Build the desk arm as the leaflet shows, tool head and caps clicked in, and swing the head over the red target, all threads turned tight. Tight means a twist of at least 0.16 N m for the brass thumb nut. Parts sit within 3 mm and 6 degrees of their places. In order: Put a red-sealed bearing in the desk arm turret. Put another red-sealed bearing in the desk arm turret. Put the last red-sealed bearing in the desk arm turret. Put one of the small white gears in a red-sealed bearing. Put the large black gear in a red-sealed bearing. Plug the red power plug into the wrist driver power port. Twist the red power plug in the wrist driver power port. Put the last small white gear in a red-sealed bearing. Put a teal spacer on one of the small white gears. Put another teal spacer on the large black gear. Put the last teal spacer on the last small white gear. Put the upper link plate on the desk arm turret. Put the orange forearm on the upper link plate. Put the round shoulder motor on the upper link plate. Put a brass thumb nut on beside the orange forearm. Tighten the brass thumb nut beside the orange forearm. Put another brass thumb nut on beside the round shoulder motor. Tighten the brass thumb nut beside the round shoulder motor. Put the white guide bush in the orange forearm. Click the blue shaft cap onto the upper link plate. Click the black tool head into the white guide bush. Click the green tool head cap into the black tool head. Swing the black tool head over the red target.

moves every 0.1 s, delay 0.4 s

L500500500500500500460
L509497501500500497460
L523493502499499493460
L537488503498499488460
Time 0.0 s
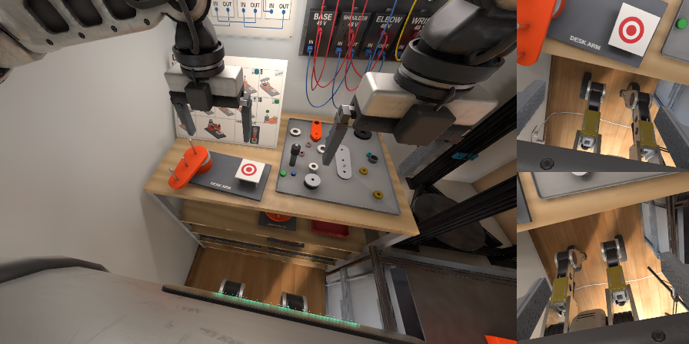C553 R542554293500600500598500482110e610511270 L479561320500600500598500482110e409517307 E510553

L549483504498499484460
L553480505497499482476
L552478505497499481500
L550476505498499481500e519501507
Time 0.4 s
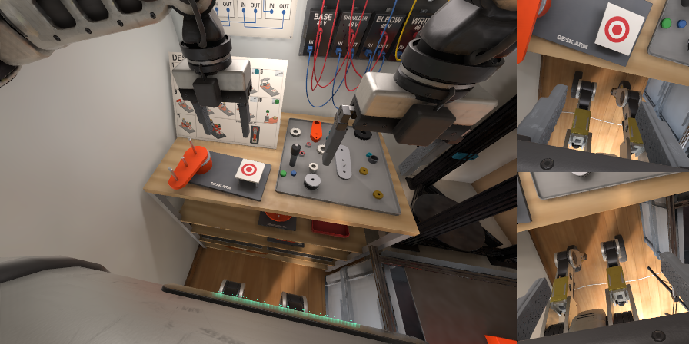C553 R542554293500600500598500482110e610511270 L486559320507600499598493483055e411517308 E510553

L548474505498498481500e518500506
L545472505497498481500e516501505
L542471505497499480500
L538469504498500480500
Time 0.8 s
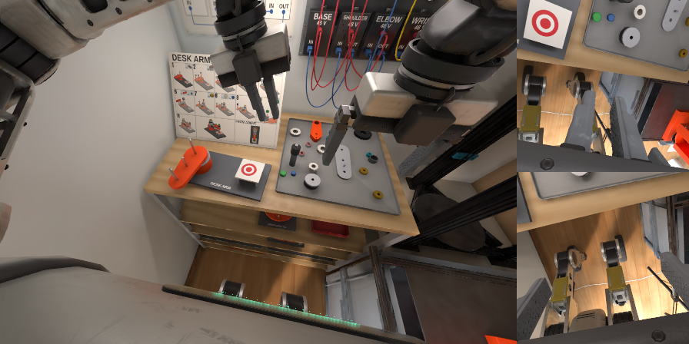C553 R542554293500600500598500482110e610511270 L505551322530595495594470485017e420518312 E510553

L534468504498500481500
L530469503497499482500
L526469502497499481500
L521468502497500481500
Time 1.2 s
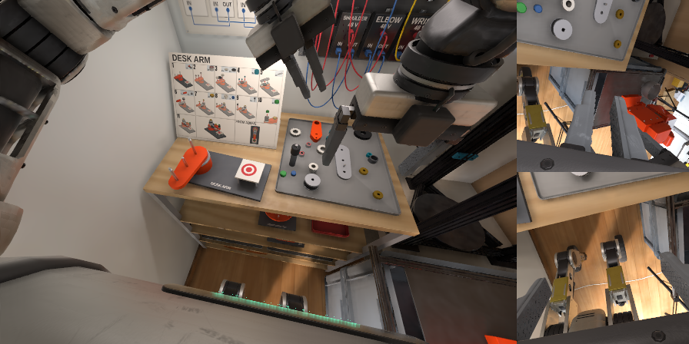C553 R542554293500600500598500482110e610511270 L527538324559581492580441489017e428518315 E510553

L517468501497501481500
L512468500497501481500
L506469498497501481500
L500471496497501481500
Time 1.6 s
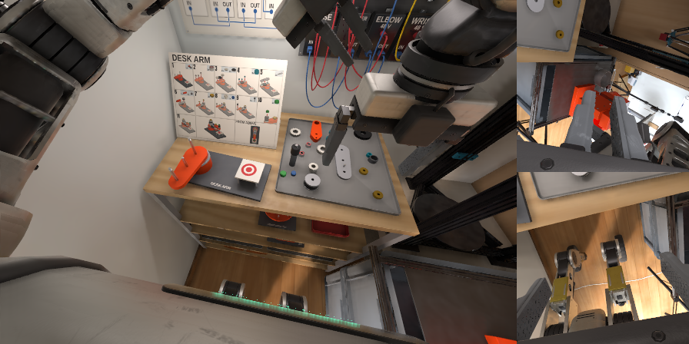C553 R542554293500600500598500482110e610511270 L540524325579561489560421492017e433521316 E510553

L495473494497502481500
L489475492497503482500
L484477490497503482500
L478480487496504482500
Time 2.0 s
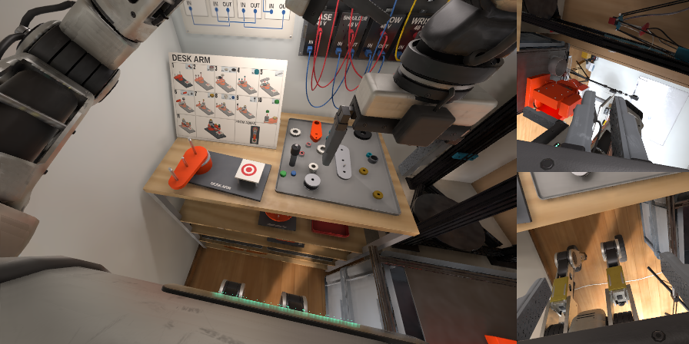C553 R542554293500600500598500482110e610511270 L544512325591539486539408495017e434526316 E510553

L473483484496505482500
L469487482497506482500
L465490479497506482500
L460494476497506483500
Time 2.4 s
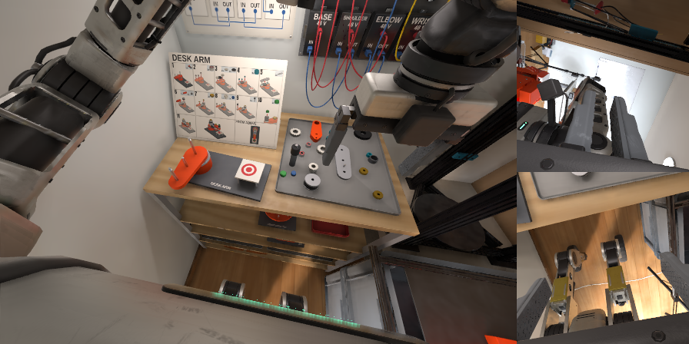C553 R542554293500600500598500482110e610511270 L540501322598512481512401499017e429536315 E510553

L457497473497507483500e484542476
L455501472497508483500e488544471
L453504471497509483500e493546466
L453506470498509483500e497545462
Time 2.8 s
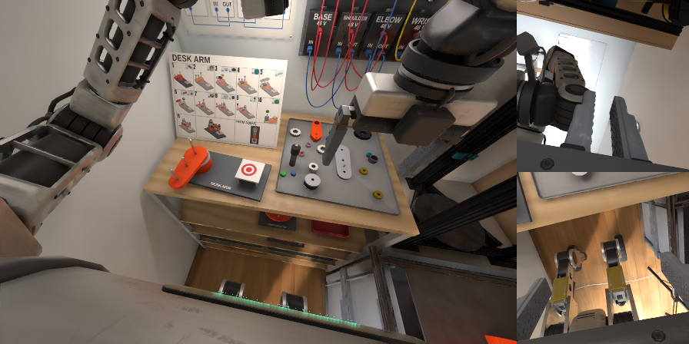C553 R542554293500600500598500482110e610511270 L524494313594481473482402506017e423551310 E510553

L453508469498509484500
L453510469498509484500
L453512469498509484500
L453514469498510484500
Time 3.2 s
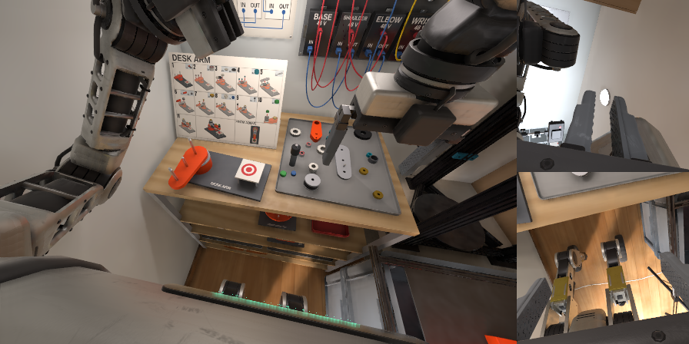C553 R542554293500600500598500482110e610511270 L506494302585460466462408512017e417569297 E510553

L454516470498510484500
L454518470497509484500
L454519471497509484500e512518442
L454521471498510483500e512512444
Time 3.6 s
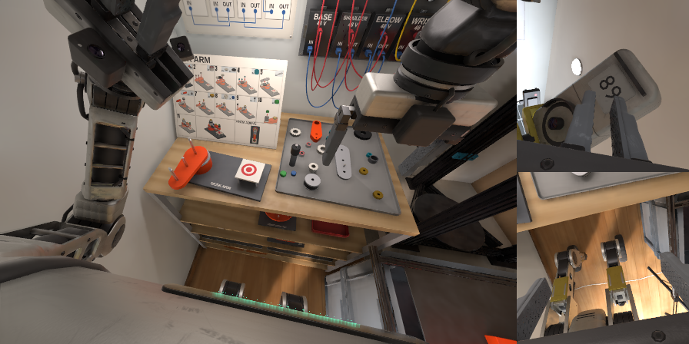C553 R542554293500600500598500482110e610511270 L483499288566438458441422522017e417587278 E510553

L454523472498510483500e515507444
L459522476498509485500e515502450
L467519481499507487500e512498461
L479513488500505491500
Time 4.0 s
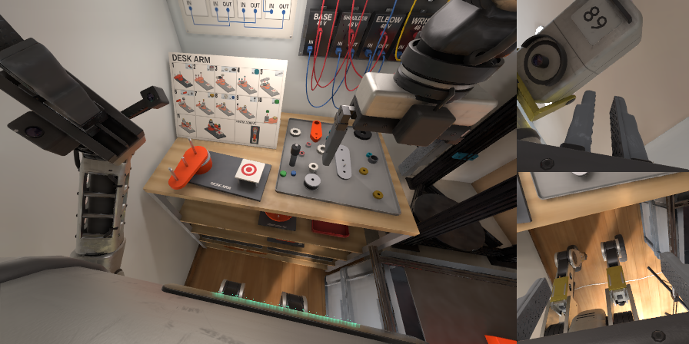C553 R542554293500600500598500482110e610511270 L463507275544423455428439534017e421597252 E510553

L491506495
hold
hold
hold
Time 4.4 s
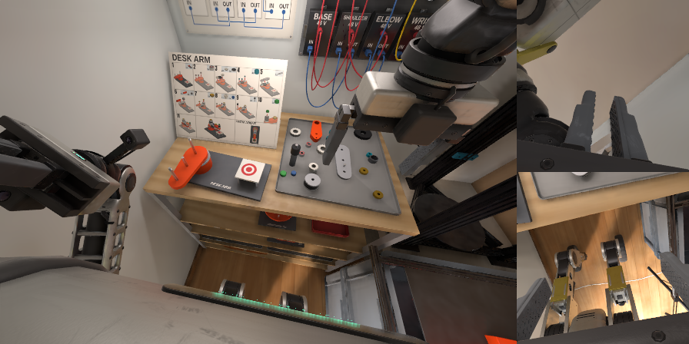C553 R542554293500600500598500482110e610511270 L447516266523414454422456544017e426599230 E510553

B501500504
B502500516
B505500531
B507500546
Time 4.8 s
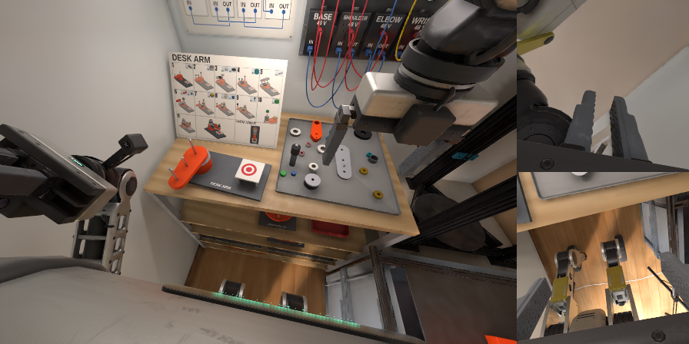C553 R542554293500600500598500482110e610511270 L446516265521414453422457545017e427598228 E510553

R499500501 L500500500 B509501557
B510501565
B511501569
B511500569
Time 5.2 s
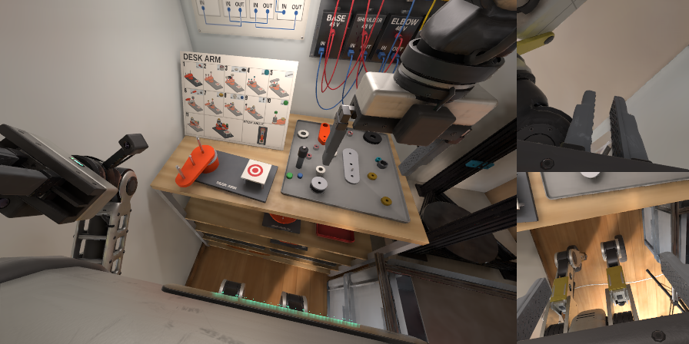C553 R542554293500600500598500482110e610511268 L446516265520414453422457545017e427598229 E510553

B510500566
R500500500 B509501559
B507501548
B505500534
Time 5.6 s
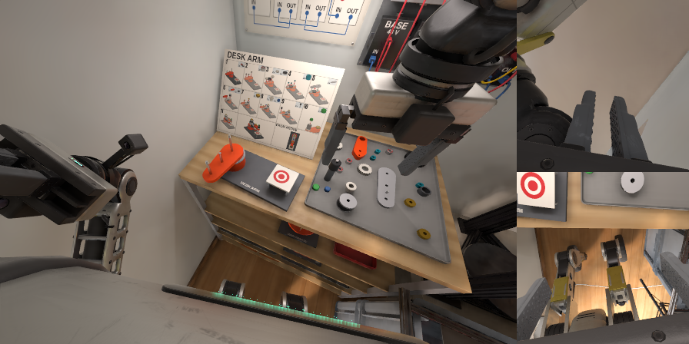C553 R542554293500600500598500482110e610511270 L446516265521414453422457545017e427598228 E510553

R501500499 B503500519
hold
hold
L500500500
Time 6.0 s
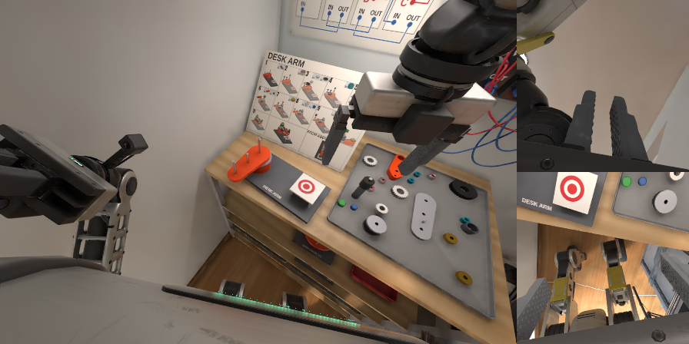C553 R542554293500600500598500482110e610511268 L446516265521414453422457545017e427598228 E510553

hold
hold
hold
L500501500
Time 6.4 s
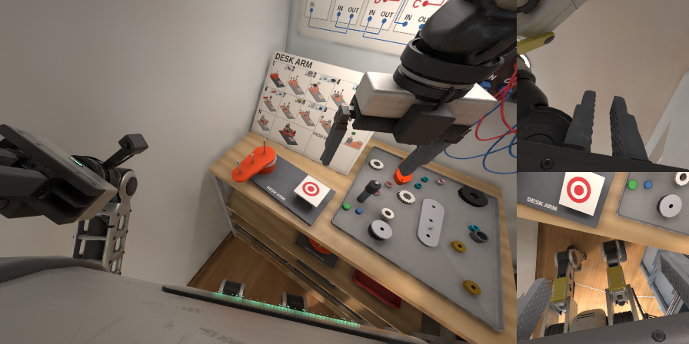C553 R542554293500600500598500482110e610511270 L446516265521414453422457545017e427598228 E510553

R500499500e499502500 L500504500e500504500
Re499504500 L500508500e500509500
Re498506499 L500512500e500513501
Re498508499 L500515500e500516501
Re497509500 L500517500e500518500
Re497509500 L500517500e500518500
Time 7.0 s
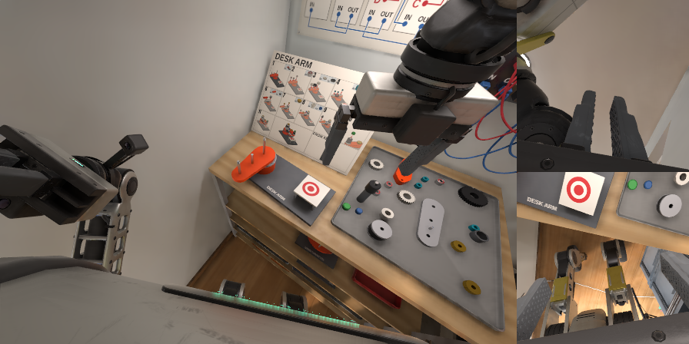C553 R542554293500600500598500482110e610511270 L446517265520414453422457545017e427598228 E510553

R500500500e497509500 L500517500e500517500
Re497509500 L500515500e499516500
Re498507500 L500512500e499513500
R500501500 L500509500e500509500
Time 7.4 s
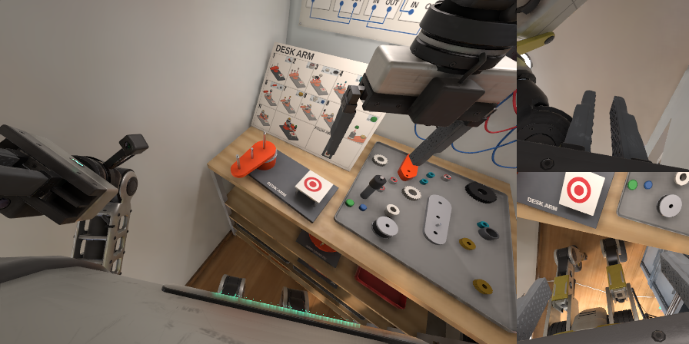C553 R542547293500600500598500482110e609508269 L446516265520414453422457545017e427598228 E510553

hold
hold
R500500500
hold
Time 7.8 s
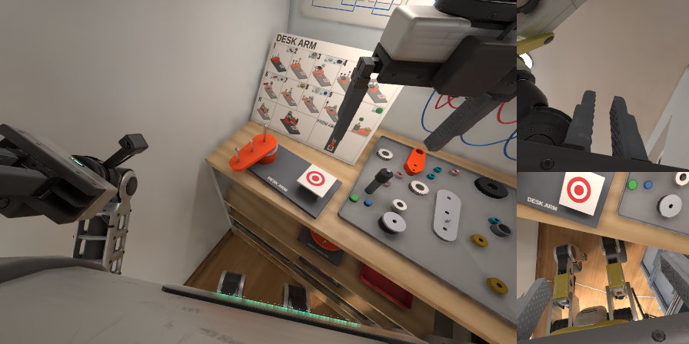C553 R542540293500600500598500482110e608505269 L446516265520414453422457545017e427598228 E510553

hold
E494499
E473494
E443487
E414480
E400477
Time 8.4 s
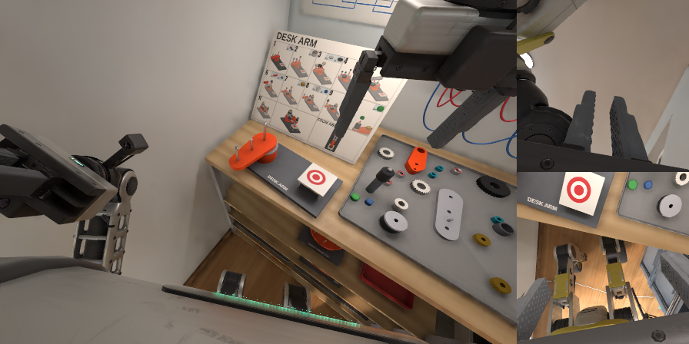C553 R542539293500600500598500482110e608504269 L446516265520414453422457545017e427598228 E510553

E408479
E435486
hold
hold
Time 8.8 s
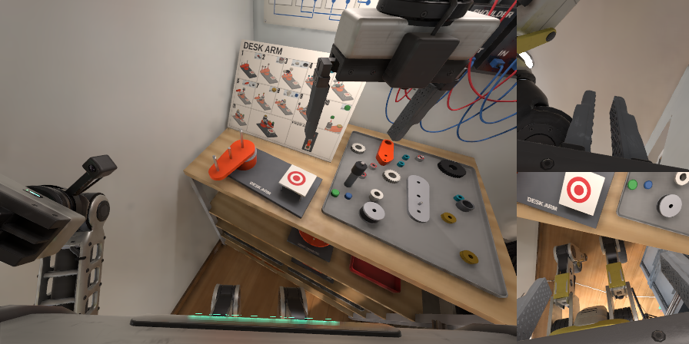C551 R529540300500600500600500501110e598505289 L440517254529414458414457529017e429599214 E499550

hold
hold
hold
hold
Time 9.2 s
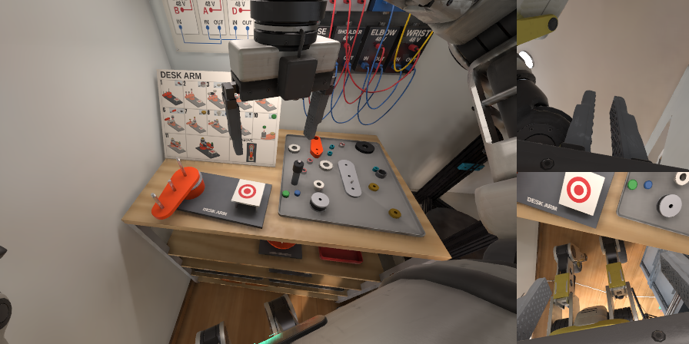C546 R505542305500600500594500533110e574507317 L435519232541414470410457500017e438601191 E480546

R505507508500501500460
R511515518500501500460
R518522527500502500460
R522527533500502500464
R523529536500502500500
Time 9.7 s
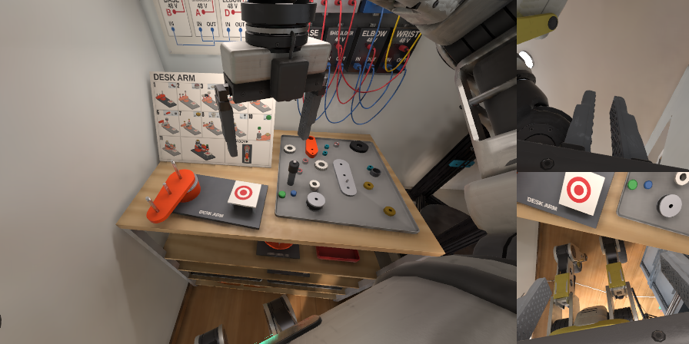C546 R504542305500600500594500535109e572507318 L435519231542414470410457498017e438601190 E479546

R524530538500503500500
R524530538501503500500
R524531538501503500500
R523530538500503500500e515511492
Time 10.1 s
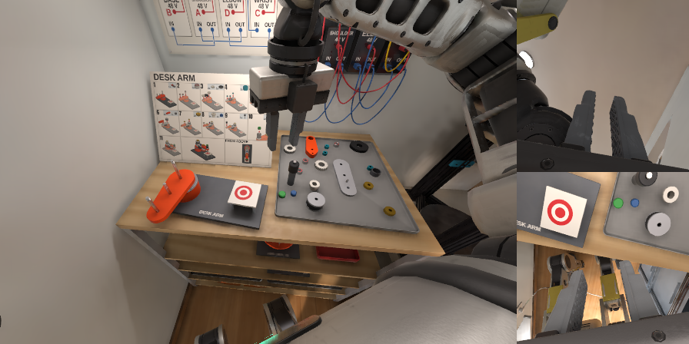C546 R512552317500600500595500532034e581514317 L435519231542414470410457498017e438601190 E479546

R524530538
R524530537501502500500
R524531537501503500500
R523531537501503500500
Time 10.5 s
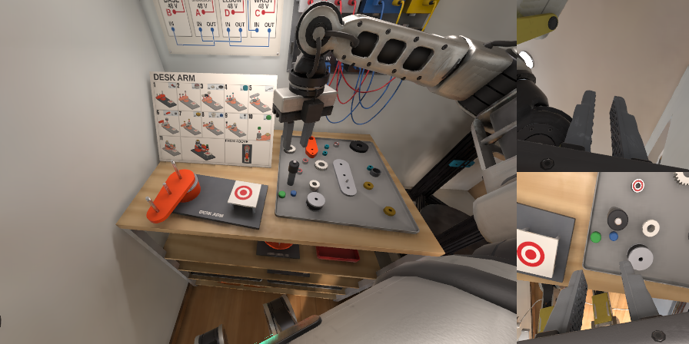C546 R522564332499600500596501528034e590523313 L435519231542414470410457498017e438601190 E479546

R522531537501503500500
R521530534501503500500
R519528531
R513520523500502500500
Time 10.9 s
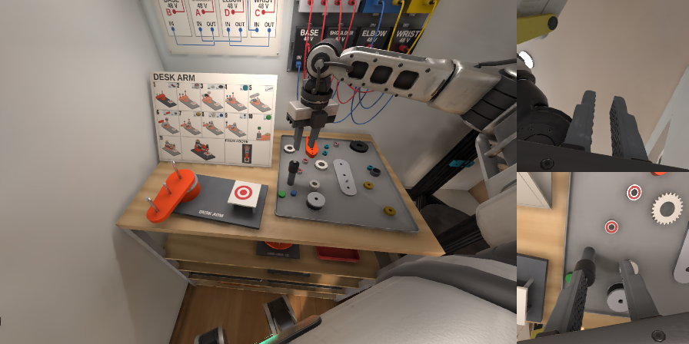C546 R534579350500600499597501524034e594528311 L435519231542414470410457498017e438601190 E479546

R508513515
R503506507
R501501502501500500500
hold
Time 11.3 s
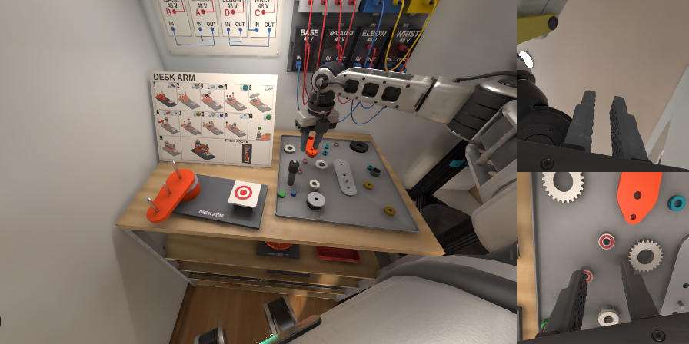C546 R543592364500600500598500521034e593532312 L435519231542414470410457499017e438601190 E479546

hold
R498509499
R497520499
R497527498
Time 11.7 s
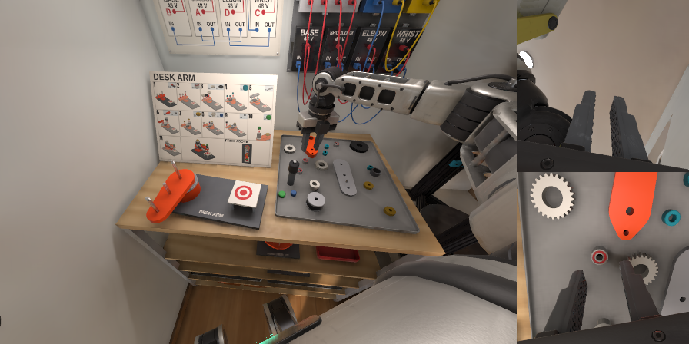C546 R545594367500600500598500520034e591533313 L435519231542414470410457499017e438601190 E479546

R498528499
R499523499
R499516500
R500507500
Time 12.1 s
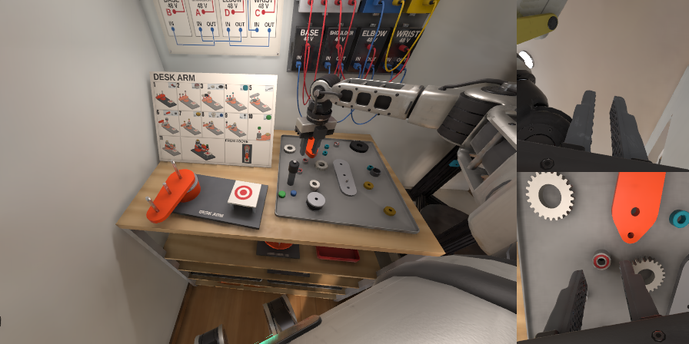C546 R544600367500600500598500520034e591535313 L435519231542414470410457498017e438601190 E479546

hold
R500500500
hold
R500500500500500500466
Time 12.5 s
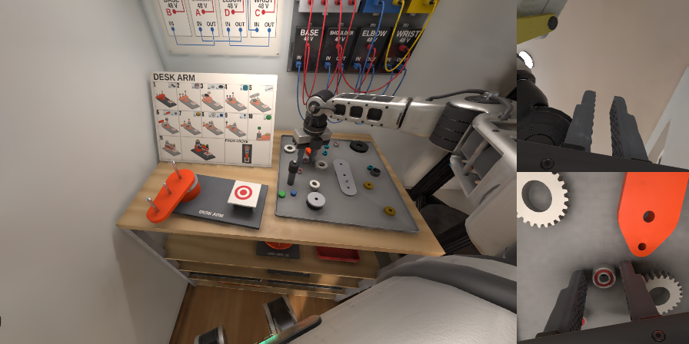C546 R543608367500600500598500520034e590539313 L435519231542414470410457498017e438601190 E479546

hold
hold
hold
R499498500
R498488500
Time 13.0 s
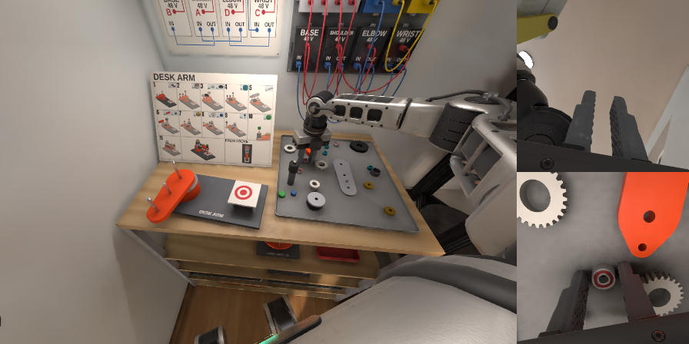C546 R543609366500600500598500520031e590539313 L435519231542414470410457498017e438601190 E479546

R495476498500501500500
R486471495500503500500e497488503
R475471491500504500500e492487506 Le500500500
R465476487500504499500
R458481485500505499500
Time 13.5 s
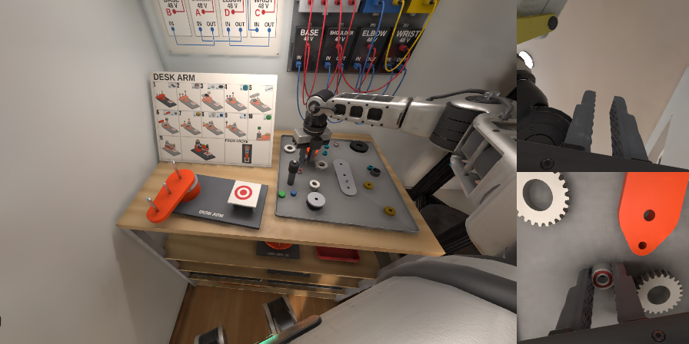C546 R543608366500600500598500520020e590538313 L435519231542414470410457499017e438601190 E479546

R453481484499506500500
R451481483499506501500
R451481483500506501500
R451481482500506500500
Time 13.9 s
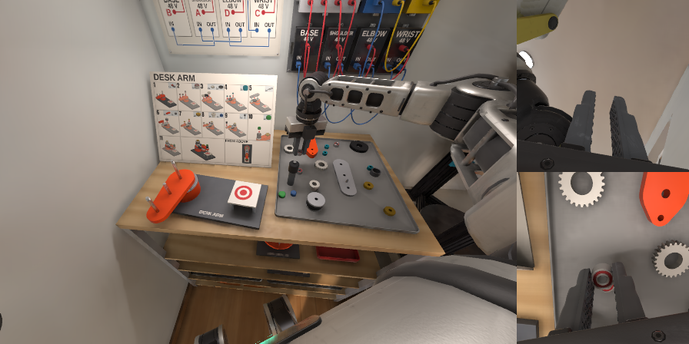C546 R535596364500600501599500515020e587533315 L435519231541414470410457498017e438601190 E479546

R451481482500506500500
R450481483500506500500
R451481483500506500500e459488506
R450480482500506500500e458486503
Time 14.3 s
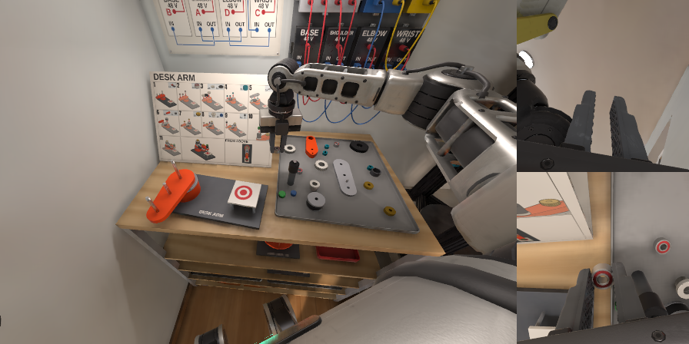C546 R515587357500600500600500507020e575531321 L435519231542414470410457499017e438601190 E479546

R451481482500506501500
R451481483500505501500
R450481483500505500500
R450480482500506500500
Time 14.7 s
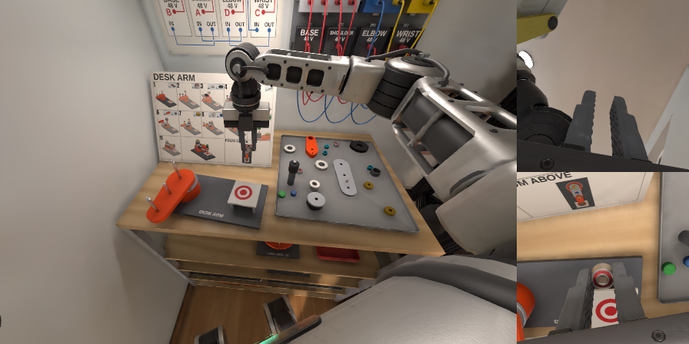C546 R493579349500600500600500497020e558527325 L435519231542414470410457499017e438601190 E479546

R452481482501506501500
R455483484501506501500
R463487487500504500500
R473492491500503500500
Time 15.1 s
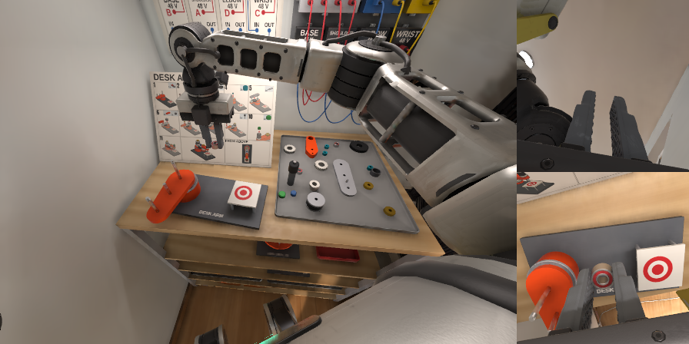C546 R468570340500600500599499488020e538522323 L435519231541414470410457499017e438601190 E479546

R483500494
R491507497500502501500
R496507499
hold
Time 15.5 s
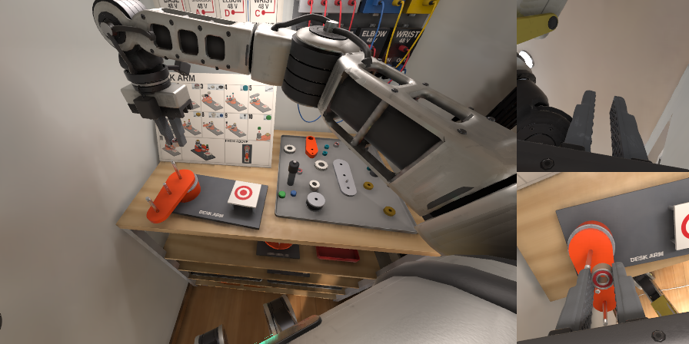C546 R449562334501600500598499479020e518518317 L435519231541414470410457499017e439601190 E479546

hold
hold
R500510500
R500520499
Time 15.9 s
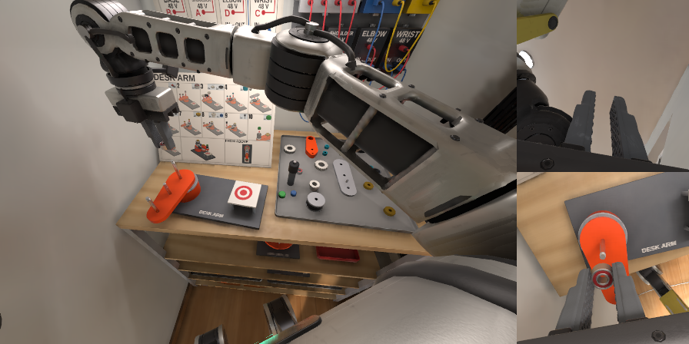C546 R444564332500600500597500476020e513519314 L435519231542414470410457499017e438601190 E479546

R501523500501500499500
R501520500
R500514500
R500510500
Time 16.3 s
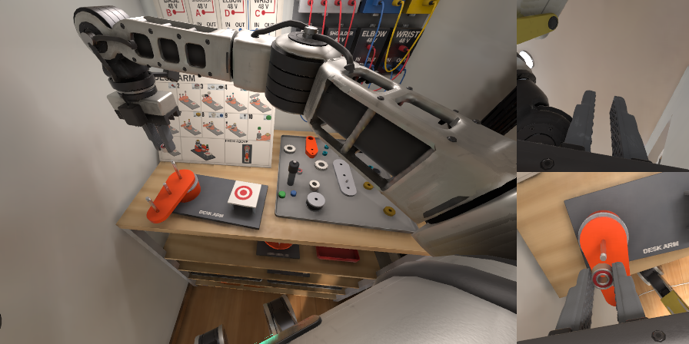C546 R444567332500600500597500476020e513519314 L435519231542414470410457498017e438601190 E479546

R500512500
R500517500
R500522500
R500524500
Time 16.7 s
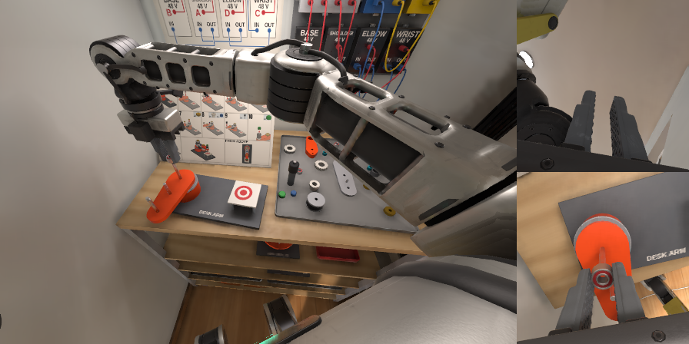C546 R444574332500600501597500476020e514524315 L435519231542414470410457499017e438601190 E479546

R500524500
R500522501
R500517500
R500510500
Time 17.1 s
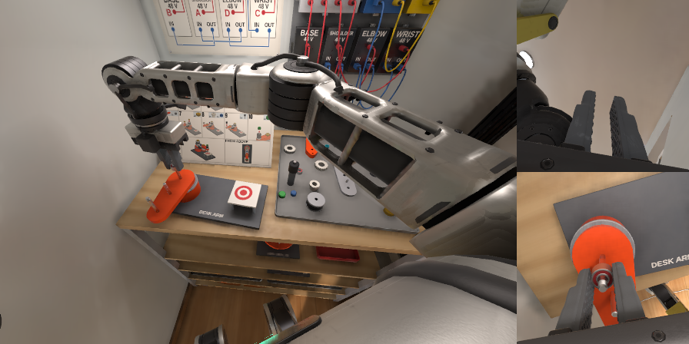C546 R444582332501600501597500476020e514527316 L435519231542414470410457499017e438601190 E479546

R501505500
hold
hold
R500501500500500500514
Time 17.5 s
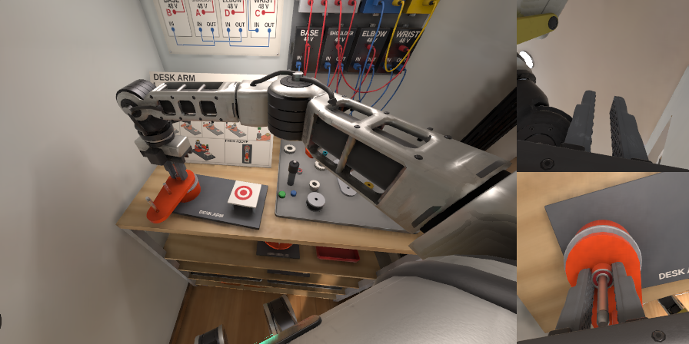C546 R444590332500600501597500476020e514532316 L435519231542414470410457499017e438601190 E479546

hold
hold
hold
R500493500
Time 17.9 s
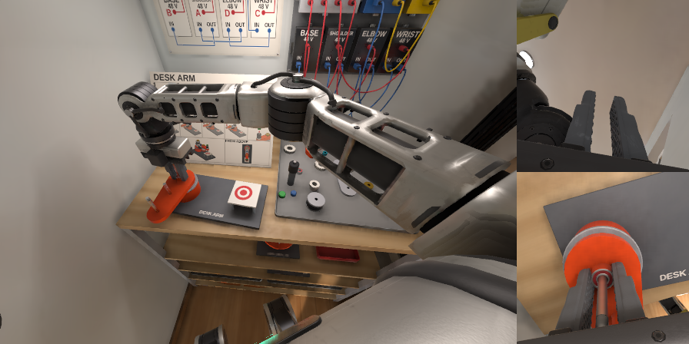C546 R444591332500600501597500476020e514533316 L435519231542414470410457498017e438601190 E479546

R500483500
R500474500
R501469500
R504468502500501500500
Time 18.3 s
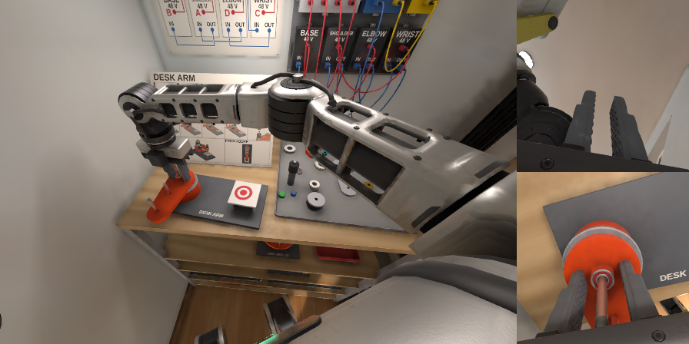C546 R444592332500600501597500476034e514533316 L435519231542414470410457499017e438601190 E479546

R511470505501502499500
R520477509501503499500
R527487512502504499500
R534495515502504499500
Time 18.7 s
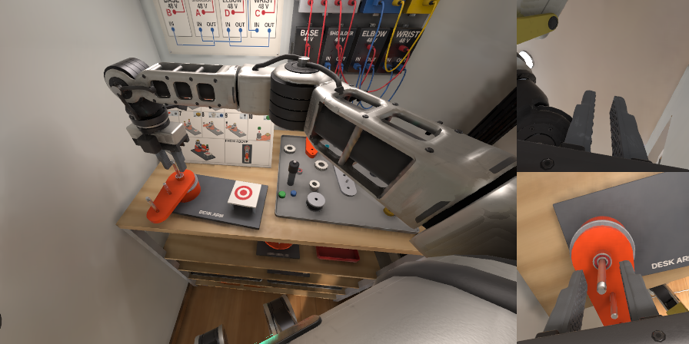C546 R444580332500600501597500476034e515528316 L435519231542414470410457498017e438601190 E479546

R540500518502505499500
R543501520503505499500
R544501520503505499500
R544501519503505499500
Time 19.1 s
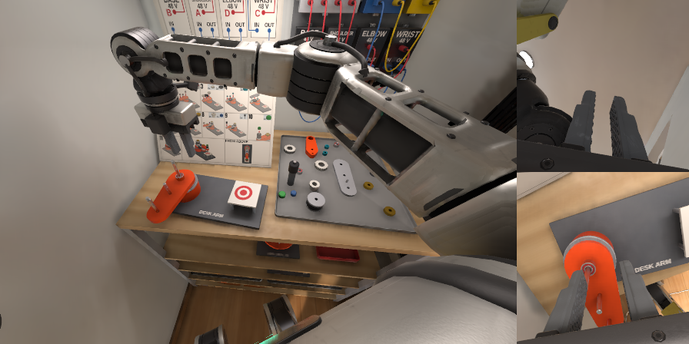C546 R454571336501600503596500472034e522522319 L435519231542414470410457498017e438601190 E479546

R544501520503506499500
R544501520503506498500
R544501519502506498500
R543500519502505498500
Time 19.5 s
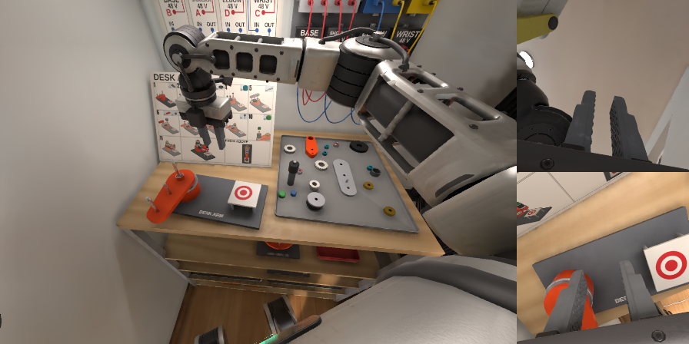C546 R473572344503600508593500464034e539522324 L435519231542414470410457498017e438601190 E479546

R544500520503505498500
R544501520503505498500
R544501520503506499500
R543503519503506499500
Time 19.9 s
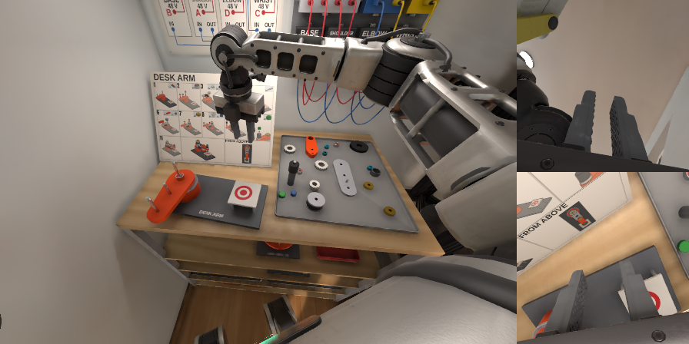C546 R490572352505599511590500457034e556522324 L435519231542414470410457498017e438601190 E479546

R543505519502505498500
R543508519502505498500
R543511519503506498500
R542513519503506498500
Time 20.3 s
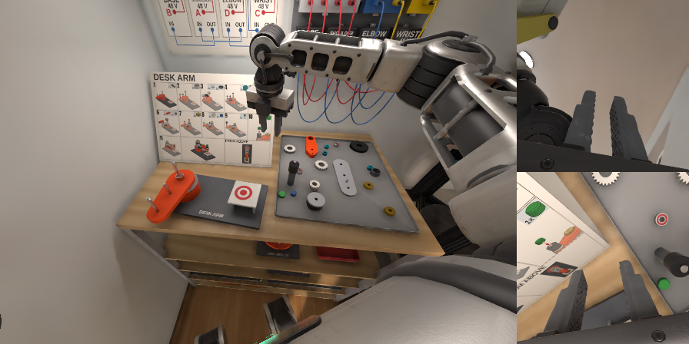C546 R509572360508599515587500450034e570522322 L435519231542414470410457498017e438601190 E479546

R541514519503505498500e517502492
R542514519502505498500
R542513519502506498500
R542514519503506498500
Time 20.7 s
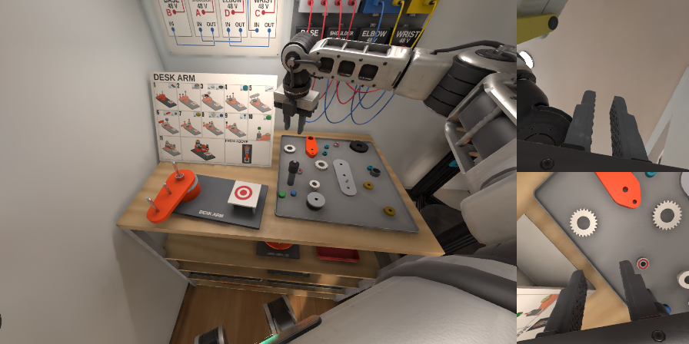C546 R528576369512598518582500443034e581525318 L435519231542414470410457498017e438601190 E479546

R542515518503505497500
R542514518503505497500
R541514519503506498500
R540513519502505498500
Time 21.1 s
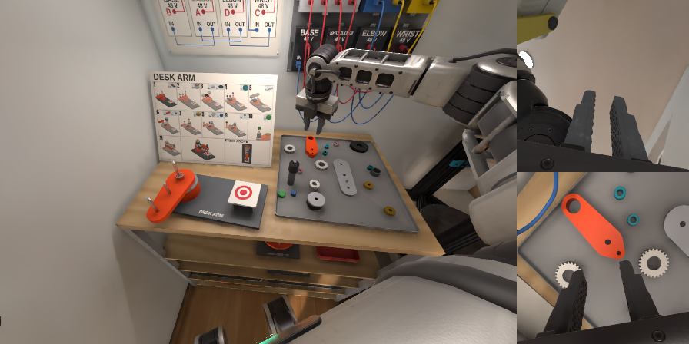C546 R549582378517597520576500435034e588526315 L435519231542414470410457498017e438601190 E479546

R540513518502505498500
R533511514502504498500
R523507510502503498500
R513504506
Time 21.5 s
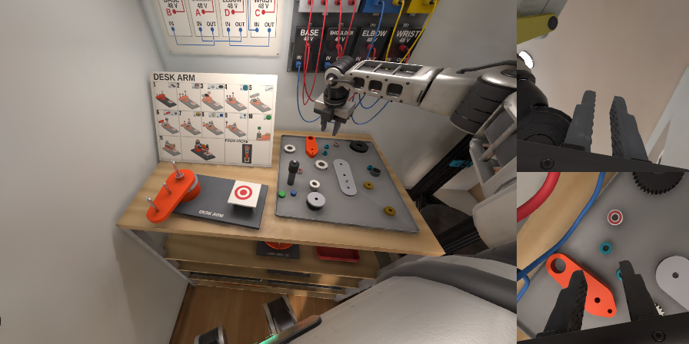C546 R567589386522595522571500429034e592529312 L435519231542414470410457498017e438601190 E479546

hold
hold
hold
hold
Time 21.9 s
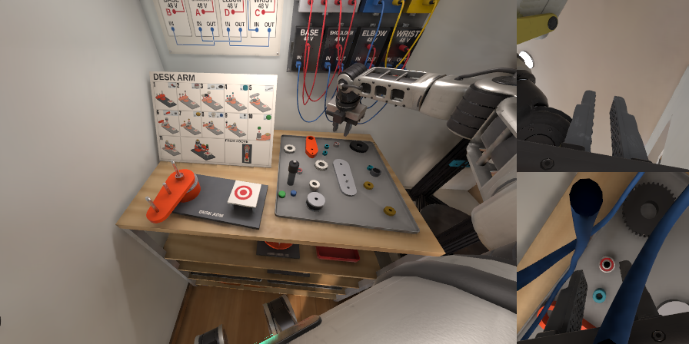C546 R580593391526594523567500426034e592531312 L435519231542414470410457498017e438601190 E479546

R500501500
R500509500
R499519500
R499527500
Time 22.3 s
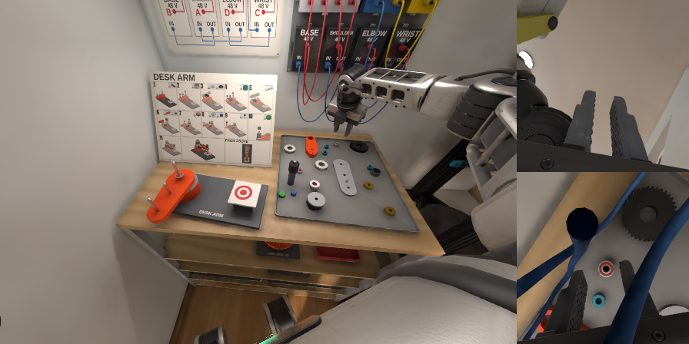C546 R581593392526594523567500426034e592531312 L435519231542414470410457499017e438601190 E479546

R499529500
R499523499
R500515499
R500508500500501501500
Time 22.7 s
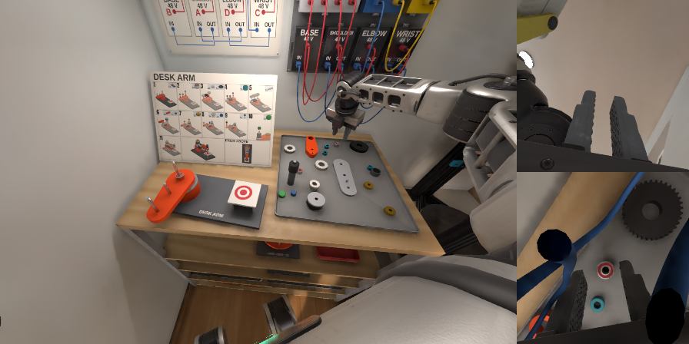C546 R580599392526594523567500425034e591533312 L435519231542414470410457498017e438601190 E479546

hold
R499500500500500500500
hold
hold
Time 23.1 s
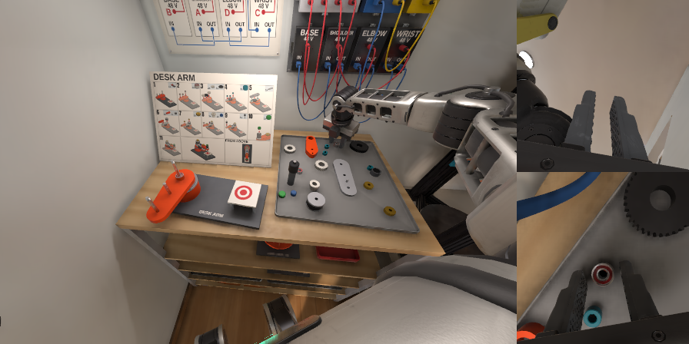C546 R580608391526594523567500425034e590537313 L435519231542414470410457498017e438601190 E479546

R500500500500500500466
hold
hold
R500500500
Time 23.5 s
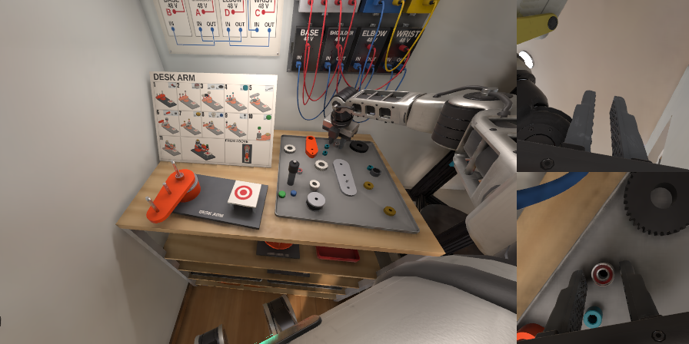C546 R580608391526594523566500425034e590537313 L435519231542414470410457498017e438601190 E479546

R500495500
R498485499
R493476496500499500500
R485474492500497500500
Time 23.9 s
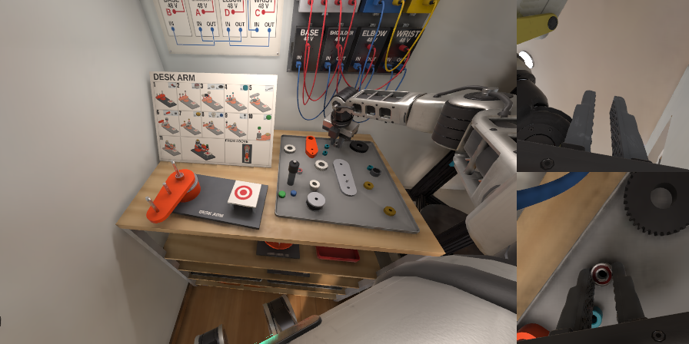C546 R580608391526594523566500425019e590537313 L435519231542414470410457499017e438601190 E479546

R475477487499496500500
R467484483499496500500e503490498
R462490480500495500500e500491501
R458491477500495500500
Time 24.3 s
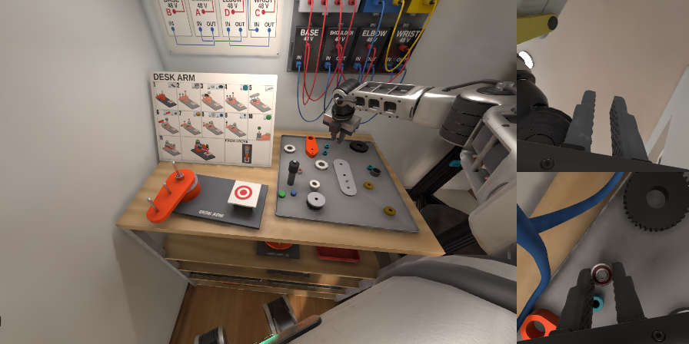C546 R579602391525594523567500426019e591535313 L435519231542414470410457499017e438601190 E479546

R455491476499495500500
R455491477499494500500
R455491477500494500500
R455490476500495500500
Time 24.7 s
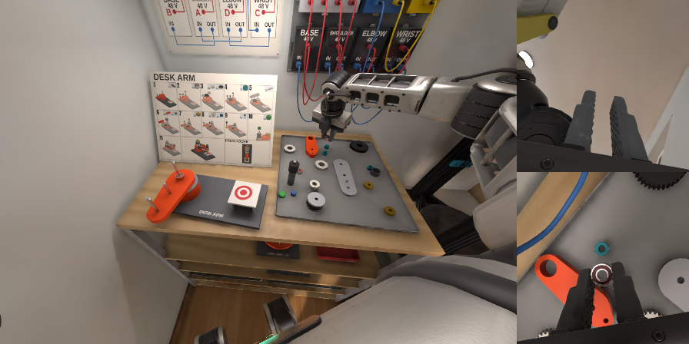C546 R563594383524594525572500431019e593531312 L435519231542414470410457499017e438601190 E479546

R455490476499495500500
R455491477499494500500
R455491477500494500500
R455490476500494501500
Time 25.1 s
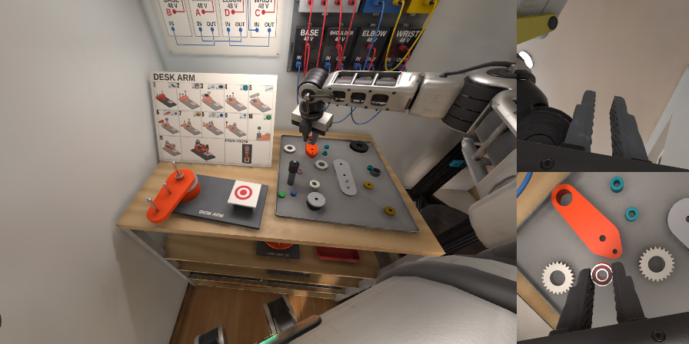C546 R545590374522594527577500437019e589529314 L435519231542414470410457499017e438601190 E479546

R455490476500495501500e473494510
R455491477500495500500e468492510
R455491477500494500500
R455491476499494500500
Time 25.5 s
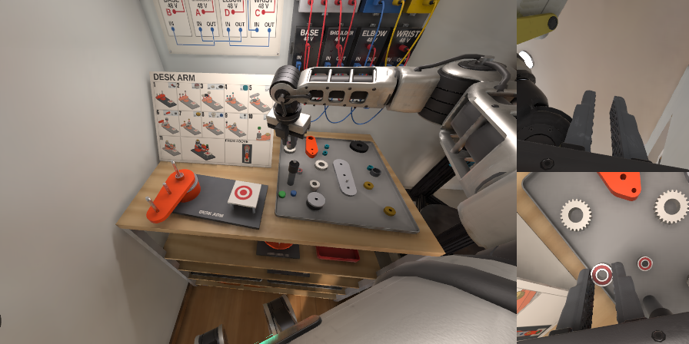C546 R523586362519594529583500444019e580528319 L435519231542414470410457499017e438601190 E479546

R456490476500495500500
R455490477500495500500
R455490477500494500500
R455491476500494501500
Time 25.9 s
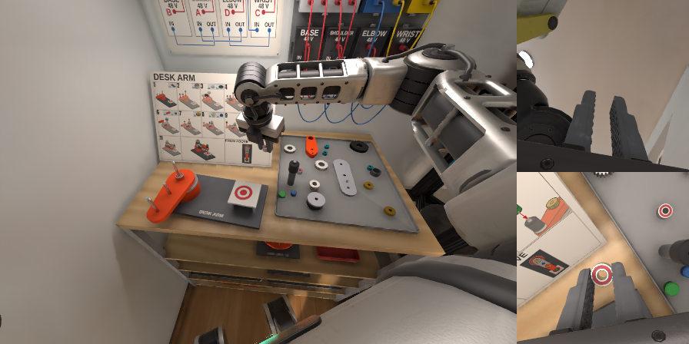C546 R506582353517594530587500451019e567525323 L435519231541414470410457499017e438601190 E479546

R455491476500494501500
R455490477500494500500
R455490477500494500500
R455490476500494500500
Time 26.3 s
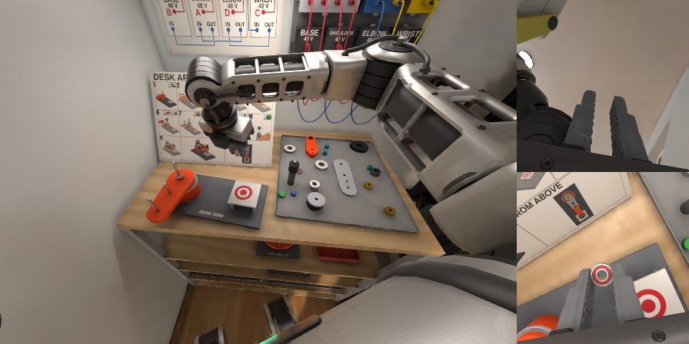C546 R483577341514594531591500459019e550523325 L435519231541414470410457499017e438601190 E479546

R456491476500495500500
R457491477500495501500
R461492480500495501500
R469494484500496501500
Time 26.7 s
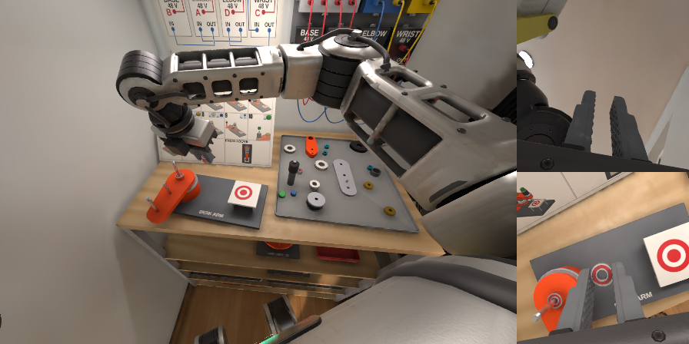C546 R466573332512594532594500466019e531521322 L435519231541414470410457499017e438601190 E479546

R478499488500497500500
R487506493500497500500
R493509497
hold
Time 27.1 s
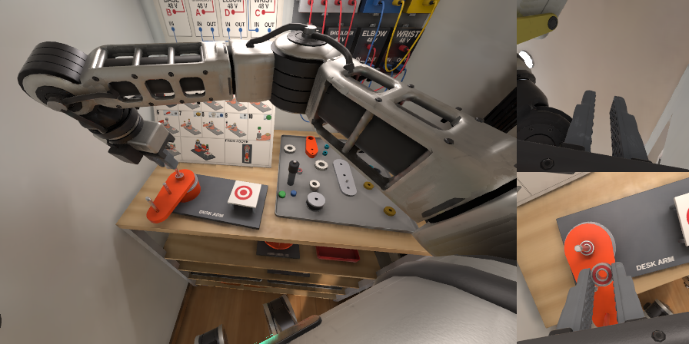C546 R448570323509594533596500473019e514519315 L435519231541414470410457499017e438601190 E479546

R499502500
hold
hold
R501508498
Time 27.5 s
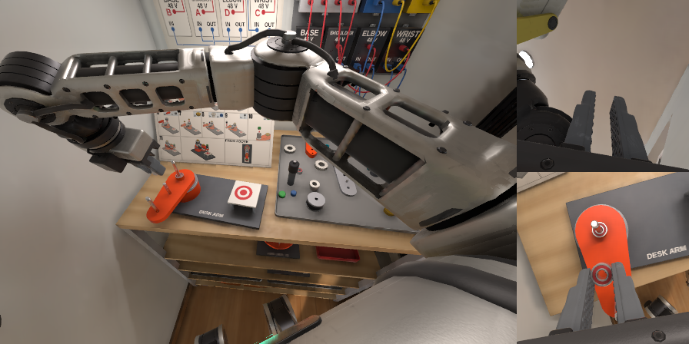C546 R441571319508594533597500477019e508520311 L435519231542414470410457498017e438601190 E479546

R502517496
R502519497501500500500
R501516499
R501512500
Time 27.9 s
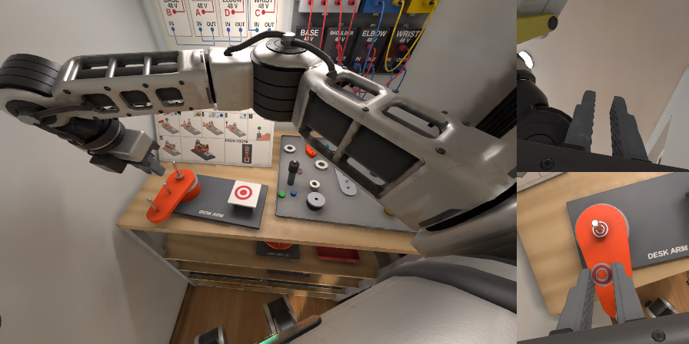C546 R440572319508594533597500477019e507520311 L435519231542414470410457498017e438601190 E479546

R500509500
R500511500
R500515500
R500518500
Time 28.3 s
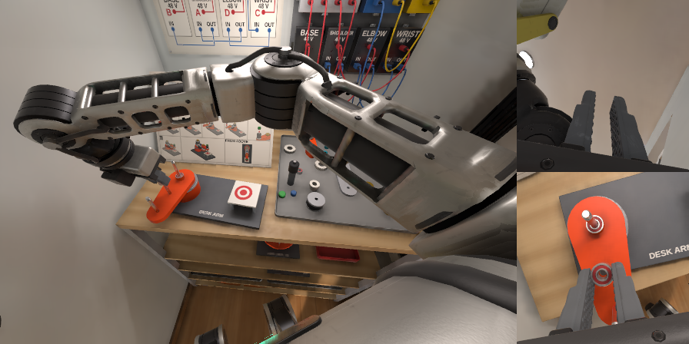C546 R441580318508594534597500477019e508524311 L435519231542414470410457498017e438601190 E479546

R500518500
R500514500
R500509500
R500504500
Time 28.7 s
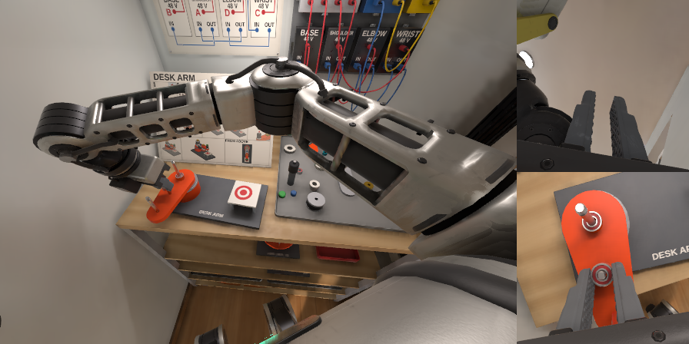C546 R441584318508594534597500477019e508526312 L435519231542414470410457499017e438601190 E479546

hold
hold
R500501500500500500515
hold
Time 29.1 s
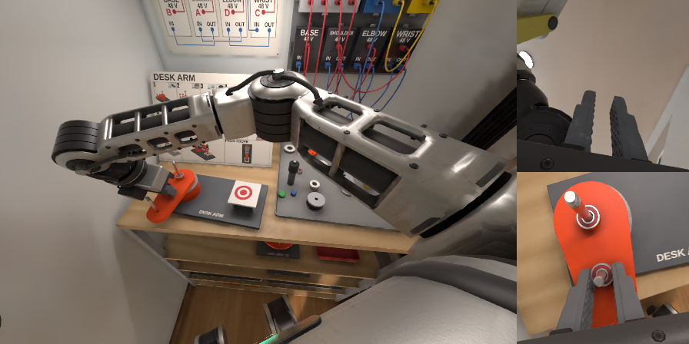C546 R441590318508594534597500477019e507530311 L435519231542414470410457499017e438601190 E479546

hold
hold
R500493500
R500482500
R502474501499500500500
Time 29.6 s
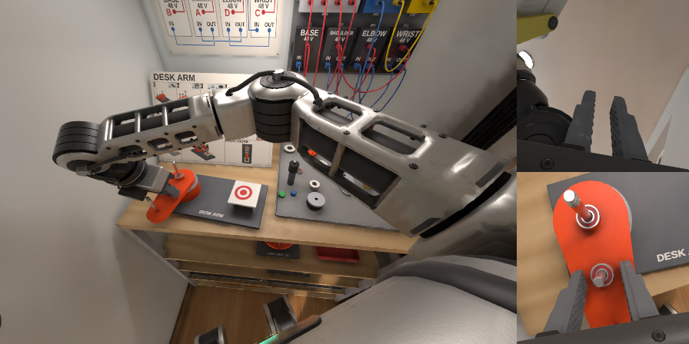C546 R441591318508594534597500477034e507530311 L435519231542414470410457499017e438601190 E479546

R506472502
R514475505498500501500
R523484509497500501500
R533492513496500500500
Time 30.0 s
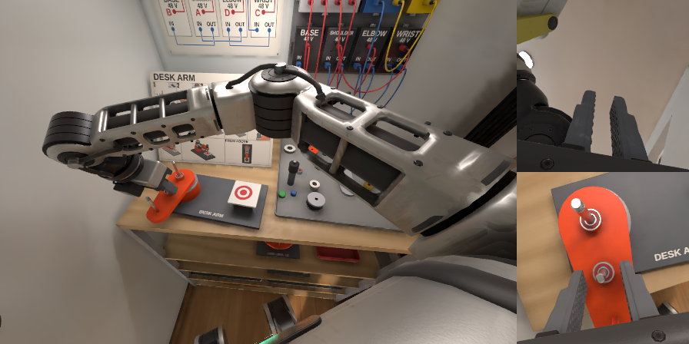C546 R441586318508594534597500477034e507528312 L435519231542414470410457498017e438601190 E479546

R540497516496500500500
R544500517496500501500
R546502517495500501500
R547503518495500501500
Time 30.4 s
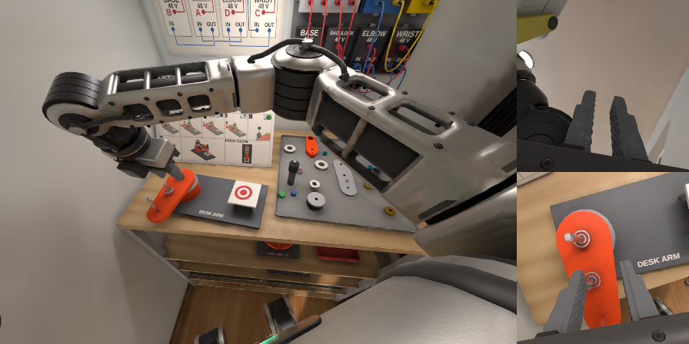C546 R447577320507595531597501477034e514523316 L435519231542414470410457498017e438601190 E479546

R546504518496500501500
R546504518496500500500
R546503518495501500500
R546503518495501500500
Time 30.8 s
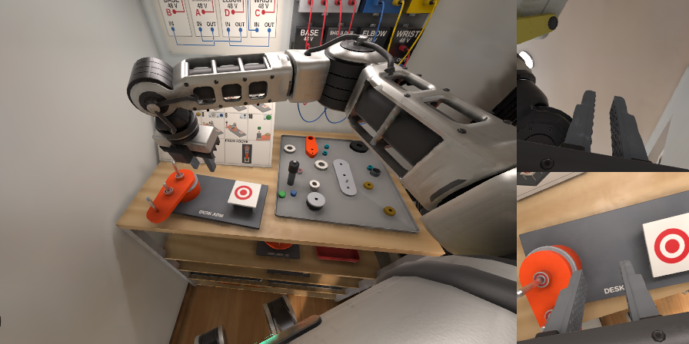C546 R466577327505597525597501478034e534523323 L435519231542414470410457498017e438601190 E479546

R546503518495500501500
R546503517495500501500
R546504517496500501500
R546504518496500500500
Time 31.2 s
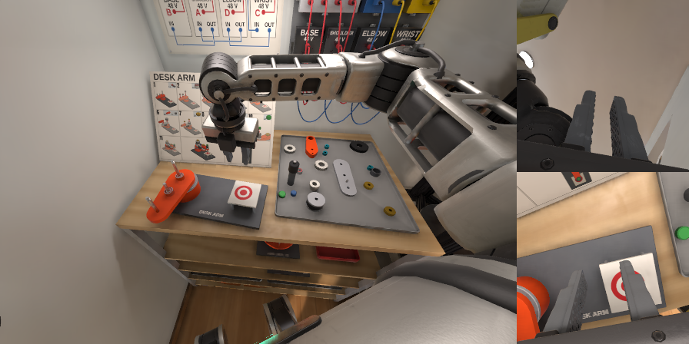C546 R486578335504598519597501477034e556525325 L435519231542414470410457498017e438601190 E479546

R546503518495500500500
R545506518495500501500
R543512517496500501500
R537519514496500500500
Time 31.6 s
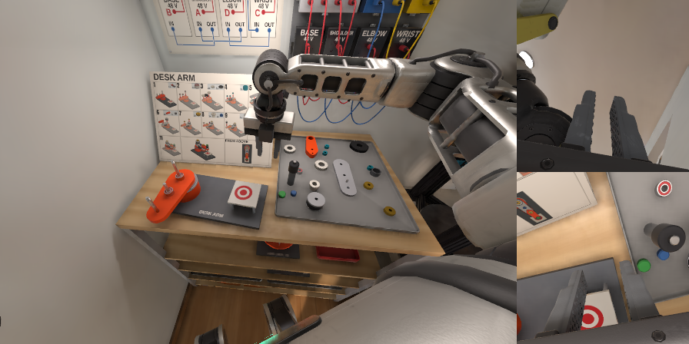C546 R509580344502599511597501477034e576527320 L435519231542414470410457498017e438601190 E479546

R529525511497500500500
R519526508498500500500
R510522504498500500500
R503514502
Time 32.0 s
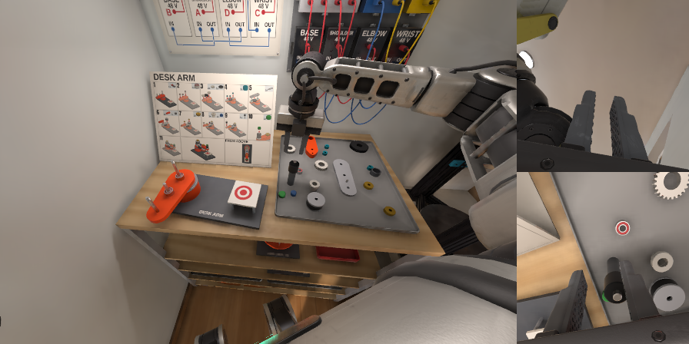C546 R528584351500600504597501477034e590529314 L435519231542414470410457498017e438601190 E479546

R500506500
hold
R500500500
hold
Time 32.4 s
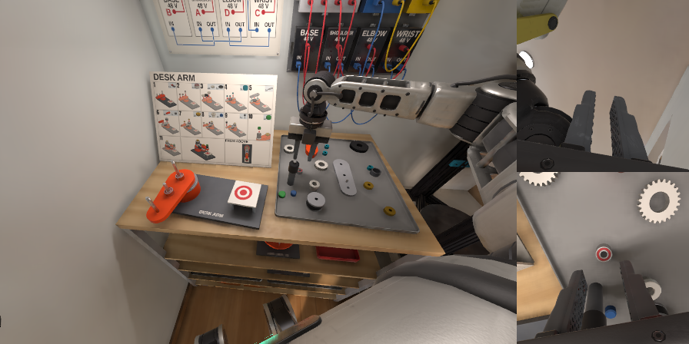C546 R536594354500600500597500478034e593533311 L435519231542414470410457498017e438601190 E479546

R500505500
R500514499
R500522499
R500527500
R500526500
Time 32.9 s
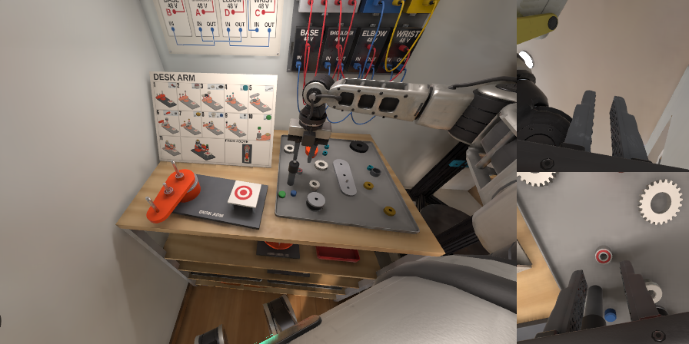C546 R536595354500600500597500478034e593533311 L435519231542414470410457498017e438601190 E479546

R500519500500500501500
R501511500
hold
hold
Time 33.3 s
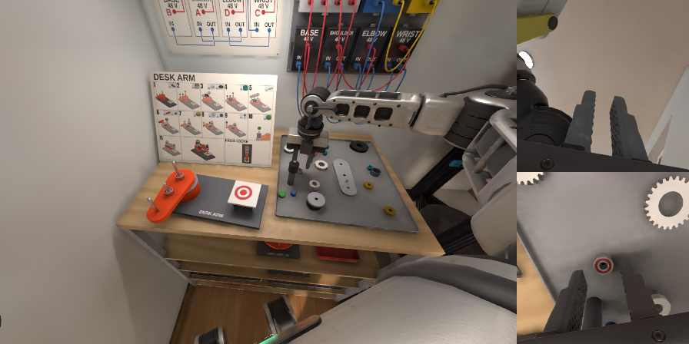C546 R536603354500600500597500477034e593537311 L435519231542414470410457498017e438601190 E479546

hold
hold
R499500500500500500466
hold
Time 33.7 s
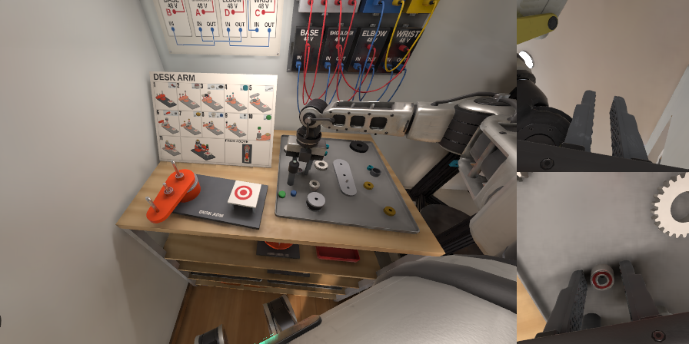C546 R536609354500600500597500478034e592539311 L435519231542414470410457498017e438601190 E479546

R500500500
hold
R500498500
R500489500
R500478500e502489500
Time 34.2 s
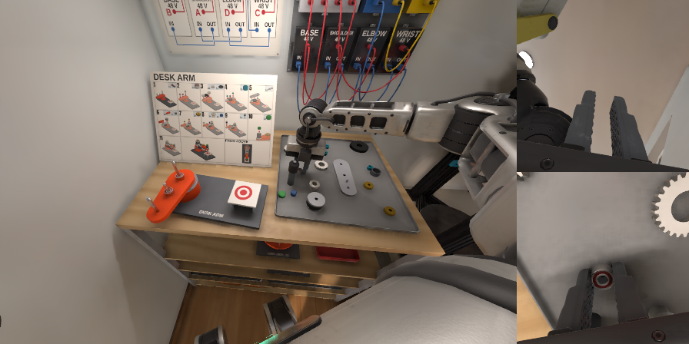C546 R536609354500600500597500478021e592539311 L435519231542414470410457498017e438601190 E479546

R500471500
R500468500
R500468500
R499468499
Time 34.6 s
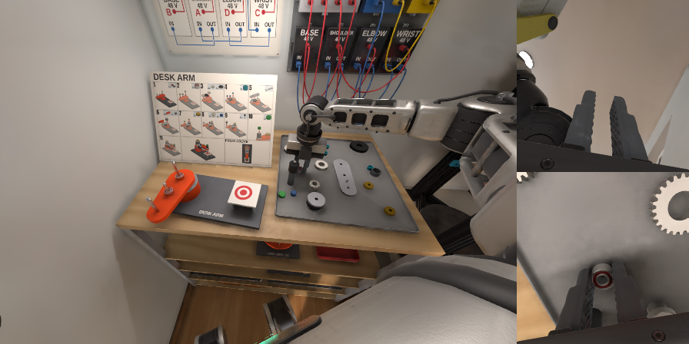C546 R536606354499600500597501477020e593538311 L435519231542414470410457499017e438601190 E479546

R494467497
R488468494
R479476490
R471485485
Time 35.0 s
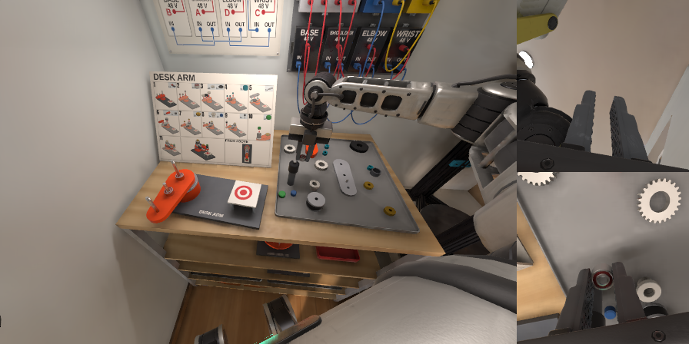C546 R536594354499600500597501478020e594533311 L435519231542414470410457499017e438601190 E479546

R463491481
R457492479e474492514
R454492477e469493515
R453492476e464496515
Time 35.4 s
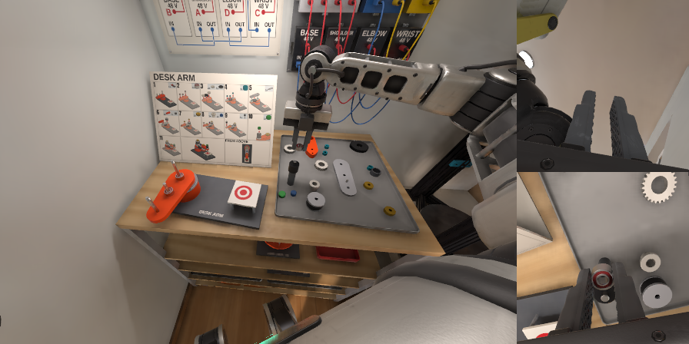C546 R529580350500600500597500477020e592529312 L435519231542414470410457498017e438601190 E479546

R453493476e463495513
R453493477
R453493477
R452492476
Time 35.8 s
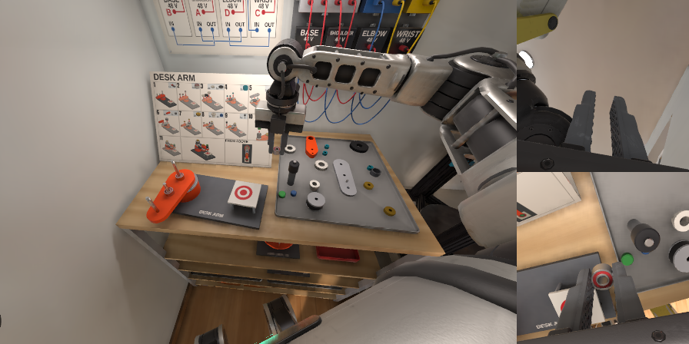C546 R510576341500600500597500477020e581526318 L435519231542414470410457499017e438601190 E479546

R452492476
R453492477
R453493477
R453493476
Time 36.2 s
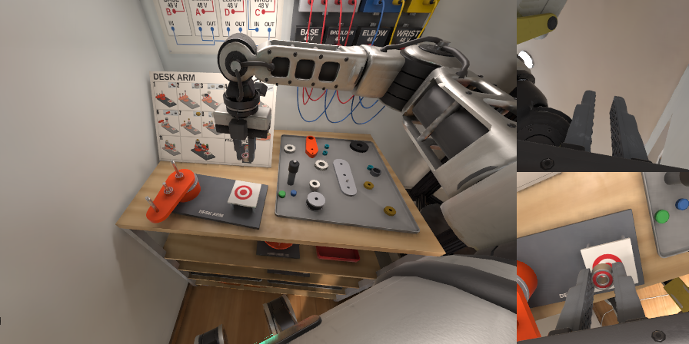C546 R489573331500600500597500477020e563524324 L435519231541414470410457499017e438601190 E479546

R453492476
R454492477
R455493477
R458494479
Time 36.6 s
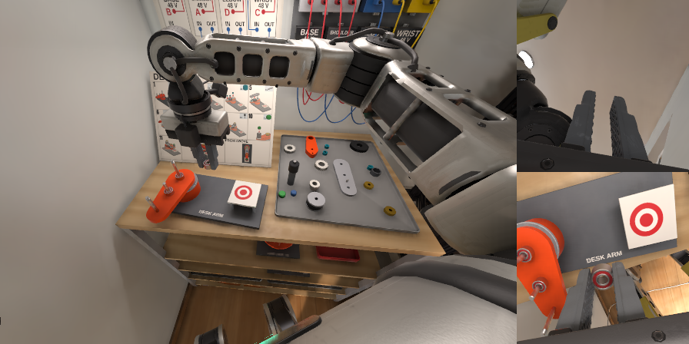C546 R471570322500600500597500477020e542522324 L435519231541414470410457499017e438601190 E479546

R466495483
R475498488
R485504493
R492509496
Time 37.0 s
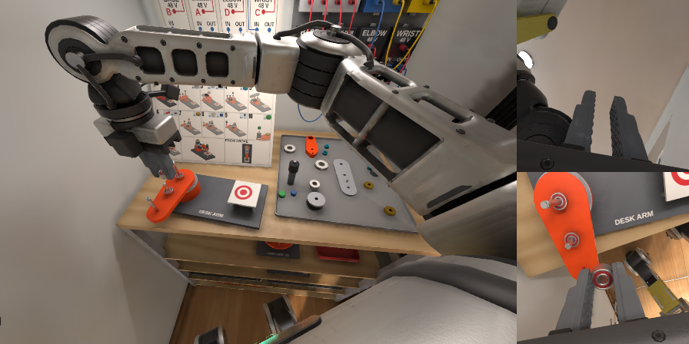C546 R448566310500600500597500478020e522519319 L435519231541414470410457499017e438601190 E479546

R497508498
hold
hold
hold
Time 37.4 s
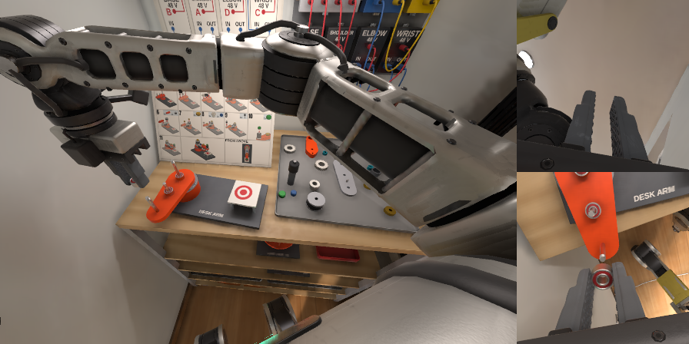C546 R438567305500600500597500478020e510519313 L435519231541414470410457498017e438601190 E479546

R501510500
R501520500
R501521500
R501516500500500499500
R500512500
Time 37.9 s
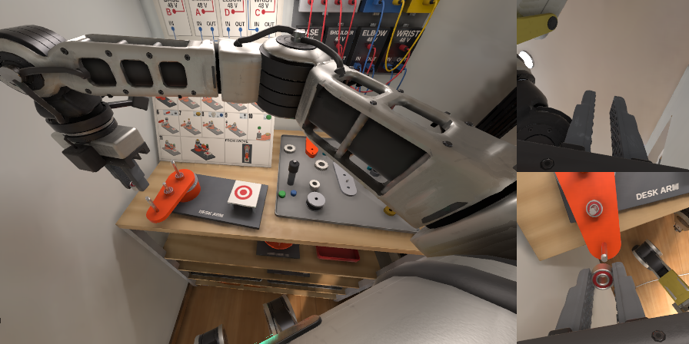C546 R438568305499600500597501478020e510520312 L435519231542414470410457498017e438601190 E479546

R500511500
R501516500
R500522500
R500525501
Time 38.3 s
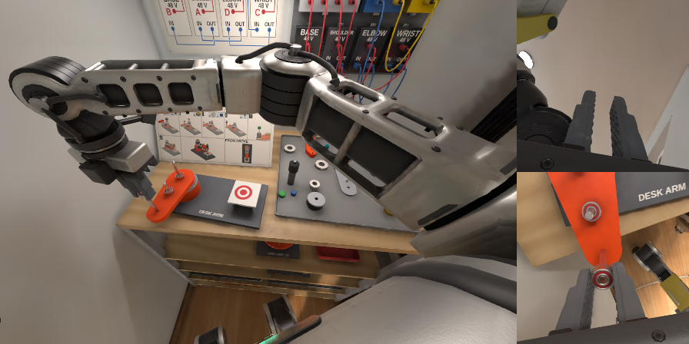C546 R438576305500600500597500477020e510524313 L435519231542414470410457499017e438601190 E479546

R500523501
R500517501
R500511501
R500505500
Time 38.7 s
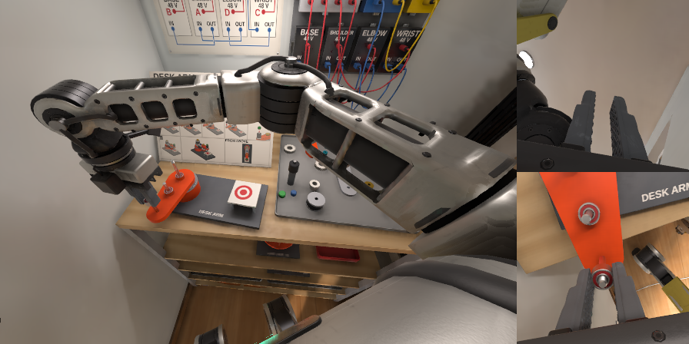C546 R438583305500600500597500477020e510528313 L435519231542414470410457499017e438601190 E479546

hold
hold
R501501501500500500511
hold
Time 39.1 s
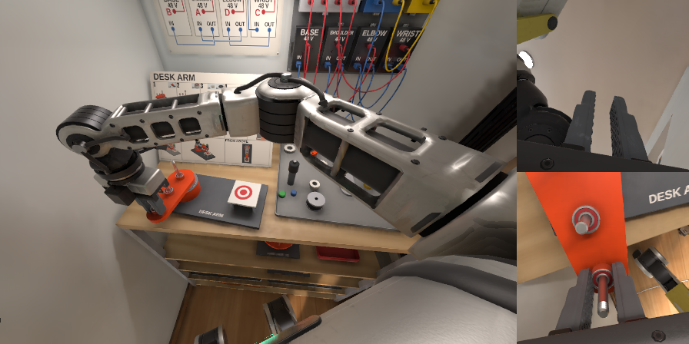C546 R438591305500600500597500478020e510532313 L435519231542414470410457498017e438601190 E479546

hold
R500500499
R500494499
R500482499
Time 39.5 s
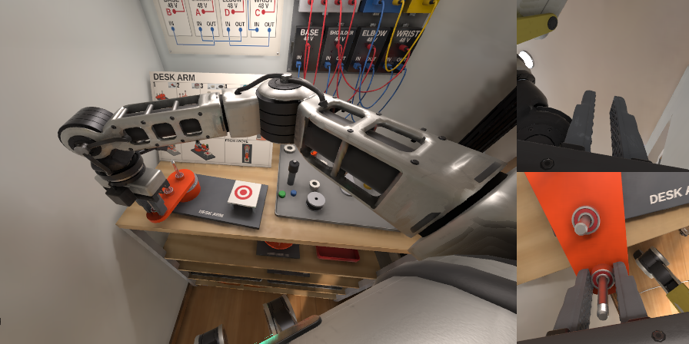C546 R438591305500600500597500477031e510532313 L435519231542414470410457498017e438601190 E479546

R500472500
R500468501
R506469503500503500500
R515472507500508500500
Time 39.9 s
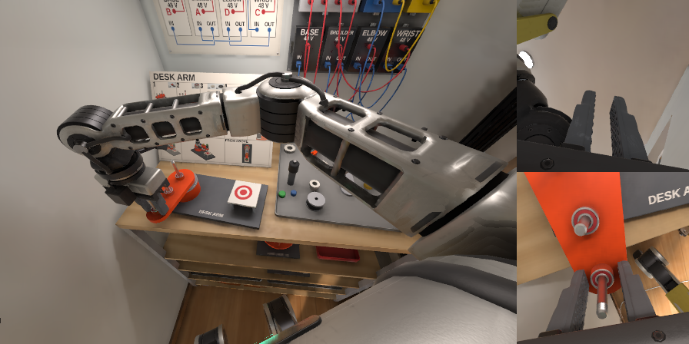C546 R439590305500600500597500477031e510531313 L435519231542414470410457499017e438601190 E479546

R524481511500511500500
R531493515500513500500
R537501518499515500500
R544504521499517499500
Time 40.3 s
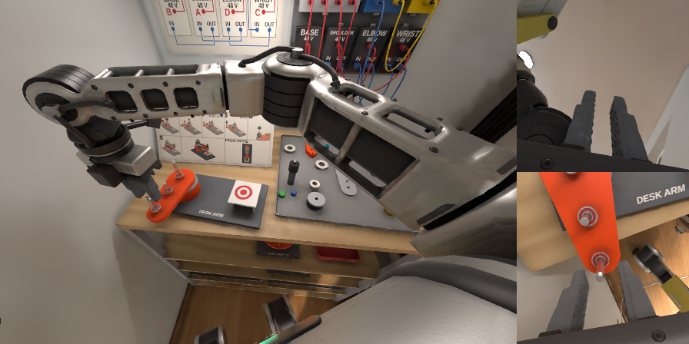C546 R440576306500600500597500474031e511525314 L435519231542414470410457498017e438601190 E479546

R547505523500518499500
R548505523500519500500
R548505523500519500500
R548504523500519499500
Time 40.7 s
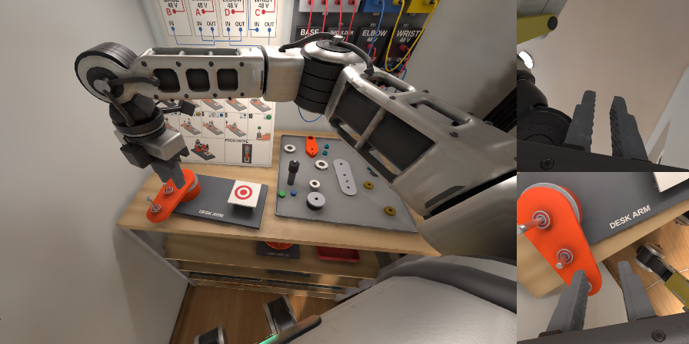C546 R455573313500600500589500454031e524522320 L435519231542414470410457498017e438601190 E479546

R548504523500519499500e548498499
R548504523500519500500
R548504523500518500500
R548505523500518499500
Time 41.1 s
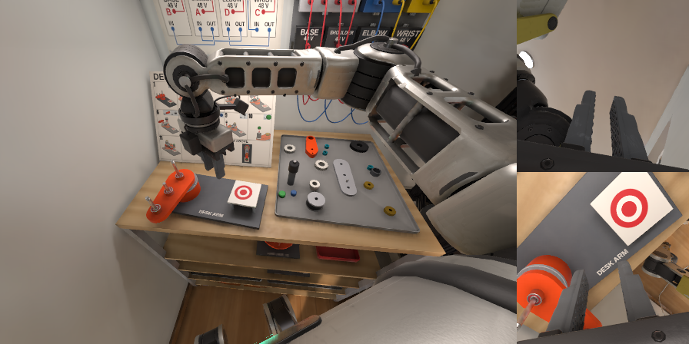C546 R476575323500600500572500431031e546524325 L435519231542414470410457498017e438601190 E479546

R548505523500519499500
R548505523500519500500
R548505523500519500500
R547504523500518499500
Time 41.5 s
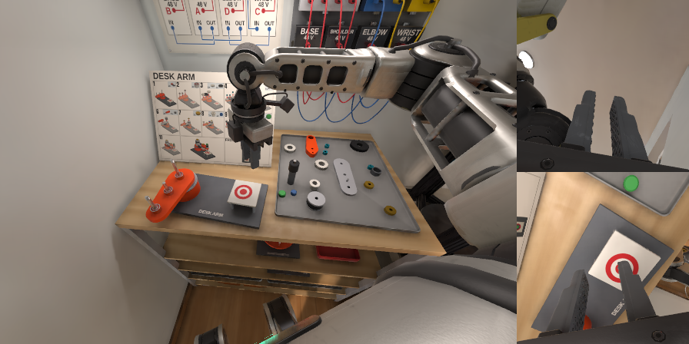C546 R497577333500600500550501413031e567524323 L435518231542414470410457498017e438601190 E479546

R547506523500518499500
R547510523500519500500e527502483
R546515522500519500500
R544519522500519500500
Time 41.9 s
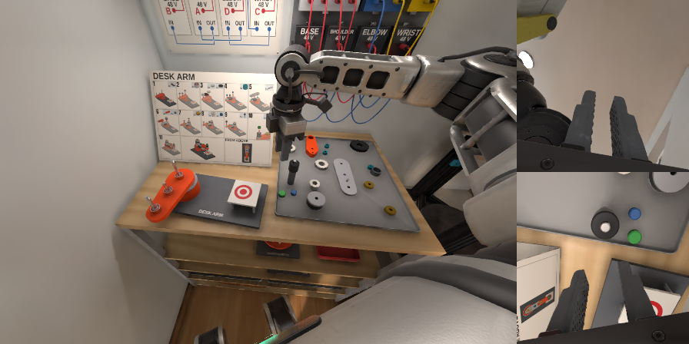C546 R516579342500600500527500404031e584526317 L435518231542414470410457498017e438601190 E479546

R542522521500518500500
R540522520501517499500
R534519516501514499500
R524513510500510500500
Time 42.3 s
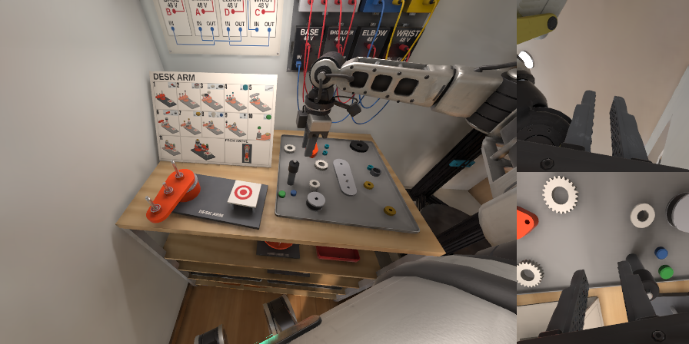C546 R539585352500600500495500400031e595528310 L435518231542414470410457498017e438601190 E479546

R513507506500506500500
hold
hold
hold
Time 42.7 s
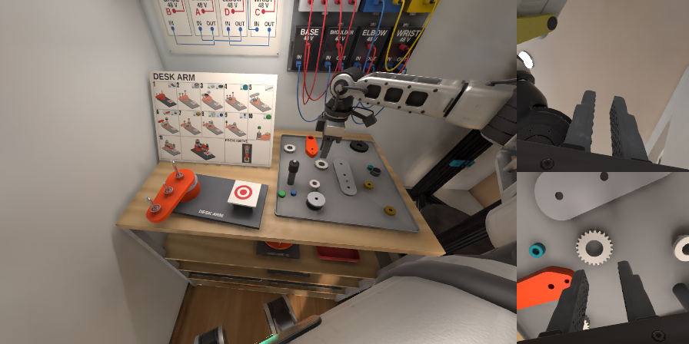C546 R554593359500600500473500404031e601531305 L435518231542414470410457498017e438601190 E479546

hold
R500500500500500500524
hold
hold
hold
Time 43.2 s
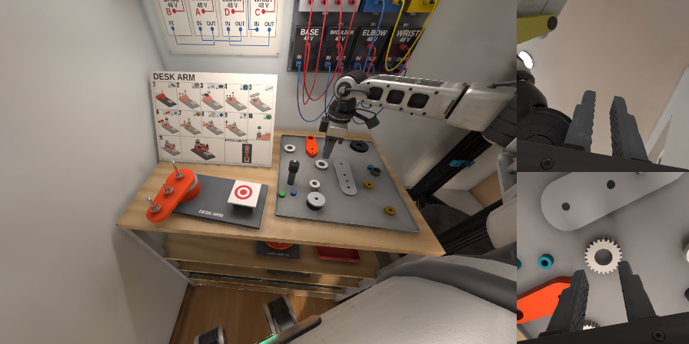C546 R557594361500600500468500405031e601531305 L435518231542414470410457498017e438601190 E479546

R500501500
R499509501
R499518501
R499525500
R499528500
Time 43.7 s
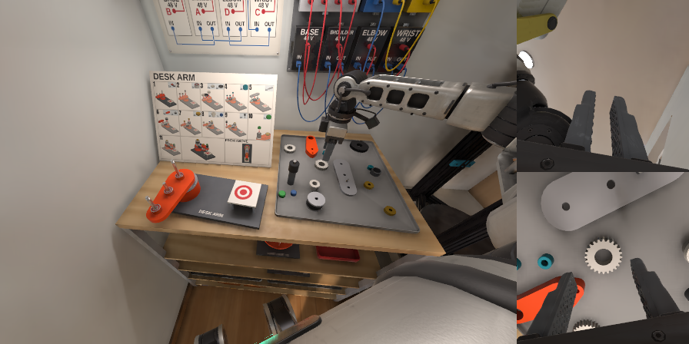C546 R557594361500600500468500405055e601531305 L435518231542414470410457498017e438601190 E479546

R499523500
R500515500
R500507499
hold
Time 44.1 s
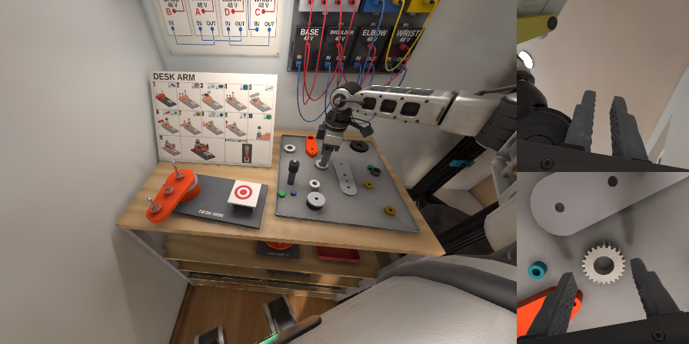C546 R557603361500600500468500405055e600533305 L435518231542414470410457498017e438601190 E479546

R500500500
hold
R500500500500500501460
R500500500500500501460
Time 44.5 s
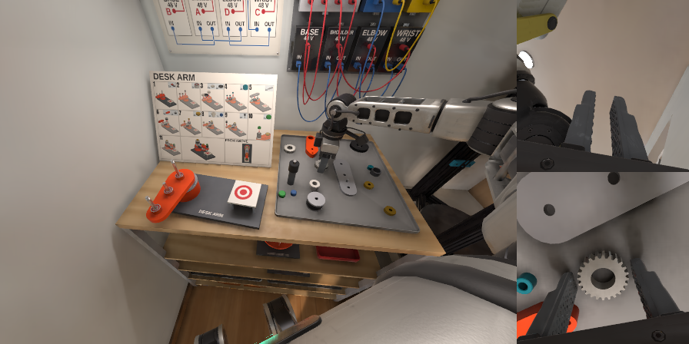C546 R556609361500600500468500405055e599536306 L435518231542414470410457498017e438601190 E479546

R500500500500500500460
R500500500500500499490
R500498500500500500490
R499487500500501500490e501492500
R496476499500503500500
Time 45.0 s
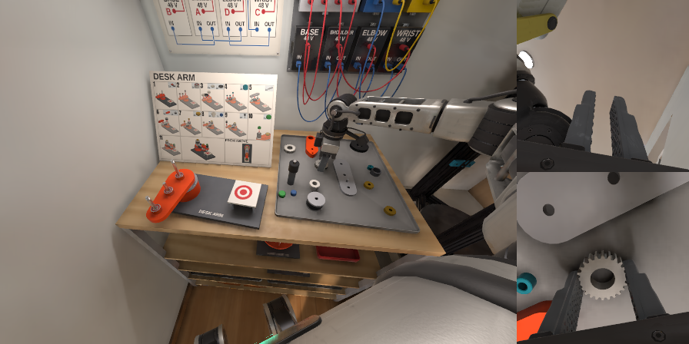C546 R557609361499600500468500405041e600536306 L435518231542414470410457498017e438601190 E479546

R486468496500508500500
R477465494500513500500
R468466492500515500500
R461469490500517500500
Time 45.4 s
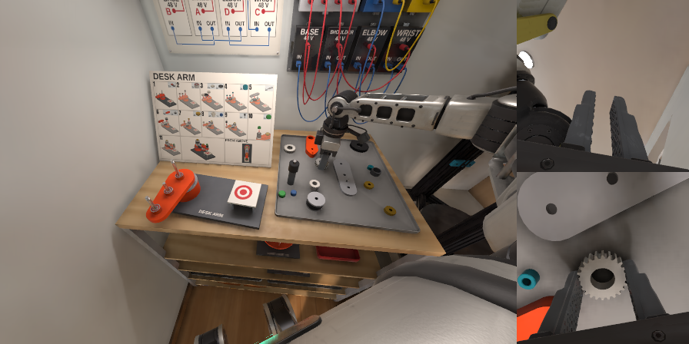C546 R556605361500600500467500406041e600534306 L435518231542414470410457499017e438601190 E479546

R456472488500518500500
R454474487500518500500
R452478487499518500500
R449483487499518500500
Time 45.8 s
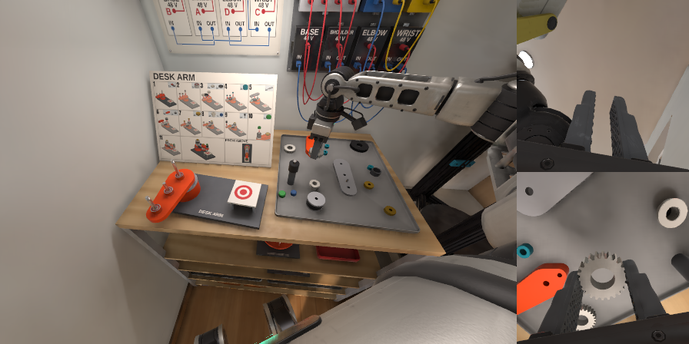C546 R545590358500600501449500414041e598530308 L435518231542414470410457499017e438601190 E479546

R448489487500518500500e465491517
R448491486500519500500
R447492486500519501500
R447492486500518501500
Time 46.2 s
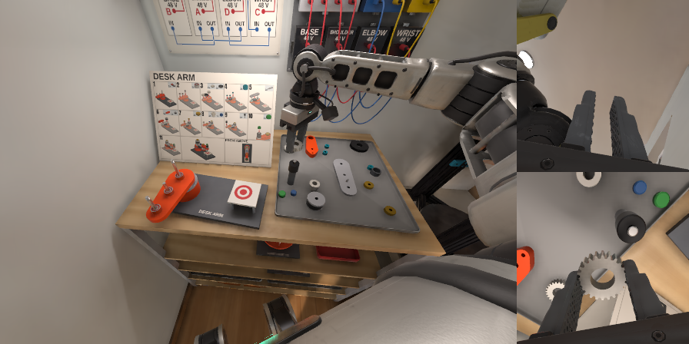C546 R524580353500600500428500431041e588527315 L435518231542414470410457499017e438601190 E479546

R447491486500518500500
R448491486500519500500
R448492486501519501500
R448492486501518501500
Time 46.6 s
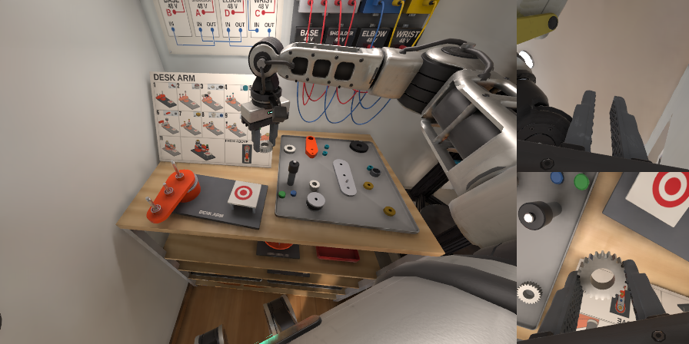C546 R501576347500600500411500453041e571524322 L435519231541414470410457499017e438601190 E479546

R447492486500518500500
R447492486500518500500
R449492487500518501500
R453492488501517501500
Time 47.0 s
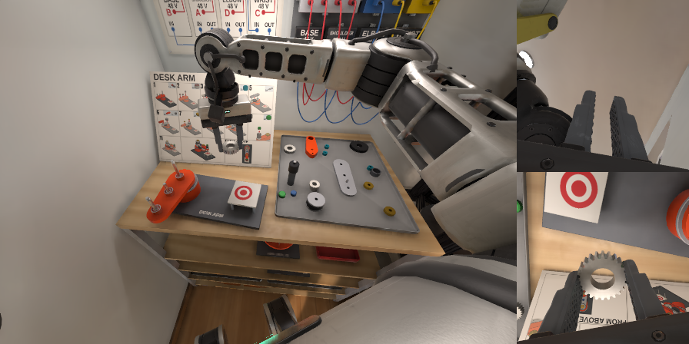C546 R478572341500600500402500480041e551522325 L435519231541414470410457499017e438601190 E479546

R461495490501513500500
R471498492500510500500
R483504496500507501500
R491509498500505501500
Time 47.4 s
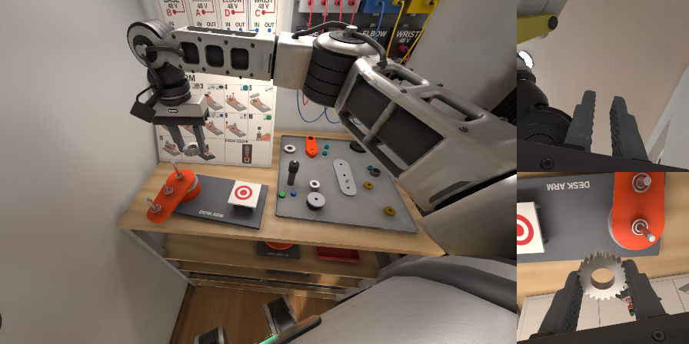C546 R456569335500600500400500507041e528520321 L435519231541414470410457499017e438601190 E479546

R496508500500503500500
R499503500
hold
hold
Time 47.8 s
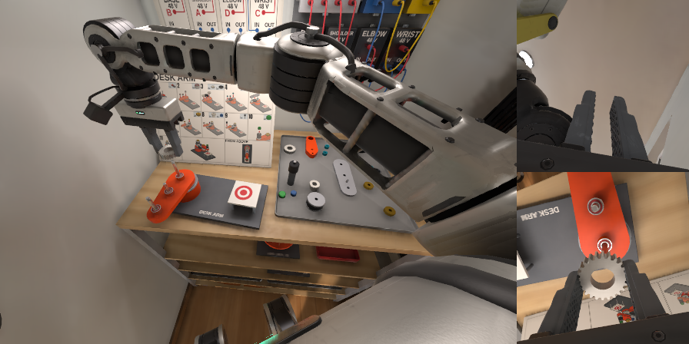C546 R445569332500600500402500520041e515519315 L435519231541414470410457499017e439601190 E479546

R501510501
R501519501
R501524501
R500525500500500501500
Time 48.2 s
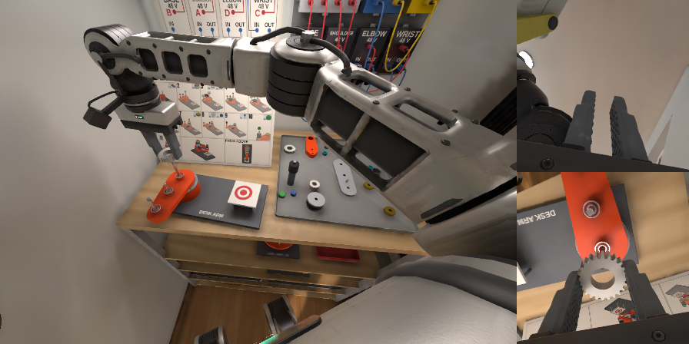C546 R444571332500600500403500523041e514520315 L435519231542414470410457498017e438601190 E479546

R500526500
R500524500
R500517500
R500511500
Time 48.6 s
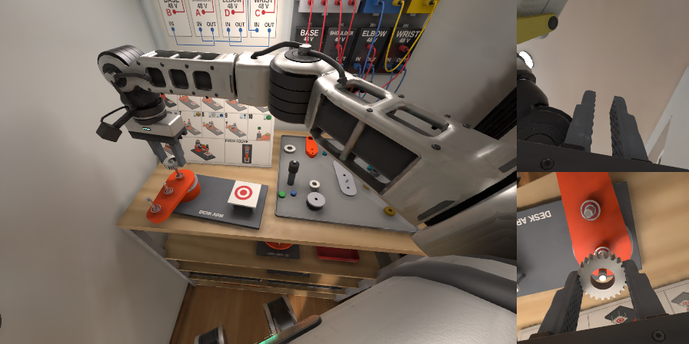C546 R444577332500600500403500523041e514524315 L435519231542414470410457499017e438601190 E479546

R500508500
R500508500
R500508500
R500507500
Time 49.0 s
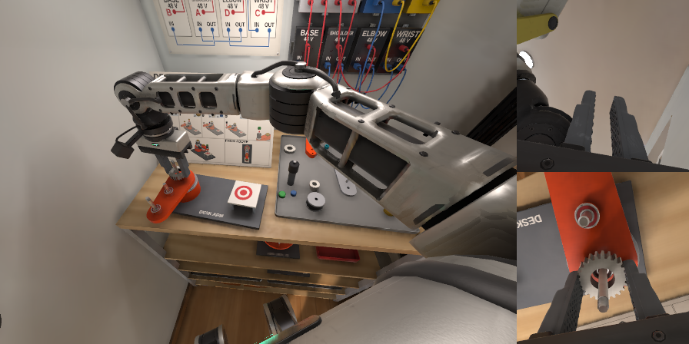C546 R444588332500600500403500523041e515529316 L435519231542414470410457499017e438601190 E479546

R500504500
hold
hold
R500501500500500500511
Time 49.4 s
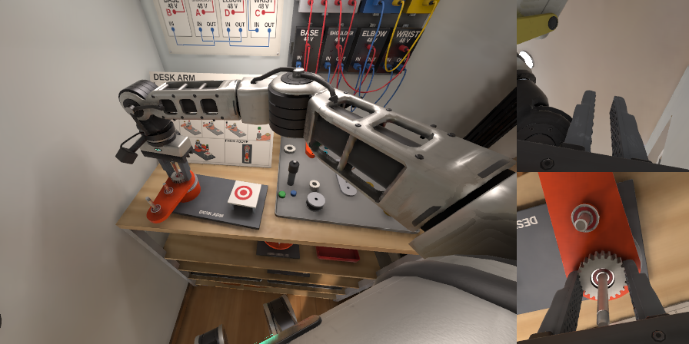C546 R444591332500600500403500523041e514531316 L435519231542414470410457499017e438601190 E479546

hold
hold
hold
R500494500
R500483500
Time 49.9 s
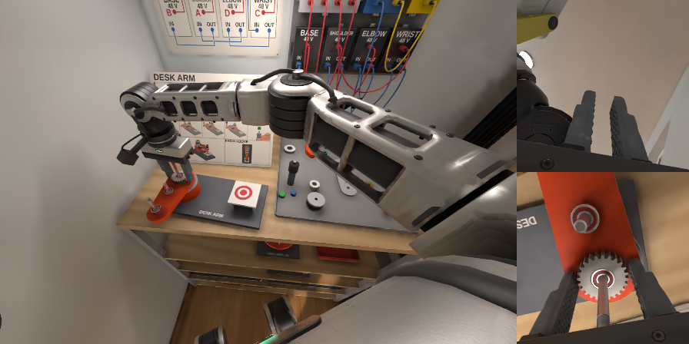C546 R444592332500600500403500523052e514531316 L435519231542414470410457498017e438601190 E479546

R500473500
R500469500
R501469501
R504470501501500500500
R511477504
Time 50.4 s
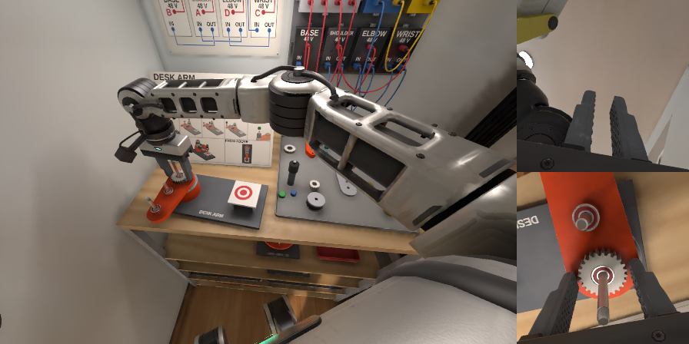C546 R444590332500600500403500523052e515530316 L435519231542414470410457499017e438601190 E479546

R519486507501500499500
R529494511502500499500
R537499514502500499500
R543503515502500499500
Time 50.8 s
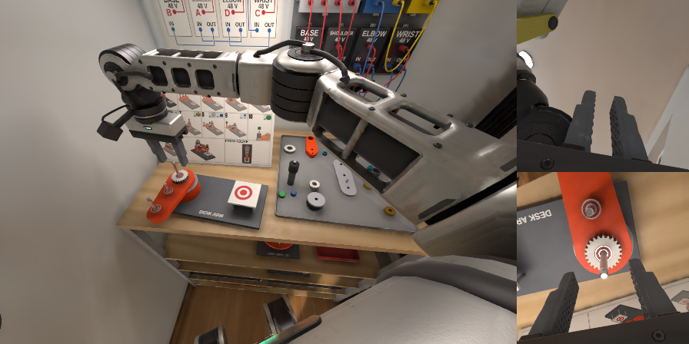C546 R445575332500600501403499523052e516523316 L435519231542414470410457498017e438601190 E479546

R545504516503500499500
R545504517e544496507
R545504517502500499500e543497504
R545504516503500499500
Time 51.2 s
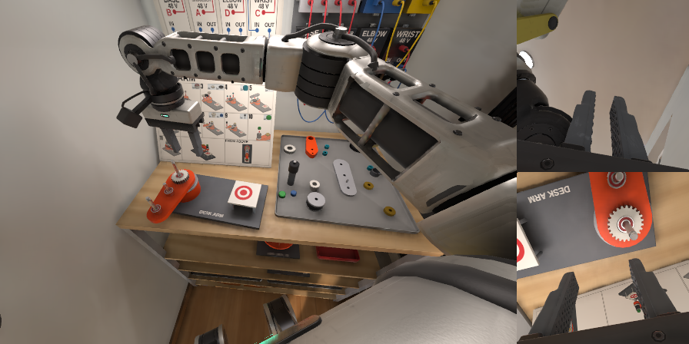C546 R455571336500600503403500523052e527520321 L435519231542414470410457498017e438601190 E479546

R545505516503500499500
R545505516502500499500
R545505517502500499500
R546505517503500499500
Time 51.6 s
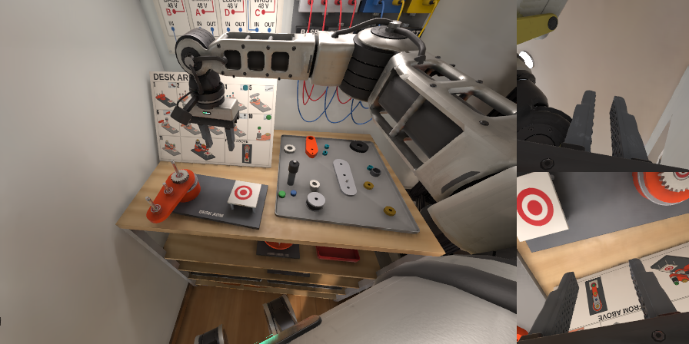C546 R477573344501600508403499523052e546519324 L435519231542414470410457498017e438601190 E479546

R546505517503500499500
R545506516502500499500
R544507516502500499500
R545507516503500499500
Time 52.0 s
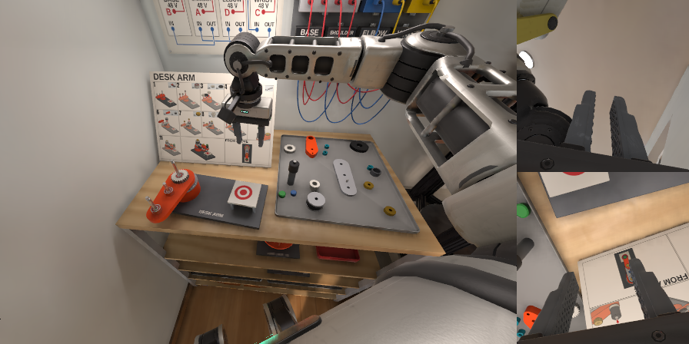C546 R494575350502599511403499523052e564520323 L435519231542414470410457498017e438601190 E479546

R545508516503500499500
R545509517503501499500e527502485
R545509517503501499500
R544508517503500499500
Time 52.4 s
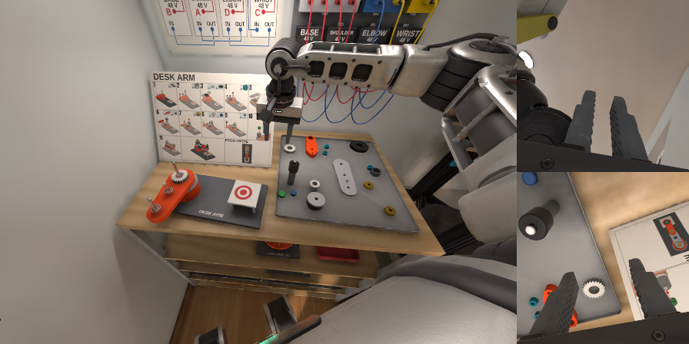C546 R516578358503599516403500523052e580523318 L435519231542414470410457498017e438601190 E479546

R544509516503500499500
R545509516503500499500
R545509516503500500500
R545509516503500500500
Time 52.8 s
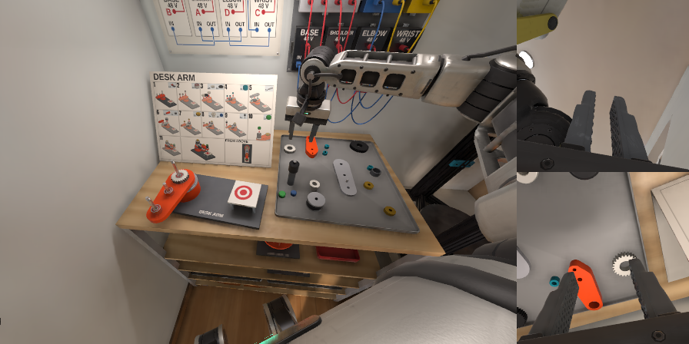C546 R536581365504598520403500523052e592524312 L435519231542414470410457498017e438601190 E479546

R545509516503500499500
R545509517503500499500
R544508517503500499500
R544509516503500499500
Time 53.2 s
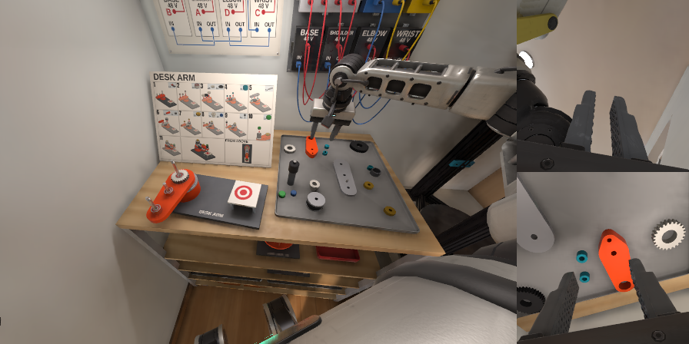C546 R556585372505597524403499523052e601527305 L435519231542414470410457498017e438601190 E479546

R544508516503500499500
R544509516503500499500e503501497
R542508516503500499500
R536507513
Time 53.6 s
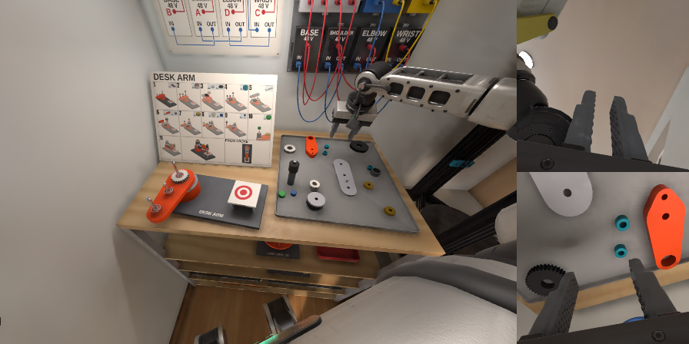C546 R576589379506596528403500523052e606529300 L435519231542414470410457498017e438601190 E479546

R525505509502501500500
R514503505
R507502501
hold
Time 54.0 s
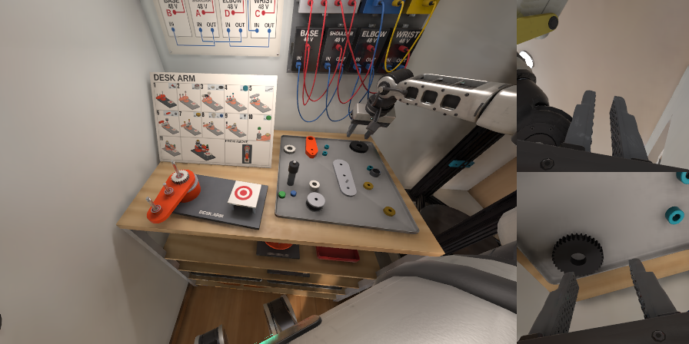C546 R595593386507594532403500523052e607531299 L435519231542414470410457498017e439601190 E479546

R501501500
hold
hold
hold
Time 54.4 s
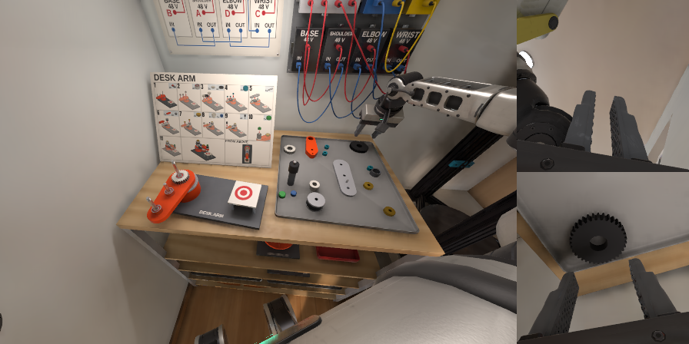C546 R602595389508594534403500523052e607532299 L435519231542414470410457498017e439601190 E479546

hold
R500501500499500501525
hold
hold
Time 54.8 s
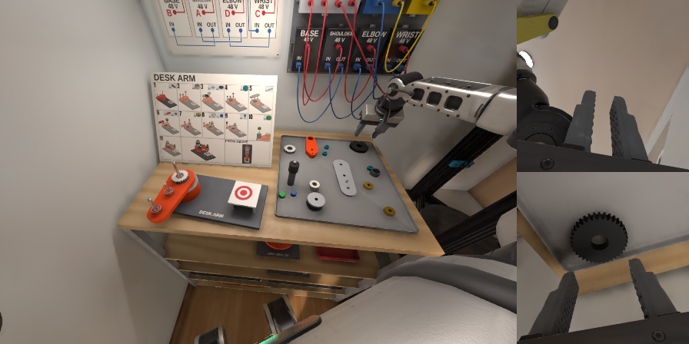C546 R602595389509594534403500523052e607532299 L435519231541414470410457498017e439601190 E479546

hold
R500502500
R500509499
R500518499
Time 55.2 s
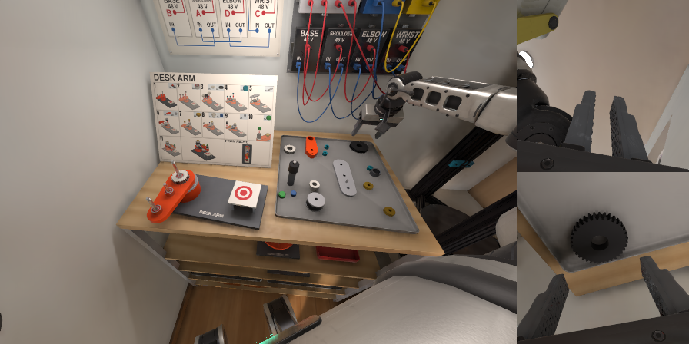C546 R602595389509594534403501523077e606532300 L435519231542414470410457498017e439601190 E479546

R501526499
R501531499499501502500
R502529498
R503524497
R505520495
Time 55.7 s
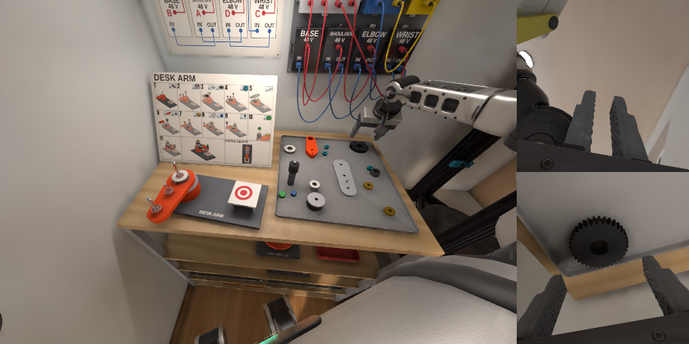C546 R602598389509594534403501523077e606532300 L435519231541414470410457498017e439601190 E479546

hold
hold
R505515494
R505514494
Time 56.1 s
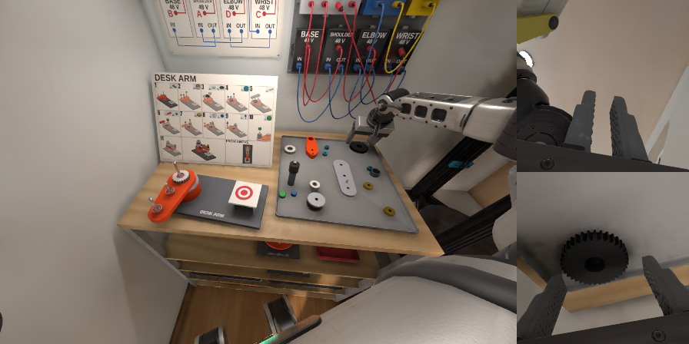C546 R602604390510593536402501522077e605535302 L435519231541414470410457498017e439601190 E479546

R505507494494502505500
R505498495493501506500
R504492496493499507500
R503488497494497507500
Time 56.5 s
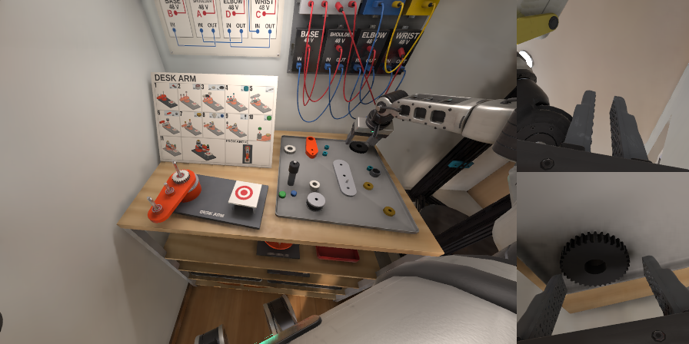C546 R602605390510592537402502522077e605535301 L435519232541414470410457498017e439601190 E479546

R505489496496497505500
R506493495497497503500
R504497496
hold
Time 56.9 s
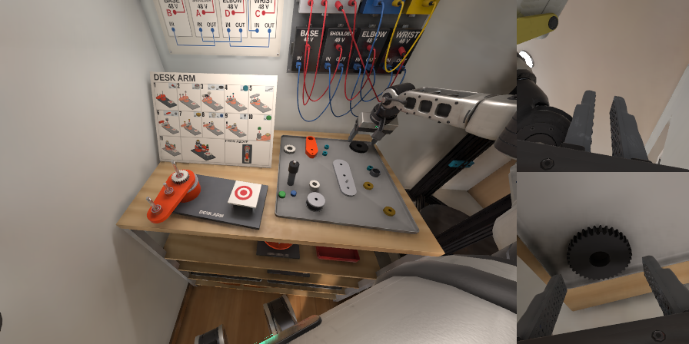C546 R602602389507594533402501520077e605534301 L435519231541414470410457498017e439601190 E479546

hold
R498508501501500501500
R496515502502500500500
R497520502502501499500
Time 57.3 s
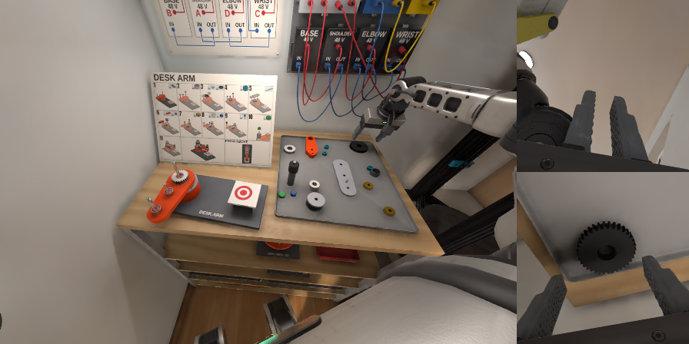C546 R604598387503595530401498516077e606533300 L435519231542414470410457498017e439601190 E479546

R498523501502501500500
R500522500e497503504
R502520497
R503516497
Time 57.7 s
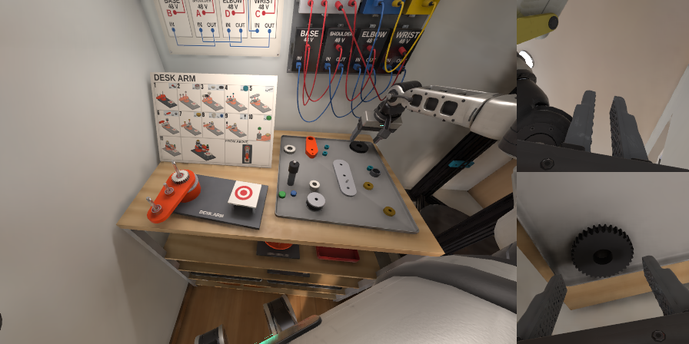C546 R603600388504595532401498515077e606534300 L435519231542414470410457498017e439601190 E479546

R500506500498500502500
hold
hold
hold
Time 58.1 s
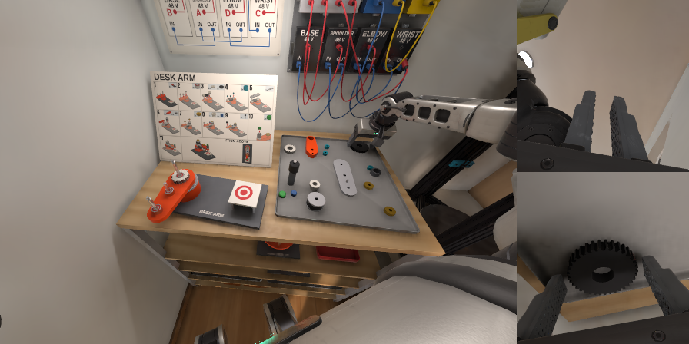C546 R603608388506594534401500516077e605534300 L435519231542414470410457499017e438601190 E479546

hold
R499500500500500500460
R500500500500500500460
R500500500500500500460
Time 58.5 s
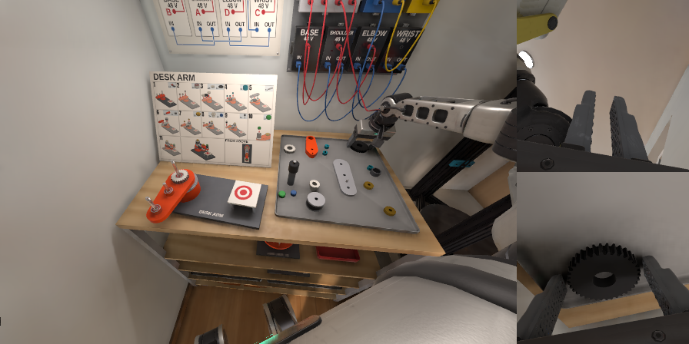C546 R602608388505594533401499516077e605535301 L435519231542414470410457498017e438601190 E479546

R500500500500500500490
R500499500500500500490
R499491500500500500490
R497480499
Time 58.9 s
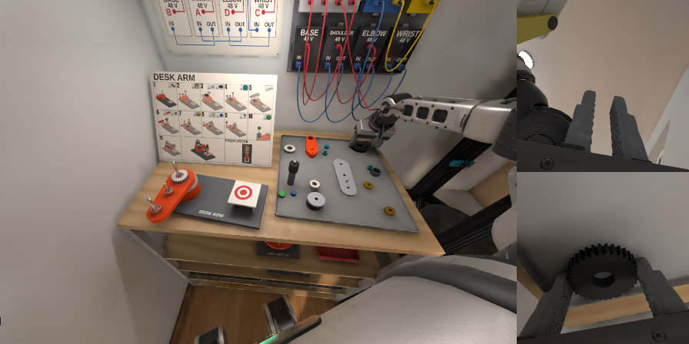C546 R602608388504594533401499516063e605535301 L435519231542414470410457498017e438601190 E479546

R489474495
R480474491
R471480487
R464486484500501501500
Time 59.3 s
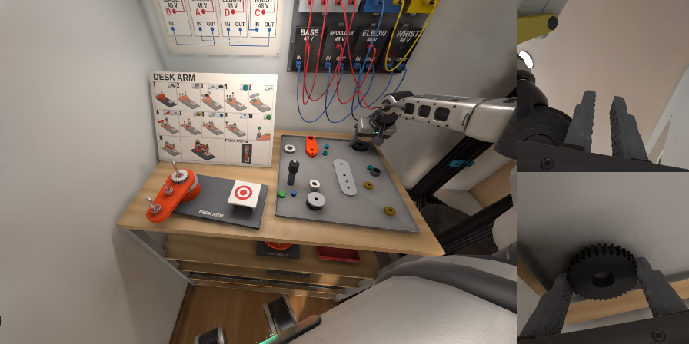C546 R602605388504594533401499516063e605534301 L435519231542414470410457499017e438601190 E479546

R459489482
R456489481
R455489480
R455489480500501500500
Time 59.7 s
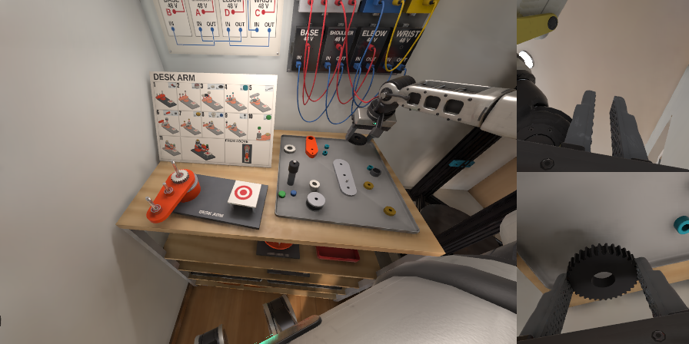C546 R592596384505594534401499516063e608531297 L435519231542414470410457499017e438601190 E479546

R455489481e493495508
R455489481e490494511
R454490480499500500500e487494513
R454490480
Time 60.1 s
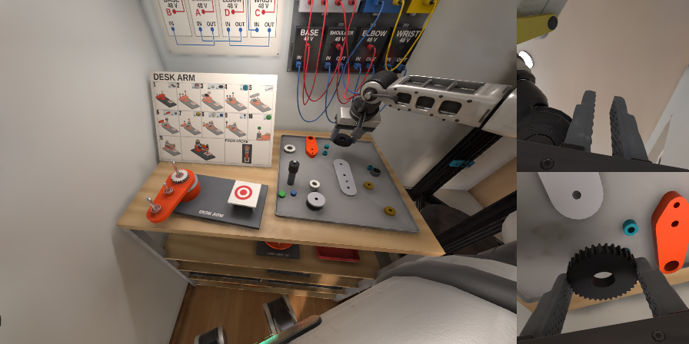C546 R573591375504594534402498517063e609530296 L435519231542414470410457499017e438601190 E479546

R455488480
R455488480500501500500
R455489480
R455490480
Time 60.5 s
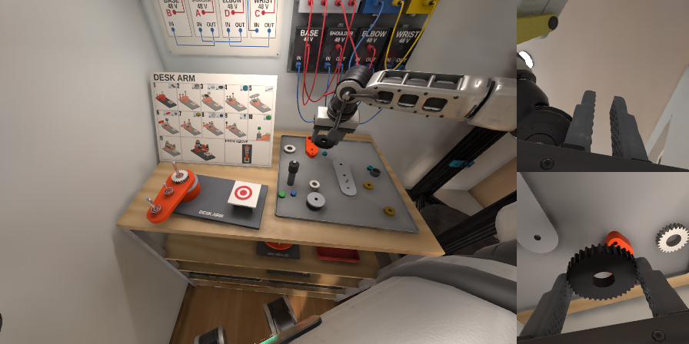C546 R555587368505594533402498518063e605528301 L435519231541414470410457498017e438601190 E479546

R455490480
R454491480500501500500e467491520
R454492480e464490519
R454492480e462491517
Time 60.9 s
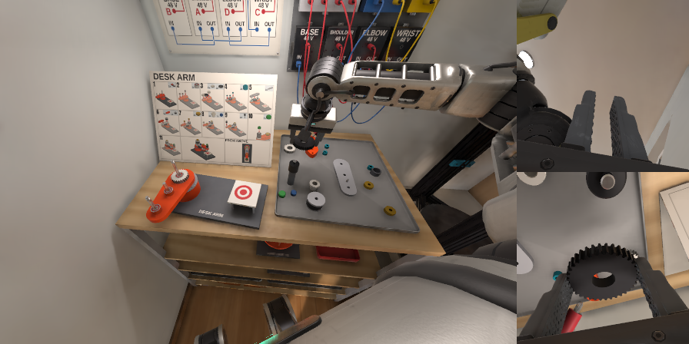C546 R533581358505594534402499519063e597526308 L435518231542414470410457499017e438601190 E479546

R455492480
R454492480
R454492480500501500500
R454493480
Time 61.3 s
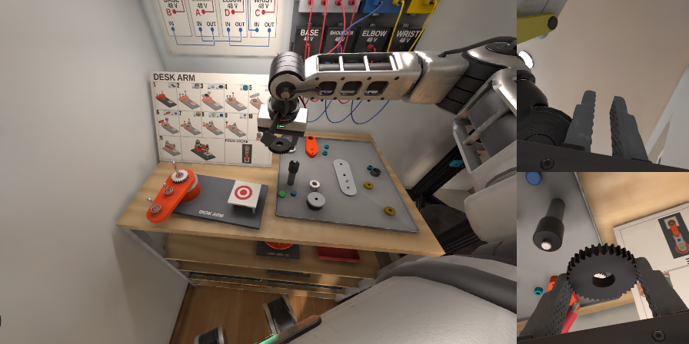C546 R513577350506594534402499520063e583523317 L435519231541414470410457499017e438601190 E479546

R454493480
R455492480
R455492480
R454492480500501500500
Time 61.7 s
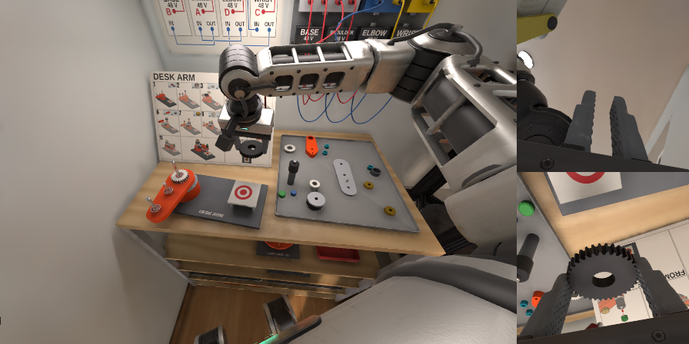C546 R495574342506594533402499521063e564520323 L435518231541414470410457499017e438601190 E479546

R454493480
R454494480
R455495480500500501500
R456497481
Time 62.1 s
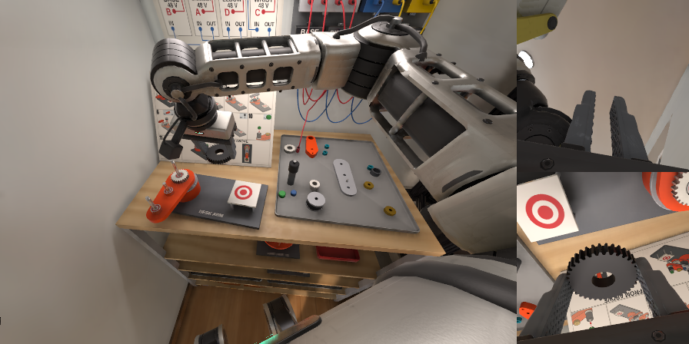C546 R473570332506594533402499521063e543518324 L435518231541414470410457499017e438601190 E479546

R463499484
R472500488
R483505493
R491511496500501501500
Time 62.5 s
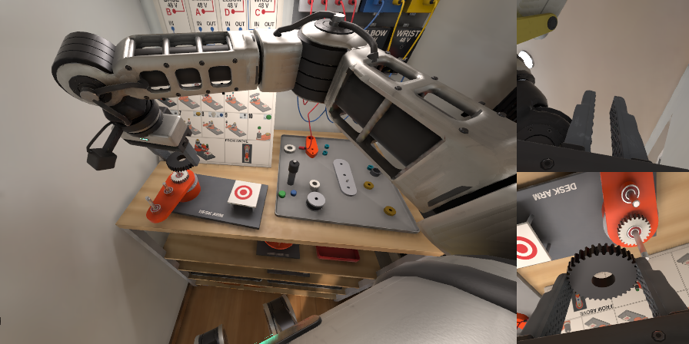C546 R455568324507594533403499522063e522517318 L435518231541414470410457499017e438601190 E479546

R497515499
R499516500
R500511500
hold
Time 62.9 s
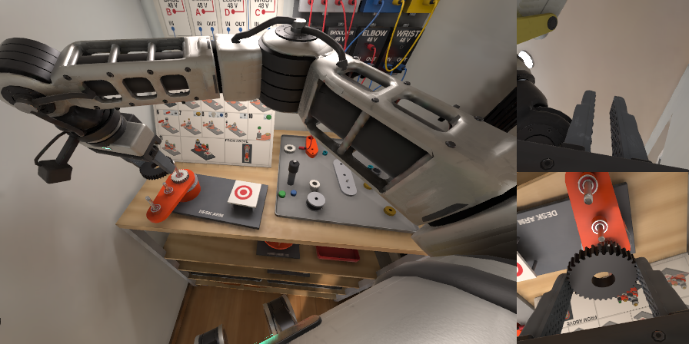C546 R442569319507594533403499522063e510517312 L435519231541414470410457498017e438601190 E479546

hold
hold
R500510499500500499500
R500520499
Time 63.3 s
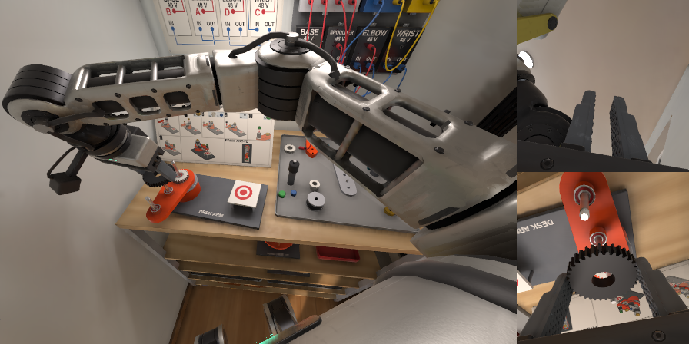C546 R441574319506594533403498523063e509521312 L435518231542414470410457498017e438601190 E479546

R500525499501500499500
R500524500501500499500
R500519499
R500513500
R500509500
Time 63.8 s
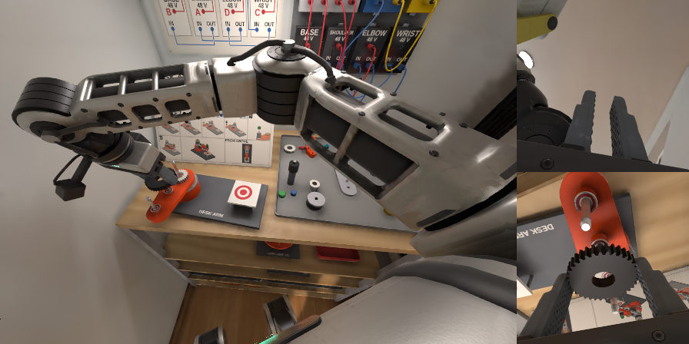C546 R441579318507594533403499523063e508523312 L435519231542414470410457498017e438601190 E479546

R500507500
R500507500
R500507500
R500505500
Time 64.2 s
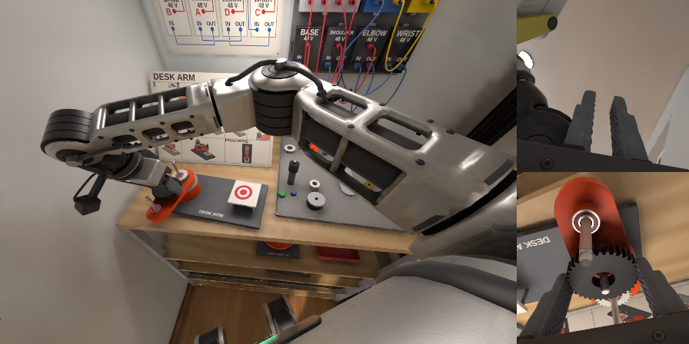C546 R441587318508594534403500523063e507527311 L435518231542414470410457499017e438601190 E479546

hold
hold
R500502500500500499511
hold
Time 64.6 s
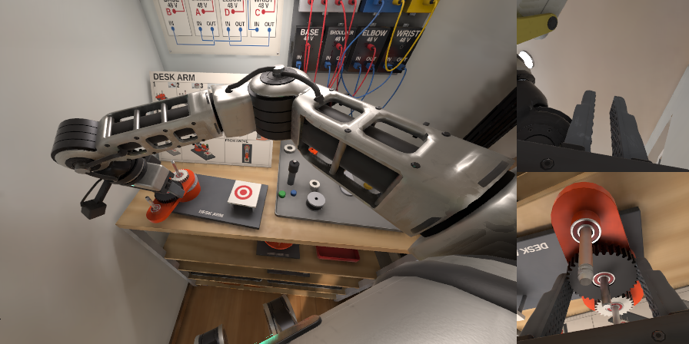C546 R441590318508594534403500523063e507529311 L435518231542414470410457499017e438601190 E479546

hold
hold
R501493500
R501481500499501500500
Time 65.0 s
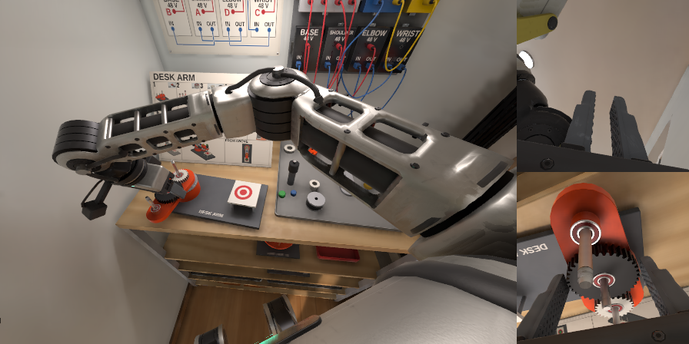C546 R441591318508594534403500523074e507529311 L435519231542414470410457498017e438601190 E479546

R506470502498504500500
R515464505498508501500
R525466509497511501500
R533473512497512501500
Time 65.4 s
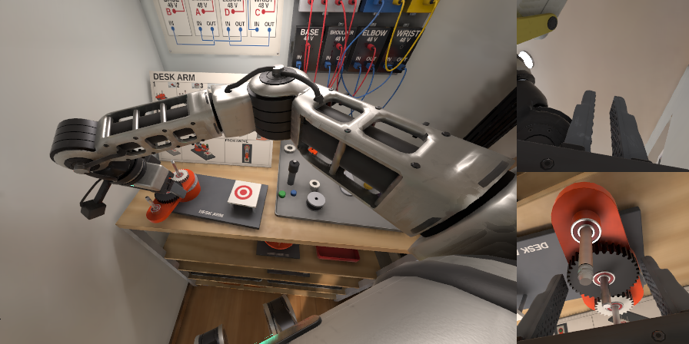C546 R441589318509594534403500523074e507528311 L435518231542414470410457499017e438601190 E479546

R538483514497512501500
R543494515497512501500e539494516
R545501516497512501500
R546505516497512501500
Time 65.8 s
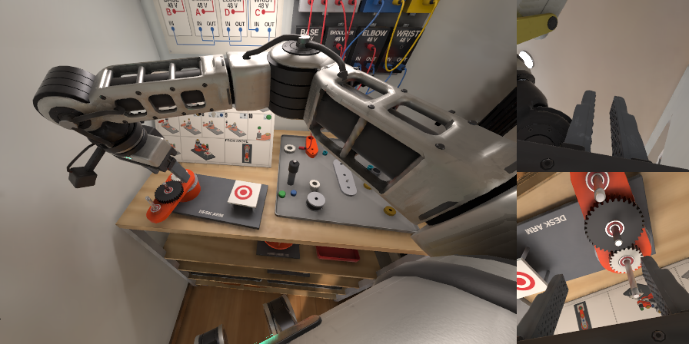C546 R449574321511595529407500536074e513521315 L435519231542414470410457498017e438601190 E479546

R547507516496512501500
R547506516497513502500
R547505516497513502500
R547506516497512502500
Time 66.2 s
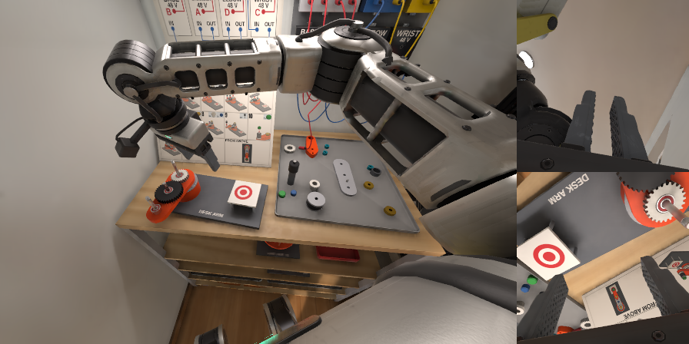C546 R466572327513596524413500550074e530519321 L435518231542414470410457498017e438601190 E479546

R547506517497512502500
R546506517498513502500
R546506516498513502500
R547506516498512502500
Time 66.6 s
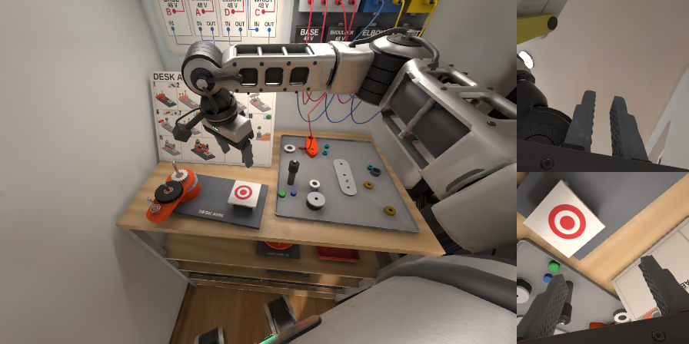C546 R489574334514598515426500567074e551521325 L435518231542414470410457498017e438601190 E479546

R546505516498512502500
R543505515498511503500
R536504514498510502500
R526504513499508501500
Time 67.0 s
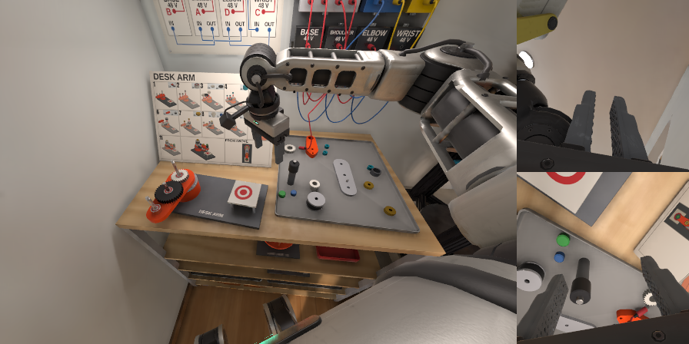C546 R510577342512599510440500580074e571524322 L435518231542414470410457498017e438601190 E479546

R515504517499506501500
R507506524499507502500e498499501
R503509533499509502500
R501511542500510503500
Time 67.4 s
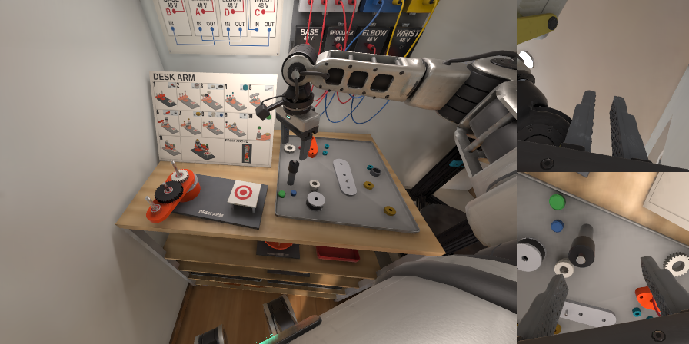C546 R527579348510599505454500589074e586527316 L435518231542414470410457498017e438601190 E479546

R502514546500511503500
R502515547499512503500
R502514542500512503500
R501513535501510503500
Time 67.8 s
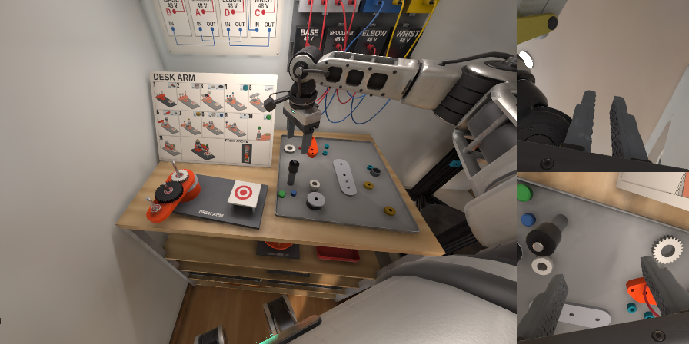C546 R530583360507600502465501594074e586527316 L435519231542414470410457498017e438601190 E479546

R501514524501507502500
R500516514500505501500
R500513506500503501500
hold
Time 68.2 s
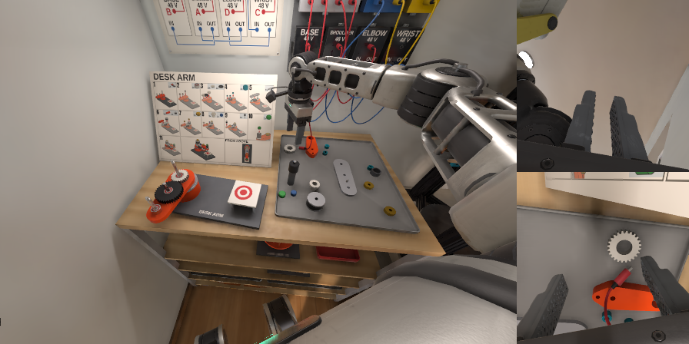C546 R531589379502600500482500598074e575531321 L435519231541414470410457499017e438601190 E479546

R500501500501501500500
hold
hold
hold
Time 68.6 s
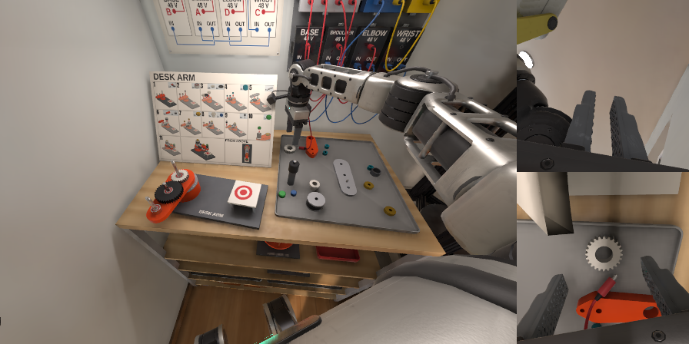C546 R532594384500600500488501599074e568534323 L435519231542414470410457499017e438601190 E479546

Re500506500
Re499512500
Re498514500
Re498514499
Re497515499
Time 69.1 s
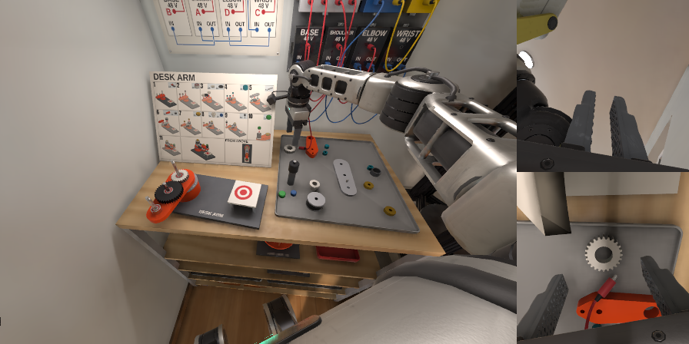C546 R531594384500600500489500599074e569534323 L435519231542414470410457498017e438601190 E479546

Re496515499
Re495514499
R500500495500500500460
R500500485500500500460
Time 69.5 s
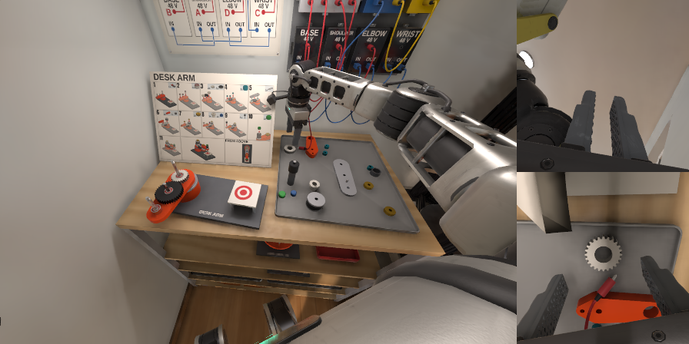C546 R532594384500600500489500599074e568540322 L435519231542414470410457498017e438601190 E479546

R500499479500503501462e519510493
R500499480499508503500
R500499483499512505500
R499499486500515506500
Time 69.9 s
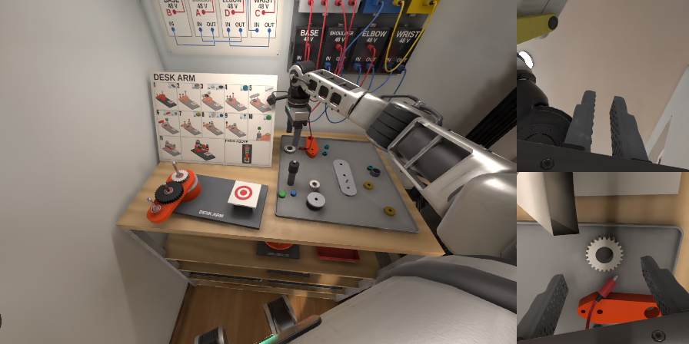C546 R531595384500600500489500599074e568545321 L435519231542414470410457499017e438601190 E479546

R499499487500517507500
R500499487500517507500
R502499487501517506500
R503499487501517506500
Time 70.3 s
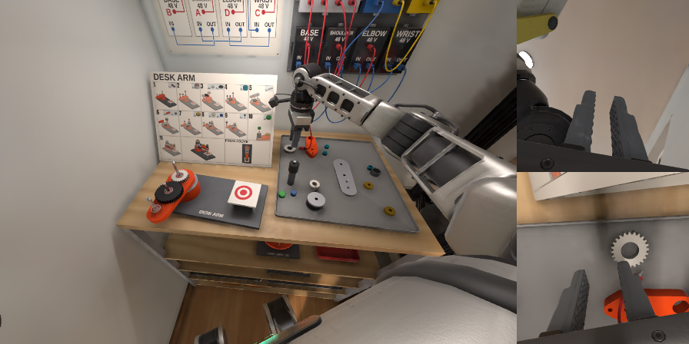C546 R531594375496600500500500600030e576549318 L435519231542414470410457498017e438601190 E479546

R505500488502517506500
R508500490502517506500
R510500492502517506500
R510501495503516506500e517507484
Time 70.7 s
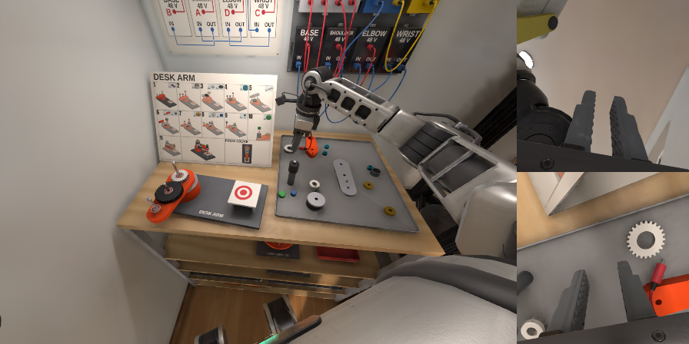C546 R532594369487599504525499597030e585551313 L435519231542414470410457498017e438601190 E479546

R507499498504513505500e504526485
R507499500503511504500e488545486
R509501500501510503500e482546486
R510503500501510502500e483536487
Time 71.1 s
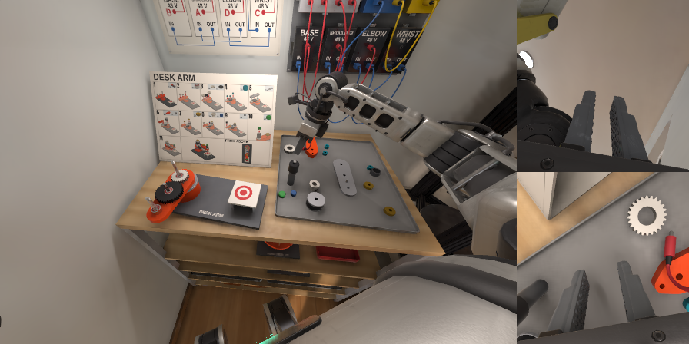C546 R535593365480597512550500587030e594552307 L435519231542414470410457498017e438601190 E479546

R510501500503512502500e481534486
R511500500504515503500e475537484
R513501501505516504500e471535484
R513501502505517504500e470530484
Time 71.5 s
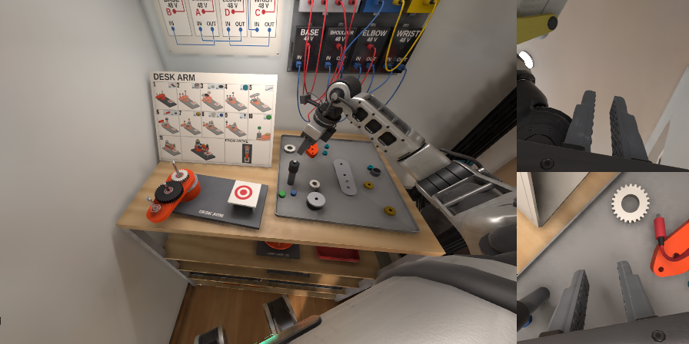C546 R538593364477595519563500578030e592567300 L435519231542414470410457498017e438601190 E479546

R512501503505517503500e469525487
R510501506505517502500e469520490
R507502509504513502500e475512495
R503502511503509501500e484505500
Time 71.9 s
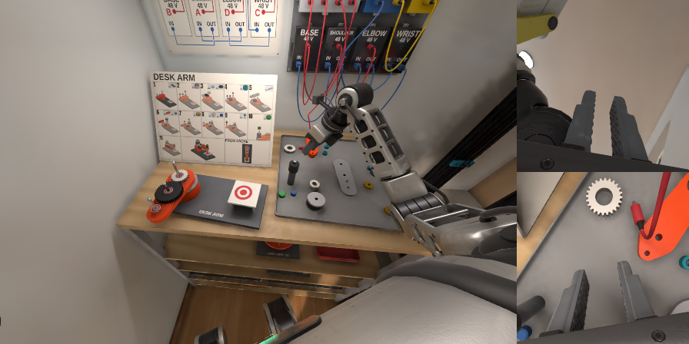C546 R543593364477593530579500561030e582582293 L435519231542414470410457499017e438601190 E479546

R501501509e492502502
hold
R500499501501500500500
R500500500
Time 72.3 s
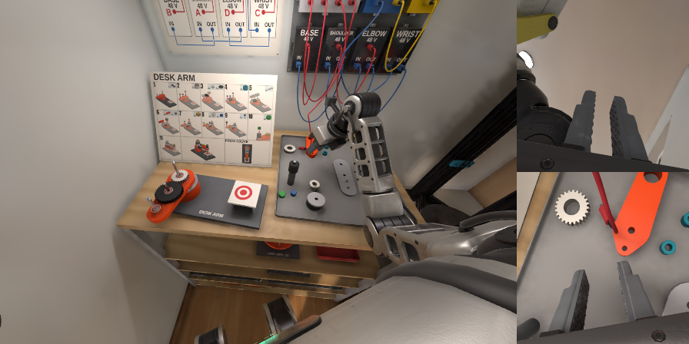C546 R548594367481589541591501541030e570591289 L435519231542414470410457498017e438601190 E479546

hold
R500500500500500500536
R503500502500495500500
R507500504501487501500
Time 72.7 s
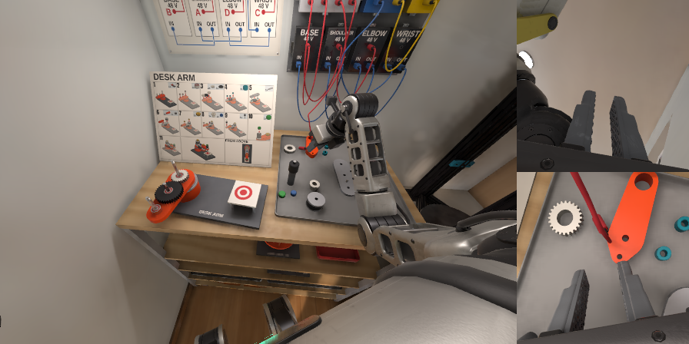C546 R548594369483588543593500537030e568591289 L435519231542414470410457498017e438601190 E479546

R510500505502482501500
R511500505502482501500
R510500505502482501500
R510500505502481502500
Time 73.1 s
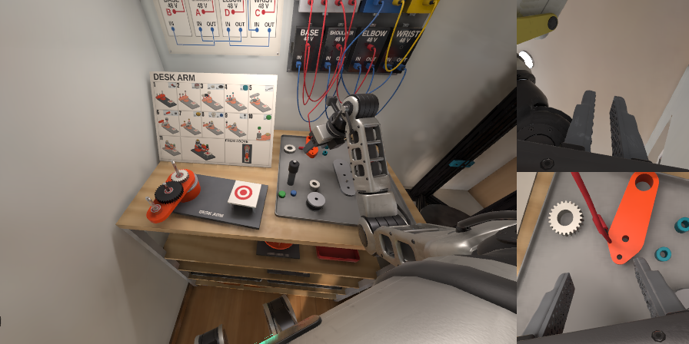C546 R549595369482588544593500538061e568591289 L435519231542414470410457498017e438601190 E479546

R509501507502482502500
R507501509502482502500
R505502510502482502500e516484510
R503502510501482502500e515482512
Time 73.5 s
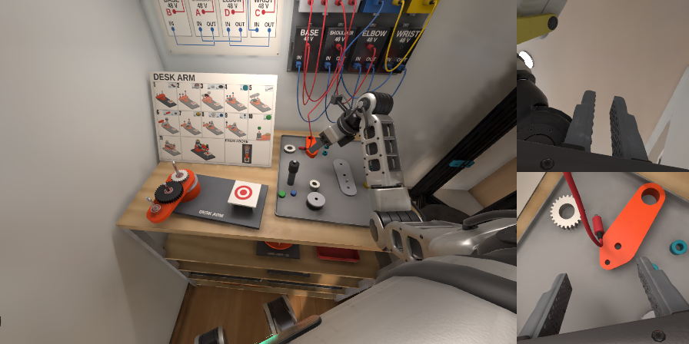C546 R553595371469587539578500563066e574588291 L435519231542414470410457498017e438601190 E479546

R502502510501482502500e506483515
R499502511501482502500
R497503511501482502500
R495503510501482502500
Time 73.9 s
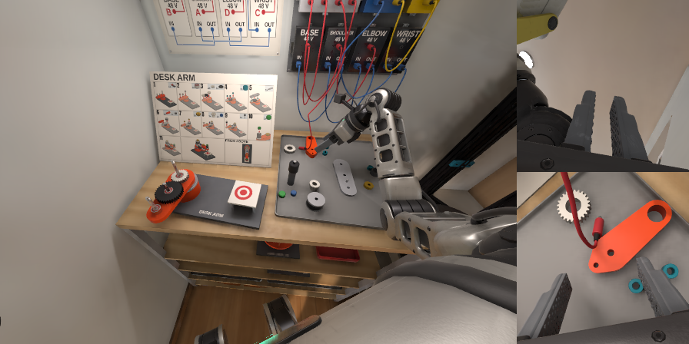C546 R556595375456584531557500582066e580582294 L435519231542414470410457499017e438601190 E479546

R489503510501488501500
R482504510
R480505508
R483505505
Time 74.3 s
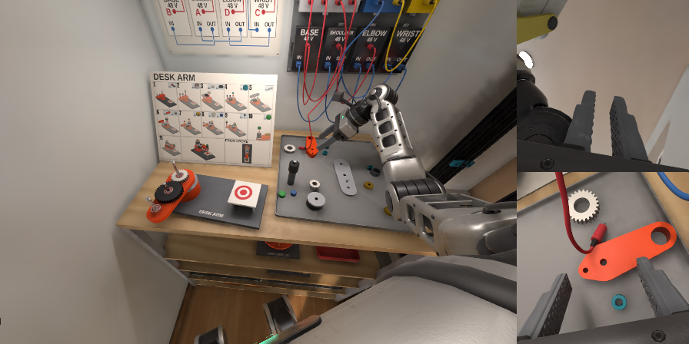C546 R556596380446583518532501595066e581574302 L435519231542414470410457498017e438601190 E479546

R490503503500500500500
hold
R499499500
hold
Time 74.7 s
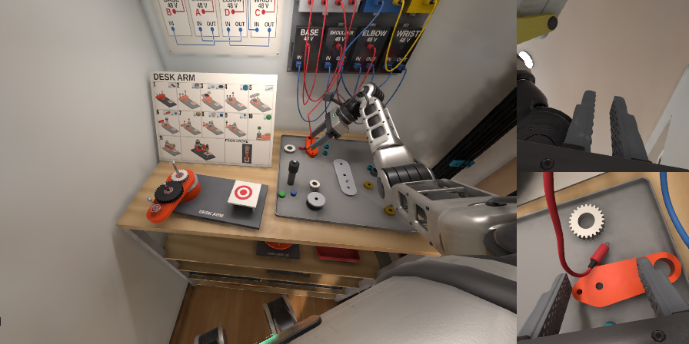C546 R550598384444582512522500598066e576571307 L435519231542414470410457499017e438601190 E479546

R500500500
R498505501
R494510502
R492514502
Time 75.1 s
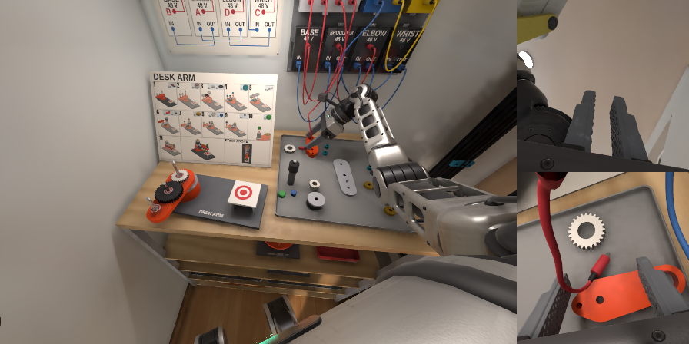C546 R547599384444582512522500598066e575571308 L435519231542414470410457499017e438601190 E479546

R491514502
R492513501
R493511501
R496507501
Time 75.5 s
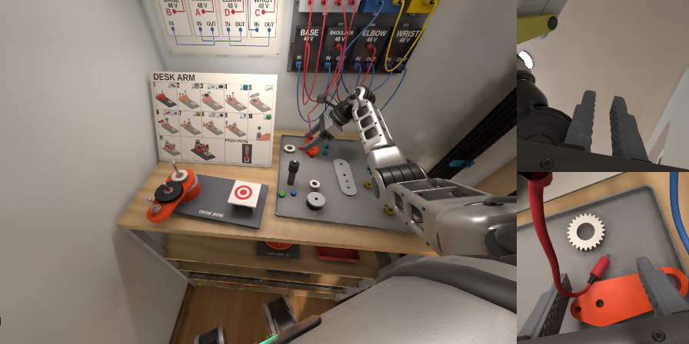C546 R546601385444582512522500598066e574571308 L435519231542414470410457498017e438601190 E479546

R498503501
hold
hold
R500500500500500500497
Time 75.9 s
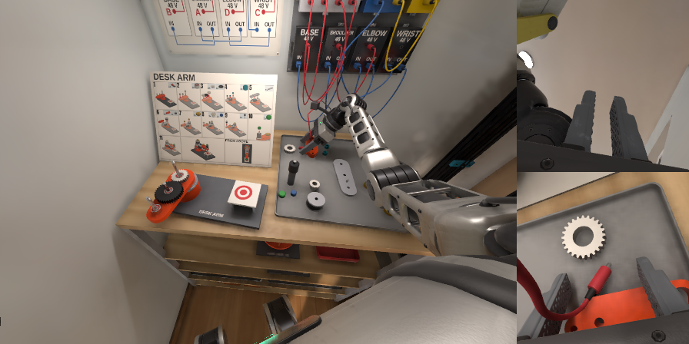C546 R542606385444582512522500598066e572573307 L435519231542414470410457498017e438601190 E479546

hold
R500500500500500500497
hold
R500500500500500500497
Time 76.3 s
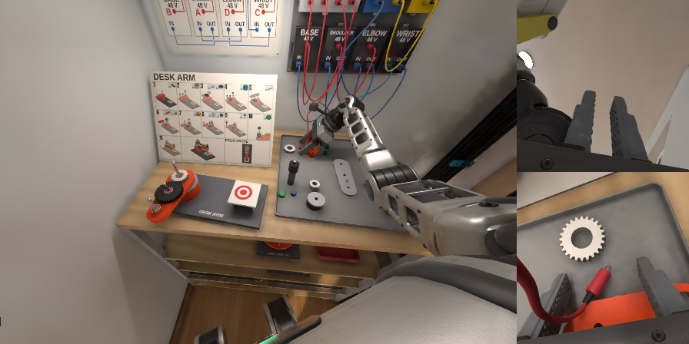C546 R542607386444582512522500598066e572573308 L435519231542414470410457498017e438601190 E479546

hold
R500500500500500500497
hold
R500500500500500500497
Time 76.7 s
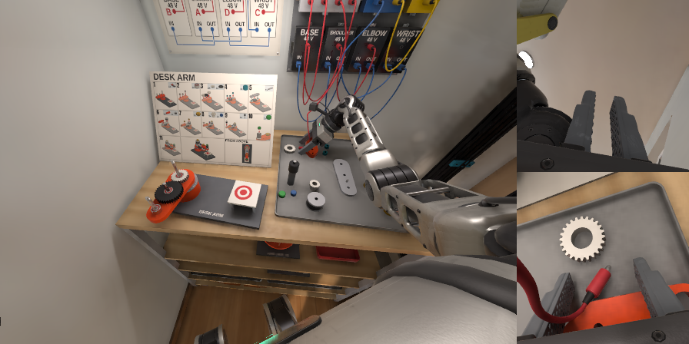C546 R542607386444582512522500598060e572573308 L435519231542414470410457499017e438601190 E479546

hold
R500500500500500500497
hold
R500500500500500500497
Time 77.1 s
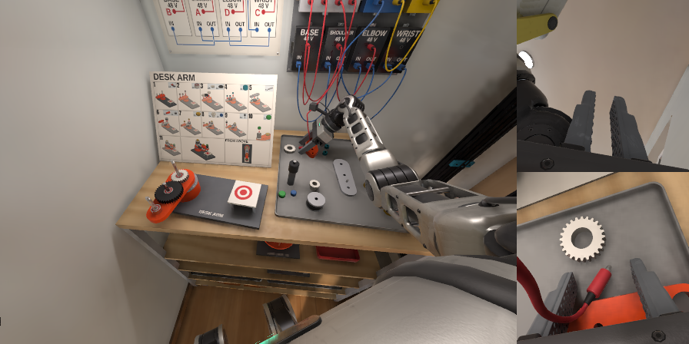C546 R542607386444582512522500598054e572573308 L435519231542414470410457498017e438601190 E479546

hold
R500500500500500500497
hold
R500500500500500500497
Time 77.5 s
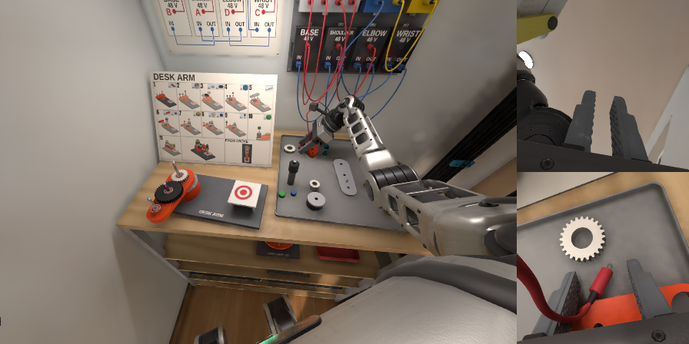C546 R542607386444582512522500598048e572573308 L435519231542414470410457498017e438601190 E479546

hold
R500500500500500500497
hold
R500500500500500500497
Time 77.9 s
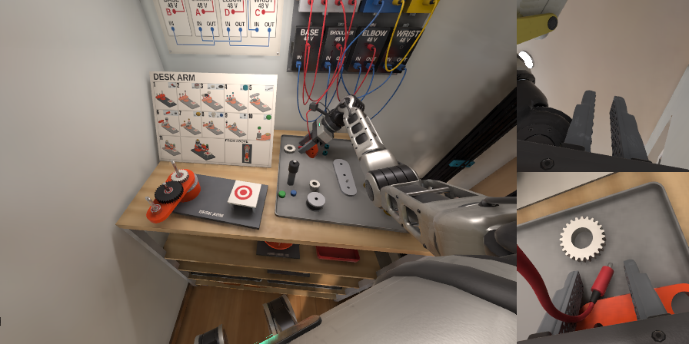C546 R542607386444582512522500598042e572573308 L435519231542414470410457498017e438601190 E479546

hold
R500500500500500500497
hold
R500500500500500500497
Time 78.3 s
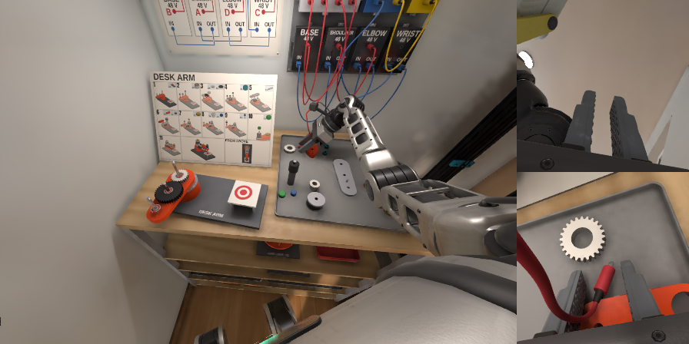C546 R542607386444582512522500598036e572573308 L435519231542414470410457498017e438601190 E479546

hold
R500500500500500500497
hold
R500500500500500500497
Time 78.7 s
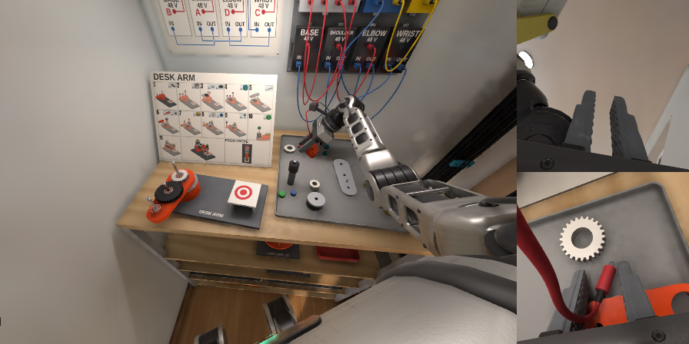C546 R542607386444582512522500598030e572573308 L435519231542414470410457498017e438601190 E479546

hold
R500500500500500500497
hold
R500501500500500500497
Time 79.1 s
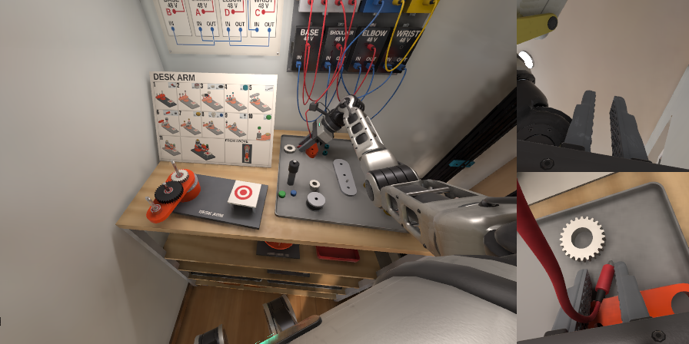C546 R542607386444582512522500598024e572573308 L435519231542414470410457498017e438601190 E479546

hold
R499501500500500500497
R499500500
R500500500500500500497
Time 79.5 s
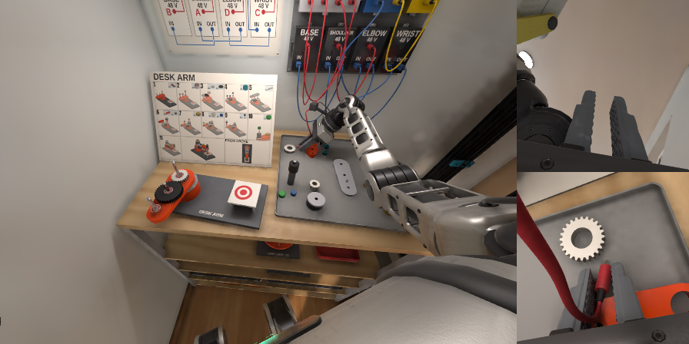C546 R542607386444582512522500598019e572573308 L435519231542414470410457498017e438601190 E479546

R500500500
hold
hold
R500492500500500500494
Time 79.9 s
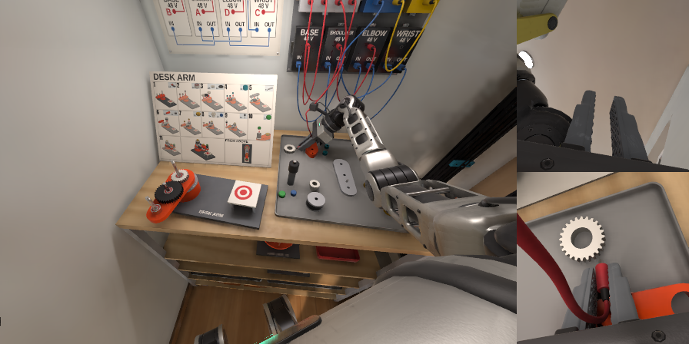C546 R542607386444582513522500598012e572573307 L435519231542414470410457498017e438601190 E479546

R501485499500500499494
R503480496500500499494e501499500
R503480493
R502484493
R502489494
hold
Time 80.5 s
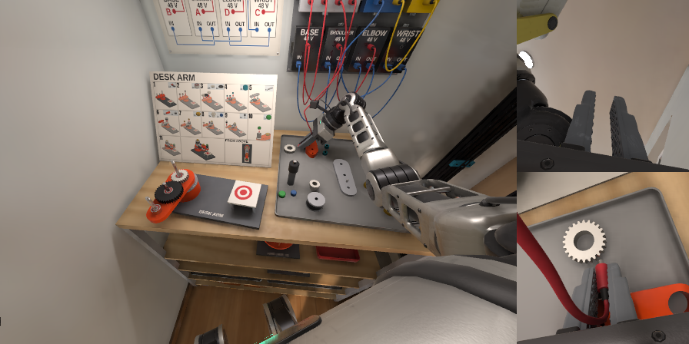C546 R542604386444582513522500598012e572572308 L435519231542414470410457499017e438601190 E479546

hold
hold
hold
R508494499500504502500
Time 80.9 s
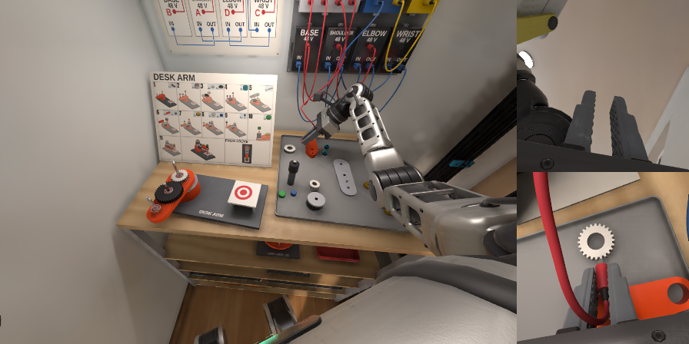C546 R543597383445582513522500598012e573573307 L435519231542414470410457499017e438601190 E479546

R516487497501509504500
R523481495502513505500
R527479494502515505500
R530477494502516505500
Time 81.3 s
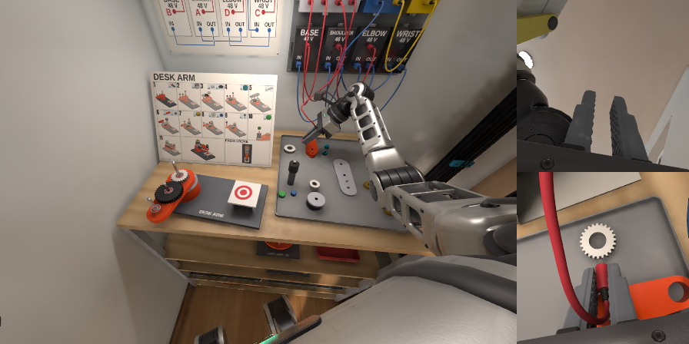C546 R543597383444582513523500597012e574573307 L435519231542414470410457498017e438601190 E479546

R530477494502517506500
R530477494503517506500e509507486
R530477495503517505500e507507488
R529476496504517504500
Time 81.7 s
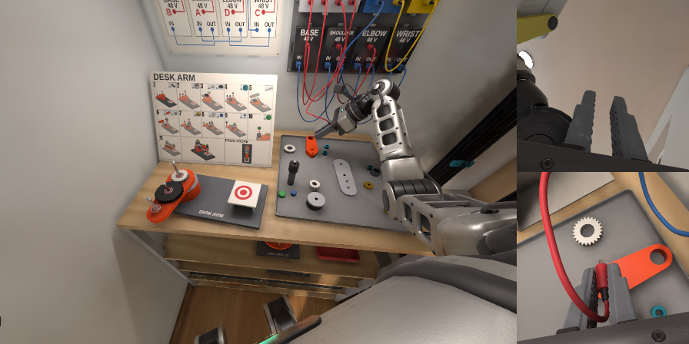C546 R554588380443577527542500591012e580576301 L435519231542414470410457498017e438601190 E479546

R529475497505517503500
R529474498505516502500
R528473500506516502500
R527472501507517501500
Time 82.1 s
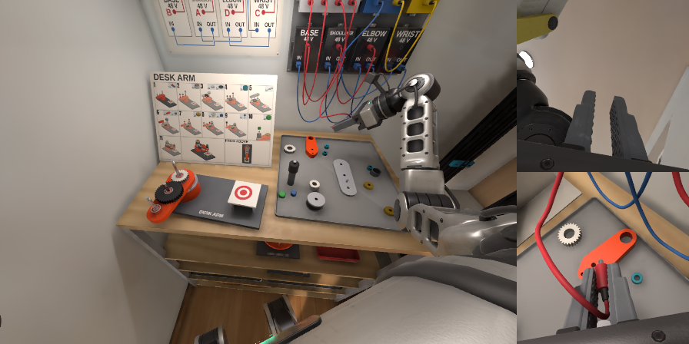C546 R566579378445572543562500579012e585579295 L435519231542414470410457498017e438601190 E479546

R526471501507517500500
R526471502507516500500
R526471503507516499500
R526471502507517498500e501496503
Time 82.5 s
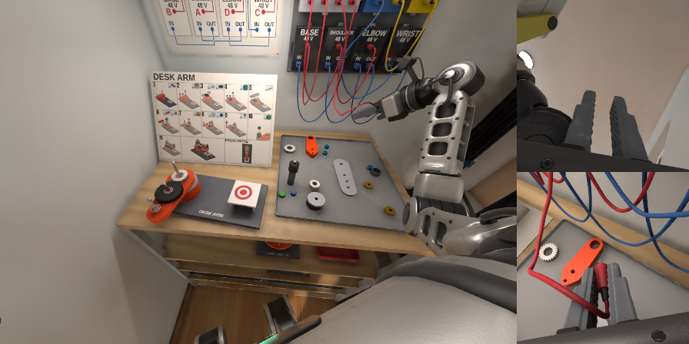C546 R578568377456566561579497561012e588579291 L435519231542414470410457498017e438601190 E479546

R526471502507517498500
R525472502507516498500
R526472503507516497500
R526470504506516496500
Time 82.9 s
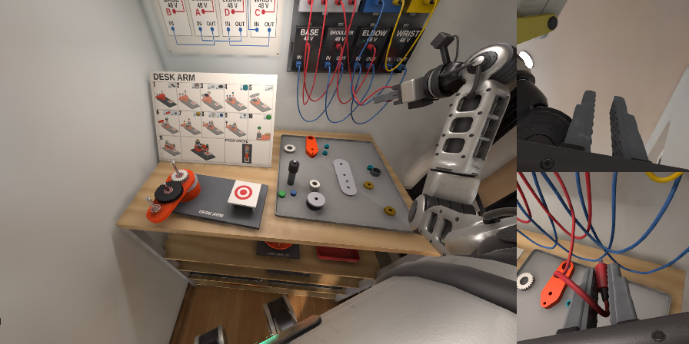C546 R590555378473558577592492538012e590578291 L435519231542414470410457499017e438601190 E479546

R526470506505515496500
R527469510504511496500
R526469514503507496500
R523475514502503495500
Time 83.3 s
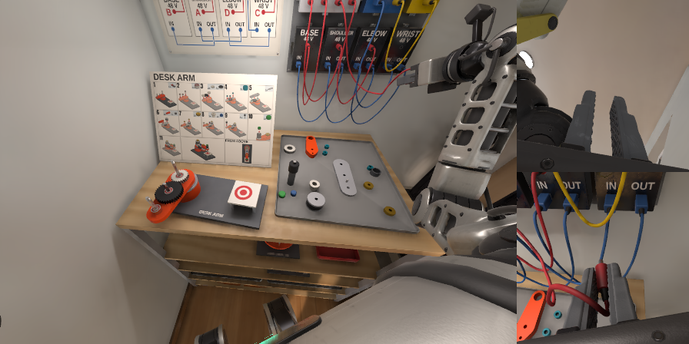C546 R603541379499549587598485510012e591575293 L435519231542414470410457499017e438601190 E479546

R518483513501500495500
R509492508500499497500
R503497502
hold
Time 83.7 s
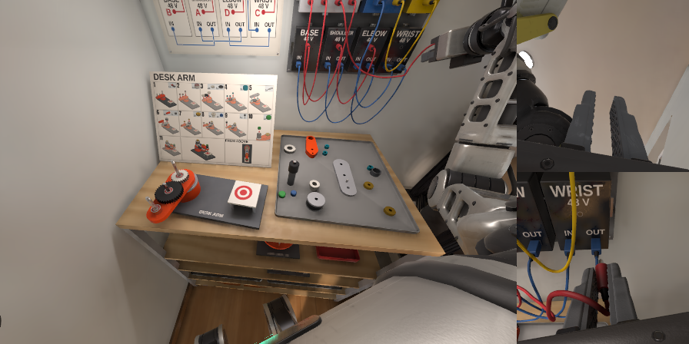C546 R613529383514545588598479495012e596566297 L435519231542414470410457499017e438601190 E479546

hold
R498501505
R497501511
R497501516
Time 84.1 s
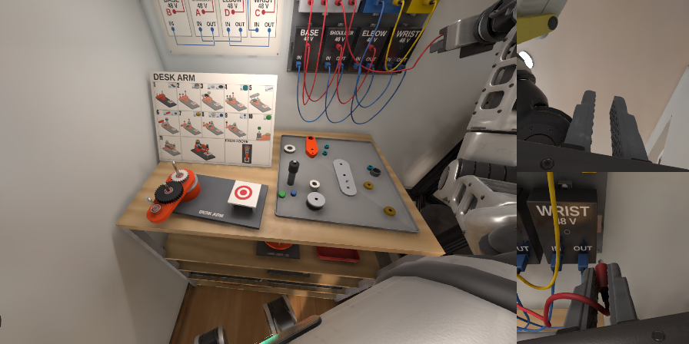C546 R618524386516544588597475495012e599560298 L435519231542414470410457499017e438601190 E479546

R497500518
R494500519
R491500518
R487501515501500499500
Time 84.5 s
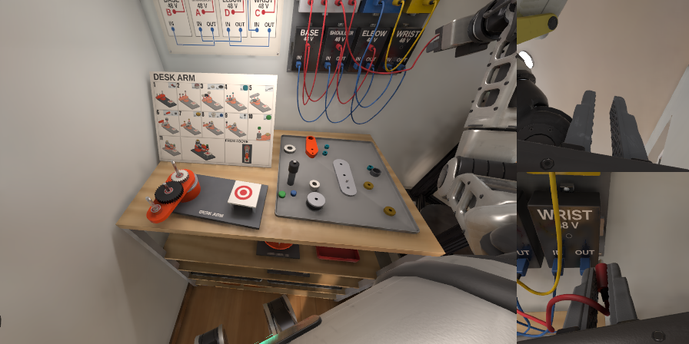C546 R617525389516544588597475495012e598559299 L435519231542414470410457498017e438601190 E479546

R485501512
R485501509
R488500506
R493500503
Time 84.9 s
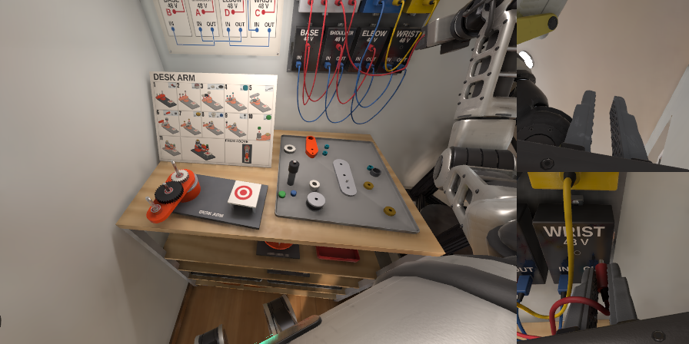C546 R615525397516544588597475495012e596556303 L435519231542414470410457499017e438601190 E479546

hold
hold
hold
hold
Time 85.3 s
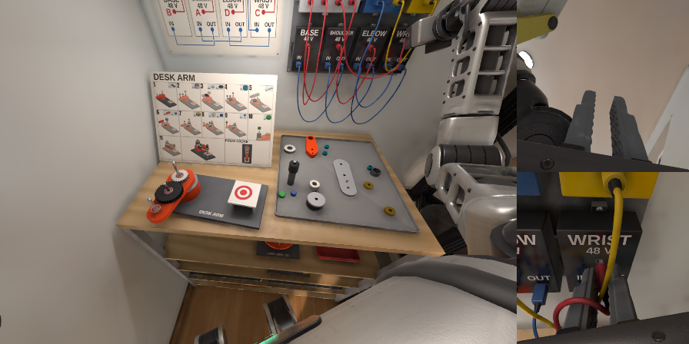C546 R608525401516543589596474495012e593556305 L435519231542414470410457499017e438601190 E479546

R500502500
R500504501
R501506503
R502508505
R502507505
R501504504
R500501503
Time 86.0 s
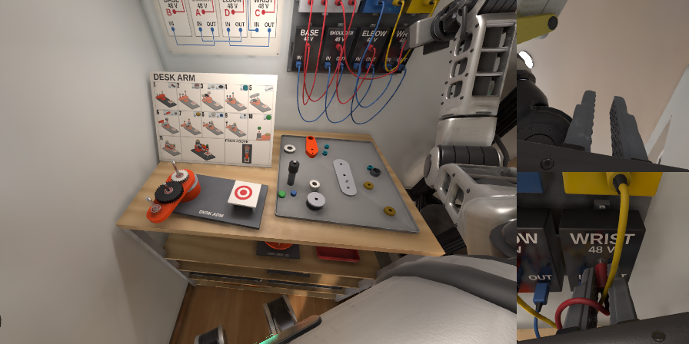C546 R608526401516543589596474495012e593557305 L435519231542414470410457498017e438601190 E479546

R500500503
hold
R500500503
R500500504
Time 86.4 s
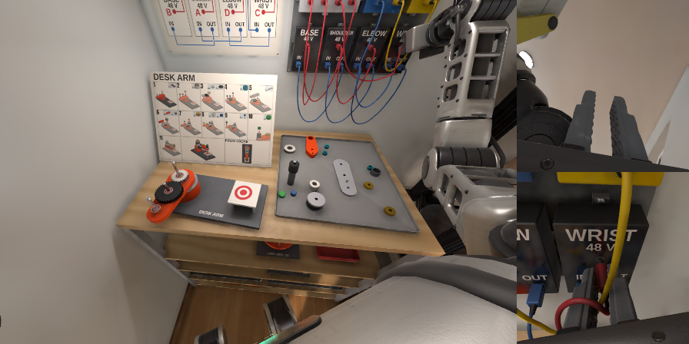C546 R609529403516543589596474495012e592557305 L435519231542414470410457499017e438601190 E479546

R500500505500500500500
hold
R501501505
hold
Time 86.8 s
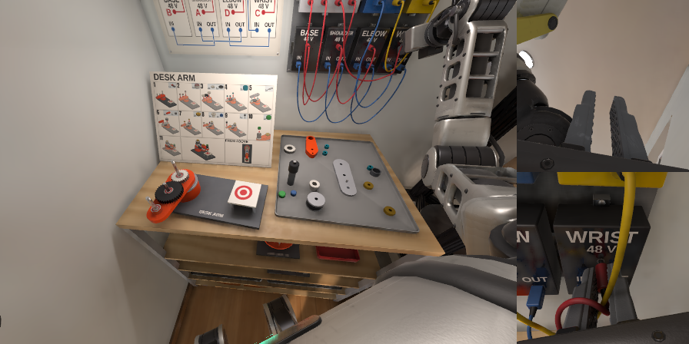C546 R609529404516543589596474495012e592557306 L435519231542414470410457498017e438601190 E479546

hold
hold
R500501505
R500501506
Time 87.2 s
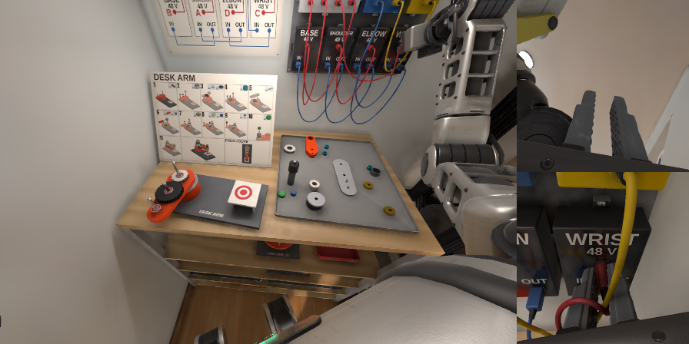C546 R609529405516544588596474495012e592556307 L435519231542414470410457498017e438601190 E479546

hold
R501501506
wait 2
R500501504
R500501502
R500501499
R500501498
R500500498
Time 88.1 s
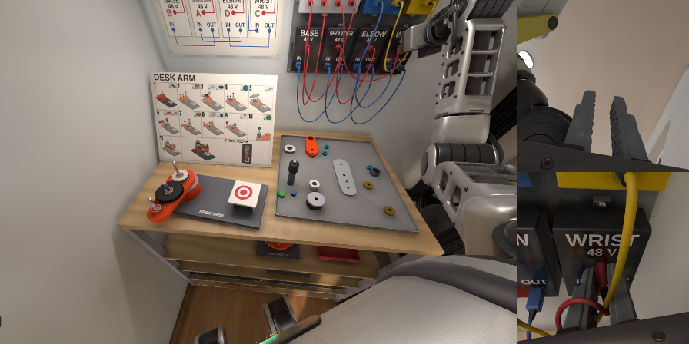C546 R609529405516544588596474496012e592556307 L435519231542414470410457498017e438601191 E479546

hold
hold
R500500500499500500521
hold
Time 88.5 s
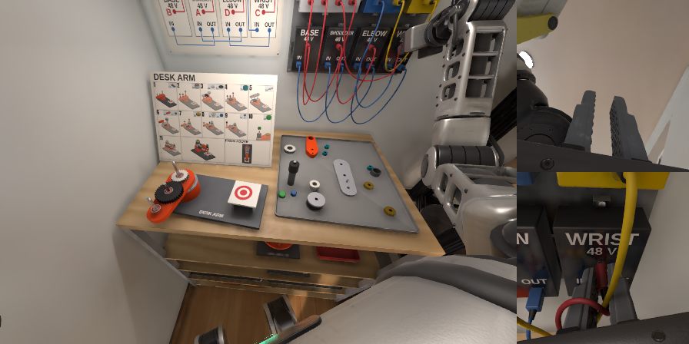C546 R609529404516543589596474495012e592557306 L435519231542414470410457498017e438601190 E479546

R500500501500500500500
R500500500
R499501494
R499502487
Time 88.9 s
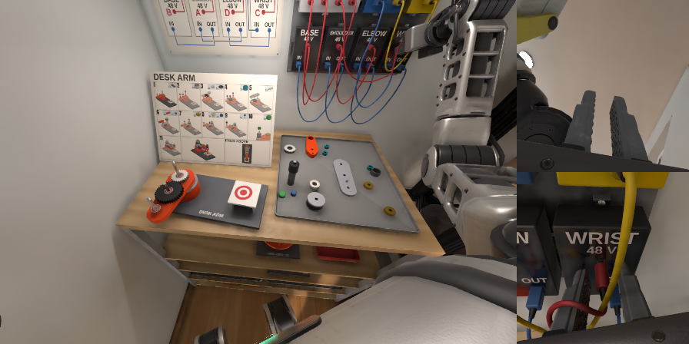C546 R609529404516544588596474495032e592557306 L435519231542414470410457498017e438601190 E479546

R499502482
R499504479
R499506477
R499508477
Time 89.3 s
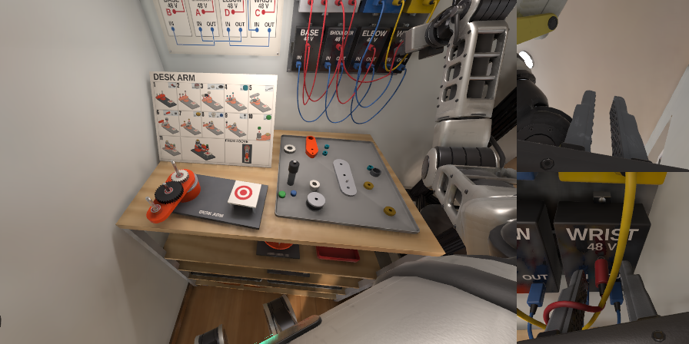C546 R609529402516544589596474495033e592557305 L435519231542414470410457499017e438601190 E479546

R499508478
R498508478
R498508478
R499507478
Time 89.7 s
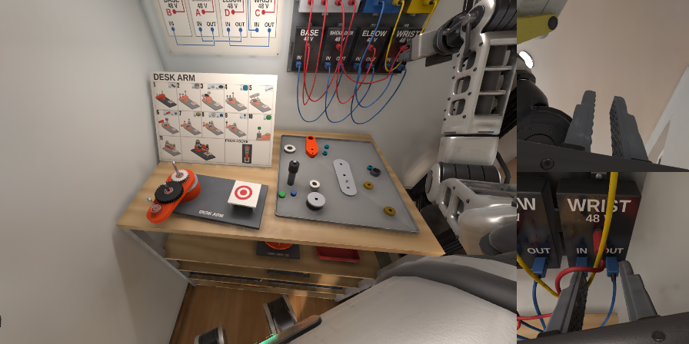C546 R608531393516543589596474495033e595563300 L435519231542414470410457498017e438601190 E479546

R499507481
R499505486
R500503493
R500501498
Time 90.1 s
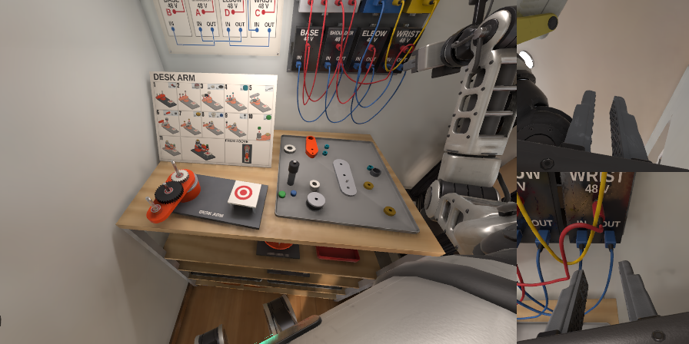C546 R608534383516543589596474495033e595570295 L435519231542414470410457498017e438601190 E479546

hold
hold
R500497504501500500494
R500495508502500500500
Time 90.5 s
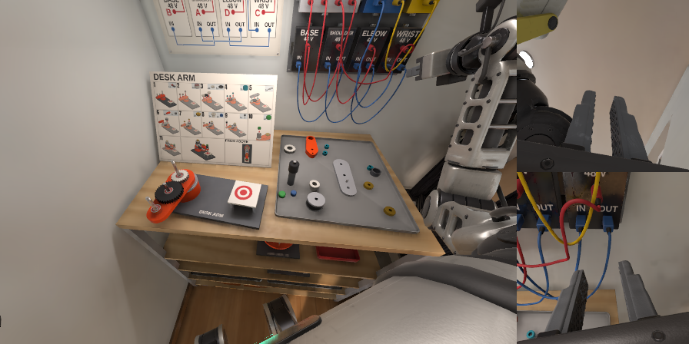C546 R607536378516544589596474495033e595574291 L435519231542414470410457498017e438601190 E479546

R501493512503499500500
R501491514504499500500
R501491515504499500500
R501492515504499500500
R501494516
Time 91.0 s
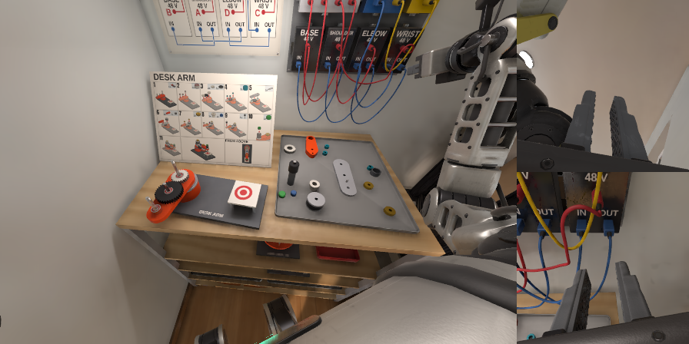C546 R607535380516542589596474495027e595573292 L435519231542414470410457498017e438601190 E479546

R501496516
R501498517
R501499517
R501498516
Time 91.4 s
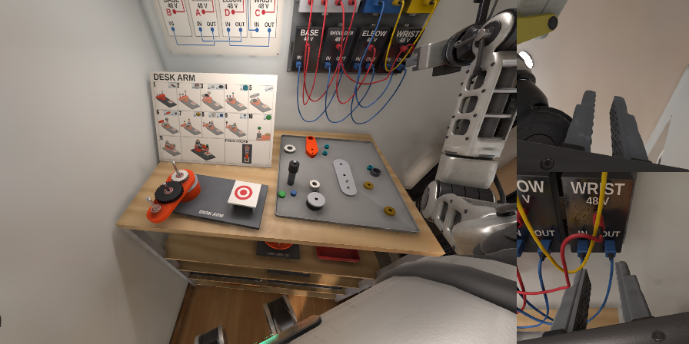C546 R608532385515538591597474495027e594570295 L435519231542414470410457499017e438601190 E479546

R501498516
R501498516e501490506
R501498516
R501498514
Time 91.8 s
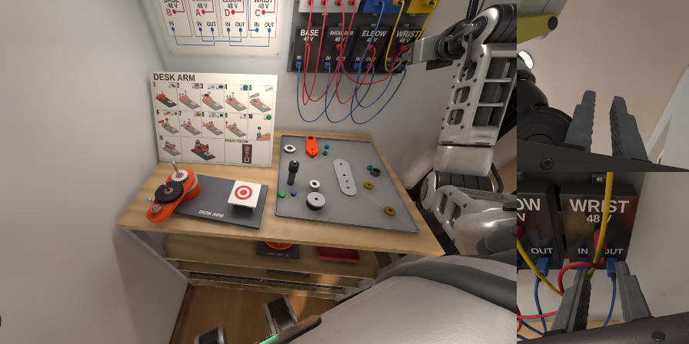C546 R608530393514537592597474495027e594567299 L435519231542414470410457498017e438601190 E479546

R500498511
hold
R500500501
hold
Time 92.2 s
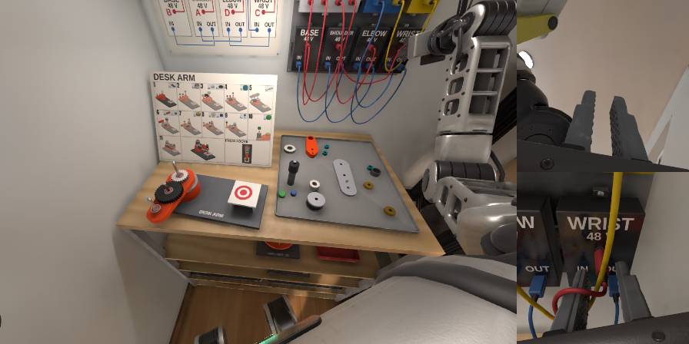C546 R609529401515537592597474495027e593562302 L435519231542414470410457498017e438601190 E479546

hold
R500500500500500500495
hold
R500500500500500500495
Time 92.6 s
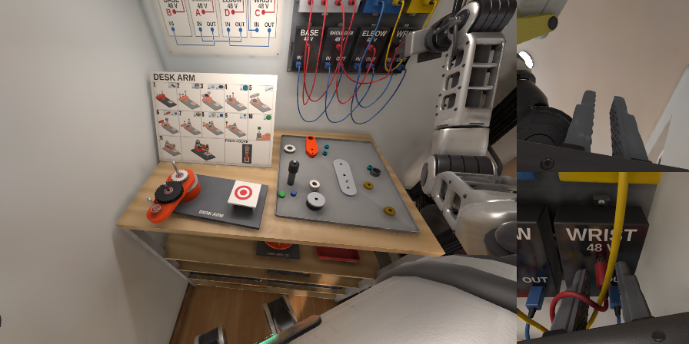C546 R609529403515537592597474495027e593561303 L435519231542414470410457498017e438601190 E479546

hold
R500500500500500500495
hold
R500500500500500500496
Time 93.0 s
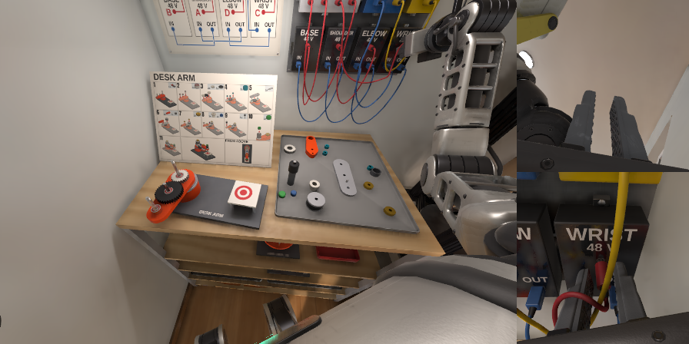C546 R609529403514537592597474495017e593561303 L435519231542414470410457498017e438601190 E479546

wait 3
R500500501498501500490
R499499501496502500500
R499499501495502500500
R500499502496502500500
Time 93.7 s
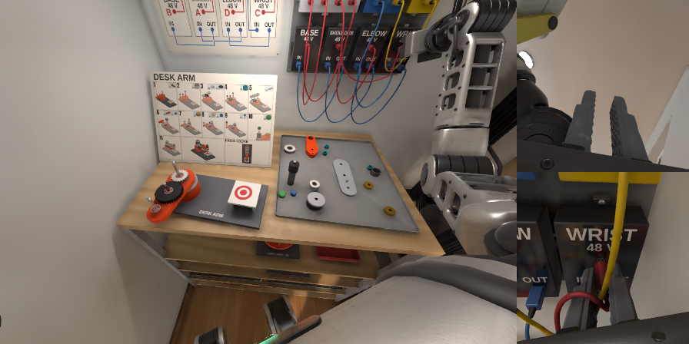C546 R609529403515537592597474495012e593561303 L435519231542414470410457498017e438601190 E479546

R500500503498501500500
R500500505
R500500507
R500500508
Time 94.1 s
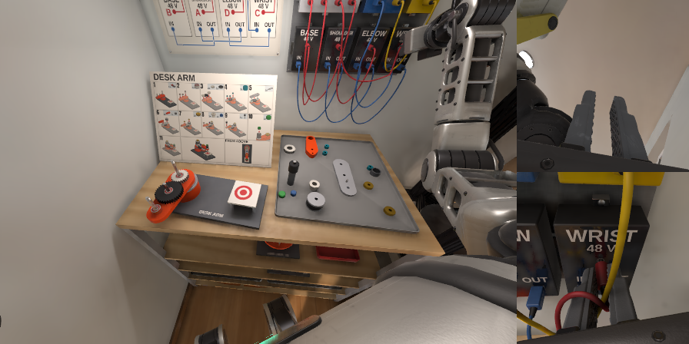C546 R609529403517541589596474494012e592558305 L435519231542414470410457498017e438601190 E479546

R500500509
R501500511
R501500511
R500500510
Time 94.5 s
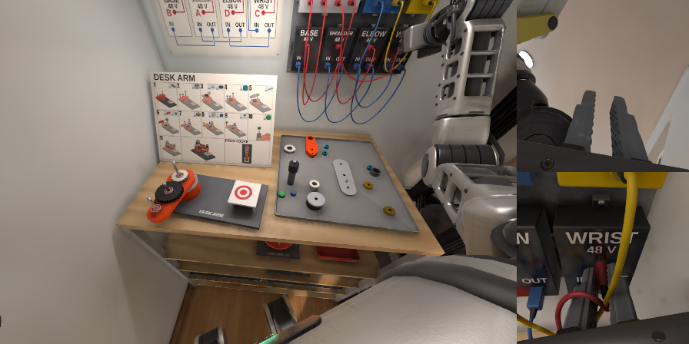C546 R609528404518544588596474494012e592556307 L435519231542414470410457498017e438601190 E479546

hold
hold
R500500507
R500500503
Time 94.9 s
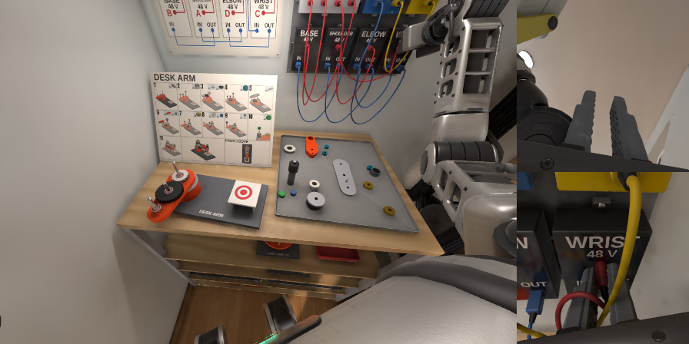C546 R609528406518545588596474494012e592555308 L435519231542414470410457498017e438601191 E479546

R500500500
R499500497
R499500497
R500500496
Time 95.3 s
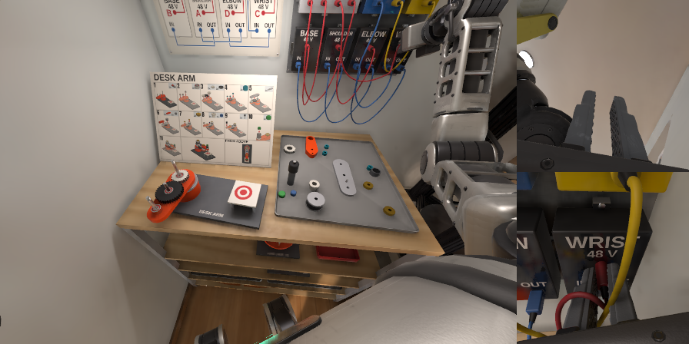C546 R609528406518545588596474494012e591555308 L435519231542414470410457498017e438601191 E479546

hold
hold
R500500499499500500517
R500500500
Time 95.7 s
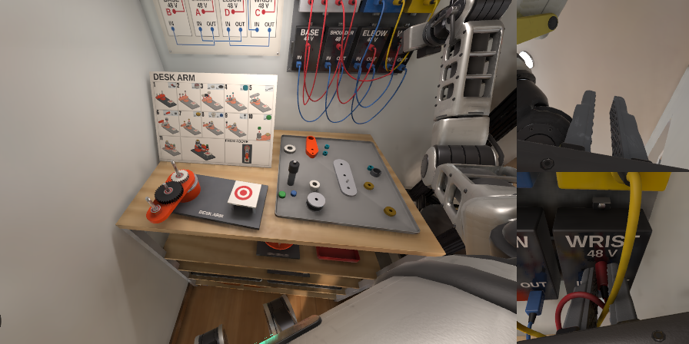C546 R609528404518543589596474493012e592557306 L435519231542414470410457499017e438601190 E479546

R499500501
R499500500
R499501492
R500502483
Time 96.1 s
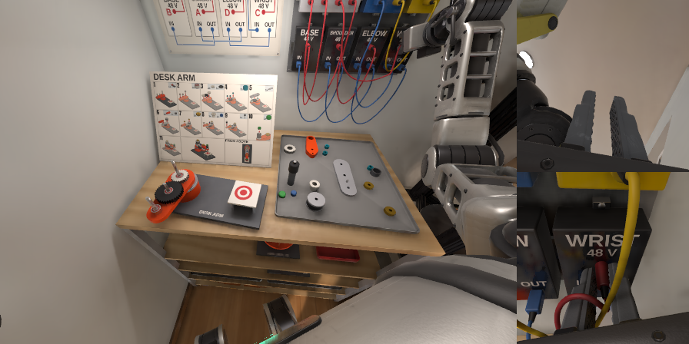C546 R609529405517543589596474494027e592557306 L435519231542414470410457499017e438601190 E479546

R499505476
R499507471
R499509469
R498510470
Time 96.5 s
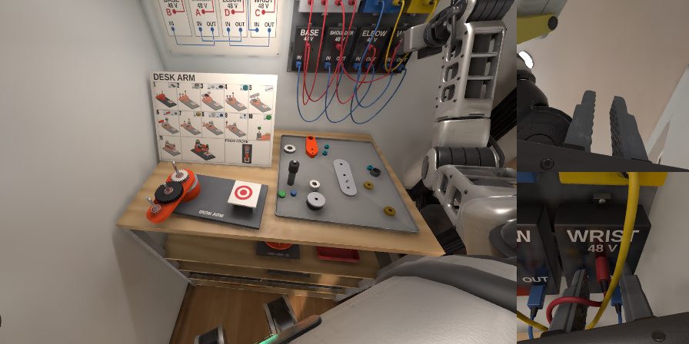C546 R609529402518543589596474494028e592557305 L435519231542414470410457499017e438601190 E479546

R498511470
R498511470
R499509474
R499507481
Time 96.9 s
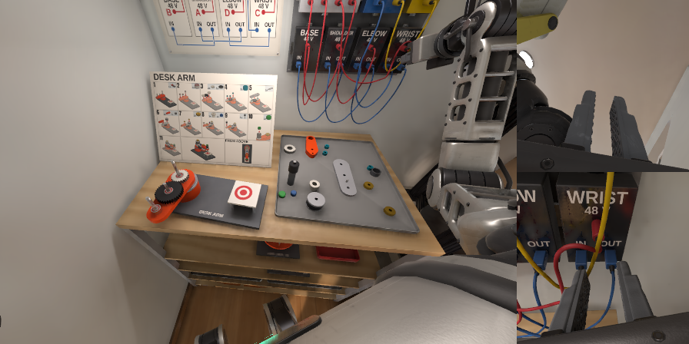C546 R608532390518543589596474494029e595565298 L435519231542414470410457498017e438601190 E479546

R500504490
R500502497
hold
hold
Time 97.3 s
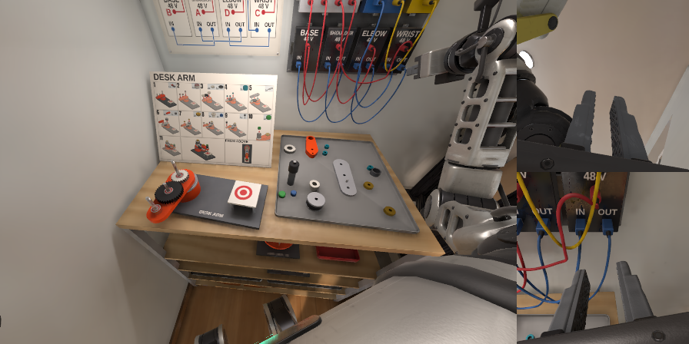C546 R607536378518543589596474494029e595573291 L435519231542414470410457498017e438601190 E479546

R500497503503499498496
R500495506506497495500
R500493509509495492500
R500492511511495490500
R500492512511495489500
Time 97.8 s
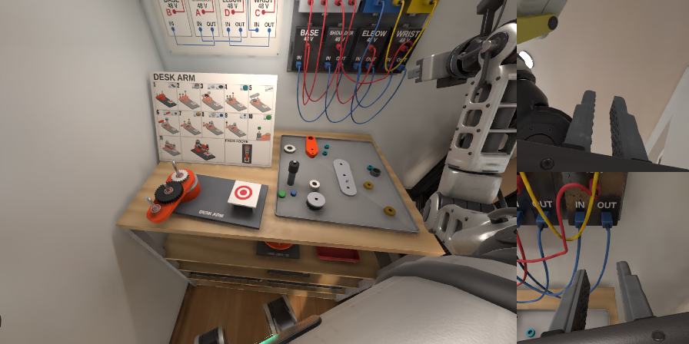C546 R607537376517543589596474494029e595575290 L435519231542414470410457499017e438601190 E479546

R501491511511494489500
R501491511512494490500
R500492512512494490500
R500494514511494490500e503503493
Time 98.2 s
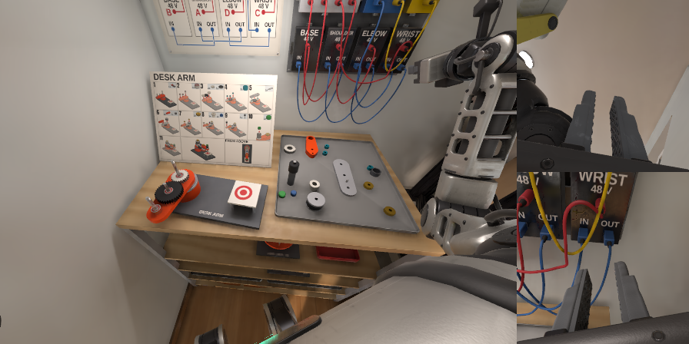C546 R607534380516530594593464496025e594577288 L435519231542414470410457498017e438601190 E479546

R501495515510495491500e504500495
R501497517507498494500e502496502
R501499520
R501499522
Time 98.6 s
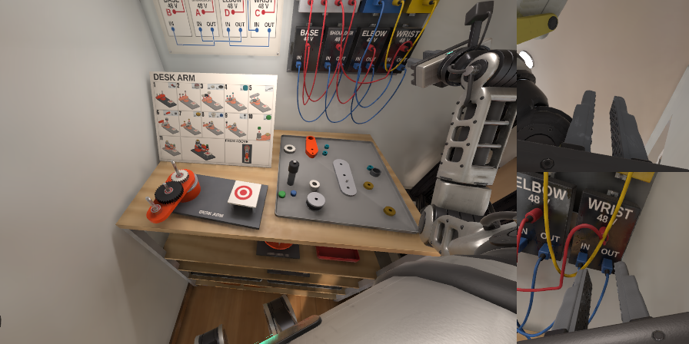C546 R607530385511511599587450496025e593580286 L435519231542414470410457498017e438601190 E479546

R502499522
R502499521
R501500521
R501500518
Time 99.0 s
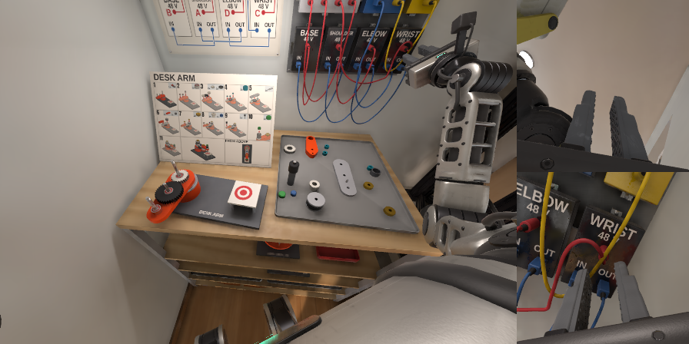C546 R608529393507500600582443495025e594578286 L435519231542414470410457498017e438601190 E479546

R501500513
R501499507
hold
R500500500
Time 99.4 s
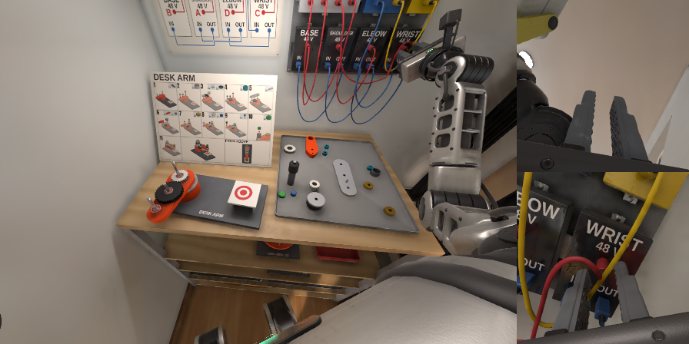C546 R609528401507500600582443494025e593574293 L435519231542414470410457499017e438601190 E479546

hold
R500500500500500500493
R500500500
hold
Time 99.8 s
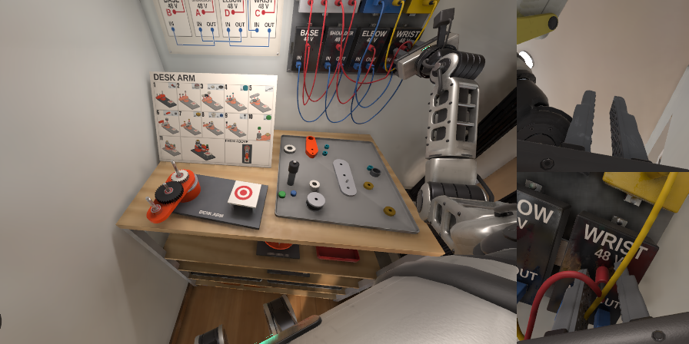C546 R609528406507500600582443494025e593572295 L435519231542414470410457498017e438601190 E479546

R499501500500499500493
hold
R499501500500500500496
hold
R500500500499500500496
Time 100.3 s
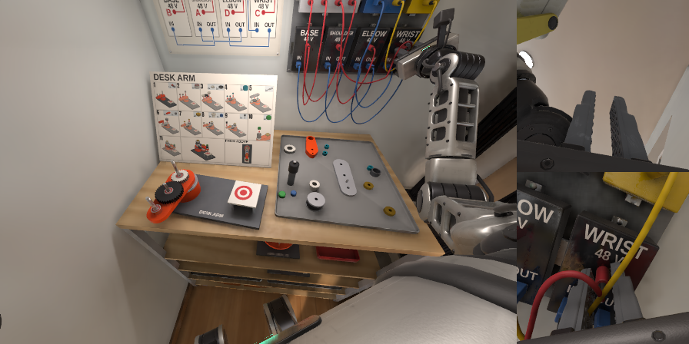C546 R609528406507500600582443494018e593572295 L435519231542414470410457498017e438601190 E479546

hold
hold
hold
hold
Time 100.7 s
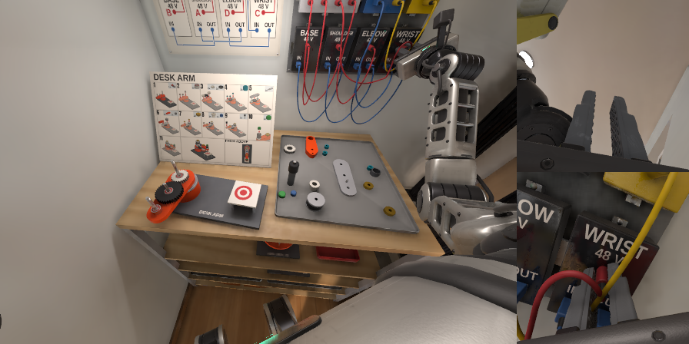C546 R609528406507500600582443494012e593572295 L435519231542414470410457498017e438601190 E479546

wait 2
R499501500500500492500
R499501501499500482500e515493492
R500501501498499476500
R500501501498499474500
R500501501498500473500
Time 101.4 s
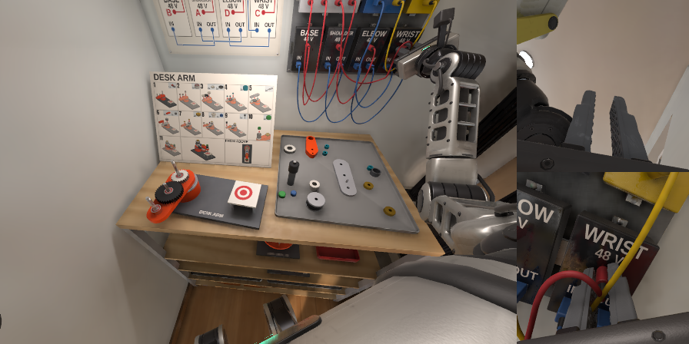C546 R609528406507501600582443495012e593571295 L435519231542414470410457498017e438601190 E479546

R499501501498500475500
R499501501499500484500
hold
hold
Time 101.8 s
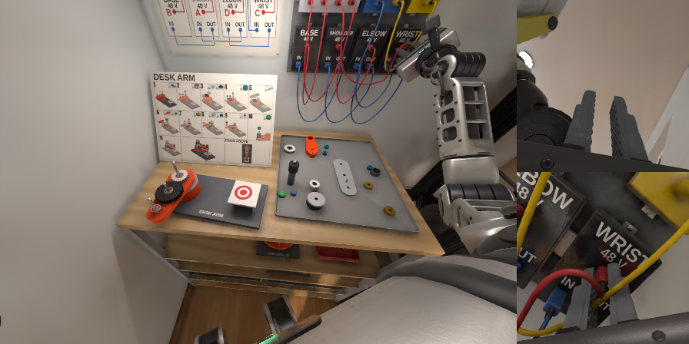C546 R609528406506500600563422496012e600568292 L435519231542414470410457498017e438601190 E479546

R499501501499499493490
R499501501498499485500e512488494
R499501501498500478500
R499501501498500474500
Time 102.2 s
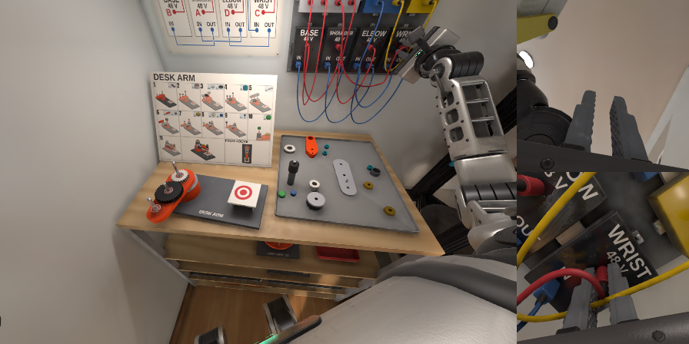C546 R609528406507500600537407497012e603565290 L435519231542414470410457498017e438601190 E479546

R499501501498499473500
R499501501498499473500e514480492
R499501500498500473500
R499501500498500473500
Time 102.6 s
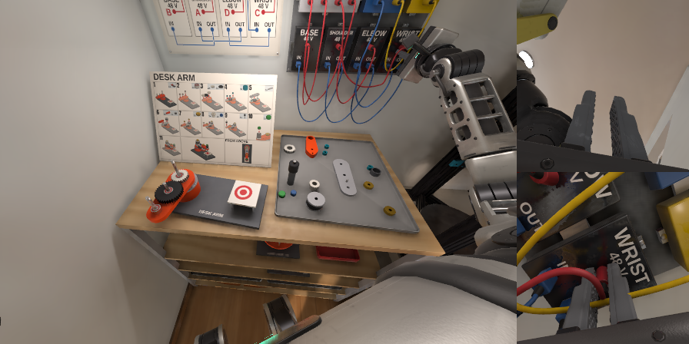C546 R609528407507500600517402499012e607561288 L435519231542414470410457498017e438601190 E479546

R499501500498499473500
R499501501497499473500
R499501501497500473500
R499501500498500472500e503492498
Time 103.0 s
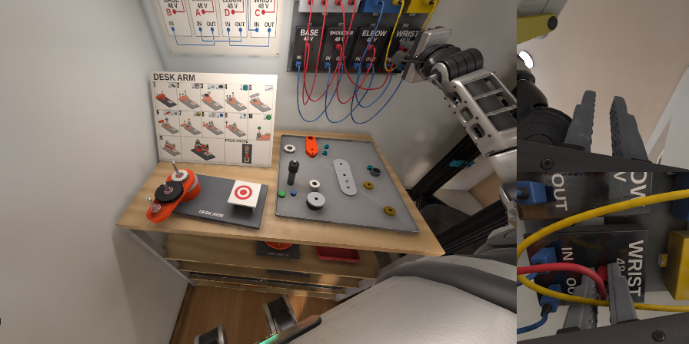C546 R609528406507500600476403502012e612554285 L435519231542414470410457498017e438601190 E479546

R499501500498499472500e501498499
R499501500498499473500
R499502500498500473500e501498499
R499502500498500473500e500500500
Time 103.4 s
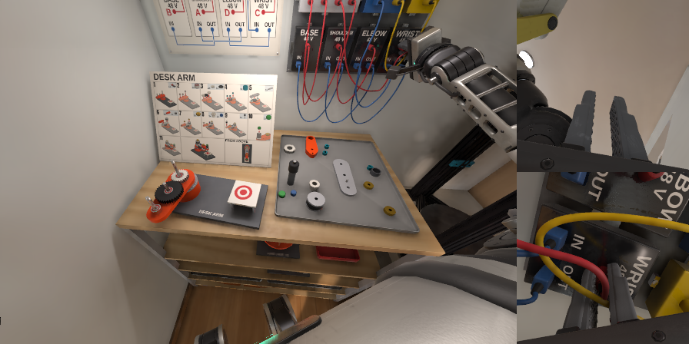C546 R609528407507500600439421505012e615547283 L435519231542414470410457498017e438601190 E479546

R499502501498499473500e500499501
R499502501497499473500e501497500
R500502500498500475500e501498500
R500502500498500477500e500500500
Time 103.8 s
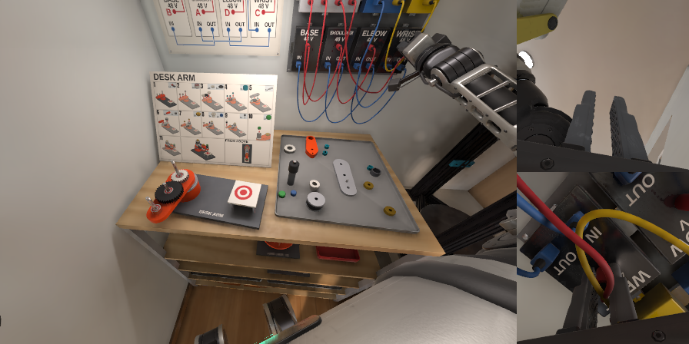C546 R609528406507500600412453506012e615546283 L435519231542414470410457498017e438601190 E479546

R500502500498500481500e500500500
R500502501498500486500e500499500
R500502502499500492500e499501502
R500502504e497503505
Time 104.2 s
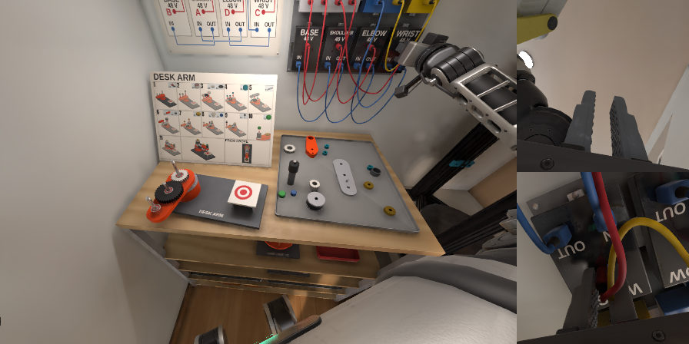C546 R609528406507500600401491507012e616546283 L435519231542414470410457498017e438601190 E479546

R500502506e497501505
R501502507e498498505
R501502507e498499505
Re498500504
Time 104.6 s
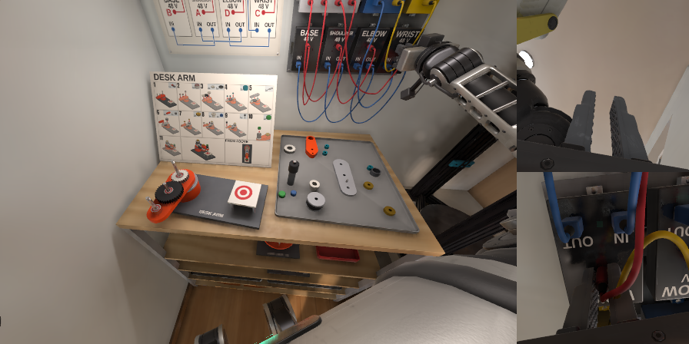C546 R609528407507500600401513507012e615547283 L435519231542414470410457498017e438601190 E479546

hold
hold
R501502505
R500501502
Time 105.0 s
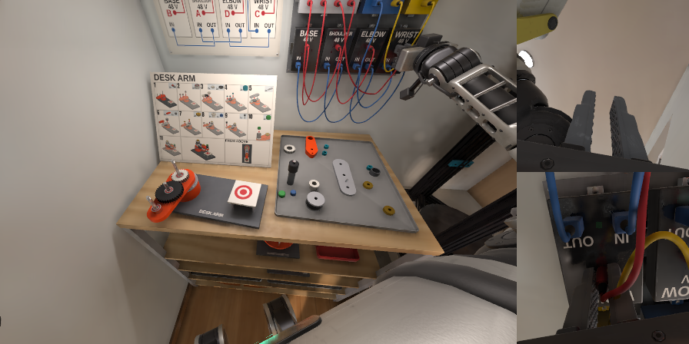C546 R609528407507500600401514507012e615547284 L435519232542414470410457498017e438601191 E479546

R500501499
R500501497
R499501497
R500501497
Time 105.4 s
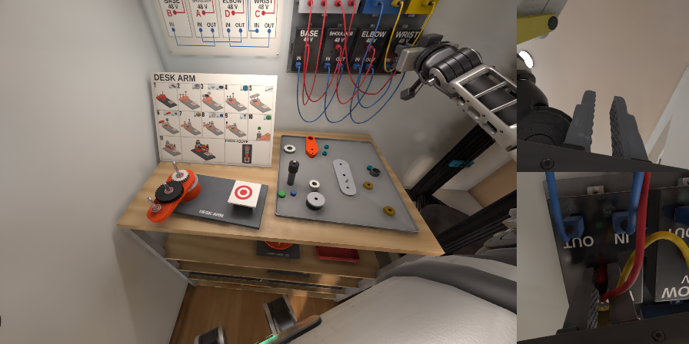C546 R609528407507500600401514507012e615547284 L435519231542414470410457498017e438601190 E479546

R500501497
hold
R500501498499500501519
R500501499
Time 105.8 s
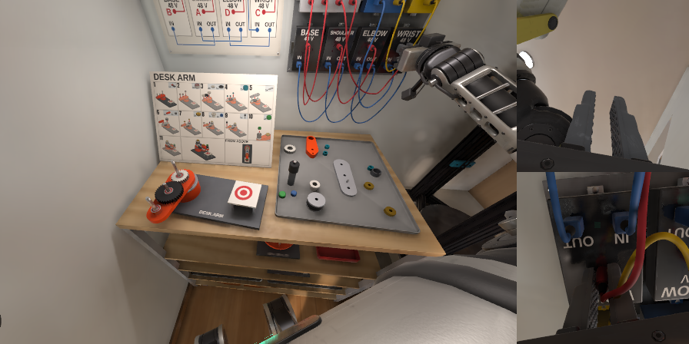C546 R609528406507500600401514507012e615548282 L435519231542414470410457499017e438601190 E479546

R500501500
R500500502
R500499500500500500500
R499499490
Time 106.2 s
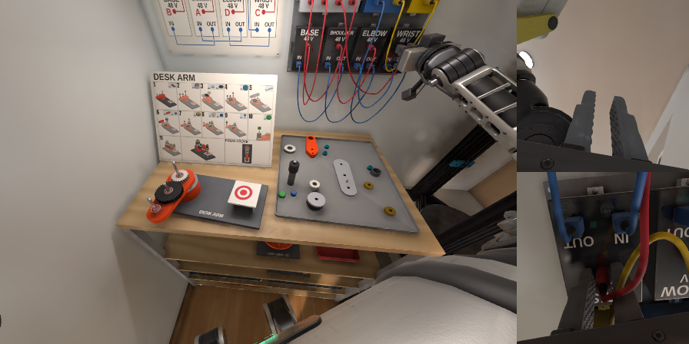C546 R609528406507500600401514507030e615547282 L435519231542414470410457499017e438601190 E479546

R498499479
R498500469
R498499463
R499499460
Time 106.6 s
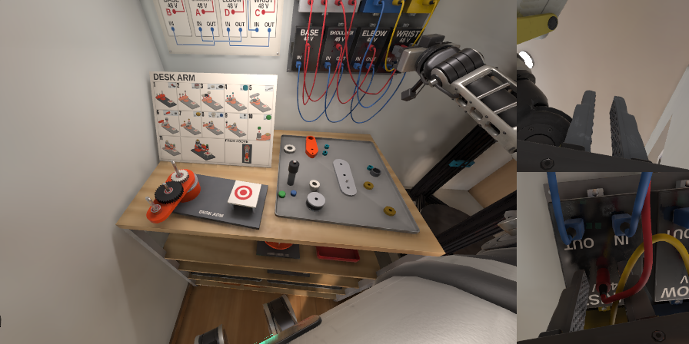C546 R609528405507500600401514506031e615547282 L435519231542414470410457499017e438601190 E479546

R498499459e499523471
R498499459e498520470
R498499461e496518471
R498500467
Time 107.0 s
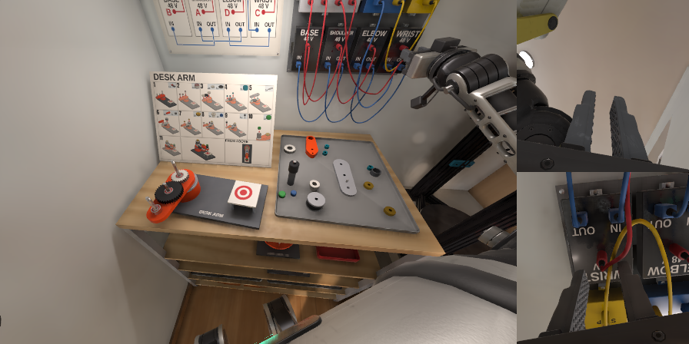C546 R608528391507501600401514506031e616556273 L435519231542414470410457498017e438601190 E479546

R499500474
R499500486
hold
hold
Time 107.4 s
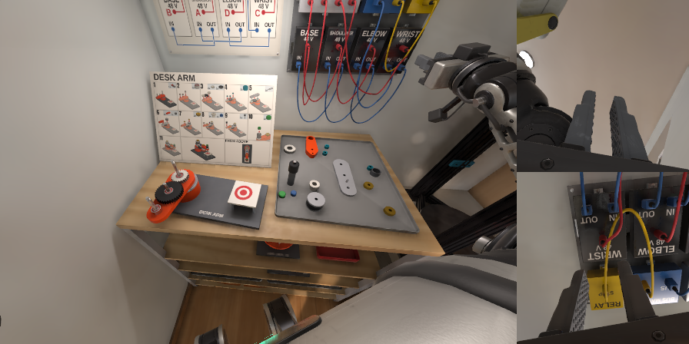C546 R607528374507500600401514507031e615565260 L435519231542414470410457498017e438601190 E479546

hold
hold
R499501500
R497503502499499502500
R494506504498498505500
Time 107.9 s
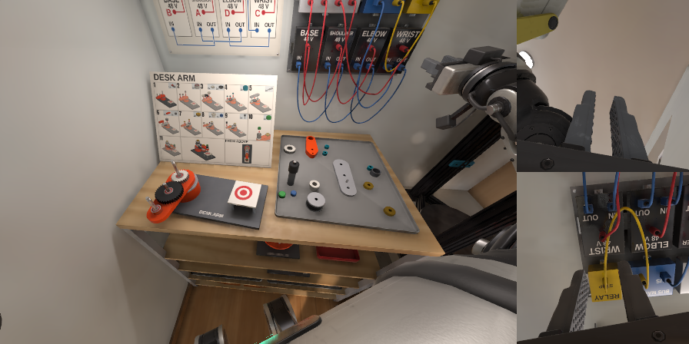C546 R606528369507501600401514507031e614568255 L435519231542414470410457499017e438601190 E479546

R491508507497498507500
R487511509496497509500
R483514510496496510500e497504511
R479517511495495512500e495506513
R476519512493495514500e495504515
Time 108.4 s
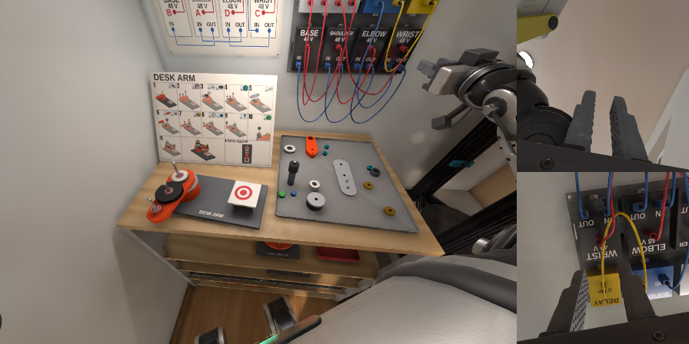C546 R604530370505503600400509504031e614568256 L435519231542414470410457498017e438601190 E479546

R471519513491494515500e495502516
R467521513490494516500e494502518
R463522512489494517500e493502519
R460522511488493518500e493501520
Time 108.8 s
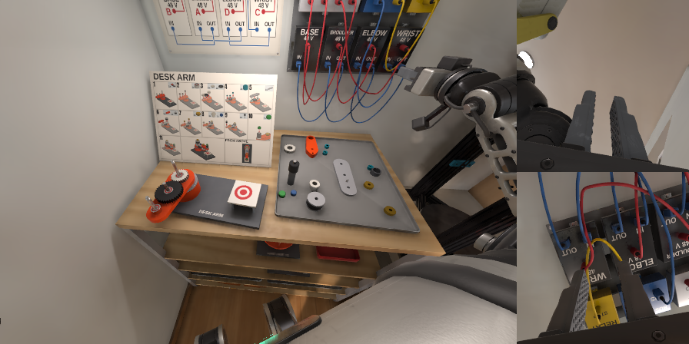C546 R596536375497510599400492498031e613569260 L435518231542414470410457499017e438601190 E479546

R456521510487493518500e493499522
R454522508485493517500e493497523
R453522505483494516500
R453521502482495515500
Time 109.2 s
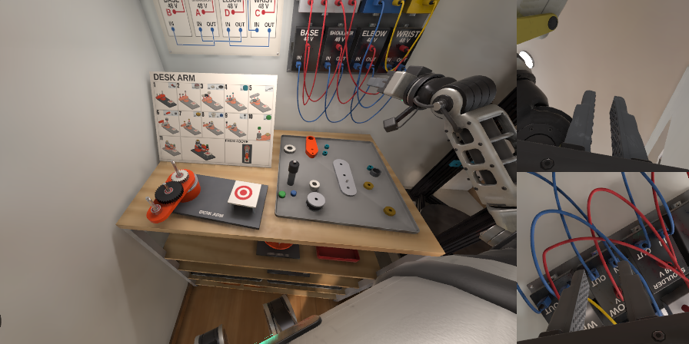C546 R584544380486521597405470493031e610571268 L435519231542414470410457499017e438601190 E479546

R454520500481495513500e492492524
R455520497480496512500e493489524
R459520494480497510500e494488522
R463519491479499508500e493487521
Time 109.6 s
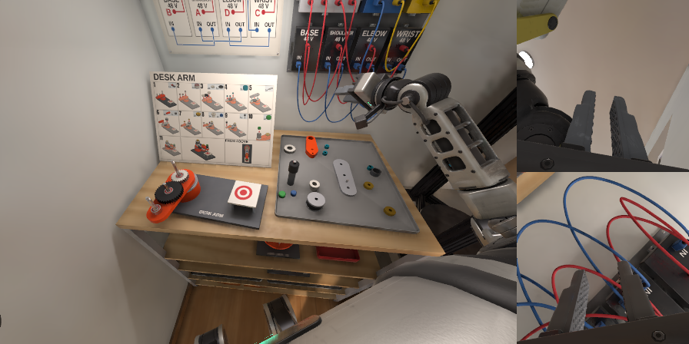C546 R561555384468539587419442496031e607570278 L435519231542414470410457499017e438601190 E479546

R467518489478501506500e493484521
R473518488478502504500e494483520
R479518487479504503500e495482518
R485517487479506501500e496481516
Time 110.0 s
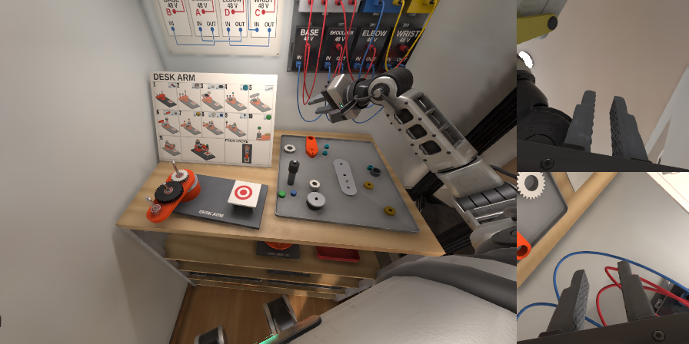C546 R542564382456556570429430511031e603566289 L435519231541414470410457499017e438601190 E479546

R491516487480507499500e496480515
R497515487481509497500e497481512
R502513487481511496500e497480511
R507511488482512495500e498480509
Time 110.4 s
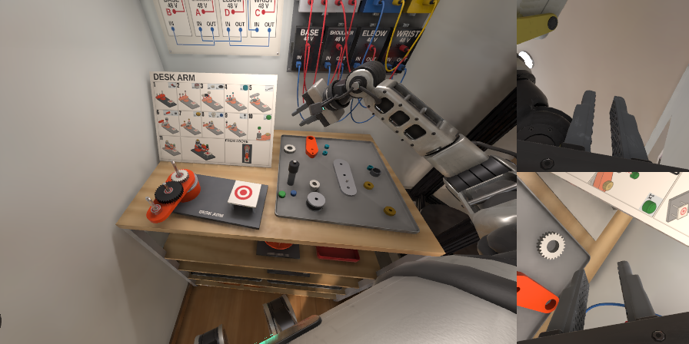C546 R531572377455573552435434538031e601559297 L435519231541414470410457499017e438601190 E479546

R511510489484513494500e499481507
R514509489486514494500e499483506
R516507490487514494500e501481504
R517505491488514494500e500482504
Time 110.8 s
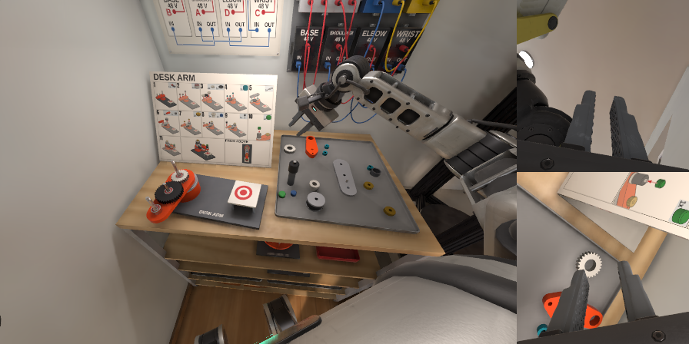C546 R530578371465587534441451564031e599550303 L435519231542414470410457499017e438601190 E479546

R519503492489514494500e500484503
R519502492490514494500e500487502
R519501492491513494500e501486501
R517501492492512494500e501489500
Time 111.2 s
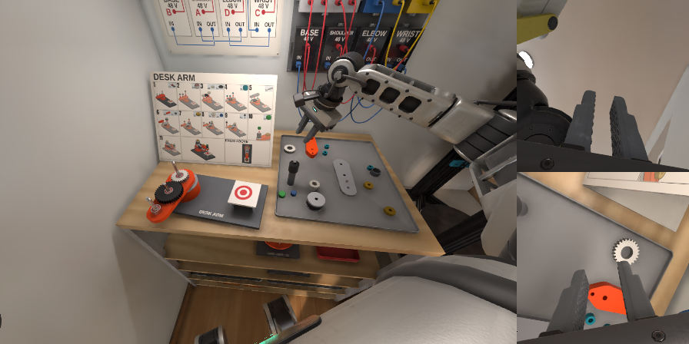C546 R537582367479596520453472584031e599542306 L435519231541414470410457499017e438601190 E479546

R516500494494511495500e501491500
R514499495495510496500e501491500
R513499495495509496500e501492500
R510499496496507497500e501493500
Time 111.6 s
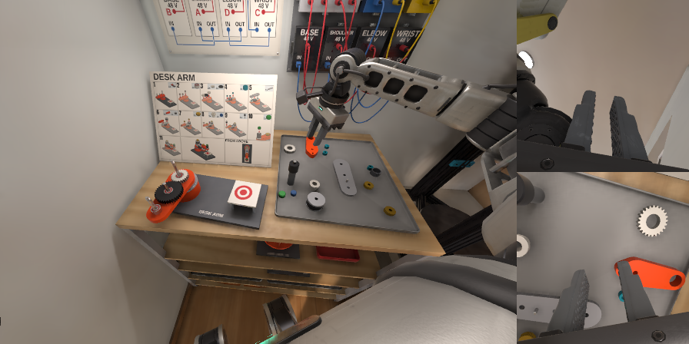C546 R544582364490599510468487594031e599535306 L435519231542414470410457498017e438601190 E479546

R508499497498505498500
R505499498499504498500
R502500499499502499500
hold
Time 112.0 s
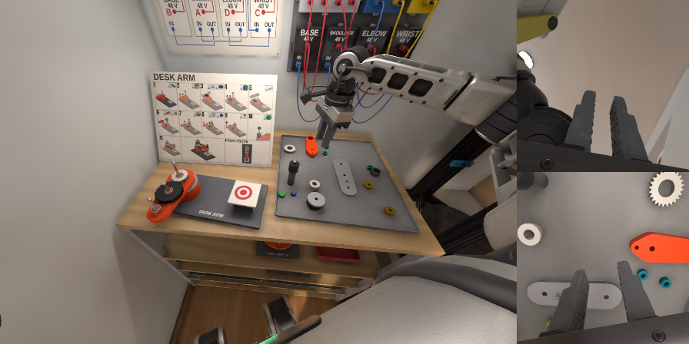C546 R551582361498600502484498599031e600531306 L435519231542414470410457498017e438601190 E479546

hold
R494504506500500500525
R488508514
R481512522
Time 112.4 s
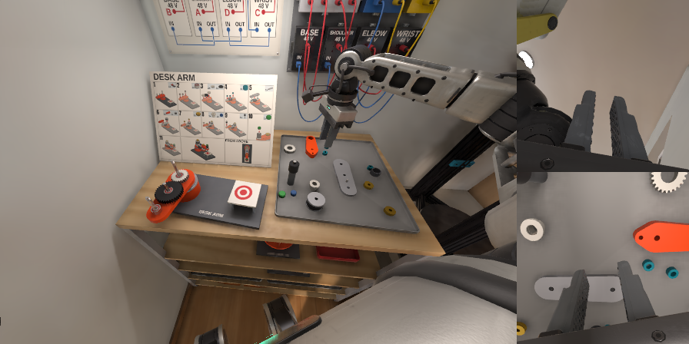C546 R553582360500600500489500599031e600530306 L435519231542414470410457498017e438601190 E479546

R476514527
R473516530
R472517531
R474516529
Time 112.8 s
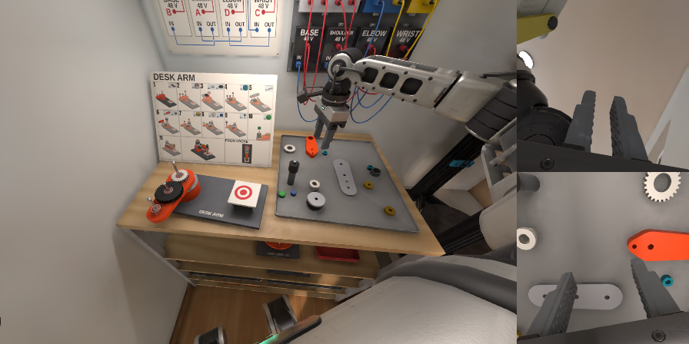C546 R549584364500600500489500599056e597531308 L435519231542414470410457499017e438601190 E479546

R478513525
R484509518
R490506511
R496503505
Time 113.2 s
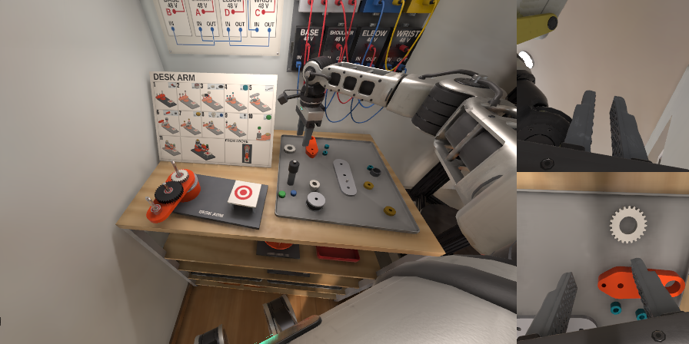C546 R539590376500600499488501599056e582534318 L435519231542414470410457499017e438601190 E479546

R499501502
hold
hold
R500509500
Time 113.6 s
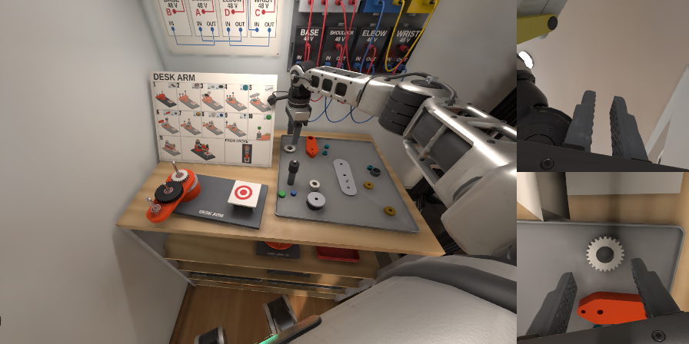C546 R532595384500600500488500599056e569536322 L435519231542414470410457499017e438601190 E479546

R500518501
R499525501
R499527500
R500522500
R501514500500500499500
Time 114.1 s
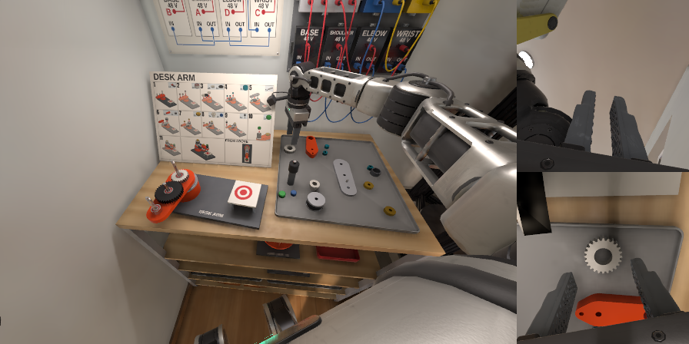C546 R531596384500600500489500599056e568536323 L435519231542414470410457498017e438601190 E479546

R500507500
R499502500500500500500
hold
hold
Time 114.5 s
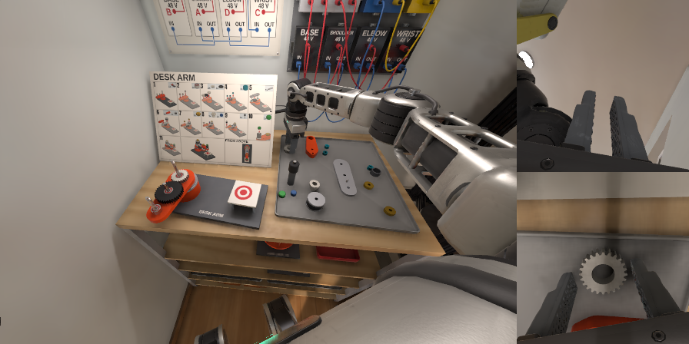C546 R531607385500600500488500599056e566541322 L435519231542414470410457498017e438601190 E479546

R500500500500500500460
R500500500500500500460
R500500500500500500460
R500500500500500500490
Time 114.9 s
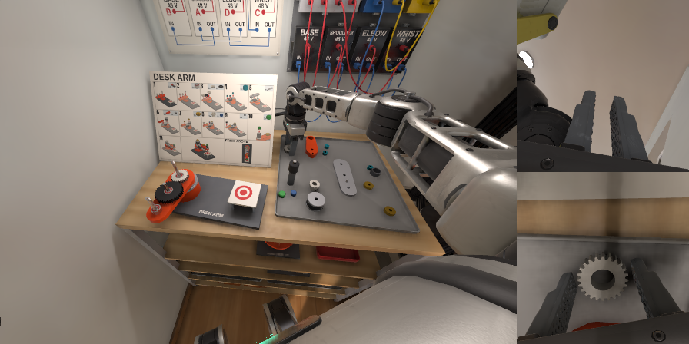C546 R531609385500600500488500599056e565542322 L435519231542414470410457498017e438601190 E479546

R500498500500500500490
R500488499500499500490
R500476495500498500500
R499469486500495500500
R499467477500491500500e527481494
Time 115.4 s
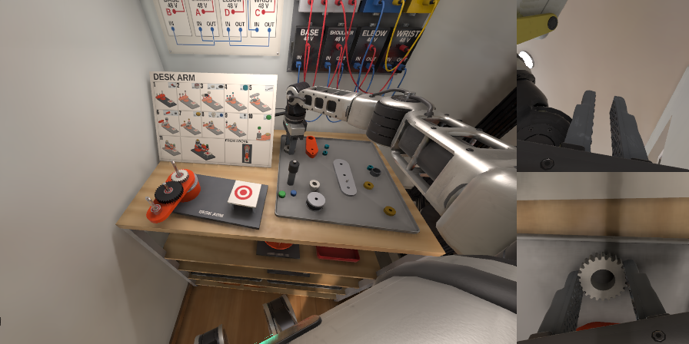C546 R531609385500600500488500599041e565542322 L435519231542414470410457499017e438601190 E479546

R499470467499489500500
R498473458499488500500
R497473454499488500500
R498474454499488500500
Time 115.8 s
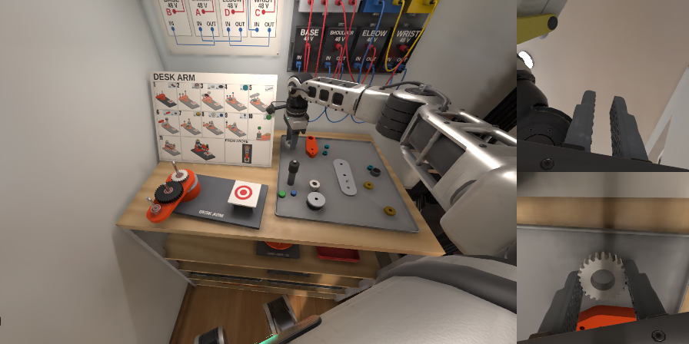C546 R531602383501600500486500599041e570538322 L435519231542414470410457499017e438601190 E479546

R498479459499489500500
R497485465499490500500
R494490474499493500500
R489495480499494500500
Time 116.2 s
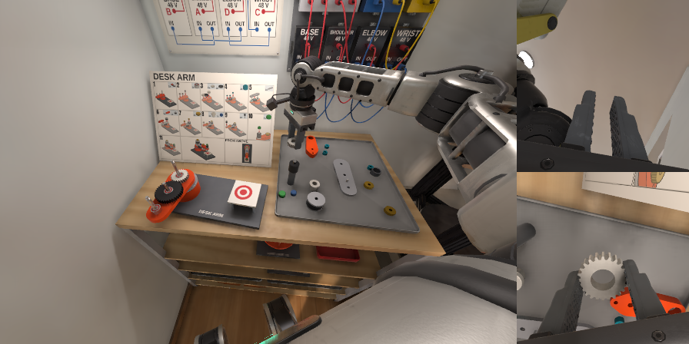C546 R530587365501600501468499595041e584532317 L435518231542414470410457498017e438601190 E479546

R479497482499493500500
R469497482499491500500
R459496481500489500500
R453495478500488500500
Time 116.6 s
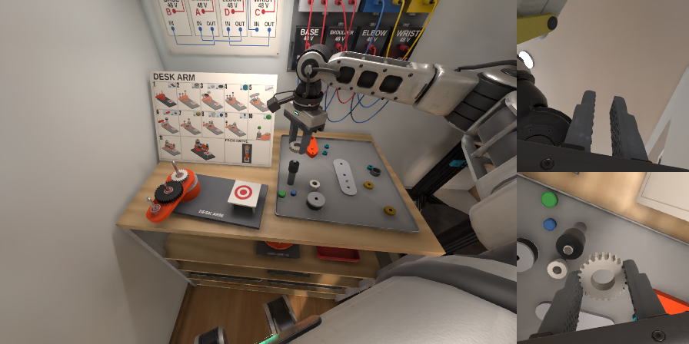C546 R528580350500600501455499589041e590529313 L435518231542414470410457498017e438601190 E479546

R451495476500487500500
R451495476499487501500
R451495476499487501500e457495511
R451495476500487501500e456493508 Le500499499
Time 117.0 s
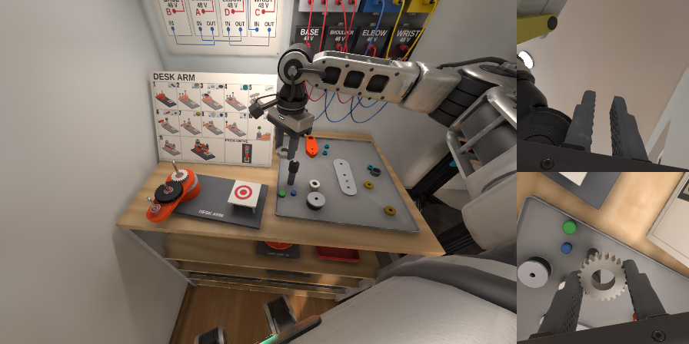C546 R516578342501600500443500582041e583529317 L435518231542414470410457499017e438601190 E479546

R452495476501487500500
R452495477500487500500
R451494477500487501500
R451495476500487501500
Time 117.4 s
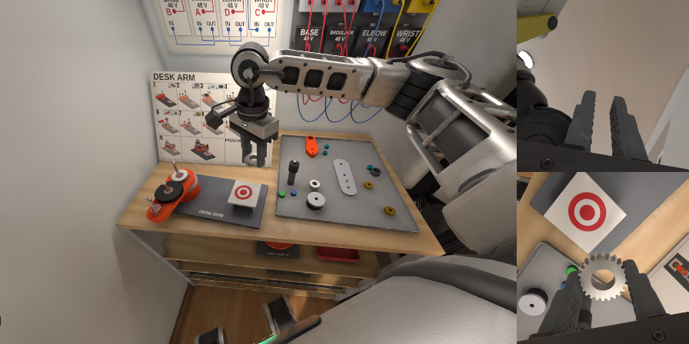C546 R494577332501600499428501569041e565528323 L435519231541414470410457499017e439601190 E479546

R451495476500487501500
R451494476500487500500
R453495477500488500500
R456496478500489501500
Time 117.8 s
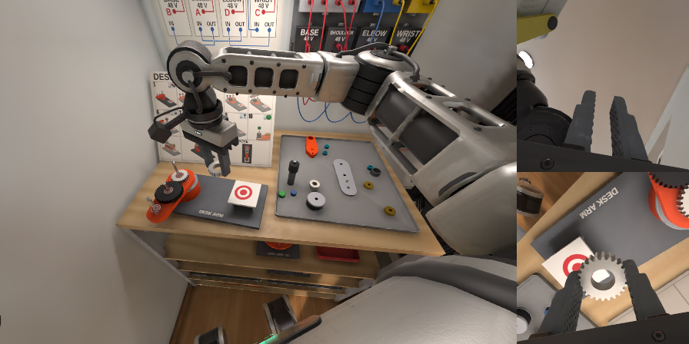C546 R473574321501600500416501554041e544526325 L435519231541414470410457499017e438601190 E479546

R464497483500490501500
R473499488500493501500
R484505493500495501500
R492510496500496501500
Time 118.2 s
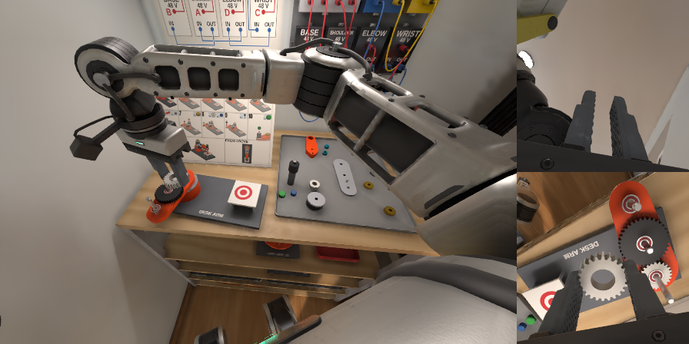C546 R451572311501600500407501536041e522524319 L435519231541414470410457499017e438601190 E479546

R497508499500498500500
hold
hold
hold
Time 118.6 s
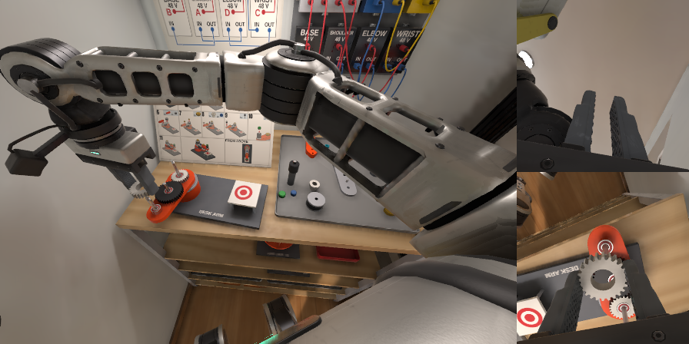C546 R439572305500600500403501525041e510524313 L435519231541414470410457499017e438601190 E479546

R501510500
R501521499
R500527500501500500500
R500526500
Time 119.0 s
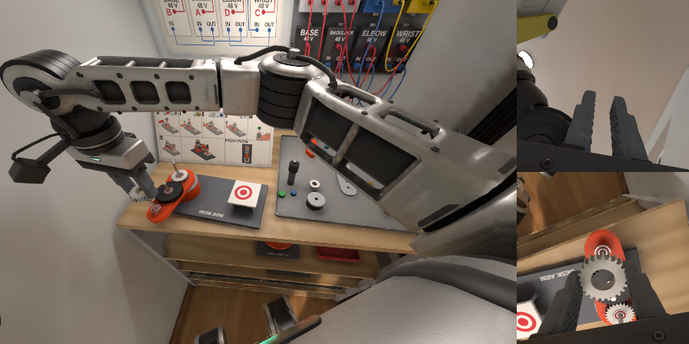C546 R438574305500600500403501523041e509525313 L435519231542414470410457498017e438601190 E479546

R500521500500500501500
R500515500
R500511501
R500509500
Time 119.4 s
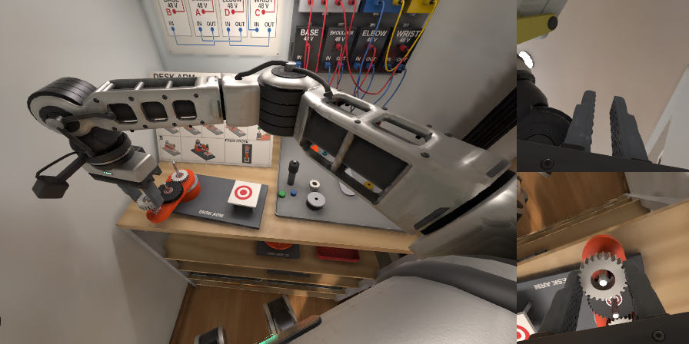C546 R438583305501600500403500523041e510528313 L435519231542414470410457498017e438601190 E479546

R500508500
R500507500
hold
hold
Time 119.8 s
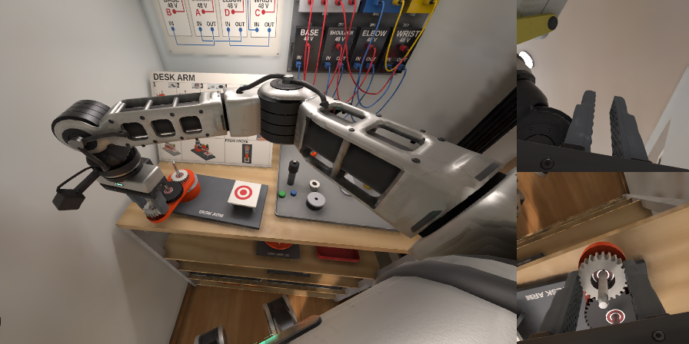C546 R438589305500600500403500523041e510532313 L435519231542414470410457498017e438601190 E479546

R500501500500500500511
hold
hold
hold
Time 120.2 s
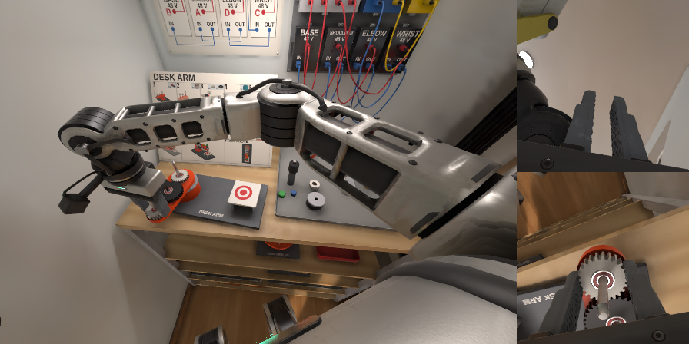C546 R438591305500600500403500523041e510534313 L435519231542414470410457498017e438601190 E479546

R500498500
R500488500
R500477500
R500471500
R502470500
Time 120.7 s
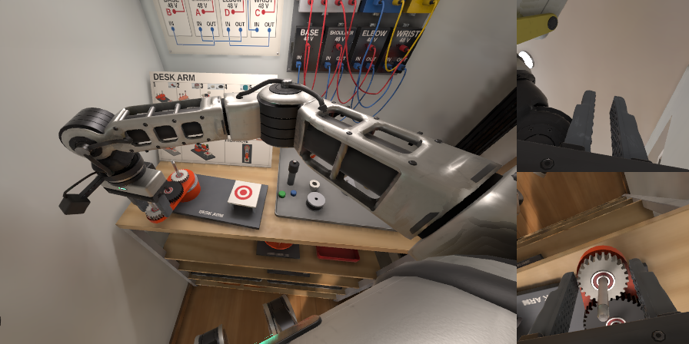C546 R438592305500600500403500523052e510534313 L435519231542414470410457499017e438601190 E479546

R508473502500499500500
R516479505
R524489508500498500500
R532497511500498499500
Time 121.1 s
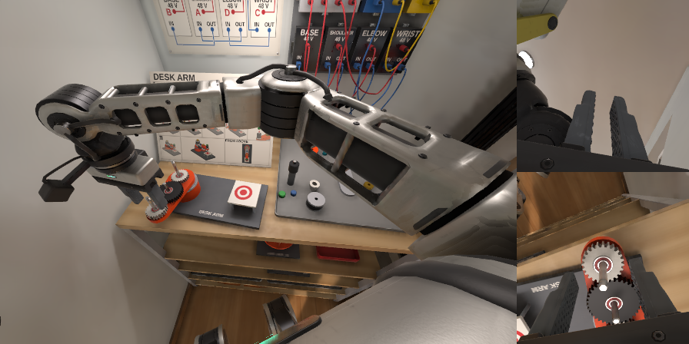C546 R438583305500600500403500523052e510529313 L435519231542414470410457498017e438601190 E479546

R542501514500497499500
R549503517500497500500
R552504518499497500500
R552504517499497500500
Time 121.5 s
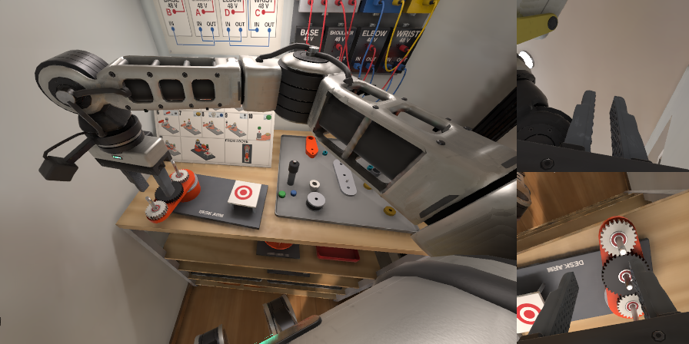C546 R447574307500600501402499521052e516525317 L435519231542414470410457498017e438601190 E479546

R552504517500497499500
R552504518500496499500
R552505518500496499500
R552505517500497500500
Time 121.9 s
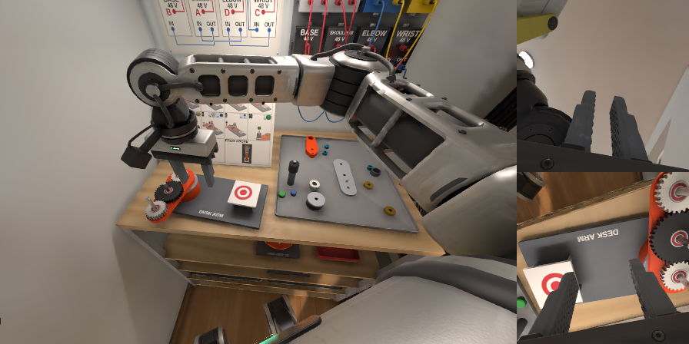C546 R465575313499600500402499517052e536526324 L435519231542414470410457498017e438601190 E479546

R552504517500497500500
R552504518500497499500
R552504518500497499500
R552504517499497500500
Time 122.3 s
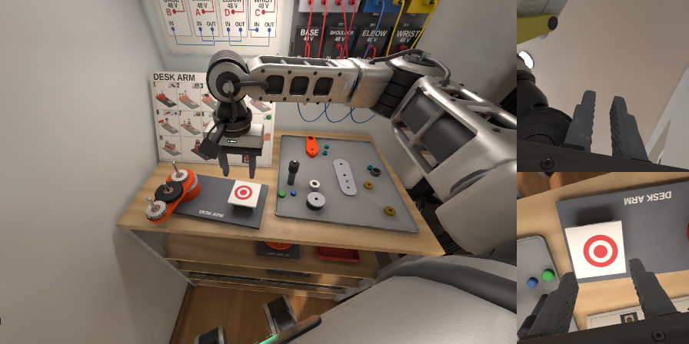C546 R491577322500600501401500512052e560528324 L435519231542414470410457498017e438601190 E479546

R552504517500497500500
R551504517500497499500
R551505517500497499500
R552507518500497499500
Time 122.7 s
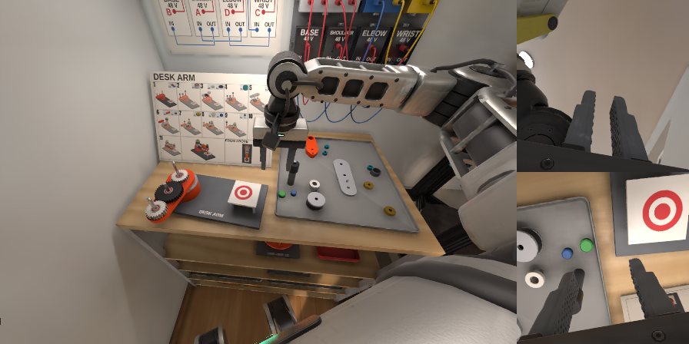C546 R511579329500600501400500508052e582530318 L435519231542414470410457498017e438601190 E479546

R552509518500497500500
R551510517500497500500
R551511517500497500500
R551511517500496499500
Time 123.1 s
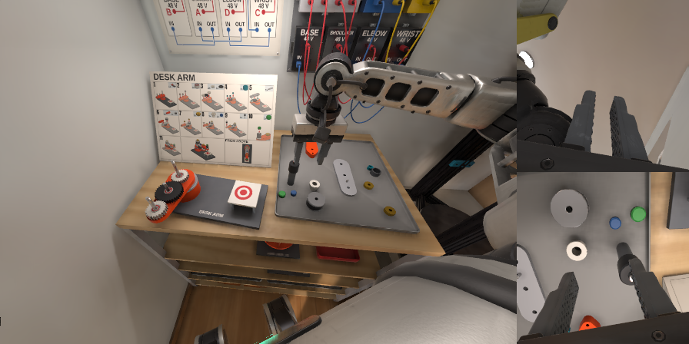C546 R537581337500600500400500502052e600531306 L435519231542414470410457498017e438601190 E479546

R551512517500496499500
R550512517501497500500
R551511517501497500500
R551511517500497499500
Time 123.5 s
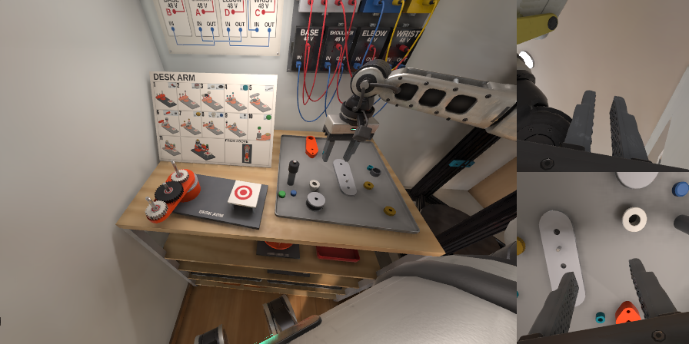C546 R559586344499600500400499498052e610531295 L435519231542414470410457498017e438601190 E479546

R548511516500497499500
R543510515500497500500
R532507511501498500500
R520505507
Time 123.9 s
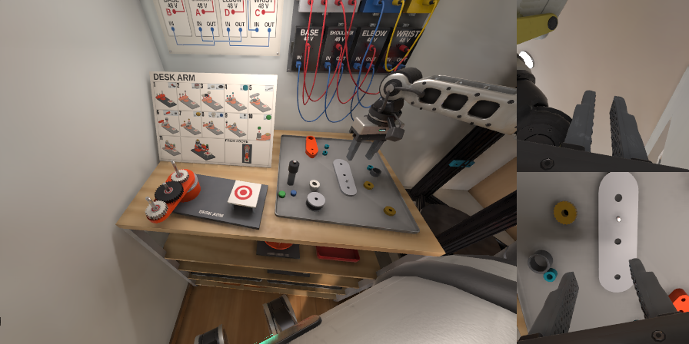C546 R582591352500600500400500492052e615531288 L435519231542414470410457498017e438601190 E479546

R509502503
hold
hold
hold
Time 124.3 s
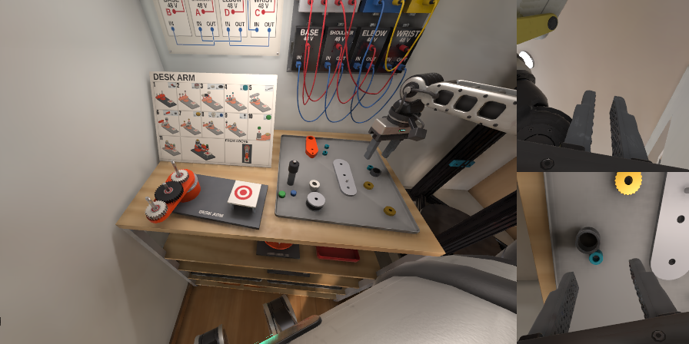C546 R598595357500600500401500489052e615532287 L435519231542414470410457498017e438601190 E479546

R500500500
R500500500500499500478
hold
hold
hold
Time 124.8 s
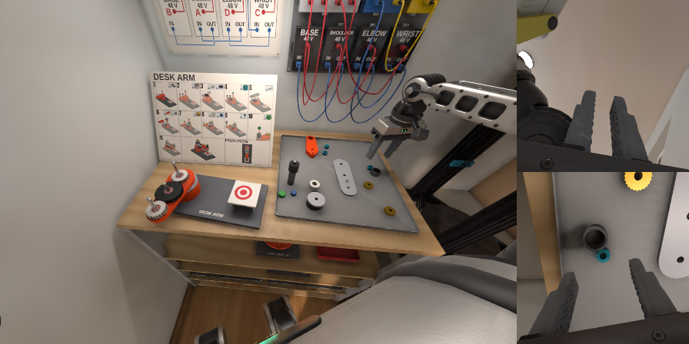C546 R600595357500600501401500489052e615532287 L435519231542414470410457499017e438601190 E479546

R500505500
R500514500
R500522501
R500527501499500500500
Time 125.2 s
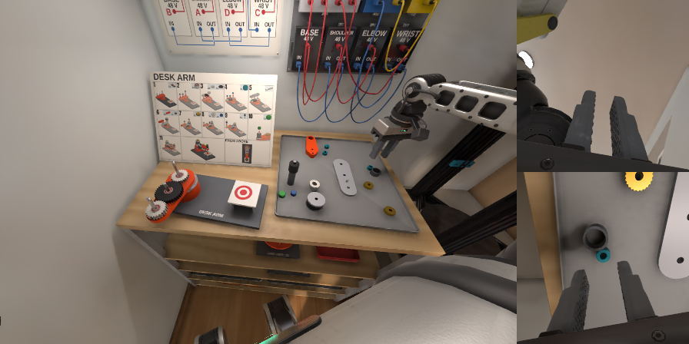C546 R600595357500600501401500488030e615532287 L435519231542414470410457498017e438601190 E479546

R500525500e497502506
R500518499e498500505
R500510500
hold
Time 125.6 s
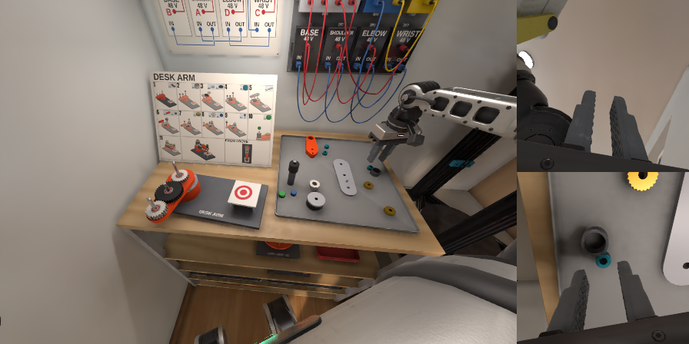C546 R600599358500600500401500488030e615533288 L435519231542414470410457498017e438601190 E479546

hold
hold
R500500500500501500470
hold
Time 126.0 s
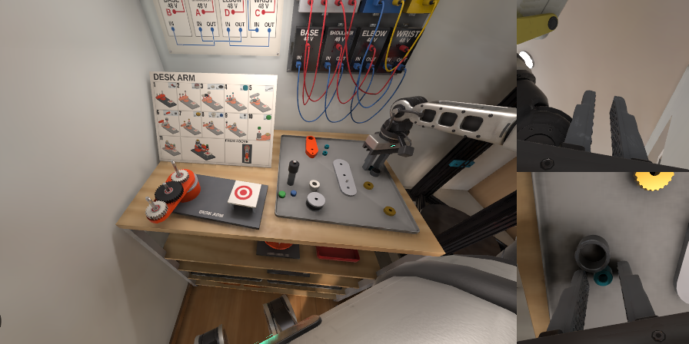C546 R600609358500600500401500488030e613534290 L435519231542414470410457499017e438601190 E479546

hold
hold
R499493500
R497483500
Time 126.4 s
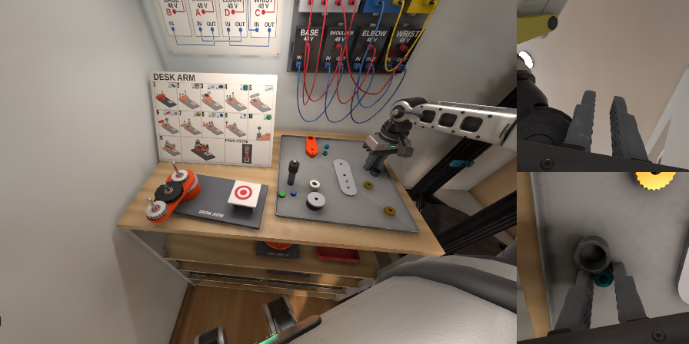C546 R600609358500600500401500489017e613534290 L435519231542414470410457498017e438601190 E479546

R492475499
R483473497500499500500
R472476495
R464482493
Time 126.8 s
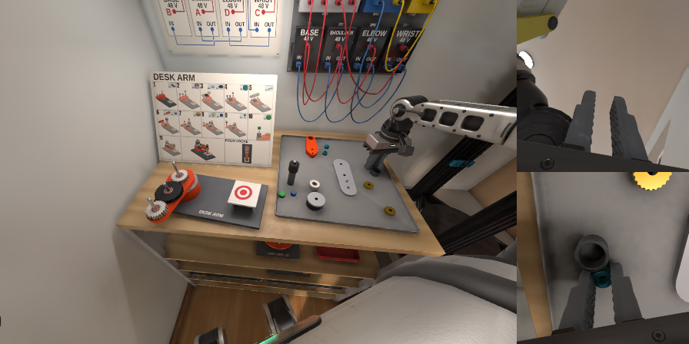C546 R599607358500600500401500489017e613534290 L435519231542414470410457499017e438601190 E479546

R457486493500499500500
R453488492
R450487491
R449487491
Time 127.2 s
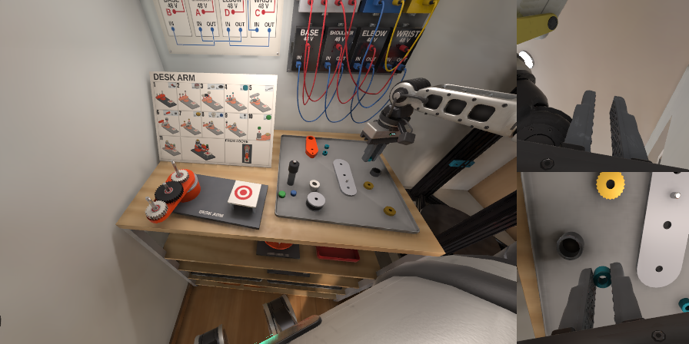C546 R592597356500600500401500488017e614532288 L435519231542414470410457499017e438601190 E479546

R449487491499499500500
R449487491e483497522
R449486491500499500500e480494523
R450486491
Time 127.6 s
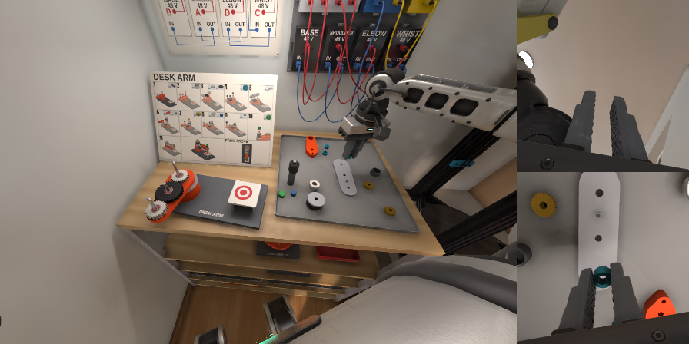C546 R569590352500600500401500487017e612532293 L435519231542414470410457499017e438601190 E479546

R450488491
R449488491500499501500
R449488491
R449489491500499500500
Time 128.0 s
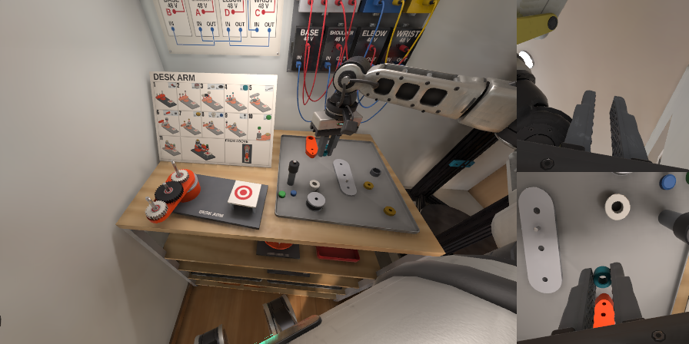C546 R550585349501600500401501486017e604531302 L435519231542414470410457499017e438601190 E479546

R449490491
R449490491500499500500
R449489491e458491516
R449489491500499501500
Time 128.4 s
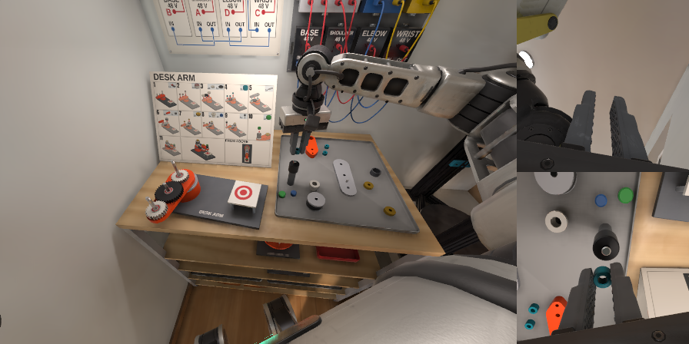C546 R528580345500600500401500485017e592530313 L435519231541414470410457499017e438601190 E479546

R449489491
R448489491
R449490491500499500500
R449490491
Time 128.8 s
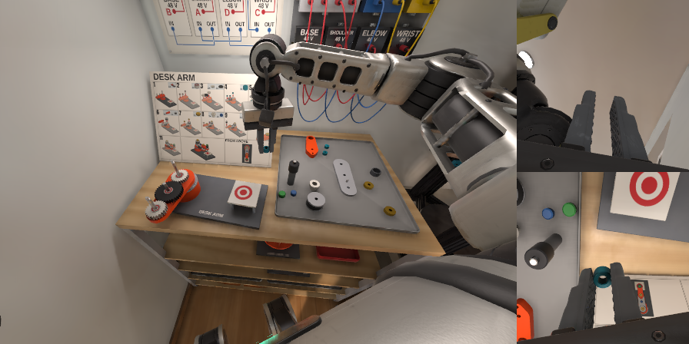C546 R502574341501600500401501484017e573527321 L435519231541414470410457499017e438601190 E479546

R449489491
R449489491500499501500
R450490491
R452490492
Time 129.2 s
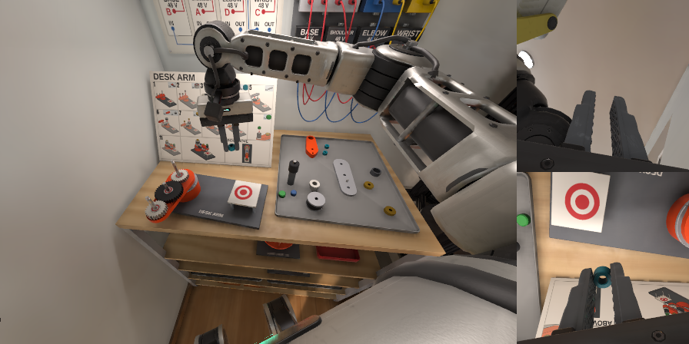C546 R480570337501600500402501482017e552524325 L435518231541414470410457499017e438601190 E479546

R458492493501499501500
R468495495
R479500497
R488507499
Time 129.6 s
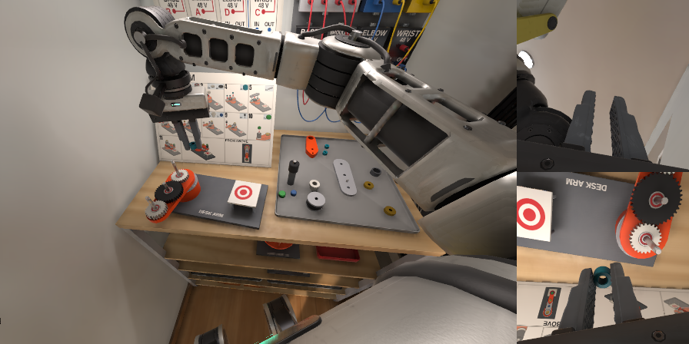C546 R460565334501600499402500481017e530521322 L435518231541414470410457499017e438601190 E479546

R495509499
R498505500500500500500
hold
R500500500
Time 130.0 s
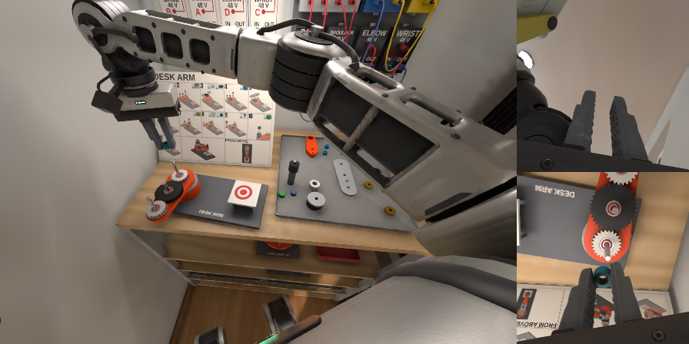C546 R445564331500600500402500481017e515519315 L435518231541414470410457499017e438601190 E479546

hold
R500505501
R500515502
R500520502
R500518501
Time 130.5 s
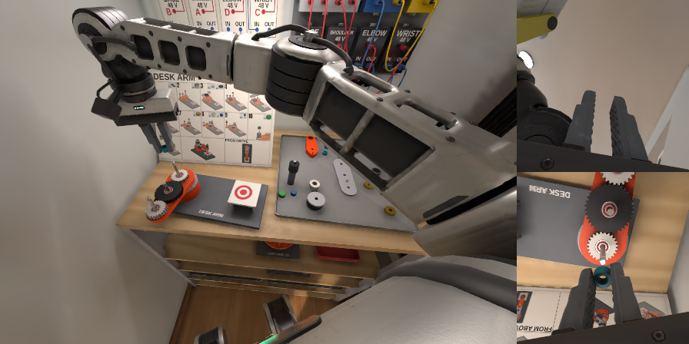C546 R444566331500600500402500481017e514520315 L435518231542414470410457498017e438601190 E479546

R500514500
R501510500
R501513501
R500519500
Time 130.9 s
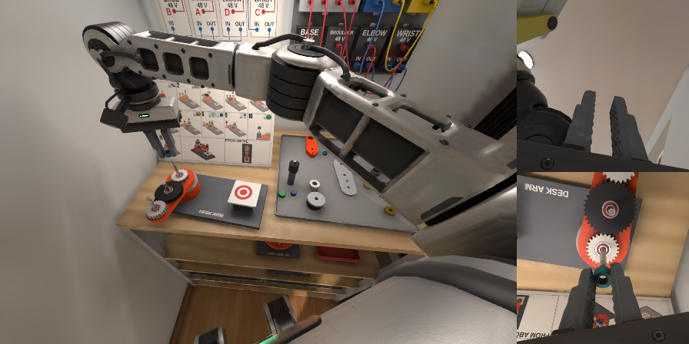C546 R444571332500600500402500480017e514523315 L435518231542414470410457499017e438601190 E479546

R500523500
R500524500
R500520500
R500514500
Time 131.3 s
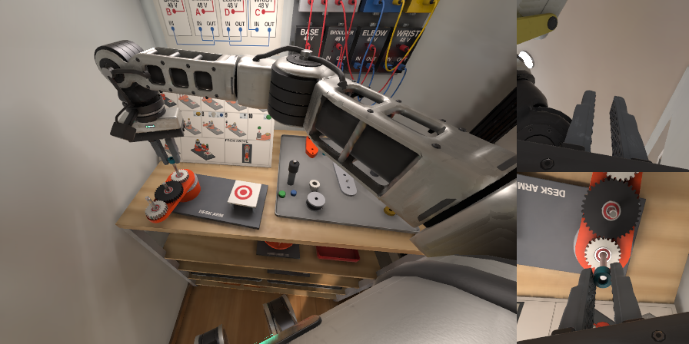C546 R444577332500600500402500481017e514526316 L435518231542414470410457498017e438601190 E479546

R501507500
hold
R500501500
hold
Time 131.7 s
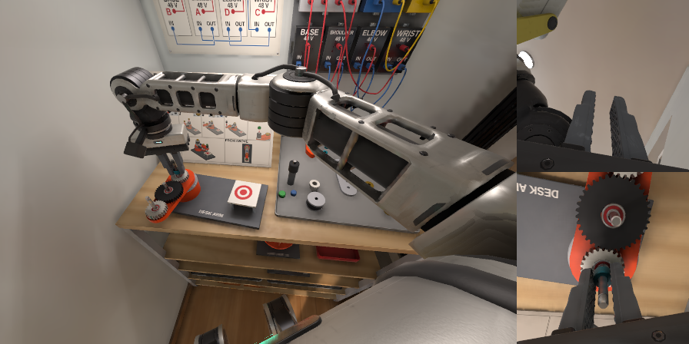C546 R444586332500600500402500481017e514531316 L435518231542414470410457499017e438601190 E479546

hold
R500500500500500499513
hold
hold
hold
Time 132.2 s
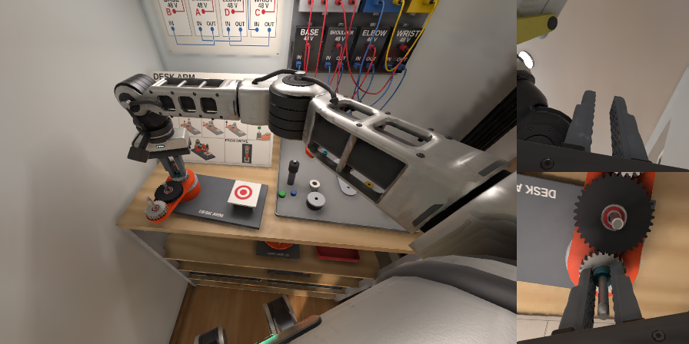C546 R444588332500600500402500481017e514532316 L435518231542414470410457498017e438601190 E479546

R500494500
R500483500
R500473500
R501468501
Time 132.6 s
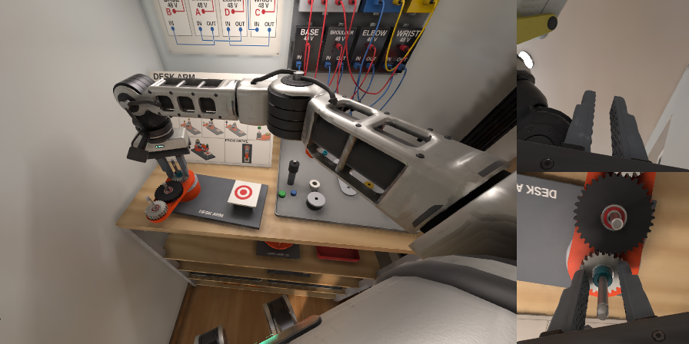C546 R444588332501600500402501481030e514532316 L435518231542414470410457499017e438601190 E479546

R506469502500498500500
R515472506500493500500
R524480509500490500500
R532491513500489500500
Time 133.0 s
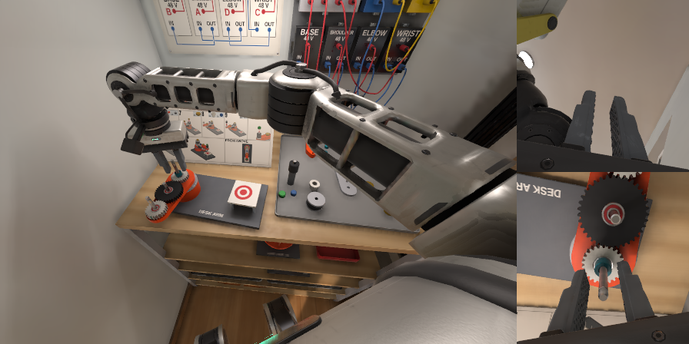C546 R444583332501600500402501481030e514528316 L435518231542414470410457499017e438601190 E479546

R539498516500487500500
R546501518499484500500
R550502519499483500500
R551502519500483500500
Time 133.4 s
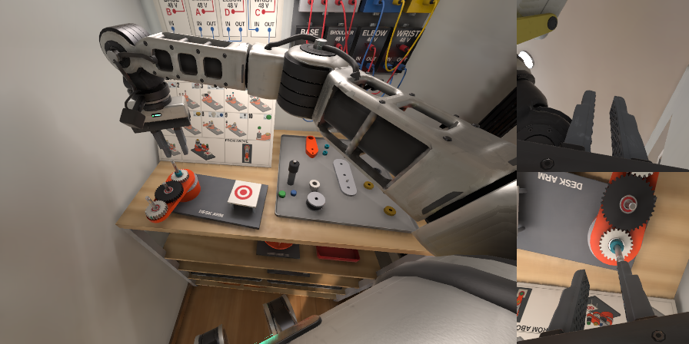C546 R449570333500600500403501474030e520523318 L435518231542414470410457498017e438601190 E479546

R550502520500483500500
R550502520500483499500
R551502520500484499500
R551502520499484500500
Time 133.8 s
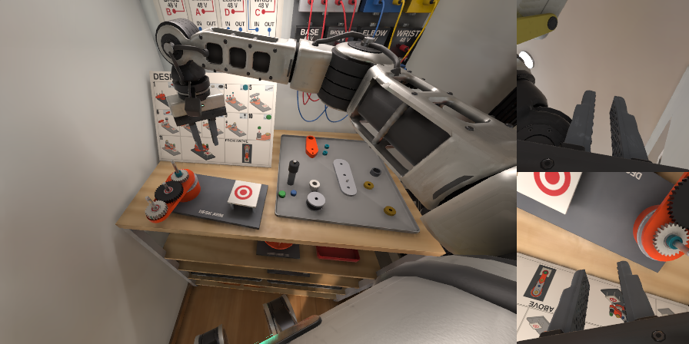C546 R469570341500600500413500451030e539523324 L435518231542414470410457498017e438601190 E479546

R551502520499483500500
R551502520500483499500
R551502519500483499500
R550502519500483500500
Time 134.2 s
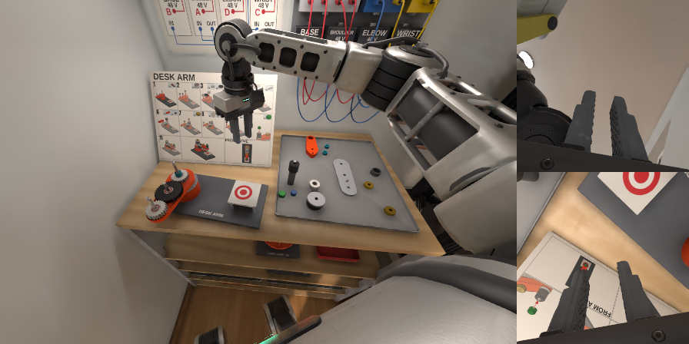C546 R489570349500600501426500433030e559525324 L435518231542414470410457498017e438601190 E479546

R550503520500483500500
R550504520500483500500
R550509520500483500500
R547517519500483500500
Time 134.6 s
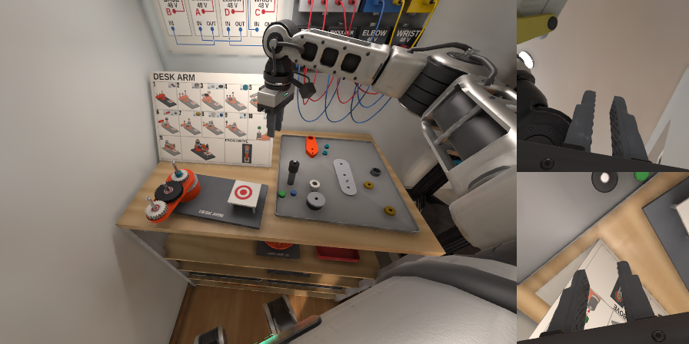C546 R514571359500600500448500415030e575526321 L435518231542414470410457498017e438601190 E479546

R544525517500482499500
R542530516500482499500
R539532515500483500500
R536531514501485500500e507505496
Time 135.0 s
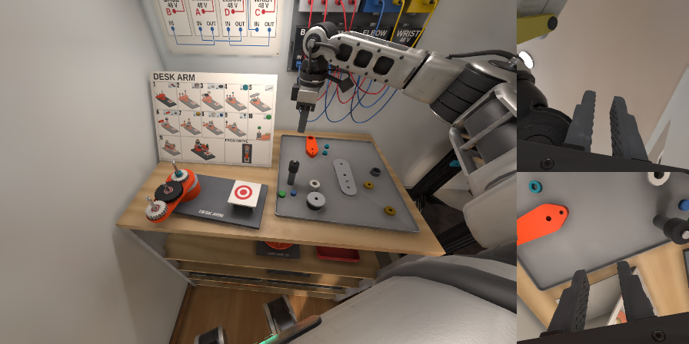C546 R536574367500600500471500404030e586528316 L435518231542414470410457498017e438601190 E479546

R529526512501487500500e504504497
R521517508500491500500
R512510504500495500500
hold
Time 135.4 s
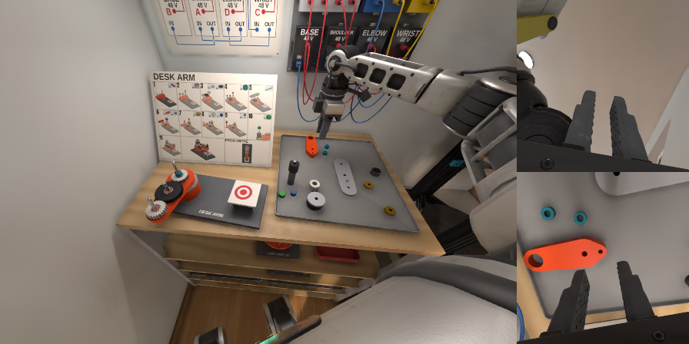C546 R555586374500600499497499400030e592532312 L435518231542414470410457498017e438601190 E479546

hold
hold
hold
R500509501
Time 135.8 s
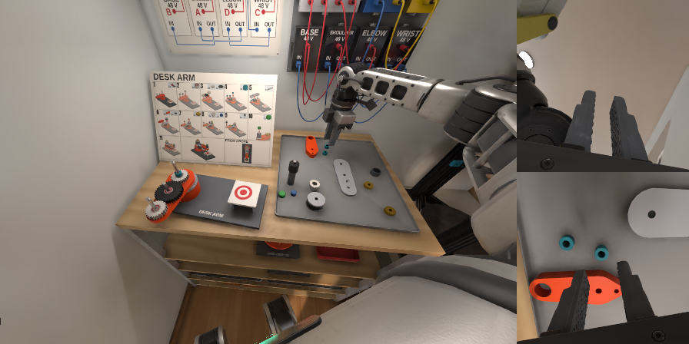C546 R564594378500600500511500401030e593534312 L435519231542414470410457498017e438601190 E479546

R500519501
R499526501
R500528500
R500523500
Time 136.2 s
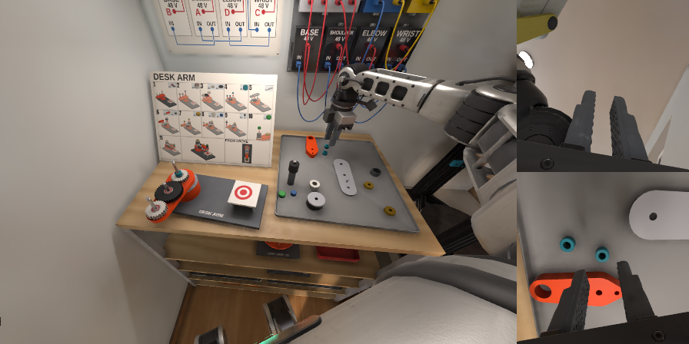C546 R565595378500600500512500401030e593534312 L435519231542414470410457499017e438601190 E479546

R500515500
R500507500
hold
hold
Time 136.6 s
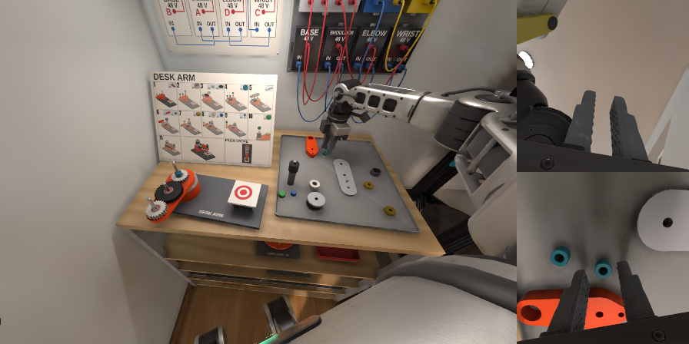C546 R565606378500600500512500401030e591538312 L435519231542414470410457498017e438601190 E479546

R500500500500500500470
hold
hold
hold
R499498500
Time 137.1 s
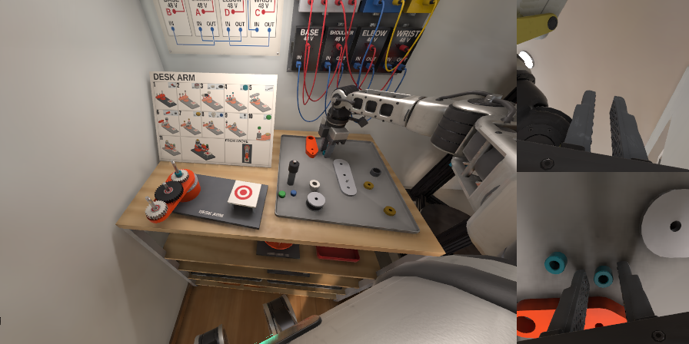C546 R565609378500600500512500401030e591539312 L435519231542414470410457498017e438601190 E479546

R498488499
R495478498
R488473494
R479474489500499500500
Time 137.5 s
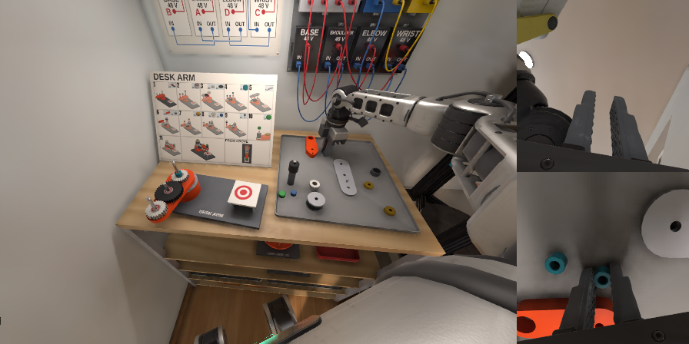C546 R565609378500600500512500401016e591539312 L435519231542414470410457498017e438601190 E479546

R470478485
R463484482
R457487480500499500500
R454487478
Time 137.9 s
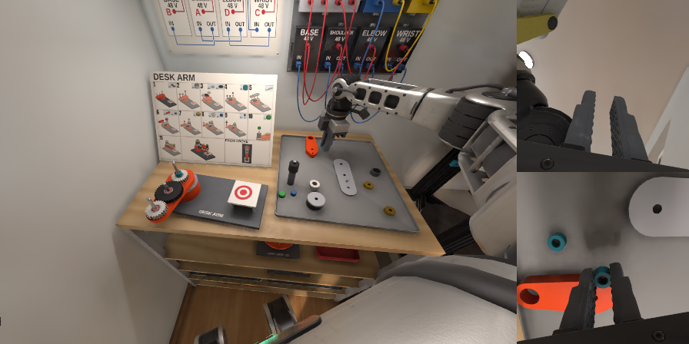C546 R562601377500600500512500401016e592537312 L435519231542414470410457499017e438601190 E479546

R453487477499499500500
R453489476499499500500
R453490477e480495511
R453490477500499500500e478494511
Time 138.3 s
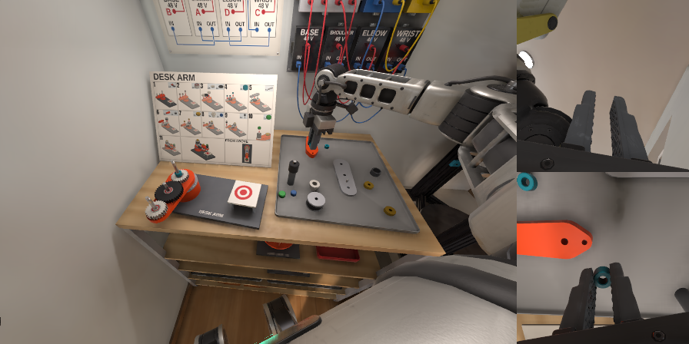C546 R544592368500600501513501401016e591534313 L435519231542414470410457499017e438601190 E479546

R453490477e474494512
R453490477500499500500e472496511
R453489477499499501500
R453490477499498501500
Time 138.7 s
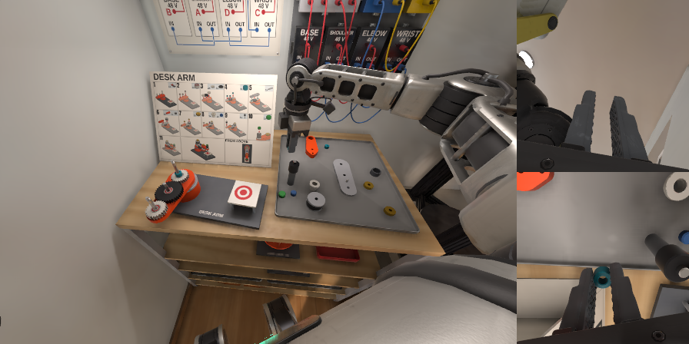C546 R526588359501600500514500401016e584533317 L435519231542414470410457499017e438601190 E479546

R453490477
R452490477500499500500
R453490477
R453490477500499500500
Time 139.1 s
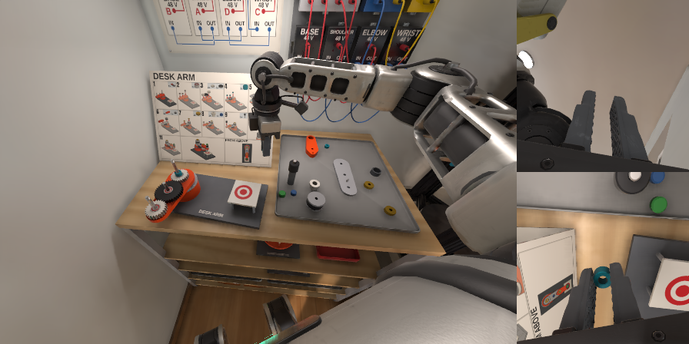C546 R503582348500600500516500401016e572530322 L435518231542414470410457498017e438601190 E479546

R453490477
R453489477
R453489477500499501500
R453490477
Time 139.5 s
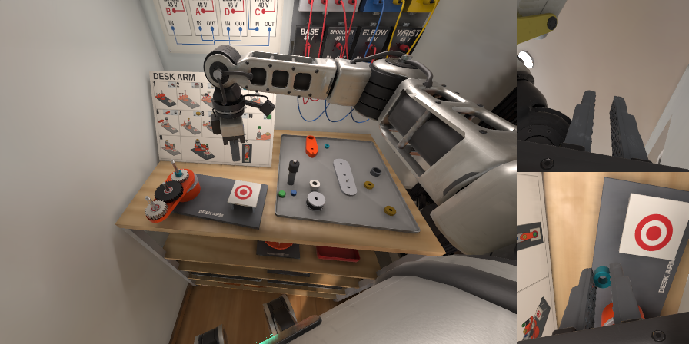C546 R482578338501600500517500401016e554529325 L435518231542414470410457499017e438601190 E479546

R455491478501499501500
R458491480501499500500
R466493483500499500500
R475497487
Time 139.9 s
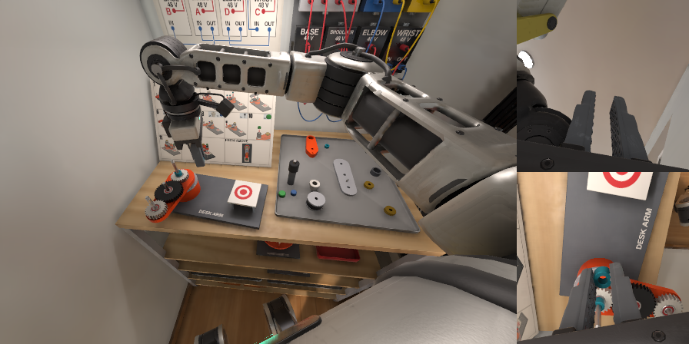C546 R461573328501600500519500402016e535526323 L435518231541414470410457499017e438601190 E479546

R485504493
R492509497
R497507499
hold
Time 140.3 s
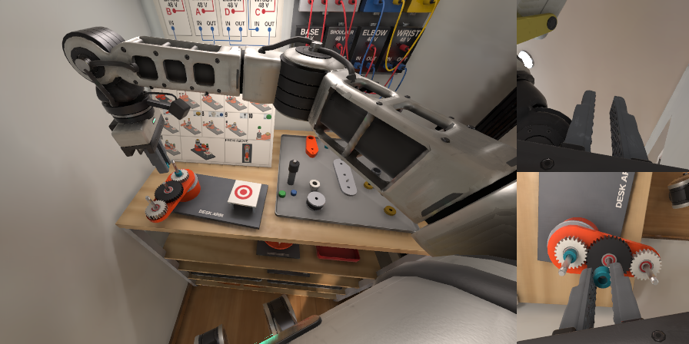C546 R444570320501600500520500402016e517523317 L435518231541414470410457499017e438601190 E479546

hold
R501510500
R501520499
R501520500
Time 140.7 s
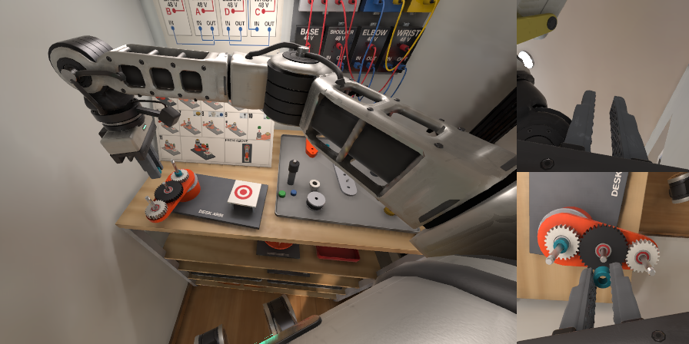C546 R441572318500600500520500402016e512524314 L435518231542414470410457498017e438601190 E479546

R500515500500500501500
R500512500
R500510500
R500513500
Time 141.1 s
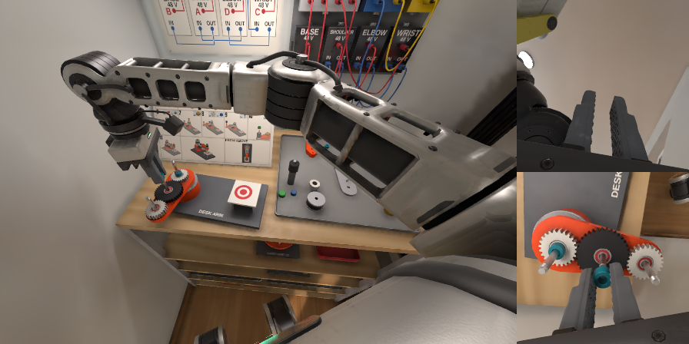C546 R441577318500600500520500402016e513527315 L435518231542414470410457498017e438601190 E479546

R500516500
R500514500
R500509500
R500504500
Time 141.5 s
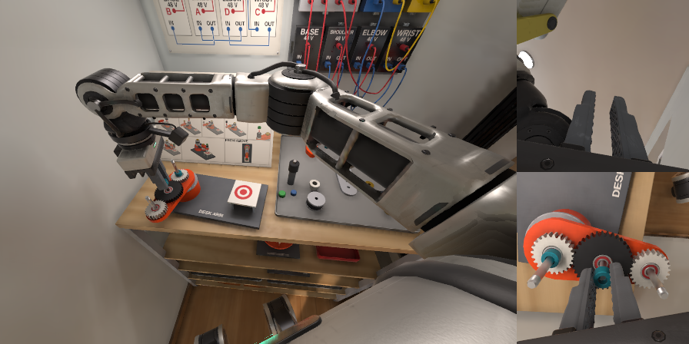C546 R441583318500600500520500402016e513530315 L435518231542414470410457498017e438601190 E479546

hold
hold
R500502500500500500514
hold
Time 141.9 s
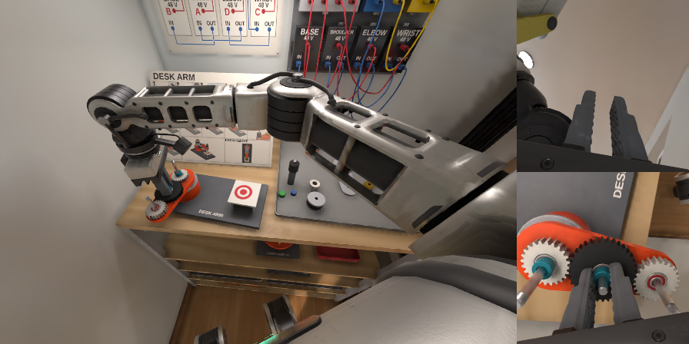C546 R441588318500600500520500402016e513532315 L435518231542414470410457499017e438601190 E479546

hold
R500500500
R500494500
R500483500
R501473501500499500500
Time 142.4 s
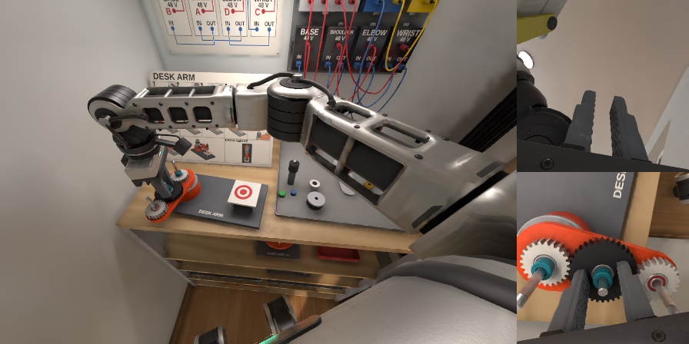C546 R441588318500600500520500402029e513533315 L435518231542414470410457498017e438601190 E479546

R503469501
R509471505500498499500
R518478510501495498500
R526488515501493498500
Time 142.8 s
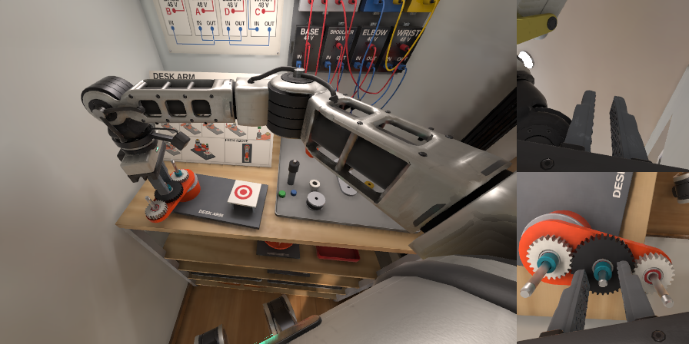C546 R441583318500600500520500402030e514531315 L435518231542414470410457499017e438601190 E479546

R532497518500492497500
R537503521500491497500
R540506522501491497500
R542506523501491497500
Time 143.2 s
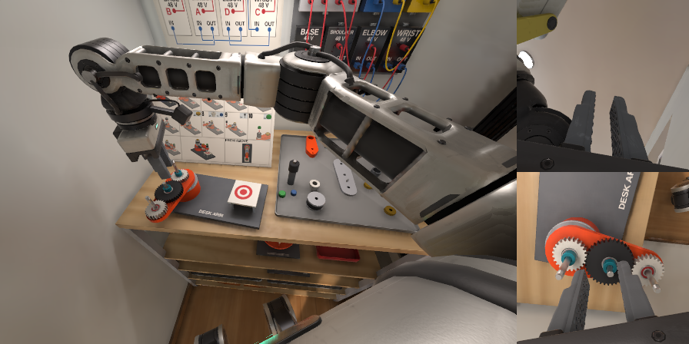C546 R447572321501600501525501403030e517525317 L435518231542414470410457498017e438601190 E479546

R543506523501490496500
R542506524502490496500
R542506524502490497500
R542506523501490497500
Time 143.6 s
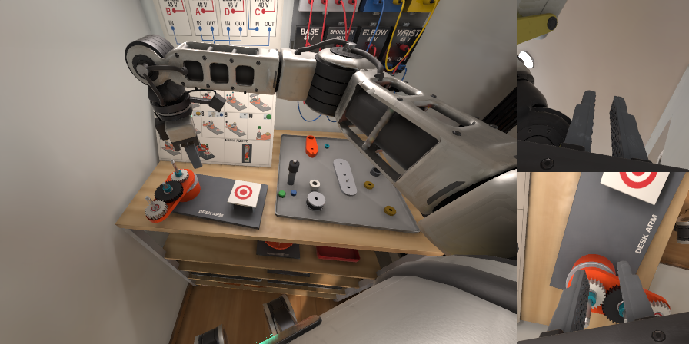C546 R463574330505600503538500407030e530525322 L435518231542414470410457498017e438601190 E479546

R542506524502490497500
R542506524502491497500
R542506523502491497500
R542506523502490497500
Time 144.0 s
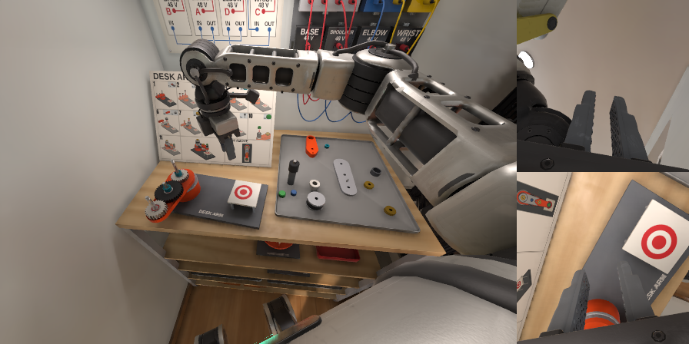C546 R482576341509599506552500414030e546525325 L435518231542414470410457498017e438601190 E479546

R542505524502490497500
R542506524502490497500
R542507524503490498500
R542507523503491498500
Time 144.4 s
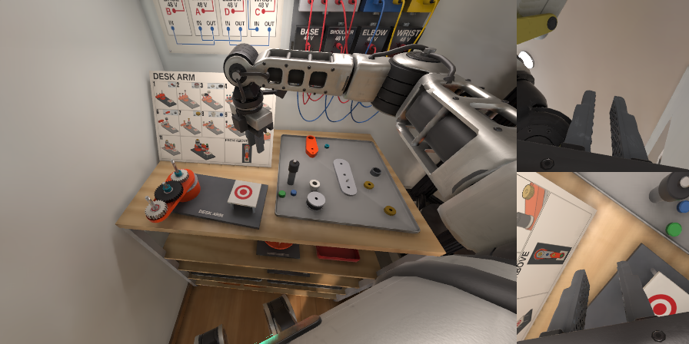C546 R501579351512599510564500423030e561526324 L435518231542414470410457498017e438601190 E479546

R542508523502491498500
R541510523502490498500
R542511523503490498500e524500488
R542510523504490498500
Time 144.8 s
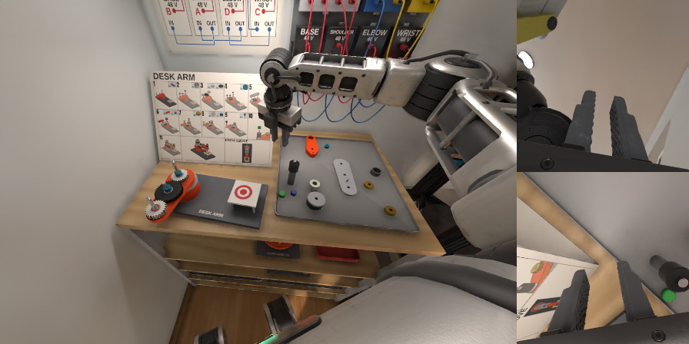C546 R517581360513598515574500432030e575527321 L435518231542414470410457498017e438601190 E479546

R541510523503490498500
R541511523503490498500
R541510524503490498500
R541510523503491498500
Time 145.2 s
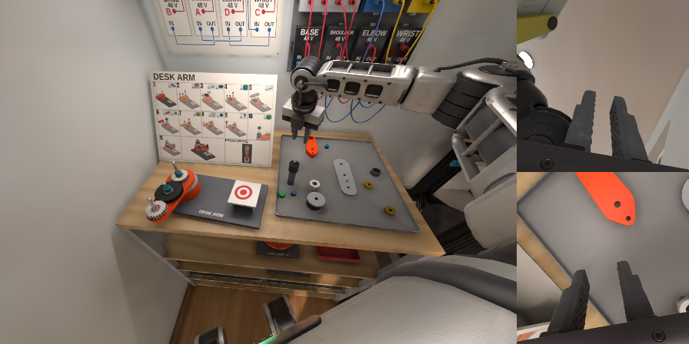C546 R538587371513597522584501446030e586529316 L435519231542414470410457498017e438601190 E479546

R539510522503491499500
R533509518503492499500
R523506512502495499500
R512503507502497500500
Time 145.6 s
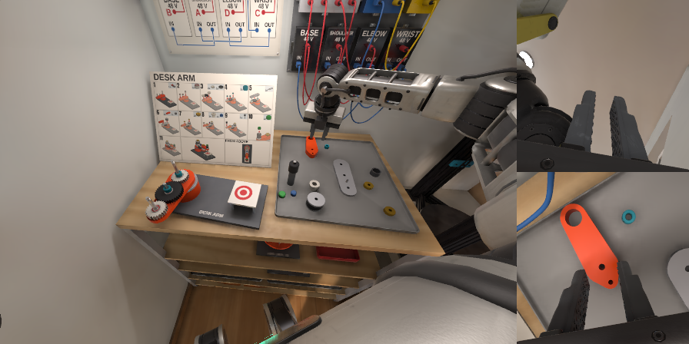C546 R556591381512595528591500459030e594531311 L435519231542414470410457498017e438601190 E479546

R505501503
hold
hold
hold
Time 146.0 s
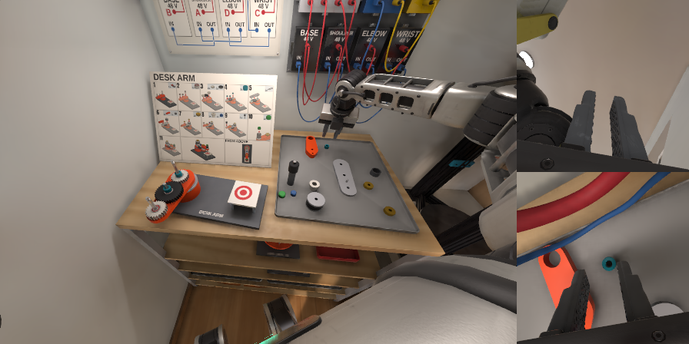C546 R569595388511594532595500468030e597532308 L435519231542414470410457498017e438601190 E479546

R500508500
R500518500499500499500
R500525499
R500526499
R500521499
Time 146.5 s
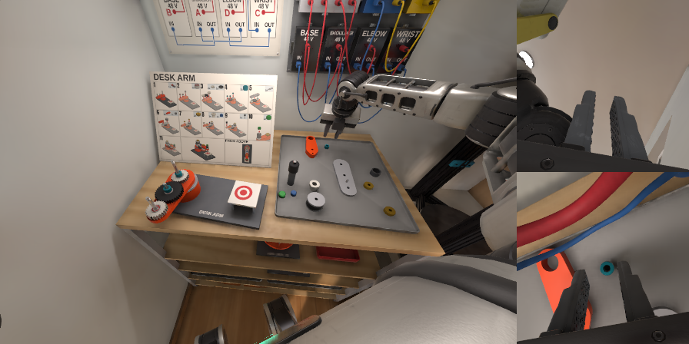C546 R569595389510594533595501469030e598533308 L435519231542414470410457498017e438601190 E479546

R500514500
R500507500
hold
hold
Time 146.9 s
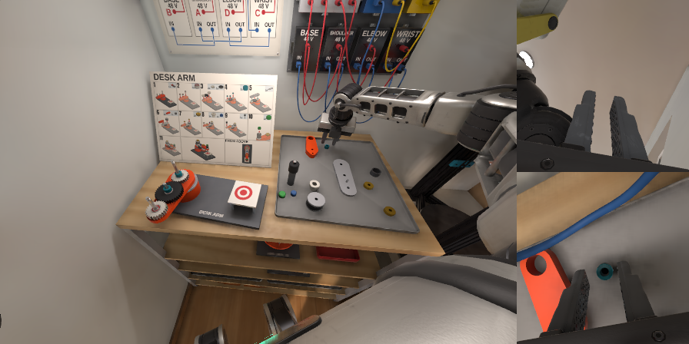C546 R569603388511594532595499469030e596536309 L435519231542414470410457499017e438601190 E479546

hold
R500500500500500500470
hold
hold
hold
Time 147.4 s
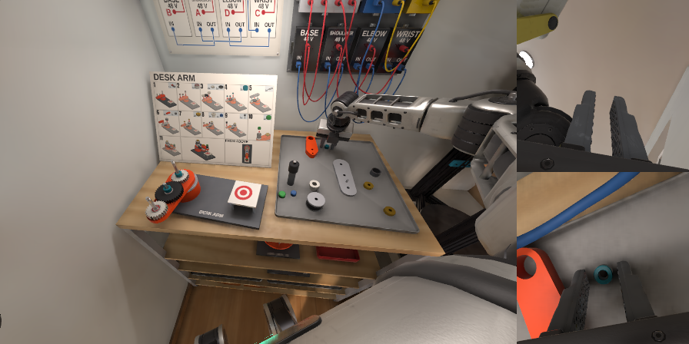C546 R569608388511594532595500469030e596537309 L435519231542414470410457498017e438601190 E479546

R499493499
R498482498
R492475495
R484475490
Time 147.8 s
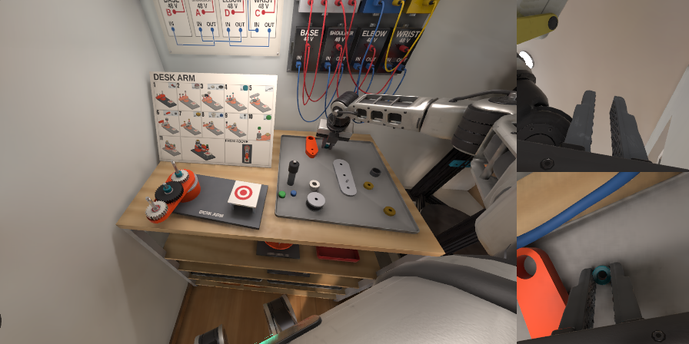C546 R569608388511594532595500469017e596537309 L435519231542414470410457498017e438601190 E479546

R475479484500499500500
R468484479e500492501
R463489476e496492504
R459490474
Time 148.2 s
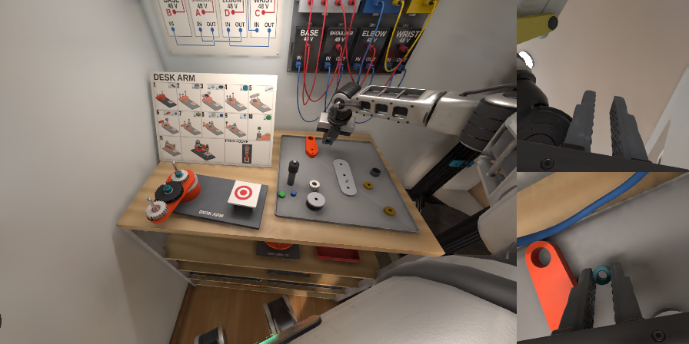C546 R567600387511594532595500469017e597535308 L435519231542414470410457498017e438601190 E479546

R458490473499499500500
R457489473
R458490473500499500500
R458489473500499500500
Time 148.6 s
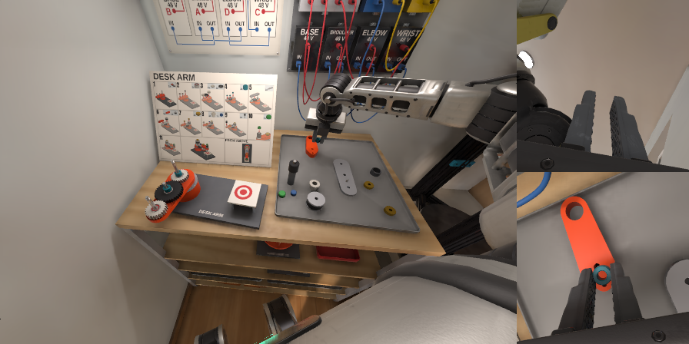C546 R552593377511594533595500470017e597531308 L435518231542414470410457498017e438601190 E479546

R458489473
R457489473
R457490473500499500500
R458489473
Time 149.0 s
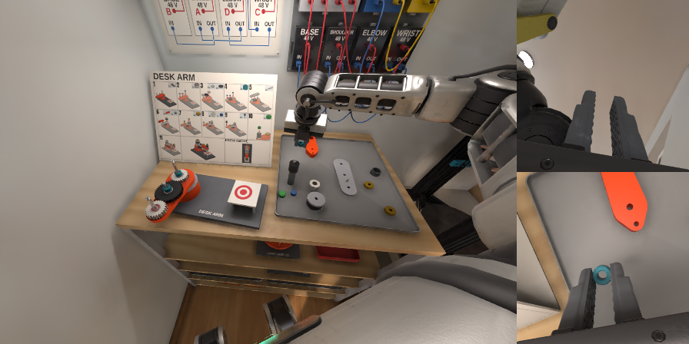C546 R534588365511594533596499471017e592530312 L435518231542414470410457499017e438601190 E479546

R458489473499499500500
R458490473499499500500
R458490473e463491509
R458489473500499501500 Le501498499
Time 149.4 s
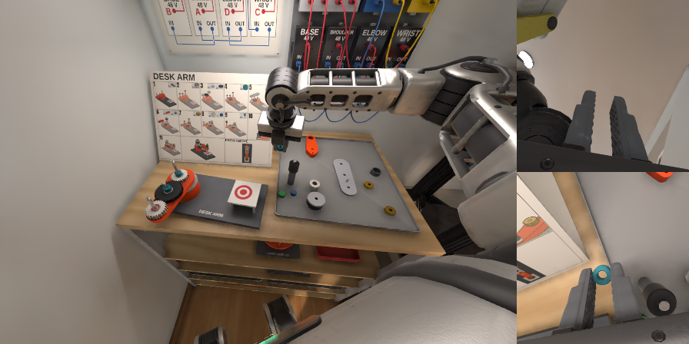C546 R515584354510594533596500472017e581528318 L435518231542414470410457499017e438601190 E479546

R457489473
R457489473500499500500
R458490473
R458489473500499500500
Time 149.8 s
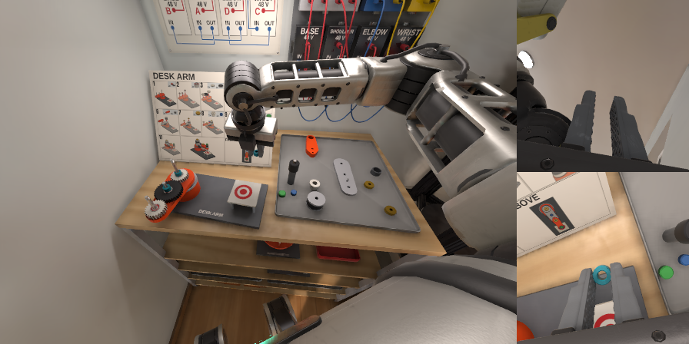C546 R496578342510594533596499473017e565525323 L435518231541414470410457499017e438601190 E479546

R458489473e455489492
R458489473500499501500e455484488
R458489473
R458489473500499501500
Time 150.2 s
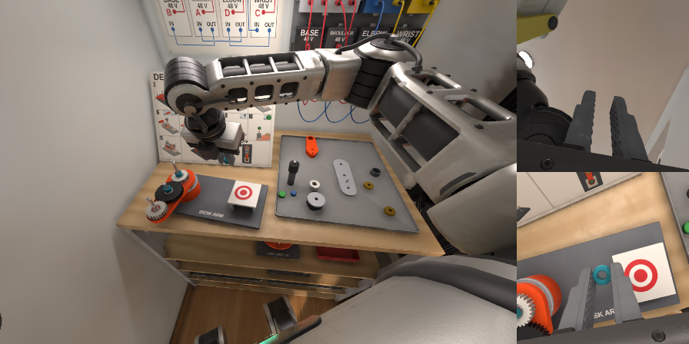C546 R477574330510594533597499474017e546523325 L435519231541414470410457499017e438601190 E479546

R458490473500499500500
R459490474500499500500
R465491477
R473494482500499501500
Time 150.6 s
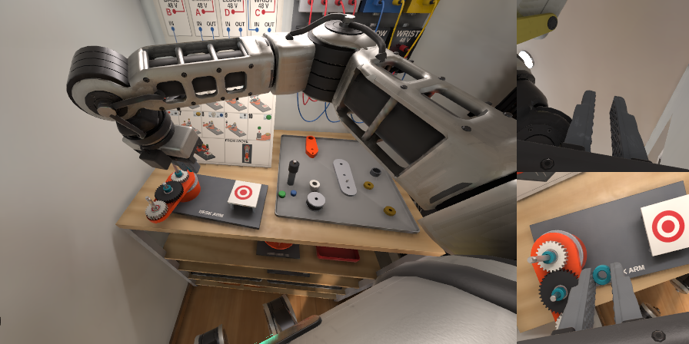C546 R459569318509594533597500475017e526517320 L435519231541414470410457499017e438601190 E479546

R481500488
R489507494
R495508497500499500500
R498505499
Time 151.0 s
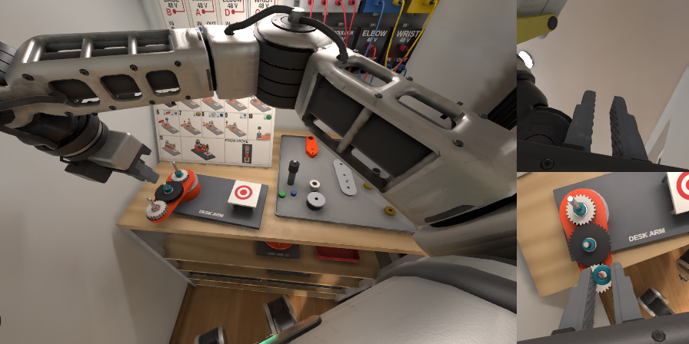C546 R442565308509594533597499476017e508515310 L435519231541414470410457499017e438601190 E479546

hold
hold
hold
R501509500
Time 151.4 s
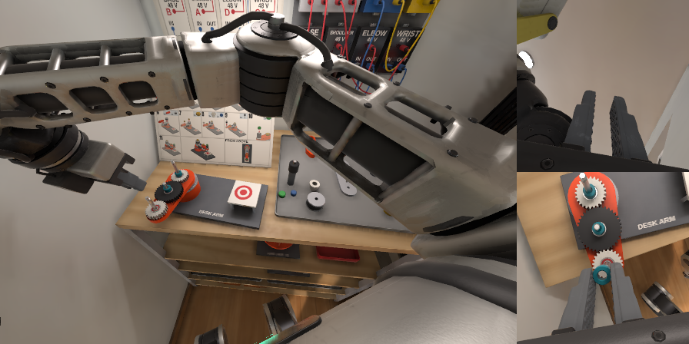C546 R438567305508594533597500477017e503516306 L435519231541414470410457499017e438601190 E479546

R501518499
R501520500
R501516500
R500512500
R500509500
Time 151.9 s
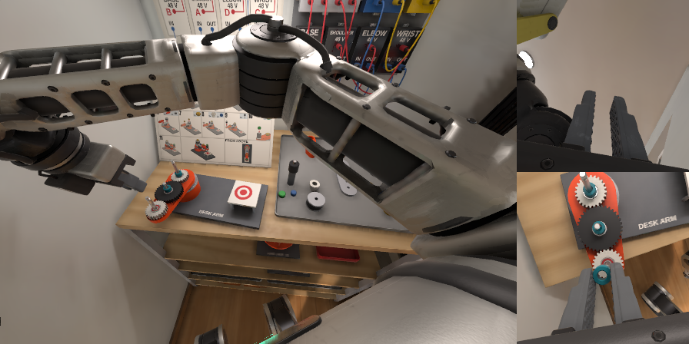C546 R438569305508594533597500477017e503517307 L435519231542414470410457498017e438601190 E479546

R500512500
R500516500501500500500
R500519500
R500519500
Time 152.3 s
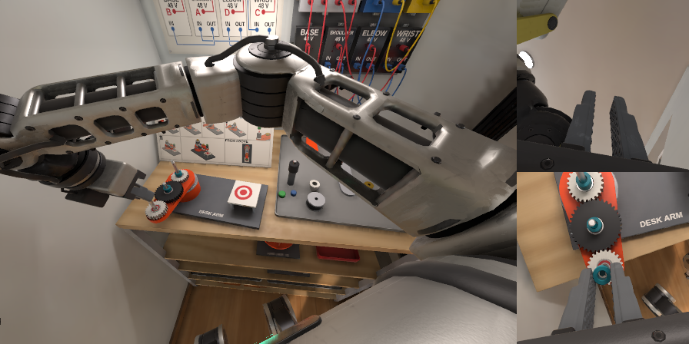C546 R438576305508594533597500477017e503521307 L435519231542414470410457499017e438601190 E479546

R500515500
R500509500
R500504500
hold
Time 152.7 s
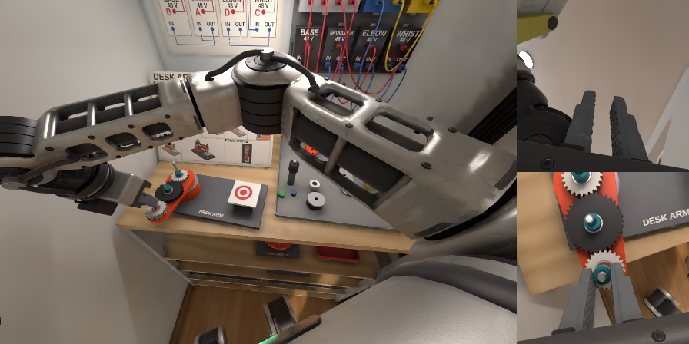C546 R438582305508594534597500477017e502524307 L435519231542414470410457499017e438601190 E479546

R500500500
hold
R500500500500500500540
R500500500500500500540
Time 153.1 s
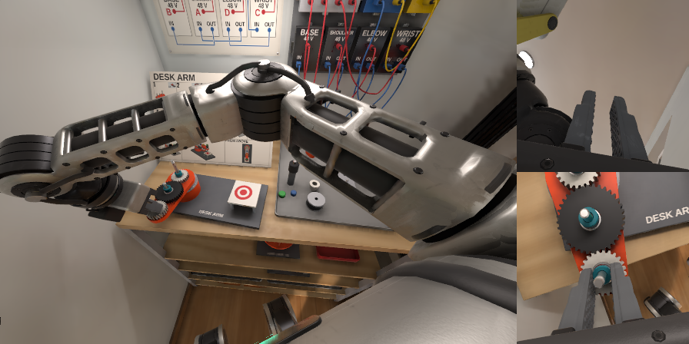C546 R438588305508594534597500477017e502526307 L435519231542414470410457499017e438601190 E479546

R500500500500500500532
hold
hold
hold
hold
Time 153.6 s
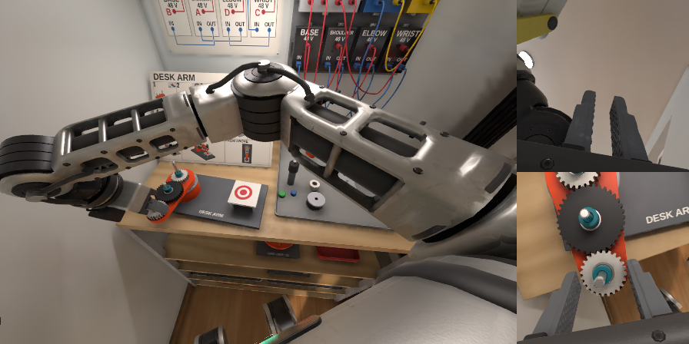C546 R438588305508594534597500477057e502526307 L435519231542414470410457498017e438601190 E479546

hold
R500498500
R500489500
R500479500
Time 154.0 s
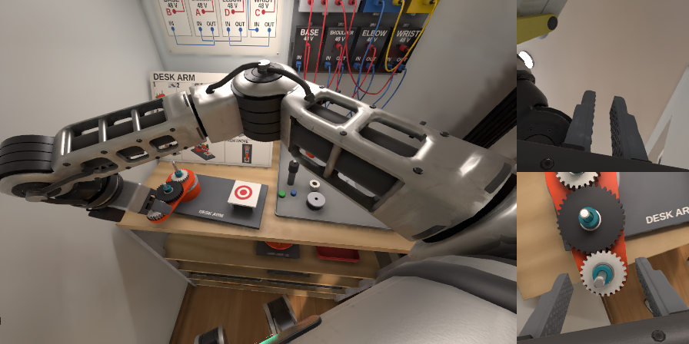C546 R438588305508594534597500477064e502526307 L435519231542414470410457498017e438601190 E479546

R502473500
R506472502499500500500
R514478505498500501500
R522486508498500501500
R531494511498499500500
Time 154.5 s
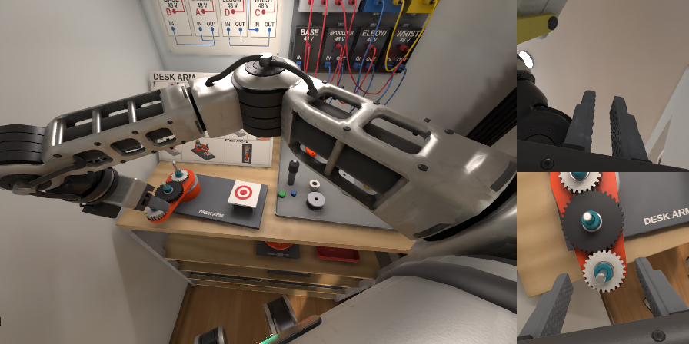C546 R438584305508594534597500477064e503524307 L435519231542414470410457499017e438601190 E479546

R538500512497499500500
R543503514497499500500
R545504515497499500500
R545504514496499500500
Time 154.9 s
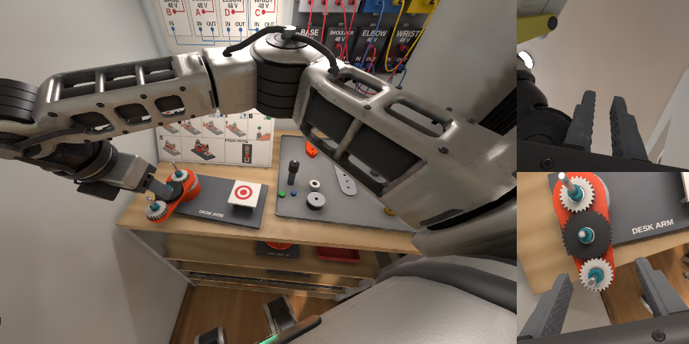C546 R443574306507594532597500478064e509519312 L435519231542414470410457498017e438601190 E479546

R545504514496499500500
R545504515497499500500
R545504515497499500500
R546504515496499500500
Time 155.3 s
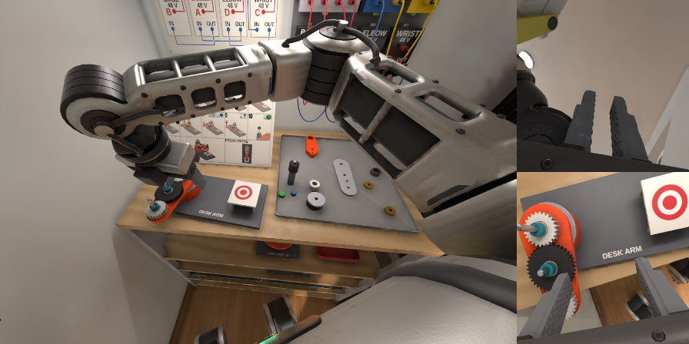C546 R462574313505596528598501479064e527519321 L435519231542414470410457498017e438601190 E479546

R546504515496500500500
R545504515497500500500
R545504515497499500500
R545504515497499500500
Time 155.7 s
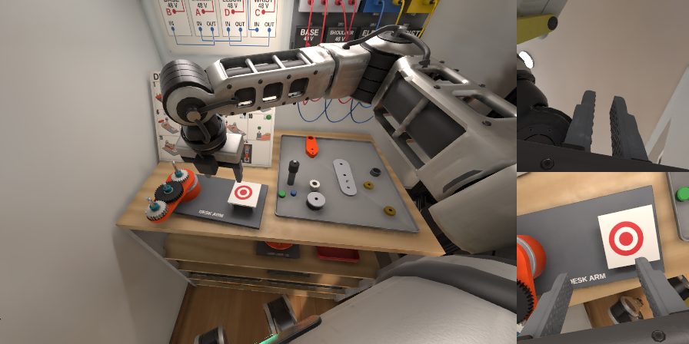C546 R482576319504597523598501481064e550521324 L435519231542414470410457498017e438601190 E479546

R545504515497499500500
R545504515497499500500
R545504515497499500500
R545504514497499500500
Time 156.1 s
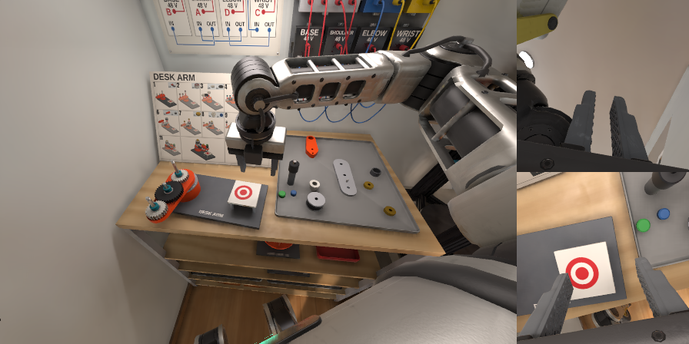C546 R502577325503598518598500482064e573524321 L435519231542414470410457498017e438601190 E479546

R545504515497499500500
R545507515496499500500
R544510514496499500500
R543514514497499500500
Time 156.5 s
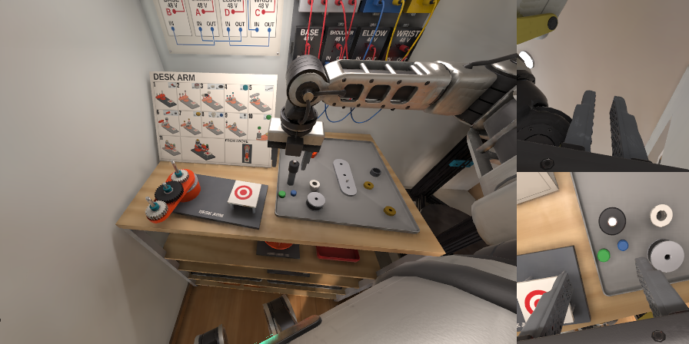C546 R522579332502599514599500484064e592526312 L435519231542414470410457498017e438601190 E479546

R542516514497499500500
R542518514497499500500
R542519514497499500500
R540518513497499500500
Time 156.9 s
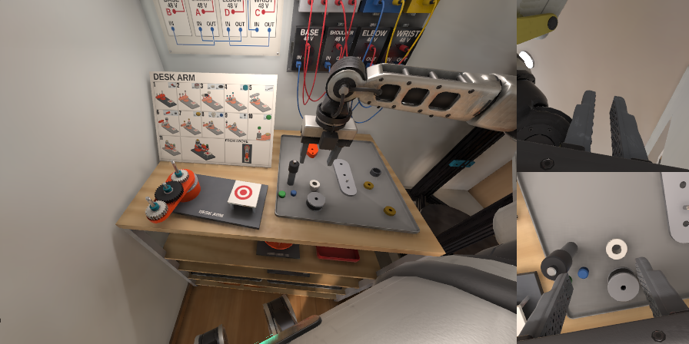C546 R539582337501600509599500486064e605529300 L435519231542414470410457498017e438601190 E479546

R537516512498499500500
R528512509499500500500
R518508506499500500500
R508504503
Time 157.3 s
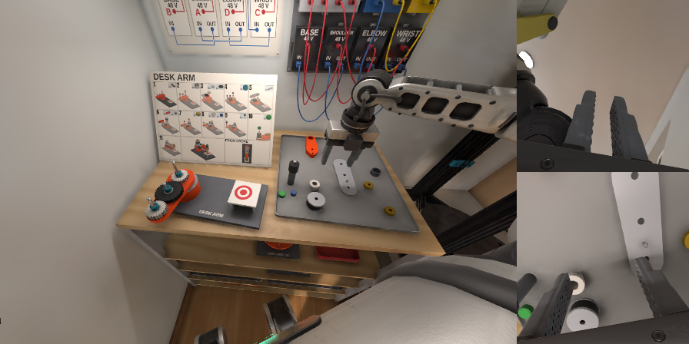C546 R560590344500600503599500488064e612531292 L435519231542414470410457498017e438601190 E479546

hold
R500500500
R500500500
R500501500
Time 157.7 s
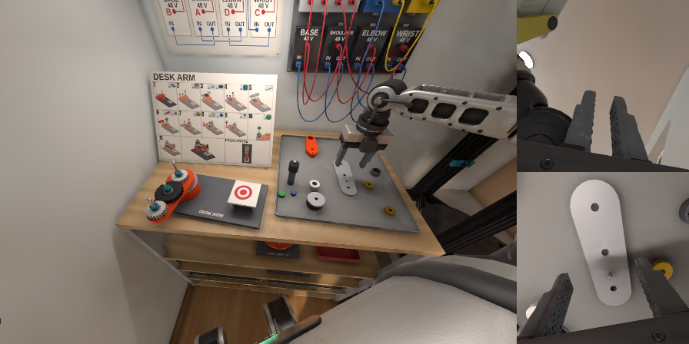C546 R573595348500600500599501488064e614531289 L435519231542414470410457498017e438601190 E479546

R500508500
R499517500500501500500
R499523501
R500525501499501499500
R500521500
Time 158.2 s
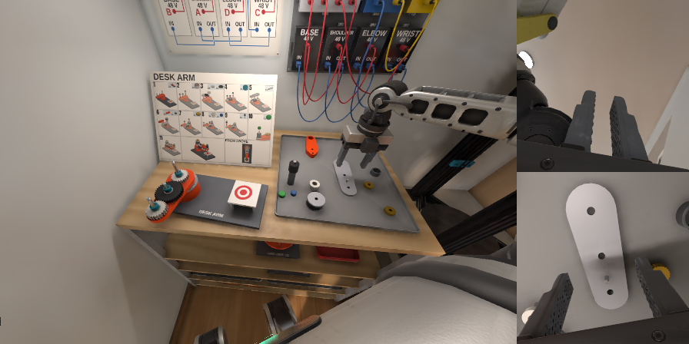C546 R574596348500600500599500488064e614531289 L435519231542414470410457498017e438601190 E479546

R500514500
R500507500e500497502
hold
hold
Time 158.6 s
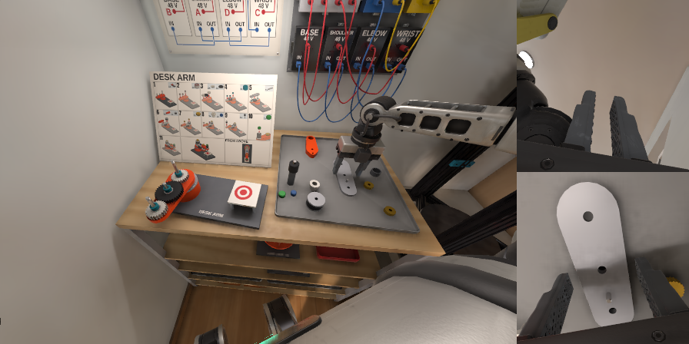C546 R573606348501600499599499487064e613533291 L435519231542414470410457498017e438601190 E479546

hold
R500500500500500500460
R500500500500500500460
R500500500500500500460
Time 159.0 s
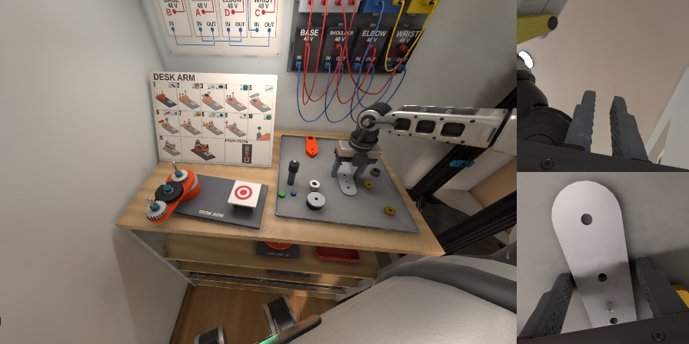C546 R573609348501600500599499487064e612533292 L435519231542414470410457498017e438601190 E479546

R500500500500500500490
R500498500500500500490
R499488500500500500490
R495477499
R487470497
R478468494500501500500
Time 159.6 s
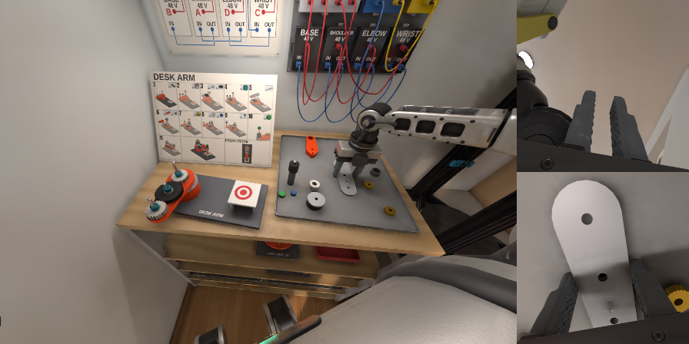C546 R573609348501600500599499487052e612533292 L435519231542414470410457499017e438601190 E479546

R468470491
R461475488
R457477487500501500500
R454476487
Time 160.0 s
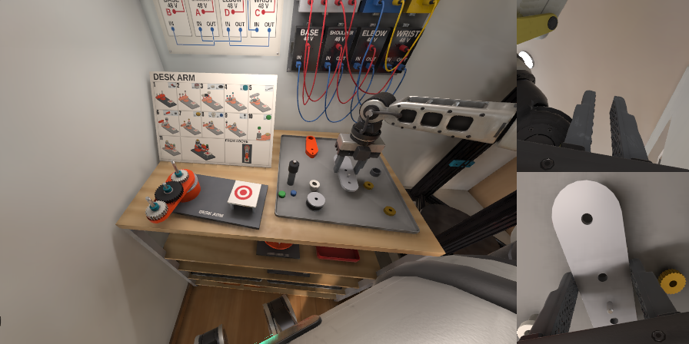C546 R571601347500600500599499487052e613532291 L435519231542414470410457499017e438601190 E479546

R453477486
R453480486e476492524
R451484486500501501500e473491525
R450488485e468493526
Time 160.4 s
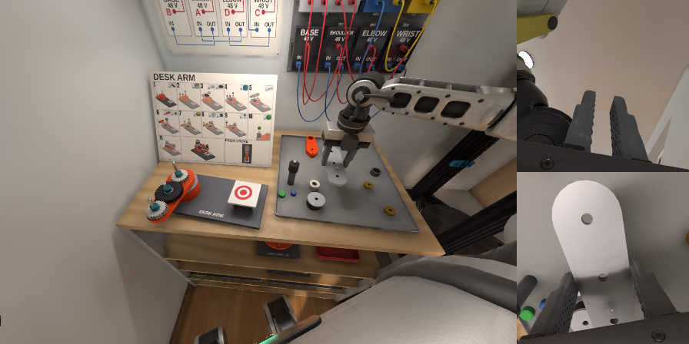C546 R555589343501600500599499485052e609530296 L435519231542414470410457499017e438601190 E479546

R450491485500501500500e464495526
R450492485e462493524
R449492485
R449491485500501501500
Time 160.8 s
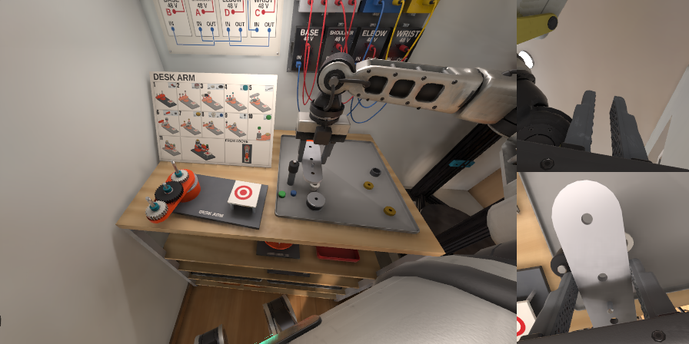C546 R537581338501600500599499485052e599527307 L435519231542414470410457499017e438601190 E479546

R449491485
R450492485
R450492485500501500500
R450492485
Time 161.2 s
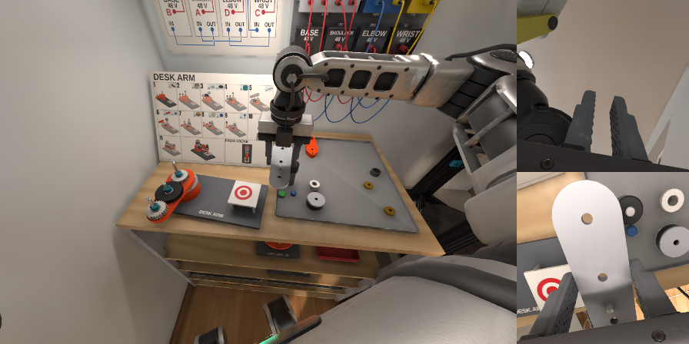C546 R512577330501600500599499483052e582525318 L435519231541414470410457499017e438601190 E479546

R449492485
R450491485500501501500
R453492486e453490494
R458493488e458491492
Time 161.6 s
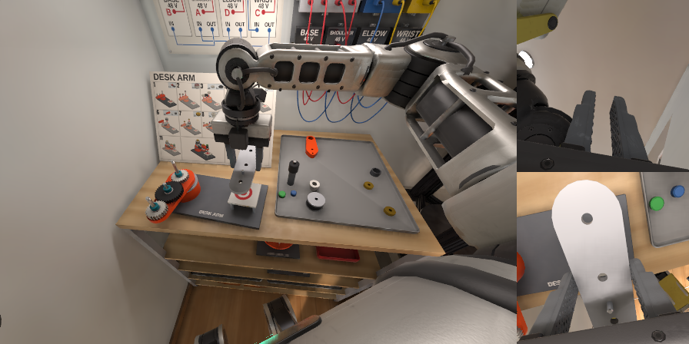C546 R492574325501600500598499482052e561522324 L435519231541414470410457499017e438601190 E479546

R469495491
R480496494
R491498497
hold
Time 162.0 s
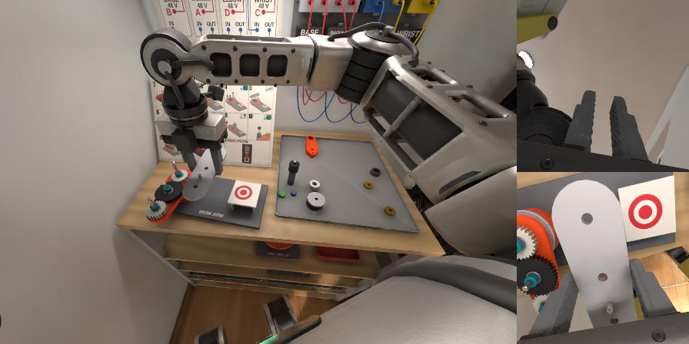C546 R468570318501600499598499480052e539519323 L435519231541414470410457499017e438601190 E479546

hold
hold
hold
R489501503500501500500
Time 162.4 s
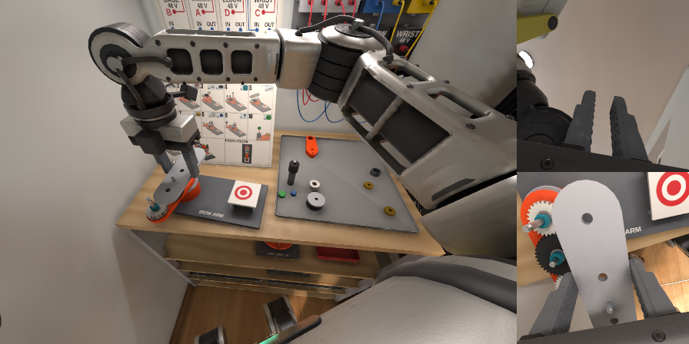C546 R458569315500600500598500480052e529518321 L435519231542414470410457499017e438601190 E479546

R478501505
R471501505
R470501506
R475503506
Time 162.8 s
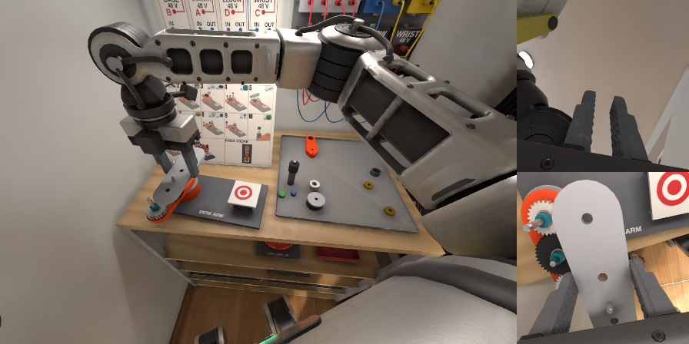C546 R457568315500600500598500480052e529518321 L435519231542414470410457499017e438601190 E479546

R481506504
R489509502
R496512501
R500511500
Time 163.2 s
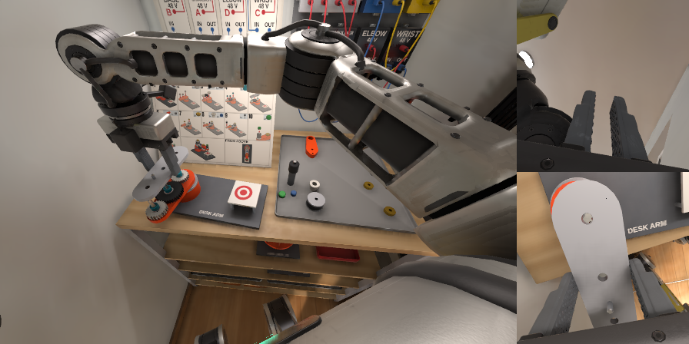C546 R445569317501600499598499479052e518519317 L435519231541414470410457499017e438601190 E479546

R500509500
R500509500
R500512500
R500512500
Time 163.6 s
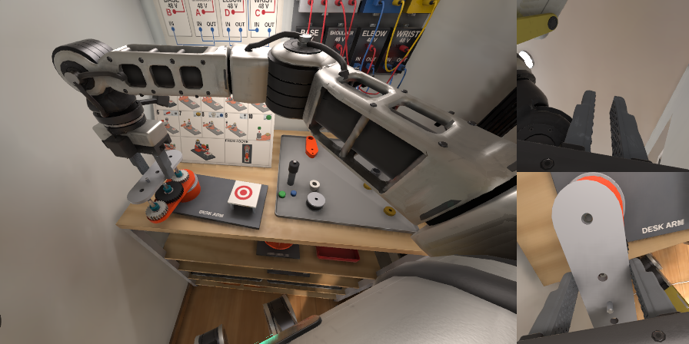C546 R441574318500600500598500480052e513521314 L435519231542414470410457499017e438601190 E479546

R500512501
R500512501
R500512501
R500511501
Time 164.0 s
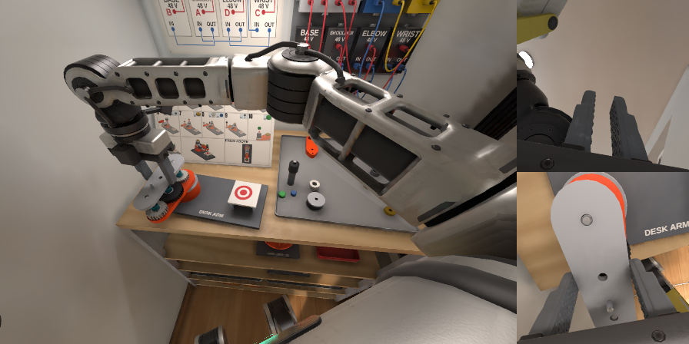C546 R441579318500600500598500480052e513524315 L435519231542414470410457498017e438601190 E479546

R500508501
R500504501
hold
hold
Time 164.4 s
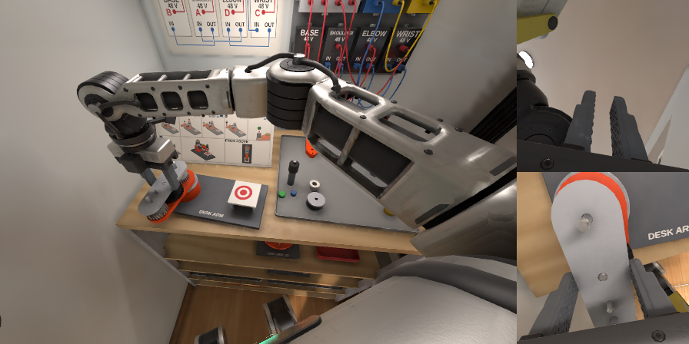C546 R441584318500600499598500480052e513526315 L435519231542414470410457498017e438601190 E479546

R500501501501500500510
hold
hold
R500500499
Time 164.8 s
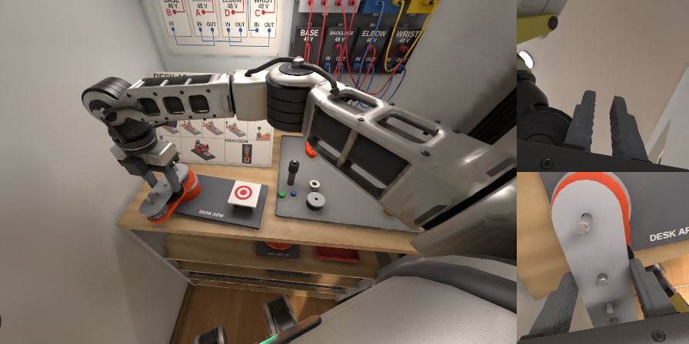C546 R441585318500600499598500480052e513528315 L435519231542414470410457498017e438601190 E479546

R500494499
R501483500
R505475503
R511473507
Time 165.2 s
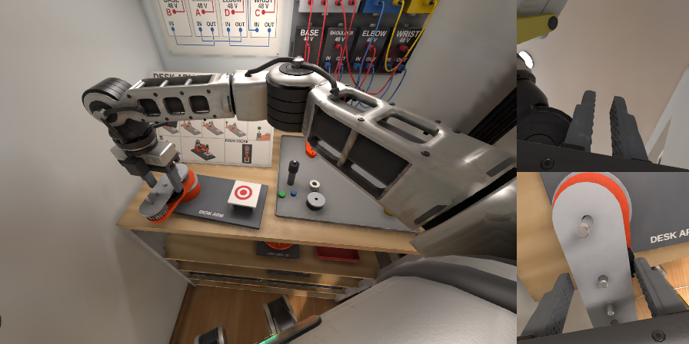C546 R441586319500600500598500480062e513528315 L435519231542414470410457499017e438601190 E479546

R520477512
R528483516
R537490521
R543495525
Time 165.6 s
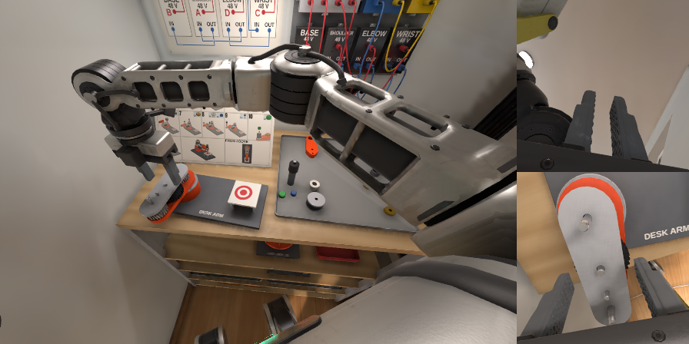C546 R443578319500600500598500480062e514524316 L435519231542414470410457498017e438601190 E479546

R546498527
R547500528499499499500
R547501528
R547501527
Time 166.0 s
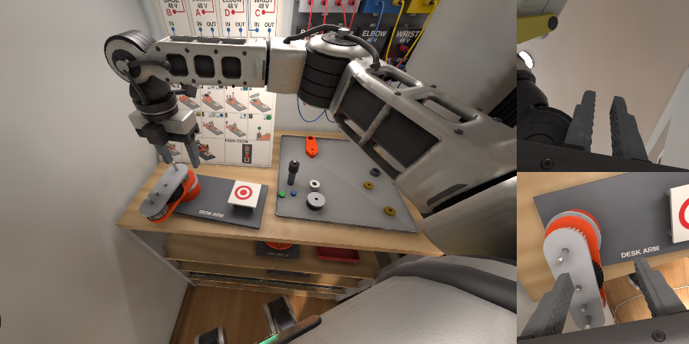C546 R456571327500600500598500480062e526520320 L435519231542414470410457498017e438601190 E479546

R548500527
R548500528
R547500528500499500500
R546500527
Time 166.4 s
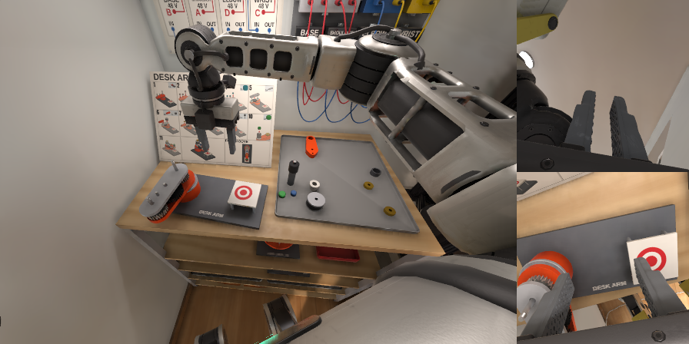C546 R474571338500600500598500481062e545521324 L435519231542414470410457498017e438601190 E479546

R547500527
R547500528
R547501528
R547503528501499499500e521499493
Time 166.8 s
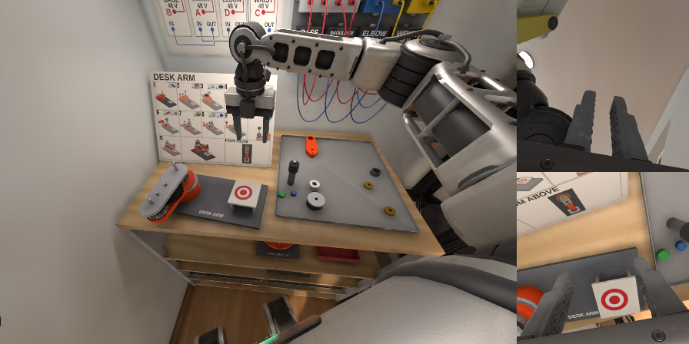C546 R498571351500600499598500482062e562522324 L435519231542414470410457498017e438601190 E479546

R546509527
R543517525
R541526524500500500500
R539530523
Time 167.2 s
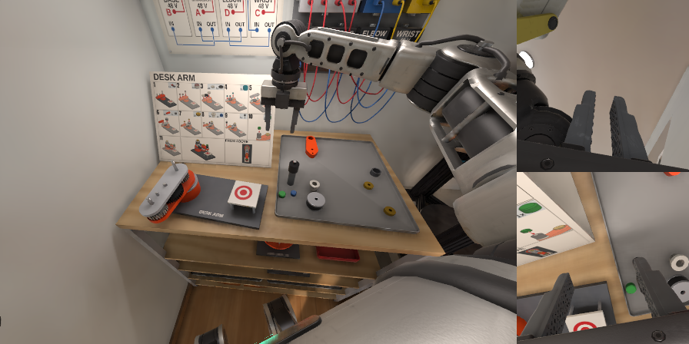C546 R516571361500600499598500482062e575524321 L435519231542414470410457498017e438601190 E479546

R537531521
R534530520
R528524516500499500500
R519516511
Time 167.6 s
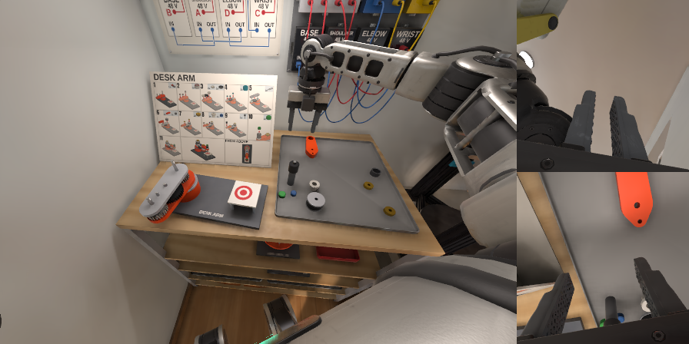C546 R538580374500600500598500483062e582526318 L435519231542414470410457498017e438601190 E479546

R511509507
R504504503
hold
hold
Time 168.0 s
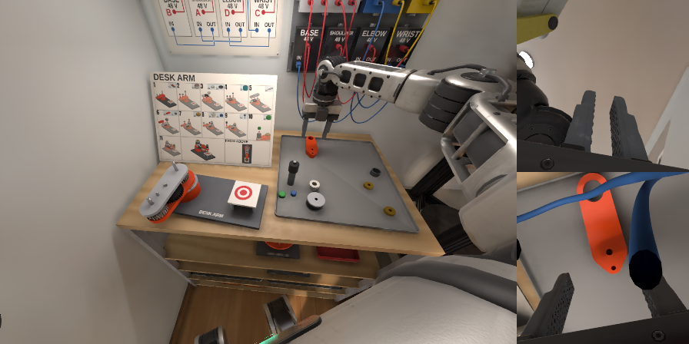C546 R551592381500600499599500484062e583532317 L435519231542414470410457499017e438601190 E479546

hold
R500510500501500500494
R499520501501499500500
R499527501500498500500
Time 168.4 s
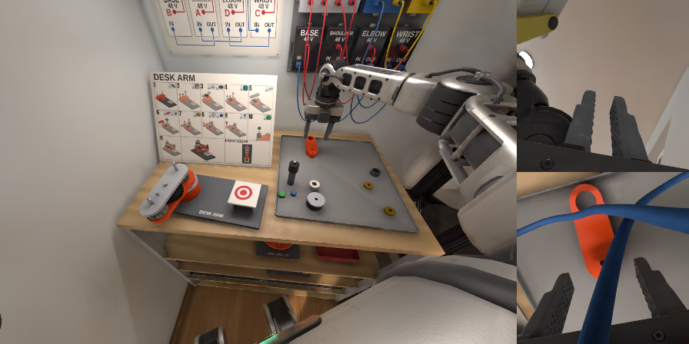C546 R553594383500600500599500484062e583533317 L435519231542414470410457498017e438601190 E479546

R499528501
R500524500
R500516500
R500508500
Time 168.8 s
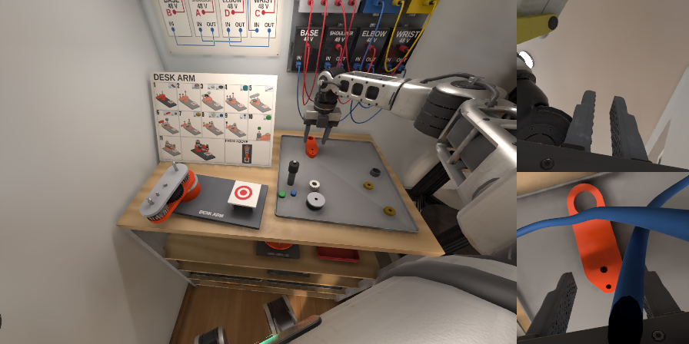C546 R553598383500600500599500484056e583534317 L435519231542414470410457498017e438601190 E479546

hold
hold
R500499500
hold
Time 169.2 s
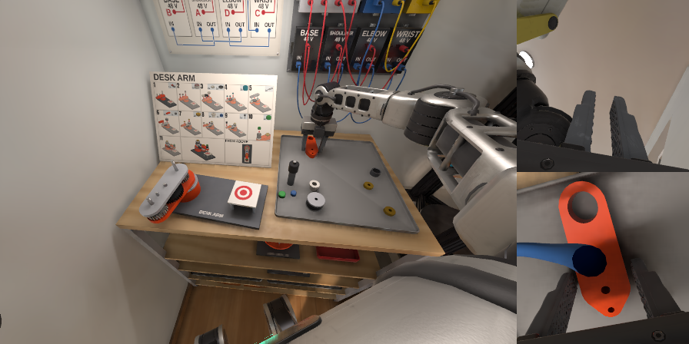C546 R553608383500600500599500485056e581539318 L435519231542414470410457498017e438601190 E479546

hold
R500500500500500500460
R500500500500500500460
R500500500500500500460
R500500500500500500490
R499494499500500500490
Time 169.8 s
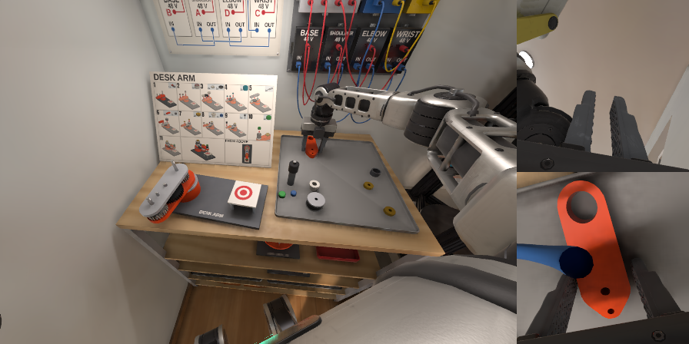C546 R553609383500600500599500485056e581539318 L435519231542414470410457498017e438601190 E479546

R498483498500501500490
R495476496500506500500
R492476493500513500500
R488479490500517500500
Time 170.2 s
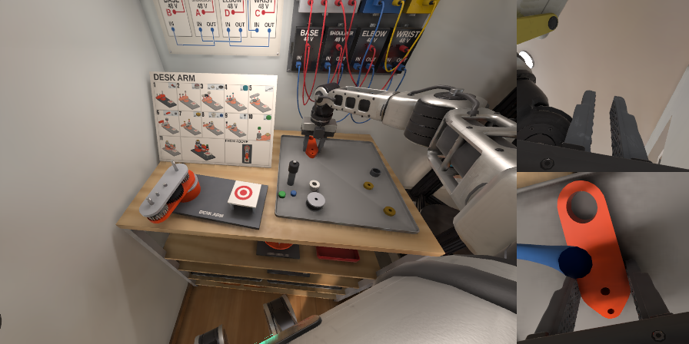C546 R553608383500600500599500485045e581539318 L435519231542414470410457499017e438601190 E479546

R485482487500518500500
R483485485500519500500
R482488484500519500500e504492498
R481489484499518500500e502491499
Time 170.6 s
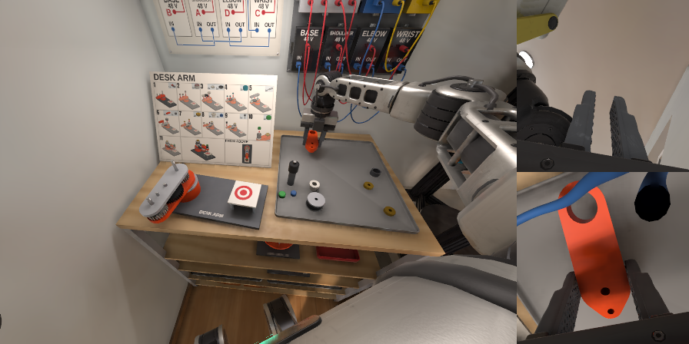C546 R550599381500600501596500472045e583535317 L435519231542414470410457499017e438601190 E479546

R481489484499518500500
R481489484500518501500
R481489484500519501500
R481490483500519500500
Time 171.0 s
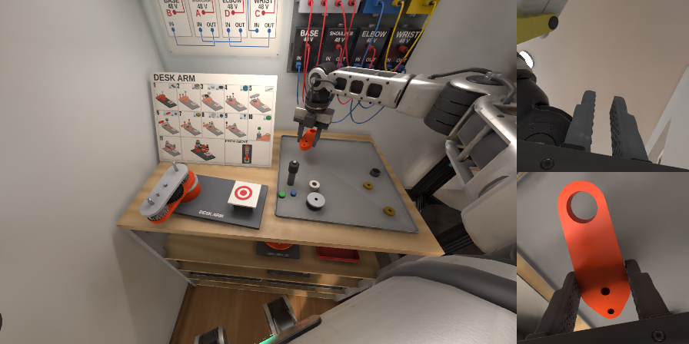C546 R542593374501600501585500447045e585532316 L435519231542414470410457499017e438601190 E479546

R480489483500518500500
R481489484500518500500
R481489484500519500500
R480490484500519500500
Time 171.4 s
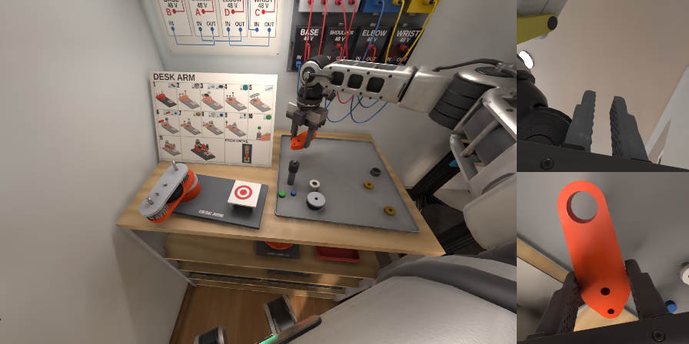C546 R534588367500600500566500425045e585529316 L435518231542414470410457498017e438601190 E479546

R480491483500518500500
R481492483500518500500
R480493483499518501500
R480495482499519501500
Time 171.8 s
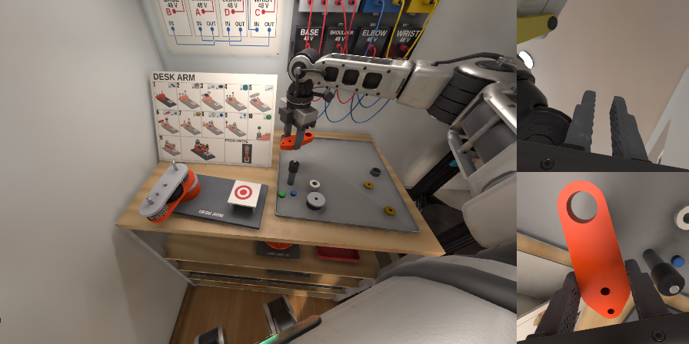C546 R527584361501600501546500411045e584528317 L435519231542414470410457499017e438601190 E479546

R480496482500519500500
R479497482500518500500
R479497483500518500500
R480497483500519500500
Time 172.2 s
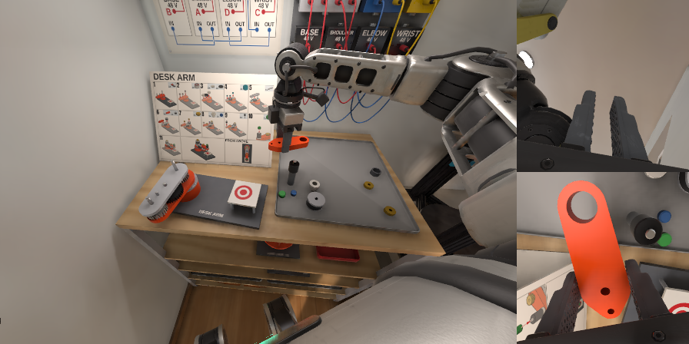C546 R517580352500600500517500401045e581526318 L435519231542414470410457499017e438601190 E479546

R480497482500518500500e487494504
R479497482500518500500
R479497482500519500500
R480497482500519500500
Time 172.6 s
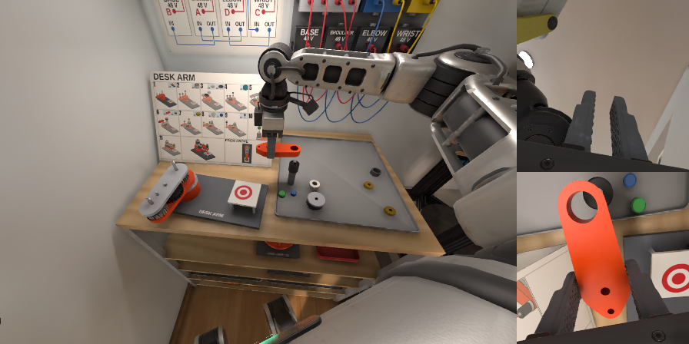C546 R508578345500600500488500401045e576526320 L435519231542414470410457499017e438601190 E479546

R480496483500518501500
R479497482500518501500
R479497482500518500500
R479497482500519500500
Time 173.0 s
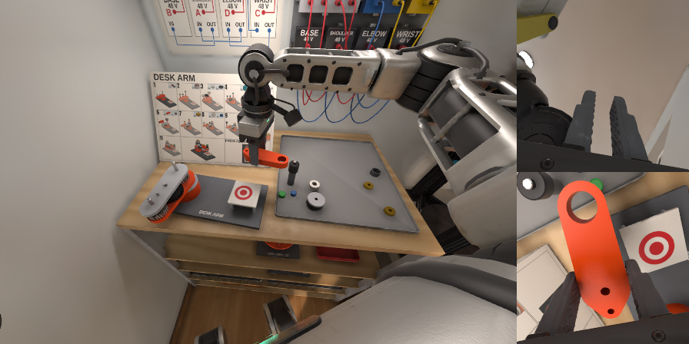C546 R499577337501600500461501408045e570524322 L435519231542414470410457499017e438601190 E479546

R480497483500519500500
R480497483500518500500
R479496482500518500500
R479496482500519500500
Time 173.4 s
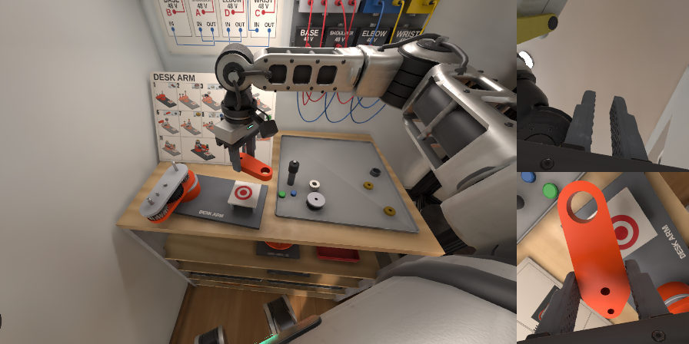C546 R489576329500600501438501422045e562523324 L435519231541414470410457499017e438601190 E479546

R480497483500519501500
R480497483500518501500
R479497482500518500500
R479497482500518500500e478493497
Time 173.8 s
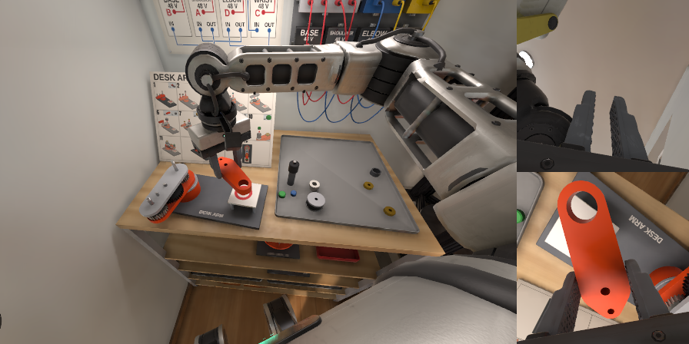C546 R481575322501600501420501440045e553521324 L435519231542414470410457499017e438601190 E479546

R480497482500518500500e479492496
R480497482500519500500
R480497482500519500500
R479497483500518501500
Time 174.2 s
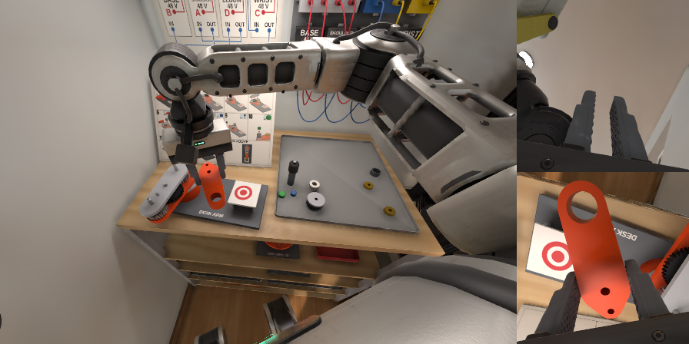C546 R471574314500600501405501467045e544520324 L435519231542414470410457499017e438601190 E479546

R479497483500518501500
R481497484500517500500
R485497486500514500500
R490498491499509500500
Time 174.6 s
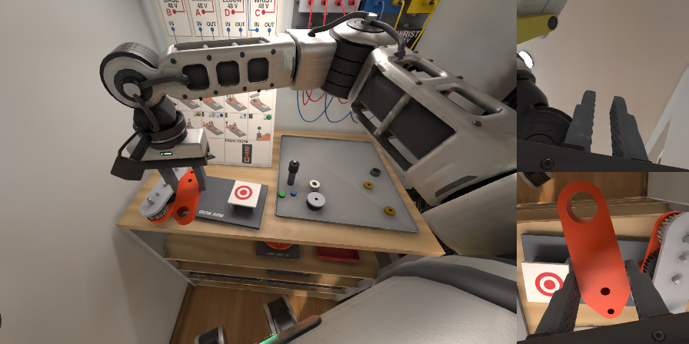C546 R462572306500600501400501495045e534517322 L435519231541414470410457499017e438601190 E479546

R495499496499504500500
R499500499
hold
hold
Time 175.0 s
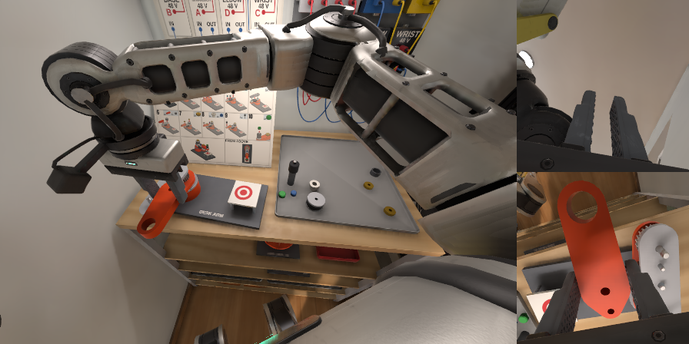C546 R455571300500600501401500517045e525515319 L435519231541414470410457499017e438601190 E479546

R489500502
R478501505500500501500
R471502506
R470502506
R475504505
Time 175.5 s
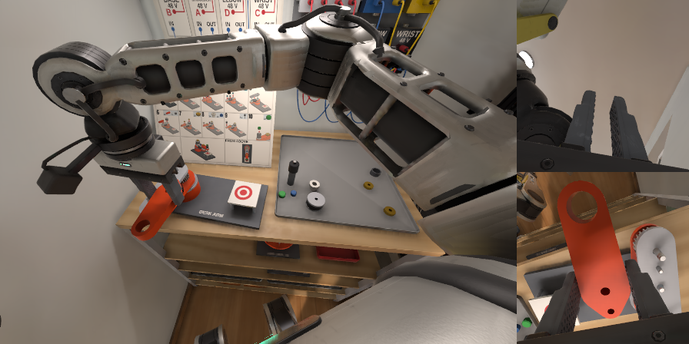C546 R454571299501600500402500520045e523515318 L435519231542414470410457498017e438601190 E479546

R482507504
R491510502501501501500
R497512501
R500511500500500500500
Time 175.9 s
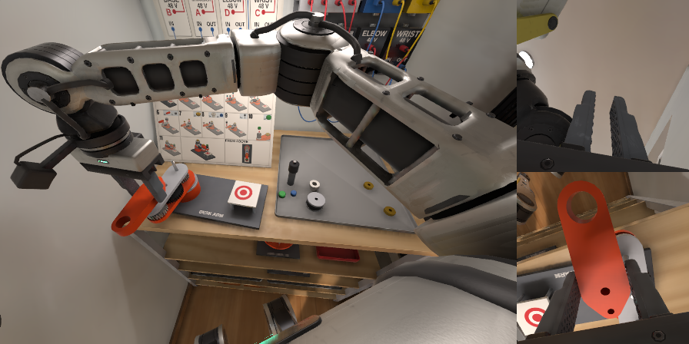C546 R443572301500600500402500520045e514517314 L435519231542414470410457499017e438601190 E479546

R500509500
R500510500
R500512500
R500511500
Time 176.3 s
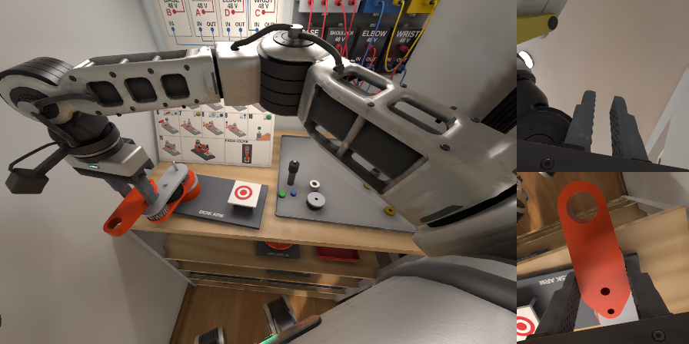C546 R438576303499600501402499521045e510519312 L435519231542414470410457499017e438601190 E479546

R500508500
R500505500
hold
hold
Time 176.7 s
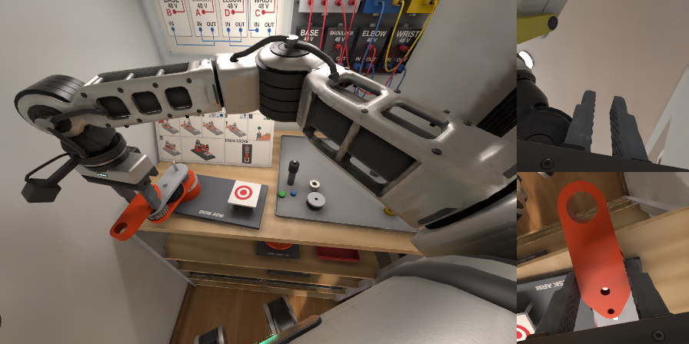C546 R438580302500600500402500521045e509522312 L435519231542414470410457498017e438601190 E479546

R500500500500500500517
hold
hold
hold
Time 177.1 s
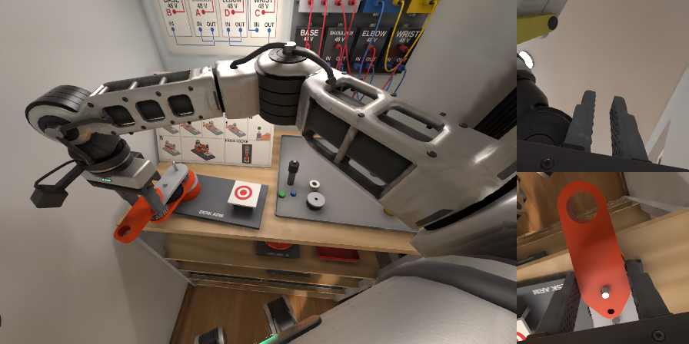C546 R438583302500600500402500521045e509523312 L435519231542414470410457498017e438601190 E479546

R500499500
R501490500
R503480501
R509478502
R517482503
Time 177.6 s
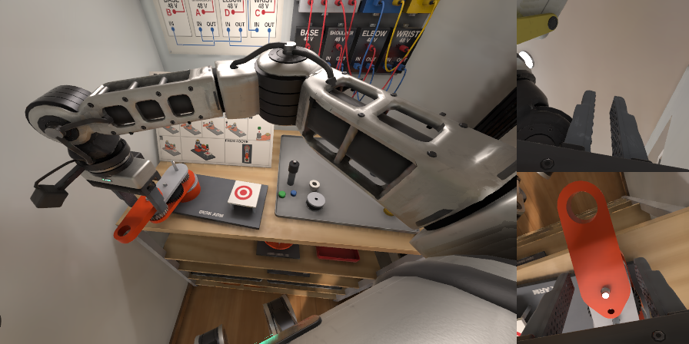C546 R438583302500600500402500521062e509523312 L435519231542414470410457499017e438601190 E479546

R525490505
R532499506500499500500
R541505507
R548508508
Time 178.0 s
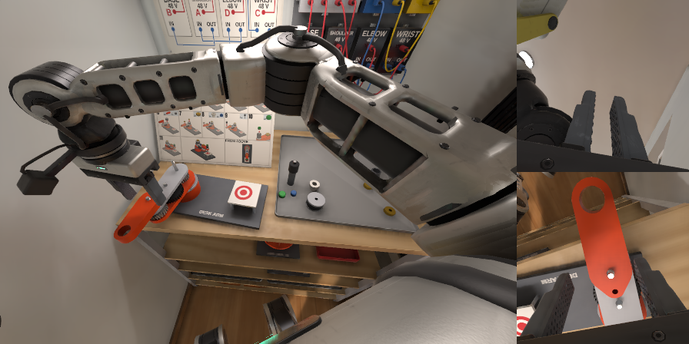C546 R441575303500600501402499521062e511519313 L435519231542414470410457498017e438601190 E479546

R551509509499499499500
R551510509
R551510509500499499500
R551510509
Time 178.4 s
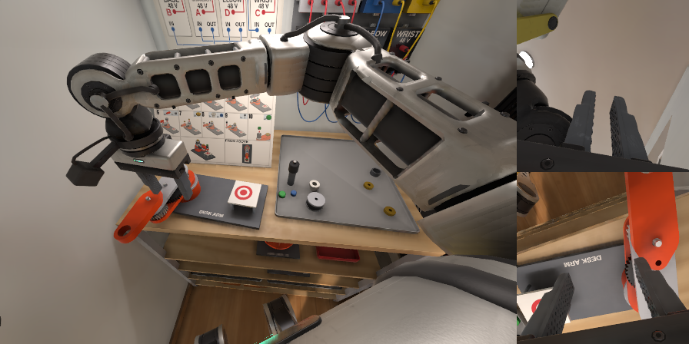C546 R454575305499600501402499520062e525517319 L435519231542414470410457498017e438601190 E479546

R551510509500499500500
R551510510
R551509509499499499500
R551509509
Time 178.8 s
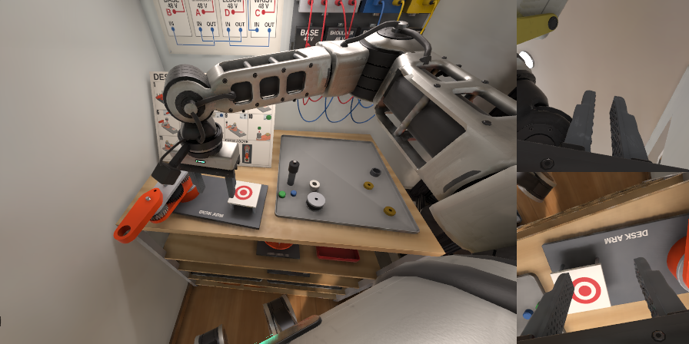C546 R479579309499600501402499519062e547519324 L435519231542414470410457498017e438601190 E479546

R551510509500499499500
R551510509e549506477
R550510509500499500500e548504472
R549509509500499500500
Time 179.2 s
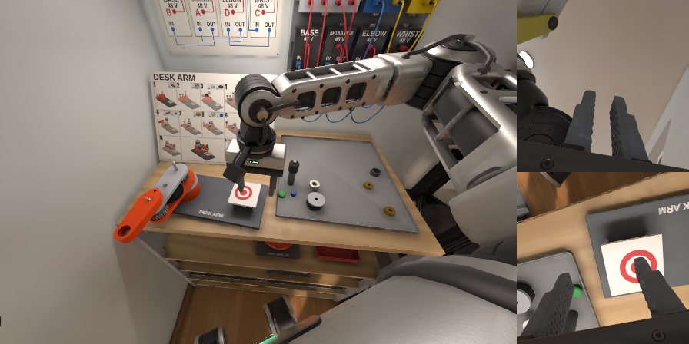C546 R501583313499600500402499517062e570522322 L435519231542414470410457498017e438601190 E479546

R547508508500499499500
R543508508500499499500
R532506506
R520504504
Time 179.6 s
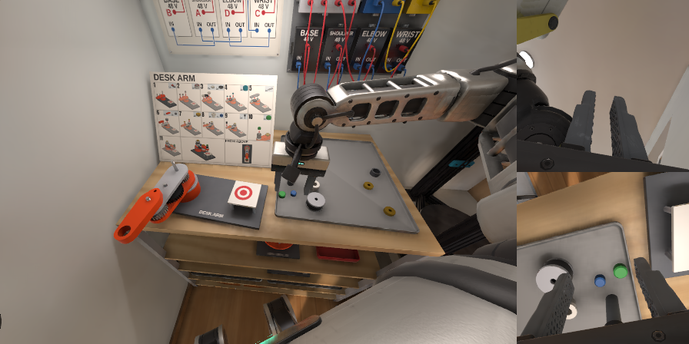C546 R523588317499600500401499516062e593525312 L435519231542414470410457498017e438601190 E479546

R509502502
hold
hold
hold
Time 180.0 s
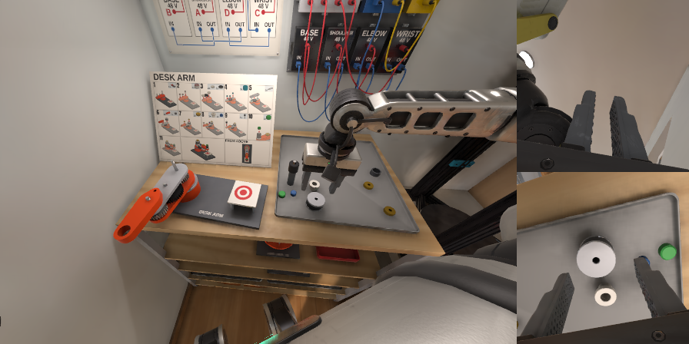C546 R539590320499600500401499515062e607528298 L435519231542414470410457498017e438601190 E479546

R500510500
R500521500
R500528501
R500528500
R500523500
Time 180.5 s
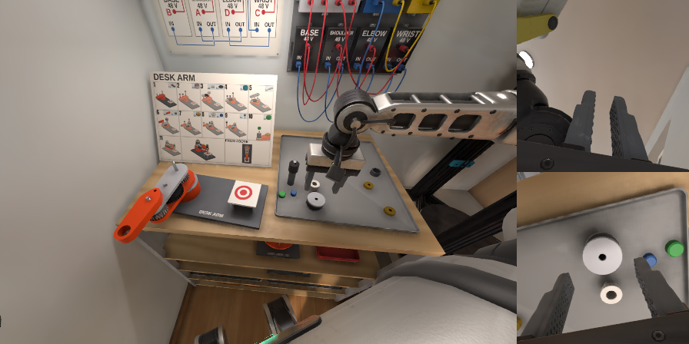C546 R541591320500600501401500515062e609529296 L435519231542414470410457499017e438601190 E479546

R500516500500500500500
R500508500
R500503500
hold
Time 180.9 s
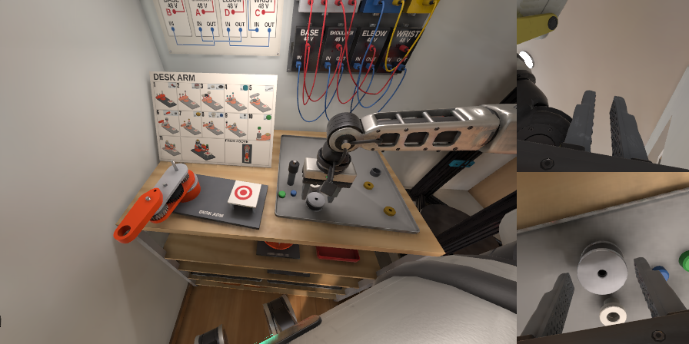C546 R541603320500600500401500515062e608531298 L435519231542414470410457499017e438601190 E479546

hold
R500500500500500500460
R500499500500500500460
R500500500500500500460
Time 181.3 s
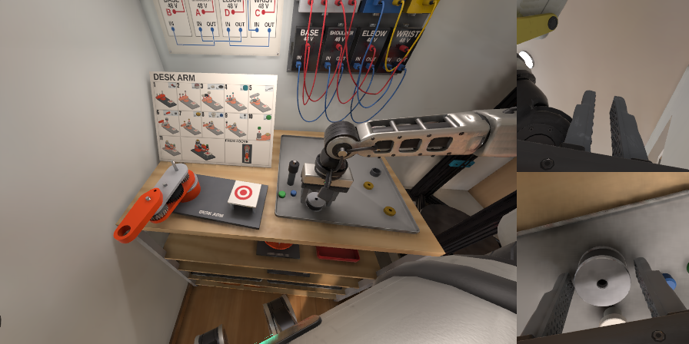C546 R541606320500600500401500515062e607532298 L435519231542414470410457498017e438601190 E479546

R500500500500500500490
R500498500500500500490
R498488500500499500490
R495478501500498500500
R487472502500494500500e493490509
R477472502500489500500e484488517 Le501498499
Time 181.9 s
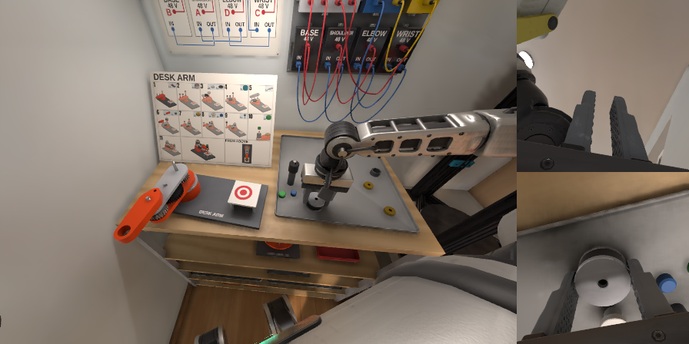C546 R541606320500600500401500515049e607532298 L435519231542414470410457498017e438601190 E479546

R467476504500486500500
R460482505500485500500
R454484505500484500500
R451483505500484500500
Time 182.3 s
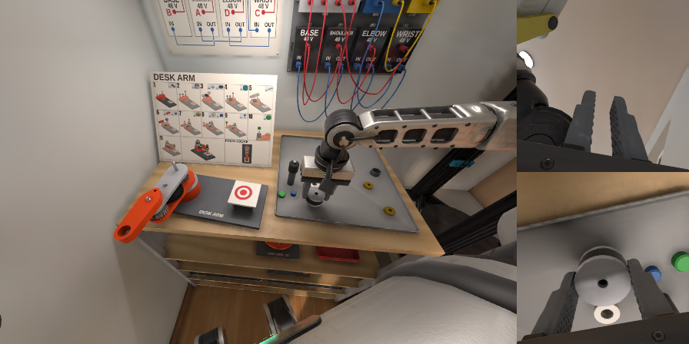C546 R538599321500600500401500511049e606530300 L435519231542414470410457499017e438601190 E479546

R450482505500483500500e454489525
R451482505500483500500e454486520
R451482505500483501500
R450483505500483501500
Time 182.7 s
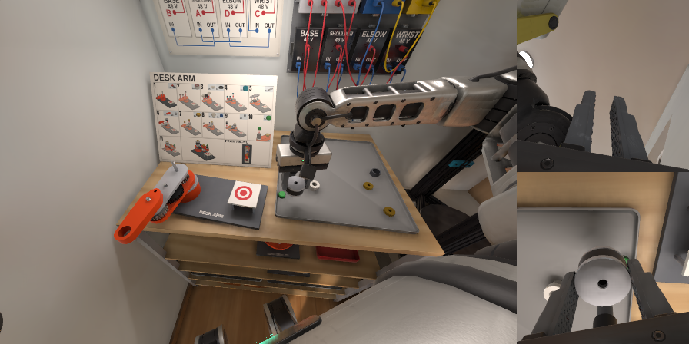C546 R522590323500600500401500488049e592527312 L435519231541414470410457499017e439601190 E479546

R450483505500483501500
R451483506500483500500
R451482506500483500500
R450482505501483501500
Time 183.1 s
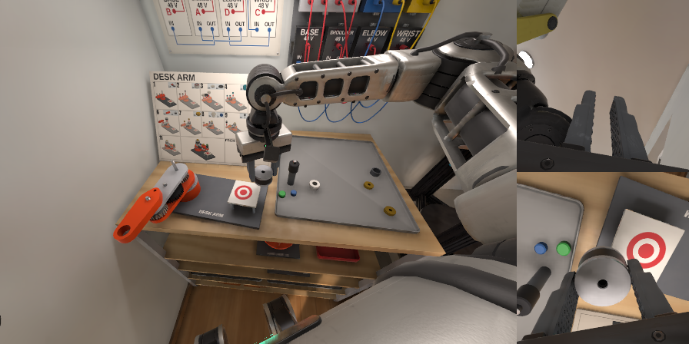C546 R500582325500600500407500463049e572521321 L435519231541414470410457499017e438601190 E479546

R450482505501483501500
R451483505501483500500
R453483505500484501500
R456485505500485501500
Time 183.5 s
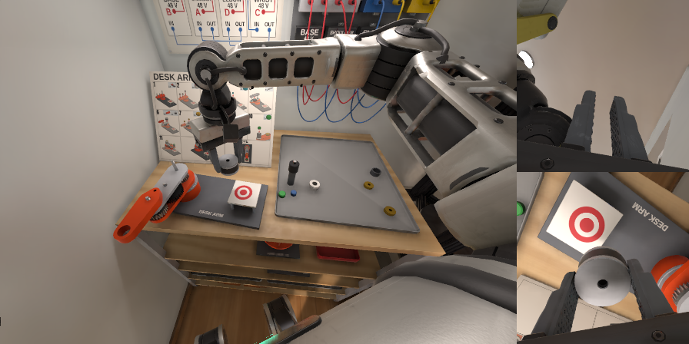C546 R478574328501600499420500440049e550519324 L435519231541414470410457499017e438601190 E479546

R465488505501488500500
R475493503501491500500
R485501502501493501500
R492508502501495501500
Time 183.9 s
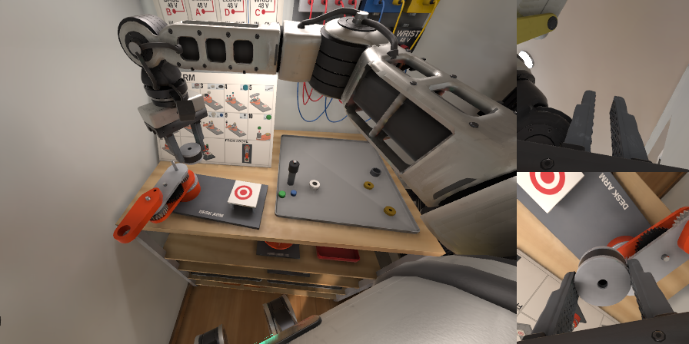C546 R457567330500600499438500422049e528516320 L435519231541414470410457499017e438601190 E479546

R497507502
hold
R500499500500500500500
hold
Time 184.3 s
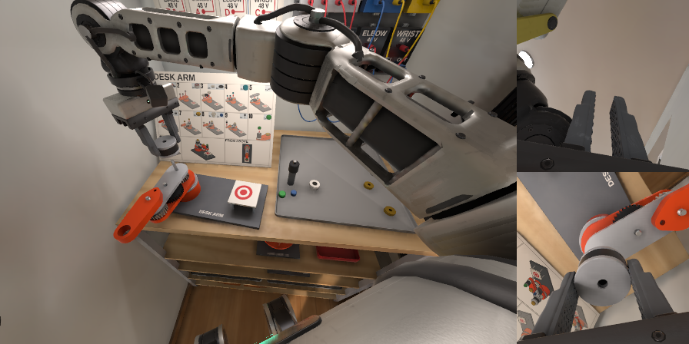C546 R445564331500600500451500413049e515516314 L435519231541414470410457499017e438601190 E479546

R500501500
R500508500
R500514501
R500513501499500500500
R500510500
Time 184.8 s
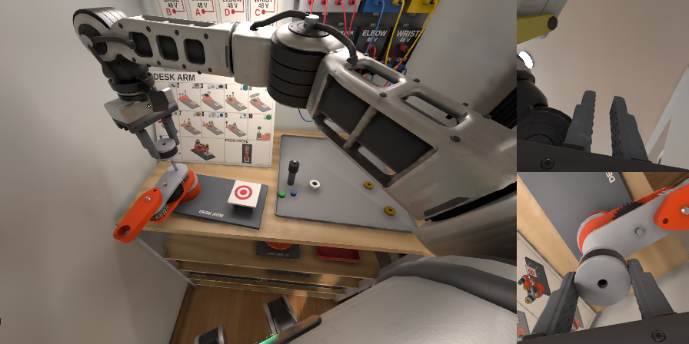C546 R444566331500600500452500412049e514517314 L435519231542414470410457498017e438601190 E479546

R500509500
R500511500
R500516500
R500518500
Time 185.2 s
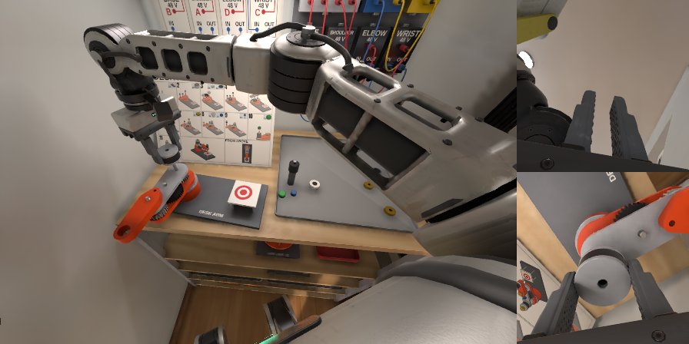C546 R444570332500600500453500412049e514519315 L435519231542414470410457499017e438601190 E479546

R500514500
R500509499
R500504500
hold
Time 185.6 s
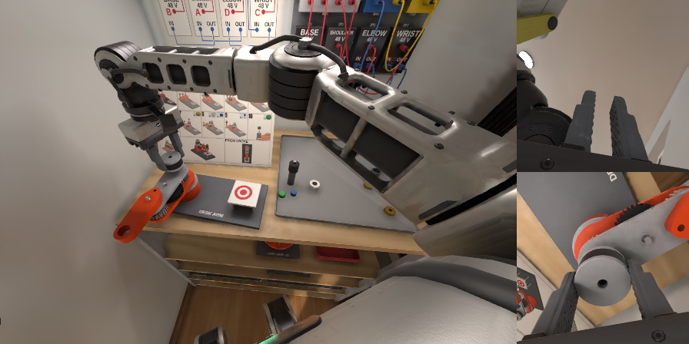C546 R444576332500600499453500412049e514522315 L435519231542414470410457499017e438601190 E479546

hold
R500500500500500500510
hold
hold
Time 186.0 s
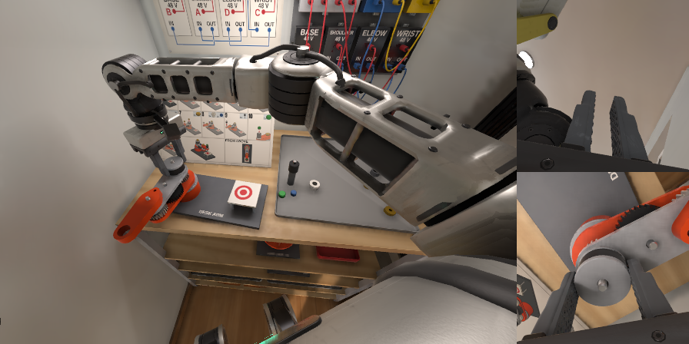C546 R444580332500600500453500412049e514524315 L435519231542414470410457499017e438601190 E479546

hold
R501494500
R503484500
R509478500500497500500
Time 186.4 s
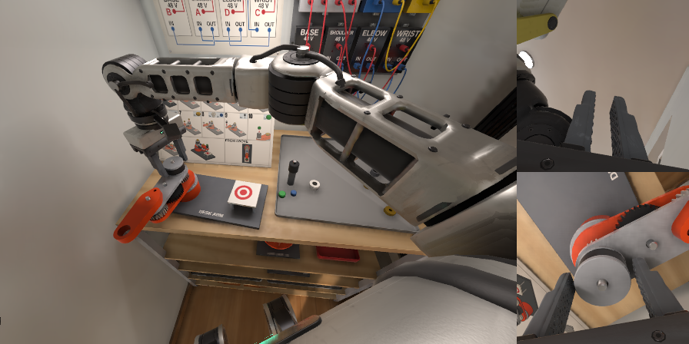C546 R444580332500600500453500412059e514524315 L435519231542414470410457498017e438601190 E479546

R520480501500493500500
R529487502500490500500
R536497502500489500500
R543503501500488499500
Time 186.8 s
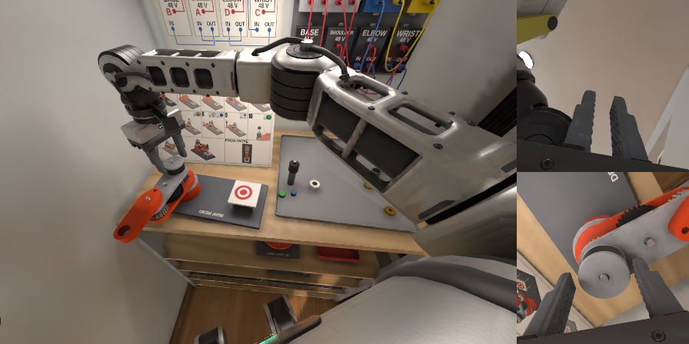C546 R445576332500600500453500412059e515523316 L435519231542414470410457498017e438601190 E479546

R549505502499486499500
R552506502499485500500
R553507502499484500500
R554507502499484499500
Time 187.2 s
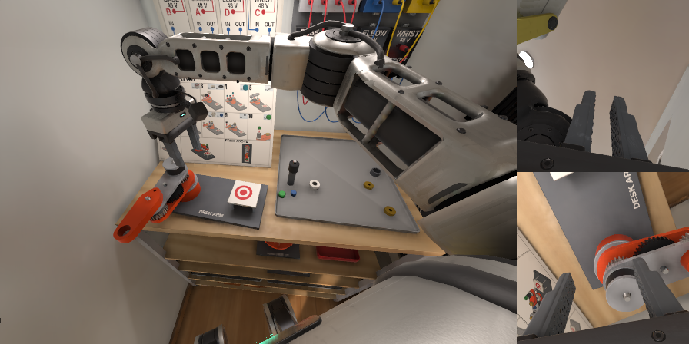C546 R456572332500600500465500406059e527519321 L435519231542414470410457498017e438601190 E479546

R554507502500485499500e553501496
R553507502500485500500
R553506502499484500500
R553506503499484499500
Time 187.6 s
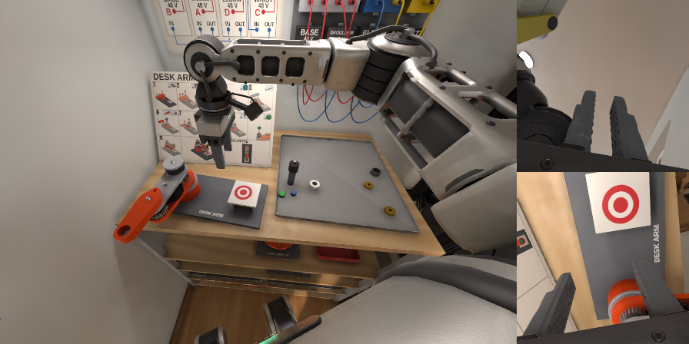C546 R481574333500600500489500401059e550521324 L435519231542414470410457498017e438601190 E479546

R553506503500485499500
R553506502500485500500
R553506502500485500500
R553507502500485499500
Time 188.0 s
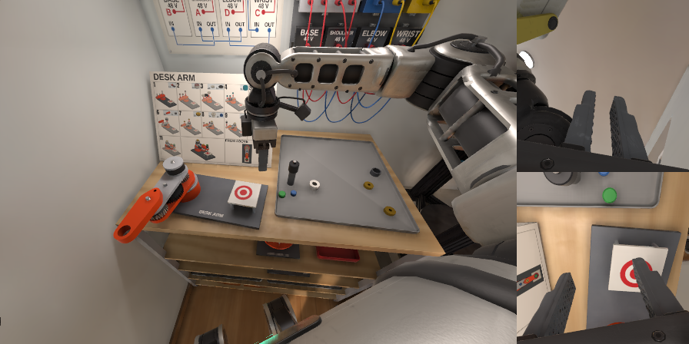C546 R501577334499600500510500401059e573523321 L435519231542414470410457498017e438601190 E479546

R552508502499485499500
R552509502499485500500
R552511503500484500500
R552513502500484499500
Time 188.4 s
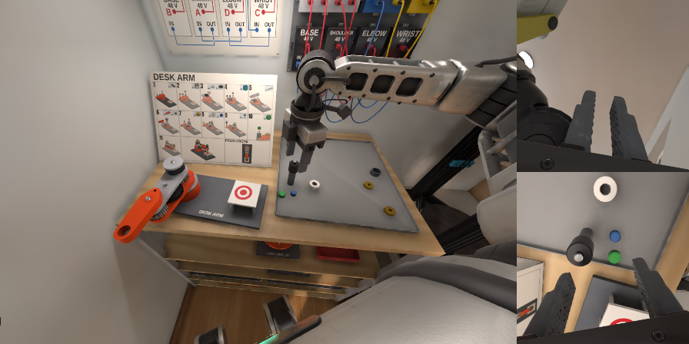C546 R528580335500600500535500406059e593526311 L435519231542414470410457498017e438601190 E479546

R551514502500485499500
R551513502500485500500
R552513502500484500500
R550513502500485500500
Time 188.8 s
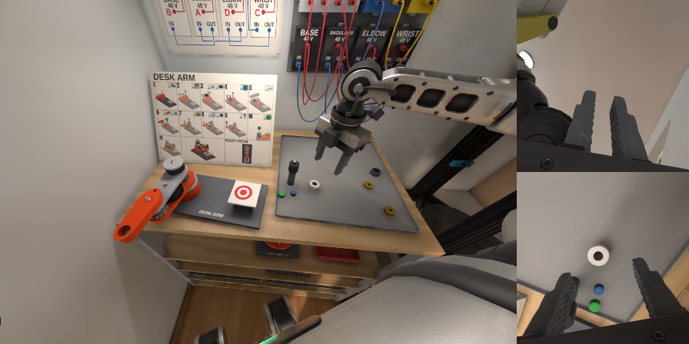C546 R551584335500600500556500417059e609529297 L435519231542414470410457498017e438601190 E479546

R546512502500486500500
R538510502500488499500
R526507502500492499500
R515504501500496500500
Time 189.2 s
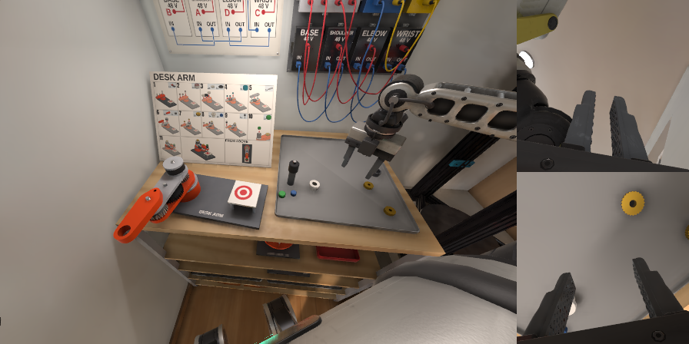C546 R573590336500600500574500432059e618530282 L435519231542414470410457498017e438601190 E479546

R506501500500498500500
hold
hold
hold
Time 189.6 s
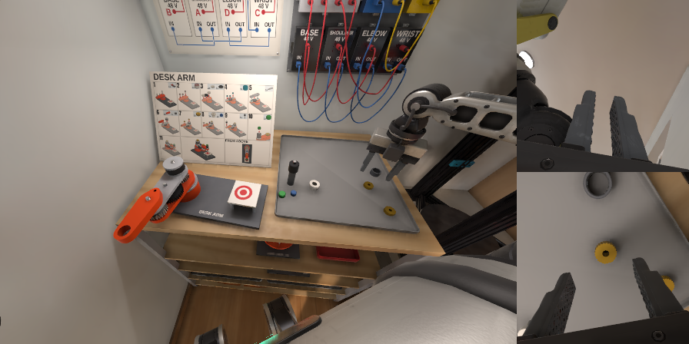C546 R588594337500600499583500444059e621530274 L435519231542414470410457498017e438601190 E479546

R500500500500500500481
hold
hold
hold
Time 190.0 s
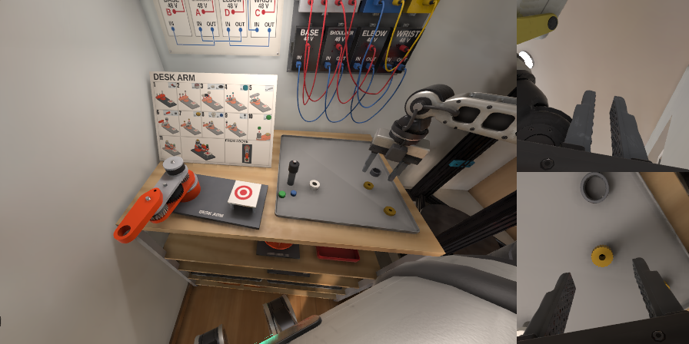C546 R589594337500600499584500445059e621530273 L435519231542414470410457499017e438601190 E479546

R499505500
R499513500
R499522499501500500500
R499527499
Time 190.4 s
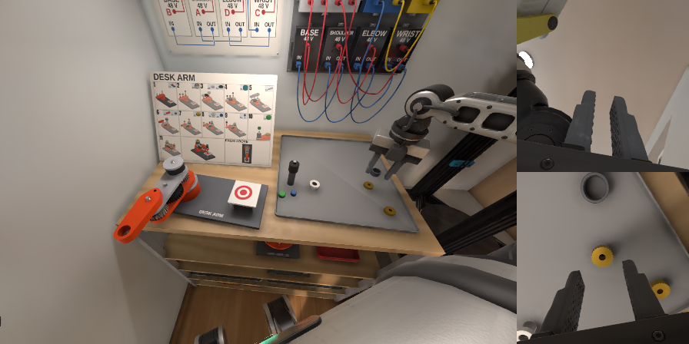C546 R589594337500600499584500445040e621530273 L435519231542414470410457498017e438601190 E479546

R499525500
R499519500
R500511500
R501504500
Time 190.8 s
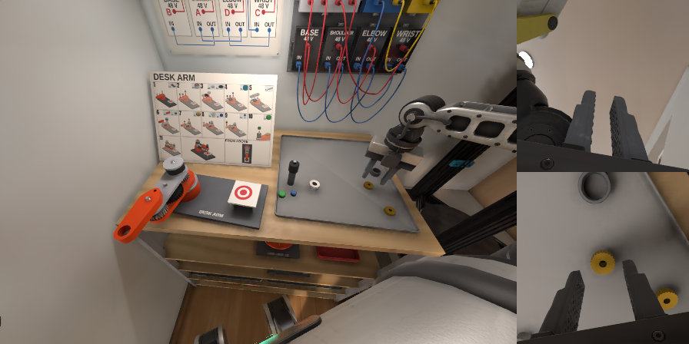C546 R588600337500600500584500445040e621530274 L435519231542414470410457498017e438601190 E479546

hold
hold
R500500500500500500460
hold
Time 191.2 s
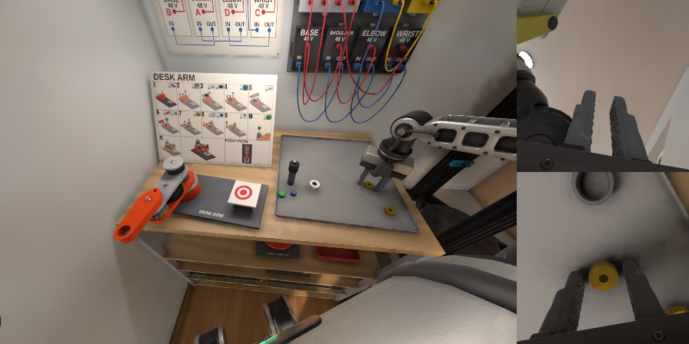C546 R588608337500600500584500445040e620530276 L435519231542414470410457498017e438601190 E479546

hold
hold
R499493500
R497482499500499500500
R490475498500496500500
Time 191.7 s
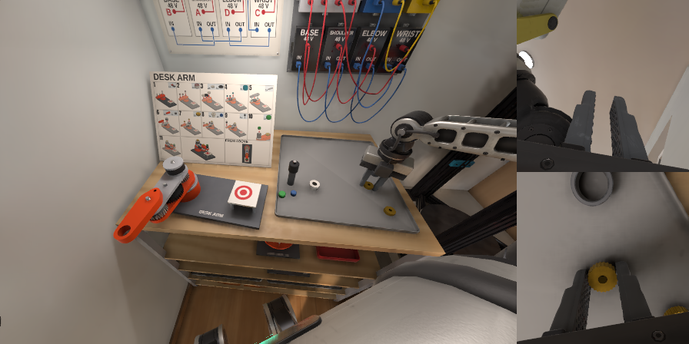C546 R588608336500600500584500445027e620530276 L435519231542414470410457499017e438601190 E479546

R479474496500491500500
R469478494500486500500
R460484491500484500500
R454488490500483500500
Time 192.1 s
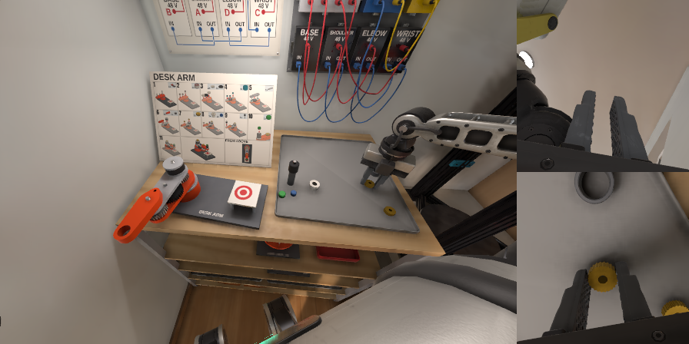C546 R588606336500600500584500445027e621530275 L435519231542414470410457499017e438601190 E479546

R450489489499482500500
R448489489499482500500
R448489489500482500500
R448489488500481500500e478500535
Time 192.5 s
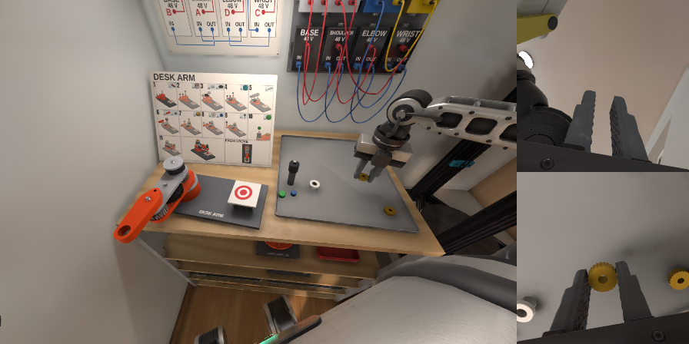C546 R577596334500600501591500459027e620530278 L435519231542414470410457499017e438601190 E479546

R447488489500481500500e473497537
R448488489500482500500
R448489489499482501500
R448488489499481501500
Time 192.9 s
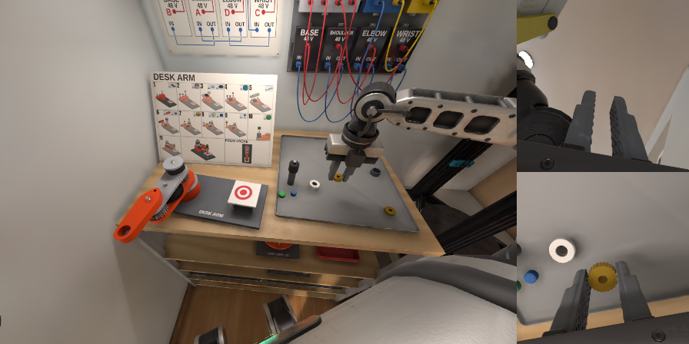C546 R553590329501600500599499489027e613531290 L435519231542414470410457499017e438601190 E479546

R448488489500481500500
R448488488500481500500
R447488489500482501500e450492524
R448489489500482501500e448492520
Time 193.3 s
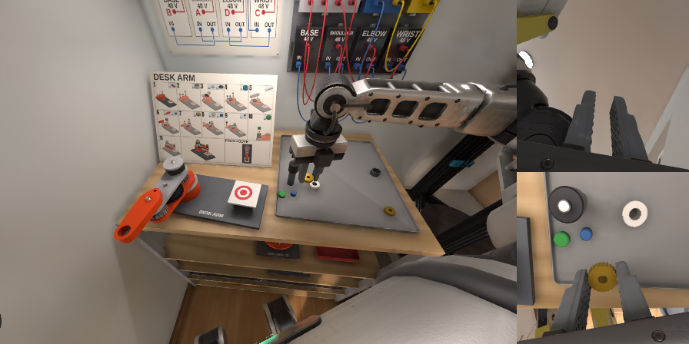C546 R530585324501600500599499517027e599531307 L435519231541414470410457499017e438601190 E479546

R448489489500481500500e447492515 Le500501500
R448489489500481500500
R448488489500481500500
R448487489500482501500
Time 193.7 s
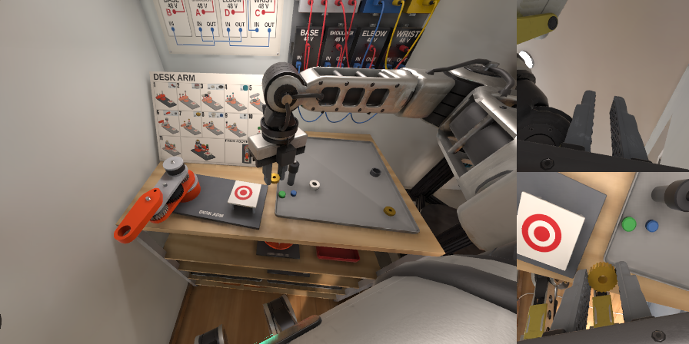C546 R506580319500600500590500544027e578529319 L435519231541414470410457499017e438601190 E479546

R448488488500482501500
R448488488500481501500
R448488489500481501500
R449489490501482501500
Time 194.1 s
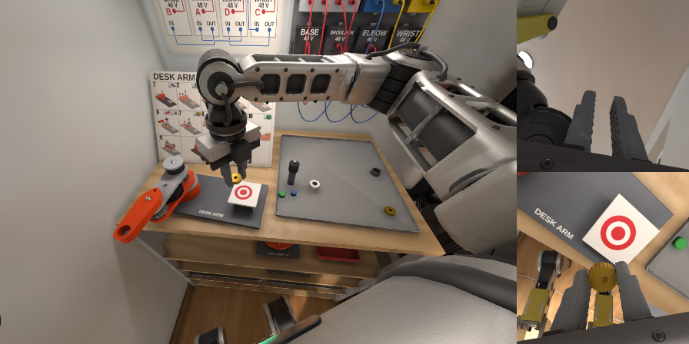C546 R486576315501600500576499565027e554525325 L435519231541414470410457499017e438601190 E479546

R450489490501482501500
R456491491500484500500
R466493493500488500500
R477499496500492501500
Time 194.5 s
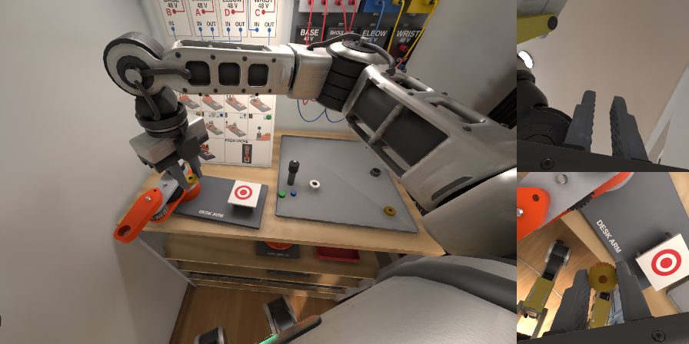C546 R461570310501600500551500586027e531523322 L435519231541414470410457499017e438601190 E479546

R487507498500494501500
R494509500500496501500
hold
hold
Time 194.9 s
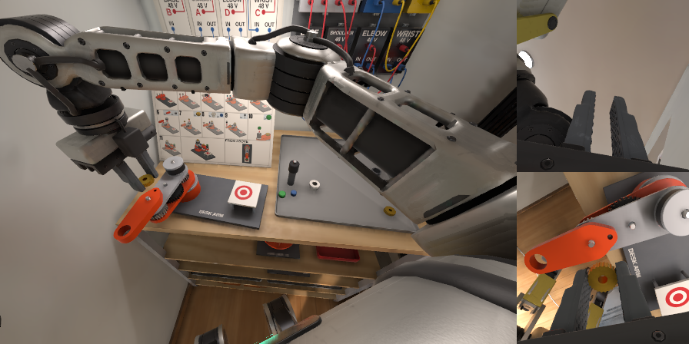C546 R443566306501600500532500595027e512520314 L435519231541414470410457499017e438601190 E479546

R500500500
hold
R500505500
R501513500
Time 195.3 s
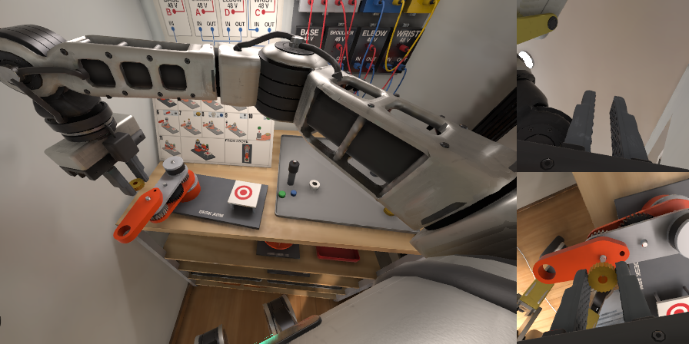C546 R438568305500600500524500597027e509521312 L435519231542414470410457498017e438601190 E479546

R501517499
R501516499
R501512500
R501509500
R500505500500512500500
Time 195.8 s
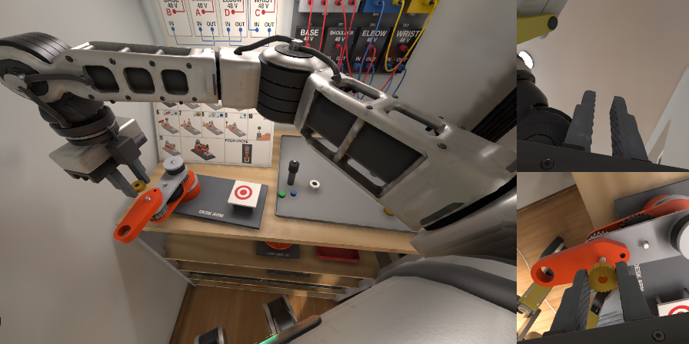C546 R438570305500600500524500597027e510523313 L435519231542414470410457498017e438601190 E479546

R500502500500534500500
R500501500500550500500
R500501500500555500500
R500501500500556500500
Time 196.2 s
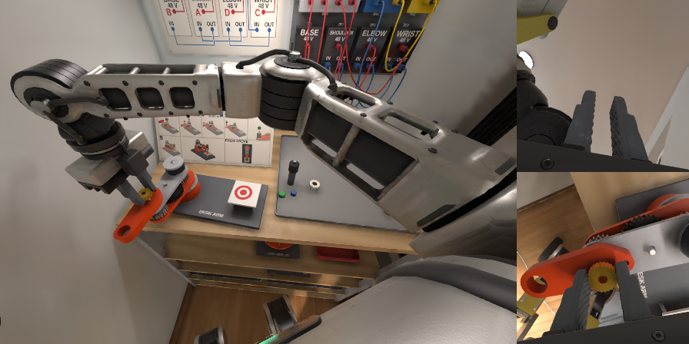C546 R438577305500600500524500597027e510526313 L435519231542414470410457499017e438601190 E479546

R500501500500556500500
R500501500500555500500
R500501500500555500500
R500501500500556500500
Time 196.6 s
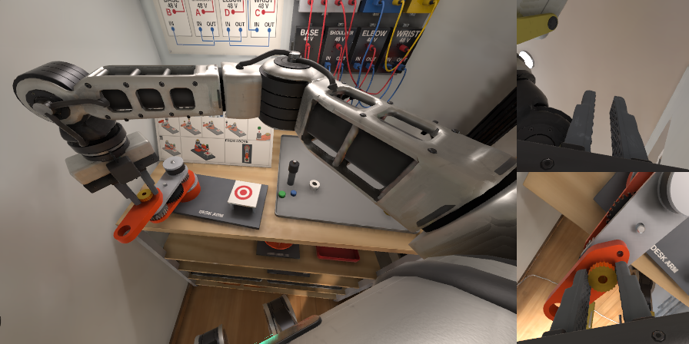C546 R438577305500600500570500571027e510525313 L435519231542414470410457499017e438601190 E479546

R500501500500556500500
R500501500500555500500
R500501500500555500500
R500501500500555500500
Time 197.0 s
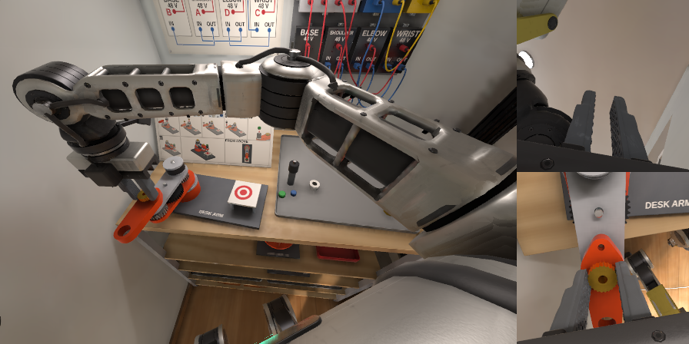C546 R438577305500600500600500496027e510525313 L435519231542414470410457499017e438601190 E479546

R500501500500555500500
R500501500500555500500
R500501500500556500500
R500501500500556500500
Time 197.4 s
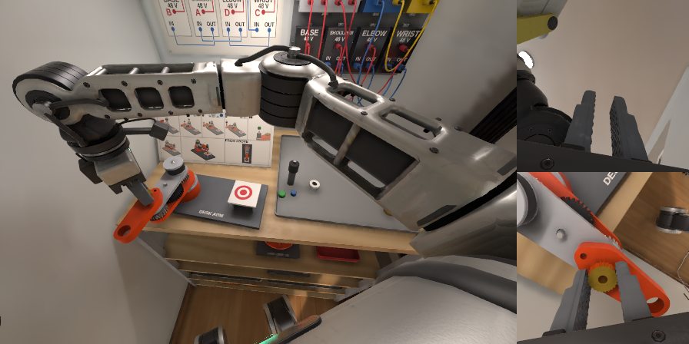C546 R438577305500600500555500417027e510524313 L435519231542414470410457498017e438601190 E479546

R500501500500555500500
R500501500500555500500
R500501500500555500500
R500501500500555500500
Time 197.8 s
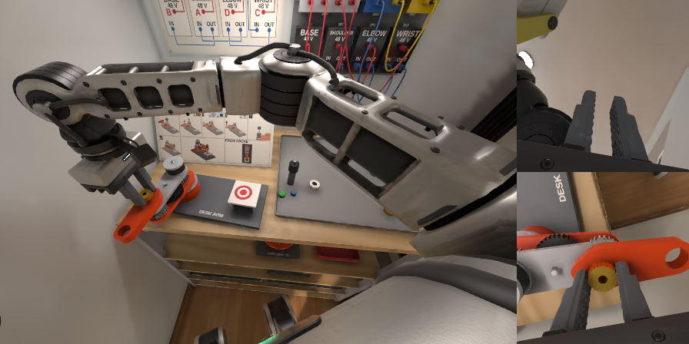C546 R438577305500600500475500403027e510523313 L435519231542414470410457498017e438601190 E479546

R500501500500556500500
R500501500500556500500
R500501500500555500500
R500502500500555500500
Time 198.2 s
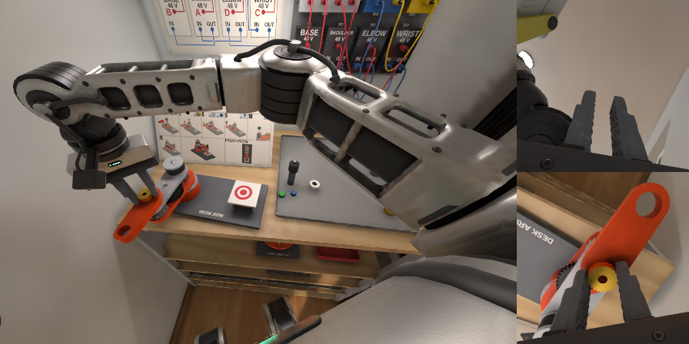C546 R438577305500600500417500444027e510522313 L435519231542414470410457498017e438601190 E479546

R500502500500555500500
R500501500500550500500
R500501500500539500500
R500501500500525500500
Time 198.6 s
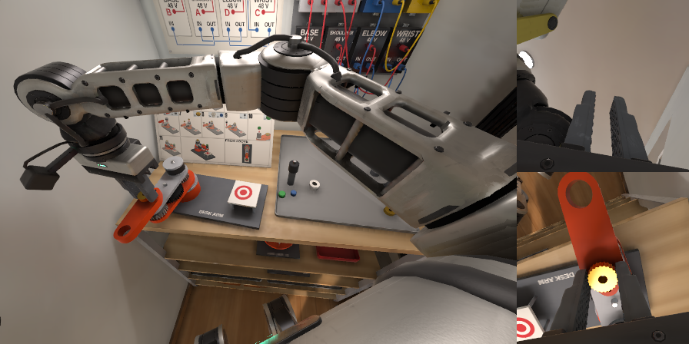C546 R438577305500600500403500524027e510521313 L435519231542414470410457498017e438601190 E479546

R500501500500511500500
hold
hold
R500502500500500500510
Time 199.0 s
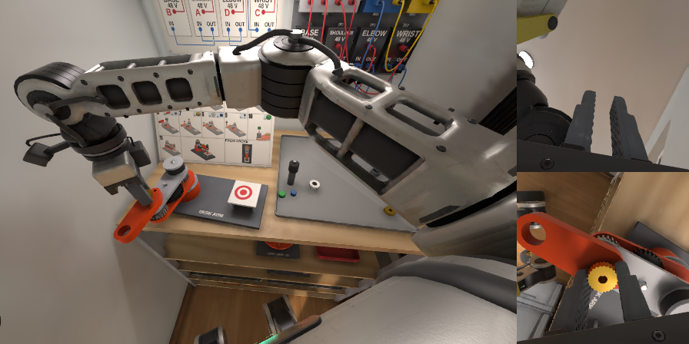C546 R438577305500600500447500585027e510520313 L435519231542414470410457498017e438601190 E479546

R500502500500500500508
hold
hold
R500499500500496500500
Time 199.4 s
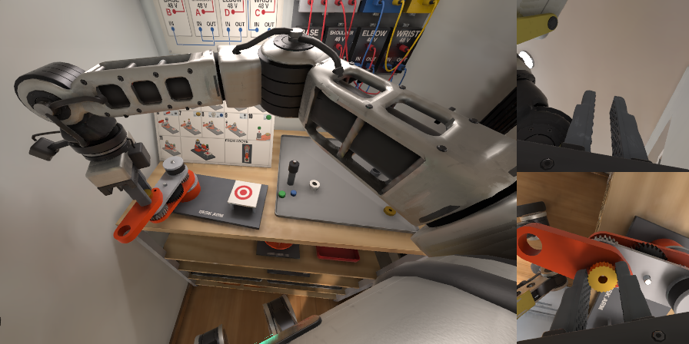C546 R438577305500600500461500592027e510520313 L435519231542414470410457498017e438601190 E479546

R500499500500478500500
R500499500500458500500
R500500500500449500500
R500500501500448500500
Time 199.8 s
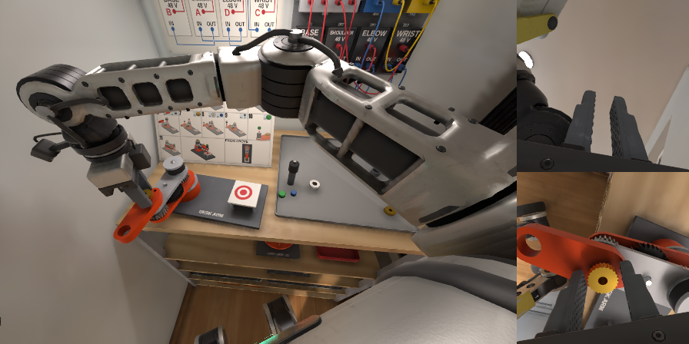C546 R438577305500600500461500592035e510520313 L435519231542414470410457498017e438601190 E479546

R500500501500447500500
R500500500500447500500
R500500500500447500500
R500500500500447500500
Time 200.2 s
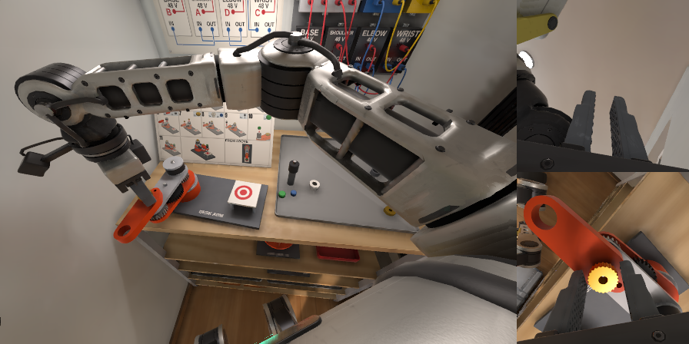C546 R438577305500600500420500560035e510521313 L435519231542414470410457498017e438601190 E479546

R500500500500448500500
R500500500500448500500
R500500500500447500500
R500500500500447500500
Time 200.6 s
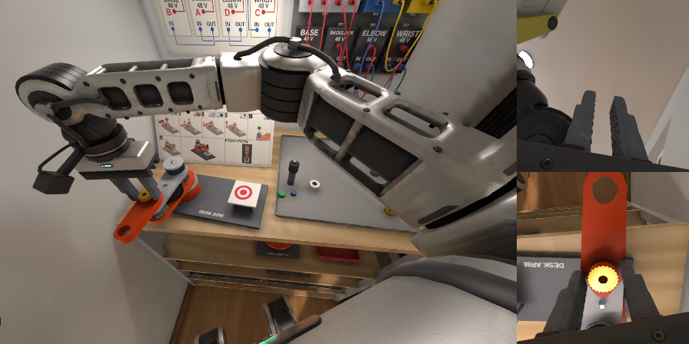C546 R438577305500600500401500485035e510522313 L435519231542414470410457498017e438601190 E479546

R500500499500447500500
R500500499500448500500
R500500500500448500500
R500500500500447500500
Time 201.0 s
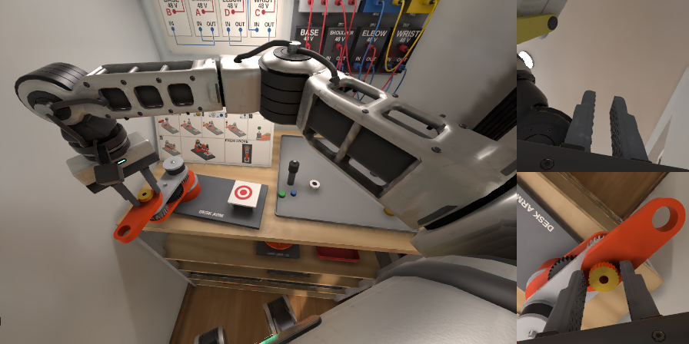C546 R438577305500600500433500425035e510523313 L435519231542414470410457498017e438601190 E479546

R500500500500447500500
R500500500500448500500
R500500501500448500500
R500500500500447500500
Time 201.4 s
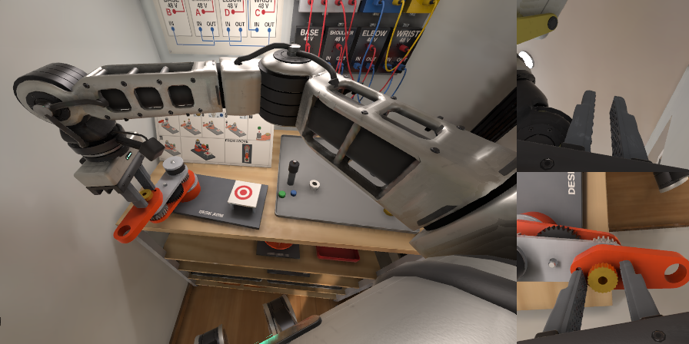C546 R438577305500600500516500401035e510524313 L435519231542414470410457498017e438601190 E479546

R500500500500447499500
R500500500500447499500
R500500500499447500500
R500500500499449500500
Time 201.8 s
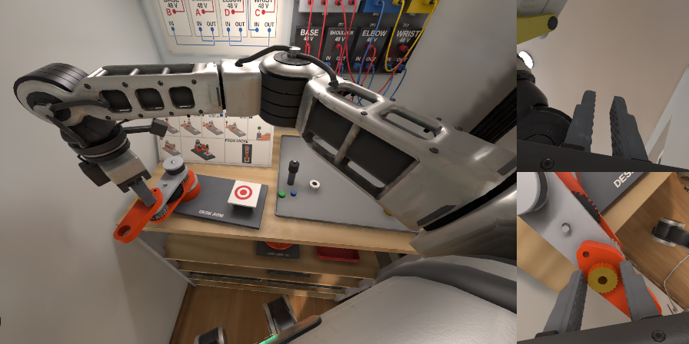C546 R438577305500600501582500443035e510524313 L435519231542414470410457498017e438601190 E479546

R500500500500459500500
R499500500500471500500
R500500500500484500500
hold
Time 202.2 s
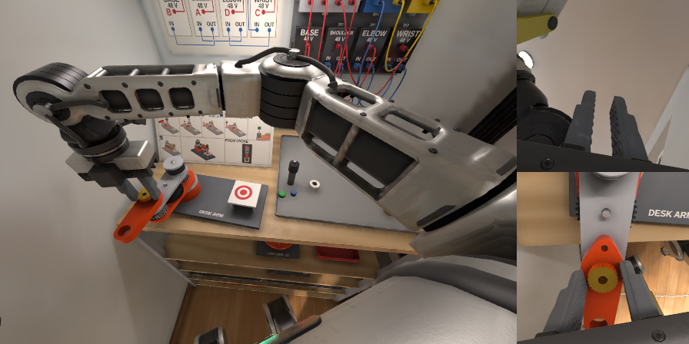C546 R438577305500600500598500519035e510525313 L435519231542414470410457498017e438601190 E479546

hold
hold
R500500500500500500465
hold
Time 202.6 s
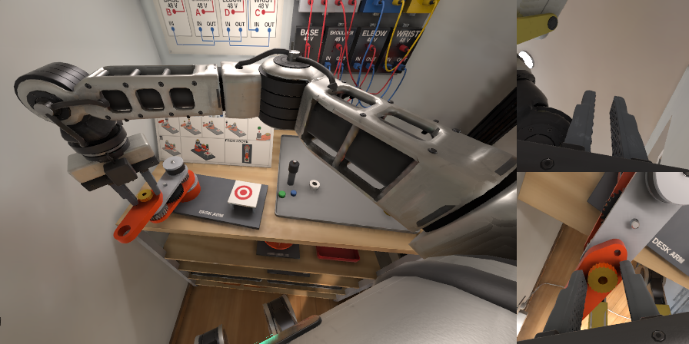C546 R438577305500600500579500561035e510525313 L435519231542414470410457498017e438601190 E479546

hold
hold
R500500500500512500500
R500500500500533500500
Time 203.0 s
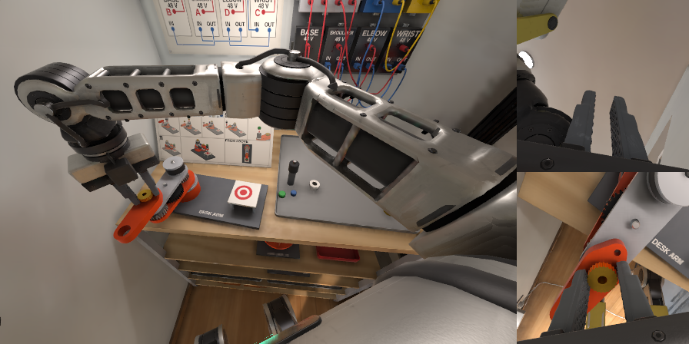C546 R438577305500600500579500561026e510525313 L435519231542414470410457498017e438601190 E479546

R500500500500548500500
R500500500500552500500
R500500500500552500500
R500500500500553500500
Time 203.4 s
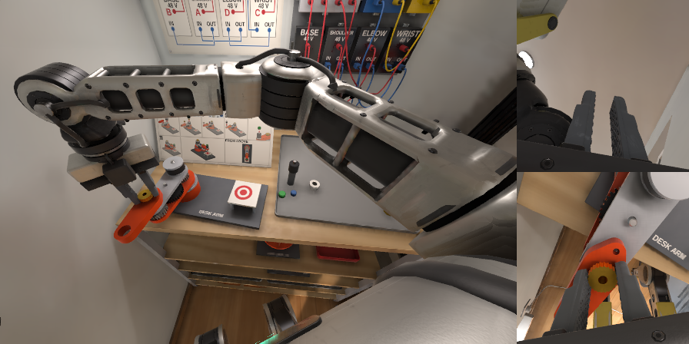C546 R438577305500600500587500550026e510525313 L435519231542414470410457498017e438601190 E479546

R500500500500553500500
R500500500501553500500
R500500500501553500500
R500500500500552500500
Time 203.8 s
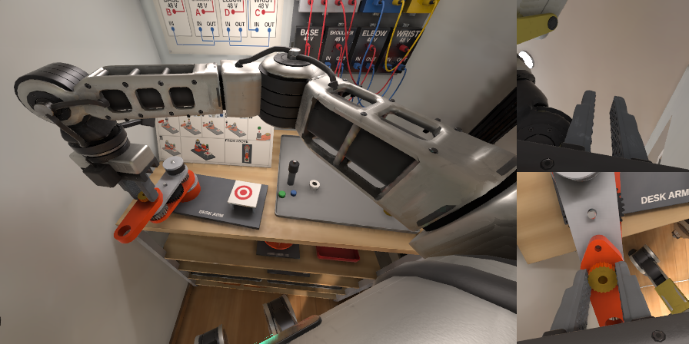C546 R438577305500600500599500484026e510525313 L435519231542414470410457498017e438601190 E479546

R500500500500552500500
R500500500500553500500
R500501500500553500500
R500501500501553500500
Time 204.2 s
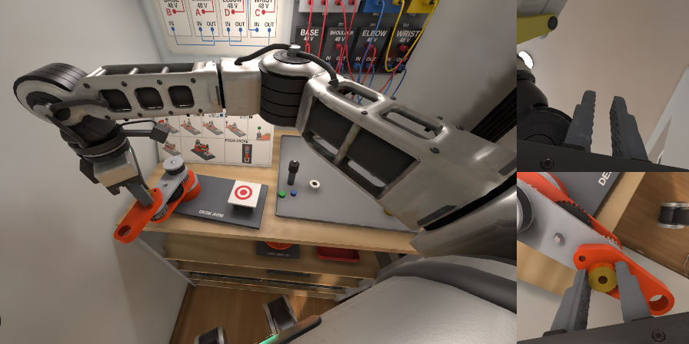C546 R438577305500600500549500413026e510524313 L435519231542414470410457499017e438601190 E479546

R500501500501553500500
R500501500500552500500
R500501500501552500500
R500501500501553500500
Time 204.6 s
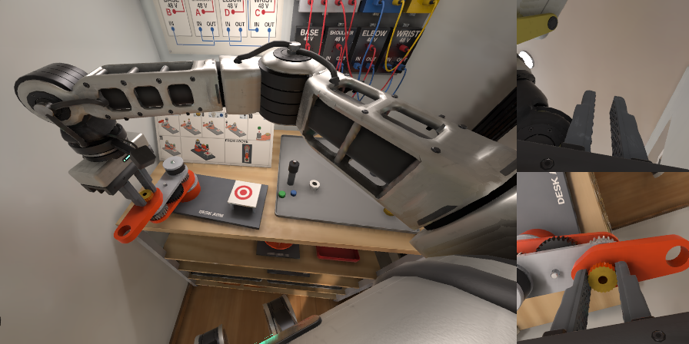C546 R438577305500600500472500404026e510523313 L435519231542414470410457498017e438601190 E479546

R500501500500553500500
R500501500500553500500
R500501500500553500500
R500501500500553500500
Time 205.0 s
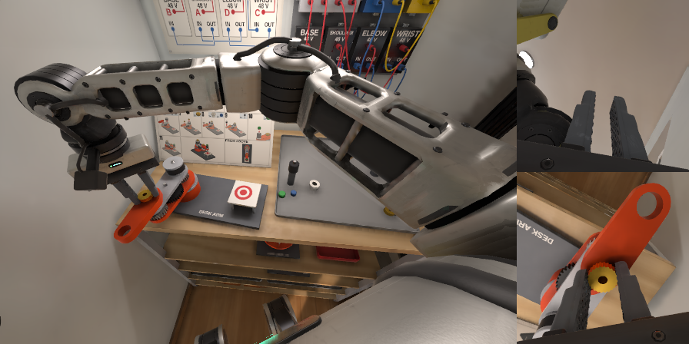C546 R438577305500600500412500452026e510522313 L435519231542414470410457498017e438601190 E479546

R500501500500552500500
R500501500500552500500e499501500
R500501500500547500500
R500501500500537500500
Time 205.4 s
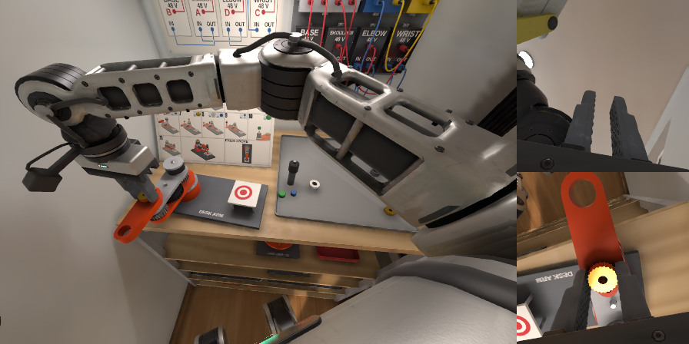C546 R438577305500600500405500530026e510521313 L435519231542414470410457498017e438601190 E479546

R500501500500523500500
R500500500500510500500
hold
hold
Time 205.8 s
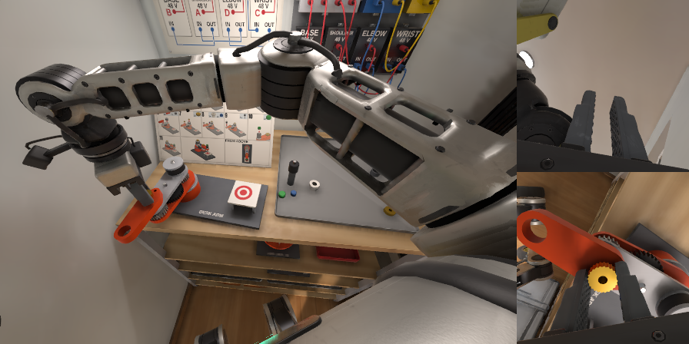C546 R438577305500600500448500586026e510520313 L435519231542414470410457498017e438601190 E479546

R500500500500500500510
R500500500500500500509
hold
hold
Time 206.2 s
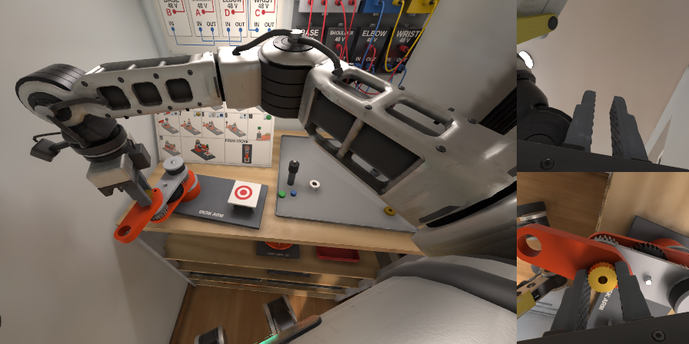C546 R438577305500600500461500592026e510520313 L435519231542414470410457499017e438601190 E479546

R500500501500496500500
R500500501500477500500
R500500500500458500500
R500500500500450500500
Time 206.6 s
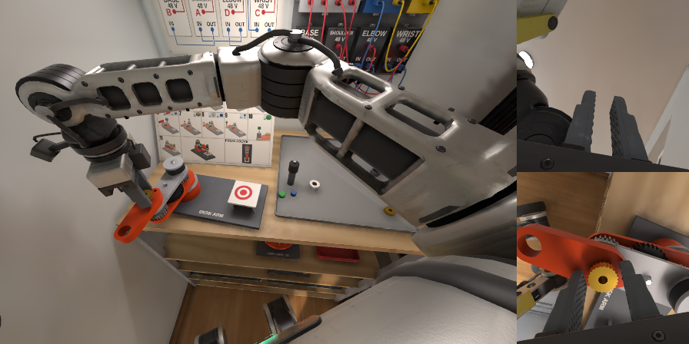C546 R438577305500600500461500592035e510520313 L435519231542414470410457498017e438601190 E479546

R500500500500448500500
R500500500500447500500
R500500500500447500500
R500499500500447500500
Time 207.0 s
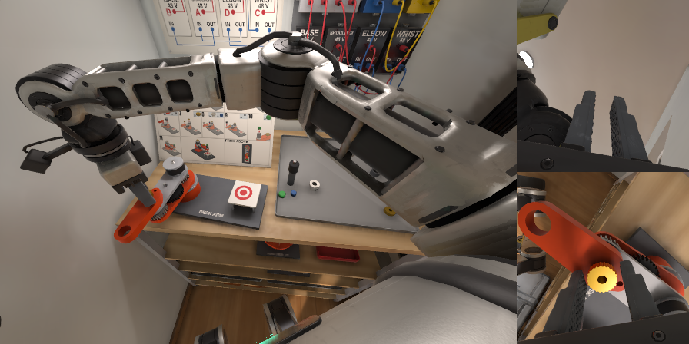C546 R438577305500600500434500575035e510521313 L435519231542414470410457498017e438601190 E479546

R500499500500447500500
R500500500500448500500
R500500500500448500500
R499500500500447500500
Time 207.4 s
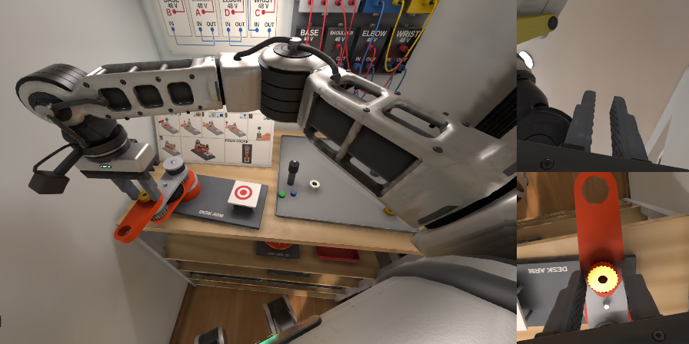C546 R438577305500600500400500505035e510522313 L435519231542414470410457498017e438601190 E479546

R499500500500447500500
R500500500500447500500
R500500500500447500500
R500500500500448500500
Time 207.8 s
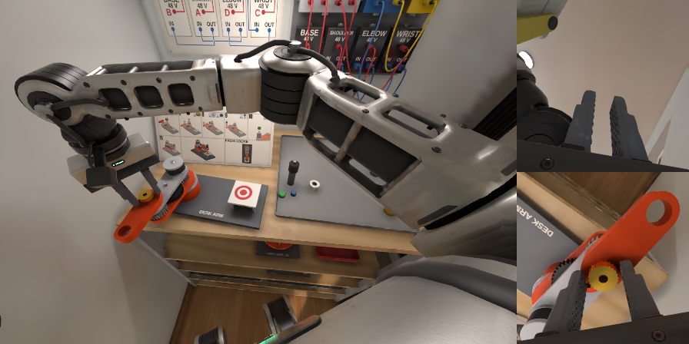C546 R439577305500600500426500432035e510523313 L435519231542414470410457499017e438601190 E479546

R500500500500448500500
R500500500500447500500
R500500500500447500500
R500500500500448500500
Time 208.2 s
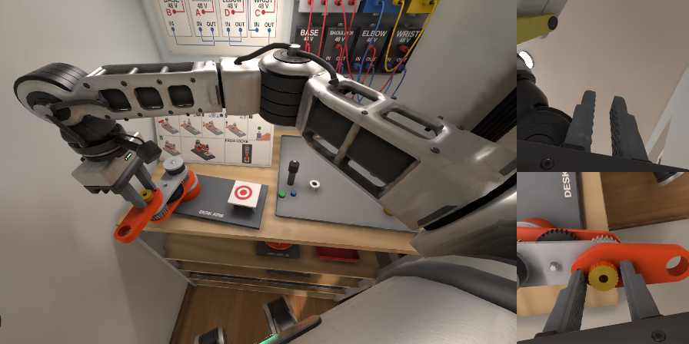C546 R438577305500600500507500400035e510524313 L435519231542414470410457498017e438601190 E479546

R500500500500448499500
R500500500500447499500
R500500500500447500500
R500500500499447500500
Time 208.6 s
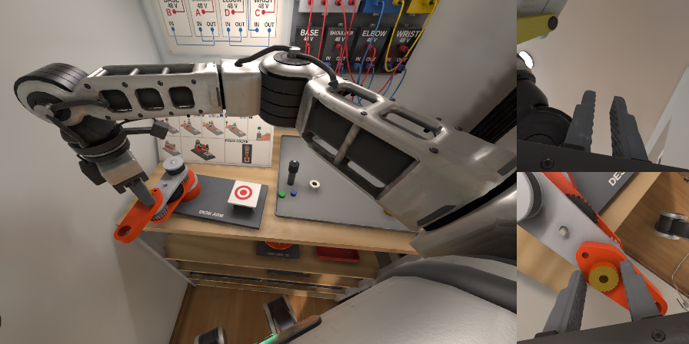C546 R438577305500600501576500435035e510524313 L435519231542414470410457498017e438601190 E479546

R500500500500449500500
R500501500500459500500
R500500500500470500500
R500500500500484499500
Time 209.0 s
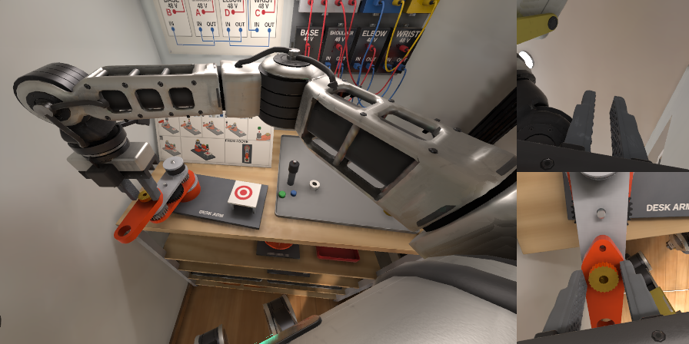C546 R438577305500600501600500509035e510525313 L435519231542414470410457499017e438601190 E479546

hold
hold
hold
R500500500500500500465
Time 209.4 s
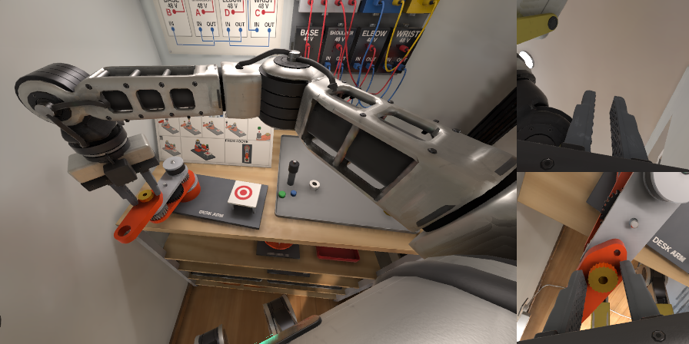C546 R438577305500600500580500560035e510525313 L435519231542414470410457499017e438601190 E479546

hold
hold
hold
R500500500500512501500
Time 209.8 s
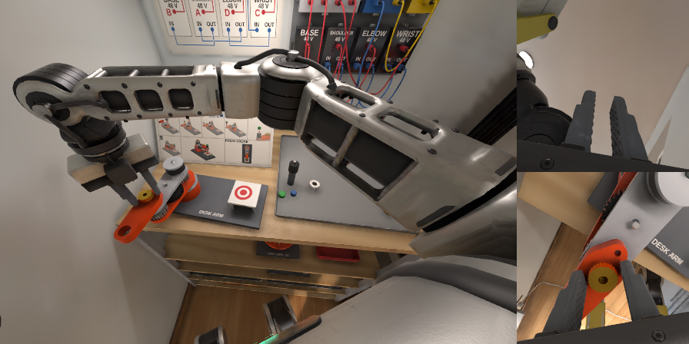C546 R438577305501600500579499561032e510525313 L435519231542414470410457498017e438601190 E479546

R500500500500533501500
R500500500500547500500
R500500500500552500500
R500500500500553501500
R500500500500553501500
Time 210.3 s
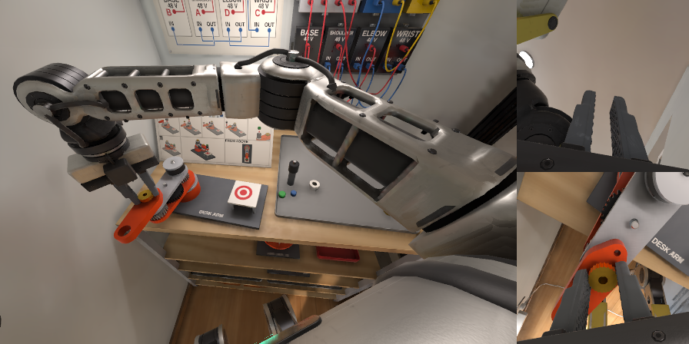C546 R438577305500600500583499556027e510525313 L435519231542414470410457498017e438601190 E479546

R500500500501553500500
R499500500501553500500
R499500500500552501500
R499500500501552501500
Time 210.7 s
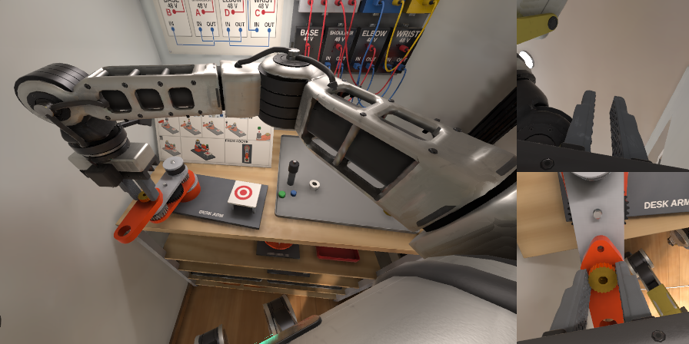C546 R438577305500600500599500484027e510525313 L435519231542414470410457498017e438601190 E479546

R499500500501553500500
R499500500501553500500
R499500500501553501500
R499500500501553501500
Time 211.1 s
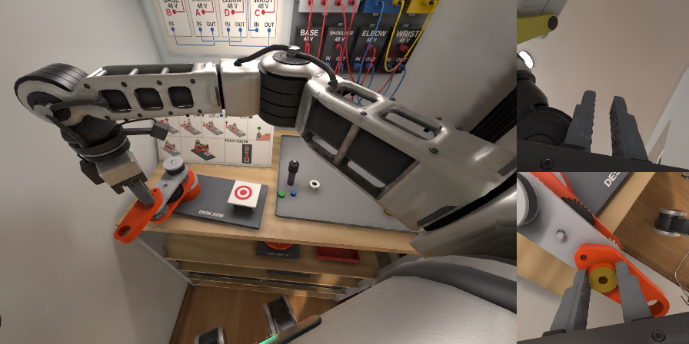C546 R438577305501600500565499424027e510524313 L435519231542414470410457498017e438601190 E479546

R499500501501553500500
R499500501501552500500
R499500501501552500500
R499500501501553500500
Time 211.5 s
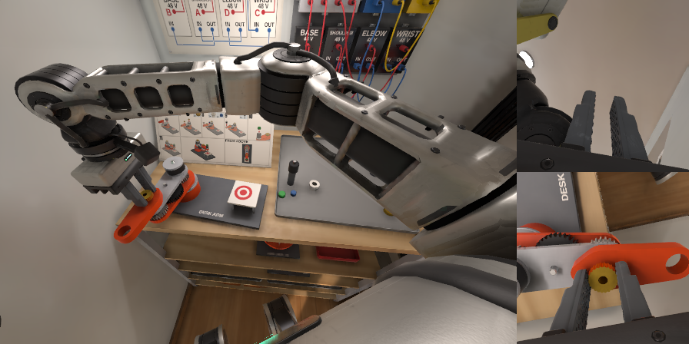C546 R439577305500600500482500402027e510523313 L435519231542414470410457498017e438601190 E479546

R500500501501553500500
R500500501501553500500
R500500501501553499500
R500500501501553499500e499501499
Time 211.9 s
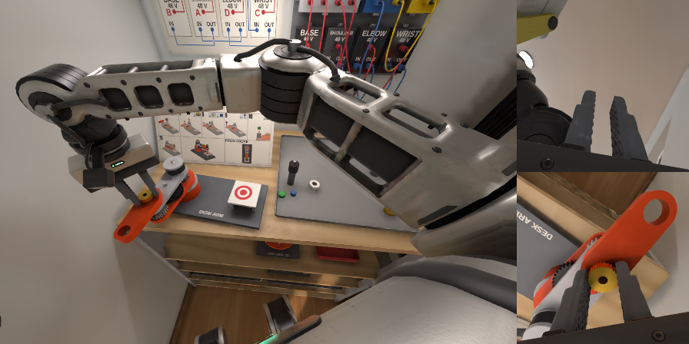C546 R438577305500600500423500436027e510522313 L435519231542414470410457498017e438601190 E479546

R500500501500553500500
R500500501500553500500
R500500501500547500500
R501500501500536500500
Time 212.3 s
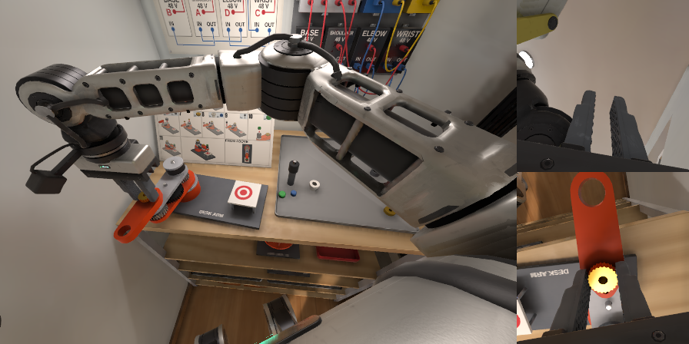C546 R438577305500600500402500520027e510521313 L435519231542414470410457498017e438601190 E479546

R501500501500523500500
hold
R501500501500502500500
hold
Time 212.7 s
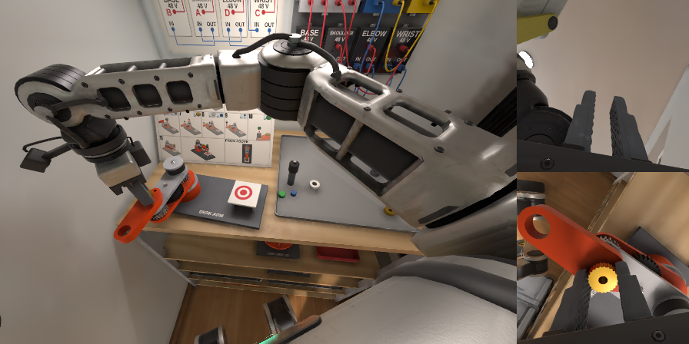C546 R438577305500600500443500582027e510521313 L435519231542414470410457498017e438601190 E479546

hold
R501500501500500499510
R501500501500500499508
hold
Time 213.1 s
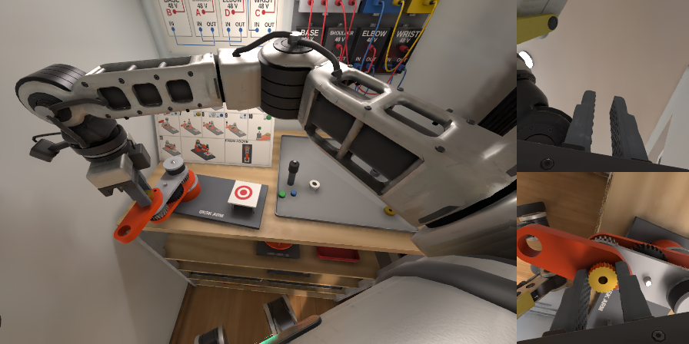C546 R438577305500600500461500592027e510520313 L435519231542414470410457498017e438601190 E479546

hold
R500500499500488500500
R500500499500467500500
R500500500500452500500
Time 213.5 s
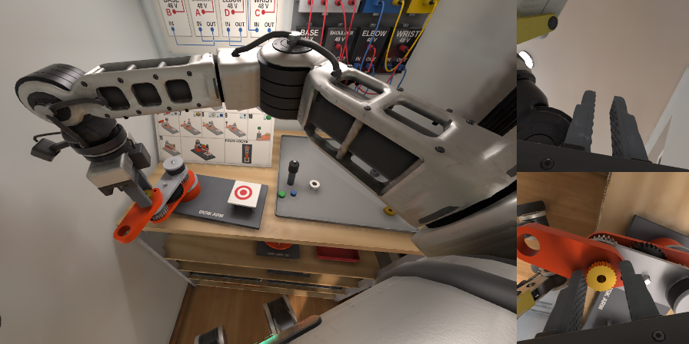C546 R438577305501600500462500592035e510520312 L435519231542414470410457498017e438601190 E479546

R500500500500447500500
R500500500500447500500
R500500500500448500500
R500500500500448500500
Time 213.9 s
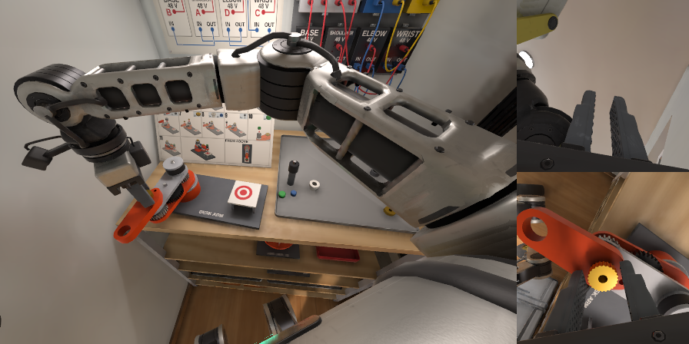C546 R438577305501600500434500575035e510521312 L435519231542414470410457498017e438601190 E479546

R500500500500447500500
R500500500500447500500
R500500500500447500500
R500500500500447499500
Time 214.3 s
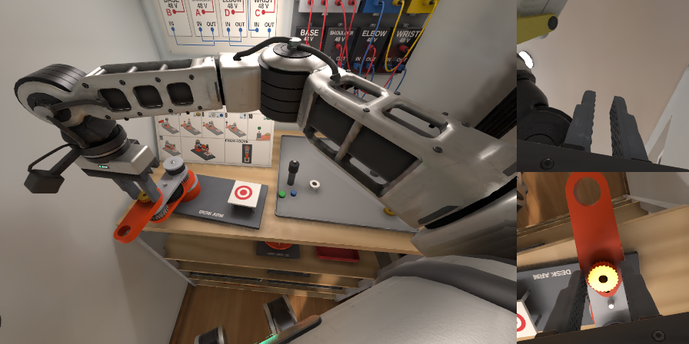C546 R438577305500600501401500515035e510522313 L435519231542414470410457498017e438601190 E479546

R501500500500448499500
R500500500499448500500
R500500500499447500500
R500500501500447500500
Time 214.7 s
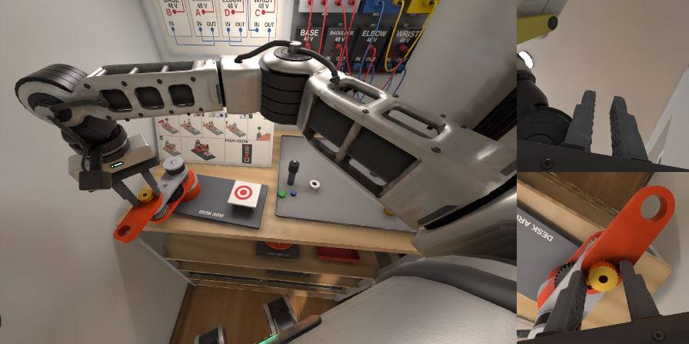C546 R438577305500600501427500432035e510523313 L435519231542414470410457498017e438601190 E479546

R500500500500447500500
R500500500500448500500
R500500500500448500500
R500500500500447500500
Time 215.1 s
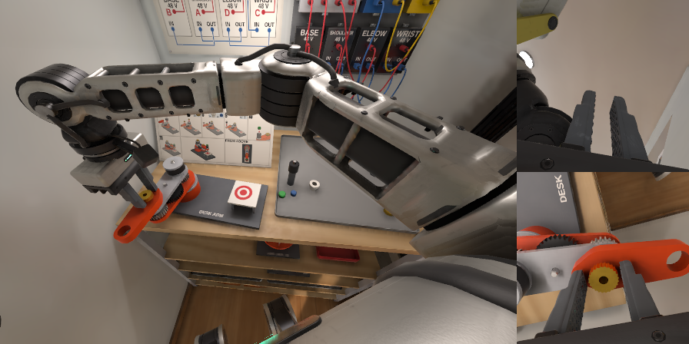C546 R439577305500600500497500400035e510524313 L435519231542414470410457498017e438601190 E479546

R500500500500447500500
R500500500500448500500
R500500500500448499500
R500500500500447499500
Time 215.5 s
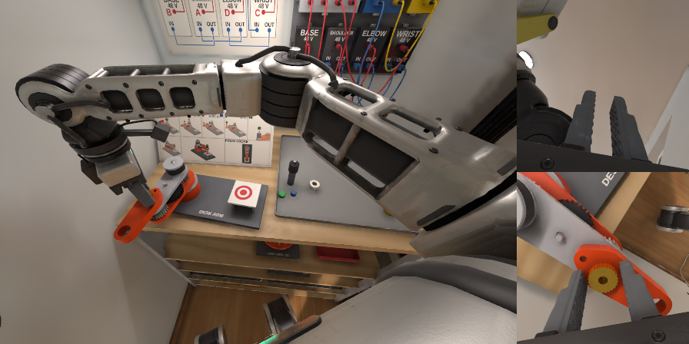C546 R439577305500600501569500428035e510524313 L435519231542414470410457498017e438601190 E479546

R500500500499447500500
R500500500499453500500
R500500500500464500500
R500500500500477500500
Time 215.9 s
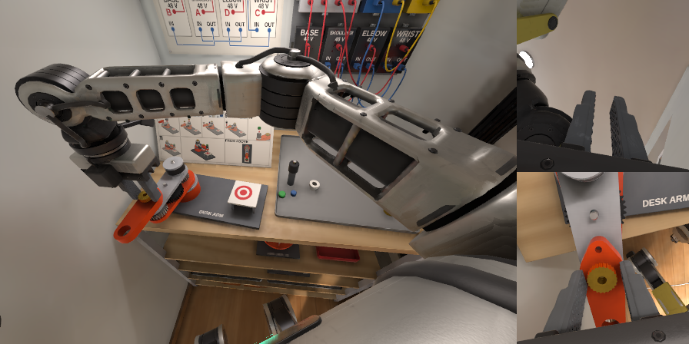C546 R439577305500600501600500499035e510525313 L435519231542414470410457498017e438601190 E479546

R500500500500490500500
hold
hold
R500500500500500500465
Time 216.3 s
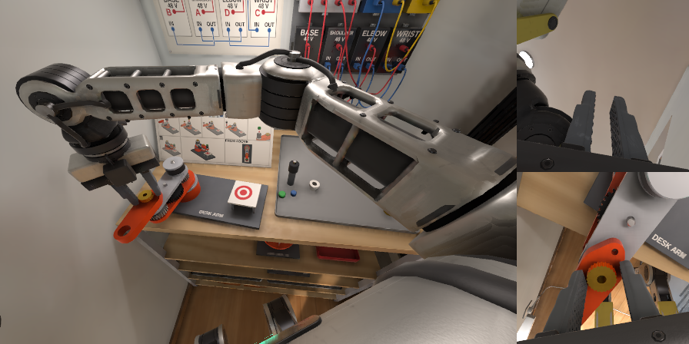C546 R439577305500600500582500558035e510525313 L435519231542414470410457498017e438601190 E479546

hold
hold
hold
R500500501501504500500
R500500501501523500500
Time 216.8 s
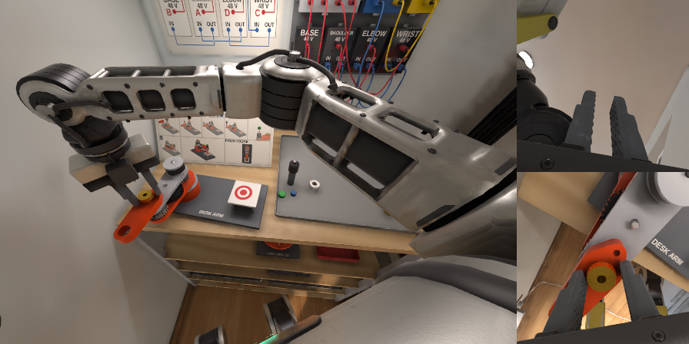C546 R439577305500600500579500562035e510525313 L435519231542414470410457498017e438601190 E479546

R500500501500542500500
R500500501500551500500
R500500501500553500500
R500500501500553500500
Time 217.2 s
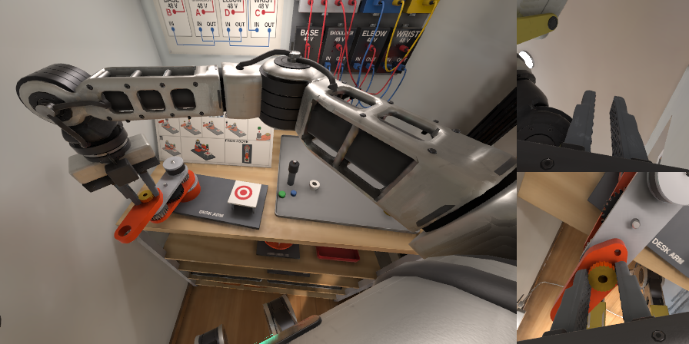C546 R439577305500600500580500560026e510525313 L435519231542414470410457498017e438601190 E479546

R500500501501553500500
R500500501501553500500
R500500501500553500500
R500500501500553500500
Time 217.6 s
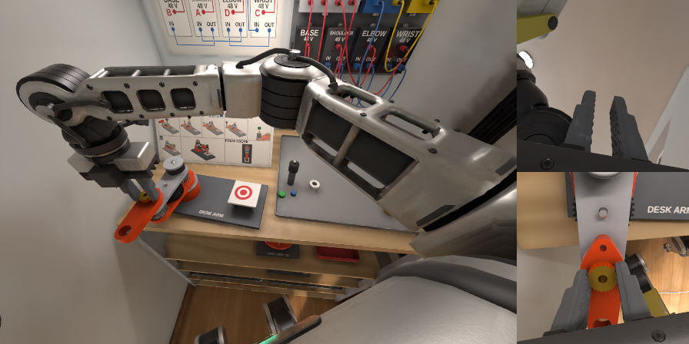C546 R439577305500600500600500494026e510525313 L435519231542414470410457498017e438601190 E479546

R500500501500553500500
R500500501500553500500
R500500501501553500500
R500500501501553500500
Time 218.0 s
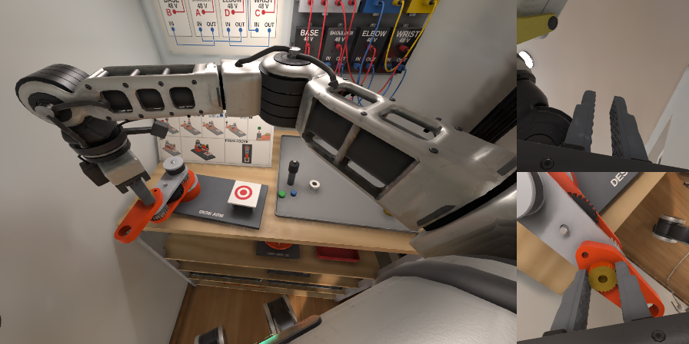C546 R438577305500600500566500425026e510524313 L435519231542414470410457498017e438601190 E479546

R500500501500552500500
R500500501500552500500
R500500501501553500500
R500500501501553500500
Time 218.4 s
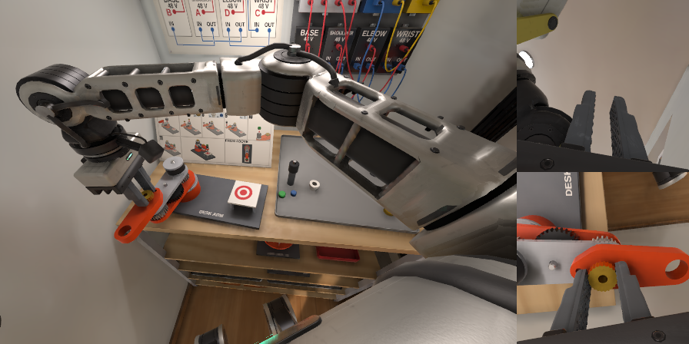C546 R438577305500600500492500400026e510523313 L435519231542414470410457498017e438601190 E479546

R500500501500553500500
R500500501500553500500
R500500501501553500500
R500501501501552500500
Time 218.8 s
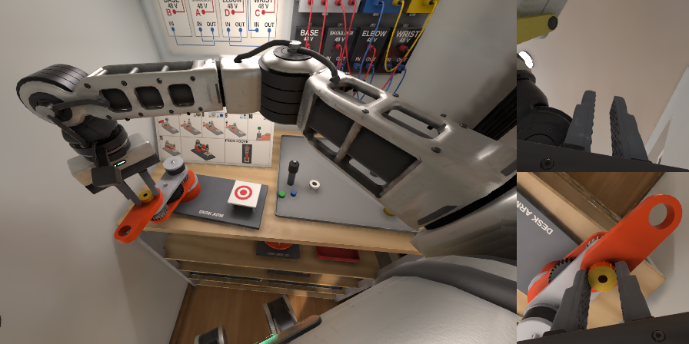C546 R438577305500600500423500436026e510522313 L435519231542414470410457498017e438601190 E479546

R500501501500552500500
R500501501500553500500e500500500
R500501501501551500500
R500500501500542500500
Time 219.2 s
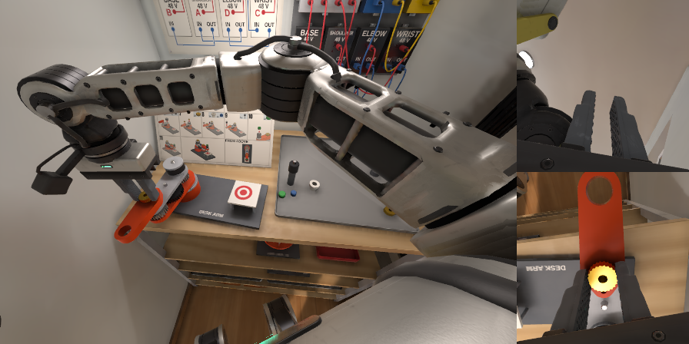C546 R438578305500600500401500510026e510521313 L435519231542414470410457498017e438601190 E479546

R500500501500530500500
R500500501501516500500
hold
R500500501500501500500
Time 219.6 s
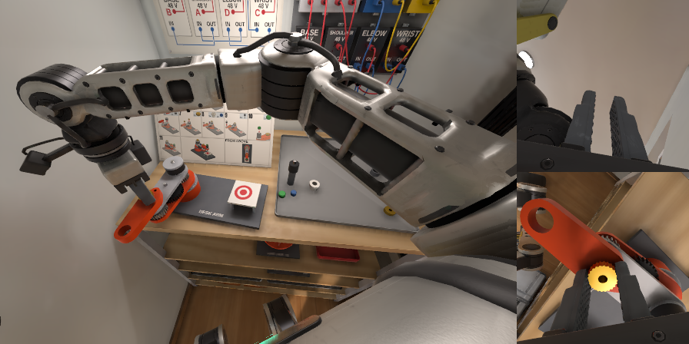C546 R438577305500600500437500577026e510520313 L435519231542414470410457498017e438601190 E479546

hold
R500500501500499500510
R500500501500499500509
hold
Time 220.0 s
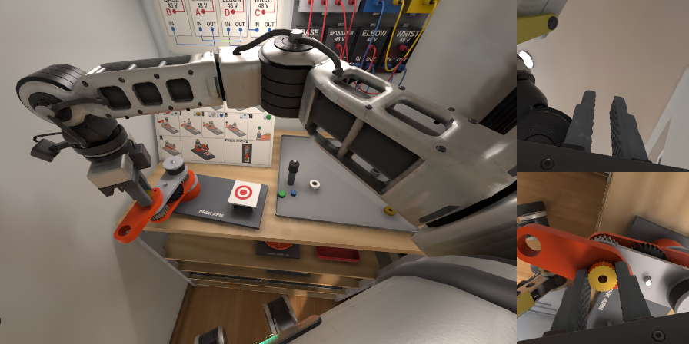C546 R439577305500600500461500592026e510520313 L435519231542414470410457498017e438601190 E479546

hold
R500500499500496500500
R500500499500478500500
R500500499500458500500
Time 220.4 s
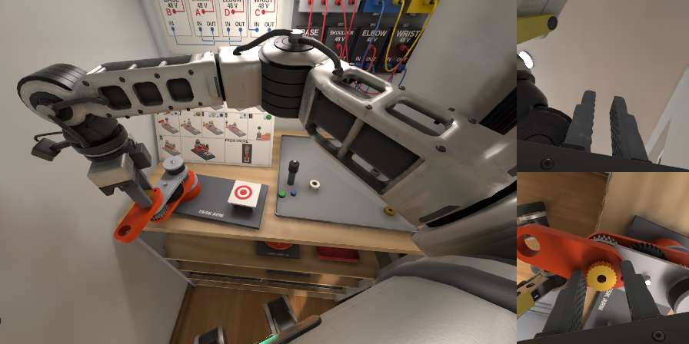C546 R439577305500600500461500592035e510520313 L435519231542414470410457498017e438601190 E479546

R500501500500449500500
R500501500500447499500
R500500500500447500500
R499500500500447500500
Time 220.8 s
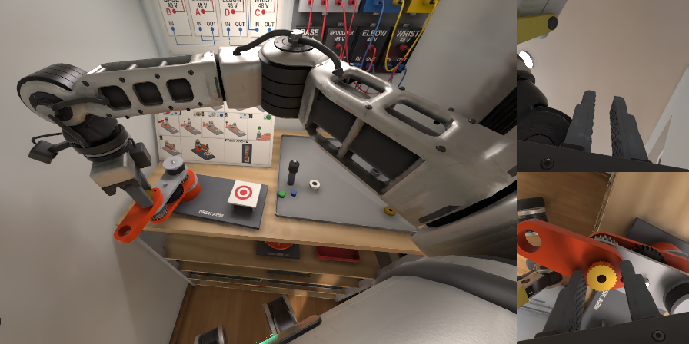C546 R439577305500600500449500586035e510520313 L435519231542414470410457499017e438601190 E479546

R500500500500448500500
R500500500500448500500
R500500500500447500500
R500500500500447500500
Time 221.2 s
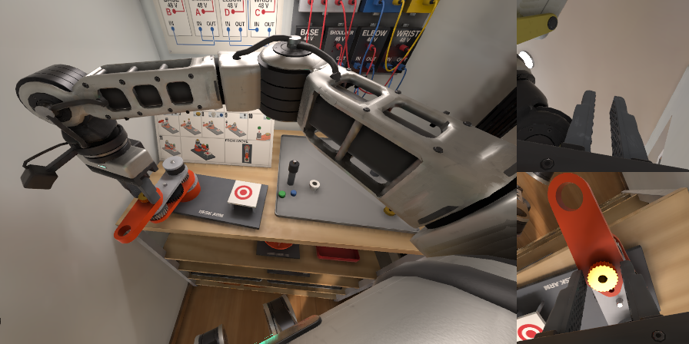C546 R439578305500600500403500525035e510522313 L435519231542414470410457498017e438601190 E479546

R500500500500448500500
R500500500500448500500
R500500500500447500500
R500500500500447500500
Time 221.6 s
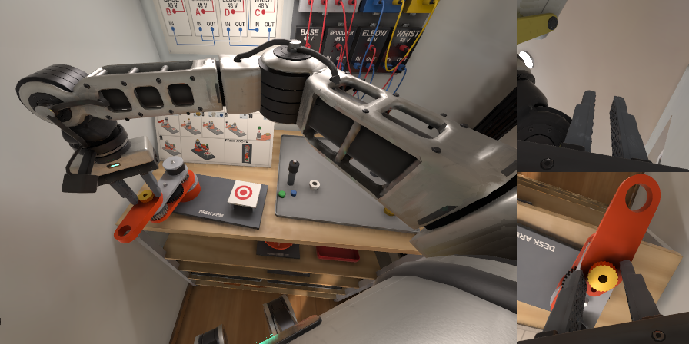C546 R438578305500600500410500457035e510523313 L435519231542414470410457498017e438601190 E479546

R500500500500447500500
R500500500500447500500
R500500500500448500500
R500500500500448499500
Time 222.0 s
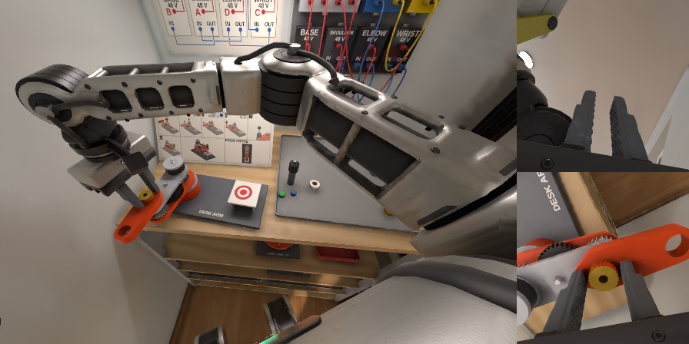C546 R438578305500600500467500405035e510523313 L435519231542414470410457498017e438601190 E479546

R500500500500447499500
R500500500499447500500
R500500500499448500500
R500500500500448500500
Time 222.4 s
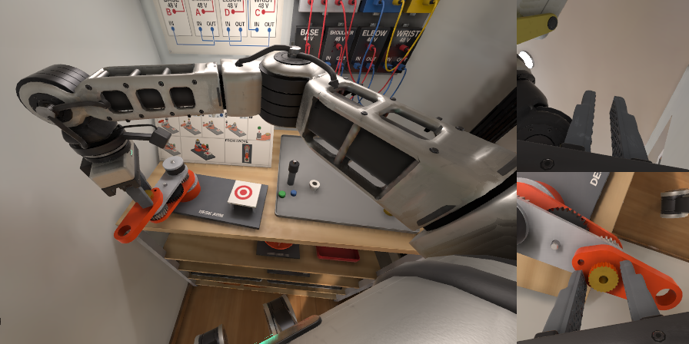C546 R438578305500600501545501411035e510524313 L435519231542414470410457498017e438601190 E479546

R500500500500447500500
R500500500500449500500
R500500500500458500500
R500500500500470500500
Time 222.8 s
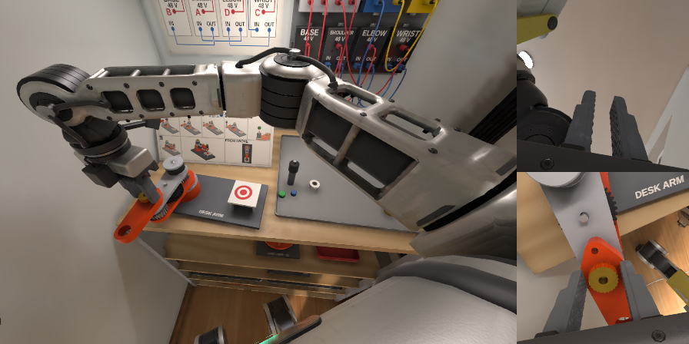C546 R438577305500600500598500479035e510525313 L435519231542414470410457499017e438601190 E479546

R500500500500484500500
hold
hold
R500500500500500500465
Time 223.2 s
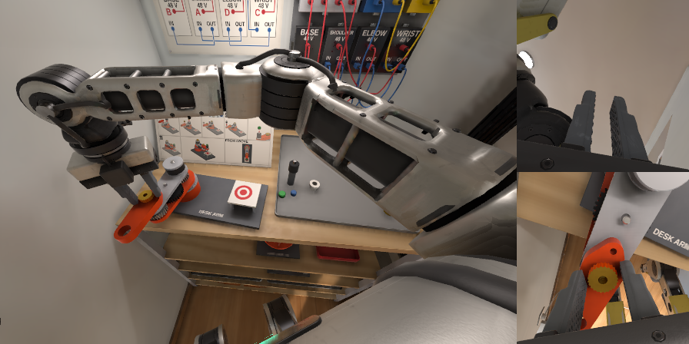C546 R438577305500600500590500544035e510525313 L435519231542414470410457498017e438601190 E479546

hold
hold
hold
R500500500500504500500
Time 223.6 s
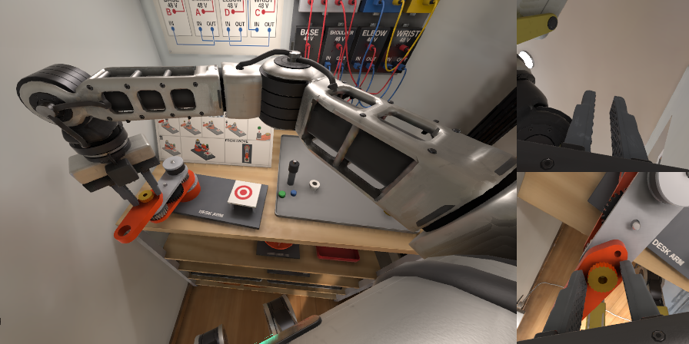C546 R438577305500600500579500561035e510525313 L435519231542414470410457498017e438601190 E479546

R500500500500523500500
R500500500500543500500
R500500500500551500500
R500500500500553500500
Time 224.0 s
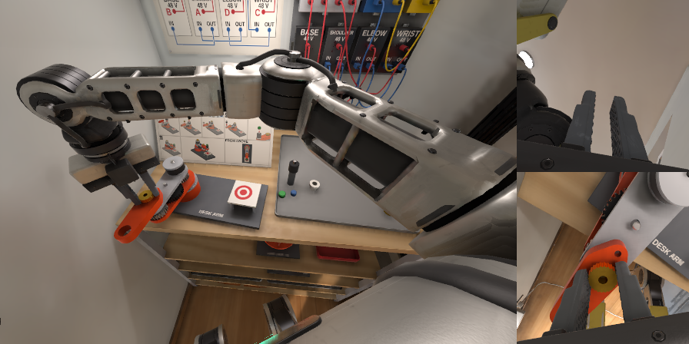C546 R438577305500600500579500562027e510525313 L435519231542414470410457498017e438601190 E479546

R500500500500553500500
R500500500500553500500
R499500500500554500500
R499500500500554500500
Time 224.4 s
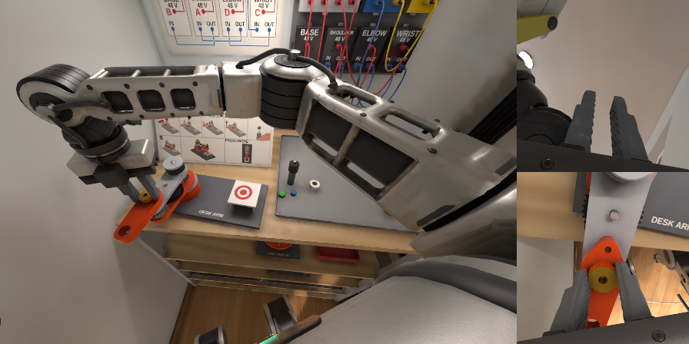C546 R439577305500600500599500513027e510525313 L435519231542414470410457498017e438601190 E479546

R499500500500553500500
R499500500500553500500
R499500501500554500500
R499500501500554500500
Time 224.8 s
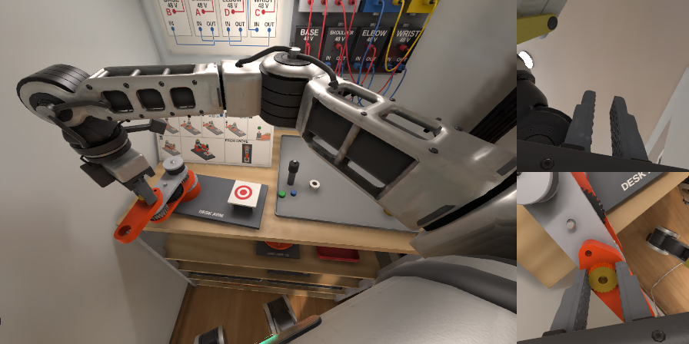C546 R439578305500600500584500446027e510524313 L435519231542414470410457498017e438601190 E479546

R499500501501553500500
R499500501501553500500
R499500501500554500500
R499500501501554500500
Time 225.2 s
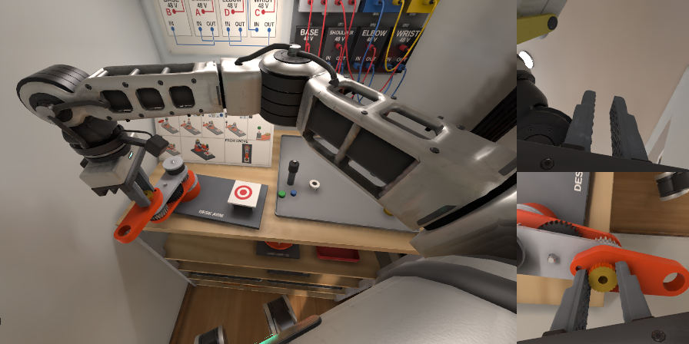C546 R439578305500600500519500402027e510524313 L435519231542414470410457498017e438601190 E479546

R499500501501553500500e501501500
R499500501501553500500
R500500501501554500500
R500500501501552500500
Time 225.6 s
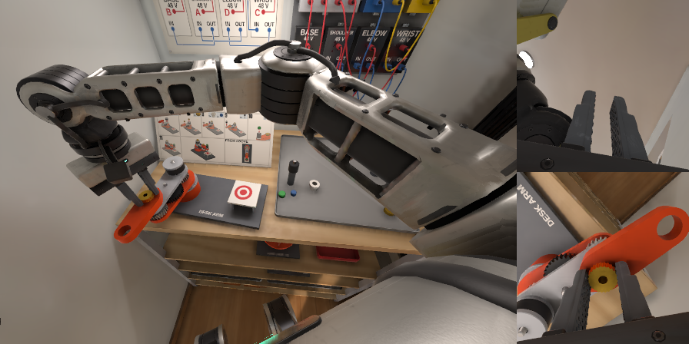C546 R439578305500600500434500424027e510523313 L435519231542414470410457498017e438601190 E479546

R500500501500540500500
R500500501500527500500
R500500501500522500500
R500500501500521500500
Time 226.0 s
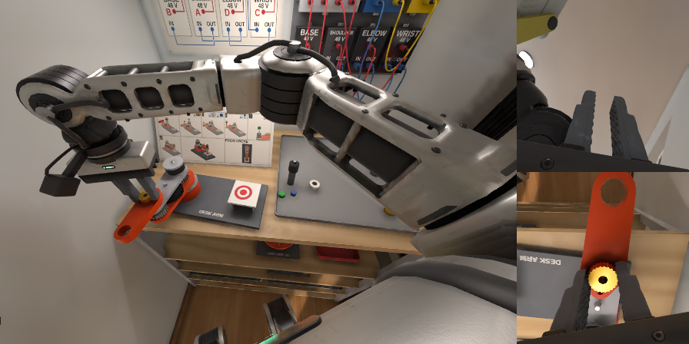C546 R438578305500600500400500495027e510523313 L435519231542414470410457498017e438601190 E479546

R500500501501521500500
R500500501501521500500
R500500501500521500500
R500500501500522500500
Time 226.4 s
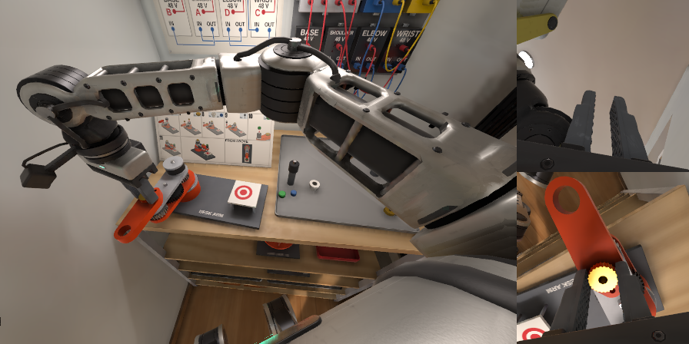C546 R438578305500600500408500538027e510522313 L435519231542414470410457498017e438601190 E479546

R500500501500522500500
R500500500500522500500
R500500500500522500500
R500500500500520500500
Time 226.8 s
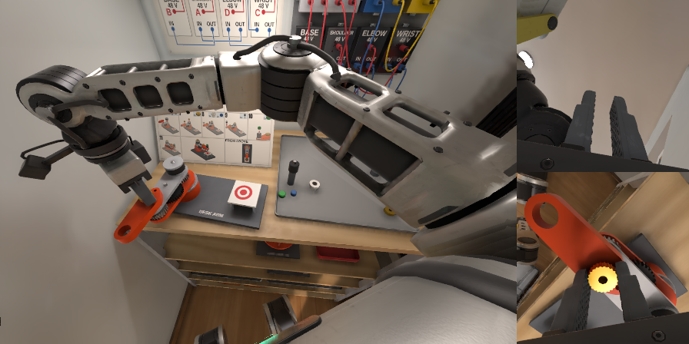C546 R438578305500600500426500567027e510521313 L435519231542414470410457498017e438601190 E479546

R500500500500512500500
R500500500500505500500
hold
hold
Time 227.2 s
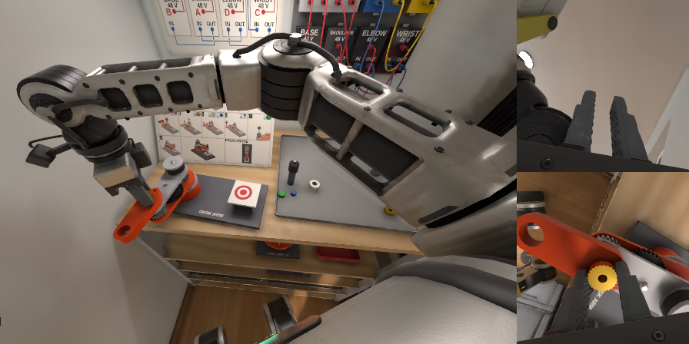C546 R438578305500600500448500585027e510521313 L435519231542414470410457498017e438601190 E479546

R500500500500502500514
hold
hold
hold
R501494500
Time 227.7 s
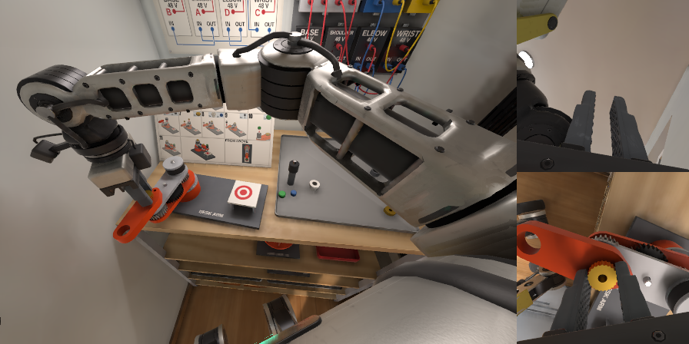C546 R438578305500600500459500591026e510520313 L435519231542414470410457498017e438601190 E479546

R503484500500499500500
R511479501500496500500
R521482502500492500500
R531490503500488500500
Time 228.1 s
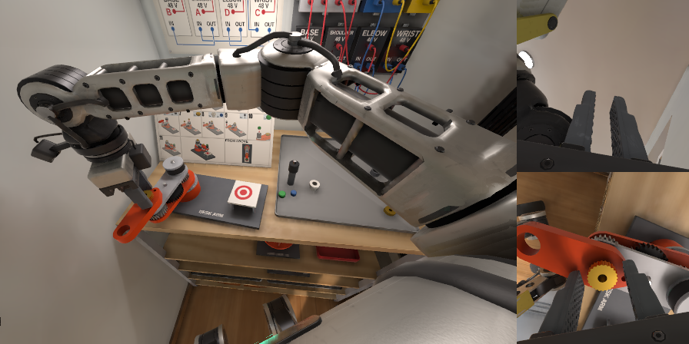C546 R438578305500600500461500592040e510520313 L435519231542414470410457498017e438601190 E479546

R538500503500485500500
R543506503500484500500
R548509504500483499500
R551509505500481499500
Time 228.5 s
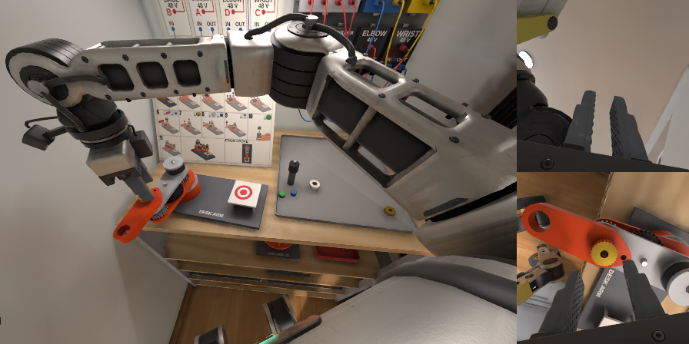C546 R443570305500600500455500589040e515517315 L435519231542414470410457498017e438601190 E479546

R552509504499481499500
R551509504499481499500
R551510504500481499500
R551510505500481499500
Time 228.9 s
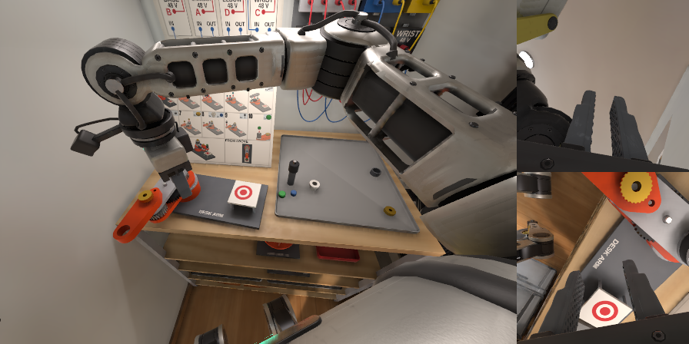C546 R462572307500600501435499576040e533517322 L435519231542414470410457498017e438601190 E479546

R551509505499482499500
R551509504499482500500
R551509504500481500500
R551509504500481499500
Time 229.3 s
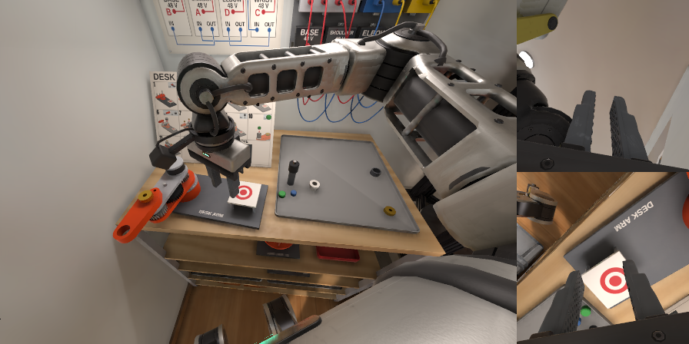C546 R482575308500600501418500557040e555520324 L435519231542414470410457498017e438601190 E479546

R551509505500482499500
R551509505500482499500
R551509504500481499500
R551509504500481500500
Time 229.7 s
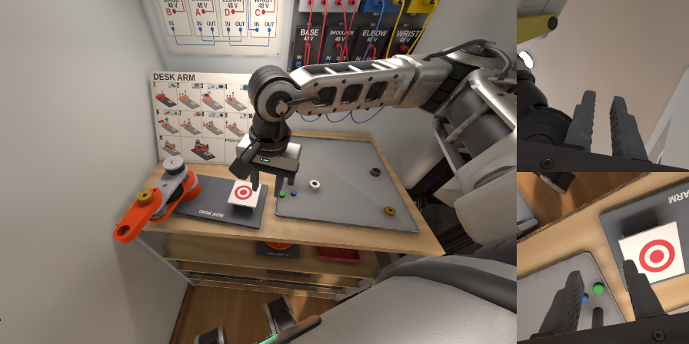C546 R504579310499600500405499532040e579524319 L435519231542414470410457498017e438601190 E479546

R551508504500481500500
R551508503500481499500
R551509502500481499500
R551509502500481500500
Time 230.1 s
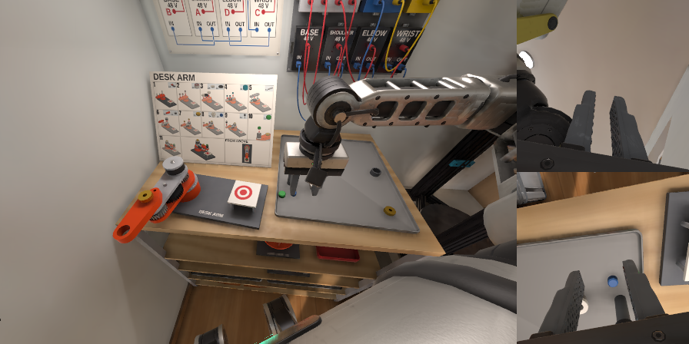C546 R529584312500600500400500501040e601528305 L435519231542414470410457498017e438601190 E479546

R551509501500481500500
R551508501500481499500e514503452 Le501500500
R551508501500481499500
R549509501500481500500
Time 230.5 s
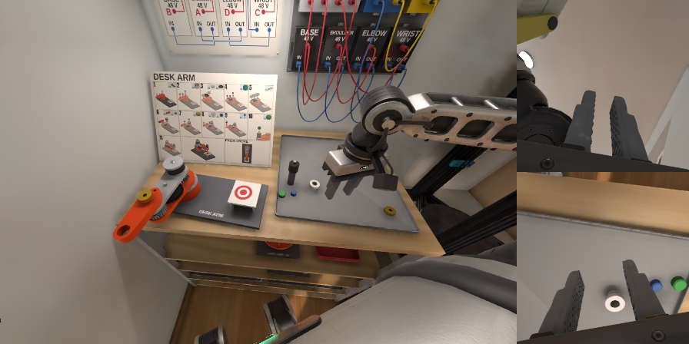C546 R552587313500600500404500473040e617530283 L435519231542414470410457498017e438601190 E479546

R548509500500482499500
R540507500500485499500
R528504500500490500500e500503482
R516502501501494500500e500503491
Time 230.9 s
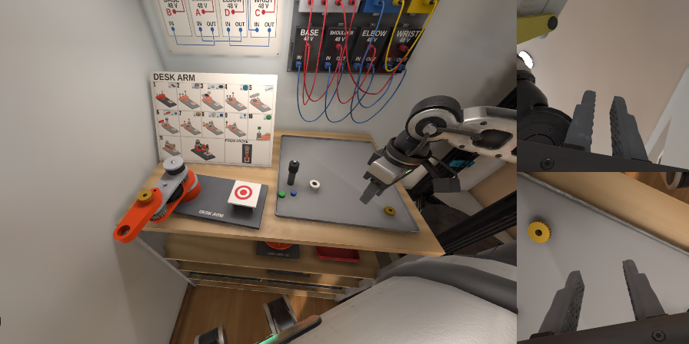C546 R571591314500600500413500450040e624531262 L435519231542414470410457498017e438601190 E479546

hold
hold
hold
R499509499
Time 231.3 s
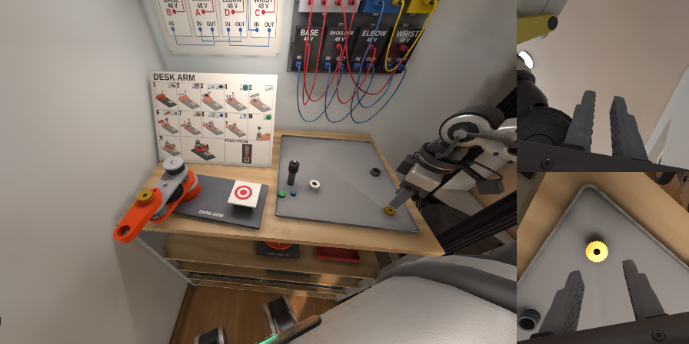C546 R591594313500600500428500430040e625531250 L435519231542414470410457498017e438601190 E479546

R499518498499500500500
R499525499
R499526499
R500521499
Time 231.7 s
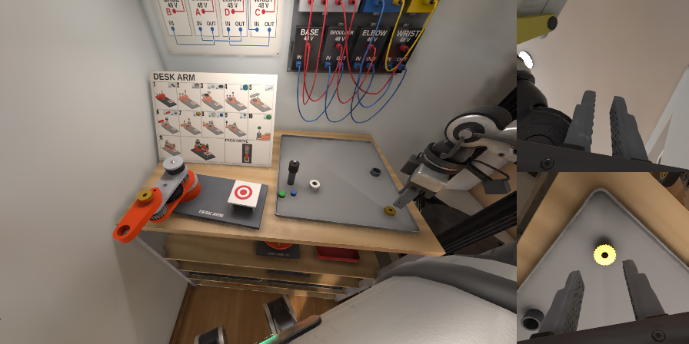C546 R593594314500600501430501429040e625531249 L435518231542414470410457498017e438601190 E479546

R500514500
R500507500
hold
hold
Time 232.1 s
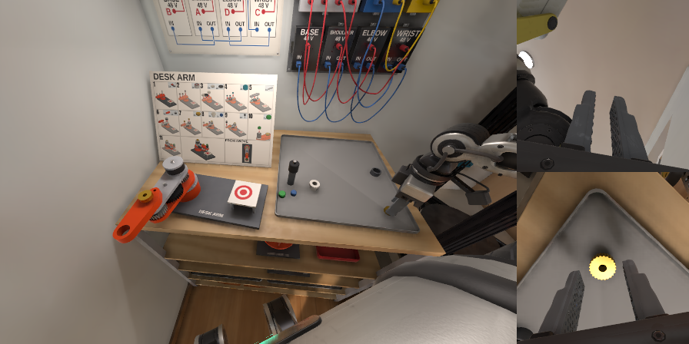C546 R592604313500600500430500429040e625530252 L435518231542414470410457498017e438601190 E479546

R500500500500500500460
hold
hold
hold
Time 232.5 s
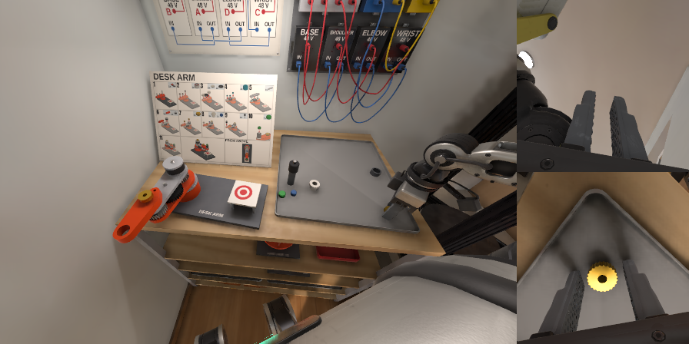C546 R593608313500600500430500429040e625529253 L435518231542414470410457498017e438601190 E479546

R500498500
R498488500500499500500e499503495
R494478500500498500500e500504496
R486474502500494500500
R476475503500489500500
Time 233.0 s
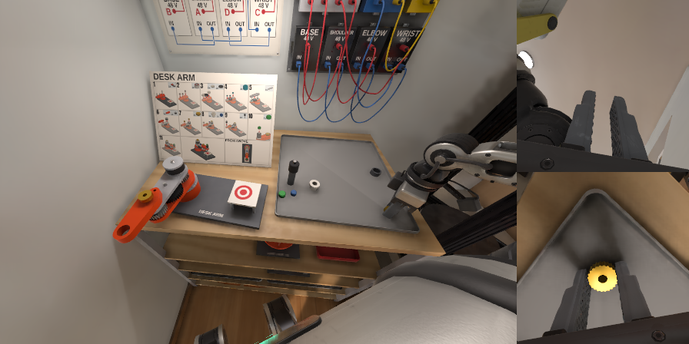C546 R593608313500600500430500429026e625530253 L435518231542414470410457499017e438601190 E479546

R465480505500486500500
R457486505499484500500
R452488506499483500500
R449488506500483501500
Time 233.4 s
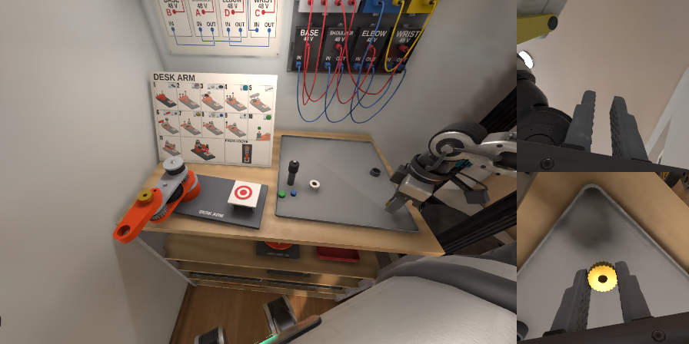C546 R589600313500600500433500426026e625531252 L435519231542414470410457498017e438601190 E479546

R448487506500482501500
R448487507500482500500
R448487507500482500500
R448487506500482501500e469494550 Le500500501
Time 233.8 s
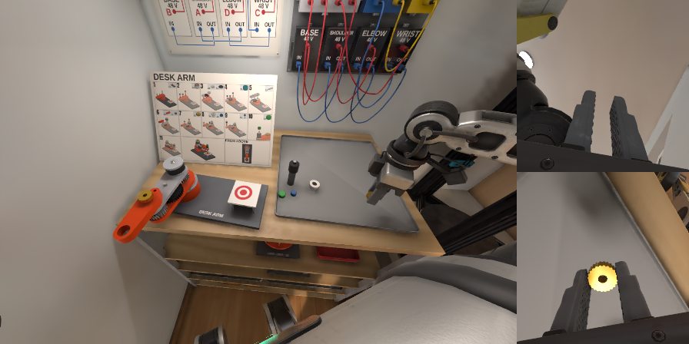C546 R575594315501600499450500414026e623530266 L435519231542414470410457499017e439601190 E479546

R448487506500482501500
R448487506500482500500
R448488506500482500500
R448487507500482501500
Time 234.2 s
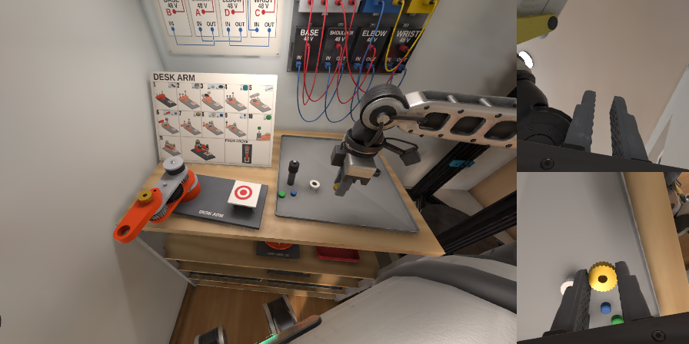C546 R549587319501600500478500402026e614530289 L435519231541414470410457499017e439601190 E479546

R448487507500482501500e452491530
R447487506500482501500e452488525
R448487506500482501500e450490520
R448487506500482500500
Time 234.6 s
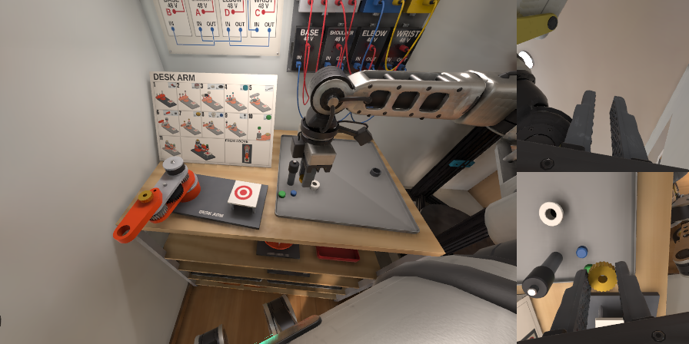C546 R526582321501600499506499400026e597527309 L435519231541414470410457499017e439601190 E479546

R448487506501482500500
R448487506501482501500
R448487507500482501500
R448487507500482501500
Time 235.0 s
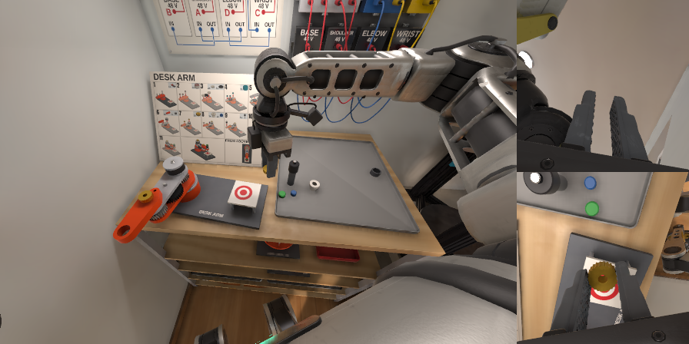C546 R503576324500600499533499405026e575522320 L435518231541414470410457499017e439601190 E479546

R448487507501482501500
R448487507501482501500
R450488506500482501500
R453489506500483500500
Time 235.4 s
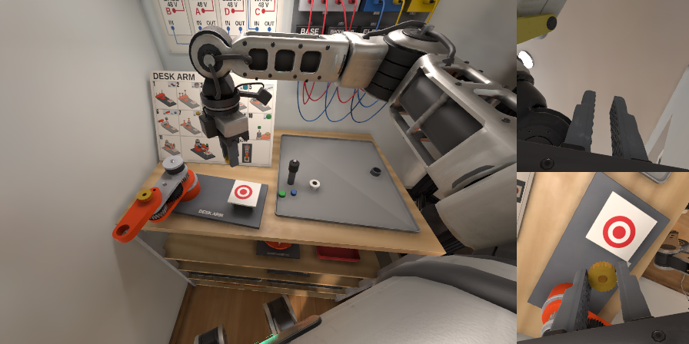C546 R480570327501600499557499418026e552519324 L435518231542414470410457499017e438601191 E479546

R462492506501487501500
R473495505501491501500
R484502504501493501500
R491508502501495500500
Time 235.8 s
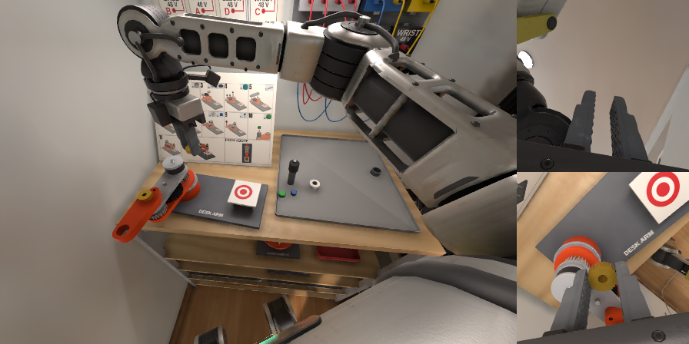C546 R458564330500600499577499437026e528517321 L435518231541414470410457499017e438601191 E479546

R496507501500497500500
R499503500
hold
hold
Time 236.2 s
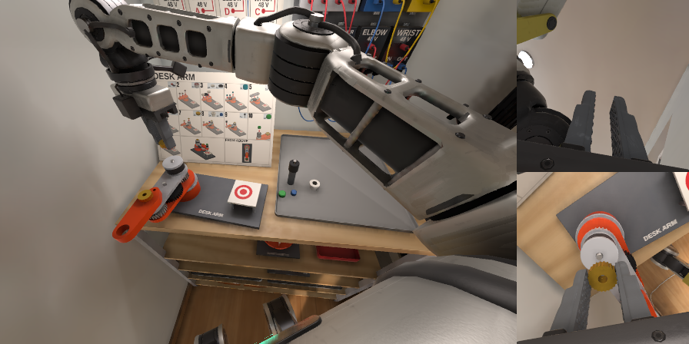C546 R445562332500600499586499449026e514517314 L435518231541414470410457499017e438601191 E479546

R501508500
R501516499501500500500
R500518499
R500515500
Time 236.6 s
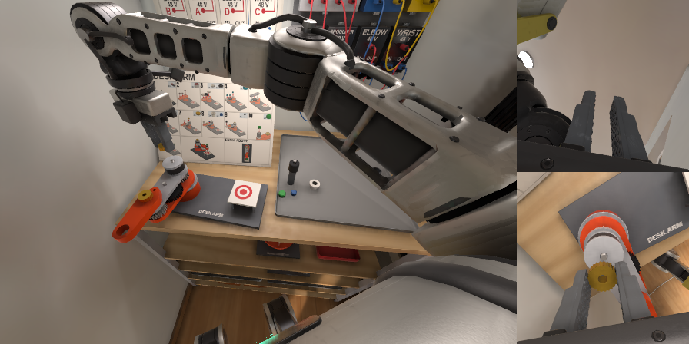C546 R444564332500600499588500453026e513518314 L435518231542414470410457498017e438601191 E479546

R500511500
R500507500500504500500
R500503500500522500500
R500501500500542500500
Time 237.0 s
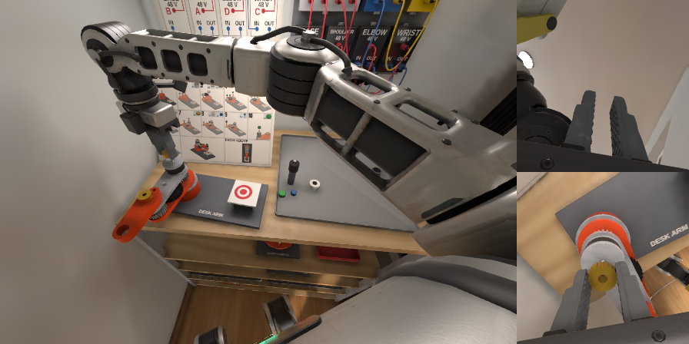C546 R444570332500600500588500453026e514520315 L435518231542414470410457498017e438601191 E479546

R500501500500551500500
R500501500500552500500
R500501500500553500500
R500501500500553500500
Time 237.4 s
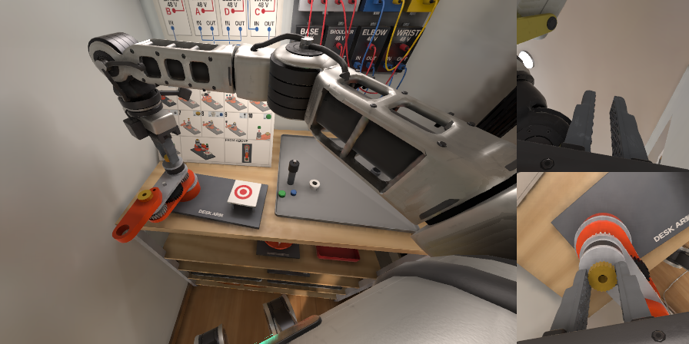C546 R444573332500600500580500441026e514522315 L435518231542414470410457498017e438601191 E479546

R500501500500553500500
R500501500500553500500
R500501500500552500500
R500501500500552500500
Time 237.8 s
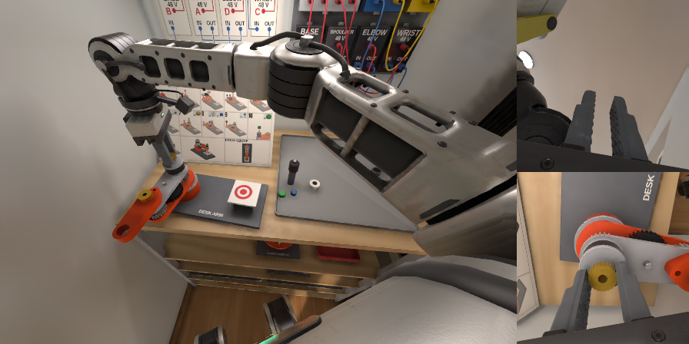C546 R444573332500600500505500400026e514522315 L435518231542414470410457498017e438601191 E479546

R500501500501553500500
R500501500501553500500
R500501500500553500500
R500501500500553500500
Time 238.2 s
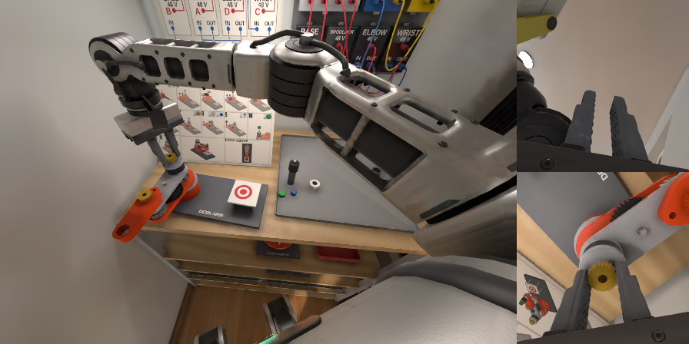C546 R444573332500600500433500426026e514521315 L435518231542414470410457498017e438601191 E479546

R500501500500553500500
R500501500500553500500
R500501500500552500500
R500501500500552500500
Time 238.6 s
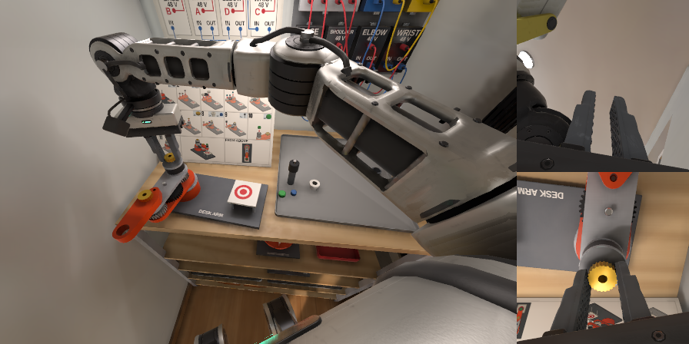C546 R444573332500600500400500497026e514520315 L435518231542414470410457498017e438601191 E479546

R500501500500553500500
R500501500500551500500
R500501500500542500500
R500501500500530500500
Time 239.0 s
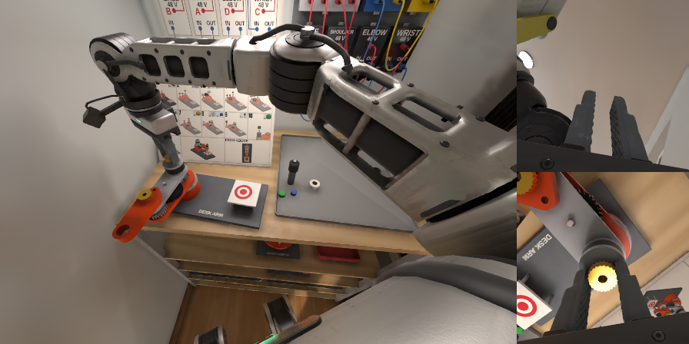C546 R444573332500600500427500569026e514519315 L435518231542414470410457498017e438601191 E479546

R500501500500516500500
hold
hold
R500501500500500500510
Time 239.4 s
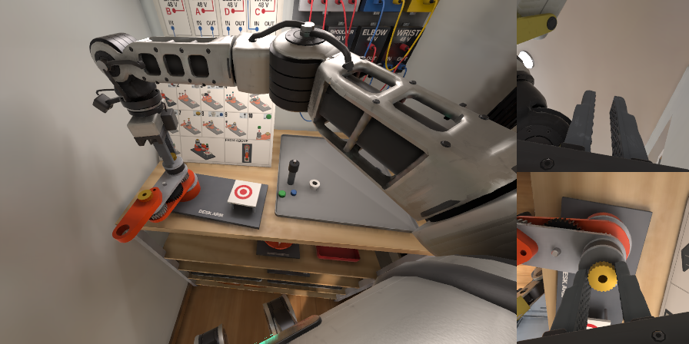C546 R444573332500600500482500598026e514518315 L435518231542414470410457498017e438601191 E479546

R500501500500500500509
hold
hold
R500500501500496500500
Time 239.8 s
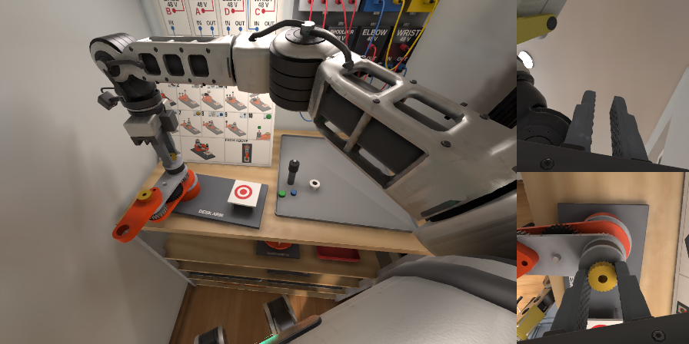C546 R444573332500600500497500600026e514518315 L435518231542414470410457498017e438601191 E479546

R500500500500478500500
R500500500500458500500
R500499500500449500500
R500499500500448500500
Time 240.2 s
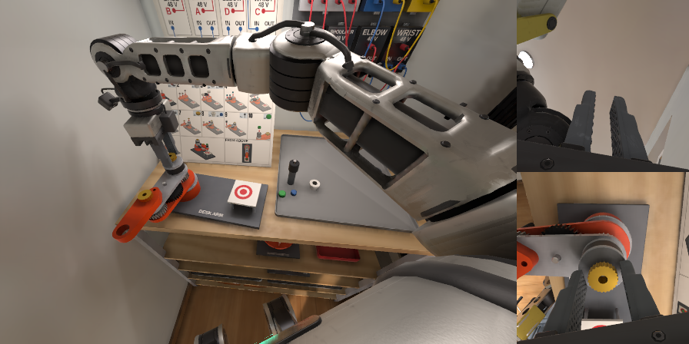C546 R444573332500600500496500600035e514518315 L435518231542414470410457498017e438601191 E479546

R500500500500448500500
R499500500500448500500
R499500500500448500500
R499500500500447500500
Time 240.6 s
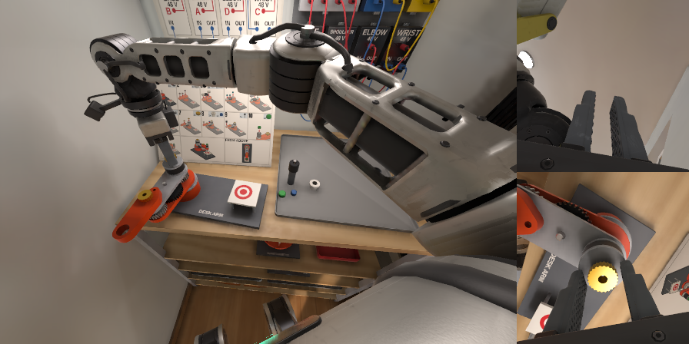C546 R444573332500600500439500579035e514519315 L435518231542414470410457498017e438601191 E479546

R500500500500447500500
R500500500500448500500
R500500500500448500500
R500500500500448500500
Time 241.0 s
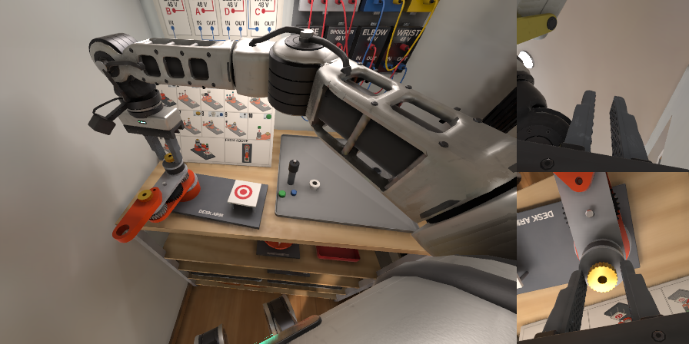C546 R444573332500600500401500513035e514520315 L435518231542414470410457498017e438601191 E479546

R500500499500448500500
R500500500500448500500
R500500500500447500500
R500500500500447500500
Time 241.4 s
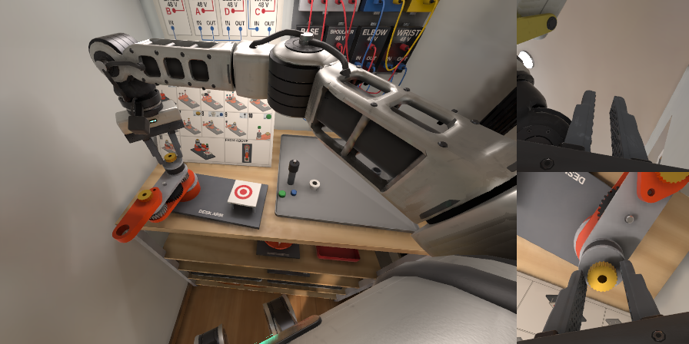C546 R444573332500600500416500446035e514521315 L435518231542414470410457498017e438601191 E479546

R500500500500448500500
R500500500500448500500
R500500500500448500500
R500500500500448500500
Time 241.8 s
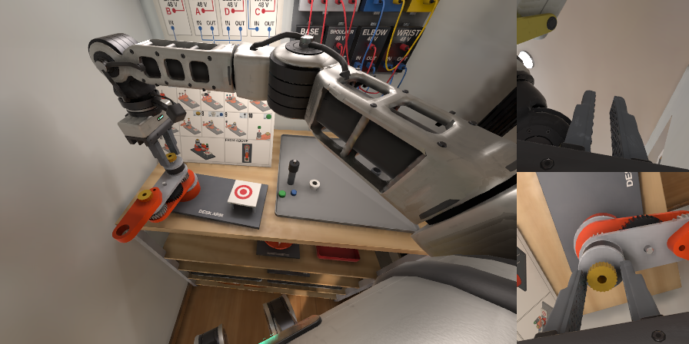C546 R444573332500600500489500401035e514522315 L435518231542414470410457498017e438601191 E479546

R500500500500448500500
R500500500500447500500
R500500500500447499500
R500501500500448499500
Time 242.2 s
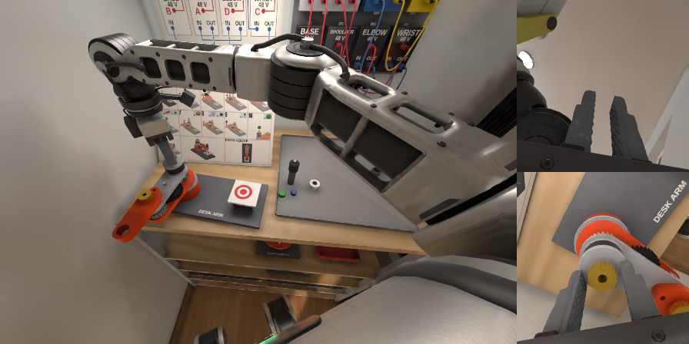C546 R444573332500600501562500422035e514522315 L435518231542414470410457498017e438601191 E479546

R500501500500448500500
R500500500500450500500
R500499500500459500500
R500500500500470500500
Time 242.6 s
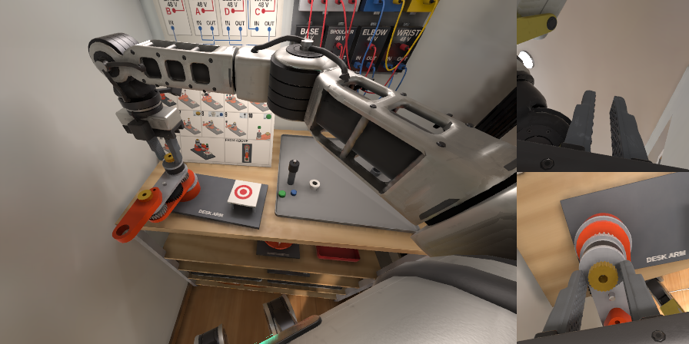C546 R444573332500600501599500490035e514523315 L435518231542414470410457498017e438601191 E479546

R500500500500484500500
R500500500
R500500500500499499500
hold
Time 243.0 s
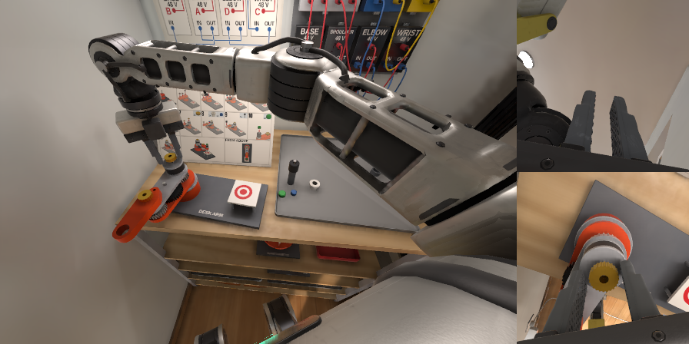C546 R444573332500600501584500554035e514523315 L435518231542414470410457498017e438601191 E479546

hold
R500500500500501500465
hold
hold
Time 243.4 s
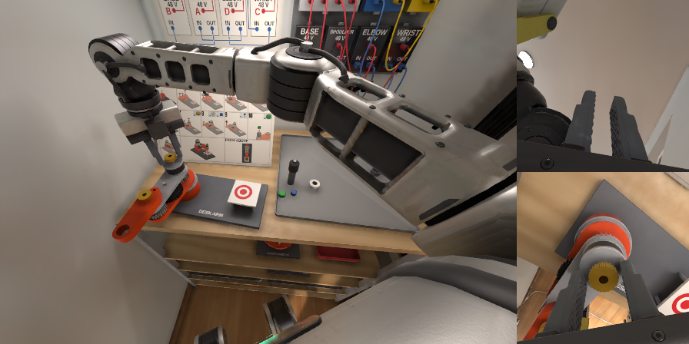C546 R444573332500600500579500562035e514523315 L435518231542414470410457498017e438601191 E479546

hold
R500500500500503501500
R500500500500522501500
R500500500500542500500
R499500500500550500500
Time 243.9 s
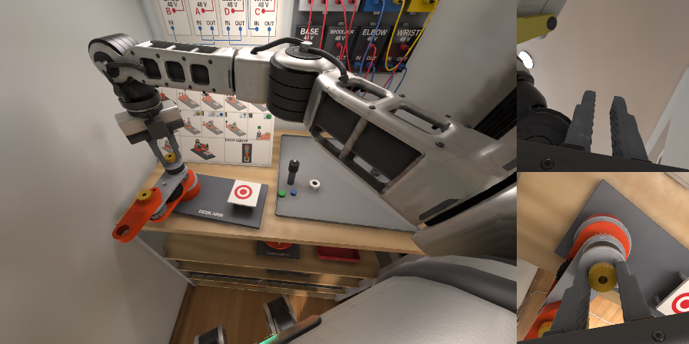C546 R444573332501600500579499561027e514523315 L435518231542414470410457498017e438601191 E479546

R499500500500552501500
R500500500500552501500
R500500500500552501500
R499500500500553501500
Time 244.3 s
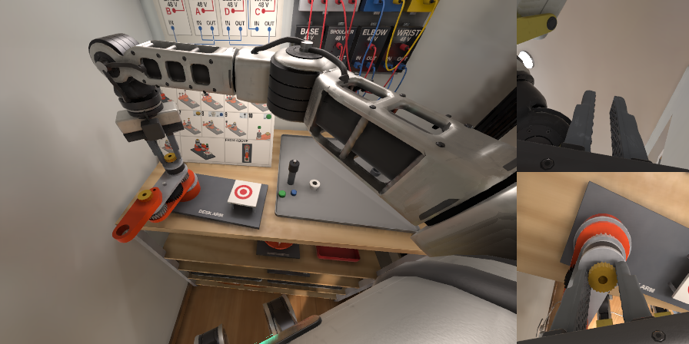C546 R444573332500600501591499542027e514523315 L435518231542414470410457498017e438601191 E479546

R499500500500553501500
R499500500500552501500
R499500500501552501500
R499500500501552500500
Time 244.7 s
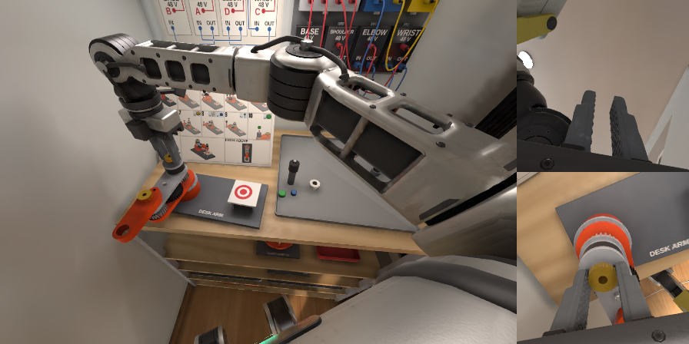C546 R444573332500600500594500466027e514523315 L435518231542414470410457499017e438601191 E479546

R499500500501552500500
R499500500501553501500
R499500500501553501500e502496501
R499500500501552500500
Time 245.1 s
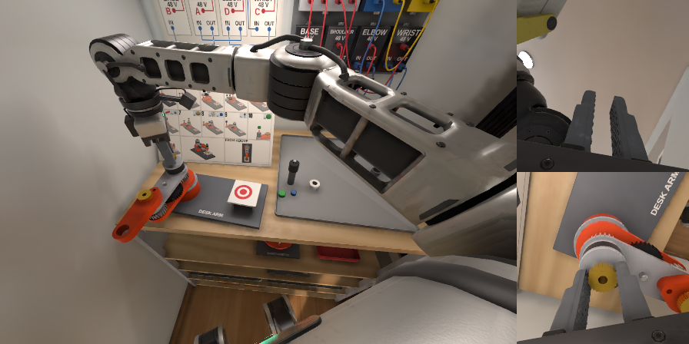C546 R444573332500600500533500405027e514522315 L435518231542414470410457499017e438601191 E479546

R499500500501552500500
R499500500501552500500
R500500500501553500500
R500500500501553500500
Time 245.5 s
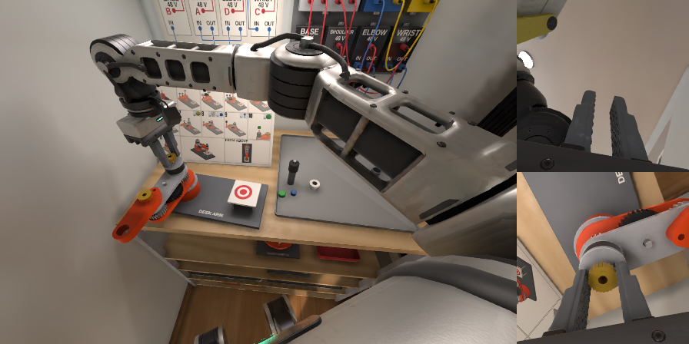C546 R444574332500600500455500410027e514522315 L435519231542414470410457499017e438601190 E479546

R500500500500552500500
R499500500500552500500
R499500500500552500500
R499500500500553500500
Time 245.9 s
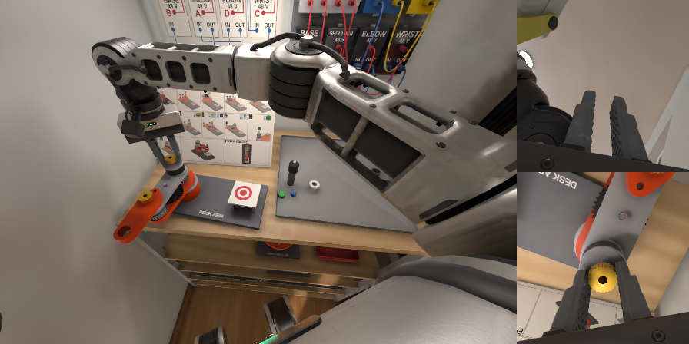C546 R444575332500600500405500469027e514522315 L435519231542414470410457499017e439601190 E479546

R500500500500553500500
R500500500500552500500
R500500500500550500500
R500500500500542500500
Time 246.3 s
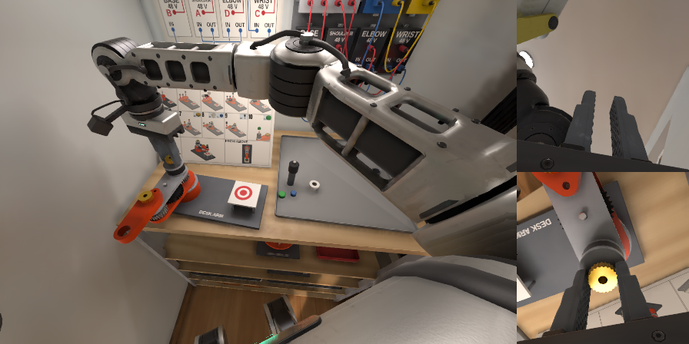C546 R444575332500600500411500545027e514521315 L435519231542414470410457498017e439601190 E479546

R500500500500530500500
R500500500500516500500
hold
hold
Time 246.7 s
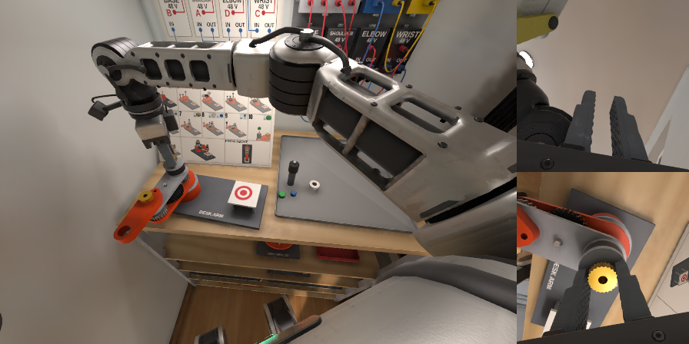C546 R444575332500600500468500595027e514520315 L435519231542414470410457498017e439601190 E479546

R500500500500500500510
R500500500500500500508
hold
hold
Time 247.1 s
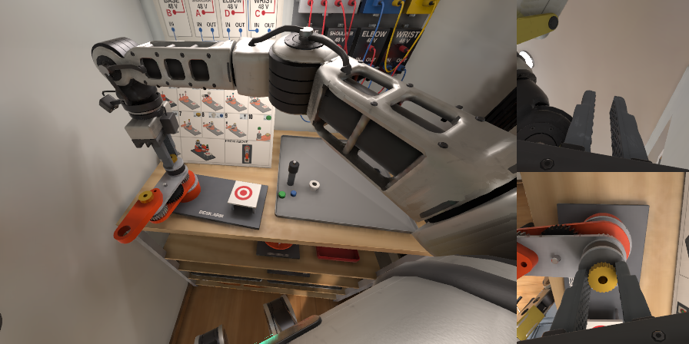C546 R444575332500600500496500600027e514520315 L435519231542414470410457498017e439601190 E479546

R500500500500496500500
R500500500500478500500
R500500500500459500500
R500500500500450500500
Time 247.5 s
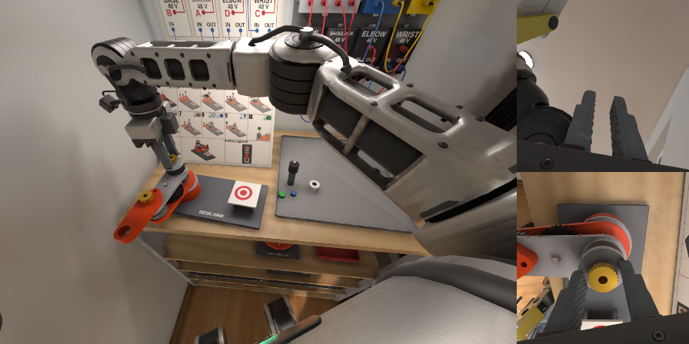C546 R444575332500600500496500600035e514520315 L435519231542414470410457499017e439601190 E479546

R500500500500448500500
R500500500500447500500
R500500499500447500500
R500500499500448500500
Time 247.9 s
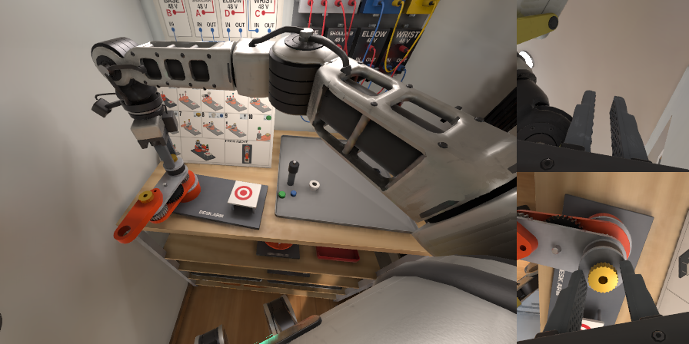C546 R444575332500600500465500594035e514520315 L435519231542414470410457498017e439601190 E479546

R499500500500448500500
R499500500500448500500
R500500500500448500500
R500499500500447500500
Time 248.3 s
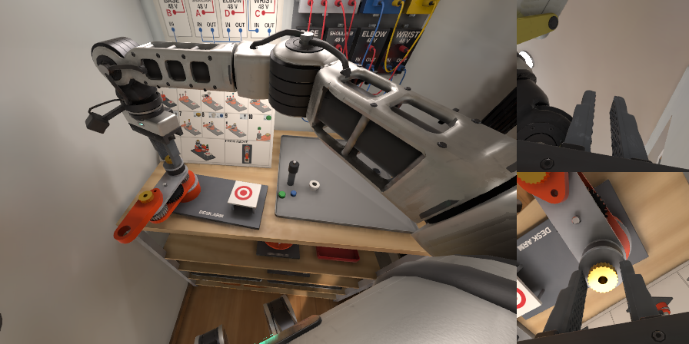C546 R444574331500600500409500541035e514521315 L435519231542414470410457498017e439601190 E479546

R500500500500447500500
R500500500500448500500
R500500500500448500500
R500500500500448500500
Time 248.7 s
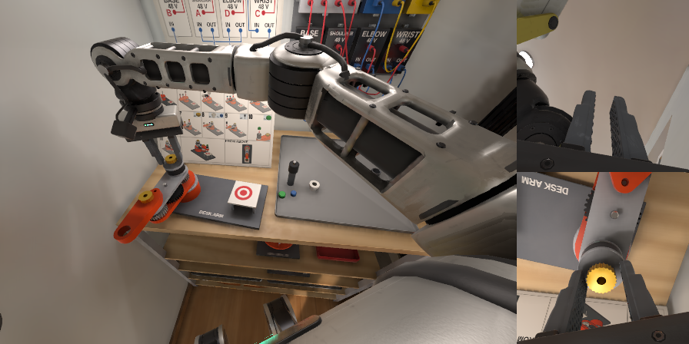C546 R444575331500600500407500464035e514522315 L435519231542414470410457498017e439601190 E479546

R500500500500448500500
R500500500500448500500
R500500500500447500500
R500500500500447500500
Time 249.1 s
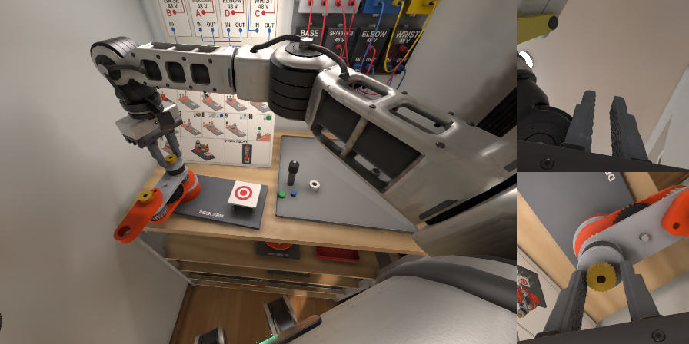C546 R444574331500600500451500413035e514522315 L435519231542414470410457498017e439601190 E479546

R500500500500448500500
R500500500500448500500
R500500500500448500500
R500500500500448500500
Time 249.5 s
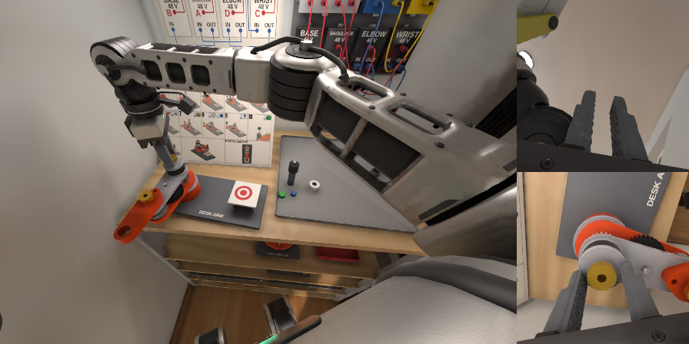C546 R444574331500600500537500407035e514523315 L435519231542414470410457498017e439601190 E479546

R500500500500448500500
R500500500500447500500
R500500500500449500500
R500500500500459499500
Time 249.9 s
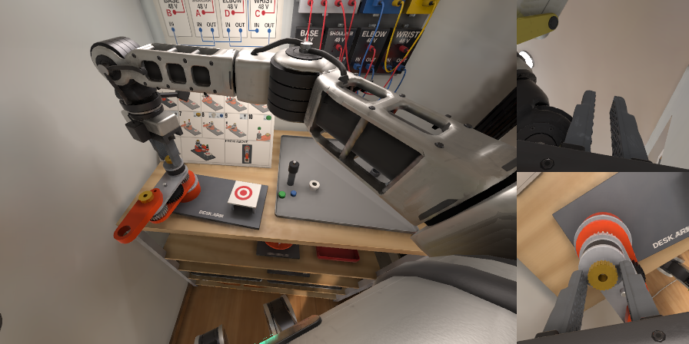C546 R444574331500600500588500452035e514523315 L435519231542414470410457498017e439601190 E479546

R500500500500470499500
R500500500500484500500
hold
hold
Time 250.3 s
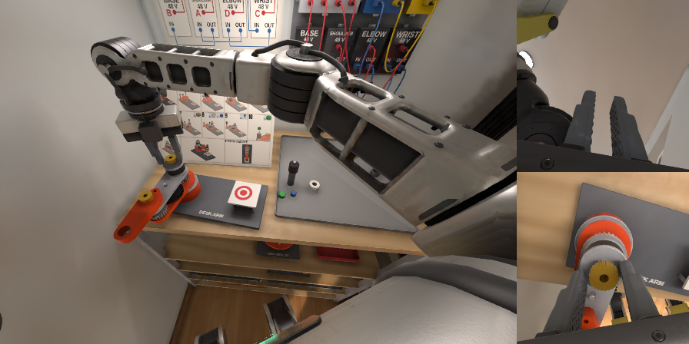C546 R444574331500600500593500537035e514524315 L435519231542414470410457498017e439601190 E479546

R500500500500500500500
hold
R500500500500500500465
hold
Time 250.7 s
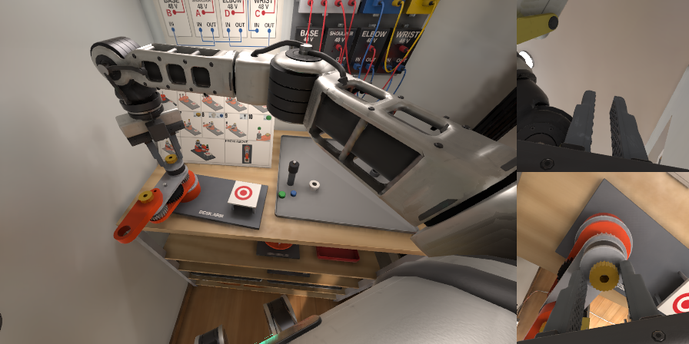C546 R444574331500600500579500562035e514524315 L435519231542414470410457499017e439601190 E479546

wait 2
R499500499500504500500
R499500499500522500500
R499500499500541500500
R499500499500551500500
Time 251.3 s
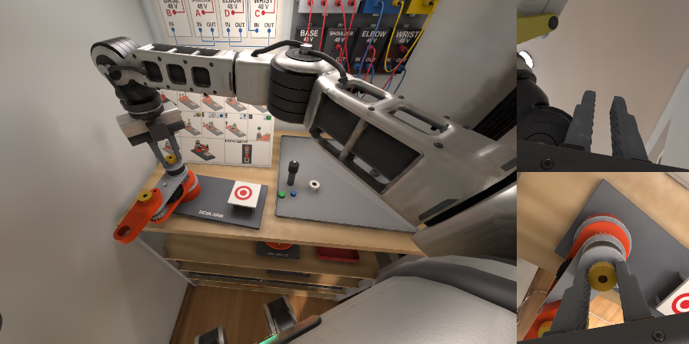C546 R444574332500600500579500562027e514524315 L435519231542414470410457498017e439601190 E479546

R499500499500553501500
R499500499500552501500
R499500499500552500500
R499500499500552500500
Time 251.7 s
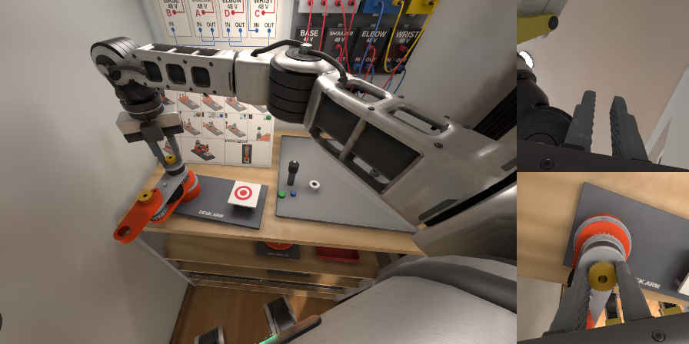C546 R444574332500600500597500524027e514524315 L435519231542414470410457499017e439601190 E479546

R499500499500552501500
R499500499500553501500
R499500499500553500500
R499500499501552500500
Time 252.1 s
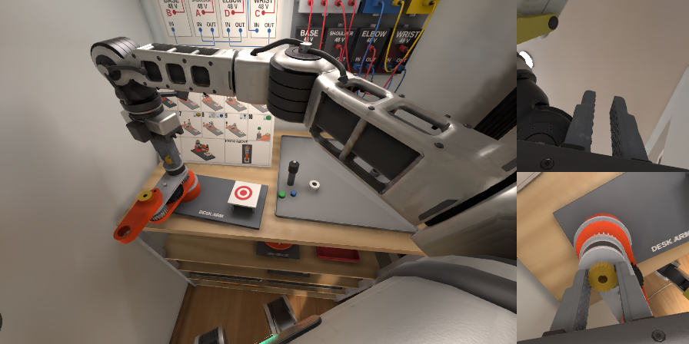C546 R444574332500600500590500457027e514523315 L435519231542414470410457499017e439601190 E479546

R499500499501552500500
R499500499500552501500
R499500499501552501500
R499500499501552500500
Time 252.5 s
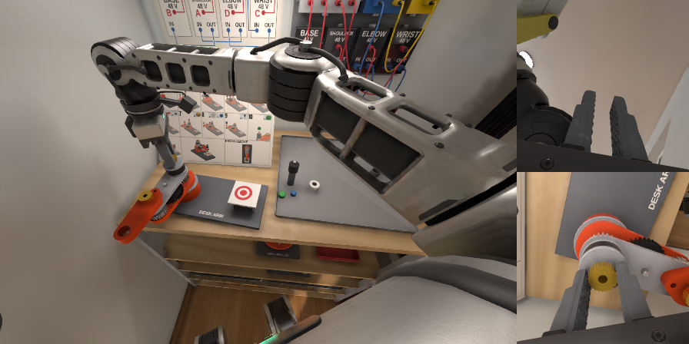C546 R444574332500600500523500403027e514523315 L435519231542414470410457499017e439601190 E479546

R499500499500552500500
R499500499500553500500
R499500499500553500500
R499500499500552500500
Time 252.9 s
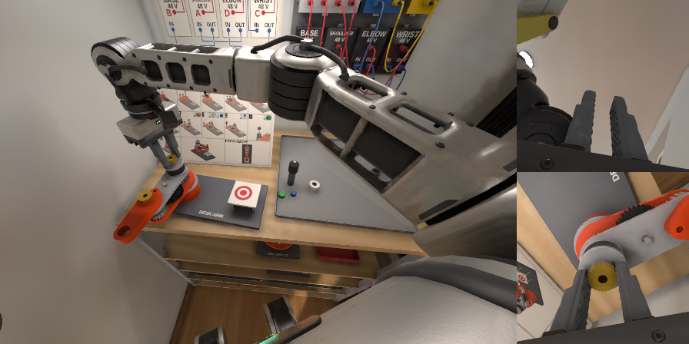C546 R444575332500600500447500415027e514522315 L435519231542414470410457499017e439601190 E479546

R499500499500552500500
R499500499500552500500
R499500499500552500500e500493498
R499500499500552500500
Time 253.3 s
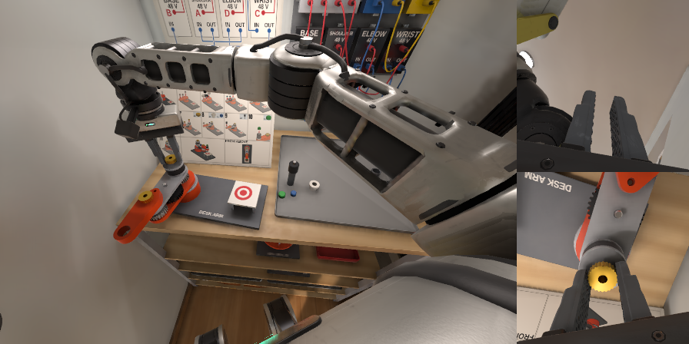C546 R444575332500600500402500478027e514522315 L435519231542414470410457499017e439601190 E479546

R499500499500553500500
R499500499500553500500
R499500499500550500500
R499500499500541500500
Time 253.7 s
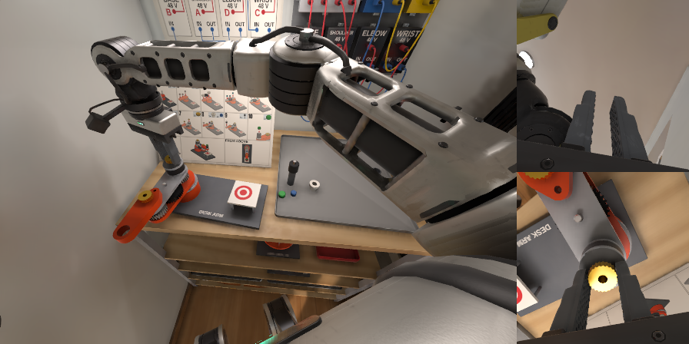C546 R444574332500600500416500554027e514520315 L435518231542414470410457498017e439601190 E479546

R499500499500530500500
R499500499500516500500
hold
hold
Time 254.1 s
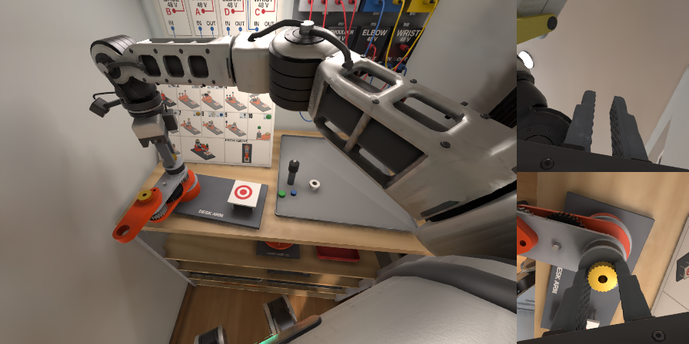C546 R444574332500600500476500597027e514518314 L435518231542414470410457498017e438601190 E479546

R499500499500500500510
R499500499500500500508
R500500500500496500500
R500500501500477500500
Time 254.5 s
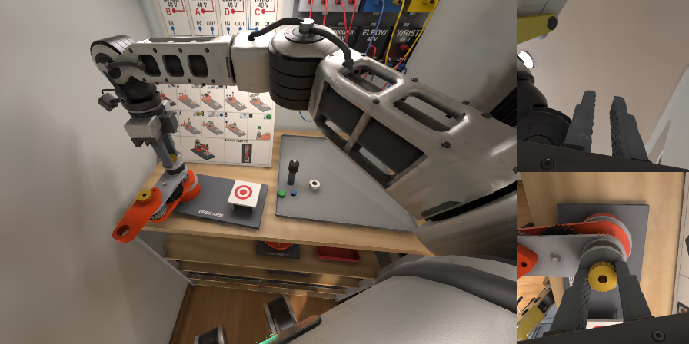C546 R444574332500600500497500600027e514518314 L435518231542414470410457499017e438601190 E479546

R500500500500458500500
R500500500500450500500
R500500500500448500500
R500500500500447500500
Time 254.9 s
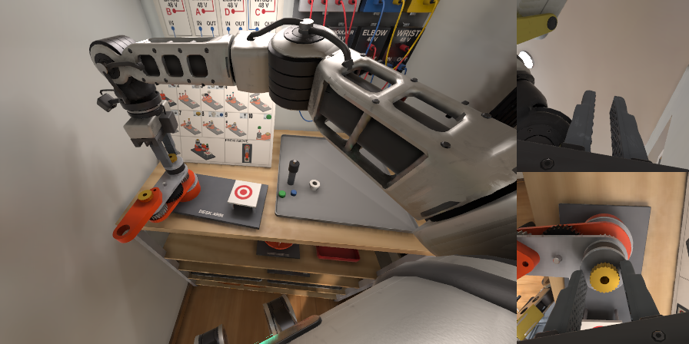C546 R444574331500600500495500600035e514518314 L435518231542414470410457499017e438601190 E479546

R500500500500447500500
R500500500500448500500
R500500500500448500500
R500500500500448500500
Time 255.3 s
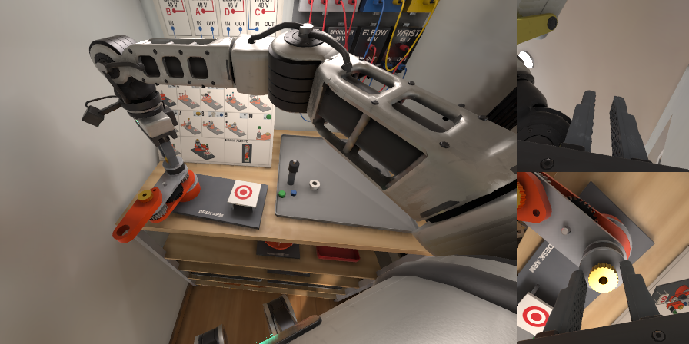C546 R444574331500600500425500566035e514519315 L435518231542414470410457498017e438601190 E479546

R500500500500448500500
R500500500500448500500
R500500500500448500500
R500500500500447500500
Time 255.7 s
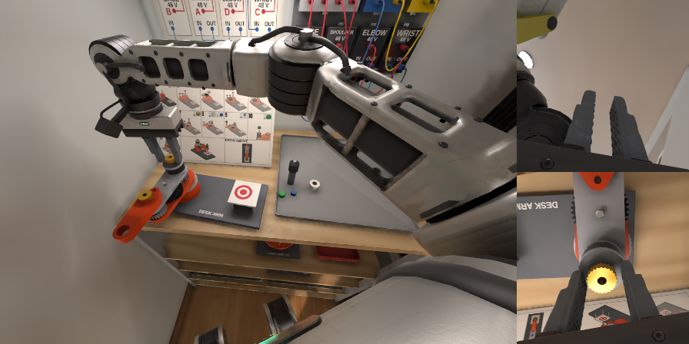C546 R444574331500600500400500493035e514520315 L435518231542414470410457498017e438601190 E479546

R500500500500447500500
R500500500500448500500
R500500500500448500500
R500500500500448500500
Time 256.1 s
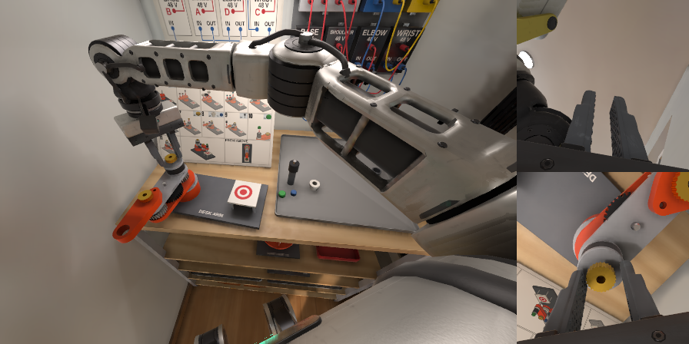C546 R444574331500600500435500424035e514521315 L435518231542414470410457498017e438601190 E479546

R500500500500448500500
R500500500500447500500
R500500500500447500500
R500500500500448500500
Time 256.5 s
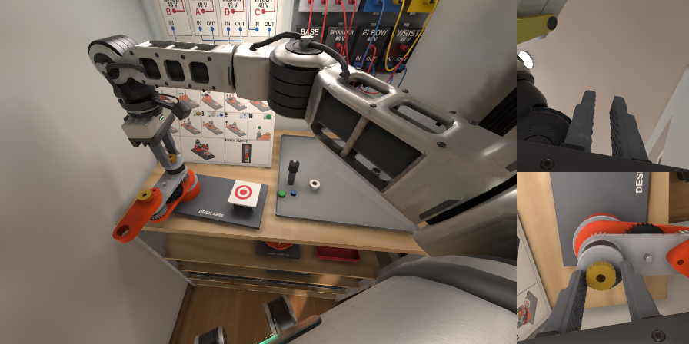C546 R444574331500600500508500400035e514522315 L435518231542414470410457498017e438601190 E479546

R500500500500448500500
R500501500500448500500
R500501500500448499500
R500500500500448499500
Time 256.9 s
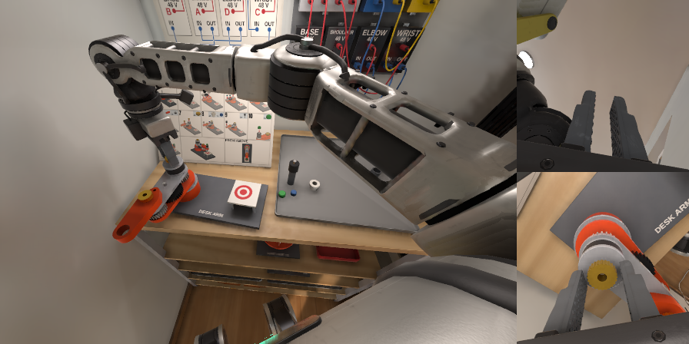C546 R444574331500600500570500429035e514522315 L435518231542414470410457498017e438601190 E479546

R499500500500449500500
R500500500500458500500
R500500500500470500500
R500500500500484500500
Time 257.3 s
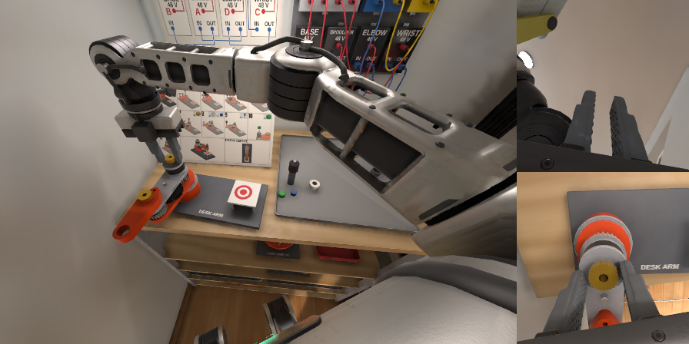C546 R444574331500600500600500509035e514523315 L435518231542414470410457498017e438601190 E479546

R500500500
hold
hold
R500500500500500500465
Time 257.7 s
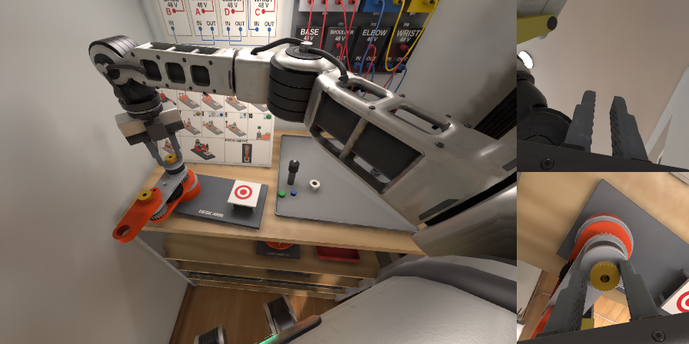C546 R444574331500600500580500560035e514523315 L435518231542414470410457498017e438601190 E479546

hold
hold
hold
R498500499500512500500
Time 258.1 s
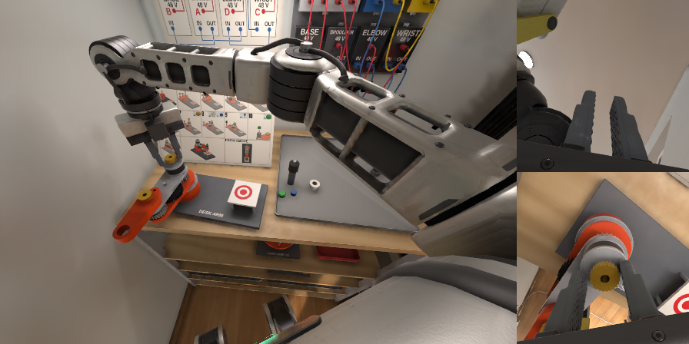C546 R444574331500600500579500562032e514523315 L435518231542414470410457498017e438601190 E479546

R498500499500533500500
R498500499500548501500
R498500499500552501500
R498500499500553500500
R498500499500553501500
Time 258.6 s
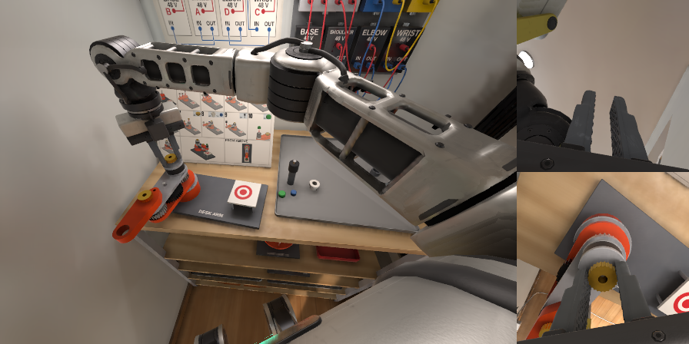C546 R444574332500600501583499556027e514523315 L435518231542414470410457499017e438601190 E479546

R498500499500553501500
R499500499500553501500
R499500499500553501500
R499500499500553500500
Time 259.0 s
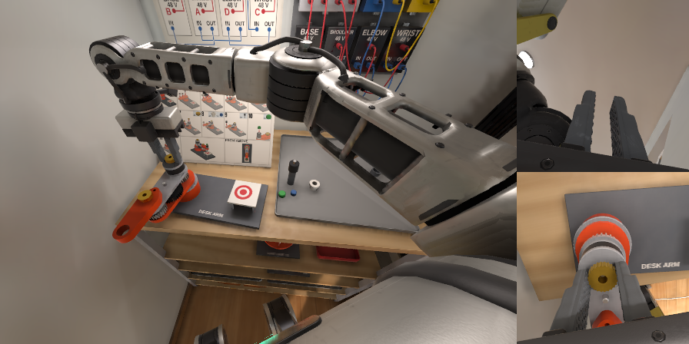C546 R444574332501600500599499485027e513523315 L435518231542414470410457499017e438601190 E479546

R498500499501553500500
R499500499501553501500
R499500498501553501500
R499500498501552500500
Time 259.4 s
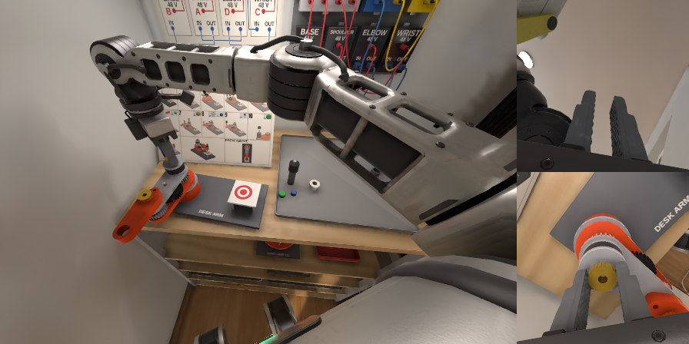C546 R444574332500600500567500426027e514522315 L435518231542414470410457499017e438601190 E479546

R499500498500552500500
R499500498500553500500
R499500498500553500500
R499500498500553500500
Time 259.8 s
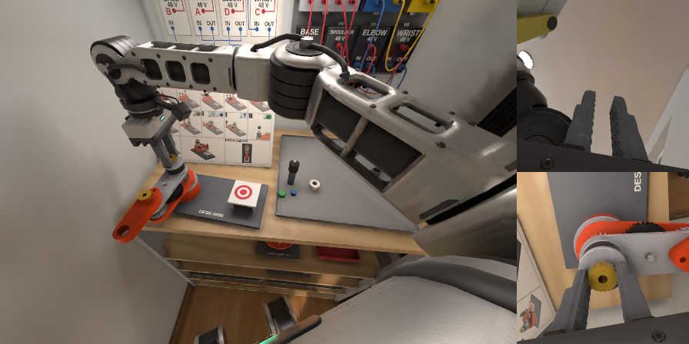C546 R444574332500600500484500401027e514522315 L435518231542414470410457499017e438601190 E479546

R499500498500552500500
R499500498500552500500
R499500498500553500500
R498500498500553500500
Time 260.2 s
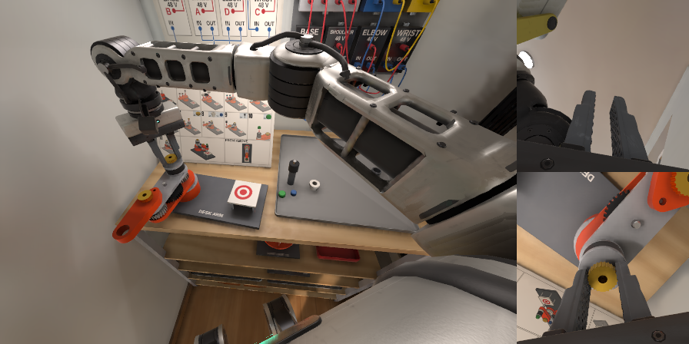C546 R444574332500600500418500442027e514521315 L435518231542414470410457499017e438601190 E479546

R498500498500552500500
R498500498500552500500
R498500498500553500500
R498500498500553500500
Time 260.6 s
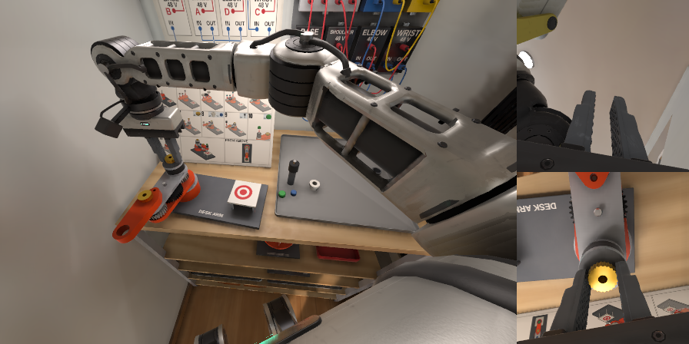C546 R444574332500600500402500517027e514521315 L435518231542414470410457499017e438601190 E479546

R498500498500547500500
R498500498500536501500
R498500498500523501500
R498500498500510500500
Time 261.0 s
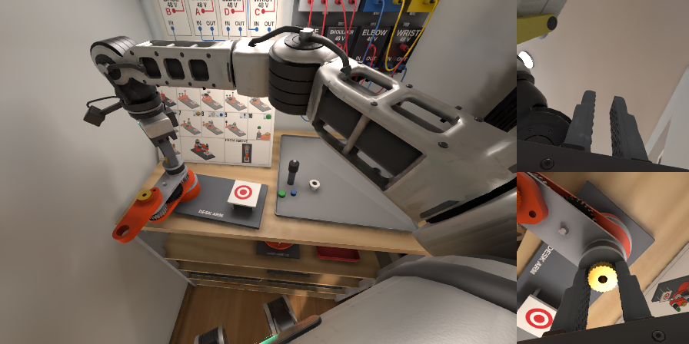C546 R444574332500600500443500582027e514520315 L435518231542414470410457499017e438601190 E479546

hold
hold
R498500498500500501510
R498500498500500501508
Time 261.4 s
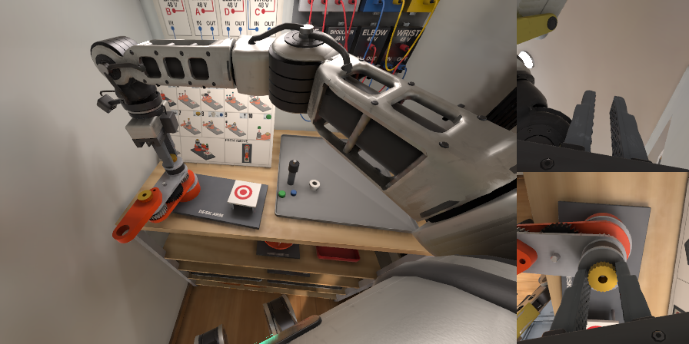C546 R444574332500600500494500600027e514519315 L435518231542414470410457499017e438601190 E479546

R499500499
hold
R500500501500496500500
R500500500500478500500
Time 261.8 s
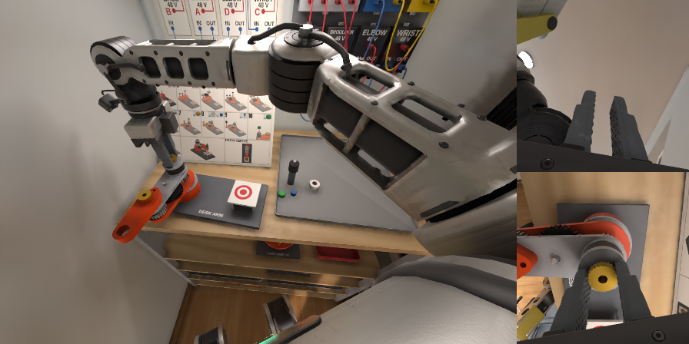C546 R444574331500600500497500600035e514519315 L435518231542414470410457499017e438601190 E479546

R500500500500458500500
R500500500500449500500
R500500500500448500500
R500500500501448500500
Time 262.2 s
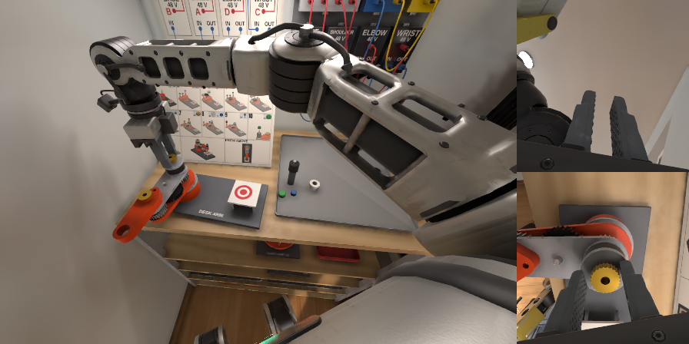C546 R443574331500600500496500600035e514519315 L435518231542414470410457498017e438601190 E479546

R500500500501448500500
R500500500500448499500
R500500500500448499500
R499500500500447500500
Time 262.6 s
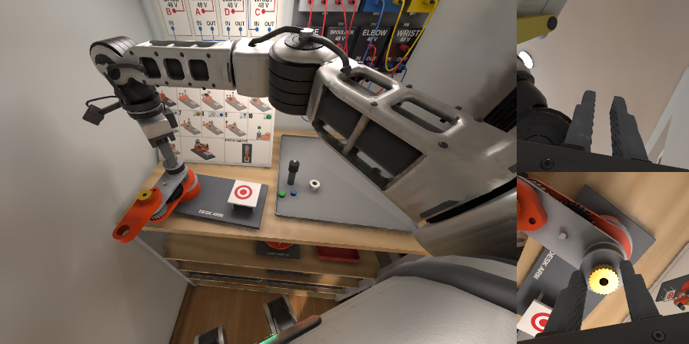C546 R443574331500600500431500573035e514520315 L435518231542414470410457498017e438601190 E479546

R500500500500447500500
R500500500500448500500
R500500500500448500500
R500500500500448500500
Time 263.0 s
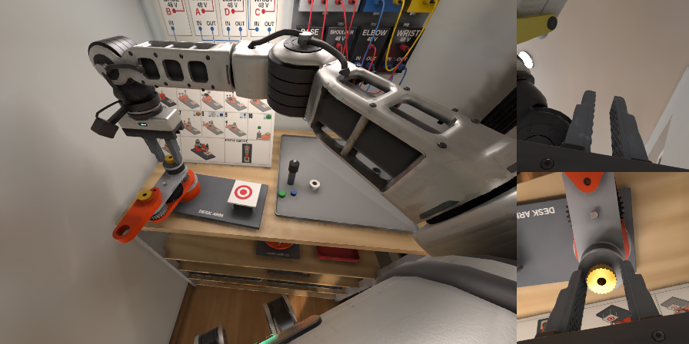C546 R443574331500600500401500513035e513521315 L435518231542414470410457498017e438601190 E479546

R500500500500448500500
R500500500500448500500
R500500500500447500500
R500500500500447500500
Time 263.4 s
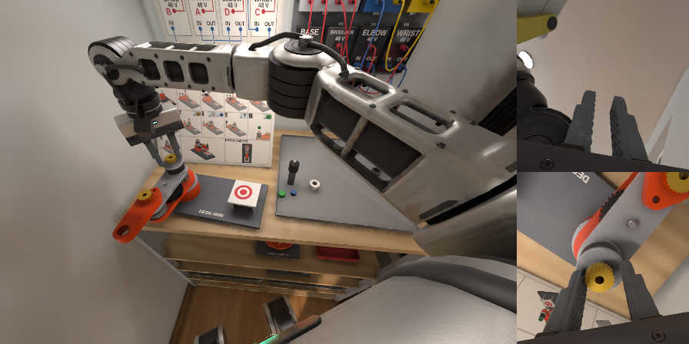C546 R443574331500600500428500431035e514522315 L435518231542414470410457498017e438601190 E479546

R500500500500448500500
R500500500500448500500
R500500500500448499500
R500500500500448499500
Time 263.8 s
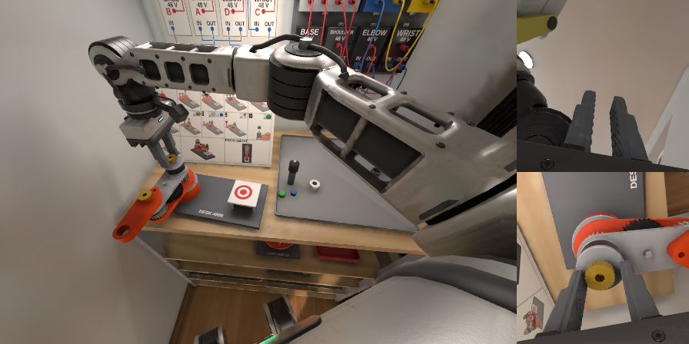C546 R443574331500600500499500400035e514522315 L435518231542414470410457498017e438601190 E479546

R500500500500448500500
R500500500500447500500
R500500500500447500500
R500500499500448500500
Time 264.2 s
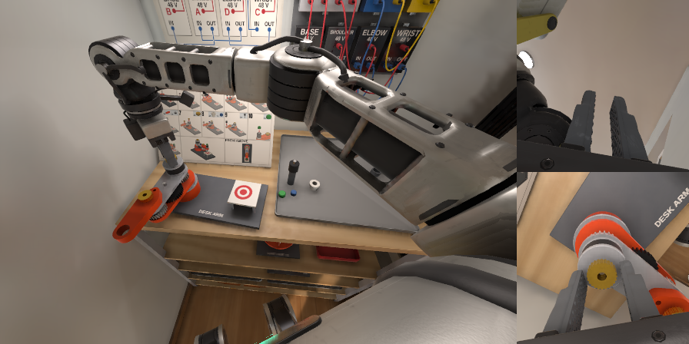C546 R443574331500600500570500428035e514523315 L435518231542414470410457498017e438601190 E479546

R500500500500450500500
R500500500500459500500
R500500500500470499500
R500500500500484499500
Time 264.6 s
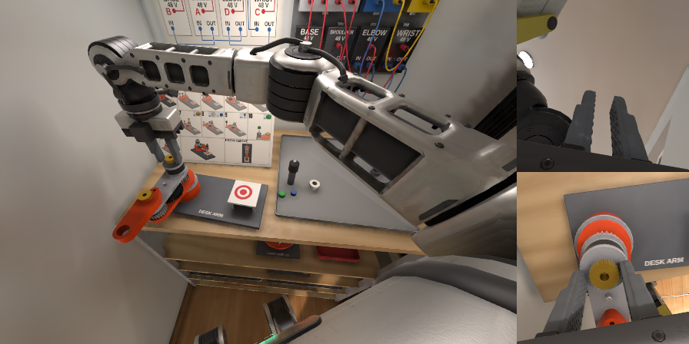C546 R443574331500600501600500500035e514523315 L435518231542414470410457498017e438601190 E479546

R500500500500495500500
hold
hold
R500500500500500500465
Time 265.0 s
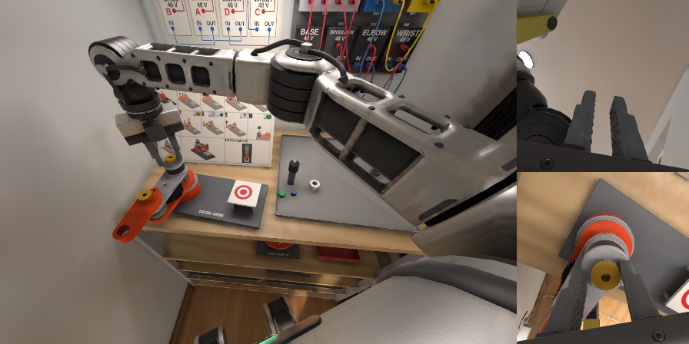C546 R443574331500600500584500554035e514524315 L435518231542414470410457498017e438601190 E479546

hold
hold
hold
R498500498500512501500
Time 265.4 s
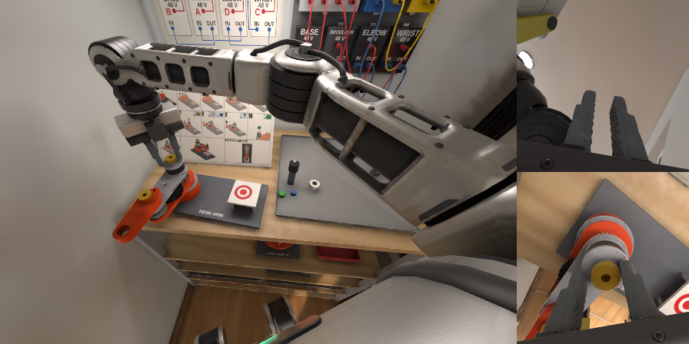C546 R443574331500600500579500562035e514524315 L435518231542414470410457498017e438601190 E479546

R498500498500533501500
R497500498500548501500
R497500498500553501500
R498500498500553501500
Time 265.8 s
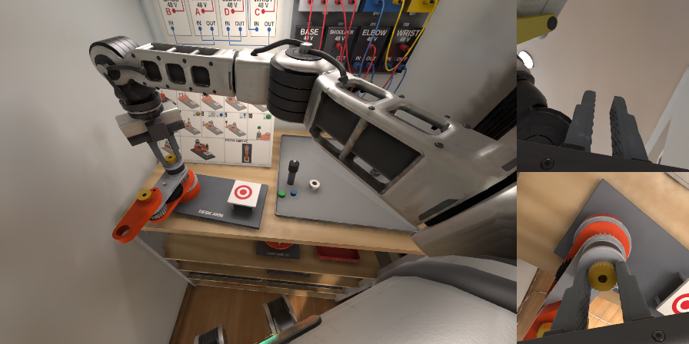C546 R444574332501600501579499561026e514523315 L435518231542414470410457499017e438601190 E479546

R498500498500553501500
R498500498500553501500
R498500498500554501500
R498500498500554501500
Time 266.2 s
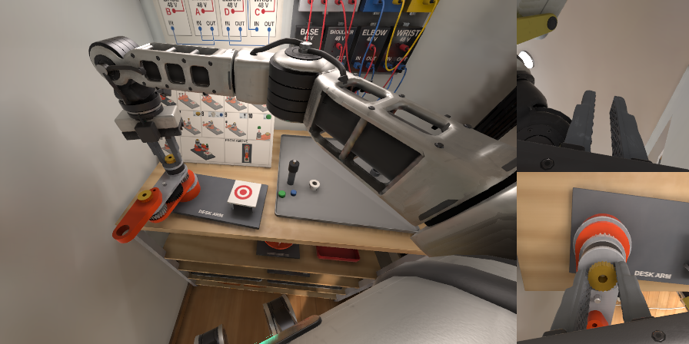C546 R444574332501600501600499504026e513523315 L435518231542414470410457499017e438601190 E479546

R498500498500553501500
R498500498501553501500
R498500498501554501500
R498500498501554501500
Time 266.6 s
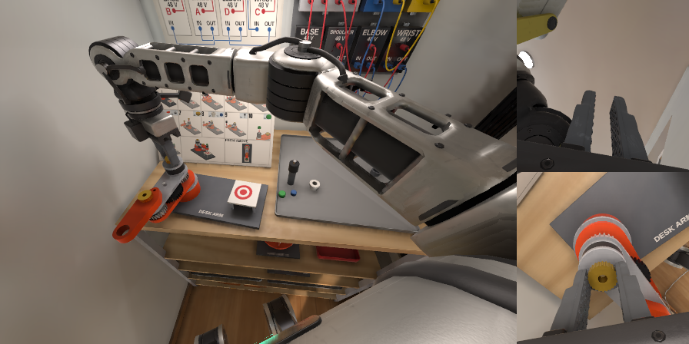C546 R444574331501600500579499439026e513523315 L435518231542414470410457499017e438601190 E479546

R498500498501553501500
R498500498500553500500
R498500498500554500500
R498500497500554500500
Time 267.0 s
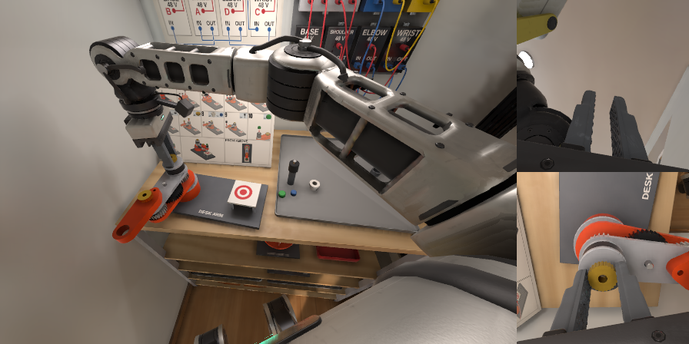C546 R444574332501600500502500400026e513522315 L435518231542414470410457499017e438601190 E479546

R498500497500553500500
R498500497501553500500
R498500497501554500500
R498500497500554501500
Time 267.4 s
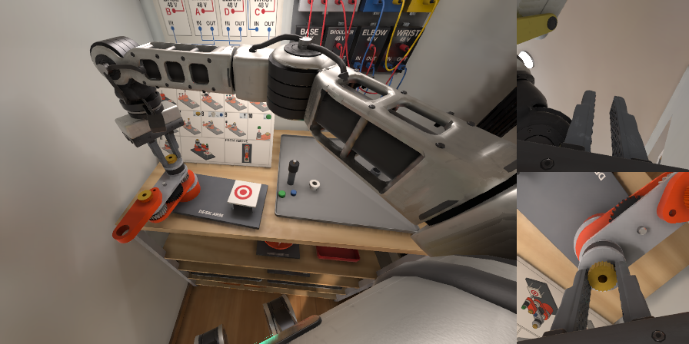C546 R444574332500600500437500422026e514522315 L435518231542414470410457499017e438601190 E479546

R498500497499553501500
R498500497500546501500
R497500497500533501500
R497500497500524501500
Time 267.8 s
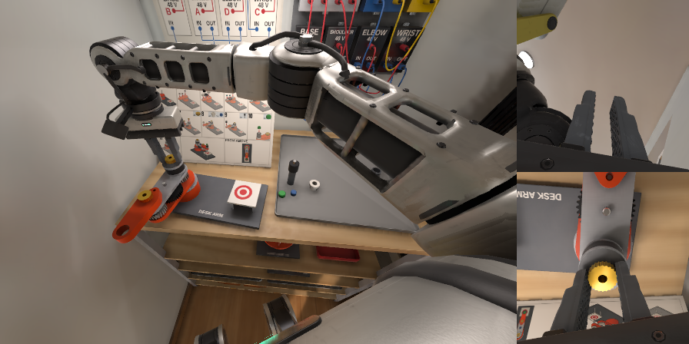C546 R444574332501600501400501491026e514521315 L435518231542414470410457499017e438601190 E479546

R497500497500522501500
R497500497500521501500
R497500497500521501500e500495499
R497500497500522501500
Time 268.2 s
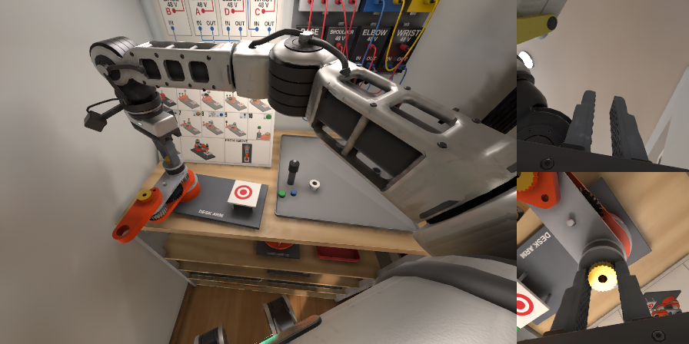C546 R444574332501600501422500562026e514521315 L435518231542414470410457499017e438601190 E479546

R497500497500522501500
R497500497500522501500
R497500498500522501500
R498500498500523501500
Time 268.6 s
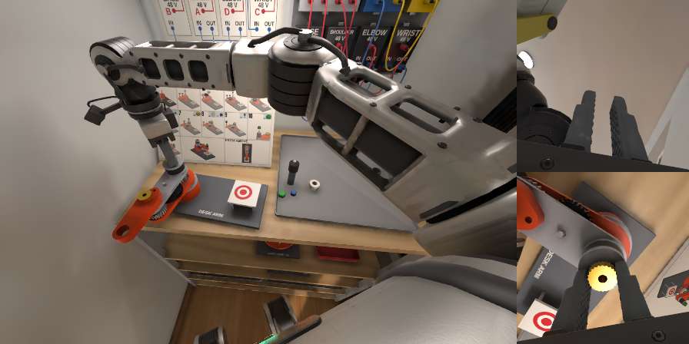C546 R444574332501600500441500581026e513520314 L435518231542414470410457499017e438601190 E479546

R499500498500523501500
R500500498499518500500
R501500498499509500500
hold
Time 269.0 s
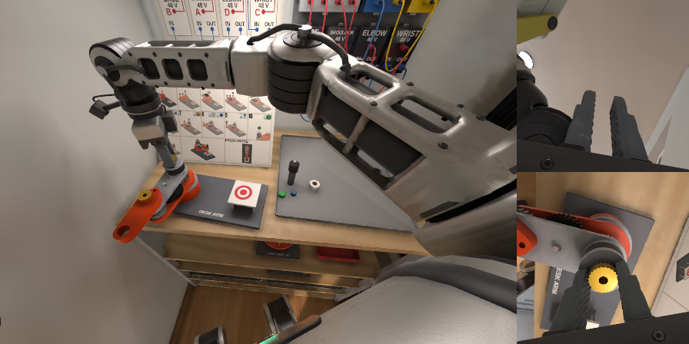C546 R444575332501600501472500596027e513519314 L435519231542414470410457499017e439601190 E479546

hold
R500500498500501499518
hold
hold
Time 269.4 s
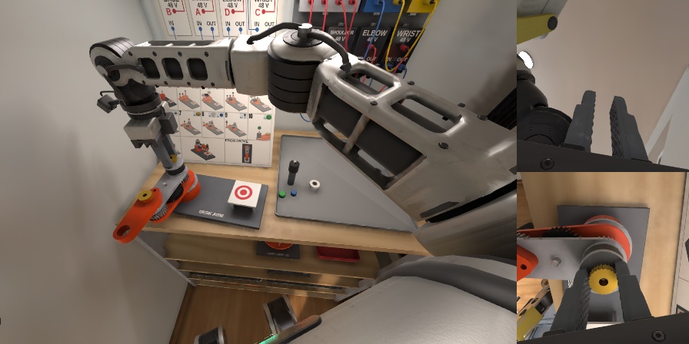C546 R443575332500600501495499600026e514519314 L435519231542414470410457499017e439601190 E479546

R501500500
R501498500
R502489500
R505481500
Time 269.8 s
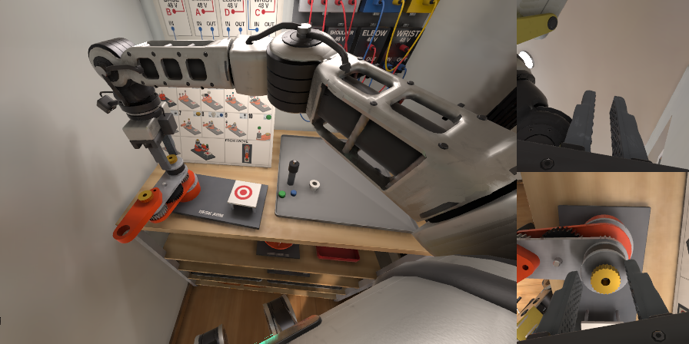C546 R443575331500600501496499600044e513519314 L435519231542414470410457498017e439601190 E479546

R514480501500498500500
R524485501500497500500
R532494502499497500500
R537502502499497500500
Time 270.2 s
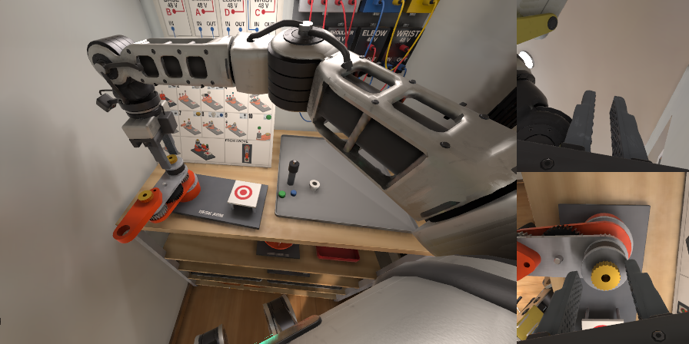C546 R444574331501600501496499600044e514518314 L435519231542414470410457498017e439601190 E479546

R543507502500496500500
R549509503500495500500
R551509503499495500500
R551510502499496500500
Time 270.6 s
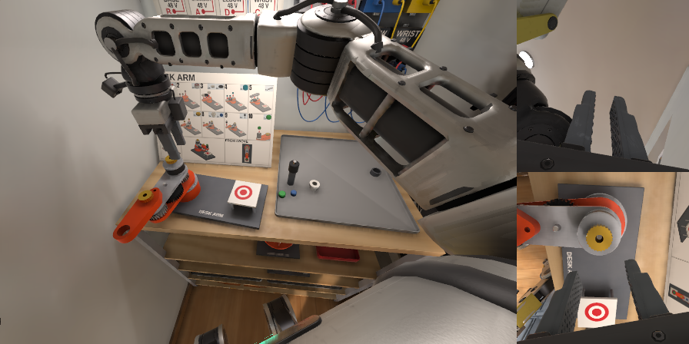C546 R451566331500600501494499600044e524514318 L435519231542414470410457498017e439601190 E479546

R551510502500496499500
R551509503500495499500
R551509503499495499500
R552510503499495499500
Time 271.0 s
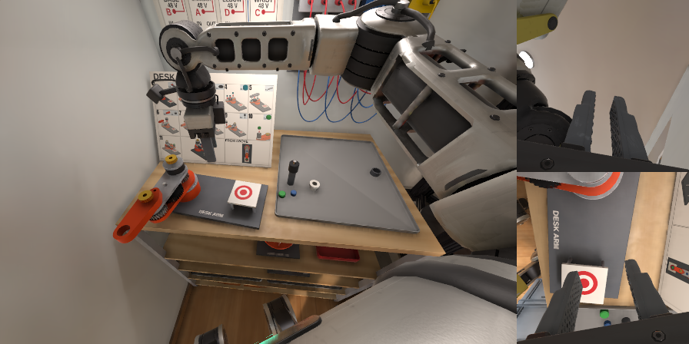C546 R474570333499600501486499599044e545514323 L435519231542414470410457498017e438601190 E479546

R551509503500495500500
R551509502500496500500
R551509502500496499500
R551509503500495499500
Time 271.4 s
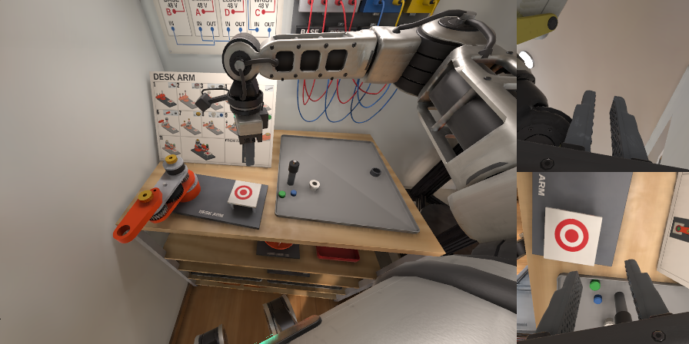C546 R493573333500600501480499598044e567517322 L435519231542414470410457498017e439601190 E479546

R549509503500495499500
R547509502499496500500
R539509502500497500500
R529510502500497499500
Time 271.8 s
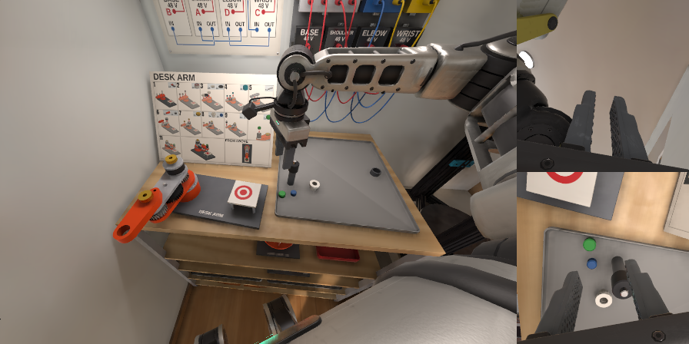C546 R519578334500600501473499596044e588521314 L435519231542414470410457498017e438601190 E479546

R517515501500498499500
R509520501500498500500e504501495
R504520500e501502499
R501516501e499503501
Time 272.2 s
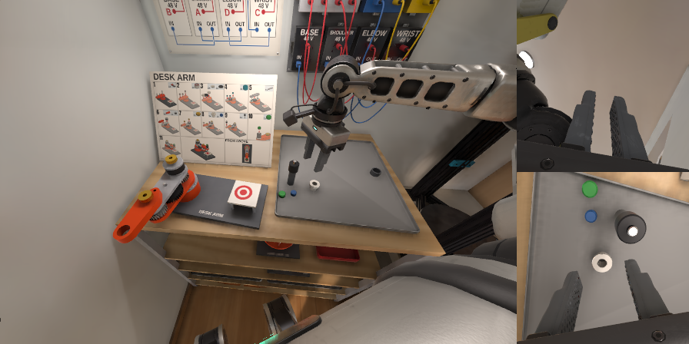C546 R538582335499600500467499594044e603525303 L435519231542414470410457498017e438601190 E479546

R500510500
hold
hold
hold
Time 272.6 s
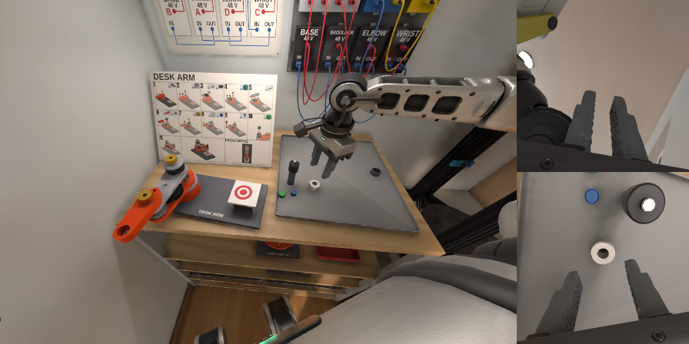C546 R544590336500600500464500593044e606527300 L435519231542414470410457498017e439601190 E479546

R500508500
R500517500
R501523500
R501524500
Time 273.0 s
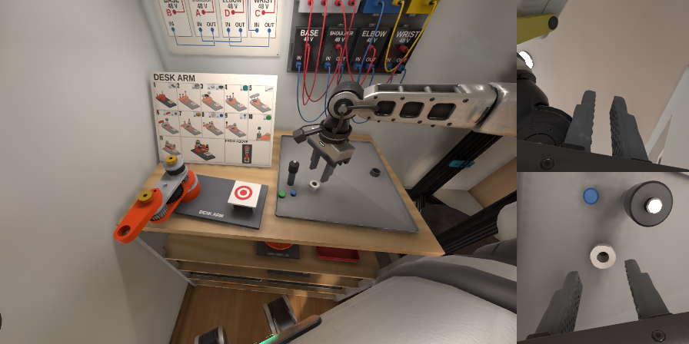C546 R544593336500600500464500593044e606528300 L435519231542414470410457499017e439601190 E479546

R500520500
R500513500
R500506500
hold
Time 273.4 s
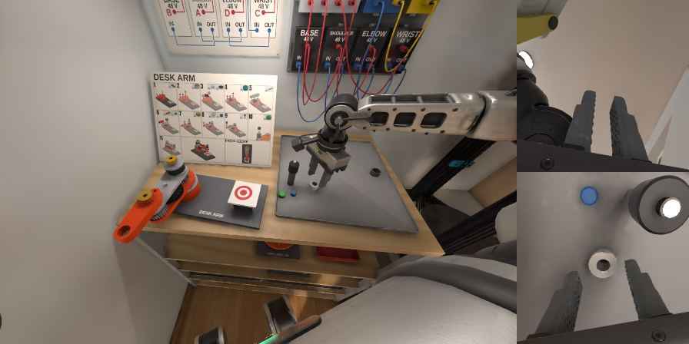C546 R544600336500600500464500593044e605529300 L435519231542414470410457498017e439601190 E479546

hold
R500500500500500500460
R500500500500500500460
R500500500500500500465
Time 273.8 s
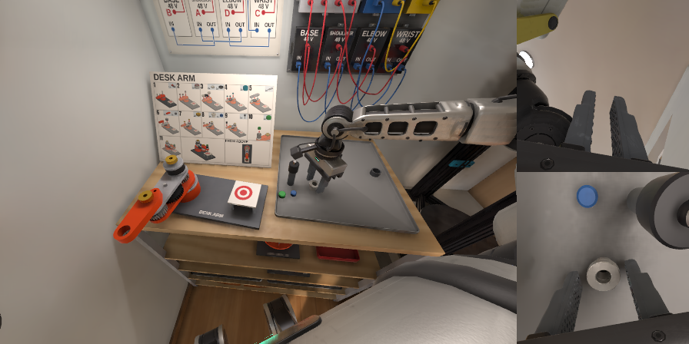C546 R544605336500600500464500593044e605531301 L435519231542414470410457498017e439601190 E479546

hold
R500498500
R500489500
R500479500
R500471500
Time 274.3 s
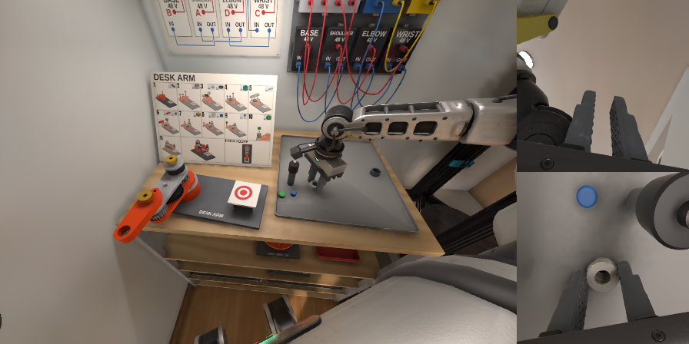C546 R544605336500600500464500593031e605531301 L435519231542414470410457498017e439601190 E479546

R499468500
R495467498499498499500
R489468495499496499500
R480475491500494500500e489490510
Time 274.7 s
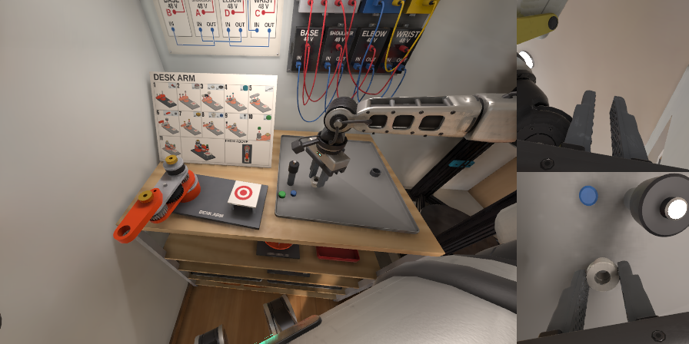C546 R544599336500600500464499593031e605530301 L435519231542414470410457498017e439601190 E479546

R471483487500492500500e486490514
R463488483500491500500e477490520
R457491480500490500500e471490523
R453491479500489500500
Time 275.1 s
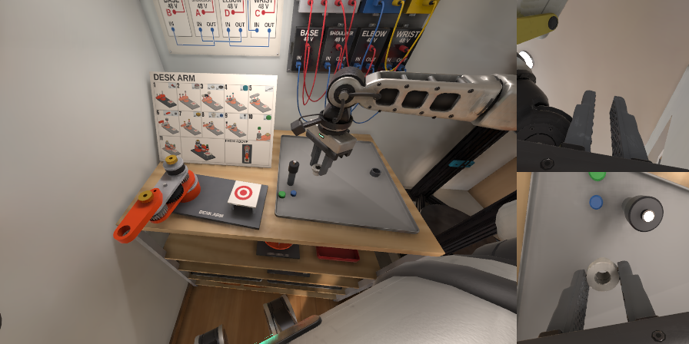C546 R541585334500600500460500592031e605527301 L435519231542414470410457499017e439601190 E479546

R452491479499488500500
R452491479499488501500
R452492478500488501500
R452492478500488501500
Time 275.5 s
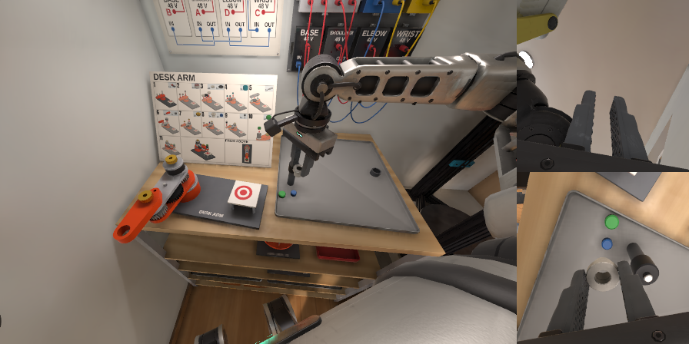C546 R524579327501600501447500585031e596522309 L435519231541414470410457499017e439601190 E479546

R452491478500488500500e449488512
R452491478500488500500
R452491478500489501500
R452492478500489501500
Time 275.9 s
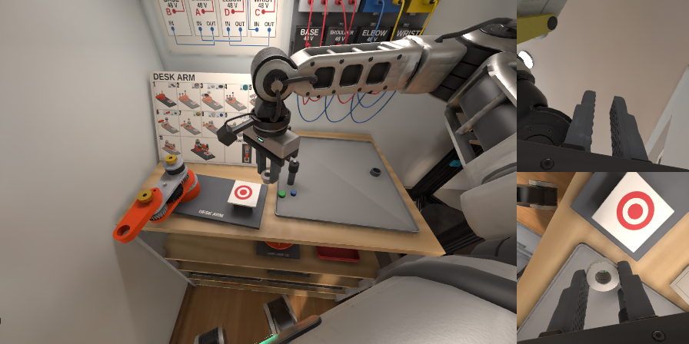C546 R505576318501600500434500575031e577518319 L435518231542414470410457499017e439601190 E479546

R452491478500488501500
R452491478500488500500
R452491479500488500500
R452491479500488501500
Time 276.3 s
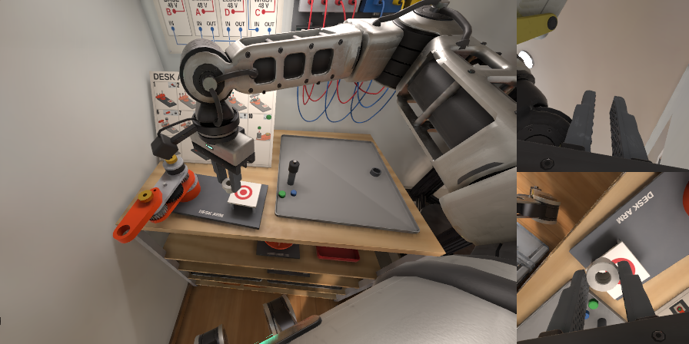C546 R481571308501600500421500561031e554514323 L435518231541414470410457499017e439601190 E479546

R452491478500488501500
R454492479500489501500
R457493481500490501500
R465495485500492501500
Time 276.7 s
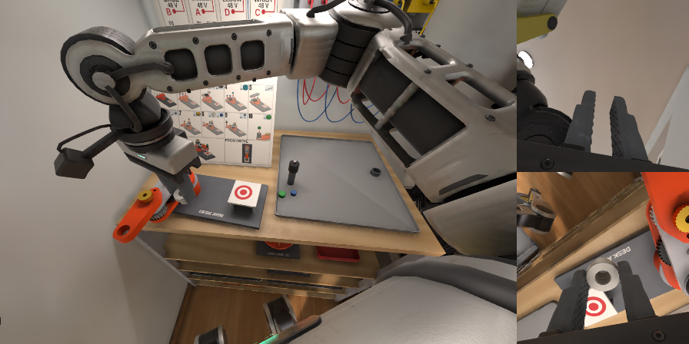C546 R460567298501600500411501545031e531512320 L435518231541414470410457499017e439601190 E479546

R475498489500493501500
R485504494500495501500
R492509497500497500500
R497507499
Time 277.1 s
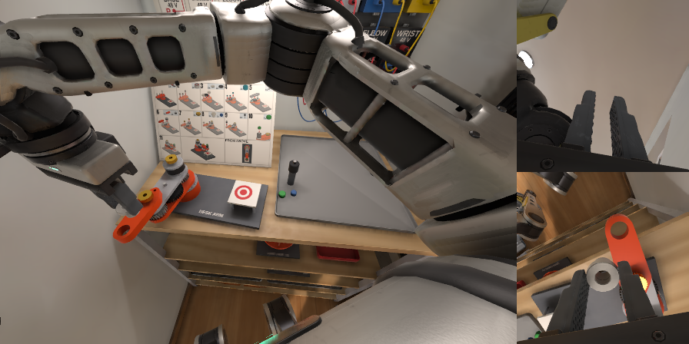C546 R441564289501600500405501530031e511511311 L435518231541414470410457499017e439601190 E479546

hold
R500500501500500501500
hold
R500500500
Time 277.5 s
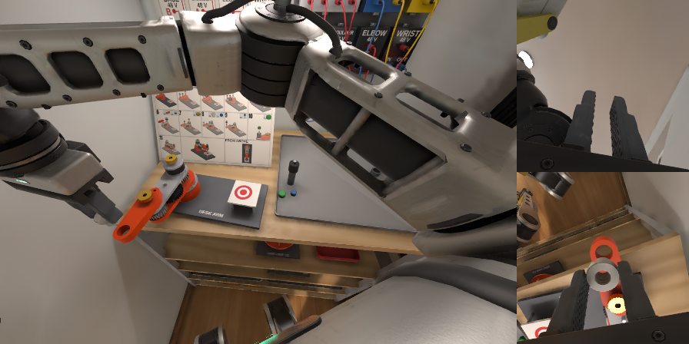C546 R435566287501600500403501524031e504513306 L435518231542414470410457498017e439601190 E479546

R500502499
R500510499
R500519500
R500519500
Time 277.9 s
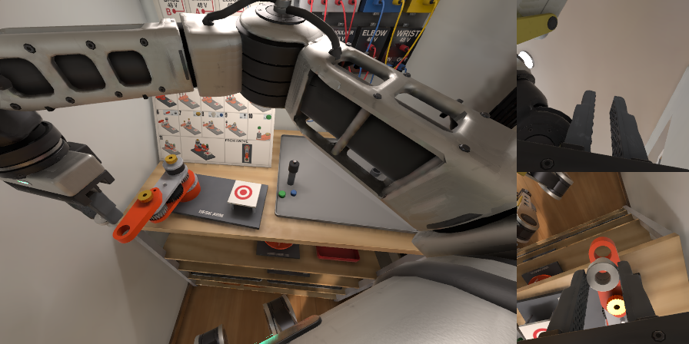C546 R434566287500600500403500524031e504513306 L435518231542414470410457498017e439601190 E479546

R500515500
R500512500
R500511500
R500510500
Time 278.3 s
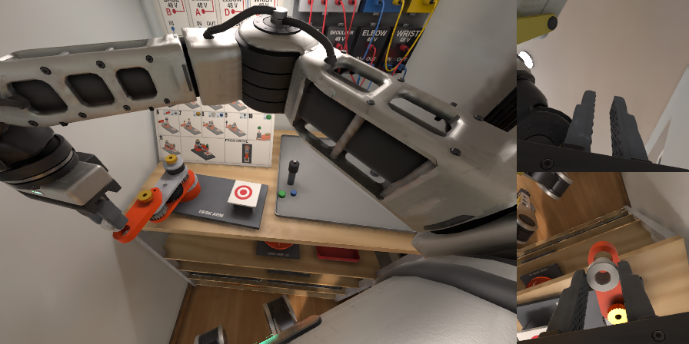C546 R434572287500600500403500524031e504515307 L435518231542414470410457499017e439601190 E479546

R500508500
R500505500
hold
hold
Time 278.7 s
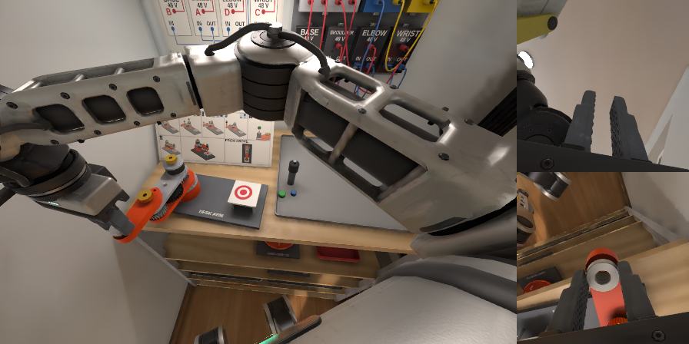C546 R434577287500600500403500524031e503518307 L435518231542414470410457499017e439601190 E479546

R500500500500500500511
hold
hold
hold
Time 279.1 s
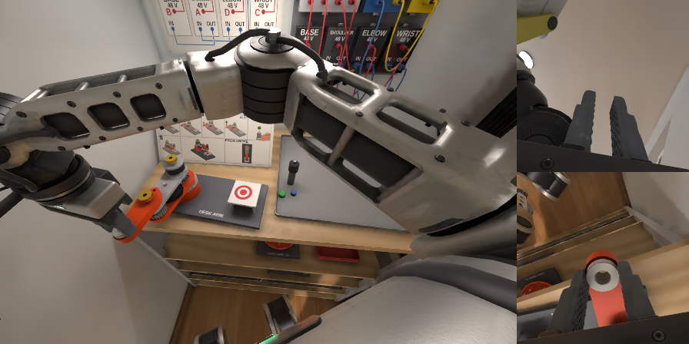C546 R434579287500600500403500524031e503519307 L435518231542414470410457498017e439601190 E479546

R501494500
R503483501
R510478505500501500500
R519482510500503500500
R529490514500504500500
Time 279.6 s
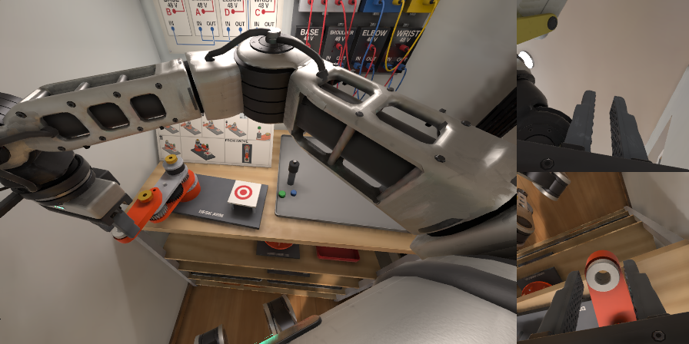C546 R434579287500600500403500524042e503519307 L435518231542414470410457498017e439601190 E479546

R536498517500505499500
R541504520500506499500
R546508522500506499500
R549508523500506500500
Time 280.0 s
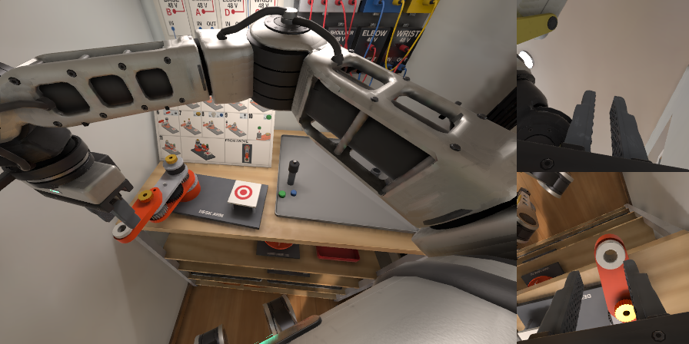C546 R438572288500600500403500525042e508515310 L435519231542414470410457498017e439601190 E479546

R550508524500506500500
R550508524500506499500
R550508524500507499500
R549507524500507499500
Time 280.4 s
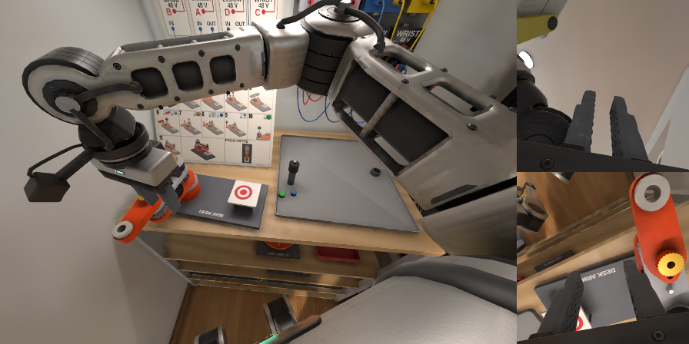C546 R457572297500600500406500534042e525514319 L435519231542414470410457498017e439601190 E479546

R549507524500506500500
R550508523500506500500
R550508523500507499500
R549507524500506499500
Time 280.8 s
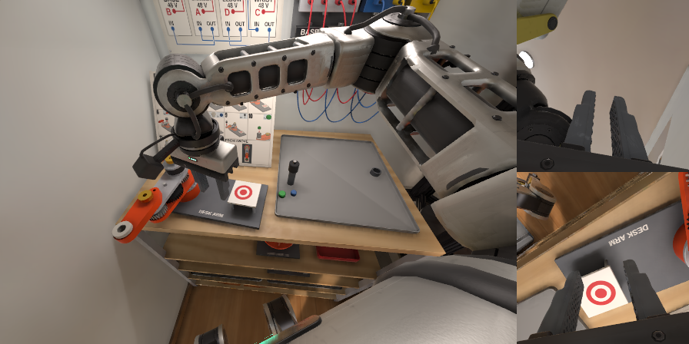C546 R479575307500600500410500543042e549516324 L435519231542414470410457498017e439601190 E479546

R549507524500506499500
R546508522500506499500e540504481
R539509519500505500500
R530515515500504500500
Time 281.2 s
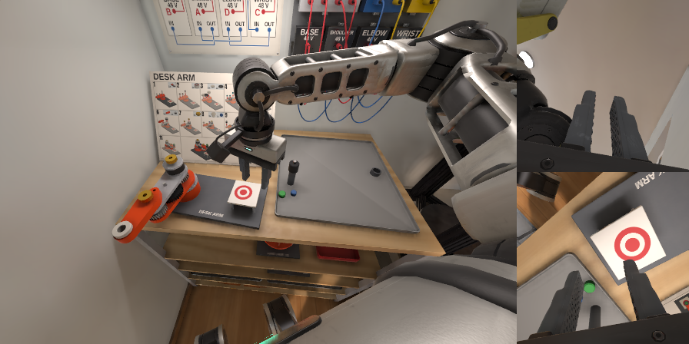C546 R500579318500600501414499552042e572519321 L435518231542414470410457498017e438601190 E479546

R522525511500504499500
R514528507500503499500
R506523503
R501515500
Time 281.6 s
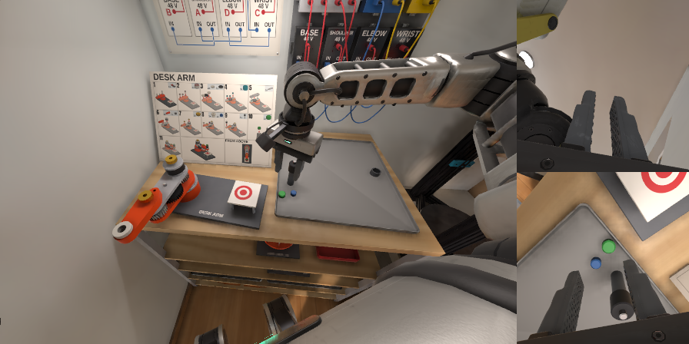C546 R518582326500600500418500558042e591522313 L435519231542414470410457498017e439601190 E479546

hold
hold
R500500500
hold
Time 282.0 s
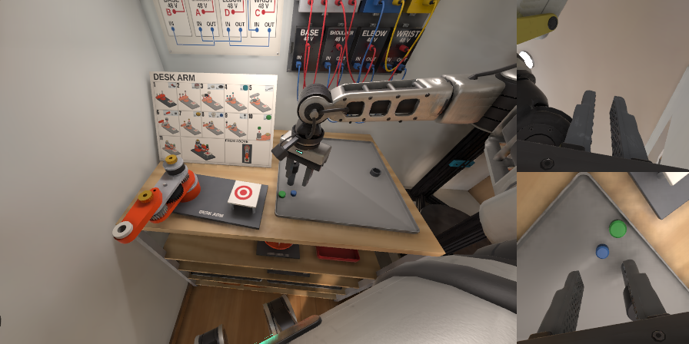C546 R527593330501600500421501562042e595527310 L435519231542414470410457499017e439601190 E479546

R500506500500500500484
R500515500500500501500
R501522500
R501525500
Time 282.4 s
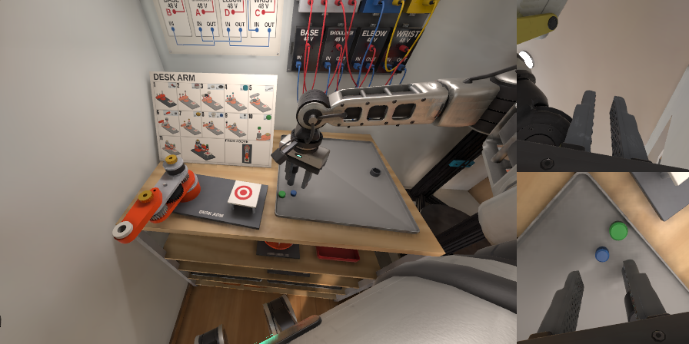C546 R527595330501600500421500562042e595528310 L435519231542414470410457498017e439601190 E479546

R500521500
R500513500
R501506499
R503502498
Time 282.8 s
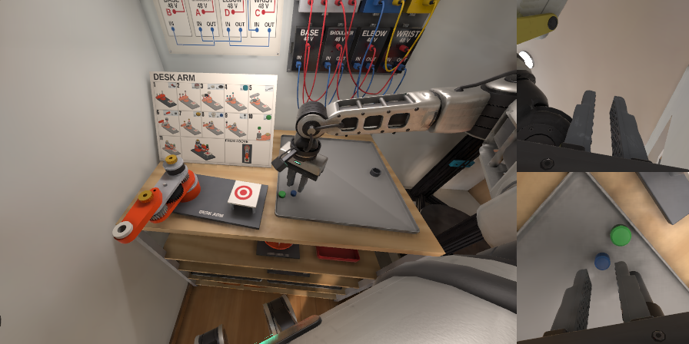C546 R527600330500600500421500562026e595530310 L435519231542414470410457498017e439601190 E479546

R505501496
R506500495
R507500494
R509500493
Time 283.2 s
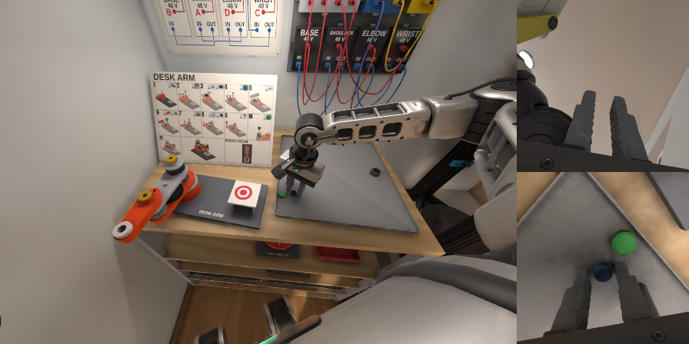C546 R527607330500600500421500562026e594532311 L435519231542414470410457498017e439601190 E479546

R510500493
R509500493
R509500493
R509500493
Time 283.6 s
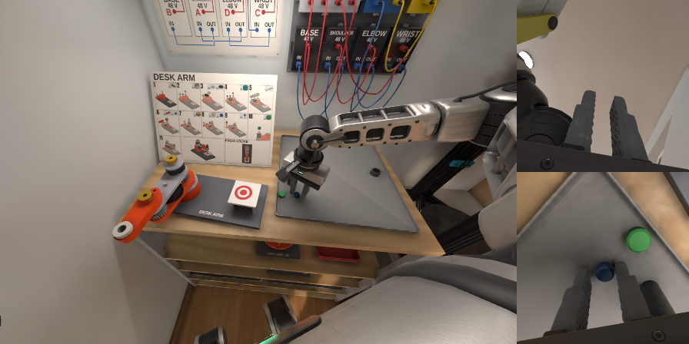C546 R530607328500600500421500562026e597532309 L435519231542414470410457498017e439601190 E479546

R508500493
R508500494
R505500496
R501500499
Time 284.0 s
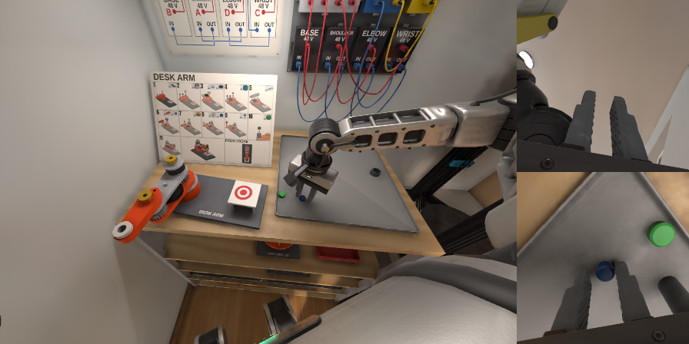C546 R534607325500600500421500562026e601532305 L435519231542414470410457498017e439601190 E479546

R498500502
hold
hold
hold
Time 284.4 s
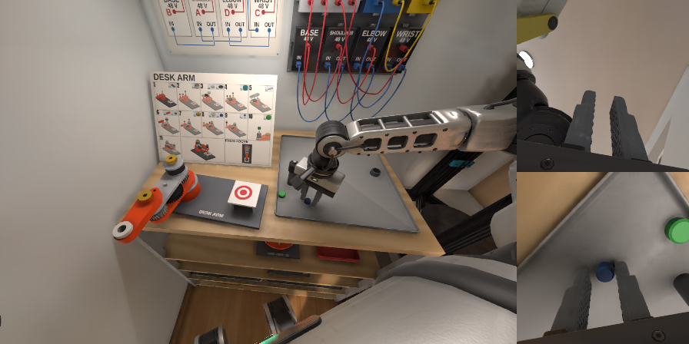C546 R537607322500600500421500562026e604532302 L435519231542414470410457498017e439601190 E479546

R500504500500500500505e500498501
R501507499e499499501
hold
R500501500
hold
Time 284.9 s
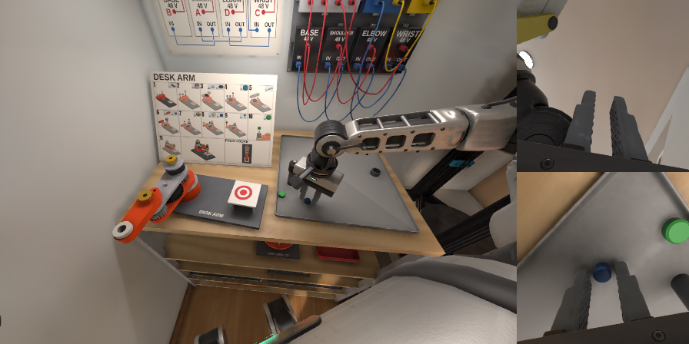C546 R536607323500600500421500562026e603532303 L435519231542414470410457498017e439601190 E479546

hold
hold
hold
R500500500500500500469
hold
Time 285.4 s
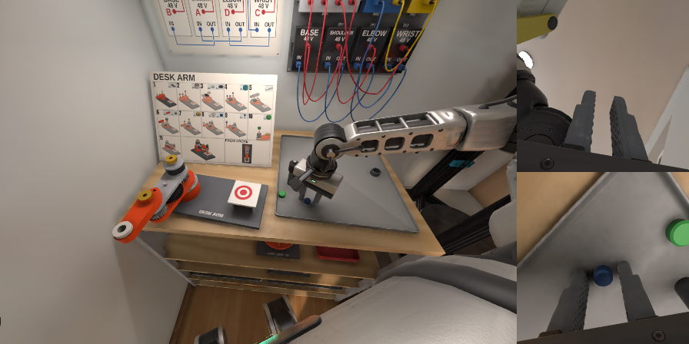C546 R537609323500600500421500562031e603532303 L435519231542414470410457498017e439601190 E479546

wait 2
R499495500
R498484500
R492475499
R483473499
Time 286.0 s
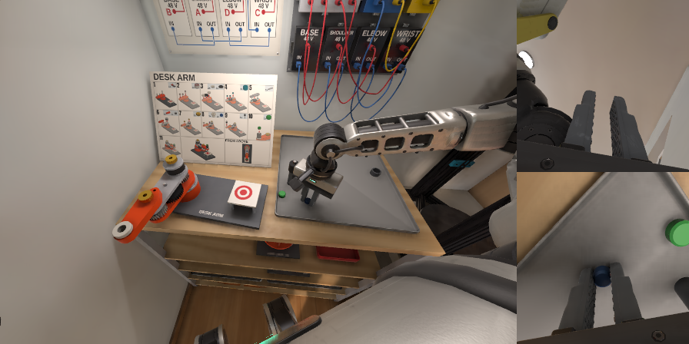C546 R537609323500600500421500562016e603532303 L435519231542414470410457498017e439601190 E479546

R473476499500499500500
R464482498
R458485498500499500500e464490526
R454485498500499500500
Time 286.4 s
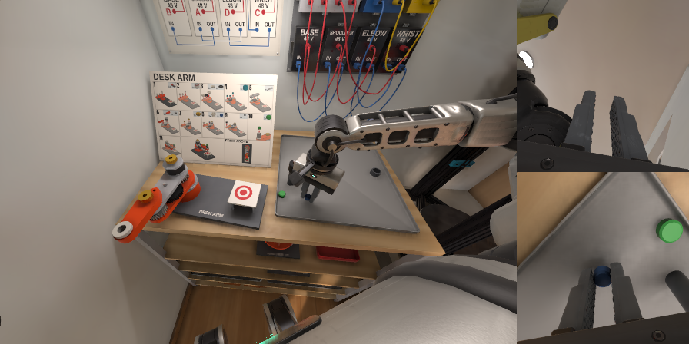C546 R535603322500600500421500562017e603531303 L435519231542414470410457498017e439601190 E479546

R452484497500499500500
R451484497500499500500
R451485498500498500500
R451485498
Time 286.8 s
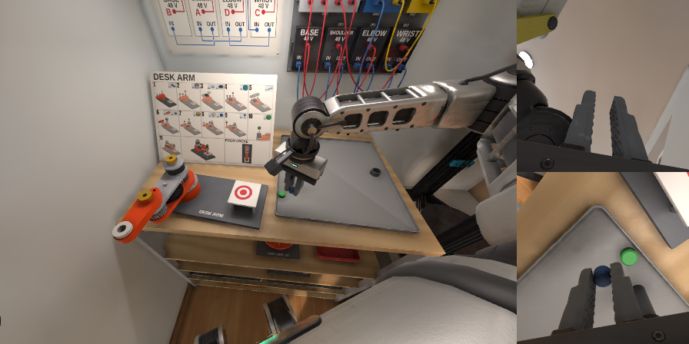C546 R523594322500600500421500561017e591527313 L435519231542414470410457499017e439601190 E479546

R450485497500499501500
R451485497500499501500
R451485498e453490501
R451485498500499501500
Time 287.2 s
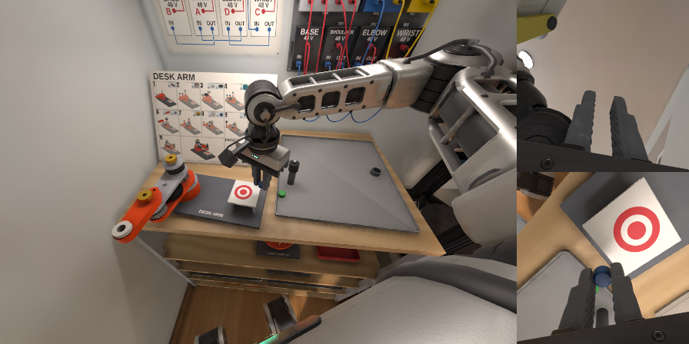C546 R502587321501600500420500560017e570523322 L435518231541414470410457499017e438601191 E479546

R451484497501498501500
R451485497
R452485497500499500500
R455486498500499500500
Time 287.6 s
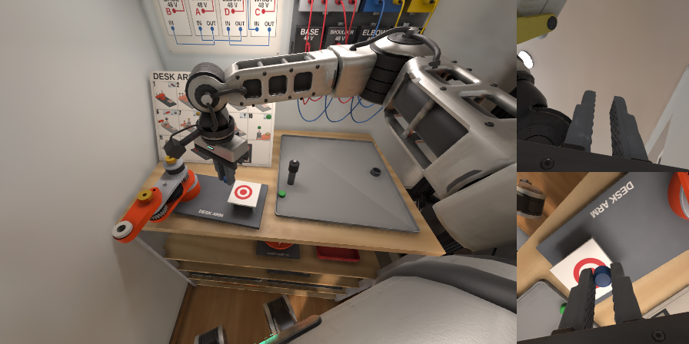C546 R480581320500600500419500558017e549520324 L435518231541414470410457499017e439601190 E479546

R462489499
R471492499501499501500
R480498499
R489506500
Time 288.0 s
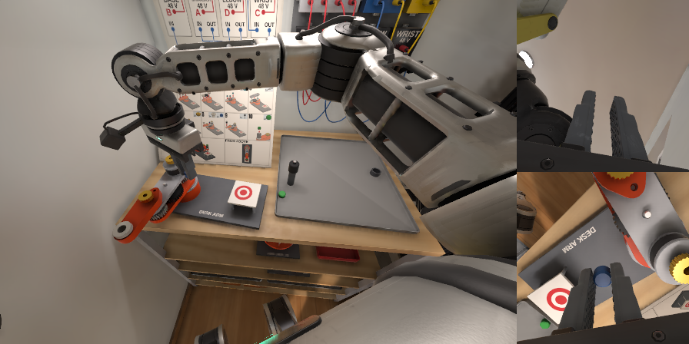C546 R456574319500600500417500557017e528518321 L435519231541414470410457499017e439601190 E479546

R495509500
hold
hold
hold
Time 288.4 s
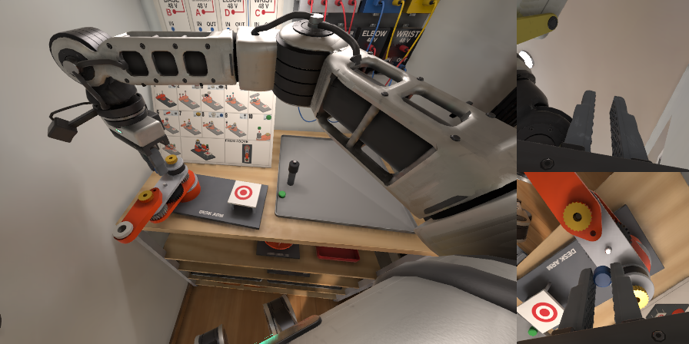C546 R443570318500600500417500555017e515517315 L435519231541414470410457499017e439601190 E479546

R500510501
R500519501
R500520501499500499500
R500516500
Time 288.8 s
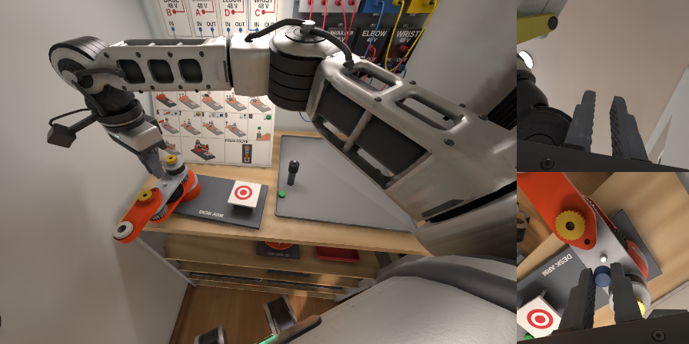C546 R441572318500600501417499555017e513518314 L435519231542414470410457498017e439601190 E479546

R500512499
R500508500
R500507500
R500508500
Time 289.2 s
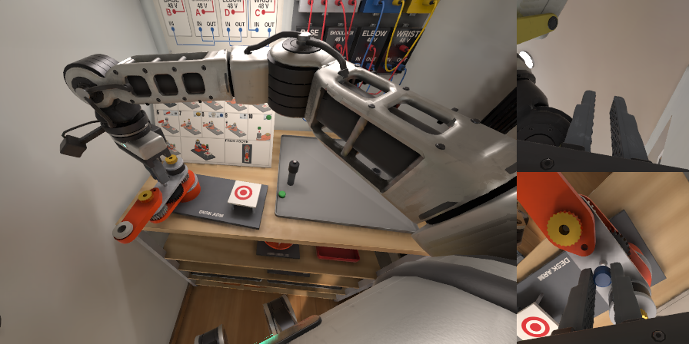C546 R441578318500600500417500555017e513521314 L435519231542414470410457499017e439601190 E479546

R500508500
R500510500
R500510500
hold
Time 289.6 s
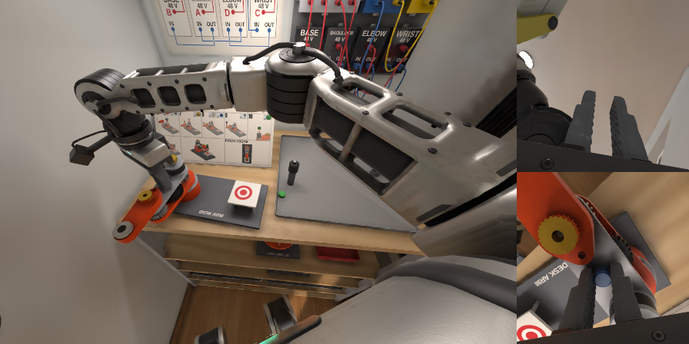C546 R441583318501600500417501555017e513523315 L435519231542414470410457498017e439601190 E479546

hold
R500506500
R500503500
R500500500
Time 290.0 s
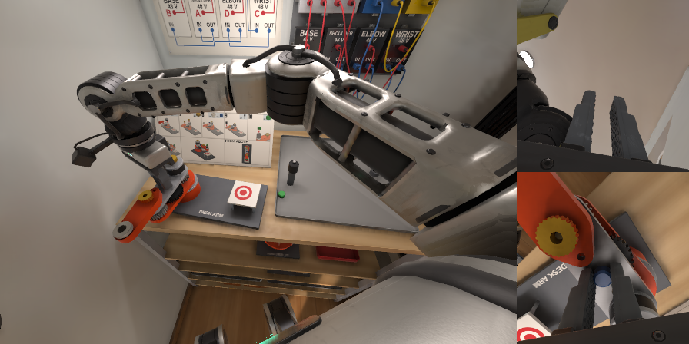C546 R441583319500600500417500556017e512524315 L435519231542414470410457498017e438601191 E479546

R500497500
hold
hold
R500497500500500500510
hold
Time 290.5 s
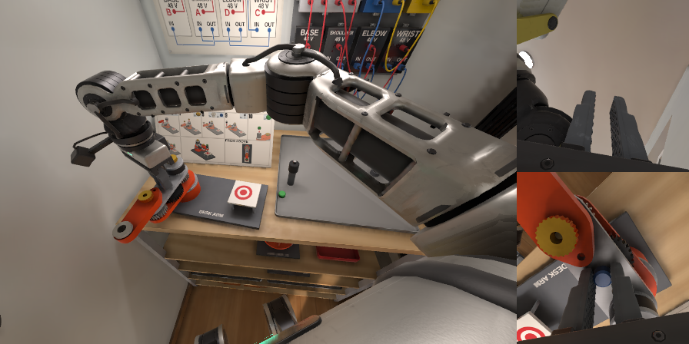C546 R441583318501600500417501556017e513524315 L435519231542414470410457498017e439601190 E479546

hold
hold
R500499500
R500488500
R502477500500499500500
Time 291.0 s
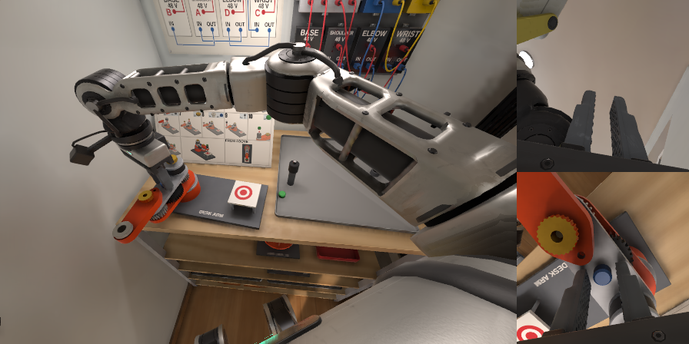C546 R441582318501600500417501556027e513523315 L435519231542414470410457498017e439601190 E479546

R509473502500496500500
R517474505500493500500
R526483509500492500500
R534493510500490500500
R543499512500487500500
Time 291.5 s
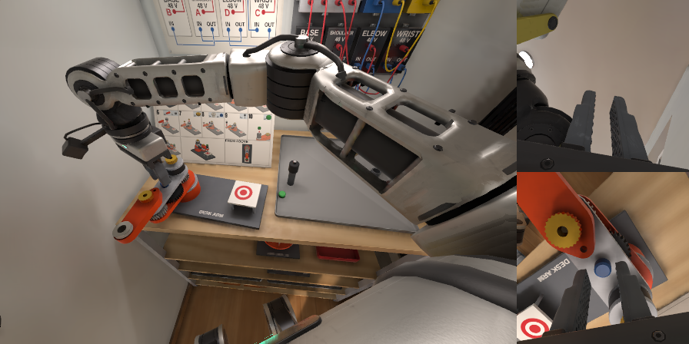C546 R441579318501600500417501555027e513521314 L435519231542414470410457499017e439601190 E479546

R550502514499485500500
R553503516499485500500
R554503516500485500500
R554503515500484499500
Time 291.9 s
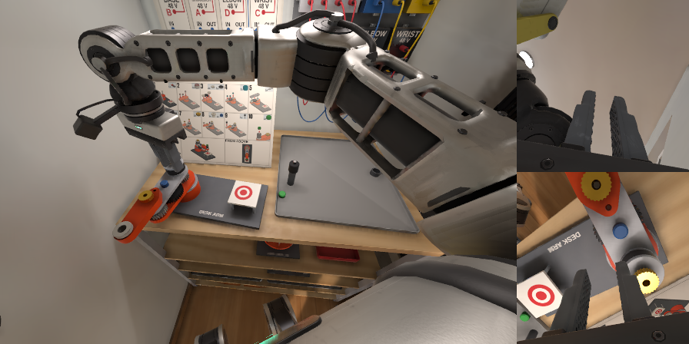C546 R452570322500600500410500544027e524516319 L435519231542414470410457498017e439601190 E479546

R553503515500484499500
R553503516499485499500
R554503515499485499500
R554503515500484500500
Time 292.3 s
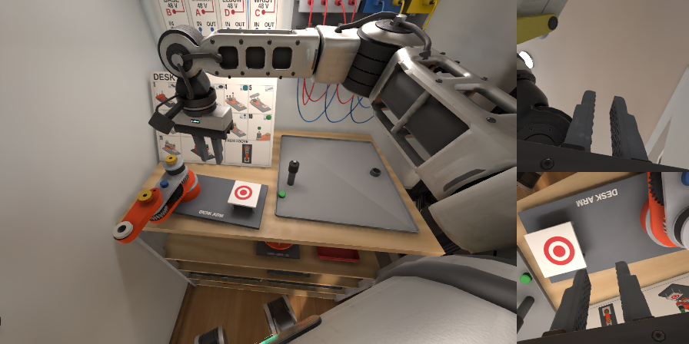C546 R475570328500600500403500523027e547518324 L435519231542414470410457498017e439601190 E479546

R552503515500484500500
R550502515500486500500
R545502513500487499500e534501483
R534502510500490499500
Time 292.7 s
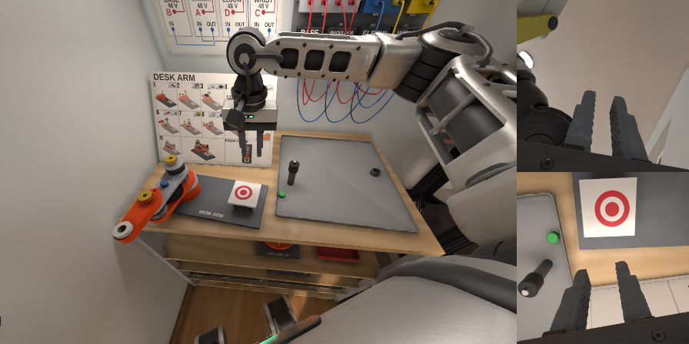C546 R498572334500600500400500499027e569520322 L435519231542414470410457498017e439601190 E479546

R522501506500493500500
R511500503
hold
R500500500500500499500
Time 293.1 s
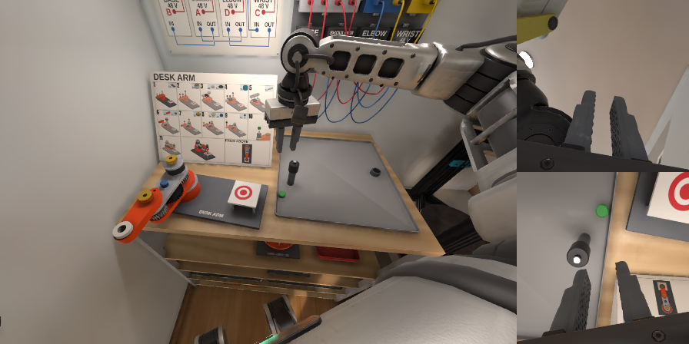C546 R520573341500600500403500477027e587522315 L435519231542414470410457498017e439601190 E479546

hold
R500502500500500500515
R499509500
R500518499
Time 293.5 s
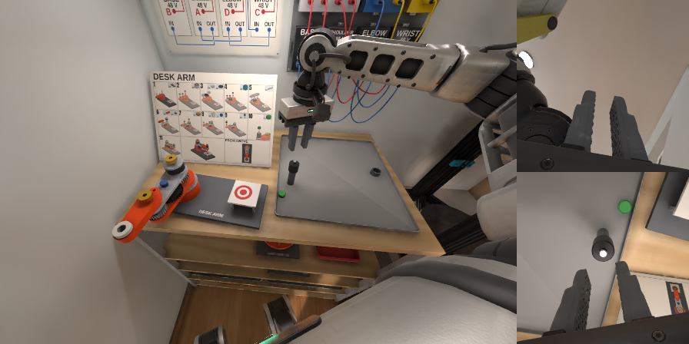C546 R526573342500600500404500471027e592523312 L435518231542414470410457498017e438601190 E479546

R500526498
R500529498
R500527499
R500522500
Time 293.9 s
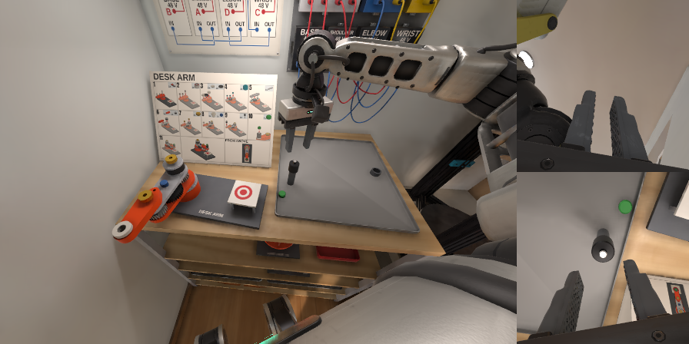C546 R526574342500600500404500471042e592523312 L435518231542414470410457498017e439601190 E479546

R500517500
R500513500
R500508500
hold
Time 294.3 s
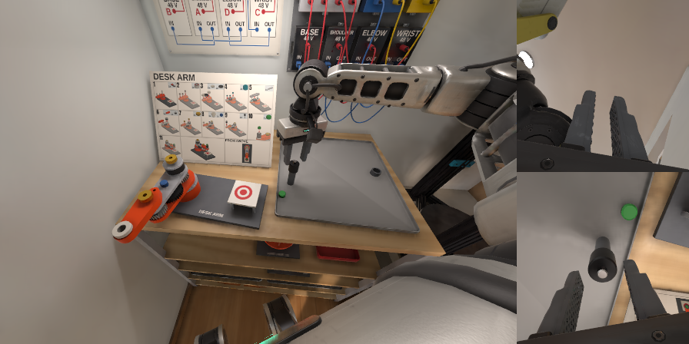C546 R526585342500600500404500471042e592527312 L435518231542414470410457498017e439601190 E479546

hold
hold
R500499500500500500460
R500499500500500500460
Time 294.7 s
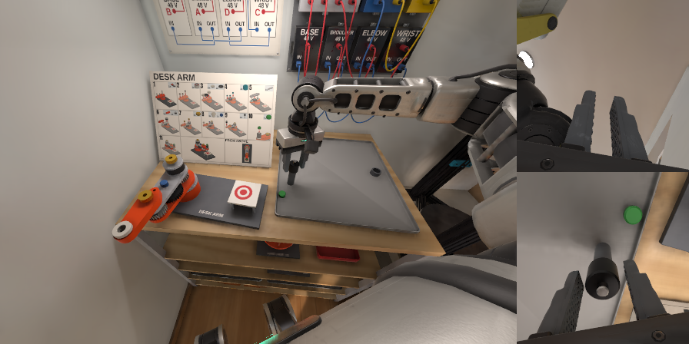C546 R526592341500600500404500471042e592530312 L435518231542414470410457498017e439601190 E479546

R500500500500500500471
hold
R500494500
R500482500
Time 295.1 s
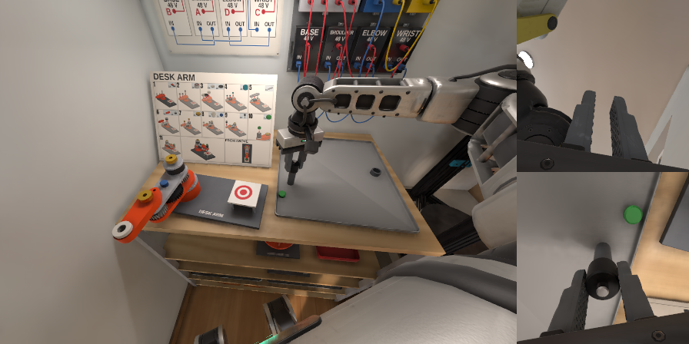C546 R526592341500600500404500471029e592530312 L435518231542414470410457498017e439601190 E479546

R500472500
R500468499
R499466500
R499465500e498484500
R494466497
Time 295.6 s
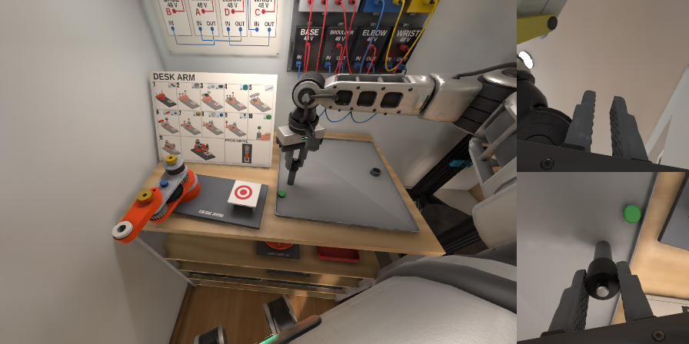C546 R526588342500600500404500471029e592528312 L435518231542414470410457499017e439601190 E479546

R487469492
R477476487
R470486482500499500500
R463492477
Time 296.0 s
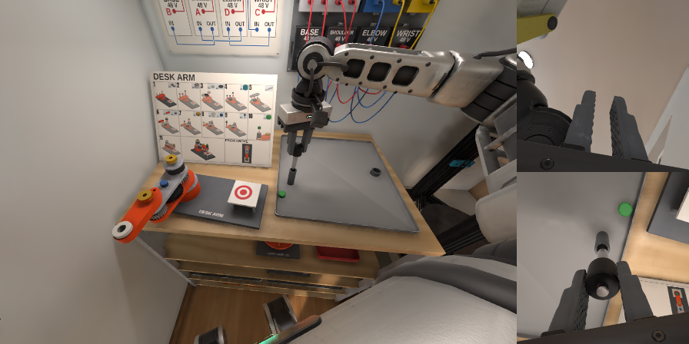C546 R526576341500600500404500471029e592523312 L435518231542414470410457499017e439601190 E479546

R456494473500499500500
R453494472500498500500
R452494472
R452494471e455487508
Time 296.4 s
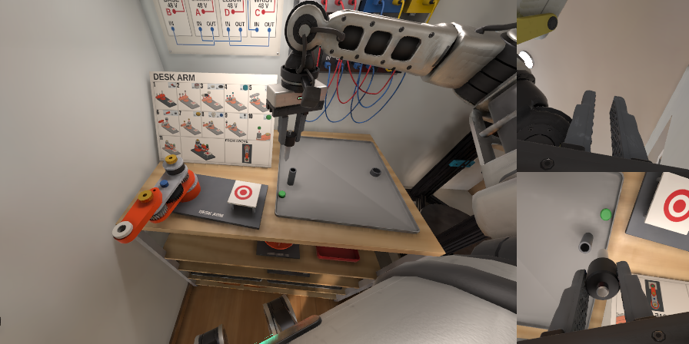C546 R517563336500600500404500470029e585518315 L435519231542414470410457499017e439601190 E479546

R452494471500499500500
R453494471
R453494472500499501500
R453494472500498501500
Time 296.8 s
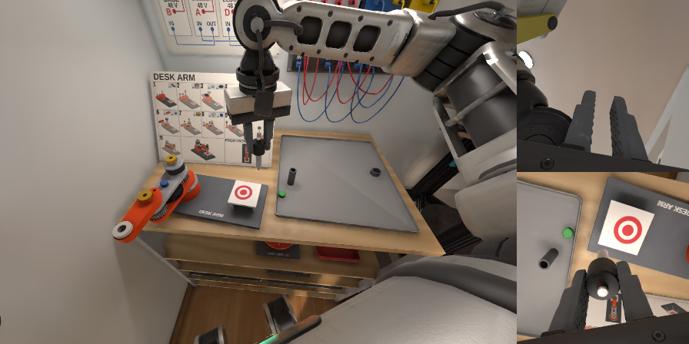C546 R500561326501600500405501469029e568515321 L435519231541414470410457499017e439601190 E479546

R452494471
R452494471
R452494472500499501500
R453494472500498501500
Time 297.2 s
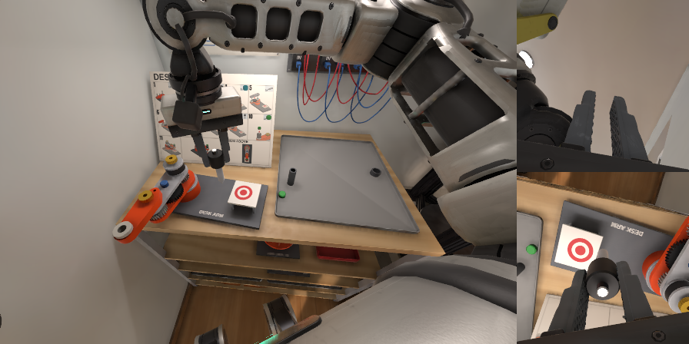C546 R476558312501600500405501467029e547510322 L435519231541414470410457499017e439601190 E479546

R455494473
R460495476500499500500
R469497481
R479502488
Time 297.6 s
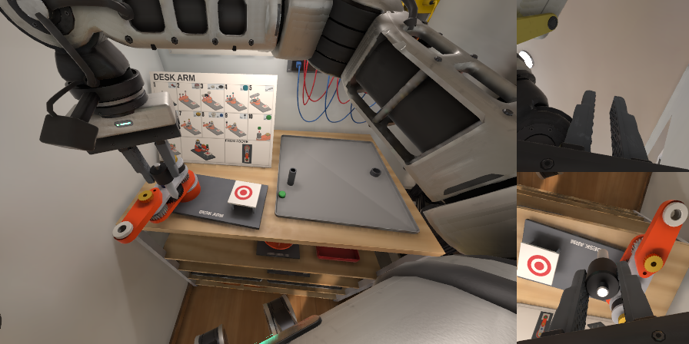C546 R455556299501600500406501466029e524507317 L435519231541414470410457499017e439601190 E479546

R488508494
R495509498500499501500
hold
R500501500
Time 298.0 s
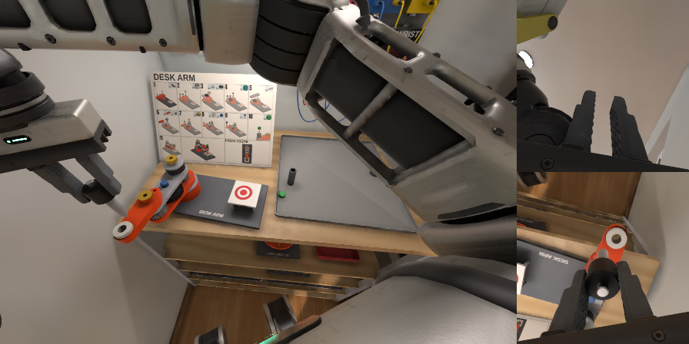C546 R438554289501600500407501464029e507506306 L435519231541414470410457499017e439601190 E479546

hold
hold
R500506500
R500512500
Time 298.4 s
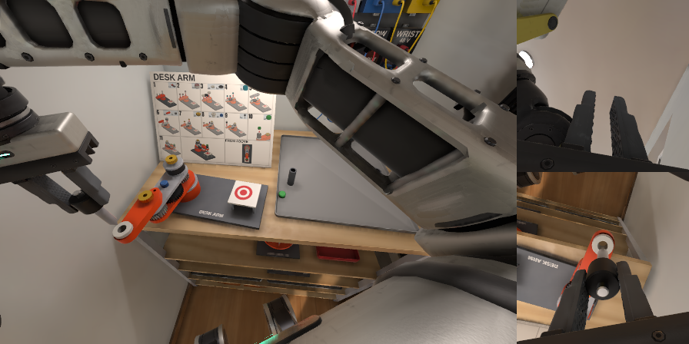C546 R434557287500600500407500463029e504508304 L435519231542414470410457498017e439601190 E479546

R500512500
R500510500
R500515500
R501521500
R500525500
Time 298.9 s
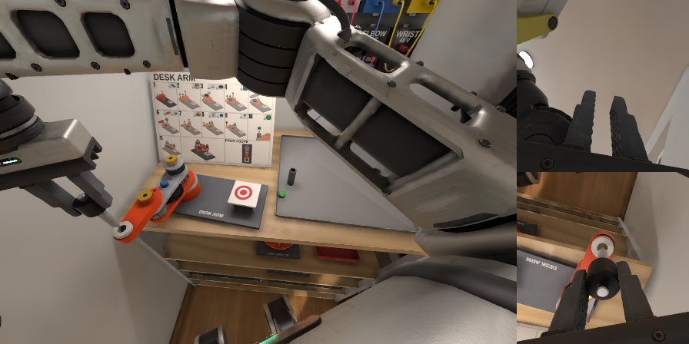C546 R434559287500600500407500463029e504509305 L435519231542414470410457498017e439601190 E479546

R500525500
R500520499
R500515500
R500511500
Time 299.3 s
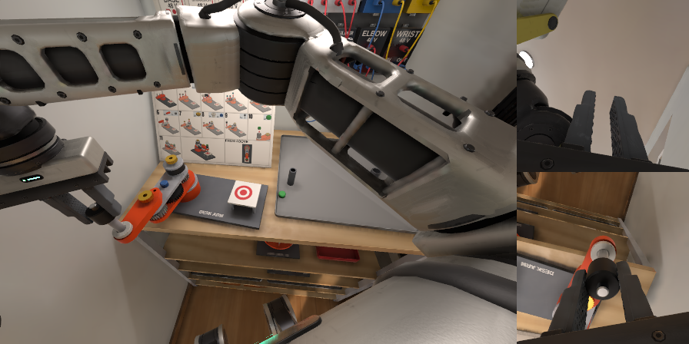C546 R434566287500600500407500463029e504512306 L435519231542414470410457499017e439601190 E479546

R500509500
R501511500
R500513500
R500513500
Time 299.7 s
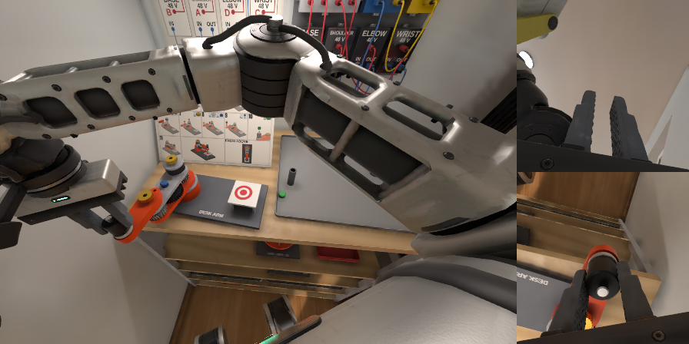C546 R434575287500600500407500463029e503517307 L435519231542414470410457498017e439601190 E479546

hold
hold
R500512501
R500508501
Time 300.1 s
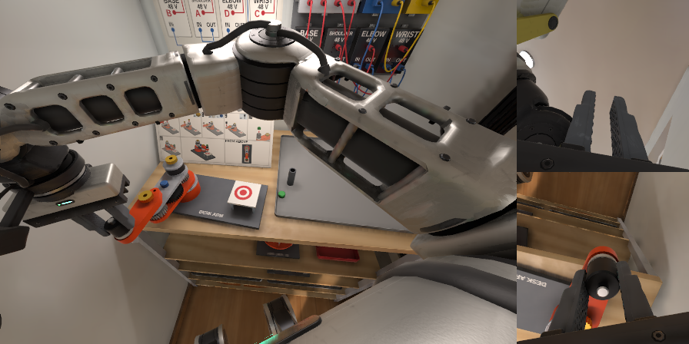C546 R434577287500600501407500463029e503517307 L435519231542414470410457498017e438601190 E479546

R501503501
R500499500
R500496500
R500496500
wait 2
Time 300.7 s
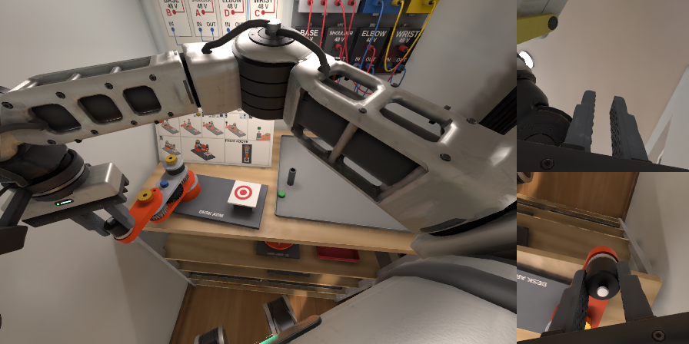C546 R434576287500600500407500463029e503517307 L435519231542414470410457498017e439601190 E479546

hold
R500502500
R500504500
hold
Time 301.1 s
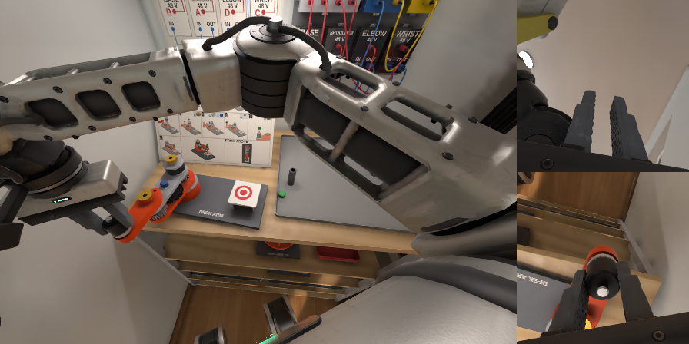C546 R434575287500600500407500463029e503517307 L435519231542414470410457498017e439601190 E479546

hold
hold
R500501500500500500511
hold
hold
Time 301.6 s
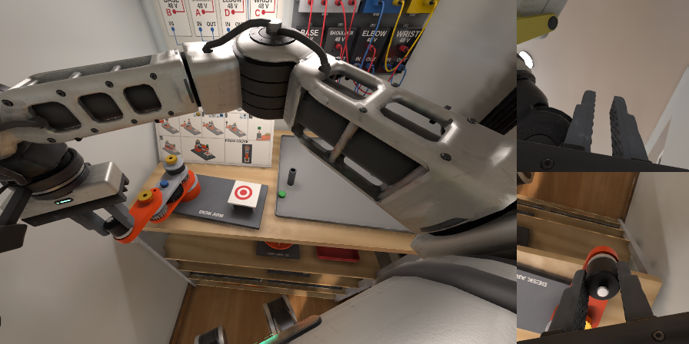C546 R434576287500600500407500463029e503517307 L435519231542414470410457499017e439601190 E479546

hold
R501496500
R501487501
R504479502500499500500
R512479506500496500500
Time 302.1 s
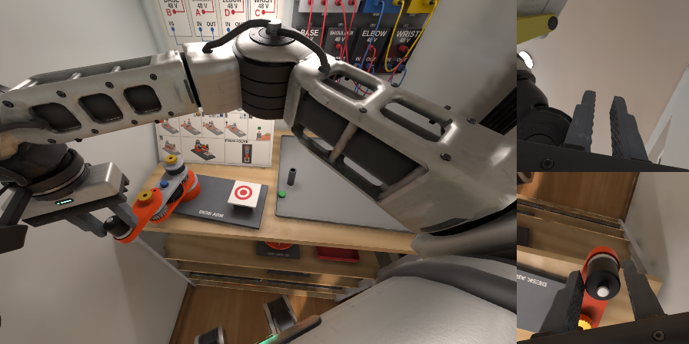C546 R434576287500600500407500463040e503517307 L435519231542414470410457499017e439601190 E479546

R521486510500492500500
R527498514500490500500
R532507517500488500500
R538513520500486500500
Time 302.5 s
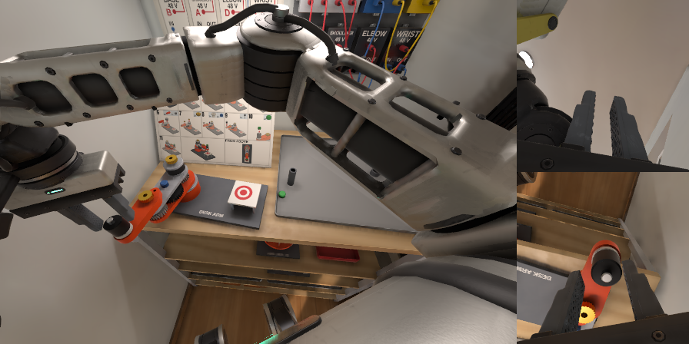C546 R436570287500600500408500462040e504515307 L435519231542414470410457498017e439601190 E479546

R543516522500485500500
R546517522500484499500
R546516522500484499500
R545516523499484499500
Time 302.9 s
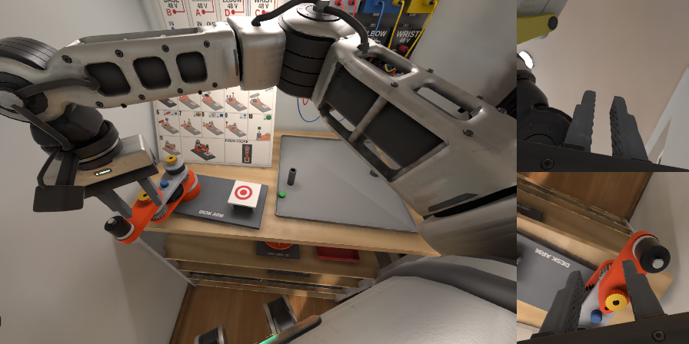C546 R448570294500600500415500447040e515513314 L435519231542414470410457498017e439601190 E479546

R545516523499484499500
R545517523500484500500
R545516523500484500500
R545516523500483499500
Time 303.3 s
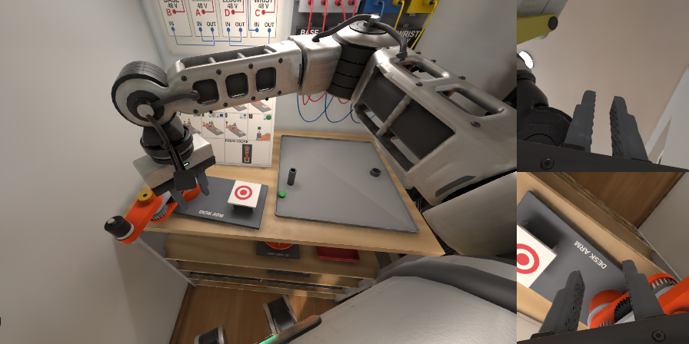C546 R468577304500600500430500428040e535517322 L435519231542414470410457498017e439601190 E479546

R545516523500483499500
R545516522500484500500e547505489
R545516522500484500500 Le499500499
R541515521500485500500
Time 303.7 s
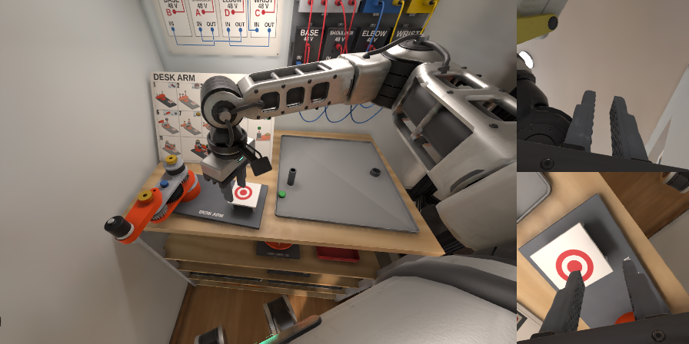C546 R486583312500600500447500415040e557523324 L435519231542414470410457498017e439601190 E479546

R536513518500487500500
R526510513500491499500
R516505509501494499500
R507502504
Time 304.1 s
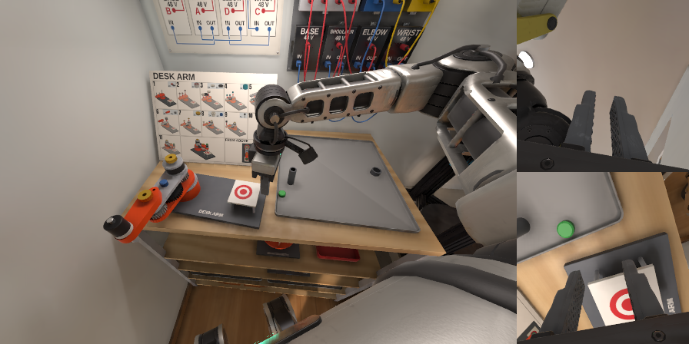C546 R508591323500600500473500404040e577525320 L435518231542414470410457499017e438601190 E479546

R502501501
R500500500500500500500
hold
R500503500500500500490
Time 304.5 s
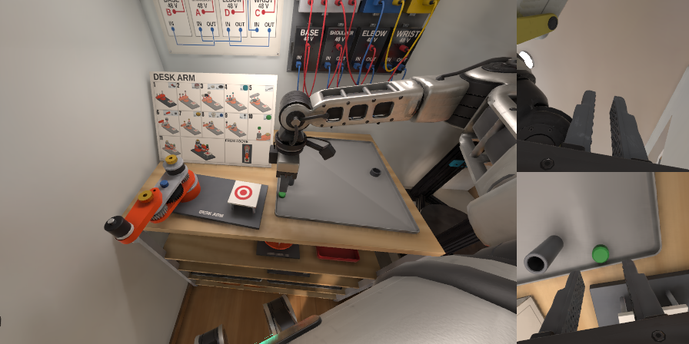C546 R518595328500600500485500401040e587528315 L435519231542414470410457499017e438601190 E479546

R500511500
R501520500
R501526501
R501526501
R500521500500500501500
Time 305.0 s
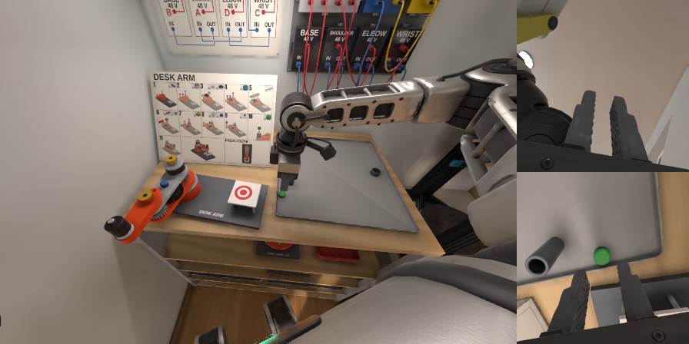C546 R518596328500600500485500401030e588528315 L435519231542414470410457498017e438601190 E479546

R500513500
R500506500
hold
hold
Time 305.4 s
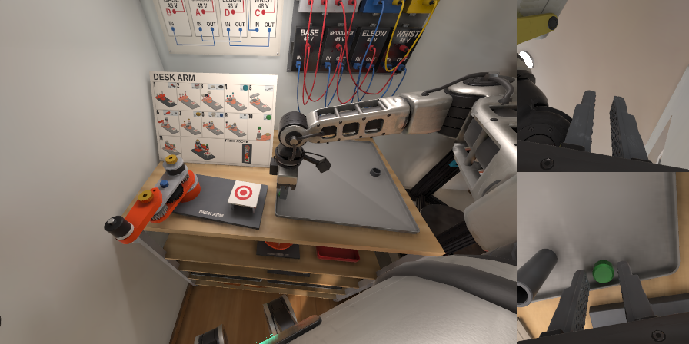C546 R519605329501600500485500401030e587532315 L435519231542414470410457498017e438601190 E479546

R500500500500500500471
hold
hold
hold
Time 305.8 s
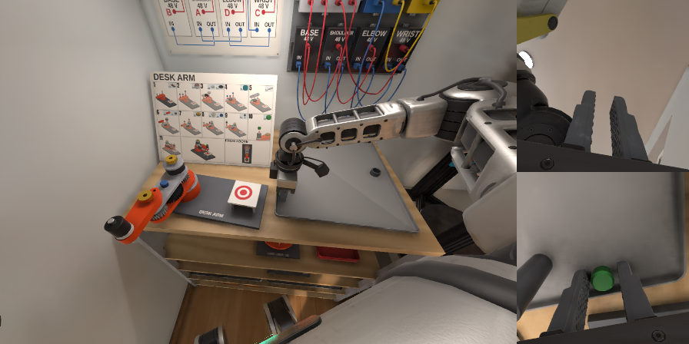C546 R518609329500600500485500401030e587534315 L435519231542414470410457498017e438601190 E479546

R500499500
R500491500
R499480500500499500500
R494473497500495500500
R486470493500490500500
R476472489500486499500
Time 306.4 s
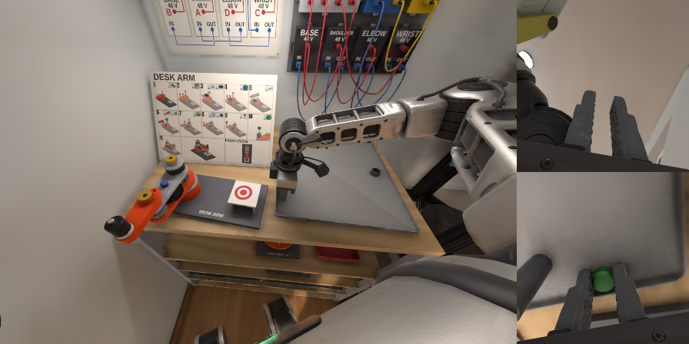C546 R519609329500600500485500401021e587534315 L435519231542414470410457498017e438601190 E479546

R469476484500485499500
R463478481500483500500e467487513
R459478479500482500500e461486513 Le500500500
R457478478499482500500e457487511
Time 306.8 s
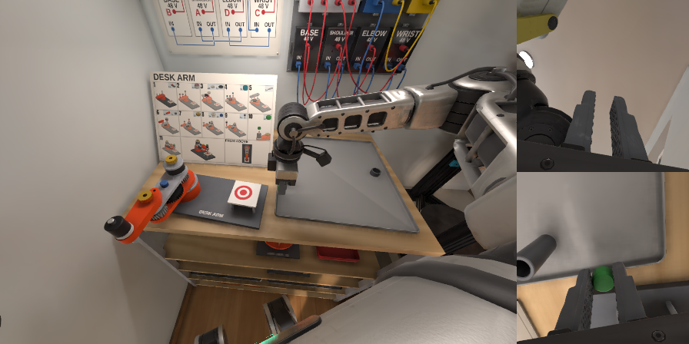C546 R515598327499600500493500400021e586530316 L435519231542414470410457498017e438601190 E479546

R456478478499482501500
R457479479500482501500
R457479479500482500500
R457479479500482500500
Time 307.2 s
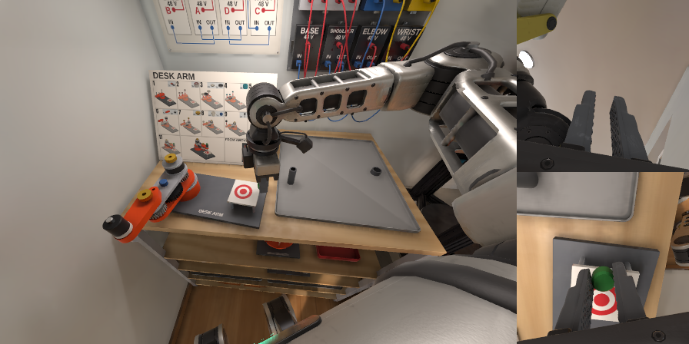C546 R500587319500600500518500402021e571524322 L435518231542414470410457499017e438601190 E479546

R457479478500482500500
R457479478500482501500
R456479479500481501500
R457479479500481500500
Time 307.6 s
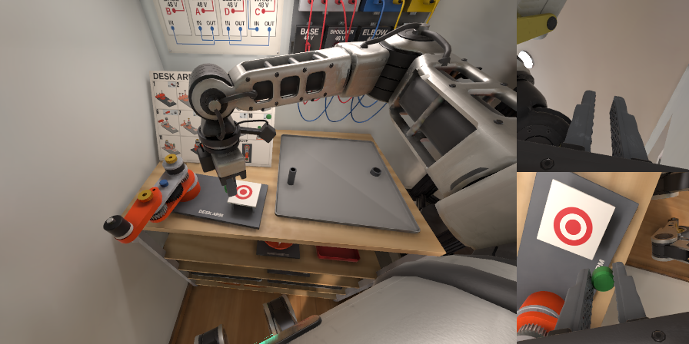C546 R481578310500600500544500410021e551519324 L435518231541414470410457499017e438601190 E479546

R457479479500482500500
R458479479500483501500
R459480479500483501500
R466484483500486501500
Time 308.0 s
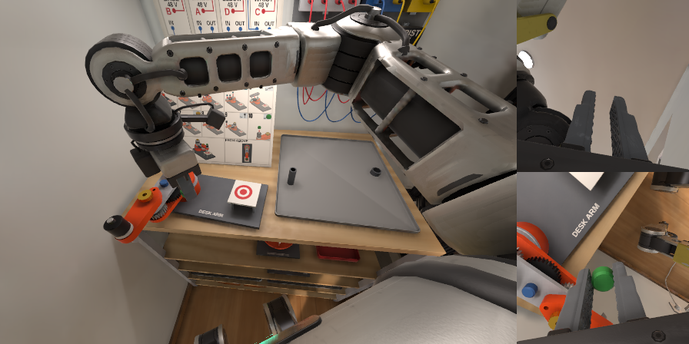C546 R462568301500600500568500426021e531515321 L435518231541414470410457499017e438601190 E479546

R474489487500489501500
R484497492500492500500
R490505495501494500500
R495507498
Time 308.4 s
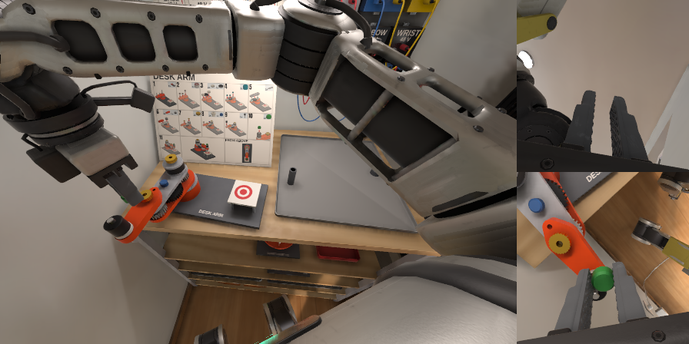C546 R443559291500600499585499447021e512511312 L435518231541414470410457499017e438601190 E479546

R498504499500499501500
hold
hold
R502510499
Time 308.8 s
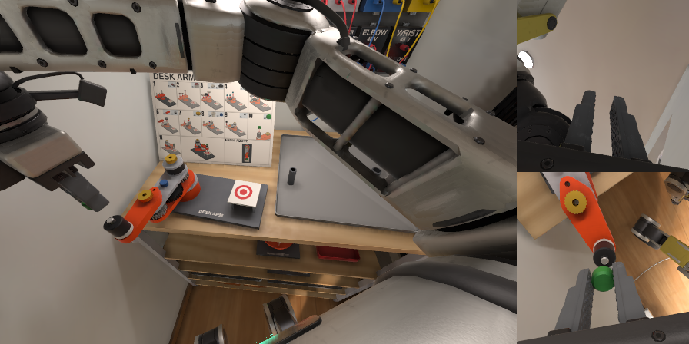C546 R435558287500600500591500459021e504511306 L435518231541414470410457498017e438601190 E479546

R503519498500500499500
R502521499
R501517499
R500512500
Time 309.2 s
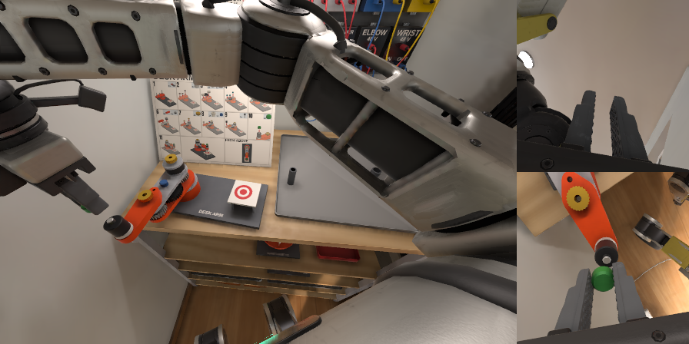C546 R434558287499600500592501460021e504511306 L435518231542414470410457498017e438601190 E479546

R500508500
R500508500
R500508500
R500508500
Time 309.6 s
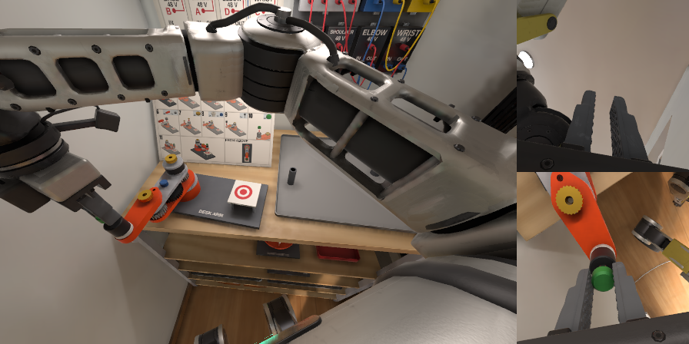C546 R435567286500600500592500460021e504515307 L435518231542414470410457498017e438601190 E479546

R500509501
R500509501
hold
hold
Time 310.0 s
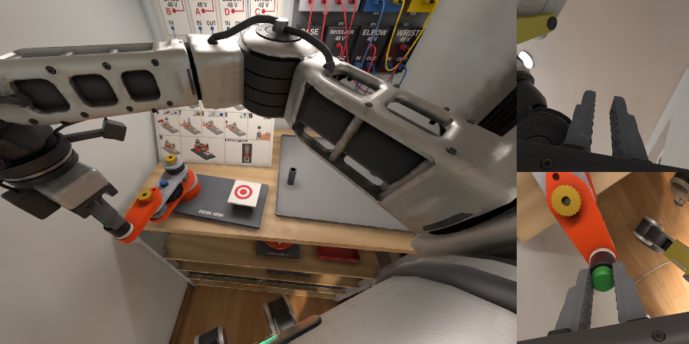C546 R435570286500600500592500460021e504517308 L435518231542414470410457498017e438601190 E479546

R500505501
R500501501
R500498501
R500496501
R500496500
hold
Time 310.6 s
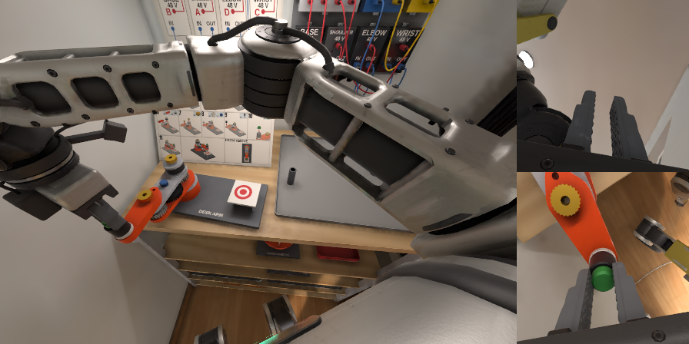C546 R435570287500600500592500460021e504517308 L435518231542414470410457498017e438601190 E479546

hold
hold
R503501500500498500500
R508503499500495500500
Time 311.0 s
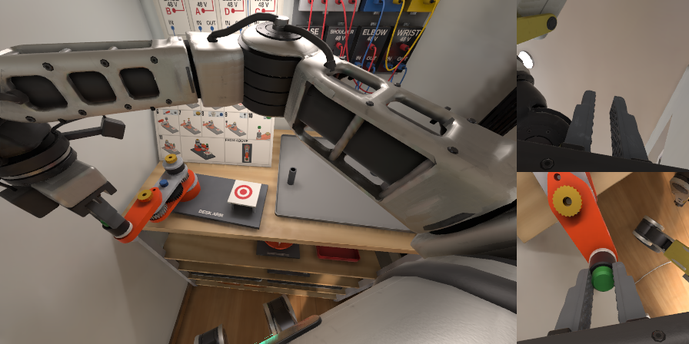C546 R435569287500600500592500460021e504516307 L435518231542414470410457498017e438601190 E479546

R516502498500490500500
R523501498500485499500
R527500499500483499500
R529500501499482499500
R529500503499481499500
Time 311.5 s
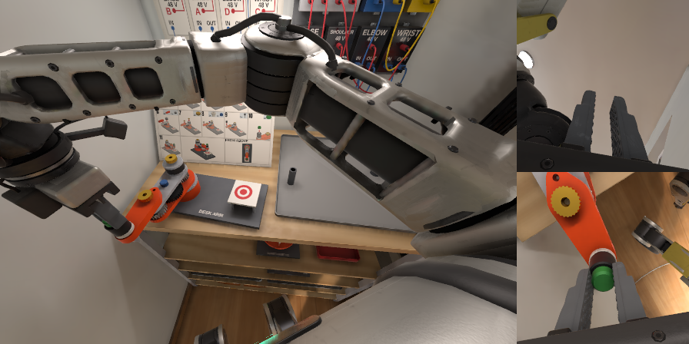C546 R437569286500600500593500463021e505517308 L435518231542414470410457498017e438601190 E479546

R529500505500481499500
R529500507500481499500
R528500509500481499500
R527500511500481499500
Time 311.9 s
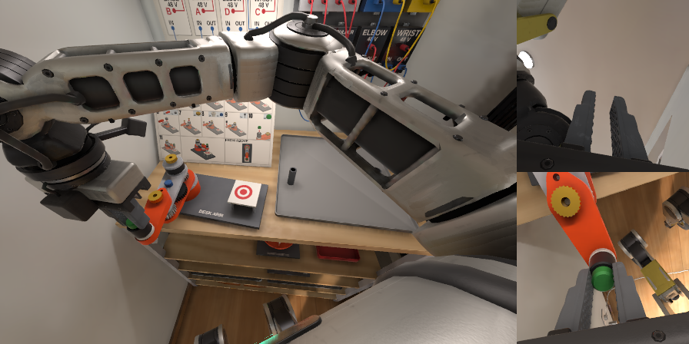C546 R447569286500600500599500487021e514517314 L435518231542414470410457498017e438601190 E479546

R527500513500482499500e528498509
R526500515500482499500e528500508
R524500516500481499500e525502506
R523500518500481499500
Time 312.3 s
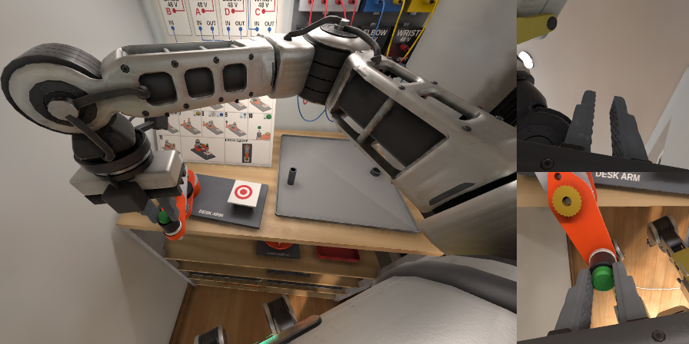C546 R460569289500600500599500516021e525518320 L435518231542414470410457498017e438601190 E479546

R522500519501481499500
R521500521501481499500
R519500522500481499500
R517500523500481500500
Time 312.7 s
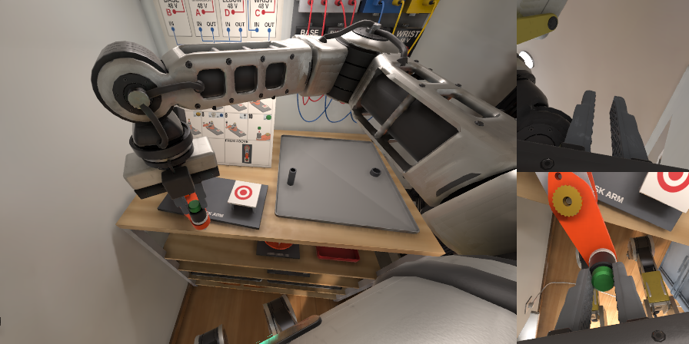C546 R471570295500600499590500543021e537519323 L435519231542414470410457498017e438601190 E479546

R516500525500481500500
R514500526501481499500
R512500527501481499500
R510500527501482500500
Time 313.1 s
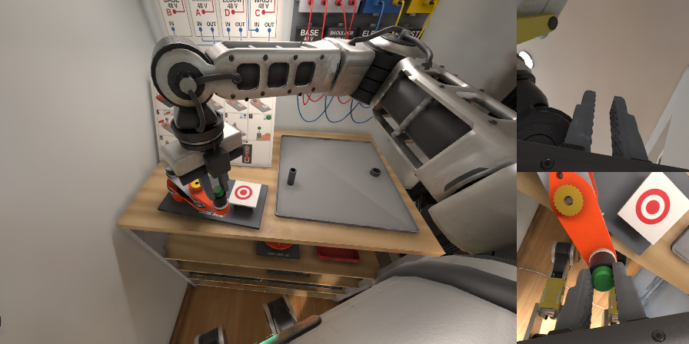C546 R479570302501600500576500565021e548521325 L435519231542414470410457498017e438601190 E479546

R509500527501483500500
R506500522501486500500
R503500515500490500500
R502500508500494500500
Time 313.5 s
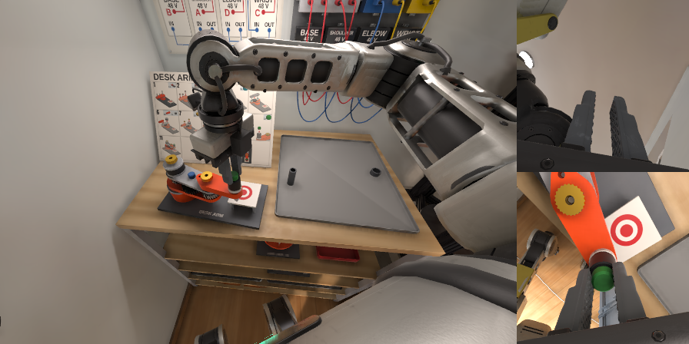C546 R485570313501600499554500584021e557523324 L435519231542414470410457498017e438601190 E479546

R500500503501498500500
R499500497
R499500494
R499500495
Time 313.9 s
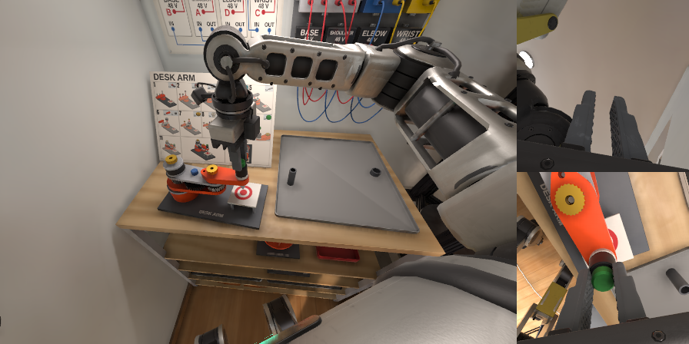C546 R489570323501600499532500595021e560524324 L435519231542414470410457498017e438601190 E479546

hold
hold
hold
R500499499500500501519
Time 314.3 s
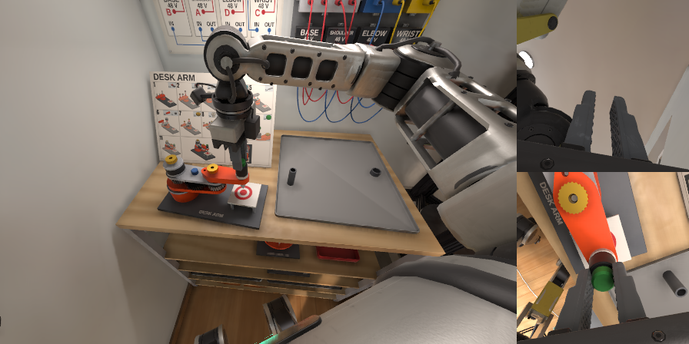C546 R489570323501600500531499595021e560524324 L435519231542414470410457499017e438601190 E479546

hold
R500500500
hold
R500495500
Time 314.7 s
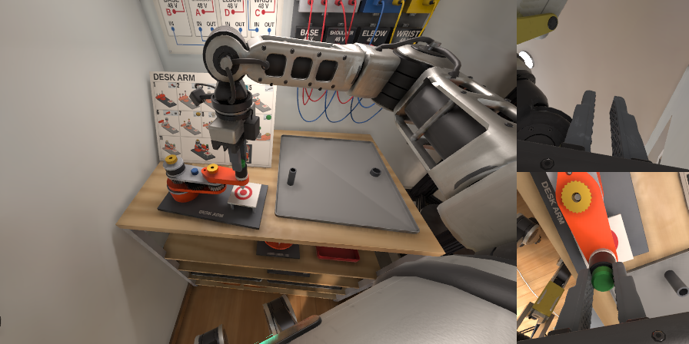C546 R489570322501600500531500595021e560524324 L435519231542414470410457498017e438601190 E479546

R500486500
R500477500
R500472498500499500500
R499471494500498499500
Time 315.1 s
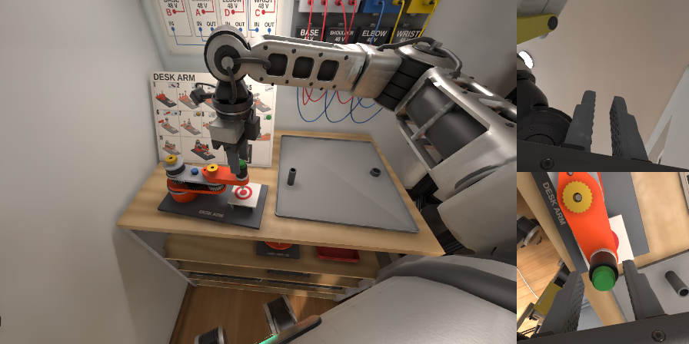C546 R489570322500600500531500595040e560524324 L435519231542414470410457498017e438601190 E479546

R498475486499497499500
R497480477500497500500
R498485470500497500500e494487498
R497488466500496500500e492487498
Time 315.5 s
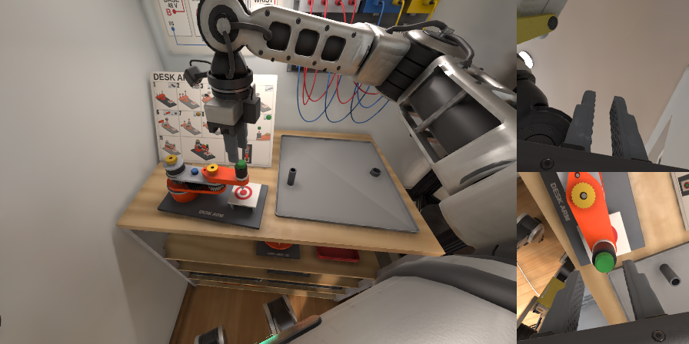C546 R489559321500600500530500595040e560520324 L435519231542414470410457499017e438601190 E479546

R496489464500496500500e489489498
R497491469499497500500e489491498
R498494478499498500500
R499497488500498500500
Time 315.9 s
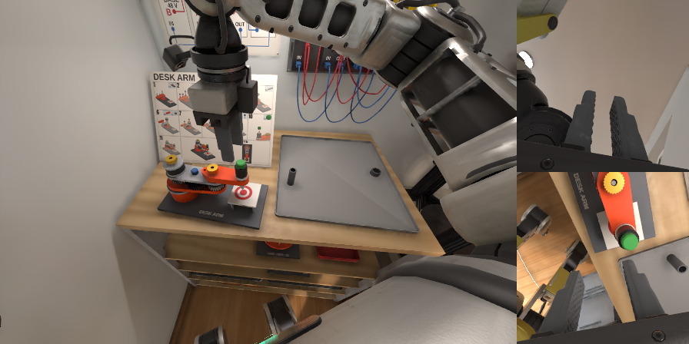C546 R488551311500600500525500597040e557515323 L435519231542414470410457499017e438601190 E479546

R500499495500499500500
R500499499
hold
hold
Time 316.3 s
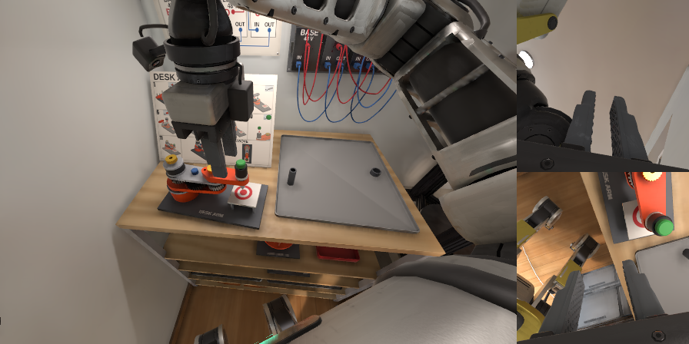C546 R486548300500600500521500598040e552510322 L435519231542414470410457498017e438601190 E479546

hold
hold
hold
hold
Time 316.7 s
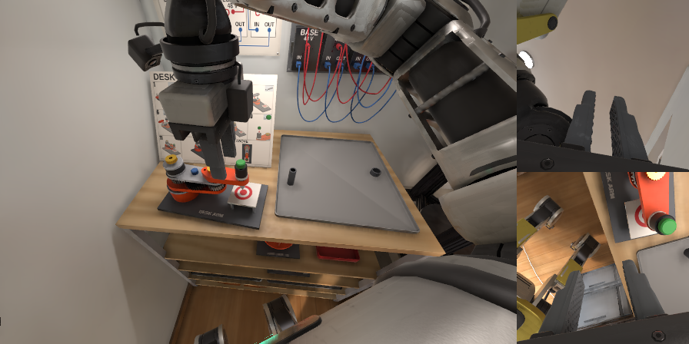C546 R486547298500600500521500598040e552510322 L435519231542414470410457498017e438601190 E479546

hold
hold
hold
hold
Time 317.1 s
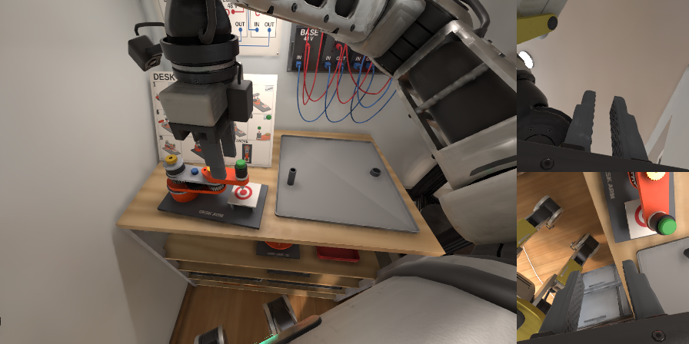C546 R486547298500600500520500598040e552510322 L435519231542414470410457499017e438601190 E479546

hold
hold
hold
hold
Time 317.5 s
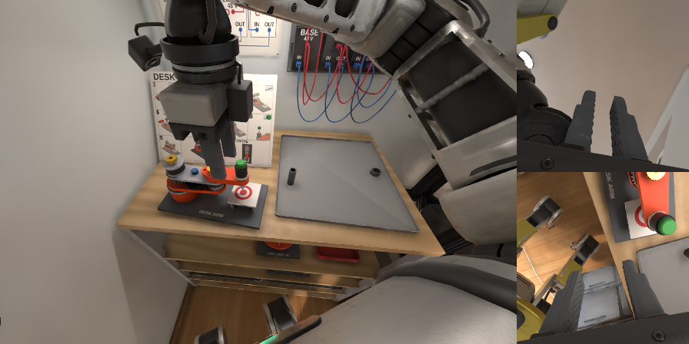C546 R486547298500600500520500598040e552510322 L435519231542414470410457499017e438601190 E479546

done
